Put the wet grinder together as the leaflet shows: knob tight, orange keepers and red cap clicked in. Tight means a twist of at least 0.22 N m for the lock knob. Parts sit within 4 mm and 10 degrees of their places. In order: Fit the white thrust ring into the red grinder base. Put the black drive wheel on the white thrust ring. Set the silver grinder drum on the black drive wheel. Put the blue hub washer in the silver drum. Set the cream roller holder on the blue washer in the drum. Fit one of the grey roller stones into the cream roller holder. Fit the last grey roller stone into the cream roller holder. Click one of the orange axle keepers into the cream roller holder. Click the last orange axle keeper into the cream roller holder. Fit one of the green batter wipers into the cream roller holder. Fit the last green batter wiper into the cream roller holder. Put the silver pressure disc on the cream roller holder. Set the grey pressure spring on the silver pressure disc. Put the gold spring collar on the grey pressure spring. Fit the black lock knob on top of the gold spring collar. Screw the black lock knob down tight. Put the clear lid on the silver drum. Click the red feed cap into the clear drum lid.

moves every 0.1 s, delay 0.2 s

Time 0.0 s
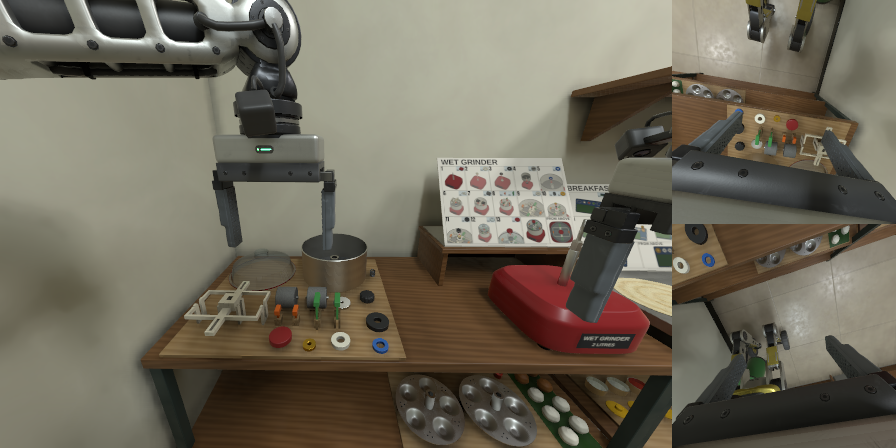C519 R566538291501600500600499492110e608495233 L479533318500600500400500508110e418491281 E504519

hold
R500498500 L500498500
R500494500e500494500 L500494500e500494500
R500487500e500487500 L500487500e500486500
R500482500e500481500 L500482500e500481500
R500478500e499479500 L500477500e500479500
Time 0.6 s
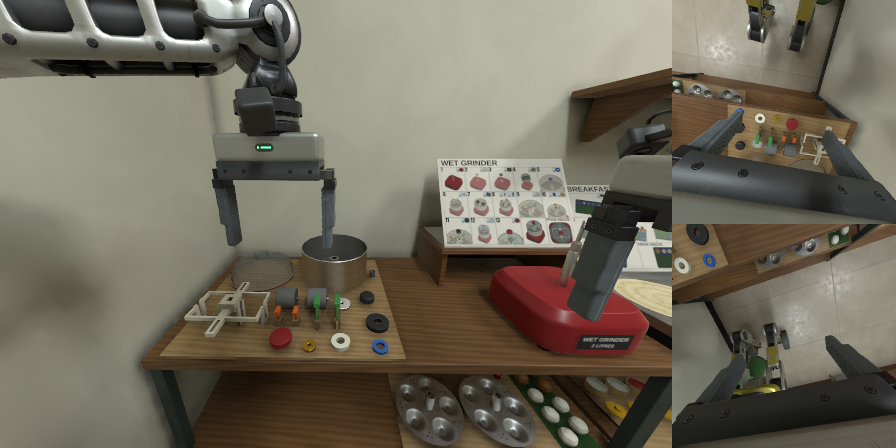C519 R566538291501600500600499492110e608495233 L479533318500600500400500508110e418491281 E504519

R500474500e499478500 L500474500e501479500
R500476500e499479500 L500477500e501479500
R500480500e500480500 L500481500e500480500
R500481500e500480500 L500481500e500480500
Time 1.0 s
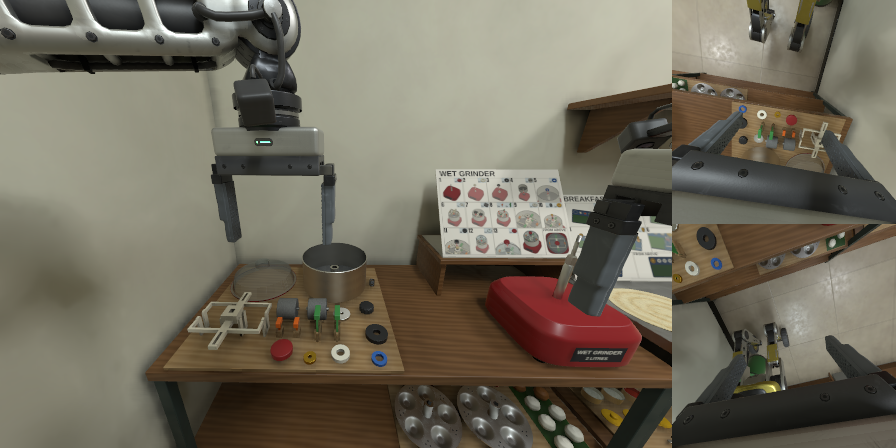C519 R566536291501600500600499492110e607495233 L479531318500600500400500508110e419491281 E504519

R500480500e500480500 L500480500e500480500
R500480500e500480500 L500480500e500480500
R500480500e500480500 L500480500e500480500
R500480500e500480500 L500480500e500480500
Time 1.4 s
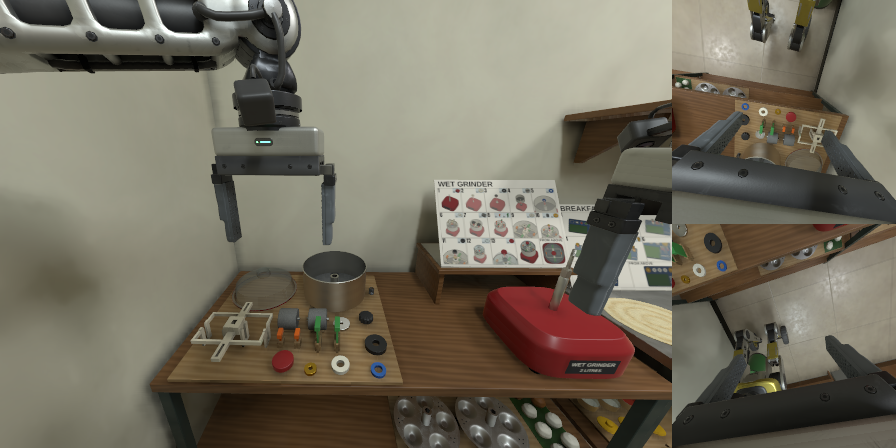C519 R566536291501600500600499492110e607495233 L479531318500600500400500508110e419491281 E504519

R500481500e500480500 L500480500e500480500
R500480500e500480500 L500480500e500480500
R500481500e500480500 L500481500e500480500
R500481500e500480500 L500481500e500480500
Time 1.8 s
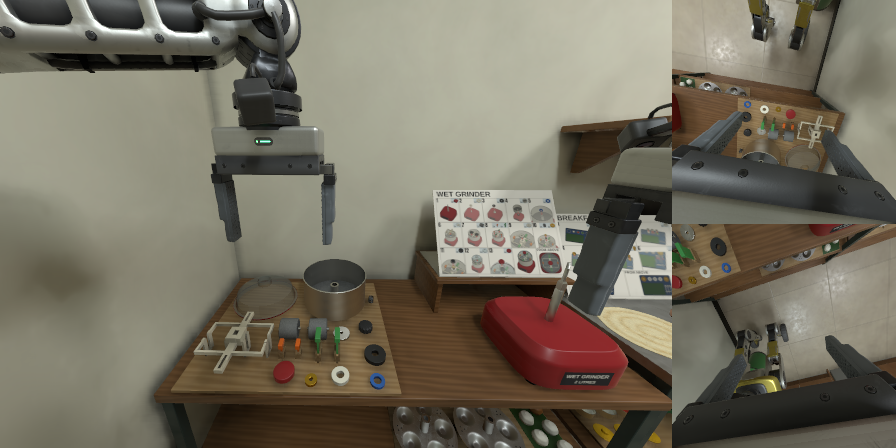C519 R566536291501600500600499492110e607495233 L479531318500600500400500508110e419491281 E504519

R500481500e500480500 L500481500e500480500
R500484500e501481500 L500484500e499481501
R500489500e502485500 L500489500e498485501
Le499492501
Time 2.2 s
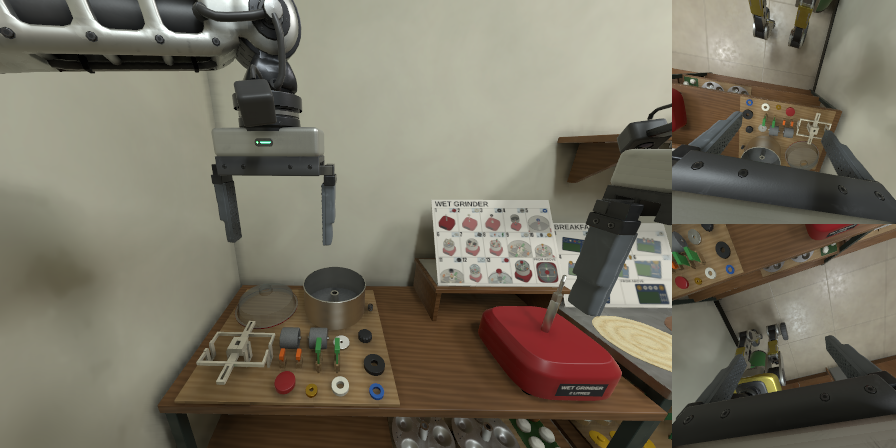C519 R566537291501600500600499492110e607495233 L479532318500600500400500508110e419491281 E504519

R500499500
hold
hold
hold
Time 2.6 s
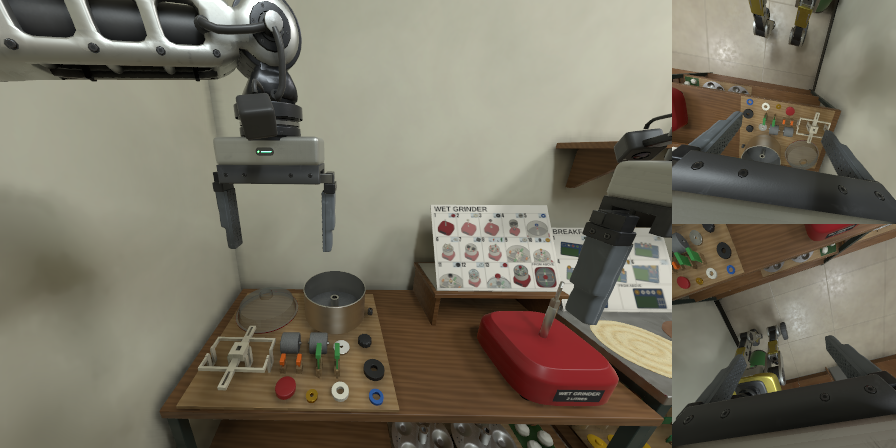C519 R566539291501600500600499492110e608495233 L479534318500600500400500508110e418491281 E504519

hold
B500500497
B500500492
B500500485
B500500478
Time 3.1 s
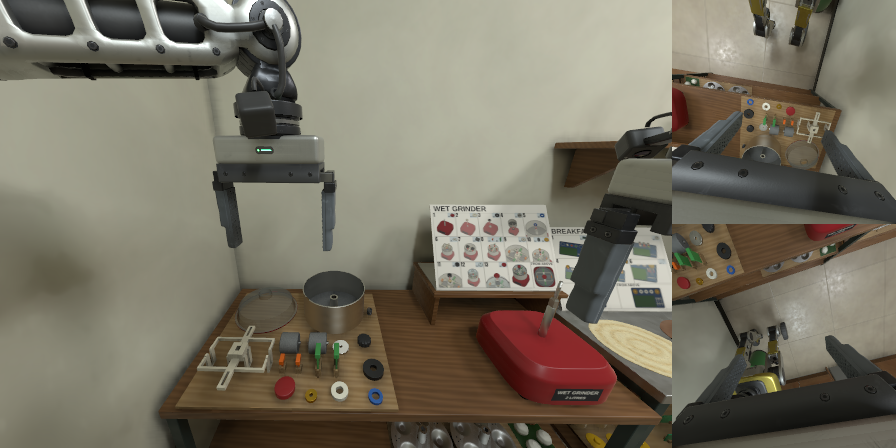C519 R566538291501600500600499492110e608495233 L479533318500600500400500508110e418491281 E504519

B500500472
B500500466
B500500461
L501500500 B500500455
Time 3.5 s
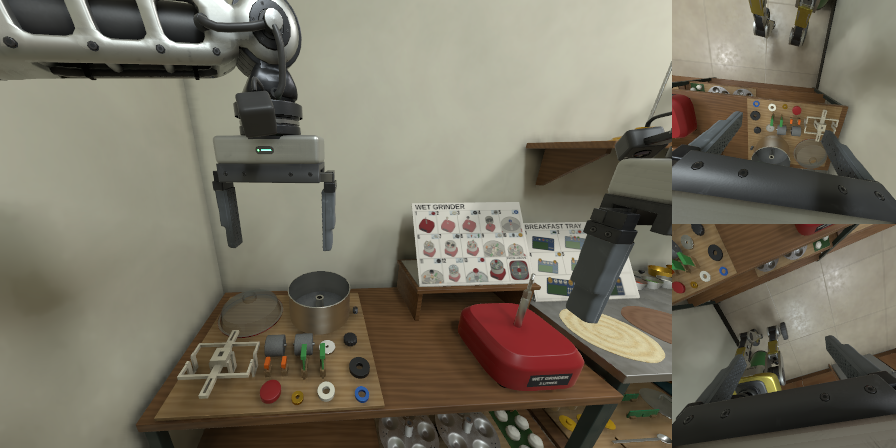C519 R566538291501600500600499492110e608495234 L479533318500600500400500508110e417491280 E504519

R501500499 B500500449
B500500444
B500500440
B500500436
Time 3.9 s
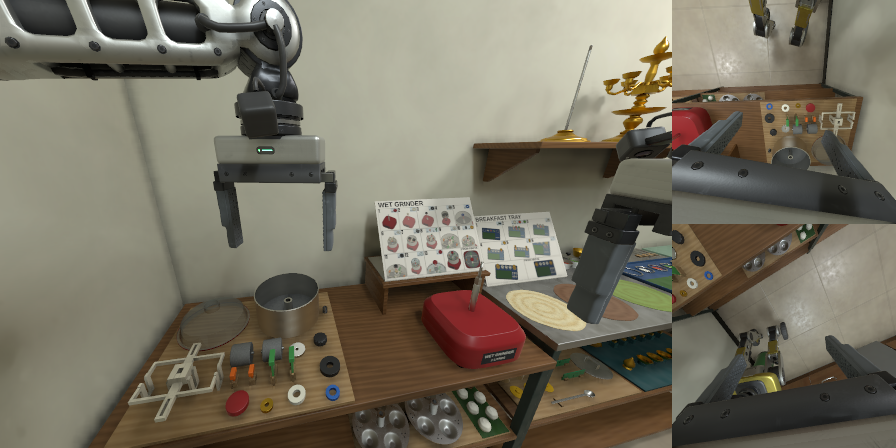C519 R566538290501600500600499492110e608495235 L480534318500600500400500508110e417491280 E504519

B500500432
B500500428
B500500425
B500500422
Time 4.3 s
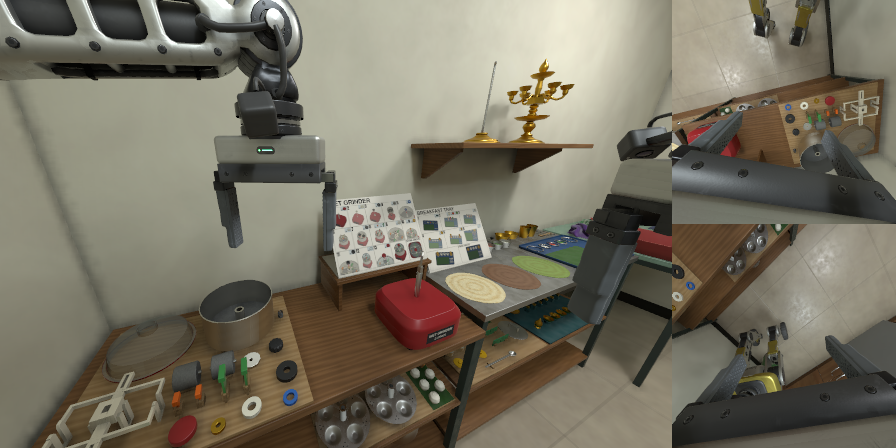C519 R567538290501600500600499492110e608495236 L480534318500600500400500508110e417491279 E504519

B500500420
L501500500 B500500419
B500500418
B500500417
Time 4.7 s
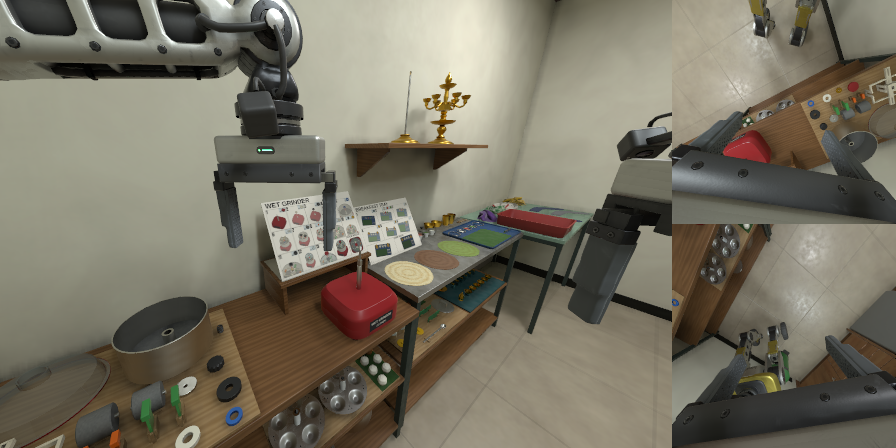C519 R566538290501600500600499492110e608495236 L480533318500600500400500508110e417491279 E504519

B500500417
B500500417
B500500418
B500500420
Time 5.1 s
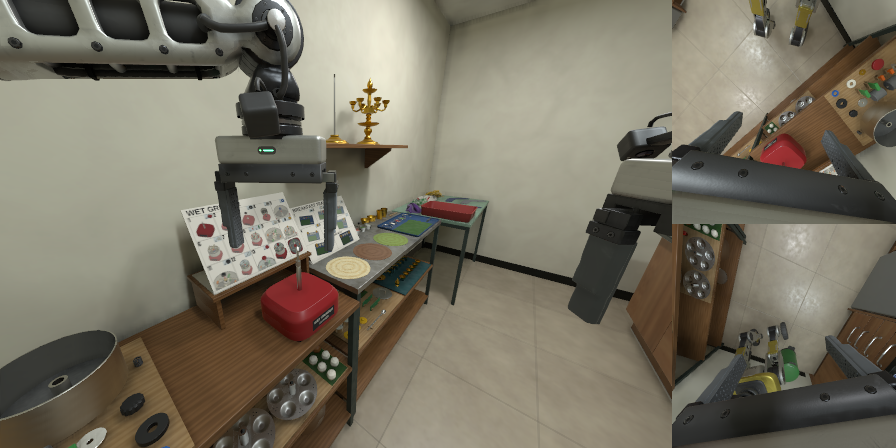C519 R566538290501600500600499492110e608495236 L480534318500600500400500508110e417491279 E504519

B500500422
B500500424
B500500427
B500500431
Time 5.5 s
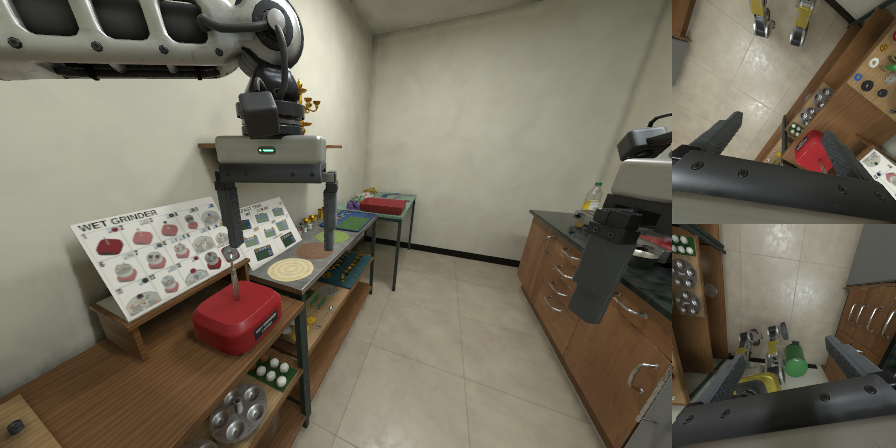C519 R566538290501600500600499492110e608495236 L480534318500600500400500508110e417491279 E504519

B500500434
L499499500 B500500438
B500500443
B500500448
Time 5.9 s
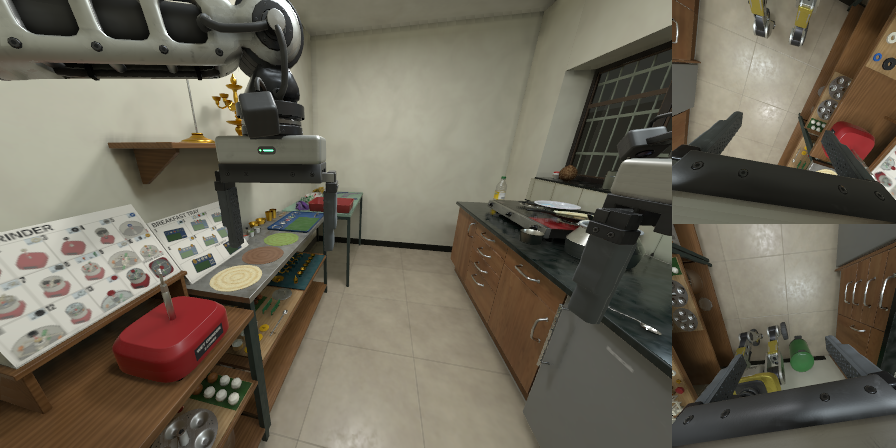C519 R566538290501600500600499492110e608495235 L480534318500600500400500508110e417491280 E504519

B500500453
B500500458
B500500464
B500500470
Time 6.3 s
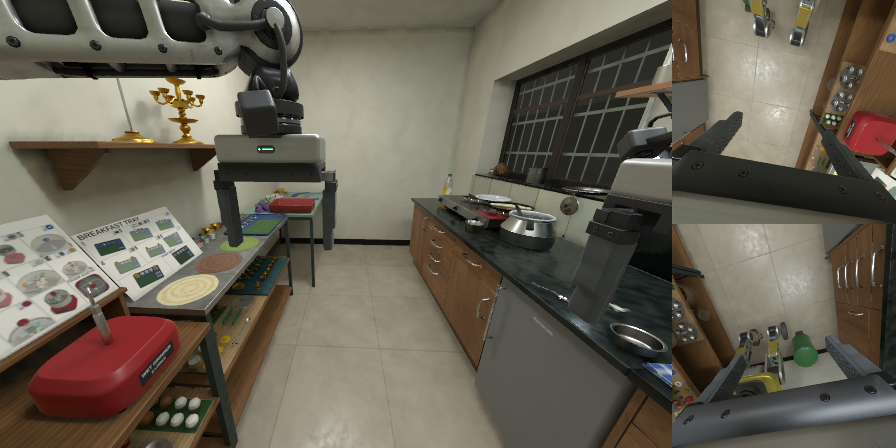C519 R566538290501600500600499492110e608495234 L480533318500600500400500508110e418491280 E504519

R499500501 L499501500 B500500476
B500500483
L499500500 B500500489
hold
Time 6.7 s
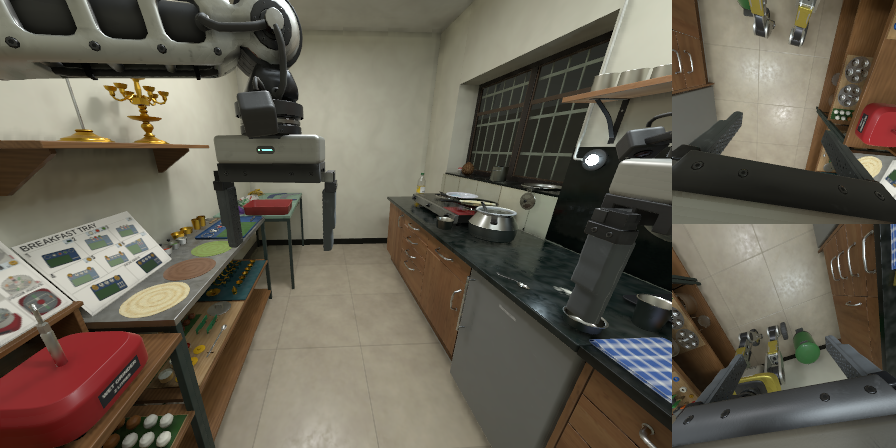C519 R566538291501600500600499492110e608495234 L480533318500600500400500508110e418491281 E504519

B502500503
B506500511
B512500519
B517500526
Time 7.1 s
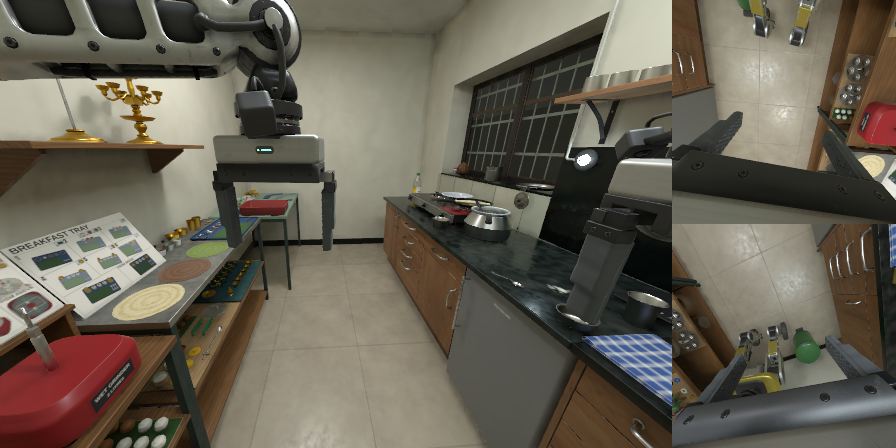C518 R566538291501600500600499492110e608495232 L479533318500600500400500508110e418491282 E504519

R499500502 L499501501 B522501534
B526501541
B530501548
B533502555
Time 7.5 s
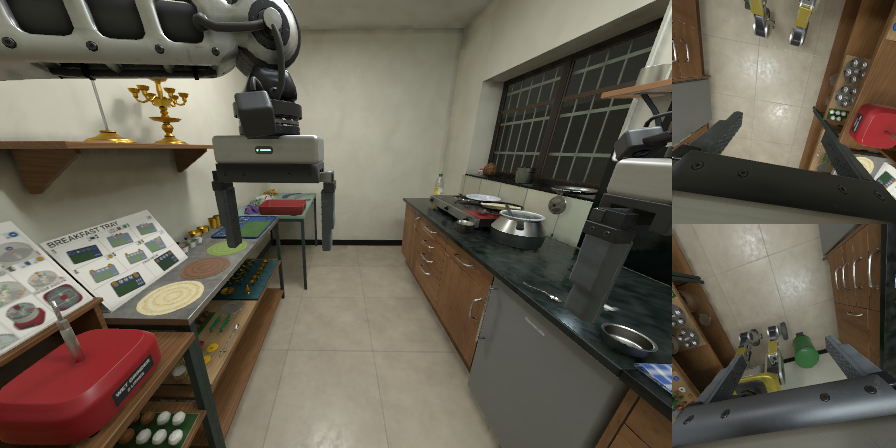C518 R566538291501600500600499492110e608495230 L479533318500600500400500508110e419491281 E504519

B537502560
B540502565
L499500501 B543503570
B546504574
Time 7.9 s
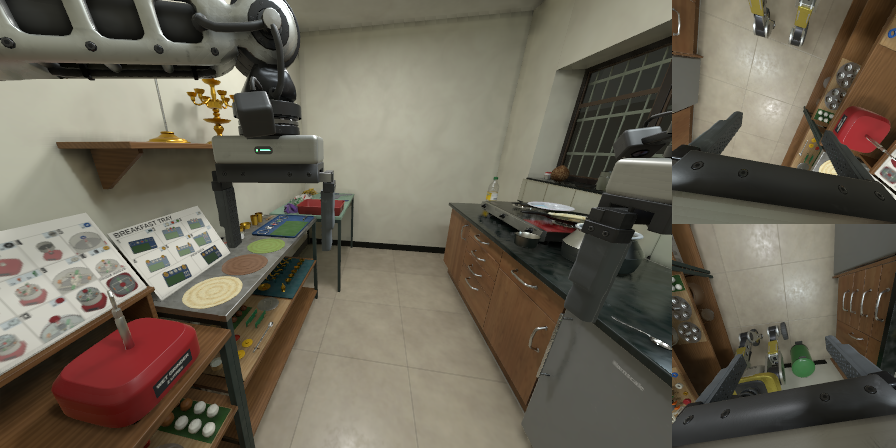C518 R566538291501600500600499492110e608495228 L479533318500600500400500508110e419491281 E504519

B548504577
R499500501 B549503579
B549503580
B549504581
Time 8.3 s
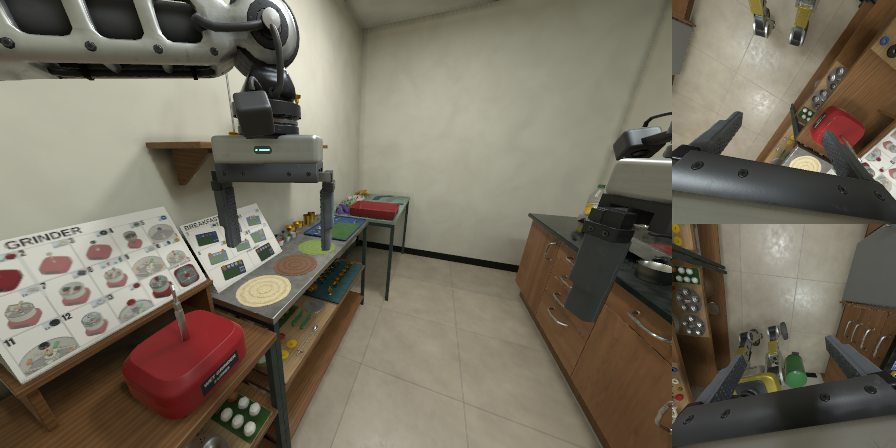C519 R566538291501600500600499492110e608494227 L479533318500600500400500508110e420491281 E504519

B550504581
B550504580
B548504579
B547503576
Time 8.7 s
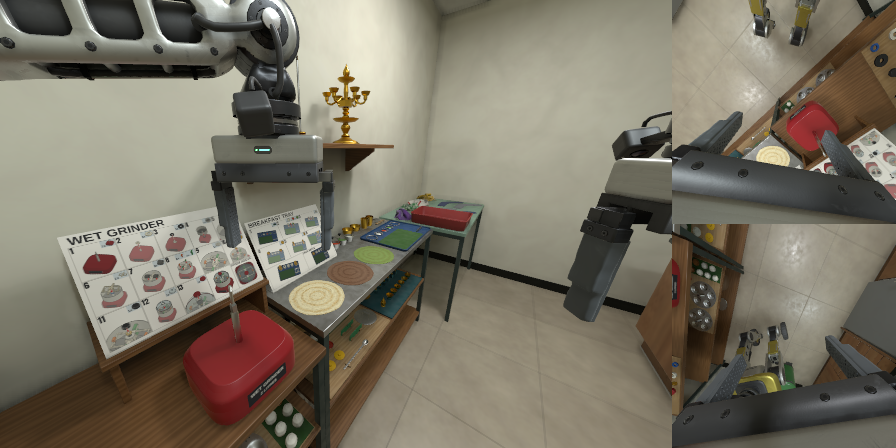C519 R566538291501600500600499492110e608494227 L479533318500600500400500508110e420491281 E504519

B545503573
B542503569
B539502564
B536502558
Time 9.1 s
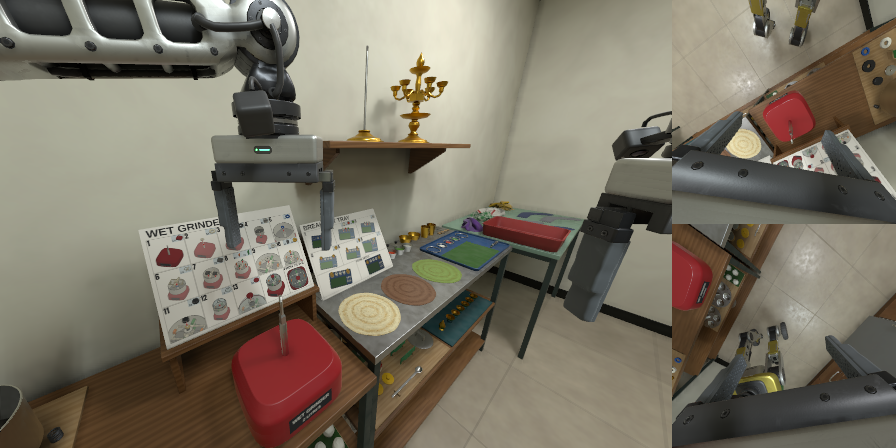C519 R566538291501600500600499492110e608494228 L479533318500600500400500508110e419491281 E504519

B533502553
R500500499 B529501547
B524500540
B520500532
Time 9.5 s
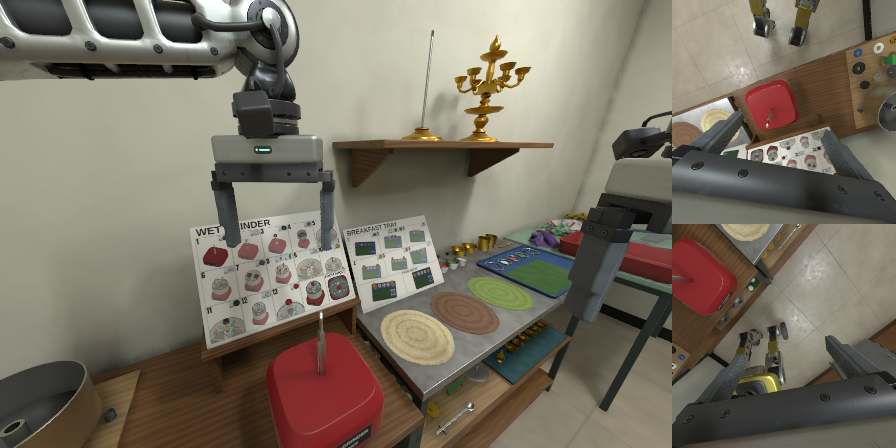C519 R566538291501600500600499492110e608494229 L479533318500600500400500508110e419491281 E504519

B515501524
L501500500 B510501516
R501500499 B505500509
hold
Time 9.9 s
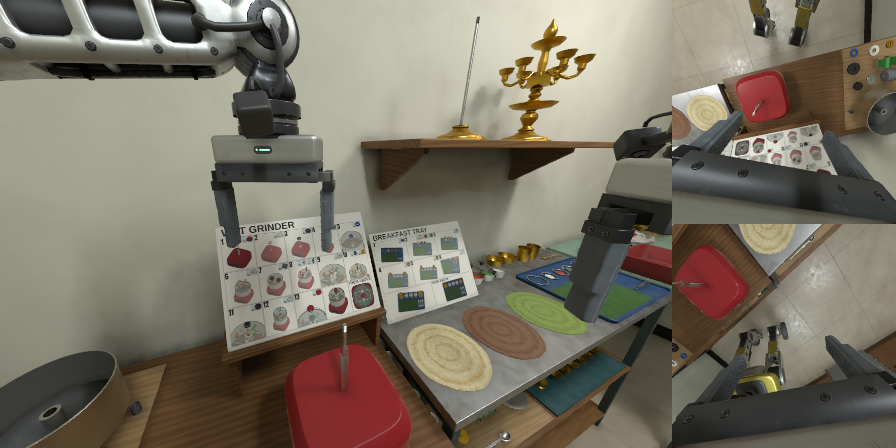C519 R566538291501600500600499492110e608494232 L479533318500600500400500508110e418491281 E504519

R501500499
hold
hold
L500500500
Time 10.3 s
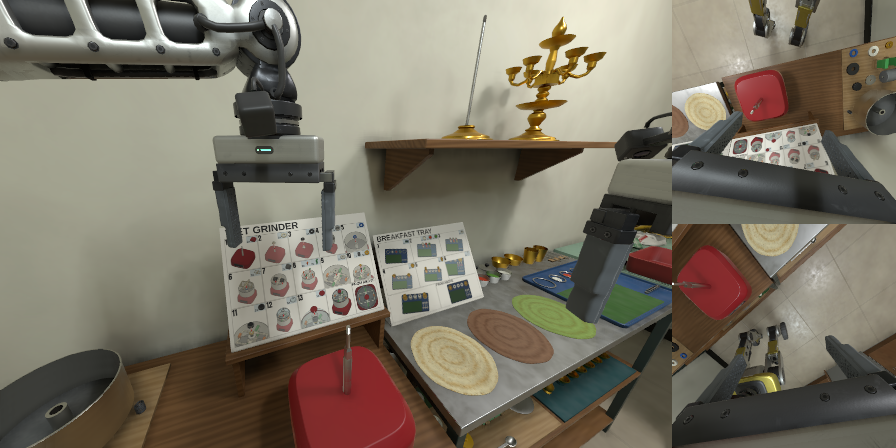C518 R566538291501600500600499492110e608495233 L479533318500600500400500508110e418491282 E504519

hold
hold
E509507
E533528
E565557
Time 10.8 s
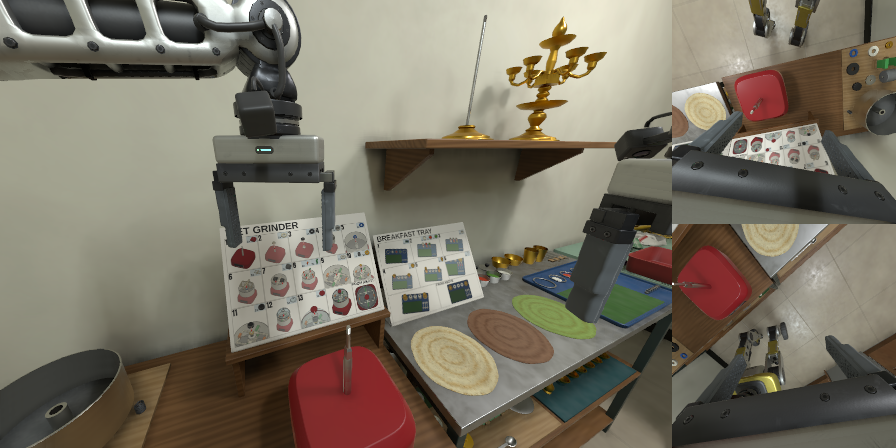C519 R566538291501600500600499492110e608495233 L480533318500600500400500508110e418491282 E505519

E594582
E609595
E605591
E581570
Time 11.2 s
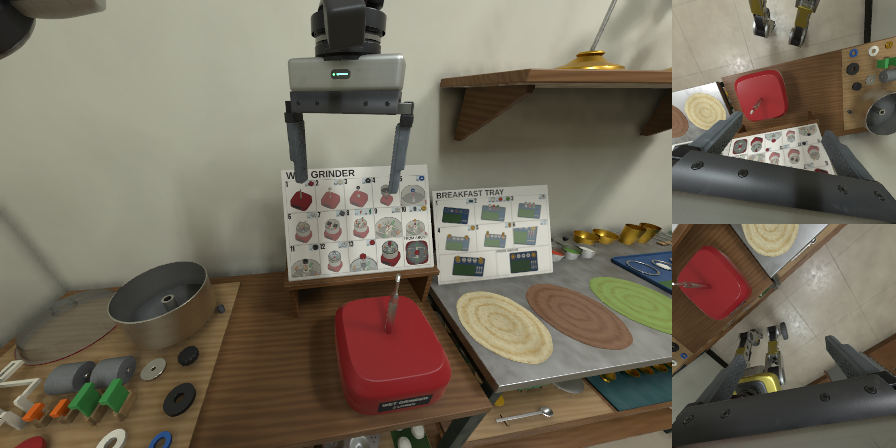C533 R581533269501600500593499464110e605489201 L506528319500600500407500536110e437485302 E521533

hold
hold
hold
hold
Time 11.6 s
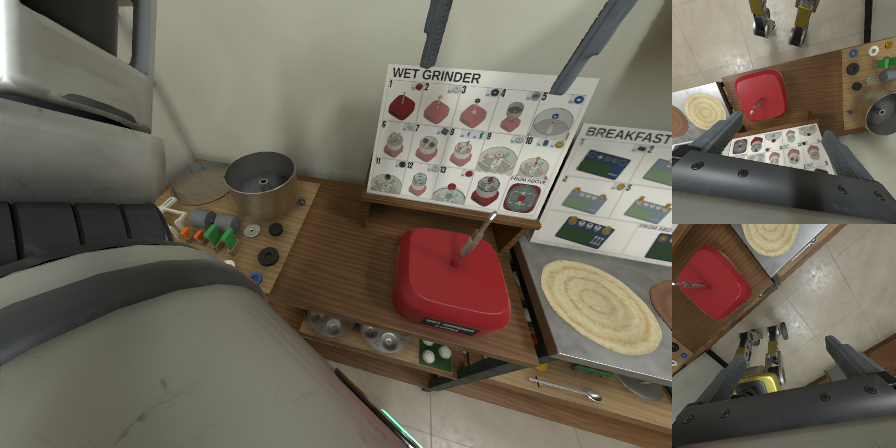C549 R590527241501600500576499436110e590483170 L535522313500600500424500564110e464479319 E540550

hold
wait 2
L499501507500498500460
L496503515500496500460
L485512522500494500463
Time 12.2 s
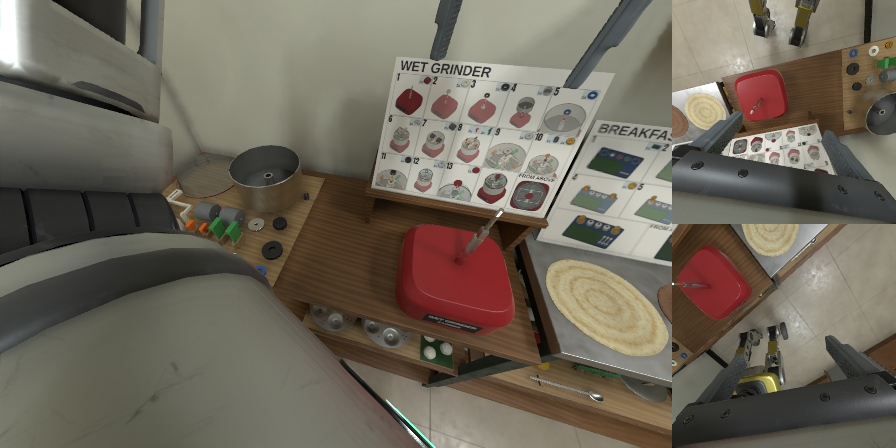C550 R590527240501600500576499435110e589483169 L536522313500600500424500565110e465479320 E541550

L474523524500493500500
L468530522500493500500e466514513
L466533519500494500500e464515511
L465533515500495500500e463518510
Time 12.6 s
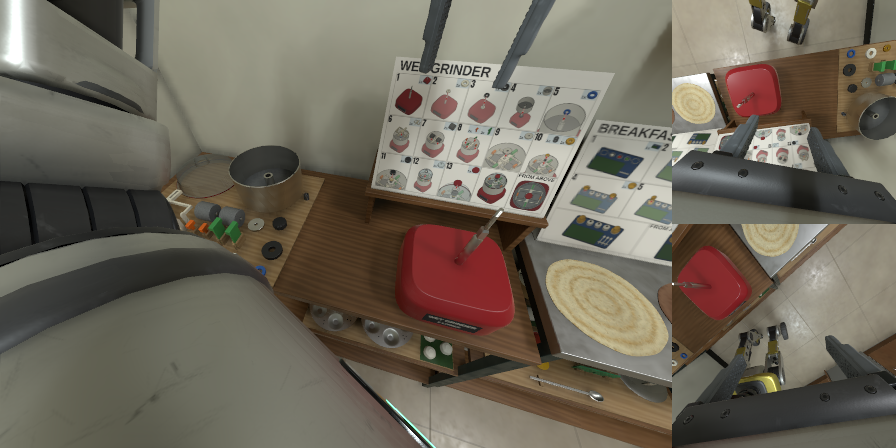C550 R590527240501600500576499435110e589483168 L529527322500600500419500559068e458483324 E541550

L464534513500495500500e463521509
L463535512500496500500e463524507
L463535511500496500500e464526504
L464535509500496501500e465531504
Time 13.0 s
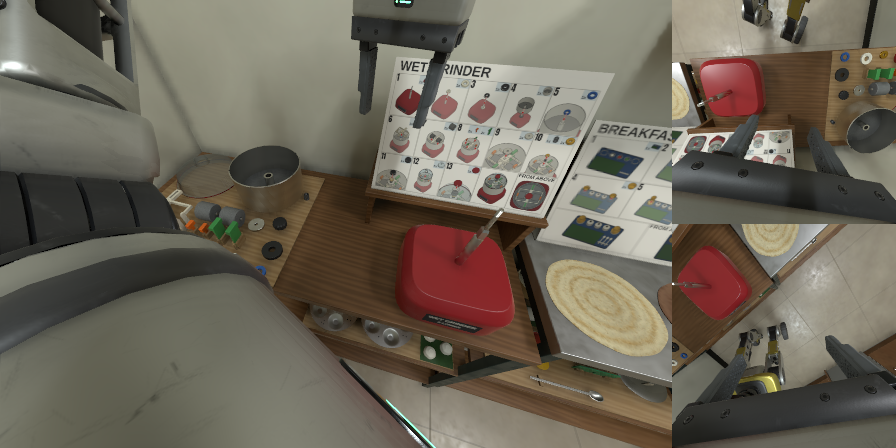C550 R590527240501600500576499435110e589483168 L514542329500600500414500552068e442491329 E541550

L464535508500496501500e465538504
L463535508500496500500e464541499
L462535507500496500500e464543494
L462535506500496501500e466543490
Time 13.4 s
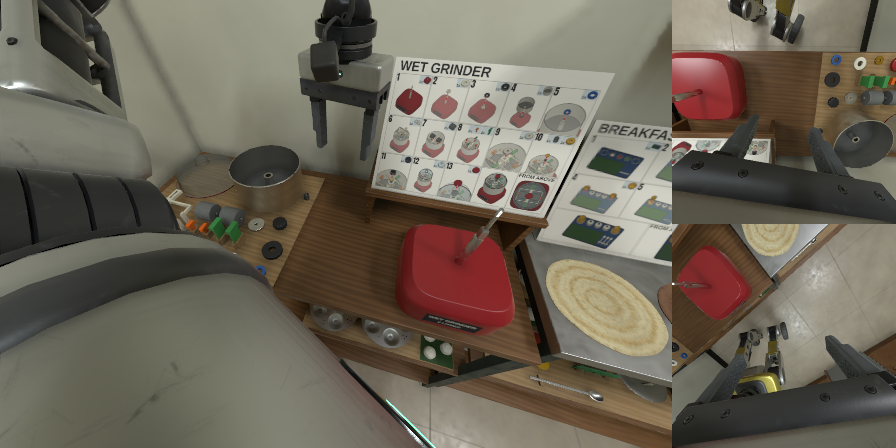C550 R590527240501600500576499435110e589483168 L498558333500600500411500546068e425505331 E541550

L463535505500497501500e467542485
L463535504500497500500
L462535503500497500500
L462535502500497500500
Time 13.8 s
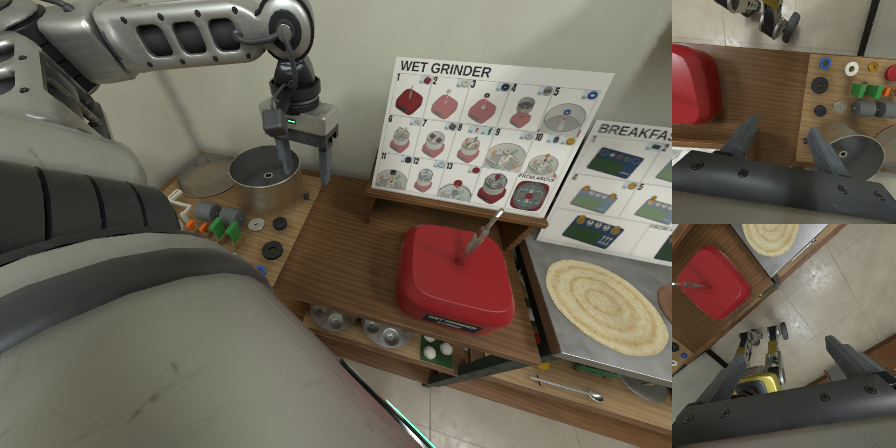C550 R590527240501600500576499435110e589483168 L481574336500600500409500541068e410525326 E541550

L462535501501496501500e473527465
L462535500501496501500e476523462
L462534499500497501500e480523461
L462534497500497500500
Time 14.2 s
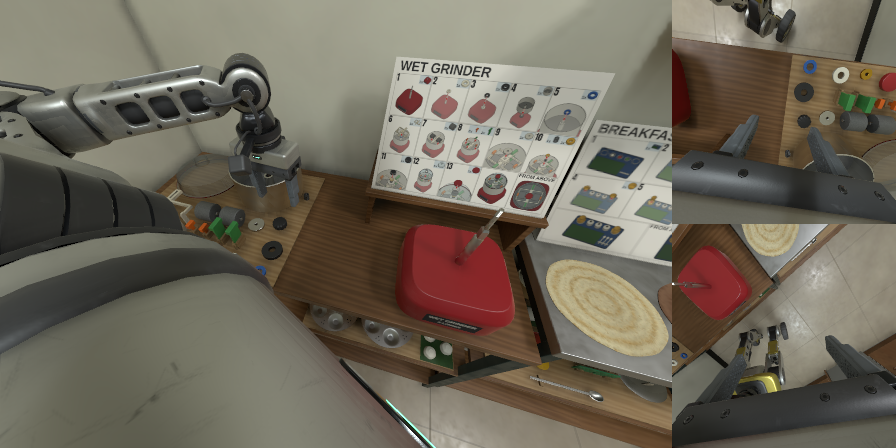C550 R590527240501600500576499435110e589483168 L464590337501600500407501536068e396540312 E541550

L462534496500497500500
L462534494500497500500
L462533492500497501500
L462532489500497501500e490494466
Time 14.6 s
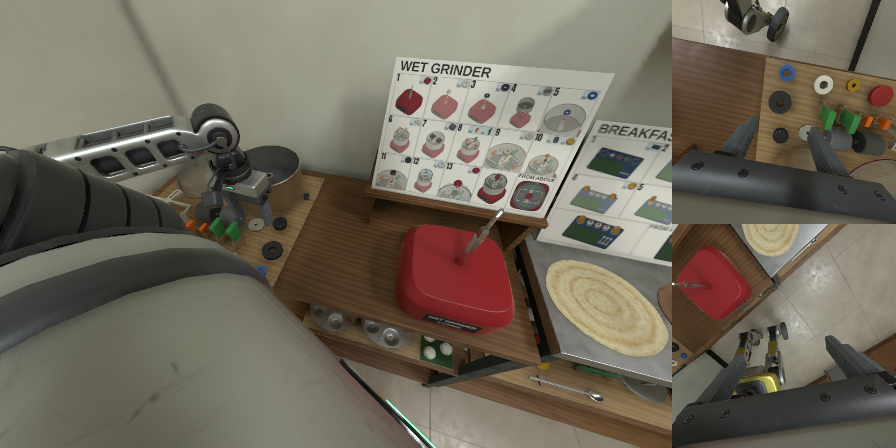C550 R590527240501600500576499435110e589483168 L447605336501600500405501532068e388549294 E541550

L464530488500497500500e491482474
L471524489e494479485
L480517491501498500500e497483492
L490513495e499488500
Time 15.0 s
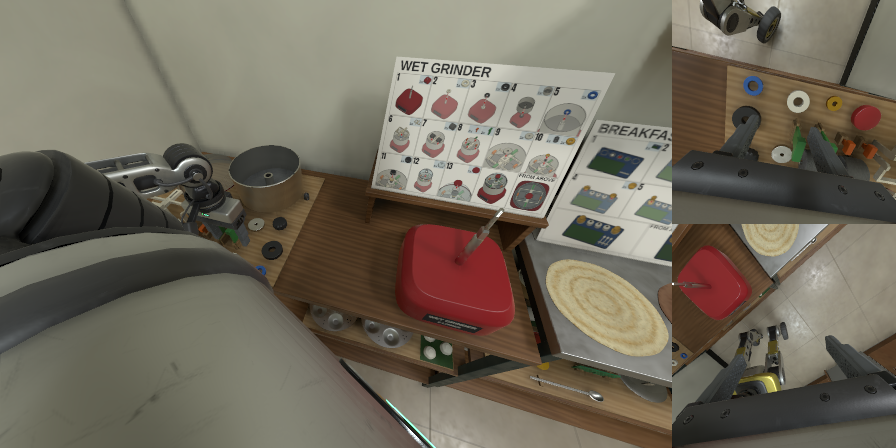C550 R590527240501600500576499435110e589483169 L430620331500600499404500527068e384546279 E541550

L497511498e500492506
L500508500e501494509
L500504501e501496507
L500502500e500494505
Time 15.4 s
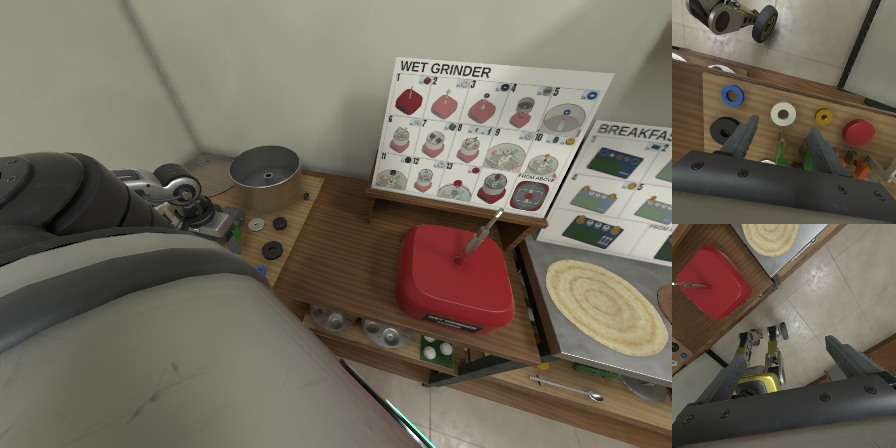C550 R590527240501600500576499435110e589483169 L425626329500600500403500526068e383540279 E541550

Le500492505
hold
Le501495505
L501500500
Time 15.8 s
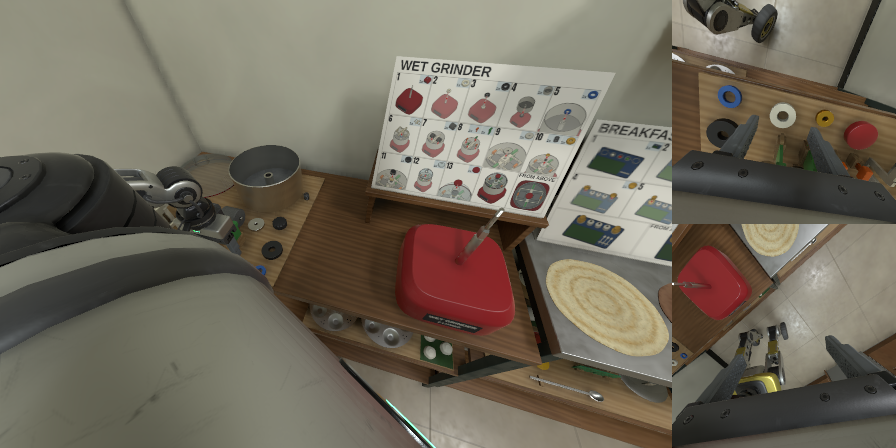C550 R590527240501600500576499435110e589483169 L425627329500600500403500526068e383537281 E541550

hold
hold
hold
L500506500
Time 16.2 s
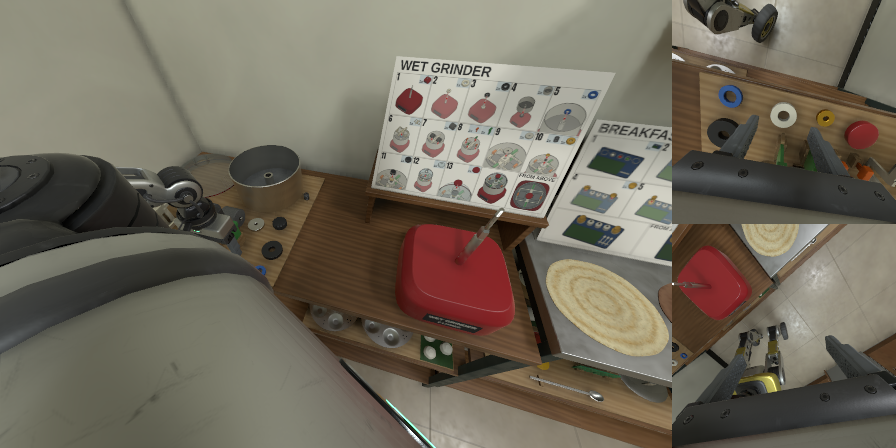C550 R590527240501600500576499435110e589483169 L425627329500600500403500526068e383536282 E541550

L500512500e503496513
L500519500e505493521
L500523499e507494525
L501520499e507498521
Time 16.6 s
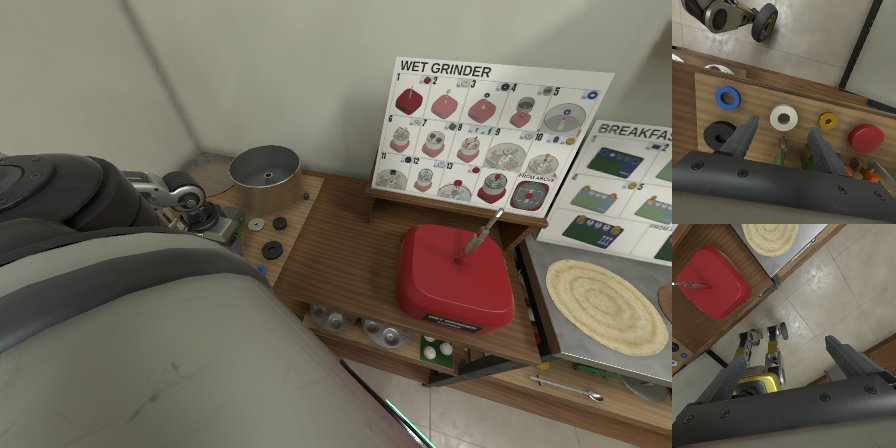C550 R590527240501600500576499435110e589483169 L425631329500600500403500526068e384535285 E541550

L501514500e505499515
L500507500
hold
hold
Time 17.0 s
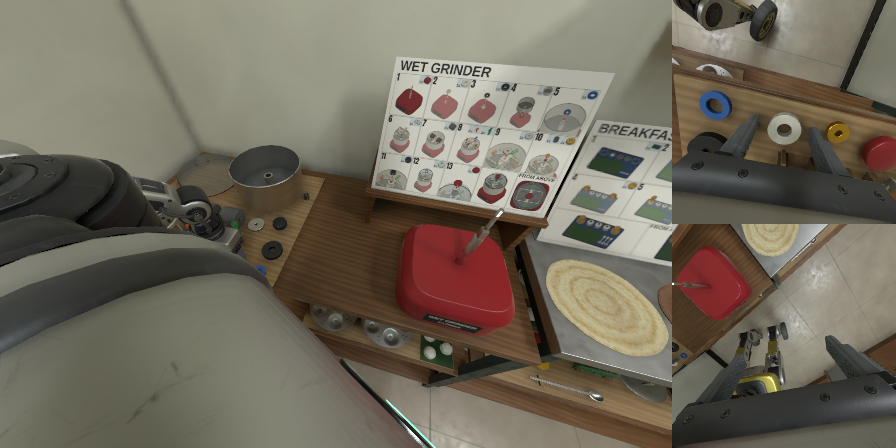C550 R590527240501600500576499435110e589483168 L425639329500600500403500526068e386533294 E541550

L500500500499500500460
L500500500499500500460
L500500500500501500460
L500500500501501500490
L500500500500500500490
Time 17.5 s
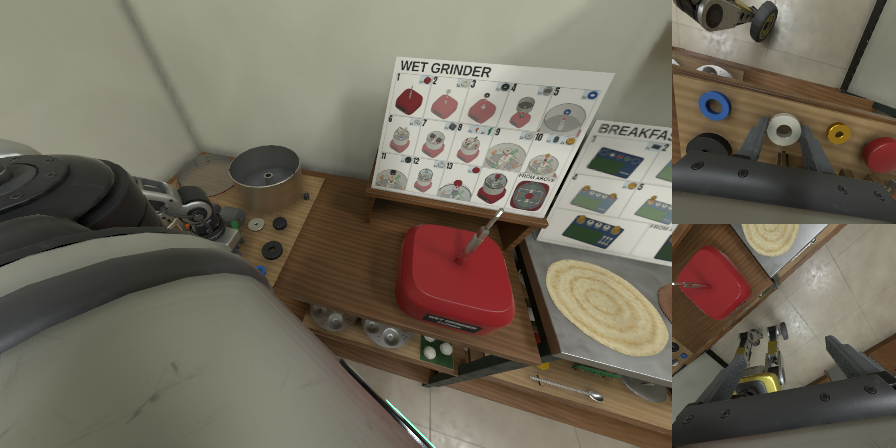C550 R590527240501600500576499435110e589483168 L425639328500600499403500526043e387533295 E541550

L500500500500499500490
L500500500500500500500
hold
hold
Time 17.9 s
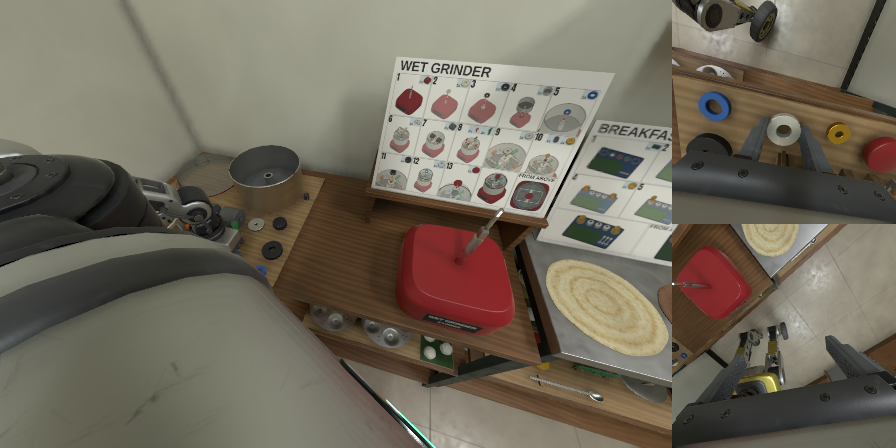C550 R590527240501600500576499435110e589483168 L425639329500600500403500526043e387533295 E541550

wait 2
L500492500e499496499
Re501499500 L501486501e499491497
L506487501e500493499
L513489502
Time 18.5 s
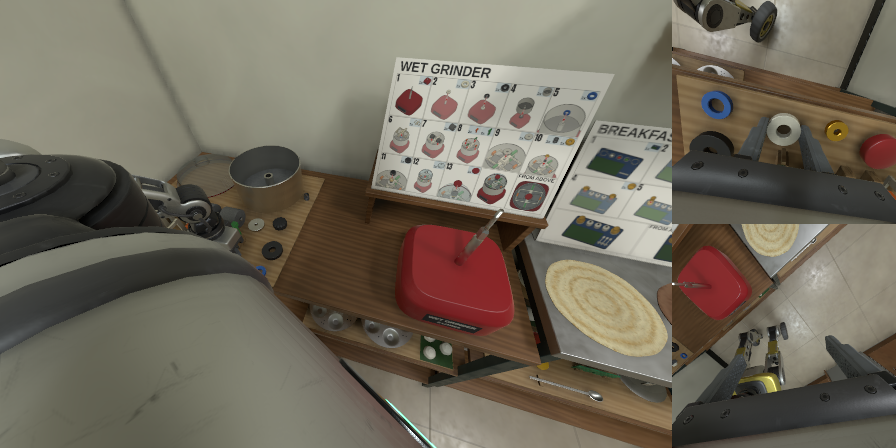C550 R590527240501600500576499435110e589483168 L425637329500600500404500526043e387533294 E541550

L527489502500501500500
L540488502500502500500
L548488501500503500500
L551488499500503500500
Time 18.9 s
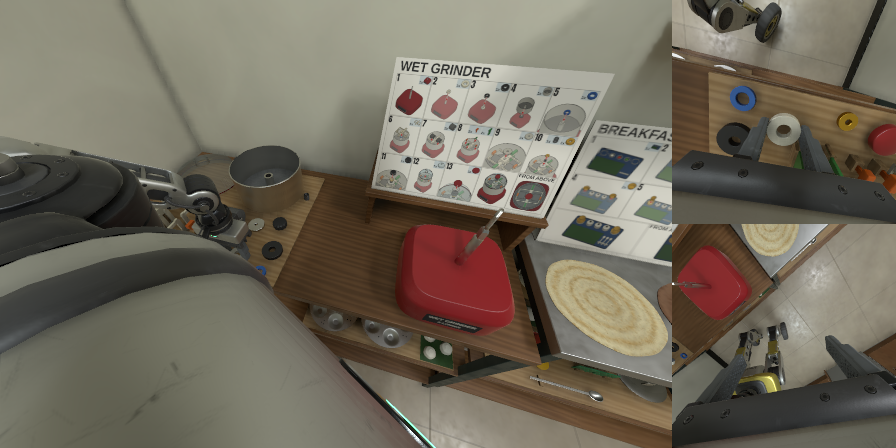C550 R590527240501600500576499435110e589483169 L434632329500600500404500527043e387531296 E541550

L551488497500503500500
L551488494
L551488493500502500500
L551489492500503499500
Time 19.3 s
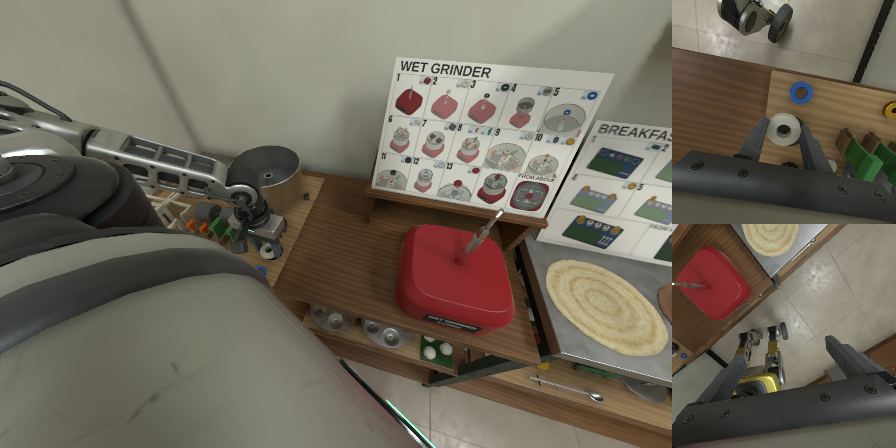C550 R590527240501600500576499435110e589483169 L457626328500600500405500531043e395534311 E541550

L550489491499503499500
L550489489499502500500e547502535
L550490488500502500500e552497533
L550490488500502500500e554499527
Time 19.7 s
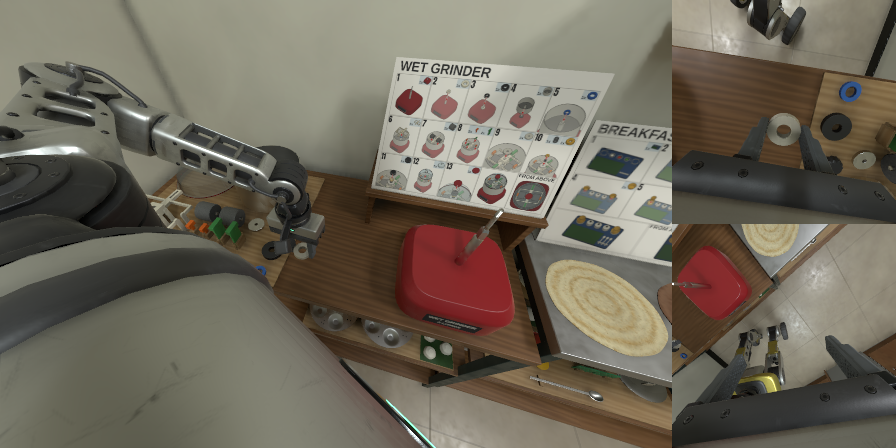C550 R590527240501600500576499435110e589483169 L479621325500600500406500535043e411536327 E541550

L550490488500503500500e554499522
L550491487500503499500
L550490486500502499500
L550491485500502499500
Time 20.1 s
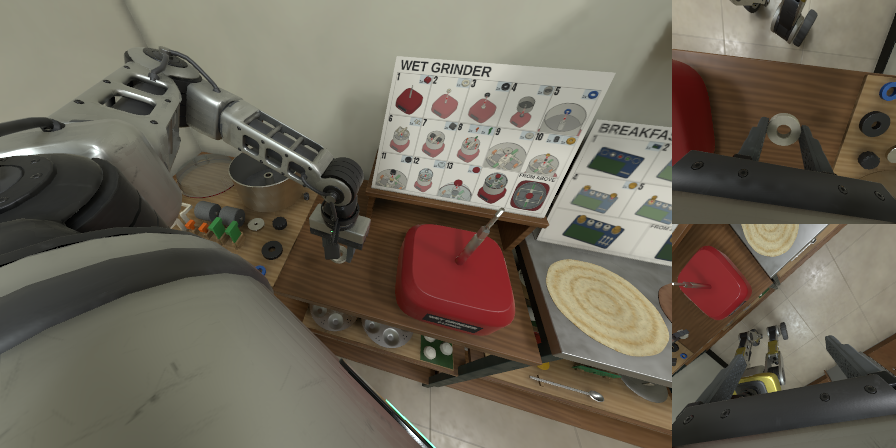C550 R590526240501600500576499435110e589483169 L501616319500600500408500539043e435535340 E541550

L550492485500503500500
L549492484500503500500
L549492483500503499500
L549493483500503499500
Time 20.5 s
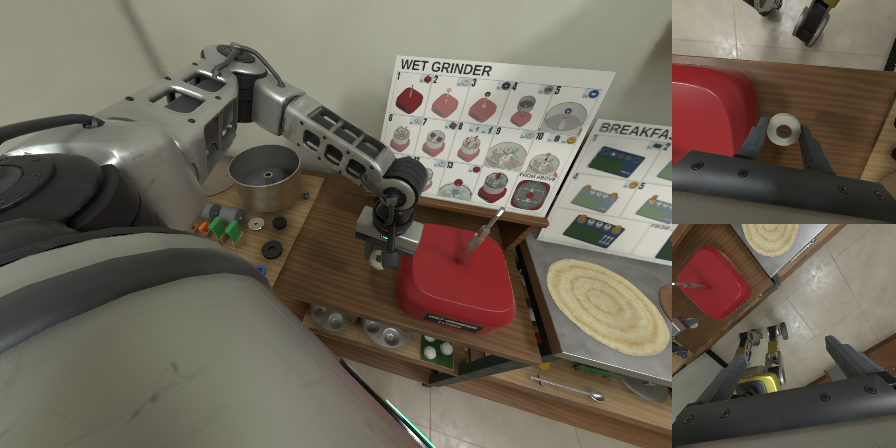C550 R590526240501600500576499435110e589483169 L524612313499600500409499542043e459535343 E541550

L549494481500503499500
L547496480500503500500
L540499480500503500500e541499482
L531502482500503499500e531500484
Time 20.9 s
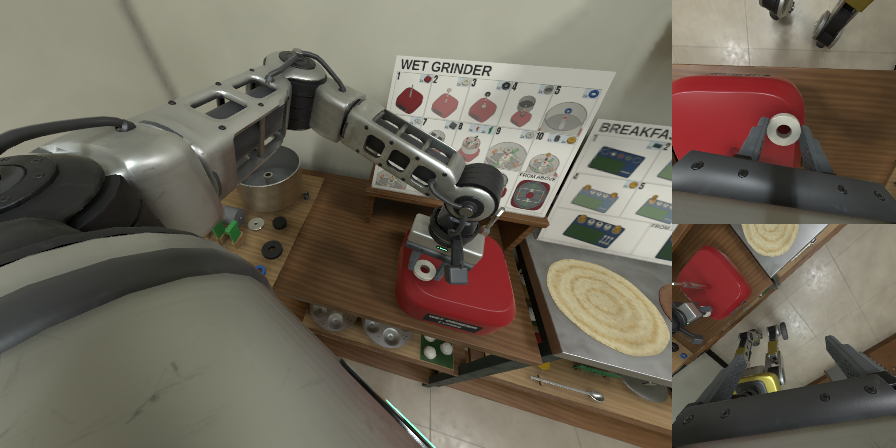C550 R590526240501600500576499435110e589483169 L545609304500600500411500546043e482536339 E541550

L517505489
L505509495500501499500
L500510499
L500509500
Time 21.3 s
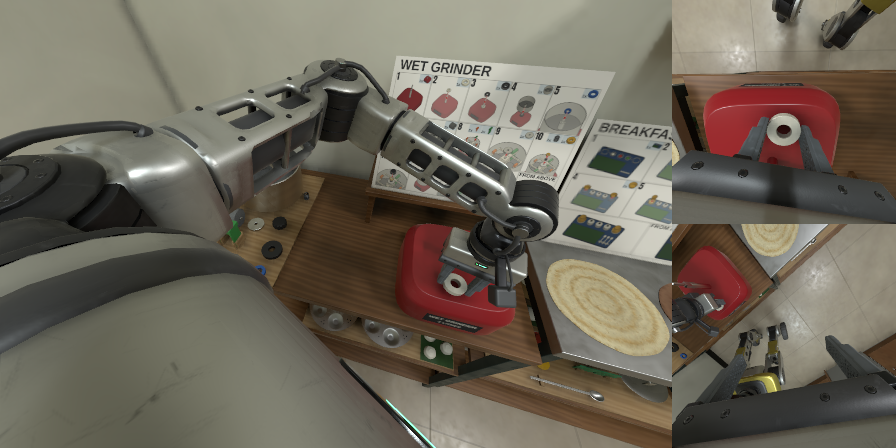C550 R590526240501600500576499435110e589483169 L556611298500600500413500549043e495537332 E541550

L500505500
hold
hold
L500501500500500500511
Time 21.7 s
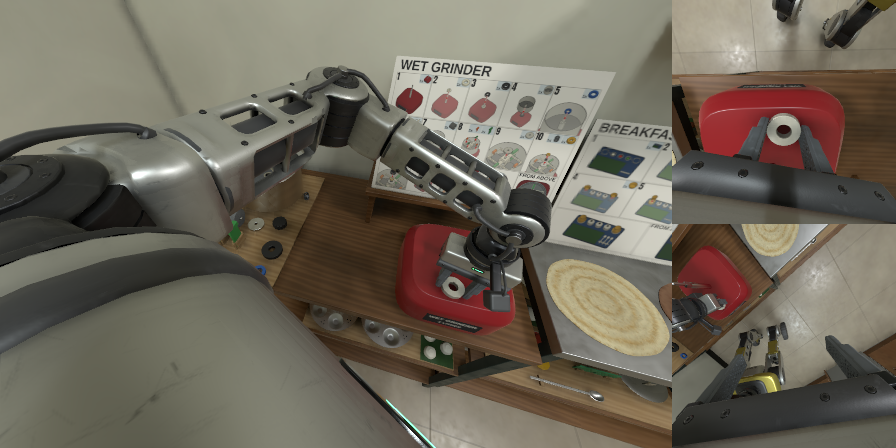C550 R590526240501600500576499435110e589483169 L557614298501600500413500549043e496539332 E541550

hold
hold
hold
L500500500502500499500
L500499501505500497500
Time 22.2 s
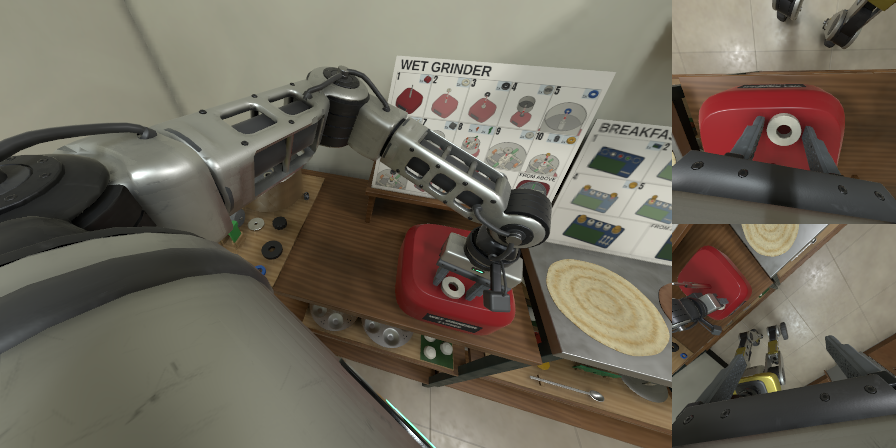C550 R590526240501600500576499435110e589483169 L557614298500600500413500549054e496539332 E541550

L501498502510500495500
L501498502513500493500
L501498502515500492500
L501498502515500491500
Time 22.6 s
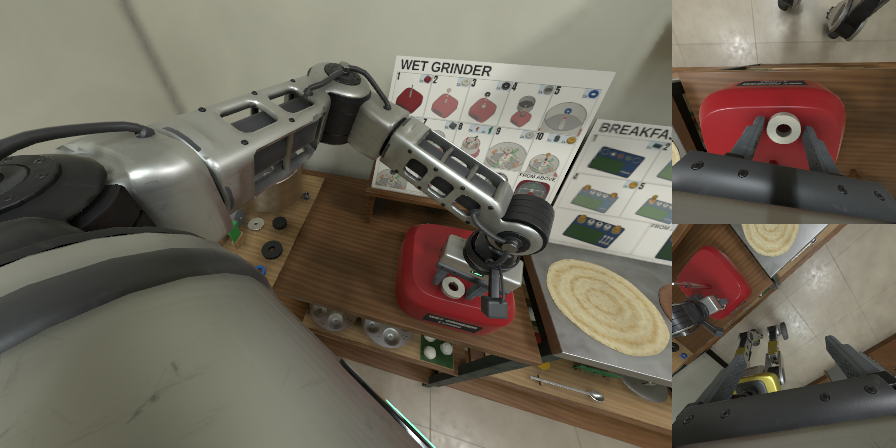C550 R590526240501600500576499435110e589483169 L557613298504600508413500549054e497537331 E541550

L501499502515500491500
L501499502515500492500
L501499501515500492500
L500498501515500491500
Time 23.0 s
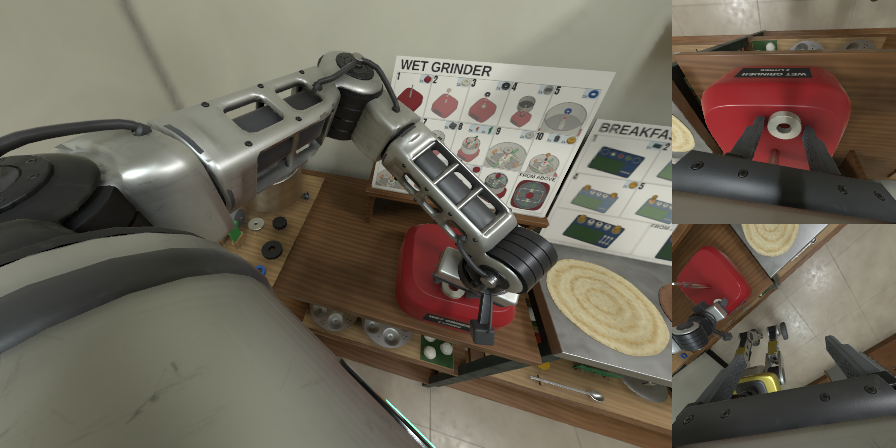C550 R590526240501600500576499435110e589483169 L557613299517594531413500549054e500534329 E541550

L500498500514500492500
L500499499511500494500
L500500499507500496500
L500500500503500498500
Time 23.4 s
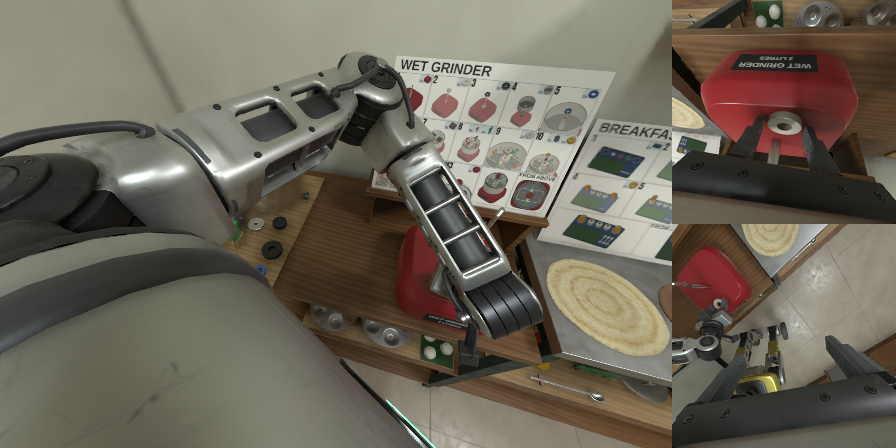C550 R590526240501600500576499435110e589483169 L557612300529581551413500549054e506534325 E541550

hold
hold
L500500500500500500460
L500500500500500500460
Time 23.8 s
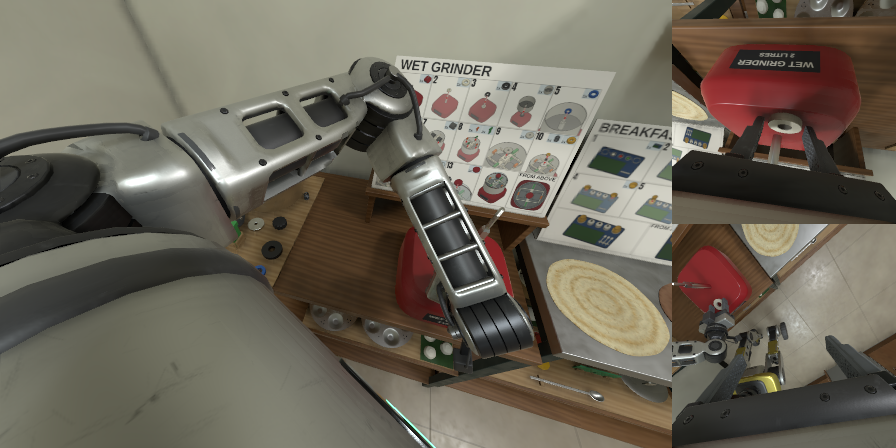C550 R590526240501600500576499435110e589483169 L557612299532577556413500549054e508535323 E541550

L500500500500500500460
L500500500500500500490
L500500500500500500490
L500500500500500500490
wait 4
L500494500
L500486500
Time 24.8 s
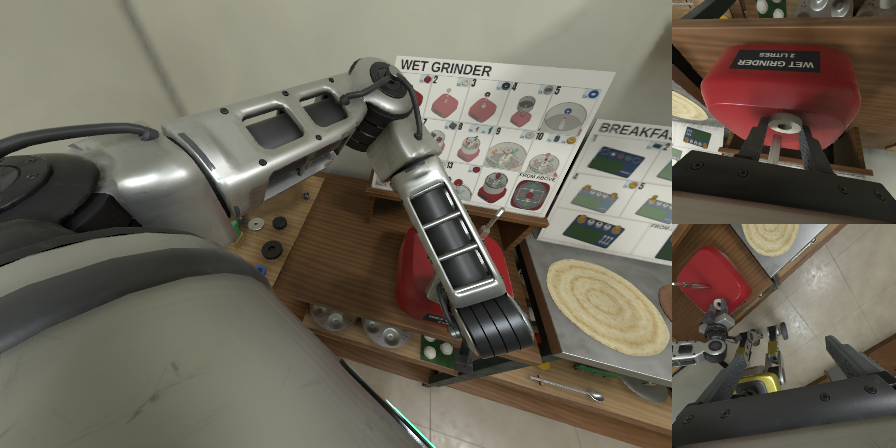C550 R590526240501600500576499435110e589483169 L557612299532577556413500549043e508535323 E541550

L500476500
L500468501
L501461502
L501456503
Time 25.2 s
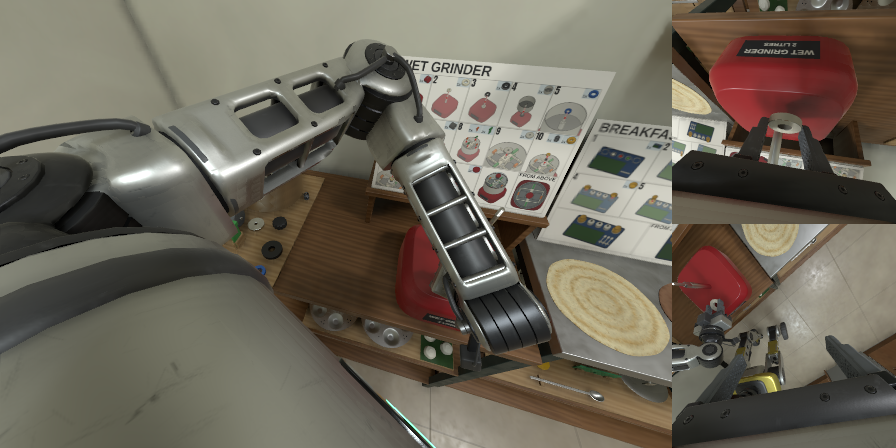C550 R590526240501600500576499435110e589483169 L557604299532577556413501549043e507531324 E541550

L503453505
L505453507
L506455511
L508457516
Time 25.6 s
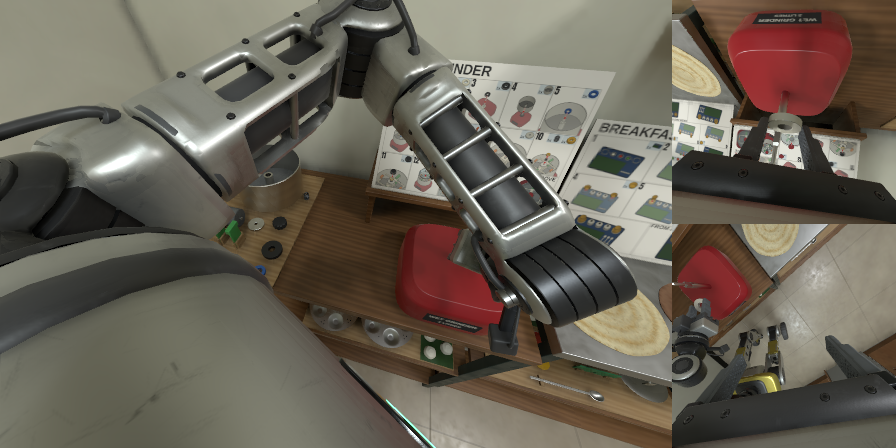C550 R590526240501600500576499435110e589483169 L558584301532577555413501549043e502519326 E541550

L512462521
L514469523
L511482520
L507493514
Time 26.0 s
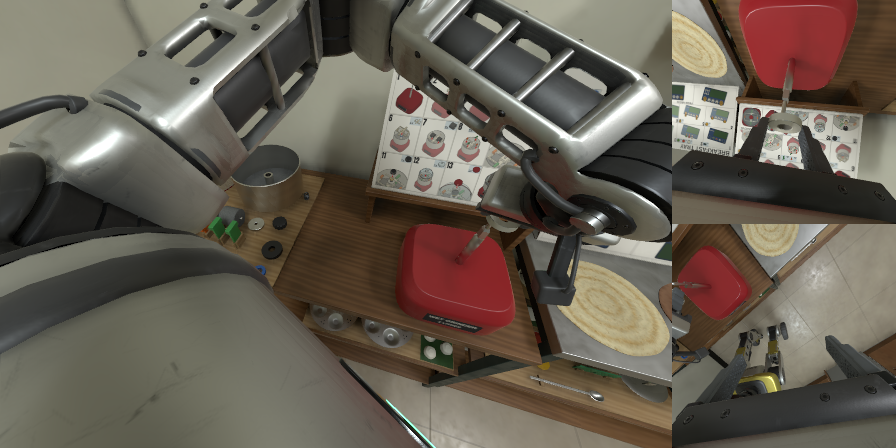C550 R590526240501600500576499435110e589483169 L563566309532577555413500549043e496509328 E541550

L505498508
L503499503
hold
L500500500
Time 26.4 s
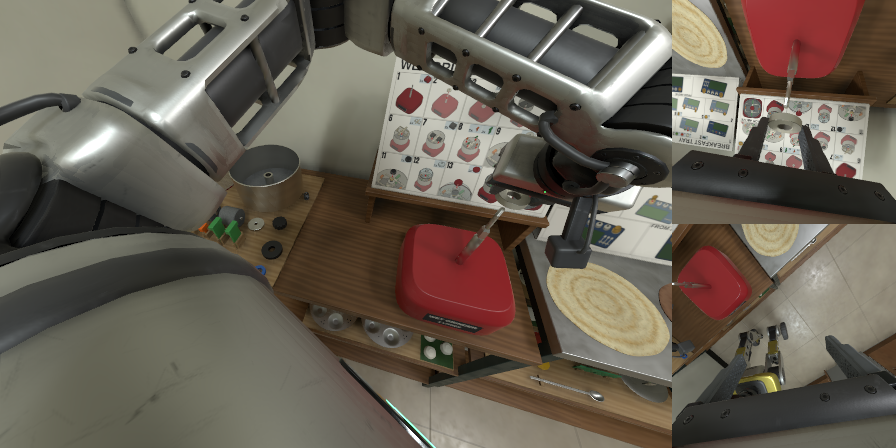C550 R590526240501600500576499435110e589483169 L566563314532577556413500549043e493508329 E541550

hold
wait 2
L502507502
L503516503
L502526502
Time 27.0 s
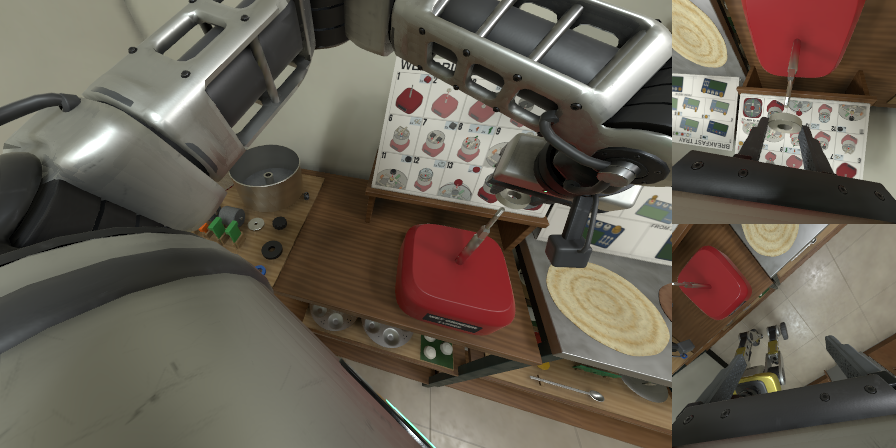C550 R590526240501600500576499435110e589483169 L566563314532577556413500549043e493508329 E541550

L501532501
L500532500
L500528500
L500521500
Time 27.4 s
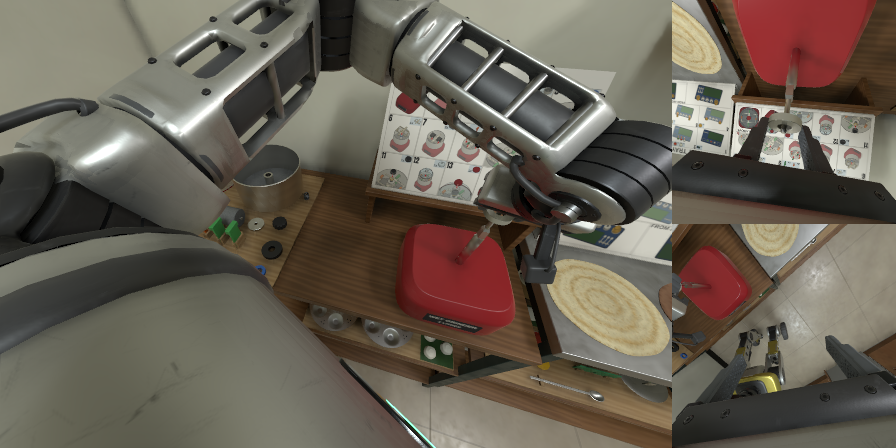C550 R590526240501600500576499435110e589483169 L567575315532577556413500549043e496513329 E541550

L500516500
L500514499
L500514500
L500515500
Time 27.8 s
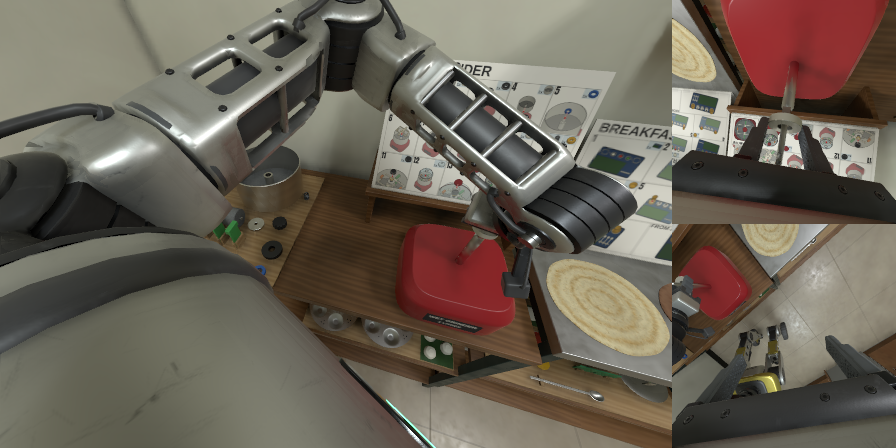C550 R590526240501600500576499435110e589483169 L567584315532577556413500549043e497519329 E541550

L500518500
L500524500
L500529500
L500531500
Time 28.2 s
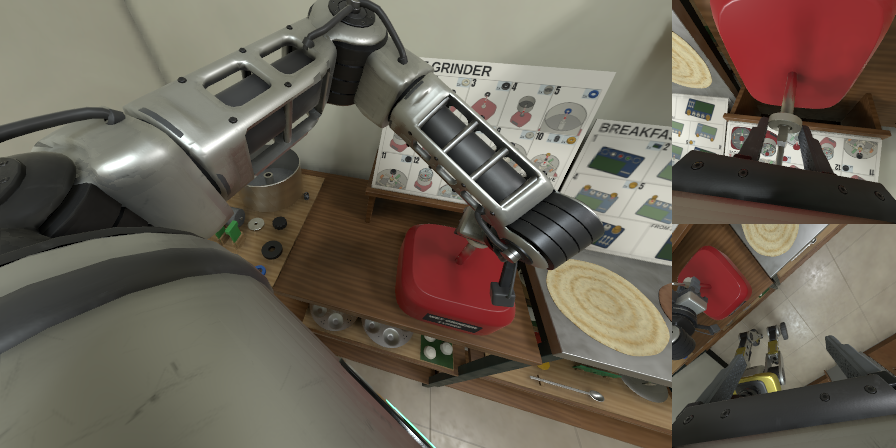C550 R590526240501600500576499435110e589483169 L567592315532577556413500549043e499522329 E541550

L500531500
L499529499
L499524500
L500516500
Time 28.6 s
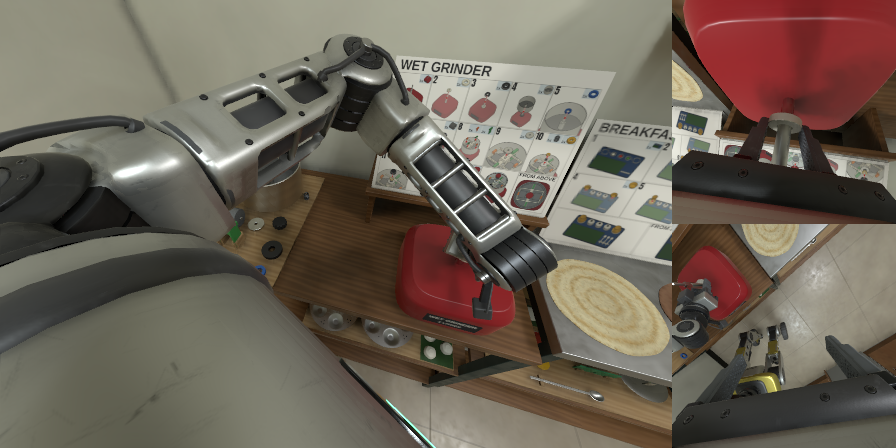C550 R590526240501600500576499435110e589483169 L567605315532577556413500549043e501530328 E541550

L500509500
L500504500
hold
L500500500
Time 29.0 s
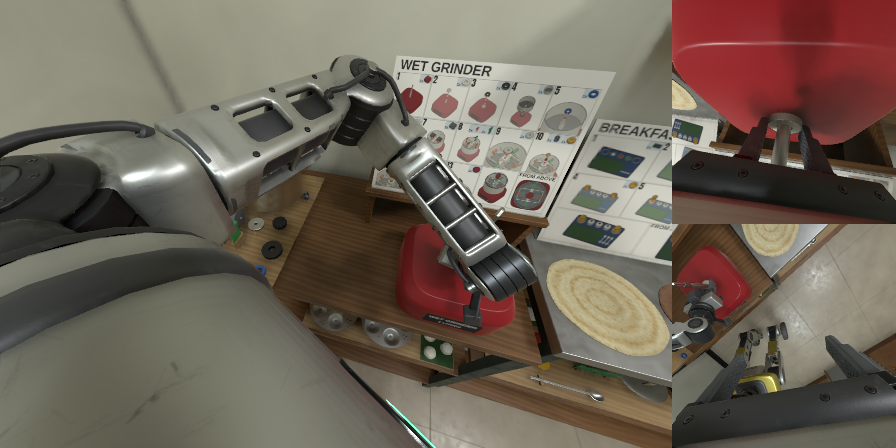C550 R590526240501600500576499435110e589483169 L567612315532577556413500549043e502535328 E541550

hold
L500500500500500500515
hold
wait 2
L499499499
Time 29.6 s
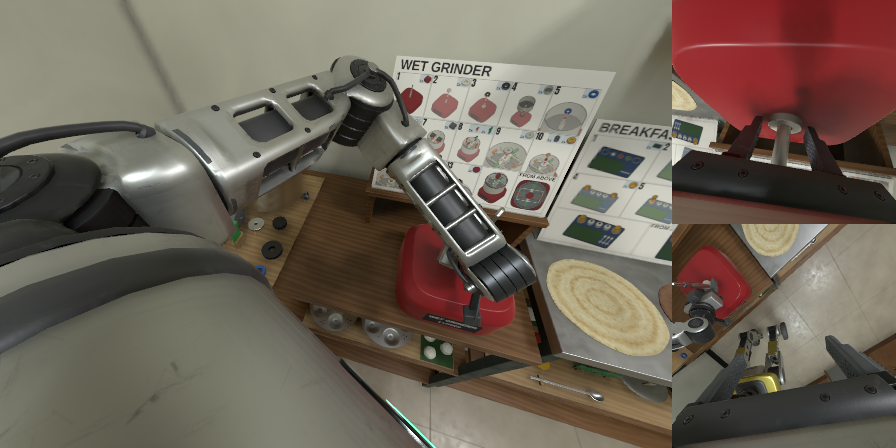C550 R590526240501600500576499435110e589483169 L567612315532577556413500549058e502535327 E541550

L497494496
L495488492
L494484488
L493482486500499500500
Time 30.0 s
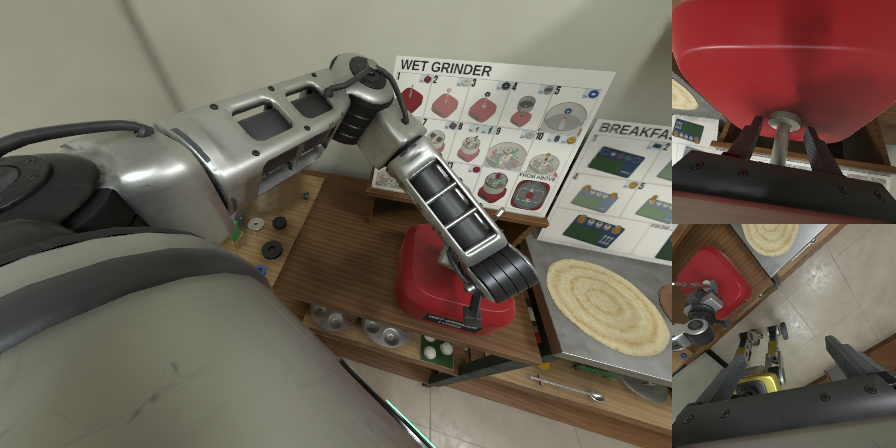C550 R590526240501600500576499435110e589483169 L566610314532577556413500549058e502535328 E541550

L495486487500495500500
L497493490500490500500
L491497495500485500500
L481497500500483500500
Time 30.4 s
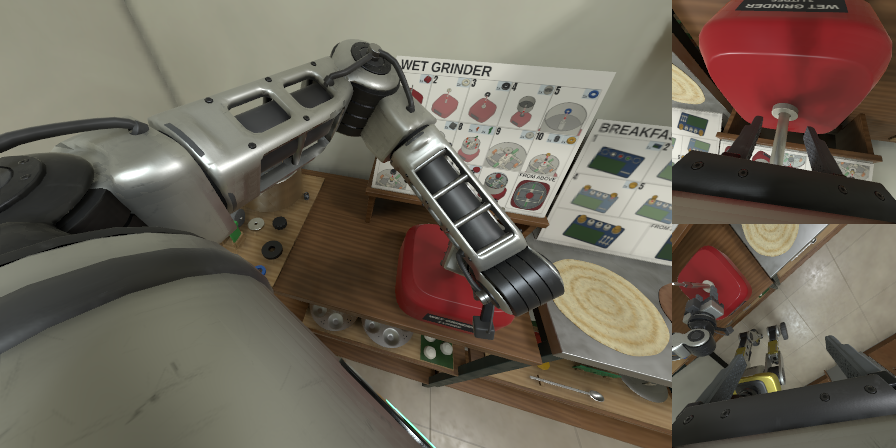C550 R590526240501600500576499435110e589483169 L563603308529577557410501544058e503531327 E541550

L472498507500483500500
L465500512500483500524
L458501517500482501500
L454502520500483501500e478497516
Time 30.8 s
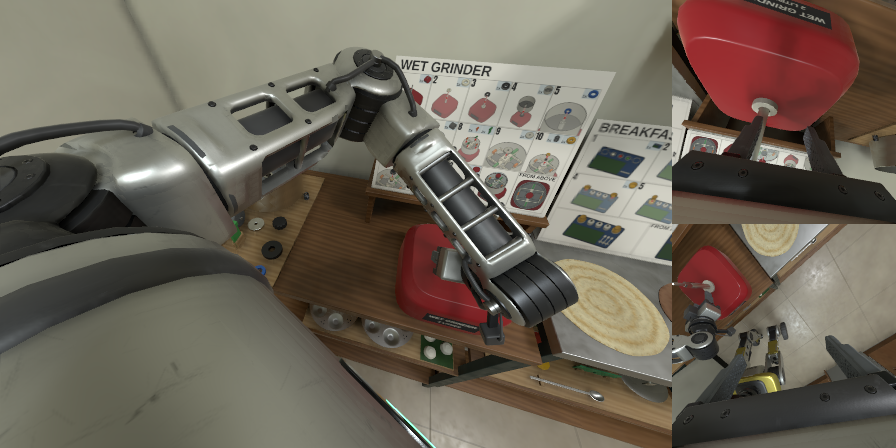C550 R590526240501600500576499435110e589483169 L554602309514577563402501521058e504533326 E541550

L451503521500484500500e474491516
L451504521500484500500
L451505521500485501500
L451506521500486501500
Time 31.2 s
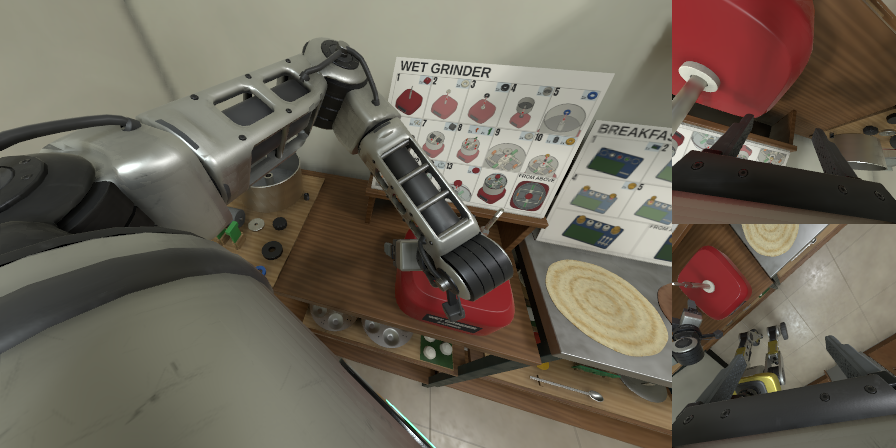C550 R590527240501600500576499435110e589483169 L533604318498577564400501495082e494532333 E541550

L451506520500487500500
L451507520500487500500
L452508519500487501500
L452508518500487501500
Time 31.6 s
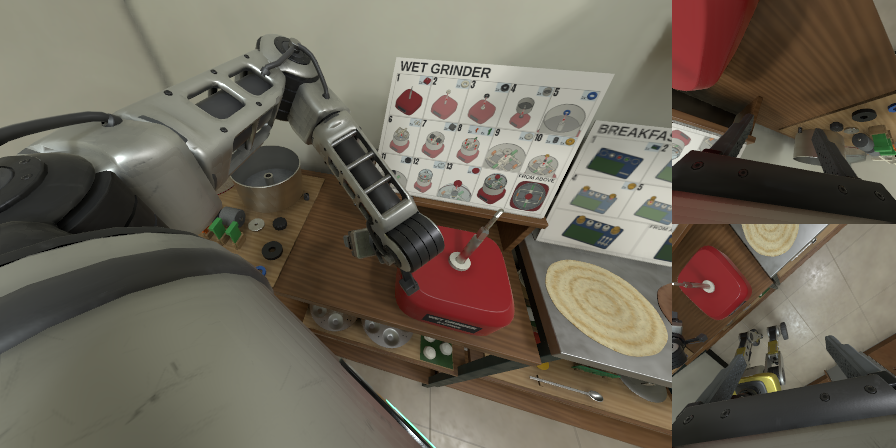C550 R590527240501600500576499435110e589483168 L511607327484577562403501474082e478533340 E541550

L451509516500488501500
L451510516501488500500e451505501
L450512514501488500500e450507497
L450514512500488501500
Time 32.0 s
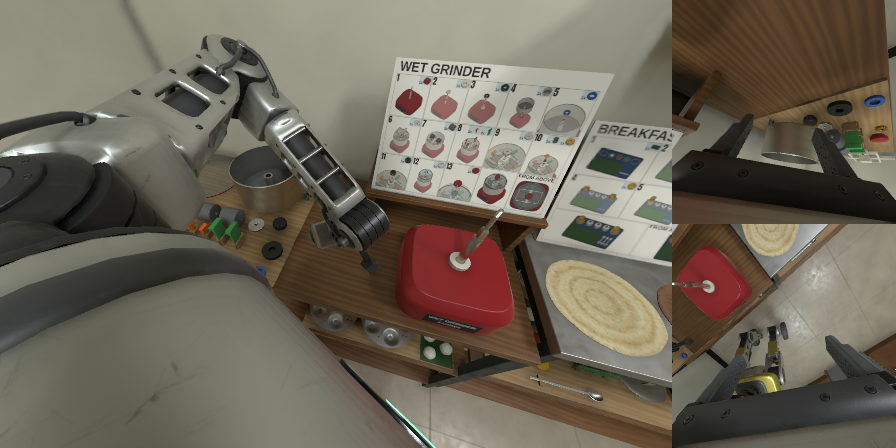C550 R590527240501600500576499435110e589483168 L489611335472577557410500456082e458533343 E541550

L451515509500488500500e453508489
L452517506500488500500e450512485
L454519501500488500500e457516482
L458519497500489501500e465511484
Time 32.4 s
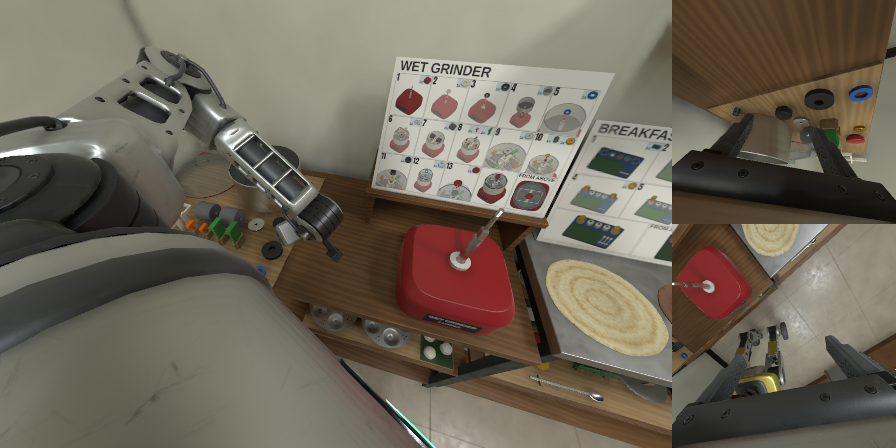C550 R590527240501600500576499435110e589483168 L467617340462577551420500440082e436536340 E541550

L471515495500493501500
L484509496500496500500
L493505497
L497502499500499500500
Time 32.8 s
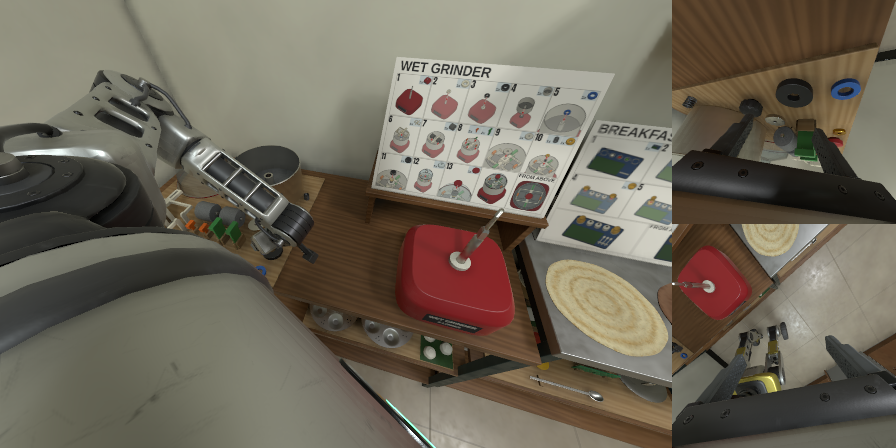C550 R590527240501600500576499435110e589483169 L452624339455577546429500430082e421541334 E541550

hold
L500500500
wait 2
L500507500
L500514500
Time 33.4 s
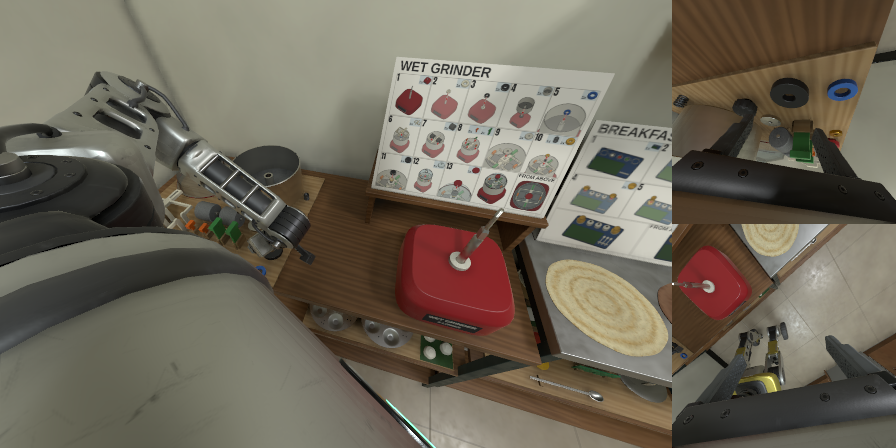C550 R590527240501600500576499435110e589483169 L451625338454577545430500429082e420541333 E541550

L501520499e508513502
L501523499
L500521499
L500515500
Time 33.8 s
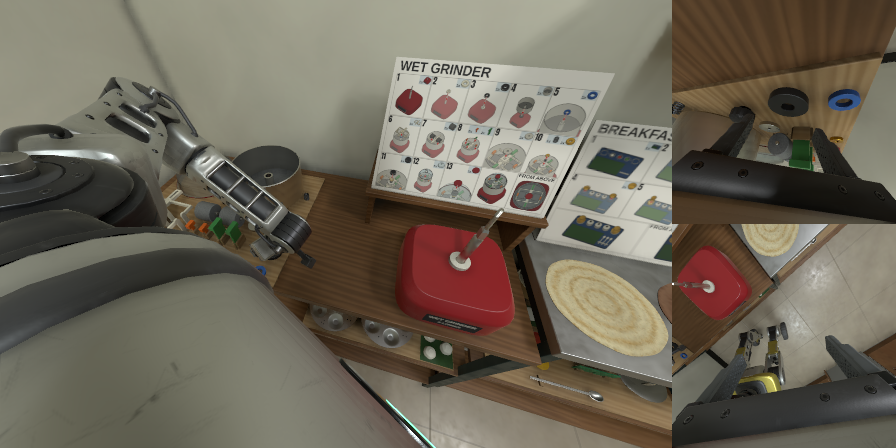C550 R590527240501600500576499435110e589483169 L451631338454577545430500429082e423544334 E541550

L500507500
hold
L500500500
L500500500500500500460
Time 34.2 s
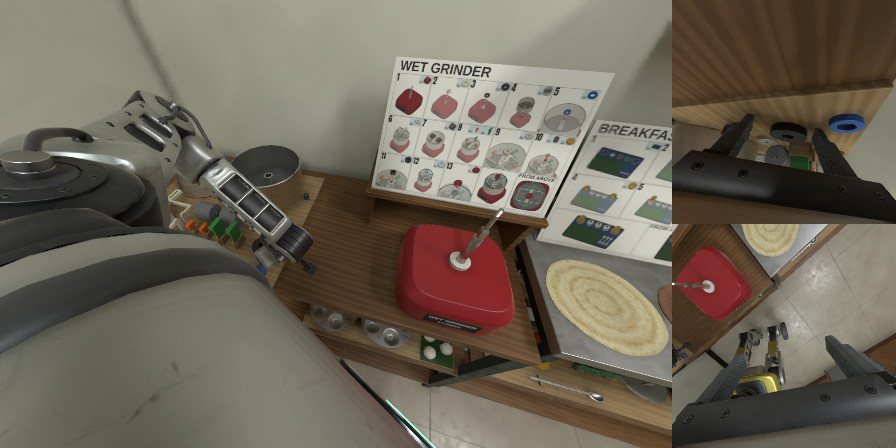C550 R590527240501600500576499435110e589483168 L451637338454577545430500429082e426548335 E541550

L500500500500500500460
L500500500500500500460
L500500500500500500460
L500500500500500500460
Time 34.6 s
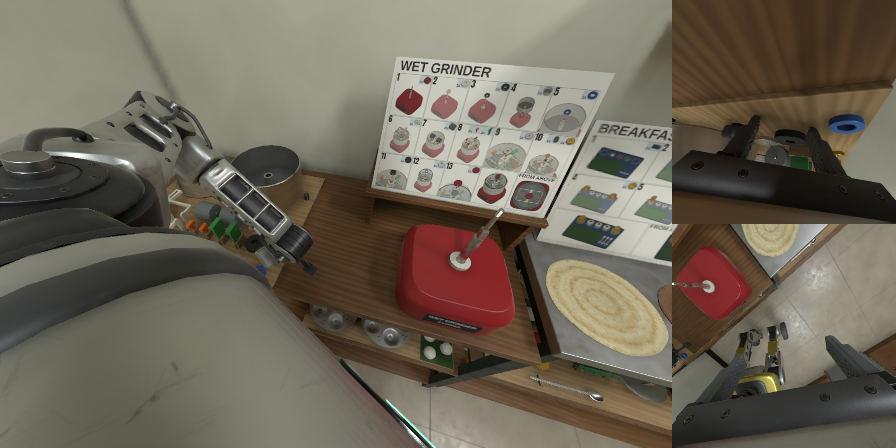C550 R590527240501600500576499435110e589483169 L451637338454577545430500429049e426548335 E541550

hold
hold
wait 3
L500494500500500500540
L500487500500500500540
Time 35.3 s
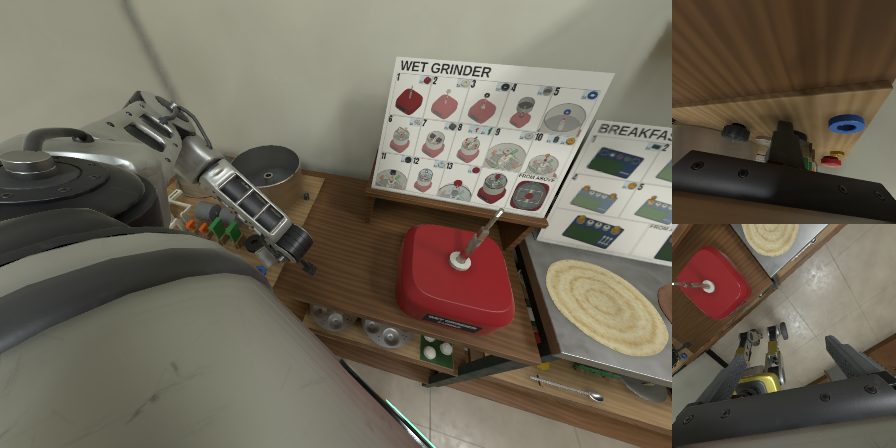C550 R590527240501600500576499435110e589483169 L451637338454577545430500429000e426548335 E541550

L500477500500500500540
L499471500500500500540
L500477500500500500540
L500486500500500500513
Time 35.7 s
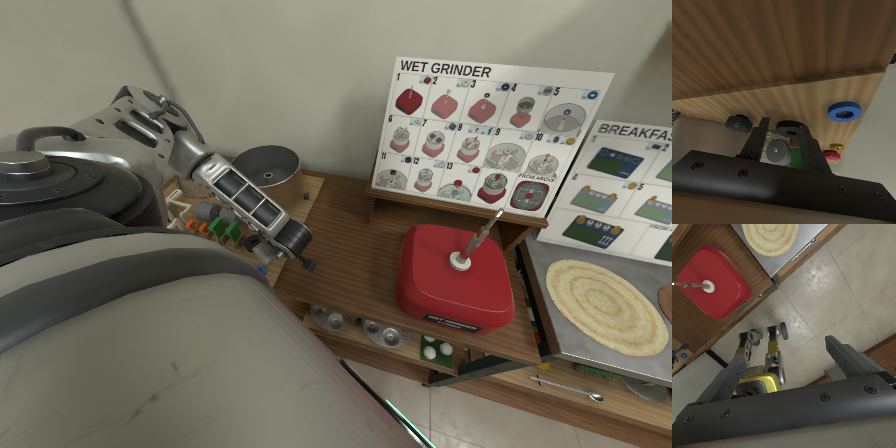C550 R590527240501600500576499435110e589483168 L451631338454577545430500429040e423545334 E541550

L500492501
L500496501
hold
hold
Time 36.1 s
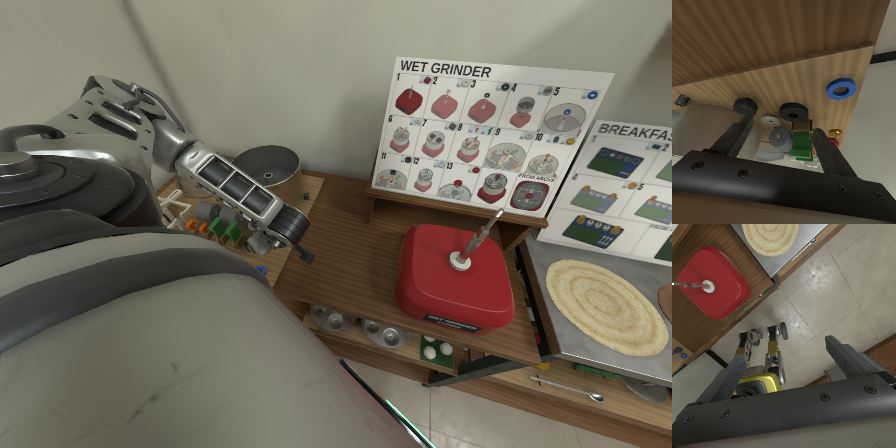C550 R590527240501600500576499435110e589483169 L451624338454577545430500429082e419542332 E541550

L500500500
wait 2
L500494500
L499488500500499500500
L492488503500494500500
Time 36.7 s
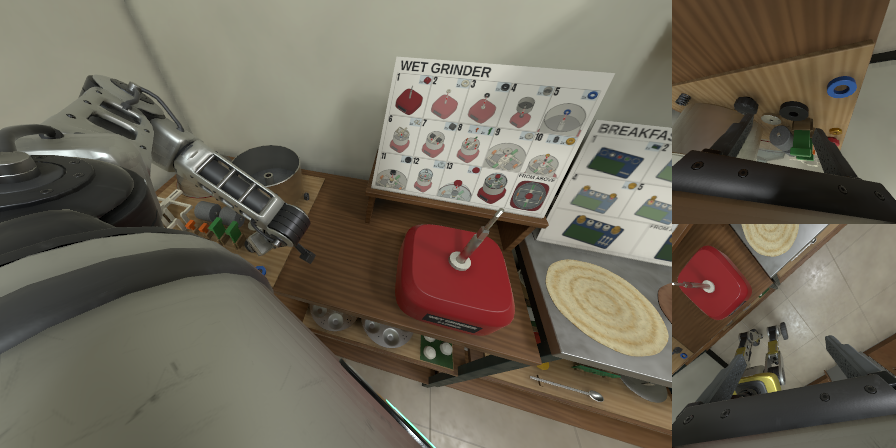C550 R590527240501600500576499435110e589483169 L451623338454577545430500429082e419542332 E541550

L484492506500489500500
L474502511500486500500
L469510514500486500500
L477513510500489500500
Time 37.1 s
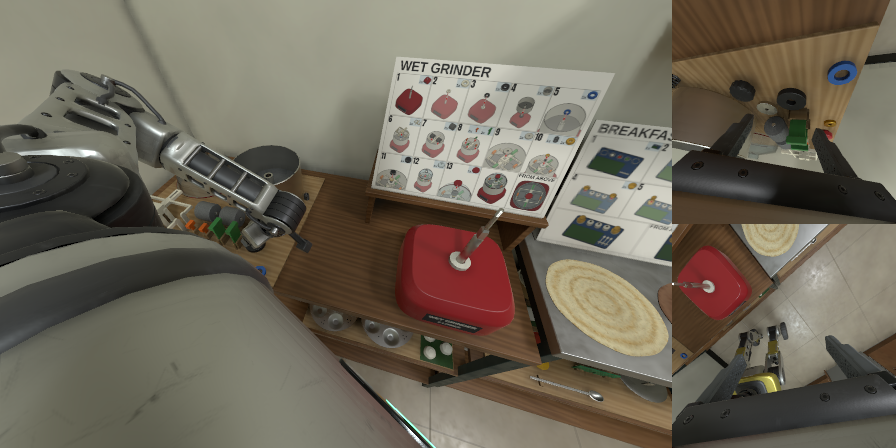C550 R590527240501600500576499435110e589483169 L446619340450577539438500421082e414539329 E541550

L489512505501493500500
L496508501
L499504500500499500500
hold
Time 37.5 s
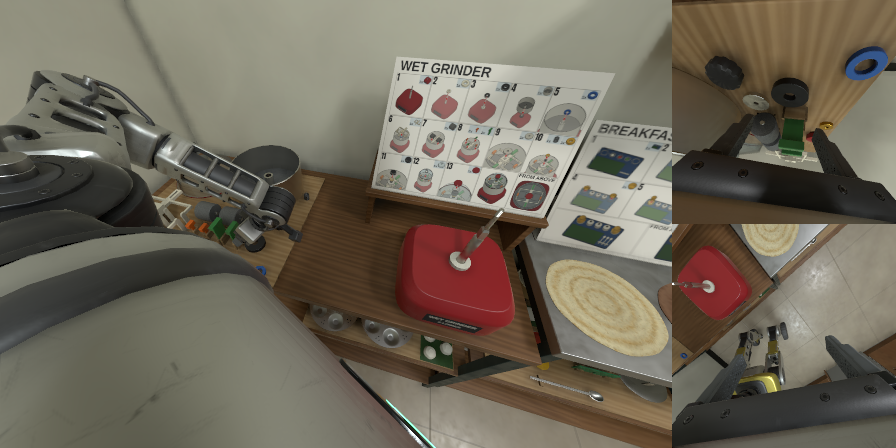C550 R590527240501600500576499435110e589483168 L437625344444577532450500413082e410539327 E541550

hold
L500500500
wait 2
L500506500
L499513500
L499520500
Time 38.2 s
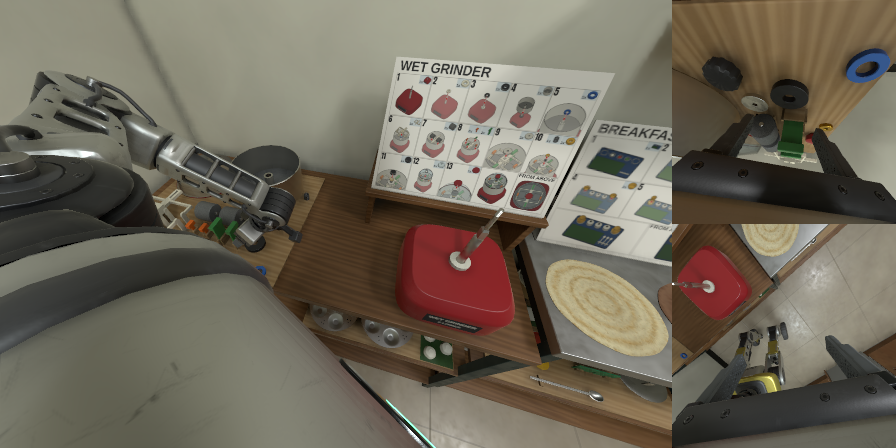C550 R590527240501600500576499435110e589483169 L437625344444577532451500413082e411539327 E541550

L500524500
L500521500
L500515500
L500508500e507502504
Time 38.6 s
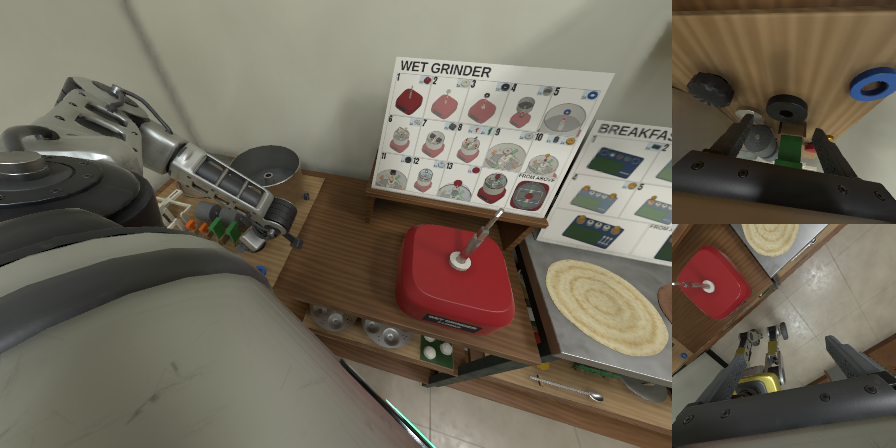C550 R590527240501600500576499435110e589483169 L437633344444577532451500413082e415542330 E541550

hold
hold
L500499500500500500460
L500500500500500500460
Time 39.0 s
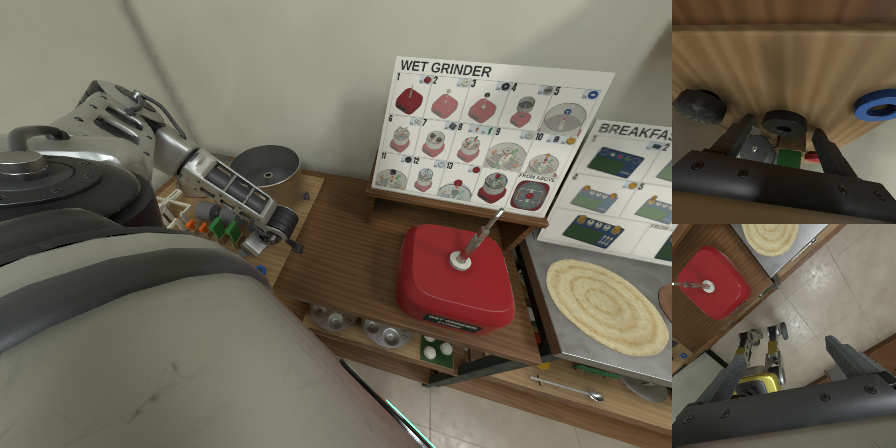C550 R590527240501600500576499435110e589483169 L437637344444577532451500413082e418543331 E541550

L500500500500500500460
L500500500500500500490
L500500500500500500490
L500500500500500500490
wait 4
L500493500
L501486500
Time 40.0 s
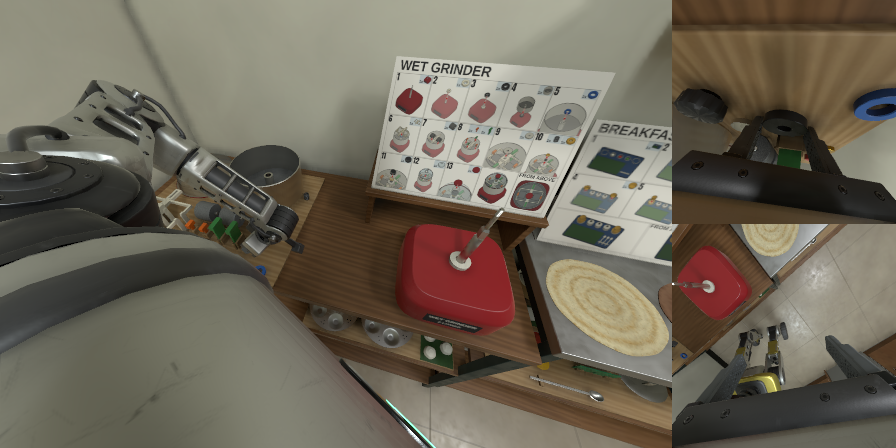C550 R590526240501600500576499435110e589483169 L437637344444577532451500413057e418543331 E541550

L505485499500501500500
L511486498500503500500
L523482496500505500500
L534477494500507500500
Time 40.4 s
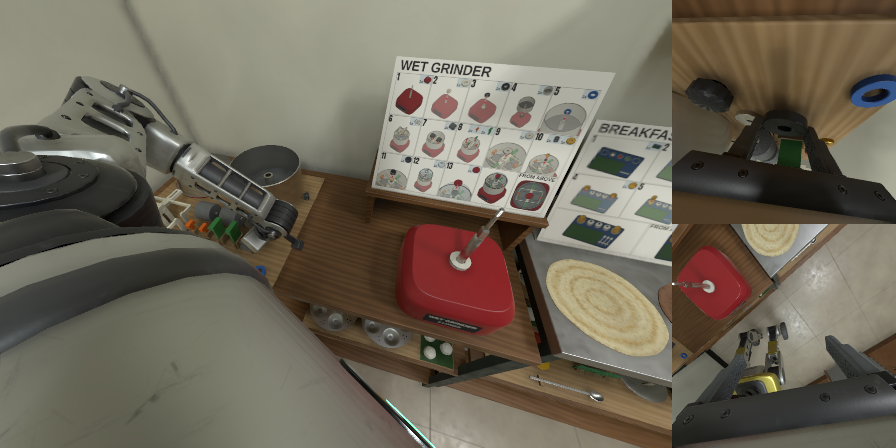C550 R590526240501600500576499435110e589483169 L438633343444577532450500413057e415542330 E541550

L540475492500508501500
L542474492500509501500
L543473492500509500500
L544473492500509500500e535496515
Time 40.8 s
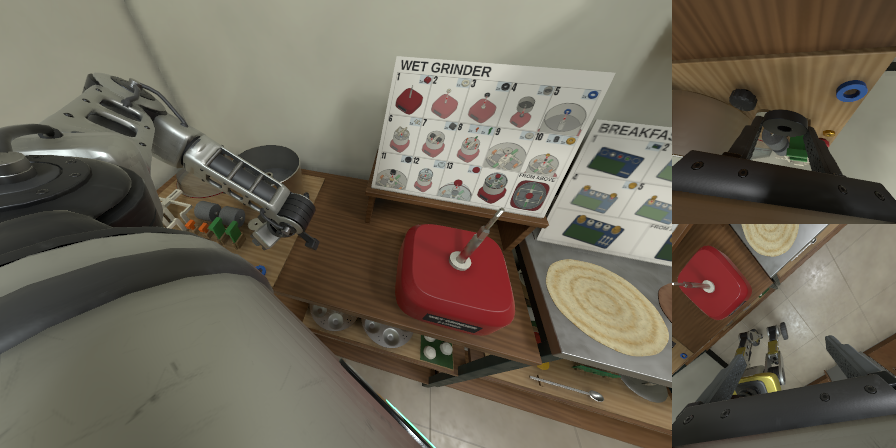C550 R590526240501600500576499435110e589483169 L451623341448577538442500419057e421542334 E541550

L543474491500508500500
L544474491500508500500
L544474491500508500500e545485511
L544474491500509500500e551472509
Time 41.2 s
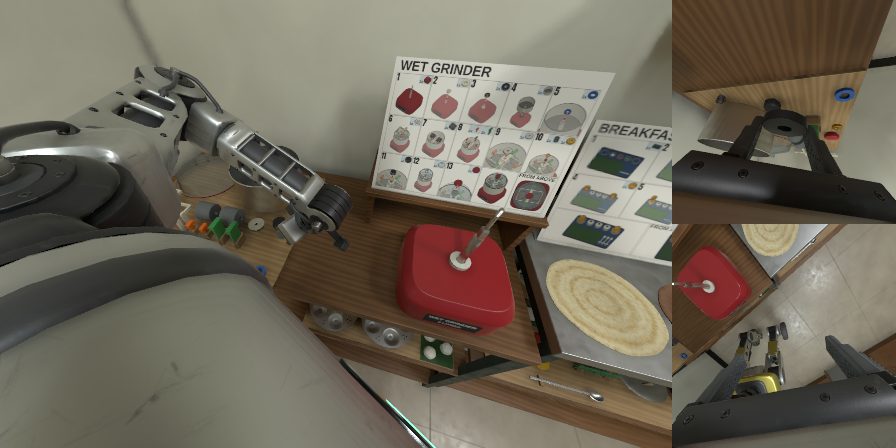C550 R590527240501600500576499435110e589483169 L471611337454577544431500427057e436540340 E541550

L544474491500509500500e552466503
L544474491500508500500e550461498
L544474492500508500500e549460491
L544474491500508500500e544464487
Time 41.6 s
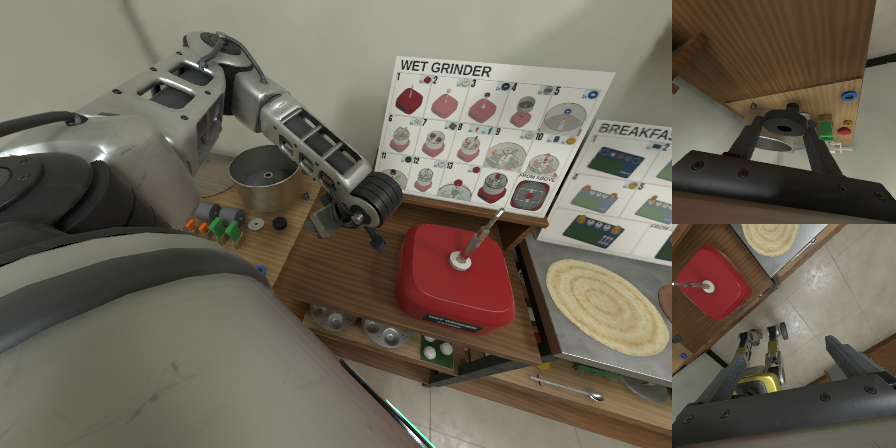C550 R590526240501600500576499435110e589483169 L490599333460577550422500437057e457530343 E541550

L545475491499508500500e537468485
L545475491499508500500e533476484
L545475491500509500500e531475481
L545476491500509499500e530478479
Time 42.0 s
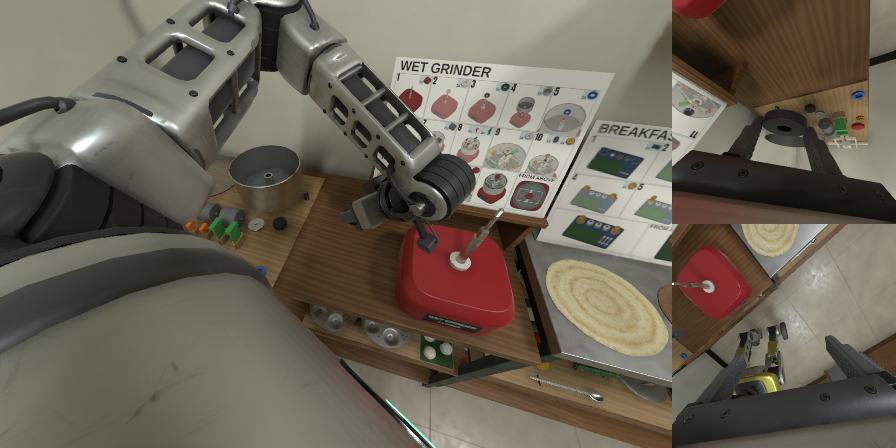C550 R590527240501600500576499435110e589483169 L510588329466577555415500447057e477514338 E541550

L546477490500509499500
L546478490500509500500
L547478491500509500500e526484475
L547479491500509499500e525483473
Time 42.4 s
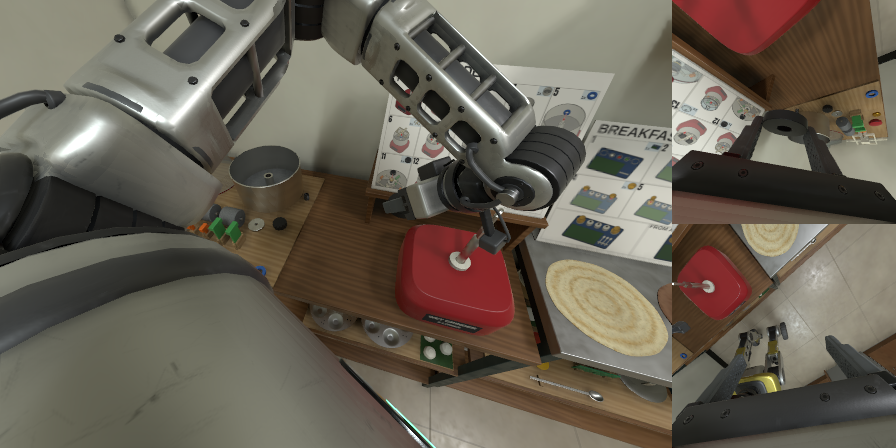C550 R590527240501600500576499435110e589483169 L530578325474577558409500459057e490506330 E541550

L546482490501510499500
L543486491501510500500
L532491494500507500500
L519496497500505499500
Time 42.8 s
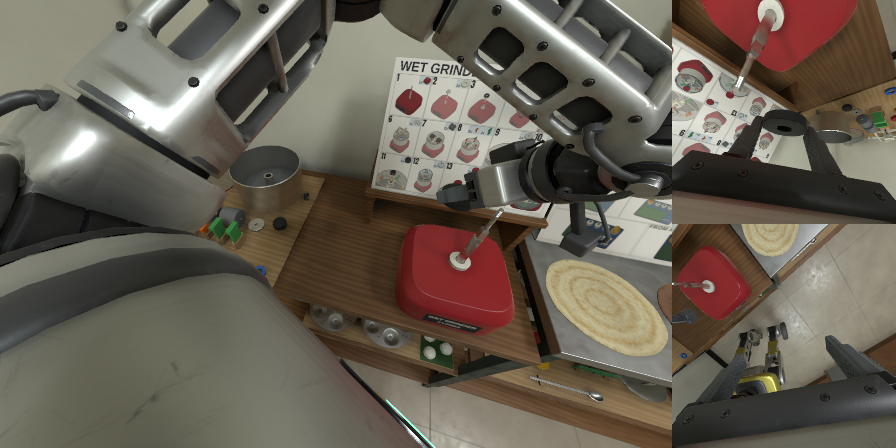C550 R590527240501600500576499435110e589483169 L551568321482577562404500472057e502501319 E541550

L509499498
L504500499
hold
hold
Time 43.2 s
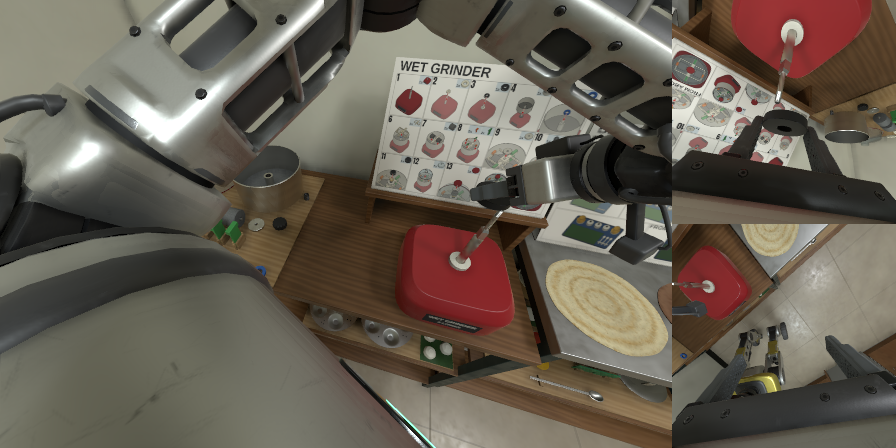C550 R590527240501600500576499435110e589483168 L561566318488577563402500480057e507502315 E541550

hold
hold
L500500500
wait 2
L506501495
L512504491
L510513492
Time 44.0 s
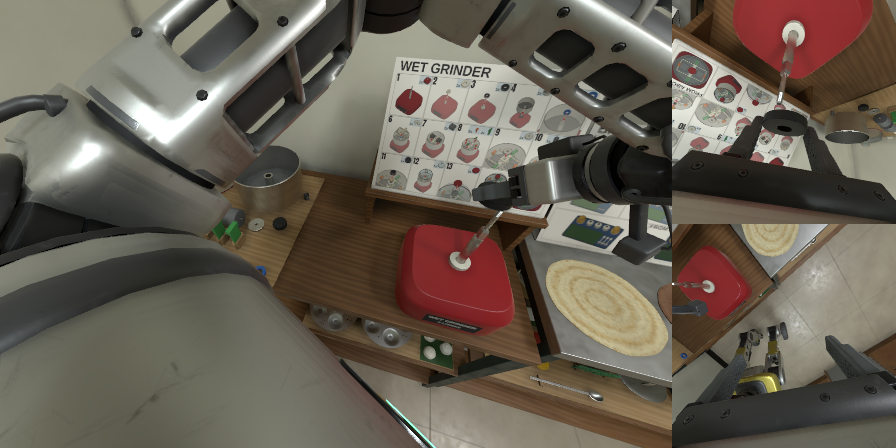C550 R590527240501600500576499435110e589483168 L561566318488577563402500480057e507502314 E541550

L506523496
L503530499
L501531500
L500525499
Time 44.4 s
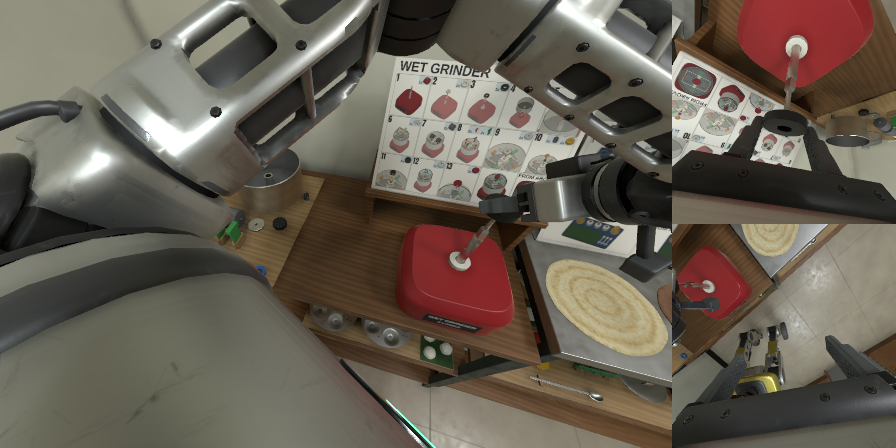C550 R590527240501600500576499435110e589483169 L565572315487577563402500480057e511506312 E541550

L499518500
L500515500
L500514500
L500513500
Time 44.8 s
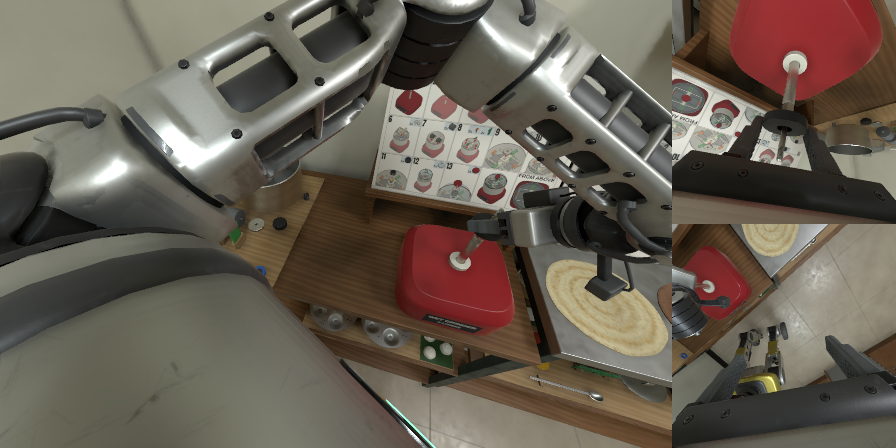C550 R590527240501600500576499435110e589483169 L566583315487577563402500480057e514512312 E541550

L500515499
L500520500
L500526500
L500530500
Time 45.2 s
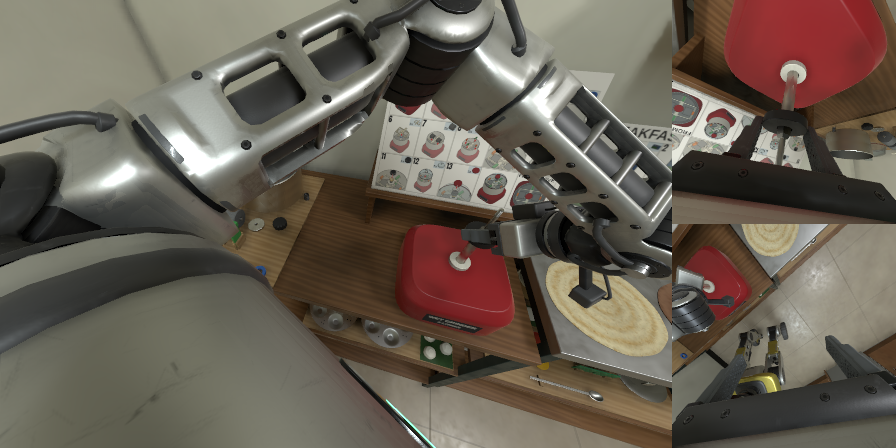C550 R590527240501600500576499435110e589483168 L566589315487577563402500480057e515516311 E541550

L500531500
L500528500500501500500e503525501
L500523500e501523502
L500516500
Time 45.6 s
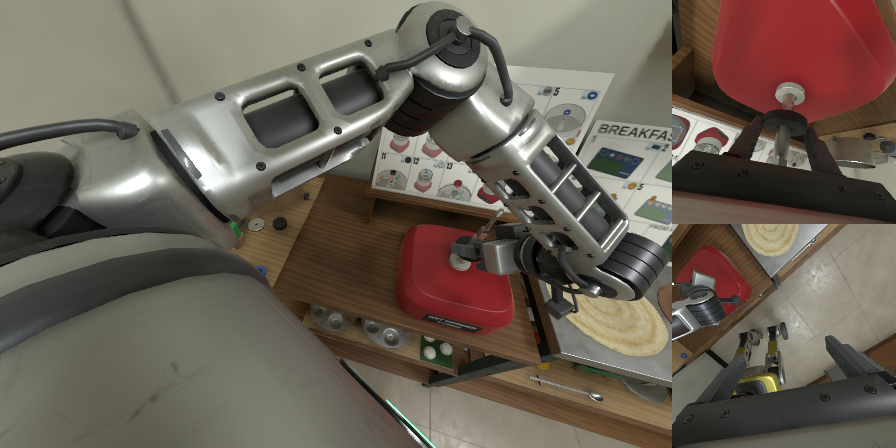C550 R590527240501600500576499435110e589483168 L566602315487577563402500480057e518524310 E541550

L500510500
hold
hold
hold
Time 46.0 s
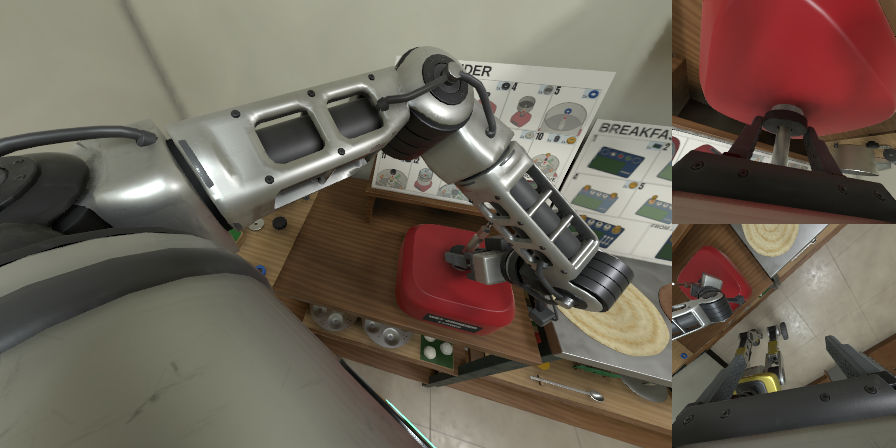C550 R590526240501600500576499435110e589483169 L566609315488576563402500481057e518530311 E541550

L500501500500500500515
hold
hold
L500500500
L500496497
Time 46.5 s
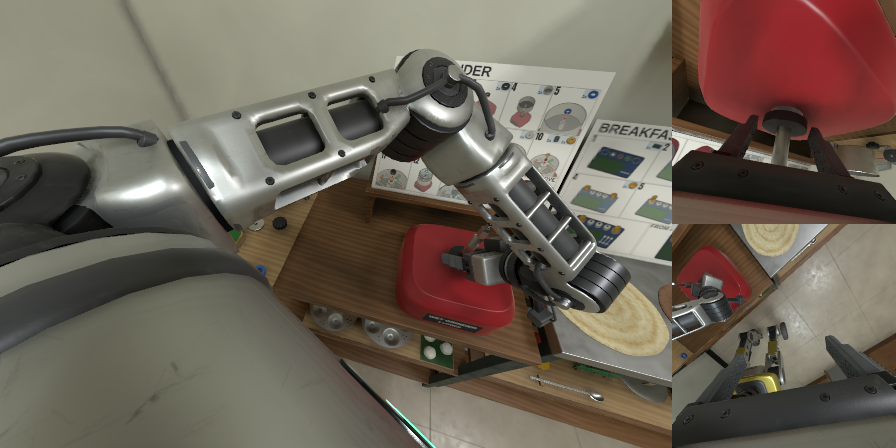C550 R590526240501600500576499435110e589483169 L566610315488576563402500481072e518530311 E541550

L501490492
L503483485
L504476480
L502477479499499500500
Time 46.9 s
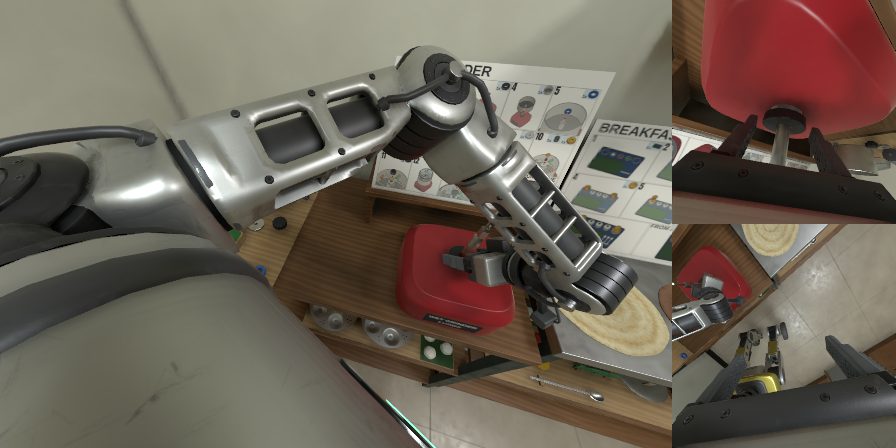C550 R590526240501600500576499435110e589483169 L566608314488577563402500481072e518529310 E541550

L496486483499497500500
L484493488497493500500
L471496492494489499500
L461497500492486497500
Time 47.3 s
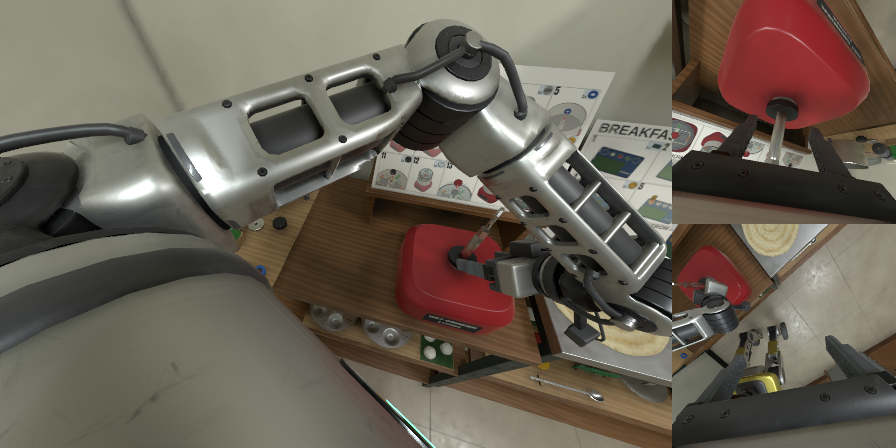C550 R590526240501600500576499435110e589483169 L566599305487577562402500479072e520525308 E541550

L457498508492484497500
L456499514492483497500
L456500518491483496500
L456500522492484495500
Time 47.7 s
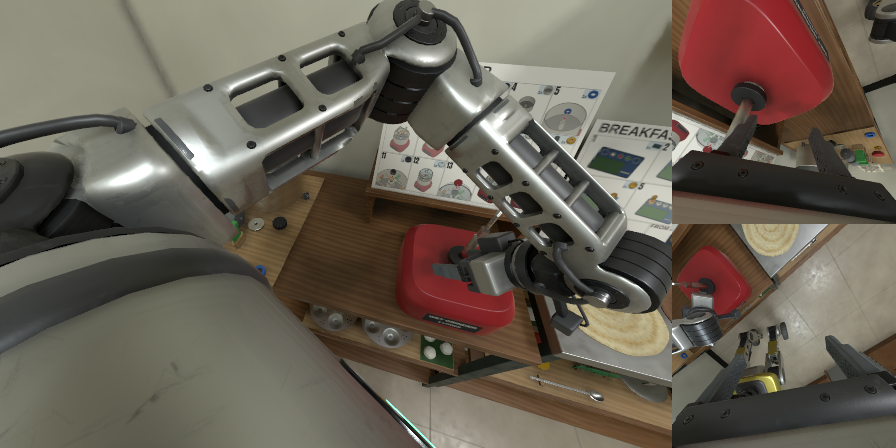C550 R590526240501600500576499435110e589483169 L550598305479584550408501460072e511522319 E541550

L457500524492484495500
L458501525493484495483
L458501527493484495500
L459501528493484494500
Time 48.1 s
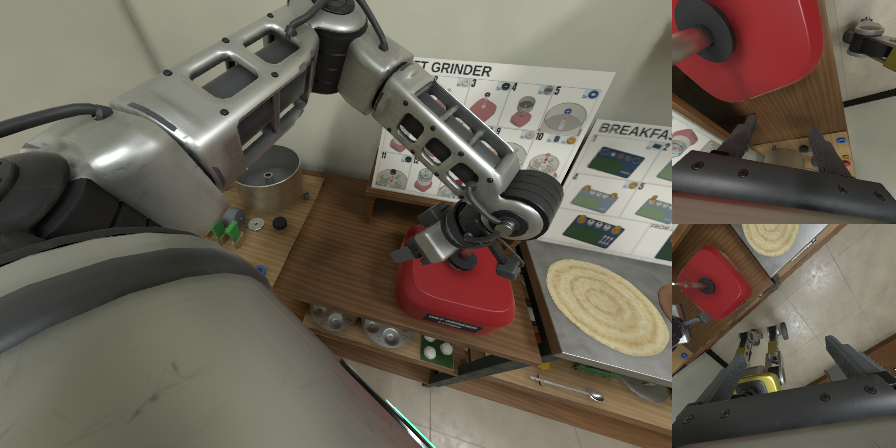C550 R590526240501600500576499435110e589483168 L531597314475591533421501439072e490520334 E541550

L460501529494484494500
L460501530495484494500
L460501531495484493500e436504498
L461501531496484493500e436506493
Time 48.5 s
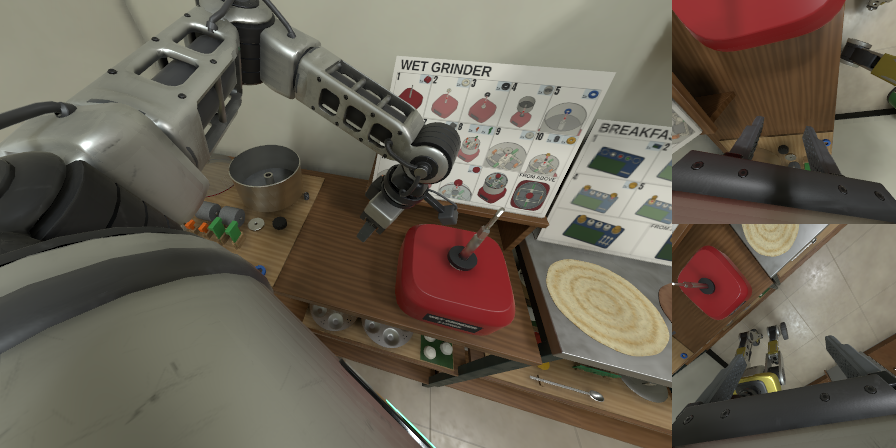C550 R590526240501600500576499435110e589483168 L513598326477596518439500421055e462521342 E541550

L462501532496484492500e440508487
L462502532496484492500
L463502533497483492500
L464502534498484492500
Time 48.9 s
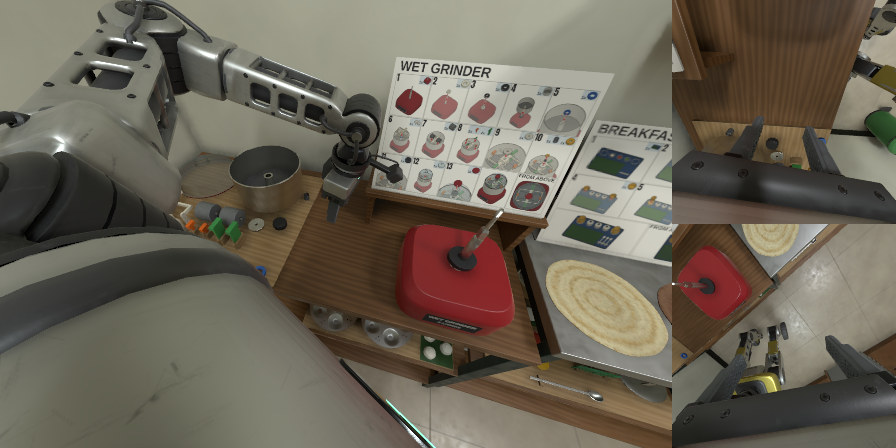C550 R590527240501600500576499435110e589483168 L496599340486599506460500408055e434524339 E541550

L465503534499484492500
L466503534499484492500
L466502534499484491500
L467502534500484491500
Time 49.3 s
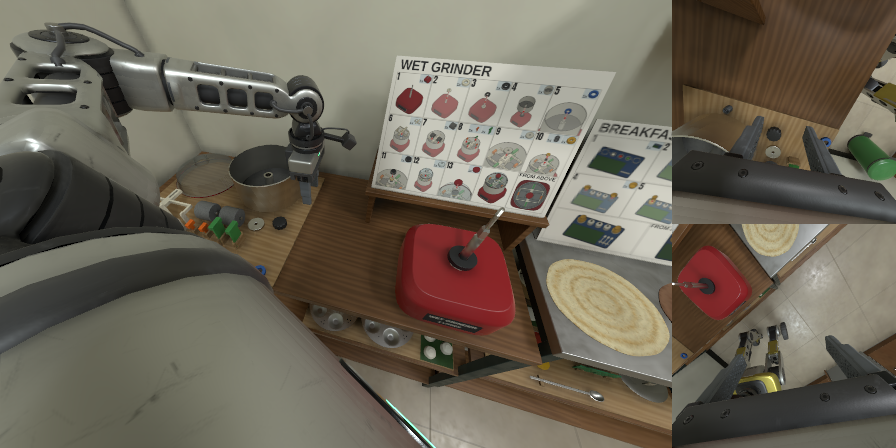C550 R590526240501600500576499435110e589483169 L480599355499600500484500401055e414530330 E541550

L468503534501484491500
L469504534501484492500
L470504534502484492500
L471504533503484491500
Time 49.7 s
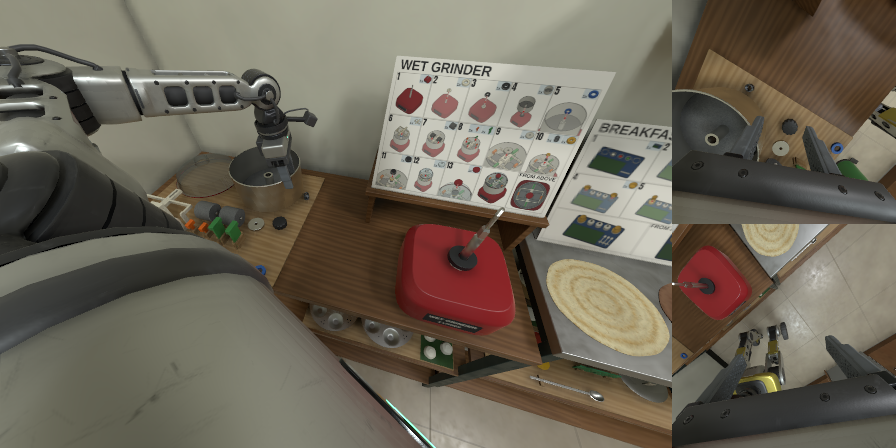C550 R590526240501600500576499435110e589483169 L465600370513599501509500400055e405533322 E541550

L473504532503484491500
L475505532503484492500
L477506531504484492500
L480507529505484492500
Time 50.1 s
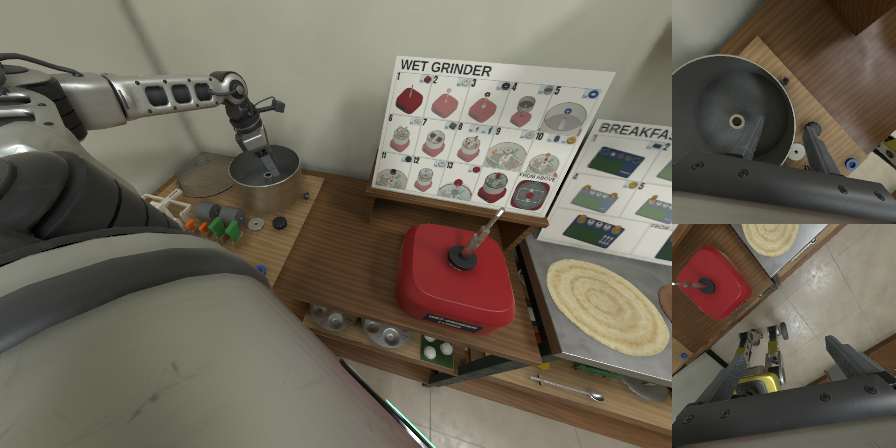C550 R590526240501600500576499435110e589483169 L452602385525597508533500406055e402534320 E541550

L483507527505484493500
L488507522505486494500
L494507514504489495500
L498505508503493497500
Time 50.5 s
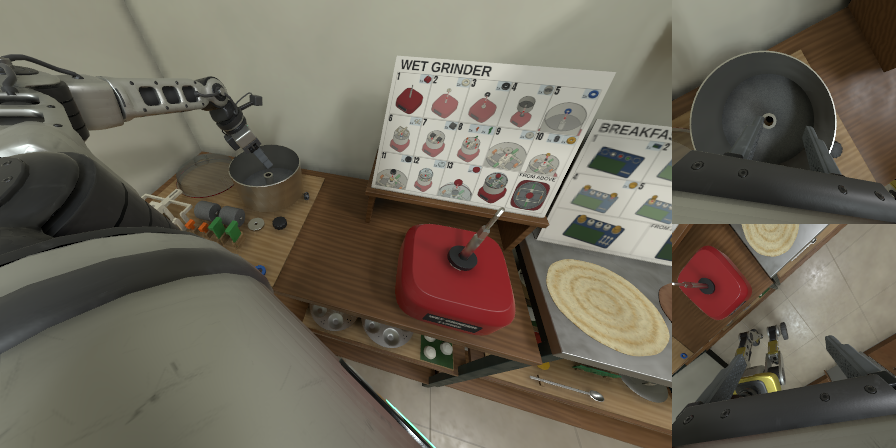C550 R590526240501600500576499435110e589483169 L443605398533592521555500417055e403534321 E541550

L500502504501496499500
hold
hold
L500500500501500499500
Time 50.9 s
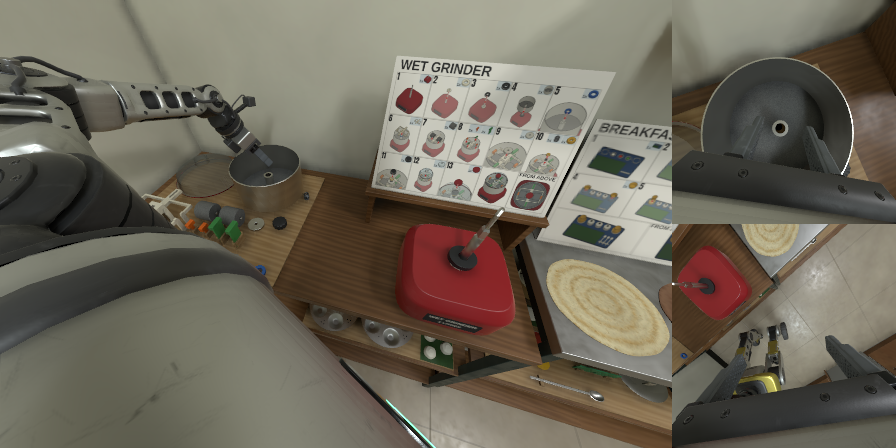C550 R590526240501600500576499435110e589483169 L441607402534589529565500424055e403534321 E541550

hold
L500501500500500500500
hold
hold
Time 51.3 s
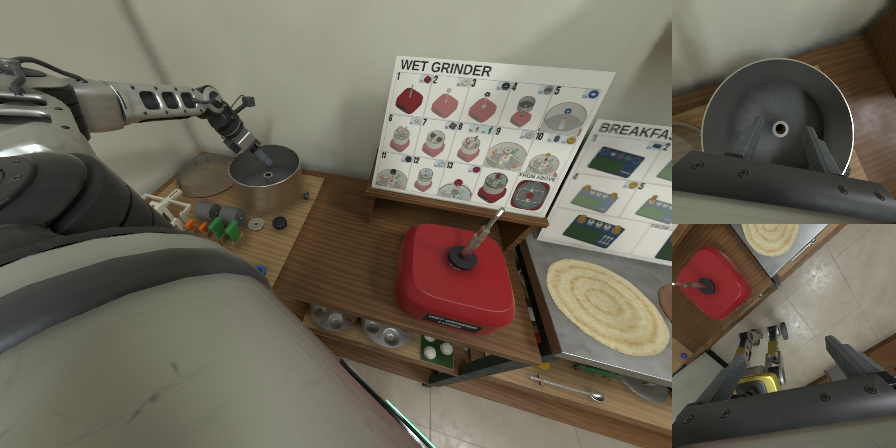C550 R590526240501600500576499435110e589483169 L441607402535589530565500424055e403534321 E541550

hold
L501505500
L501513500
L501522500
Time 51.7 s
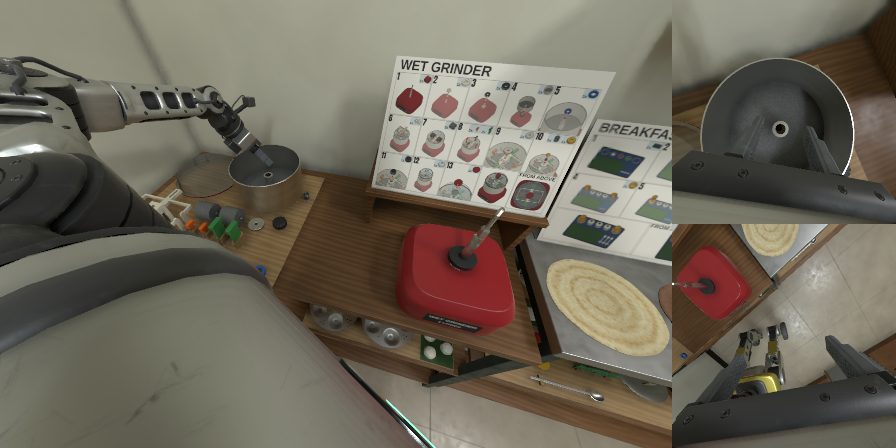C550 R590526240501600500576499435110e589483169 L441608403535589530565500424055e403534321 E541550

L500529501
L500532501
L499533500
L500528500
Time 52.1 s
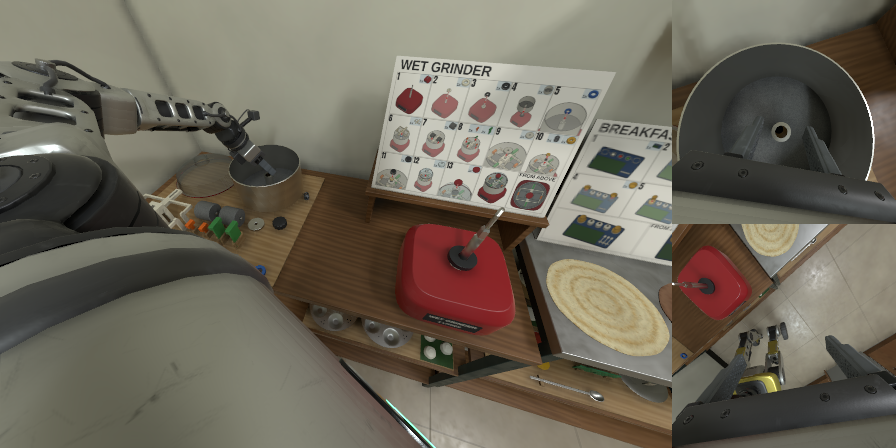C550 R590526240501600500576499435110e589483169 L442618403535589529565500424055e407535324 E541550

L500522500
L499517500
L499513500
L500507500
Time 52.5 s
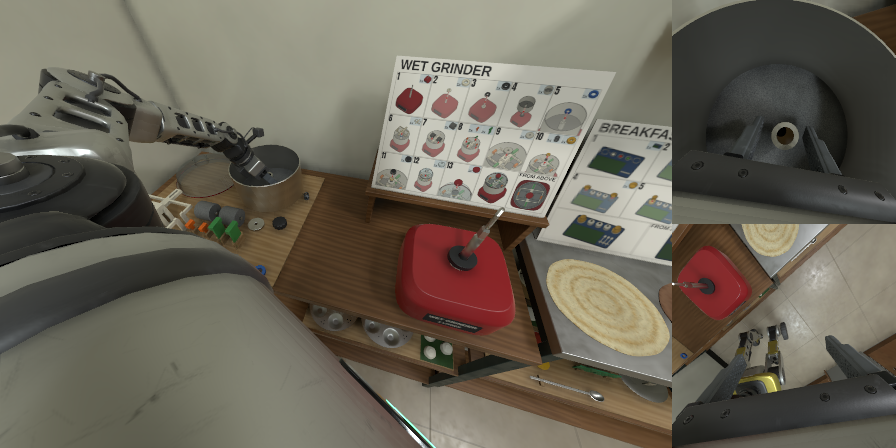C550 R590526240501600500576499435110e589483169 L441630403535589529565500424055e412538328 E541550

hold
hold
L500500500500500500460
L500500500500500500460
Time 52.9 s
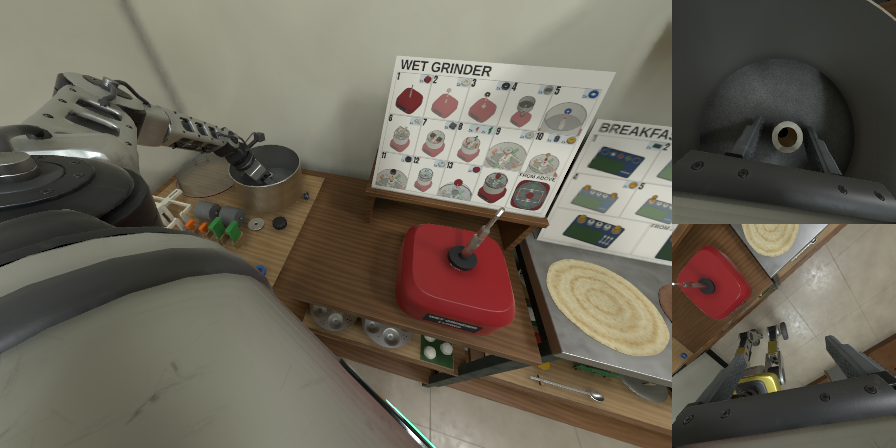C550 R590526240501600500576499435110e589483169 L441633403535589530565500424055e414540329 E541550

L500500500500500500462
L500500500
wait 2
L500497500
L500494500
L500489500
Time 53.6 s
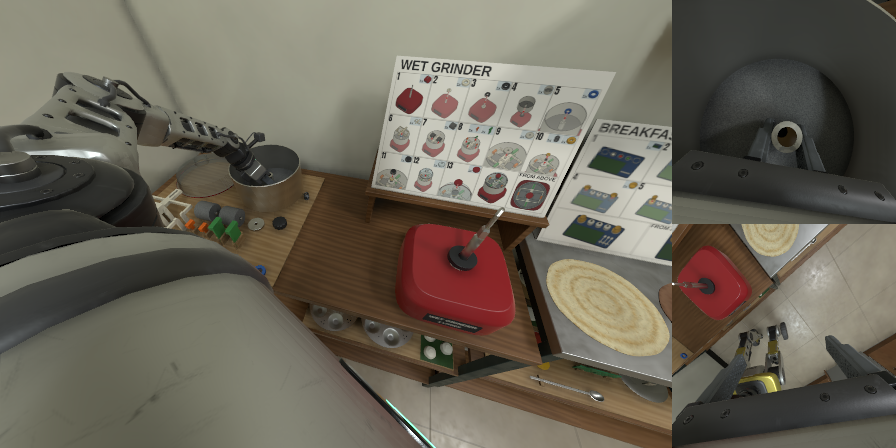C550 R590526240501600500576499435110e589483169 L441633403535589530565500424029e414540329 E541550

L500485500
L501483502
L501486501
L499484499
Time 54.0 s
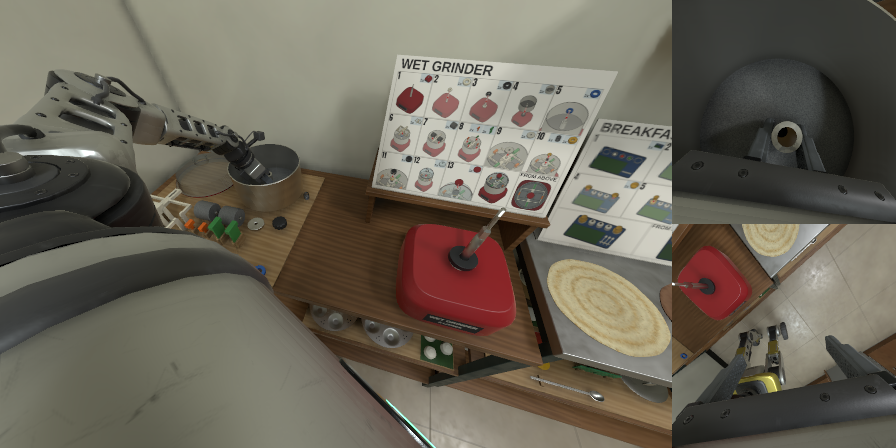C550 R590526240501600499576499435110e589483168 L441631402534590528565500424029e413539328 E541550

L499485499
hold
hold
hold
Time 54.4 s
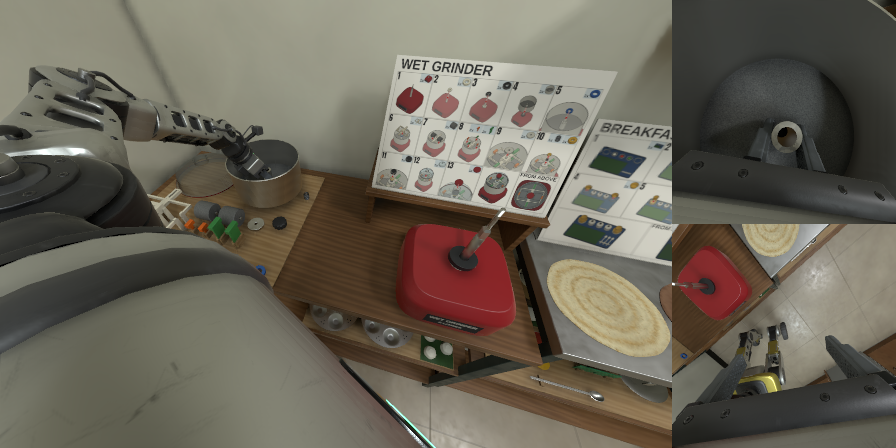C550 R590526240501600500576499435110e589483168 L441627402534589529565500424029e411538327 E541550

hold
hold
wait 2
L500492499
hold
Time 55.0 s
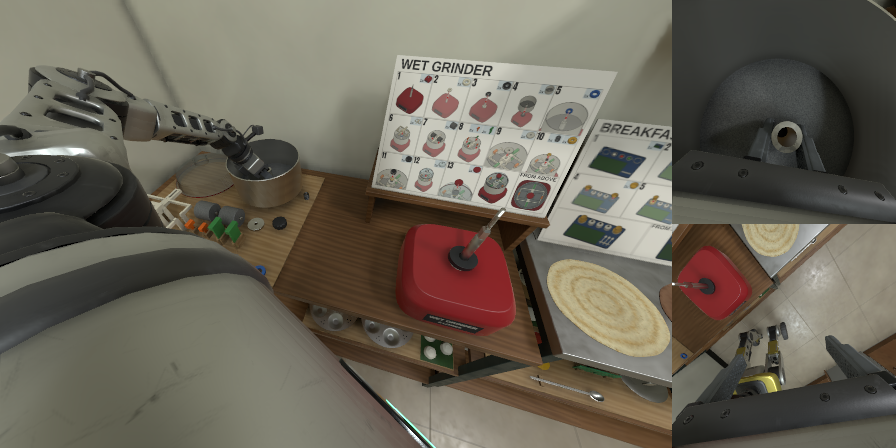C550 R590526240501600499576499435110e589483168 L442627402534589529565500424029e411538327 E541550

hold
L499494499
hold
L499493499
L499490499
L500486499
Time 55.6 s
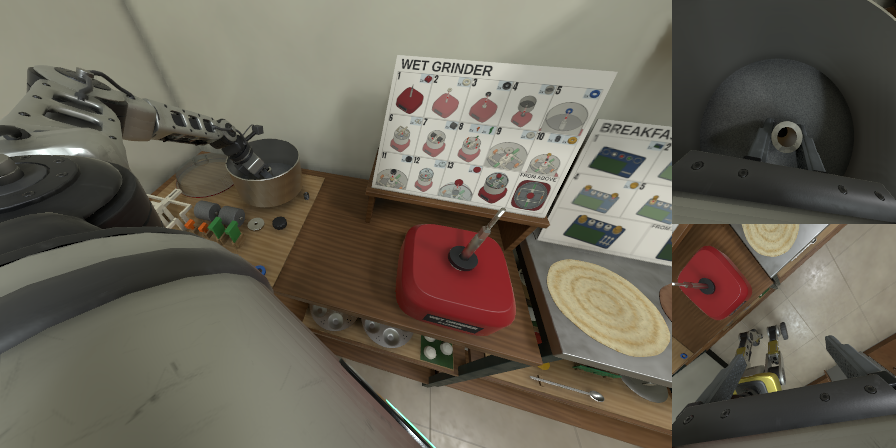C550 R590526240501600500576499435110e589483168 L442627402534589529565500424029e411537327 E541550

L500479499
L500474499
L500471500
L500470499
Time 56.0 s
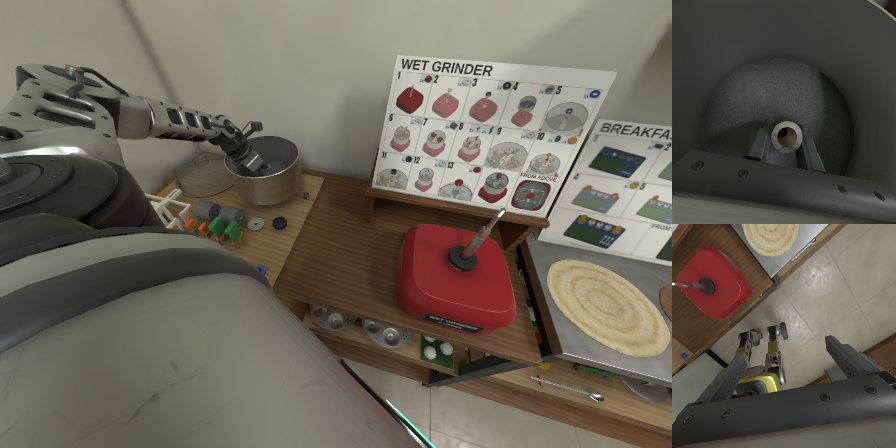C550 R590526240501600499576499435110e589483168 L442624402534589529565500424029e409536325 E541550

L500470499
L501470499
L501473499
L501476499
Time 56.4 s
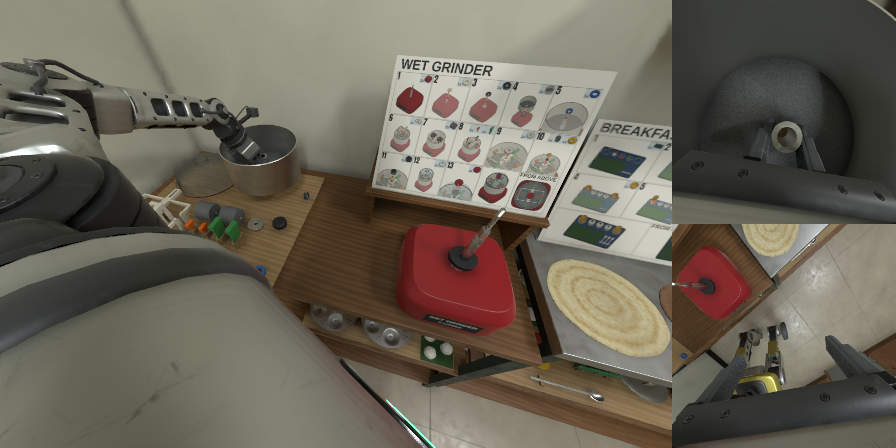C550 R590526240501600499576499435110e589483168 L441613402534590529565500424029e405535322 E541550

L498478495
L498475492
L497473488
L499470487e489503485
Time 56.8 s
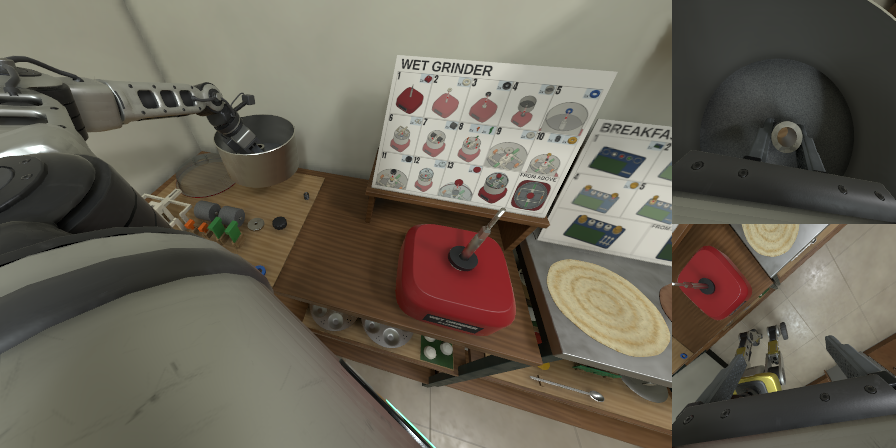C550 R590526240501600499576499435110e589483168 L441605401534589529565500424029e402534319 E541550

L501469485e488505485
L504468484e489504486
L508468482e491504487
L511468481e492504488
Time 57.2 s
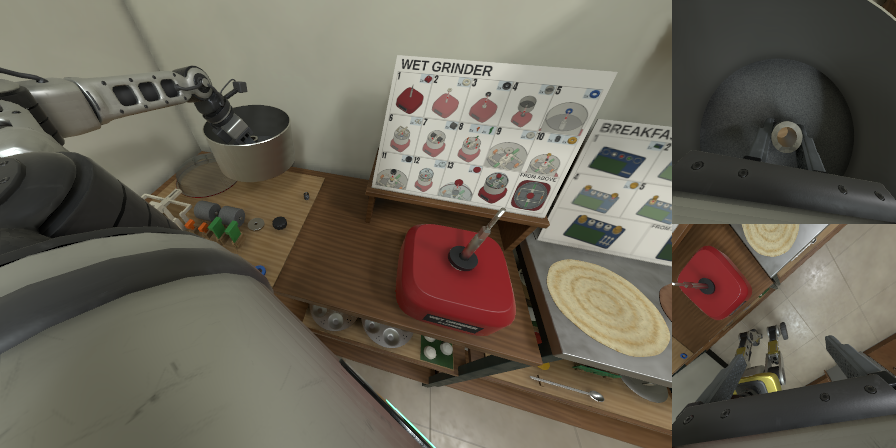C550 R590526240501600499576499435110e589483168 L440596396534590529565500424029e397535313 E541550

L515469479e493503489
L518469477e495502492
L524469475e496502493
L529469473e498502496
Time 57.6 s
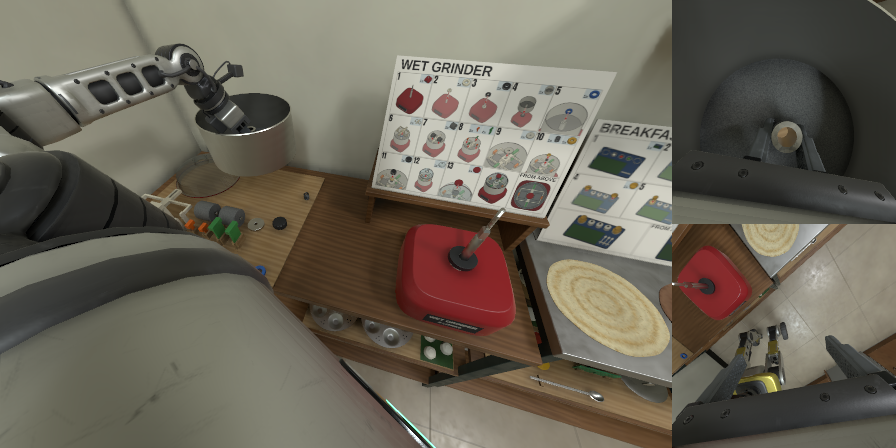C550 R590526240501600499576499435110e589483168 L444585388534590529566500424029e393537307 E541550

L535470471
L538471469
L542474469
L543477470501500499500
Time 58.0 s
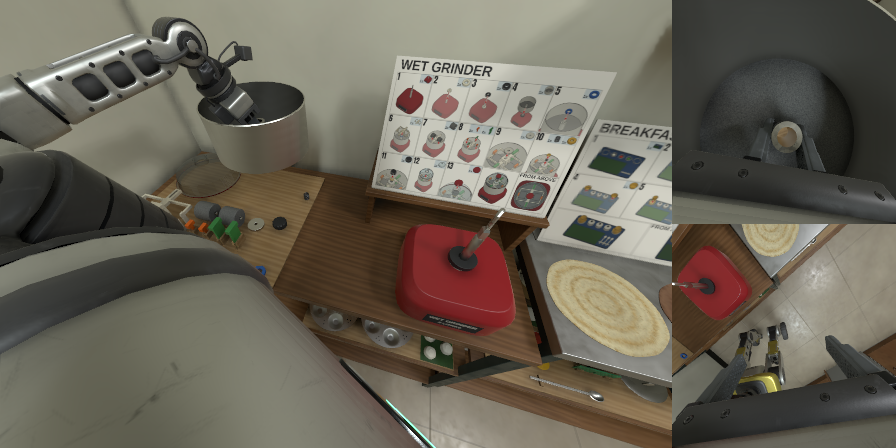C550 R590526240501600499576499435110e589483168 L455575377534589530566500425029e392537305 E541550

L544479471
L545480471
L546482471
L545484472
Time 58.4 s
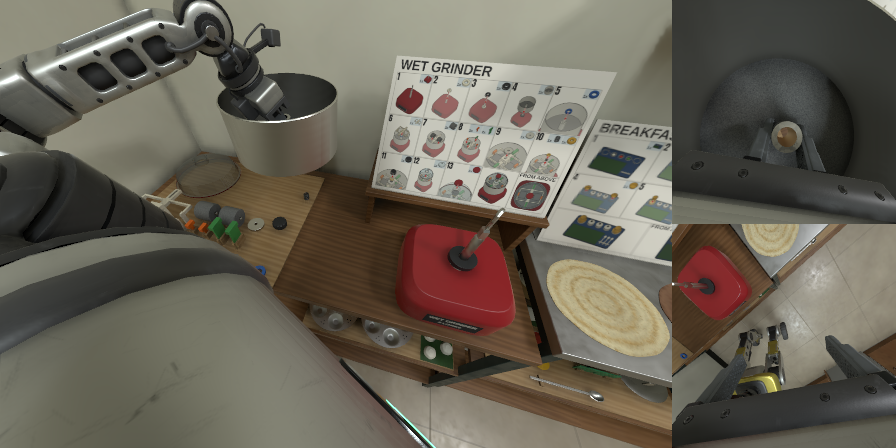C550 R590526240501600499576499435110e589483168 L474567364533589530567500426029e395535311 E541550

L545485473
L546486473500501499500
L546487473e540485529
L546488474e542482526
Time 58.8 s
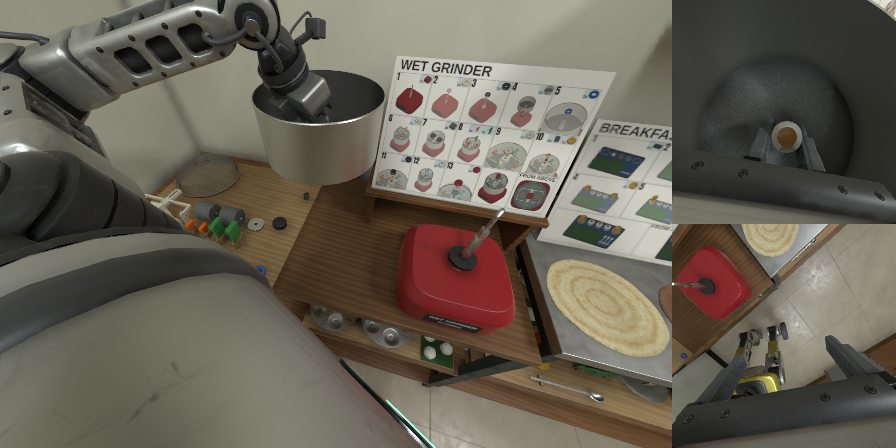C550 R590526240501600500576499435110e589483168 L494562352533589530567500425029e406530323 E541550

L545489474e546479522
L545490474e550481519
L546491475e552485516
L547492475e555485511
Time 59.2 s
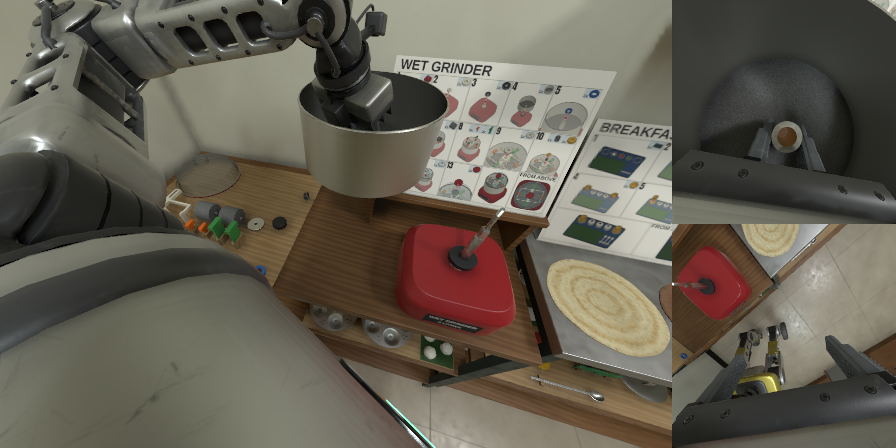C550 R590526240501600500576499435110e589483168 L514560341533589530566500425029e426522335 E541550

L546492475e555485506
L546492475501500499500e556487501
L546493476e554489497
L545494476e551491493
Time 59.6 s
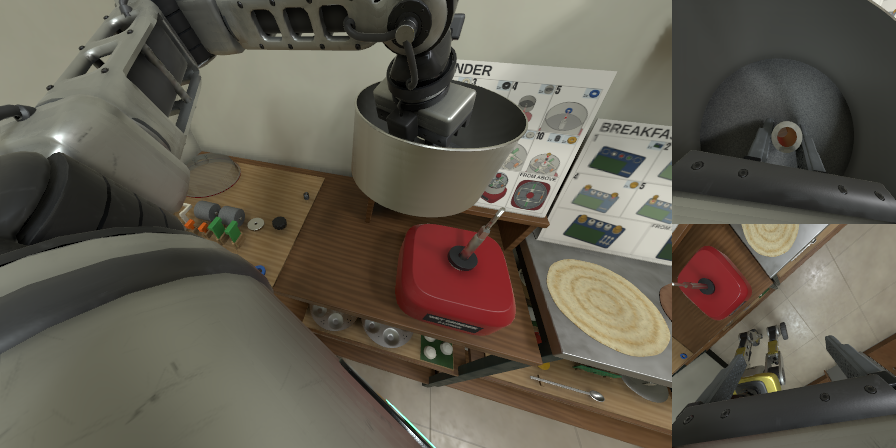C550 R590526240501600500576499435110e589483168 L535559330533590530566500425029e450516341 E541550

L540494478e545492490
L535495481e538494489
L528494486e530496490
L522494489e523497491
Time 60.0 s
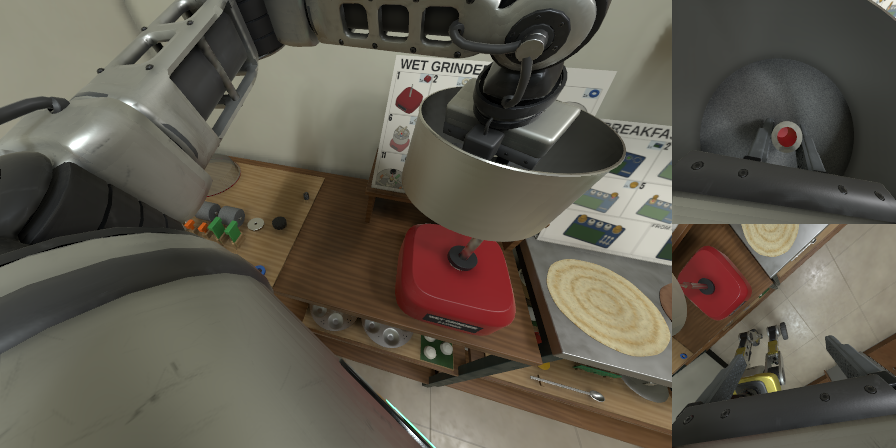C550 R590526240501600500576499435110e589483168 L555559320533589530567500425029e473513338 E541550

L513494494e514496493
L506494497e506499497
L501493499e501498499
Le500497499
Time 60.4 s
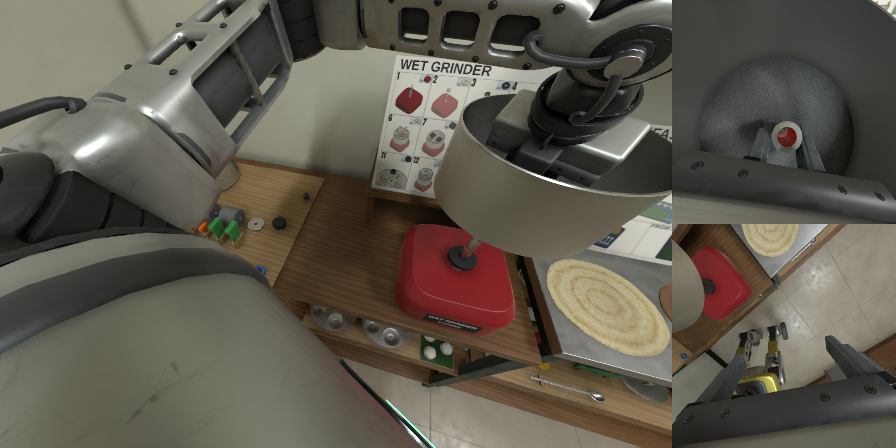C550 R590526240501600500576499435110e589483168 L566560315533589530566500425029e485512334 E541550

hold
hold
hold
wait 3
L499494498
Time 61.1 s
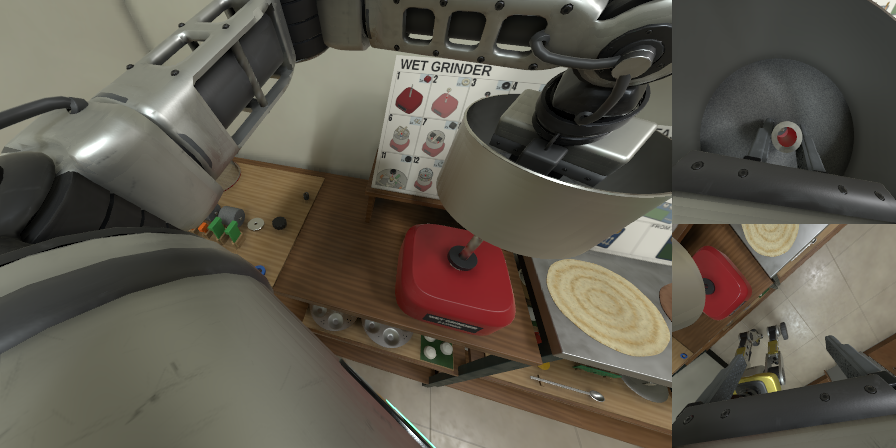C550 R590526240501600500576499435110e589483168 L566559315534589530566500425029e485513334 E541550

L500494497
hold
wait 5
L499497499
L500500498
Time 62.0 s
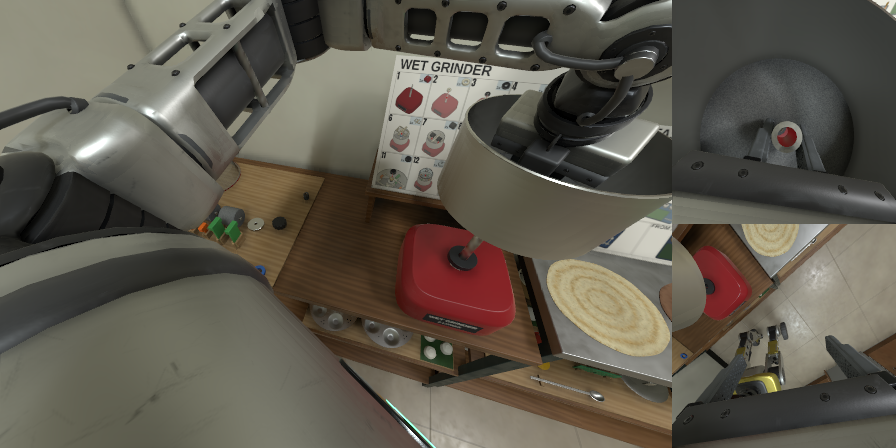C550 R590526240501600500576499435110e589483168 L567559314534589530566500425029e486513334 E541550

L499506498
L499510498500500500500
L499513499e501506501
L499513499e501506501
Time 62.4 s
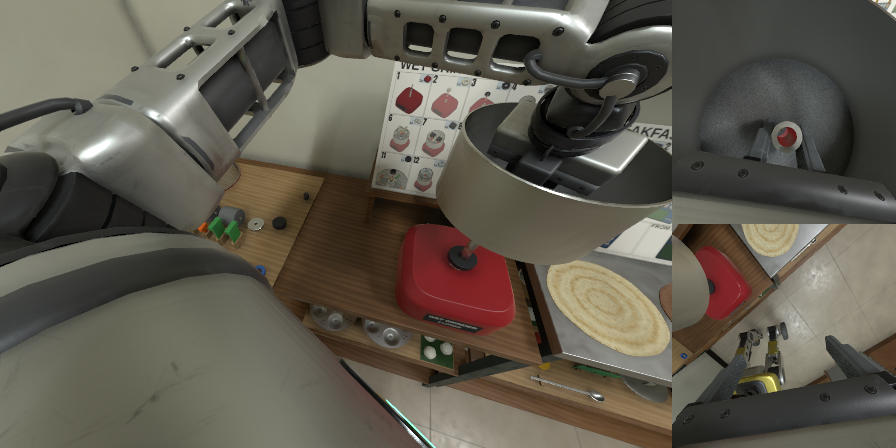C550 R590526240501600500576499435110e589483168 L567563314534589530566500425029e486514334 E541550

L499512498500500499500e501506501
L498510498e500505501
L498504499e500501500
L498499499
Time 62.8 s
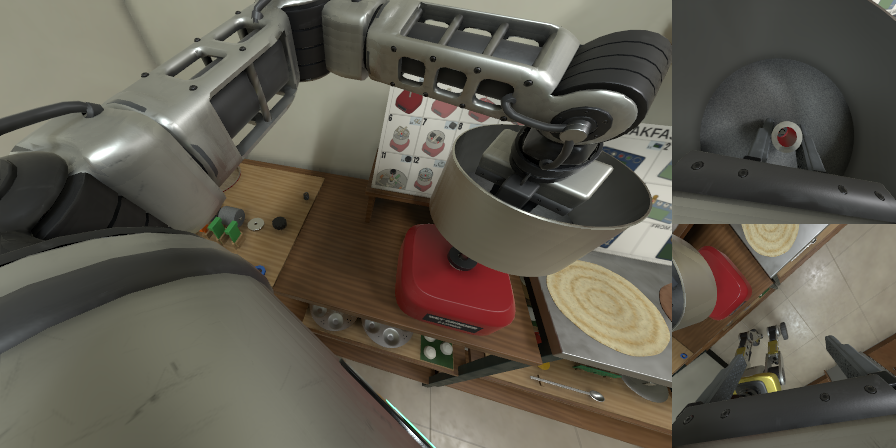C550 R590526240501600500576499435110e589483168 L567572314534589529567499425029e487518335 E541550

L499496498
L499496498
hold
L499495499
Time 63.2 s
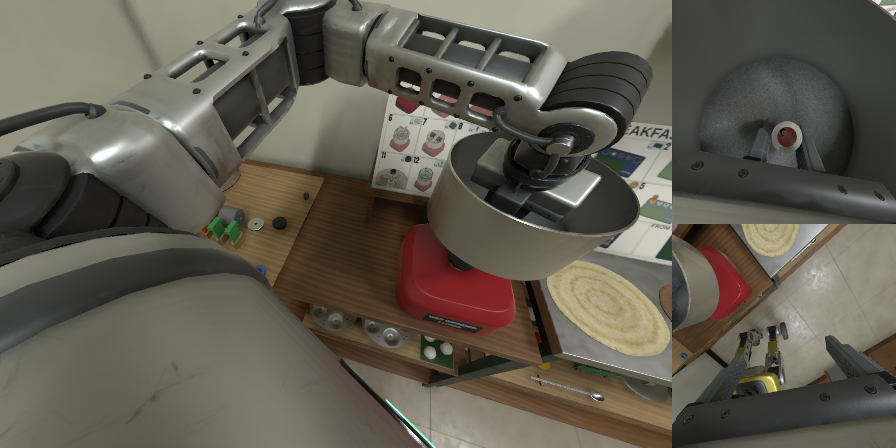C550 R590526240501600500576499435110e589483168 L567574314534589529567499425029e486519335 E541550

hold
hold
hold
L499496499
L499499499
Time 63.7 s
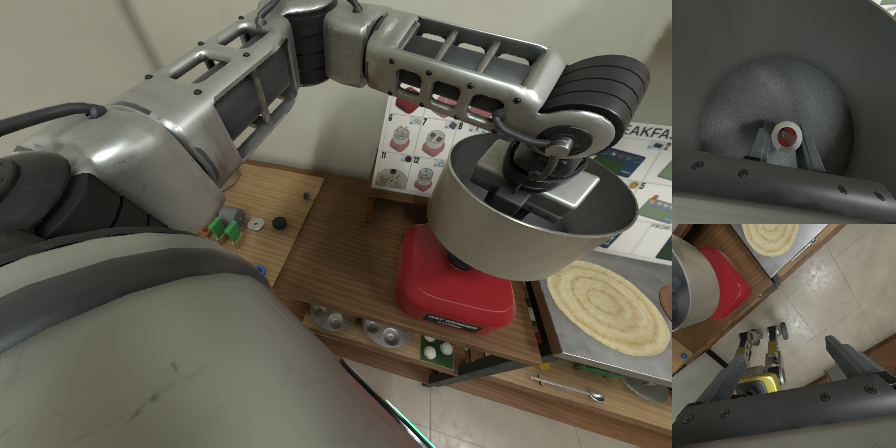C550 R590526240501600500576499435110e589483168 L567574314534589529567500425029e487519335 E541550

L499503499501500500500
L499505499
L499506498
L498506498
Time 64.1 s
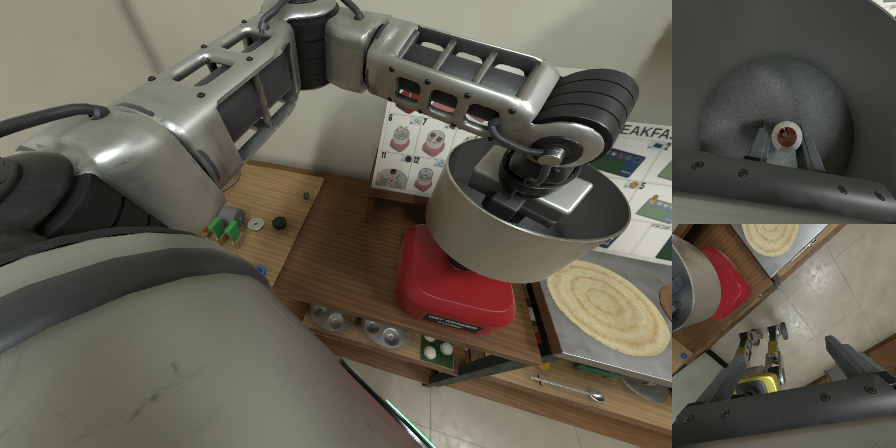C550 R590526240501600500576499435110e589483168 L567577315533589530567500425029e487521335 E541550

L498507498
L499507499
L499509499
L499512499
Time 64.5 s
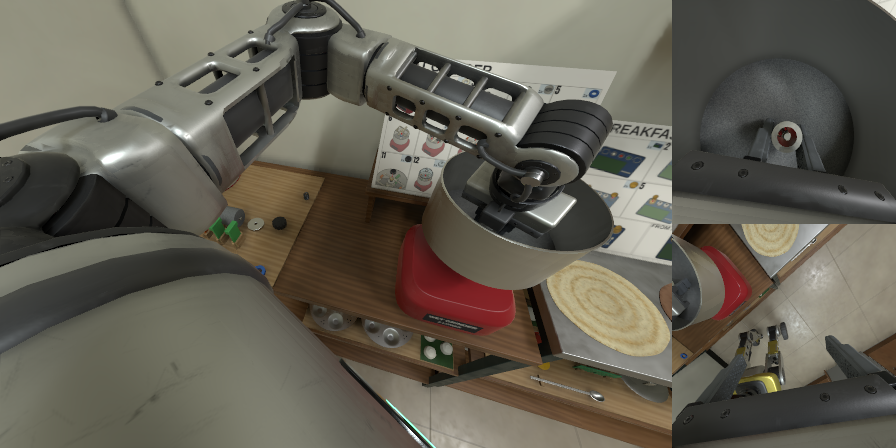C550 R590526240501600500576499435110e589483168 L567583315534589530566500425029e487524336 E541550

L499515498
L498517498e503509499
L498517498e501508500
L499515499e501508500
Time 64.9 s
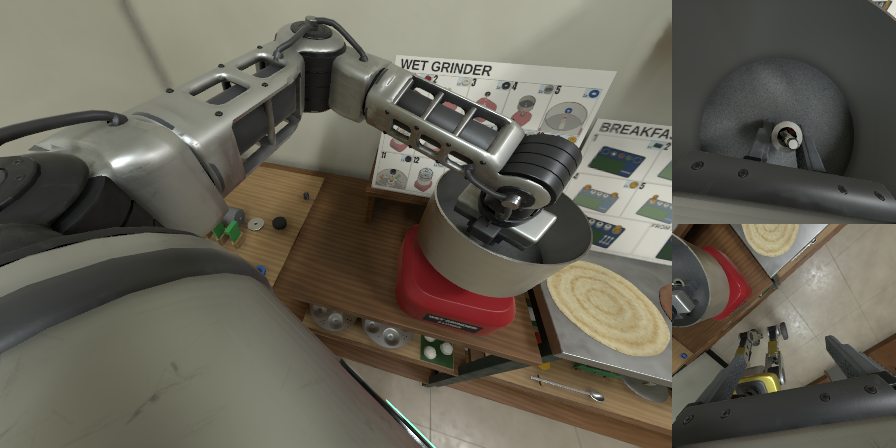C550 R590526240501600500576499435110e589483168 L567591314533589530567500425029e488528336 E541550

L499510499e502506499
L498506498e502503499
L498503498e501503499
L499500499e500500500
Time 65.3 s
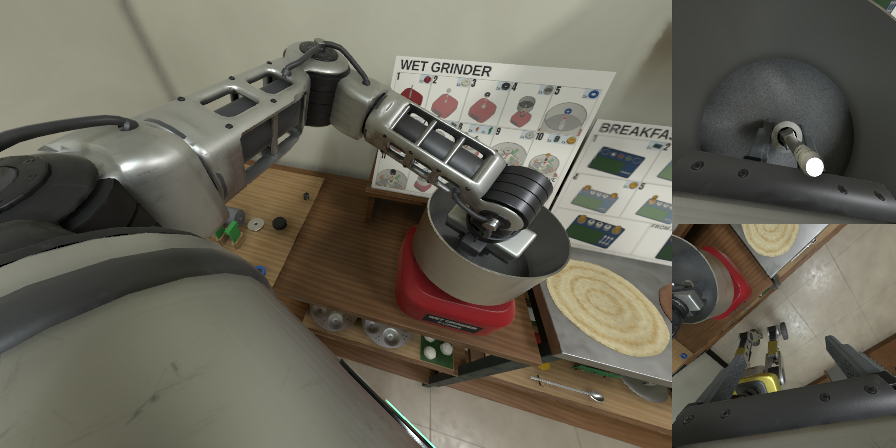C550 R590526240501600500576499435110e589483168 L567600315533589530567500425029e489533335 E541550

L499497499e500498500
Le500498500
hold
hold
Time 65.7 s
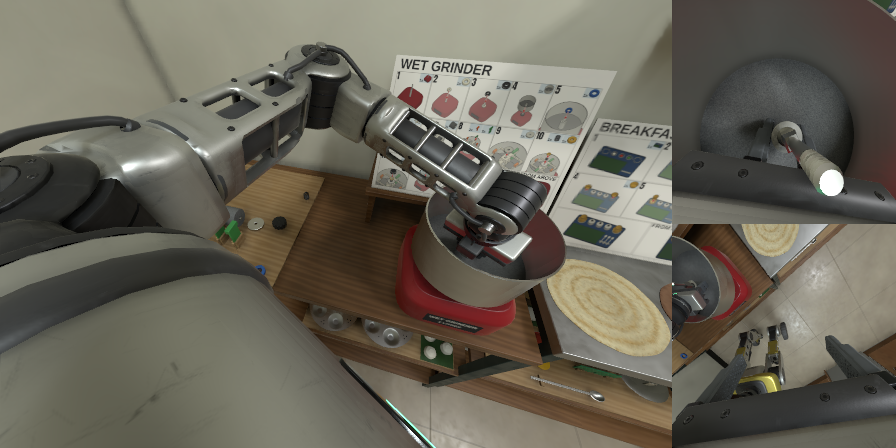C550 R590526240501600500576499435110e589483168 L567602315534589530567500425029e490534335 E541550

L500500499500500500517
hold
hold
hold
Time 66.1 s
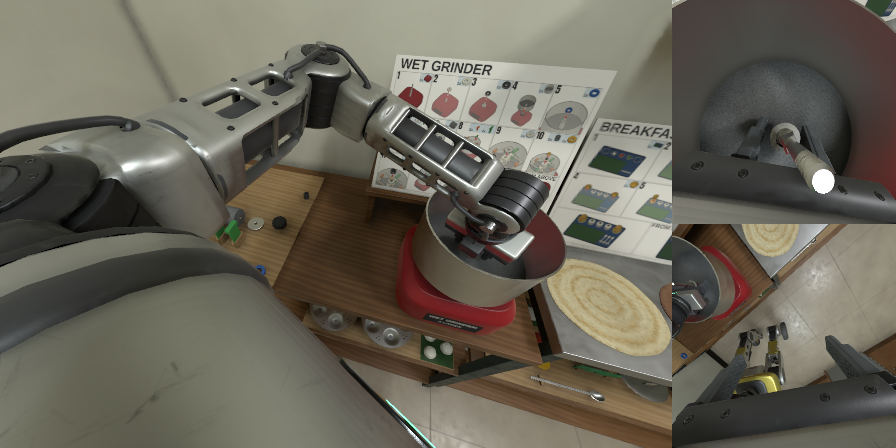C550 R590526240501600500576499435110e589483169 L568601315534589530567500425046e490534336 E541550

L498501500
L496494497
L494486495
L490475492
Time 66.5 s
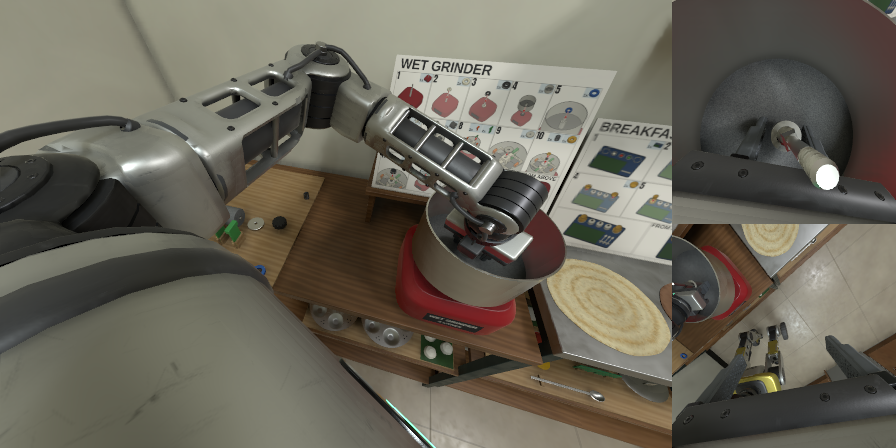C550 R590526240501600500576499435110e589483169 L567601314534589530566500425046e490534335 E541550

L487467489e492478503
L486465488
L488468490
L493476498
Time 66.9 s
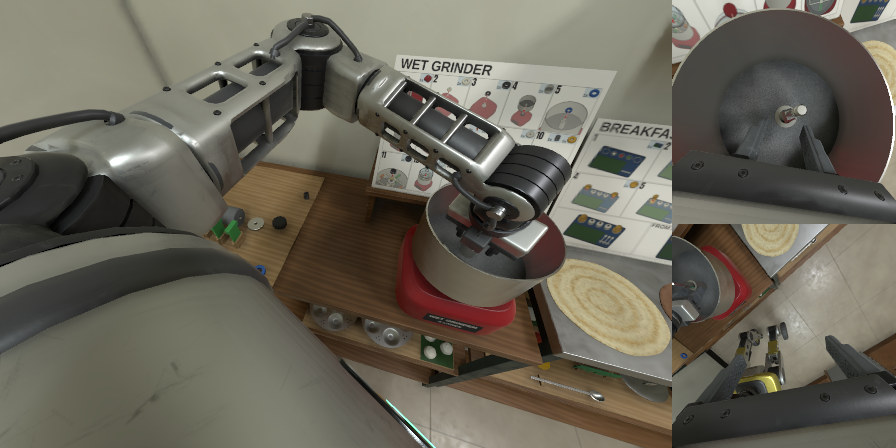C550 R590526240501600500576499435110e589483169 L562589310534589530566500425046e487527336 E541550

L495482507499500501500
L487483518498499503500
L476483527497499504500
L465487528496499504500
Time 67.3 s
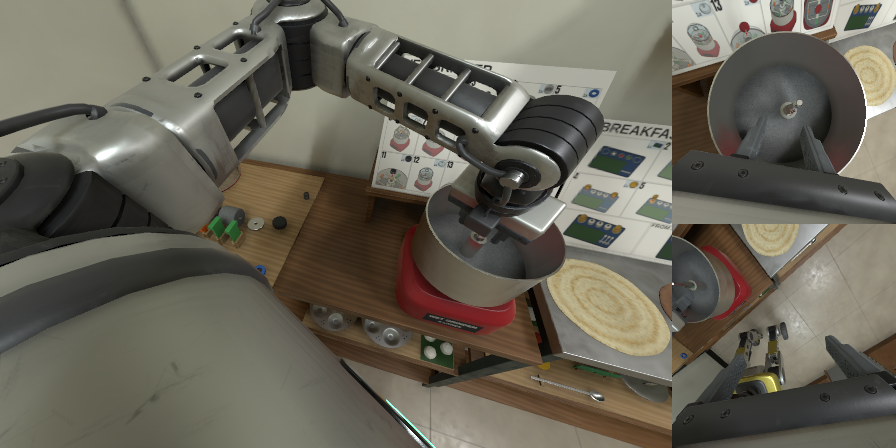C550 R590526240501600500576499435110e589483169 L558579311533590529567500425046e484521337 E541550

L458493526496499504514e452496509
L454499524496499504500
L452503521496499505500
L450506518496499505500
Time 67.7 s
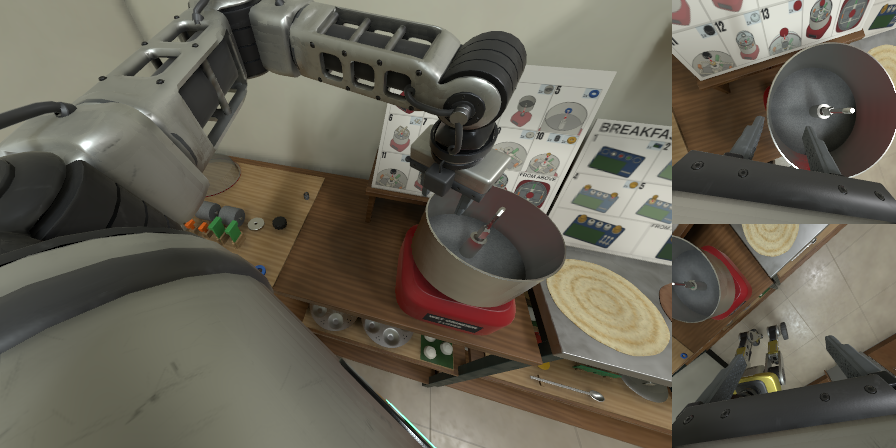C550 R590526240501600500576499435110e589483169 L542574323527593525568500426061e466520341 E541550

L450507516496499505500
L450510514496498505500
L450512512496498504500
L450514510496499504500
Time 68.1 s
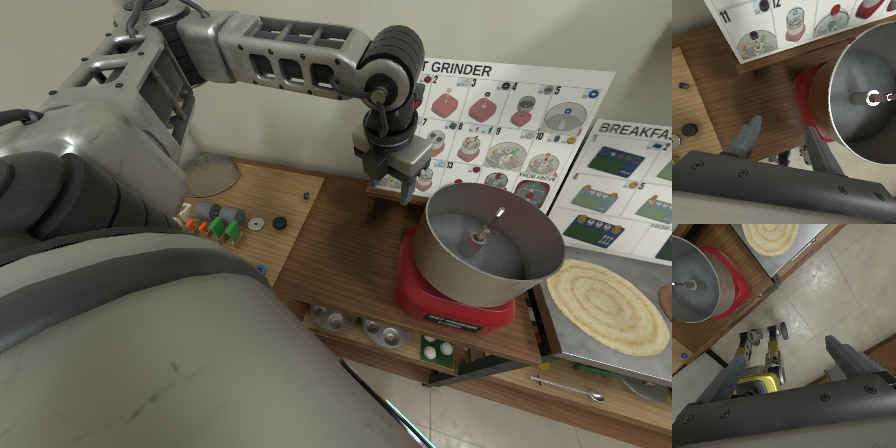C550 R590526240501600500576499435110e589483169 L520577331520596519569500428060e443523341 E541550

L450516509497499504500
L451519507497499505500
L452520504496499505500
L452522502496499504500
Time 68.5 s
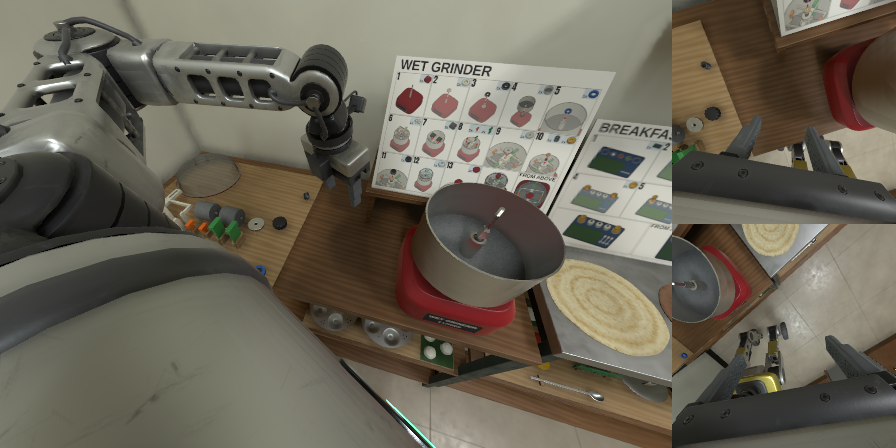C550 R590526240501600500576499435110e589483169 L498584335514598514570500429060e420529334 E541550

L453524499497499503500
L455526496497499504500
L456528494497499504500
Re500500499 L458531492497499503500e476505467
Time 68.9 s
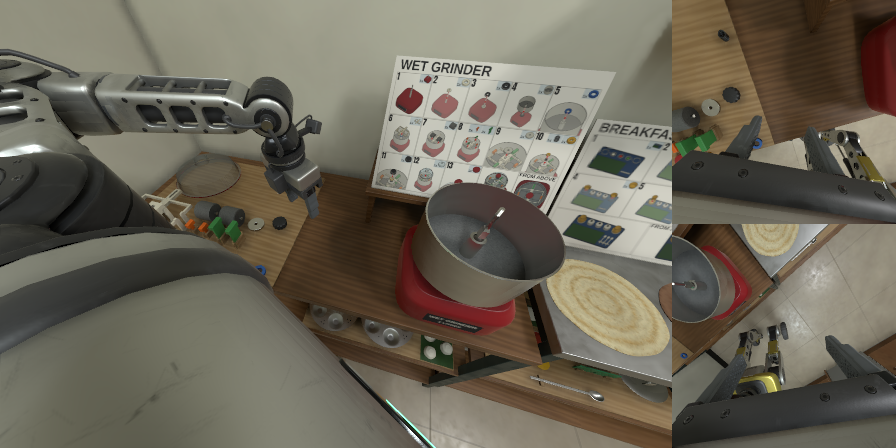C550 R590526240501600500576499435110e589483169 L477594335509599509571500430060e403533320 E541550

L461533488497499503500e480504469
L465535485497499503500e485501474
L467536482497499503500
L472536480498500502500
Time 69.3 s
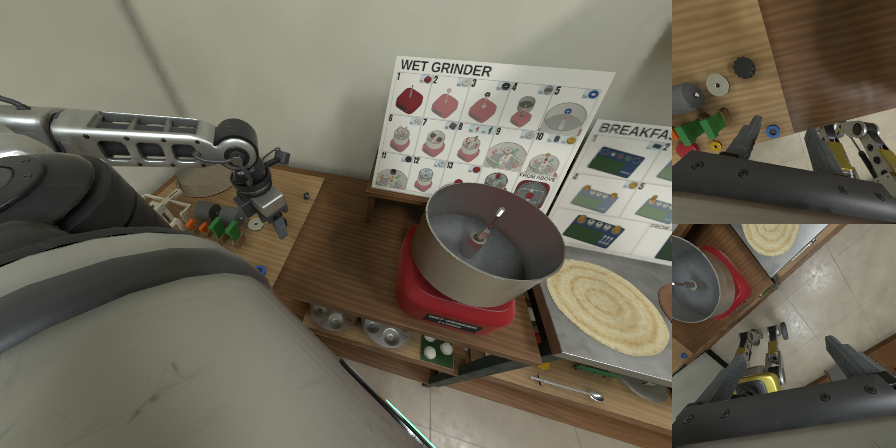C550 R590526240501600500576499435110e589483169 L459608331504600504572500431060e392535306 E541550

L476534479498500502500
L484525483
L492515489
L497508495
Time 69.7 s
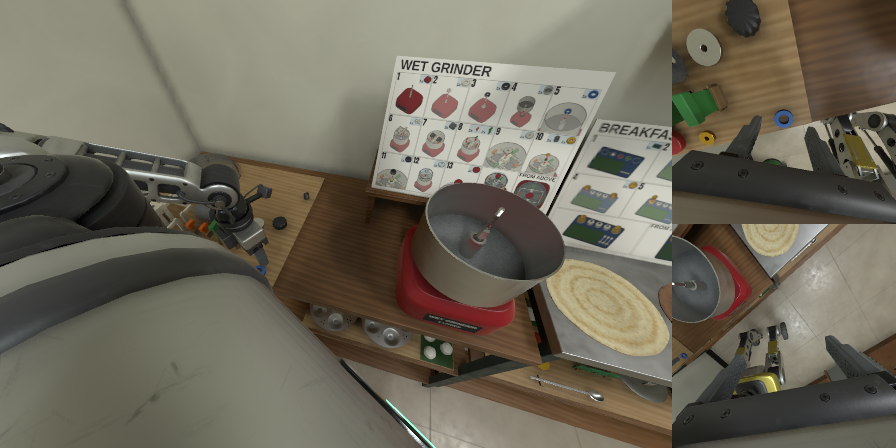C550 R590526240501600500576499435110e589483169 L447624322501600500572500431060e389533299 E541550

L499503498
L499501499500500501500e502498503
Le503496504
hold
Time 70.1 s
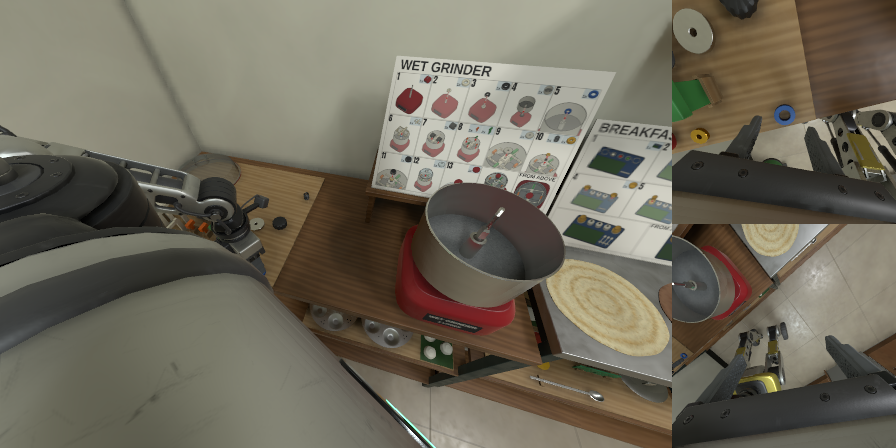C550 R590526240501600500576499435110e589483169 L445627320500600500573500431060e388533299 E541550

hold
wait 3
L501501500
L501501501
hold
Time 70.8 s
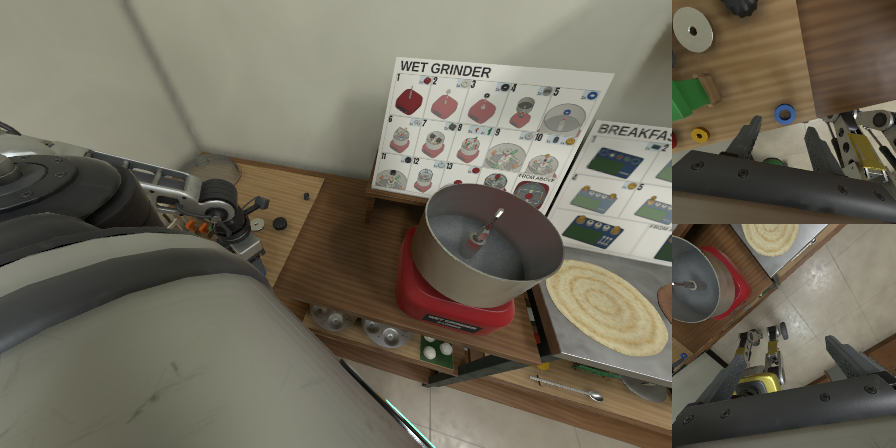C550 R590527240501600500576499435110e589483169 L445628320500600500572500431060e389532300 E541550

hold
hold
L500505500
L501512500
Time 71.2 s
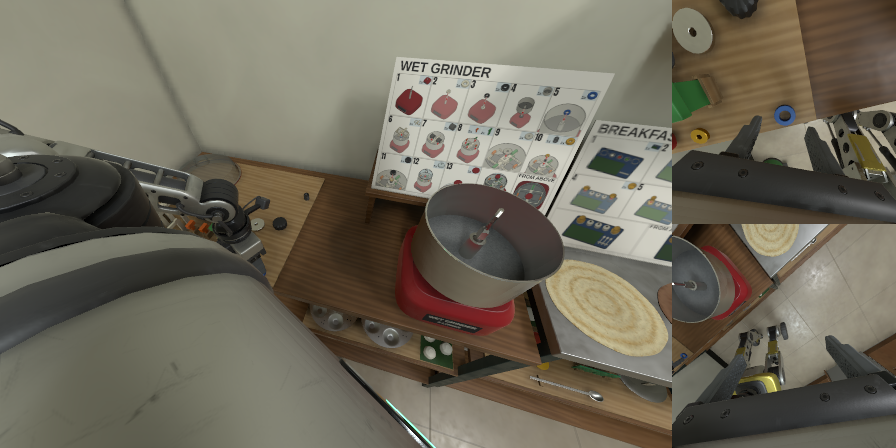C550 R590527240501600500576499435110e589483169 L446628320500600500573500431060e389532301 E541550

Re500501500 L501519500e511499520
L501522501e513501522
L501519500e510503518
L500513500e507503513
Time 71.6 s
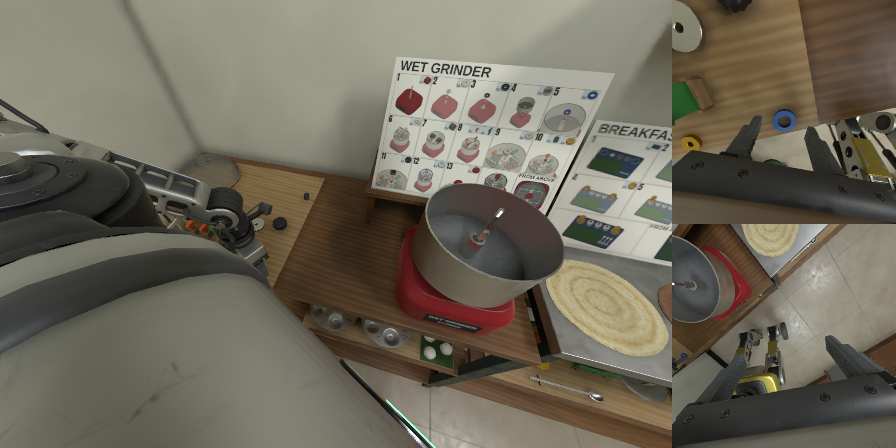C550 R590527240501600500576499435110e589483169 L446634320500600500572500431060e392532306 E541550

L500507500e504501507
Le502500502
hold
L500500500500499500460
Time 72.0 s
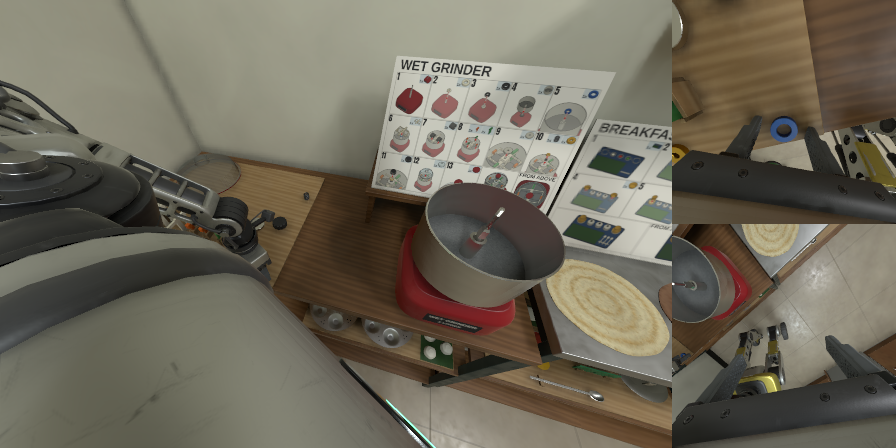C550 R590526240501600500576499435110e589483169 L446639320500600500572500431060e395533311 E541550

L500500500500499500460
L500500500500500500460
L500500500500501500490
L500500500500500500490
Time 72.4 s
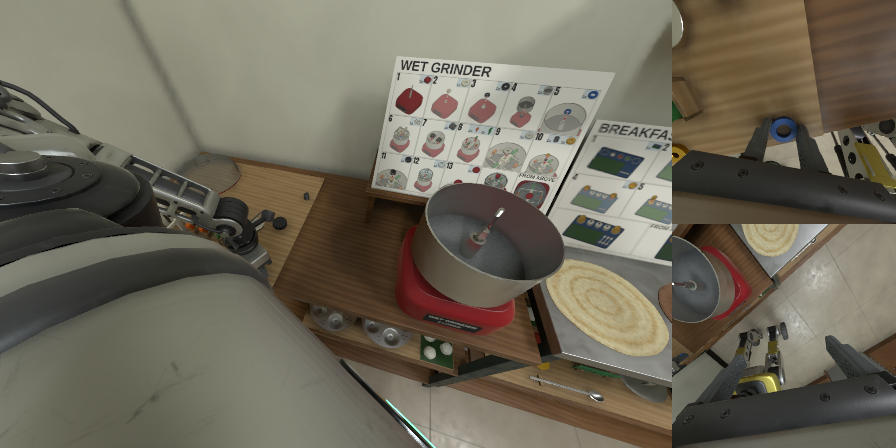C550 R590526240501600500576499435110e589483169 L446639320500600500573500432035e396533312 E541550

L500500500500500500490
hold
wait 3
L500492500
L501485501
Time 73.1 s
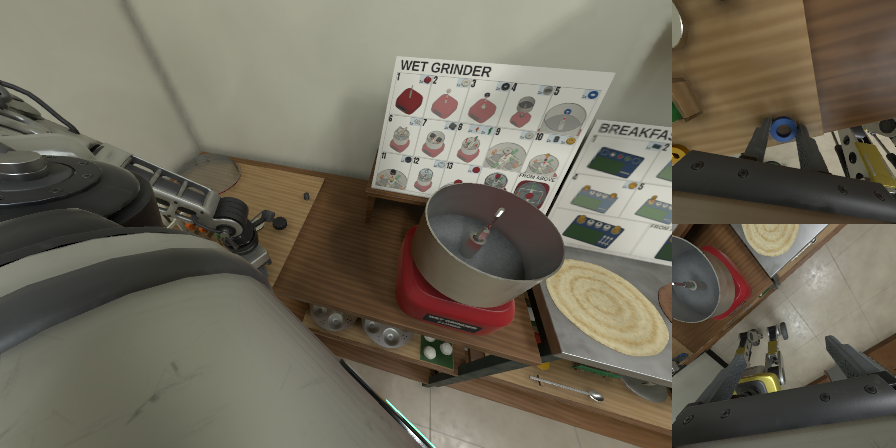C550 R590526240501600500576499435110e589483169 L446639320500600500573500431035e396533312 E541550

L505484503
L512485506500499500500
L524481510
L534477514499499500500
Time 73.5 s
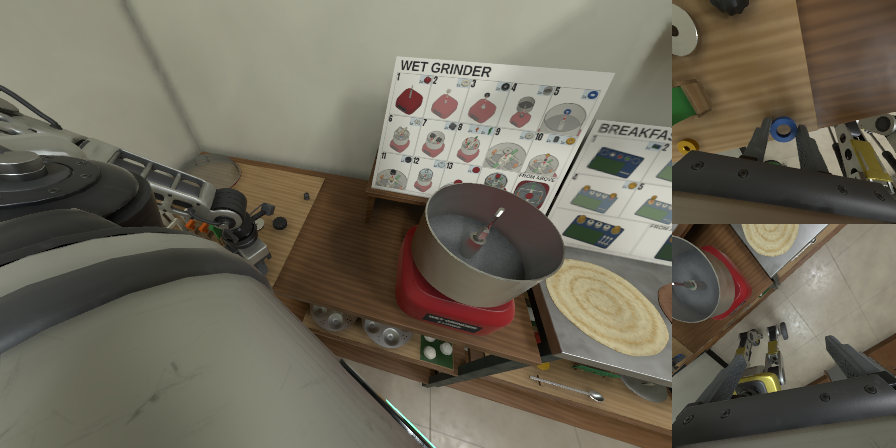C550 R590526240501600500576499435110e589483169 L448633321500600500573500432035e394532309 E541550

L540474514499498500500
L542472513500498500500
L543472510
L543472508500498500500
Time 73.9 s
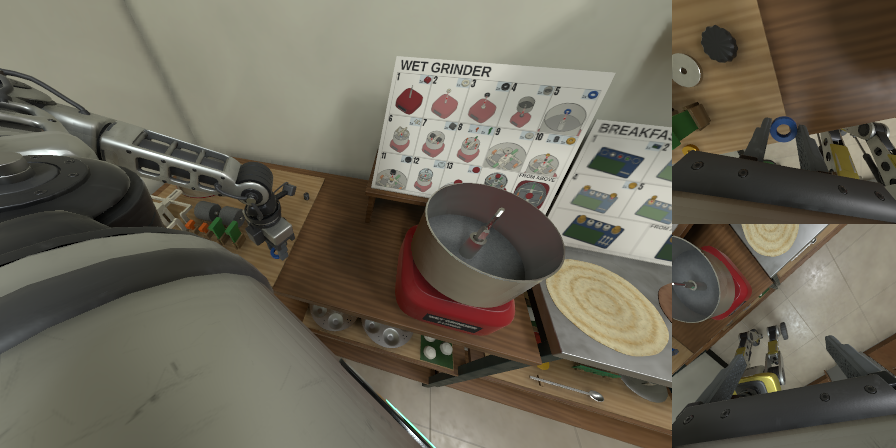C550 R590526240501600500576499435110e589483169 L463622327500600499575500433035e399534315 E541550

L543471506
L543471504500498500500
L543471503
L543471501500498500500
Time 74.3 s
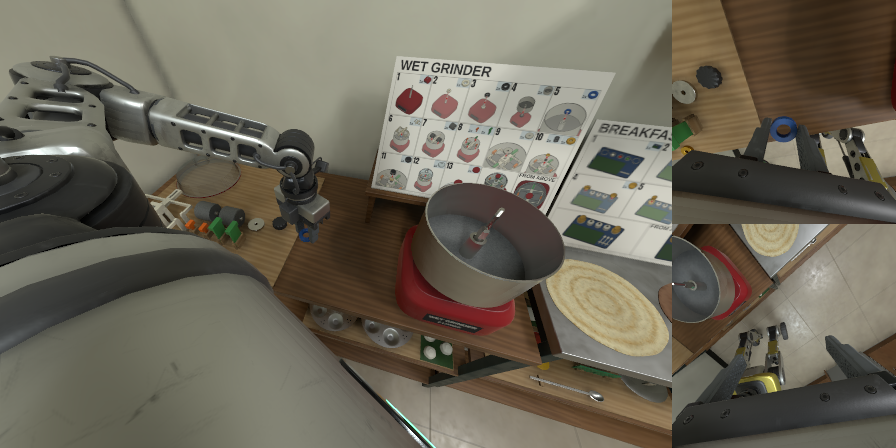C550 R590526240501600500576499435110e589483169 L482609330500600500576500435035e411536327 E541550

L543471499
Re499500500 L543472498500498500500e542489517
L544472497500498499500e543486514
L544472496500498499500
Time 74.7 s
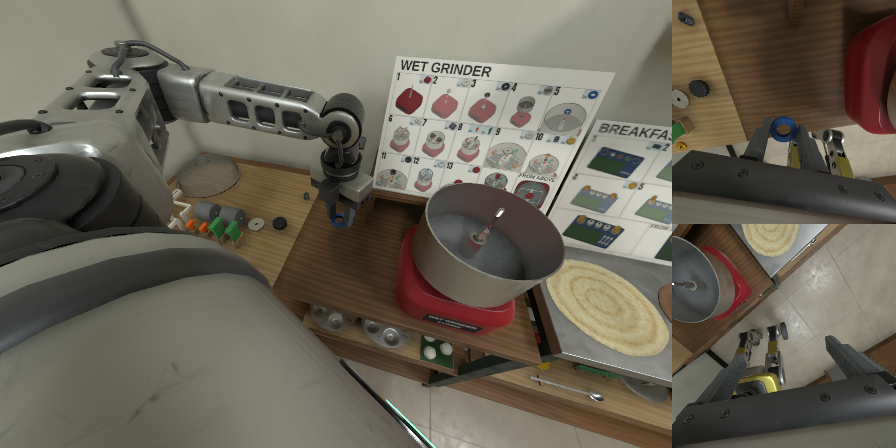C550 R590526240501600500576499435110e589483169 L501596330500600500578500437035e428534337 E541550

L544472494500498500500
L543473492500498500500
L543473491
L544474489500498500500
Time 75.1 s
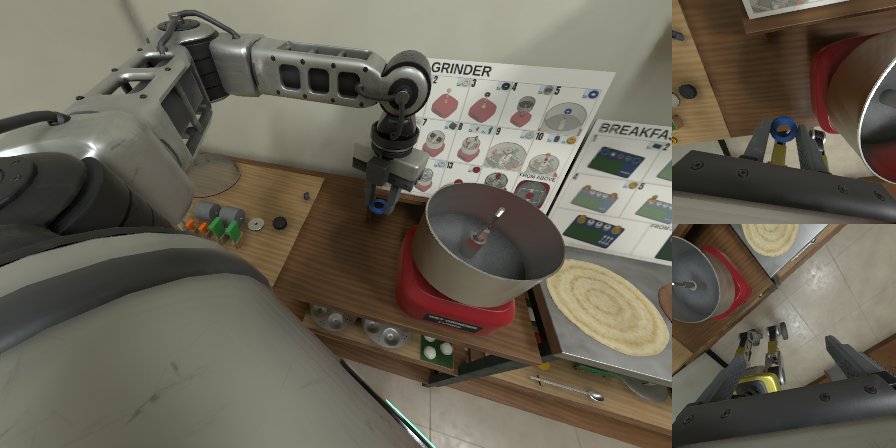C550 R590526240501600500576499435110e589483169 L521583328500600500580500440035e448528343 E541550

L545476487
L544478485500498500500
L543480483501497499500
L540485481
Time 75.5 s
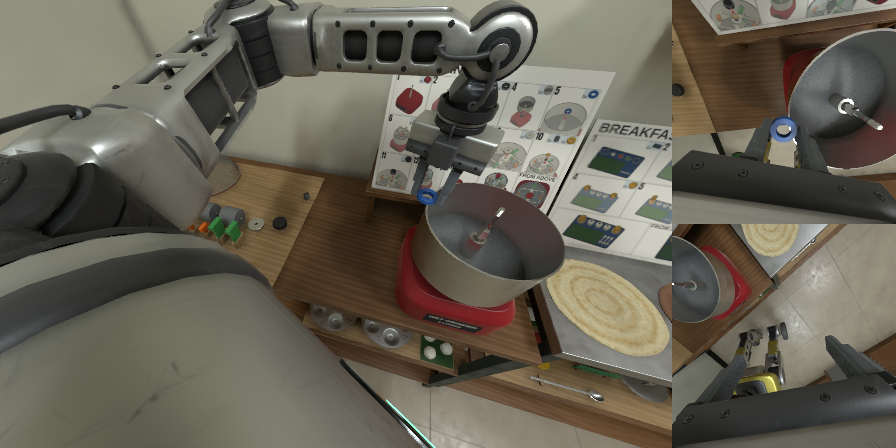C550 R590526240501600500576499435110e589483169 L540572323499600499581500442035e469523342 E541550

L529492484500499499500
L517498489
L508500494500499499500
L503500498500499500500
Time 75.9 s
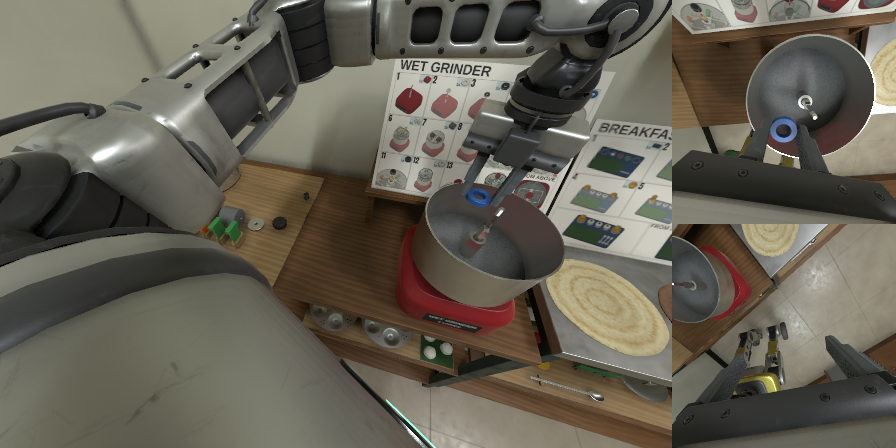C550 R590526240501600500576499435110e589483169 L555567315500600500583500444035e486519336 E541550

L501500500
hold
hold
L500500500
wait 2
L508501499
L516502499
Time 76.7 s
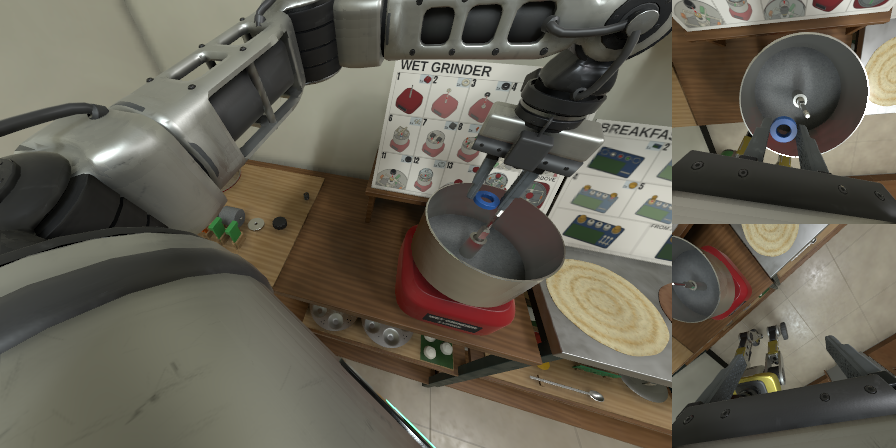C550 R590526240501600500576499435110e589483169 L557567314500600500584500445035e488519335 E541550

L521506499
L520512499
L512522500
L504531500
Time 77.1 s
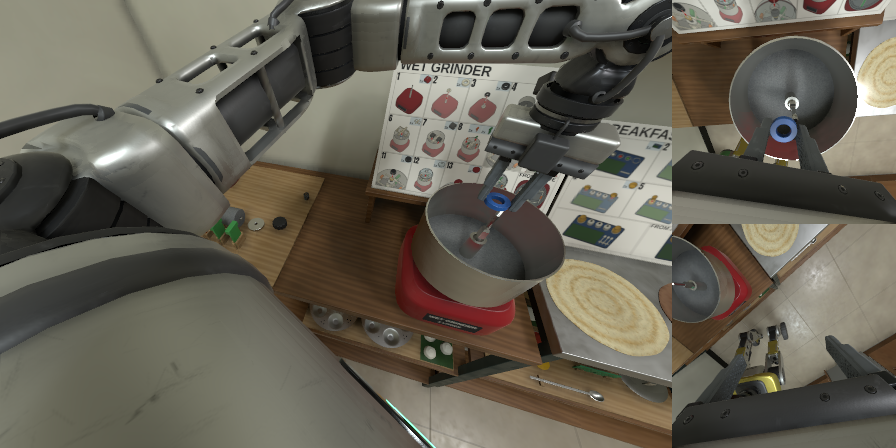C550 R590526240501600500576499435110e589483169 L563568314499600500584500445035e493520332 E541550

L500530500
L500525500
L500519500e499506501
L500515500
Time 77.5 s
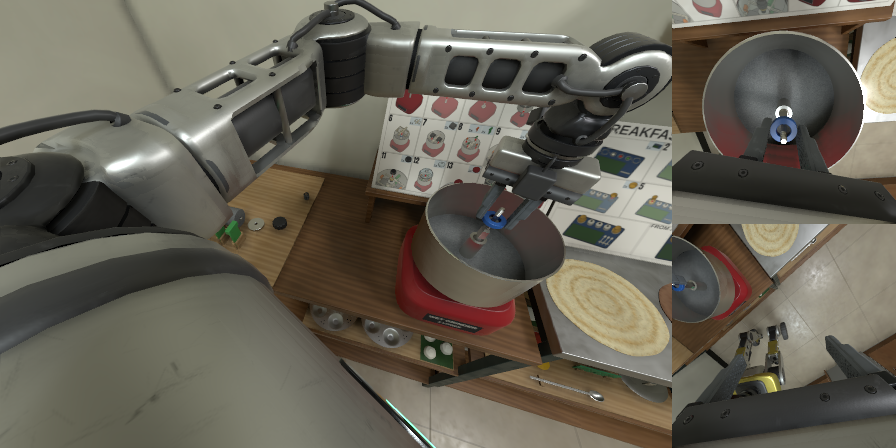C550 R590526240501600500576499435110e589483168 L566580314500600500584500445035e496525331 E541550

L500513500
L500514500
L500512500
L500509500
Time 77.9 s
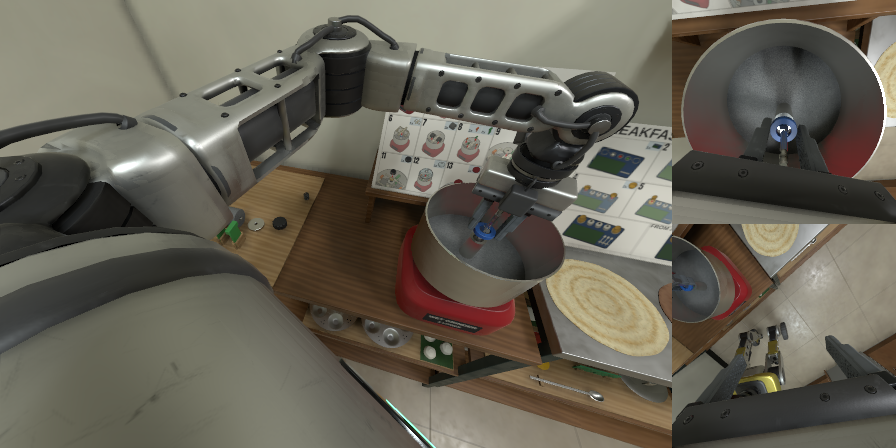C550 R590526240501600500576499435110e589483169 L566587314500600500584500445035e496528332 E541550

L500505500
L500502500
hold
hold
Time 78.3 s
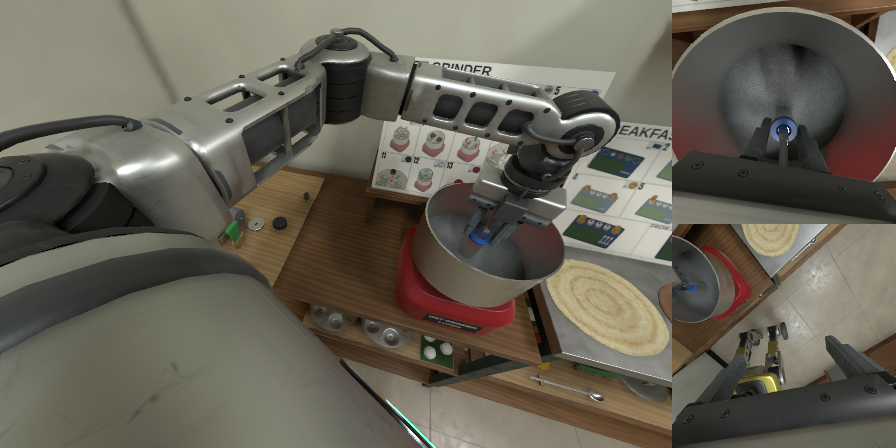C550 R590526240501600500576499435110e589483169 L566591314500600500584500445035e496530332 E541550

L500501500500500500515
hold
hold
hold
L500495500
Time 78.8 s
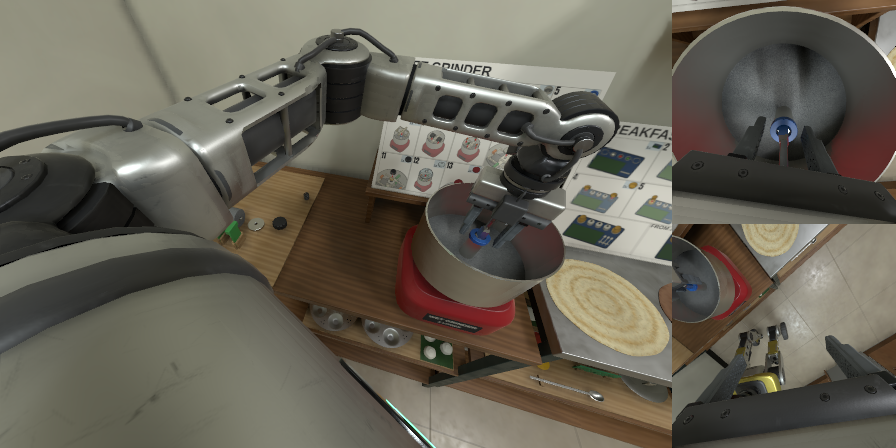C550 R590526240501600500576499435110e589483169 L566591314500600500584500445050e496530332 E541550

L500487500
L500482499
L499481499500502500500
L492481499500506500500
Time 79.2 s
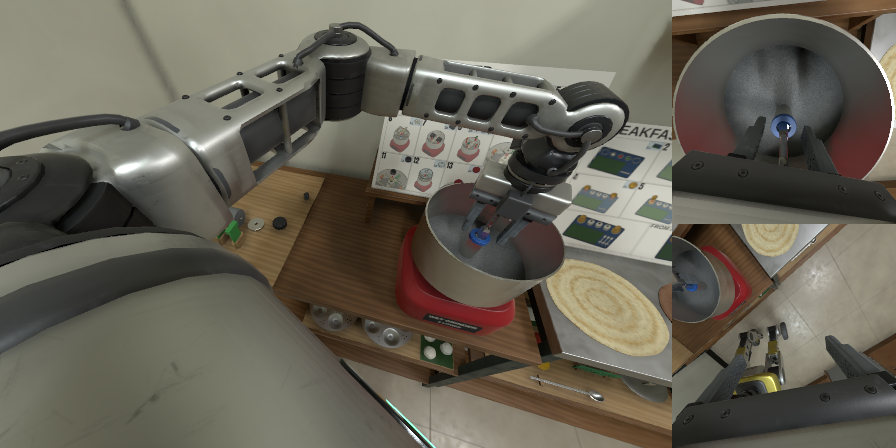C550 R590526240501600500576499435110e589483169 L566588314500600500584500445050e496529332 E541550

L481480500500511500500
L468483502500515500500
L456488506500516500500
L449492510500515500500
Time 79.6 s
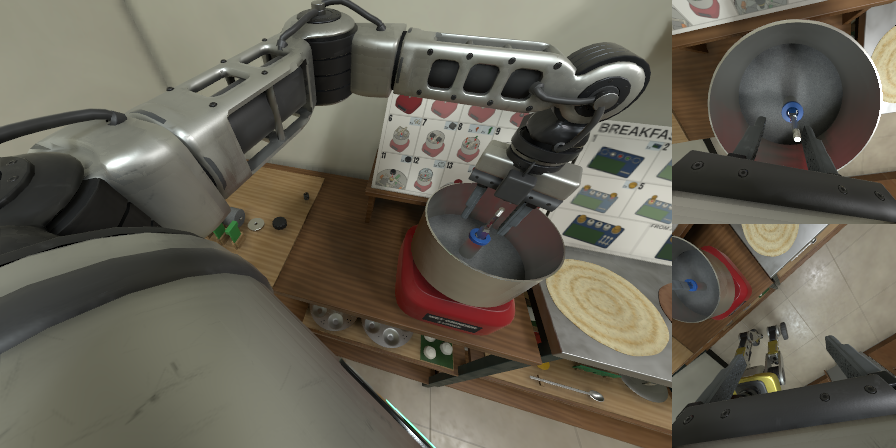C550 R590526240501600500576499435110e589483169 L560579314500600500576500435050e492525334 E541550

L446496512500513501500
L446500512500512501514
L447501512499511500500
L447502513499510501500
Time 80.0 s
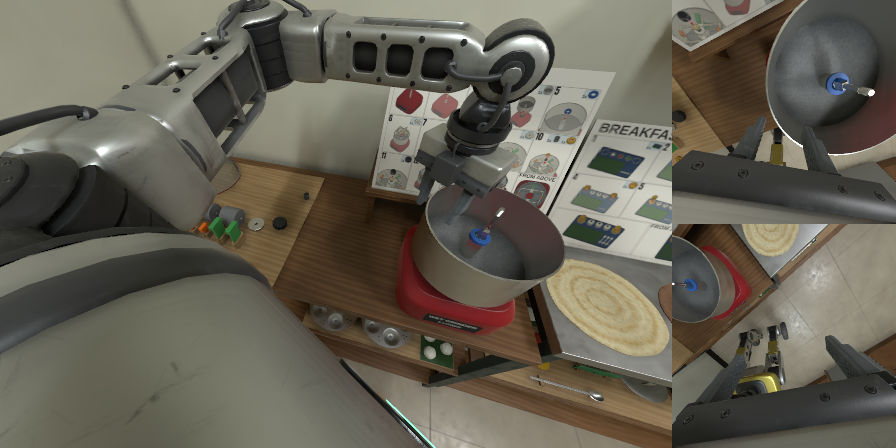C550 R590526240501600500576499435110e589483168 L538576318500600501560500420051e473523341 E541550

L447504514500510501500
L447505514500510501500e442504493
L447505514500509501500
L447506514500509501500
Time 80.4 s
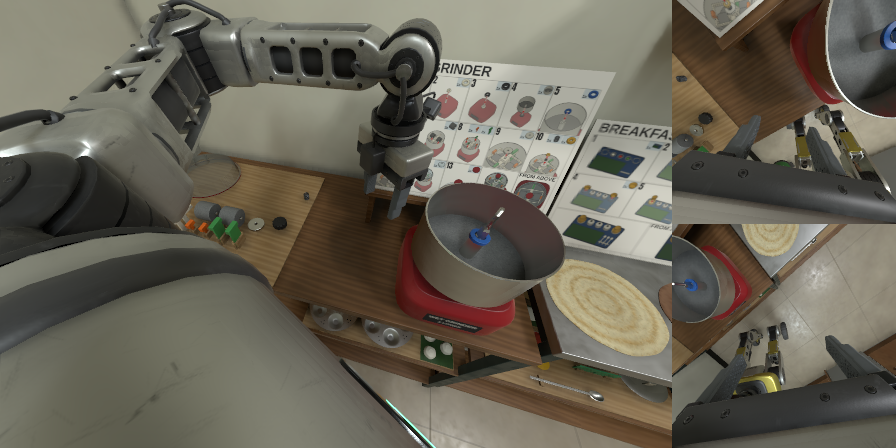C550 R590526240501600500576499435110e589483168 L514577324501600500547500412064e448526342 E541550

L448507514500509501500
L448507514500508500500
L448507514500508500500
L448507514500508501500
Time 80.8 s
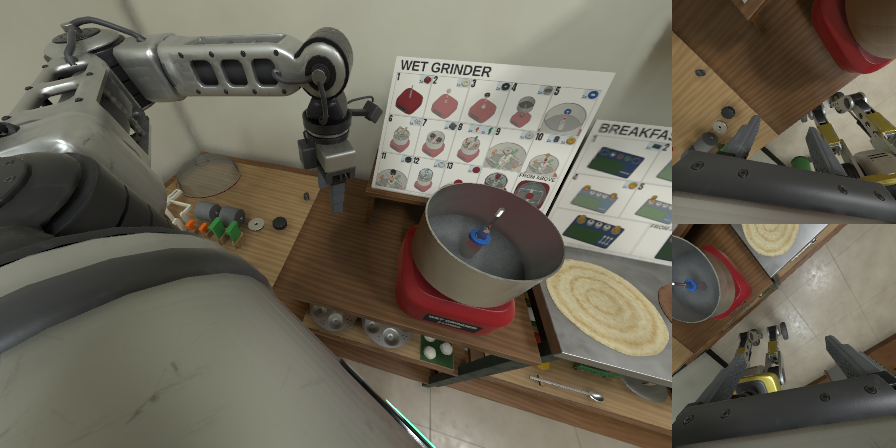C550 R590526240501600500576499435110e589483168 L491580330500600500534500406064e422529335 E541550

L448508514500508501500
L448509514500508501500
L449509514500507500500e471508458
L449509514500507500500e476508460
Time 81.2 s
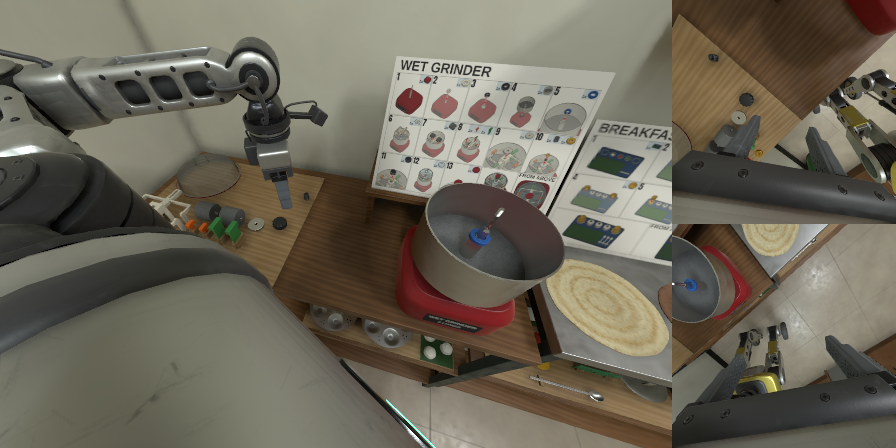C550 R590526240501600500576499435110e589483169 L468584336500600500522500403064e401533318 E541550

L449509515500508501500e480506463
L449510515500508501500e485504467
L449511514500507500500
L448511514500507500500
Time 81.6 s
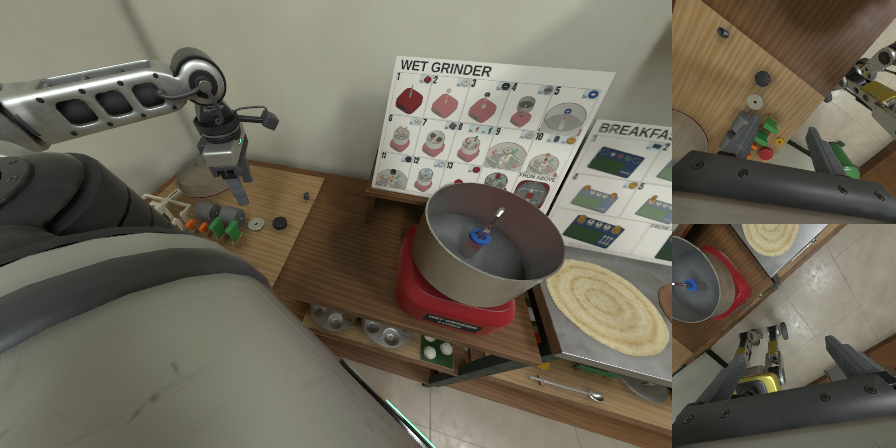C550 R590526240501600500576499435110e589483169 L445588343500600500511500401064e389535300 E541550

L448512514500508501500
L449512514500508501500e496502485
L450512514501507501500e497503488
L450513514501507500500e498502491
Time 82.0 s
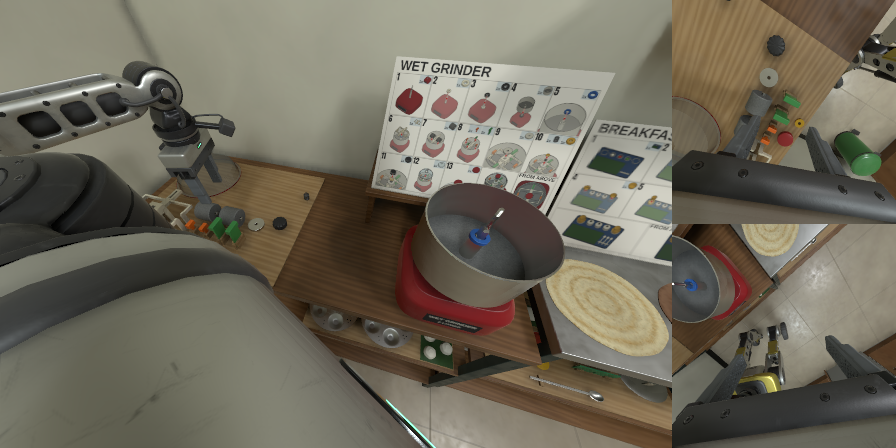C550 R590527240501600500576499435110e589483169 L422593349500600499500499400064e385536288 E541550

L449514513500507500500e499500496
L449514514500507501500e501503503
L450515514500507501500
L451516514500507500500
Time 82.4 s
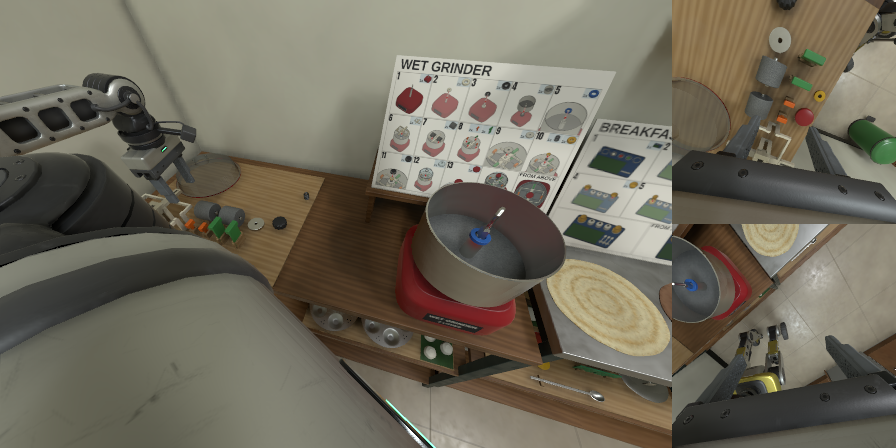C550 R590526240501600500576499435110e589483169 L399598355501600500490500401064e384536285 E541550

L451517513501507500500
L452517513501507501500e506507517
L453519513500507501500
L462516511500506500500
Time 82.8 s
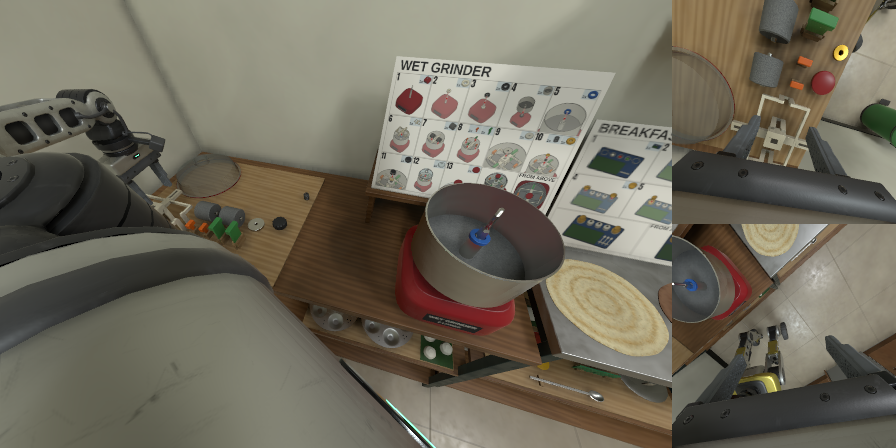C550 R590527240501600500576499435110e589483168 L377606360501600500479500402064e385538289 E541550

L475511507501504501500
L487506504501502501500
L495502503
L498501502
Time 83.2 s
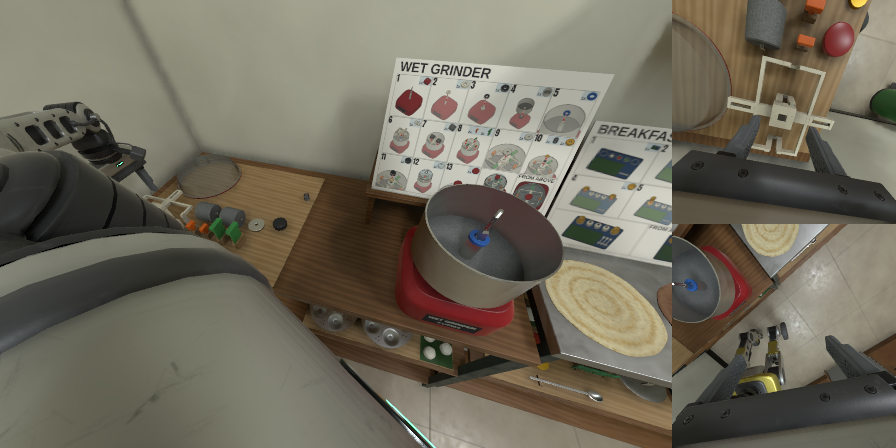C550 R590527240501600500576499435110e589483168 L362613364500600500472500404064e389541299 E541550

hold
hold
hold
L500506500
L501513500
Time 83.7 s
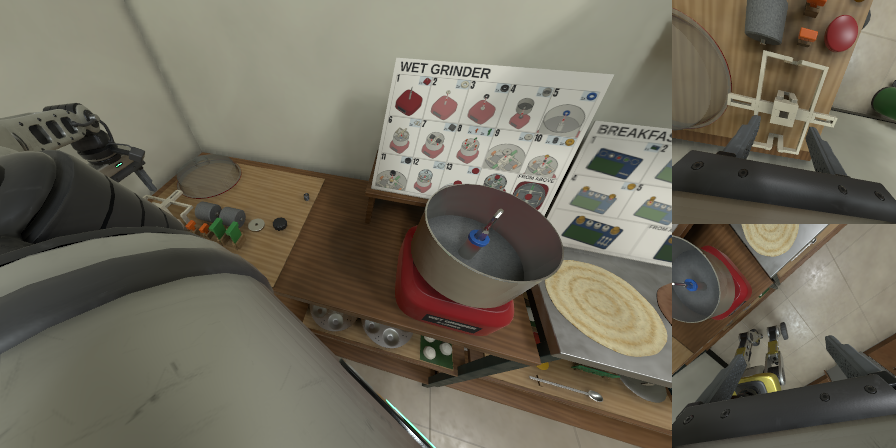C550 R590527240501600500576499435110e589483168 L361614364500600500472500404064e390541300 E541550

L502520501
L502524500
L501521500
L500514500
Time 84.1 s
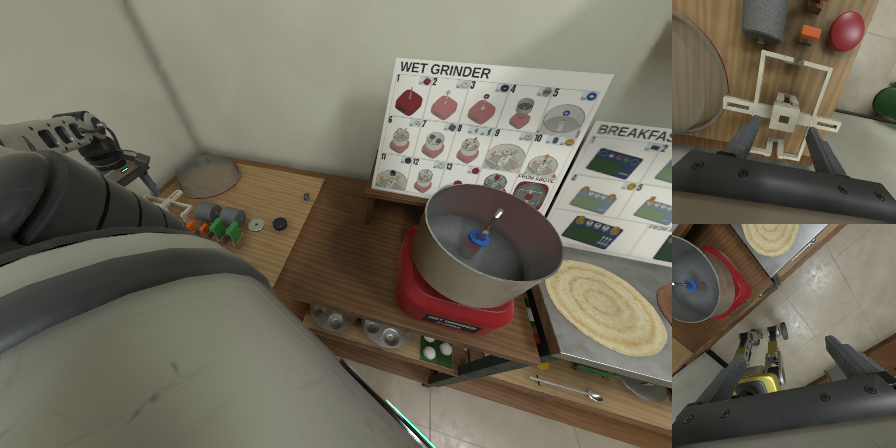C550 R590527240501600500576499435110e589483168 L362619364500600500472500404064e391542302 E541550

L499507500
hold
L500500500
L500500500500501500460
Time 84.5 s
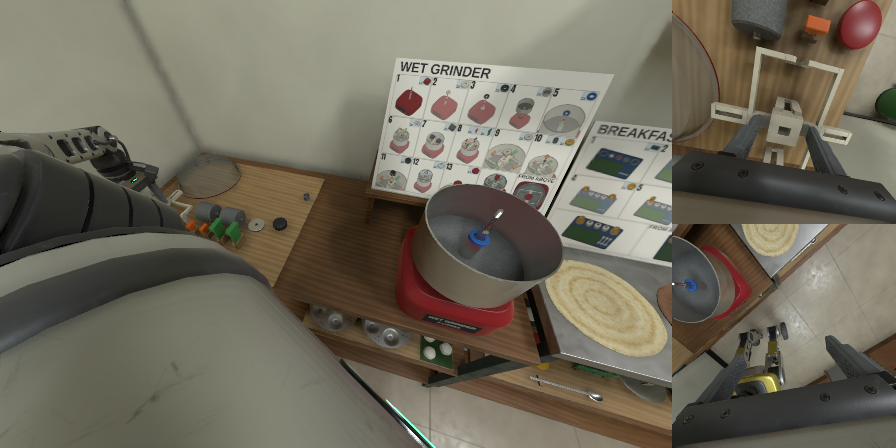C550 R590527240501600500576499435110e589483168 L362626364500600500472500404064e392544304 E541550

L500500500500501500460
L500500500500500500460
L500500500500499500490
L500500500500500500490
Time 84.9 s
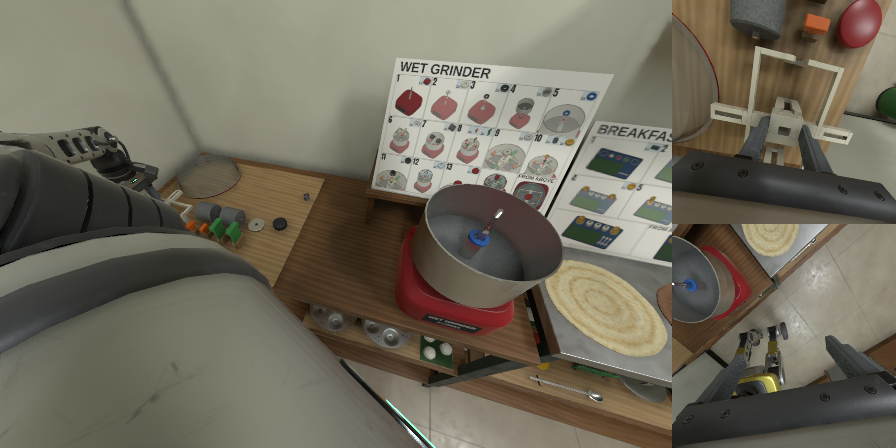C550 R590527240501600500576499435110e589483168 L362626364500600500471500404040e392544304 E541550

L500500500500500500490
hold
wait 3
L500492500
L500483500e494497493
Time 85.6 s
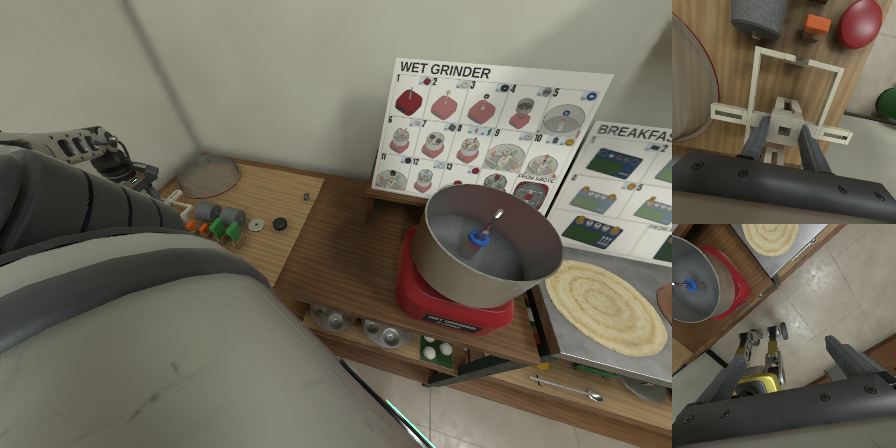C550 R590527240501600500576499435110e589483168 L362626364500600500472500404040e392544305 E541550

L500474499
L500468500
L500469500
L502474500
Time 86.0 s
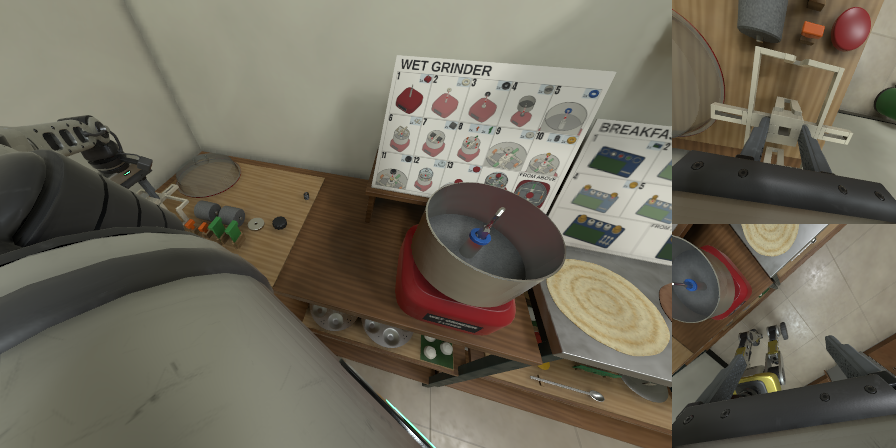C550 R590526240501600500576499435110e589483169 L362618364500600500472500404040e390541301 E541550

L512480497
L523485494
L534484491e492497478
L543482489e492497478
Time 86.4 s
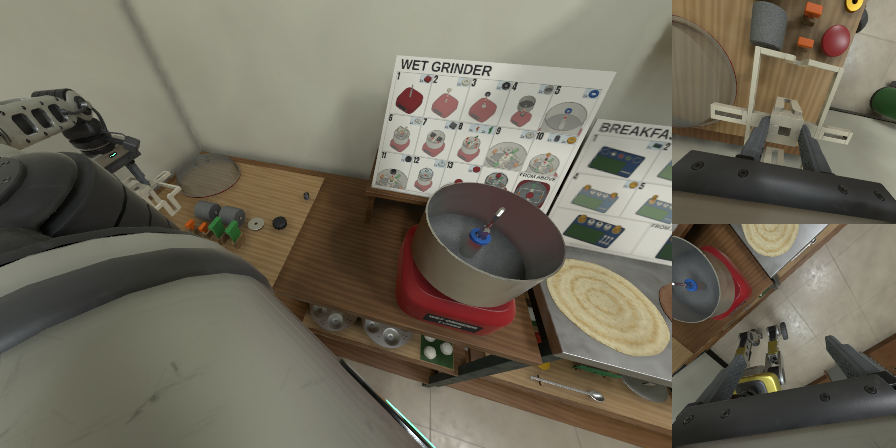C550 R590526240501600500576499435110e589483168 L364606364500600500472500404040e388537297 E541550

L548481489e494496480
L549481488e496497485
L549481488e498498491
L549483488e499499496
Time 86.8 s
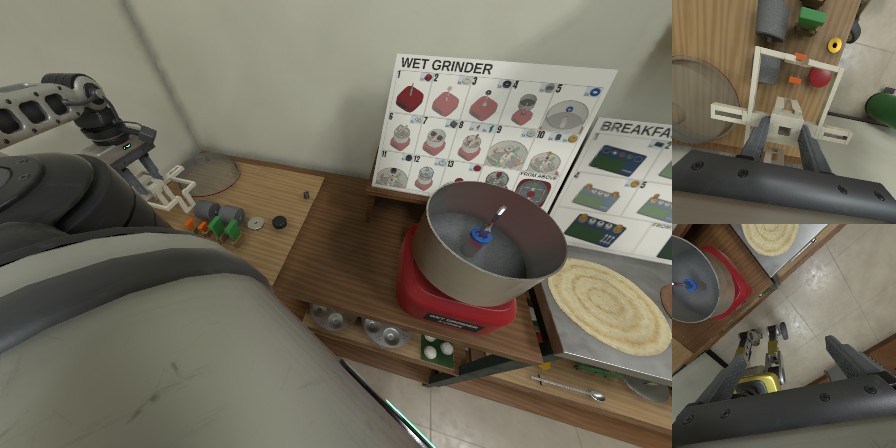C550 R590525240501600500576499435110e589483169 L382598359499600500472500404040e385535288 E541550

L549483489e500499500
L549483488e500498502
L549482488e502499508
L550483488e503500512
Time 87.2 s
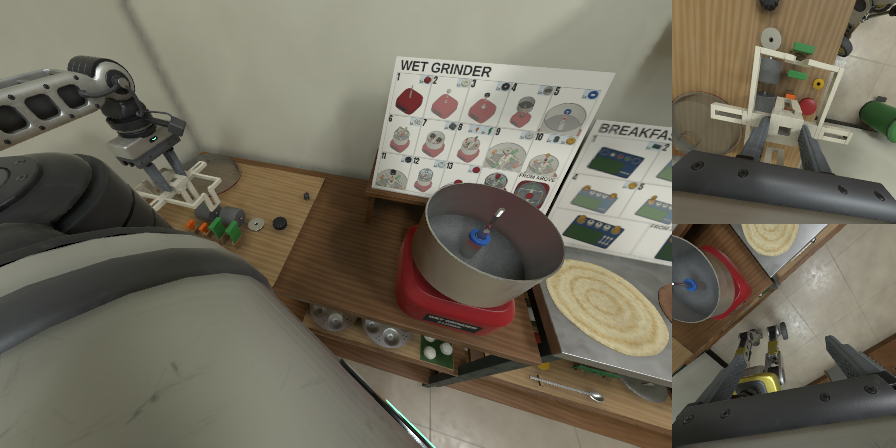C550 R590527240501600500576499435110e589483169 L403591354499600500472500404040e384535285 E541550

L550484488e505499517
L550485488e506500520
L550484488
L549484488
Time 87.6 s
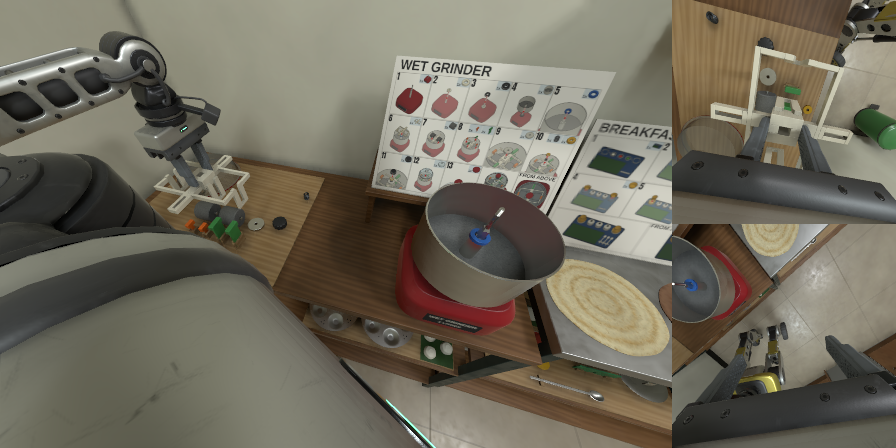C550 R590526240501600500576499435110e589483169 L425583349499600500472500404040e385534289 E541550

L549485488
L549485488
L549485488
L550486488
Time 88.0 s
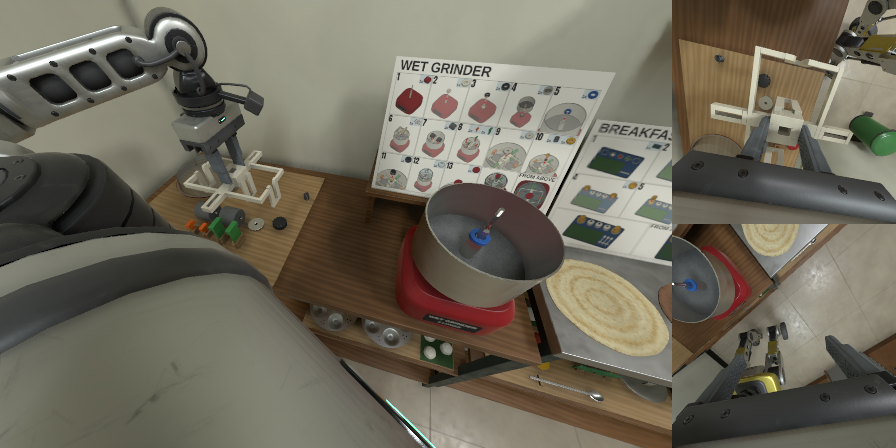C550 R590526240501600500576499435110e589483169 L447576343500600500472500404040e389533301 E541550

L550486488
L549486488
L549486488
L550487487
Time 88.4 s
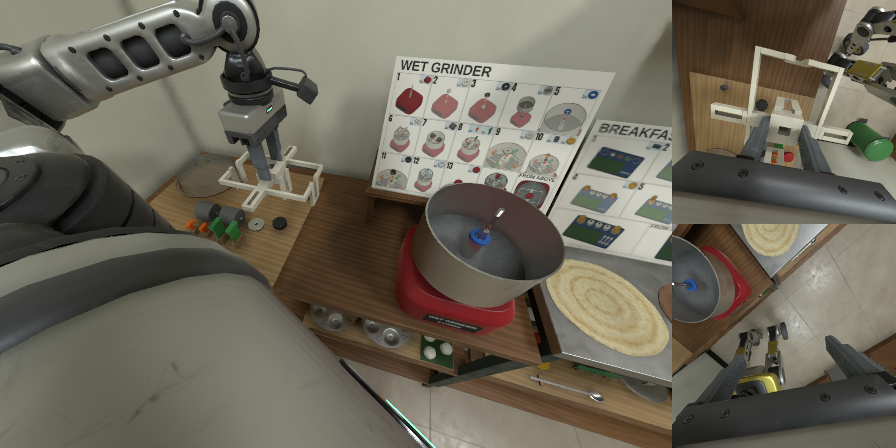C550 R590526240501600500576499435110e589483168 L469570338500600500472500404040e401531319 E541550

L550487487e548489530
L550487488500499499500e549487525
L550487488e551486520
L549489488e551489516
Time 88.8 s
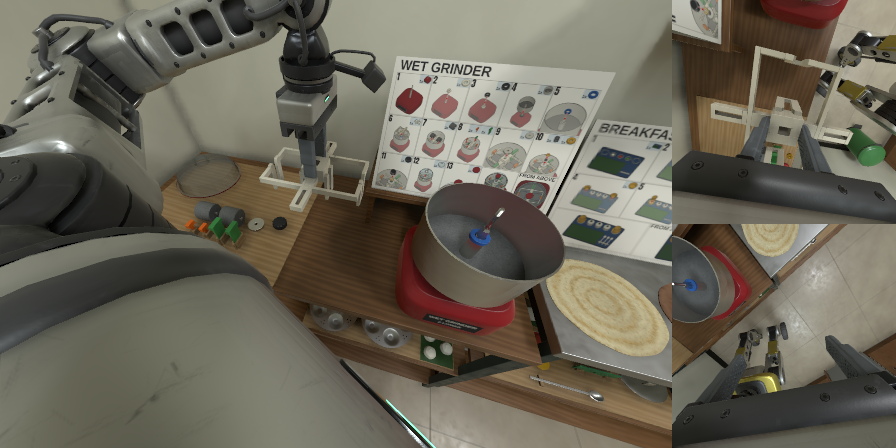C550 R590526240501600500576499435110e589483168 L491564332500600500472500404040e421528334 E541550

L549489488e553488511
L550489487
L550490487
L550491488e550482496
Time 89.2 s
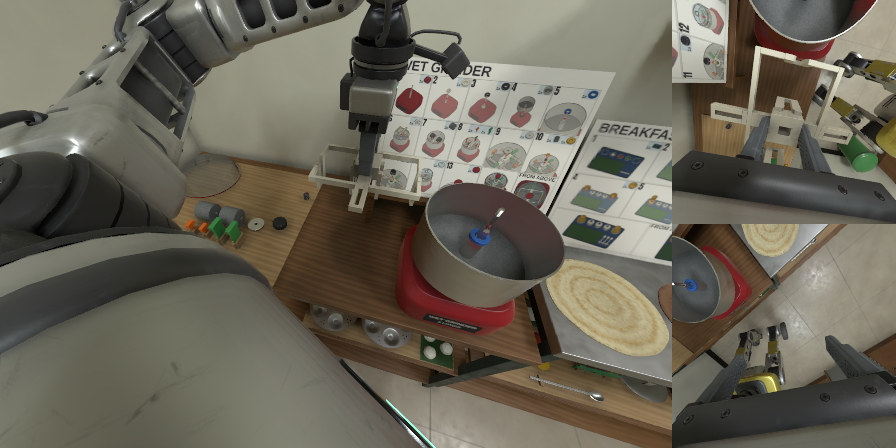C550 R590526240501600500576499435110e589483168 L513559327500600500473500404040e445522342 E541550

L551492488e548480492
L551492488e549486489
L550495488
L546497489
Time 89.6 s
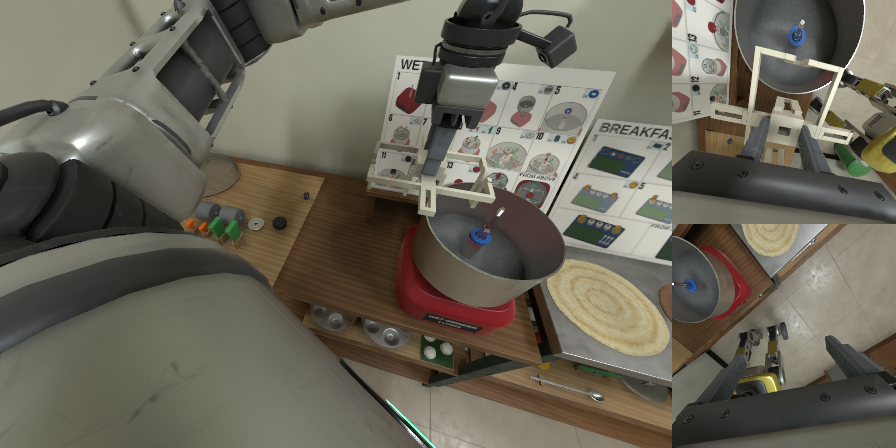C550 R590526240501600500576499435110e589483169 L535555321500600500473500404040e468515340 E541550

L533499492
L520500496
L510500499
L504500500
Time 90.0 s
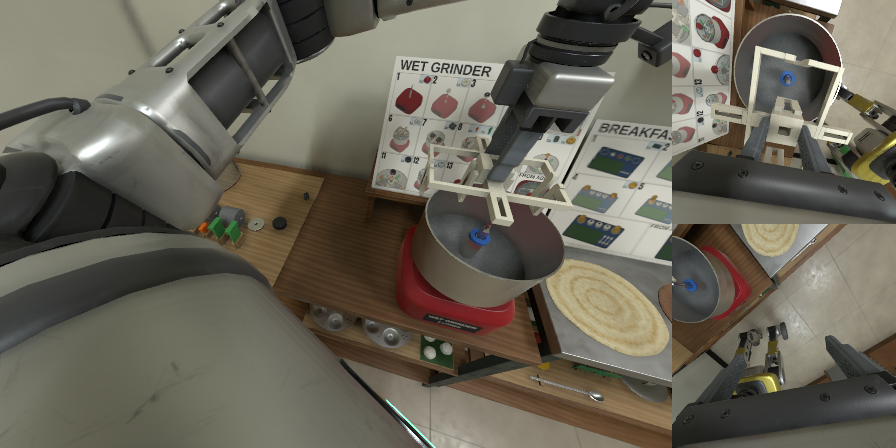C550 R590527240501600500576499435110e589483169 L554553316500600500473500404040e486513334 E541550

L501500500500500500500
hold
hold
hold
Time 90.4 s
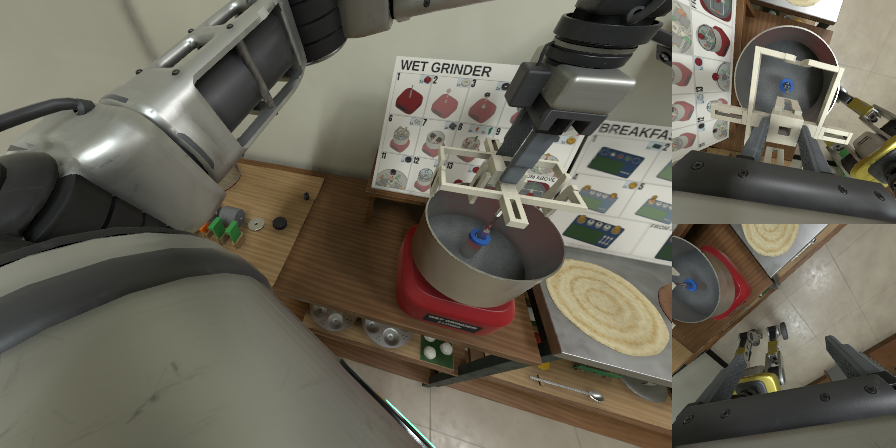C550 R590526240501600500576499435110e589483169 L557553316500600500473500404040e489513333 E541550

L500500500
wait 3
L508500498
L515501496
L519506495
L519512496501500501500
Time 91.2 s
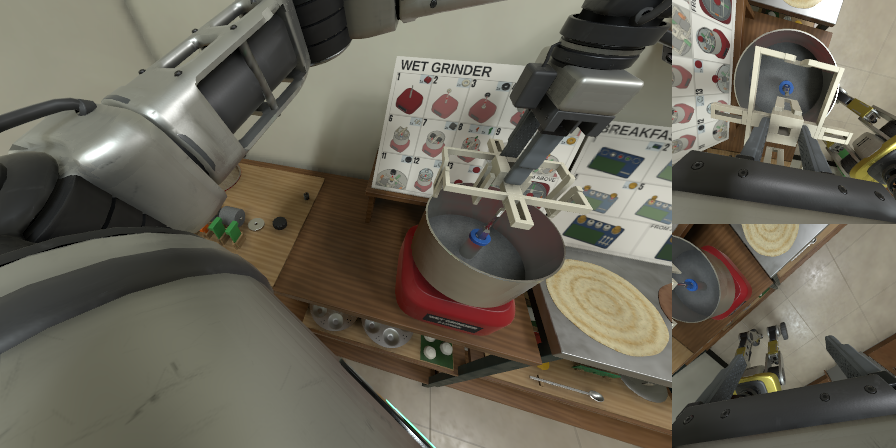C550 R590526240501600500576499435110e589483168 L560554315500600500473500404040e490513332 E541550

L512520497
L504527499
L500525500
L499519500
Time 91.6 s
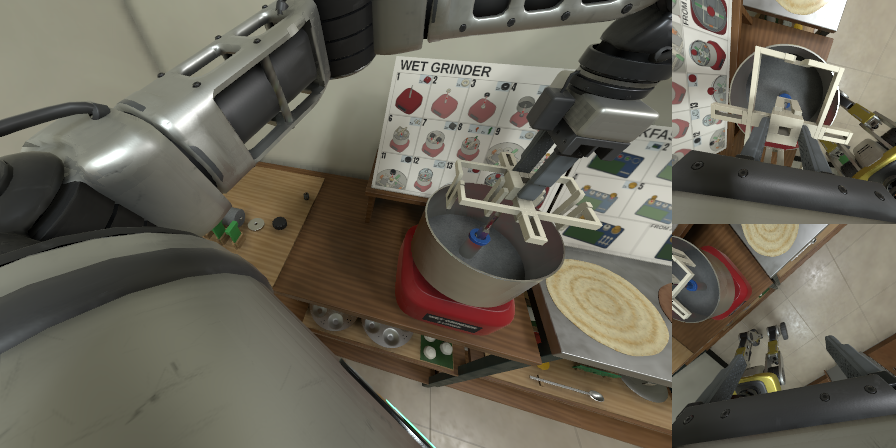C550 R590526240501600500576499435110e589483169 L566561314499600501473500404040e497515329 E541550

L500514500
L500511500
L500515500
L500520500
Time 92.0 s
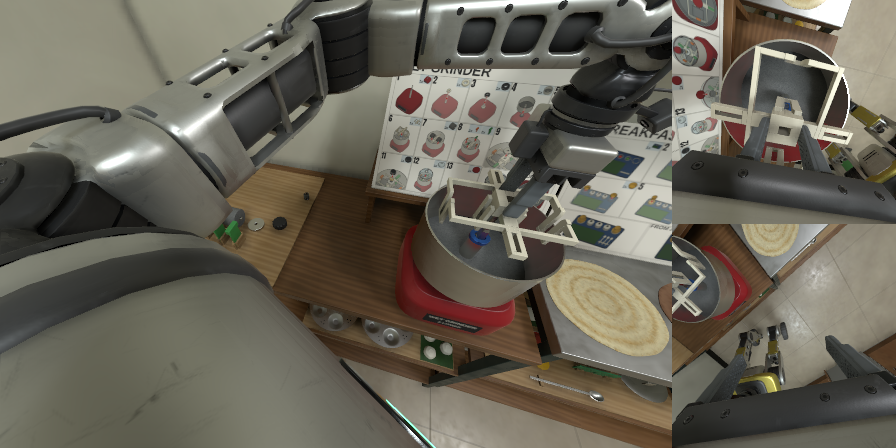C550 R590526240501600500576499435110e589483169 L566569314499600501473500404040e496520330 E541550

L500522500
L499520500
L500515500
L500512500
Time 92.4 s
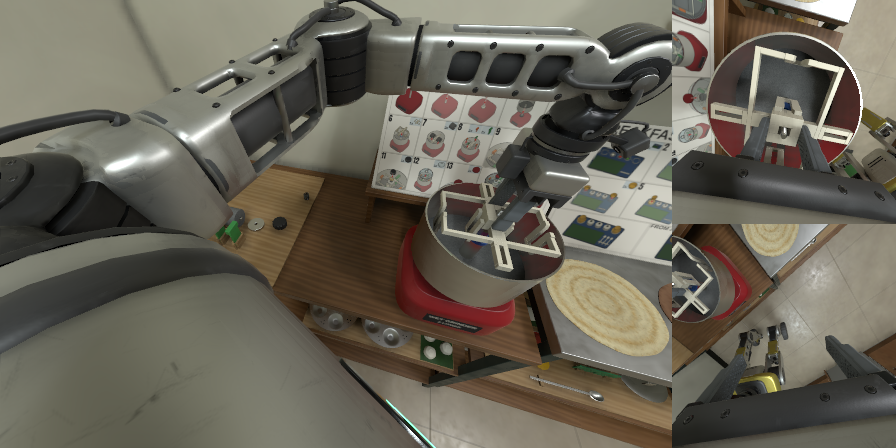C550 R590526240501600500576499435110e589483169 L566578314499600501473500404040e496524331 E541550

L500511500
L500510500
L500510500
L500510500
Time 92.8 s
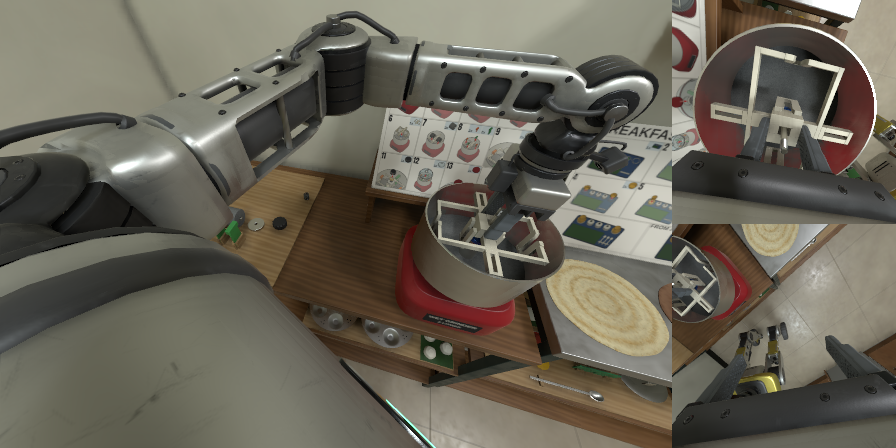C550 R590526240501600500576499435110e589483169 L566583314499600501473500404040e496527331 E541550

L500506500
hold
hold
L500501500500500500514
hold
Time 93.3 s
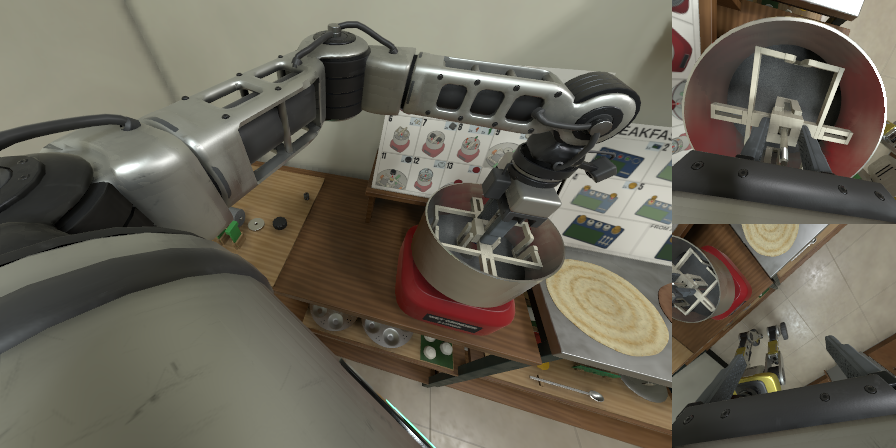C550 R590526240501600500576499435110e589483169 L566586314499600500473500404040e496529332 E541550

hold
hold
L500496500
L500488500
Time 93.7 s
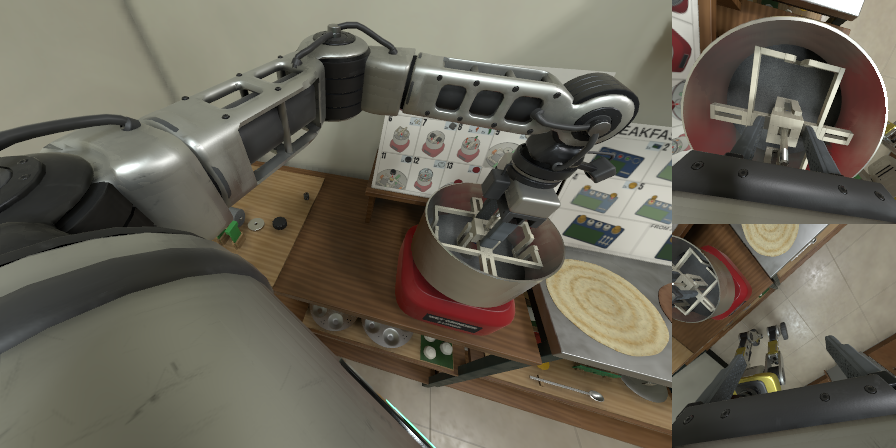C550 R590526240501600500576499435110e589483169 L566587314499600500473500404054e496529332 E541550

L497482501
L492480502
L481484506
L465490512
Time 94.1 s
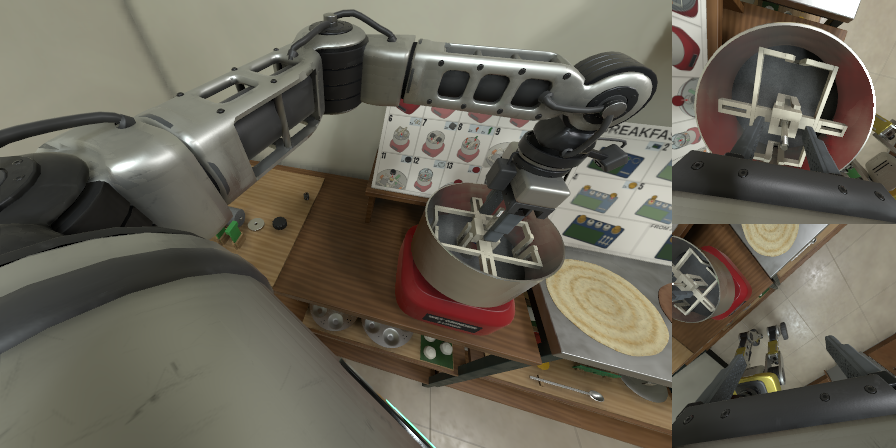C550 R590526240501600500576499435110e589483169 L565581314499600500473500404054e496527332 E541550

L454497515
L451502516499500500500
L450505516499500500520e449502514
L450506516e448502510
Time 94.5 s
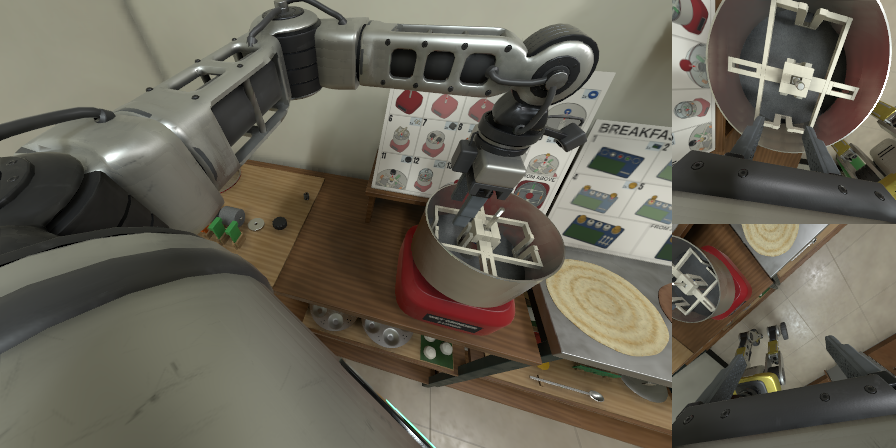C550 R590526240501600500576499435110e589483168 L549578319500600501473501404054e482525338 E541550

L450507516e448504506
L450508517e447506502
L450509517e449505497
L451509516
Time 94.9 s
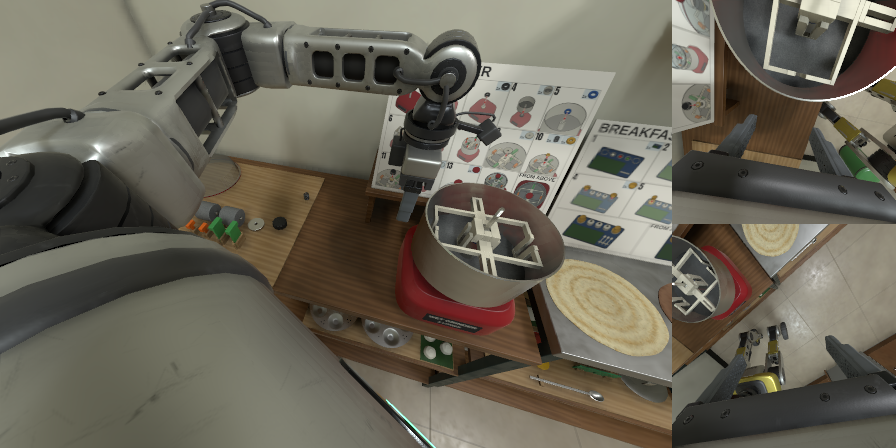C550 R590526240501600500576499435110e589483168 L527580326500600500473500404074e459526343 E541550

L451509516
L450510516
L451510516
L452510516
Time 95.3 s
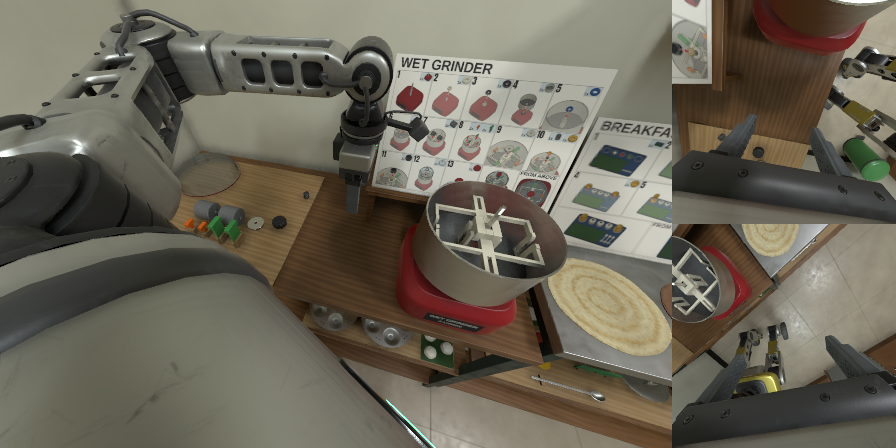C550 R590525240501600500576499435110e589483169 L505583334500600500473500404074e435528340 E541550

L451511516
L451512516
L452512516
L452512516
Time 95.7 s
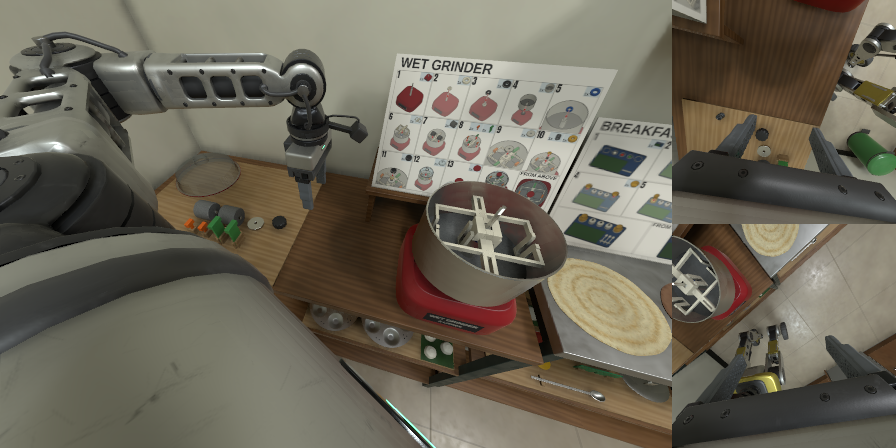C550 R590525240501600500576499435110e589483169 L483588341500600500473500404074e414532330 E541550

L451512516
L451512516
L452512516
L452513516
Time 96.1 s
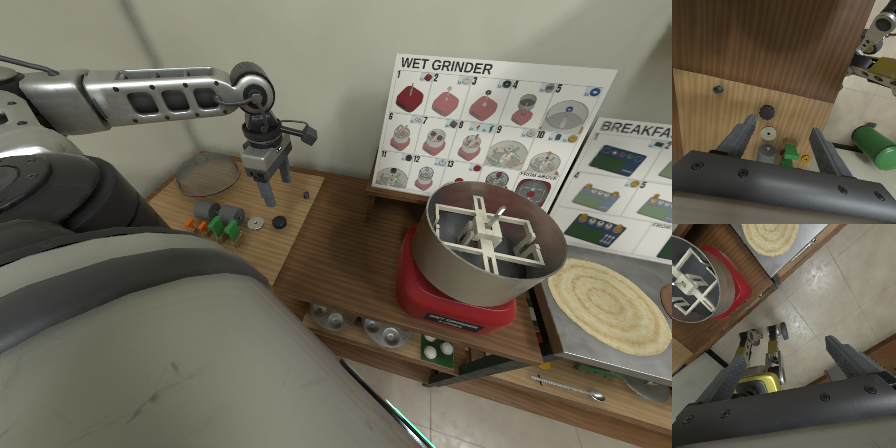C550 R590525240501600500576499435110e589483169 L461593348500600500473500404074e399533316 E541550

L452514516
Re500499500 L452514516e490501481
L452514515e493502483
L453515515e495500488
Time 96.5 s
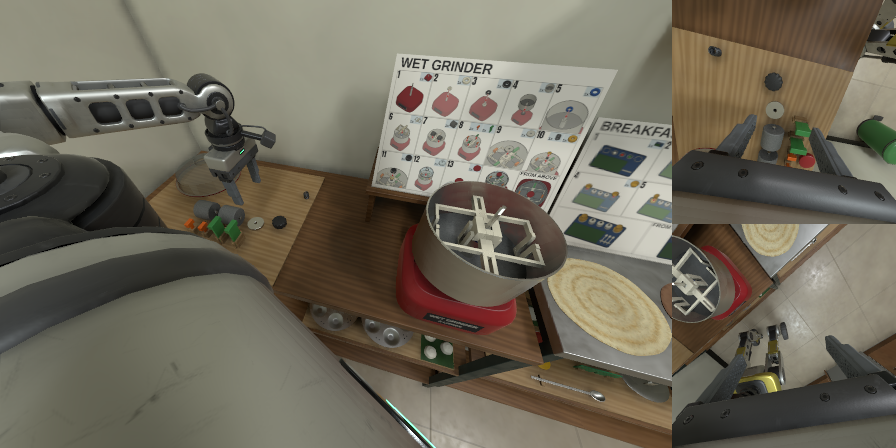C550 R590525240501600500576499435110e589483169 L440599355500600500473500404074e391532305 E541550

L453516516e497500492
L453516516e498500496
L454516516e501501501
L455517515e502502504
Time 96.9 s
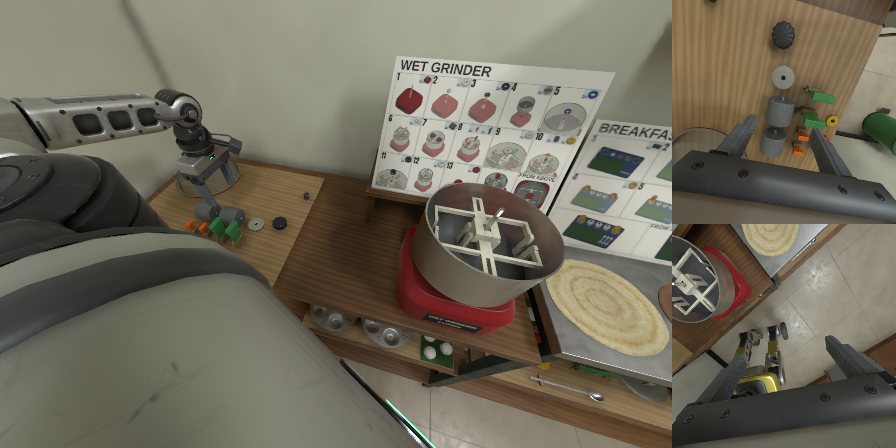C550 R590526240501600500576499435110e589483169 L419607362500600500473500404074e389534299 E541550

L463514512e503502506
L476510508
L487505505
L494502502
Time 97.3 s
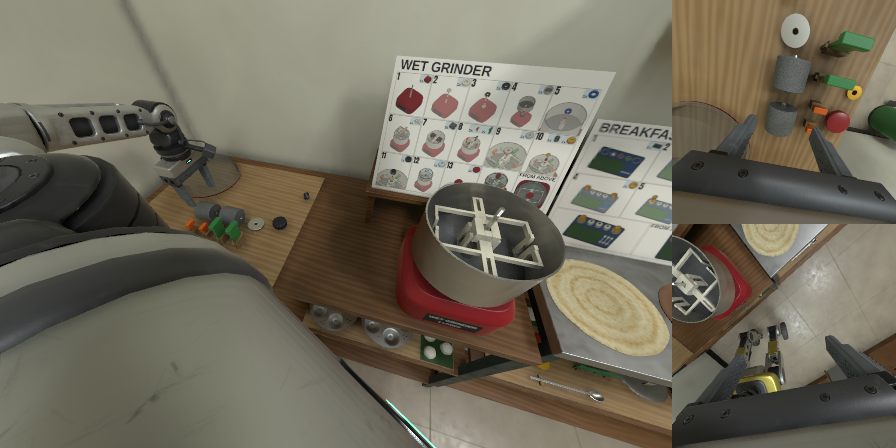C550 R590526240501600500576499435110e589483168 L401614368500600500473500404074e389534301 E541550

L498501500
hold
hold
hold
L500506500
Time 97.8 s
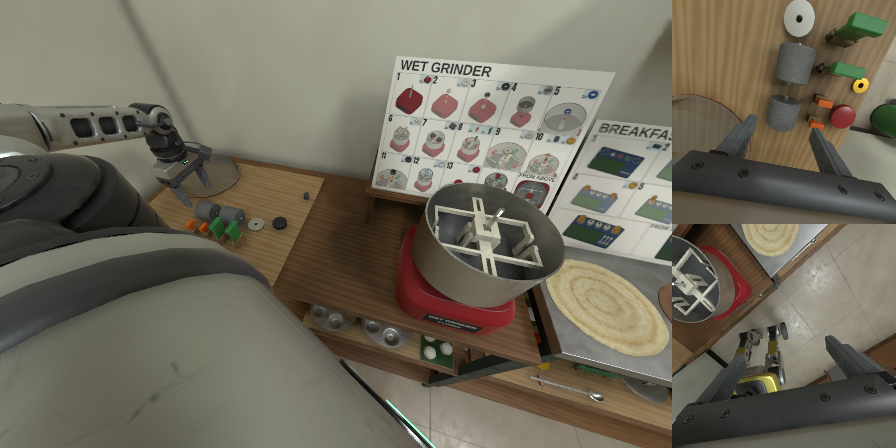C550 R590526240501600500576499435110e589483169 L398615369500600500473500404074e390534302 E541550

L500513500
L501522500500499500500
L500527500
L500526500
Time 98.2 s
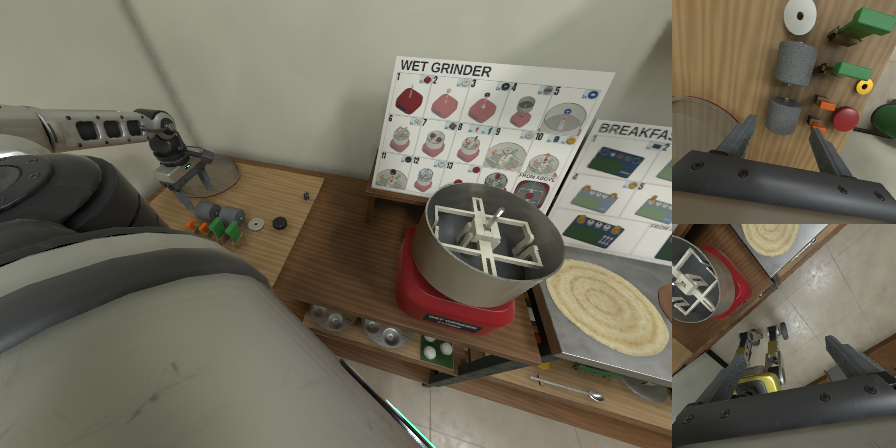C550 R590526240501600500576499435110e589483169 L398619369500600500473500404074e390534303 E541550

L500522500
L500518500
L500513500
L500507500
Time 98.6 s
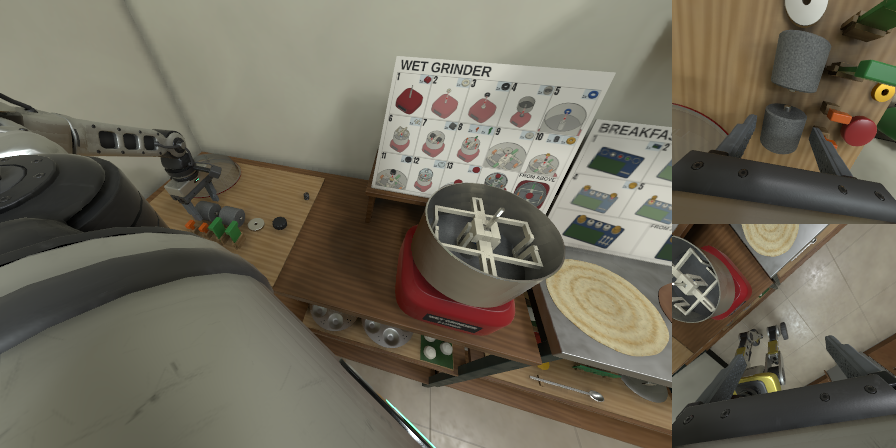C550 R590526240501600500576499435110e589483169 L399630369500600500474500404074e393535308 E541550

hold
hold
L500500500500500500460
L500500500500500500460
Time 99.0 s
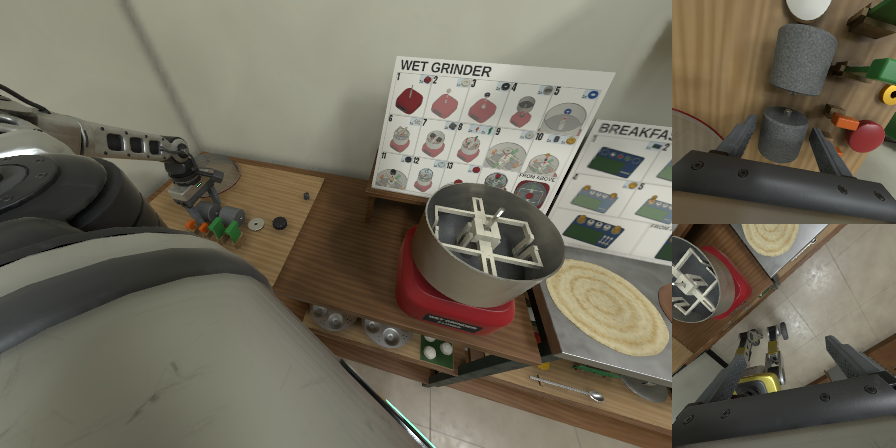C550 R590526240501600500576499435110e589483169 L398633368500600500474500404074e395535310 E541550

L500500500500500500460
L500500500500500500490
L500500500500500500490
L500500500500500500490
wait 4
L500491500
L500482500
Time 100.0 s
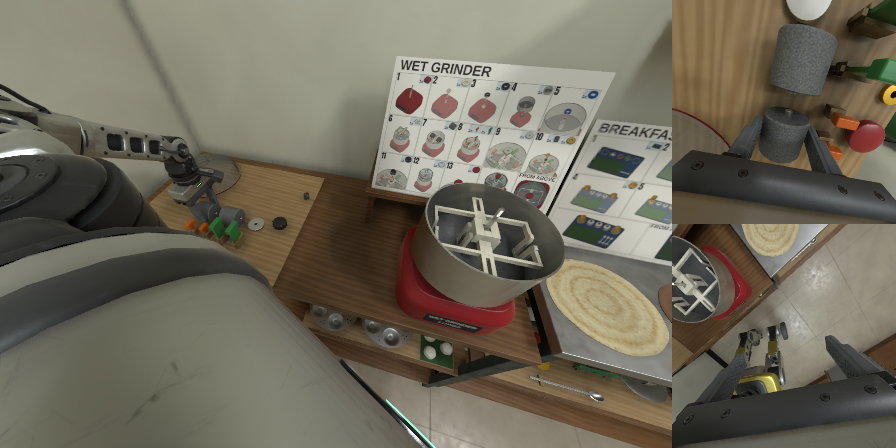C550 R590526240501600500576499435110e589483169 L398633369500600500474500404057e395535310 E541550

L500475500
L502471499
L509473497
L518478495
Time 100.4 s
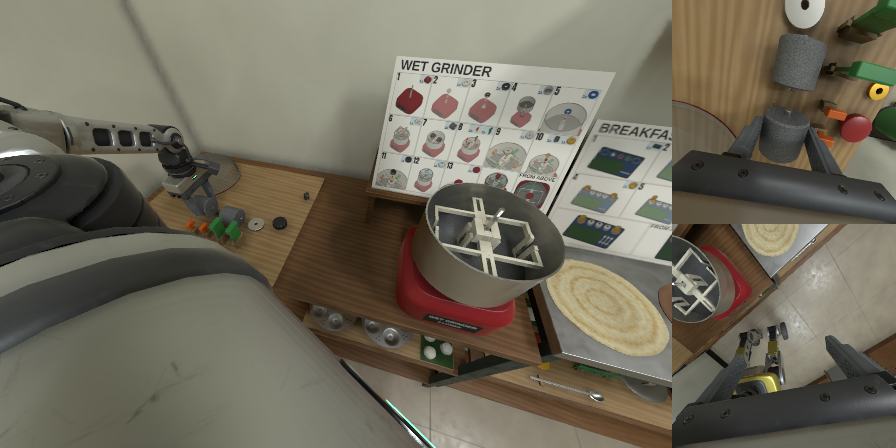C550 R590526240501600500576499435110e589483168 L399625368500600500474500404057e393534307 E541550

L530476491e494500489
L539471487e494501489
L544470486e496499493
L545472486e498498498
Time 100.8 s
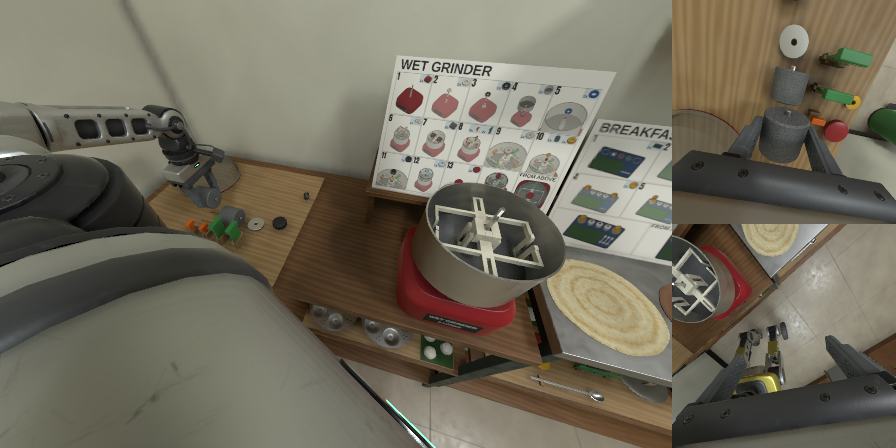C550 R590526240501600500576499435110e589483168 L409613365500600500474500404057e390533301 E541550

L546473486e501500502
L547474485
L547475485
L548476485
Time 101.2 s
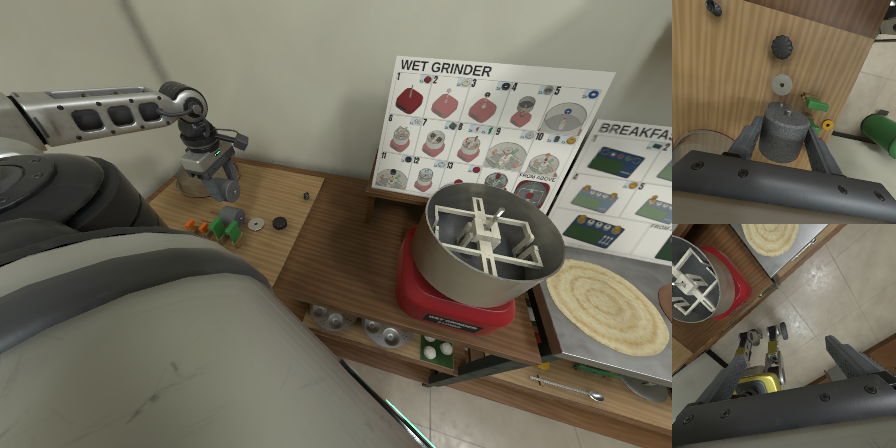C550 R590526240501600500576499435110e589483168 L428602359500600500474500404057e389533299 E541550

L548476485
L548477485
L548478484
L548479484
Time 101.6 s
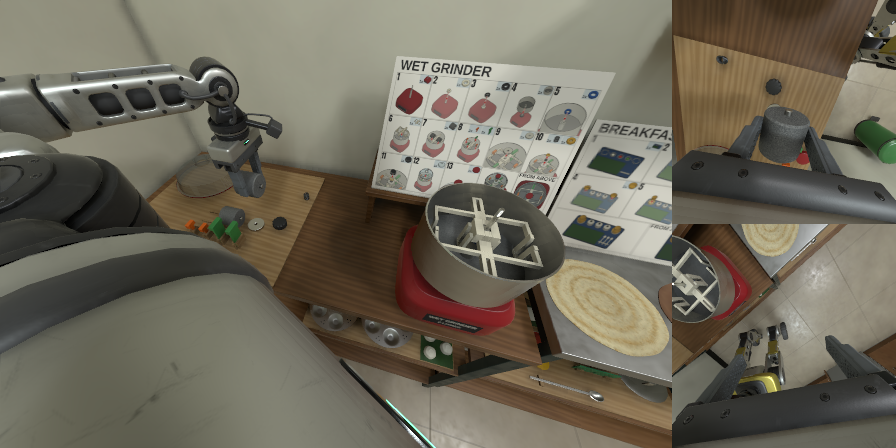C550 R590526240501600500576499435110e589483168 L449591352499600500474500404057e392533306 E541550

L548479485
L549480485
L549481484
L549481484
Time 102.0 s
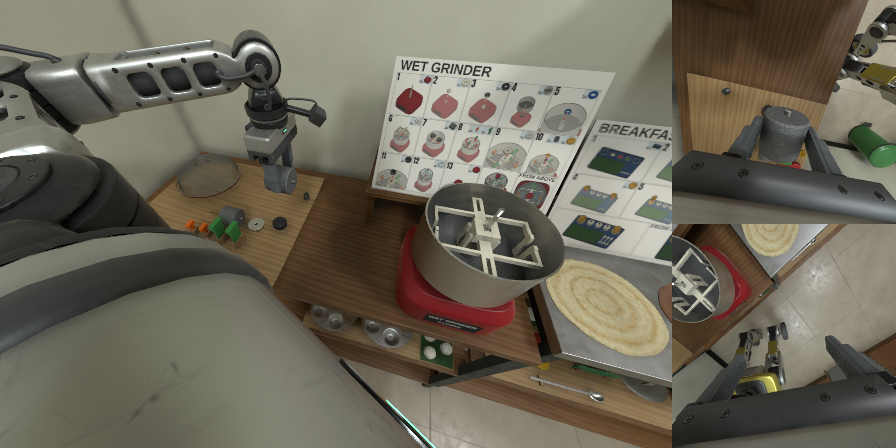C550 R590526240501600500576499435110e589483168 L471582345500600500474500404057e402532319 E541550

L549482484e543490528
L549482484
L550483484
L550484484
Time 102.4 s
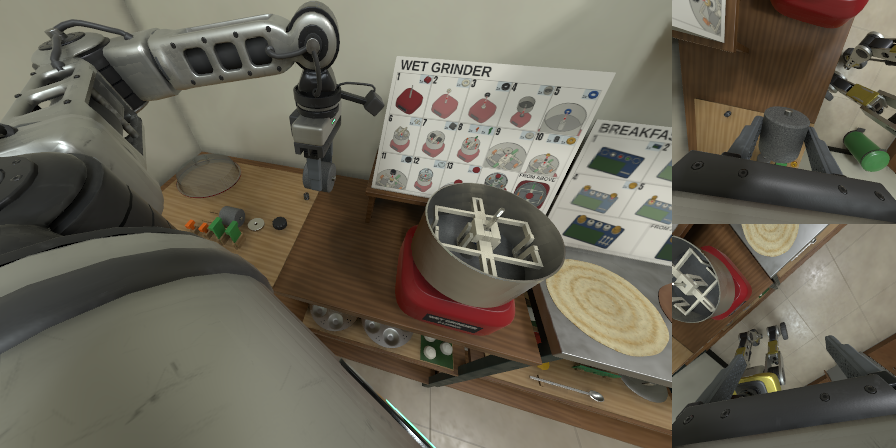C550 R590526240501600500576499435110e589483168 L493574338499600500474500404057e419530333 E541550

L550485484
L550485484
L550486484e553487504
L551487483e553485499
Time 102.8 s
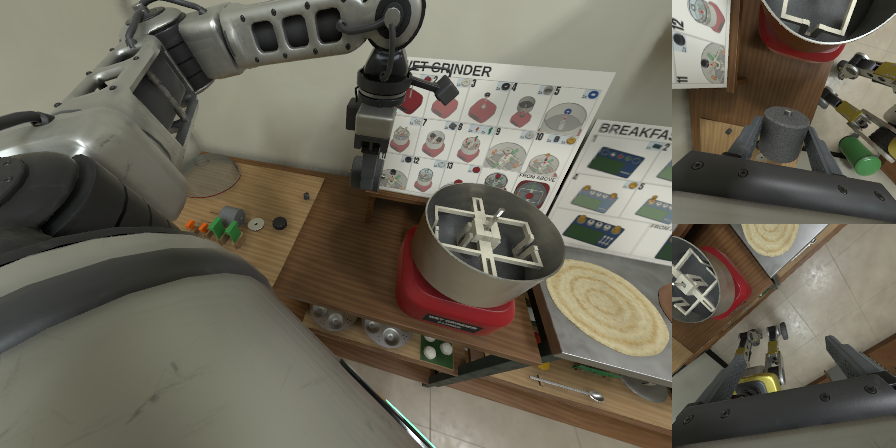C550 R590526240501600500576499435110e589483168 L515568331499600500474499404057e442526341 E541550

L551488483
L551489484
L551491484
L551492484
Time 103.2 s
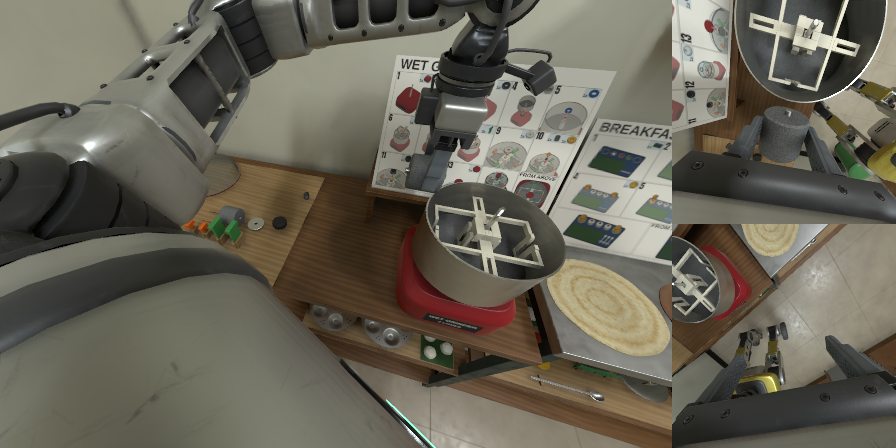C550 R590526240501600500576499435110e589483169 L538562324499600500474499404057e466520341 E541550

L551494483
L551498483
L551504484
L548512486
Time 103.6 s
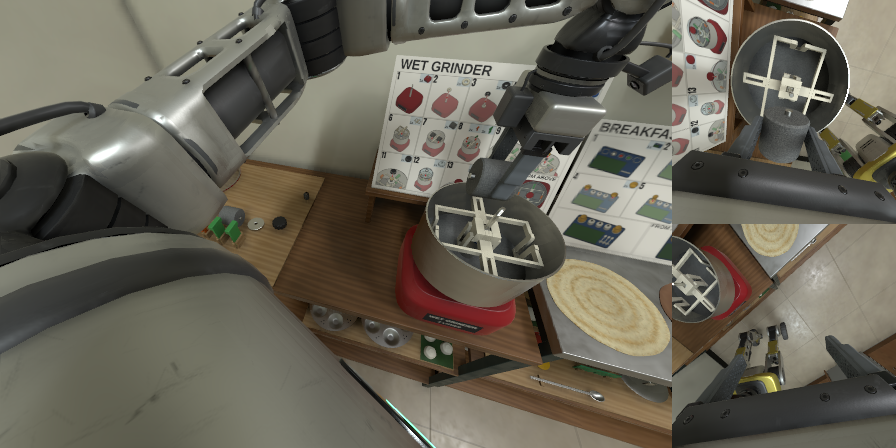C550 R590526240501600500576499435110e589483169 L560560316499600500474499404057e489517334 E541550

L535524490
L521533494
L509529499
L502520501
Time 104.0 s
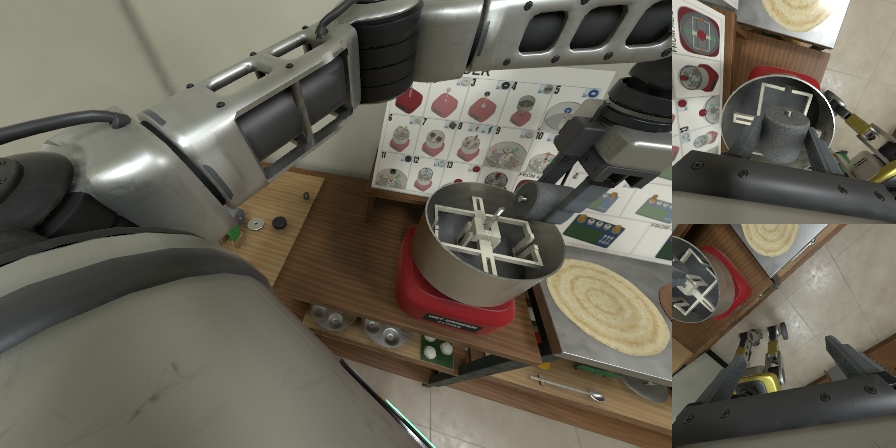C550 R590526240501600500576499435110e589483169 L578568310499600500474500404057e507519322 E541550

L500510501
L499504500
L499501500
hold
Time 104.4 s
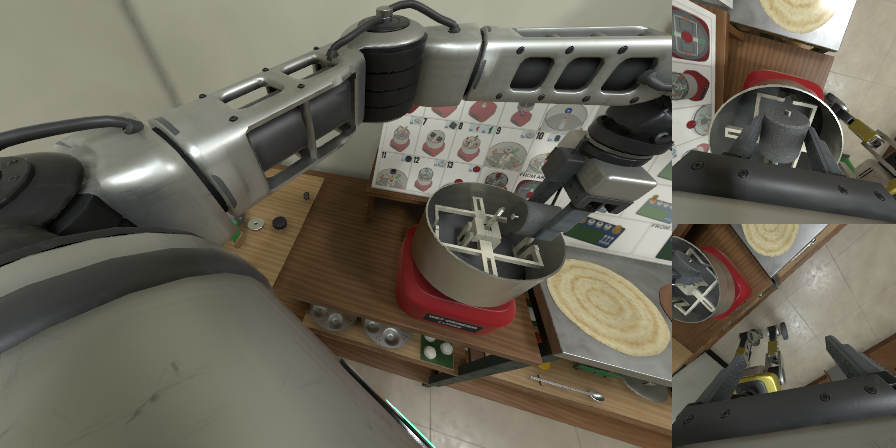C550 R590526240501600500576499435110e589483169 L580575310500600500474500404057e509524321 E541550

hold
L500499500
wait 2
L500504500
L500509499
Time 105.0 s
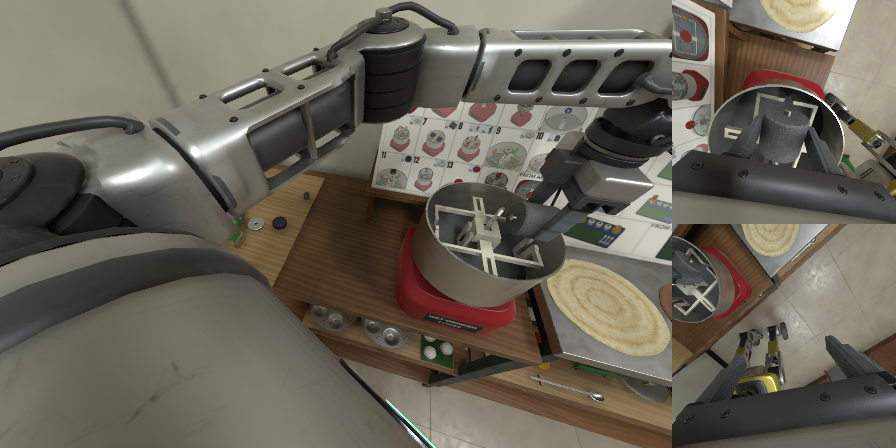C550 R590526240501600500576499435110e589483169 L580576310500600500474500404057e509525321 E541550

L499510499
L499508500
L500511501
L500515500
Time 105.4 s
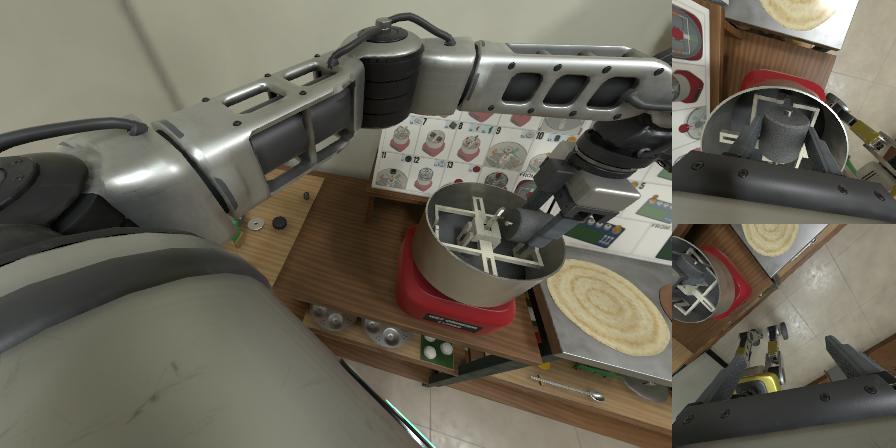C550 R590526240501600500576499435110e589483169 L580580310500600500474500404057e509527322 E541550

L500517499
L500517500
L500517500
L500516500
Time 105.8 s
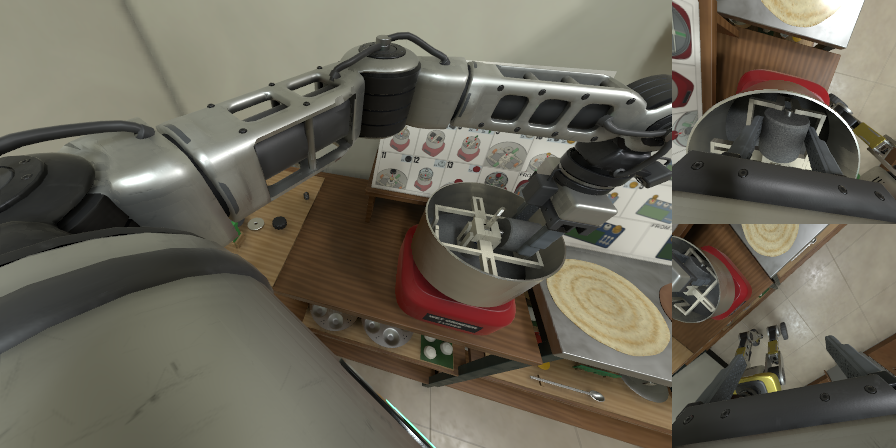C550 R590526240501600500576499435110e589483169 L580587310500600500474500404057e509530322 E541550

L500516500
L500515500
L500510500
L500506499
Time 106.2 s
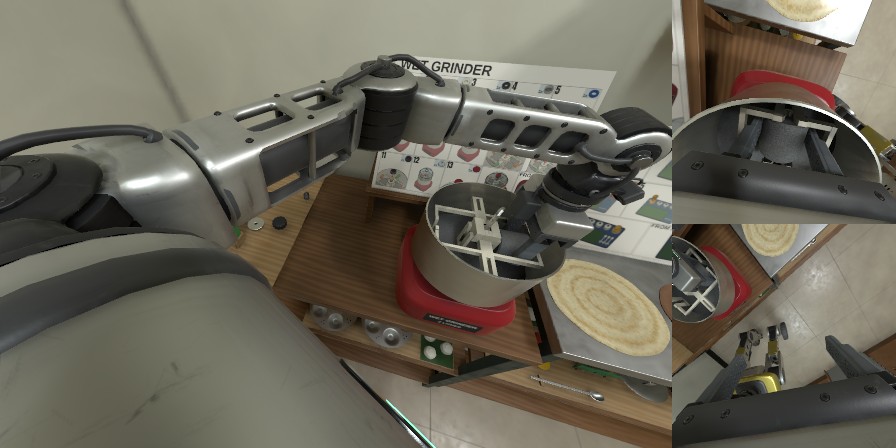C550 R590526240501600500576499435110e589483169 L580595310500600500474500404057e509534322 E541550

L500502499
L499500500
hold
hold
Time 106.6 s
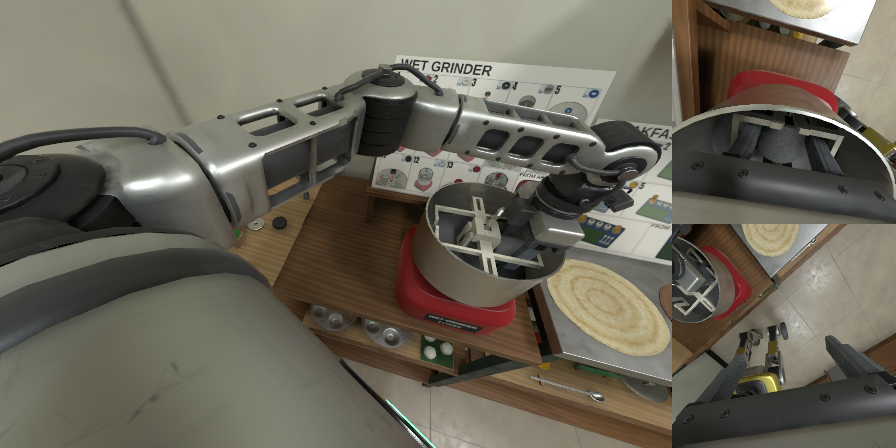C550 R590526240501600500576499435110e589483169 L580598310500600500474500404057e509536321 E541550

L500500500500500500510
hold
L500498500
L500490500500500501497
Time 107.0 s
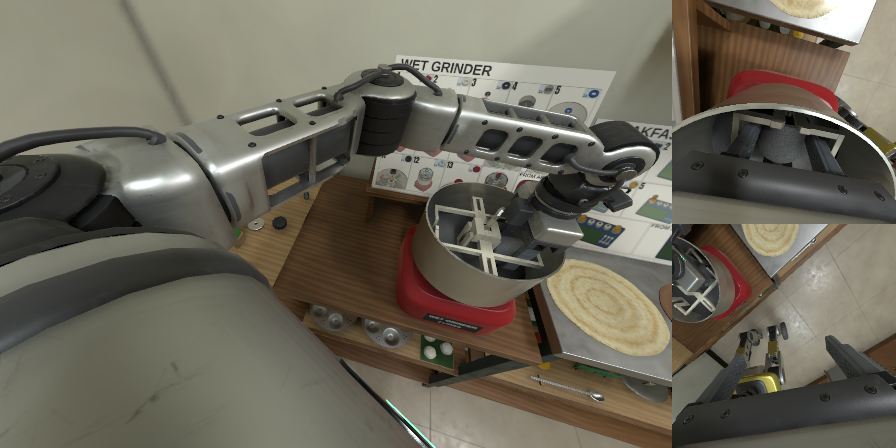C550 R590526240501600500576499435110e589483169 L580598310500600500474500404062e509536322 E541550

L500481500
L501469499
L498465500
L493469502
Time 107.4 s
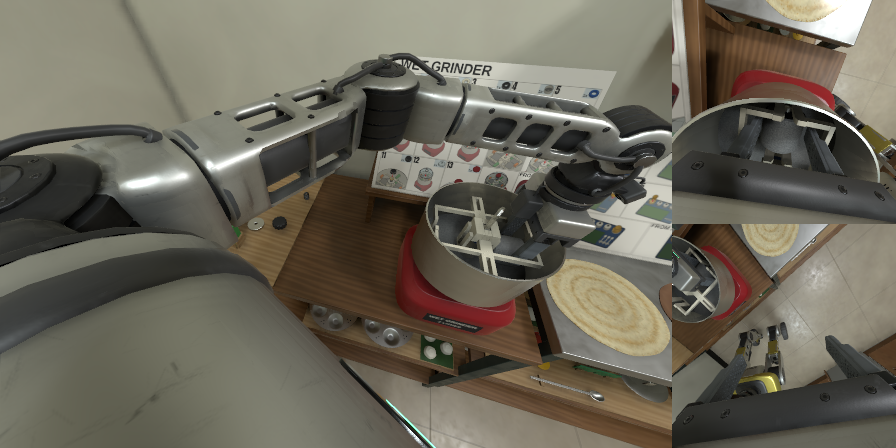C550 R590526240501600500576499435110e589483169 L580592310499600500474500404059e509534322 E541550

L486477505
L471485510
L458490514500500500503
L451494517
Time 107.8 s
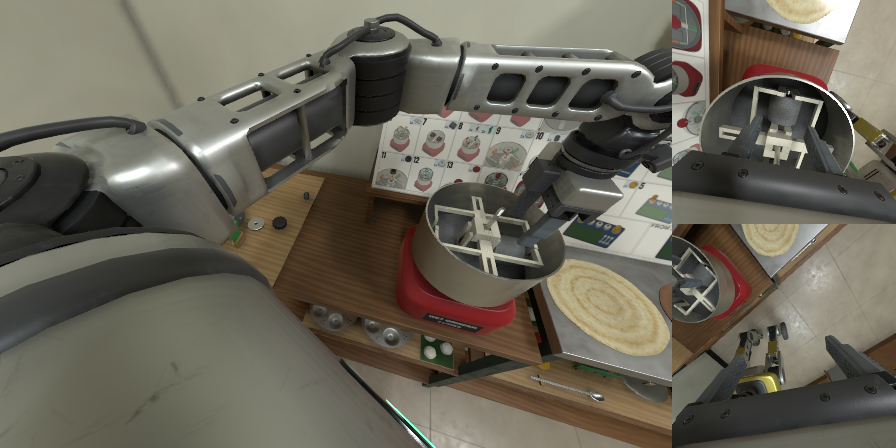C550 R590526240501600500576499435110e589483169 L575580311499600500473500404059e506527324 E541550

L449497517
L448499517
L448500517
L448502517e449498513
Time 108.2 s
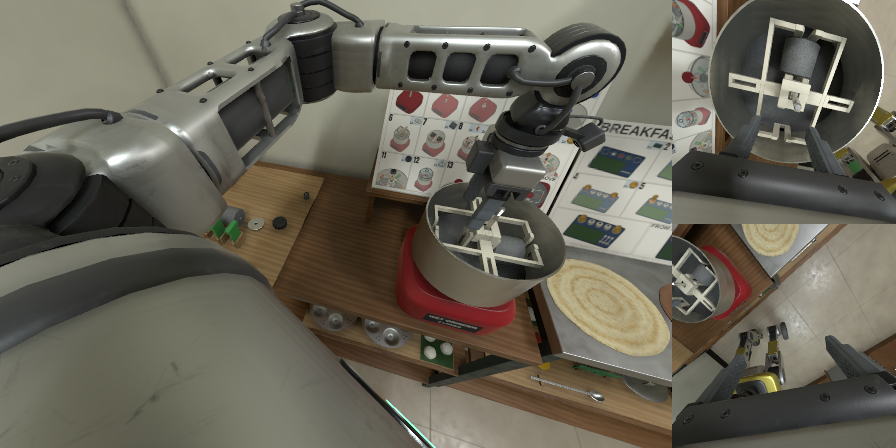C550 R590526240501600500576499435110e589483169 L554577318500600500474500404062e487525336 E541550

L448503517e448500509
L448503516e447503505
L449503516
L449504517
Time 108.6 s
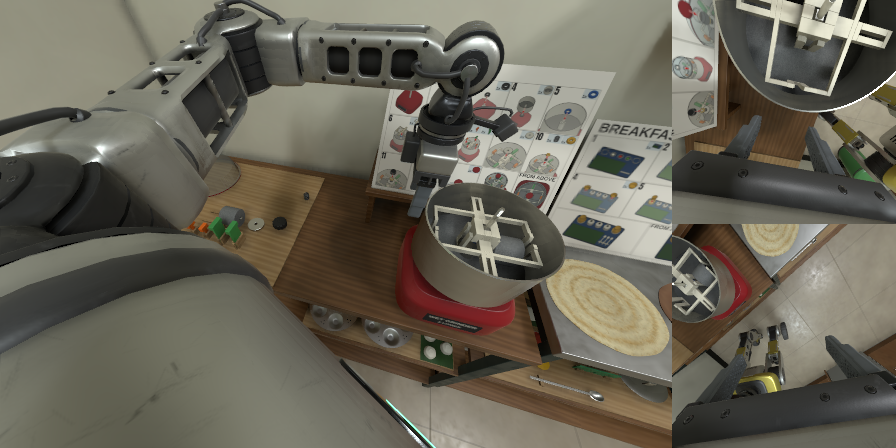C550 R590526240501600500576499435110e589483169 L531578326500600500474500404062e464526343 E541550

L449505517
L449505517
L449506517
L449507517
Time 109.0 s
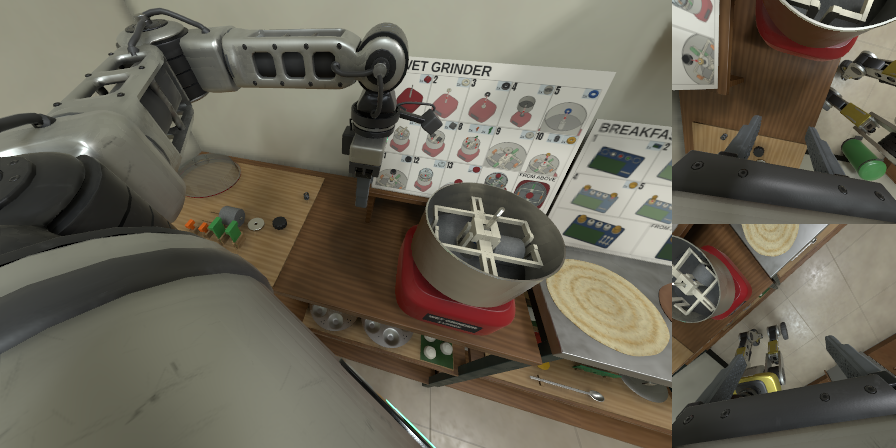C550 R590526240501600500576499435110e589483168 L508580333500600500474500404062e440528341 E541550

L450507516
L450507516500500500500
L450508517
L450509517
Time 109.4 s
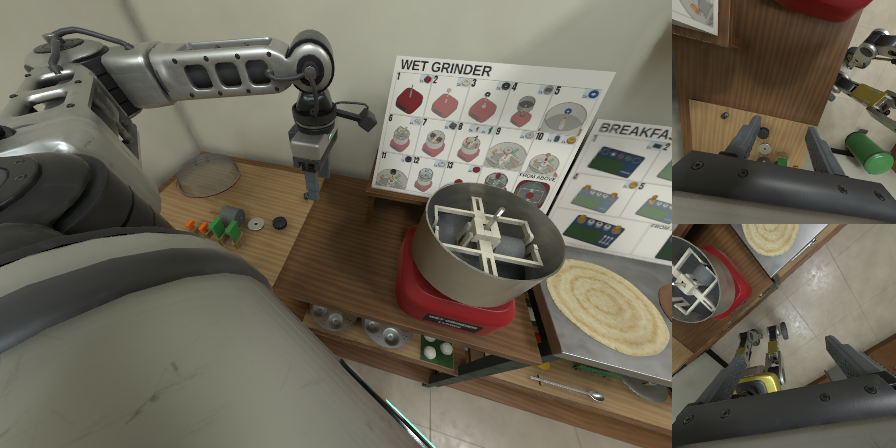C550 R590526240501600500576499435110e589483168 L486583341500600500473500404062e417531332 E541550

L450510516
L450511516
Re500500499 L450512517e477504470
L450513517
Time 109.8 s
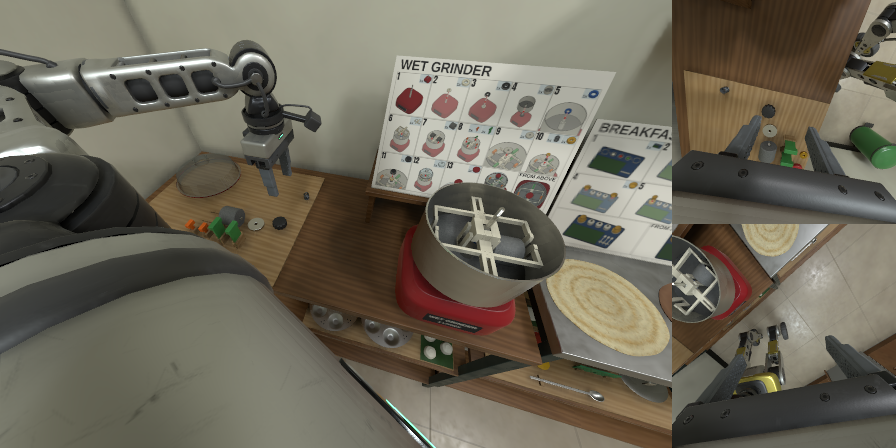C550 R590526240501600500576499435110e589483169 L463587348500600500473500404062e400533317 E541550

L451514516
L452517515
L453519515
L454521516e495502487
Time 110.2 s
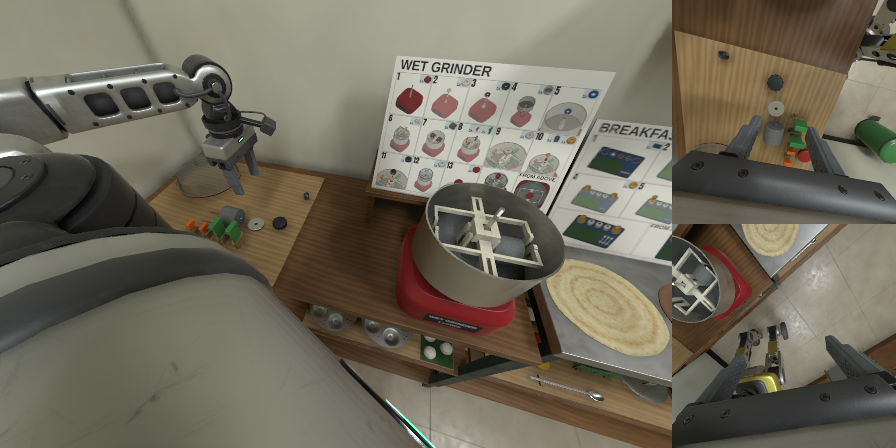C550 R590526240501600500576499435110e589483169 L441593355500600500474500404062e391534305 E541550

L456525515e497503492
L461530513e500501499
L468533510e502501503
L481528506
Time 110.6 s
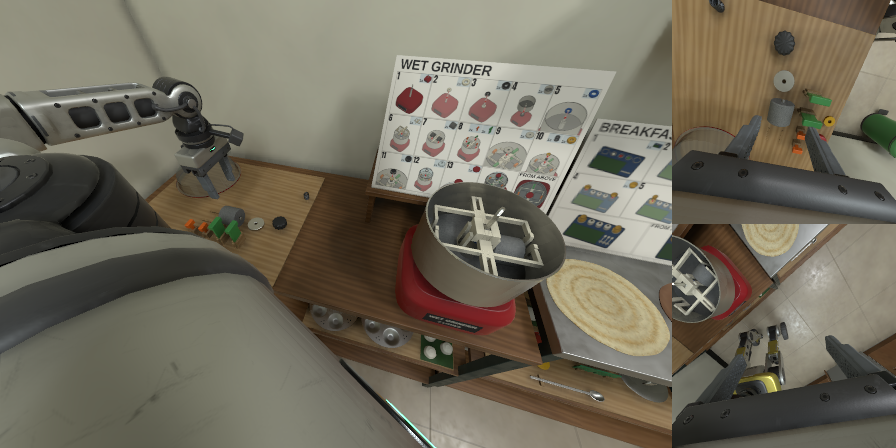C550 R590526240501600500576499435110e589483169 L421603362500600500474500404062e389534299 E541550

L493519503
L499510501
L500504500
L500502500
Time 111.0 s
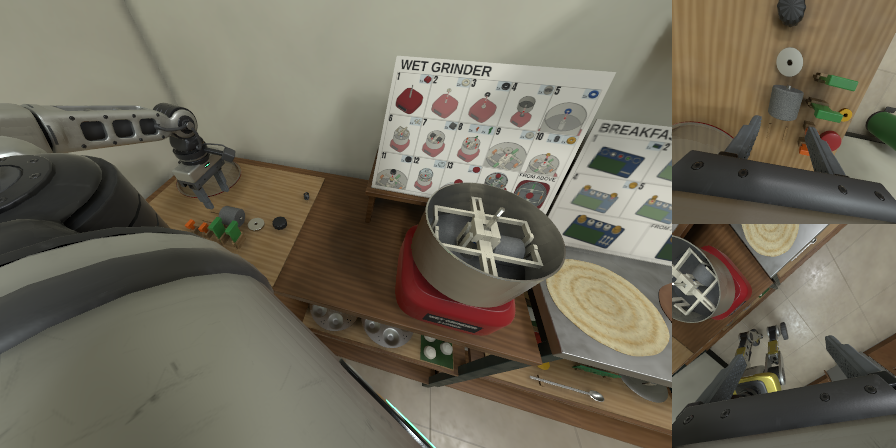C550 R590526240501600500576499435110e589483168 L414614364500600500473500404062e389534301 E541550

hold
hold
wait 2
L500506500
L500513500
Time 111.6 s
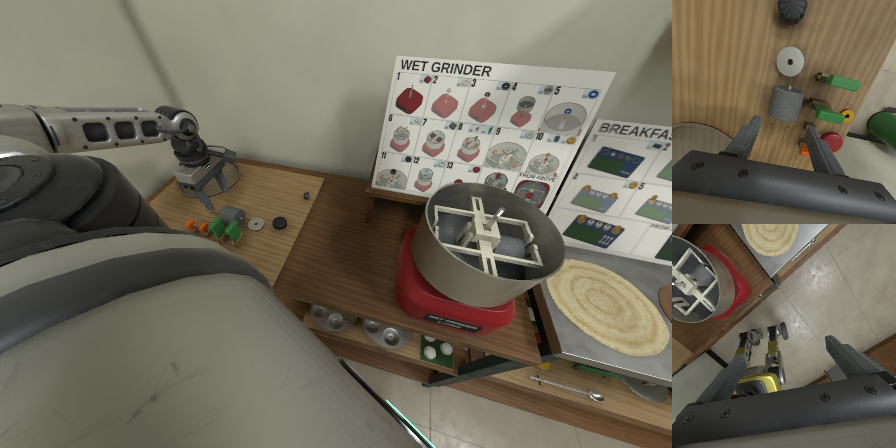C550 R590526240501600500576499435110e589483169 L414615364500600500474500404062e390534301 E541550

L501521500
L501527500
L500527500
L500523500
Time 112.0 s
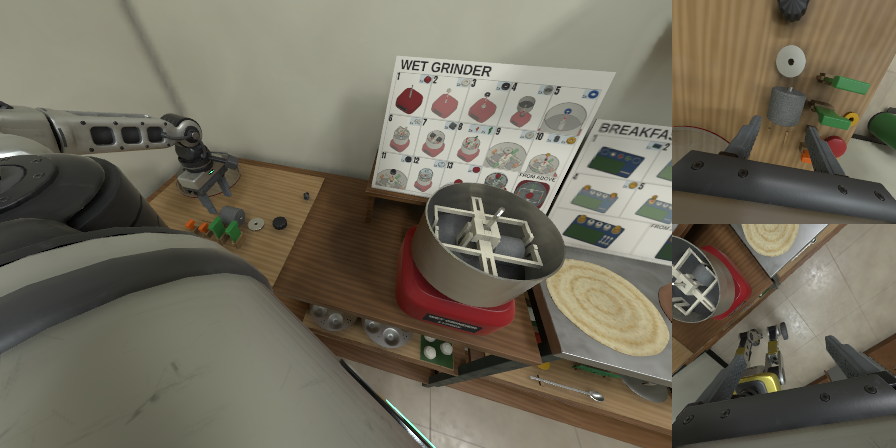C550 R590526240501600500576499435110e589483169 L414621364500600500473500404062e391534304 E541550

L500517500
L500512500
L500507500
L500502500
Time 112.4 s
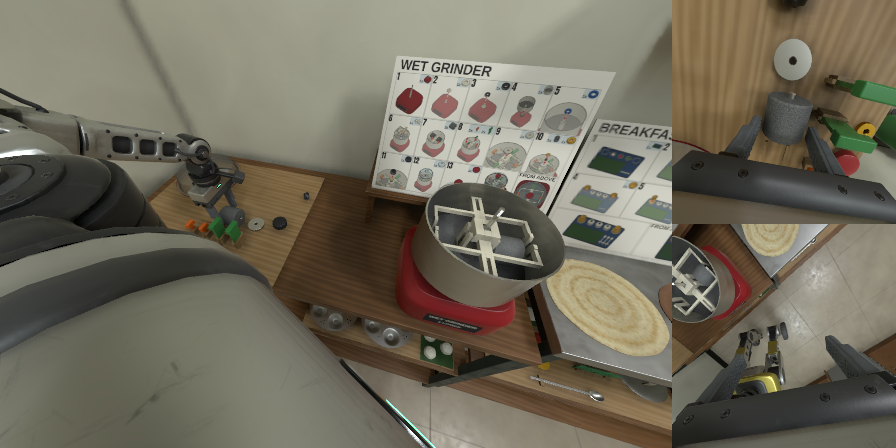C550 R590526240501600500576499435110e589483169 L414631364500600500474500404062e394534309 E541550

hold
L499500500500500500460
L500500500500500500460
L500500500500500500490
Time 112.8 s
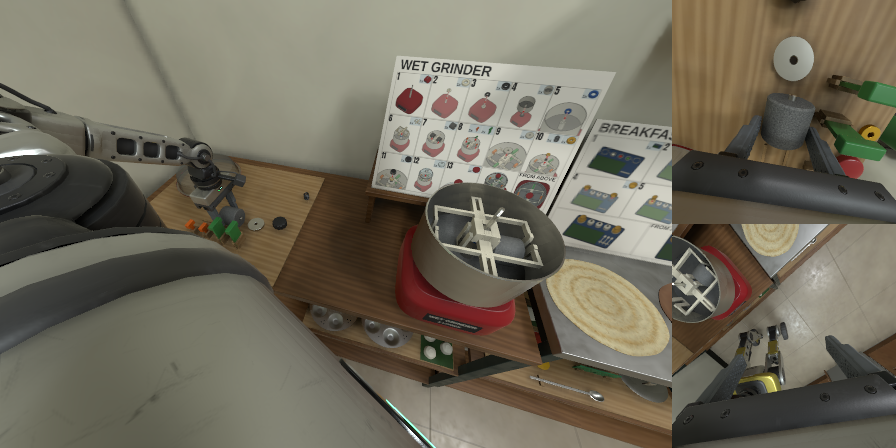C550 R590526240501600500576499435110e589483169 L414633364500600500474500404062e395534310 E541550

L500500500500500500490
L500500500500500500490
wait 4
L500492500
L500483500
L501473500e491501484
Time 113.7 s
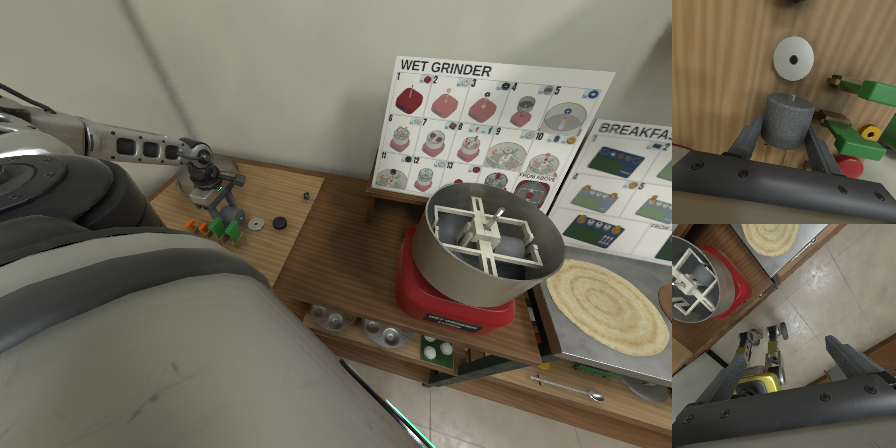C550 R590526240501600500576499435110e589483168 L414632364500600500473500404057e395534310 E541550

L502465500e490502483
L508458498
L515455495
L524457492
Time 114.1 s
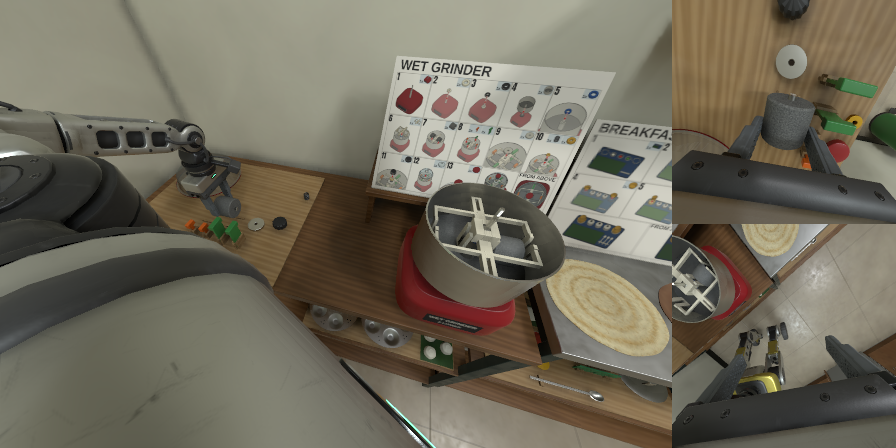C550 R590526240501600500576499435110e589483168 L415620364500600500474500404057e391535304 E541550

L533461489
L539467487e501502502
L543471486e503503507
L545474485e506502512
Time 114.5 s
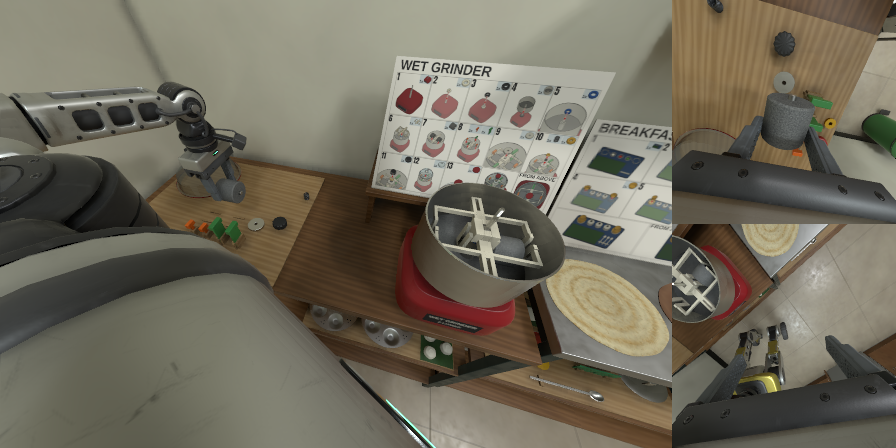C550 R590526240501600500576499435110e589483169 L427602360500600500474500404057e389533300 E541550

L546476484
L547479484
L548481484
L549482484
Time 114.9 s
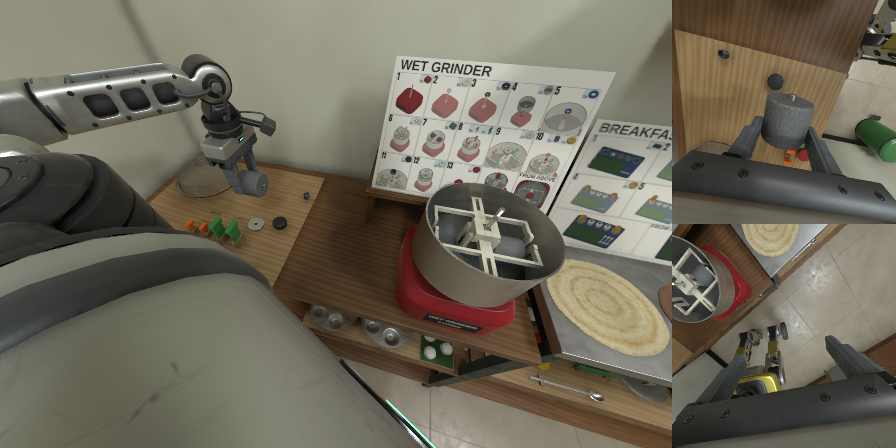C550 R590526240501600500576499435110e589483169 L446591353500600500474500404057e391534305 E541550

L548483484
L548485483
L549486483
L549487483
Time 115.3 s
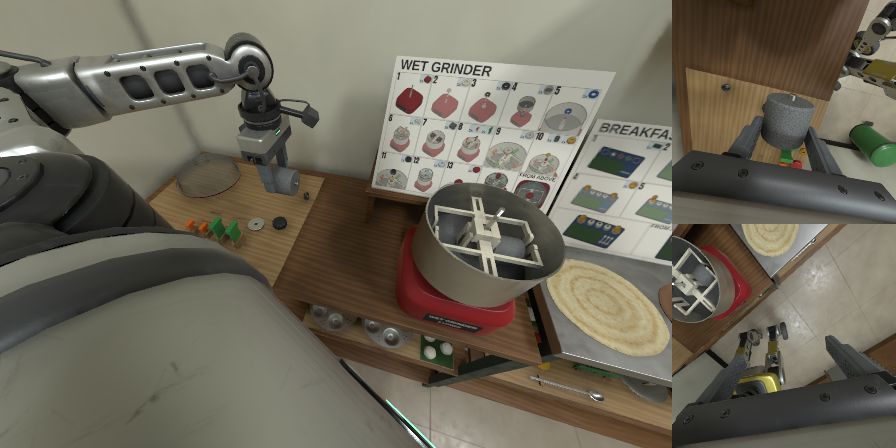C550 R590526240501600500576499435110e589483168 L468583346500600500474500404057e400533317 E541550

L549488483e539493529
L550488483e544490528
L550489484e546491525
L549490483e548490520
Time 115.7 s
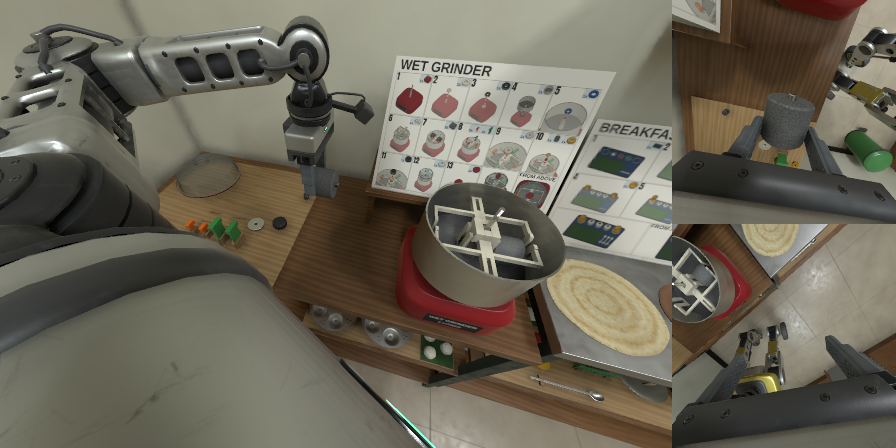C550 R590526240501600500576499435110e589483168 L489578339499600500473500404057e416530331 E541550

L549491483
L550491483
L550491483
L550493483
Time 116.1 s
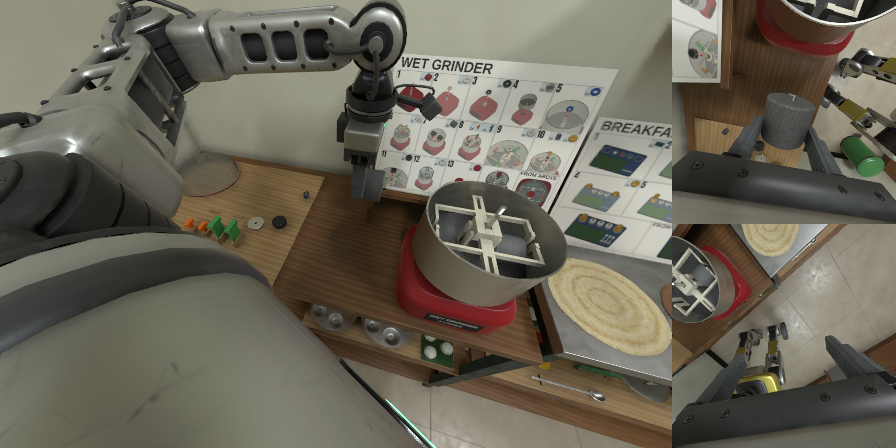C550 R590525240501600500576499435110e589483169 L512573331499600500474500404057e438525340 E541550

L550494483
L550496483
L548498484
L539501487
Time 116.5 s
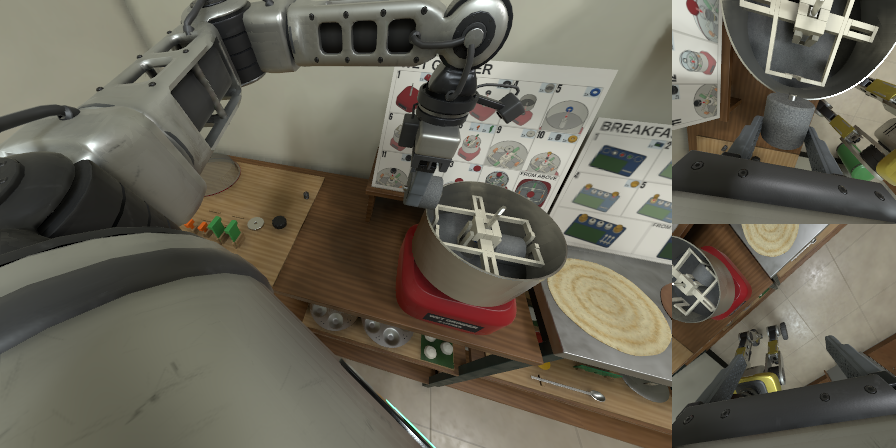C550 R590525240501600500576499435110e589482169 L534571324499600500474500404057e462522342 E541550

L527504490
L514507495
L504508500
L500506501
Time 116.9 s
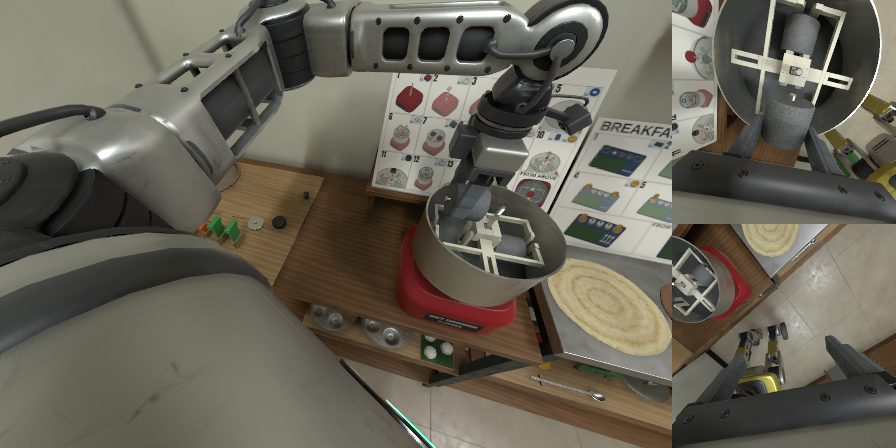C550 R590525240501600500576499435110e589483169 L549572318499600500473500404057e480522339 E541550

L499503500
hold
hold
hold
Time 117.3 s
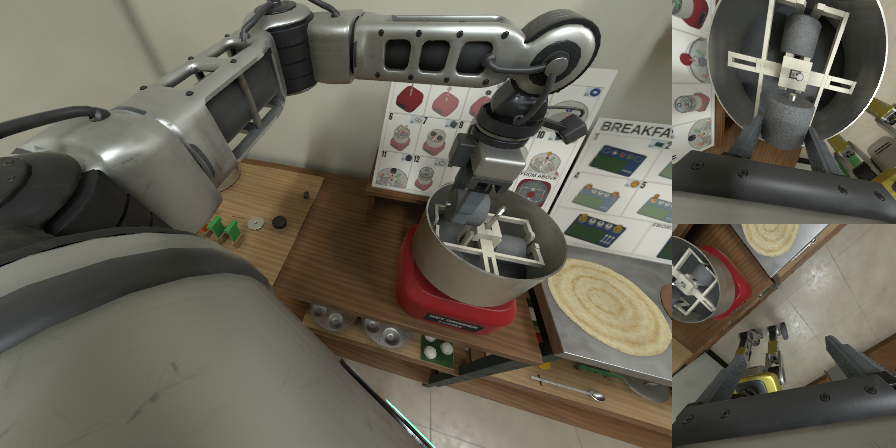C550 R590525240501600500576499435110e589483169 L549575318500600500474500404057e480524339 E541550

L500499500
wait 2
L500504500
L499509500500499499500
L499510500
L500509500
L500512500
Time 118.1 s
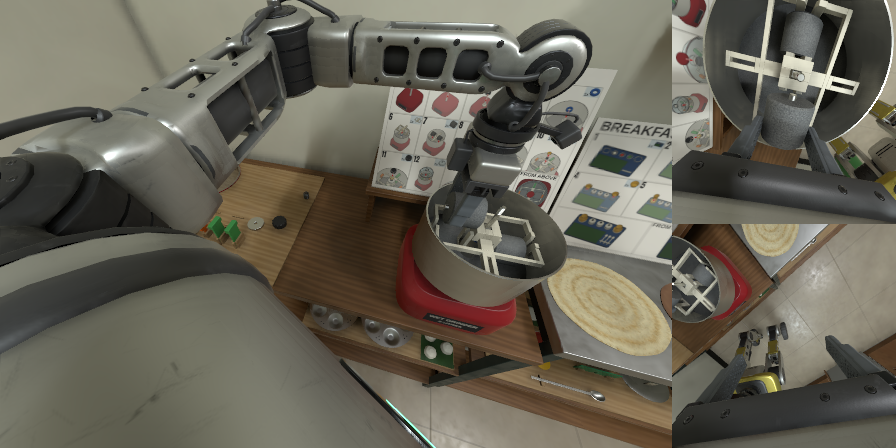C550 R590525240501600500576499435110e589483169 L549577318500600500474500403057e480525339 E541550

L500515500
L500516500
L500517500
L500517500e501504500
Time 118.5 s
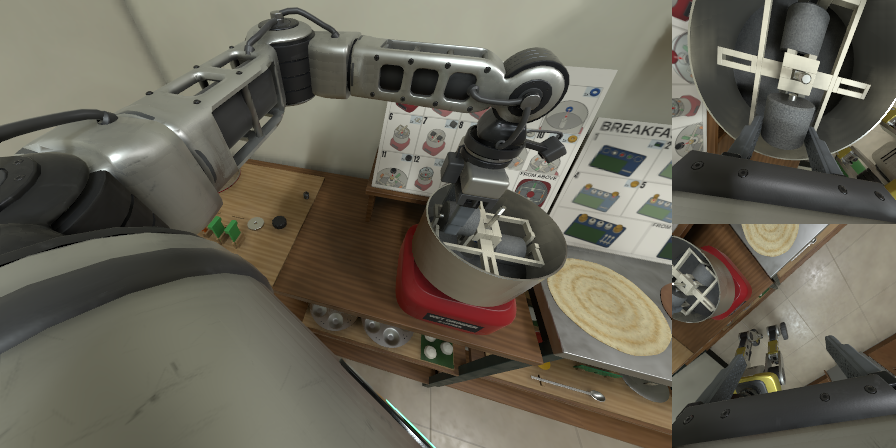C550 R590525240501600500576499435110e589483169 L549583318500600500474500403057e480528339 E541550

L500517500
L500517500
L500515500
L500510500
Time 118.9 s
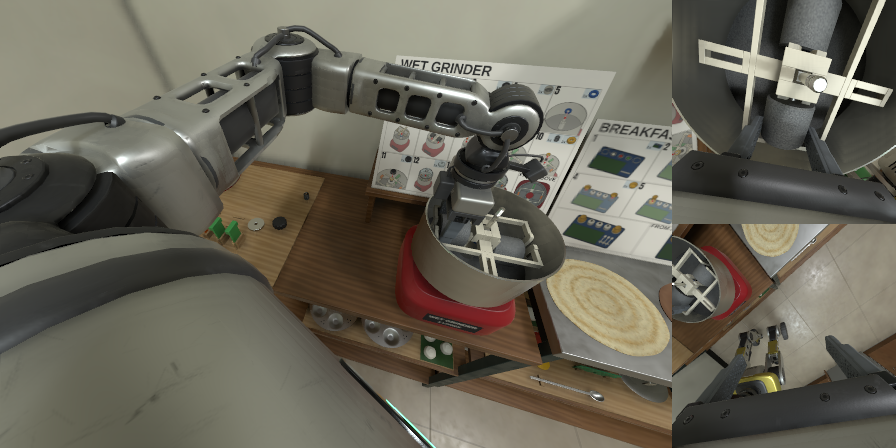C550 R590526240501600500576499435110e589483169 L549592318500600500474500403057e480532339 E541550

L500506500
L500503499
hold
hold
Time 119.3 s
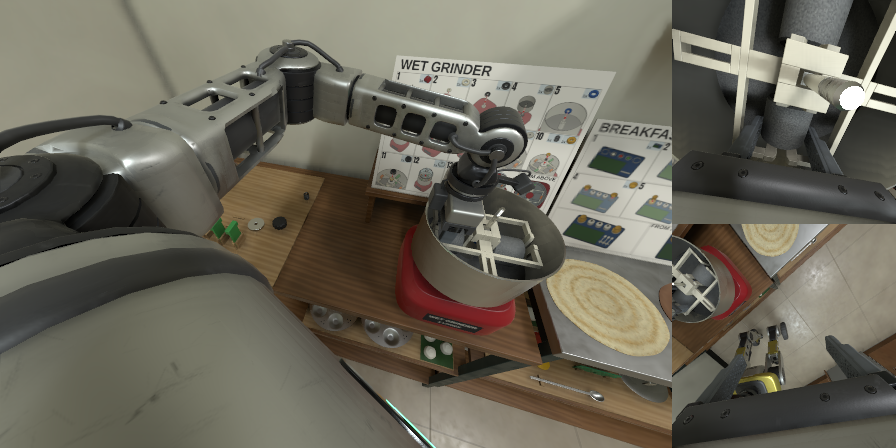C550 R590526240501600500576499435110e589483169 L549598318500600500474500403057e480534339 E541550

hold
hold
L500500500500500500510
hold
L500498500500500500496
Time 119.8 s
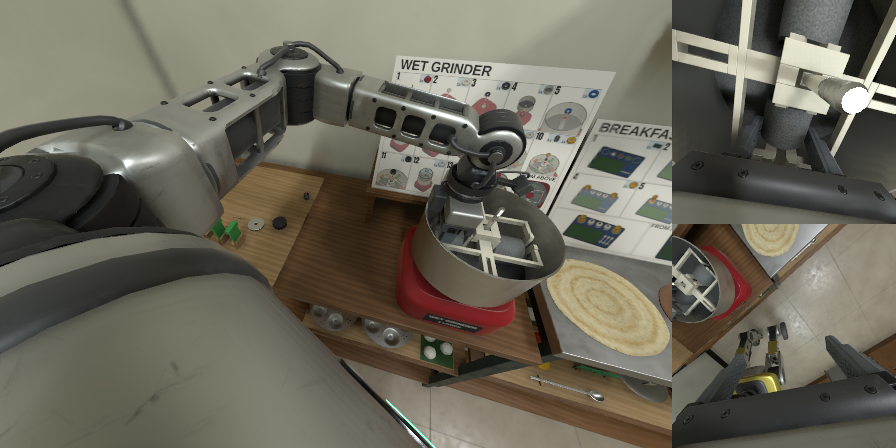C550 R590526240501600500576499435110e589483168 L549598318500600500474500403058e480534339 E541550

L500491500
L500483500
L499473500
L499466500
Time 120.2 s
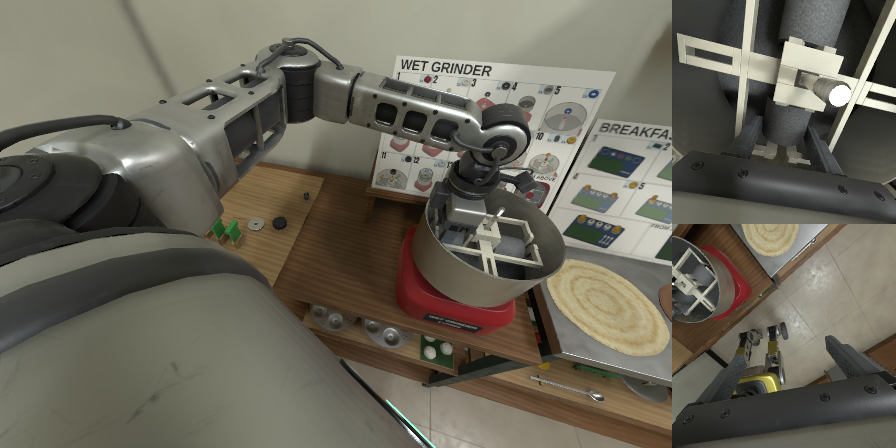C550 R590526240501600500576499435110e589483169 L549595318501600500474500403059e481534339 E541550

L500470500500498500500
L498478501500495500500
L491483503500489500500
L482485504499484501477
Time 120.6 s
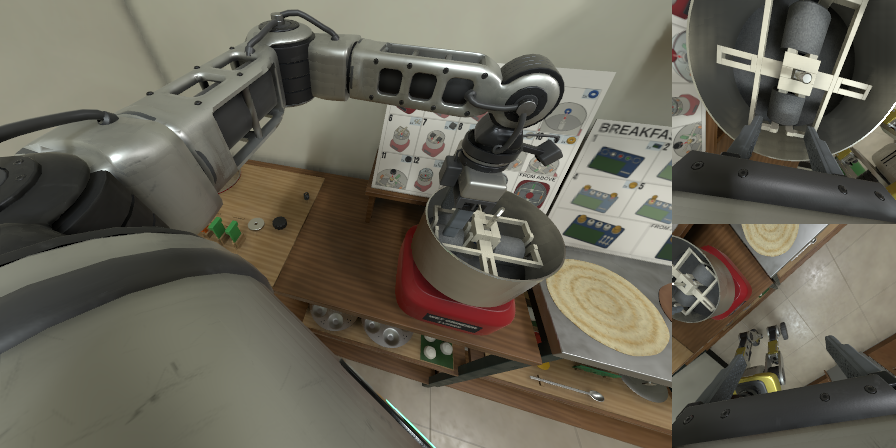C550 R590526240501600500576499435110e589483169 L549582318501600501476501403059e480528339 E541550

L472488506499482501500
L464492508500482500500
L457496510500482500500
L452500510500483500500
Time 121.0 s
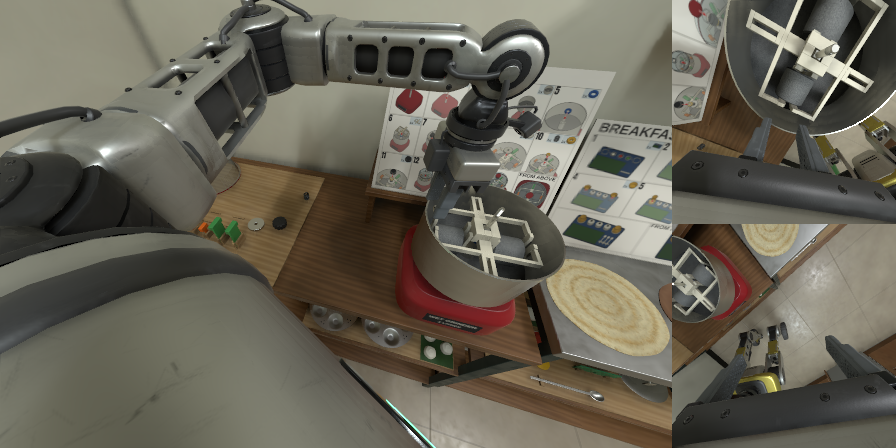C550 R590526240501600500576499435110e589483169 L539576321500600500500500400036e472525341 E541550

L450503511500484500500
L449505512500484501500
L448507511499485501500e445504491
L449508511499486501500e445503486
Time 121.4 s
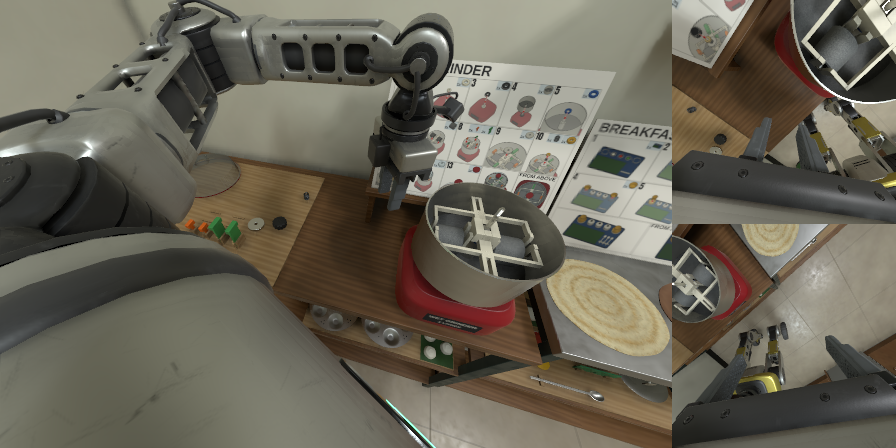C550 R590526240501600500576499435110e589483169 L518576325501600500526500404036e451526343 E541550

L449509512500487501500
L449509511500487501500
L449510511500487500500
L450512511500488500500
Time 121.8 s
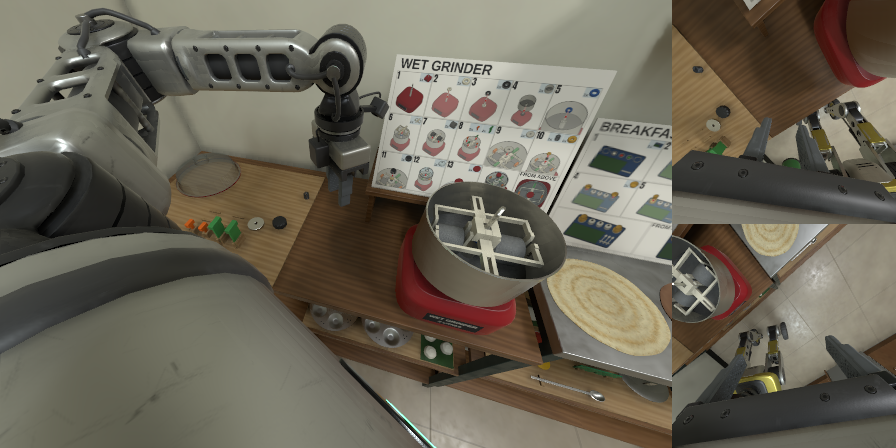C550 R590526240501600500576499435110e589483169 L495580330500600500546500411036e426528337 E541550

L450512511500488501500
L450512511500488501500
L450513511500489501500
L450514512500489501500
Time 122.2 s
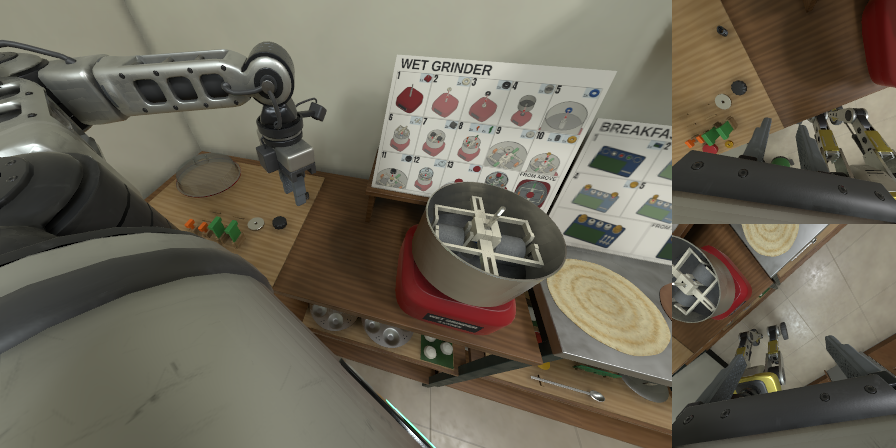C550 R590526240501600500576499435110e589483169 L473585335501600500563500422036e404532322 E541550

L451515512500489500500
L450515511500489500500
L451515511500489500500e485503465
L451516511500490501500e489504471
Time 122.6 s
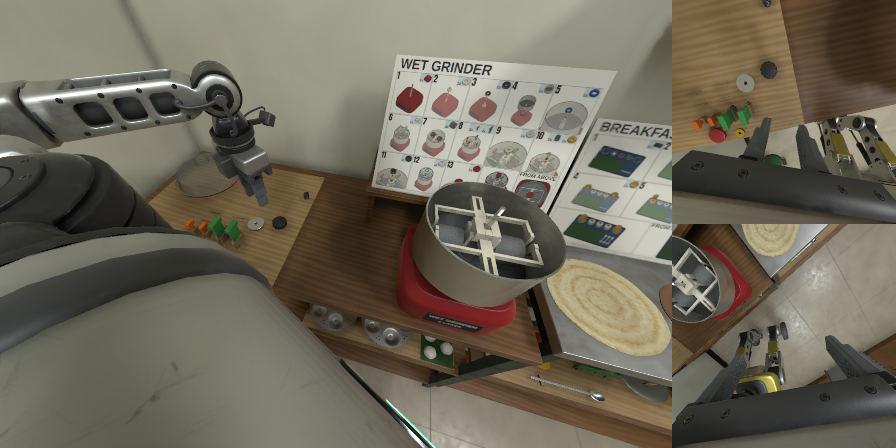C550 R590526240501600500576499435110e589483169 L451591340501600500575499434036e391534304 E541550

L451517511500490501500e491501474
L451518511501489501500e493500477
L452519511501490500500e496502483
L453520511500490500500
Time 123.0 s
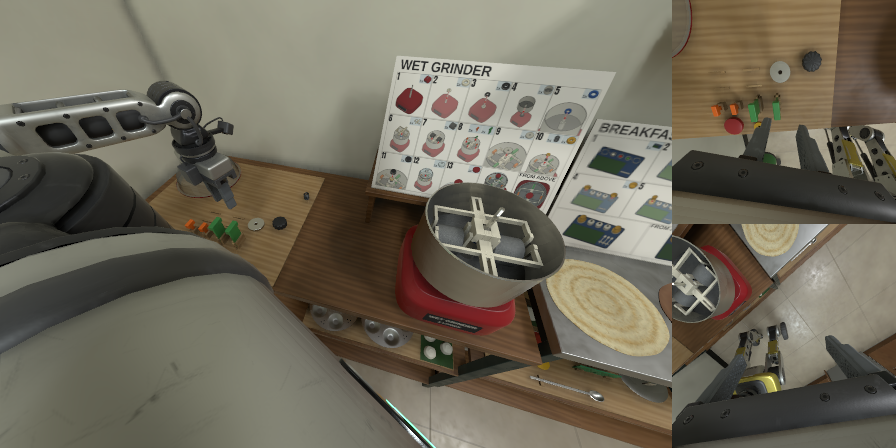C550 R590526240501600500576499435110e589483168 L429599345500600500585500447036e385535290 E541550

L453521511500490500500
L453521510500490501500
L455522509500490501500e500505499
L460522509501491500500e501508503
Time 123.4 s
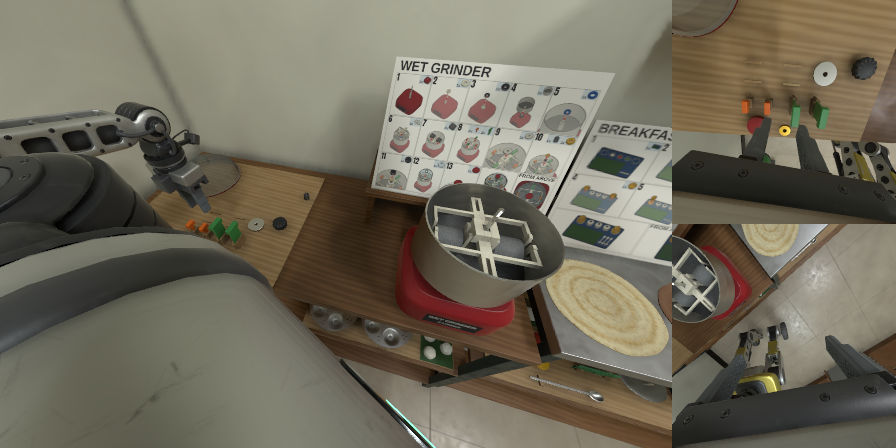C550 R590527240501600500576499435110e589483168 L408609350501600499592499461036e384536285 E541550

L471516507501494500500e501505503
L483510504500496501500e501502503
L492505503
L497502502
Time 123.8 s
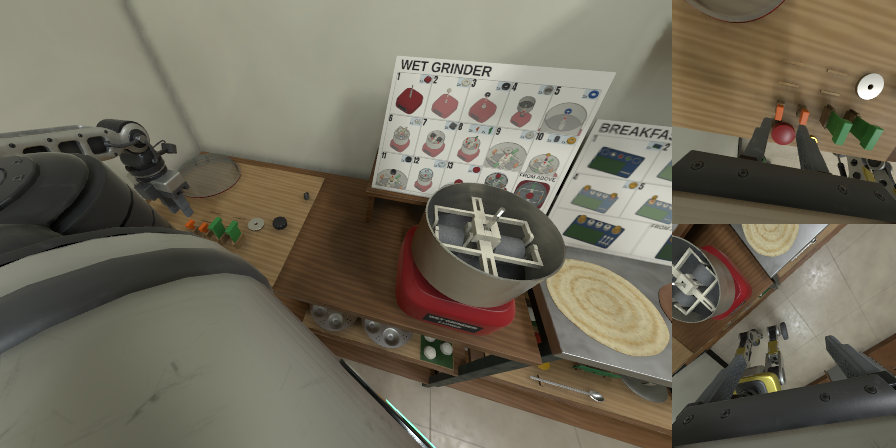C550 R590526240501600500576499435110e589483168 L392617353500600500596499472036e384537285 E541550

hold
hold
hold
L500507500
L500515500
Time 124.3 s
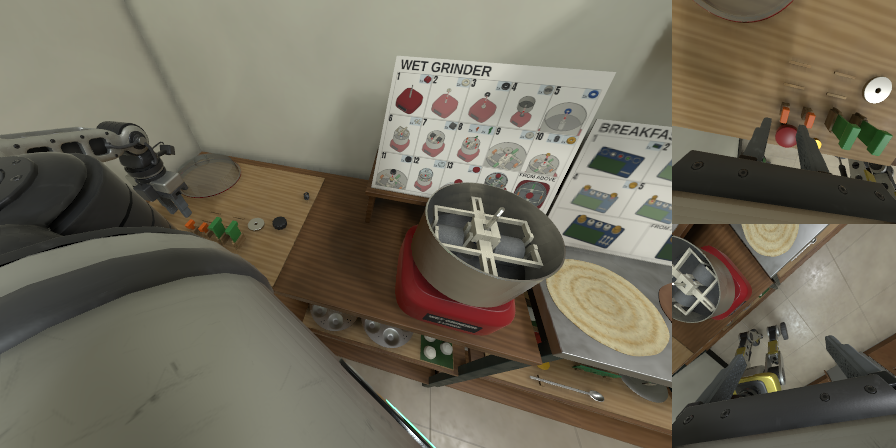C550 R590526240501600500576499435110e589483169 L391618354500600500596500473036e384538286 E541550

L501521500500499500500
L501524500
L500522500
L500516500e502507504
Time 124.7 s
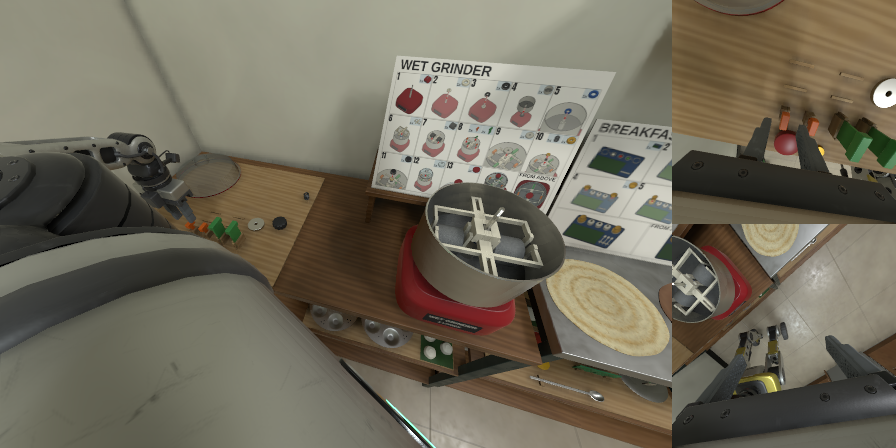C550 R590526240501600500576499435110e589483169 L391625354500600499596500474036e385538289 E541550

L500508500e501505501
hold
hold
L501500500501500500465
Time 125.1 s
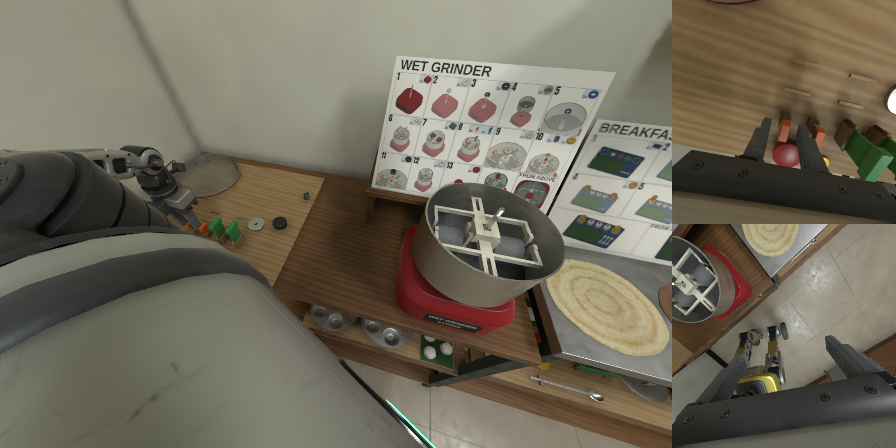C550 R590526240501600500576499435110e589483169 L391631354500600500596500474036e386541291 E541550

hold
hold
hold
hold
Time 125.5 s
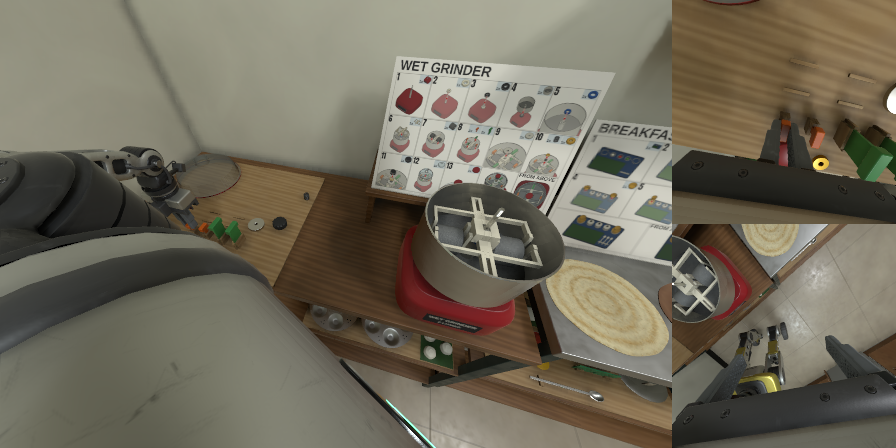C550 R590527240501600500576499435110e589483169 L391631354500600501596500474011e386541291 E541550

hold
L499492500
L499483500
L500478499
L502476499
L511477498e498498493
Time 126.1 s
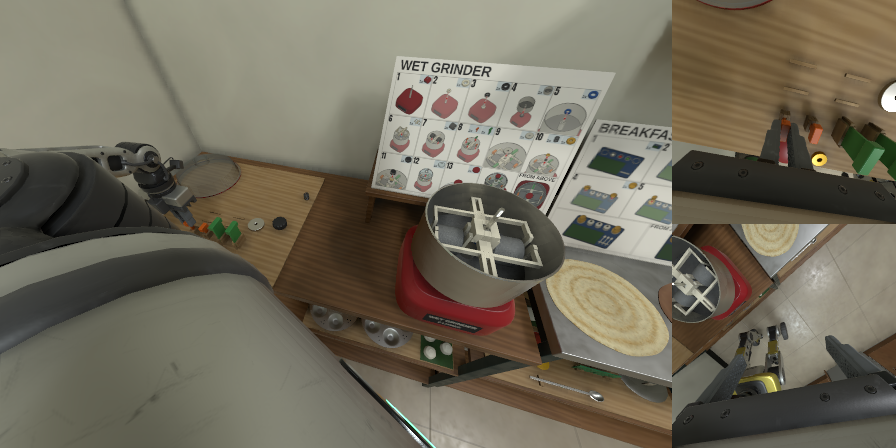C550 R590526240501600500576499435110e589483168 L391627354500600501596500474011e385540289 E541550

L522479495
L533477493
L540474490
L545473490499500499500e499497498
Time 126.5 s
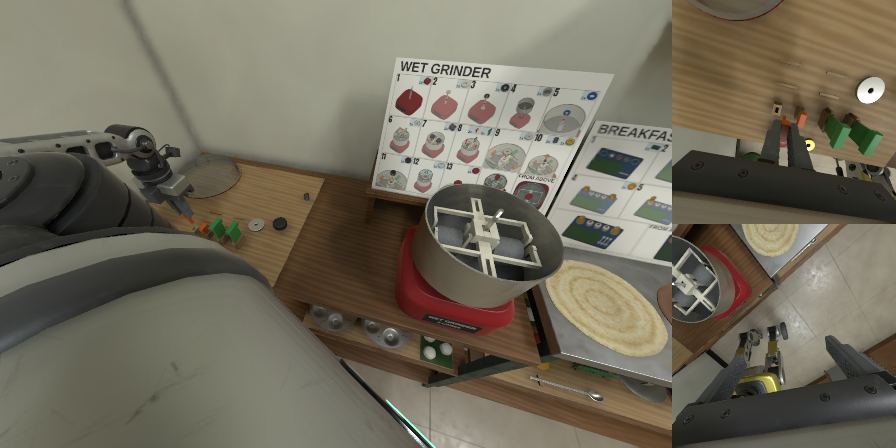C550 R590527240501600500576499435110e589483168 L396618353500600501596501474011e384538285 E541550

L546474489e500499502
L546475489e501499506
L547475490e502500511
L547477490e505500518
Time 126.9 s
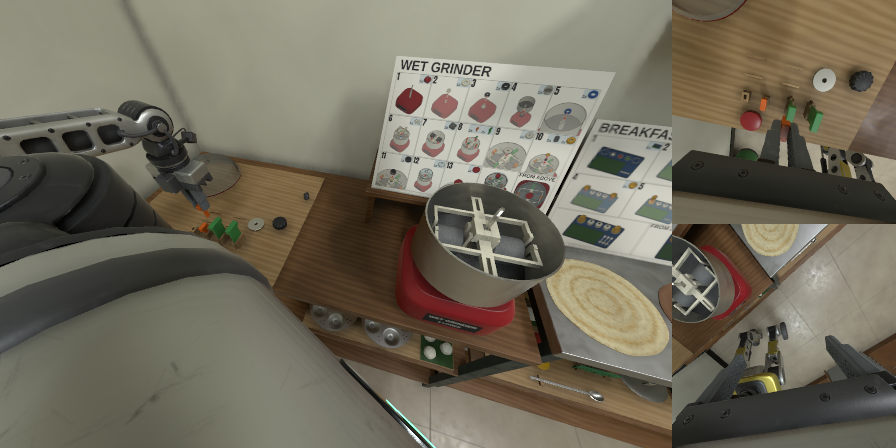C550 R590526240501600500576499435110e589483169 L415605348500600501597500474011e384535284 E541550

L548478489e506501521
L548478489
L548479489
L548480489
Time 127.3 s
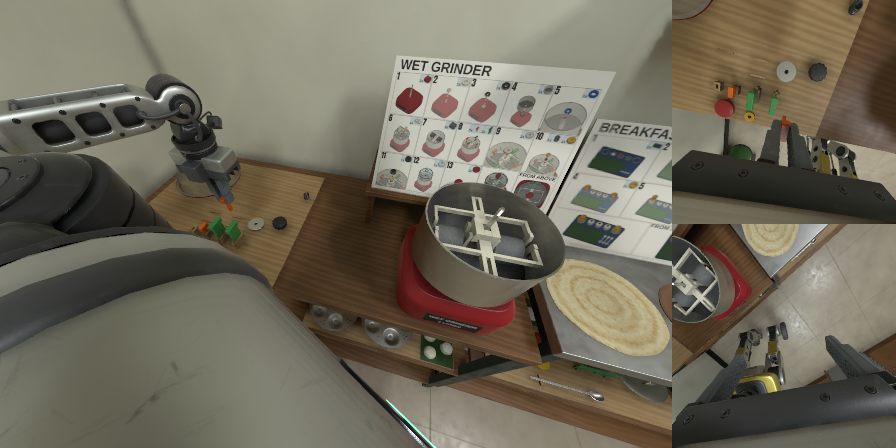C550 R590526240501600500576499435110e589483169 L436595343500600500596500474011e386536291 E541550

L548480489
L549481489
L549482489
L549482488
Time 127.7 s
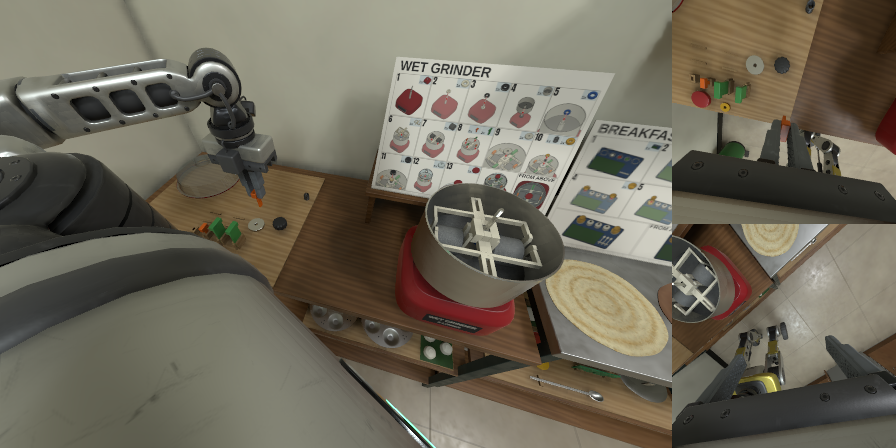C550 R590527240501600500576499435110e589483168 L457585338500600500596500474011e392534307 E541550

L549483488
L550483489
L550484489
L550484489e551486528
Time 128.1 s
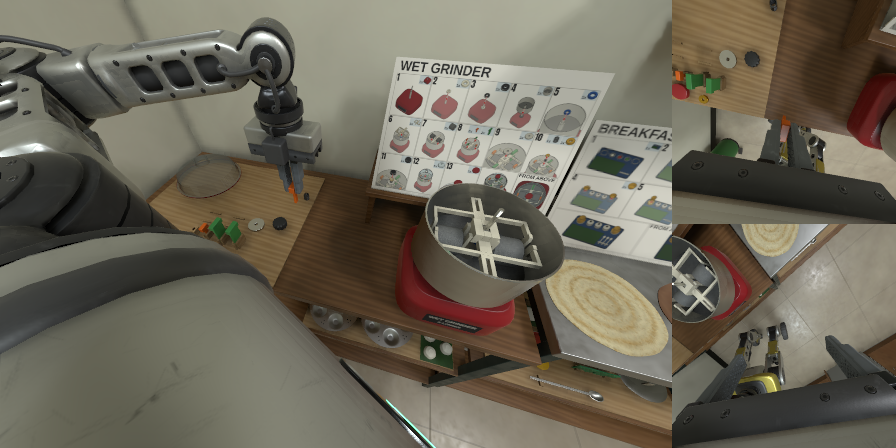C550 R590527240501600500576499435110e589483168 L479577333500600500596500474011e408531325 E541550

L550485489
L550485488
L550486488
L551487489
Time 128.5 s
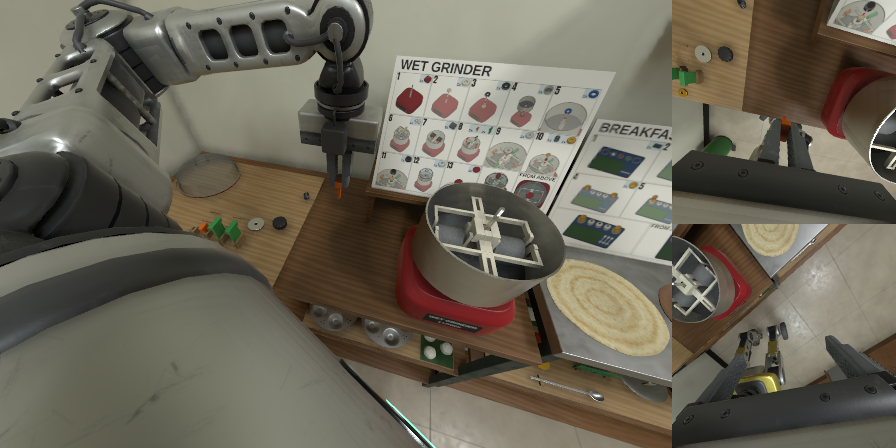C550 R590526240501600500576499435110e589483169 L501570328500600500596500474011e431525338 E541550

L551487488
L551488488
L551489488
L551491489
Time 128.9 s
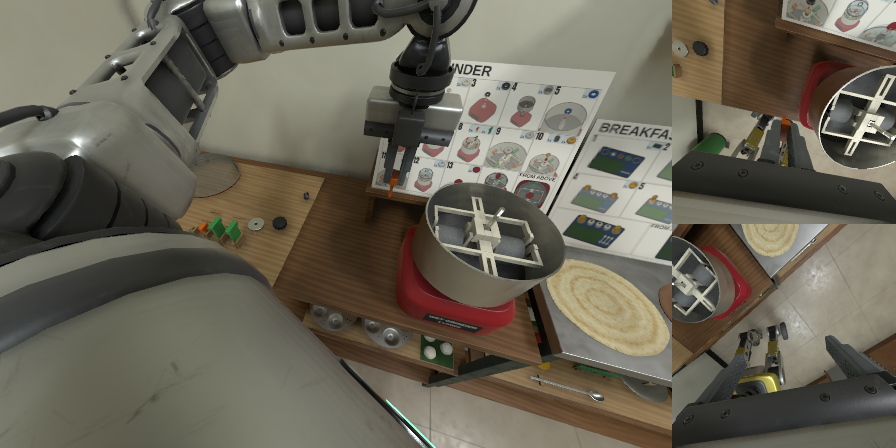C550 R590526240501600500576499435110e589483169 L524564323500600500597500474011e455520342 E541550

L551492489
L551493489501500500500e548490482
L552494489
L552497489
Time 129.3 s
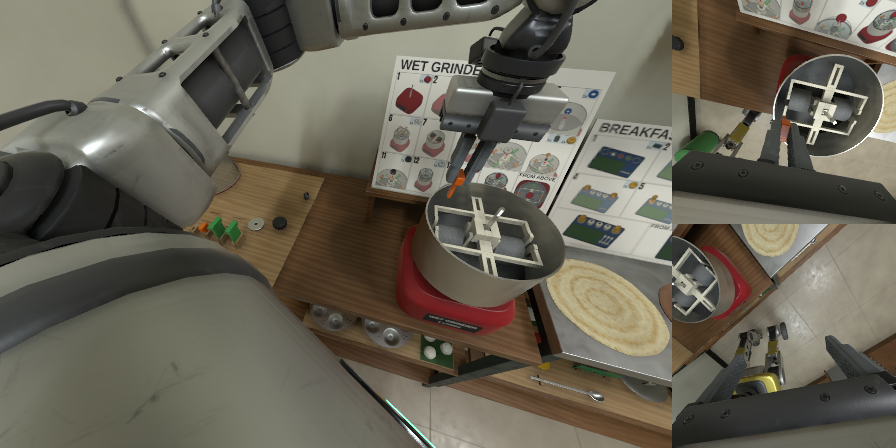C550 R590526240501600500576499435110e589483169 L547559318500600500597500474011e479516338 E541550

L552501489
L551507489
L548513490
L536525493
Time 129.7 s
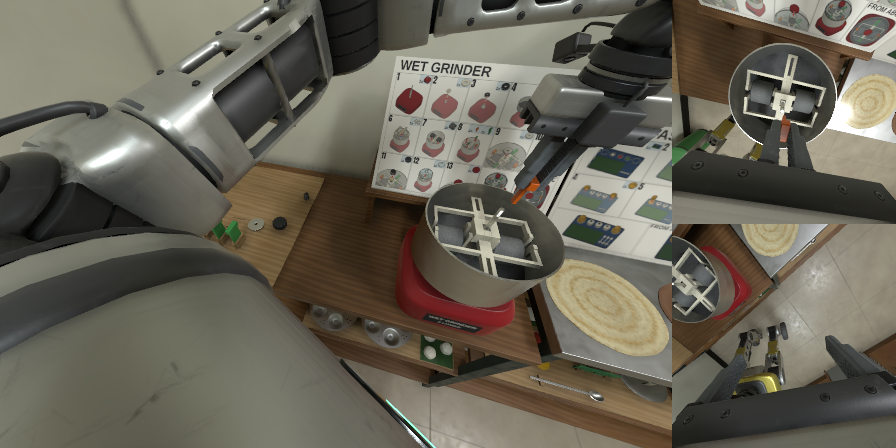C550 R590526240501600500576499435110e589483169 L570558312499600500597501474011e500514326 E541550

L521534497
L509530501
L502520502
L500511501
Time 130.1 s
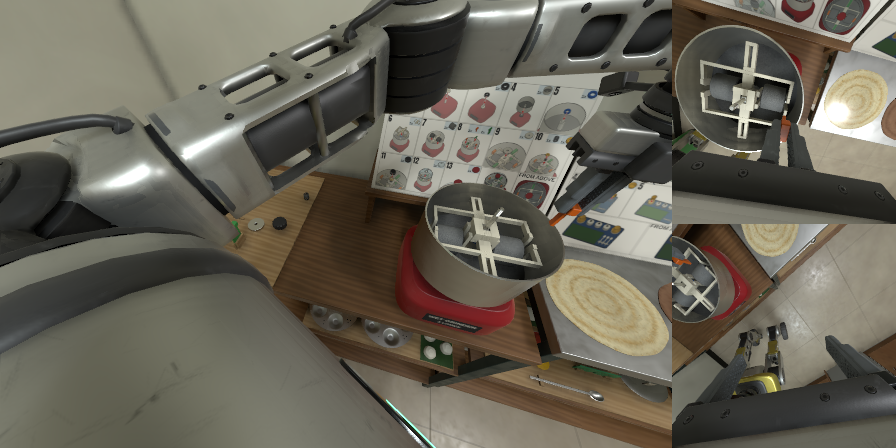C550 R590526240501600500576499435110e589483169 L586568308499600500597501474011e514520314 E541550

L500505501
hold
hold
hold
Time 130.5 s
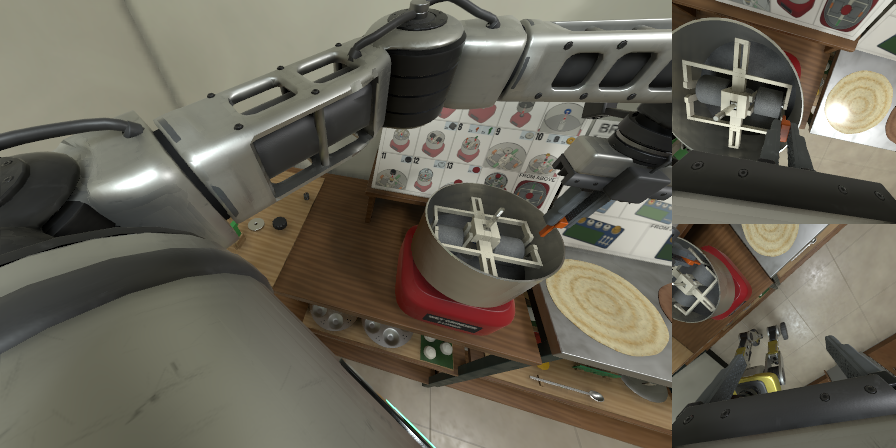C550 R590526240501600500576499435110e589483169 L586574309500600501597501474011e515523314 E541550

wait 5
L499506500
L499512500500499499500
L500514500
L500512501
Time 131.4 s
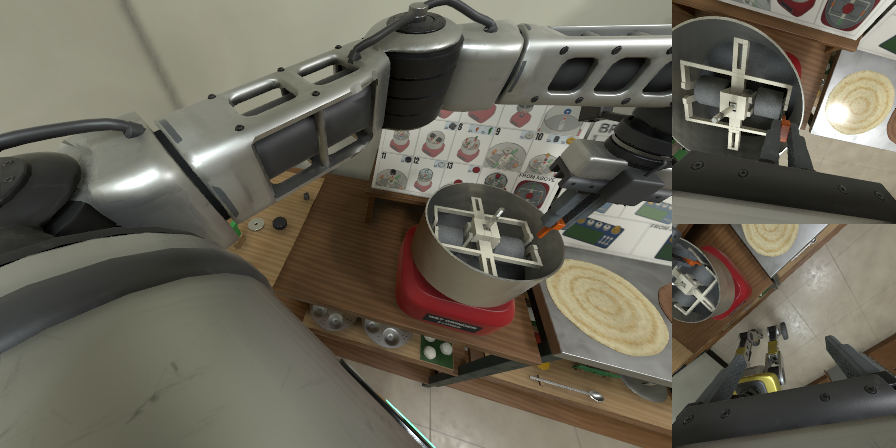C550 R590526240501600500576499435110e589483169 L586576309500600501597500474011e515523315 E541550

L500512500
L500512500
L500512500
L500512500
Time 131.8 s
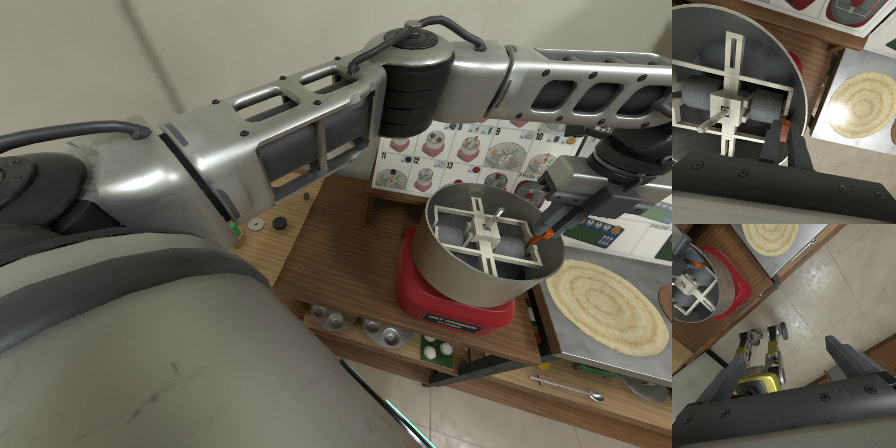C550 R590526240501600500576499435110e589483169 L586581309500600501597500475011e514526316 E541550

L500512500
L500512500
L500511500
L500511500
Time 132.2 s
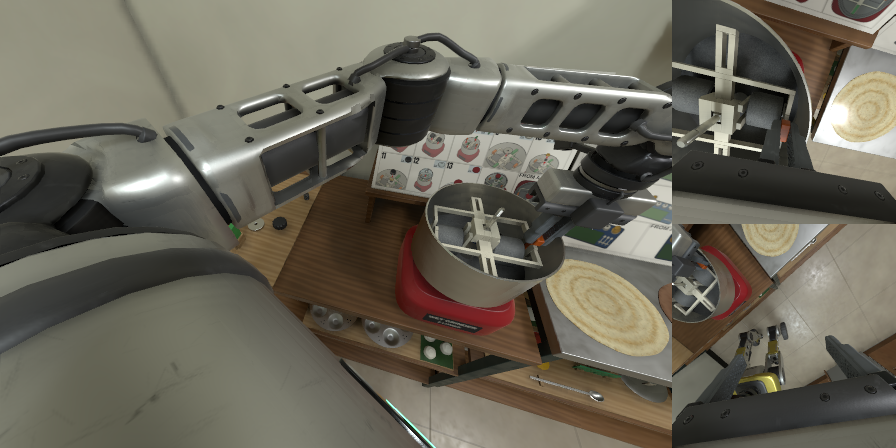C550 R590526240501600500576499435110e589483169 L586587309500600501597500475011e514529316 E541550

L500510501
L500508501
L499504501
L499499501
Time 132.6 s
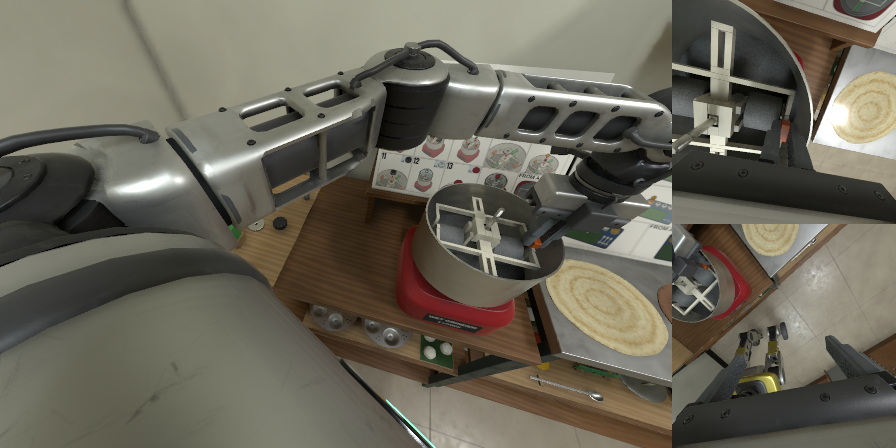C550 R590526240501600500576499435110e589483169 L587588309501600501597499475011e515530316 E541550

L500496501
L500494501
L500495500
L500495500
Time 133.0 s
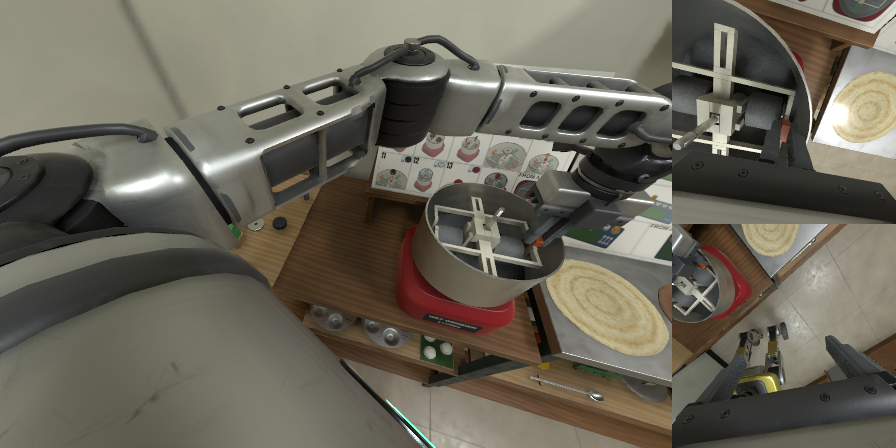C550 R590526240501600500576499435110e589483169 L586587309500600500597500475011e514529316 E541550

hold
hold
L500497500
hold
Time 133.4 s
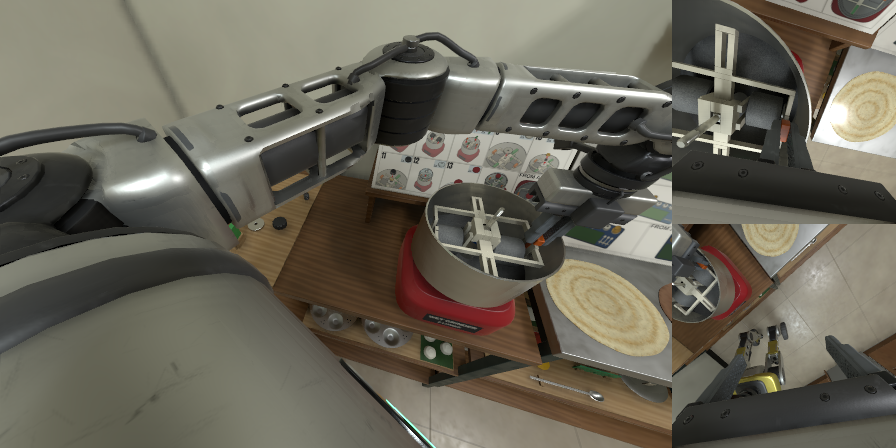C550 R590526240501600500576499435110e589483168 L586586308501600500597499475011e514529316 E541550

hold
L500502500
L500507500
L499510500
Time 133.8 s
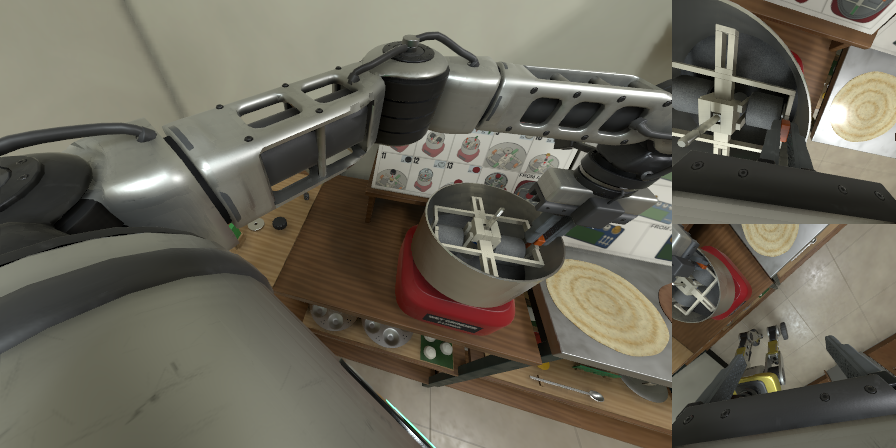C550 R590526240501600500576499435110e589483168 L586586309501600500597499475011e514529316 E541550

L499512500
L499512501
L499510501
L499506501
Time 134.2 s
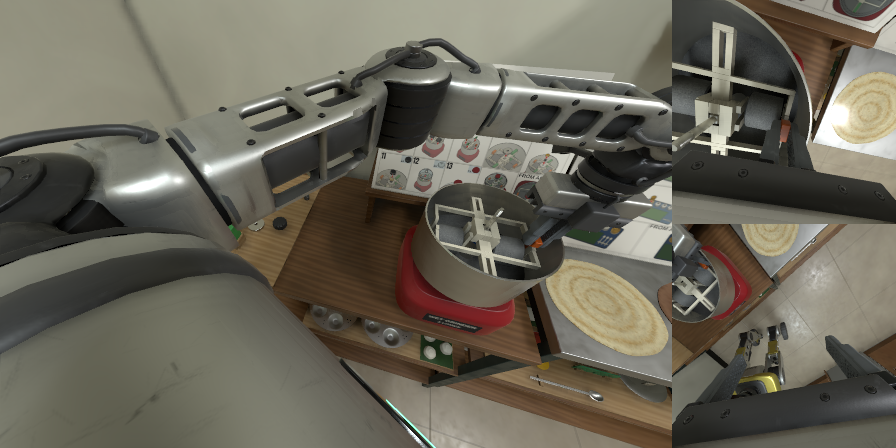C550 R590526240501600500576499435110e589483169 L586588309500600501597500475011e515530316 E541550

L499502501
L499499501
L499497500
L499497500
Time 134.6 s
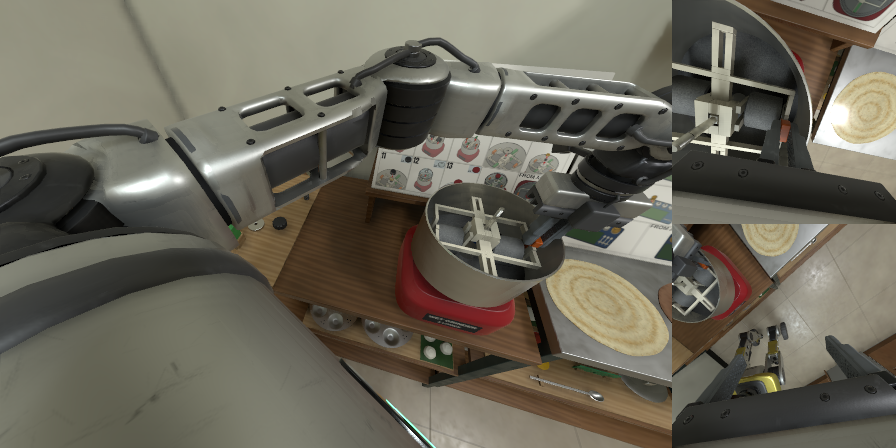C550 R590526240501600500576499435110e589483169 L586587309500600501597500475011e514530316 E541550

hold
hold
L500500500500500501510
hold
hold
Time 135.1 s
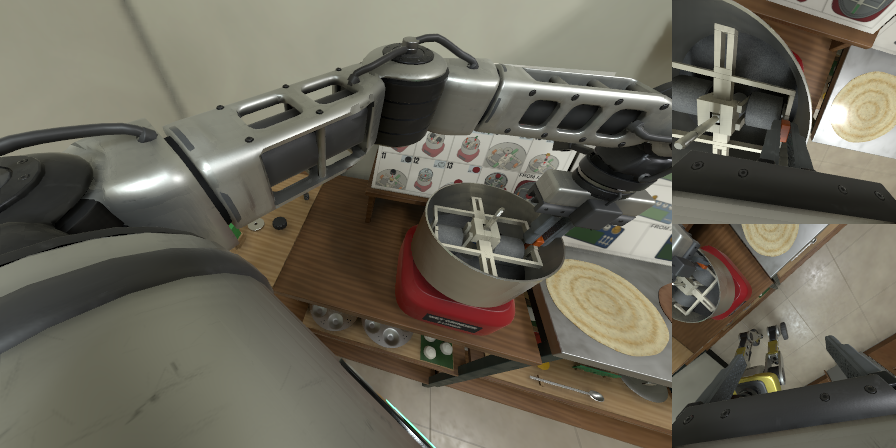C550 R590526240501600500576499435110e589483169 L586586309501600500597499475011e514529316 E541550

hold
L500498500
L500492500
L500483500
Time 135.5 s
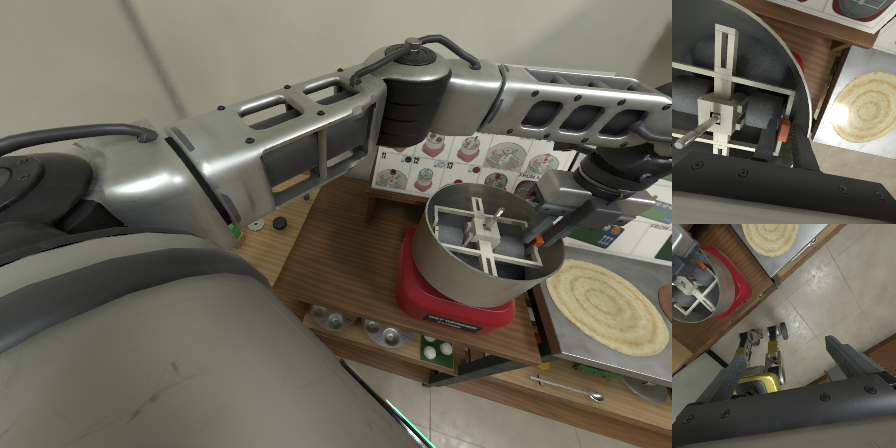C550 R590526240501600500576499435110e589483169 L586586309500600500597500475021e514529316 E541550

L499472500
L497466501
L486469504
L473477507
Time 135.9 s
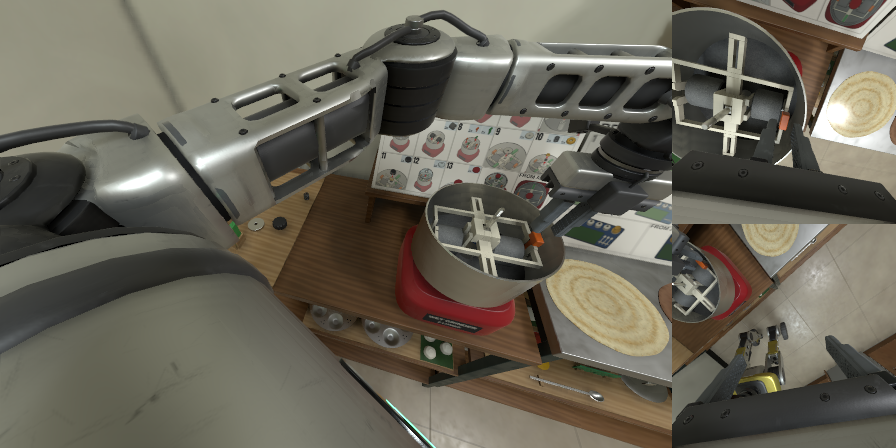C550 R590526240501600500576499435110e589483169 L586577309500600501597500475021e514525315 E541550

L461486511
L452494512
L449501512
L448504512500501500515
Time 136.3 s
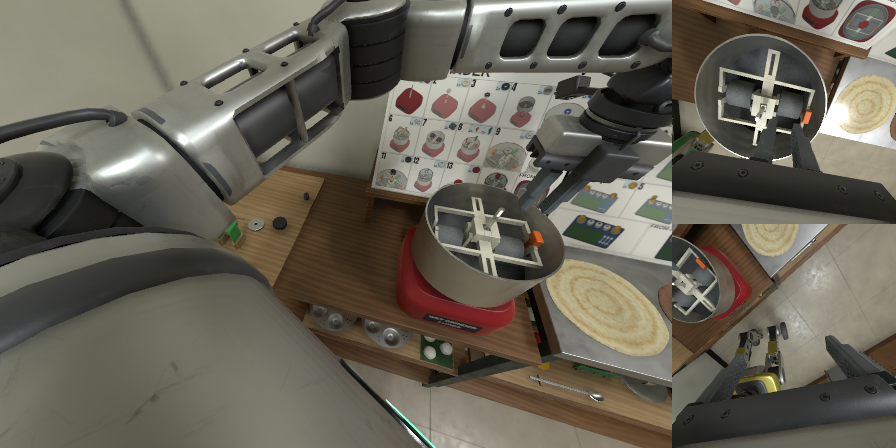C550 R590526240501600500576499435110e589483168 L573568312500600501597500475021e504519324 E541550

L448506512
L449507512499500501500
L449509511
L449510511
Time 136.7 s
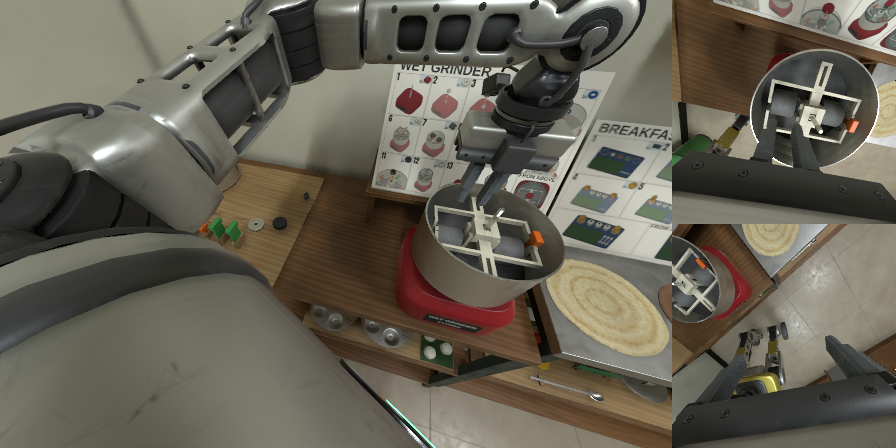C550 R590526240501600500576499435110e589483168 L550570318501600501597499474021e483520337 E541550

L449511512
L449512512
L449512512
L450512511
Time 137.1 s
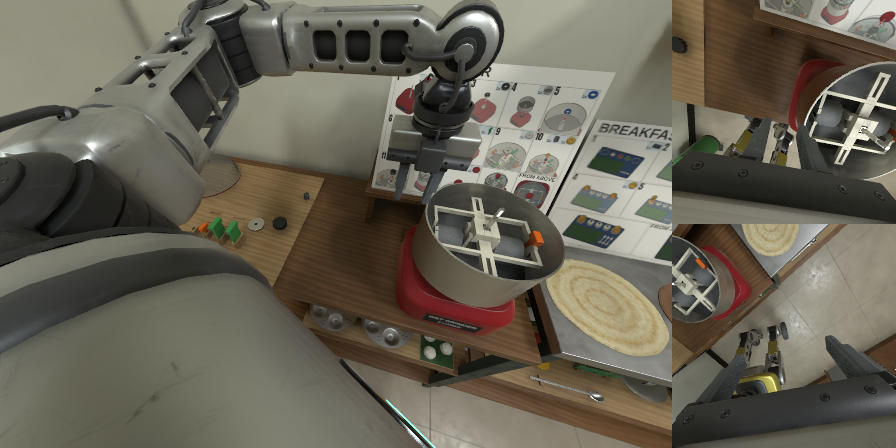C550 R590526240501600500576499435110e589483169 L527574323501600501597499474036e461523343 E541550

L450512511
L450513512
L450514511
L451514511
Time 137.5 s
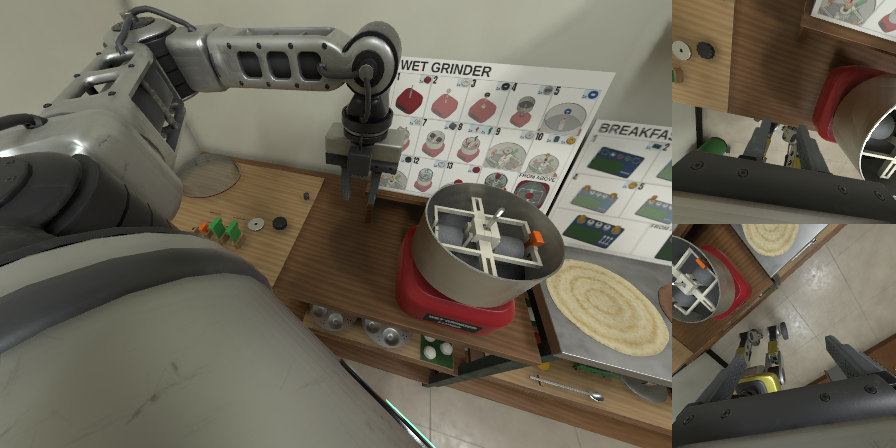C550 R590526240501600500576499435110e589483169 L505579328501600500597499474036e437527340 E541550

L451514511
L451514511
L451514511
L451515511
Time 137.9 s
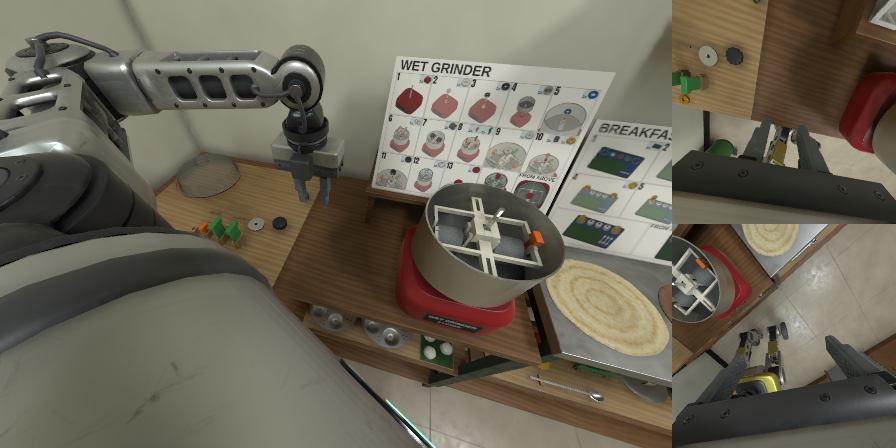C550 R590526240501600500576499435110e589483168 L483585333501600500597499474036e413532329 E541550

Re499500500 L451516511500501501500e467506461
L452516511
L452516511
L451517511
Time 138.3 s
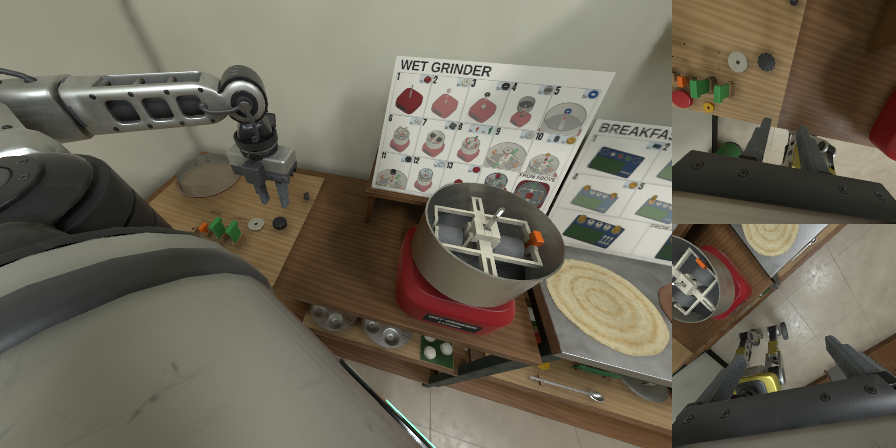C550 R590526240501600500576499435110e589483169 L461592338500600500596500473036e396533312 E541550

L452517511
L452518511e490501472
L452519510e491502474
L453520510e494501480
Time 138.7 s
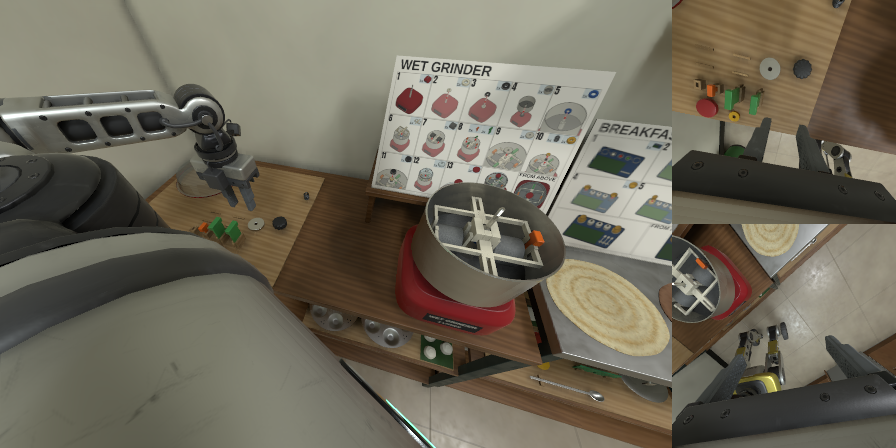C550 R590526240501600500576499435110e589483169 L440600342500600500596500473036e387533296 E541550

L453521510e496500485
L454521510e497499489
L455521510e499500495
L459521509e500504498
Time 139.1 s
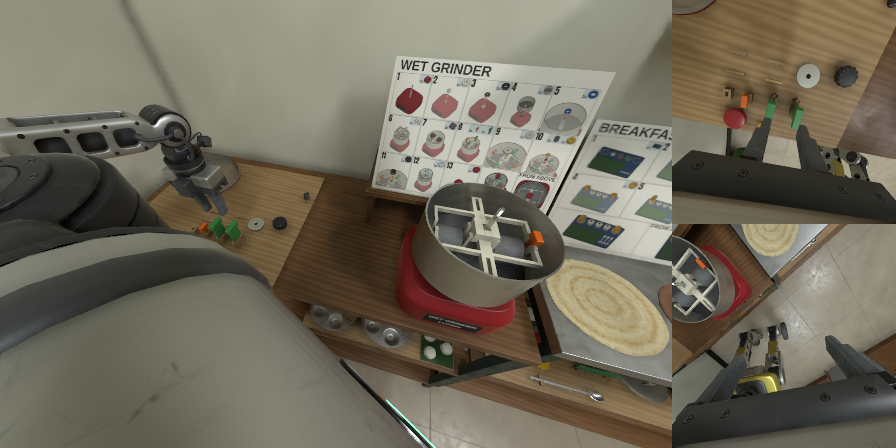C550 R590526240501600500576499435110e589483168 L419609347500600500596500473036e384534287 E541550

L470516506
L482509504
L492504502
L497502501
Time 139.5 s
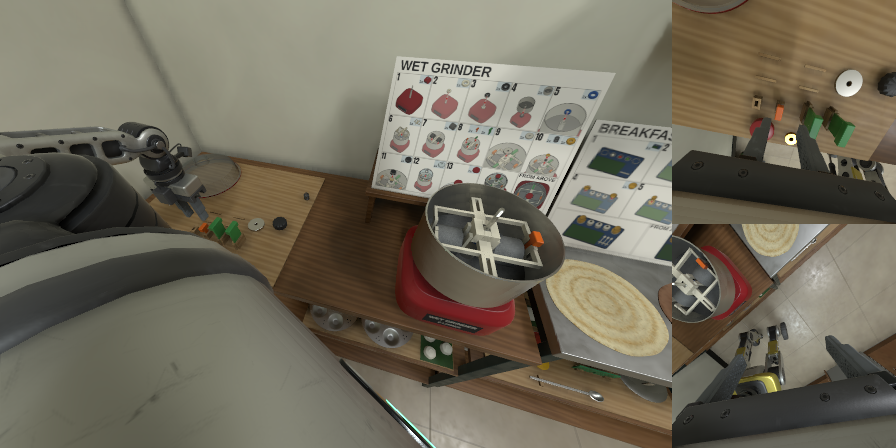C550 R590526240501600500576499435110e589483168 L403617350500600500596500473036e384535286 E541550

hold
hold
hold
L500507500
L500515500
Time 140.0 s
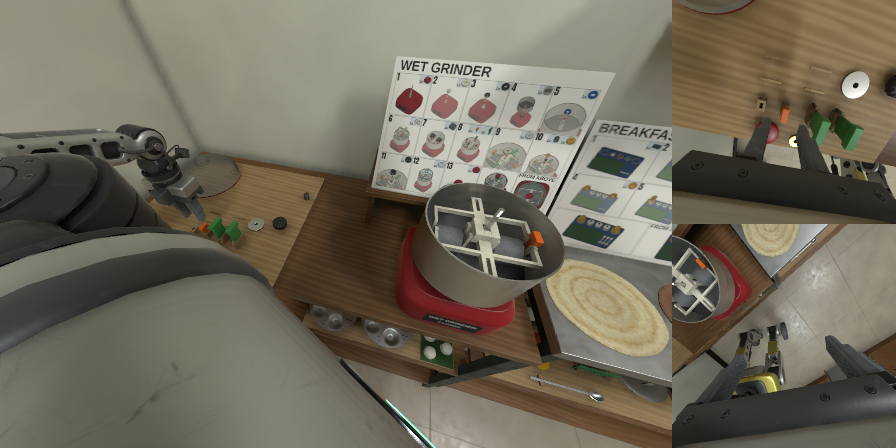C550 R590527240501600500576499435110e589483168 L402618351500600500596500473036e384535286 E541550

L500521501500499500500
L500525501
L500522500e503506509
L500515500
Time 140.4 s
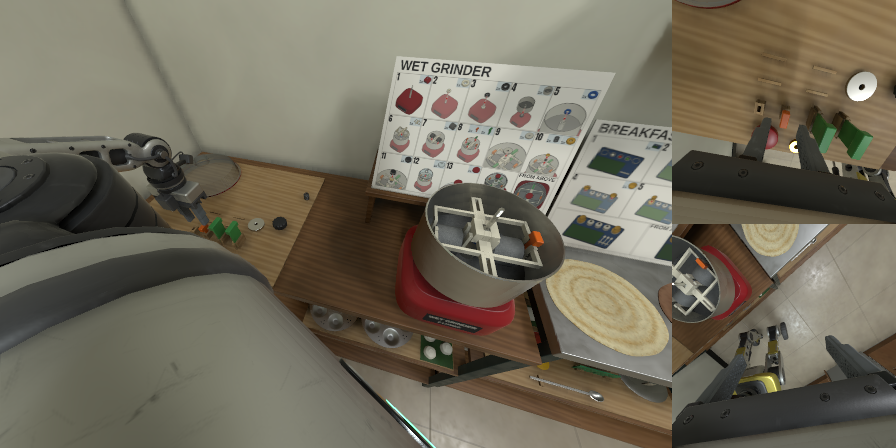C550 R590526240501600500576499435110e589483168 L402624351500600500596500474036e385536289 E541550

L500508500
hold
hold
L500500500500500500464
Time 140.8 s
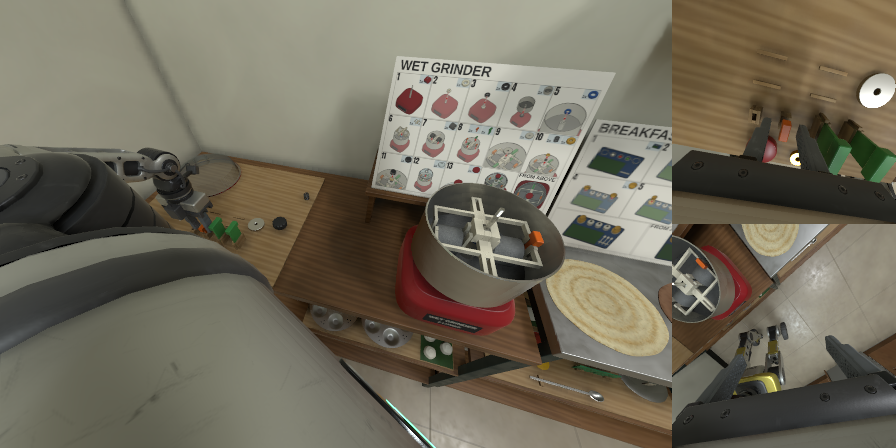C550 R590526240501600500576499435110e589483168 L402631351500600500597500474036e386537292 E541550

hold
hold
hold
hold
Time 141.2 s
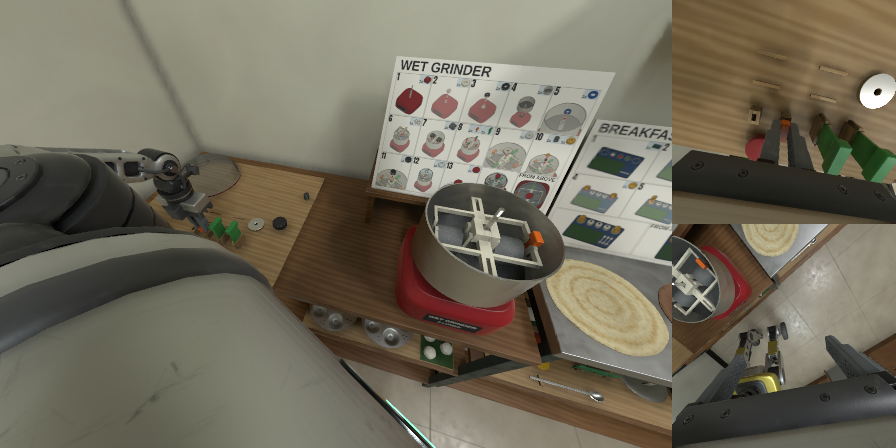C550 R590526240501600500576499435110e589483169 L402631351500600500597500474011e386537292 E541550

hold
L500491500
L500482500
L501472499
L505464499e496497486
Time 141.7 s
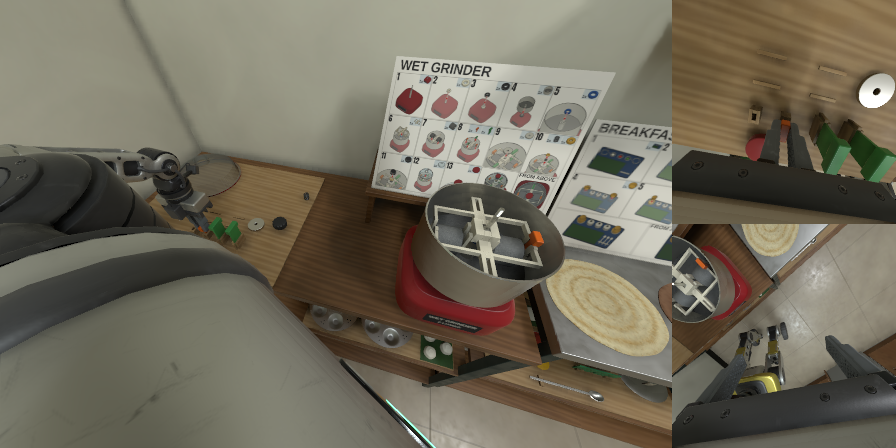C550 R590526240501600500576499435110e589483168 L402629351500600500597500474011e386537291 E541550

L514458497
L524457495
L533461492
L540465491e500499501
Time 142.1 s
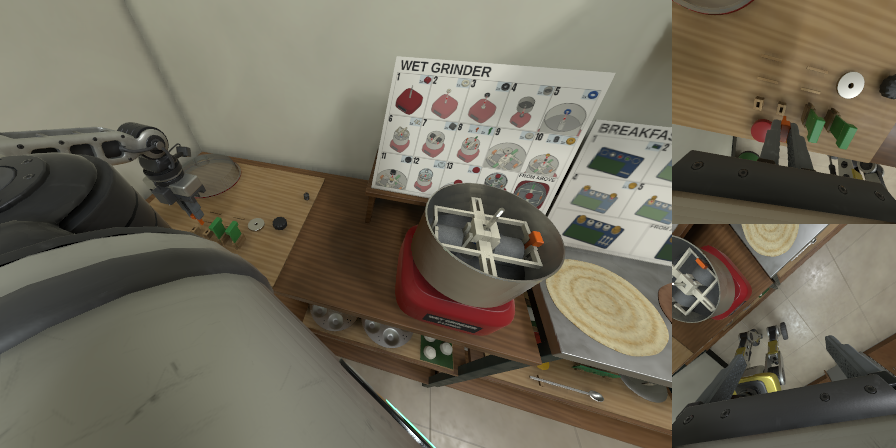C550 R590526240501600500576499435110e589483169 L405614350500600501597500474011e384535285 E541550

L544470491e501502507
L545473491e502501512
L547476490e504500518
L548479489e507500524
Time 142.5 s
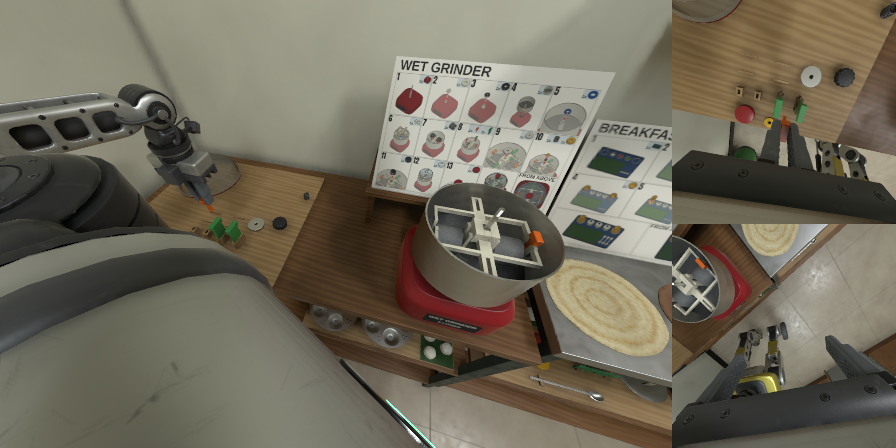C550 R590526240501600500576499435110e589483169 L421598347500600501597501474011e384533285 E541550

L549481489e509501528
L549482490
L549483490
L550485489
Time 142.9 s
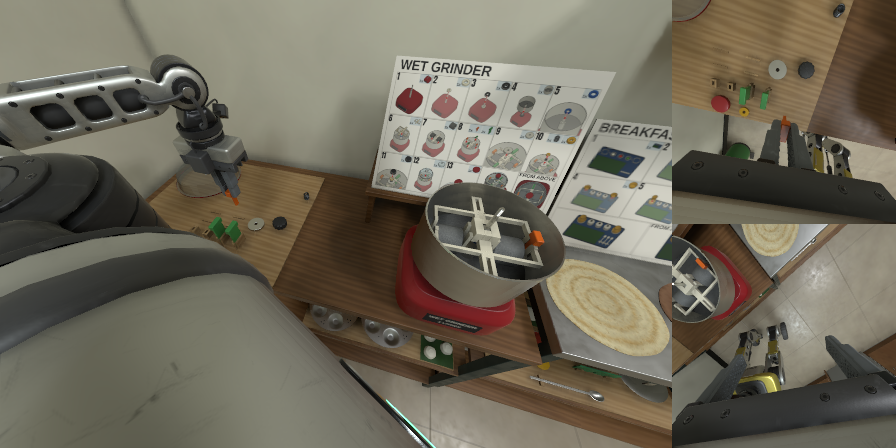C550 R590526240501600500576499435110e589483169 L442588342500600500597501474011e387533295 E541550

L550486489
L550487489
L551488489
L551489489
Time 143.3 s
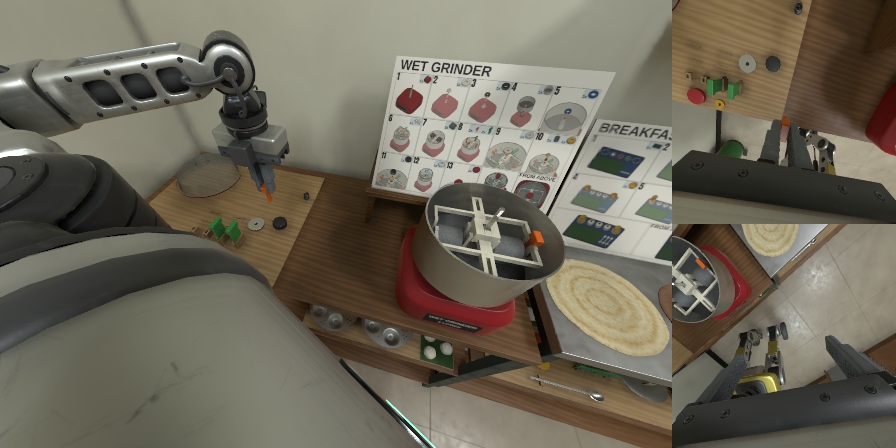C550 R590526240501600500576499435110e589483169 L464581337499600500597501474011e397532313 E541550

L551489489
L551490489e550493532
L551491489e552491527
L551491489e552492522
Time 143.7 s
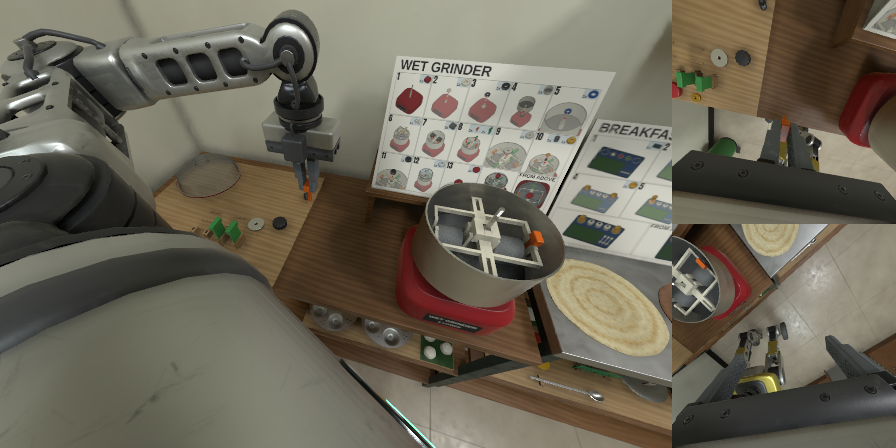C550 R590526240501600500576499435110e589483168 L487576332499600500597501474011e415531331 E541550

L551492488e553493517
L552493488500500499500e554493512
L552495489e554493507
L552495489e555492502
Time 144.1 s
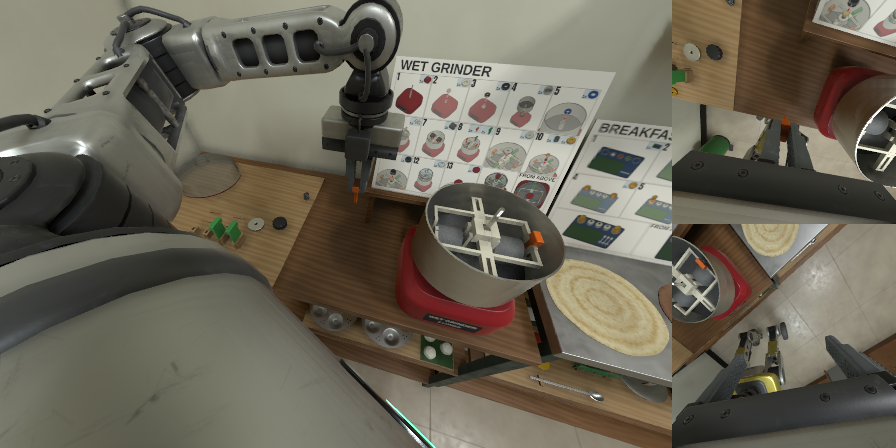C550 R590526240501600500576499435110e589483169 L509572327499600500597501474011e440527341 E541550

L551496489
L549498489
L540502491
L529505494
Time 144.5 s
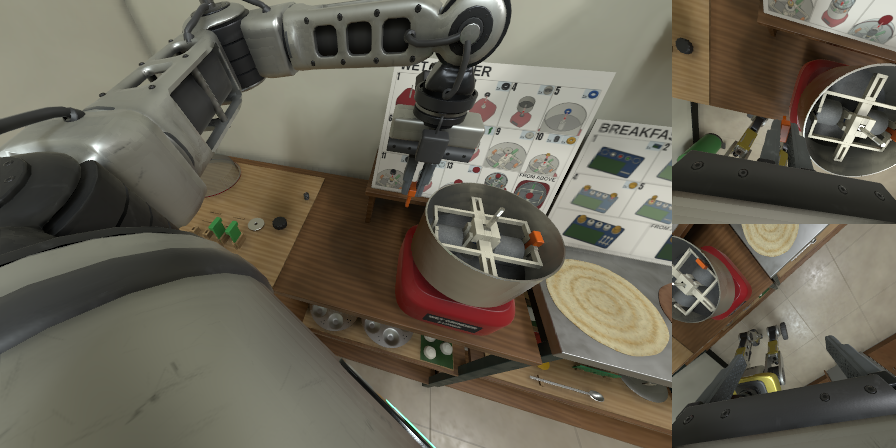C550 R590526240501600500576499435110e589483169 L532570322499600500597500474011e464524342 E541550

L514508498
L504510500
L500508501
hold
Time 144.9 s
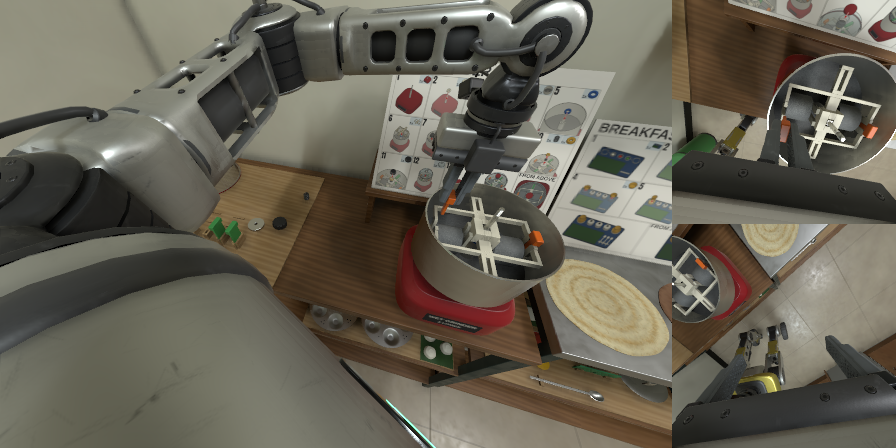C550 R590526240501600500576499435110e589483169 L545572319500600500597500474011e477525340 E541550

L500501500
L500501500
hold
hold
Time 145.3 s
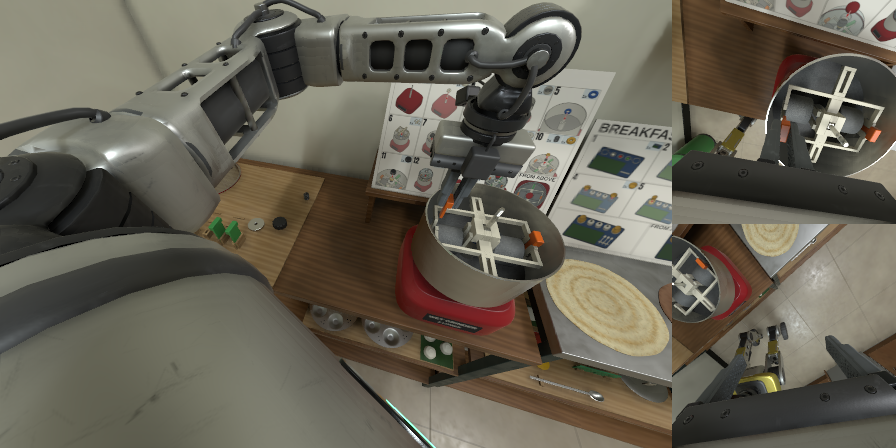C550 R590526240501600500576499435110e589483169 L546574319500600500597500474011e477526340 E541550

hold
L500506500
L500511500
L500513500
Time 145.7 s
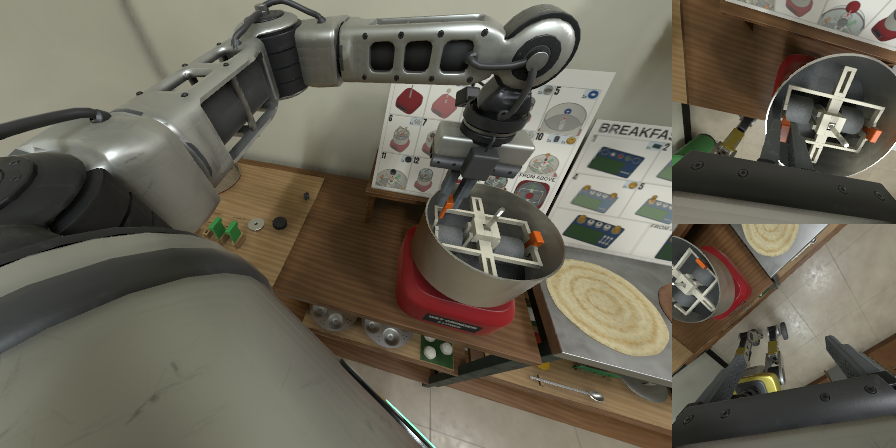C550 R590526240501600500576499435110e589483169 L546574319500600500597500474011e477526340 E541550

L500512500
L499513500
L500513500
L500512500
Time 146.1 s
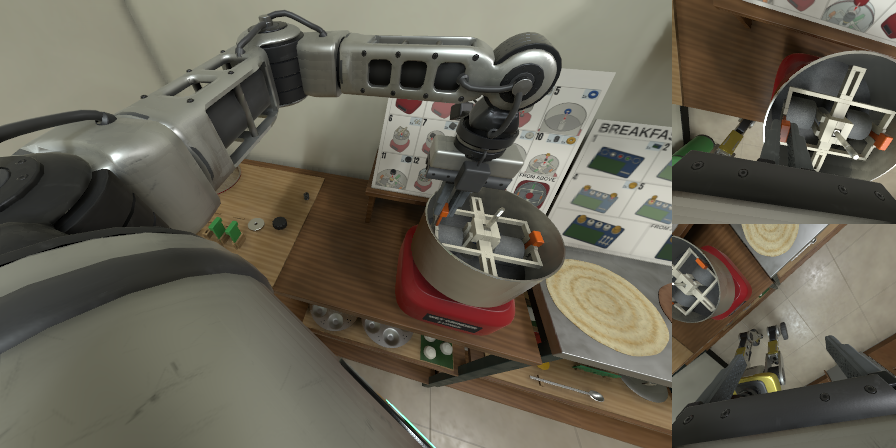C550 R590526240501600500576499435110e589483169 L546580319500600500597500474011e477528340 E541550

L500512500
L500512500
L500512500
L500511500
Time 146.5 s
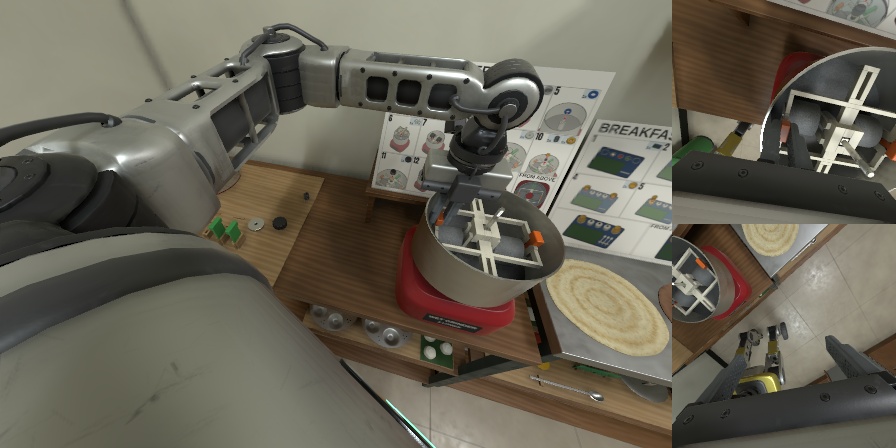C550 R590526240501600500576499435110e589483169 L546586319500600500597500474011e477531341 E541550

L500512500
L499510500
hold
L499504500
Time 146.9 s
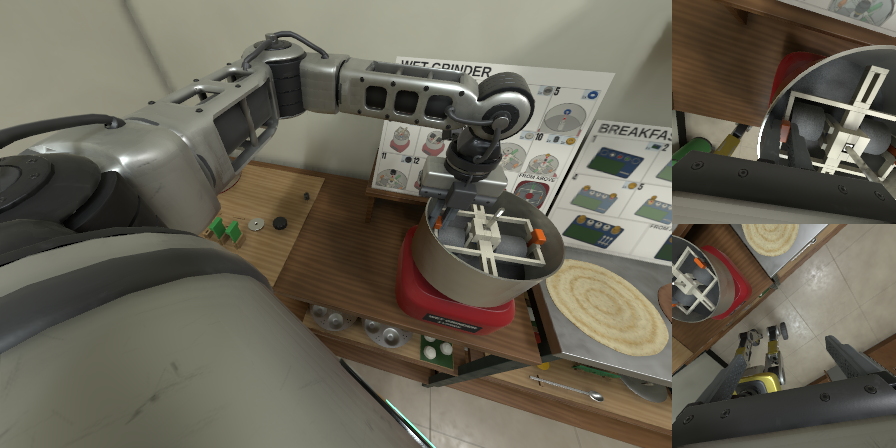C550 R590526240501600500576499435110e589483169 L546588320501600500597499474011e477533341 E541550

L499500500
L499496500
L499494500
L499495500
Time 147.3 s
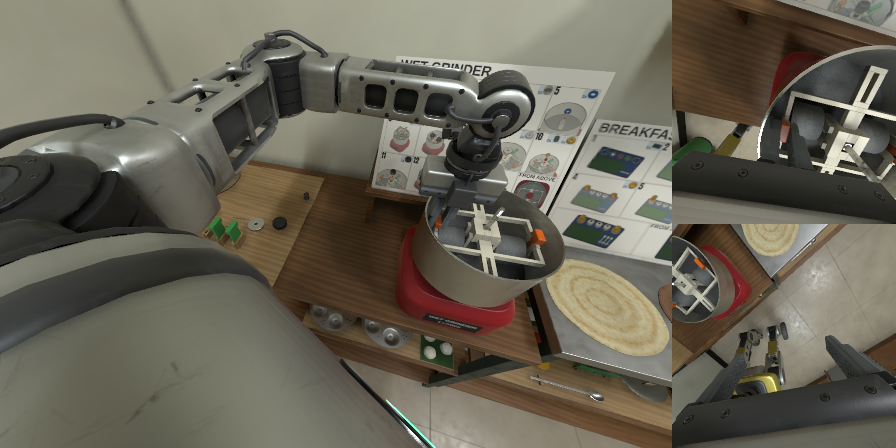C550 R590526240501600500576499435110e589483169 L546587319501600500597499474011e476533341 E541550

L500495500
hold
hold
hold
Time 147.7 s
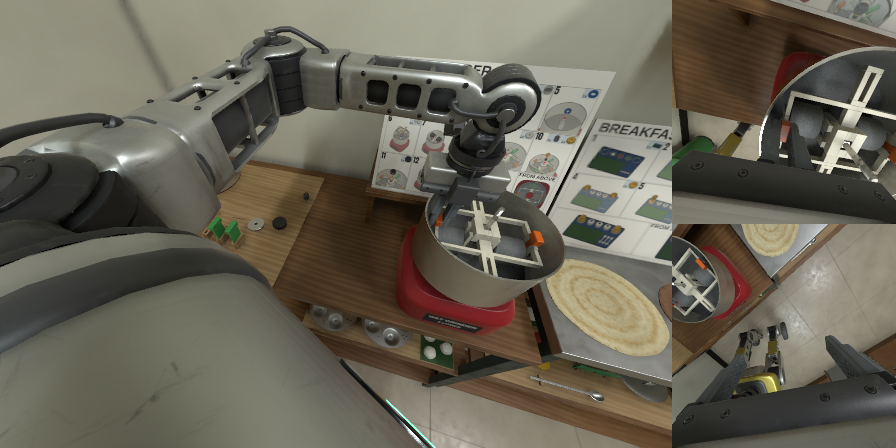C550 R590526240501600500576499435110e589483168 L545586319499600500597501474011e477532340 E541550

hold
hold
L500502500
L500506500
L499509500
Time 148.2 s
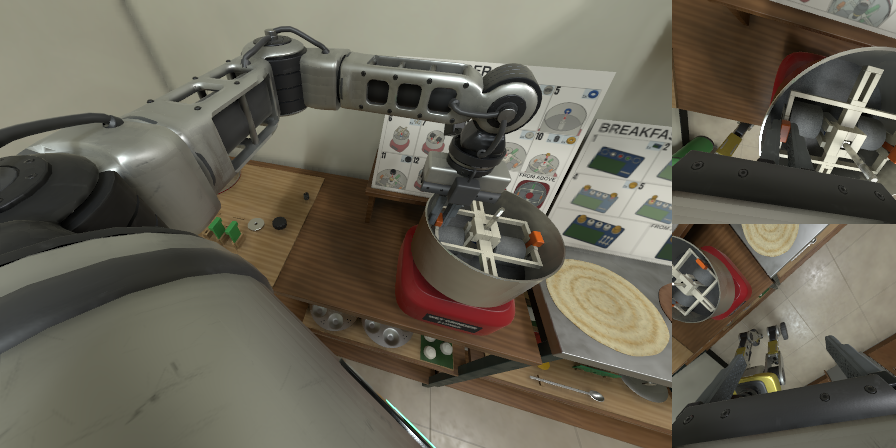C550 R590526240501600500576499435110e589483168 L546586319499600500597501474011e477532340 E541550

L499512500
L499511500
hold
L499506500
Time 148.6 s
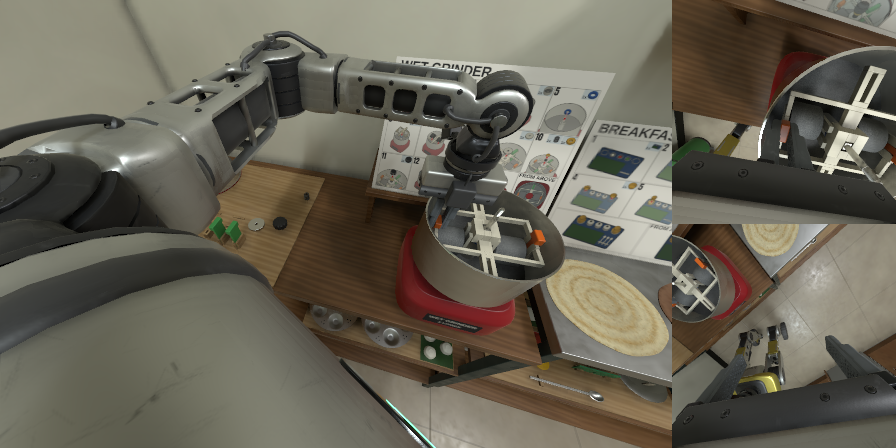C550 R590526240501600500576499435110e589483169 L546588320502600500597498474011e476533341 E541550

L499502500
L499499500
L500496500
hold
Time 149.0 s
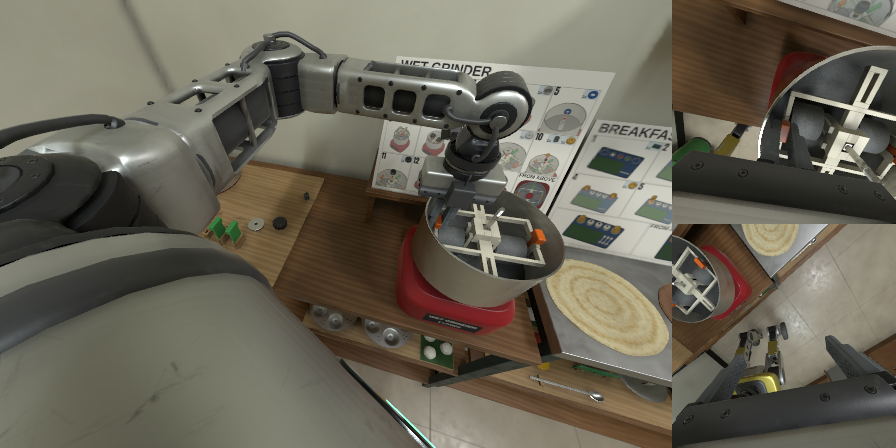C550 R590526240501600500576499435110e589483169 L546588320501600500597499474011e476533341 E541550

hold
L499499500
hold
hold
hold
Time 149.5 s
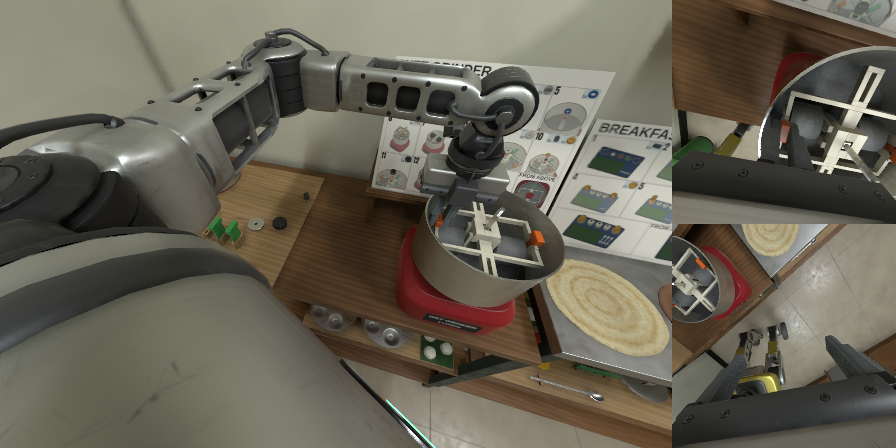C550 R590526240501600500576499435110e589483169 L546587319500600500597500474011e477532341 E541550

L500499500500500500510
hold
hold
hold
L500496500
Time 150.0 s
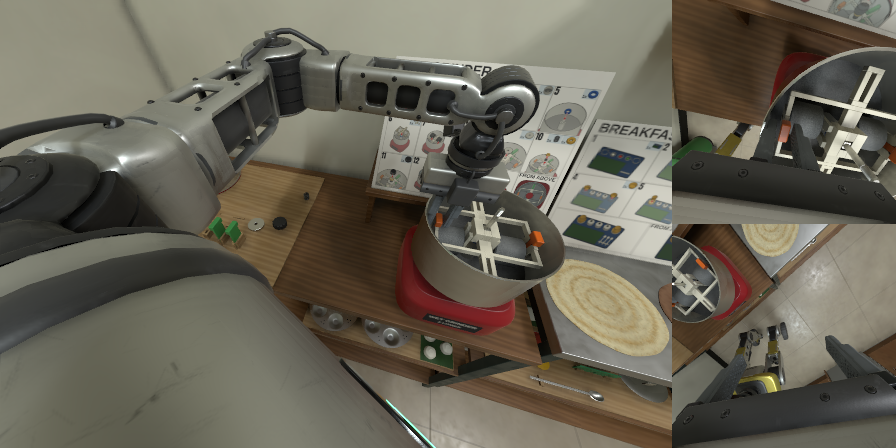C550 R590526240501600500576499435110e589483169 L546586320500600500597500474021e477532341 E541550

L500489500
L500482500
L499478500
L491482502
L479491506
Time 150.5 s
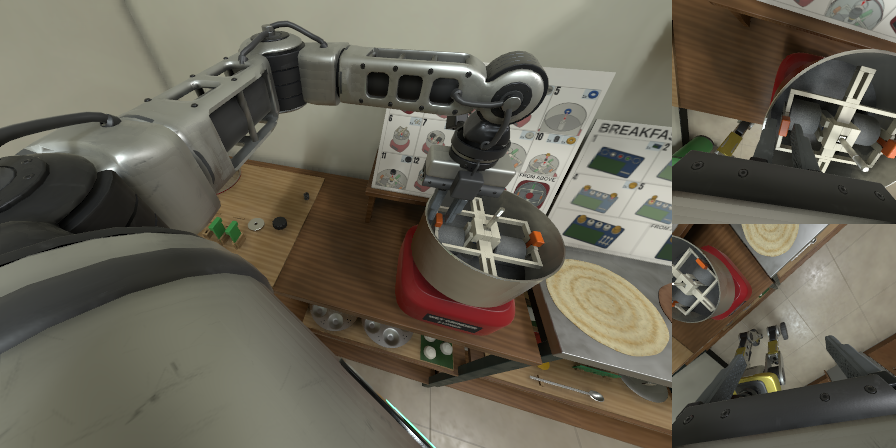C550 R590526240501600500576499435110e589483168 L546582320500600500597500474021e477530340 E541550

L466500509
L456505510
L451508511500501500517
L450510511e448502499
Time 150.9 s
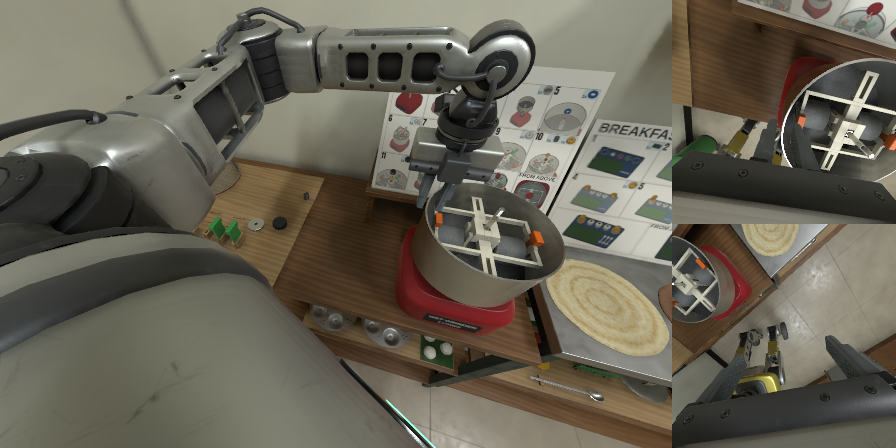C550 R590526240501600500576499435110e589483169 L537577322500600500597500474021e468528342 E541550

L450511511
L451510510
L451511510
L451512511
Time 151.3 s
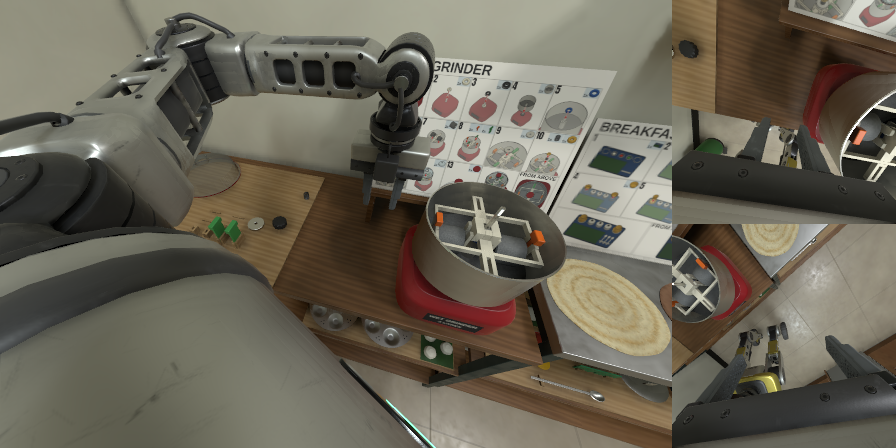C550 R590526240501600500576499435110e589483169 L515581327501600500596499473038e444529342 E541550

L450512511
L450512510
L451513510
L451513510
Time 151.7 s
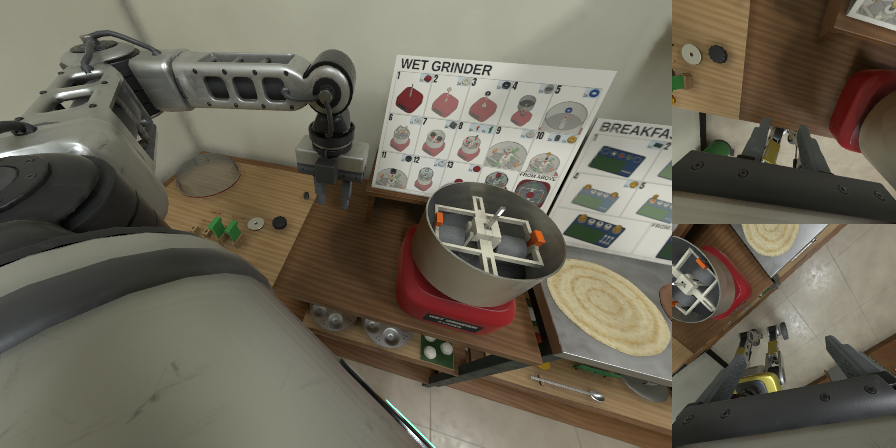C550 R590526240501600500576499435110e589483169 L493586331501600500596499473038e420532334 E541550

L451513511
L451513510
L451513510
L452513510
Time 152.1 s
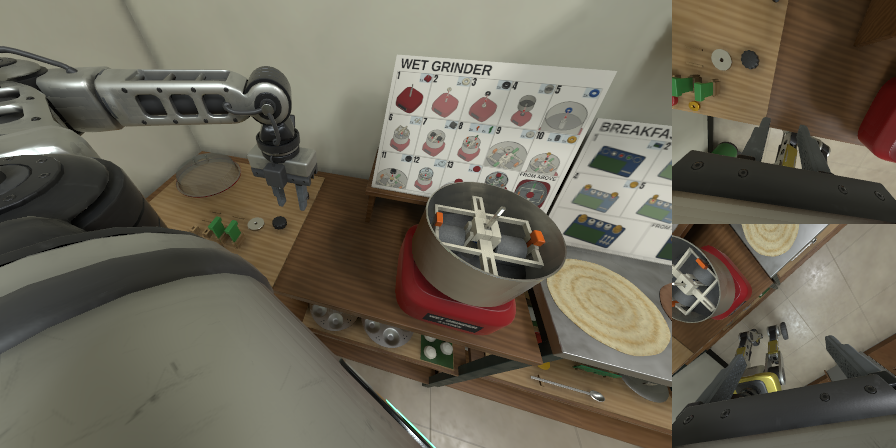C550 R590526240501600500576499435110e589483169 L471592336501600500596499473038e401533318 E541550

L452514510e480497465
L451515510e484499467
L451515510e489498472
L451515510e491497475
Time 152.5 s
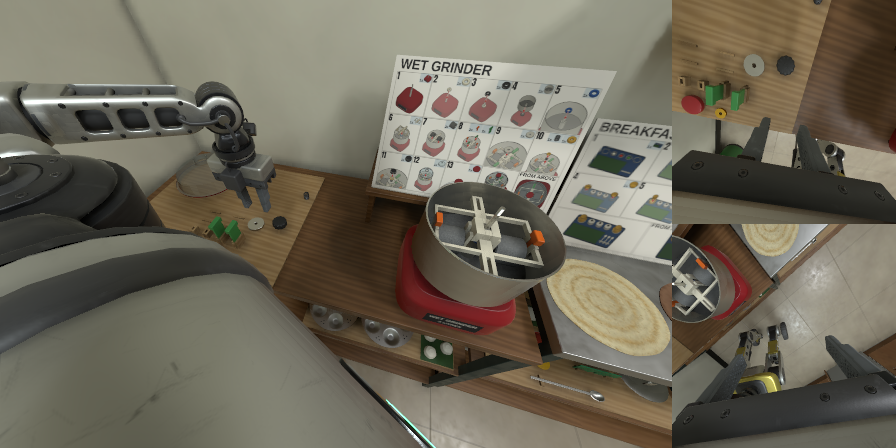C550 R590526240501600500576499435110e589483169 L449598340500600500596500473038e389531301 E541550

L452514509e493498478
L454514509
L462513507
L475509505
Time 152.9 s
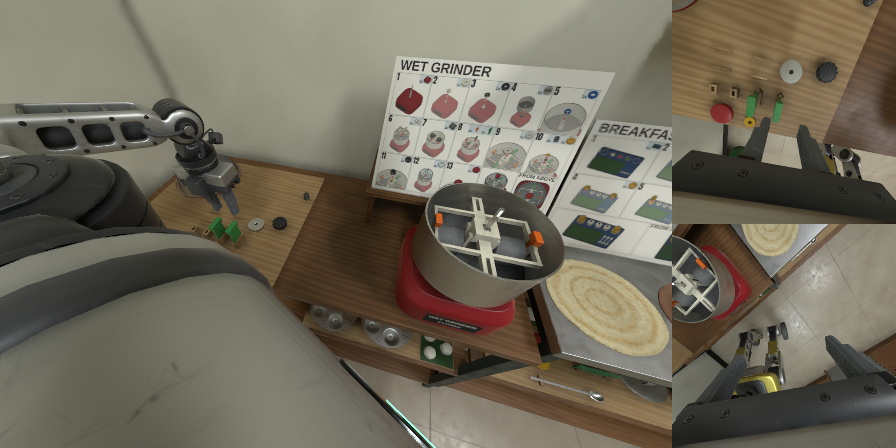C550 R590526240501600500576499435110e589483168 L428605345501600500596499473038e385530289 E541550

L487505502
L495502501
L498500501
L499500501
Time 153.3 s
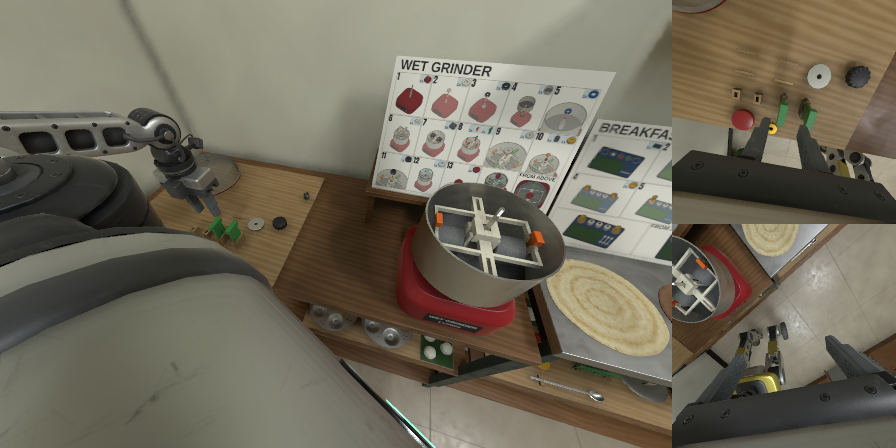C550 R590526240501600500576499435110e589483169 L416609347501600500596499473038e384529286 E541550

hold
hold
L500506500
L500514500
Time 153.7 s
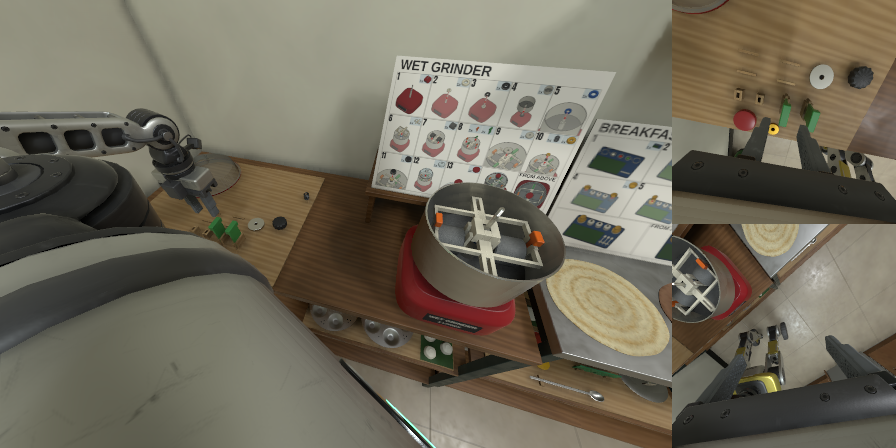C550 R590526240501600500576499435110e589483169 L415609347500600500596500473038e384529286 E541550

L501521501
L501524501e502505509
L500521500e502507508
L500515500500500500500
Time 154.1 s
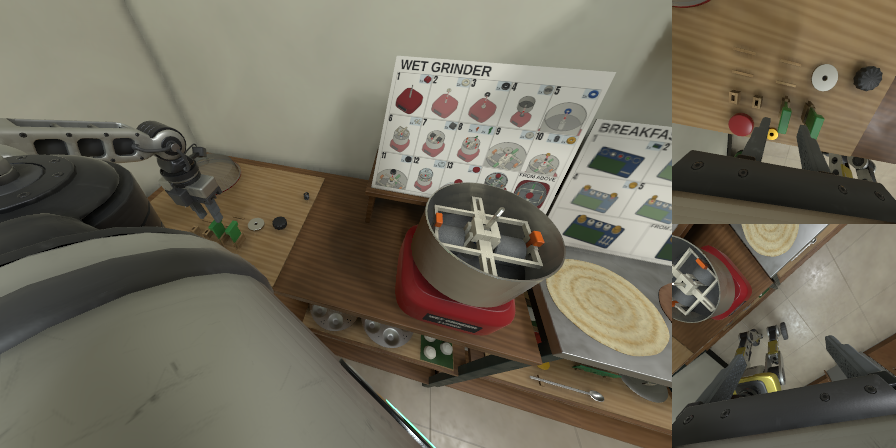C550 R590526240501600500576499435110e589483169 L415616347500600500596500473038e385530289 E541550

hold
L500502500
hold
L500500500500500500462
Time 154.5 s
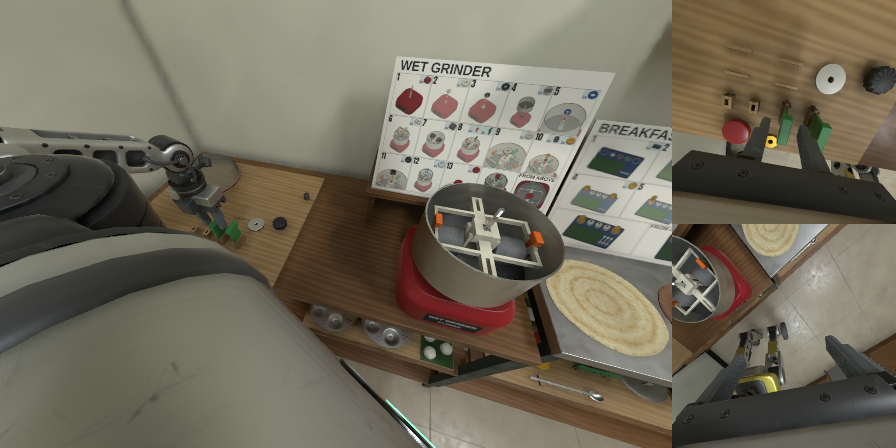C550 R590527240501600500576499435110e589483168 L415622347500600500596500473038e386532292 E541550

hold
hold
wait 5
L500491500
L500482500
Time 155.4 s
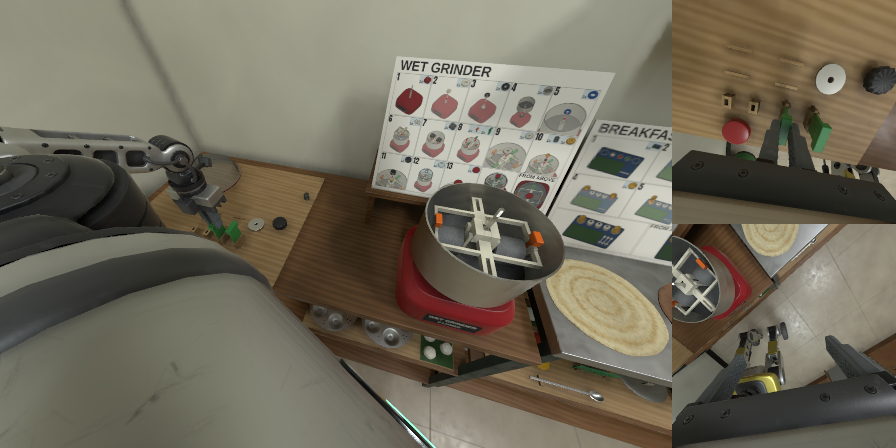C550 R590527240501600500576499435110e589483168 L415622347500600500596500473013e386532292 E541550

L500473499
L500468499
L502472500
L506477500e499501496
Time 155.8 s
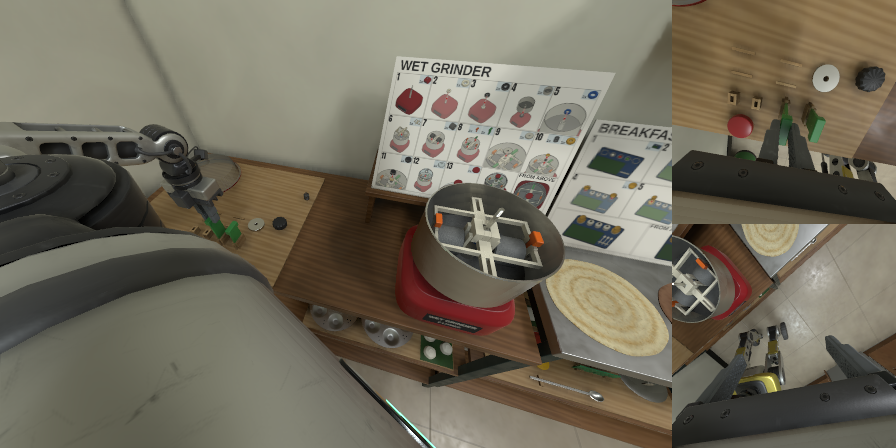C550 R590527240501600500576499435110e589483168 L415615347500600500596500473013e385530288 E541550

L518479499e500502500
L530478497e502500507
L540476496e503501513
L546474496e507502522
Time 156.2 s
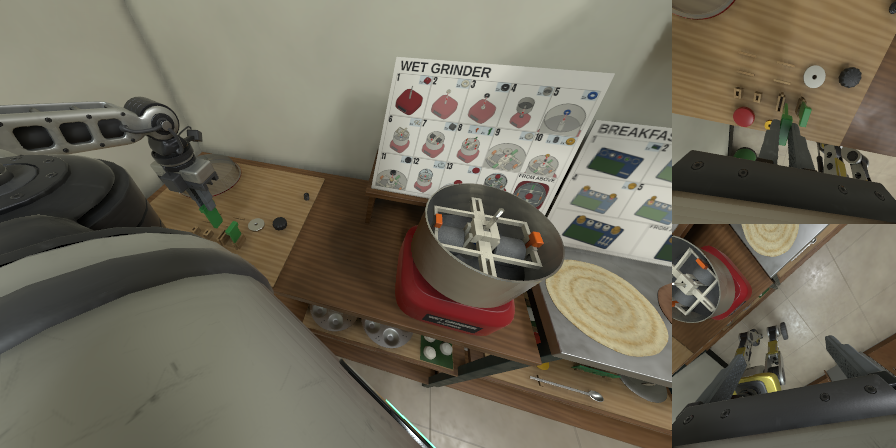C550 R590526240501600500576499435110e589483169 L419603347500600500596500473013e384529286 E541550

L548476495e509502526
L549477495e512505531
L550477495
L550478496
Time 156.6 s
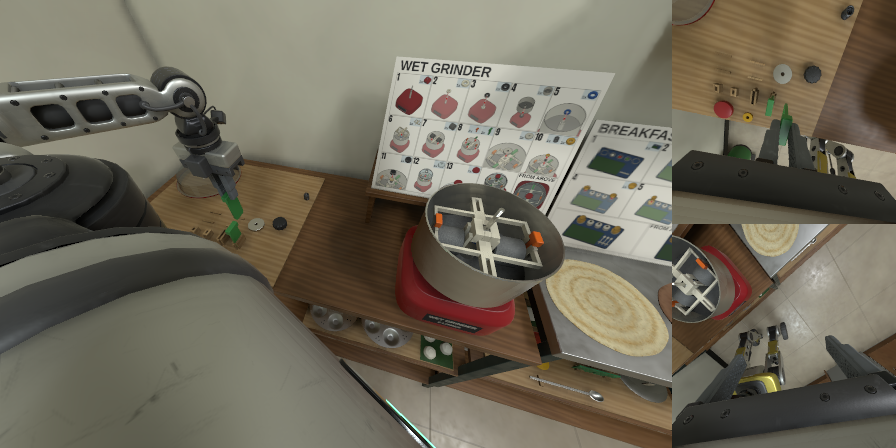C550 R590526240501600500576499435110e589483169 L438592345500600500596500473013e387530295 E541550

L551480495
L551480495
L551480495
L551481495
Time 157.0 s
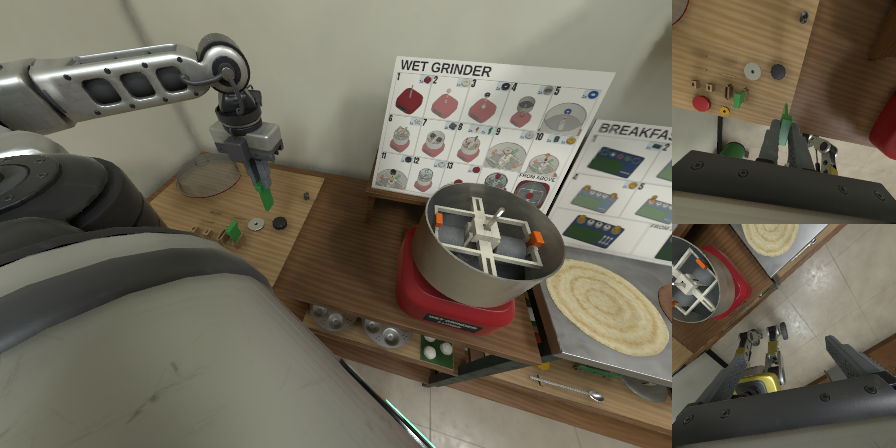C550 R590526240501600500576499435110e589483169 L460582343500600500596500473013e396532311 E541550

L552482495
L552483495
L552483495
L552484495e553492524
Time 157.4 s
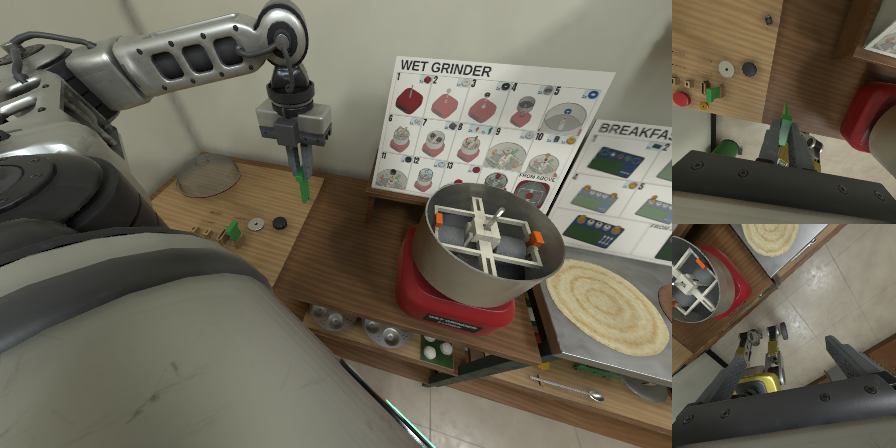C550 R590526240501600500576499435110e589483168 L483574340500600500596500473013e413532329 E541550

L552485495e553490519
Re501503500 L553485495e553489514
L553486495
L553487494
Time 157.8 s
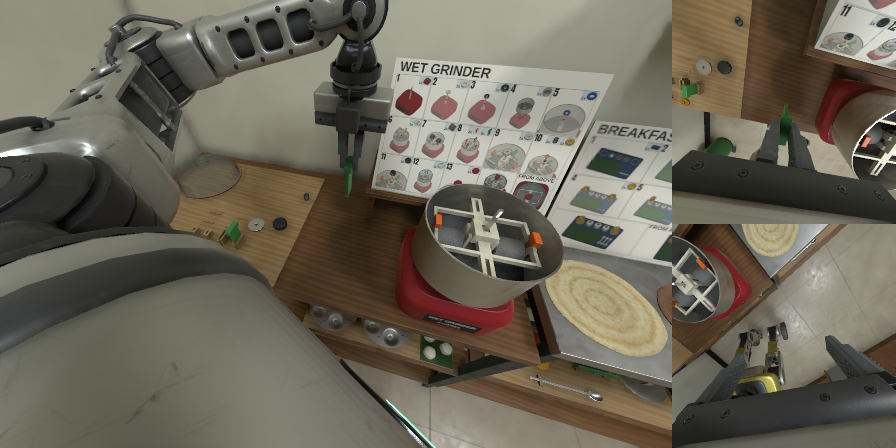C550 R590527240501600500576499435110e589483168 L506567338500600500596500473013e437530340 E541550

L553488494e551482499
L553490495e550479494
L553491495e550487491
L554493495
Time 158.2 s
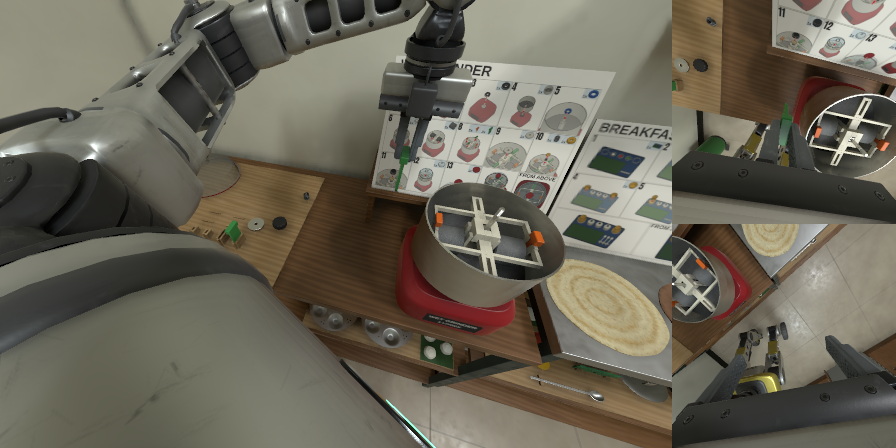C550 R590526240501600500576499435110e589483169 L530561336499600500596500473013e461523342 E541550

L554496496
L553500496
L548508496
L539516497
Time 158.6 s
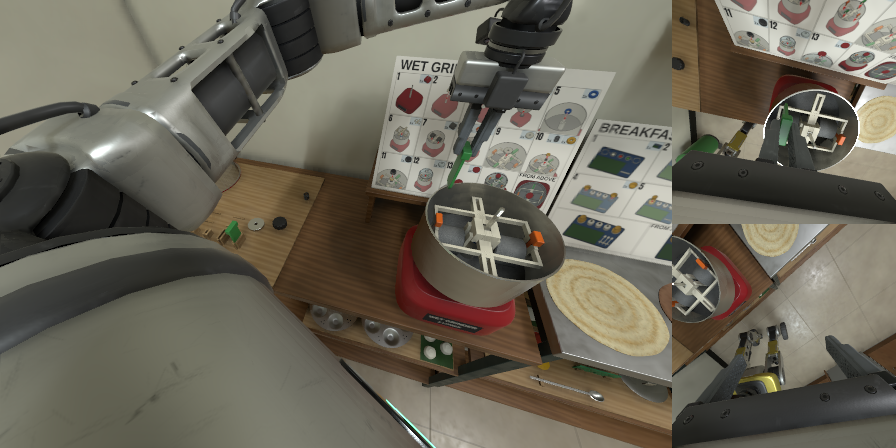C550 R590526240501600500576499435110e589483169 L554557333499600499596500473013e484518337 E541550

L523520499
L507518501
L500512501
L499505501
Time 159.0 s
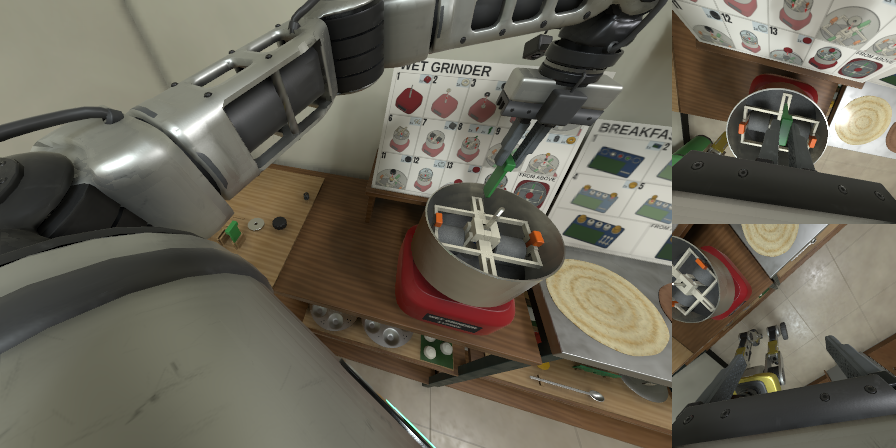C550 R590526240501600500576499435110e589483169 L571563332499600500596500473013e500520328 E541550

hold
L500501500
hold
hold
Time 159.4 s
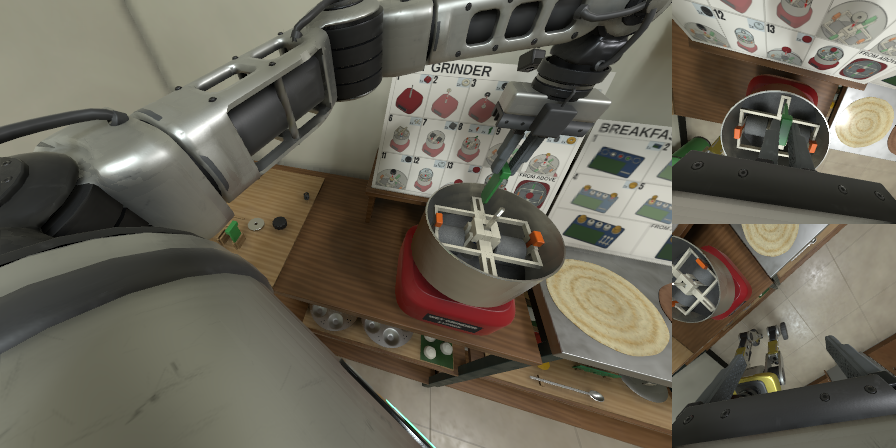C550 R590526240501600500576499435110e589483169 L571566332500600500596500473013e499522329 E541550

hold
L500505501
L500509502500500501500
L500510501
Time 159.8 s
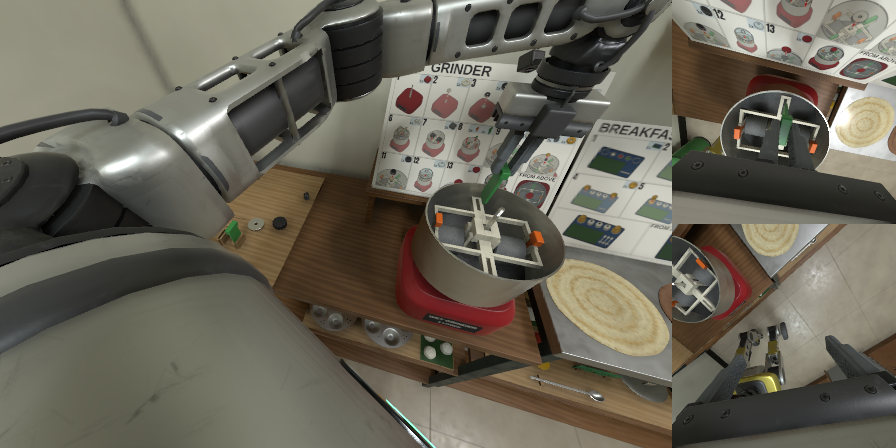C550 R590526240501600500576499435110e589483169 L571566332500600500596500473013e499522329 E541550

L500510500
L500512500
L500516500
L500522500
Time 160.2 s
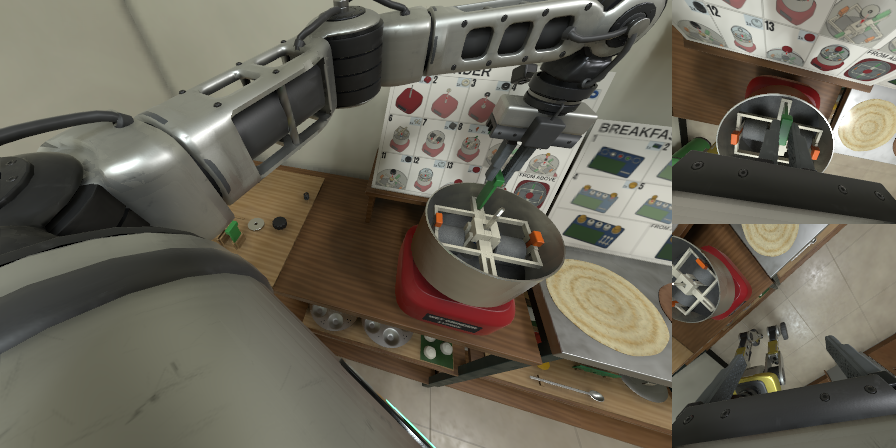C550 R590526240501600500576499435110e589483169 L571571332499600500596501473013e500524329 E541550

L500526500
L500525500
L500520500
L500514500
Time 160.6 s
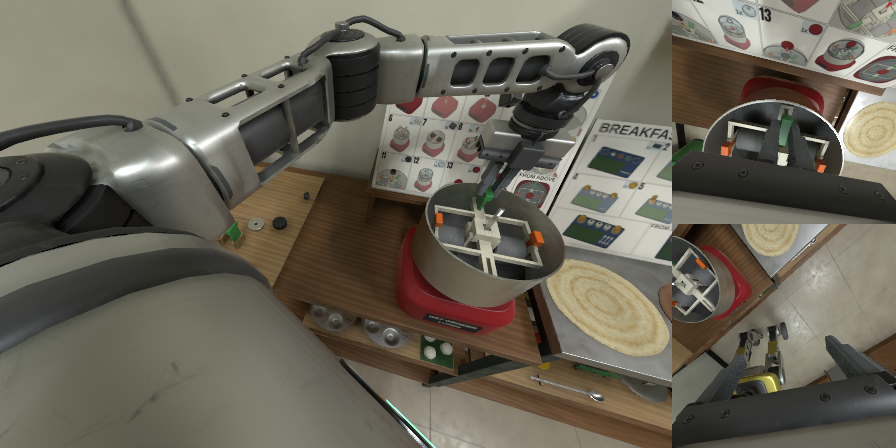C550 R590526240501600500576499435110e589483169 L571581332499600500596501473013e499528330 E541550

L500508500
L500504500
L500501500
hold
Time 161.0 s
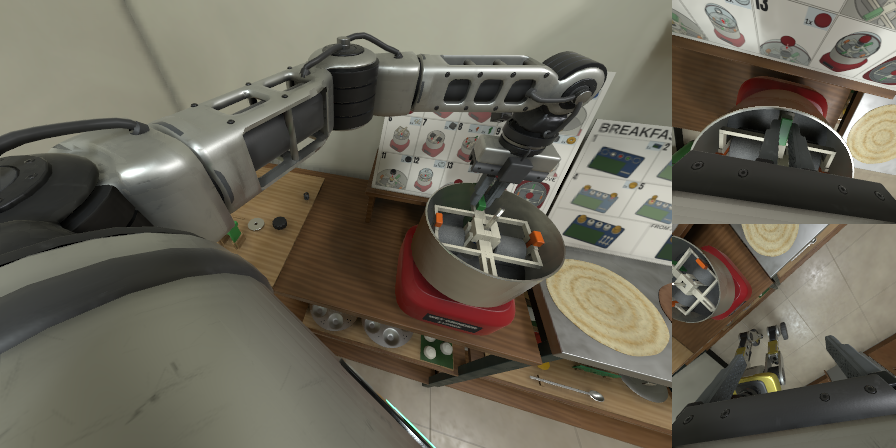C550 R590526240501600500576499435110e589483169 L571586332499600500596501473013e499532330 E541550

hold
L500500500500499500515
hold
hold
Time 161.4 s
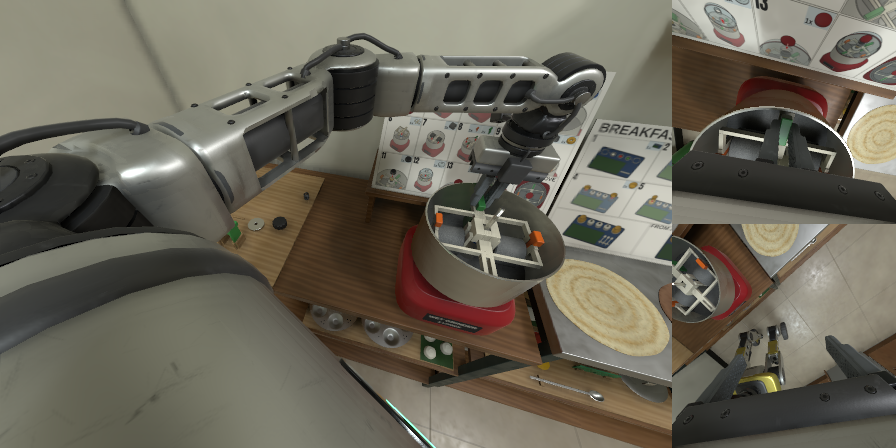C550 R590526240501600500576499435110e589483169 L571586332499600500596501473013e499532330 E541550

hold
L500496500
L500488500
L499482500
L497481500
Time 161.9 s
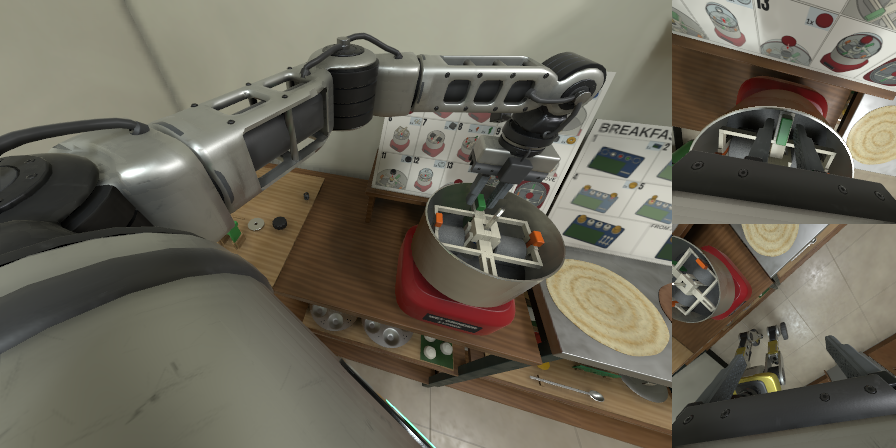C550 R590526240501600500576499435110e589483169 L571586332499600500597501474028e499532330 E541550

L488485501
L474490502
L460495503500501500500
L452499504
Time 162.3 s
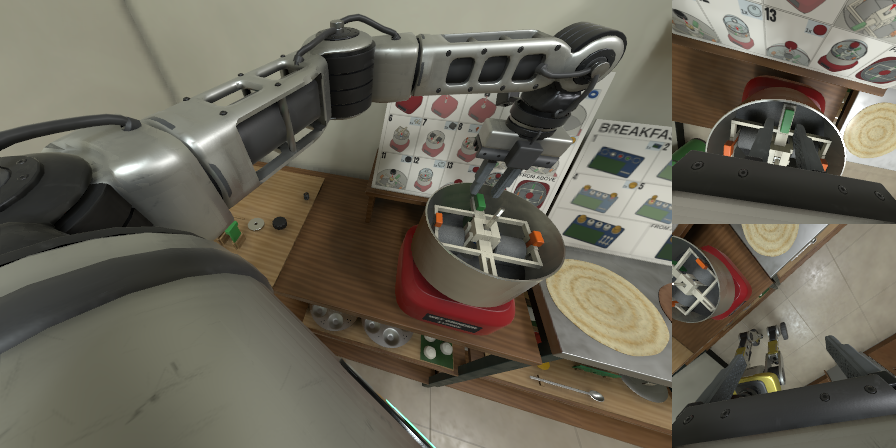C550 R590526240501600500576499435110e589483169 L568578332499600500597501474028e497528331 E541550

L449501504
L448502504
L447503504499500501510
L447504504
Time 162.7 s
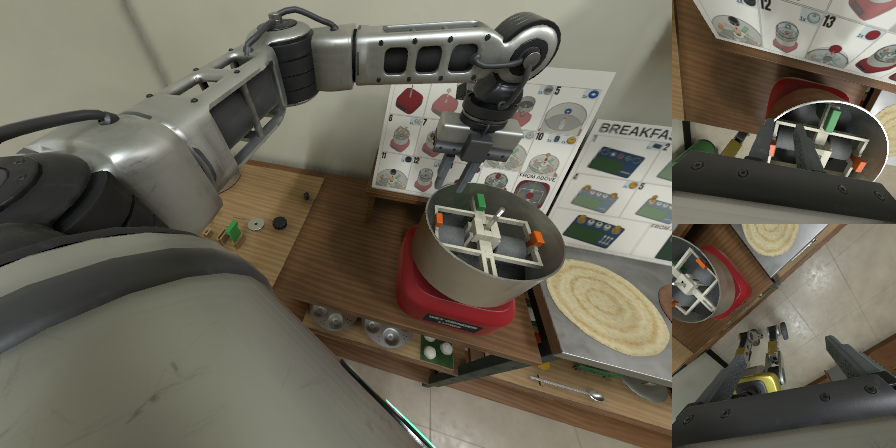C550 R590526240501600500576499435110e589483169 L549577334500600501596500473028e477528340 E541550

L447504504
L447504505500500500500
L448505505
L448507504
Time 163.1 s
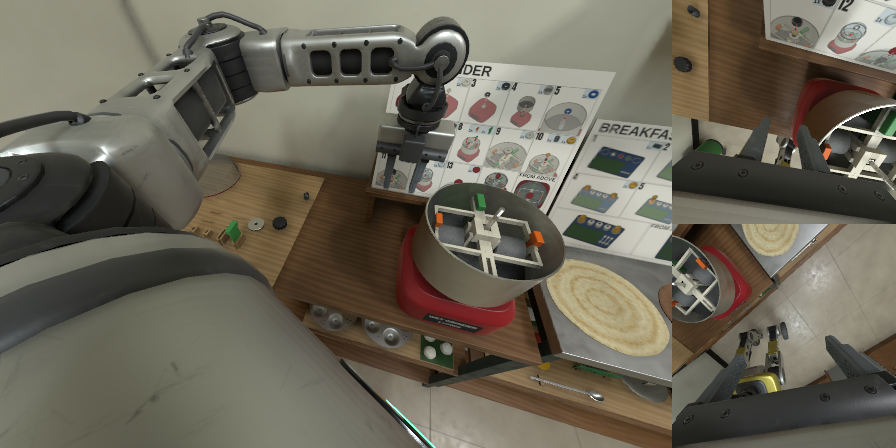C550 R590526240501600500576499435110e589483169 L525579336500600500596500473038e454529343 E541550

L448507504
L448507504
L448507504
L448508504
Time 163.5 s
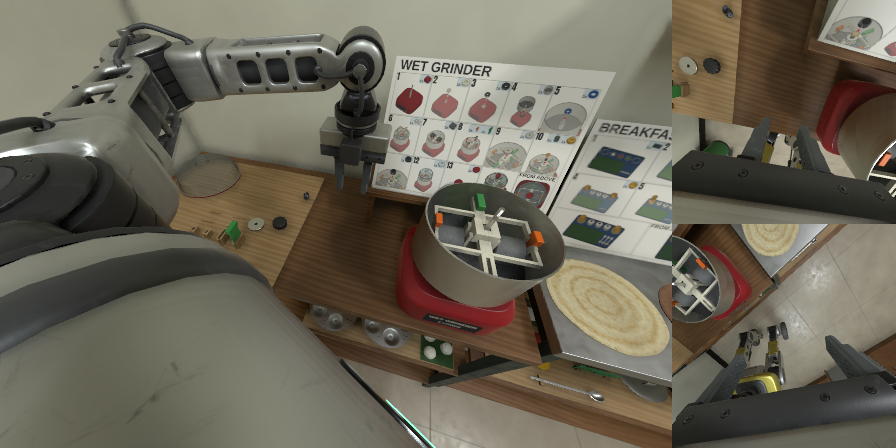C550 R590526240501600500576499435110e589483169 L502581337500600500596500474038e430531338 E541550

L448509504
L449510504
L449511504
L449512505e466500460
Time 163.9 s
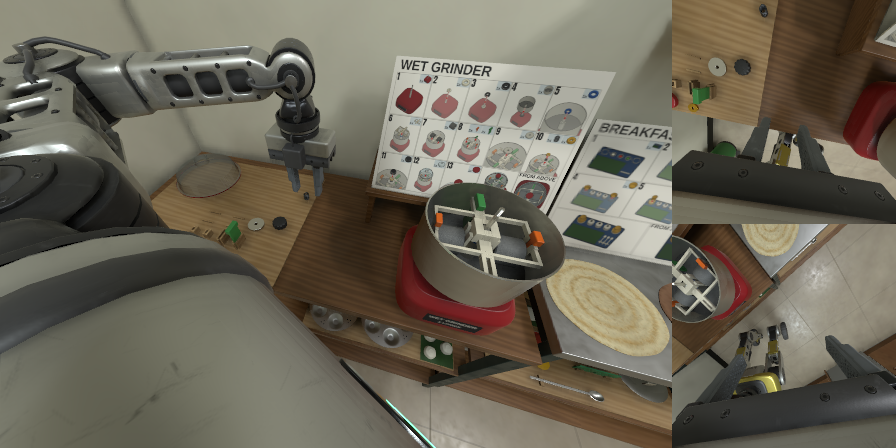C550 R590526240501600500576499435110e589483169 L479585339500600500596500473038e408533325 E541550

L450513504e470501459
L450515504e475500460
L450517504e480499462
L452520504
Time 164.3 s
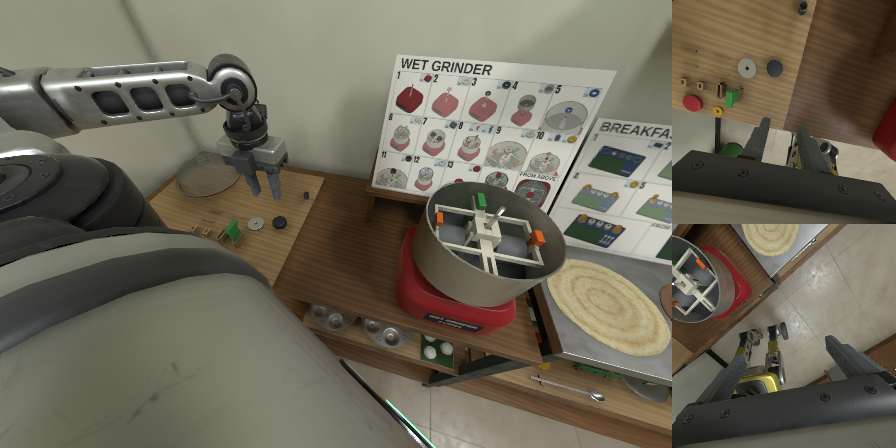C550 R590526240501600500576499435110e589483169 L457589341500600500596500473038e393532307 E541550

L456524504500501500500
L460529503
L470528502
L485521501e499502497
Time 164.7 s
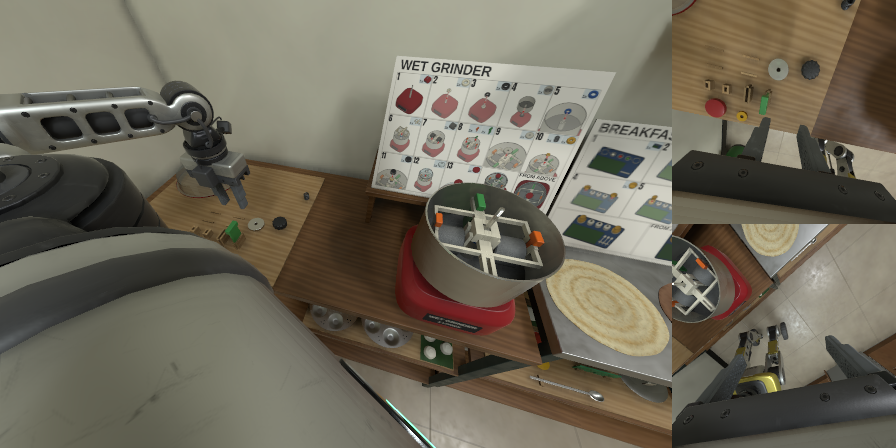C550 R590526240501600500576499435110e589483169 L435599343500600500596500473038e386531292 E541550

L495513501
L499506501
L500502500
hold
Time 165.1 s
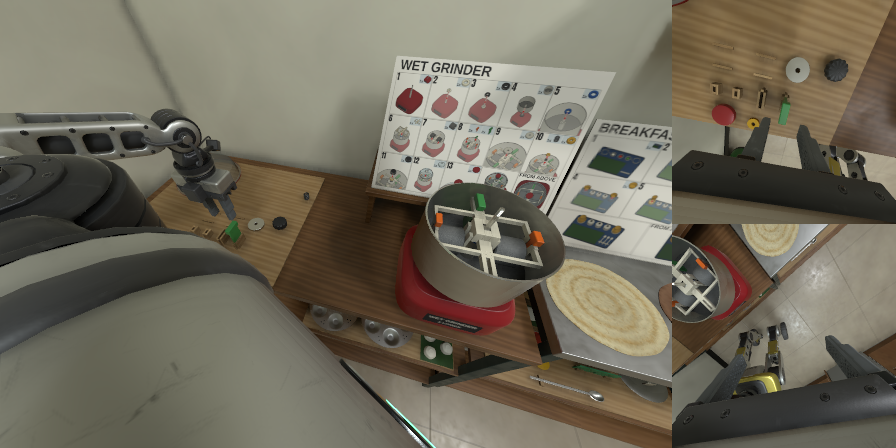C550 R590526240501600500576499435110e589483169 L427609343500600500596500473038e385531289 E541550

hold
L500500500
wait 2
L500507500
L500514500
L500520501500499500500
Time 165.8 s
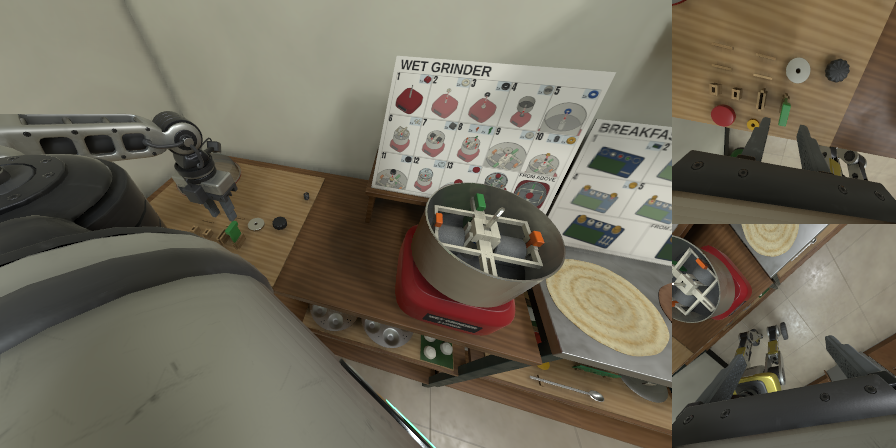C550 R590526240501600500576499435110e589483169 L427609344500600500596500473038e385531290 E541550

L501524501
L501521500
L500515500
L500508500
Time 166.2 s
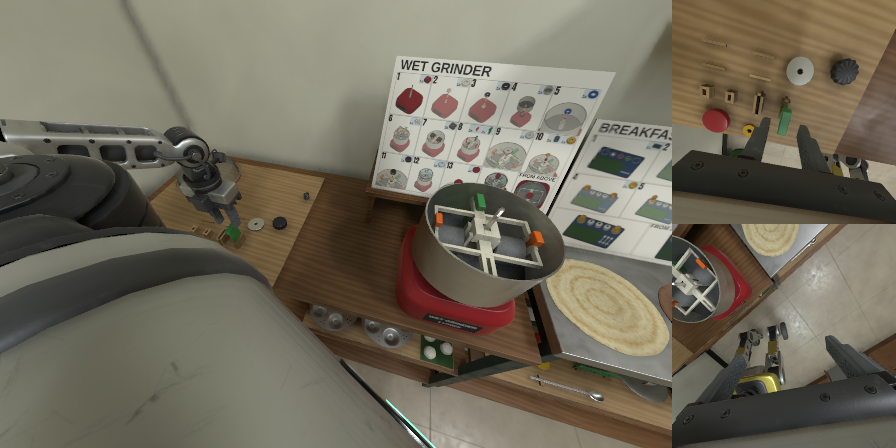C550 R590526240501600500576499435110e589483169 L427618344500600500596500473038e386531293 E541550

hold
hold
L500499499500500500462
hold
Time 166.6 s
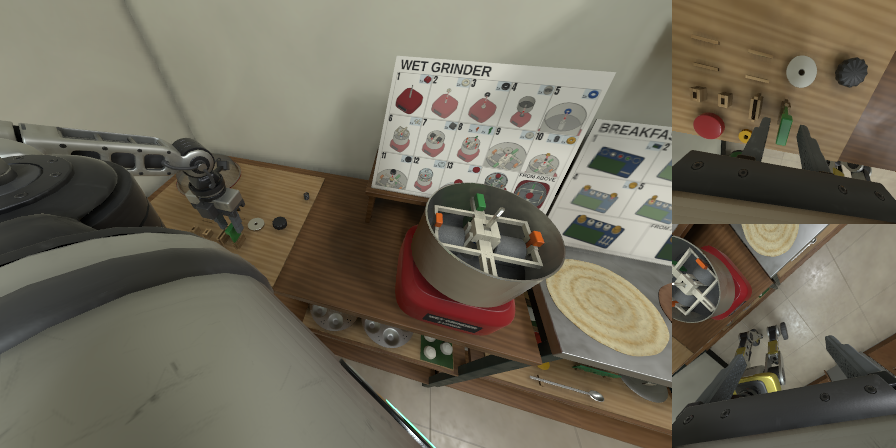C550 R590526240501600500576499435110e589483169 L427622344500600500596500473038e387531296 E541550

L500500500
hold
hold
hold
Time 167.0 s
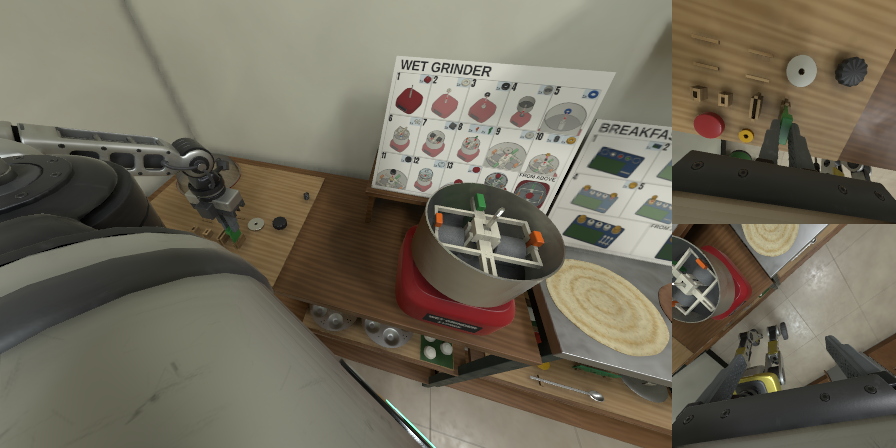C550 R590526240501600500576499435110e589483169 L427622344500600500596500473013e387531295 E541550

L500492500e498504495
L500484500
L500478500
L502475500
L511477500
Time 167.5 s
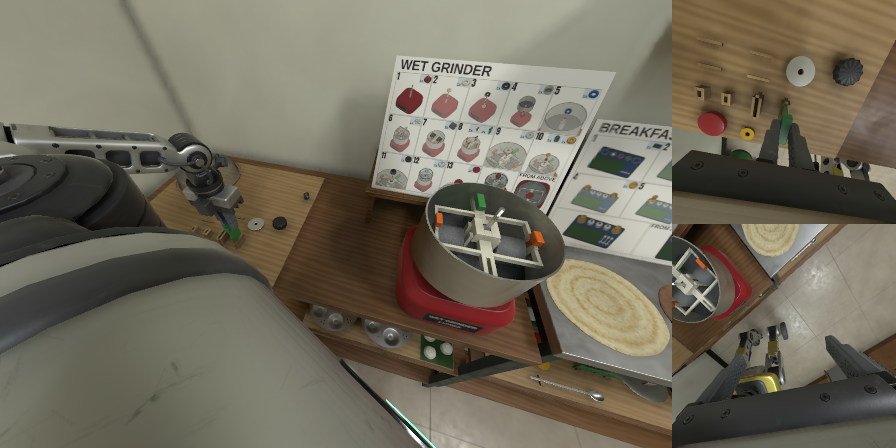C550 R590526240501600500576499435110e589483169 L427618344500600500596500473013e386532293 E541550

L523480499
L534478498
L541474496
L545473493e509505525
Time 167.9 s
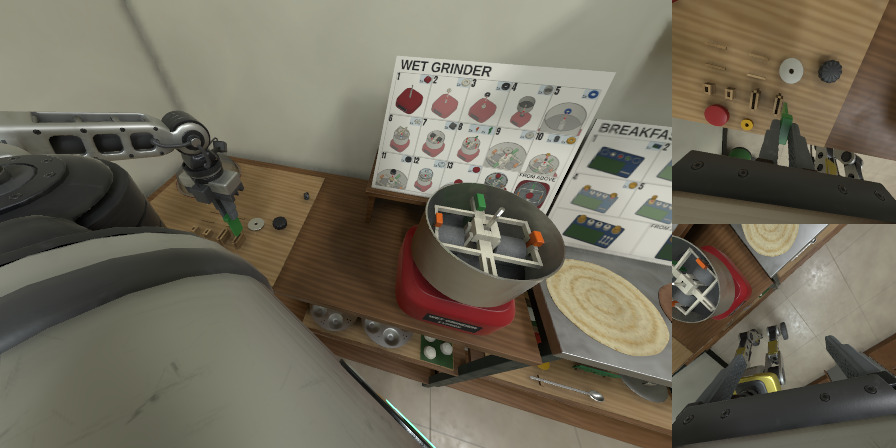C550 R590526240501600500576499435110e589483169 L432608344500600500596500473013e386531293 E541550

L546473491e513506528
L546474491
L546476489
L546477488
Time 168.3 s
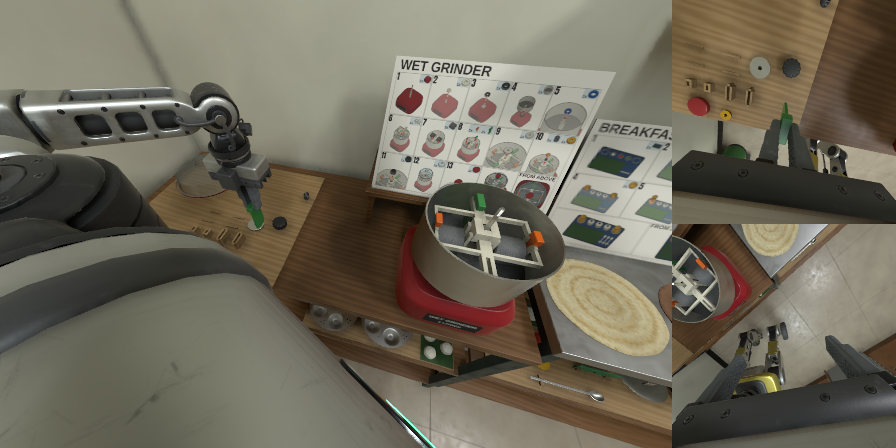C550 R590526240501600500576499435110e589483169 L452596341500600500596500473013e391533303 E541550

L546477488
L547477487
L547478486
L546479485
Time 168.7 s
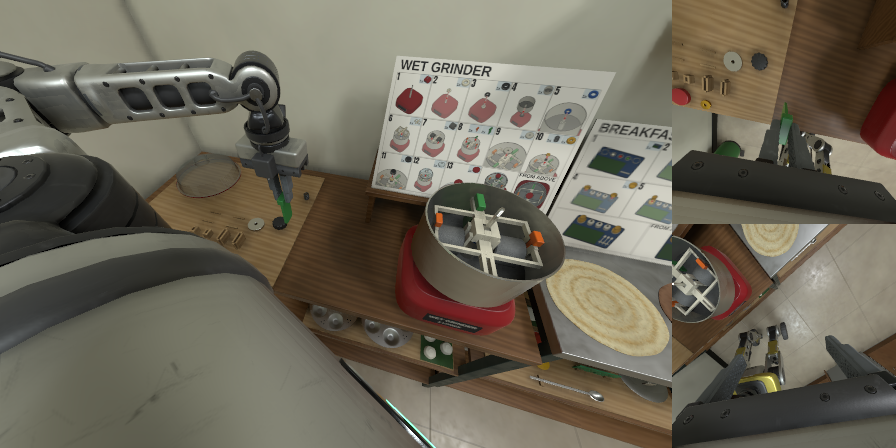C550 R590526240501600500576499435110e589483169 L472586336500600500596500473013e402532319 E541550

L547480485e546488529
L547480484e550485525
L547480484e552488521
L547482483e553487516
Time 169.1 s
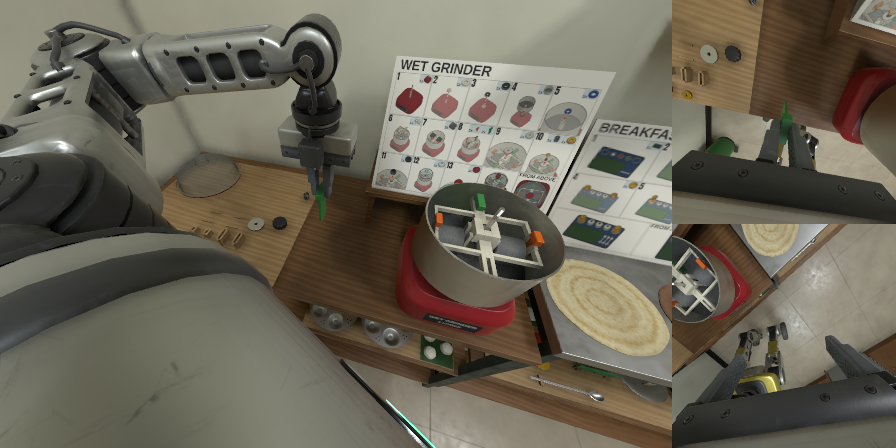C550 R590526240501600500576499435110e589483169 L493576329500600500596500473013e422529334 E541550

L547483482e553486511
L547483481
L547484481
L547485480
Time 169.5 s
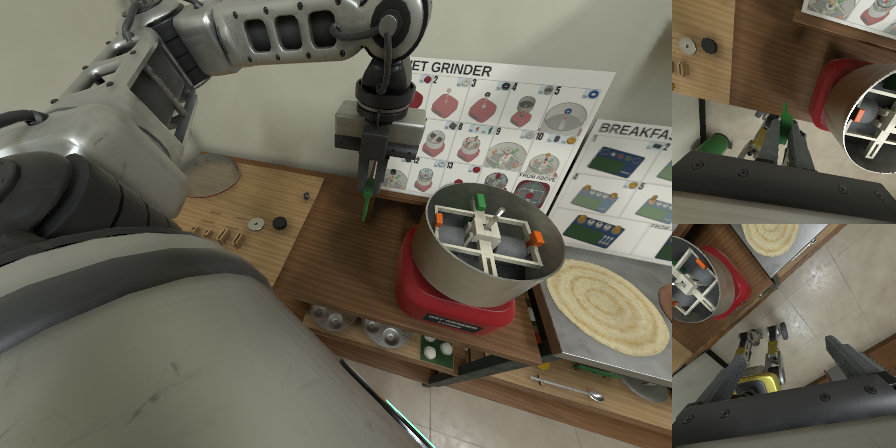C550 R590526240501600500576499435110e589483169 L514568322499600500596501473013e446523342 E541550

L547486479
L547488478
L546490477
L546494476
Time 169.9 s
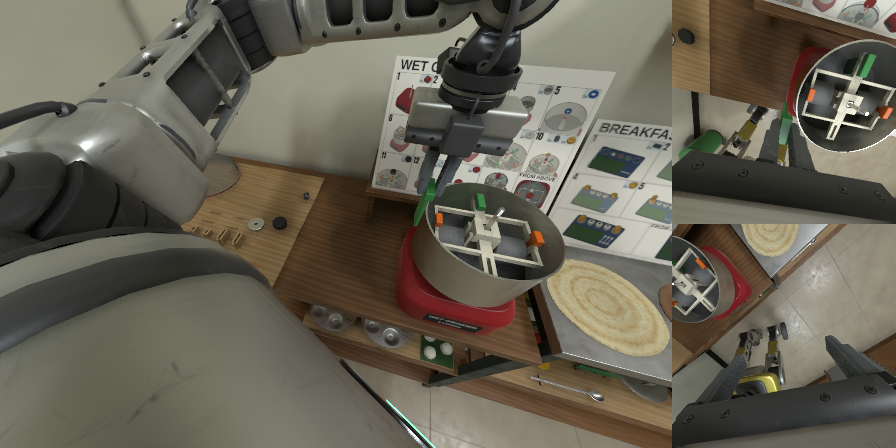C550 R590526240501600500576499435110e589483169 L535561313499600500596501474013e470518341 E541550

L544499475
L534508475
L522517479
L511518488
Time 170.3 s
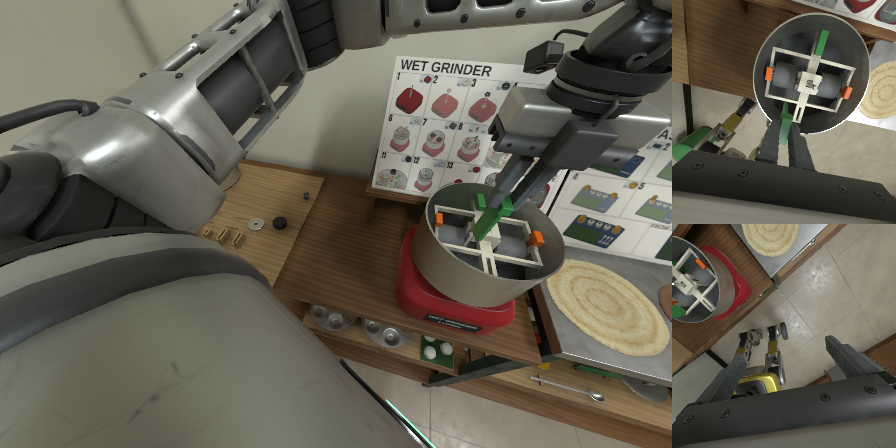C550 R590526240501600500576499435110e589483169 L555558302499600500596501473013e491515332 E541550

L503514496
L499508500
L499504501
hold
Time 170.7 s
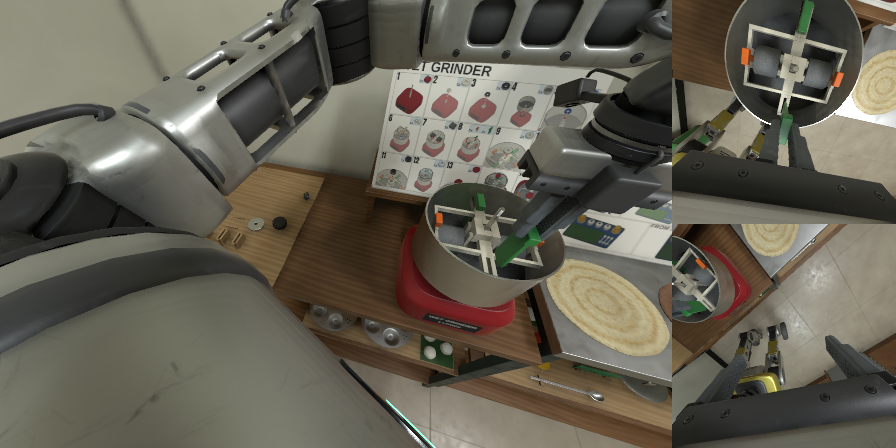C550 R590526240501600500576499435110e589483169 L561565295500600500596500473013e498517329 E541550

hold
hold
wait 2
L500505499
L500509499500500499500
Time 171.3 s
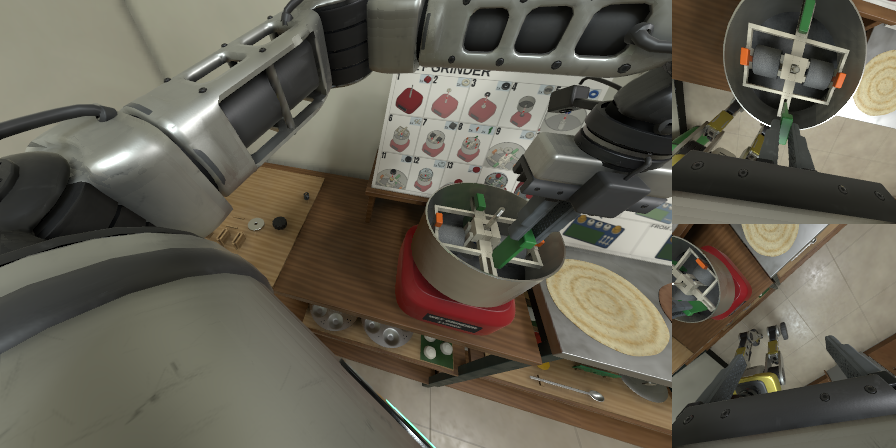C550 R590526240501600500576499435110e589483169 L561566296500600500596500473013e498518329 E541550

L500510500
L500510501
L500513500
L500517500
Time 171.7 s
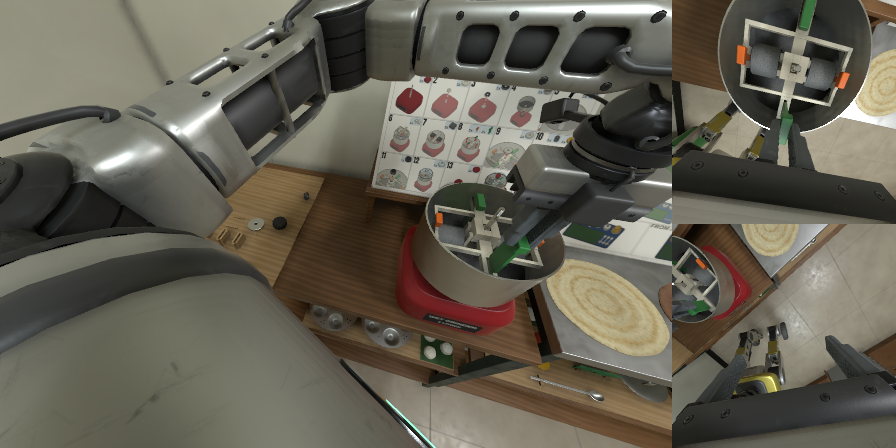C550 R590526240501600500576499435110e589483169 L561569295501600500596499473013e497519330 E541550

L499522500
L499525500
L500524500
L500520500
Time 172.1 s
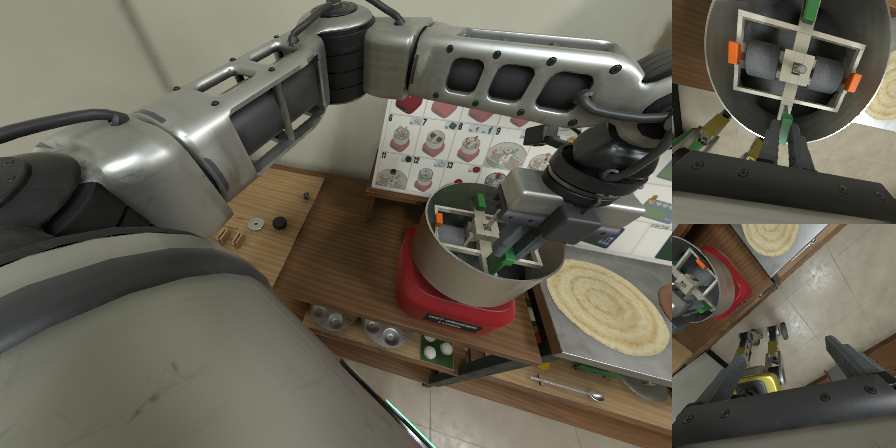C550 R590526240501600500576499435110e589483169 L561578296501600500596499473013e497523330 E541550

L500514500
L500508500
hold
hold
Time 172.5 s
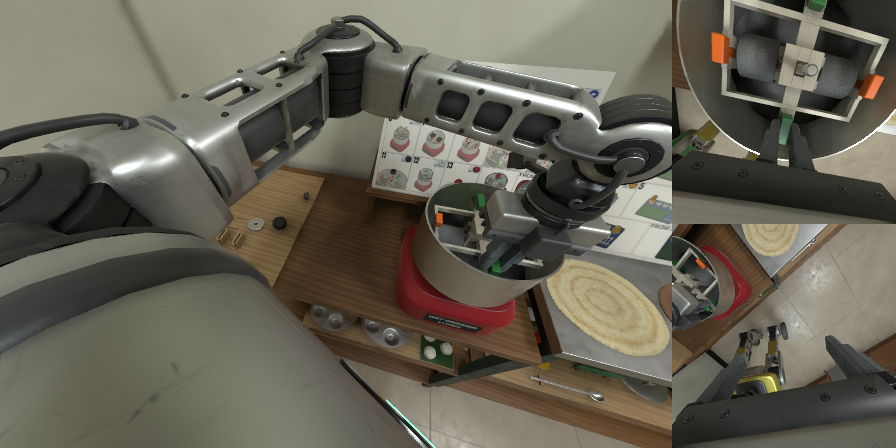C550 R590526240501600500576499435110e589483169 L561586296501600500596499473013e497528331 E541550

hold
L500500500500500500515
hold
hold
hold
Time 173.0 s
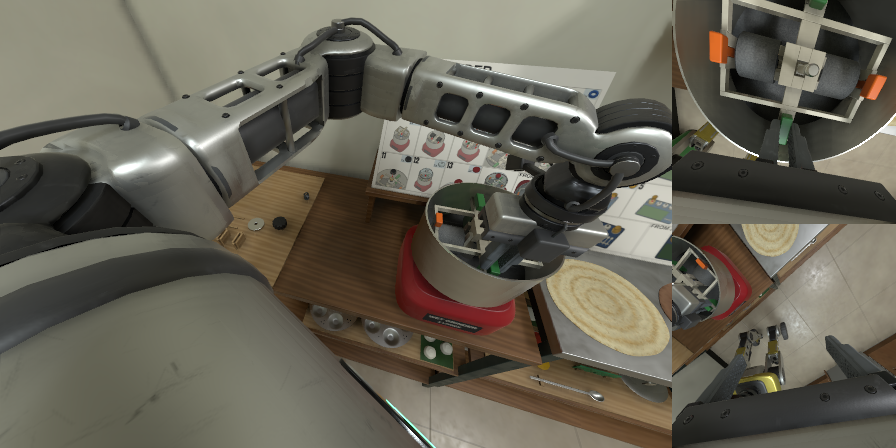C550 R590526240501600500576499435110e589483169 L561586296501600500596499473021e498528331 E541550

L500496500
L500488500
L500481500
L499478500500502500500
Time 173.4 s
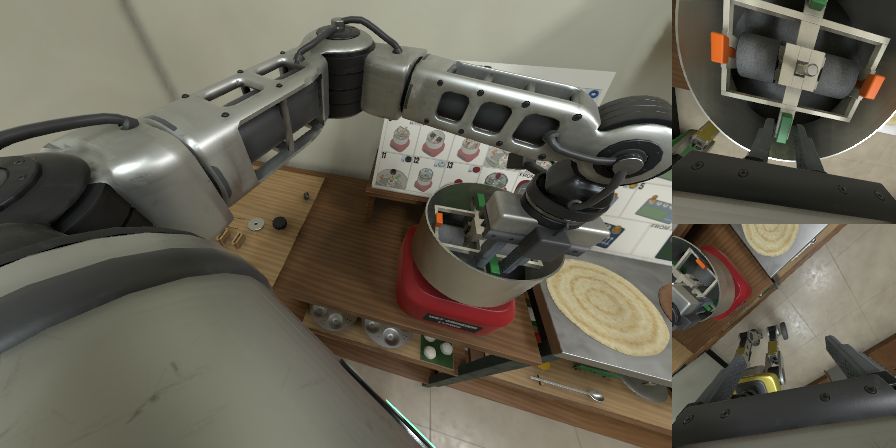C550 R590526240501600500576499435110e589483169 L561585296501600500596499473028e497528331 E541550

L491479505500505500500
L478481512500508500500
L465488518500510500500
L457497522500510500500
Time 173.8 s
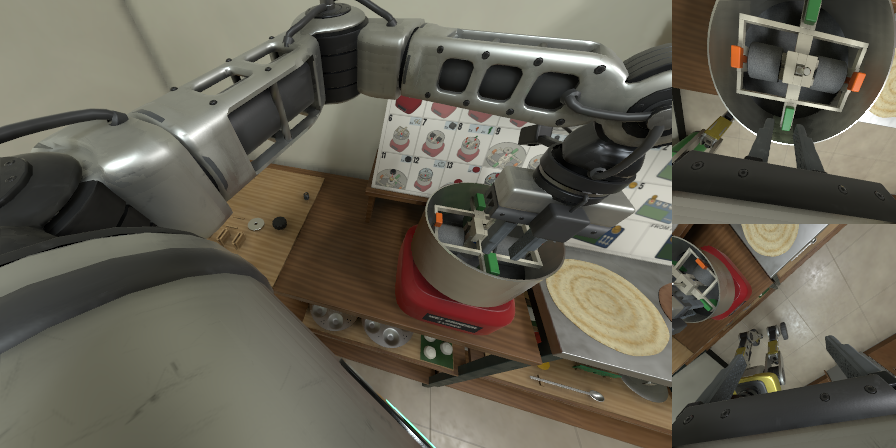C550 R590526240501600500576499435110e589483169 L558576297501600500595499468028e496523332 E541550

L454504524500509501540e453503518
L453509524500508501540e449503515
L454512523500507501532
L454514523500507501500
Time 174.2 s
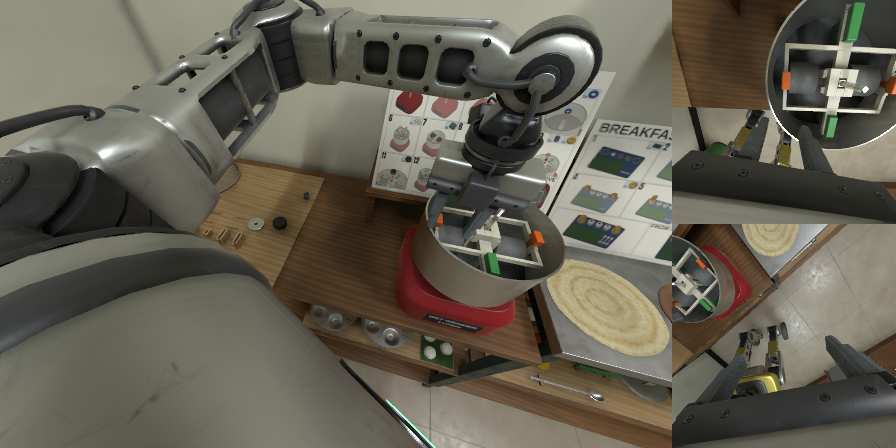C550 R590526240501600500576499435110e589483169 L539575307501600500589499455058e478523340 E541550

L454515524500506501500
L455516524500505500500
L456517523500506500500
L456517523500506501500
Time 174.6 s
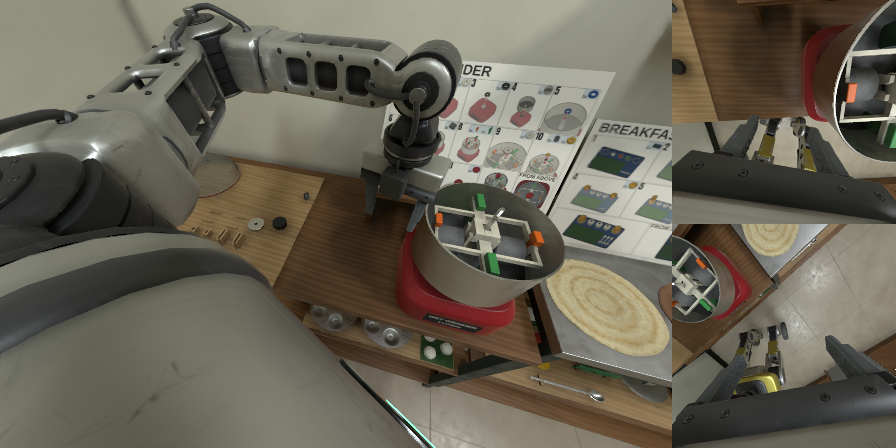C550 R590526240501600500576499435110e589483168 L519581317501600500584499446074e454527343 E541550

L456518523500505501500
L456519522500505501500
L456520522500505500500
L457520523500505500500
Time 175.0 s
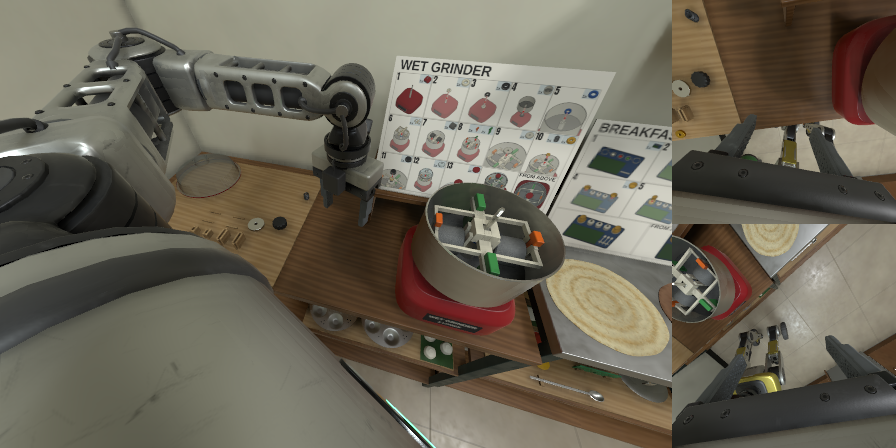C550 R590526240501600500576499435110e589483169 L499589328501600499580499439074e430532338 E541550

L457521523501505501500
L457522522501505501500
L457522522500505500500
L458522522500504500500
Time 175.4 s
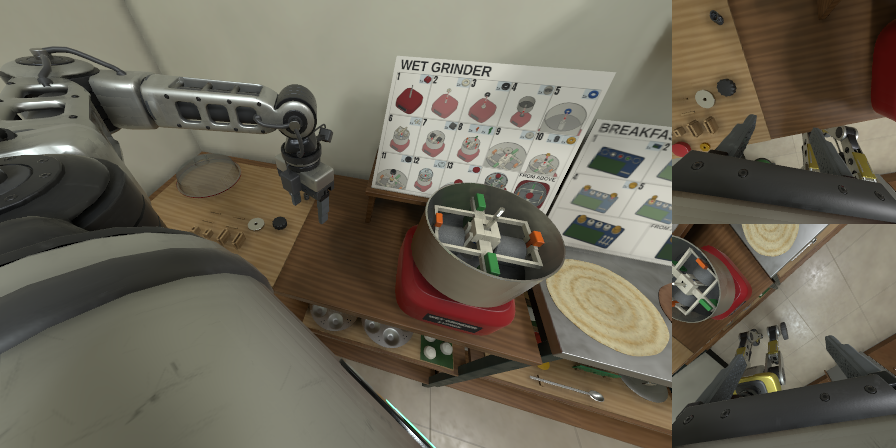C550 R590526240501600500576499435110e589483169 L480598337500600500574500433074e411534327 E541550

L458524521500504500500
L458525522501505500500
L459525522501505500500e489499487
Re499500500 L460526521500504500500e492502490
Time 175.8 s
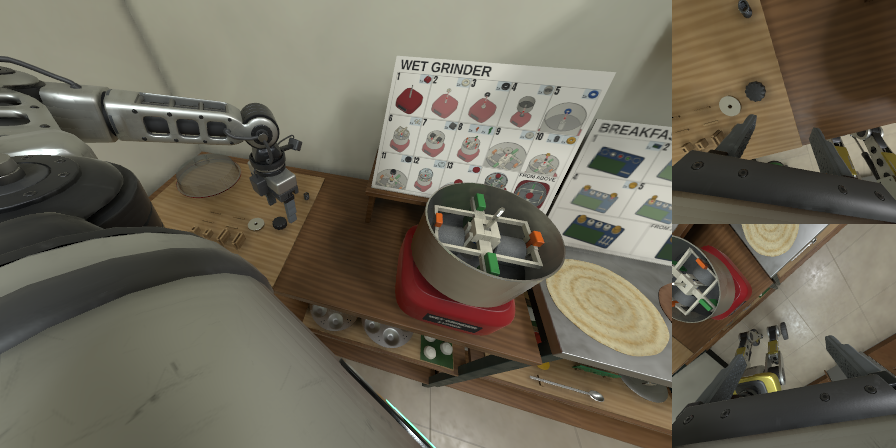C550 R590526240501600500576499435110e589483169 L461609347500600499570499428074e400533317 E541550

L461527520500504500500
L463527520501504500500
L469524515501503501500
L480516510500502501500
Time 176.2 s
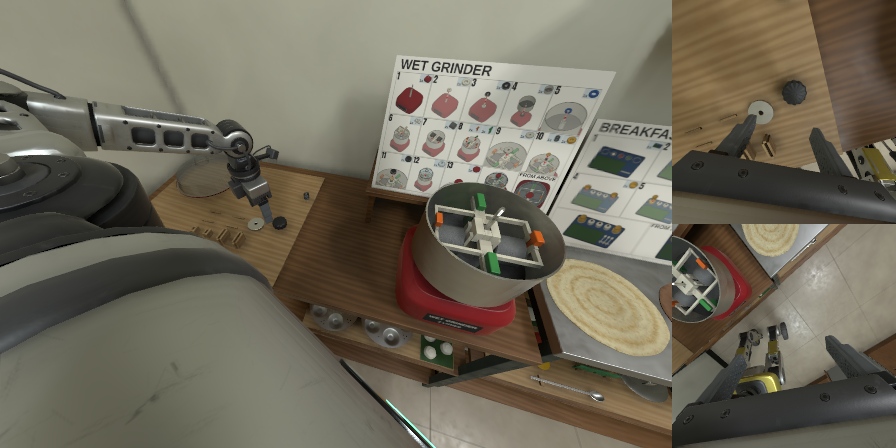C550 R590526240501600500576499435110e589483169 L443620356501600500565499424074e396533312 E541550

L490509506500502500500
L496504503
L498502501
hold
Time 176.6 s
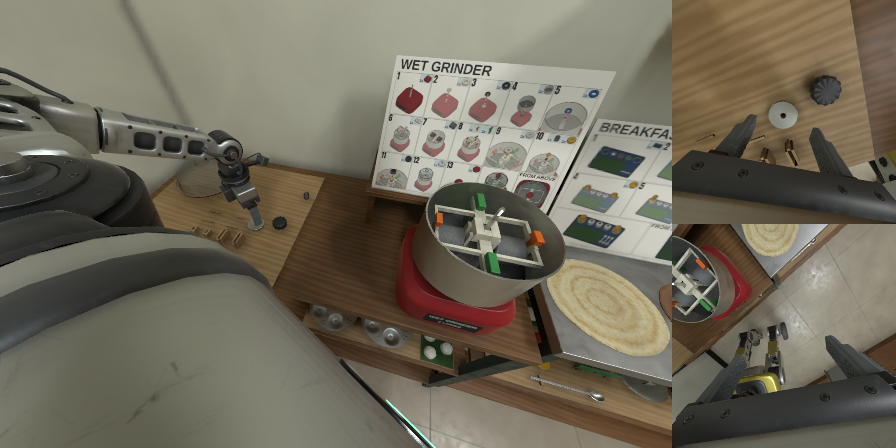C550 R590526240501600500576499435110e589483169 L435627361500600500562500422074e397533313 E541550

hold
hold
L500505500
L500512500
L500519500
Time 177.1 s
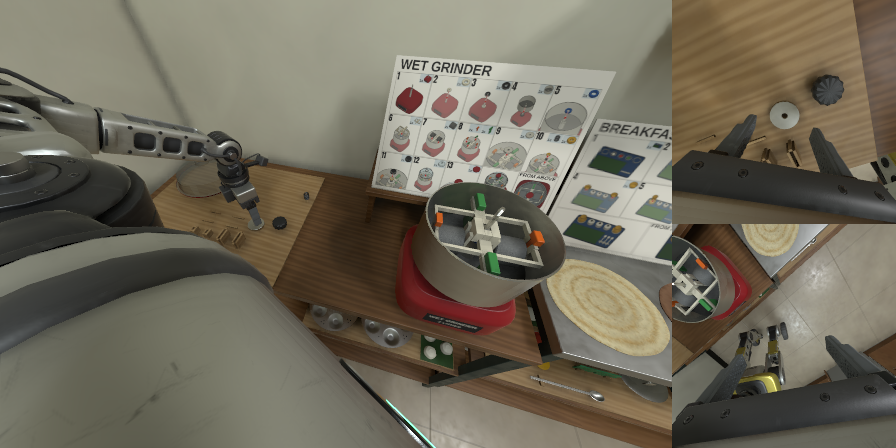C550 R590526240501600500576499435110e589483169 L435627361500600500562500422074e397533313 E541550

L500523500
L501520500
L500514500
L499507500
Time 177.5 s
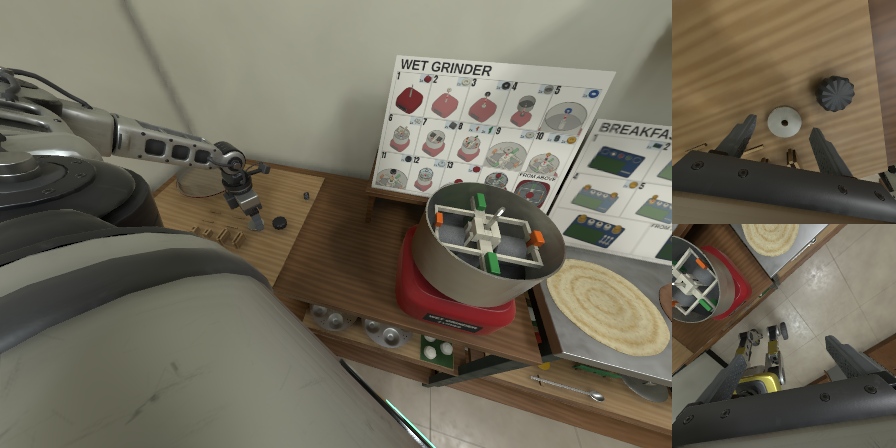C550 R590526240501600500576499435110e589483169 L435635361500600500562500422074e400534317 E541550

hold
hold
L500500500500500500460
L500500500500500500460
L500500500500500500460
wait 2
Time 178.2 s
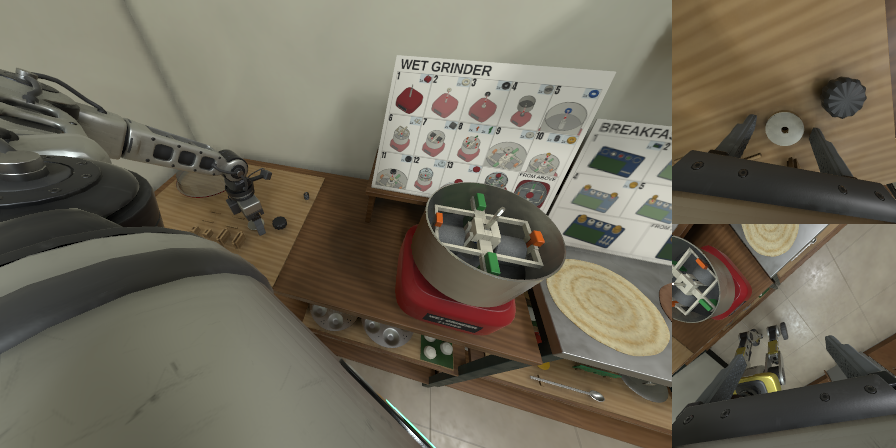C550 R590526240501600500576499435110e589483169 L435639361500600500562500422074e401535319 E541550

L500500500500500500460
L500501500500500500490
L500500500500500500490
L501500500500500500490
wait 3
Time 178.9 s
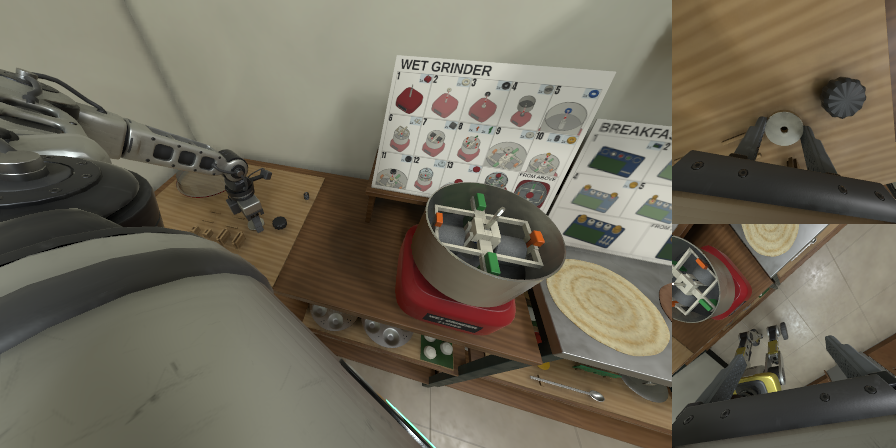C550 R590526240501600500576499435110e589483169 L435639361500600500562500422048e401535319 E541550

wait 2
L500493500
L501486500
L505484498
L511485496
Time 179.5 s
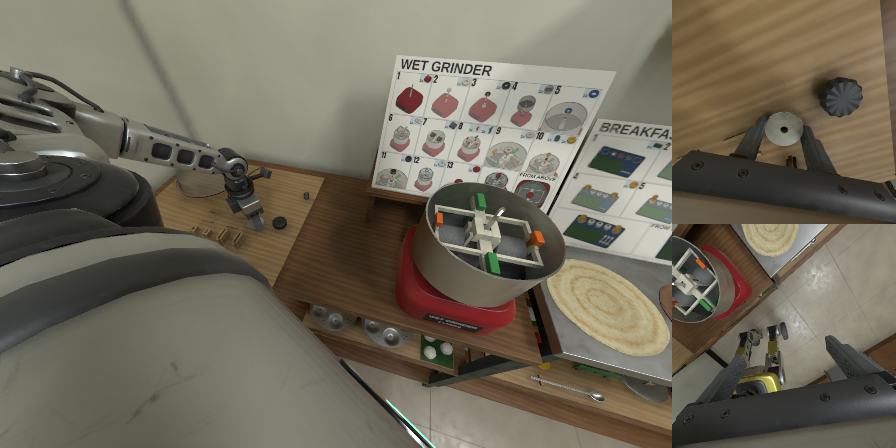C550 R590526240501600500576499435110e589483168 L435636361500600500562500422048e401535318 E541550

L524482492500499500500
L535477488
L541474485
L542473484
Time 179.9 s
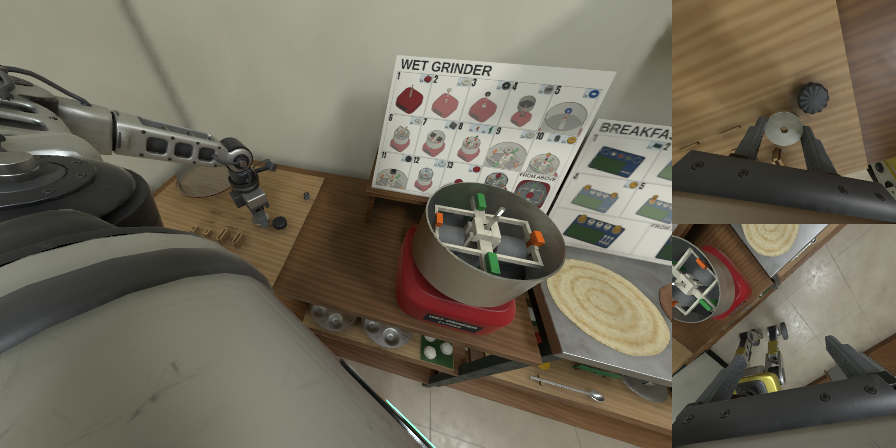C550 R590526240501600500576499435110e589483169 L443629358500600500563500422048e399534316 E541550

L543473485499499500500
L543474485
L543474485
L543474485
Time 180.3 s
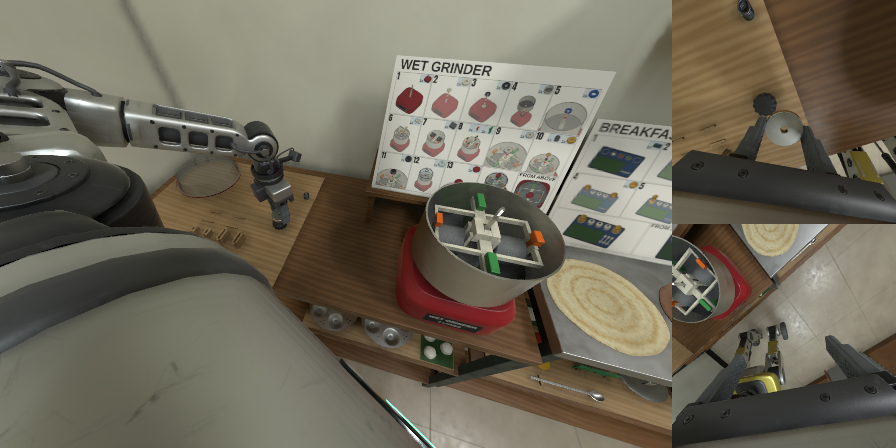C550 R590526240501600500576499435110e589483169 L462617351500600500564500423048e402534319 E541550

Re501500500 L543474484500499500500e524497521
L544474485
L544473485
L543475484
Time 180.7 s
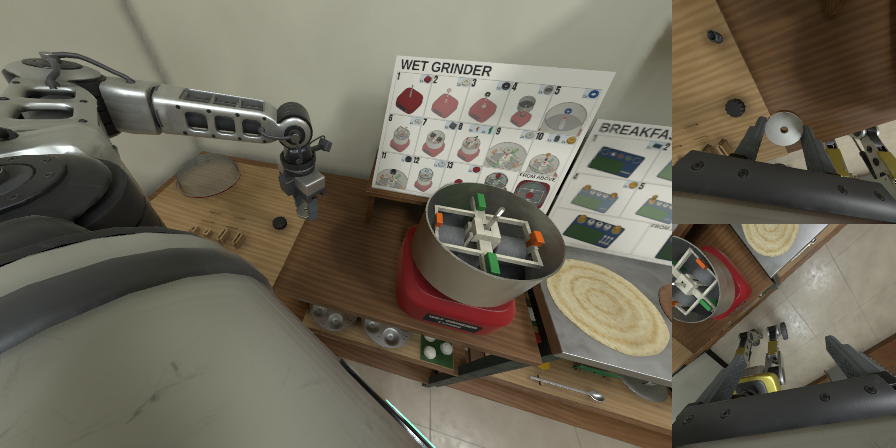C550 R590526240501600500576499435110e589483169 L481605344500600500564500423048e411535327 E541550

L543475484
L544475484500499500500
L544475485
L544475485e545486512
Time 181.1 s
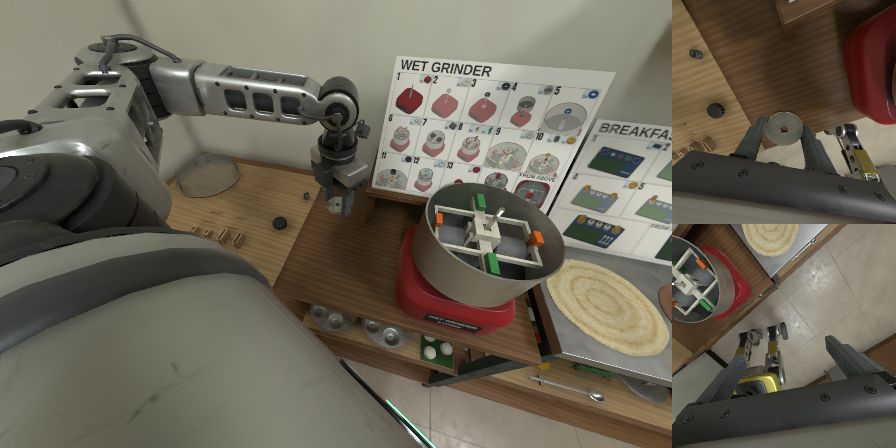C550 R590526240501600500576499435110e589483169 L500594337500600500564500424048e426533337 E541550

L544476484
L544476484500499499500
L545477484
L545477485
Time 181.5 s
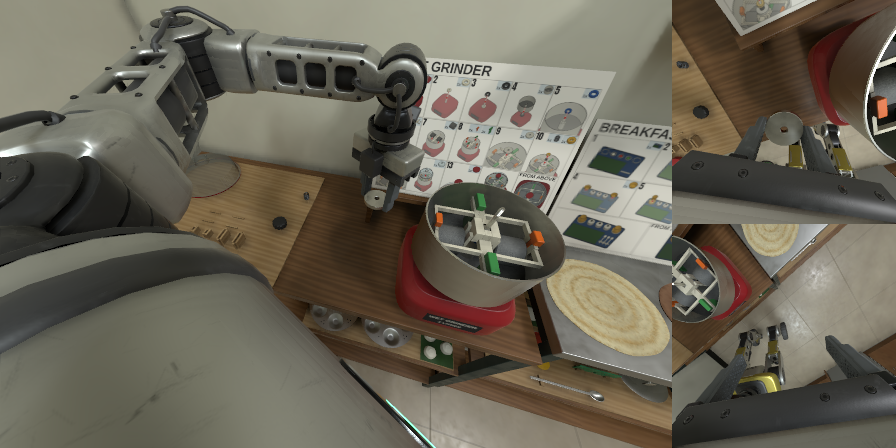C550 R590526240501600500576499435110e589483169 L520583330499600500565501424048e446527342 E541550

L545478484
L545479484500499500500
L546482484
L543485484
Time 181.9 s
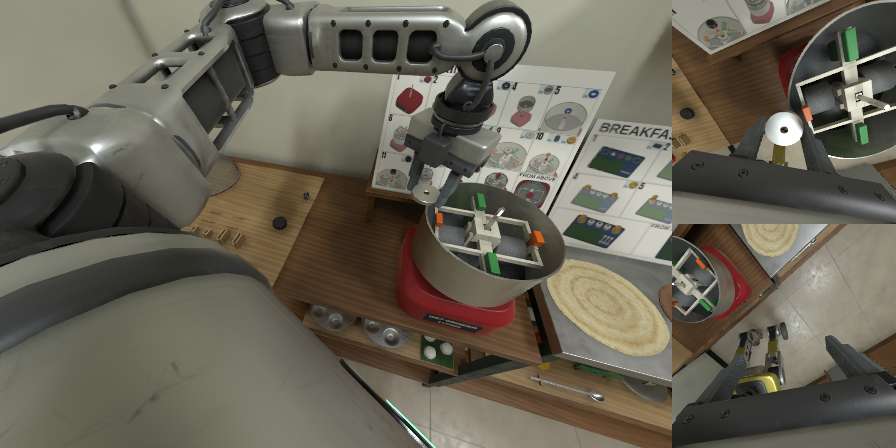C550 R590526240501600500576499435110e589483169 L540572323500600500566500425048e467522342 E541550

L532491488
L519496494
L509499498
L504499499
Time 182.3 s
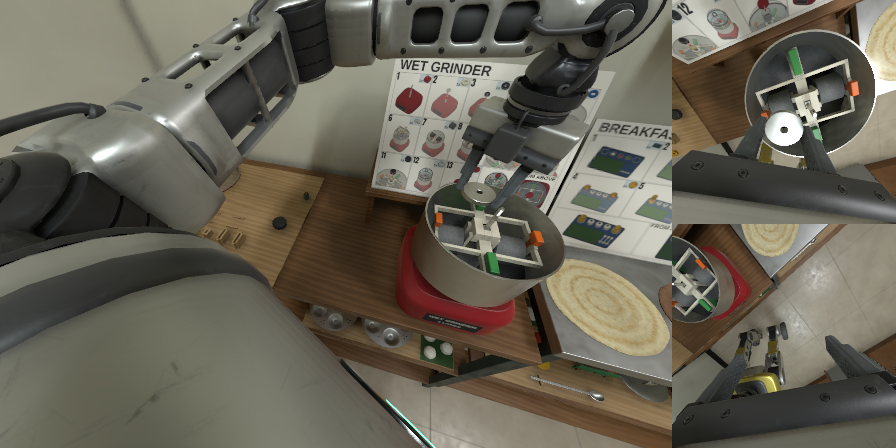C550 R590526240501600500576499435110e589483169 L556567317499600500566500425048e486519336 E541550

hold
L501500500
hold
hold
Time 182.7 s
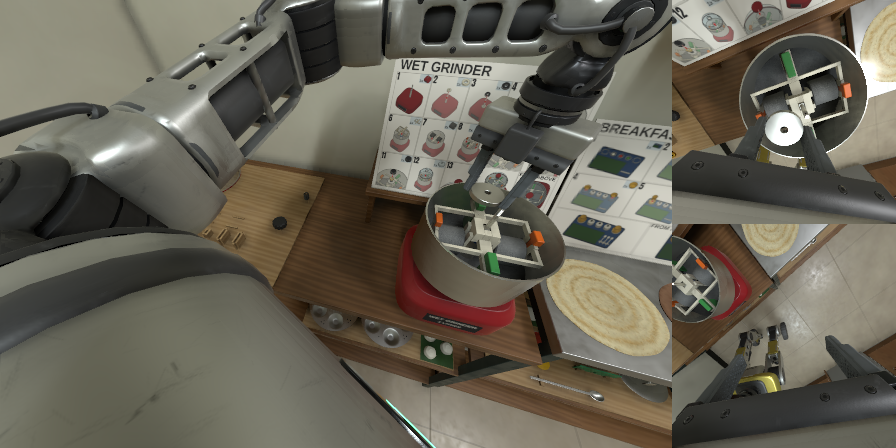C550 R590526240501600500576499435110e589483169 L558567317500600500567500425048e488519335 E541550

hold
L507500497
L514501494
L518506492
L518510493
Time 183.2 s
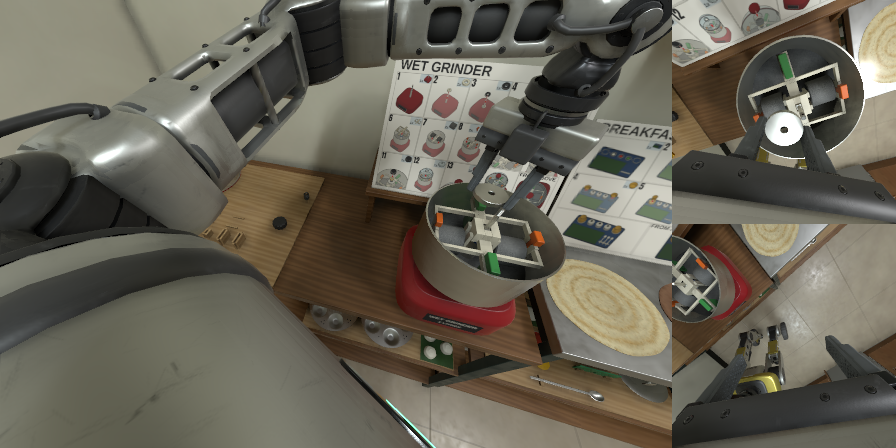C550 R590526240501600500576499435110e589483169 L560567316500600500566500425048e490519334 E541550

L511510496
L503510499
L500516500500499499500
L500521500
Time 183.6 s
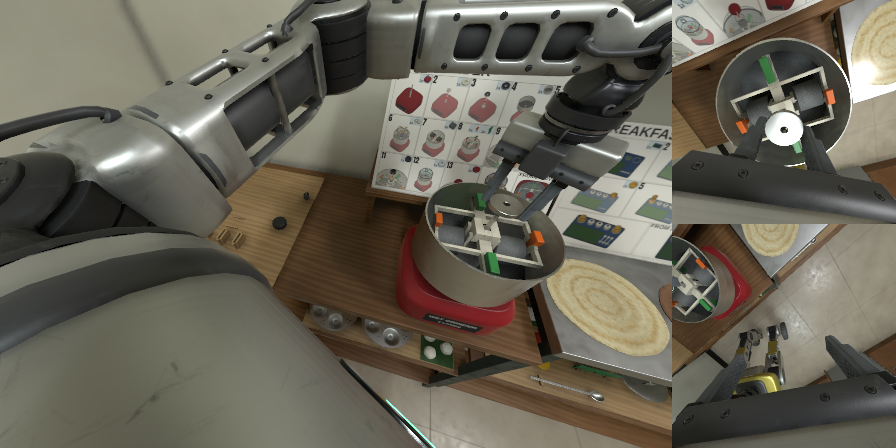C550 R590526240501600500576499435110e589483169 L566571314500600500566500425048e496520331 E541550

L500522500
L500521500
L500515500
L500509500
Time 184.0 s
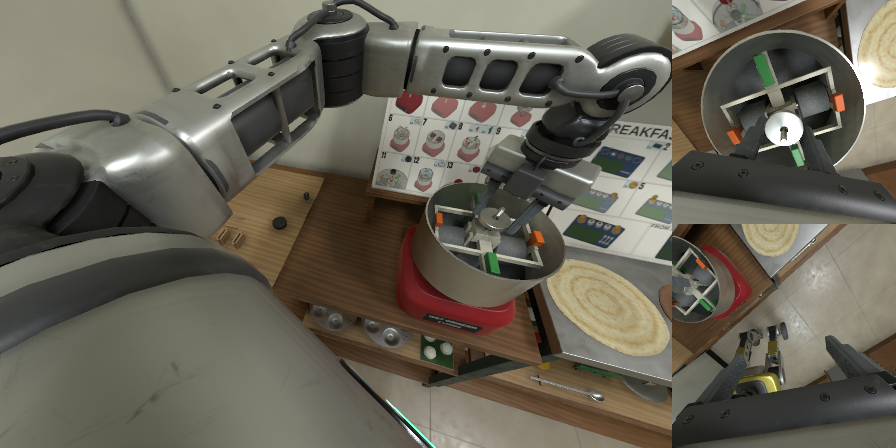C550 R590526240501600500576499435110e589483169 L566580314500600500567500426048e496525332 E541550

L500504500
hold
hold
L500501500500500500516
hold
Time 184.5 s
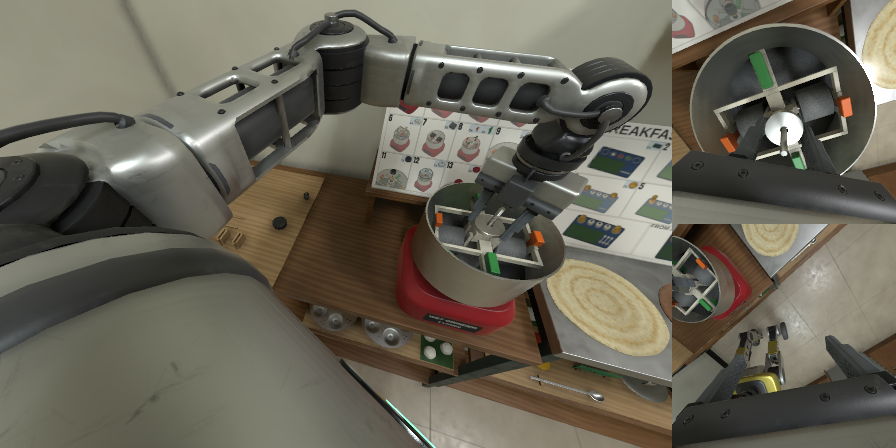C550 R590526240501600500576499435110e589483169 L566583314501600500567500426048e496527332 E541550

hold
hold
L500495500
L500487500
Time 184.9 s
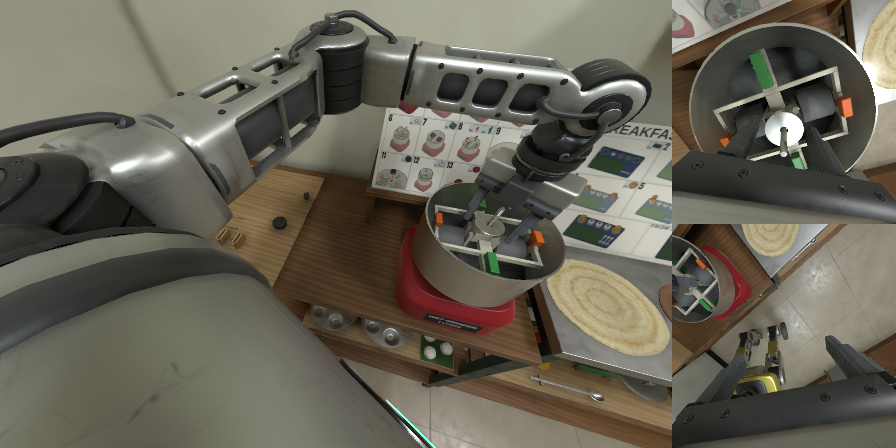C550 R590526240501600500576499435110e589483169 L566583314501600500567500426064e496527332 E541550

L499482500
L498482498
L489484495
L475485494
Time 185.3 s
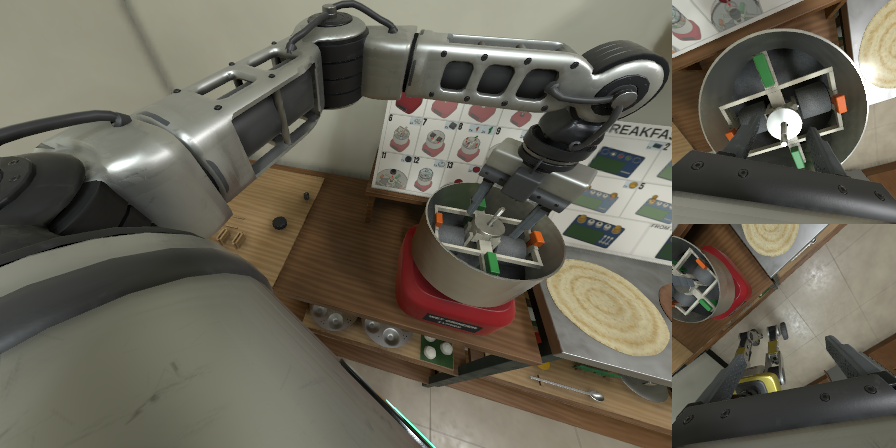C550 R590526240501600500576499435110e589483169 L566579314501600500567500426064e495525332 E541550

L462487500e467489515
L454491510
L451496520
L452499526
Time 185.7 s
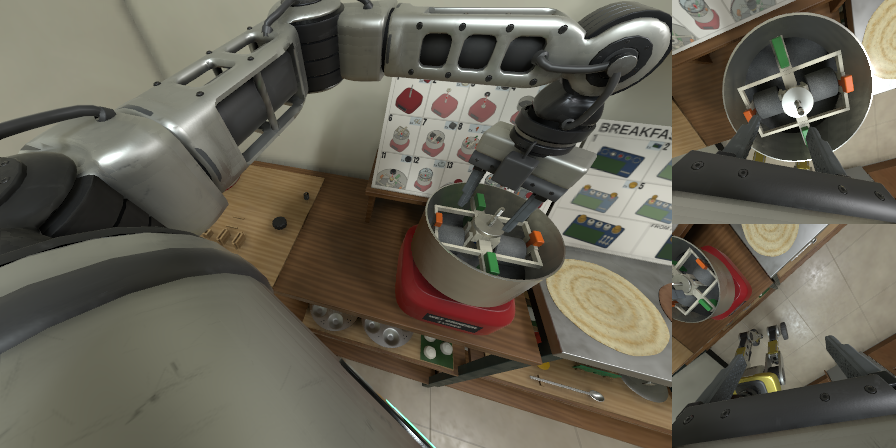C550 R590526240501600500576499435110e589483169 L556572312501600500567500426064e487521336 E541550

L454502530500500501479
L456504532
L458505533
L459506534
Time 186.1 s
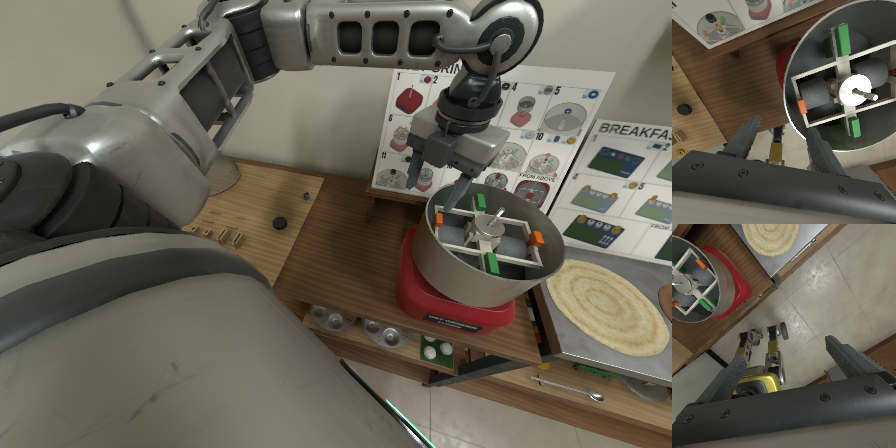C550 R590526240501600500576499435110e589483169 L535571323501600501567500426060e465521342 E541550

L459508535500499501500
L460510536
L462511536
L463512537
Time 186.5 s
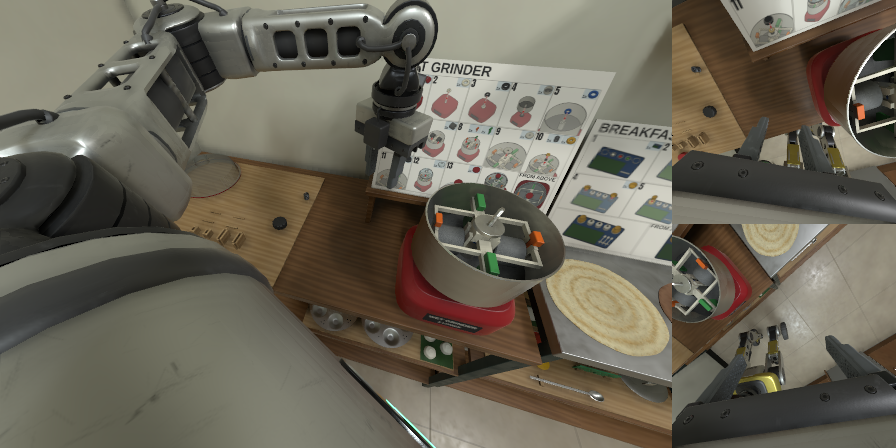C550 R590526240501600500576499435110e589483169 L516574338501600500568500426043e444525342 E541550

L463514537e471504490
L464515537
L465516537
L466519537
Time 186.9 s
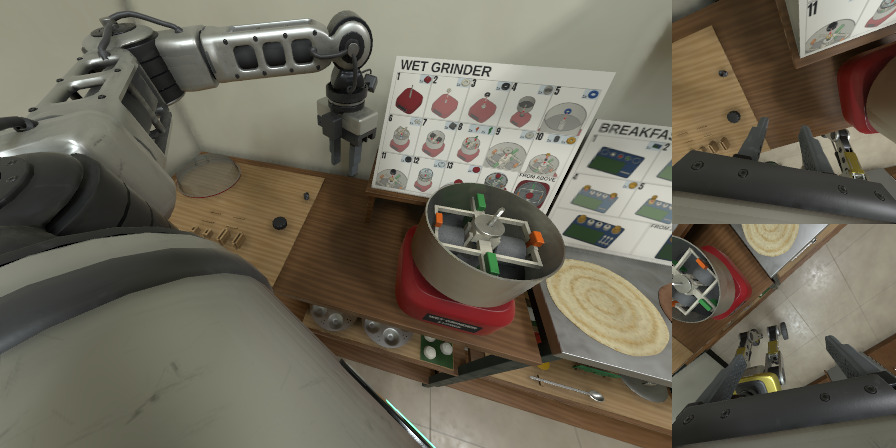C550 R590526240501600500576499435110e589483169 L499580354500600500568500426043e429528338 E541550

L468522538500499500500
L469525537
L472528535
L475532534
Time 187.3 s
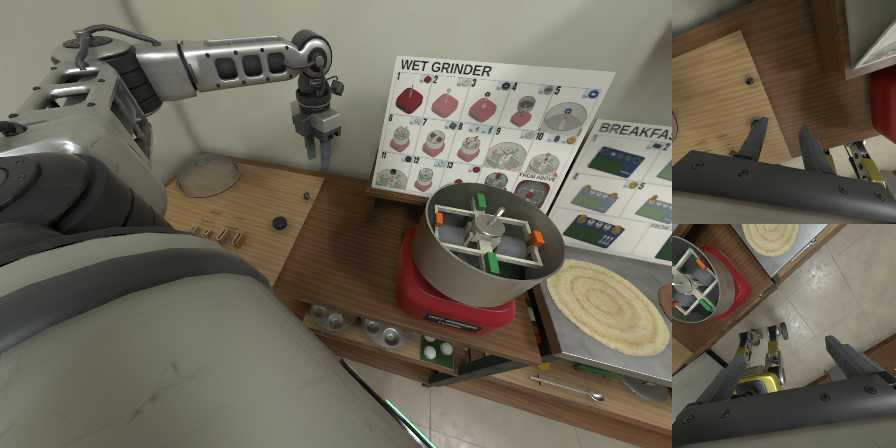C550 R590526240501600500576499435110e589483169 L484588371500600500568500427043e422531335 E541550

L481537531
L487542525
L494543517
L499540509e515509506
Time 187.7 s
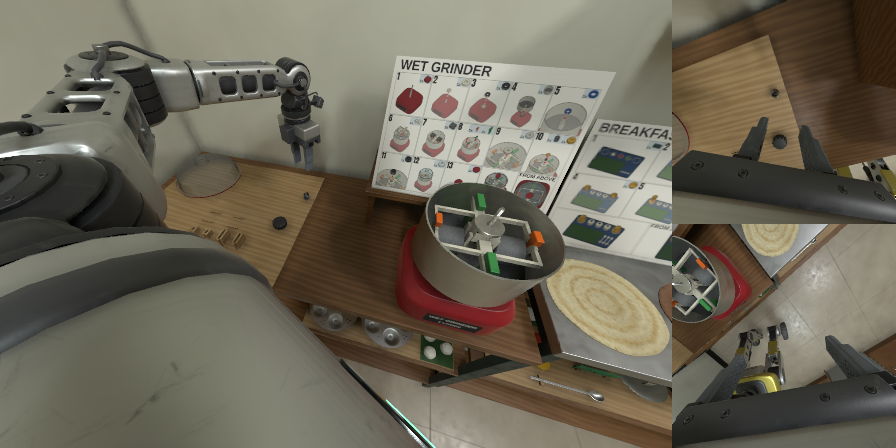C550 R590526240501600500576499435110e589483169 L473602386500600499568499427043e423535335 E541550

L502532503
L502523501
L501515499
L500507499
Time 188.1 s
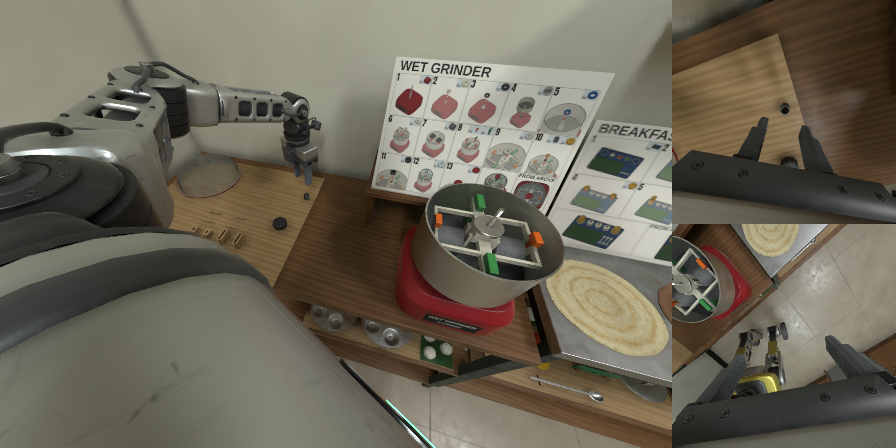C550 R590527240501600500576499435110e589483168 L471620391500600500568500427043e429540338 E541550

L500503500
hold
hold
hold
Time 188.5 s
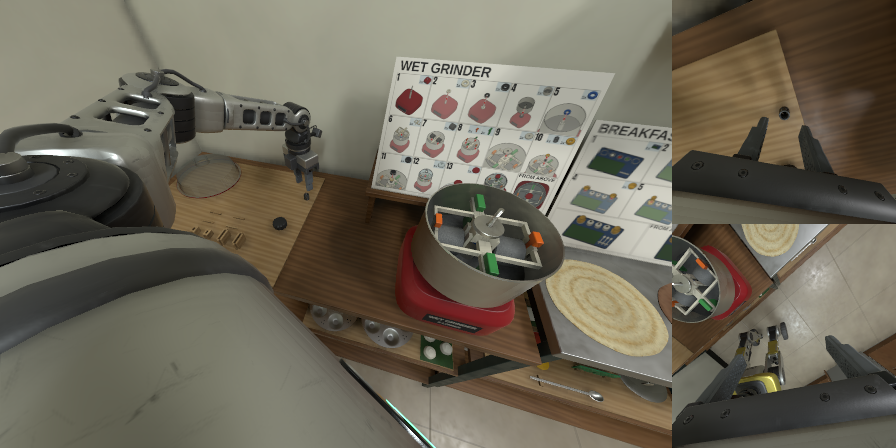C550 R590527240501600500576499435110e589483169 L471624391500600500568500427043e430542338 E541550

L501507500
L501516501
L501523501
L501526501
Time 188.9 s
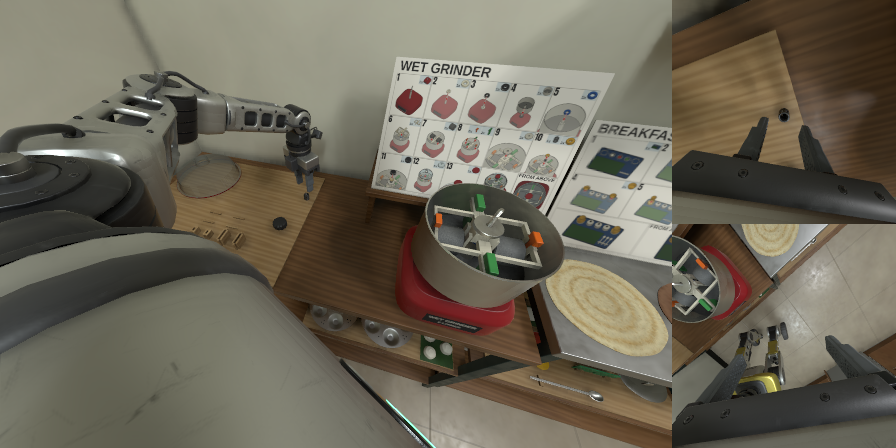C550 R590527240501600500576499435110e589483169 L472627391500600500568500427043e431542338 E541550

L500523500
L500517500
L500509500
hold
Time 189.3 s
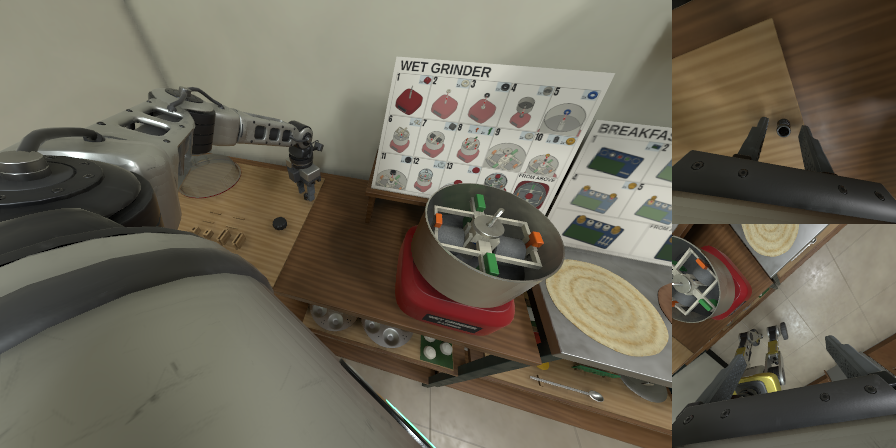C550 R590527240501600500576499435110e589483168 L472637391500600500568500427043e435547339 E541550

hold
L499499501500500501460
L499499501500500501460
L500500500500500500474
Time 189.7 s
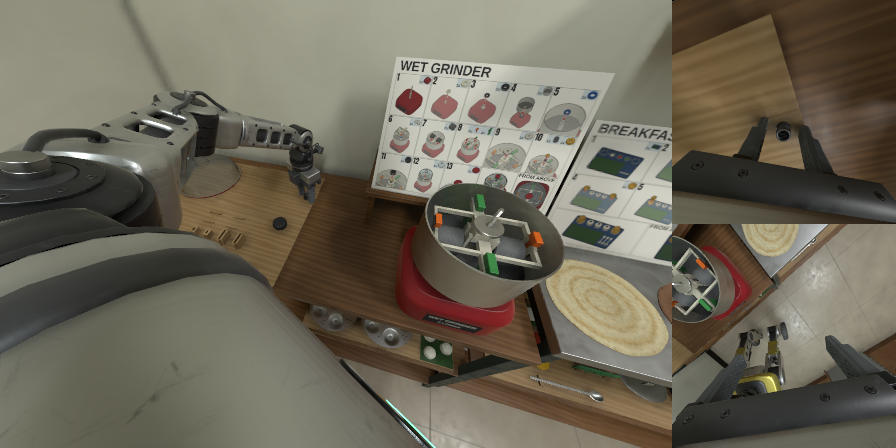C550 R590527240501600500576499435110e589483169 L472638391500600500568500427041e436548339 E541550

hold
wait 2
L500492500
L500484499
L498477496
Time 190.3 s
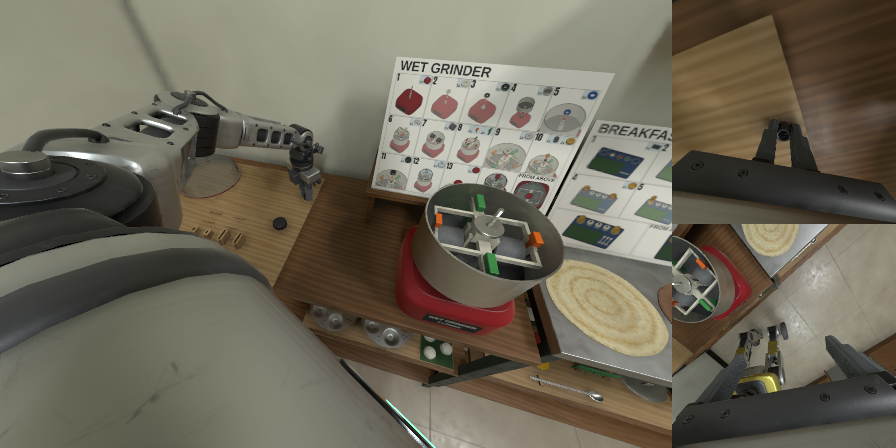C550 R590527240501600500576499435110e589483169 L472638391500600500568500427018e436548339 E541550

L495472492
L495464486
L496456480
L500453476
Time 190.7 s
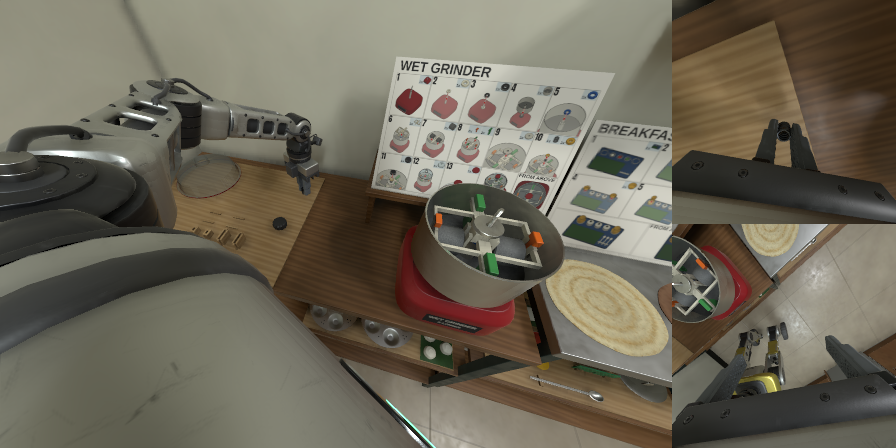C550 R590527240501600500576499435110e589483168 L471629389500600500568500427018e430543338 E541550

L506454474
L513457473
L518459472
L524462471
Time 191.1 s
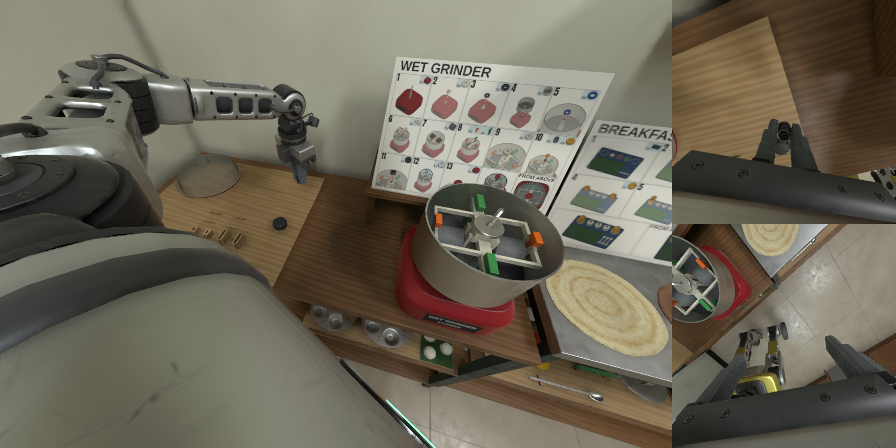C550 R590527240501600500576499435110e589483169 L471609379500600501568501427018e419536333 E541550

L528465470
L533469470
Re500501500 L535472471499501500500e518491510
L538475471e524489512
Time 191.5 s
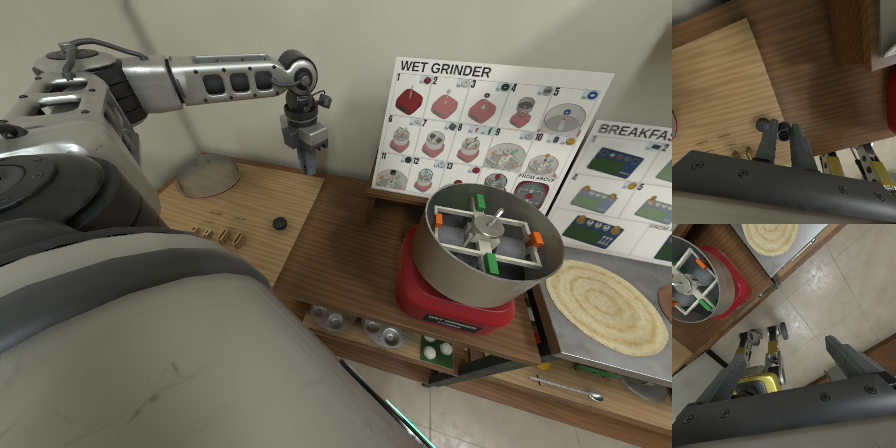C550 R590527240501600500576499435110e589483169 L481591367500600501568501427018e417533332 E541550

L539478471
L540480471
L542482472
L543485473
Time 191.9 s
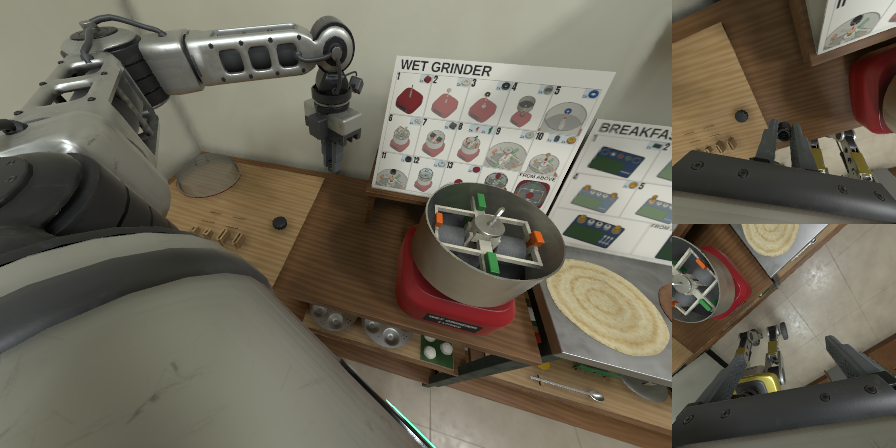C550 R590526240501600500576499435110e589483169 L497580354500600500568500426018e427529337 E541550

L544486473
L544487473e544489506
L545489473e547487502
L545491473
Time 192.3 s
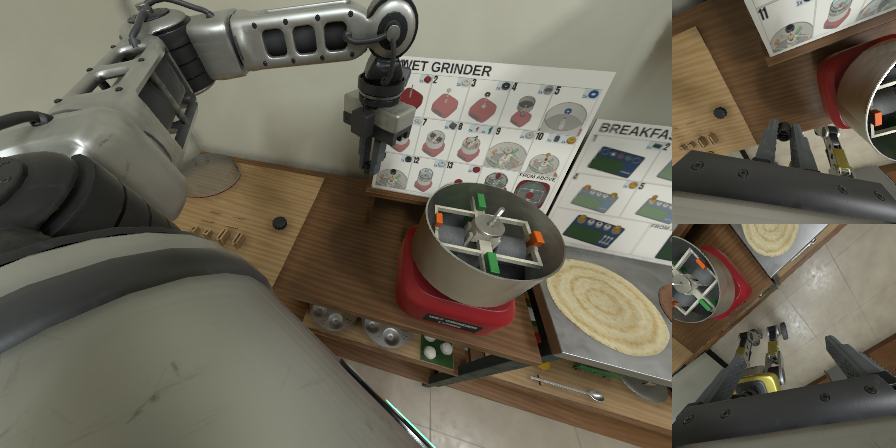C550 R590526240501600500576499435110e589483169 L516572341499600500568500426018e445525342 E541550

L545493474
L546493474
L546495474
L545496474
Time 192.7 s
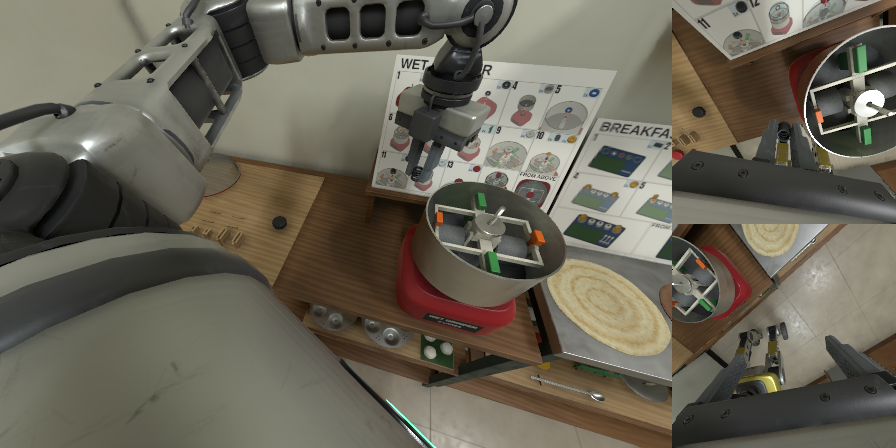C550 R590526240501600500576499435110e589483169 L536568330499600500568500426018e466520342 E541550

L542498476
L531499483
L518500490
L509500495
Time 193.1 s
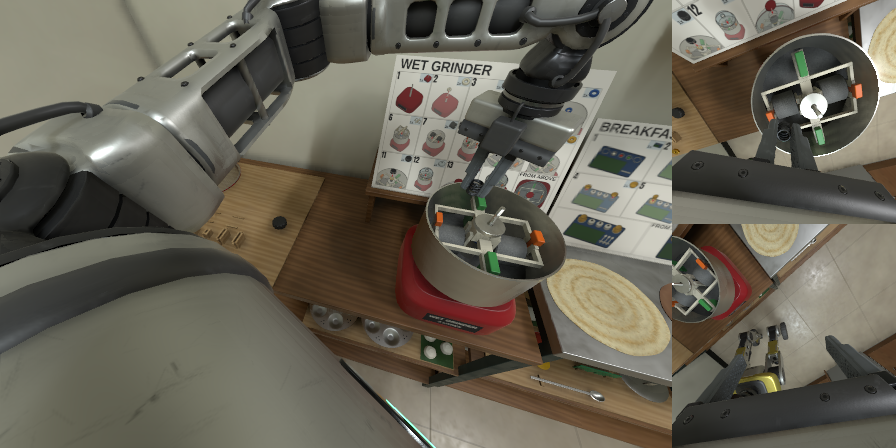C550 R590526240501600500576499435110e589483169 L556566318499600500568500426018e486518336 E541550

L504500498500501500500
hold
L500500500
hold
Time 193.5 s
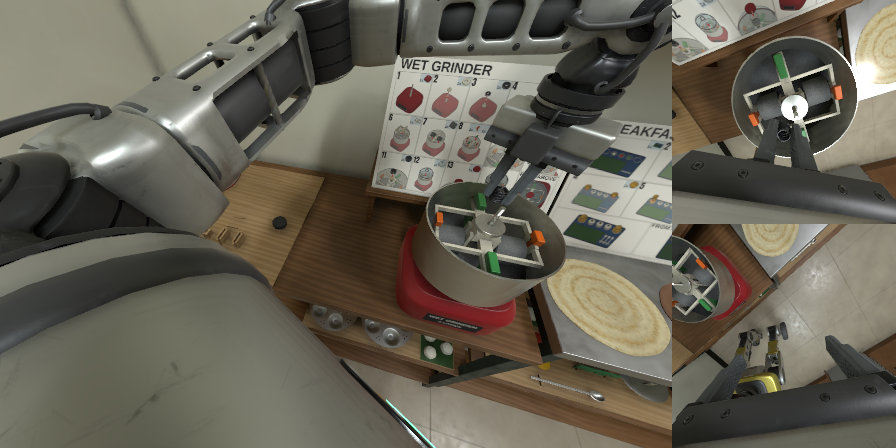C550 R590526240501600500576499435110e589483169 L561566315500600500567500426018e492518333 E541550

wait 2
L508501498
L514503497
L512508497
L506511498
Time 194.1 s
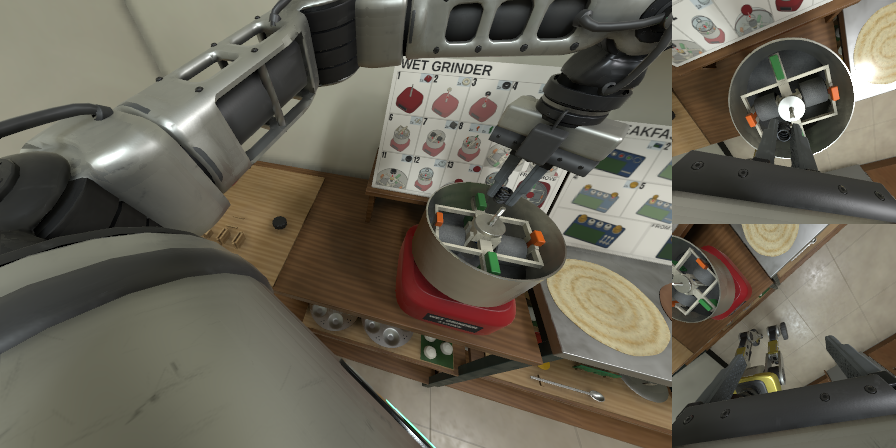C550 R590526240501600500576499435110e589483169 L564566315499600500567500426018e493518332 E541550

L502513499
L501515500
L500520500
L500522500
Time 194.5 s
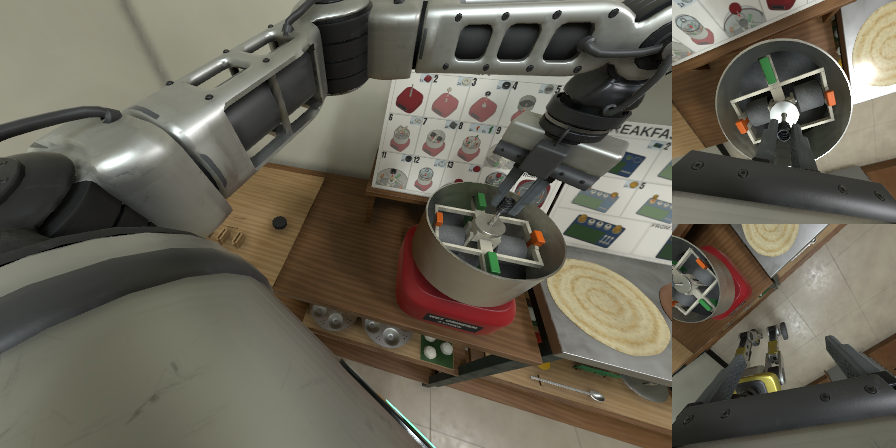C550 R590526240501600500576499435110e589483169 L566571314499600500567500426018e496520331 E541550

L500517500
L500510500
L500505500
hold
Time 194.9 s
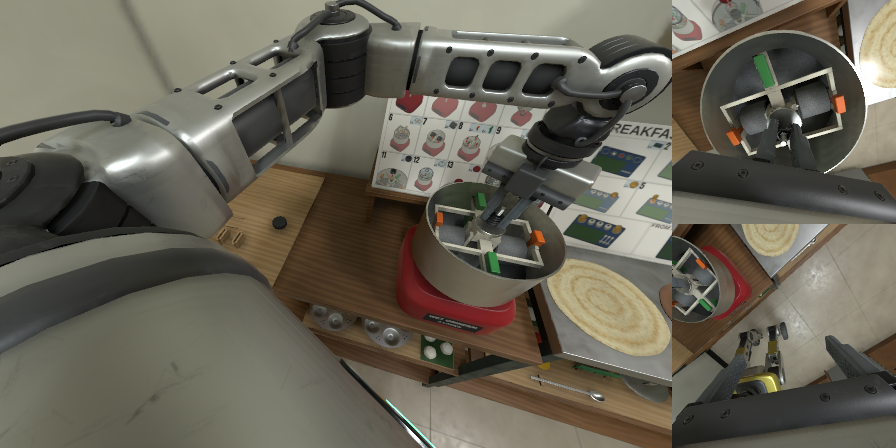C550 R590526240501600500576499435110e589483169 L566579314499600500567500426018e496525331 E541550

hold
L500501500500500500515
hold
hold
hold
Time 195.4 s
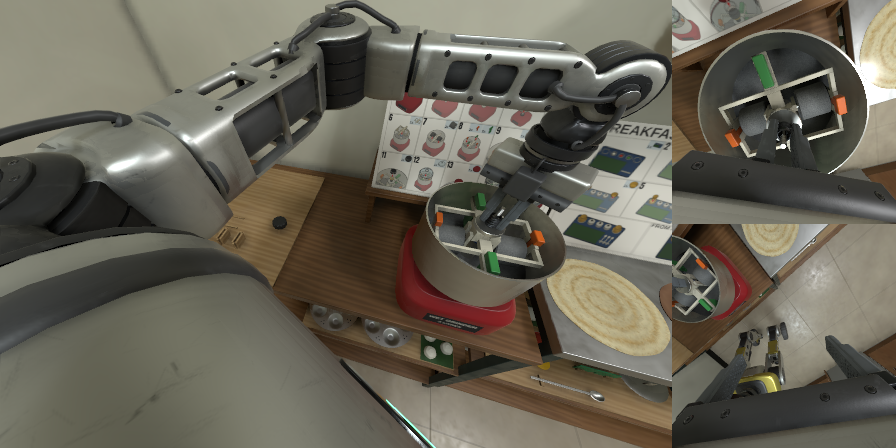C550 R590526240501600500576499435110e589483169 L566580314500600500567500426019e496525331 E541550

L500495500
L500487500
L500480500
L500476500
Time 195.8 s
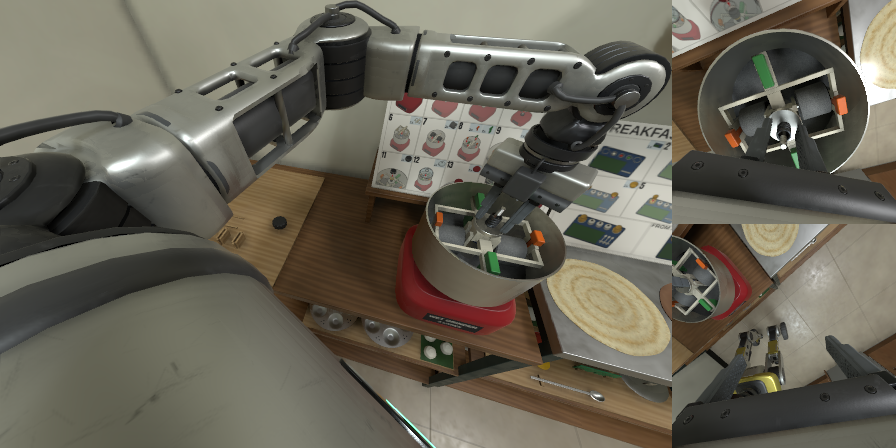C550 R590526240501600500576499435110e589483169 L566579314500600500567500426033e496525331 E541550

L496478505500501500500
L490484513500502500500
L478494518500503500500
L464502520500504500500
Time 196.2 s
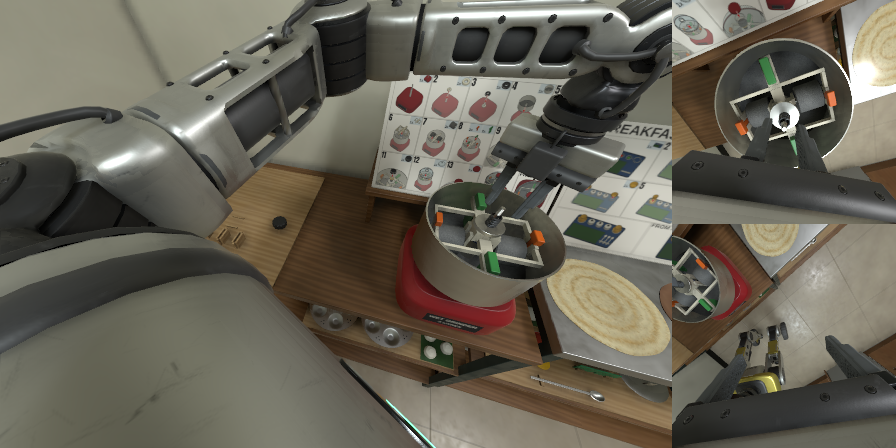C550 R590526240501600500576499435110e589483169 L566570315500600500567500425033e495520331 E541550

L454508519500504500500
L450511516500504500500
L450514513500503501521e451504513
L450515512500503501500
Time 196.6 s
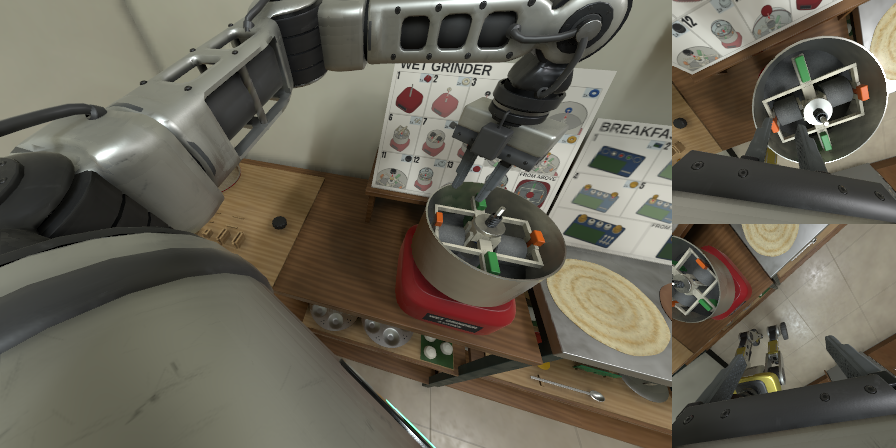C550 R590526240501600500576499435110e589483169 L551570323500600500563500422033e481521338 E541550

L450515511
L450517509499502501500
L450518508500503501500
L450518508500503500500
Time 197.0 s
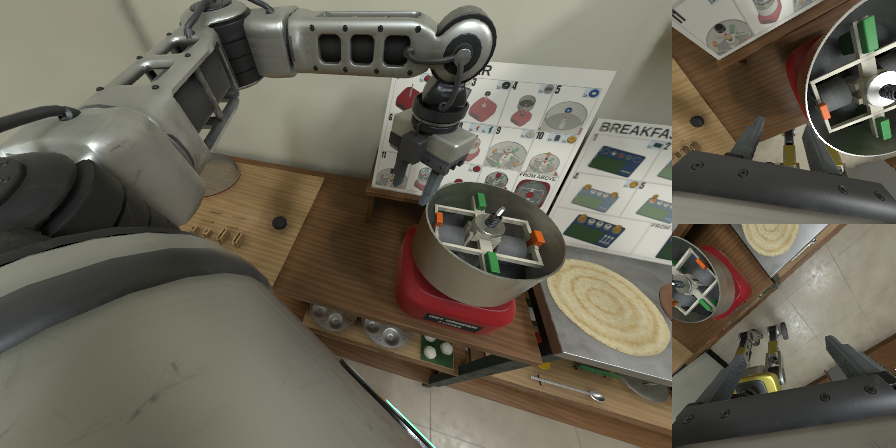C550 R590526240501600500576499435110e589483169 L529576328500600501559500419054e458524343 E541550

L451517508500502500500
L451518507500502501500
L450519506500502501500
L450519505500502500500
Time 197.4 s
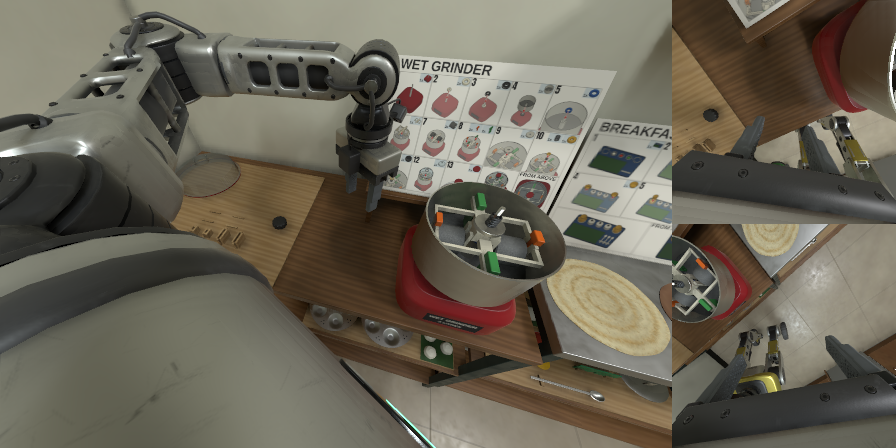C550 R590526240501600500576499435110e589483169 L507584332501600500556500417054e435529340 E541550

L451519505500502500500
L451519504500502501500
L451519504500502501500
L451520503500502500500
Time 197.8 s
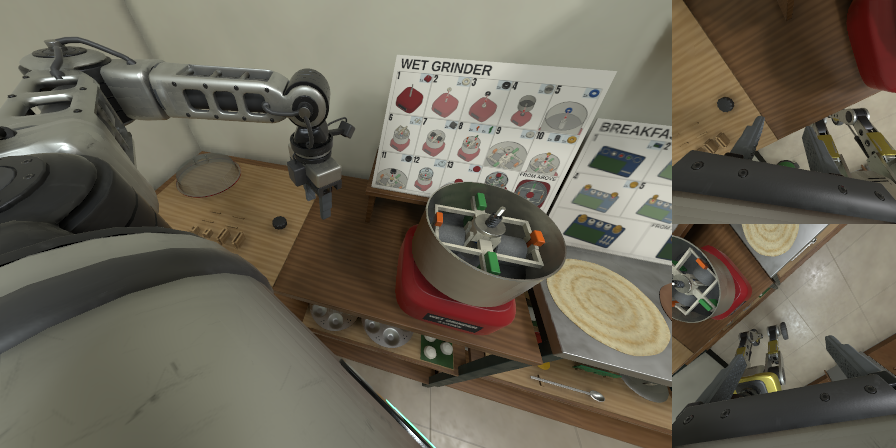C550 R590526240501600500576499435110e589483169 L485592334500600500553500415054e413533329 E541550

L451520502
L451520501500502500500
L451520501e476497461
L451521500500502501500e481498463
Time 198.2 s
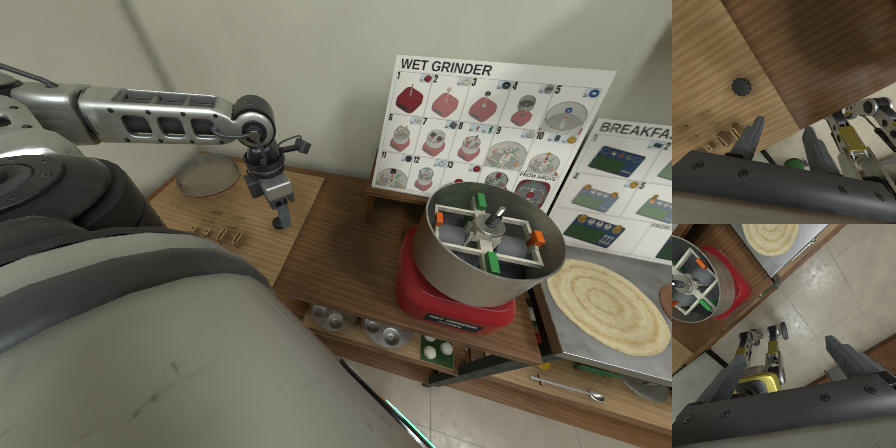C550 R590526240501600500576499435110e589483169 L463601336500600500551500414054e396533312 E541550

L452521499e485495466
L451521498500502500500e488494467
L451522496e491494470
L452522495500501500500e493494474
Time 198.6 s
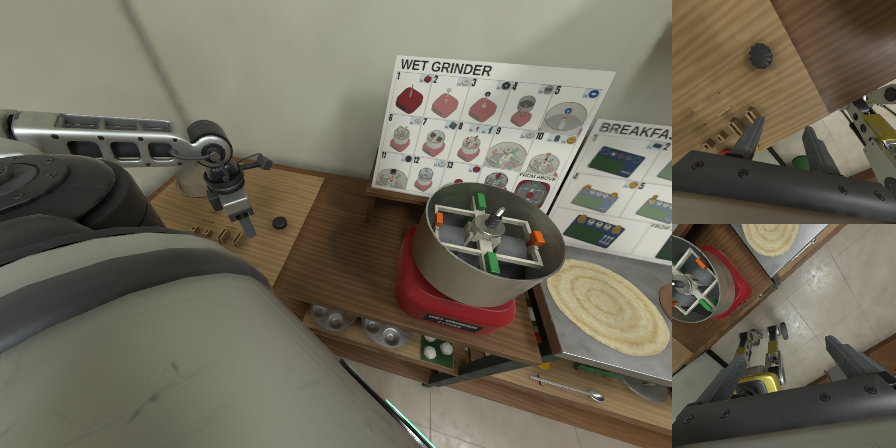C550 R590526240501600500576499435110e589483169 L441611336500600500548500412054e387531295 E541550

L453522494500502500500e495496478
L455522492e497497483
L463518492500501501500e498499487
L475512494500501501500
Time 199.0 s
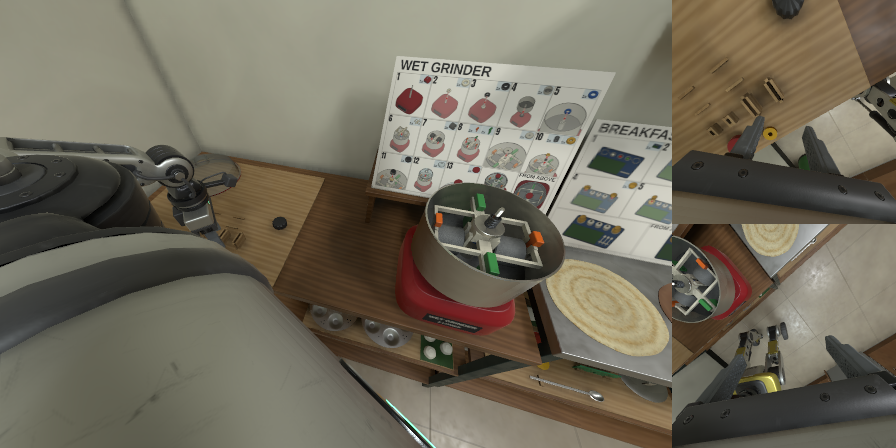C550 R590526240501600500576499435110e589483169 L420621334500600500546500411054e384529283 E541550

L487506496
L494503498
hold
hold
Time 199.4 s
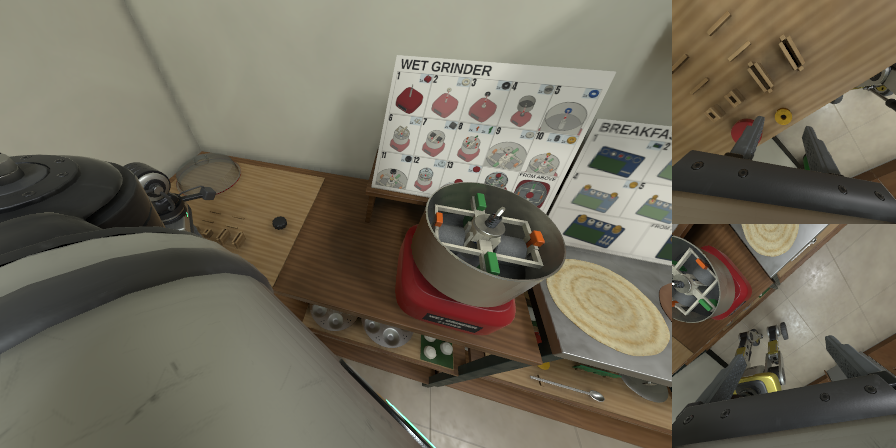C550 R590526240501600500576499435110e589483169 L408627331500600500545500411054e383528279 E541550

hold
L500500500
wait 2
L500505500
L500512500
L501519501
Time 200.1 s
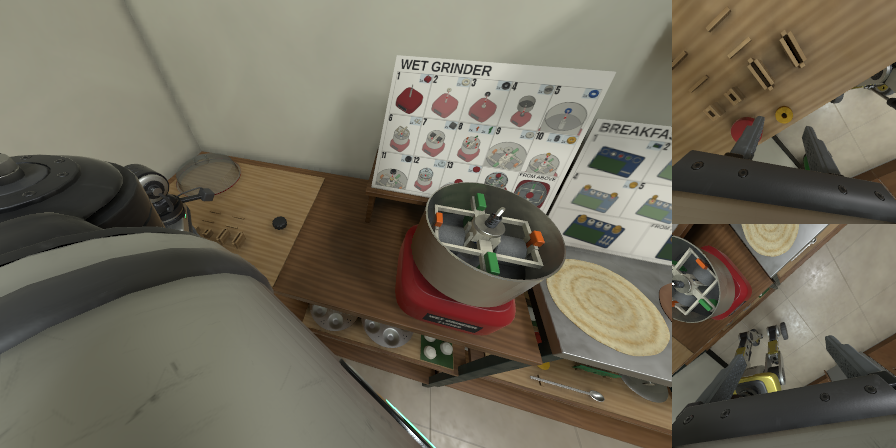C550 R590526240501600500576499435110e589483169 L407627331500600500545500411054e383528279 E541550

L501523501
L501519500e501509510
L500513499
L500507500
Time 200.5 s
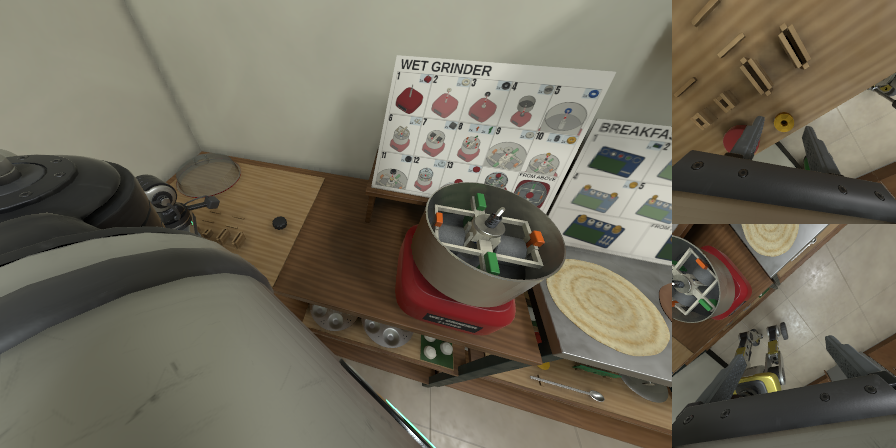C550 R590526240501600500576499435110e589483169 L407635331500600500545500411054e384530284 E541550

hold
L500500500
L500500499500501500460
L500500500500501500460
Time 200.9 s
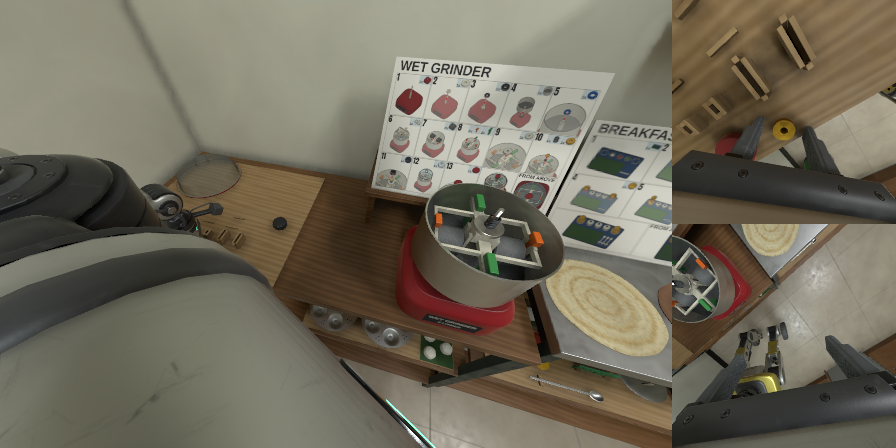C550 R590527240501600500576499435110e589483168 L408639331500600500545500411054e384533286 E541550

L500500500500500500464
hold
hold
hold
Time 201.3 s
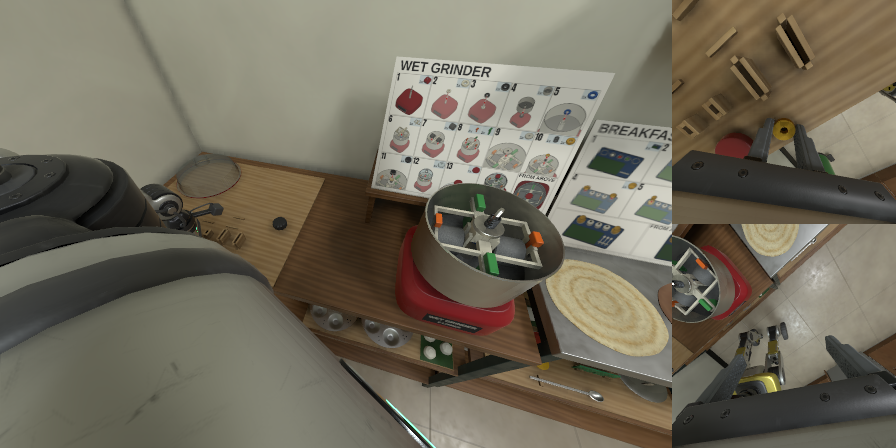C550 R590527240501600500576499435110e589483169 L408639331500600500544500410029e384533286 E541550

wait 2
L500491500
L500483500
L502482500
L507483502
L520483505
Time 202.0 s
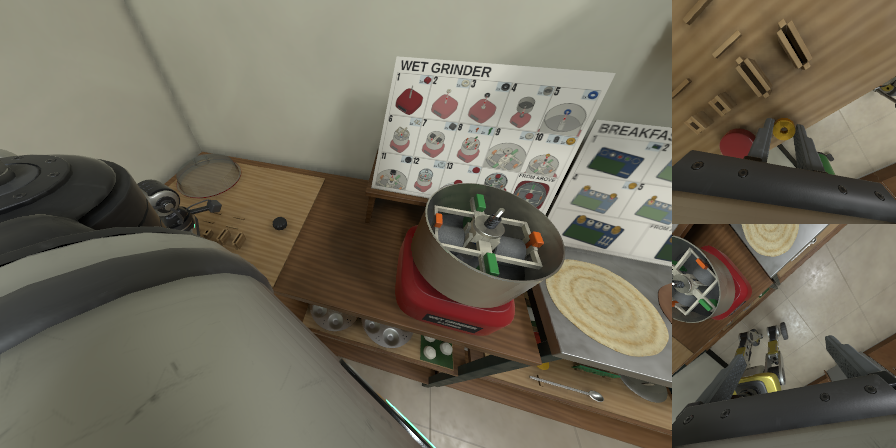C550 R590527240501600500576499435110e589483169 L408635331500600500544500410029e384531284 E541550

L532483506e501503506
L542481507
L547478507
L548478505
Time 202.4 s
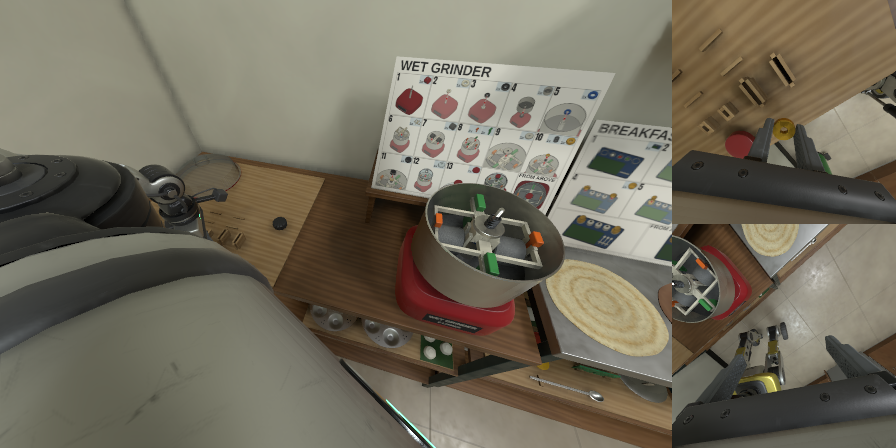C550 R590526240501600500576499435110e589483169 L416627332500600500544500410029e384530284 E541550

L549478503
L549477502500499499500
L549477501
L549478500
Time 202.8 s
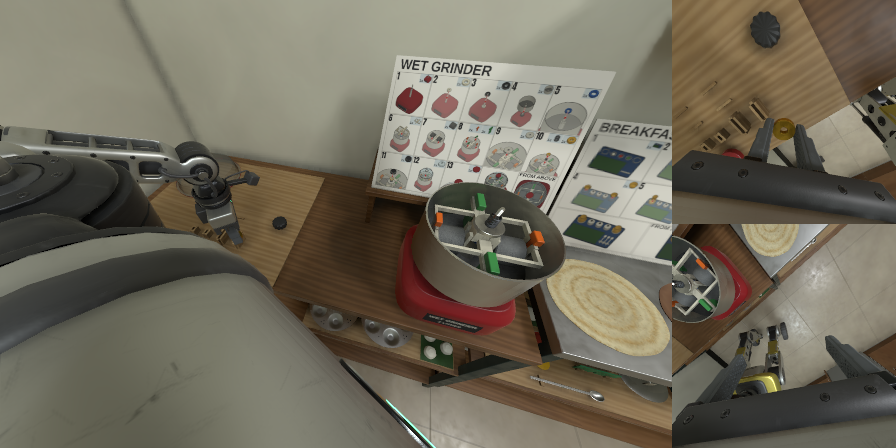C550 R590526240501600500576499435110e589483169 L437617335499600500544500410029e386531294 E541550

L549478500
L549478499
L549478497
L549478497
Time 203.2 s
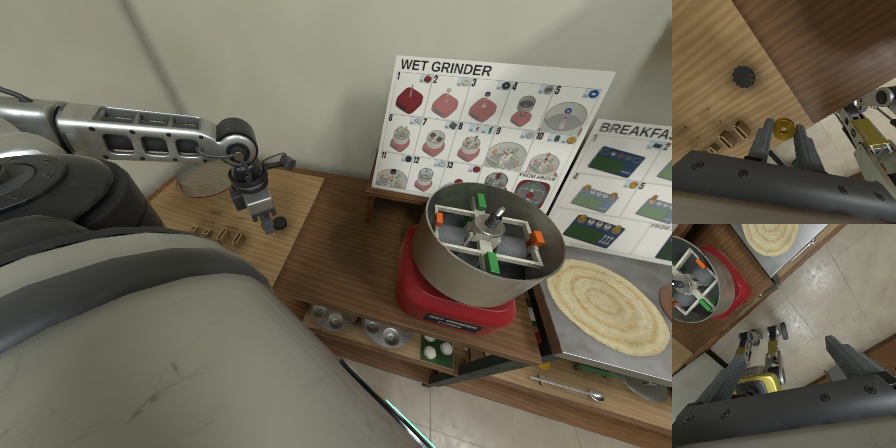C550 R590526240501600500576499435110e589483169 L459607335500600500545500411029e394533309 E541550

L548478496
Re501500500 L548478495e543493534
L549478495e546489531
L549478495
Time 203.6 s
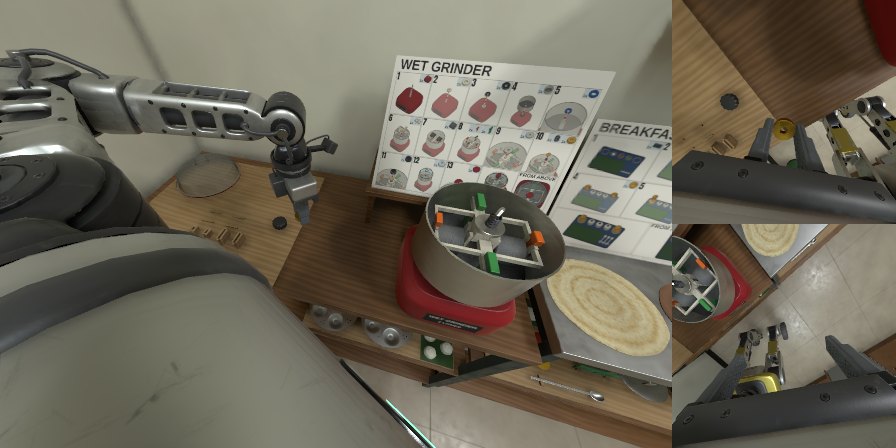C550 R590526240501600500576499435110e589483169 L480597333500600500545500411029e409534326 E541550

L549479494
L549479493
L549479492500500500500
L548479491
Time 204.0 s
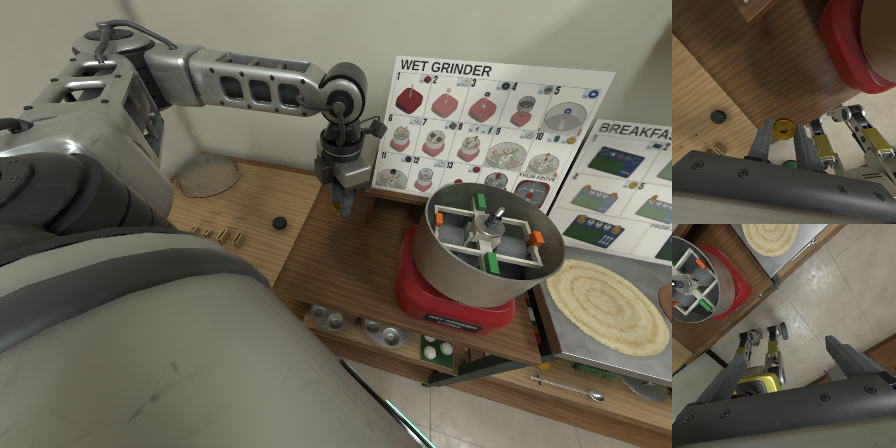C550 R590526240501600500576499435110e589483169 L502588331500600500545500411029e431529338 E541550

L549480490e551485504
L549481489
L549481489
L549482487500499499500
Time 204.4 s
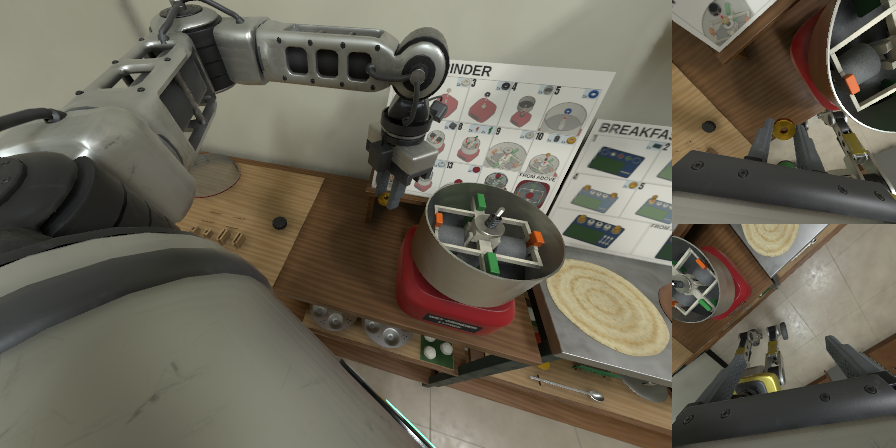C550 R590526240501600500576499435110e589483169 L524578327499600500545500411029e454524343 E541550

L548483485
L547486484
L544488483
L532493486
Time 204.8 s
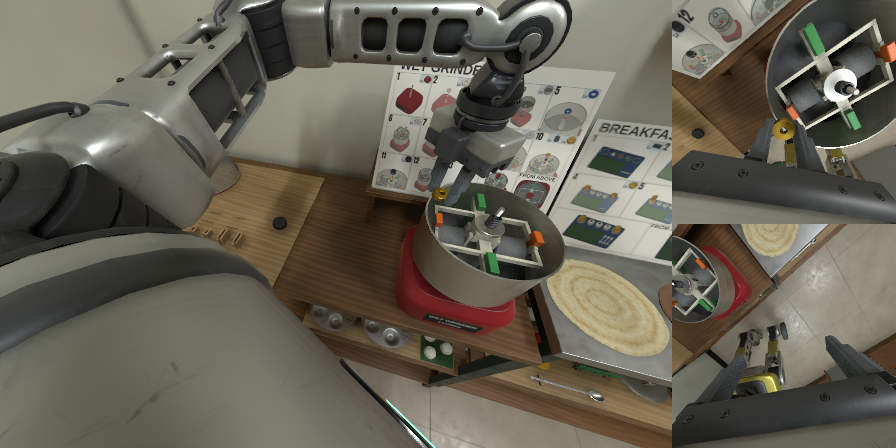C550 R590526240501600500576499435110e589483169 L546570321499600500546500411029e476519339 E541550

L519497490
L509499495
hold
L501500500
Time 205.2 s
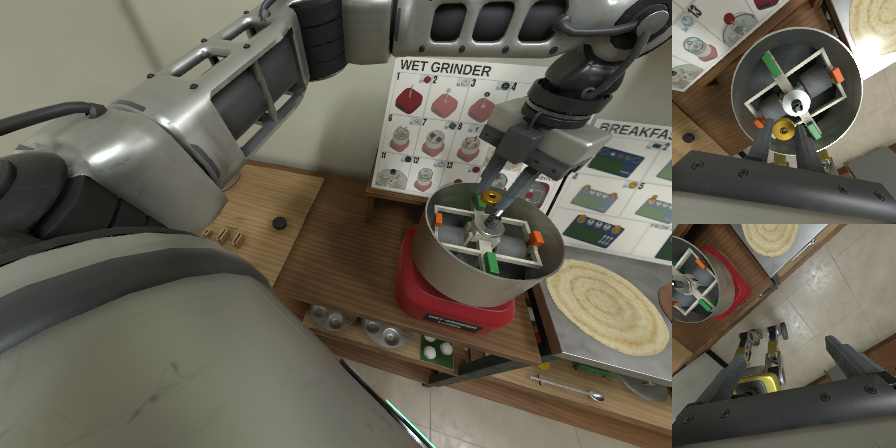C550 R590526240501600500576499435110e589483169 L560567315499600500546500411029e491517333 E541550

hold
hold
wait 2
L507501499
L513502498
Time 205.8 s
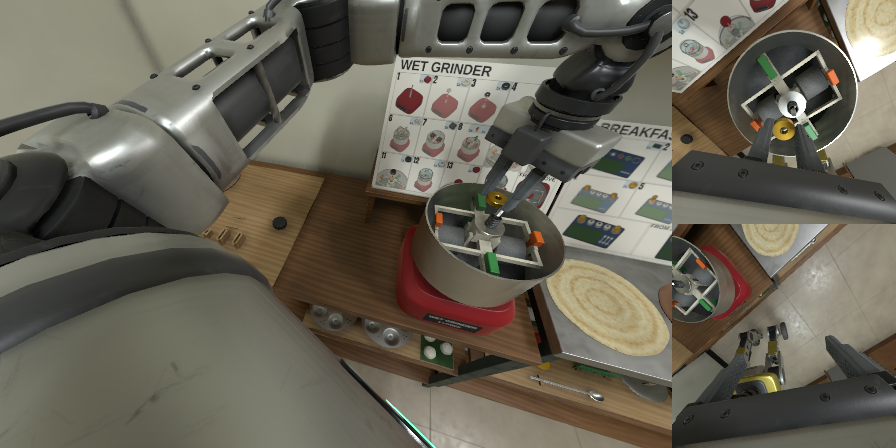C550 R590526240501600500576499435110e589483169 L561567314500600500546500411029e492517333 E541550

L512507498
L508510499501500500500
L503511500
L501510500
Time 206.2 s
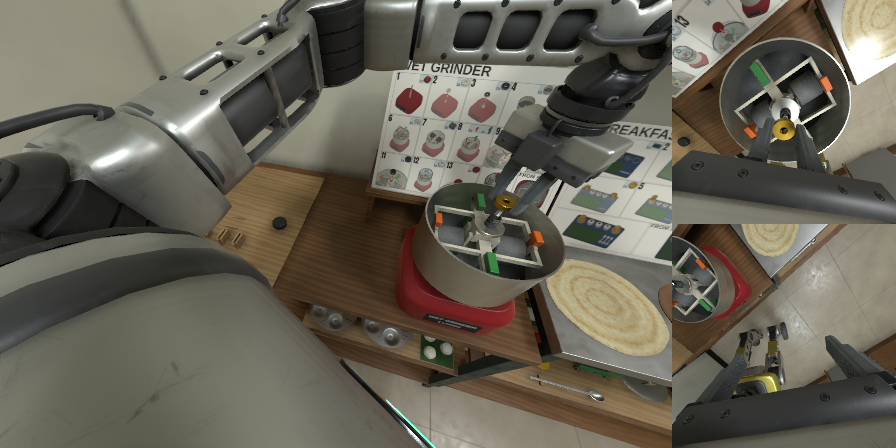C550 R590526240501600500576499435110e589483169 L565569314500600500546500411029e495518331 E541550

L500509500
L500508500
L500508500
L500507500
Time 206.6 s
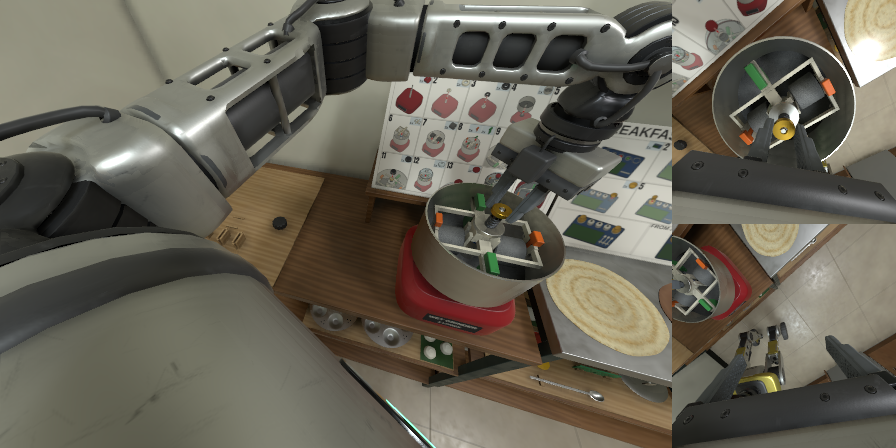C550 R590526240501600500576499435110e589483169 L566573314500600501546501411029e496520331 E541550

L500504500
hold
hold
L500501500500500500515
hold
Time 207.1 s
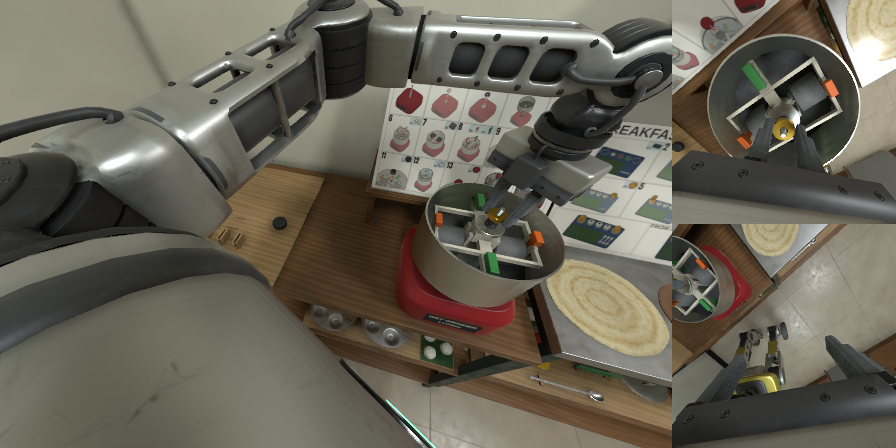C550 R590526240501600500576499435110e589483169 L566576314500600501546501411029e496522331 E541550

hold
hold
L500495500
L500487500
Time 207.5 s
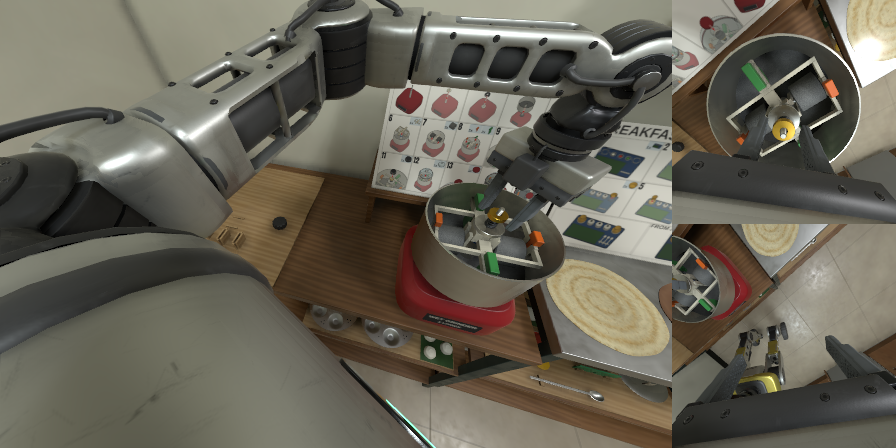C550 R590526240501600500576499435110e589483169 L566576314500600500546501411044e496522331 E541550

L498481501
L495478502
L484483507500499500500
L469495513500498500500
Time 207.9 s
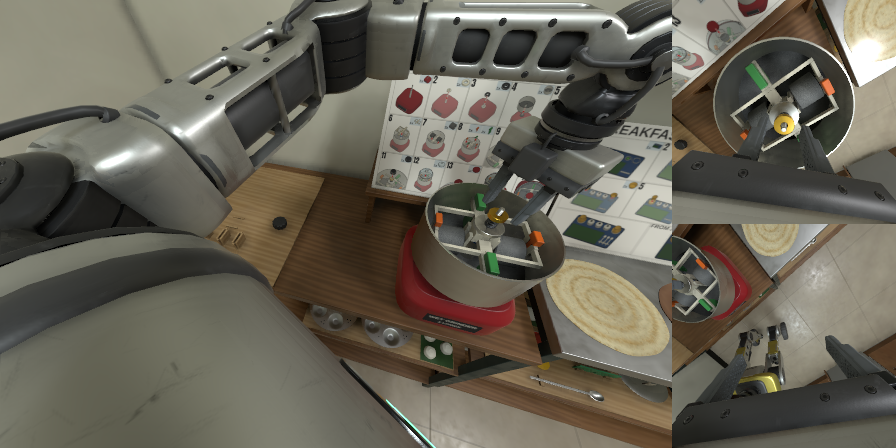C550 R590526240501600500576499435110e589483169 L566571314500600501546501411044e496519331 E541550

L458506517
L454513519499499500500
L453517519499499501522e452507516
L453520519500499501500e452507512
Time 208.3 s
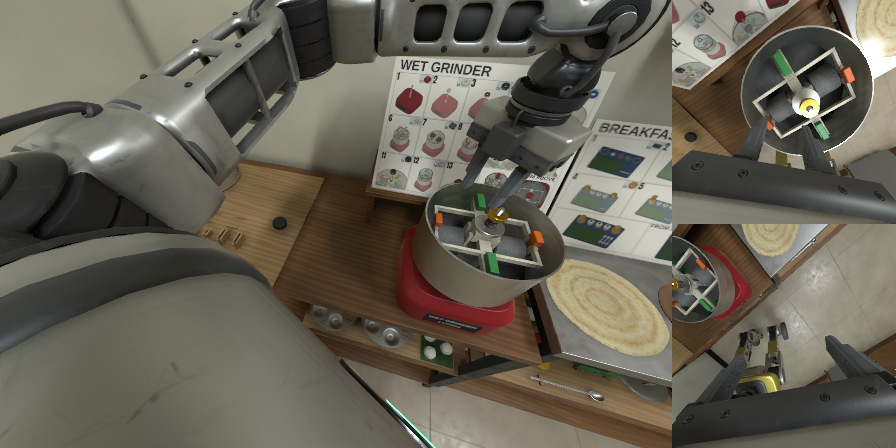C550 R590526240501600500576499435110e589483169 L554568319500600501548501412044e484518337 E541550

L454520519
L455521518500499500500
L455522518
L455522518
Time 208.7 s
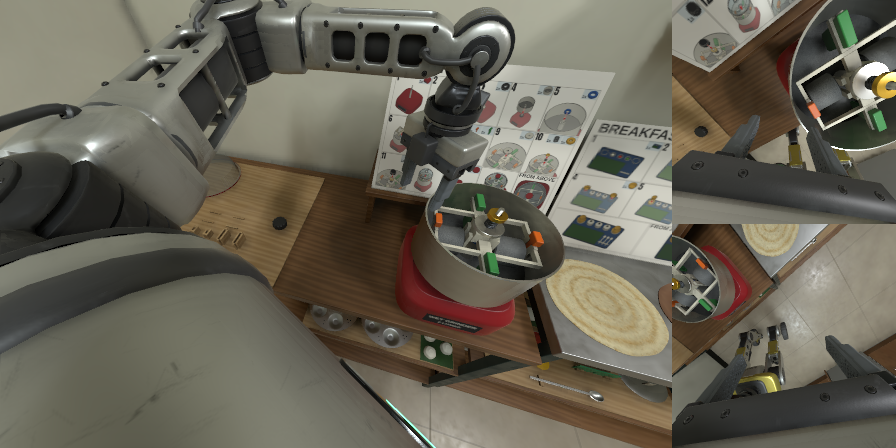C550 R590526240501600500576499435110e589483169 L533576327500600500549500413066e462522342 E541550

L455523518500499501500
L455523518
L456523519500499500500
L456524519
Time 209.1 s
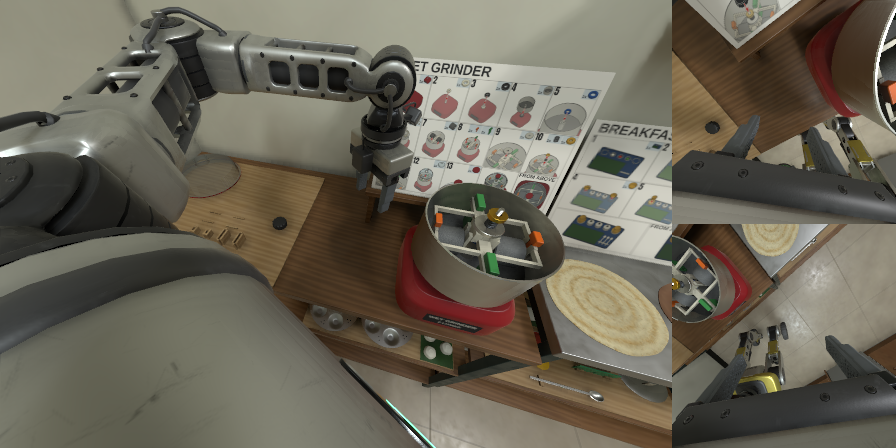C550 R590526240501600500576499435110e589483169 L513586335500600500550500413066e441528341 E541550

L457525518
L457525517500499500500
L456526517
L457526518
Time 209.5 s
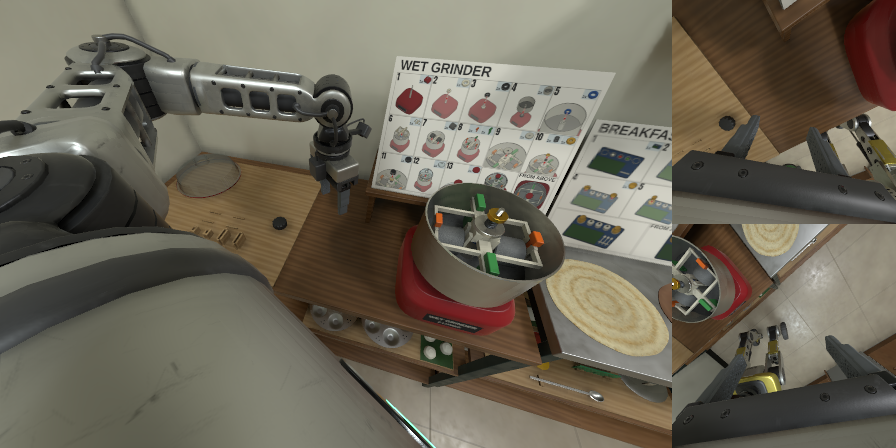C550 R590526240501600500576499435110e589483169 L493597344500600500551500414066e422533335 E541550

L458526518500499501500
L458527517
L458528517
L460528517
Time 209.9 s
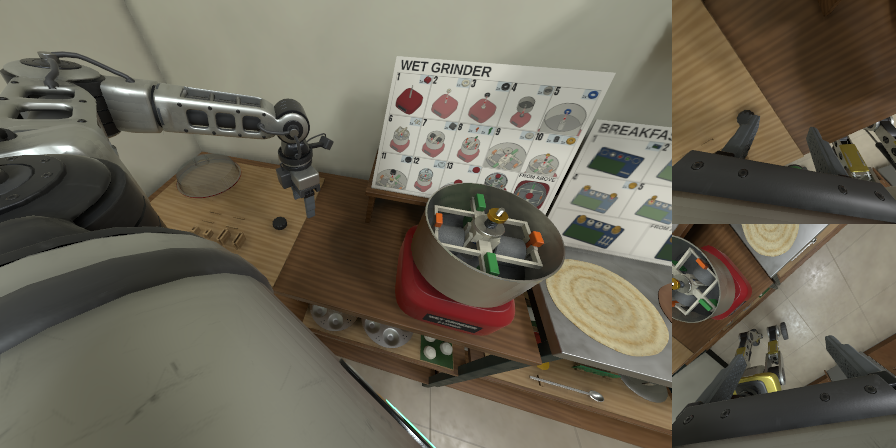C550 R590526240501600500576499435110e589483169 L474609351500600500552500415066e409535326 E541550

L467523513500499500500
L479515509
L489509505
L495505502
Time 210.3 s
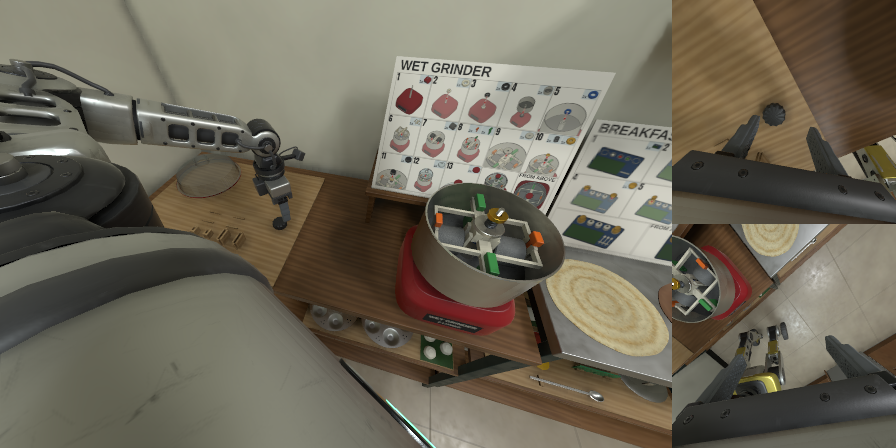C550 R590526240501600500576499435110e589483169 L457621358500600500553500415066e404535321 E541550

hold
L499500500
hold
hold
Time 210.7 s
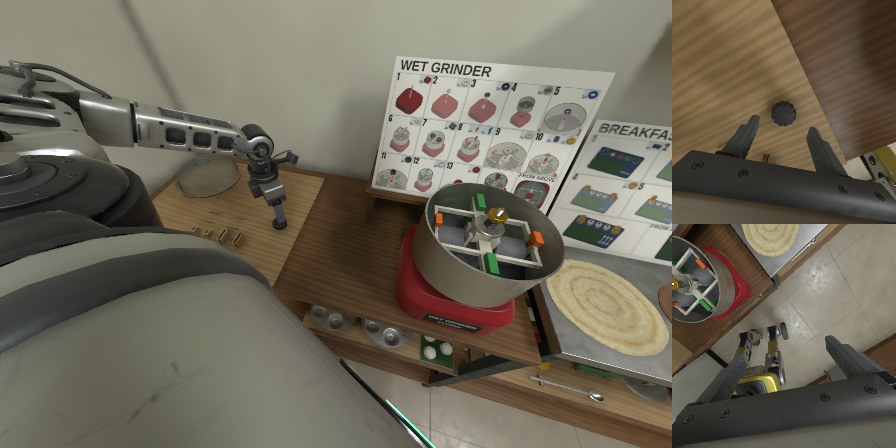C550 R590526240501600500576499435110e589483169 L454623360500600500553500415066e403535321 E541550

hold
L501505500
L501511500
L500518501
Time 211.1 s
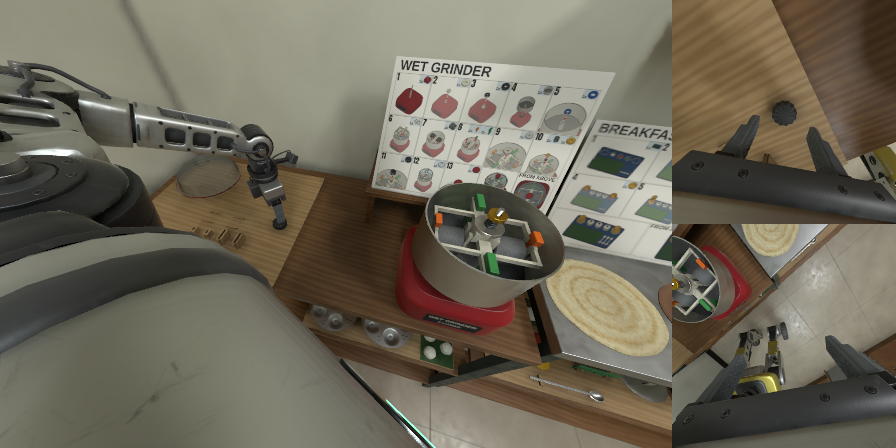C550 R590526240501600500576499435110e589483169 L454623360500600500553500415066e403535321 E541550

L500523501
L500523500
L500520500
L500515500
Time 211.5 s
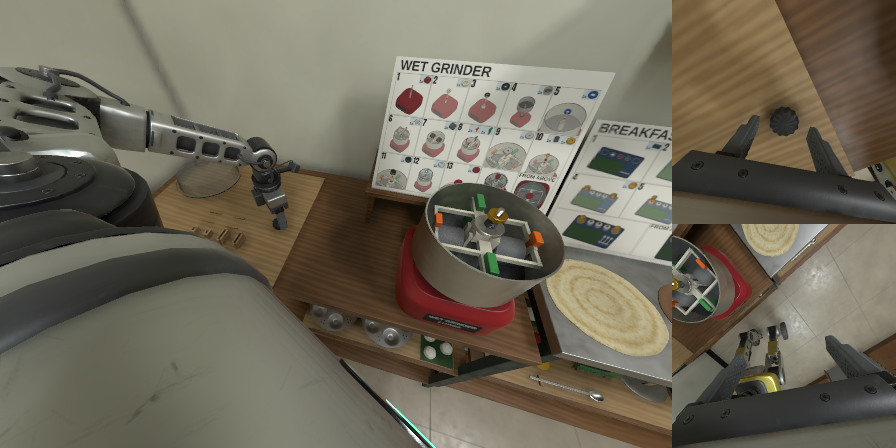C550 R590526240501600500576499435110e589483169 L454632360500600500553500415066e406536323 E541550

L500512500
L500506500
hold
hold
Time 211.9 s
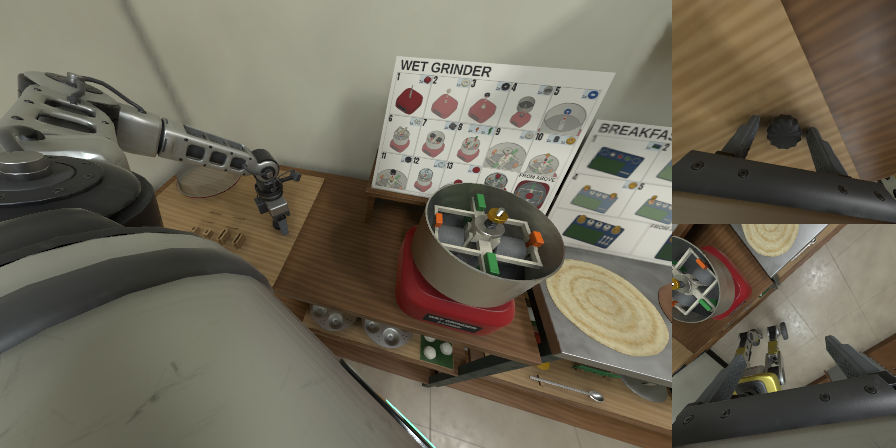C550 R590526240501600500576499435110e589483169 L454638360500600500553500415066e409538326 E541550

L500500500500500499460
L500500500500500499460
L500500500500500500460
L500500500500500500490
L500500500500500500490
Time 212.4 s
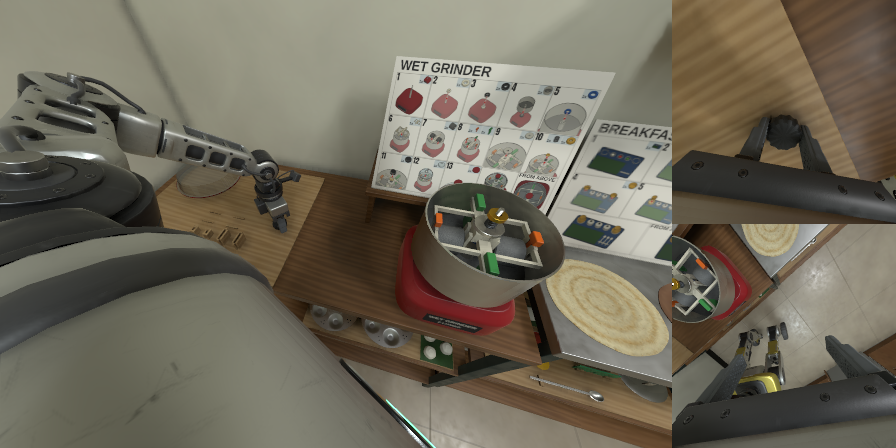C550 R590526240501600500576499435110e589483169 L454638360501600500553499415041e409538325 E541550

L500500500500500500490
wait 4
L500493500
L501485500
L504483498500499500500
L510483495500498501500
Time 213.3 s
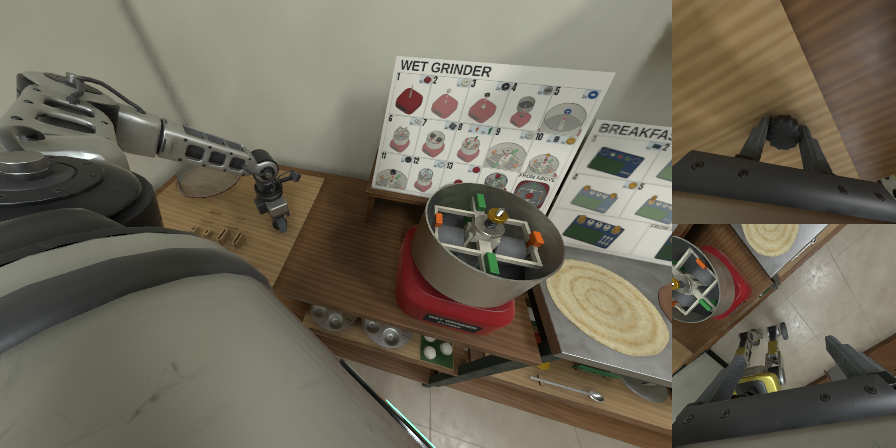C550 R590526240501600500576499435110e589483168 L454637360500600500553500415041e408538325 E541550

L521477491500495500500
L530472487500493500500
L535469485500493500500
L537469483500493500500
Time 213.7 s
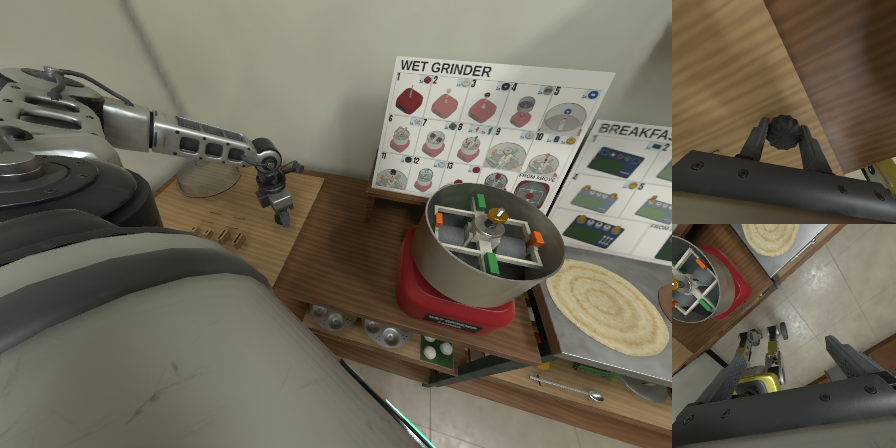C550 R590526240501600500576499435110e589483169 L459629357500600500556500417041e407537324 E541550

L537469483499492500500
L538469483499492500500
L539470482500493500500
L539470482500493500500
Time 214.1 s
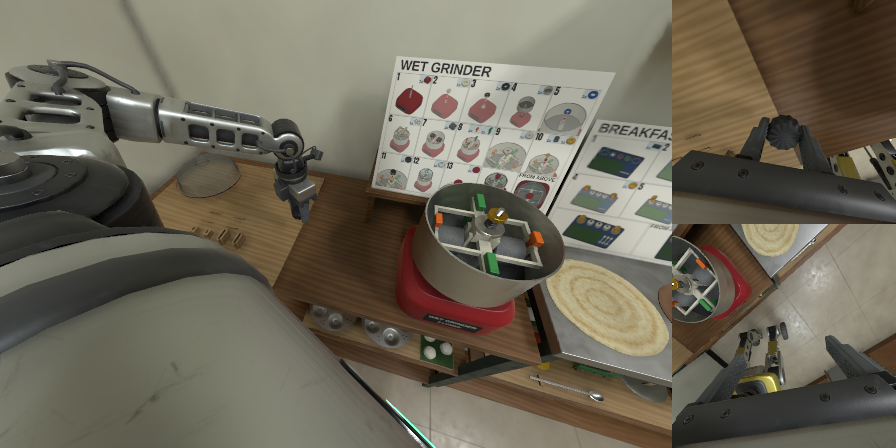C550 R590526240501600500576499435110e589483169 L475615350500600500565500424041e410536327 E541550

L539471482499493500500e529494518
L540471483499493500500
L540471483500492500500
L540473482500492500500
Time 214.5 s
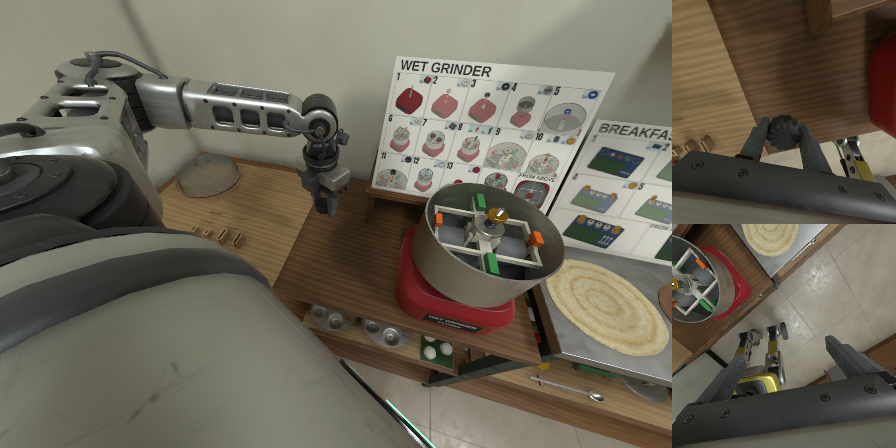C550 R590526240501600500576499435110e589483169 L492601342500600500573500432041e421535334 E541550

L540473482500493499500
L541473482500493499500
L541474481500492500500
L541475481500492500500
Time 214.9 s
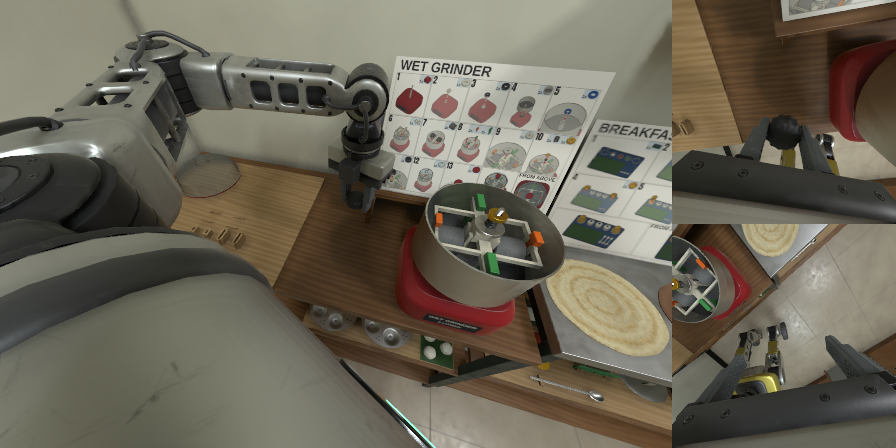C550 R590526240501600500576499435110e589483169 L510589335500600500581500441041e438532341 E541550

L542476481500492500500e546485501
L543476482500492499500e547483497
L543478481500492499500
L543480481500492499500
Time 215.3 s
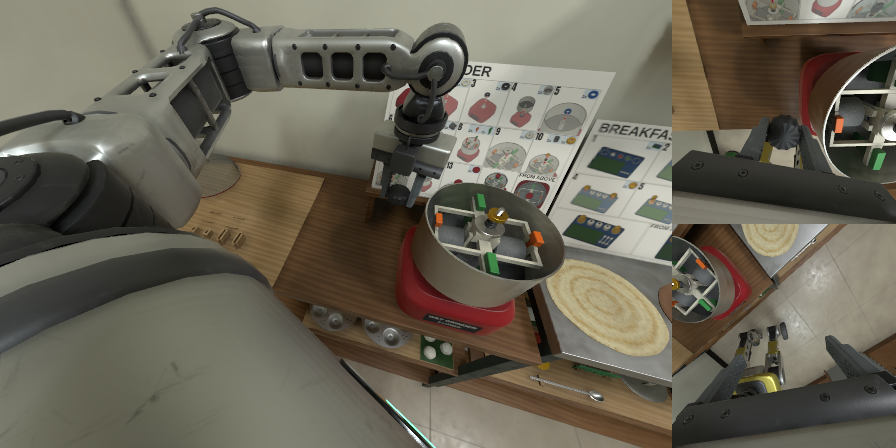C550 R590526240501600500576499435110e589483169 L528577326500600500587500452041e458527343 E541550

L543483481500492500500
L540487482500492500500
L530494486500493499500
L518499492500496499500
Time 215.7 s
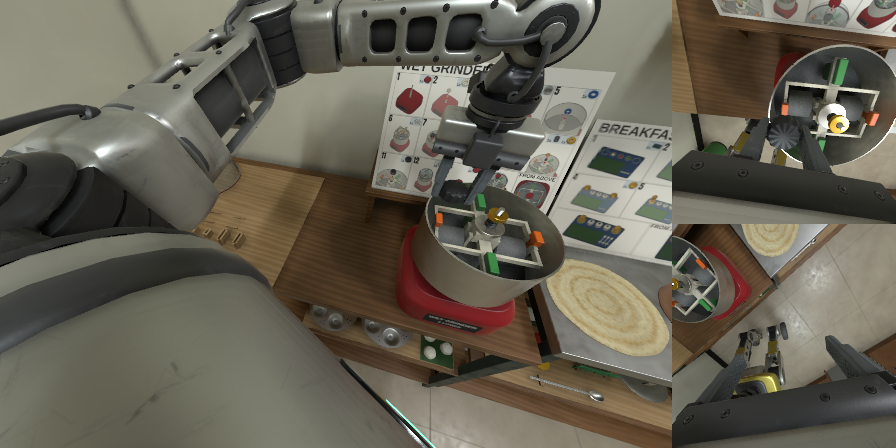C550 R590526240501600500576499435110e589483169 L548568318500600500593500463041e479521339 E541550

L508500497500498499500
L503500499
L501500499
hold
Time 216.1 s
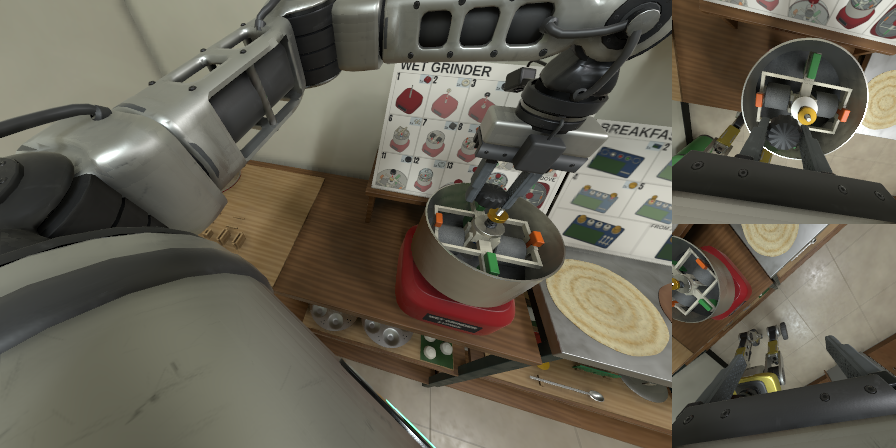C550 R590526240501600500576499435110e589483169 L557567313501600500595499470041e488520335 E541550

L500500500
hold
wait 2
L507500500
L515501501
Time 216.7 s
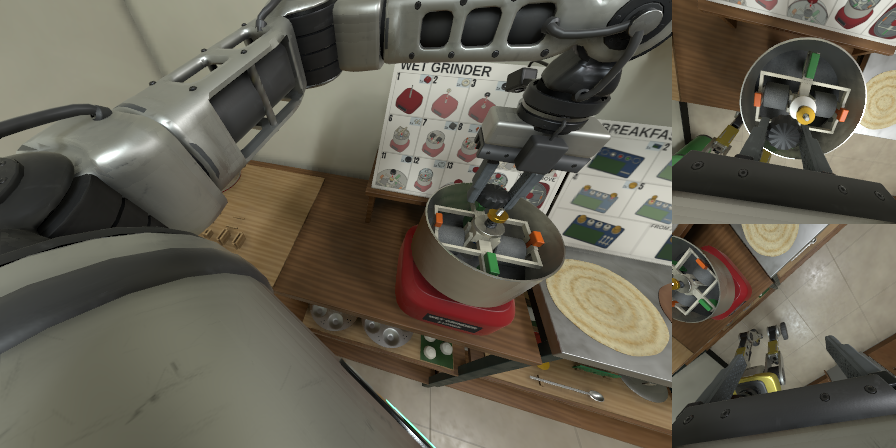C550 R590526240501600500576499435110e589483169 L557567313501600500595499470041e488520335 E541550

L520505501
L520509501500500500500
L512510501
L504509500
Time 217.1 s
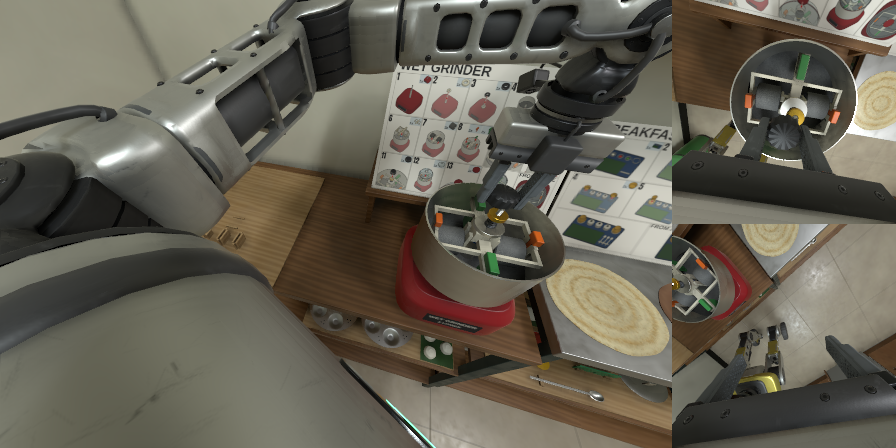C550 R590526240501600500576499435110e589483169 L563568314501600500595499470041e493520333 E541550

L501508500500500500500
L500507500
hold
L500502500
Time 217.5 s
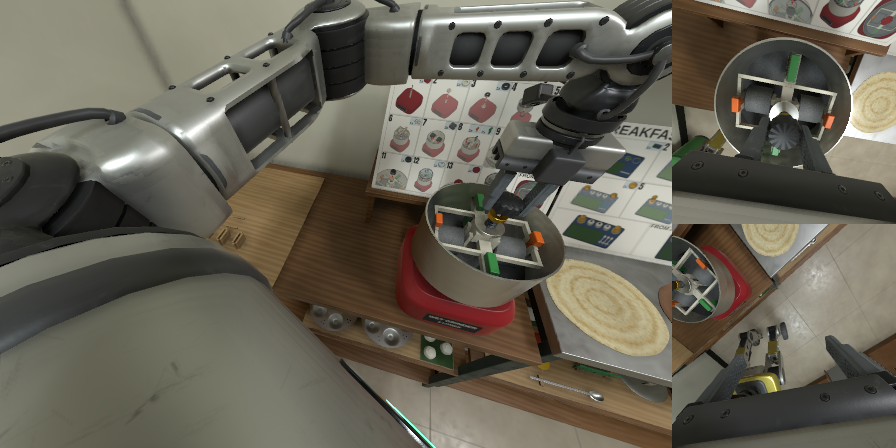C550 R590526240501600500576499435110e589483169 L566572314500600500595500470041e496523331 E541550

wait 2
L500502500500522500500
L500502500500545500500
L500502500500553500500
L500502500500554500500
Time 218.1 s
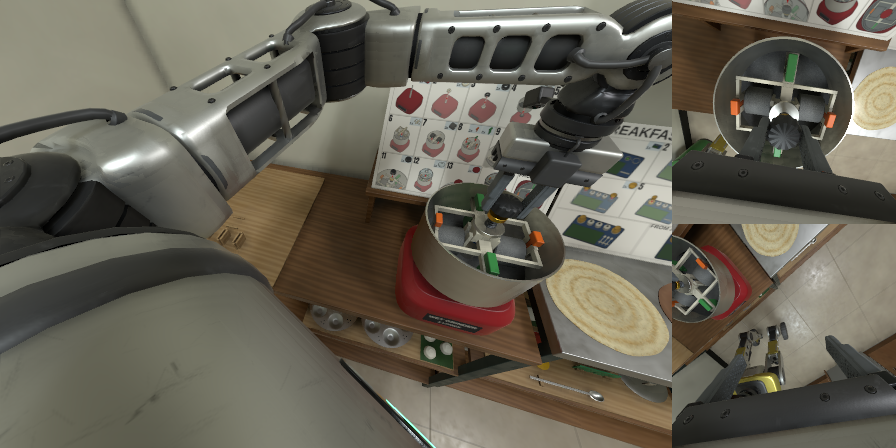C550 R590526240501600500576499435110e589483169 L566572314500600500591500458041e496523331 E541550

L500502500500554500500
L500502500500554500500
L500502500500554500500
L500502500500554500500
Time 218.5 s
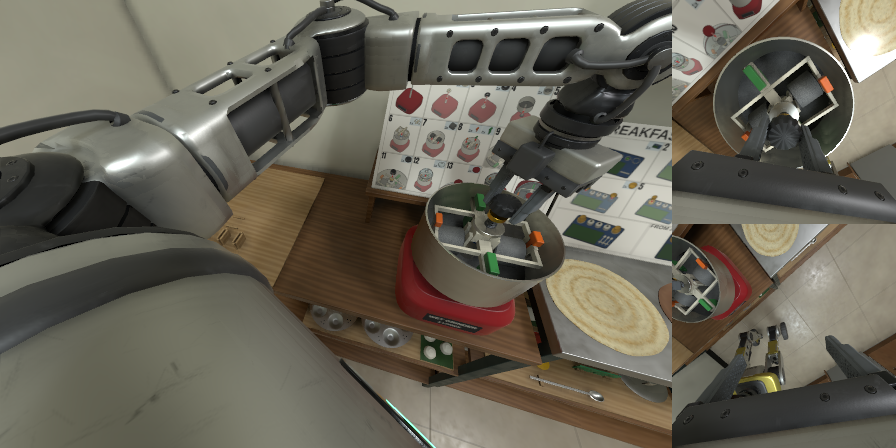C550 R590526240501600500576499435110e589483169 L566572314500600500532500405041e496524331 E541550

L500502500500554500500
L500502500500554500500
L500502500500554500500
L500502500500554500500
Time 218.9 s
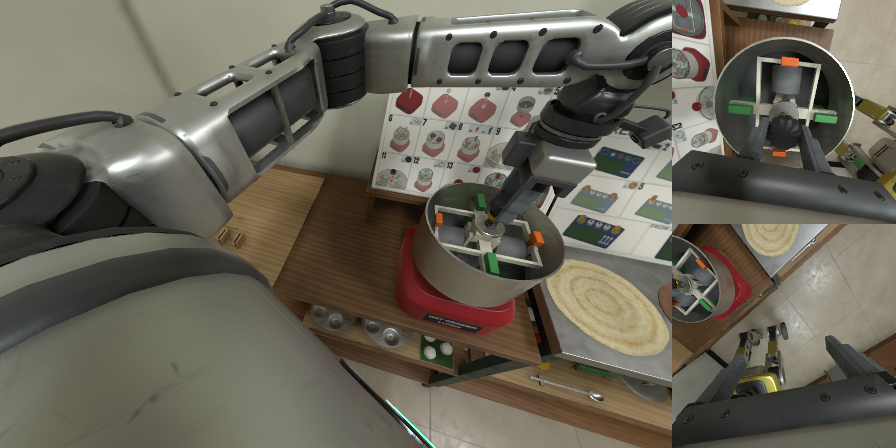C550 R590526240501600500576499435110e589483169 L566572314500600500453500412041e496525331 E541550

L500502500500554500500
L500502500500554500500
L500502500501554500500
L500502500501554500500
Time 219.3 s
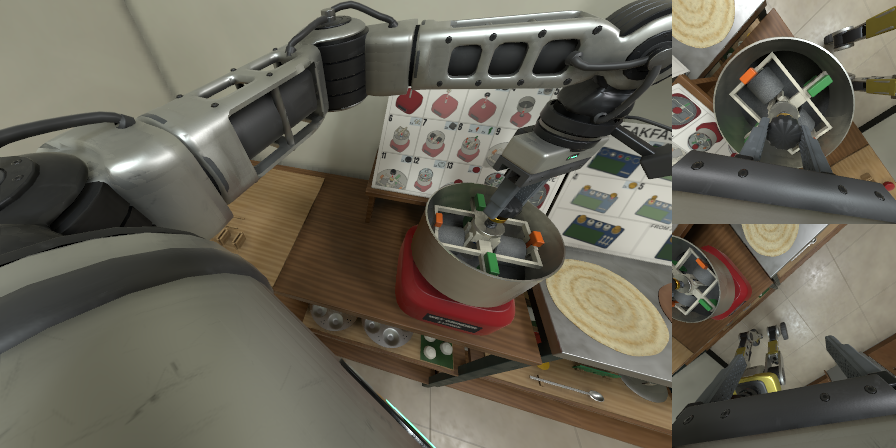C550 R590526240501600500576499435110e589483169 L566572314500600500403500474041e497526331 E541550

L500502500500554500500
L500501500500554500500
L500501500500553500500
L500501500500553500500
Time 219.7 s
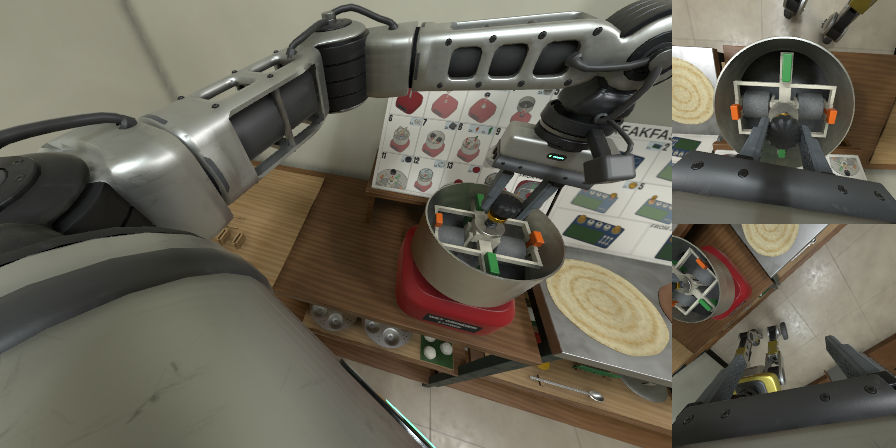C550 R590526240501600500576499435110e589483169 L566572314500600500415500552041e497527331 E541550

L500501500500554500500
L500501500500550500510
L500501500500531500500
hold
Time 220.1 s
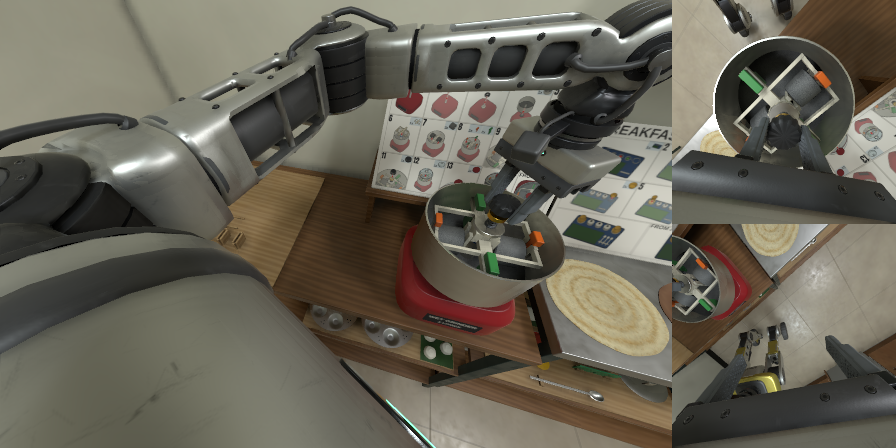C550 R590526240501600500576499435110e589483169 L566572314500600500480500598041e497527331 E541550

hold
L500500500
hold
hold
L500499500500495500500
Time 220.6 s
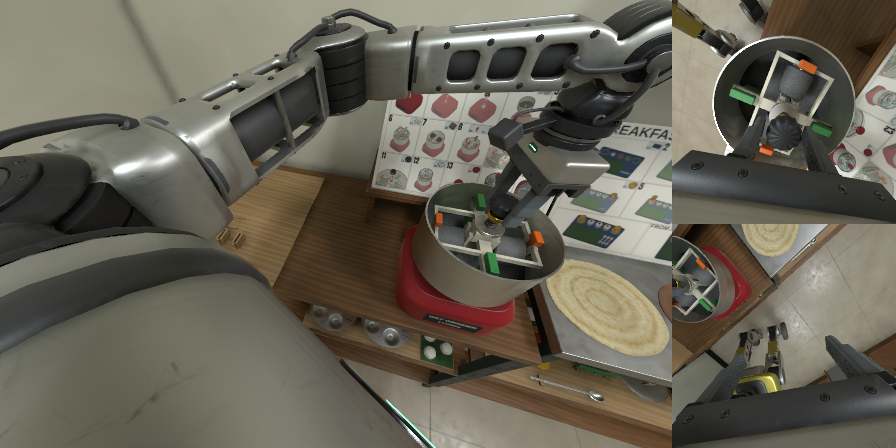C550 R590526240501600500576499435110e589483169 L566573314500600500507500600051e497527331 E541550

L500498500500488500500
L500499500500471500500
L500500500500455500500
L500500500500448500500
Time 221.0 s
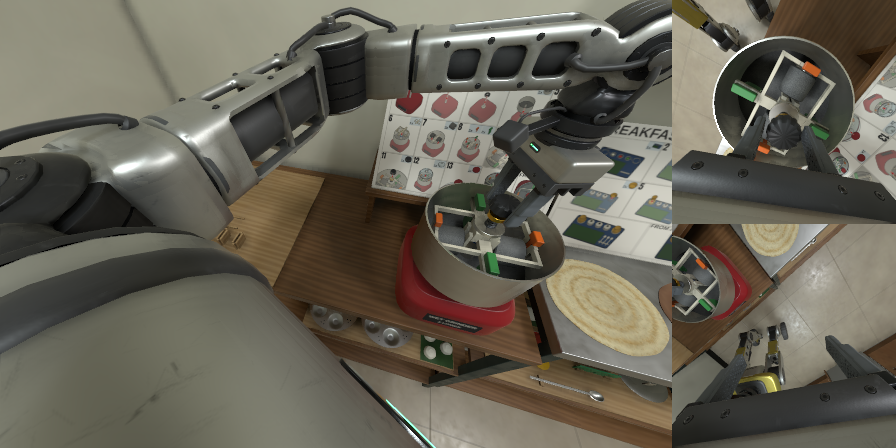C550 R590526240501600500576499435110e589483169 L566572314500600500492500600051e497527331 E541550

L500500500500447500500
L500500500500447500500
L500500500500447500500
L500500500500447499500
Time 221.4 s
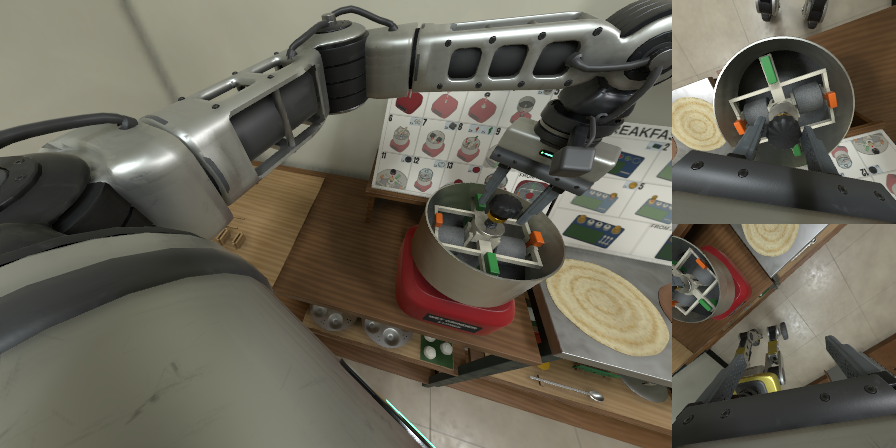C550 R590526240501600500576499435110e589483169 L566572314500600500424500565051e497527331 E541550

L500500501500447499500e498496501
L500500501500446500500
L500500500500446500500
L500500499500447500500
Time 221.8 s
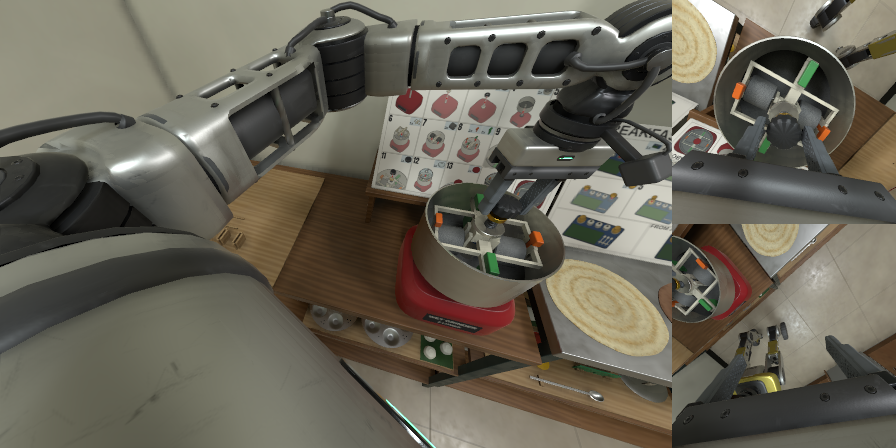C550 R590526240501600500576499435110e589483169 L566572314500600500401500489051e496526331 E541550

L500500500500447500500
L500500500500447500500
L500500500500447499500
L500500500500447499500
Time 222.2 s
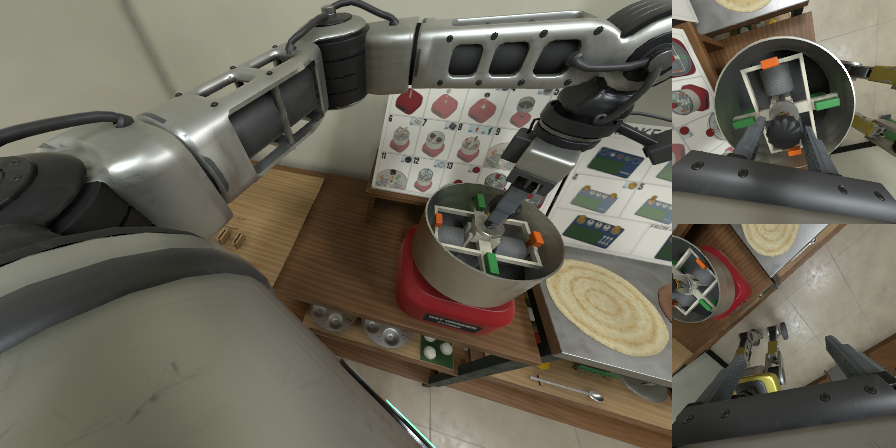C550 R590527240501600500576499435110e589483169 L566572314500600500440500420051e497525331 E541550

L500500500500447500500
L500500500500447500500
L500500500500447500500
L500500500500447500500
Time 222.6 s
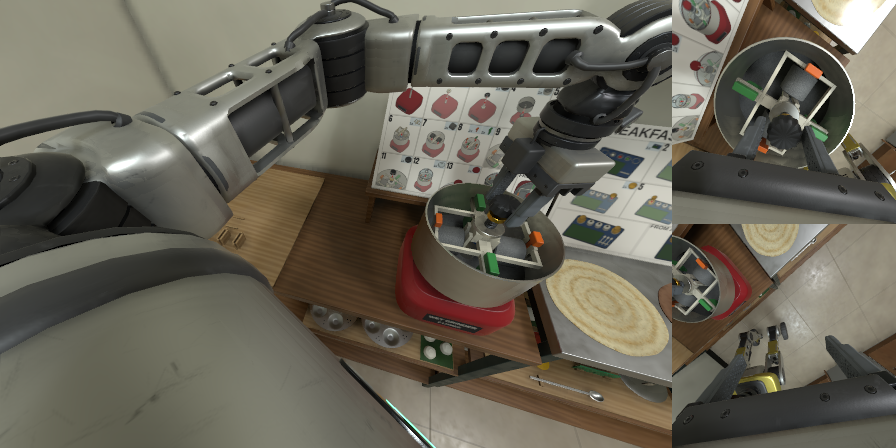C550 R590527240501600500576499435110e589483169 L566572314500600500516500401051e496525331 E541550

L500500500500446500500
L500500500500446500500e498495500
L500500500500447500500
L500500500500447500500
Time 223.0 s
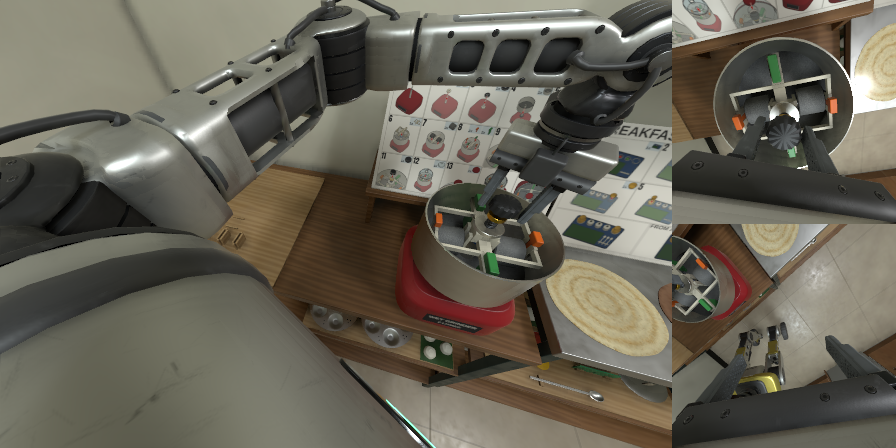C550 R590527240501600500576499435110e589483169 L566572314500600500583500445051e496524331 E541550

L500500500500447500500
L500500500500447500500
L500500500500447500500
L500500500500447500500
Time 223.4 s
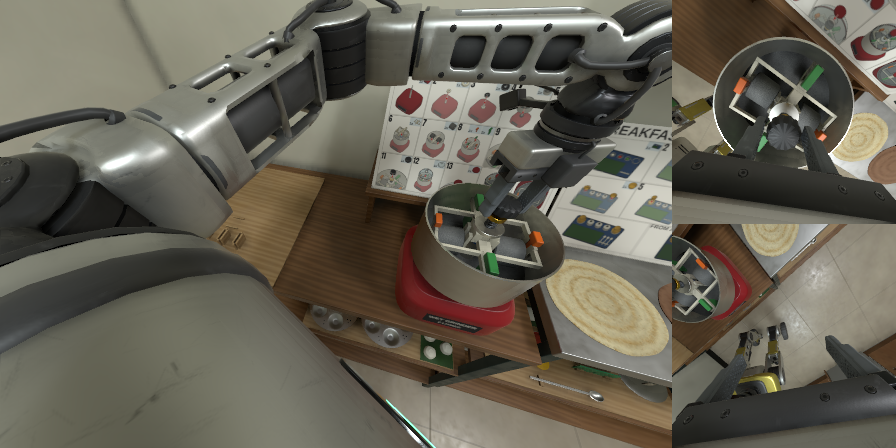C550 R590527240501600500576499435110e589483169 L566572314500600500597500522051e496522331 E541550

L500500500500450499500
L500500500500469499500
hold
L500500500
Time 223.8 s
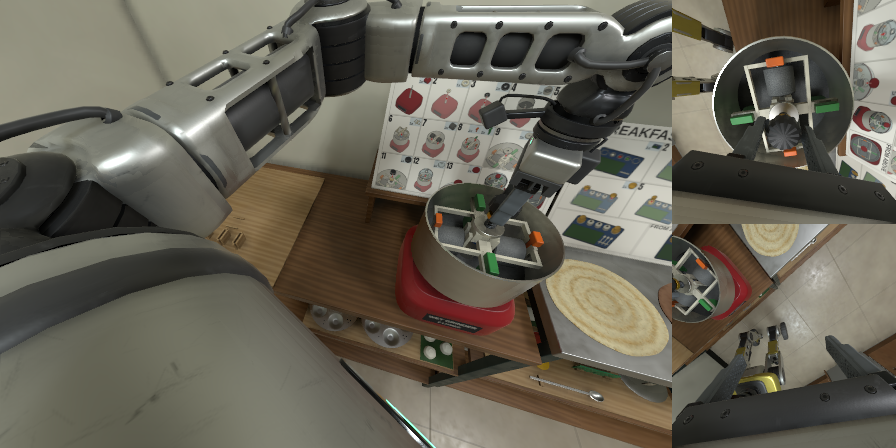C550 R590527240501600500576499435110e589483169 L566572314500600500556499583051e496521331 E541550

L500500500500500500460
L500500500500500500460
L500500500500500500460
L500500500500500500490
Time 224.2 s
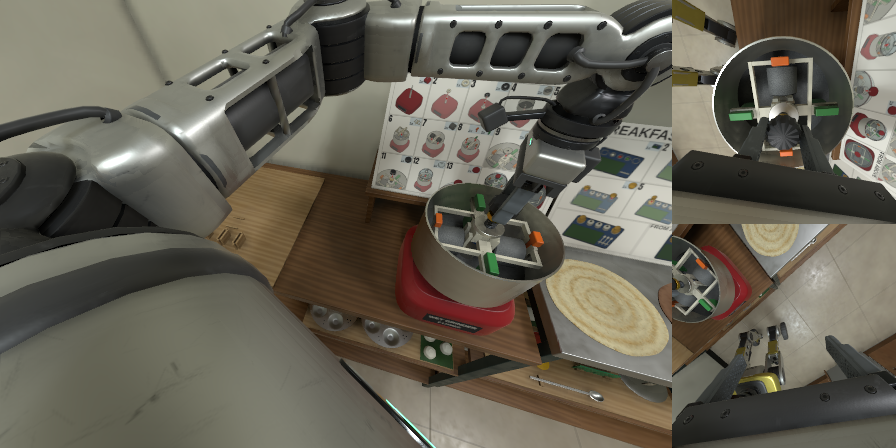C550 R590527240501600500576499435110e589483169 L566572314500600500553499585041e496521331 E541550

L500500500500500500490
L500500500500500500490
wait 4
L500500500500523500500
L500500500500546500500
L500500500500554500500
L500500500500554500500
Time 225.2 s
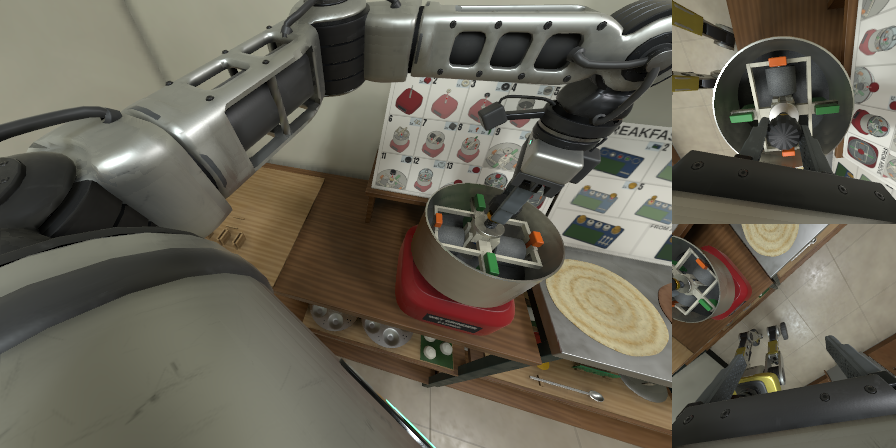C550 R590527240501600500576499435110e589483169 L566572314500600500565500576041e496521331 E541550

L500500500500554500500
L500500500500554500500
L500500500501554500500
L500500500501554500500
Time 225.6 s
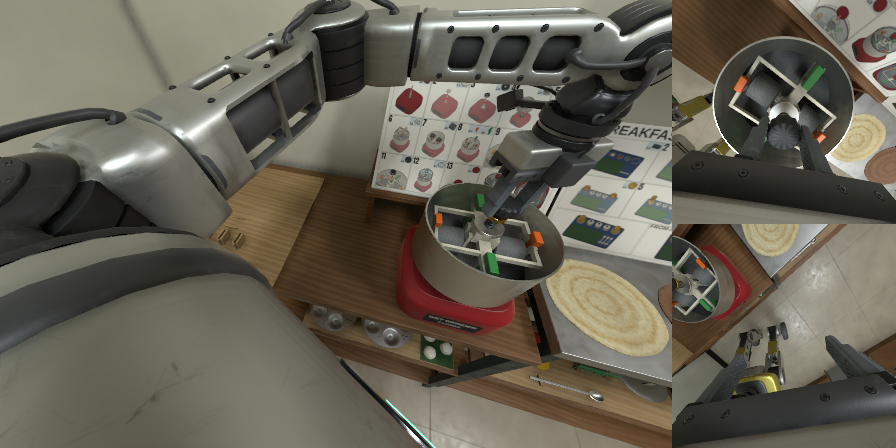C550 R590527240501600500576499435110e589483169 L566572314500600500600500505041e496523331 E541550

L500500500500554500500
L500500500500554500500
L500500500501554500500
L500500500501554500500
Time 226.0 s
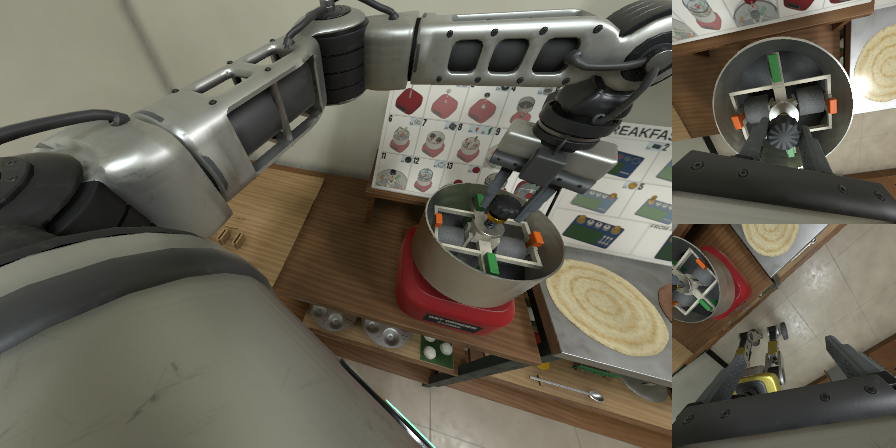C550 R590527240501600500576499435110e589483169 L566573314500600500571499430041e496524331 E541550

L500499500501555500500
L500499501501555500500
L500499501501554500500
L500499501501554500500
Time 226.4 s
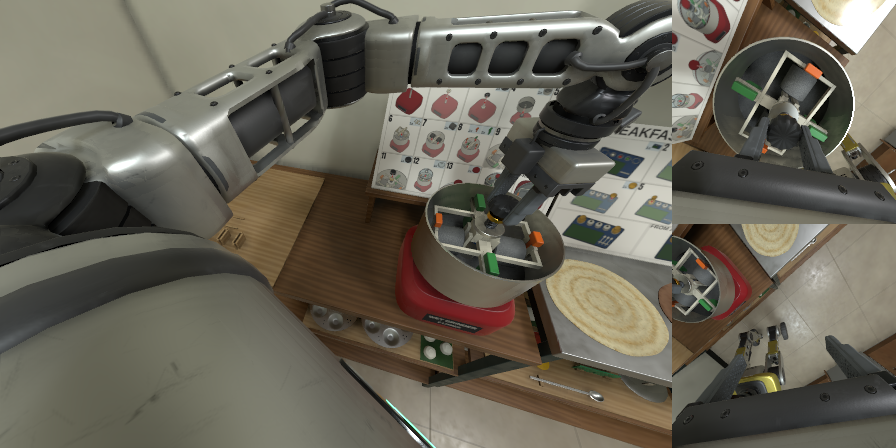C550 R590527240501600500576499435110e589483169 L566573314500600500496500400041e496525331 E541550

L500499501501554500500
L500499501500554500500
L500499501500554499500
L500499501501554499500
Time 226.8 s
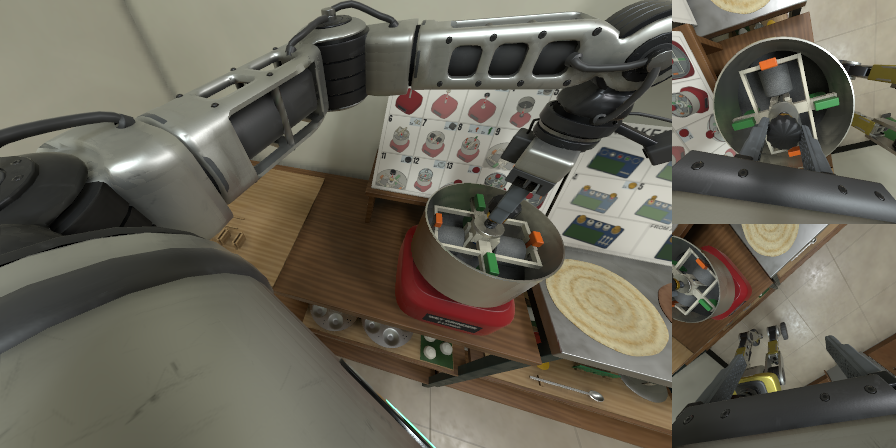C550 R590527240501600500576499435110e589483169 L566573314500600500424500435041e496526331 E541550

L500499501500554500500
L500499501500554499500
L500499501500554499500
L500499501500554500500
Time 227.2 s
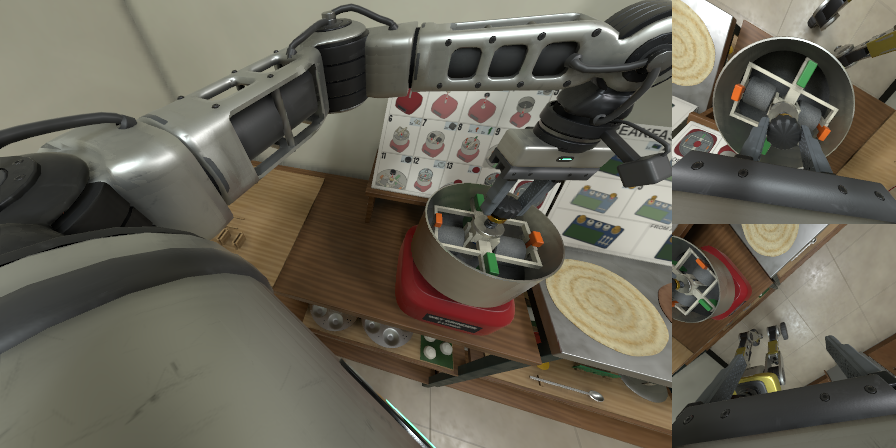C550 R590527240501600500576499435110e589483169 L566573314499600500401500512041e497527331 E541550

L500499501500554499500
L500499501500554499500
L500499501500554500500
L501499501500550500510
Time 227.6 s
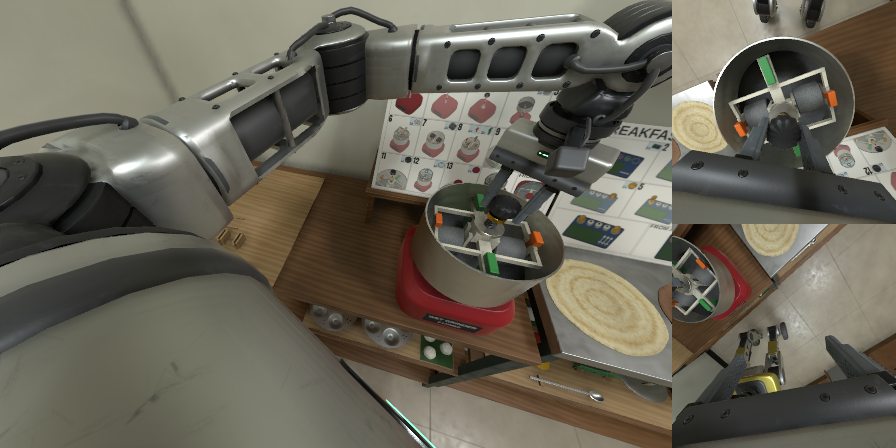C550 R590527240501600500576499435110e589483169 L566573314500600500442500581041e497527331 E541550

L501499500500531500509
L500499500500511500500
hold
L500500500
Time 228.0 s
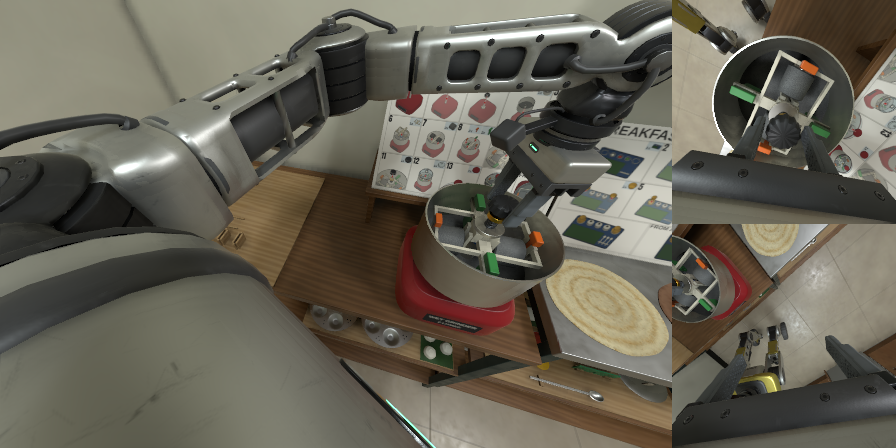C550 R590527240501600500576499435110e589483169 L566572314500600500505500600051e497527331 E541550

hold
hold
hold
hold
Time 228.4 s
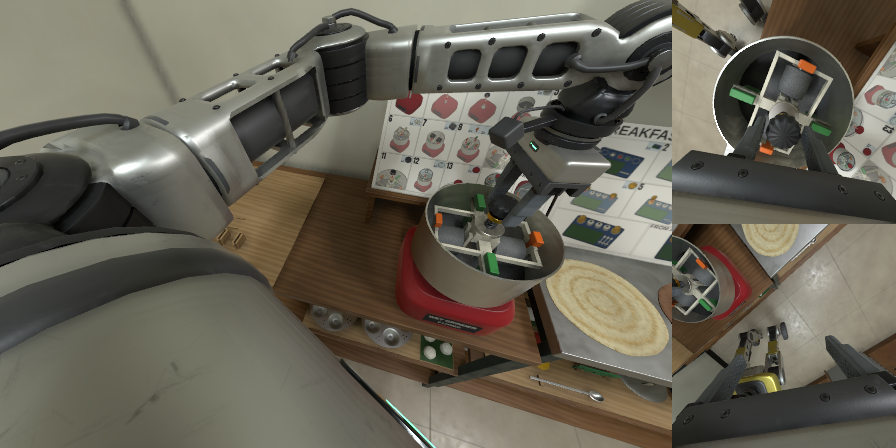C550 R590527240501600500576499435110e589483169 L566572314500600500507500600050e497527331 E541550

L500500500500477500500
L500500500500454500500
L500500500500447500500
L500500500500446499500
L500500500500446499500
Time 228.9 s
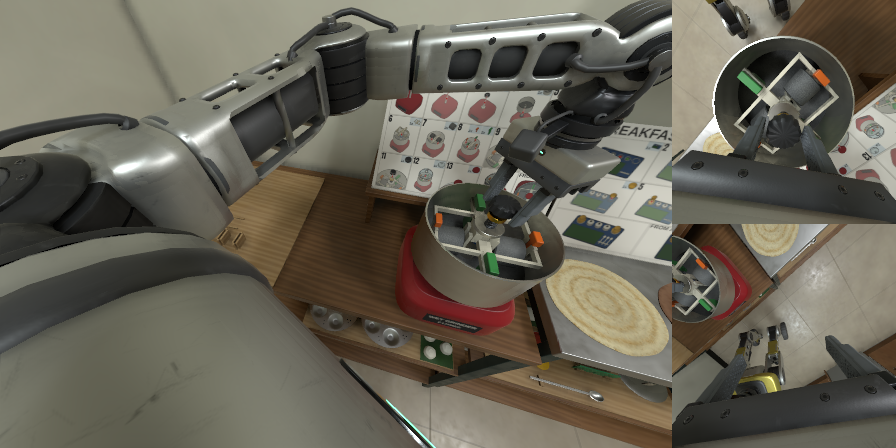C550 R590527240501600500576499435110e589483169 L566572314500600500464500593050e497527331 E541550

L500500500500446500500
L500500500500446500500
L500500500500446500500e499495500
L500500500499446500500
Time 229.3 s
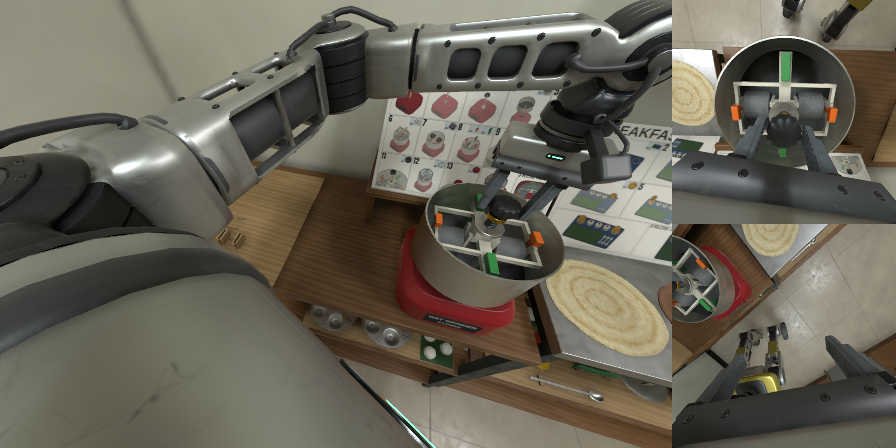C550 R590527240501600500576499435110e589483169 L566572314500600500407500536050e497527331 E541550

L500500500500446500500
L500500500500446500500
L500500500500446500500
L500500500500446500500
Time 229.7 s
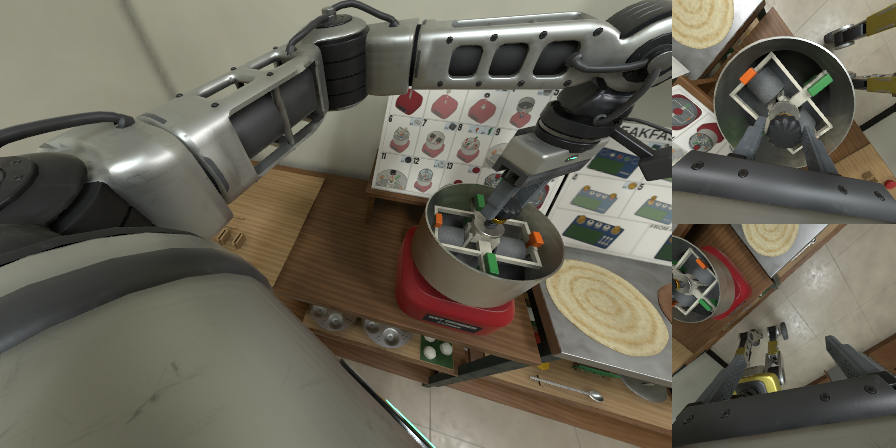C550 R590527240501600500576499435110e589483169 L566573314500600500410500456050e497526331 E541550

L500500500500446499500
L500500500500446499500
L500500501500445500500
L500500500500446500500
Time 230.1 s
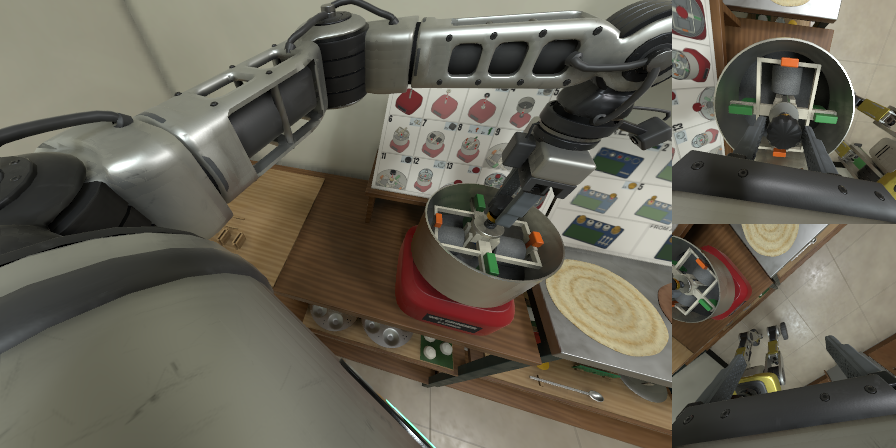C550 R590527240501600500576499435110e589483169 L566573314501600500472500404050e496525331 E541550

L500500499500446500500
L500500500500446500500
L500500500500446500500
L500500500500446500500
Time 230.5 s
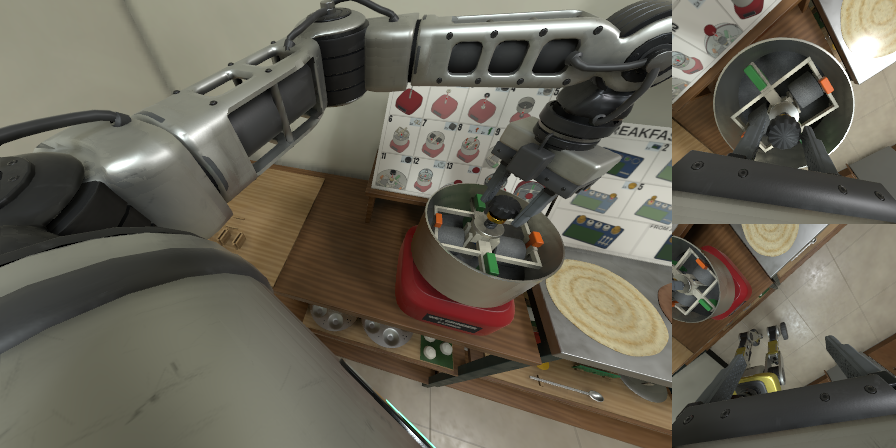C550 R590527240501600500576499435110e589483169 L566573314500600500552500414050e496524331 E541550

L500500500500446500500
L500500500499446500500
L500500500499446500500
L500500500500446500500
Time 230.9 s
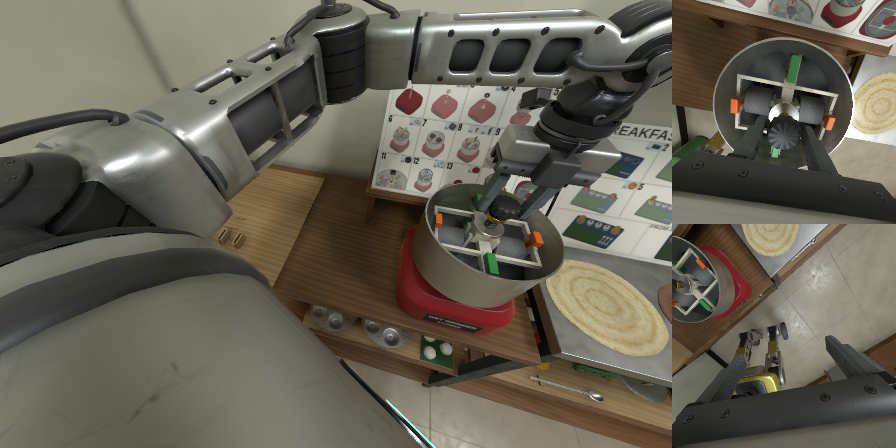C550 R590527240501600500576499435110e589483169 L566573314500600500598500480050e496523331 E541550

L500500500500446500500e500493499
L500500500500446500500
L500499500500449500500
L500500500500469500500
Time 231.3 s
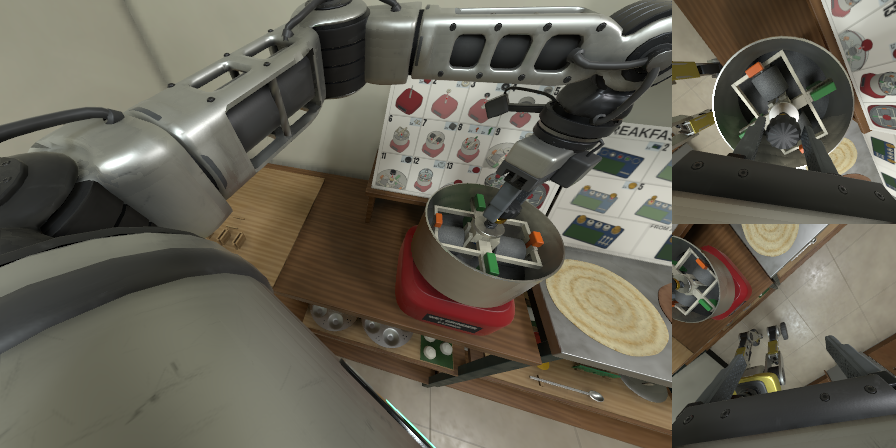C550 R590527240501600500576499435110e589483169 L566573314500600500581500559050e496522331 E541550

L500500500500490500500
hold
L499500500500500500460
L499500500500500500460
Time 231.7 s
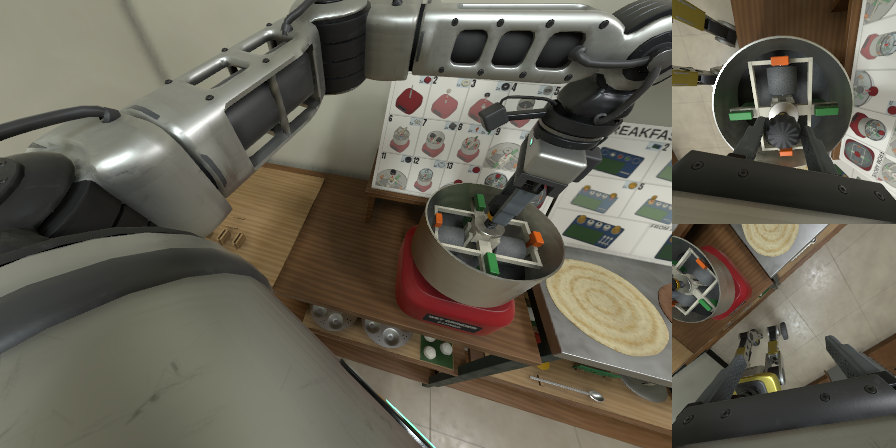C550 R590526240501600500576499435110e589483169 L566572314500600500553500585050e496520331 E541550

L500500500500500500460
hold
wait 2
L500500500500523500500
L500500500500546500500
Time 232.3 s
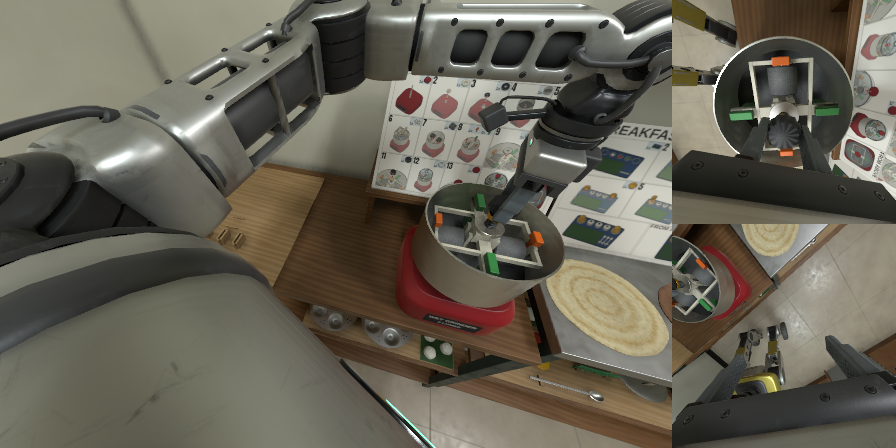C550 R590526240501600500576499435110e589483169 L566572314500600500553500585041e496520331 E541550

L500500500500553500500
L500500501500554500500
L500500501500554500500
L500500501500554500500
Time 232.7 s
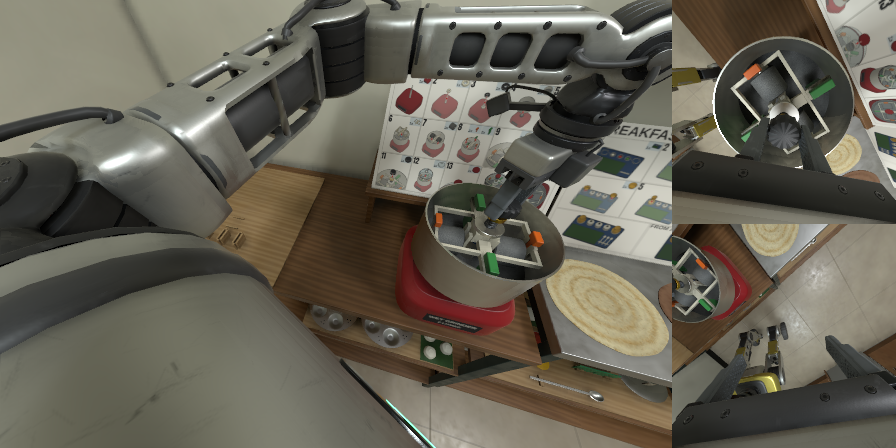C550 R590526240501600500576499435110e589483169 L566572314500600500594500535041e496521331 E541550

L500500500501554500500
L500500500501554500500
L500500500500554500500
L500500501500554500500
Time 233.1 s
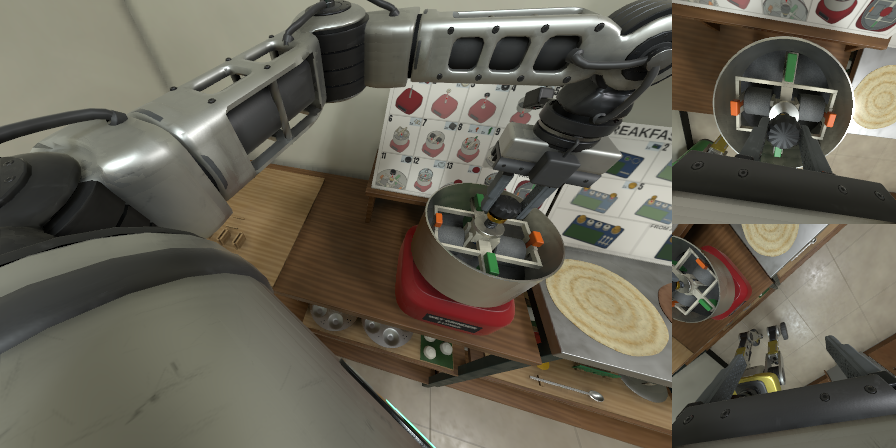C550 R590526240501600500576499435110e589483169 L566572314500600500589500455041e496523331 E541550

L500500501501555500500
L500500501501555500500
L500500500501554500500
L500500501501554500500
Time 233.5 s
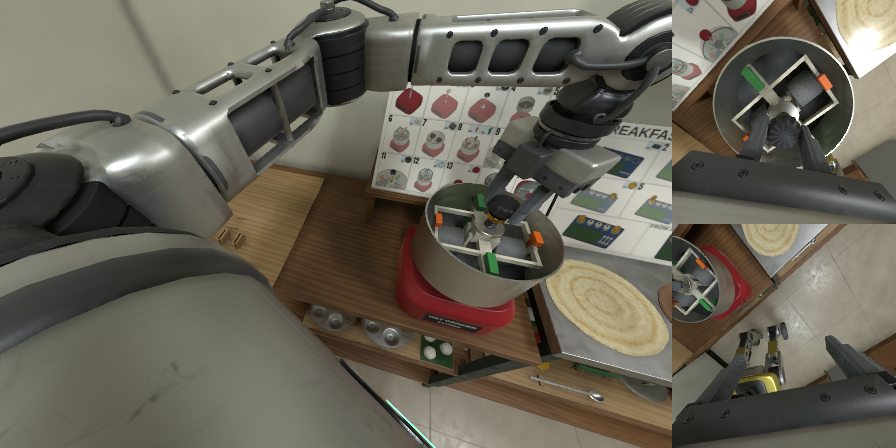C550 R590526240501600500576499435110e589483169 L566572314500600500527500404041e496524331 E541550

L500500501501554500500
L500500501501554500500
L500500501500554499500
L500500500500554499500
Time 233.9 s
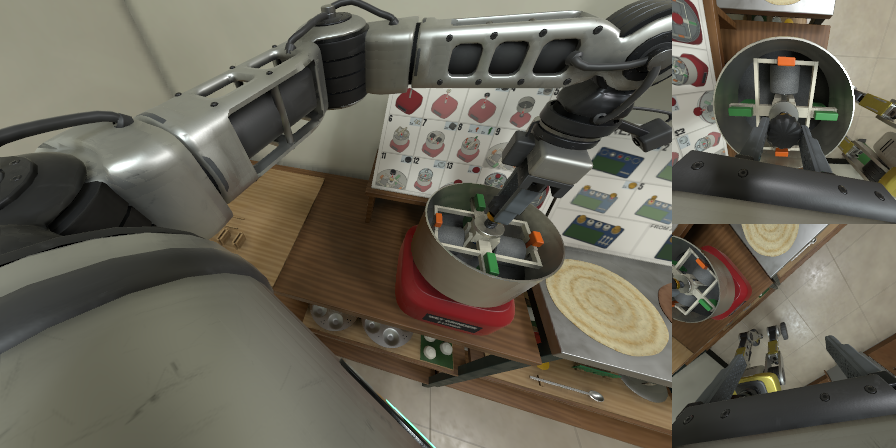C550 R590526240501600500576499435110e589483169 L566572314500600500447500415041e496525331 E541550

L500500500500554499500
L500500500500554499500
L500500500500554499500
L500500501500554499500
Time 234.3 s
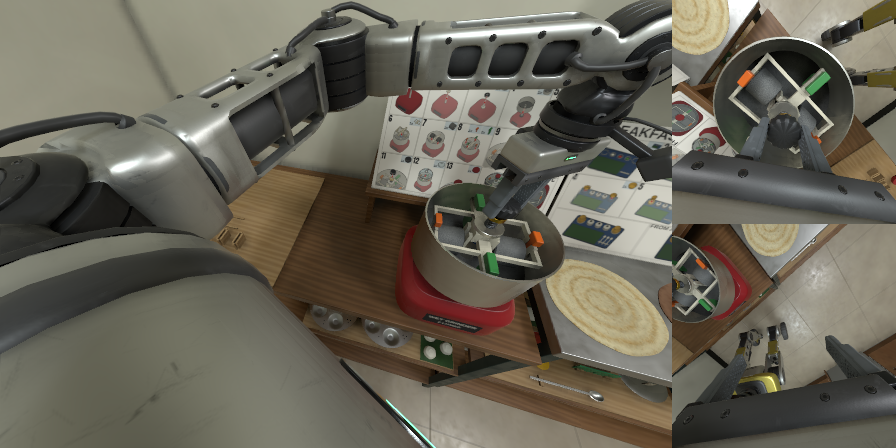C550 R590526240501600500576499435110e589483169 L566572314500600500402500481041e496526331 E541550

L500500500500555499500
L500499500500555499500
L500499500500554499500
L500499500500554500500
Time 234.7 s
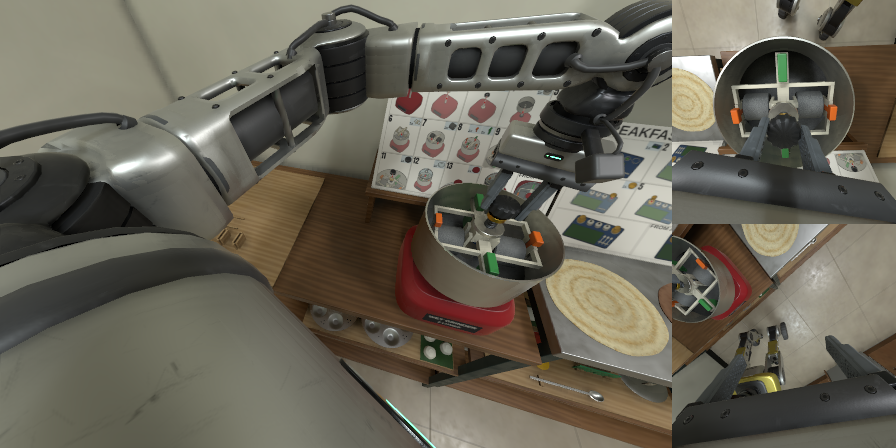C550 R590526240501600500576499435110e589483169 L566573314500600500420500560041e497527331 E541550

L500499500500554500500
L500499500500550500510
L500499500500531500500
L500500500500511500500
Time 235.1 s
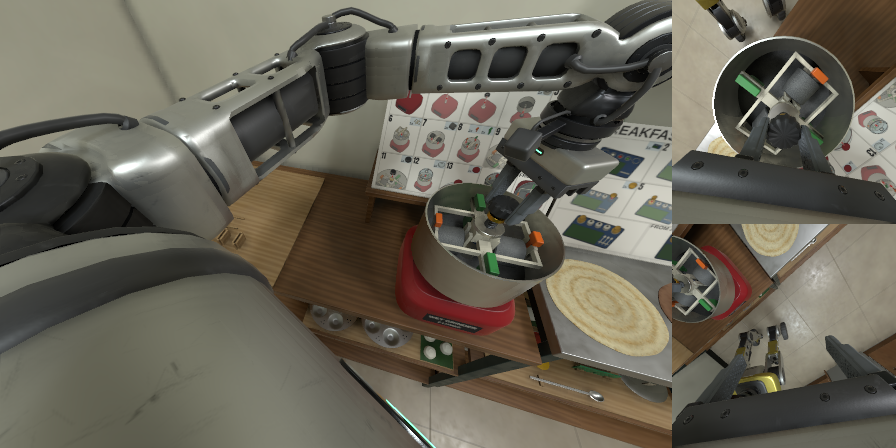C550 R590526240501600500576499435110e589483169 L566573314500600500489500599041e497527331 E541550

hold
hold
hold
L500500500500477500500
L500500500500454500500
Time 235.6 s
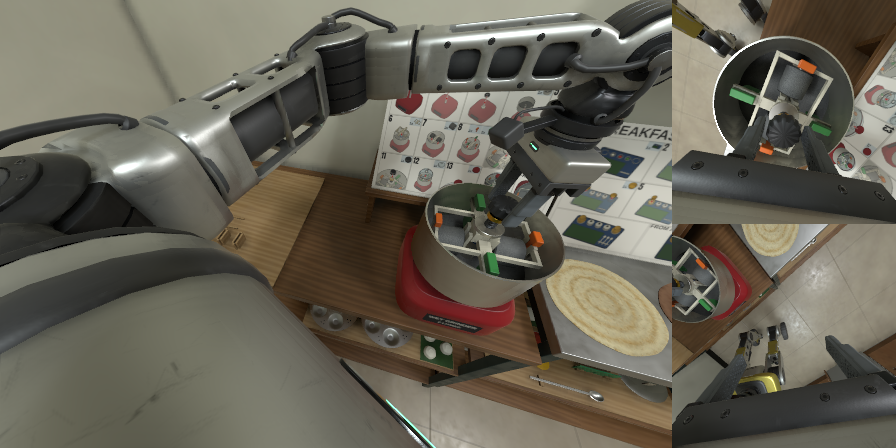C550 R590526240501600500576499435110e589483169 L566572314500600500507500600051e497527331 E541550

L500500500500446500500
L500500500500446499500
L500500500500446499500
L500500500499446500500
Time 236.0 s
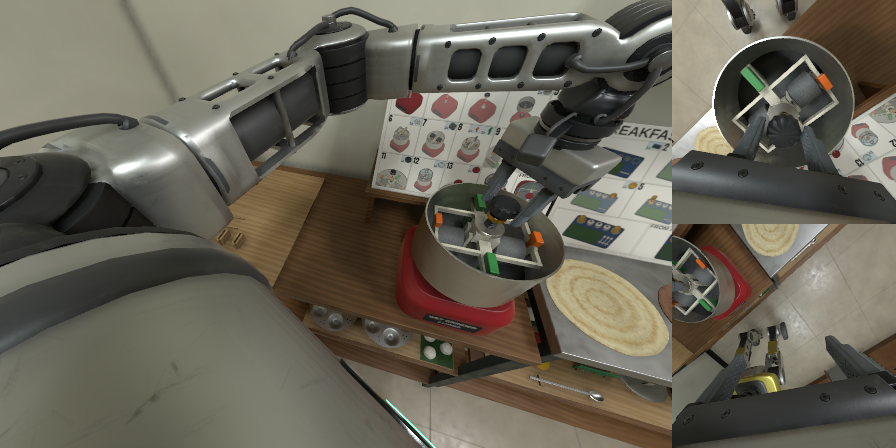C550 R590526240501600500576499435110e589483169 L566572314500600500454499589051e497527331 E541550

L500500500499446500500
L500500500500446500500
L500500500500446500500
L500500500500446500500e499495500
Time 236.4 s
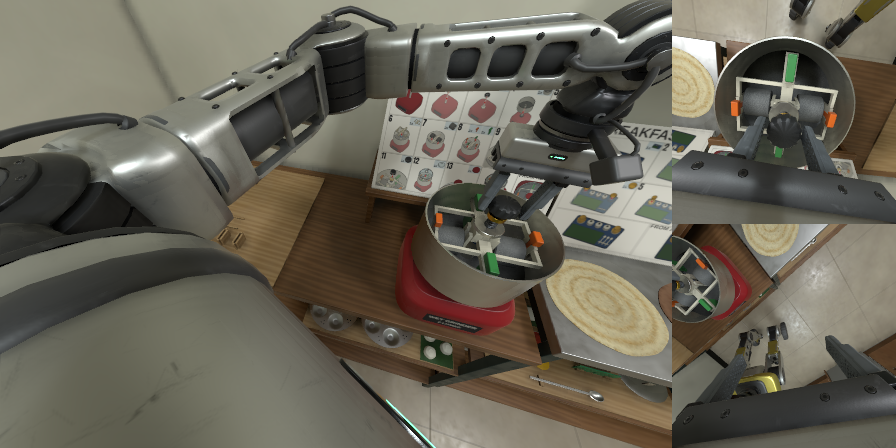C550 R590526240501600500576499435110e589483169 L566572314500600500403500526051e496527331 E541550

L500500500500446500500
L500500500500446500500
L500500500500446500500
L500500500500446500500
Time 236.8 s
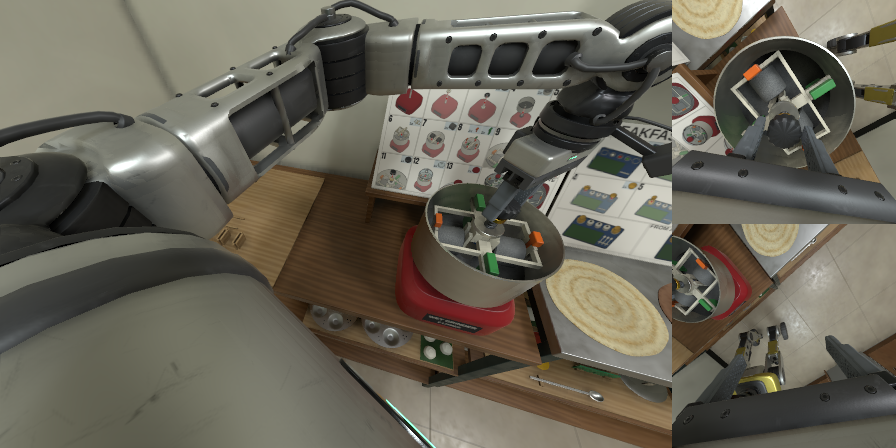C550 R590527240501600500576499435110e589483169 L566573314500600500415500447051e496525331 E541550

L500500500500446500500
L500500500500446500500
L500500500500446500500
L500500500500446500500
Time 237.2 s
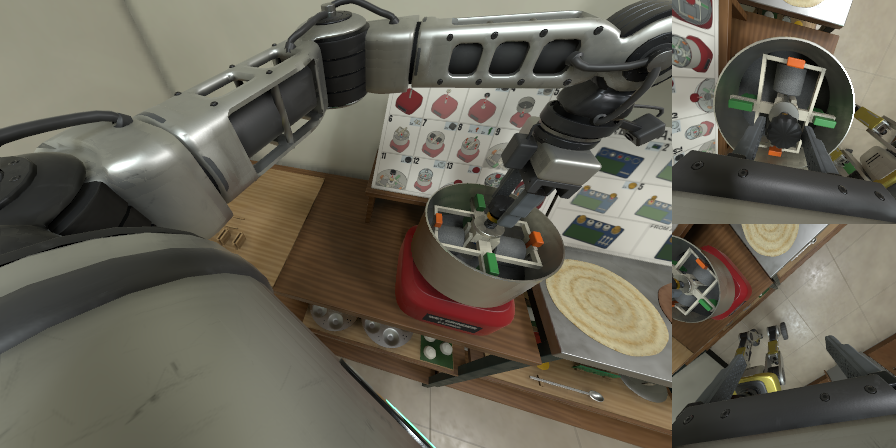C550 R590527240501600500576499435110e589483169 L566573314500600500482500402051e496525331 E541550

L500500500500446500500
L500500500500446500500
L500500500500446500500
L500499500500445500500
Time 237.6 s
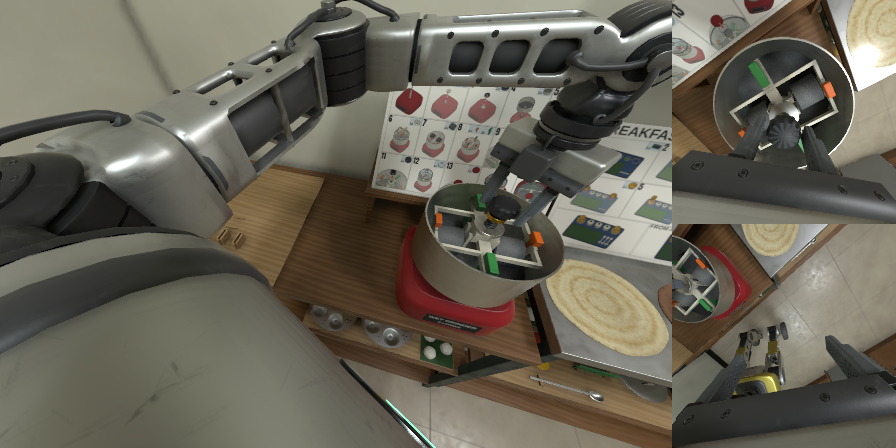C550 R590527240501600500576499435110e589483169 L566573314500600500560500420051e496524331 E541550

L500499500500445500500
L500500500500446500500
L500501500500446500500
L500500500500446500500
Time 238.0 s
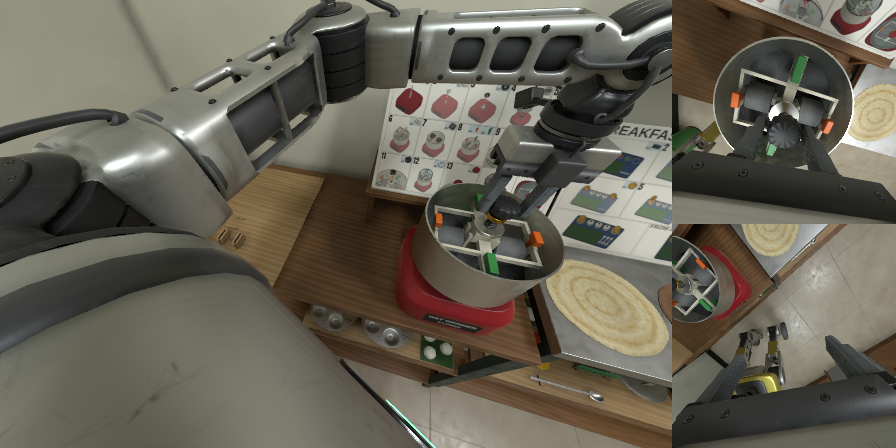C550 R590527240501600500576499435110e589483169 L566572314500600500600500491051e496523331 E541550

L500500500500446500500
L500500500500450500500
L500500500500469500500
hold
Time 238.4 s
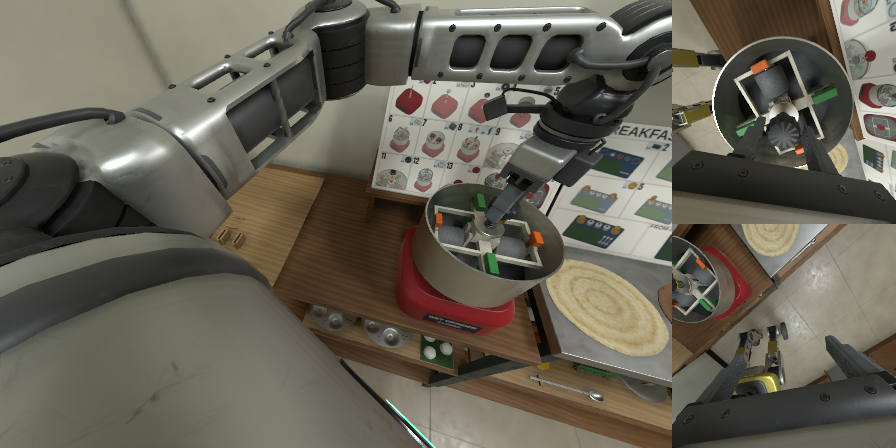C550 R590527240501600500576499435110e589483169 L566572314500600500574500567051e496522331 E541550

L500500500500499500500
L500500500500500500460
L500500500500500500460
L500500500500500500460
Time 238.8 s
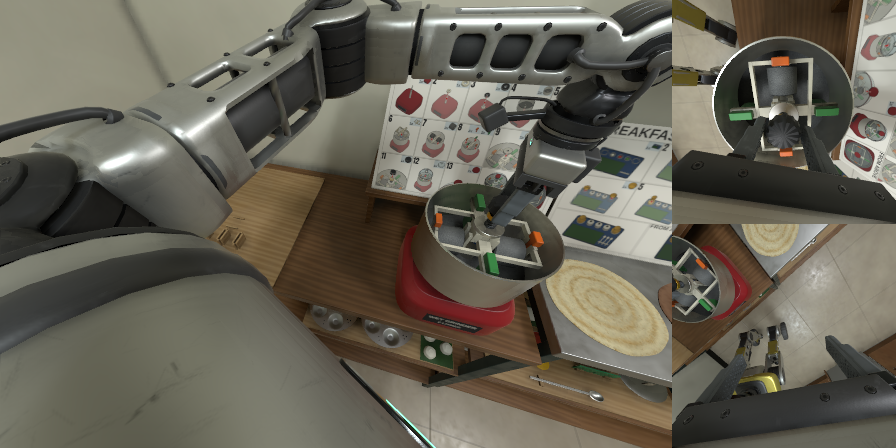C550 R590527240501600500576499435110e589483169 L566573314500600500553500585051e496522331 E541550

L500500500500500500490
L500500500500500500490
L500500500500500500490
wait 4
L500500500500523500500
L500500500500546500500
L500500500500554500500
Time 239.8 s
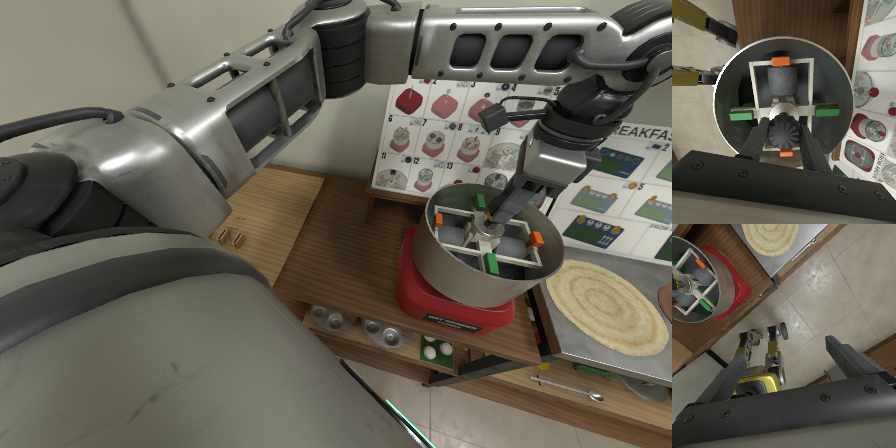C550 R590527240501600500576499435110e589483169 L566573314500600500553500585041e496522331 E541550

L500500500500554500500
L500500500500554500500
L500500500500554500500
L500500500500554500500
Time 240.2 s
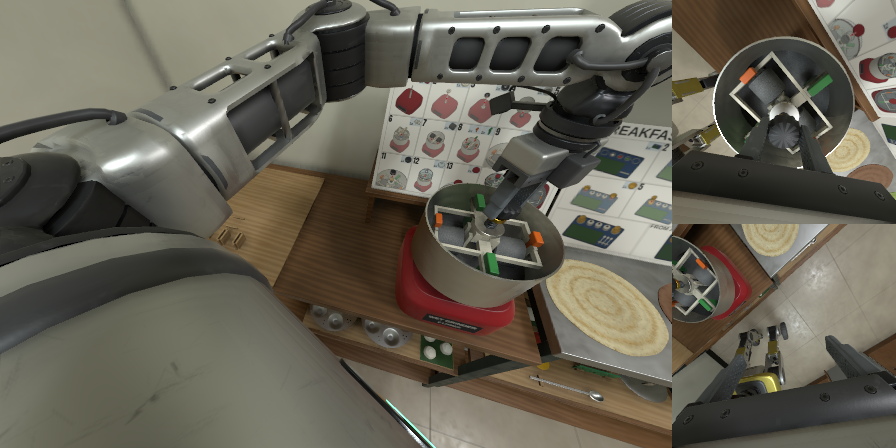C550 R590527240501600500576499435110e589483169 L566573314500600500597500526041e496523331 E541550

L500499500500554500500
L500499500500555500500
L500499500500555500500
L500499500500554500500
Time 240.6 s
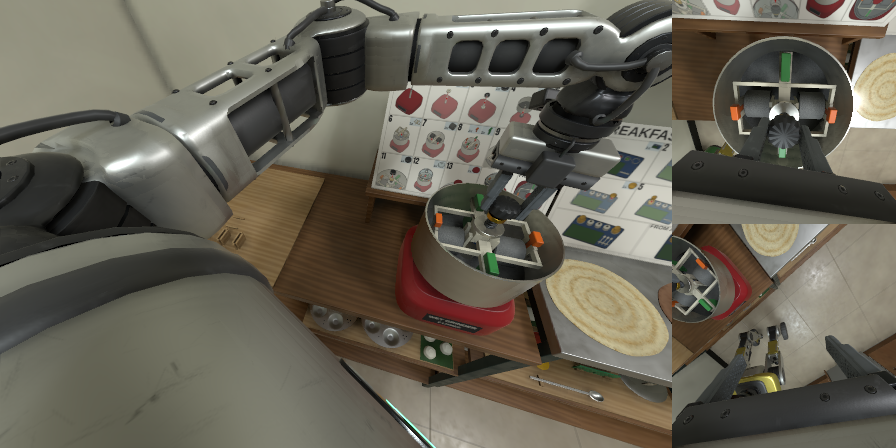C550 R590527240501600500576499435110e589483169 L566573314500600500584500446041e496524331 E541550

L500499500500554500500
L500499500500554500500
L500499500500554500500
L500499501500554500500
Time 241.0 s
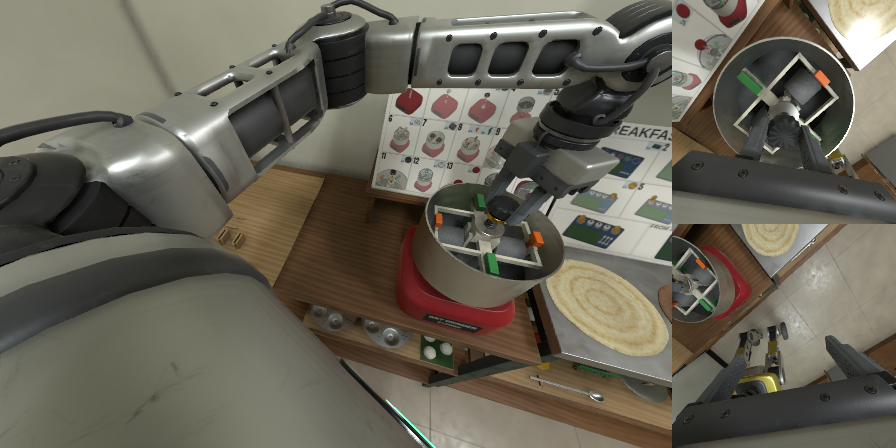C550 R590527240501600500576499435110e589483169 L566573314500600500517500401041e496525331 E541550

L500499501500554500500
L500499501500554500500
L500499501500554500500
L500499501500554500500
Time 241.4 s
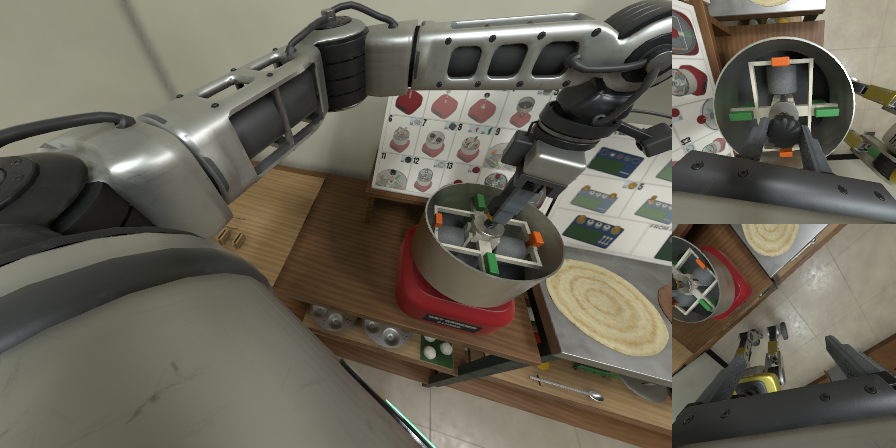C550 R590527240501600500576499435110e589483169 L566573314500600500439500421041e496526331 E541550

L500499501500554500500
L500499501500555500500
L500499501500555500500
L500499501500554500500
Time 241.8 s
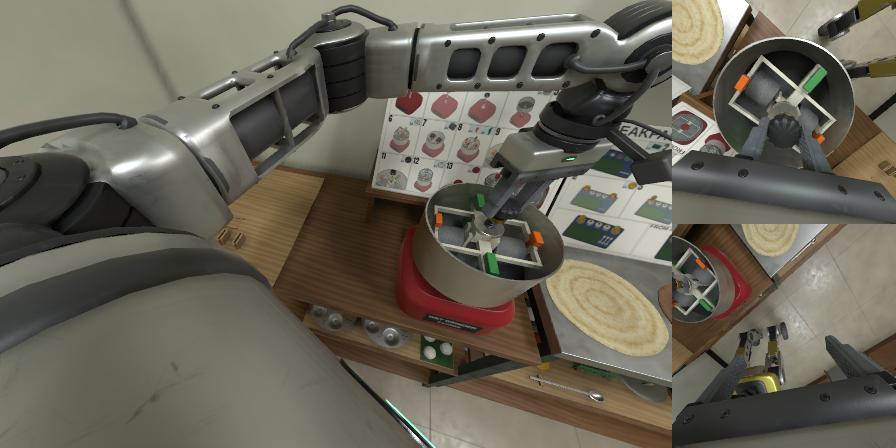C550 R590527240501600500576499435110e589483169 L566573314500600500400500491041e497527331 E541550

L500499501500554500500
L500499501500554500500
L500499501500554500500
L500499501500554500500
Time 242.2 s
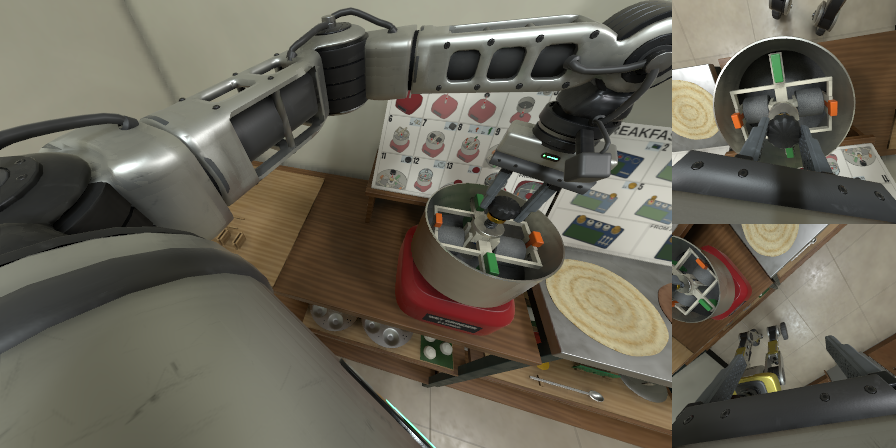C550 R590527240501600500576499435110e589483169 L566573314500600500427500568041e497527331 E541550

L500499501500550500510
L500499500500531500509
L500499500500511500500
hold
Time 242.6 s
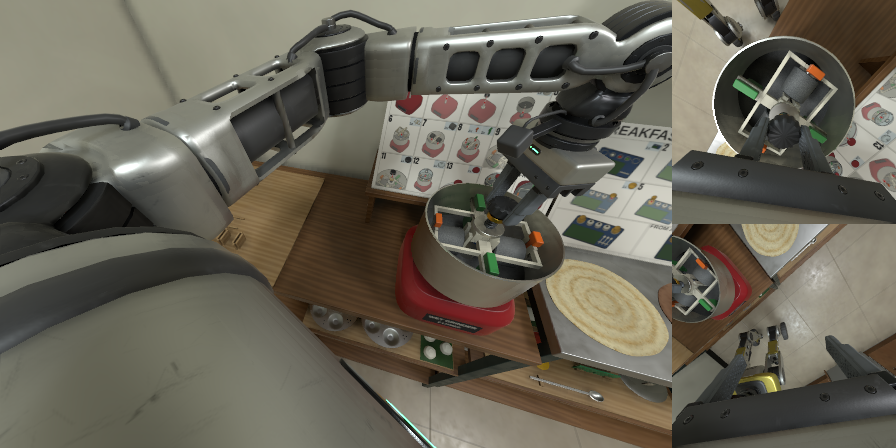C550 R590527240501600500576499435110e589483169 L566573314500600500498500600050e497528331 E541550

hold
hold
L500500500500477500500
L500500500500454500500
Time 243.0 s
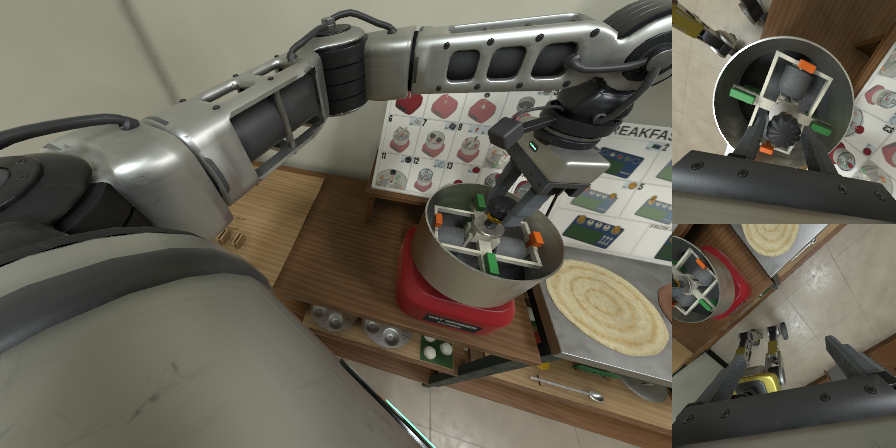C550 R590527240501600500576499435110e589483169 L566572314500600500508500600050e497528331 E541550

L500500500500446500500
L500500500500446500500
L500500500500446500500
L500500500500446500500
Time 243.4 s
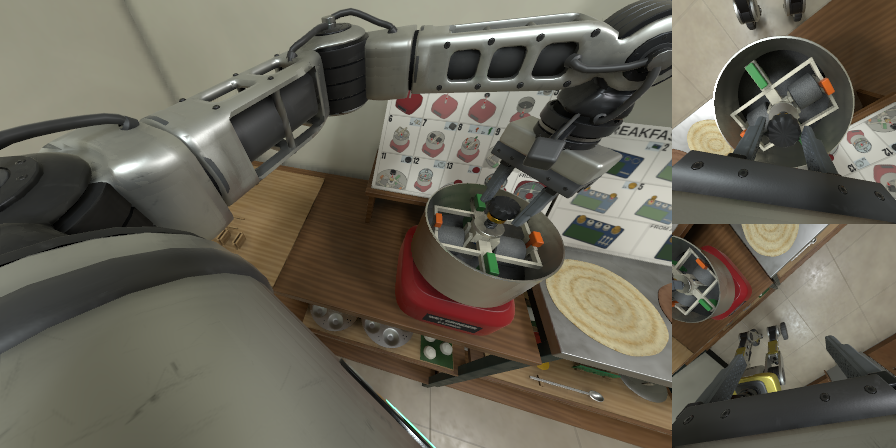C550 R590527240501600500576499435110e589483169 L566572314500600500445500584050e497527331 E541550

L500500500500446499500e500495500
L500500500500446499500
L500500500500446500500
L500500500499446500500
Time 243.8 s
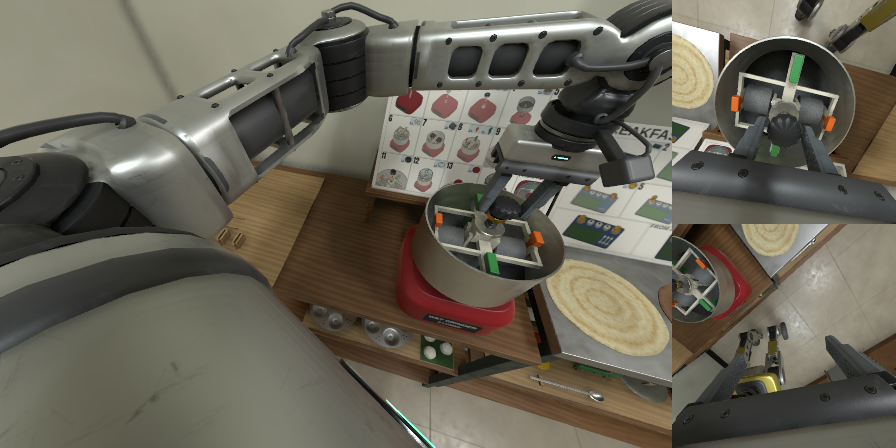C550 R590526240501600500576499435110e589483169 L566572314500600501401500516050e497526331 E541550

L500500500499446500500
L500500500500445500500
L500500500500446500500
L500500500500446500500
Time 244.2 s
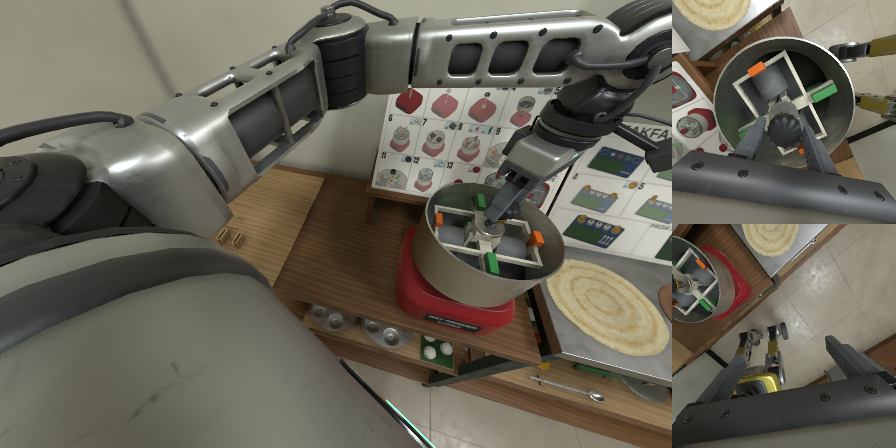C550 R590526240501600500576499435110e589483169 L566572314500600500421500438050e496525331 E541550

L500500500500446500500
L500500500500446500500
L500500500500446500500
L500500500500446500500
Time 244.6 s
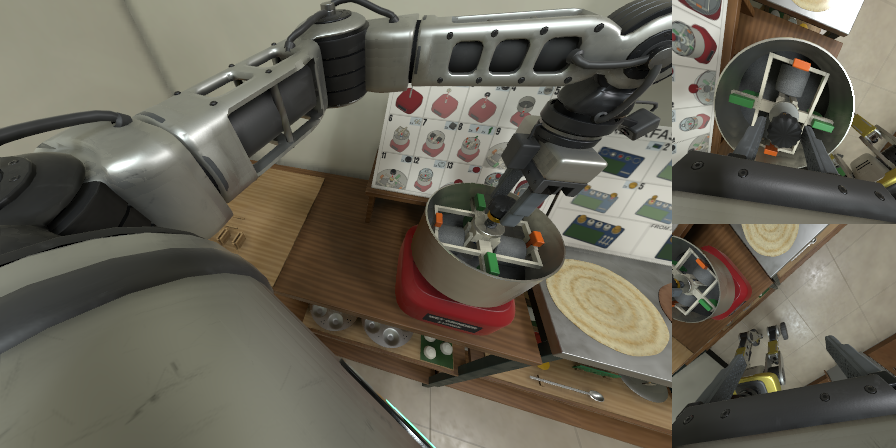C550 R590526240501600500576499435110e589483169 L566572314500600500492500400050e496525331 E541550

L500500500500446500500
L500500500500446500500
L500500500500446500500
L500500500500446500500
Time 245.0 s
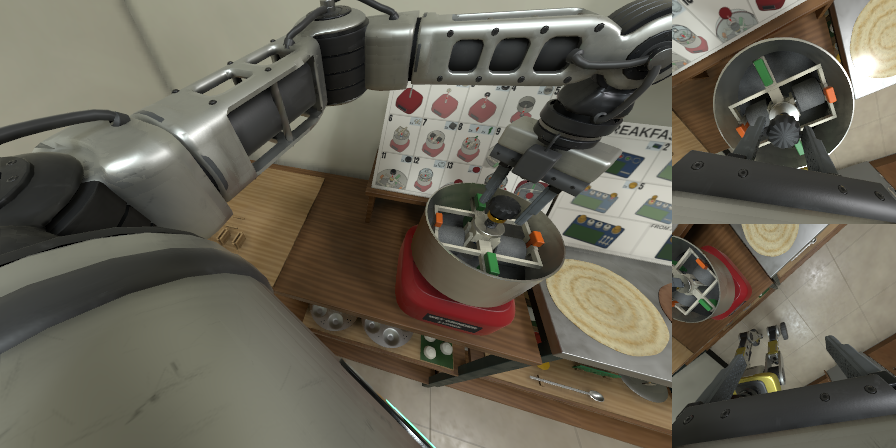C550 R590526240501600500576499435110e589483169 L566572314500600500568500427050e496524331 E541550

L500500500500446500500
L500500500500446500500
L500500500500446500500
L500500500500446500500
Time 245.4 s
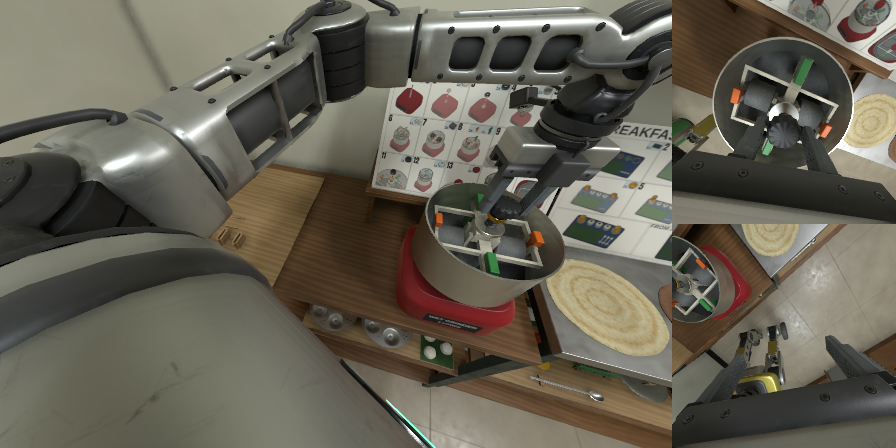C550 R590526240501600500576499435110e589483169 L566572314500600500600500501050e496523331 E541550

L500500500500446500500
L500500500499449500500
L500500500499468500500
hold
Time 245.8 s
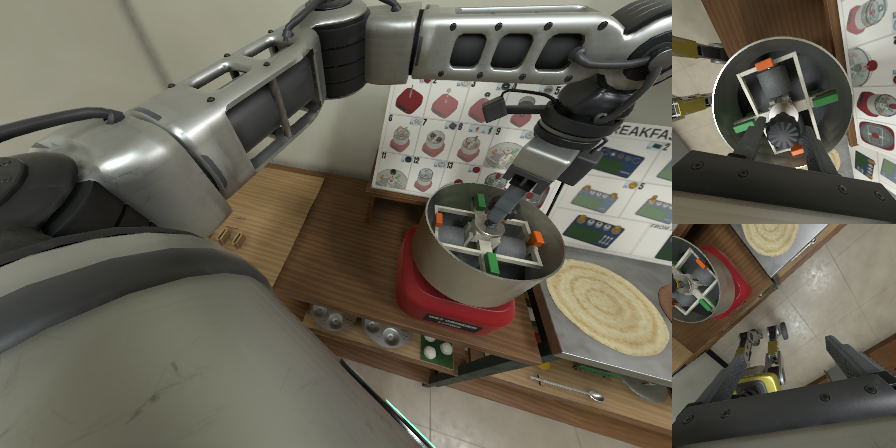C550 R590526240501600500576499435110e589483169 L566572314500600500568500574050e496522331 E541550

hold
L500500500500500500460
L500500500500500500460
L500500500500500500460
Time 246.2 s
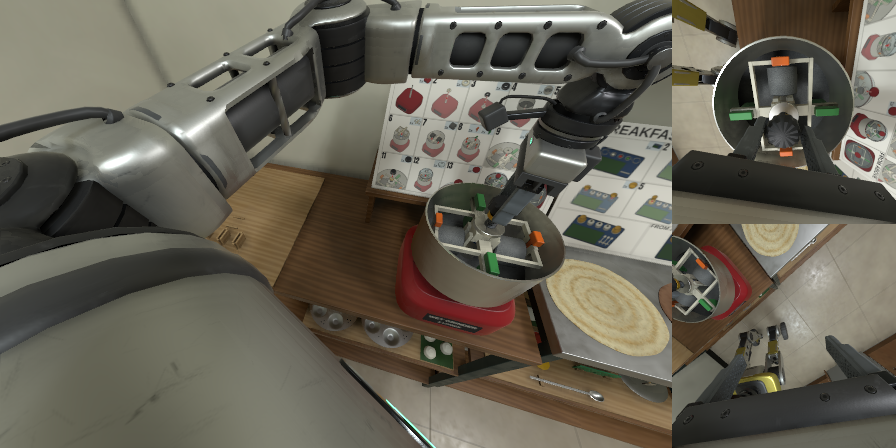C550 R590526240501600500576499435110e589483169 L566572314500600500553500585050e496522331 E541550

L500500500501500500490
L500500500501500500490
L500500500501500500490
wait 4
L500500500500522500500
L500500500500544500500
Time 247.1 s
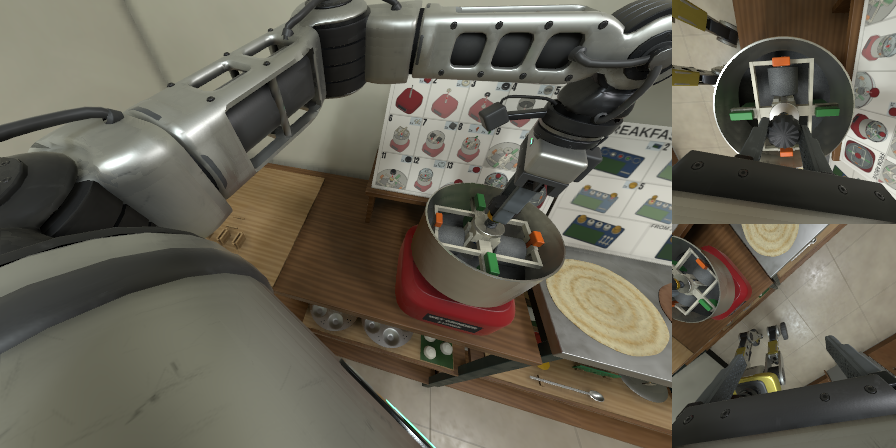C550 R590526240501600500576499435110e589483169 L566572314500600500553500585041e496521331 E541550

L500500500500551500500
L500500500500551499500
L500500500500551499500
L500500500500552500500
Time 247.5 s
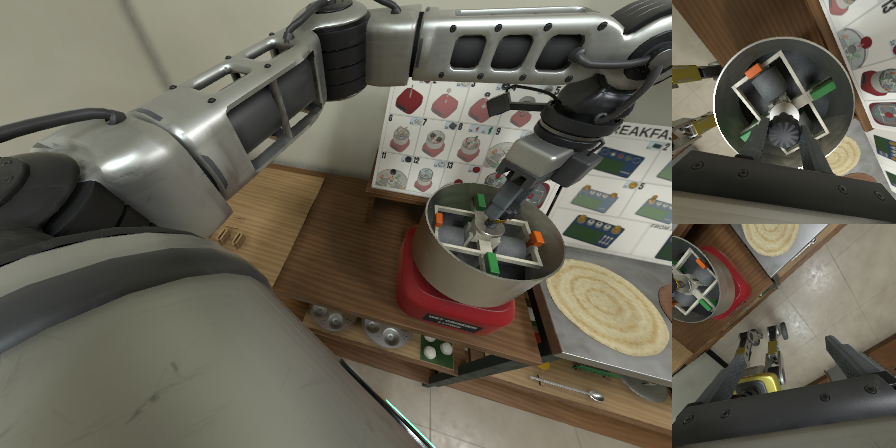C550 R590526240501600500576499435110e589483169 L566572314500600500592500538041e496522331 E541550

L500500500500552499500
L500499500500551499500
L500499500500551500500
L500499500500551500500
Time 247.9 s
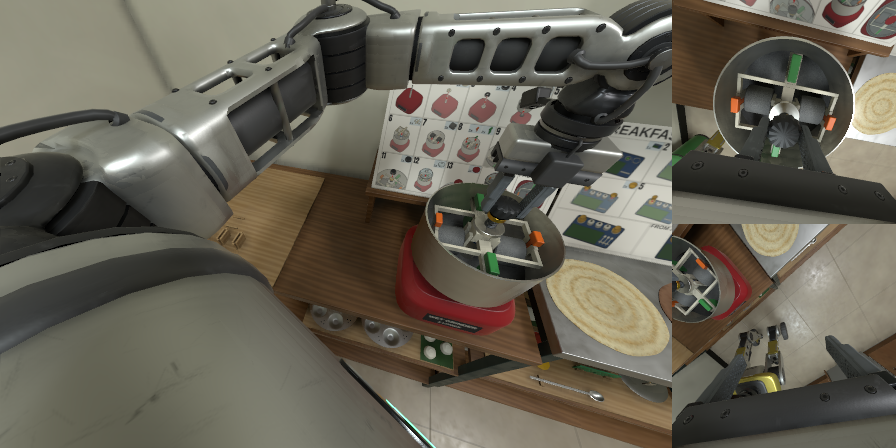C550 R590526240501600500576499435110e589483169 L566572314500600500592500462041e496524331 E541550

L500499500500551500500
L500499500500552500500
L500499500500552500500
L500499500500551500500
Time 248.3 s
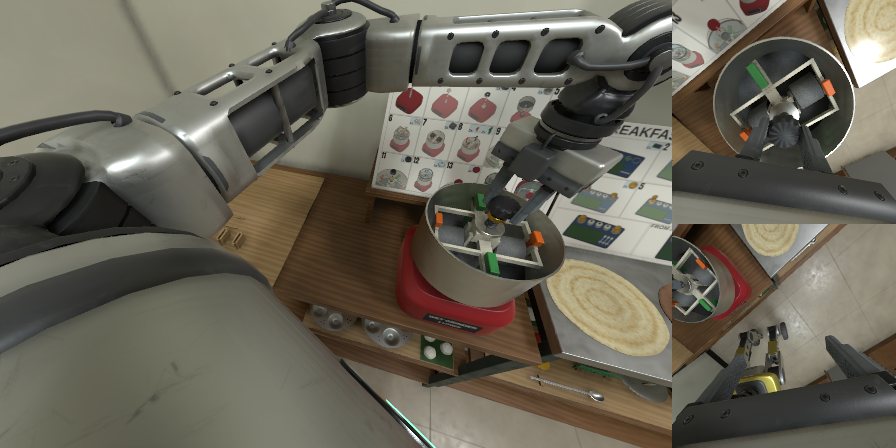C550 R590526240501600500576499435110e589483169 L566572314500600500539500408041e496525331 E541550

L500499500500551500500
L500499500500552500500
L500499500500552500500
L500499501500551500500
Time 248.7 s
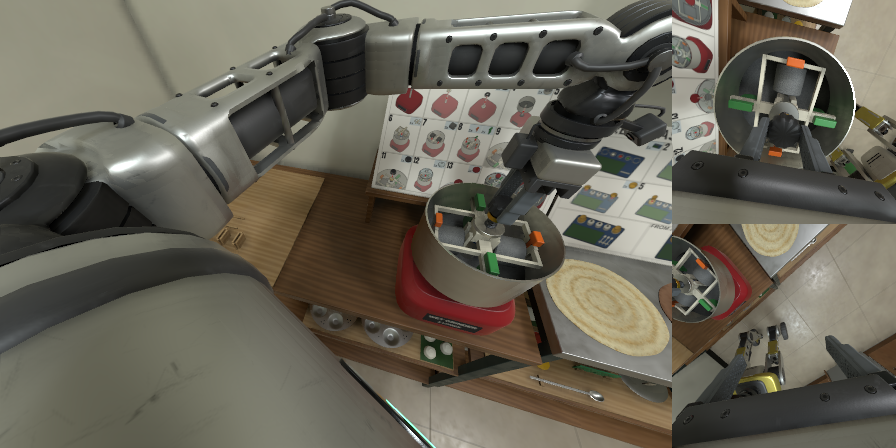C550 R590526240501600500576499435110e589483169 L566572314500600500462500408041e496525331 E541550

L500499501500551500500
L500499501500552500500
L500499501500552500500
L500499501500551500500
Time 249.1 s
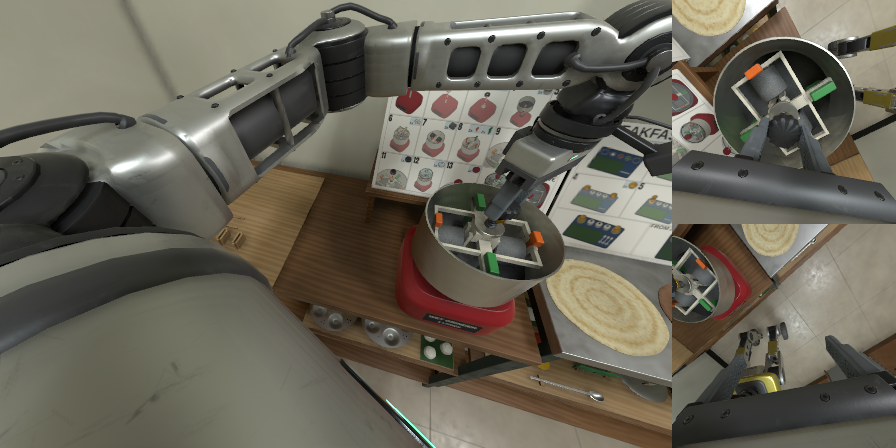C550 R590526240501600500576499435110e589483169 L566572314500600500408500461041e496526331 E541550

L500499501500551500500
L500499501500552500500
L500499501500552500500
L500499501500549500500
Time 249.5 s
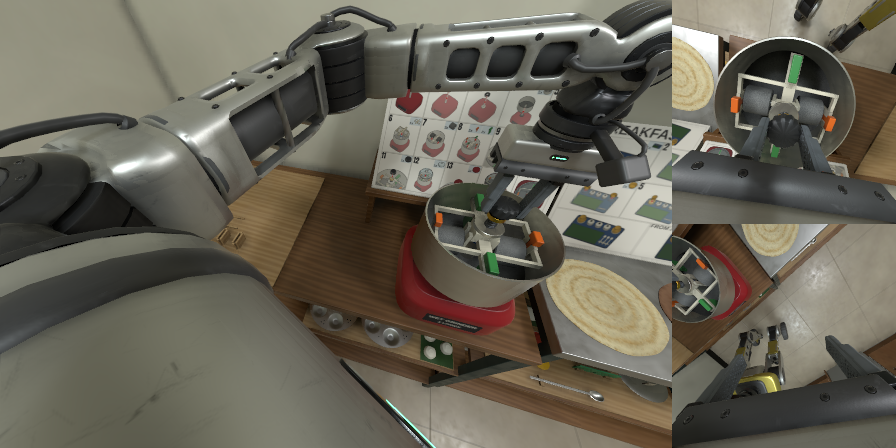C550 R590526240501600500576499435110e589483169 L566572314500600500407500538041e496527332 E541550

L500499501500532500500
L500499501500515500500
hold
L500499501500503500500
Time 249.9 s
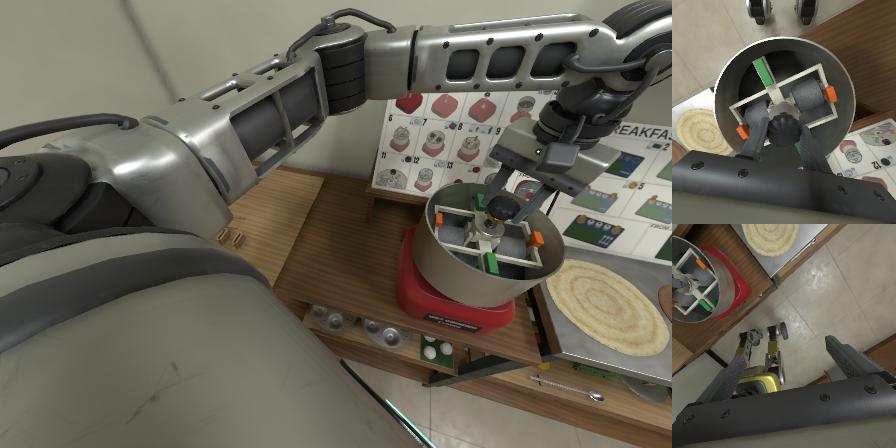C550 R590526240501600500576499435110e589483169 L566573314500600500443500582041e496527332 E541550

hold
hold
L500499501501512500500
L500499501501521500500
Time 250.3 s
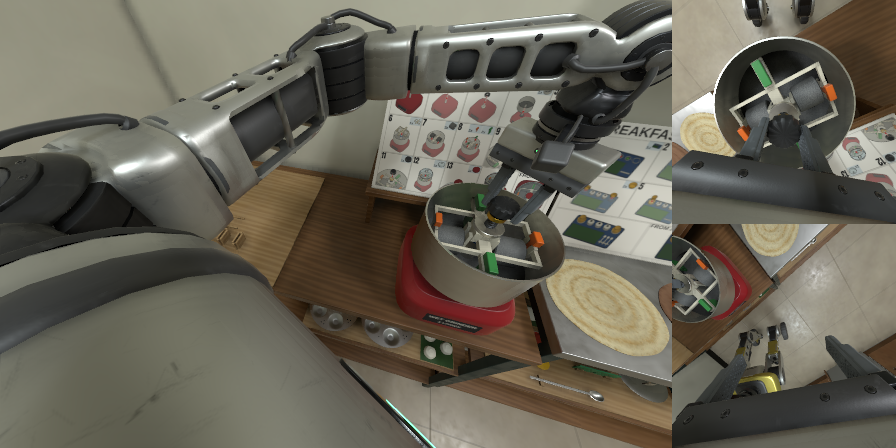C550 R590526240501600500576499435110e589483169 L566573314500600500445500584041e496527332 E541550

L500499501500518500500
L500499501500510500500
L500499501501505500500
hold
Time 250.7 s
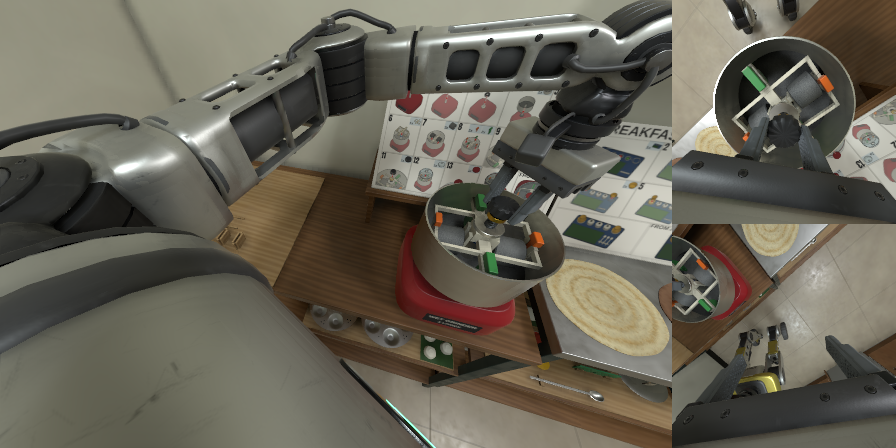C550 R590526240501600500576499435110e589483169 L566573314500600500464500593041e496528332 E541550

hold
L500499501500497500500
L500499501500493500500
L500499501501492500500
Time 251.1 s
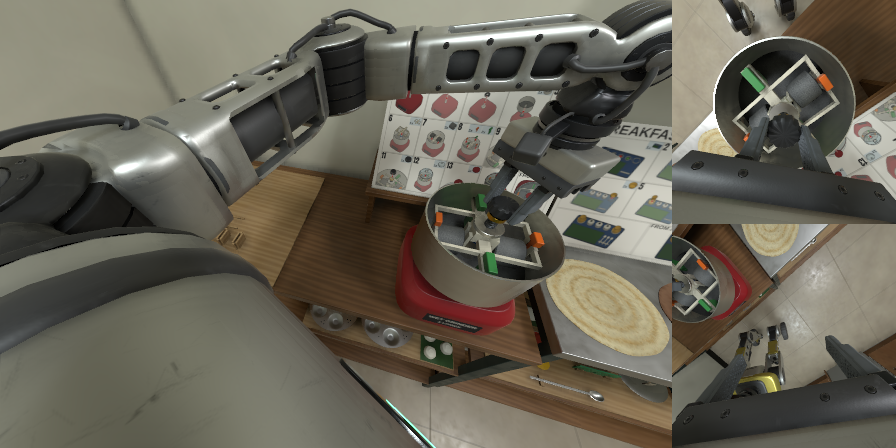C550 R590526240501600500576499435110e589483169 L566573314500600500466500594041e496528331 E541550

hold
hold
L500499501500498500500
hold
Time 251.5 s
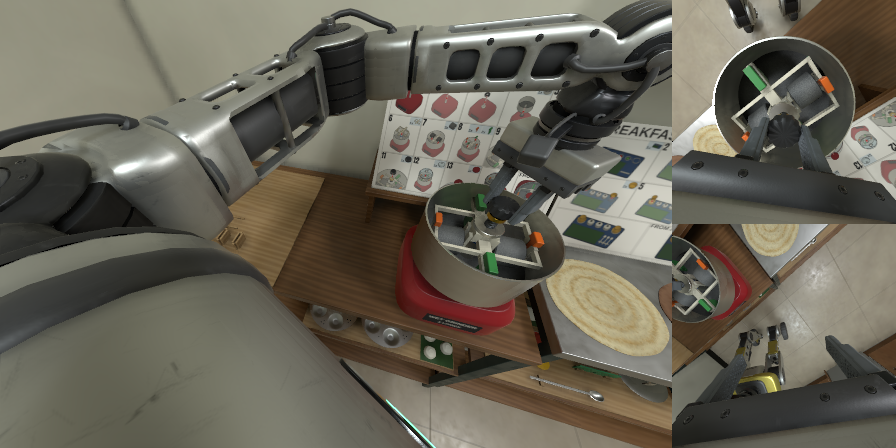C550 R590526240501600500576499435110e589483169 L566572314500600500460500592041e497527331 E541550

hold
L500499501500499500515
hold
hold
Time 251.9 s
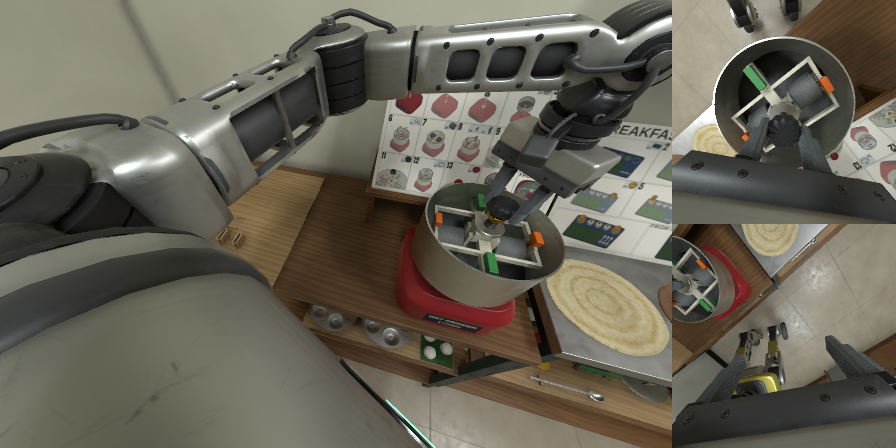C550 R590526240501600500576499435110e589483169 L566572314500600500460500592041e497527332 E541550

L500500499
L500496499
L500489499
L500485500
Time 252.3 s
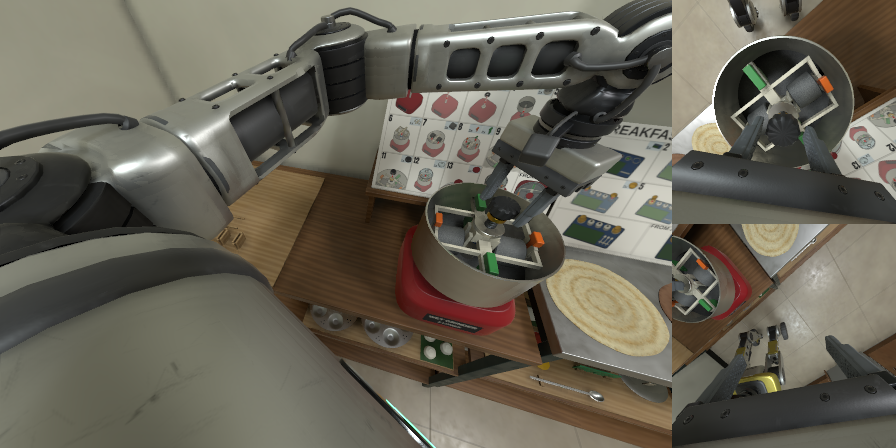C550 R590526240501600500576499435110e589483169 L566572314500600500459500591056e497527331 E541550

L500486500
L500489500
L500493500
L500497500
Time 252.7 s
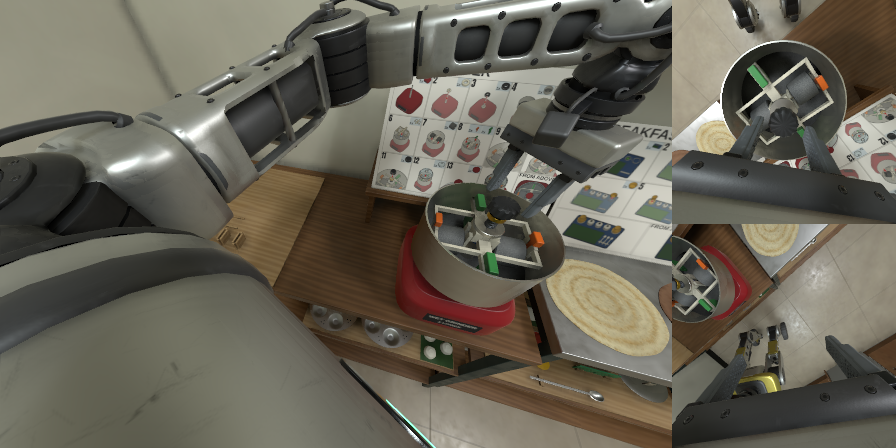C550 R590526240501600500576499435110e589483169 L566566314500600500459500591056e497524331 E541550

hold
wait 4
B500500498
B500500492
B500500482
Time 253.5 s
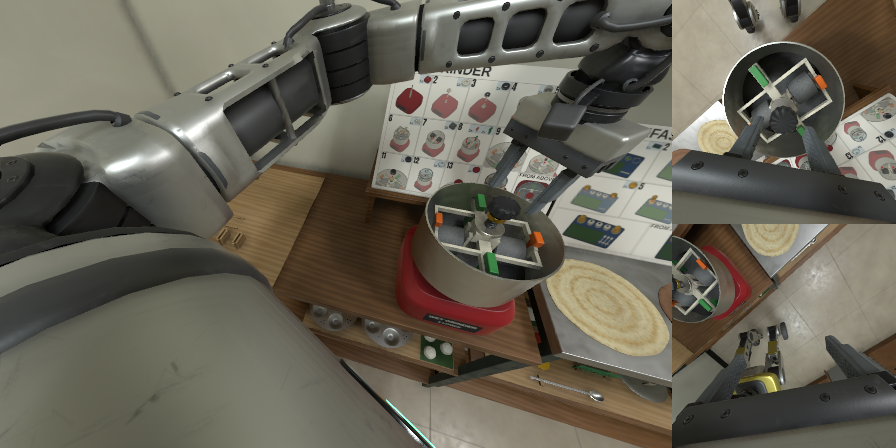C550 R590526240501600500576499435110e589483169 L566565314500600500459500591056e497524331 E541550

B500500473
R500500499 L501499499 B500500464
R500500499 B500500456
B500500449
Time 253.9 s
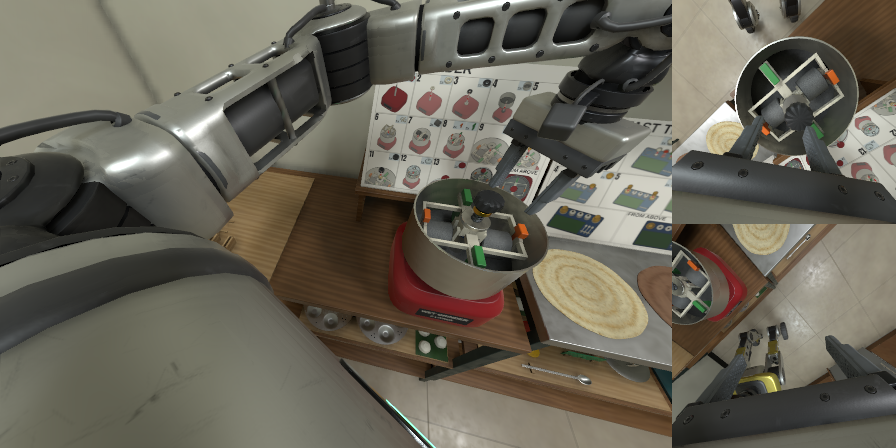C550 R590526240501600500576499435110e590483170 L566565314500600500459500591056e496524331 E541550

B500500442
B500500436
L501500499 B500500431
R500500499 B500500427
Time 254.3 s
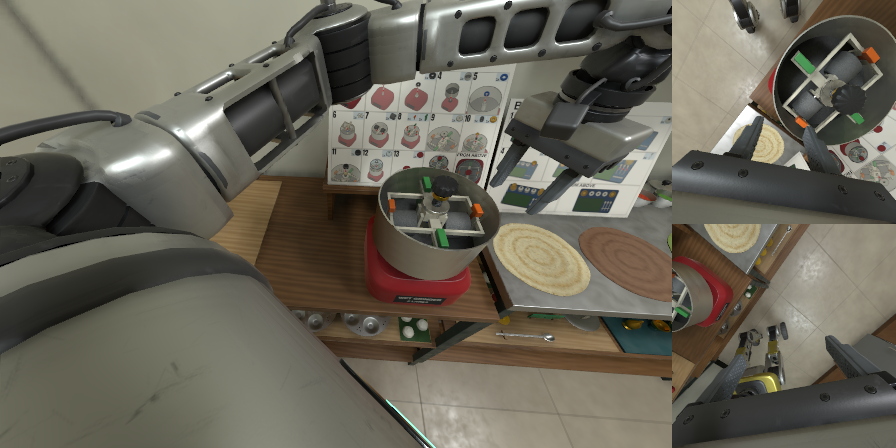C550 R590526240501600500576499435110e591483171 L566565314500600500459500591056e495523331 E541550

B500500423
B500500421
B500500420
B500500421
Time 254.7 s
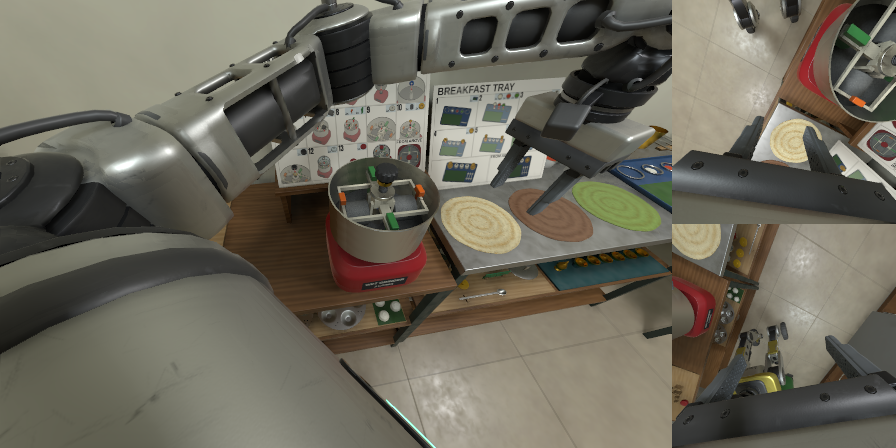C550 R590526239501600500576499435110e591483171 L566565314500600500459500591056e494523330 E541550

B500500422
B500500424
B500500427
B500500431
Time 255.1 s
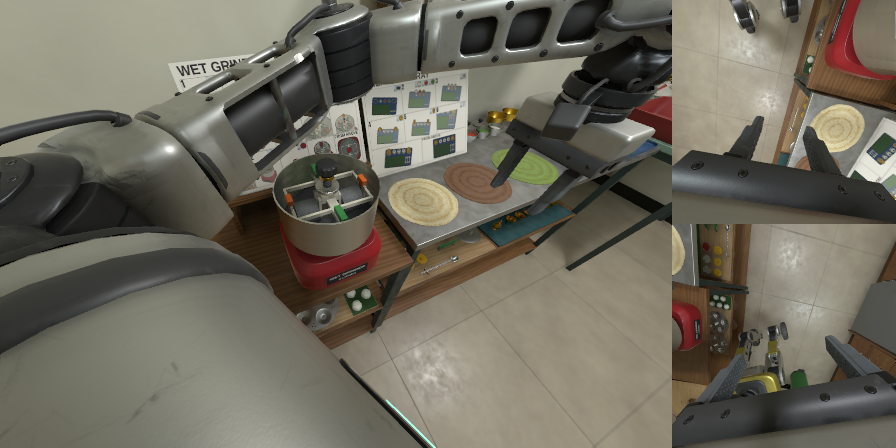C550 R590526239501600500576499435110e591483171 L566565314500600500459500591056e494523330 E541550

B500500437
B500500443
B500500450
R500500501 L499500501 B500500457
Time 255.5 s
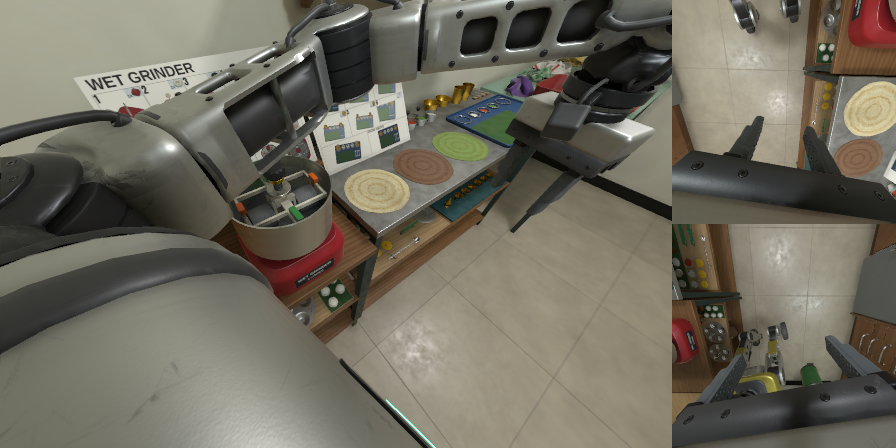C550 R590526239501600500576499435110e590483170 L566565314500600500459500591056e495523330 E541550

B500500466
B500500475
B500500484
R500500501 L499500501 B499500492
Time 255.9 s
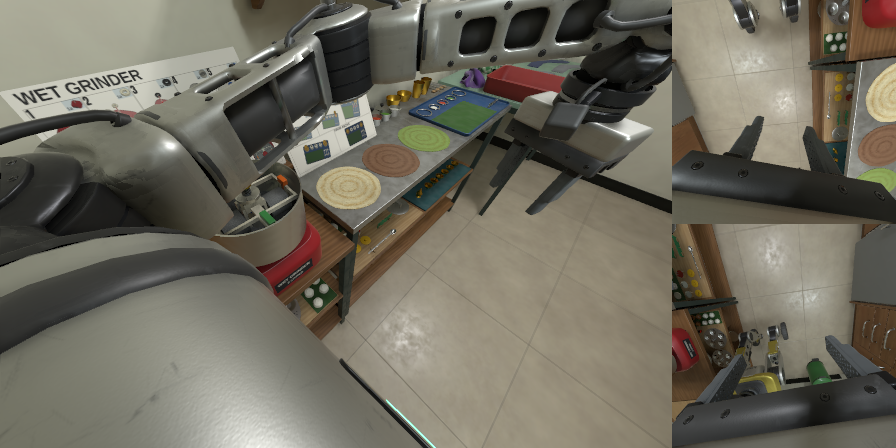C550 R590526240501600500576499435110e590483169 L566565314500600500459500591056e496523331 E541550

B492500498
B478500501
B464500501
L498498497 B457500500
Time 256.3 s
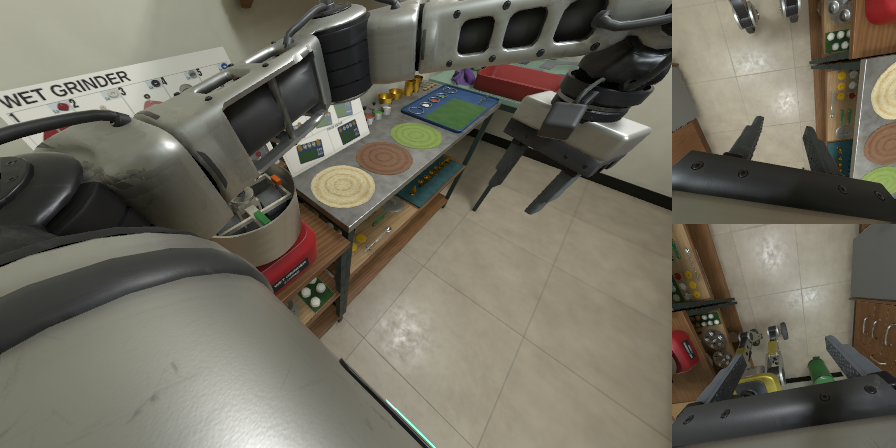C550 R590526240501600499576499435110e590483169 L566565314500600500459500591056e497523331 E541550

B459500499
B470500499
B487500500
B499500505
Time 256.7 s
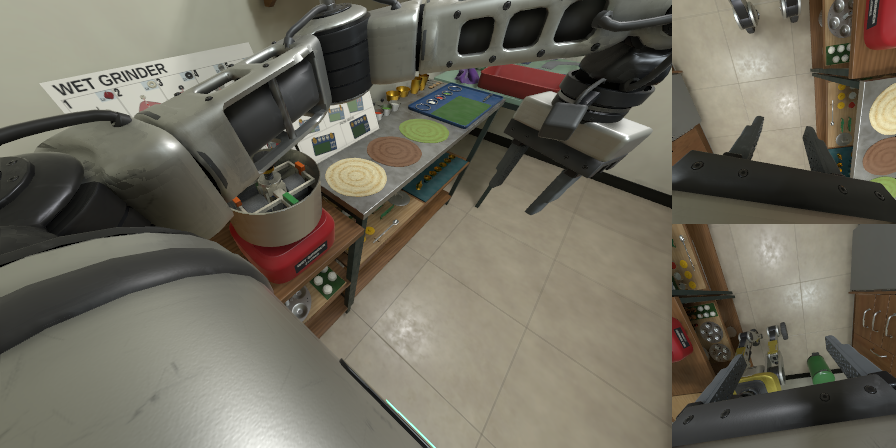C550 R590526240501600500576499435110e591483170 L566564314500600500459500591056e499524332 E541550

B503500514
B502500523
R498499500 B501500532
L499500500 B500500541
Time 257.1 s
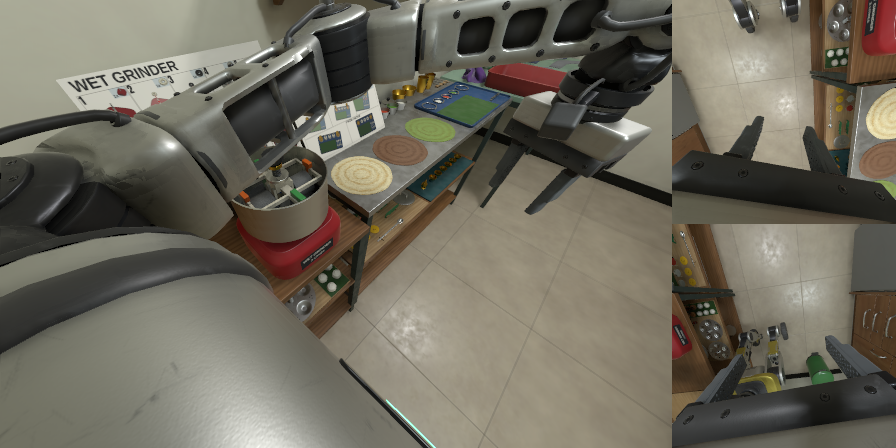C550 R590526240501600500576499435110e588483167 L566565314500600500459500591056e498523330 E541550

L500501501500499500500 B499500549
L499500501 B499500556
B500500562
B500500567
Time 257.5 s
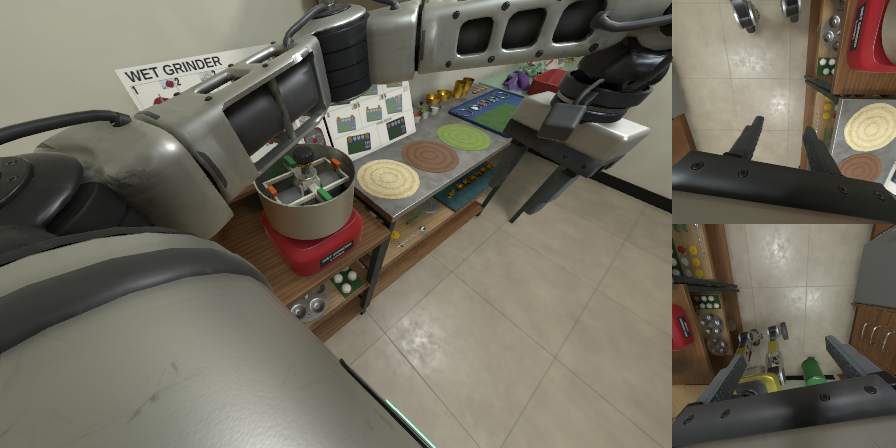C550 R590526240501600500576499435110e588483167 L566565314500600500458500591056e499523331 E541550

B500500572
R500500501 B500500576
B500500578
B500500579
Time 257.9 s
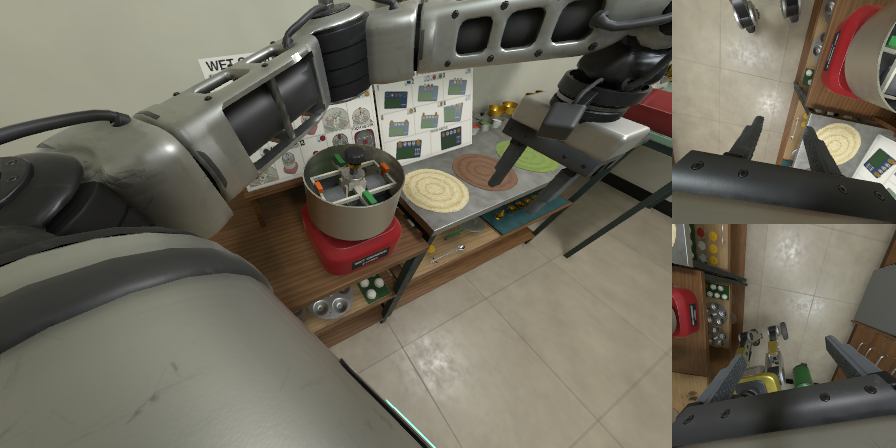C550 R590526240501600500576499435110e588483166 L566565314500600500458500591056e500523331 E541550

B500500579
B500500578
B500500576
B500500573
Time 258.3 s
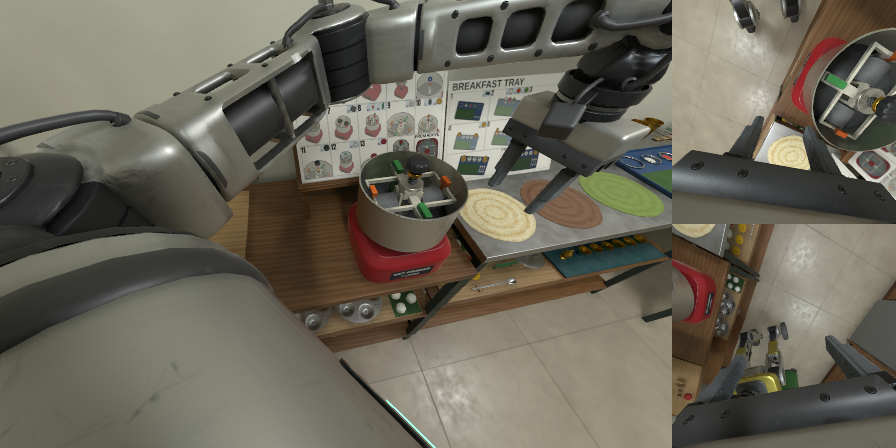C550 R590526240501600500576499435110e588483166 L566565314500600500458500591056e500523331 E541550

B500500568
B500500563
R500500499 B500500556
B500500549
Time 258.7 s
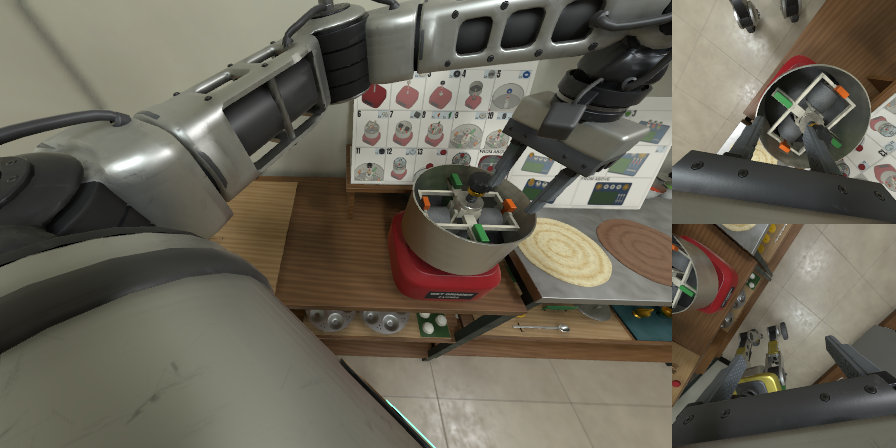C550 R590526240501600500576499435110e588483167 L566565314500600500458500591056e499523331 E541550

B500500541
B500500532
R500500499 B500500523
L501500499 B500500514
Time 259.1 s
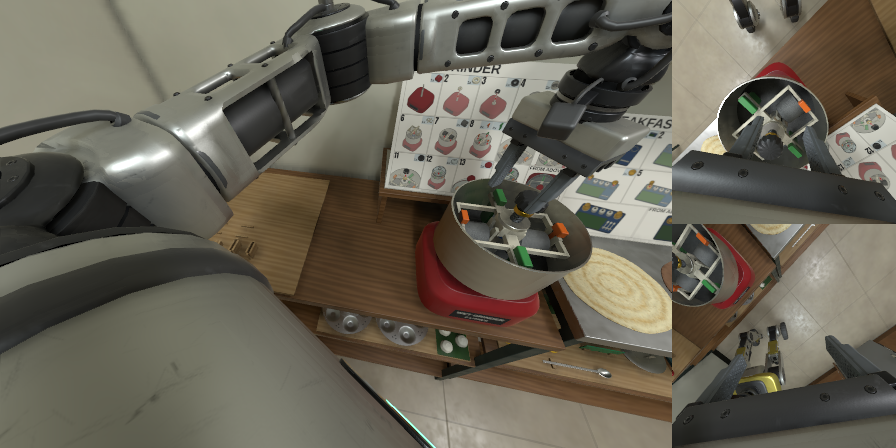C550 R590526240501600500576499435110e589483168 L566565314500600500458500591056e498523331 E541550

hold
hold
hold
hold
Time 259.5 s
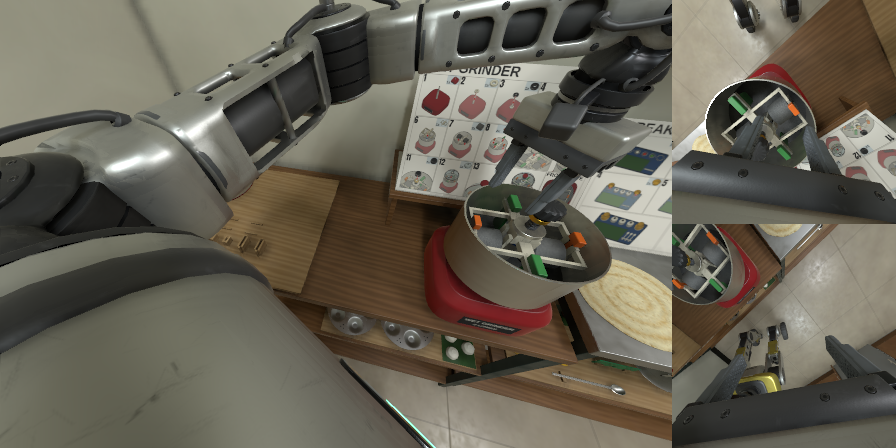C550 R590526240501600500576499435110e589483169 L566565314500600500458500591056e497523331 E541550

L500500500500499500516
L498499502501495499500
L494498504501490498500
L485498509502486497500
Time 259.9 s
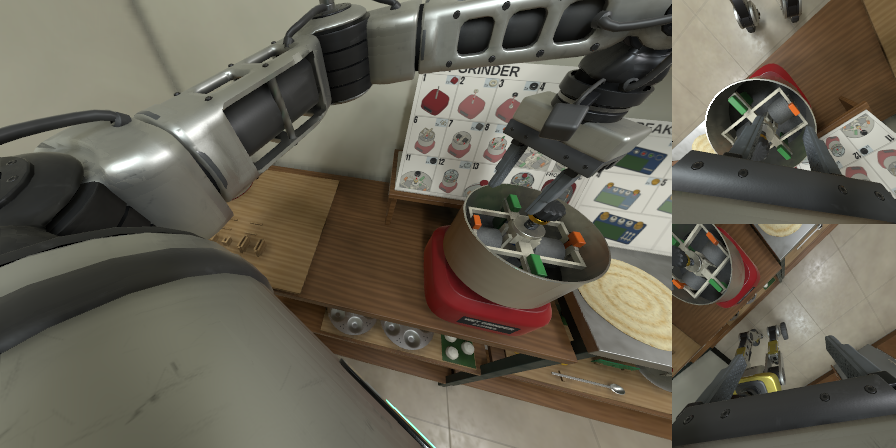C550 R590526240501600500576499435110e589483169 L566565314500600500457500590069e497523331 E541550

L476500514502484496500
L466504520502483496500
L459506524503482496500
L456508526503483497500
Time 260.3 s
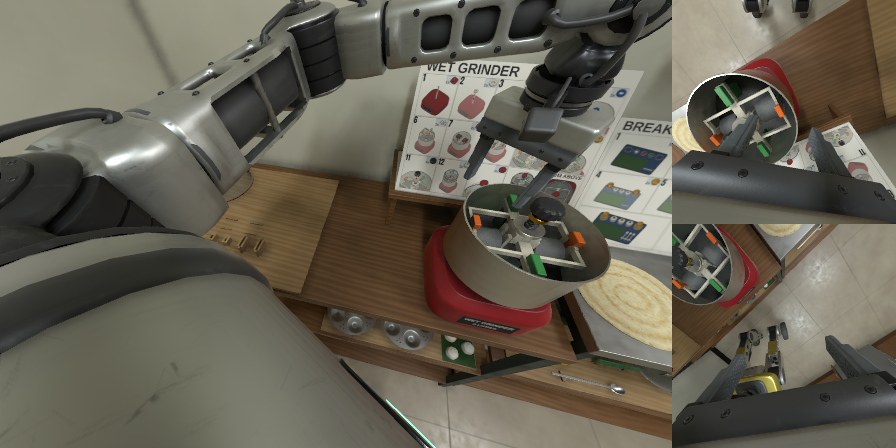C550 R590526240501600500576499435110e589483169 L558564319505600504438500579072e489523335 E541550

L455509526503485498500
L454510526503486499500
L454510526502487499500
L454510527502487499500
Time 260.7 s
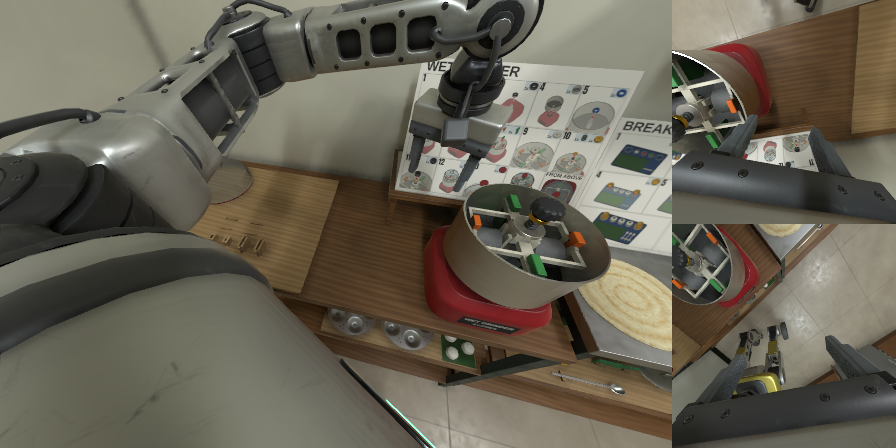C550 R590526240501600500576499435110e589483169 L538568330508599511421500561072e468526342 E541550

L453510526503488499500
L453510526503488499500
L454510526503488499500
L454511526503489499500
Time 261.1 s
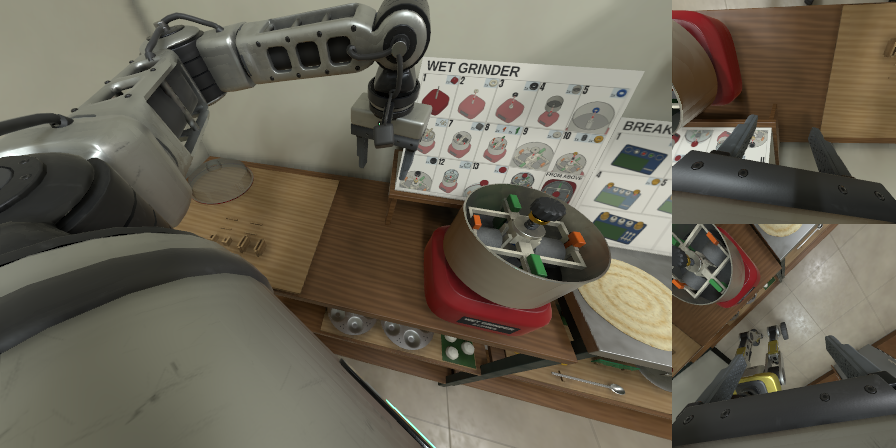C550 R590526240501600500576499435110e589483169 L517572342508598516410500544072e445530342 E541550

L454511526502490499500
L453511526502490500500
L453511527503489500500
L454512526503489500500
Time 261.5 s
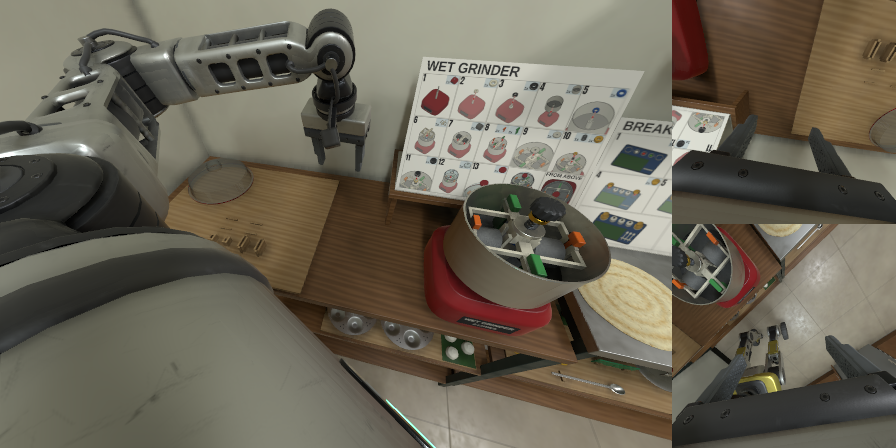C550 R590526240501600500576499435110e589483169 L497577354507598521404501529072e424532336 E541550

L454512526503490500500
L454511526503490500500
L453511526502490500500
L453512526503491500500
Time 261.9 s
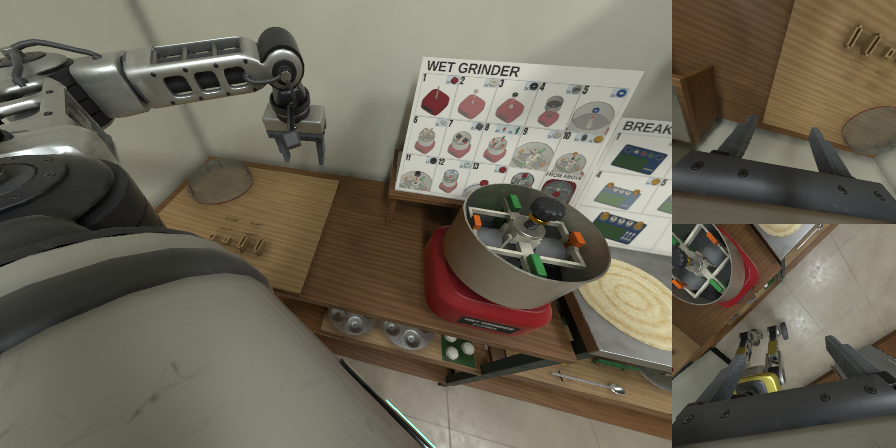C550 R590526240501600500576499435110e589483169 L476583365503597526401500513072e408533326 E541550

L453512526503491500500
L454512526503490500500
Re500500500 L454512526503490500500e490501487
L453512525502491500500
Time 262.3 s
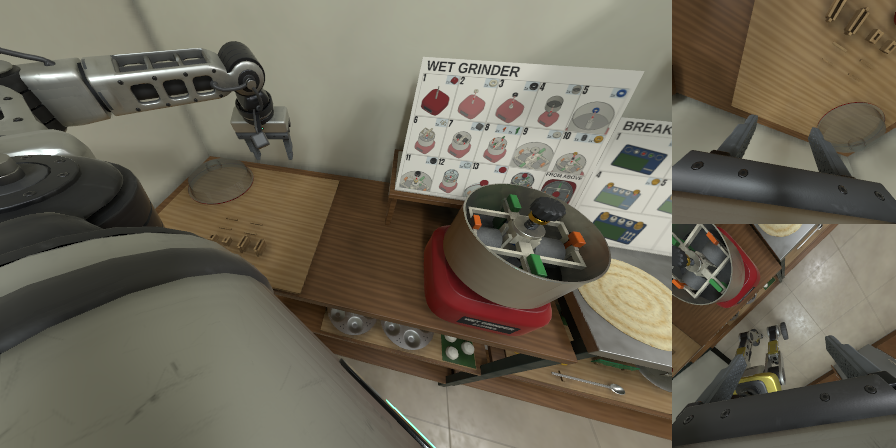C550 R590526240501600500576499435110e589483169 L455588377500595530400500498072e399532317 E541550

L454511525502491500500
L453513525503491501500
L454513526503491501500
L453513526503490501500
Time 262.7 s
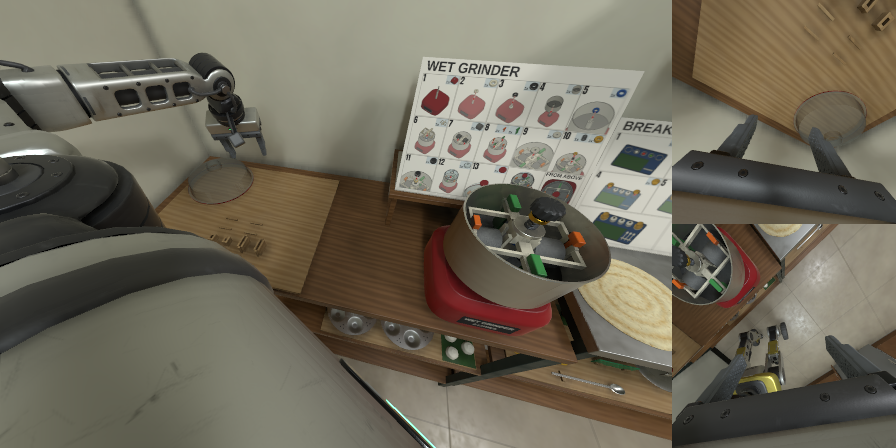C550 R590526240501600500576499435110e589483169 L434593388495594532401501484072e396532312 E541550

L454512525503491501500
L454513525502491501500
L455513525502491501500
L456513525503491501500
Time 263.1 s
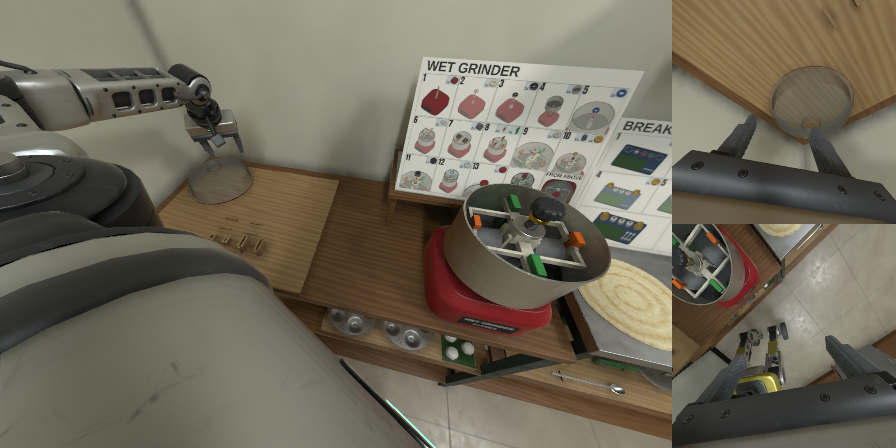C550 R590526240501600500576499435110e589483169 L413599400489593535405500470072e397532313 E541550

L459512523503491501500
L470509517502494501500
L483506511501497501500
L493503506501498500500
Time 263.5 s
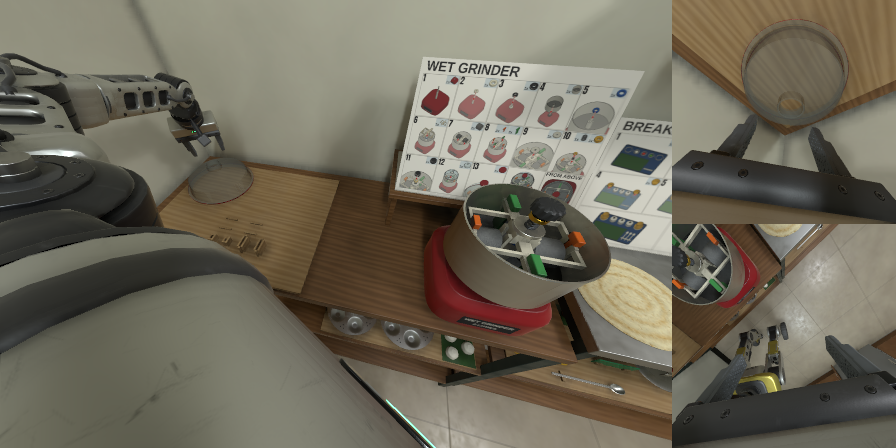C550 R590526240501600500576499435110e589483169 L394605410483592536410500457072e402534320 E541550

L497502502
hold
hold
hold
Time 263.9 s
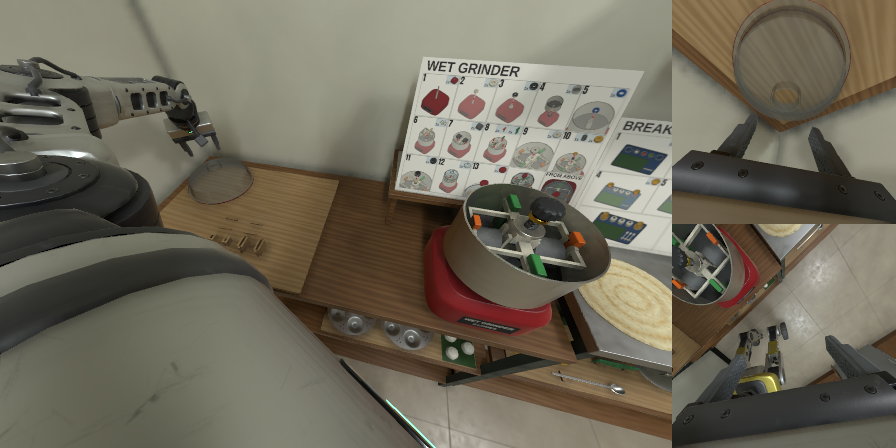C550 R590526240501600500576499435110e589483169 L390606412482591537411500455072e405535323 E541550

hold
L501507499
L503516498
L504523498
L503526498
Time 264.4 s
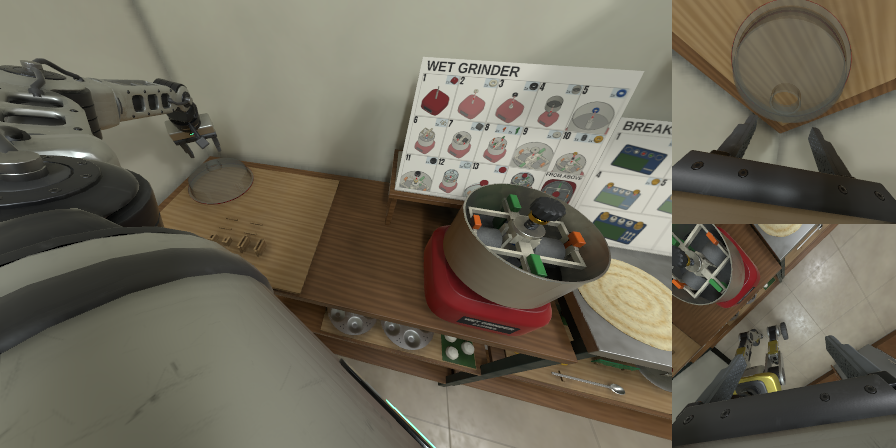C550 R590526240501600500576499435110e589483169 L391608412482591537410500455072e405536323 E541550

L502523499
L500516499
L500508500
hold
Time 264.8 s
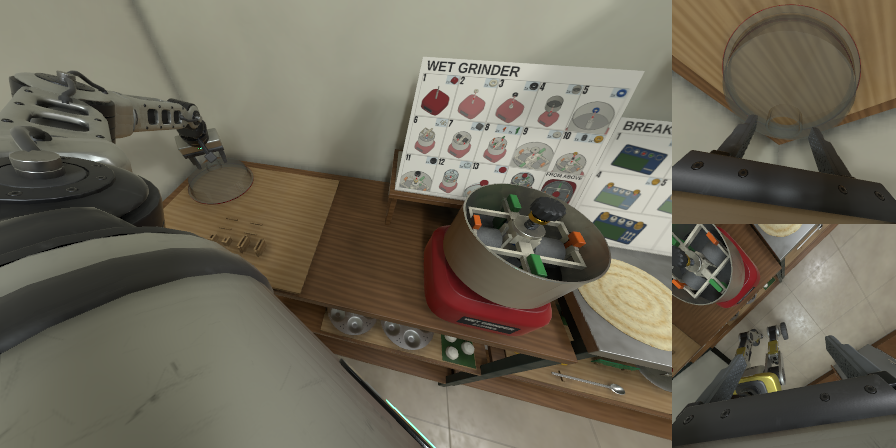C550 R590526240501600500576499435110e589483169 L392618411482591537411500455072e408538325 E541550

L500500500
L501500500500500501460
L500500500500500501460
L500500500500500500460
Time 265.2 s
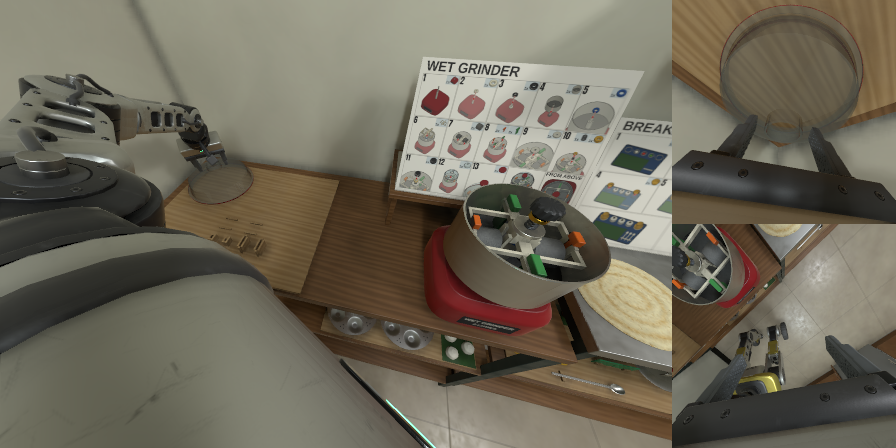C550 R590526240501600500576499435110e589483169 L392620411482591537411500455072e409539326 E541550

L500500500500500500490
L500500500500500500490
L500500500500500500490
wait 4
L500492500
L500482500
L499472500
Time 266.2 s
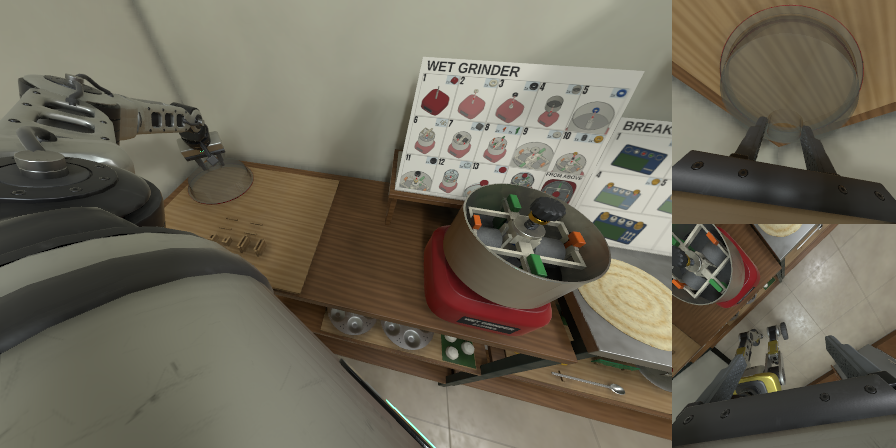C550 R590526240501600500576499435110e589483169 L392620411481591537410500455047e409539326 E541550

L500467500
L500468499
L500471498
L499471492500501499500
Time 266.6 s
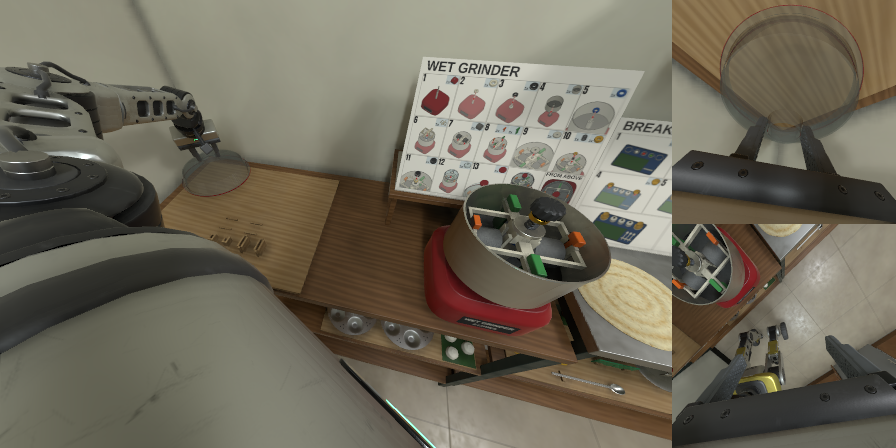C550 R590526240501600500576499435110e589483169 L392609411481591536410500455047e405536322 E541550

L500468485500503499500
L506462478500504500500
L514459473500505500500
L523461472500506500500
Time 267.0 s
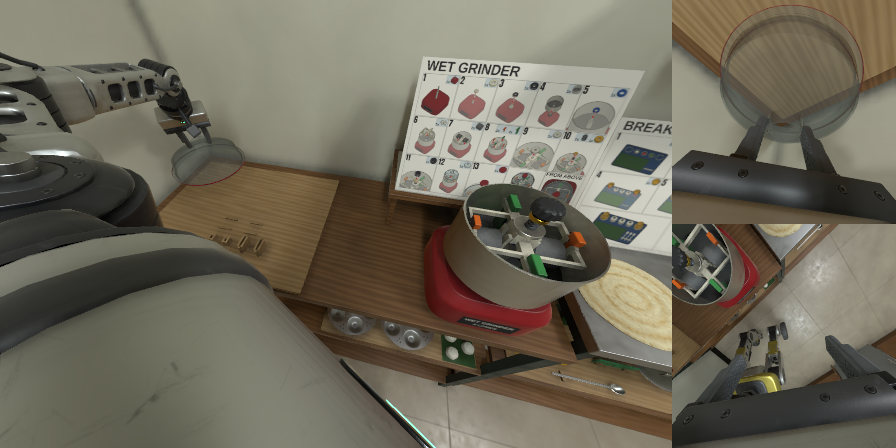C550 R590526240501600500576499435110e589483169 L392595407483591537410500457047e399532316 E541550

L529465472500507500500e486497476
L535469472499507500500e490499481
L540473473499507499500e494498488
L543476474500508500500e496500492
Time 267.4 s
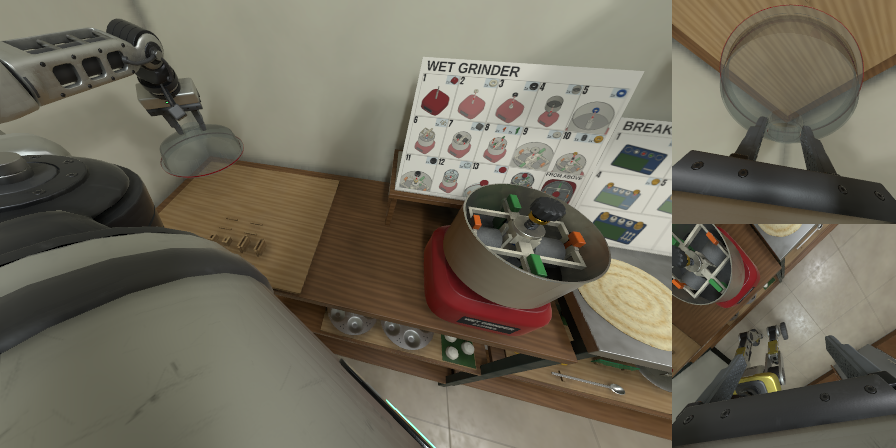C550 R590526240501600500576499435110e589483169 L401578395485591539406500465047e391528304 E541550

L544478475500508500500
L546481476499508499500
L548483476499507499500
L549485476500507500500
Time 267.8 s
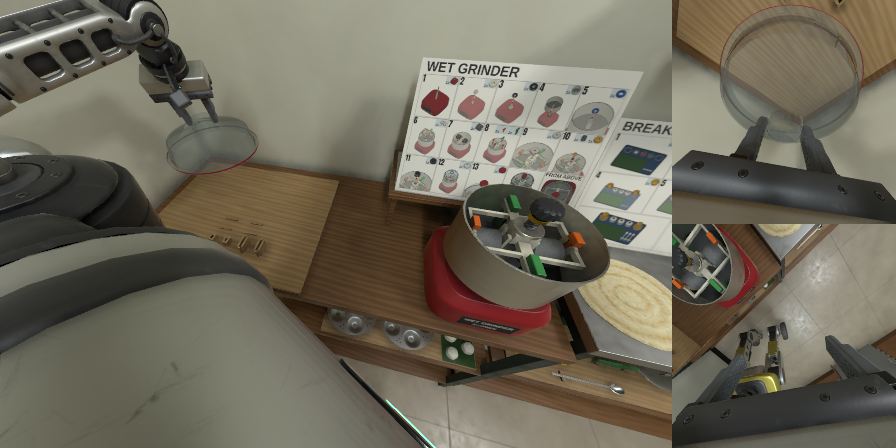C550 R590527240501600500576499435110e589483169 L419567383490591540403499476047e389528300 E541550

L550486477500508500500
L550487477499508499500
L551488477499507499500
L551489478499507500500
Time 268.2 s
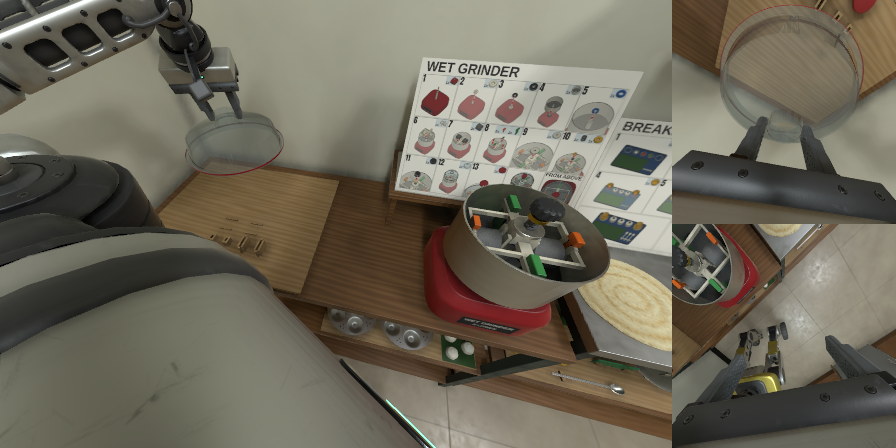C550 R590527240501600500576499435110e589483169 L439560373494591541401499487047e391528304 E541550

L551490479500507500500
L551491479500507499500
L551491479500507500500
L551492479500507500500
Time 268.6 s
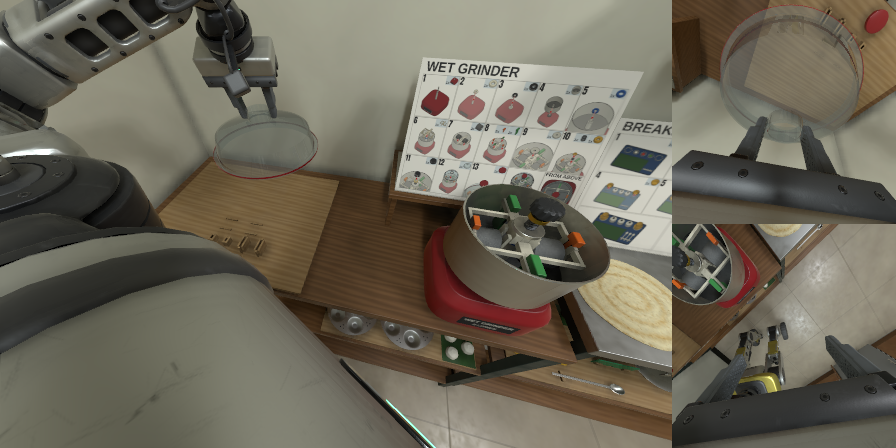C550 R590527240501600500576499435110e589483169 L461555363498591541400499497047e399530316 E541550

Re500501500 L551492479499507500500e544500532
L550493479499507499500e545494527
L550493480500507499500e546487522
L551494480500506500500e545480518
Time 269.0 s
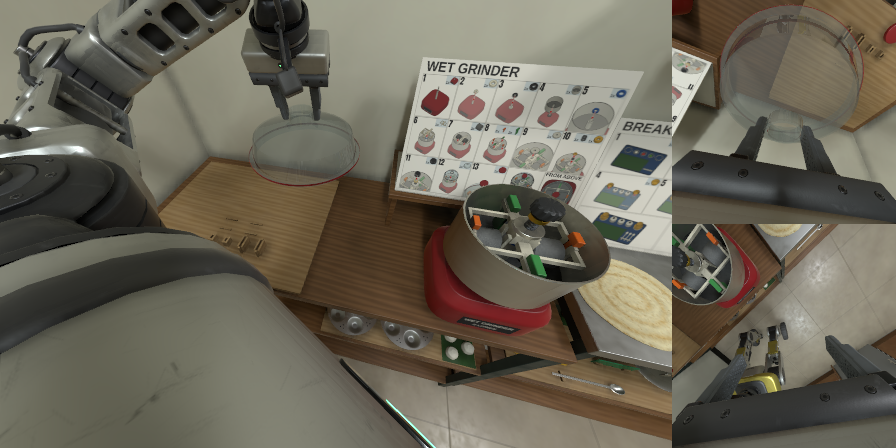C550 R590526240501600500576499435110e589483169 L484551354503591540400499508047e417531332 E541550

L551494479500506500500e545475513
L551494479500507499500e543471507
L551495480500506499500e542468502
L551495481500506500500e543466497
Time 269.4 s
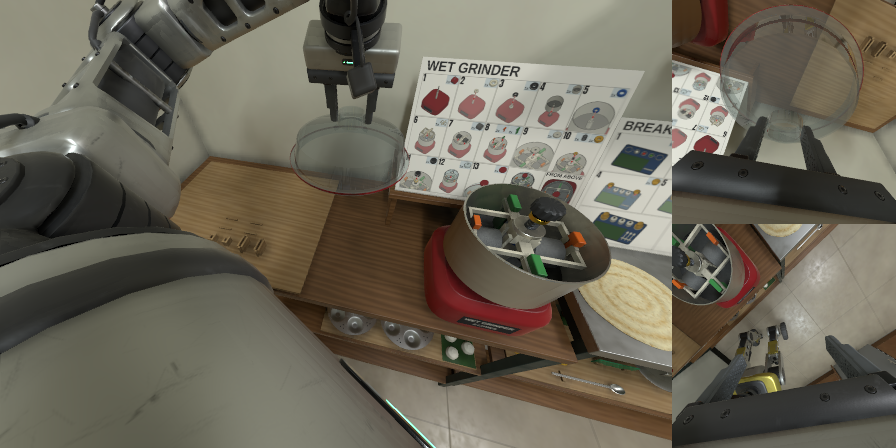C550 R590526240501600500576499435110e589483169 L506548345506591540401499517047e437523340 E541550

L551495480500506500500e544470494
L551495480500506499500
L551497481500506499500
L551498481500506499500
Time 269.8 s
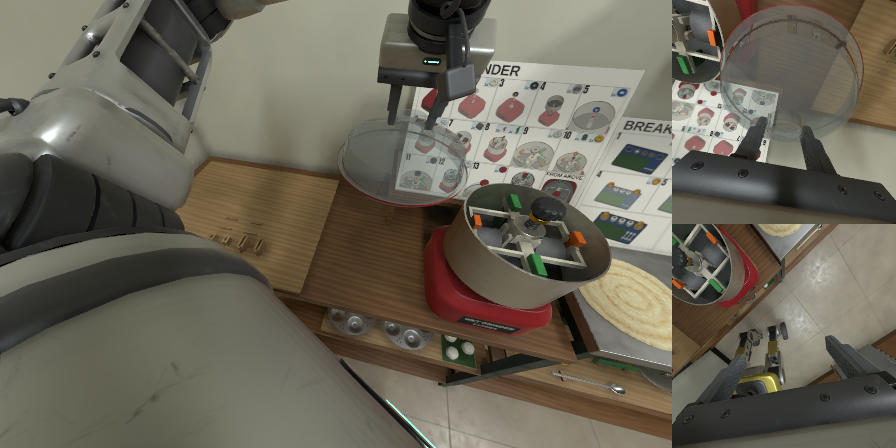C550 R590526240501600500576499435110e589483169 L529546336510591539403499526047e457509339 E541550

L551497480500505499500
L552497480500505499500
L552498481500506500500
L550499481500505500500
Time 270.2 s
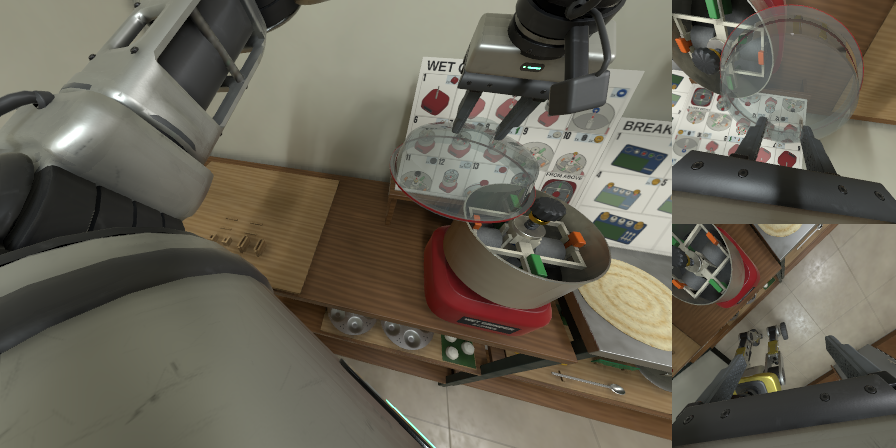C550 R590526240501600500576499435110e589483169 L552545327513591539406499533047e479506334 E541550

L546499482500504499500
L534499487500503499500
L521500493500502499500
L510500497
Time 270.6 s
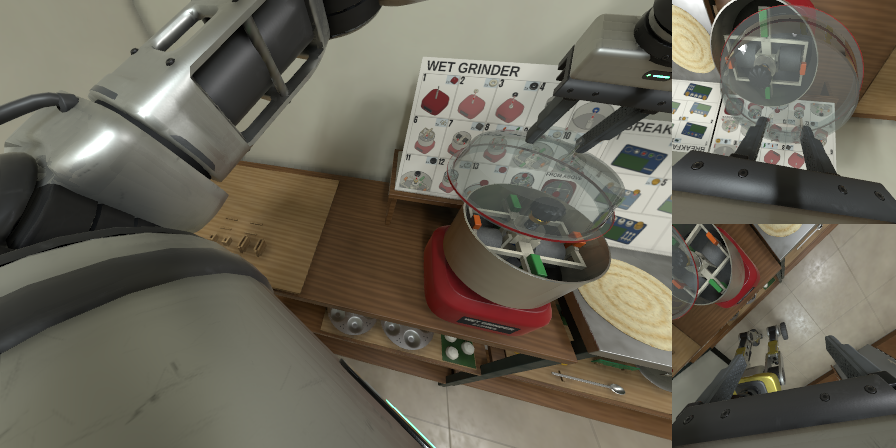C550 R590526240501600500576499435110e589483169 L573545319515591538408499540047e498505324 E541550

L504499499500501500500
hold
hold
L500500500
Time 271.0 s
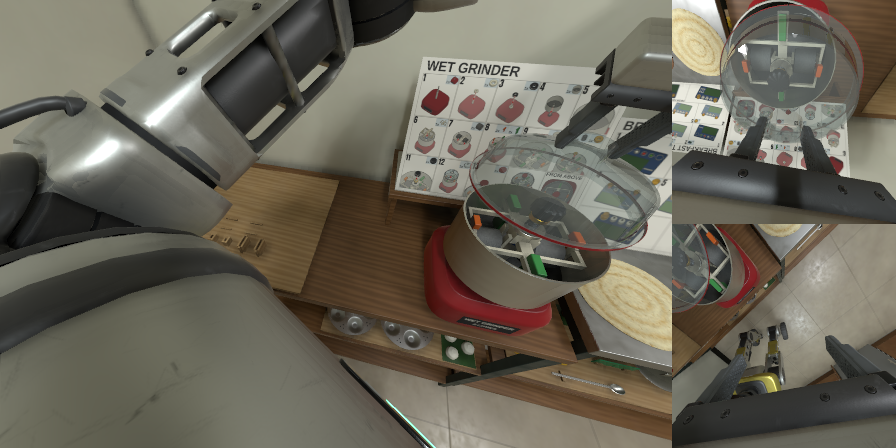C550 R590526240501600500576499435110e589483169 L580545317517591538409499542047e503505320 E541550

hold
hold
hold
L500499500
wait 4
L505500497
L510502494
L510509493
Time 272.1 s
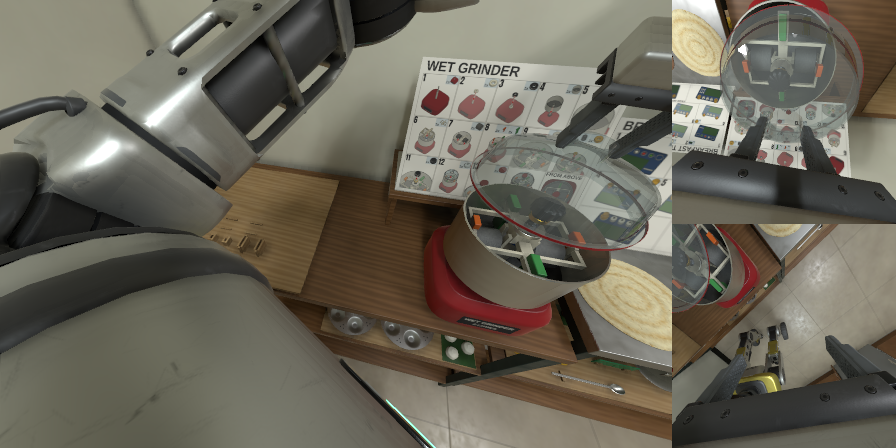C550 R590526240501600500576499435110e589483169 L580545317517591537409499542047e503506320 E541550

L508516495
L504524497
L501529499
L500525500
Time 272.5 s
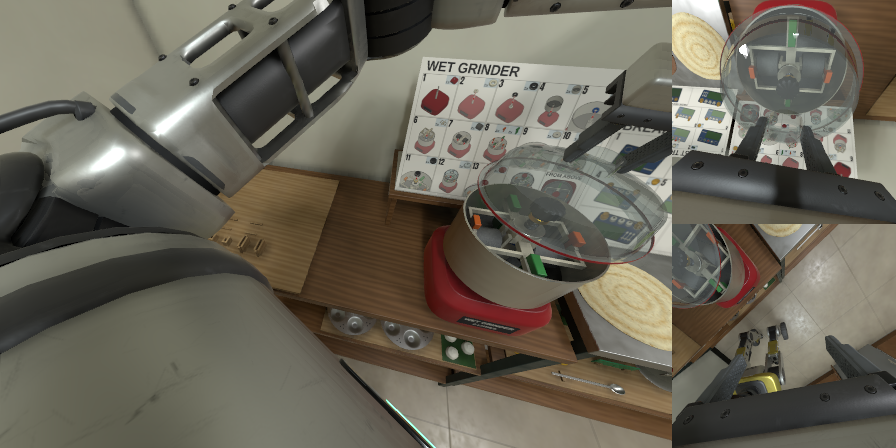C550 R590526240501600500576499435110e589483169 L584550314517591538409499542047e507507317 E541550

L499518500
L499512500
L500509500
L500507500
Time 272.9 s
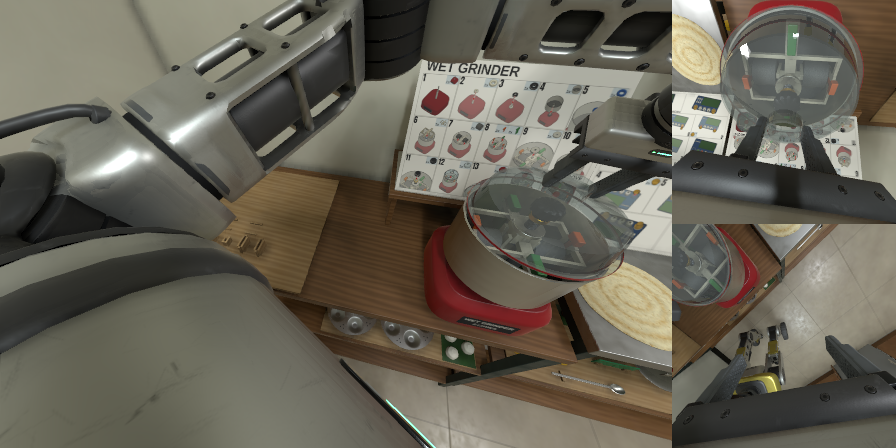C550 R590526240501600500576499435110e589483169 L584560314517591537409499542047e508513319 E541550

L500506499
hold
hold
hold
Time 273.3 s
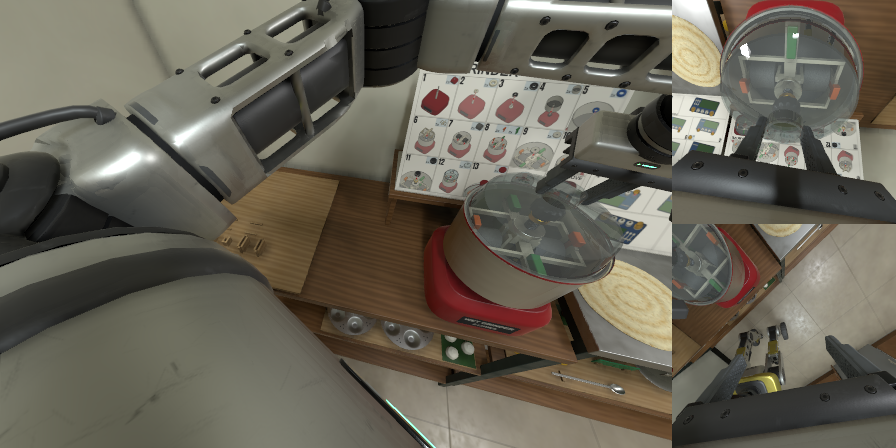C550 R590526240501600500576499435110e589483169 L584563314517591538409500542047e508514320 E541550

L500501500500500500515
hold
hold
hold
L500495500
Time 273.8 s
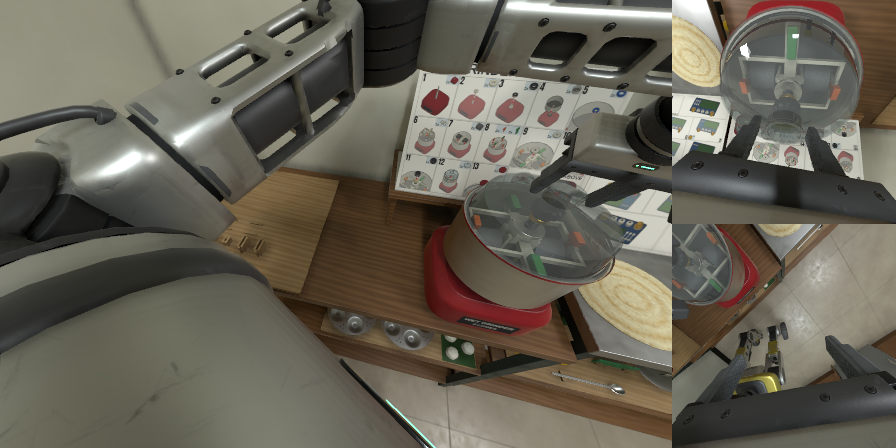C550 R590526240501600500576499435110e589483169 L584563314517591538409500542062e508514320 E541550

L500487500
L500482501
L500482502
L496486510498499501500
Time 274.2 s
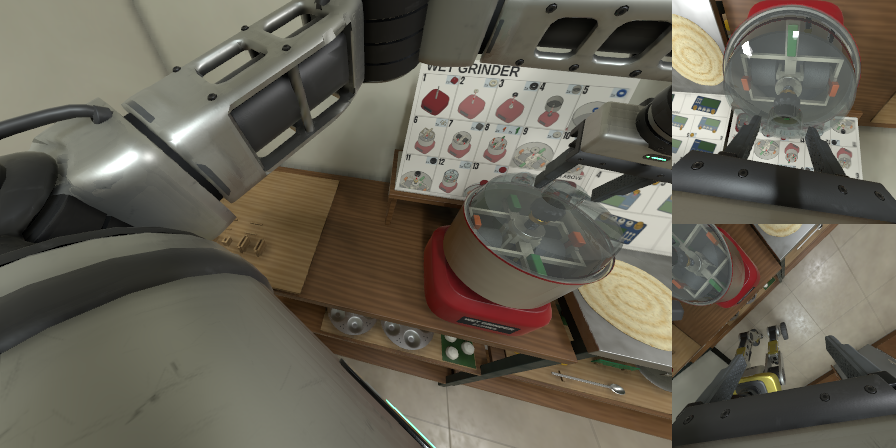C550 R590526240501600500576499435110e589483169 L584560314517591538409500542062e508513320 E541550

L487491521496497502500
L474498527494495502500
L461505527494495502500
L454511523495496502500
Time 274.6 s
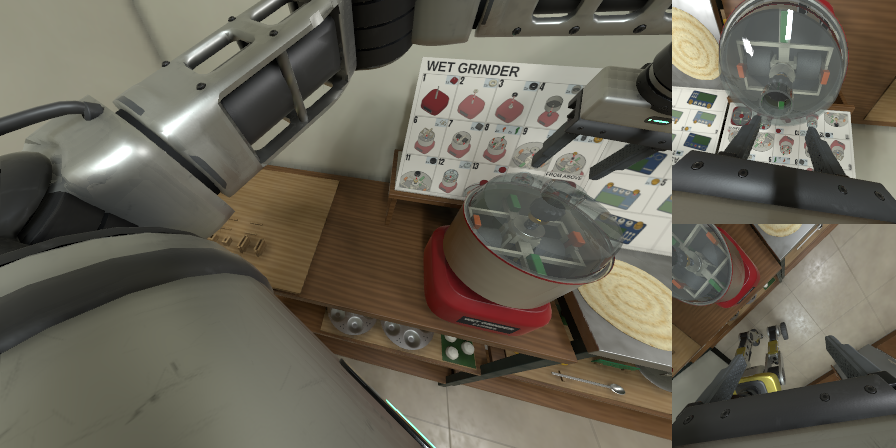C550 R590526240501600500576499435110e589483169 L580554320514593534408500539062e505511321 E541550

L452514519495497502500
L451516516496497502513
L450517514496497502500
L449518512496497502500
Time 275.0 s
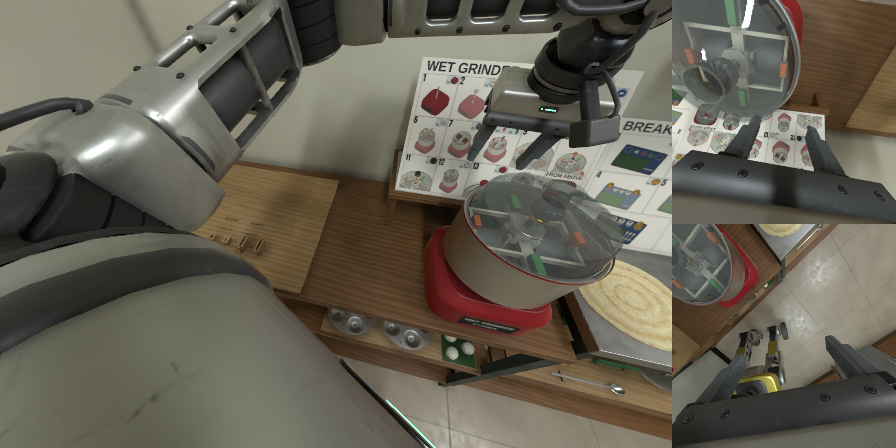C550 R590526240501600500576499435110e589483169 L560559330510596527406500534065e488513334 E541550

L449518511496497502500e452508512
L450518510497497502500
L450519509497497501500
L450520508496497501500
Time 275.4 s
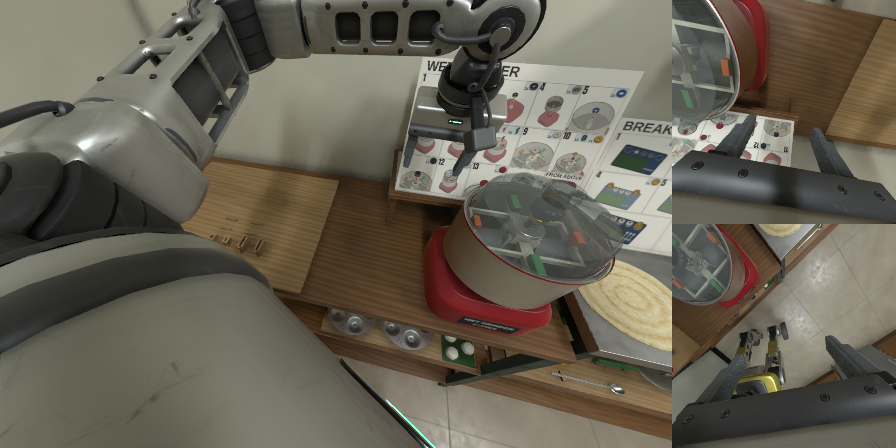C550 R590526240501600500576499435110e589483169 L537567335507597523404500529075e467518341 E541550

L450519508496498501500
L450519507497498502500
L449520506497498502500
L450520505497498501500
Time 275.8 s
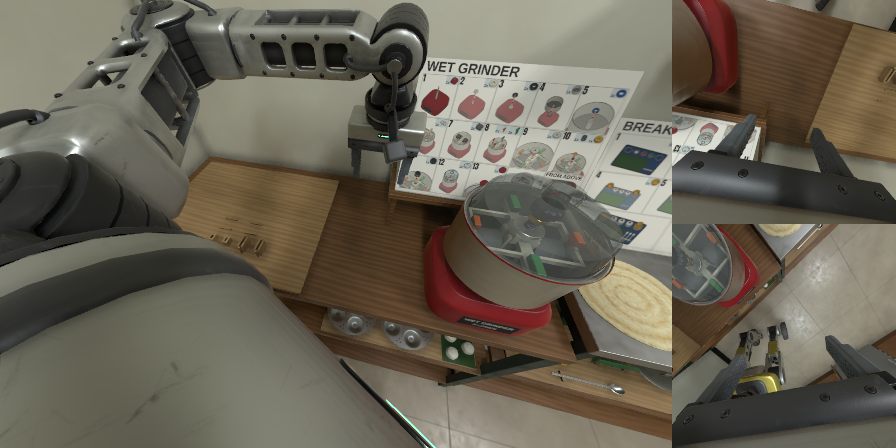C550 R590526240501600500576499435110e589483169 L515576339505598518403501526075e444524342 E541550

L450520504497497501500
L450519503
L450520502498498501500
L449520501497498501500
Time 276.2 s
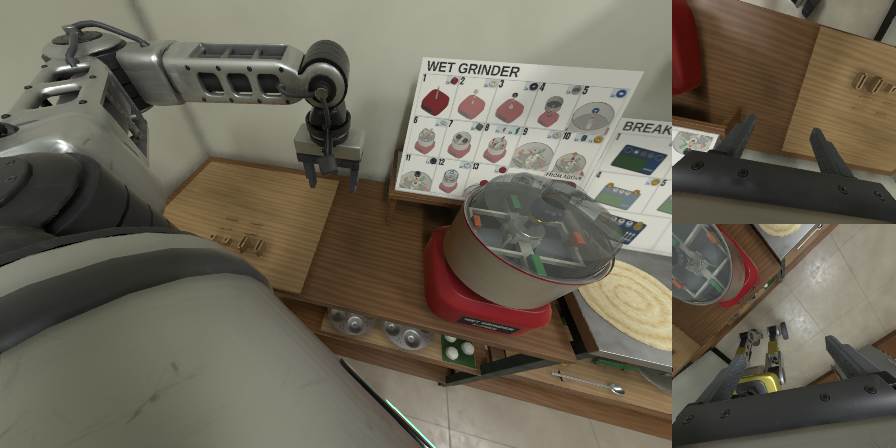C550 R590526240501600500576499435110e589483169 L493585341503599514403500522075e421530334 E541550

L450520500497498501500
L450521500497498501500
L450521498497498501500e468504458
Re499501500 L450520497498498501500e472505457
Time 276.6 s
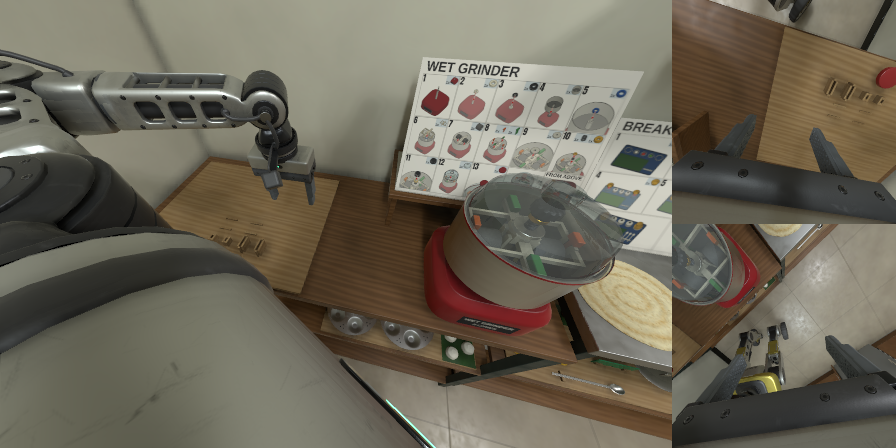C550 R590526240501600500576499435110e589483169 L470594341502599510402500520075e402533319 E541550

L451520496498498501500e477502458
L451521495498498501500e481498459
L450522494498498501500e485499460
L450521492497498501500
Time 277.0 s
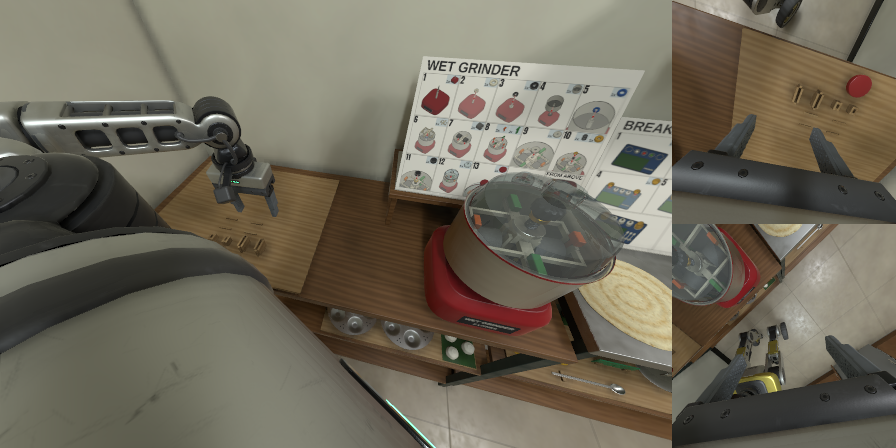C550 R590526240501600500576499435110e589483169 L448602340501600506401500517075e389534300 E541550

L451521491497498500500
L452521489498498500500
L453520486498498501500e495497471
L459518486e497501475
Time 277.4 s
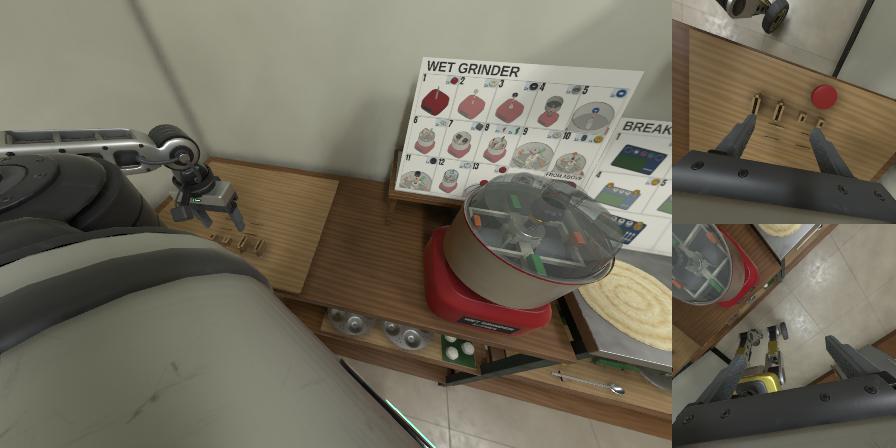C550 R590526240501600500576499435110e589483169 L426612336501600502401501514075e384533284 E541550

L470515489499499500500
L481512492
L492512496
L499510500500500501500
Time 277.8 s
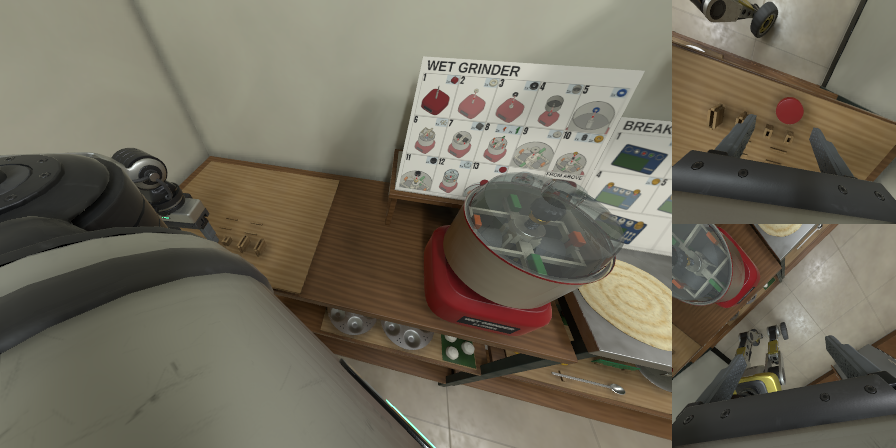C550 R590526240501600500576499435110e589483169 L410620331501600500401501512075e382532273 E541550

L501506501
hold
hold
hold
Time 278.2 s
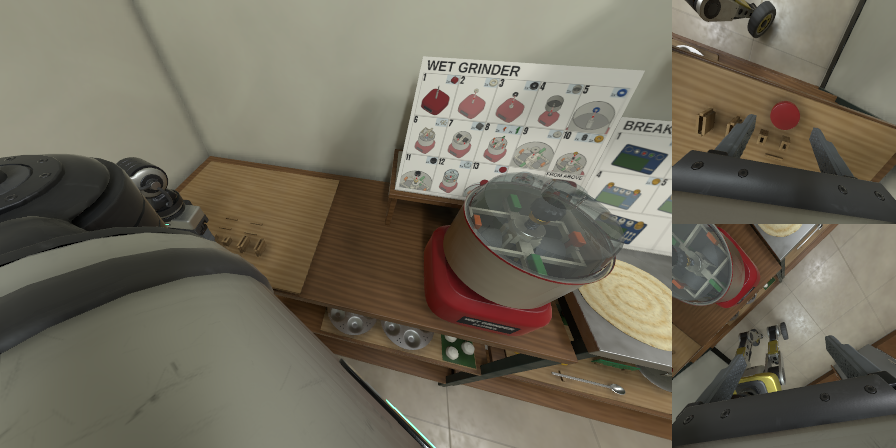C550 R590526240501600500576499435110e589483169 L409623330500600500401500512075e382532274 E541550

hold
L499509501
L499518501
L499523502e502510511
L498525501
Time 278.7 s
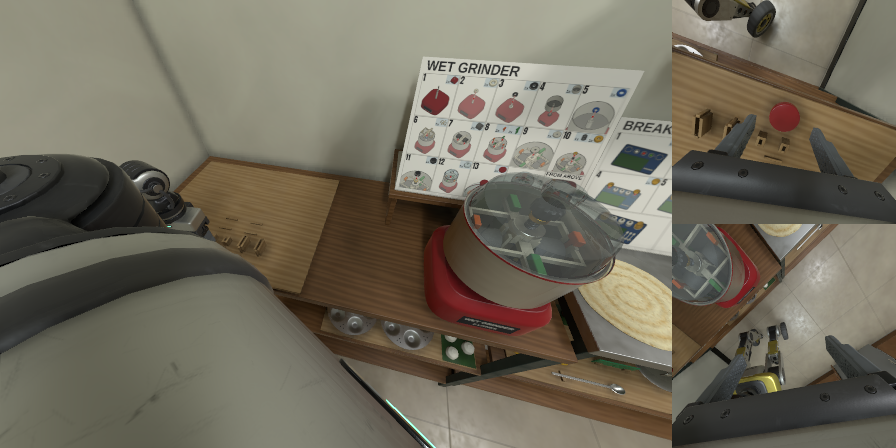C550 R590526240501600500576499435110e589483169 L409626331500600500401500512075e382532275 E541550

L499523501e502502515
L500517500e503496518
L500509500
hold
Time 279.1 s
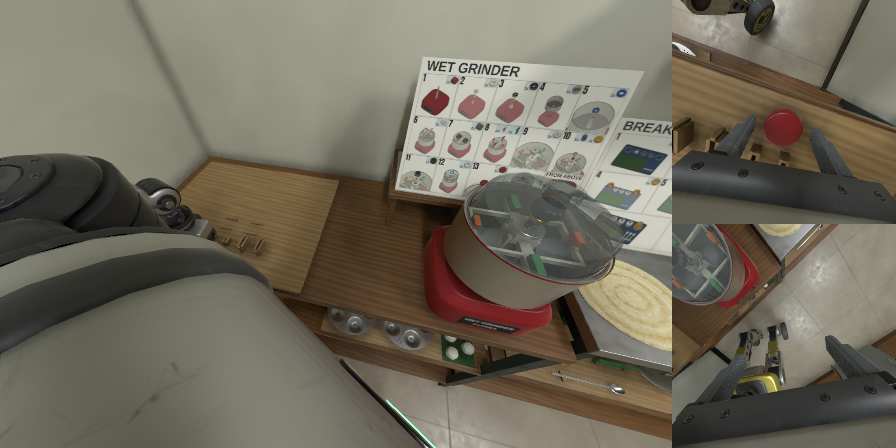C550 R590526240501600500576499435110e589483169 L408636331500600500401500512075e383535281 E541550

hold
L501500500500500500460
L501500500500500500460
L500500500500500500460
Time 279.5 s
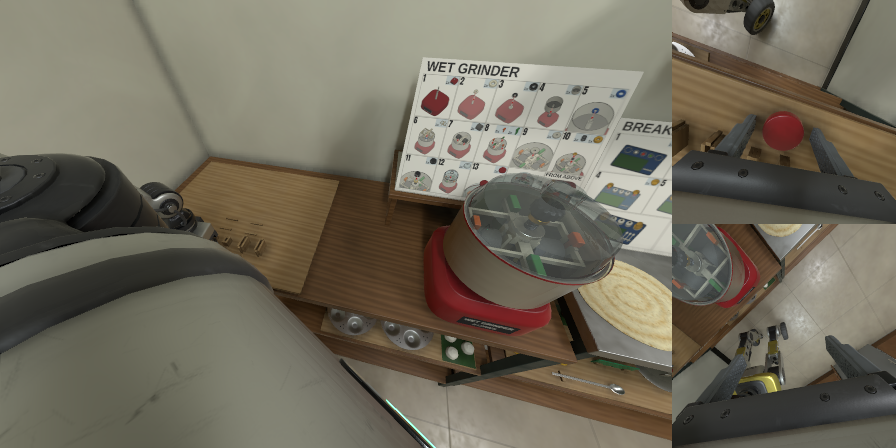C550 R590527240501600500576499435110e589483169 L408638331500600500401500512075e384535283 E541550

L500500500500500500490
L500500499500500500490
L500500500500500500490
hold
hold
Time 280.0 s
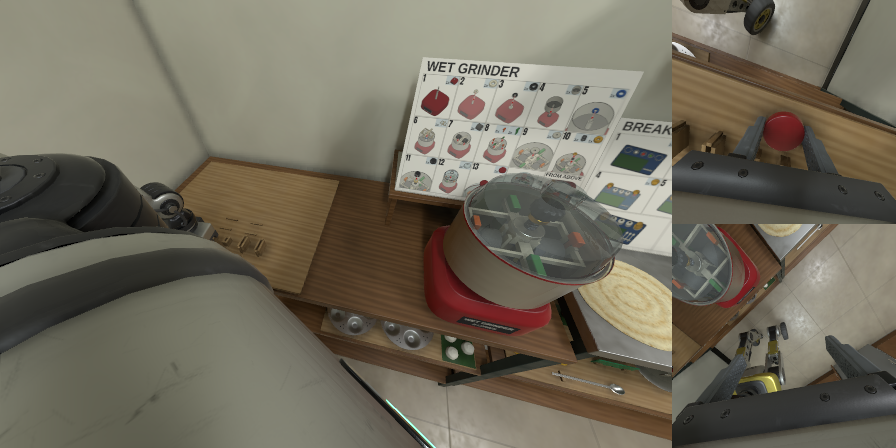C550 R590526240501600500576499435110e589483169 L409638331500600500401500512050e384535283 E541550

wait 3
L500492500
L501485500
L506484501
L514486503
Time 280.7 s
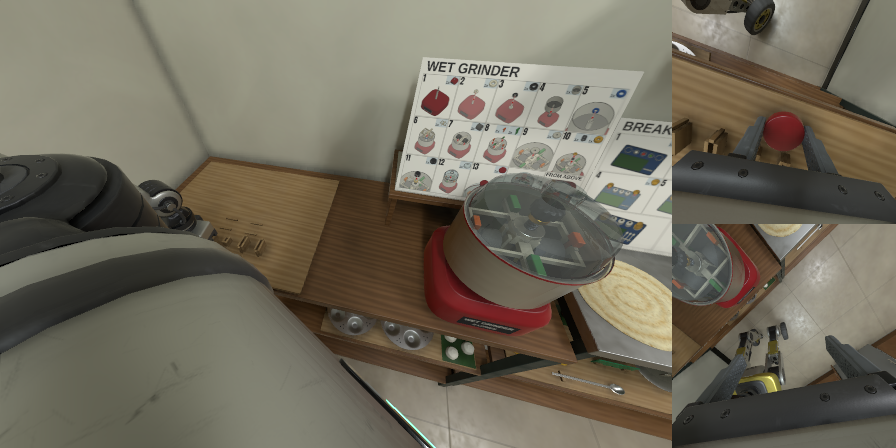C550 R590526240501600500576499435110e589483169 L409636331500600500401500512050e383534283 E541550

L528483506e501501507
L540479508500501500500e502503513
L546476507e504503518
L547474505e506503522
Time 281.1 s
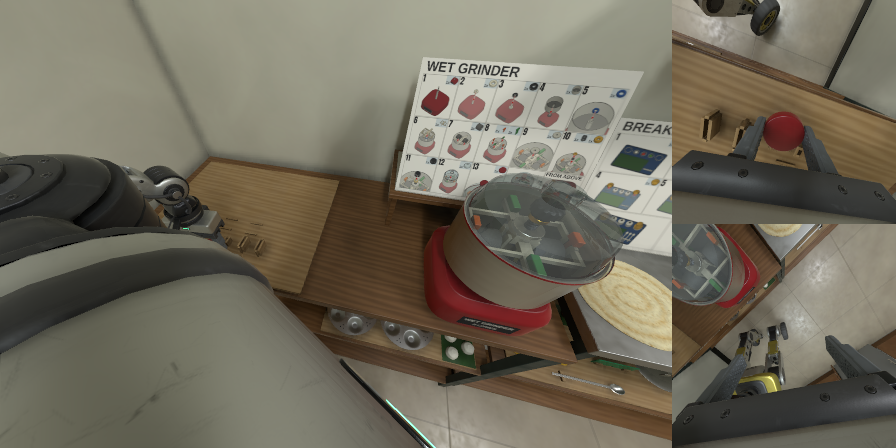C550 R590526240501600500576499435110e589483169 L418628333500600500401500512050e383533283 E541550

L547474504e507504524
L548474503
L548474502
L548474501499501500500
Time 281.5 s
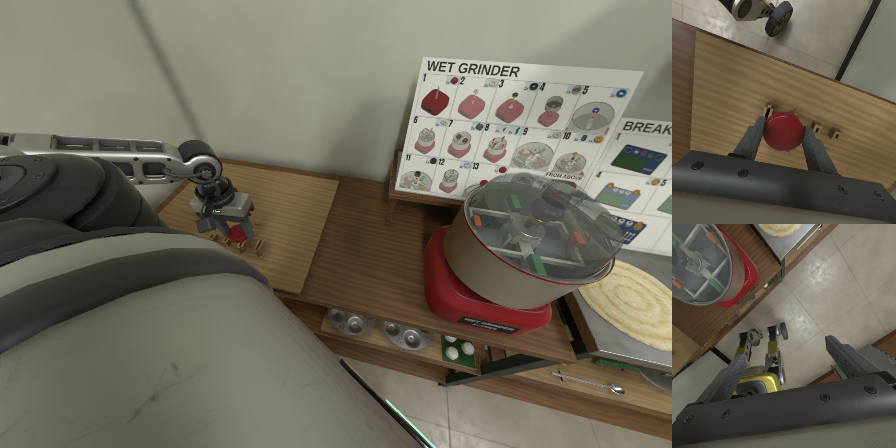C550 R590526240501600500576499435110e589483169 L439616335500600500401500513050e386534292 E541550

L548474500
L548474499500501499500
L547474498
L547474497
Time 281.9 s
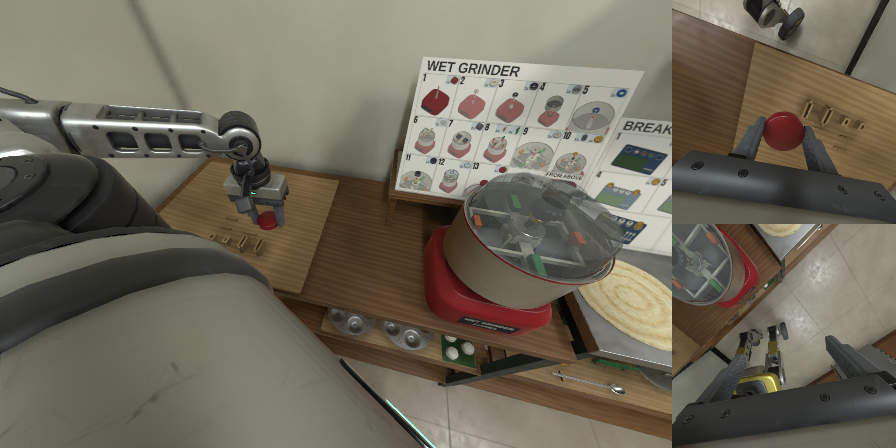C550 R590526240501600500576499435110e589483169 L460605335499600500401499514050e393534308 E541550

L548474497
L548474497
L548474496500501500500e545487532
L548474495e547484528
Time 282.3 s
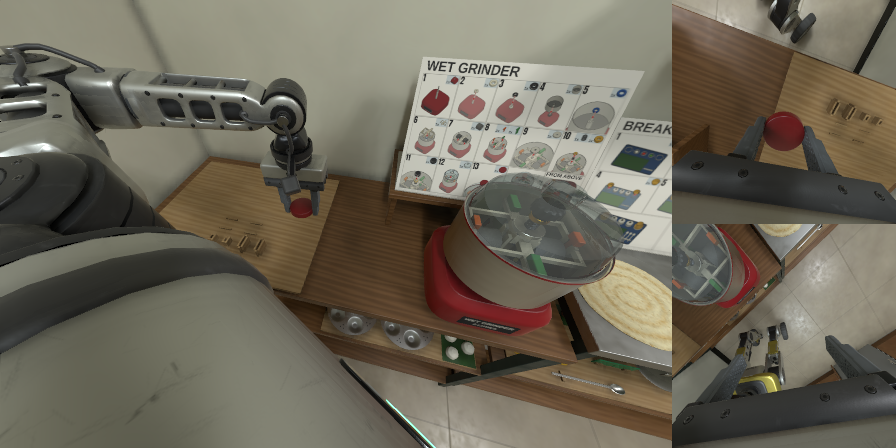C550 R590526240501600500576499435110e589483169 L481593334500600500401500514050e407533325 E541550

L547475494e547484523
L547475494e548485518
L548475493e548484514
L548475492500501499500e549484509
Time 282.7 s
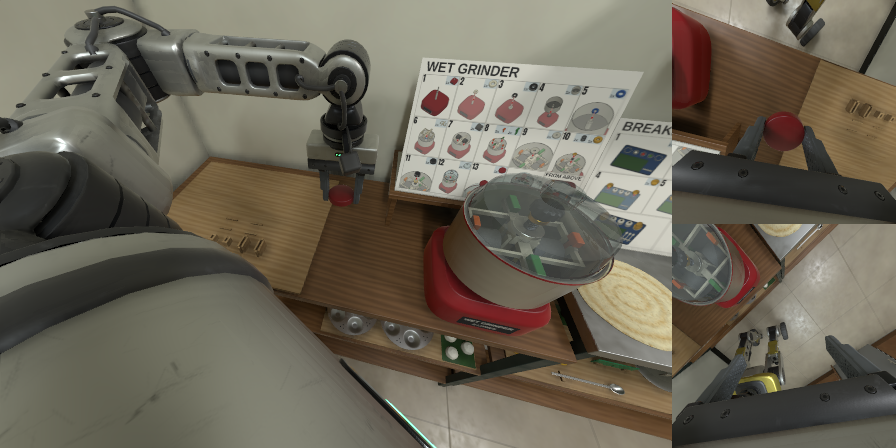C550 R590527240501600500576499435110e589483169 L502582332499600500401499515050e428527337 E541550

L548475492e549484505
L548476491500501500500e550484501
L548477489
L548478489
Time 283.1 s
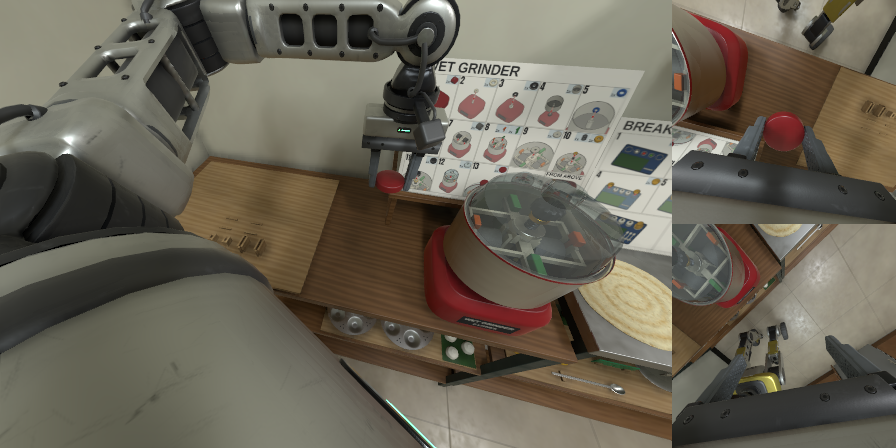C550 R590526240501600500576499435110e589483169 L524570328500600500401500516050e450519342 E541550

L548478488
L547480486500501499500
L547482483
L544485482
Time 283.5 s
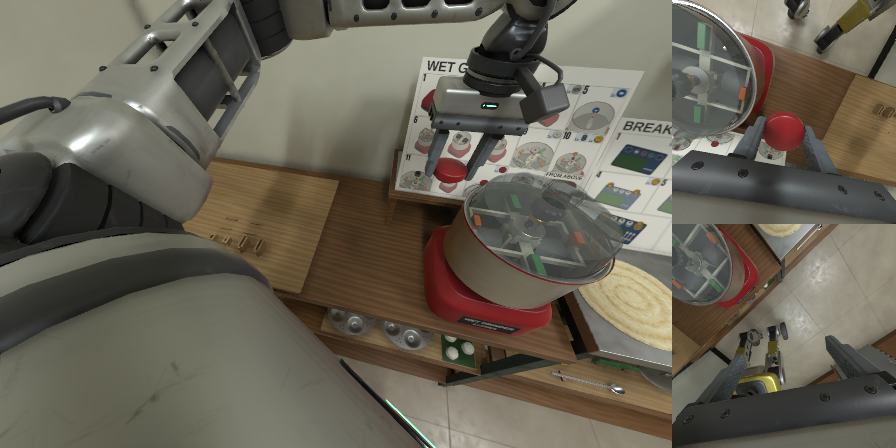C550 R590526240501600500576499435110e589483169 L545560323499600500401499516050e473513339 E541550

L533491486
L520497491
L509499495
L503500498
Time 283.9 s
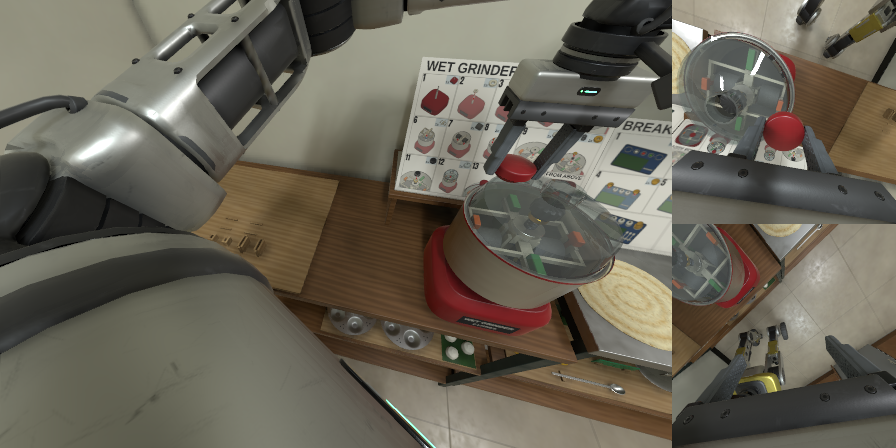C550 R590526240501600500576499435110e589483169 L562555316500600500401500517050e491510331 E541550

L501500500
hold
L500500500
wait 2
L507500499
L516500498
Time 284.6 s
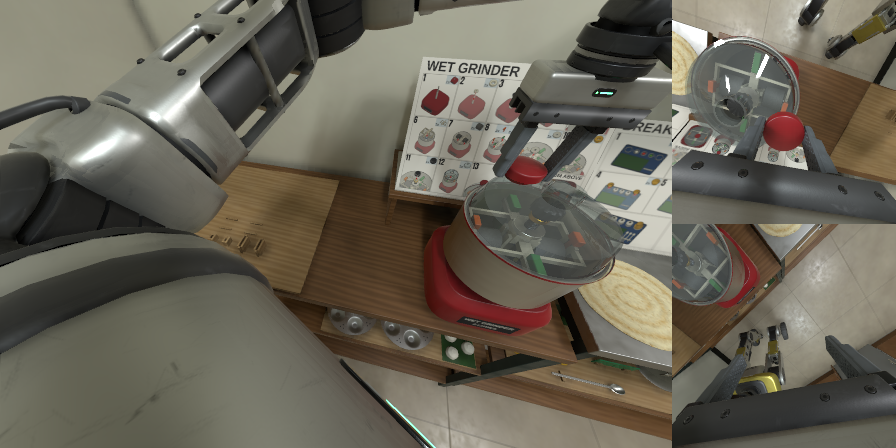C550 R590526240501600500576499435110e589483169 L563555315500600500401500517050e493510329 E541550

L525501496
L531501496
L533503496501500500500
L531505496
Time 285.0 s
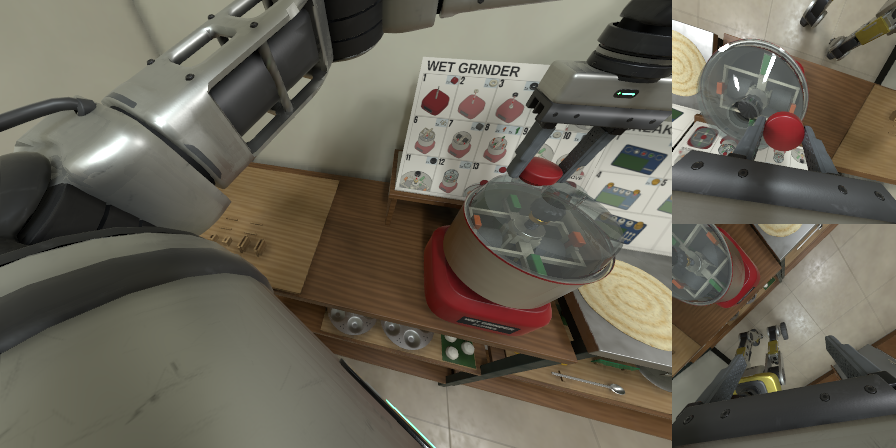C550 R590526240501600500576499435110e589483169 L570555314500600500401500517050e500510325 E541550

L522509497
L511512499
L503512501
L500512500
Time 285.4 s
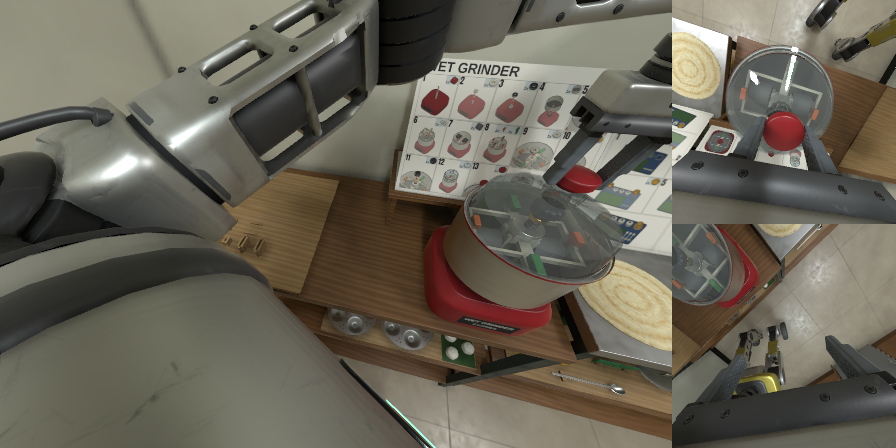C550 R590526240501600500576499435110e589483169 L582557312499600500401499517050e511513315 E541550

L500511500
L500512500
L500513500
hold
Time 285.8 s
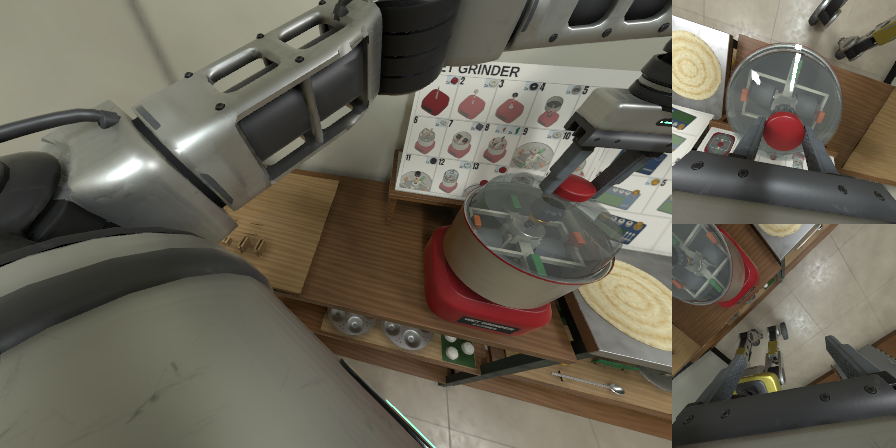C550 R590526240501600500576499435110e590483169 L584561313501600501401500517050e512515316 E541550

L500509500
L500505500
L500501500
L500498500
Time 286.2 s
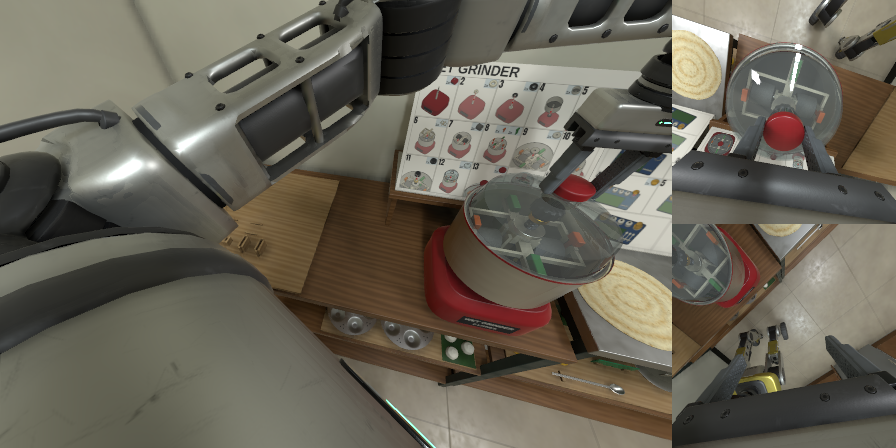C550 R590526240501600500576499435110e590483169 L584561313500600501401500517050e512515316 E541550

L500497500
L500496499
hold
hold
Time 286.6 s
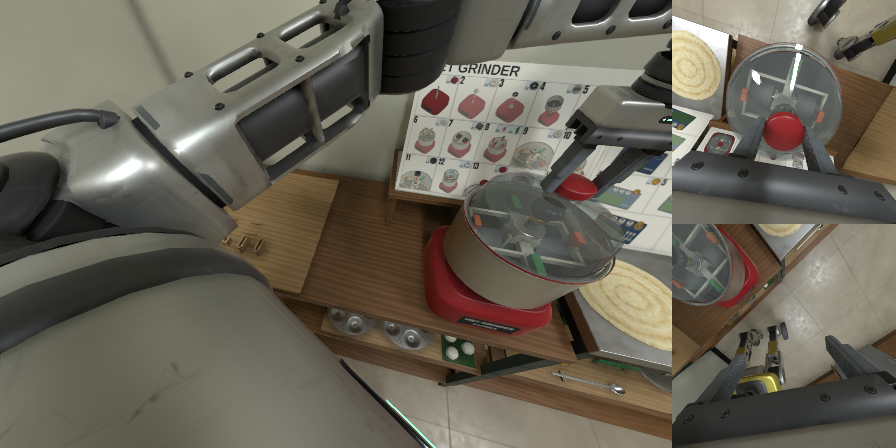C550 R590526240501600500576499435110e589483169 L583560313500600501401500517050e512514315 E541550

L500499500
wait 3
L499502500
L499505500500500500525
L500504500
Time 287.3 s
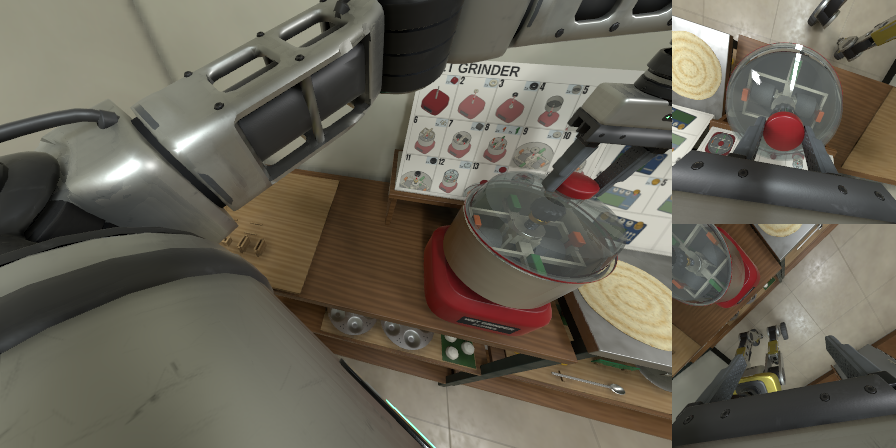C550 R590526240501600500576499435110e589483169 L583560312500600501401500517050e512514315 E541550

hold
hold
L500499500
L500493500
L499485499500500500535
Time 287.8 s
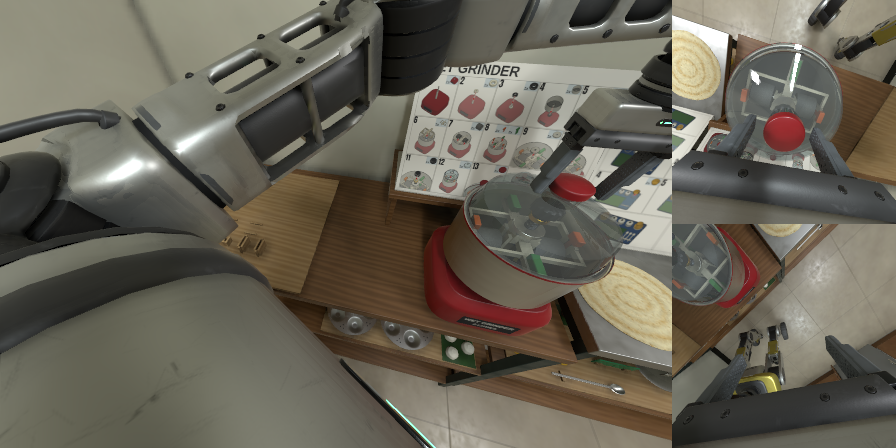C550 R590526240501600500576499435110e589483169 L583561313500600501401500517075e512515315 E541550

L496476498
L491471497
L477475493e480481513
L463482487
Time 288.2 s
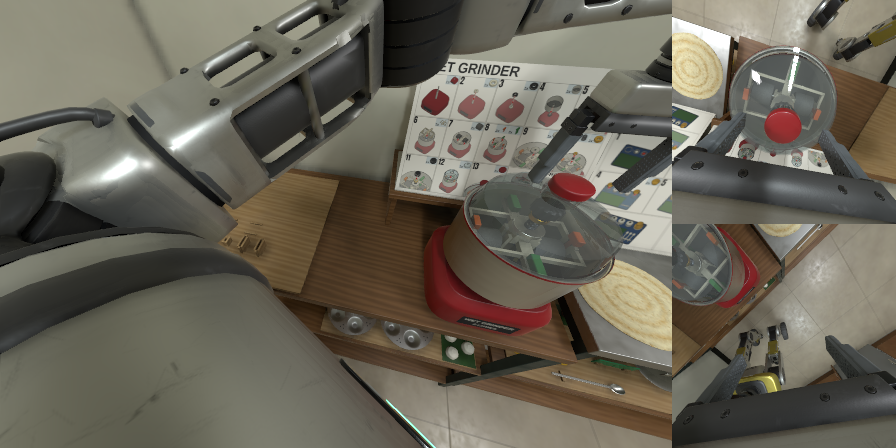C550 R590526240501600500576499435110e589483169 L583555312500600501402500517110e512512314 E541550

L454488485
L452493484
L454497484
L457498485
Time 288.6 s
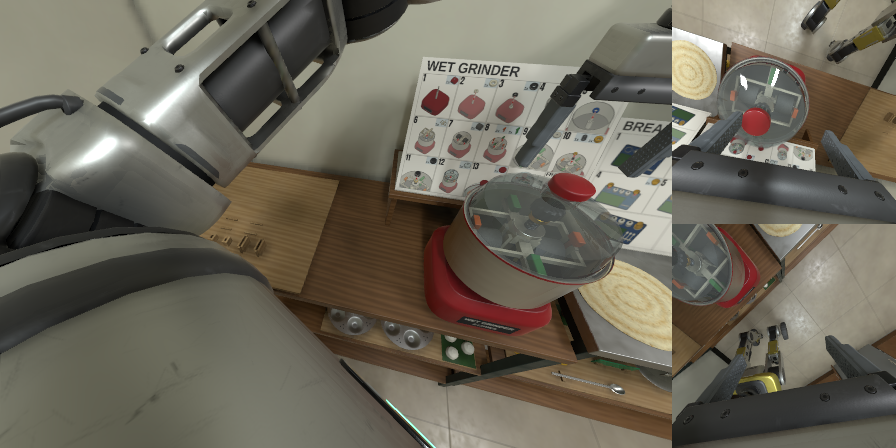C550 R590526240501600500576499435110e589483169 L568546307500600501402500517110e499505323 E541550

L467499489
L479500493
L490501496
hold
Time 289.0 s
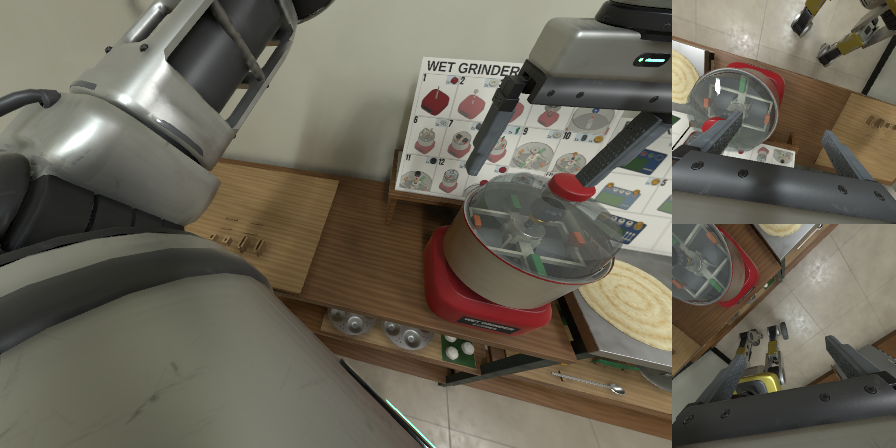C550 R590526240501600500576499435110e589483169 L551545301501600501401500517110e486503331 E541550

hold
L500500500
hold
hold
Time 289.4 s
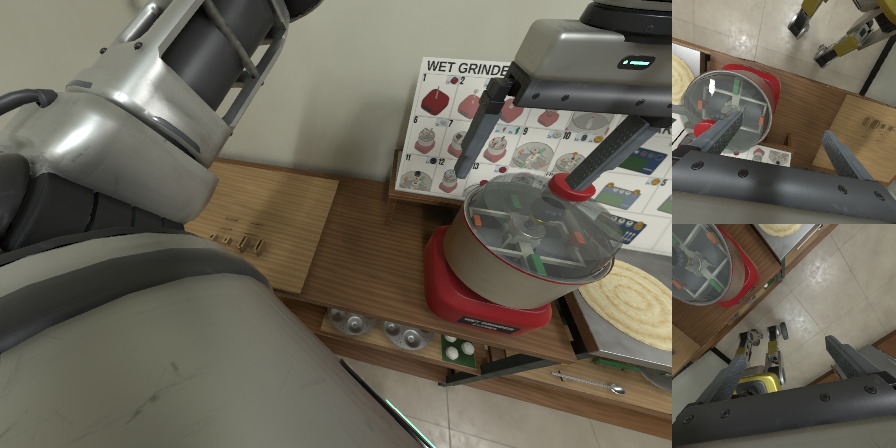C550 R590526240501600500576499435110e589483169 L548545300500600501401500517110e484503331 E541550

hold
hold
hold
hold
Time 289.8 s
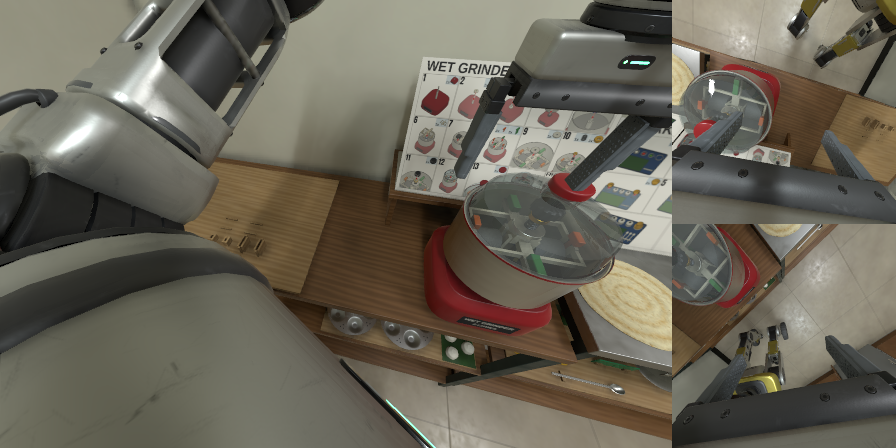C550 R590526240501600500576499435110e589483169 L548545300500600501401500517110e484503331 E541550

hold
hold
hold
hold
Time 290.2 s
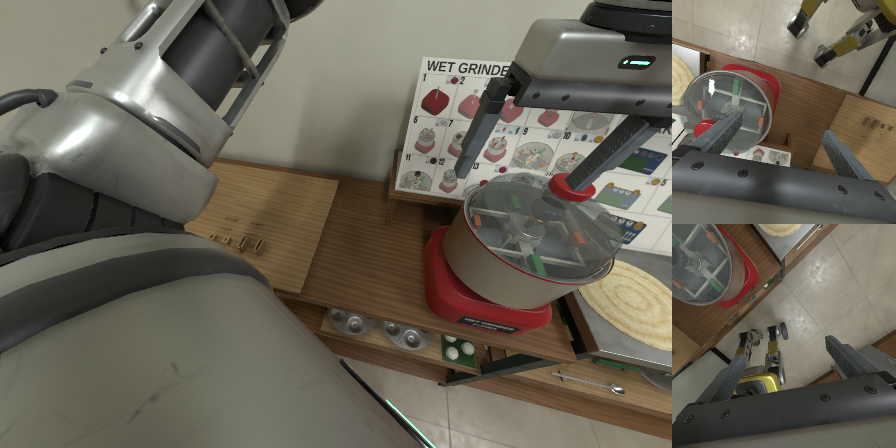C550 R590526240501600500576499435110e589483169 L548545300500600501401500517110e484503331 E541550

done
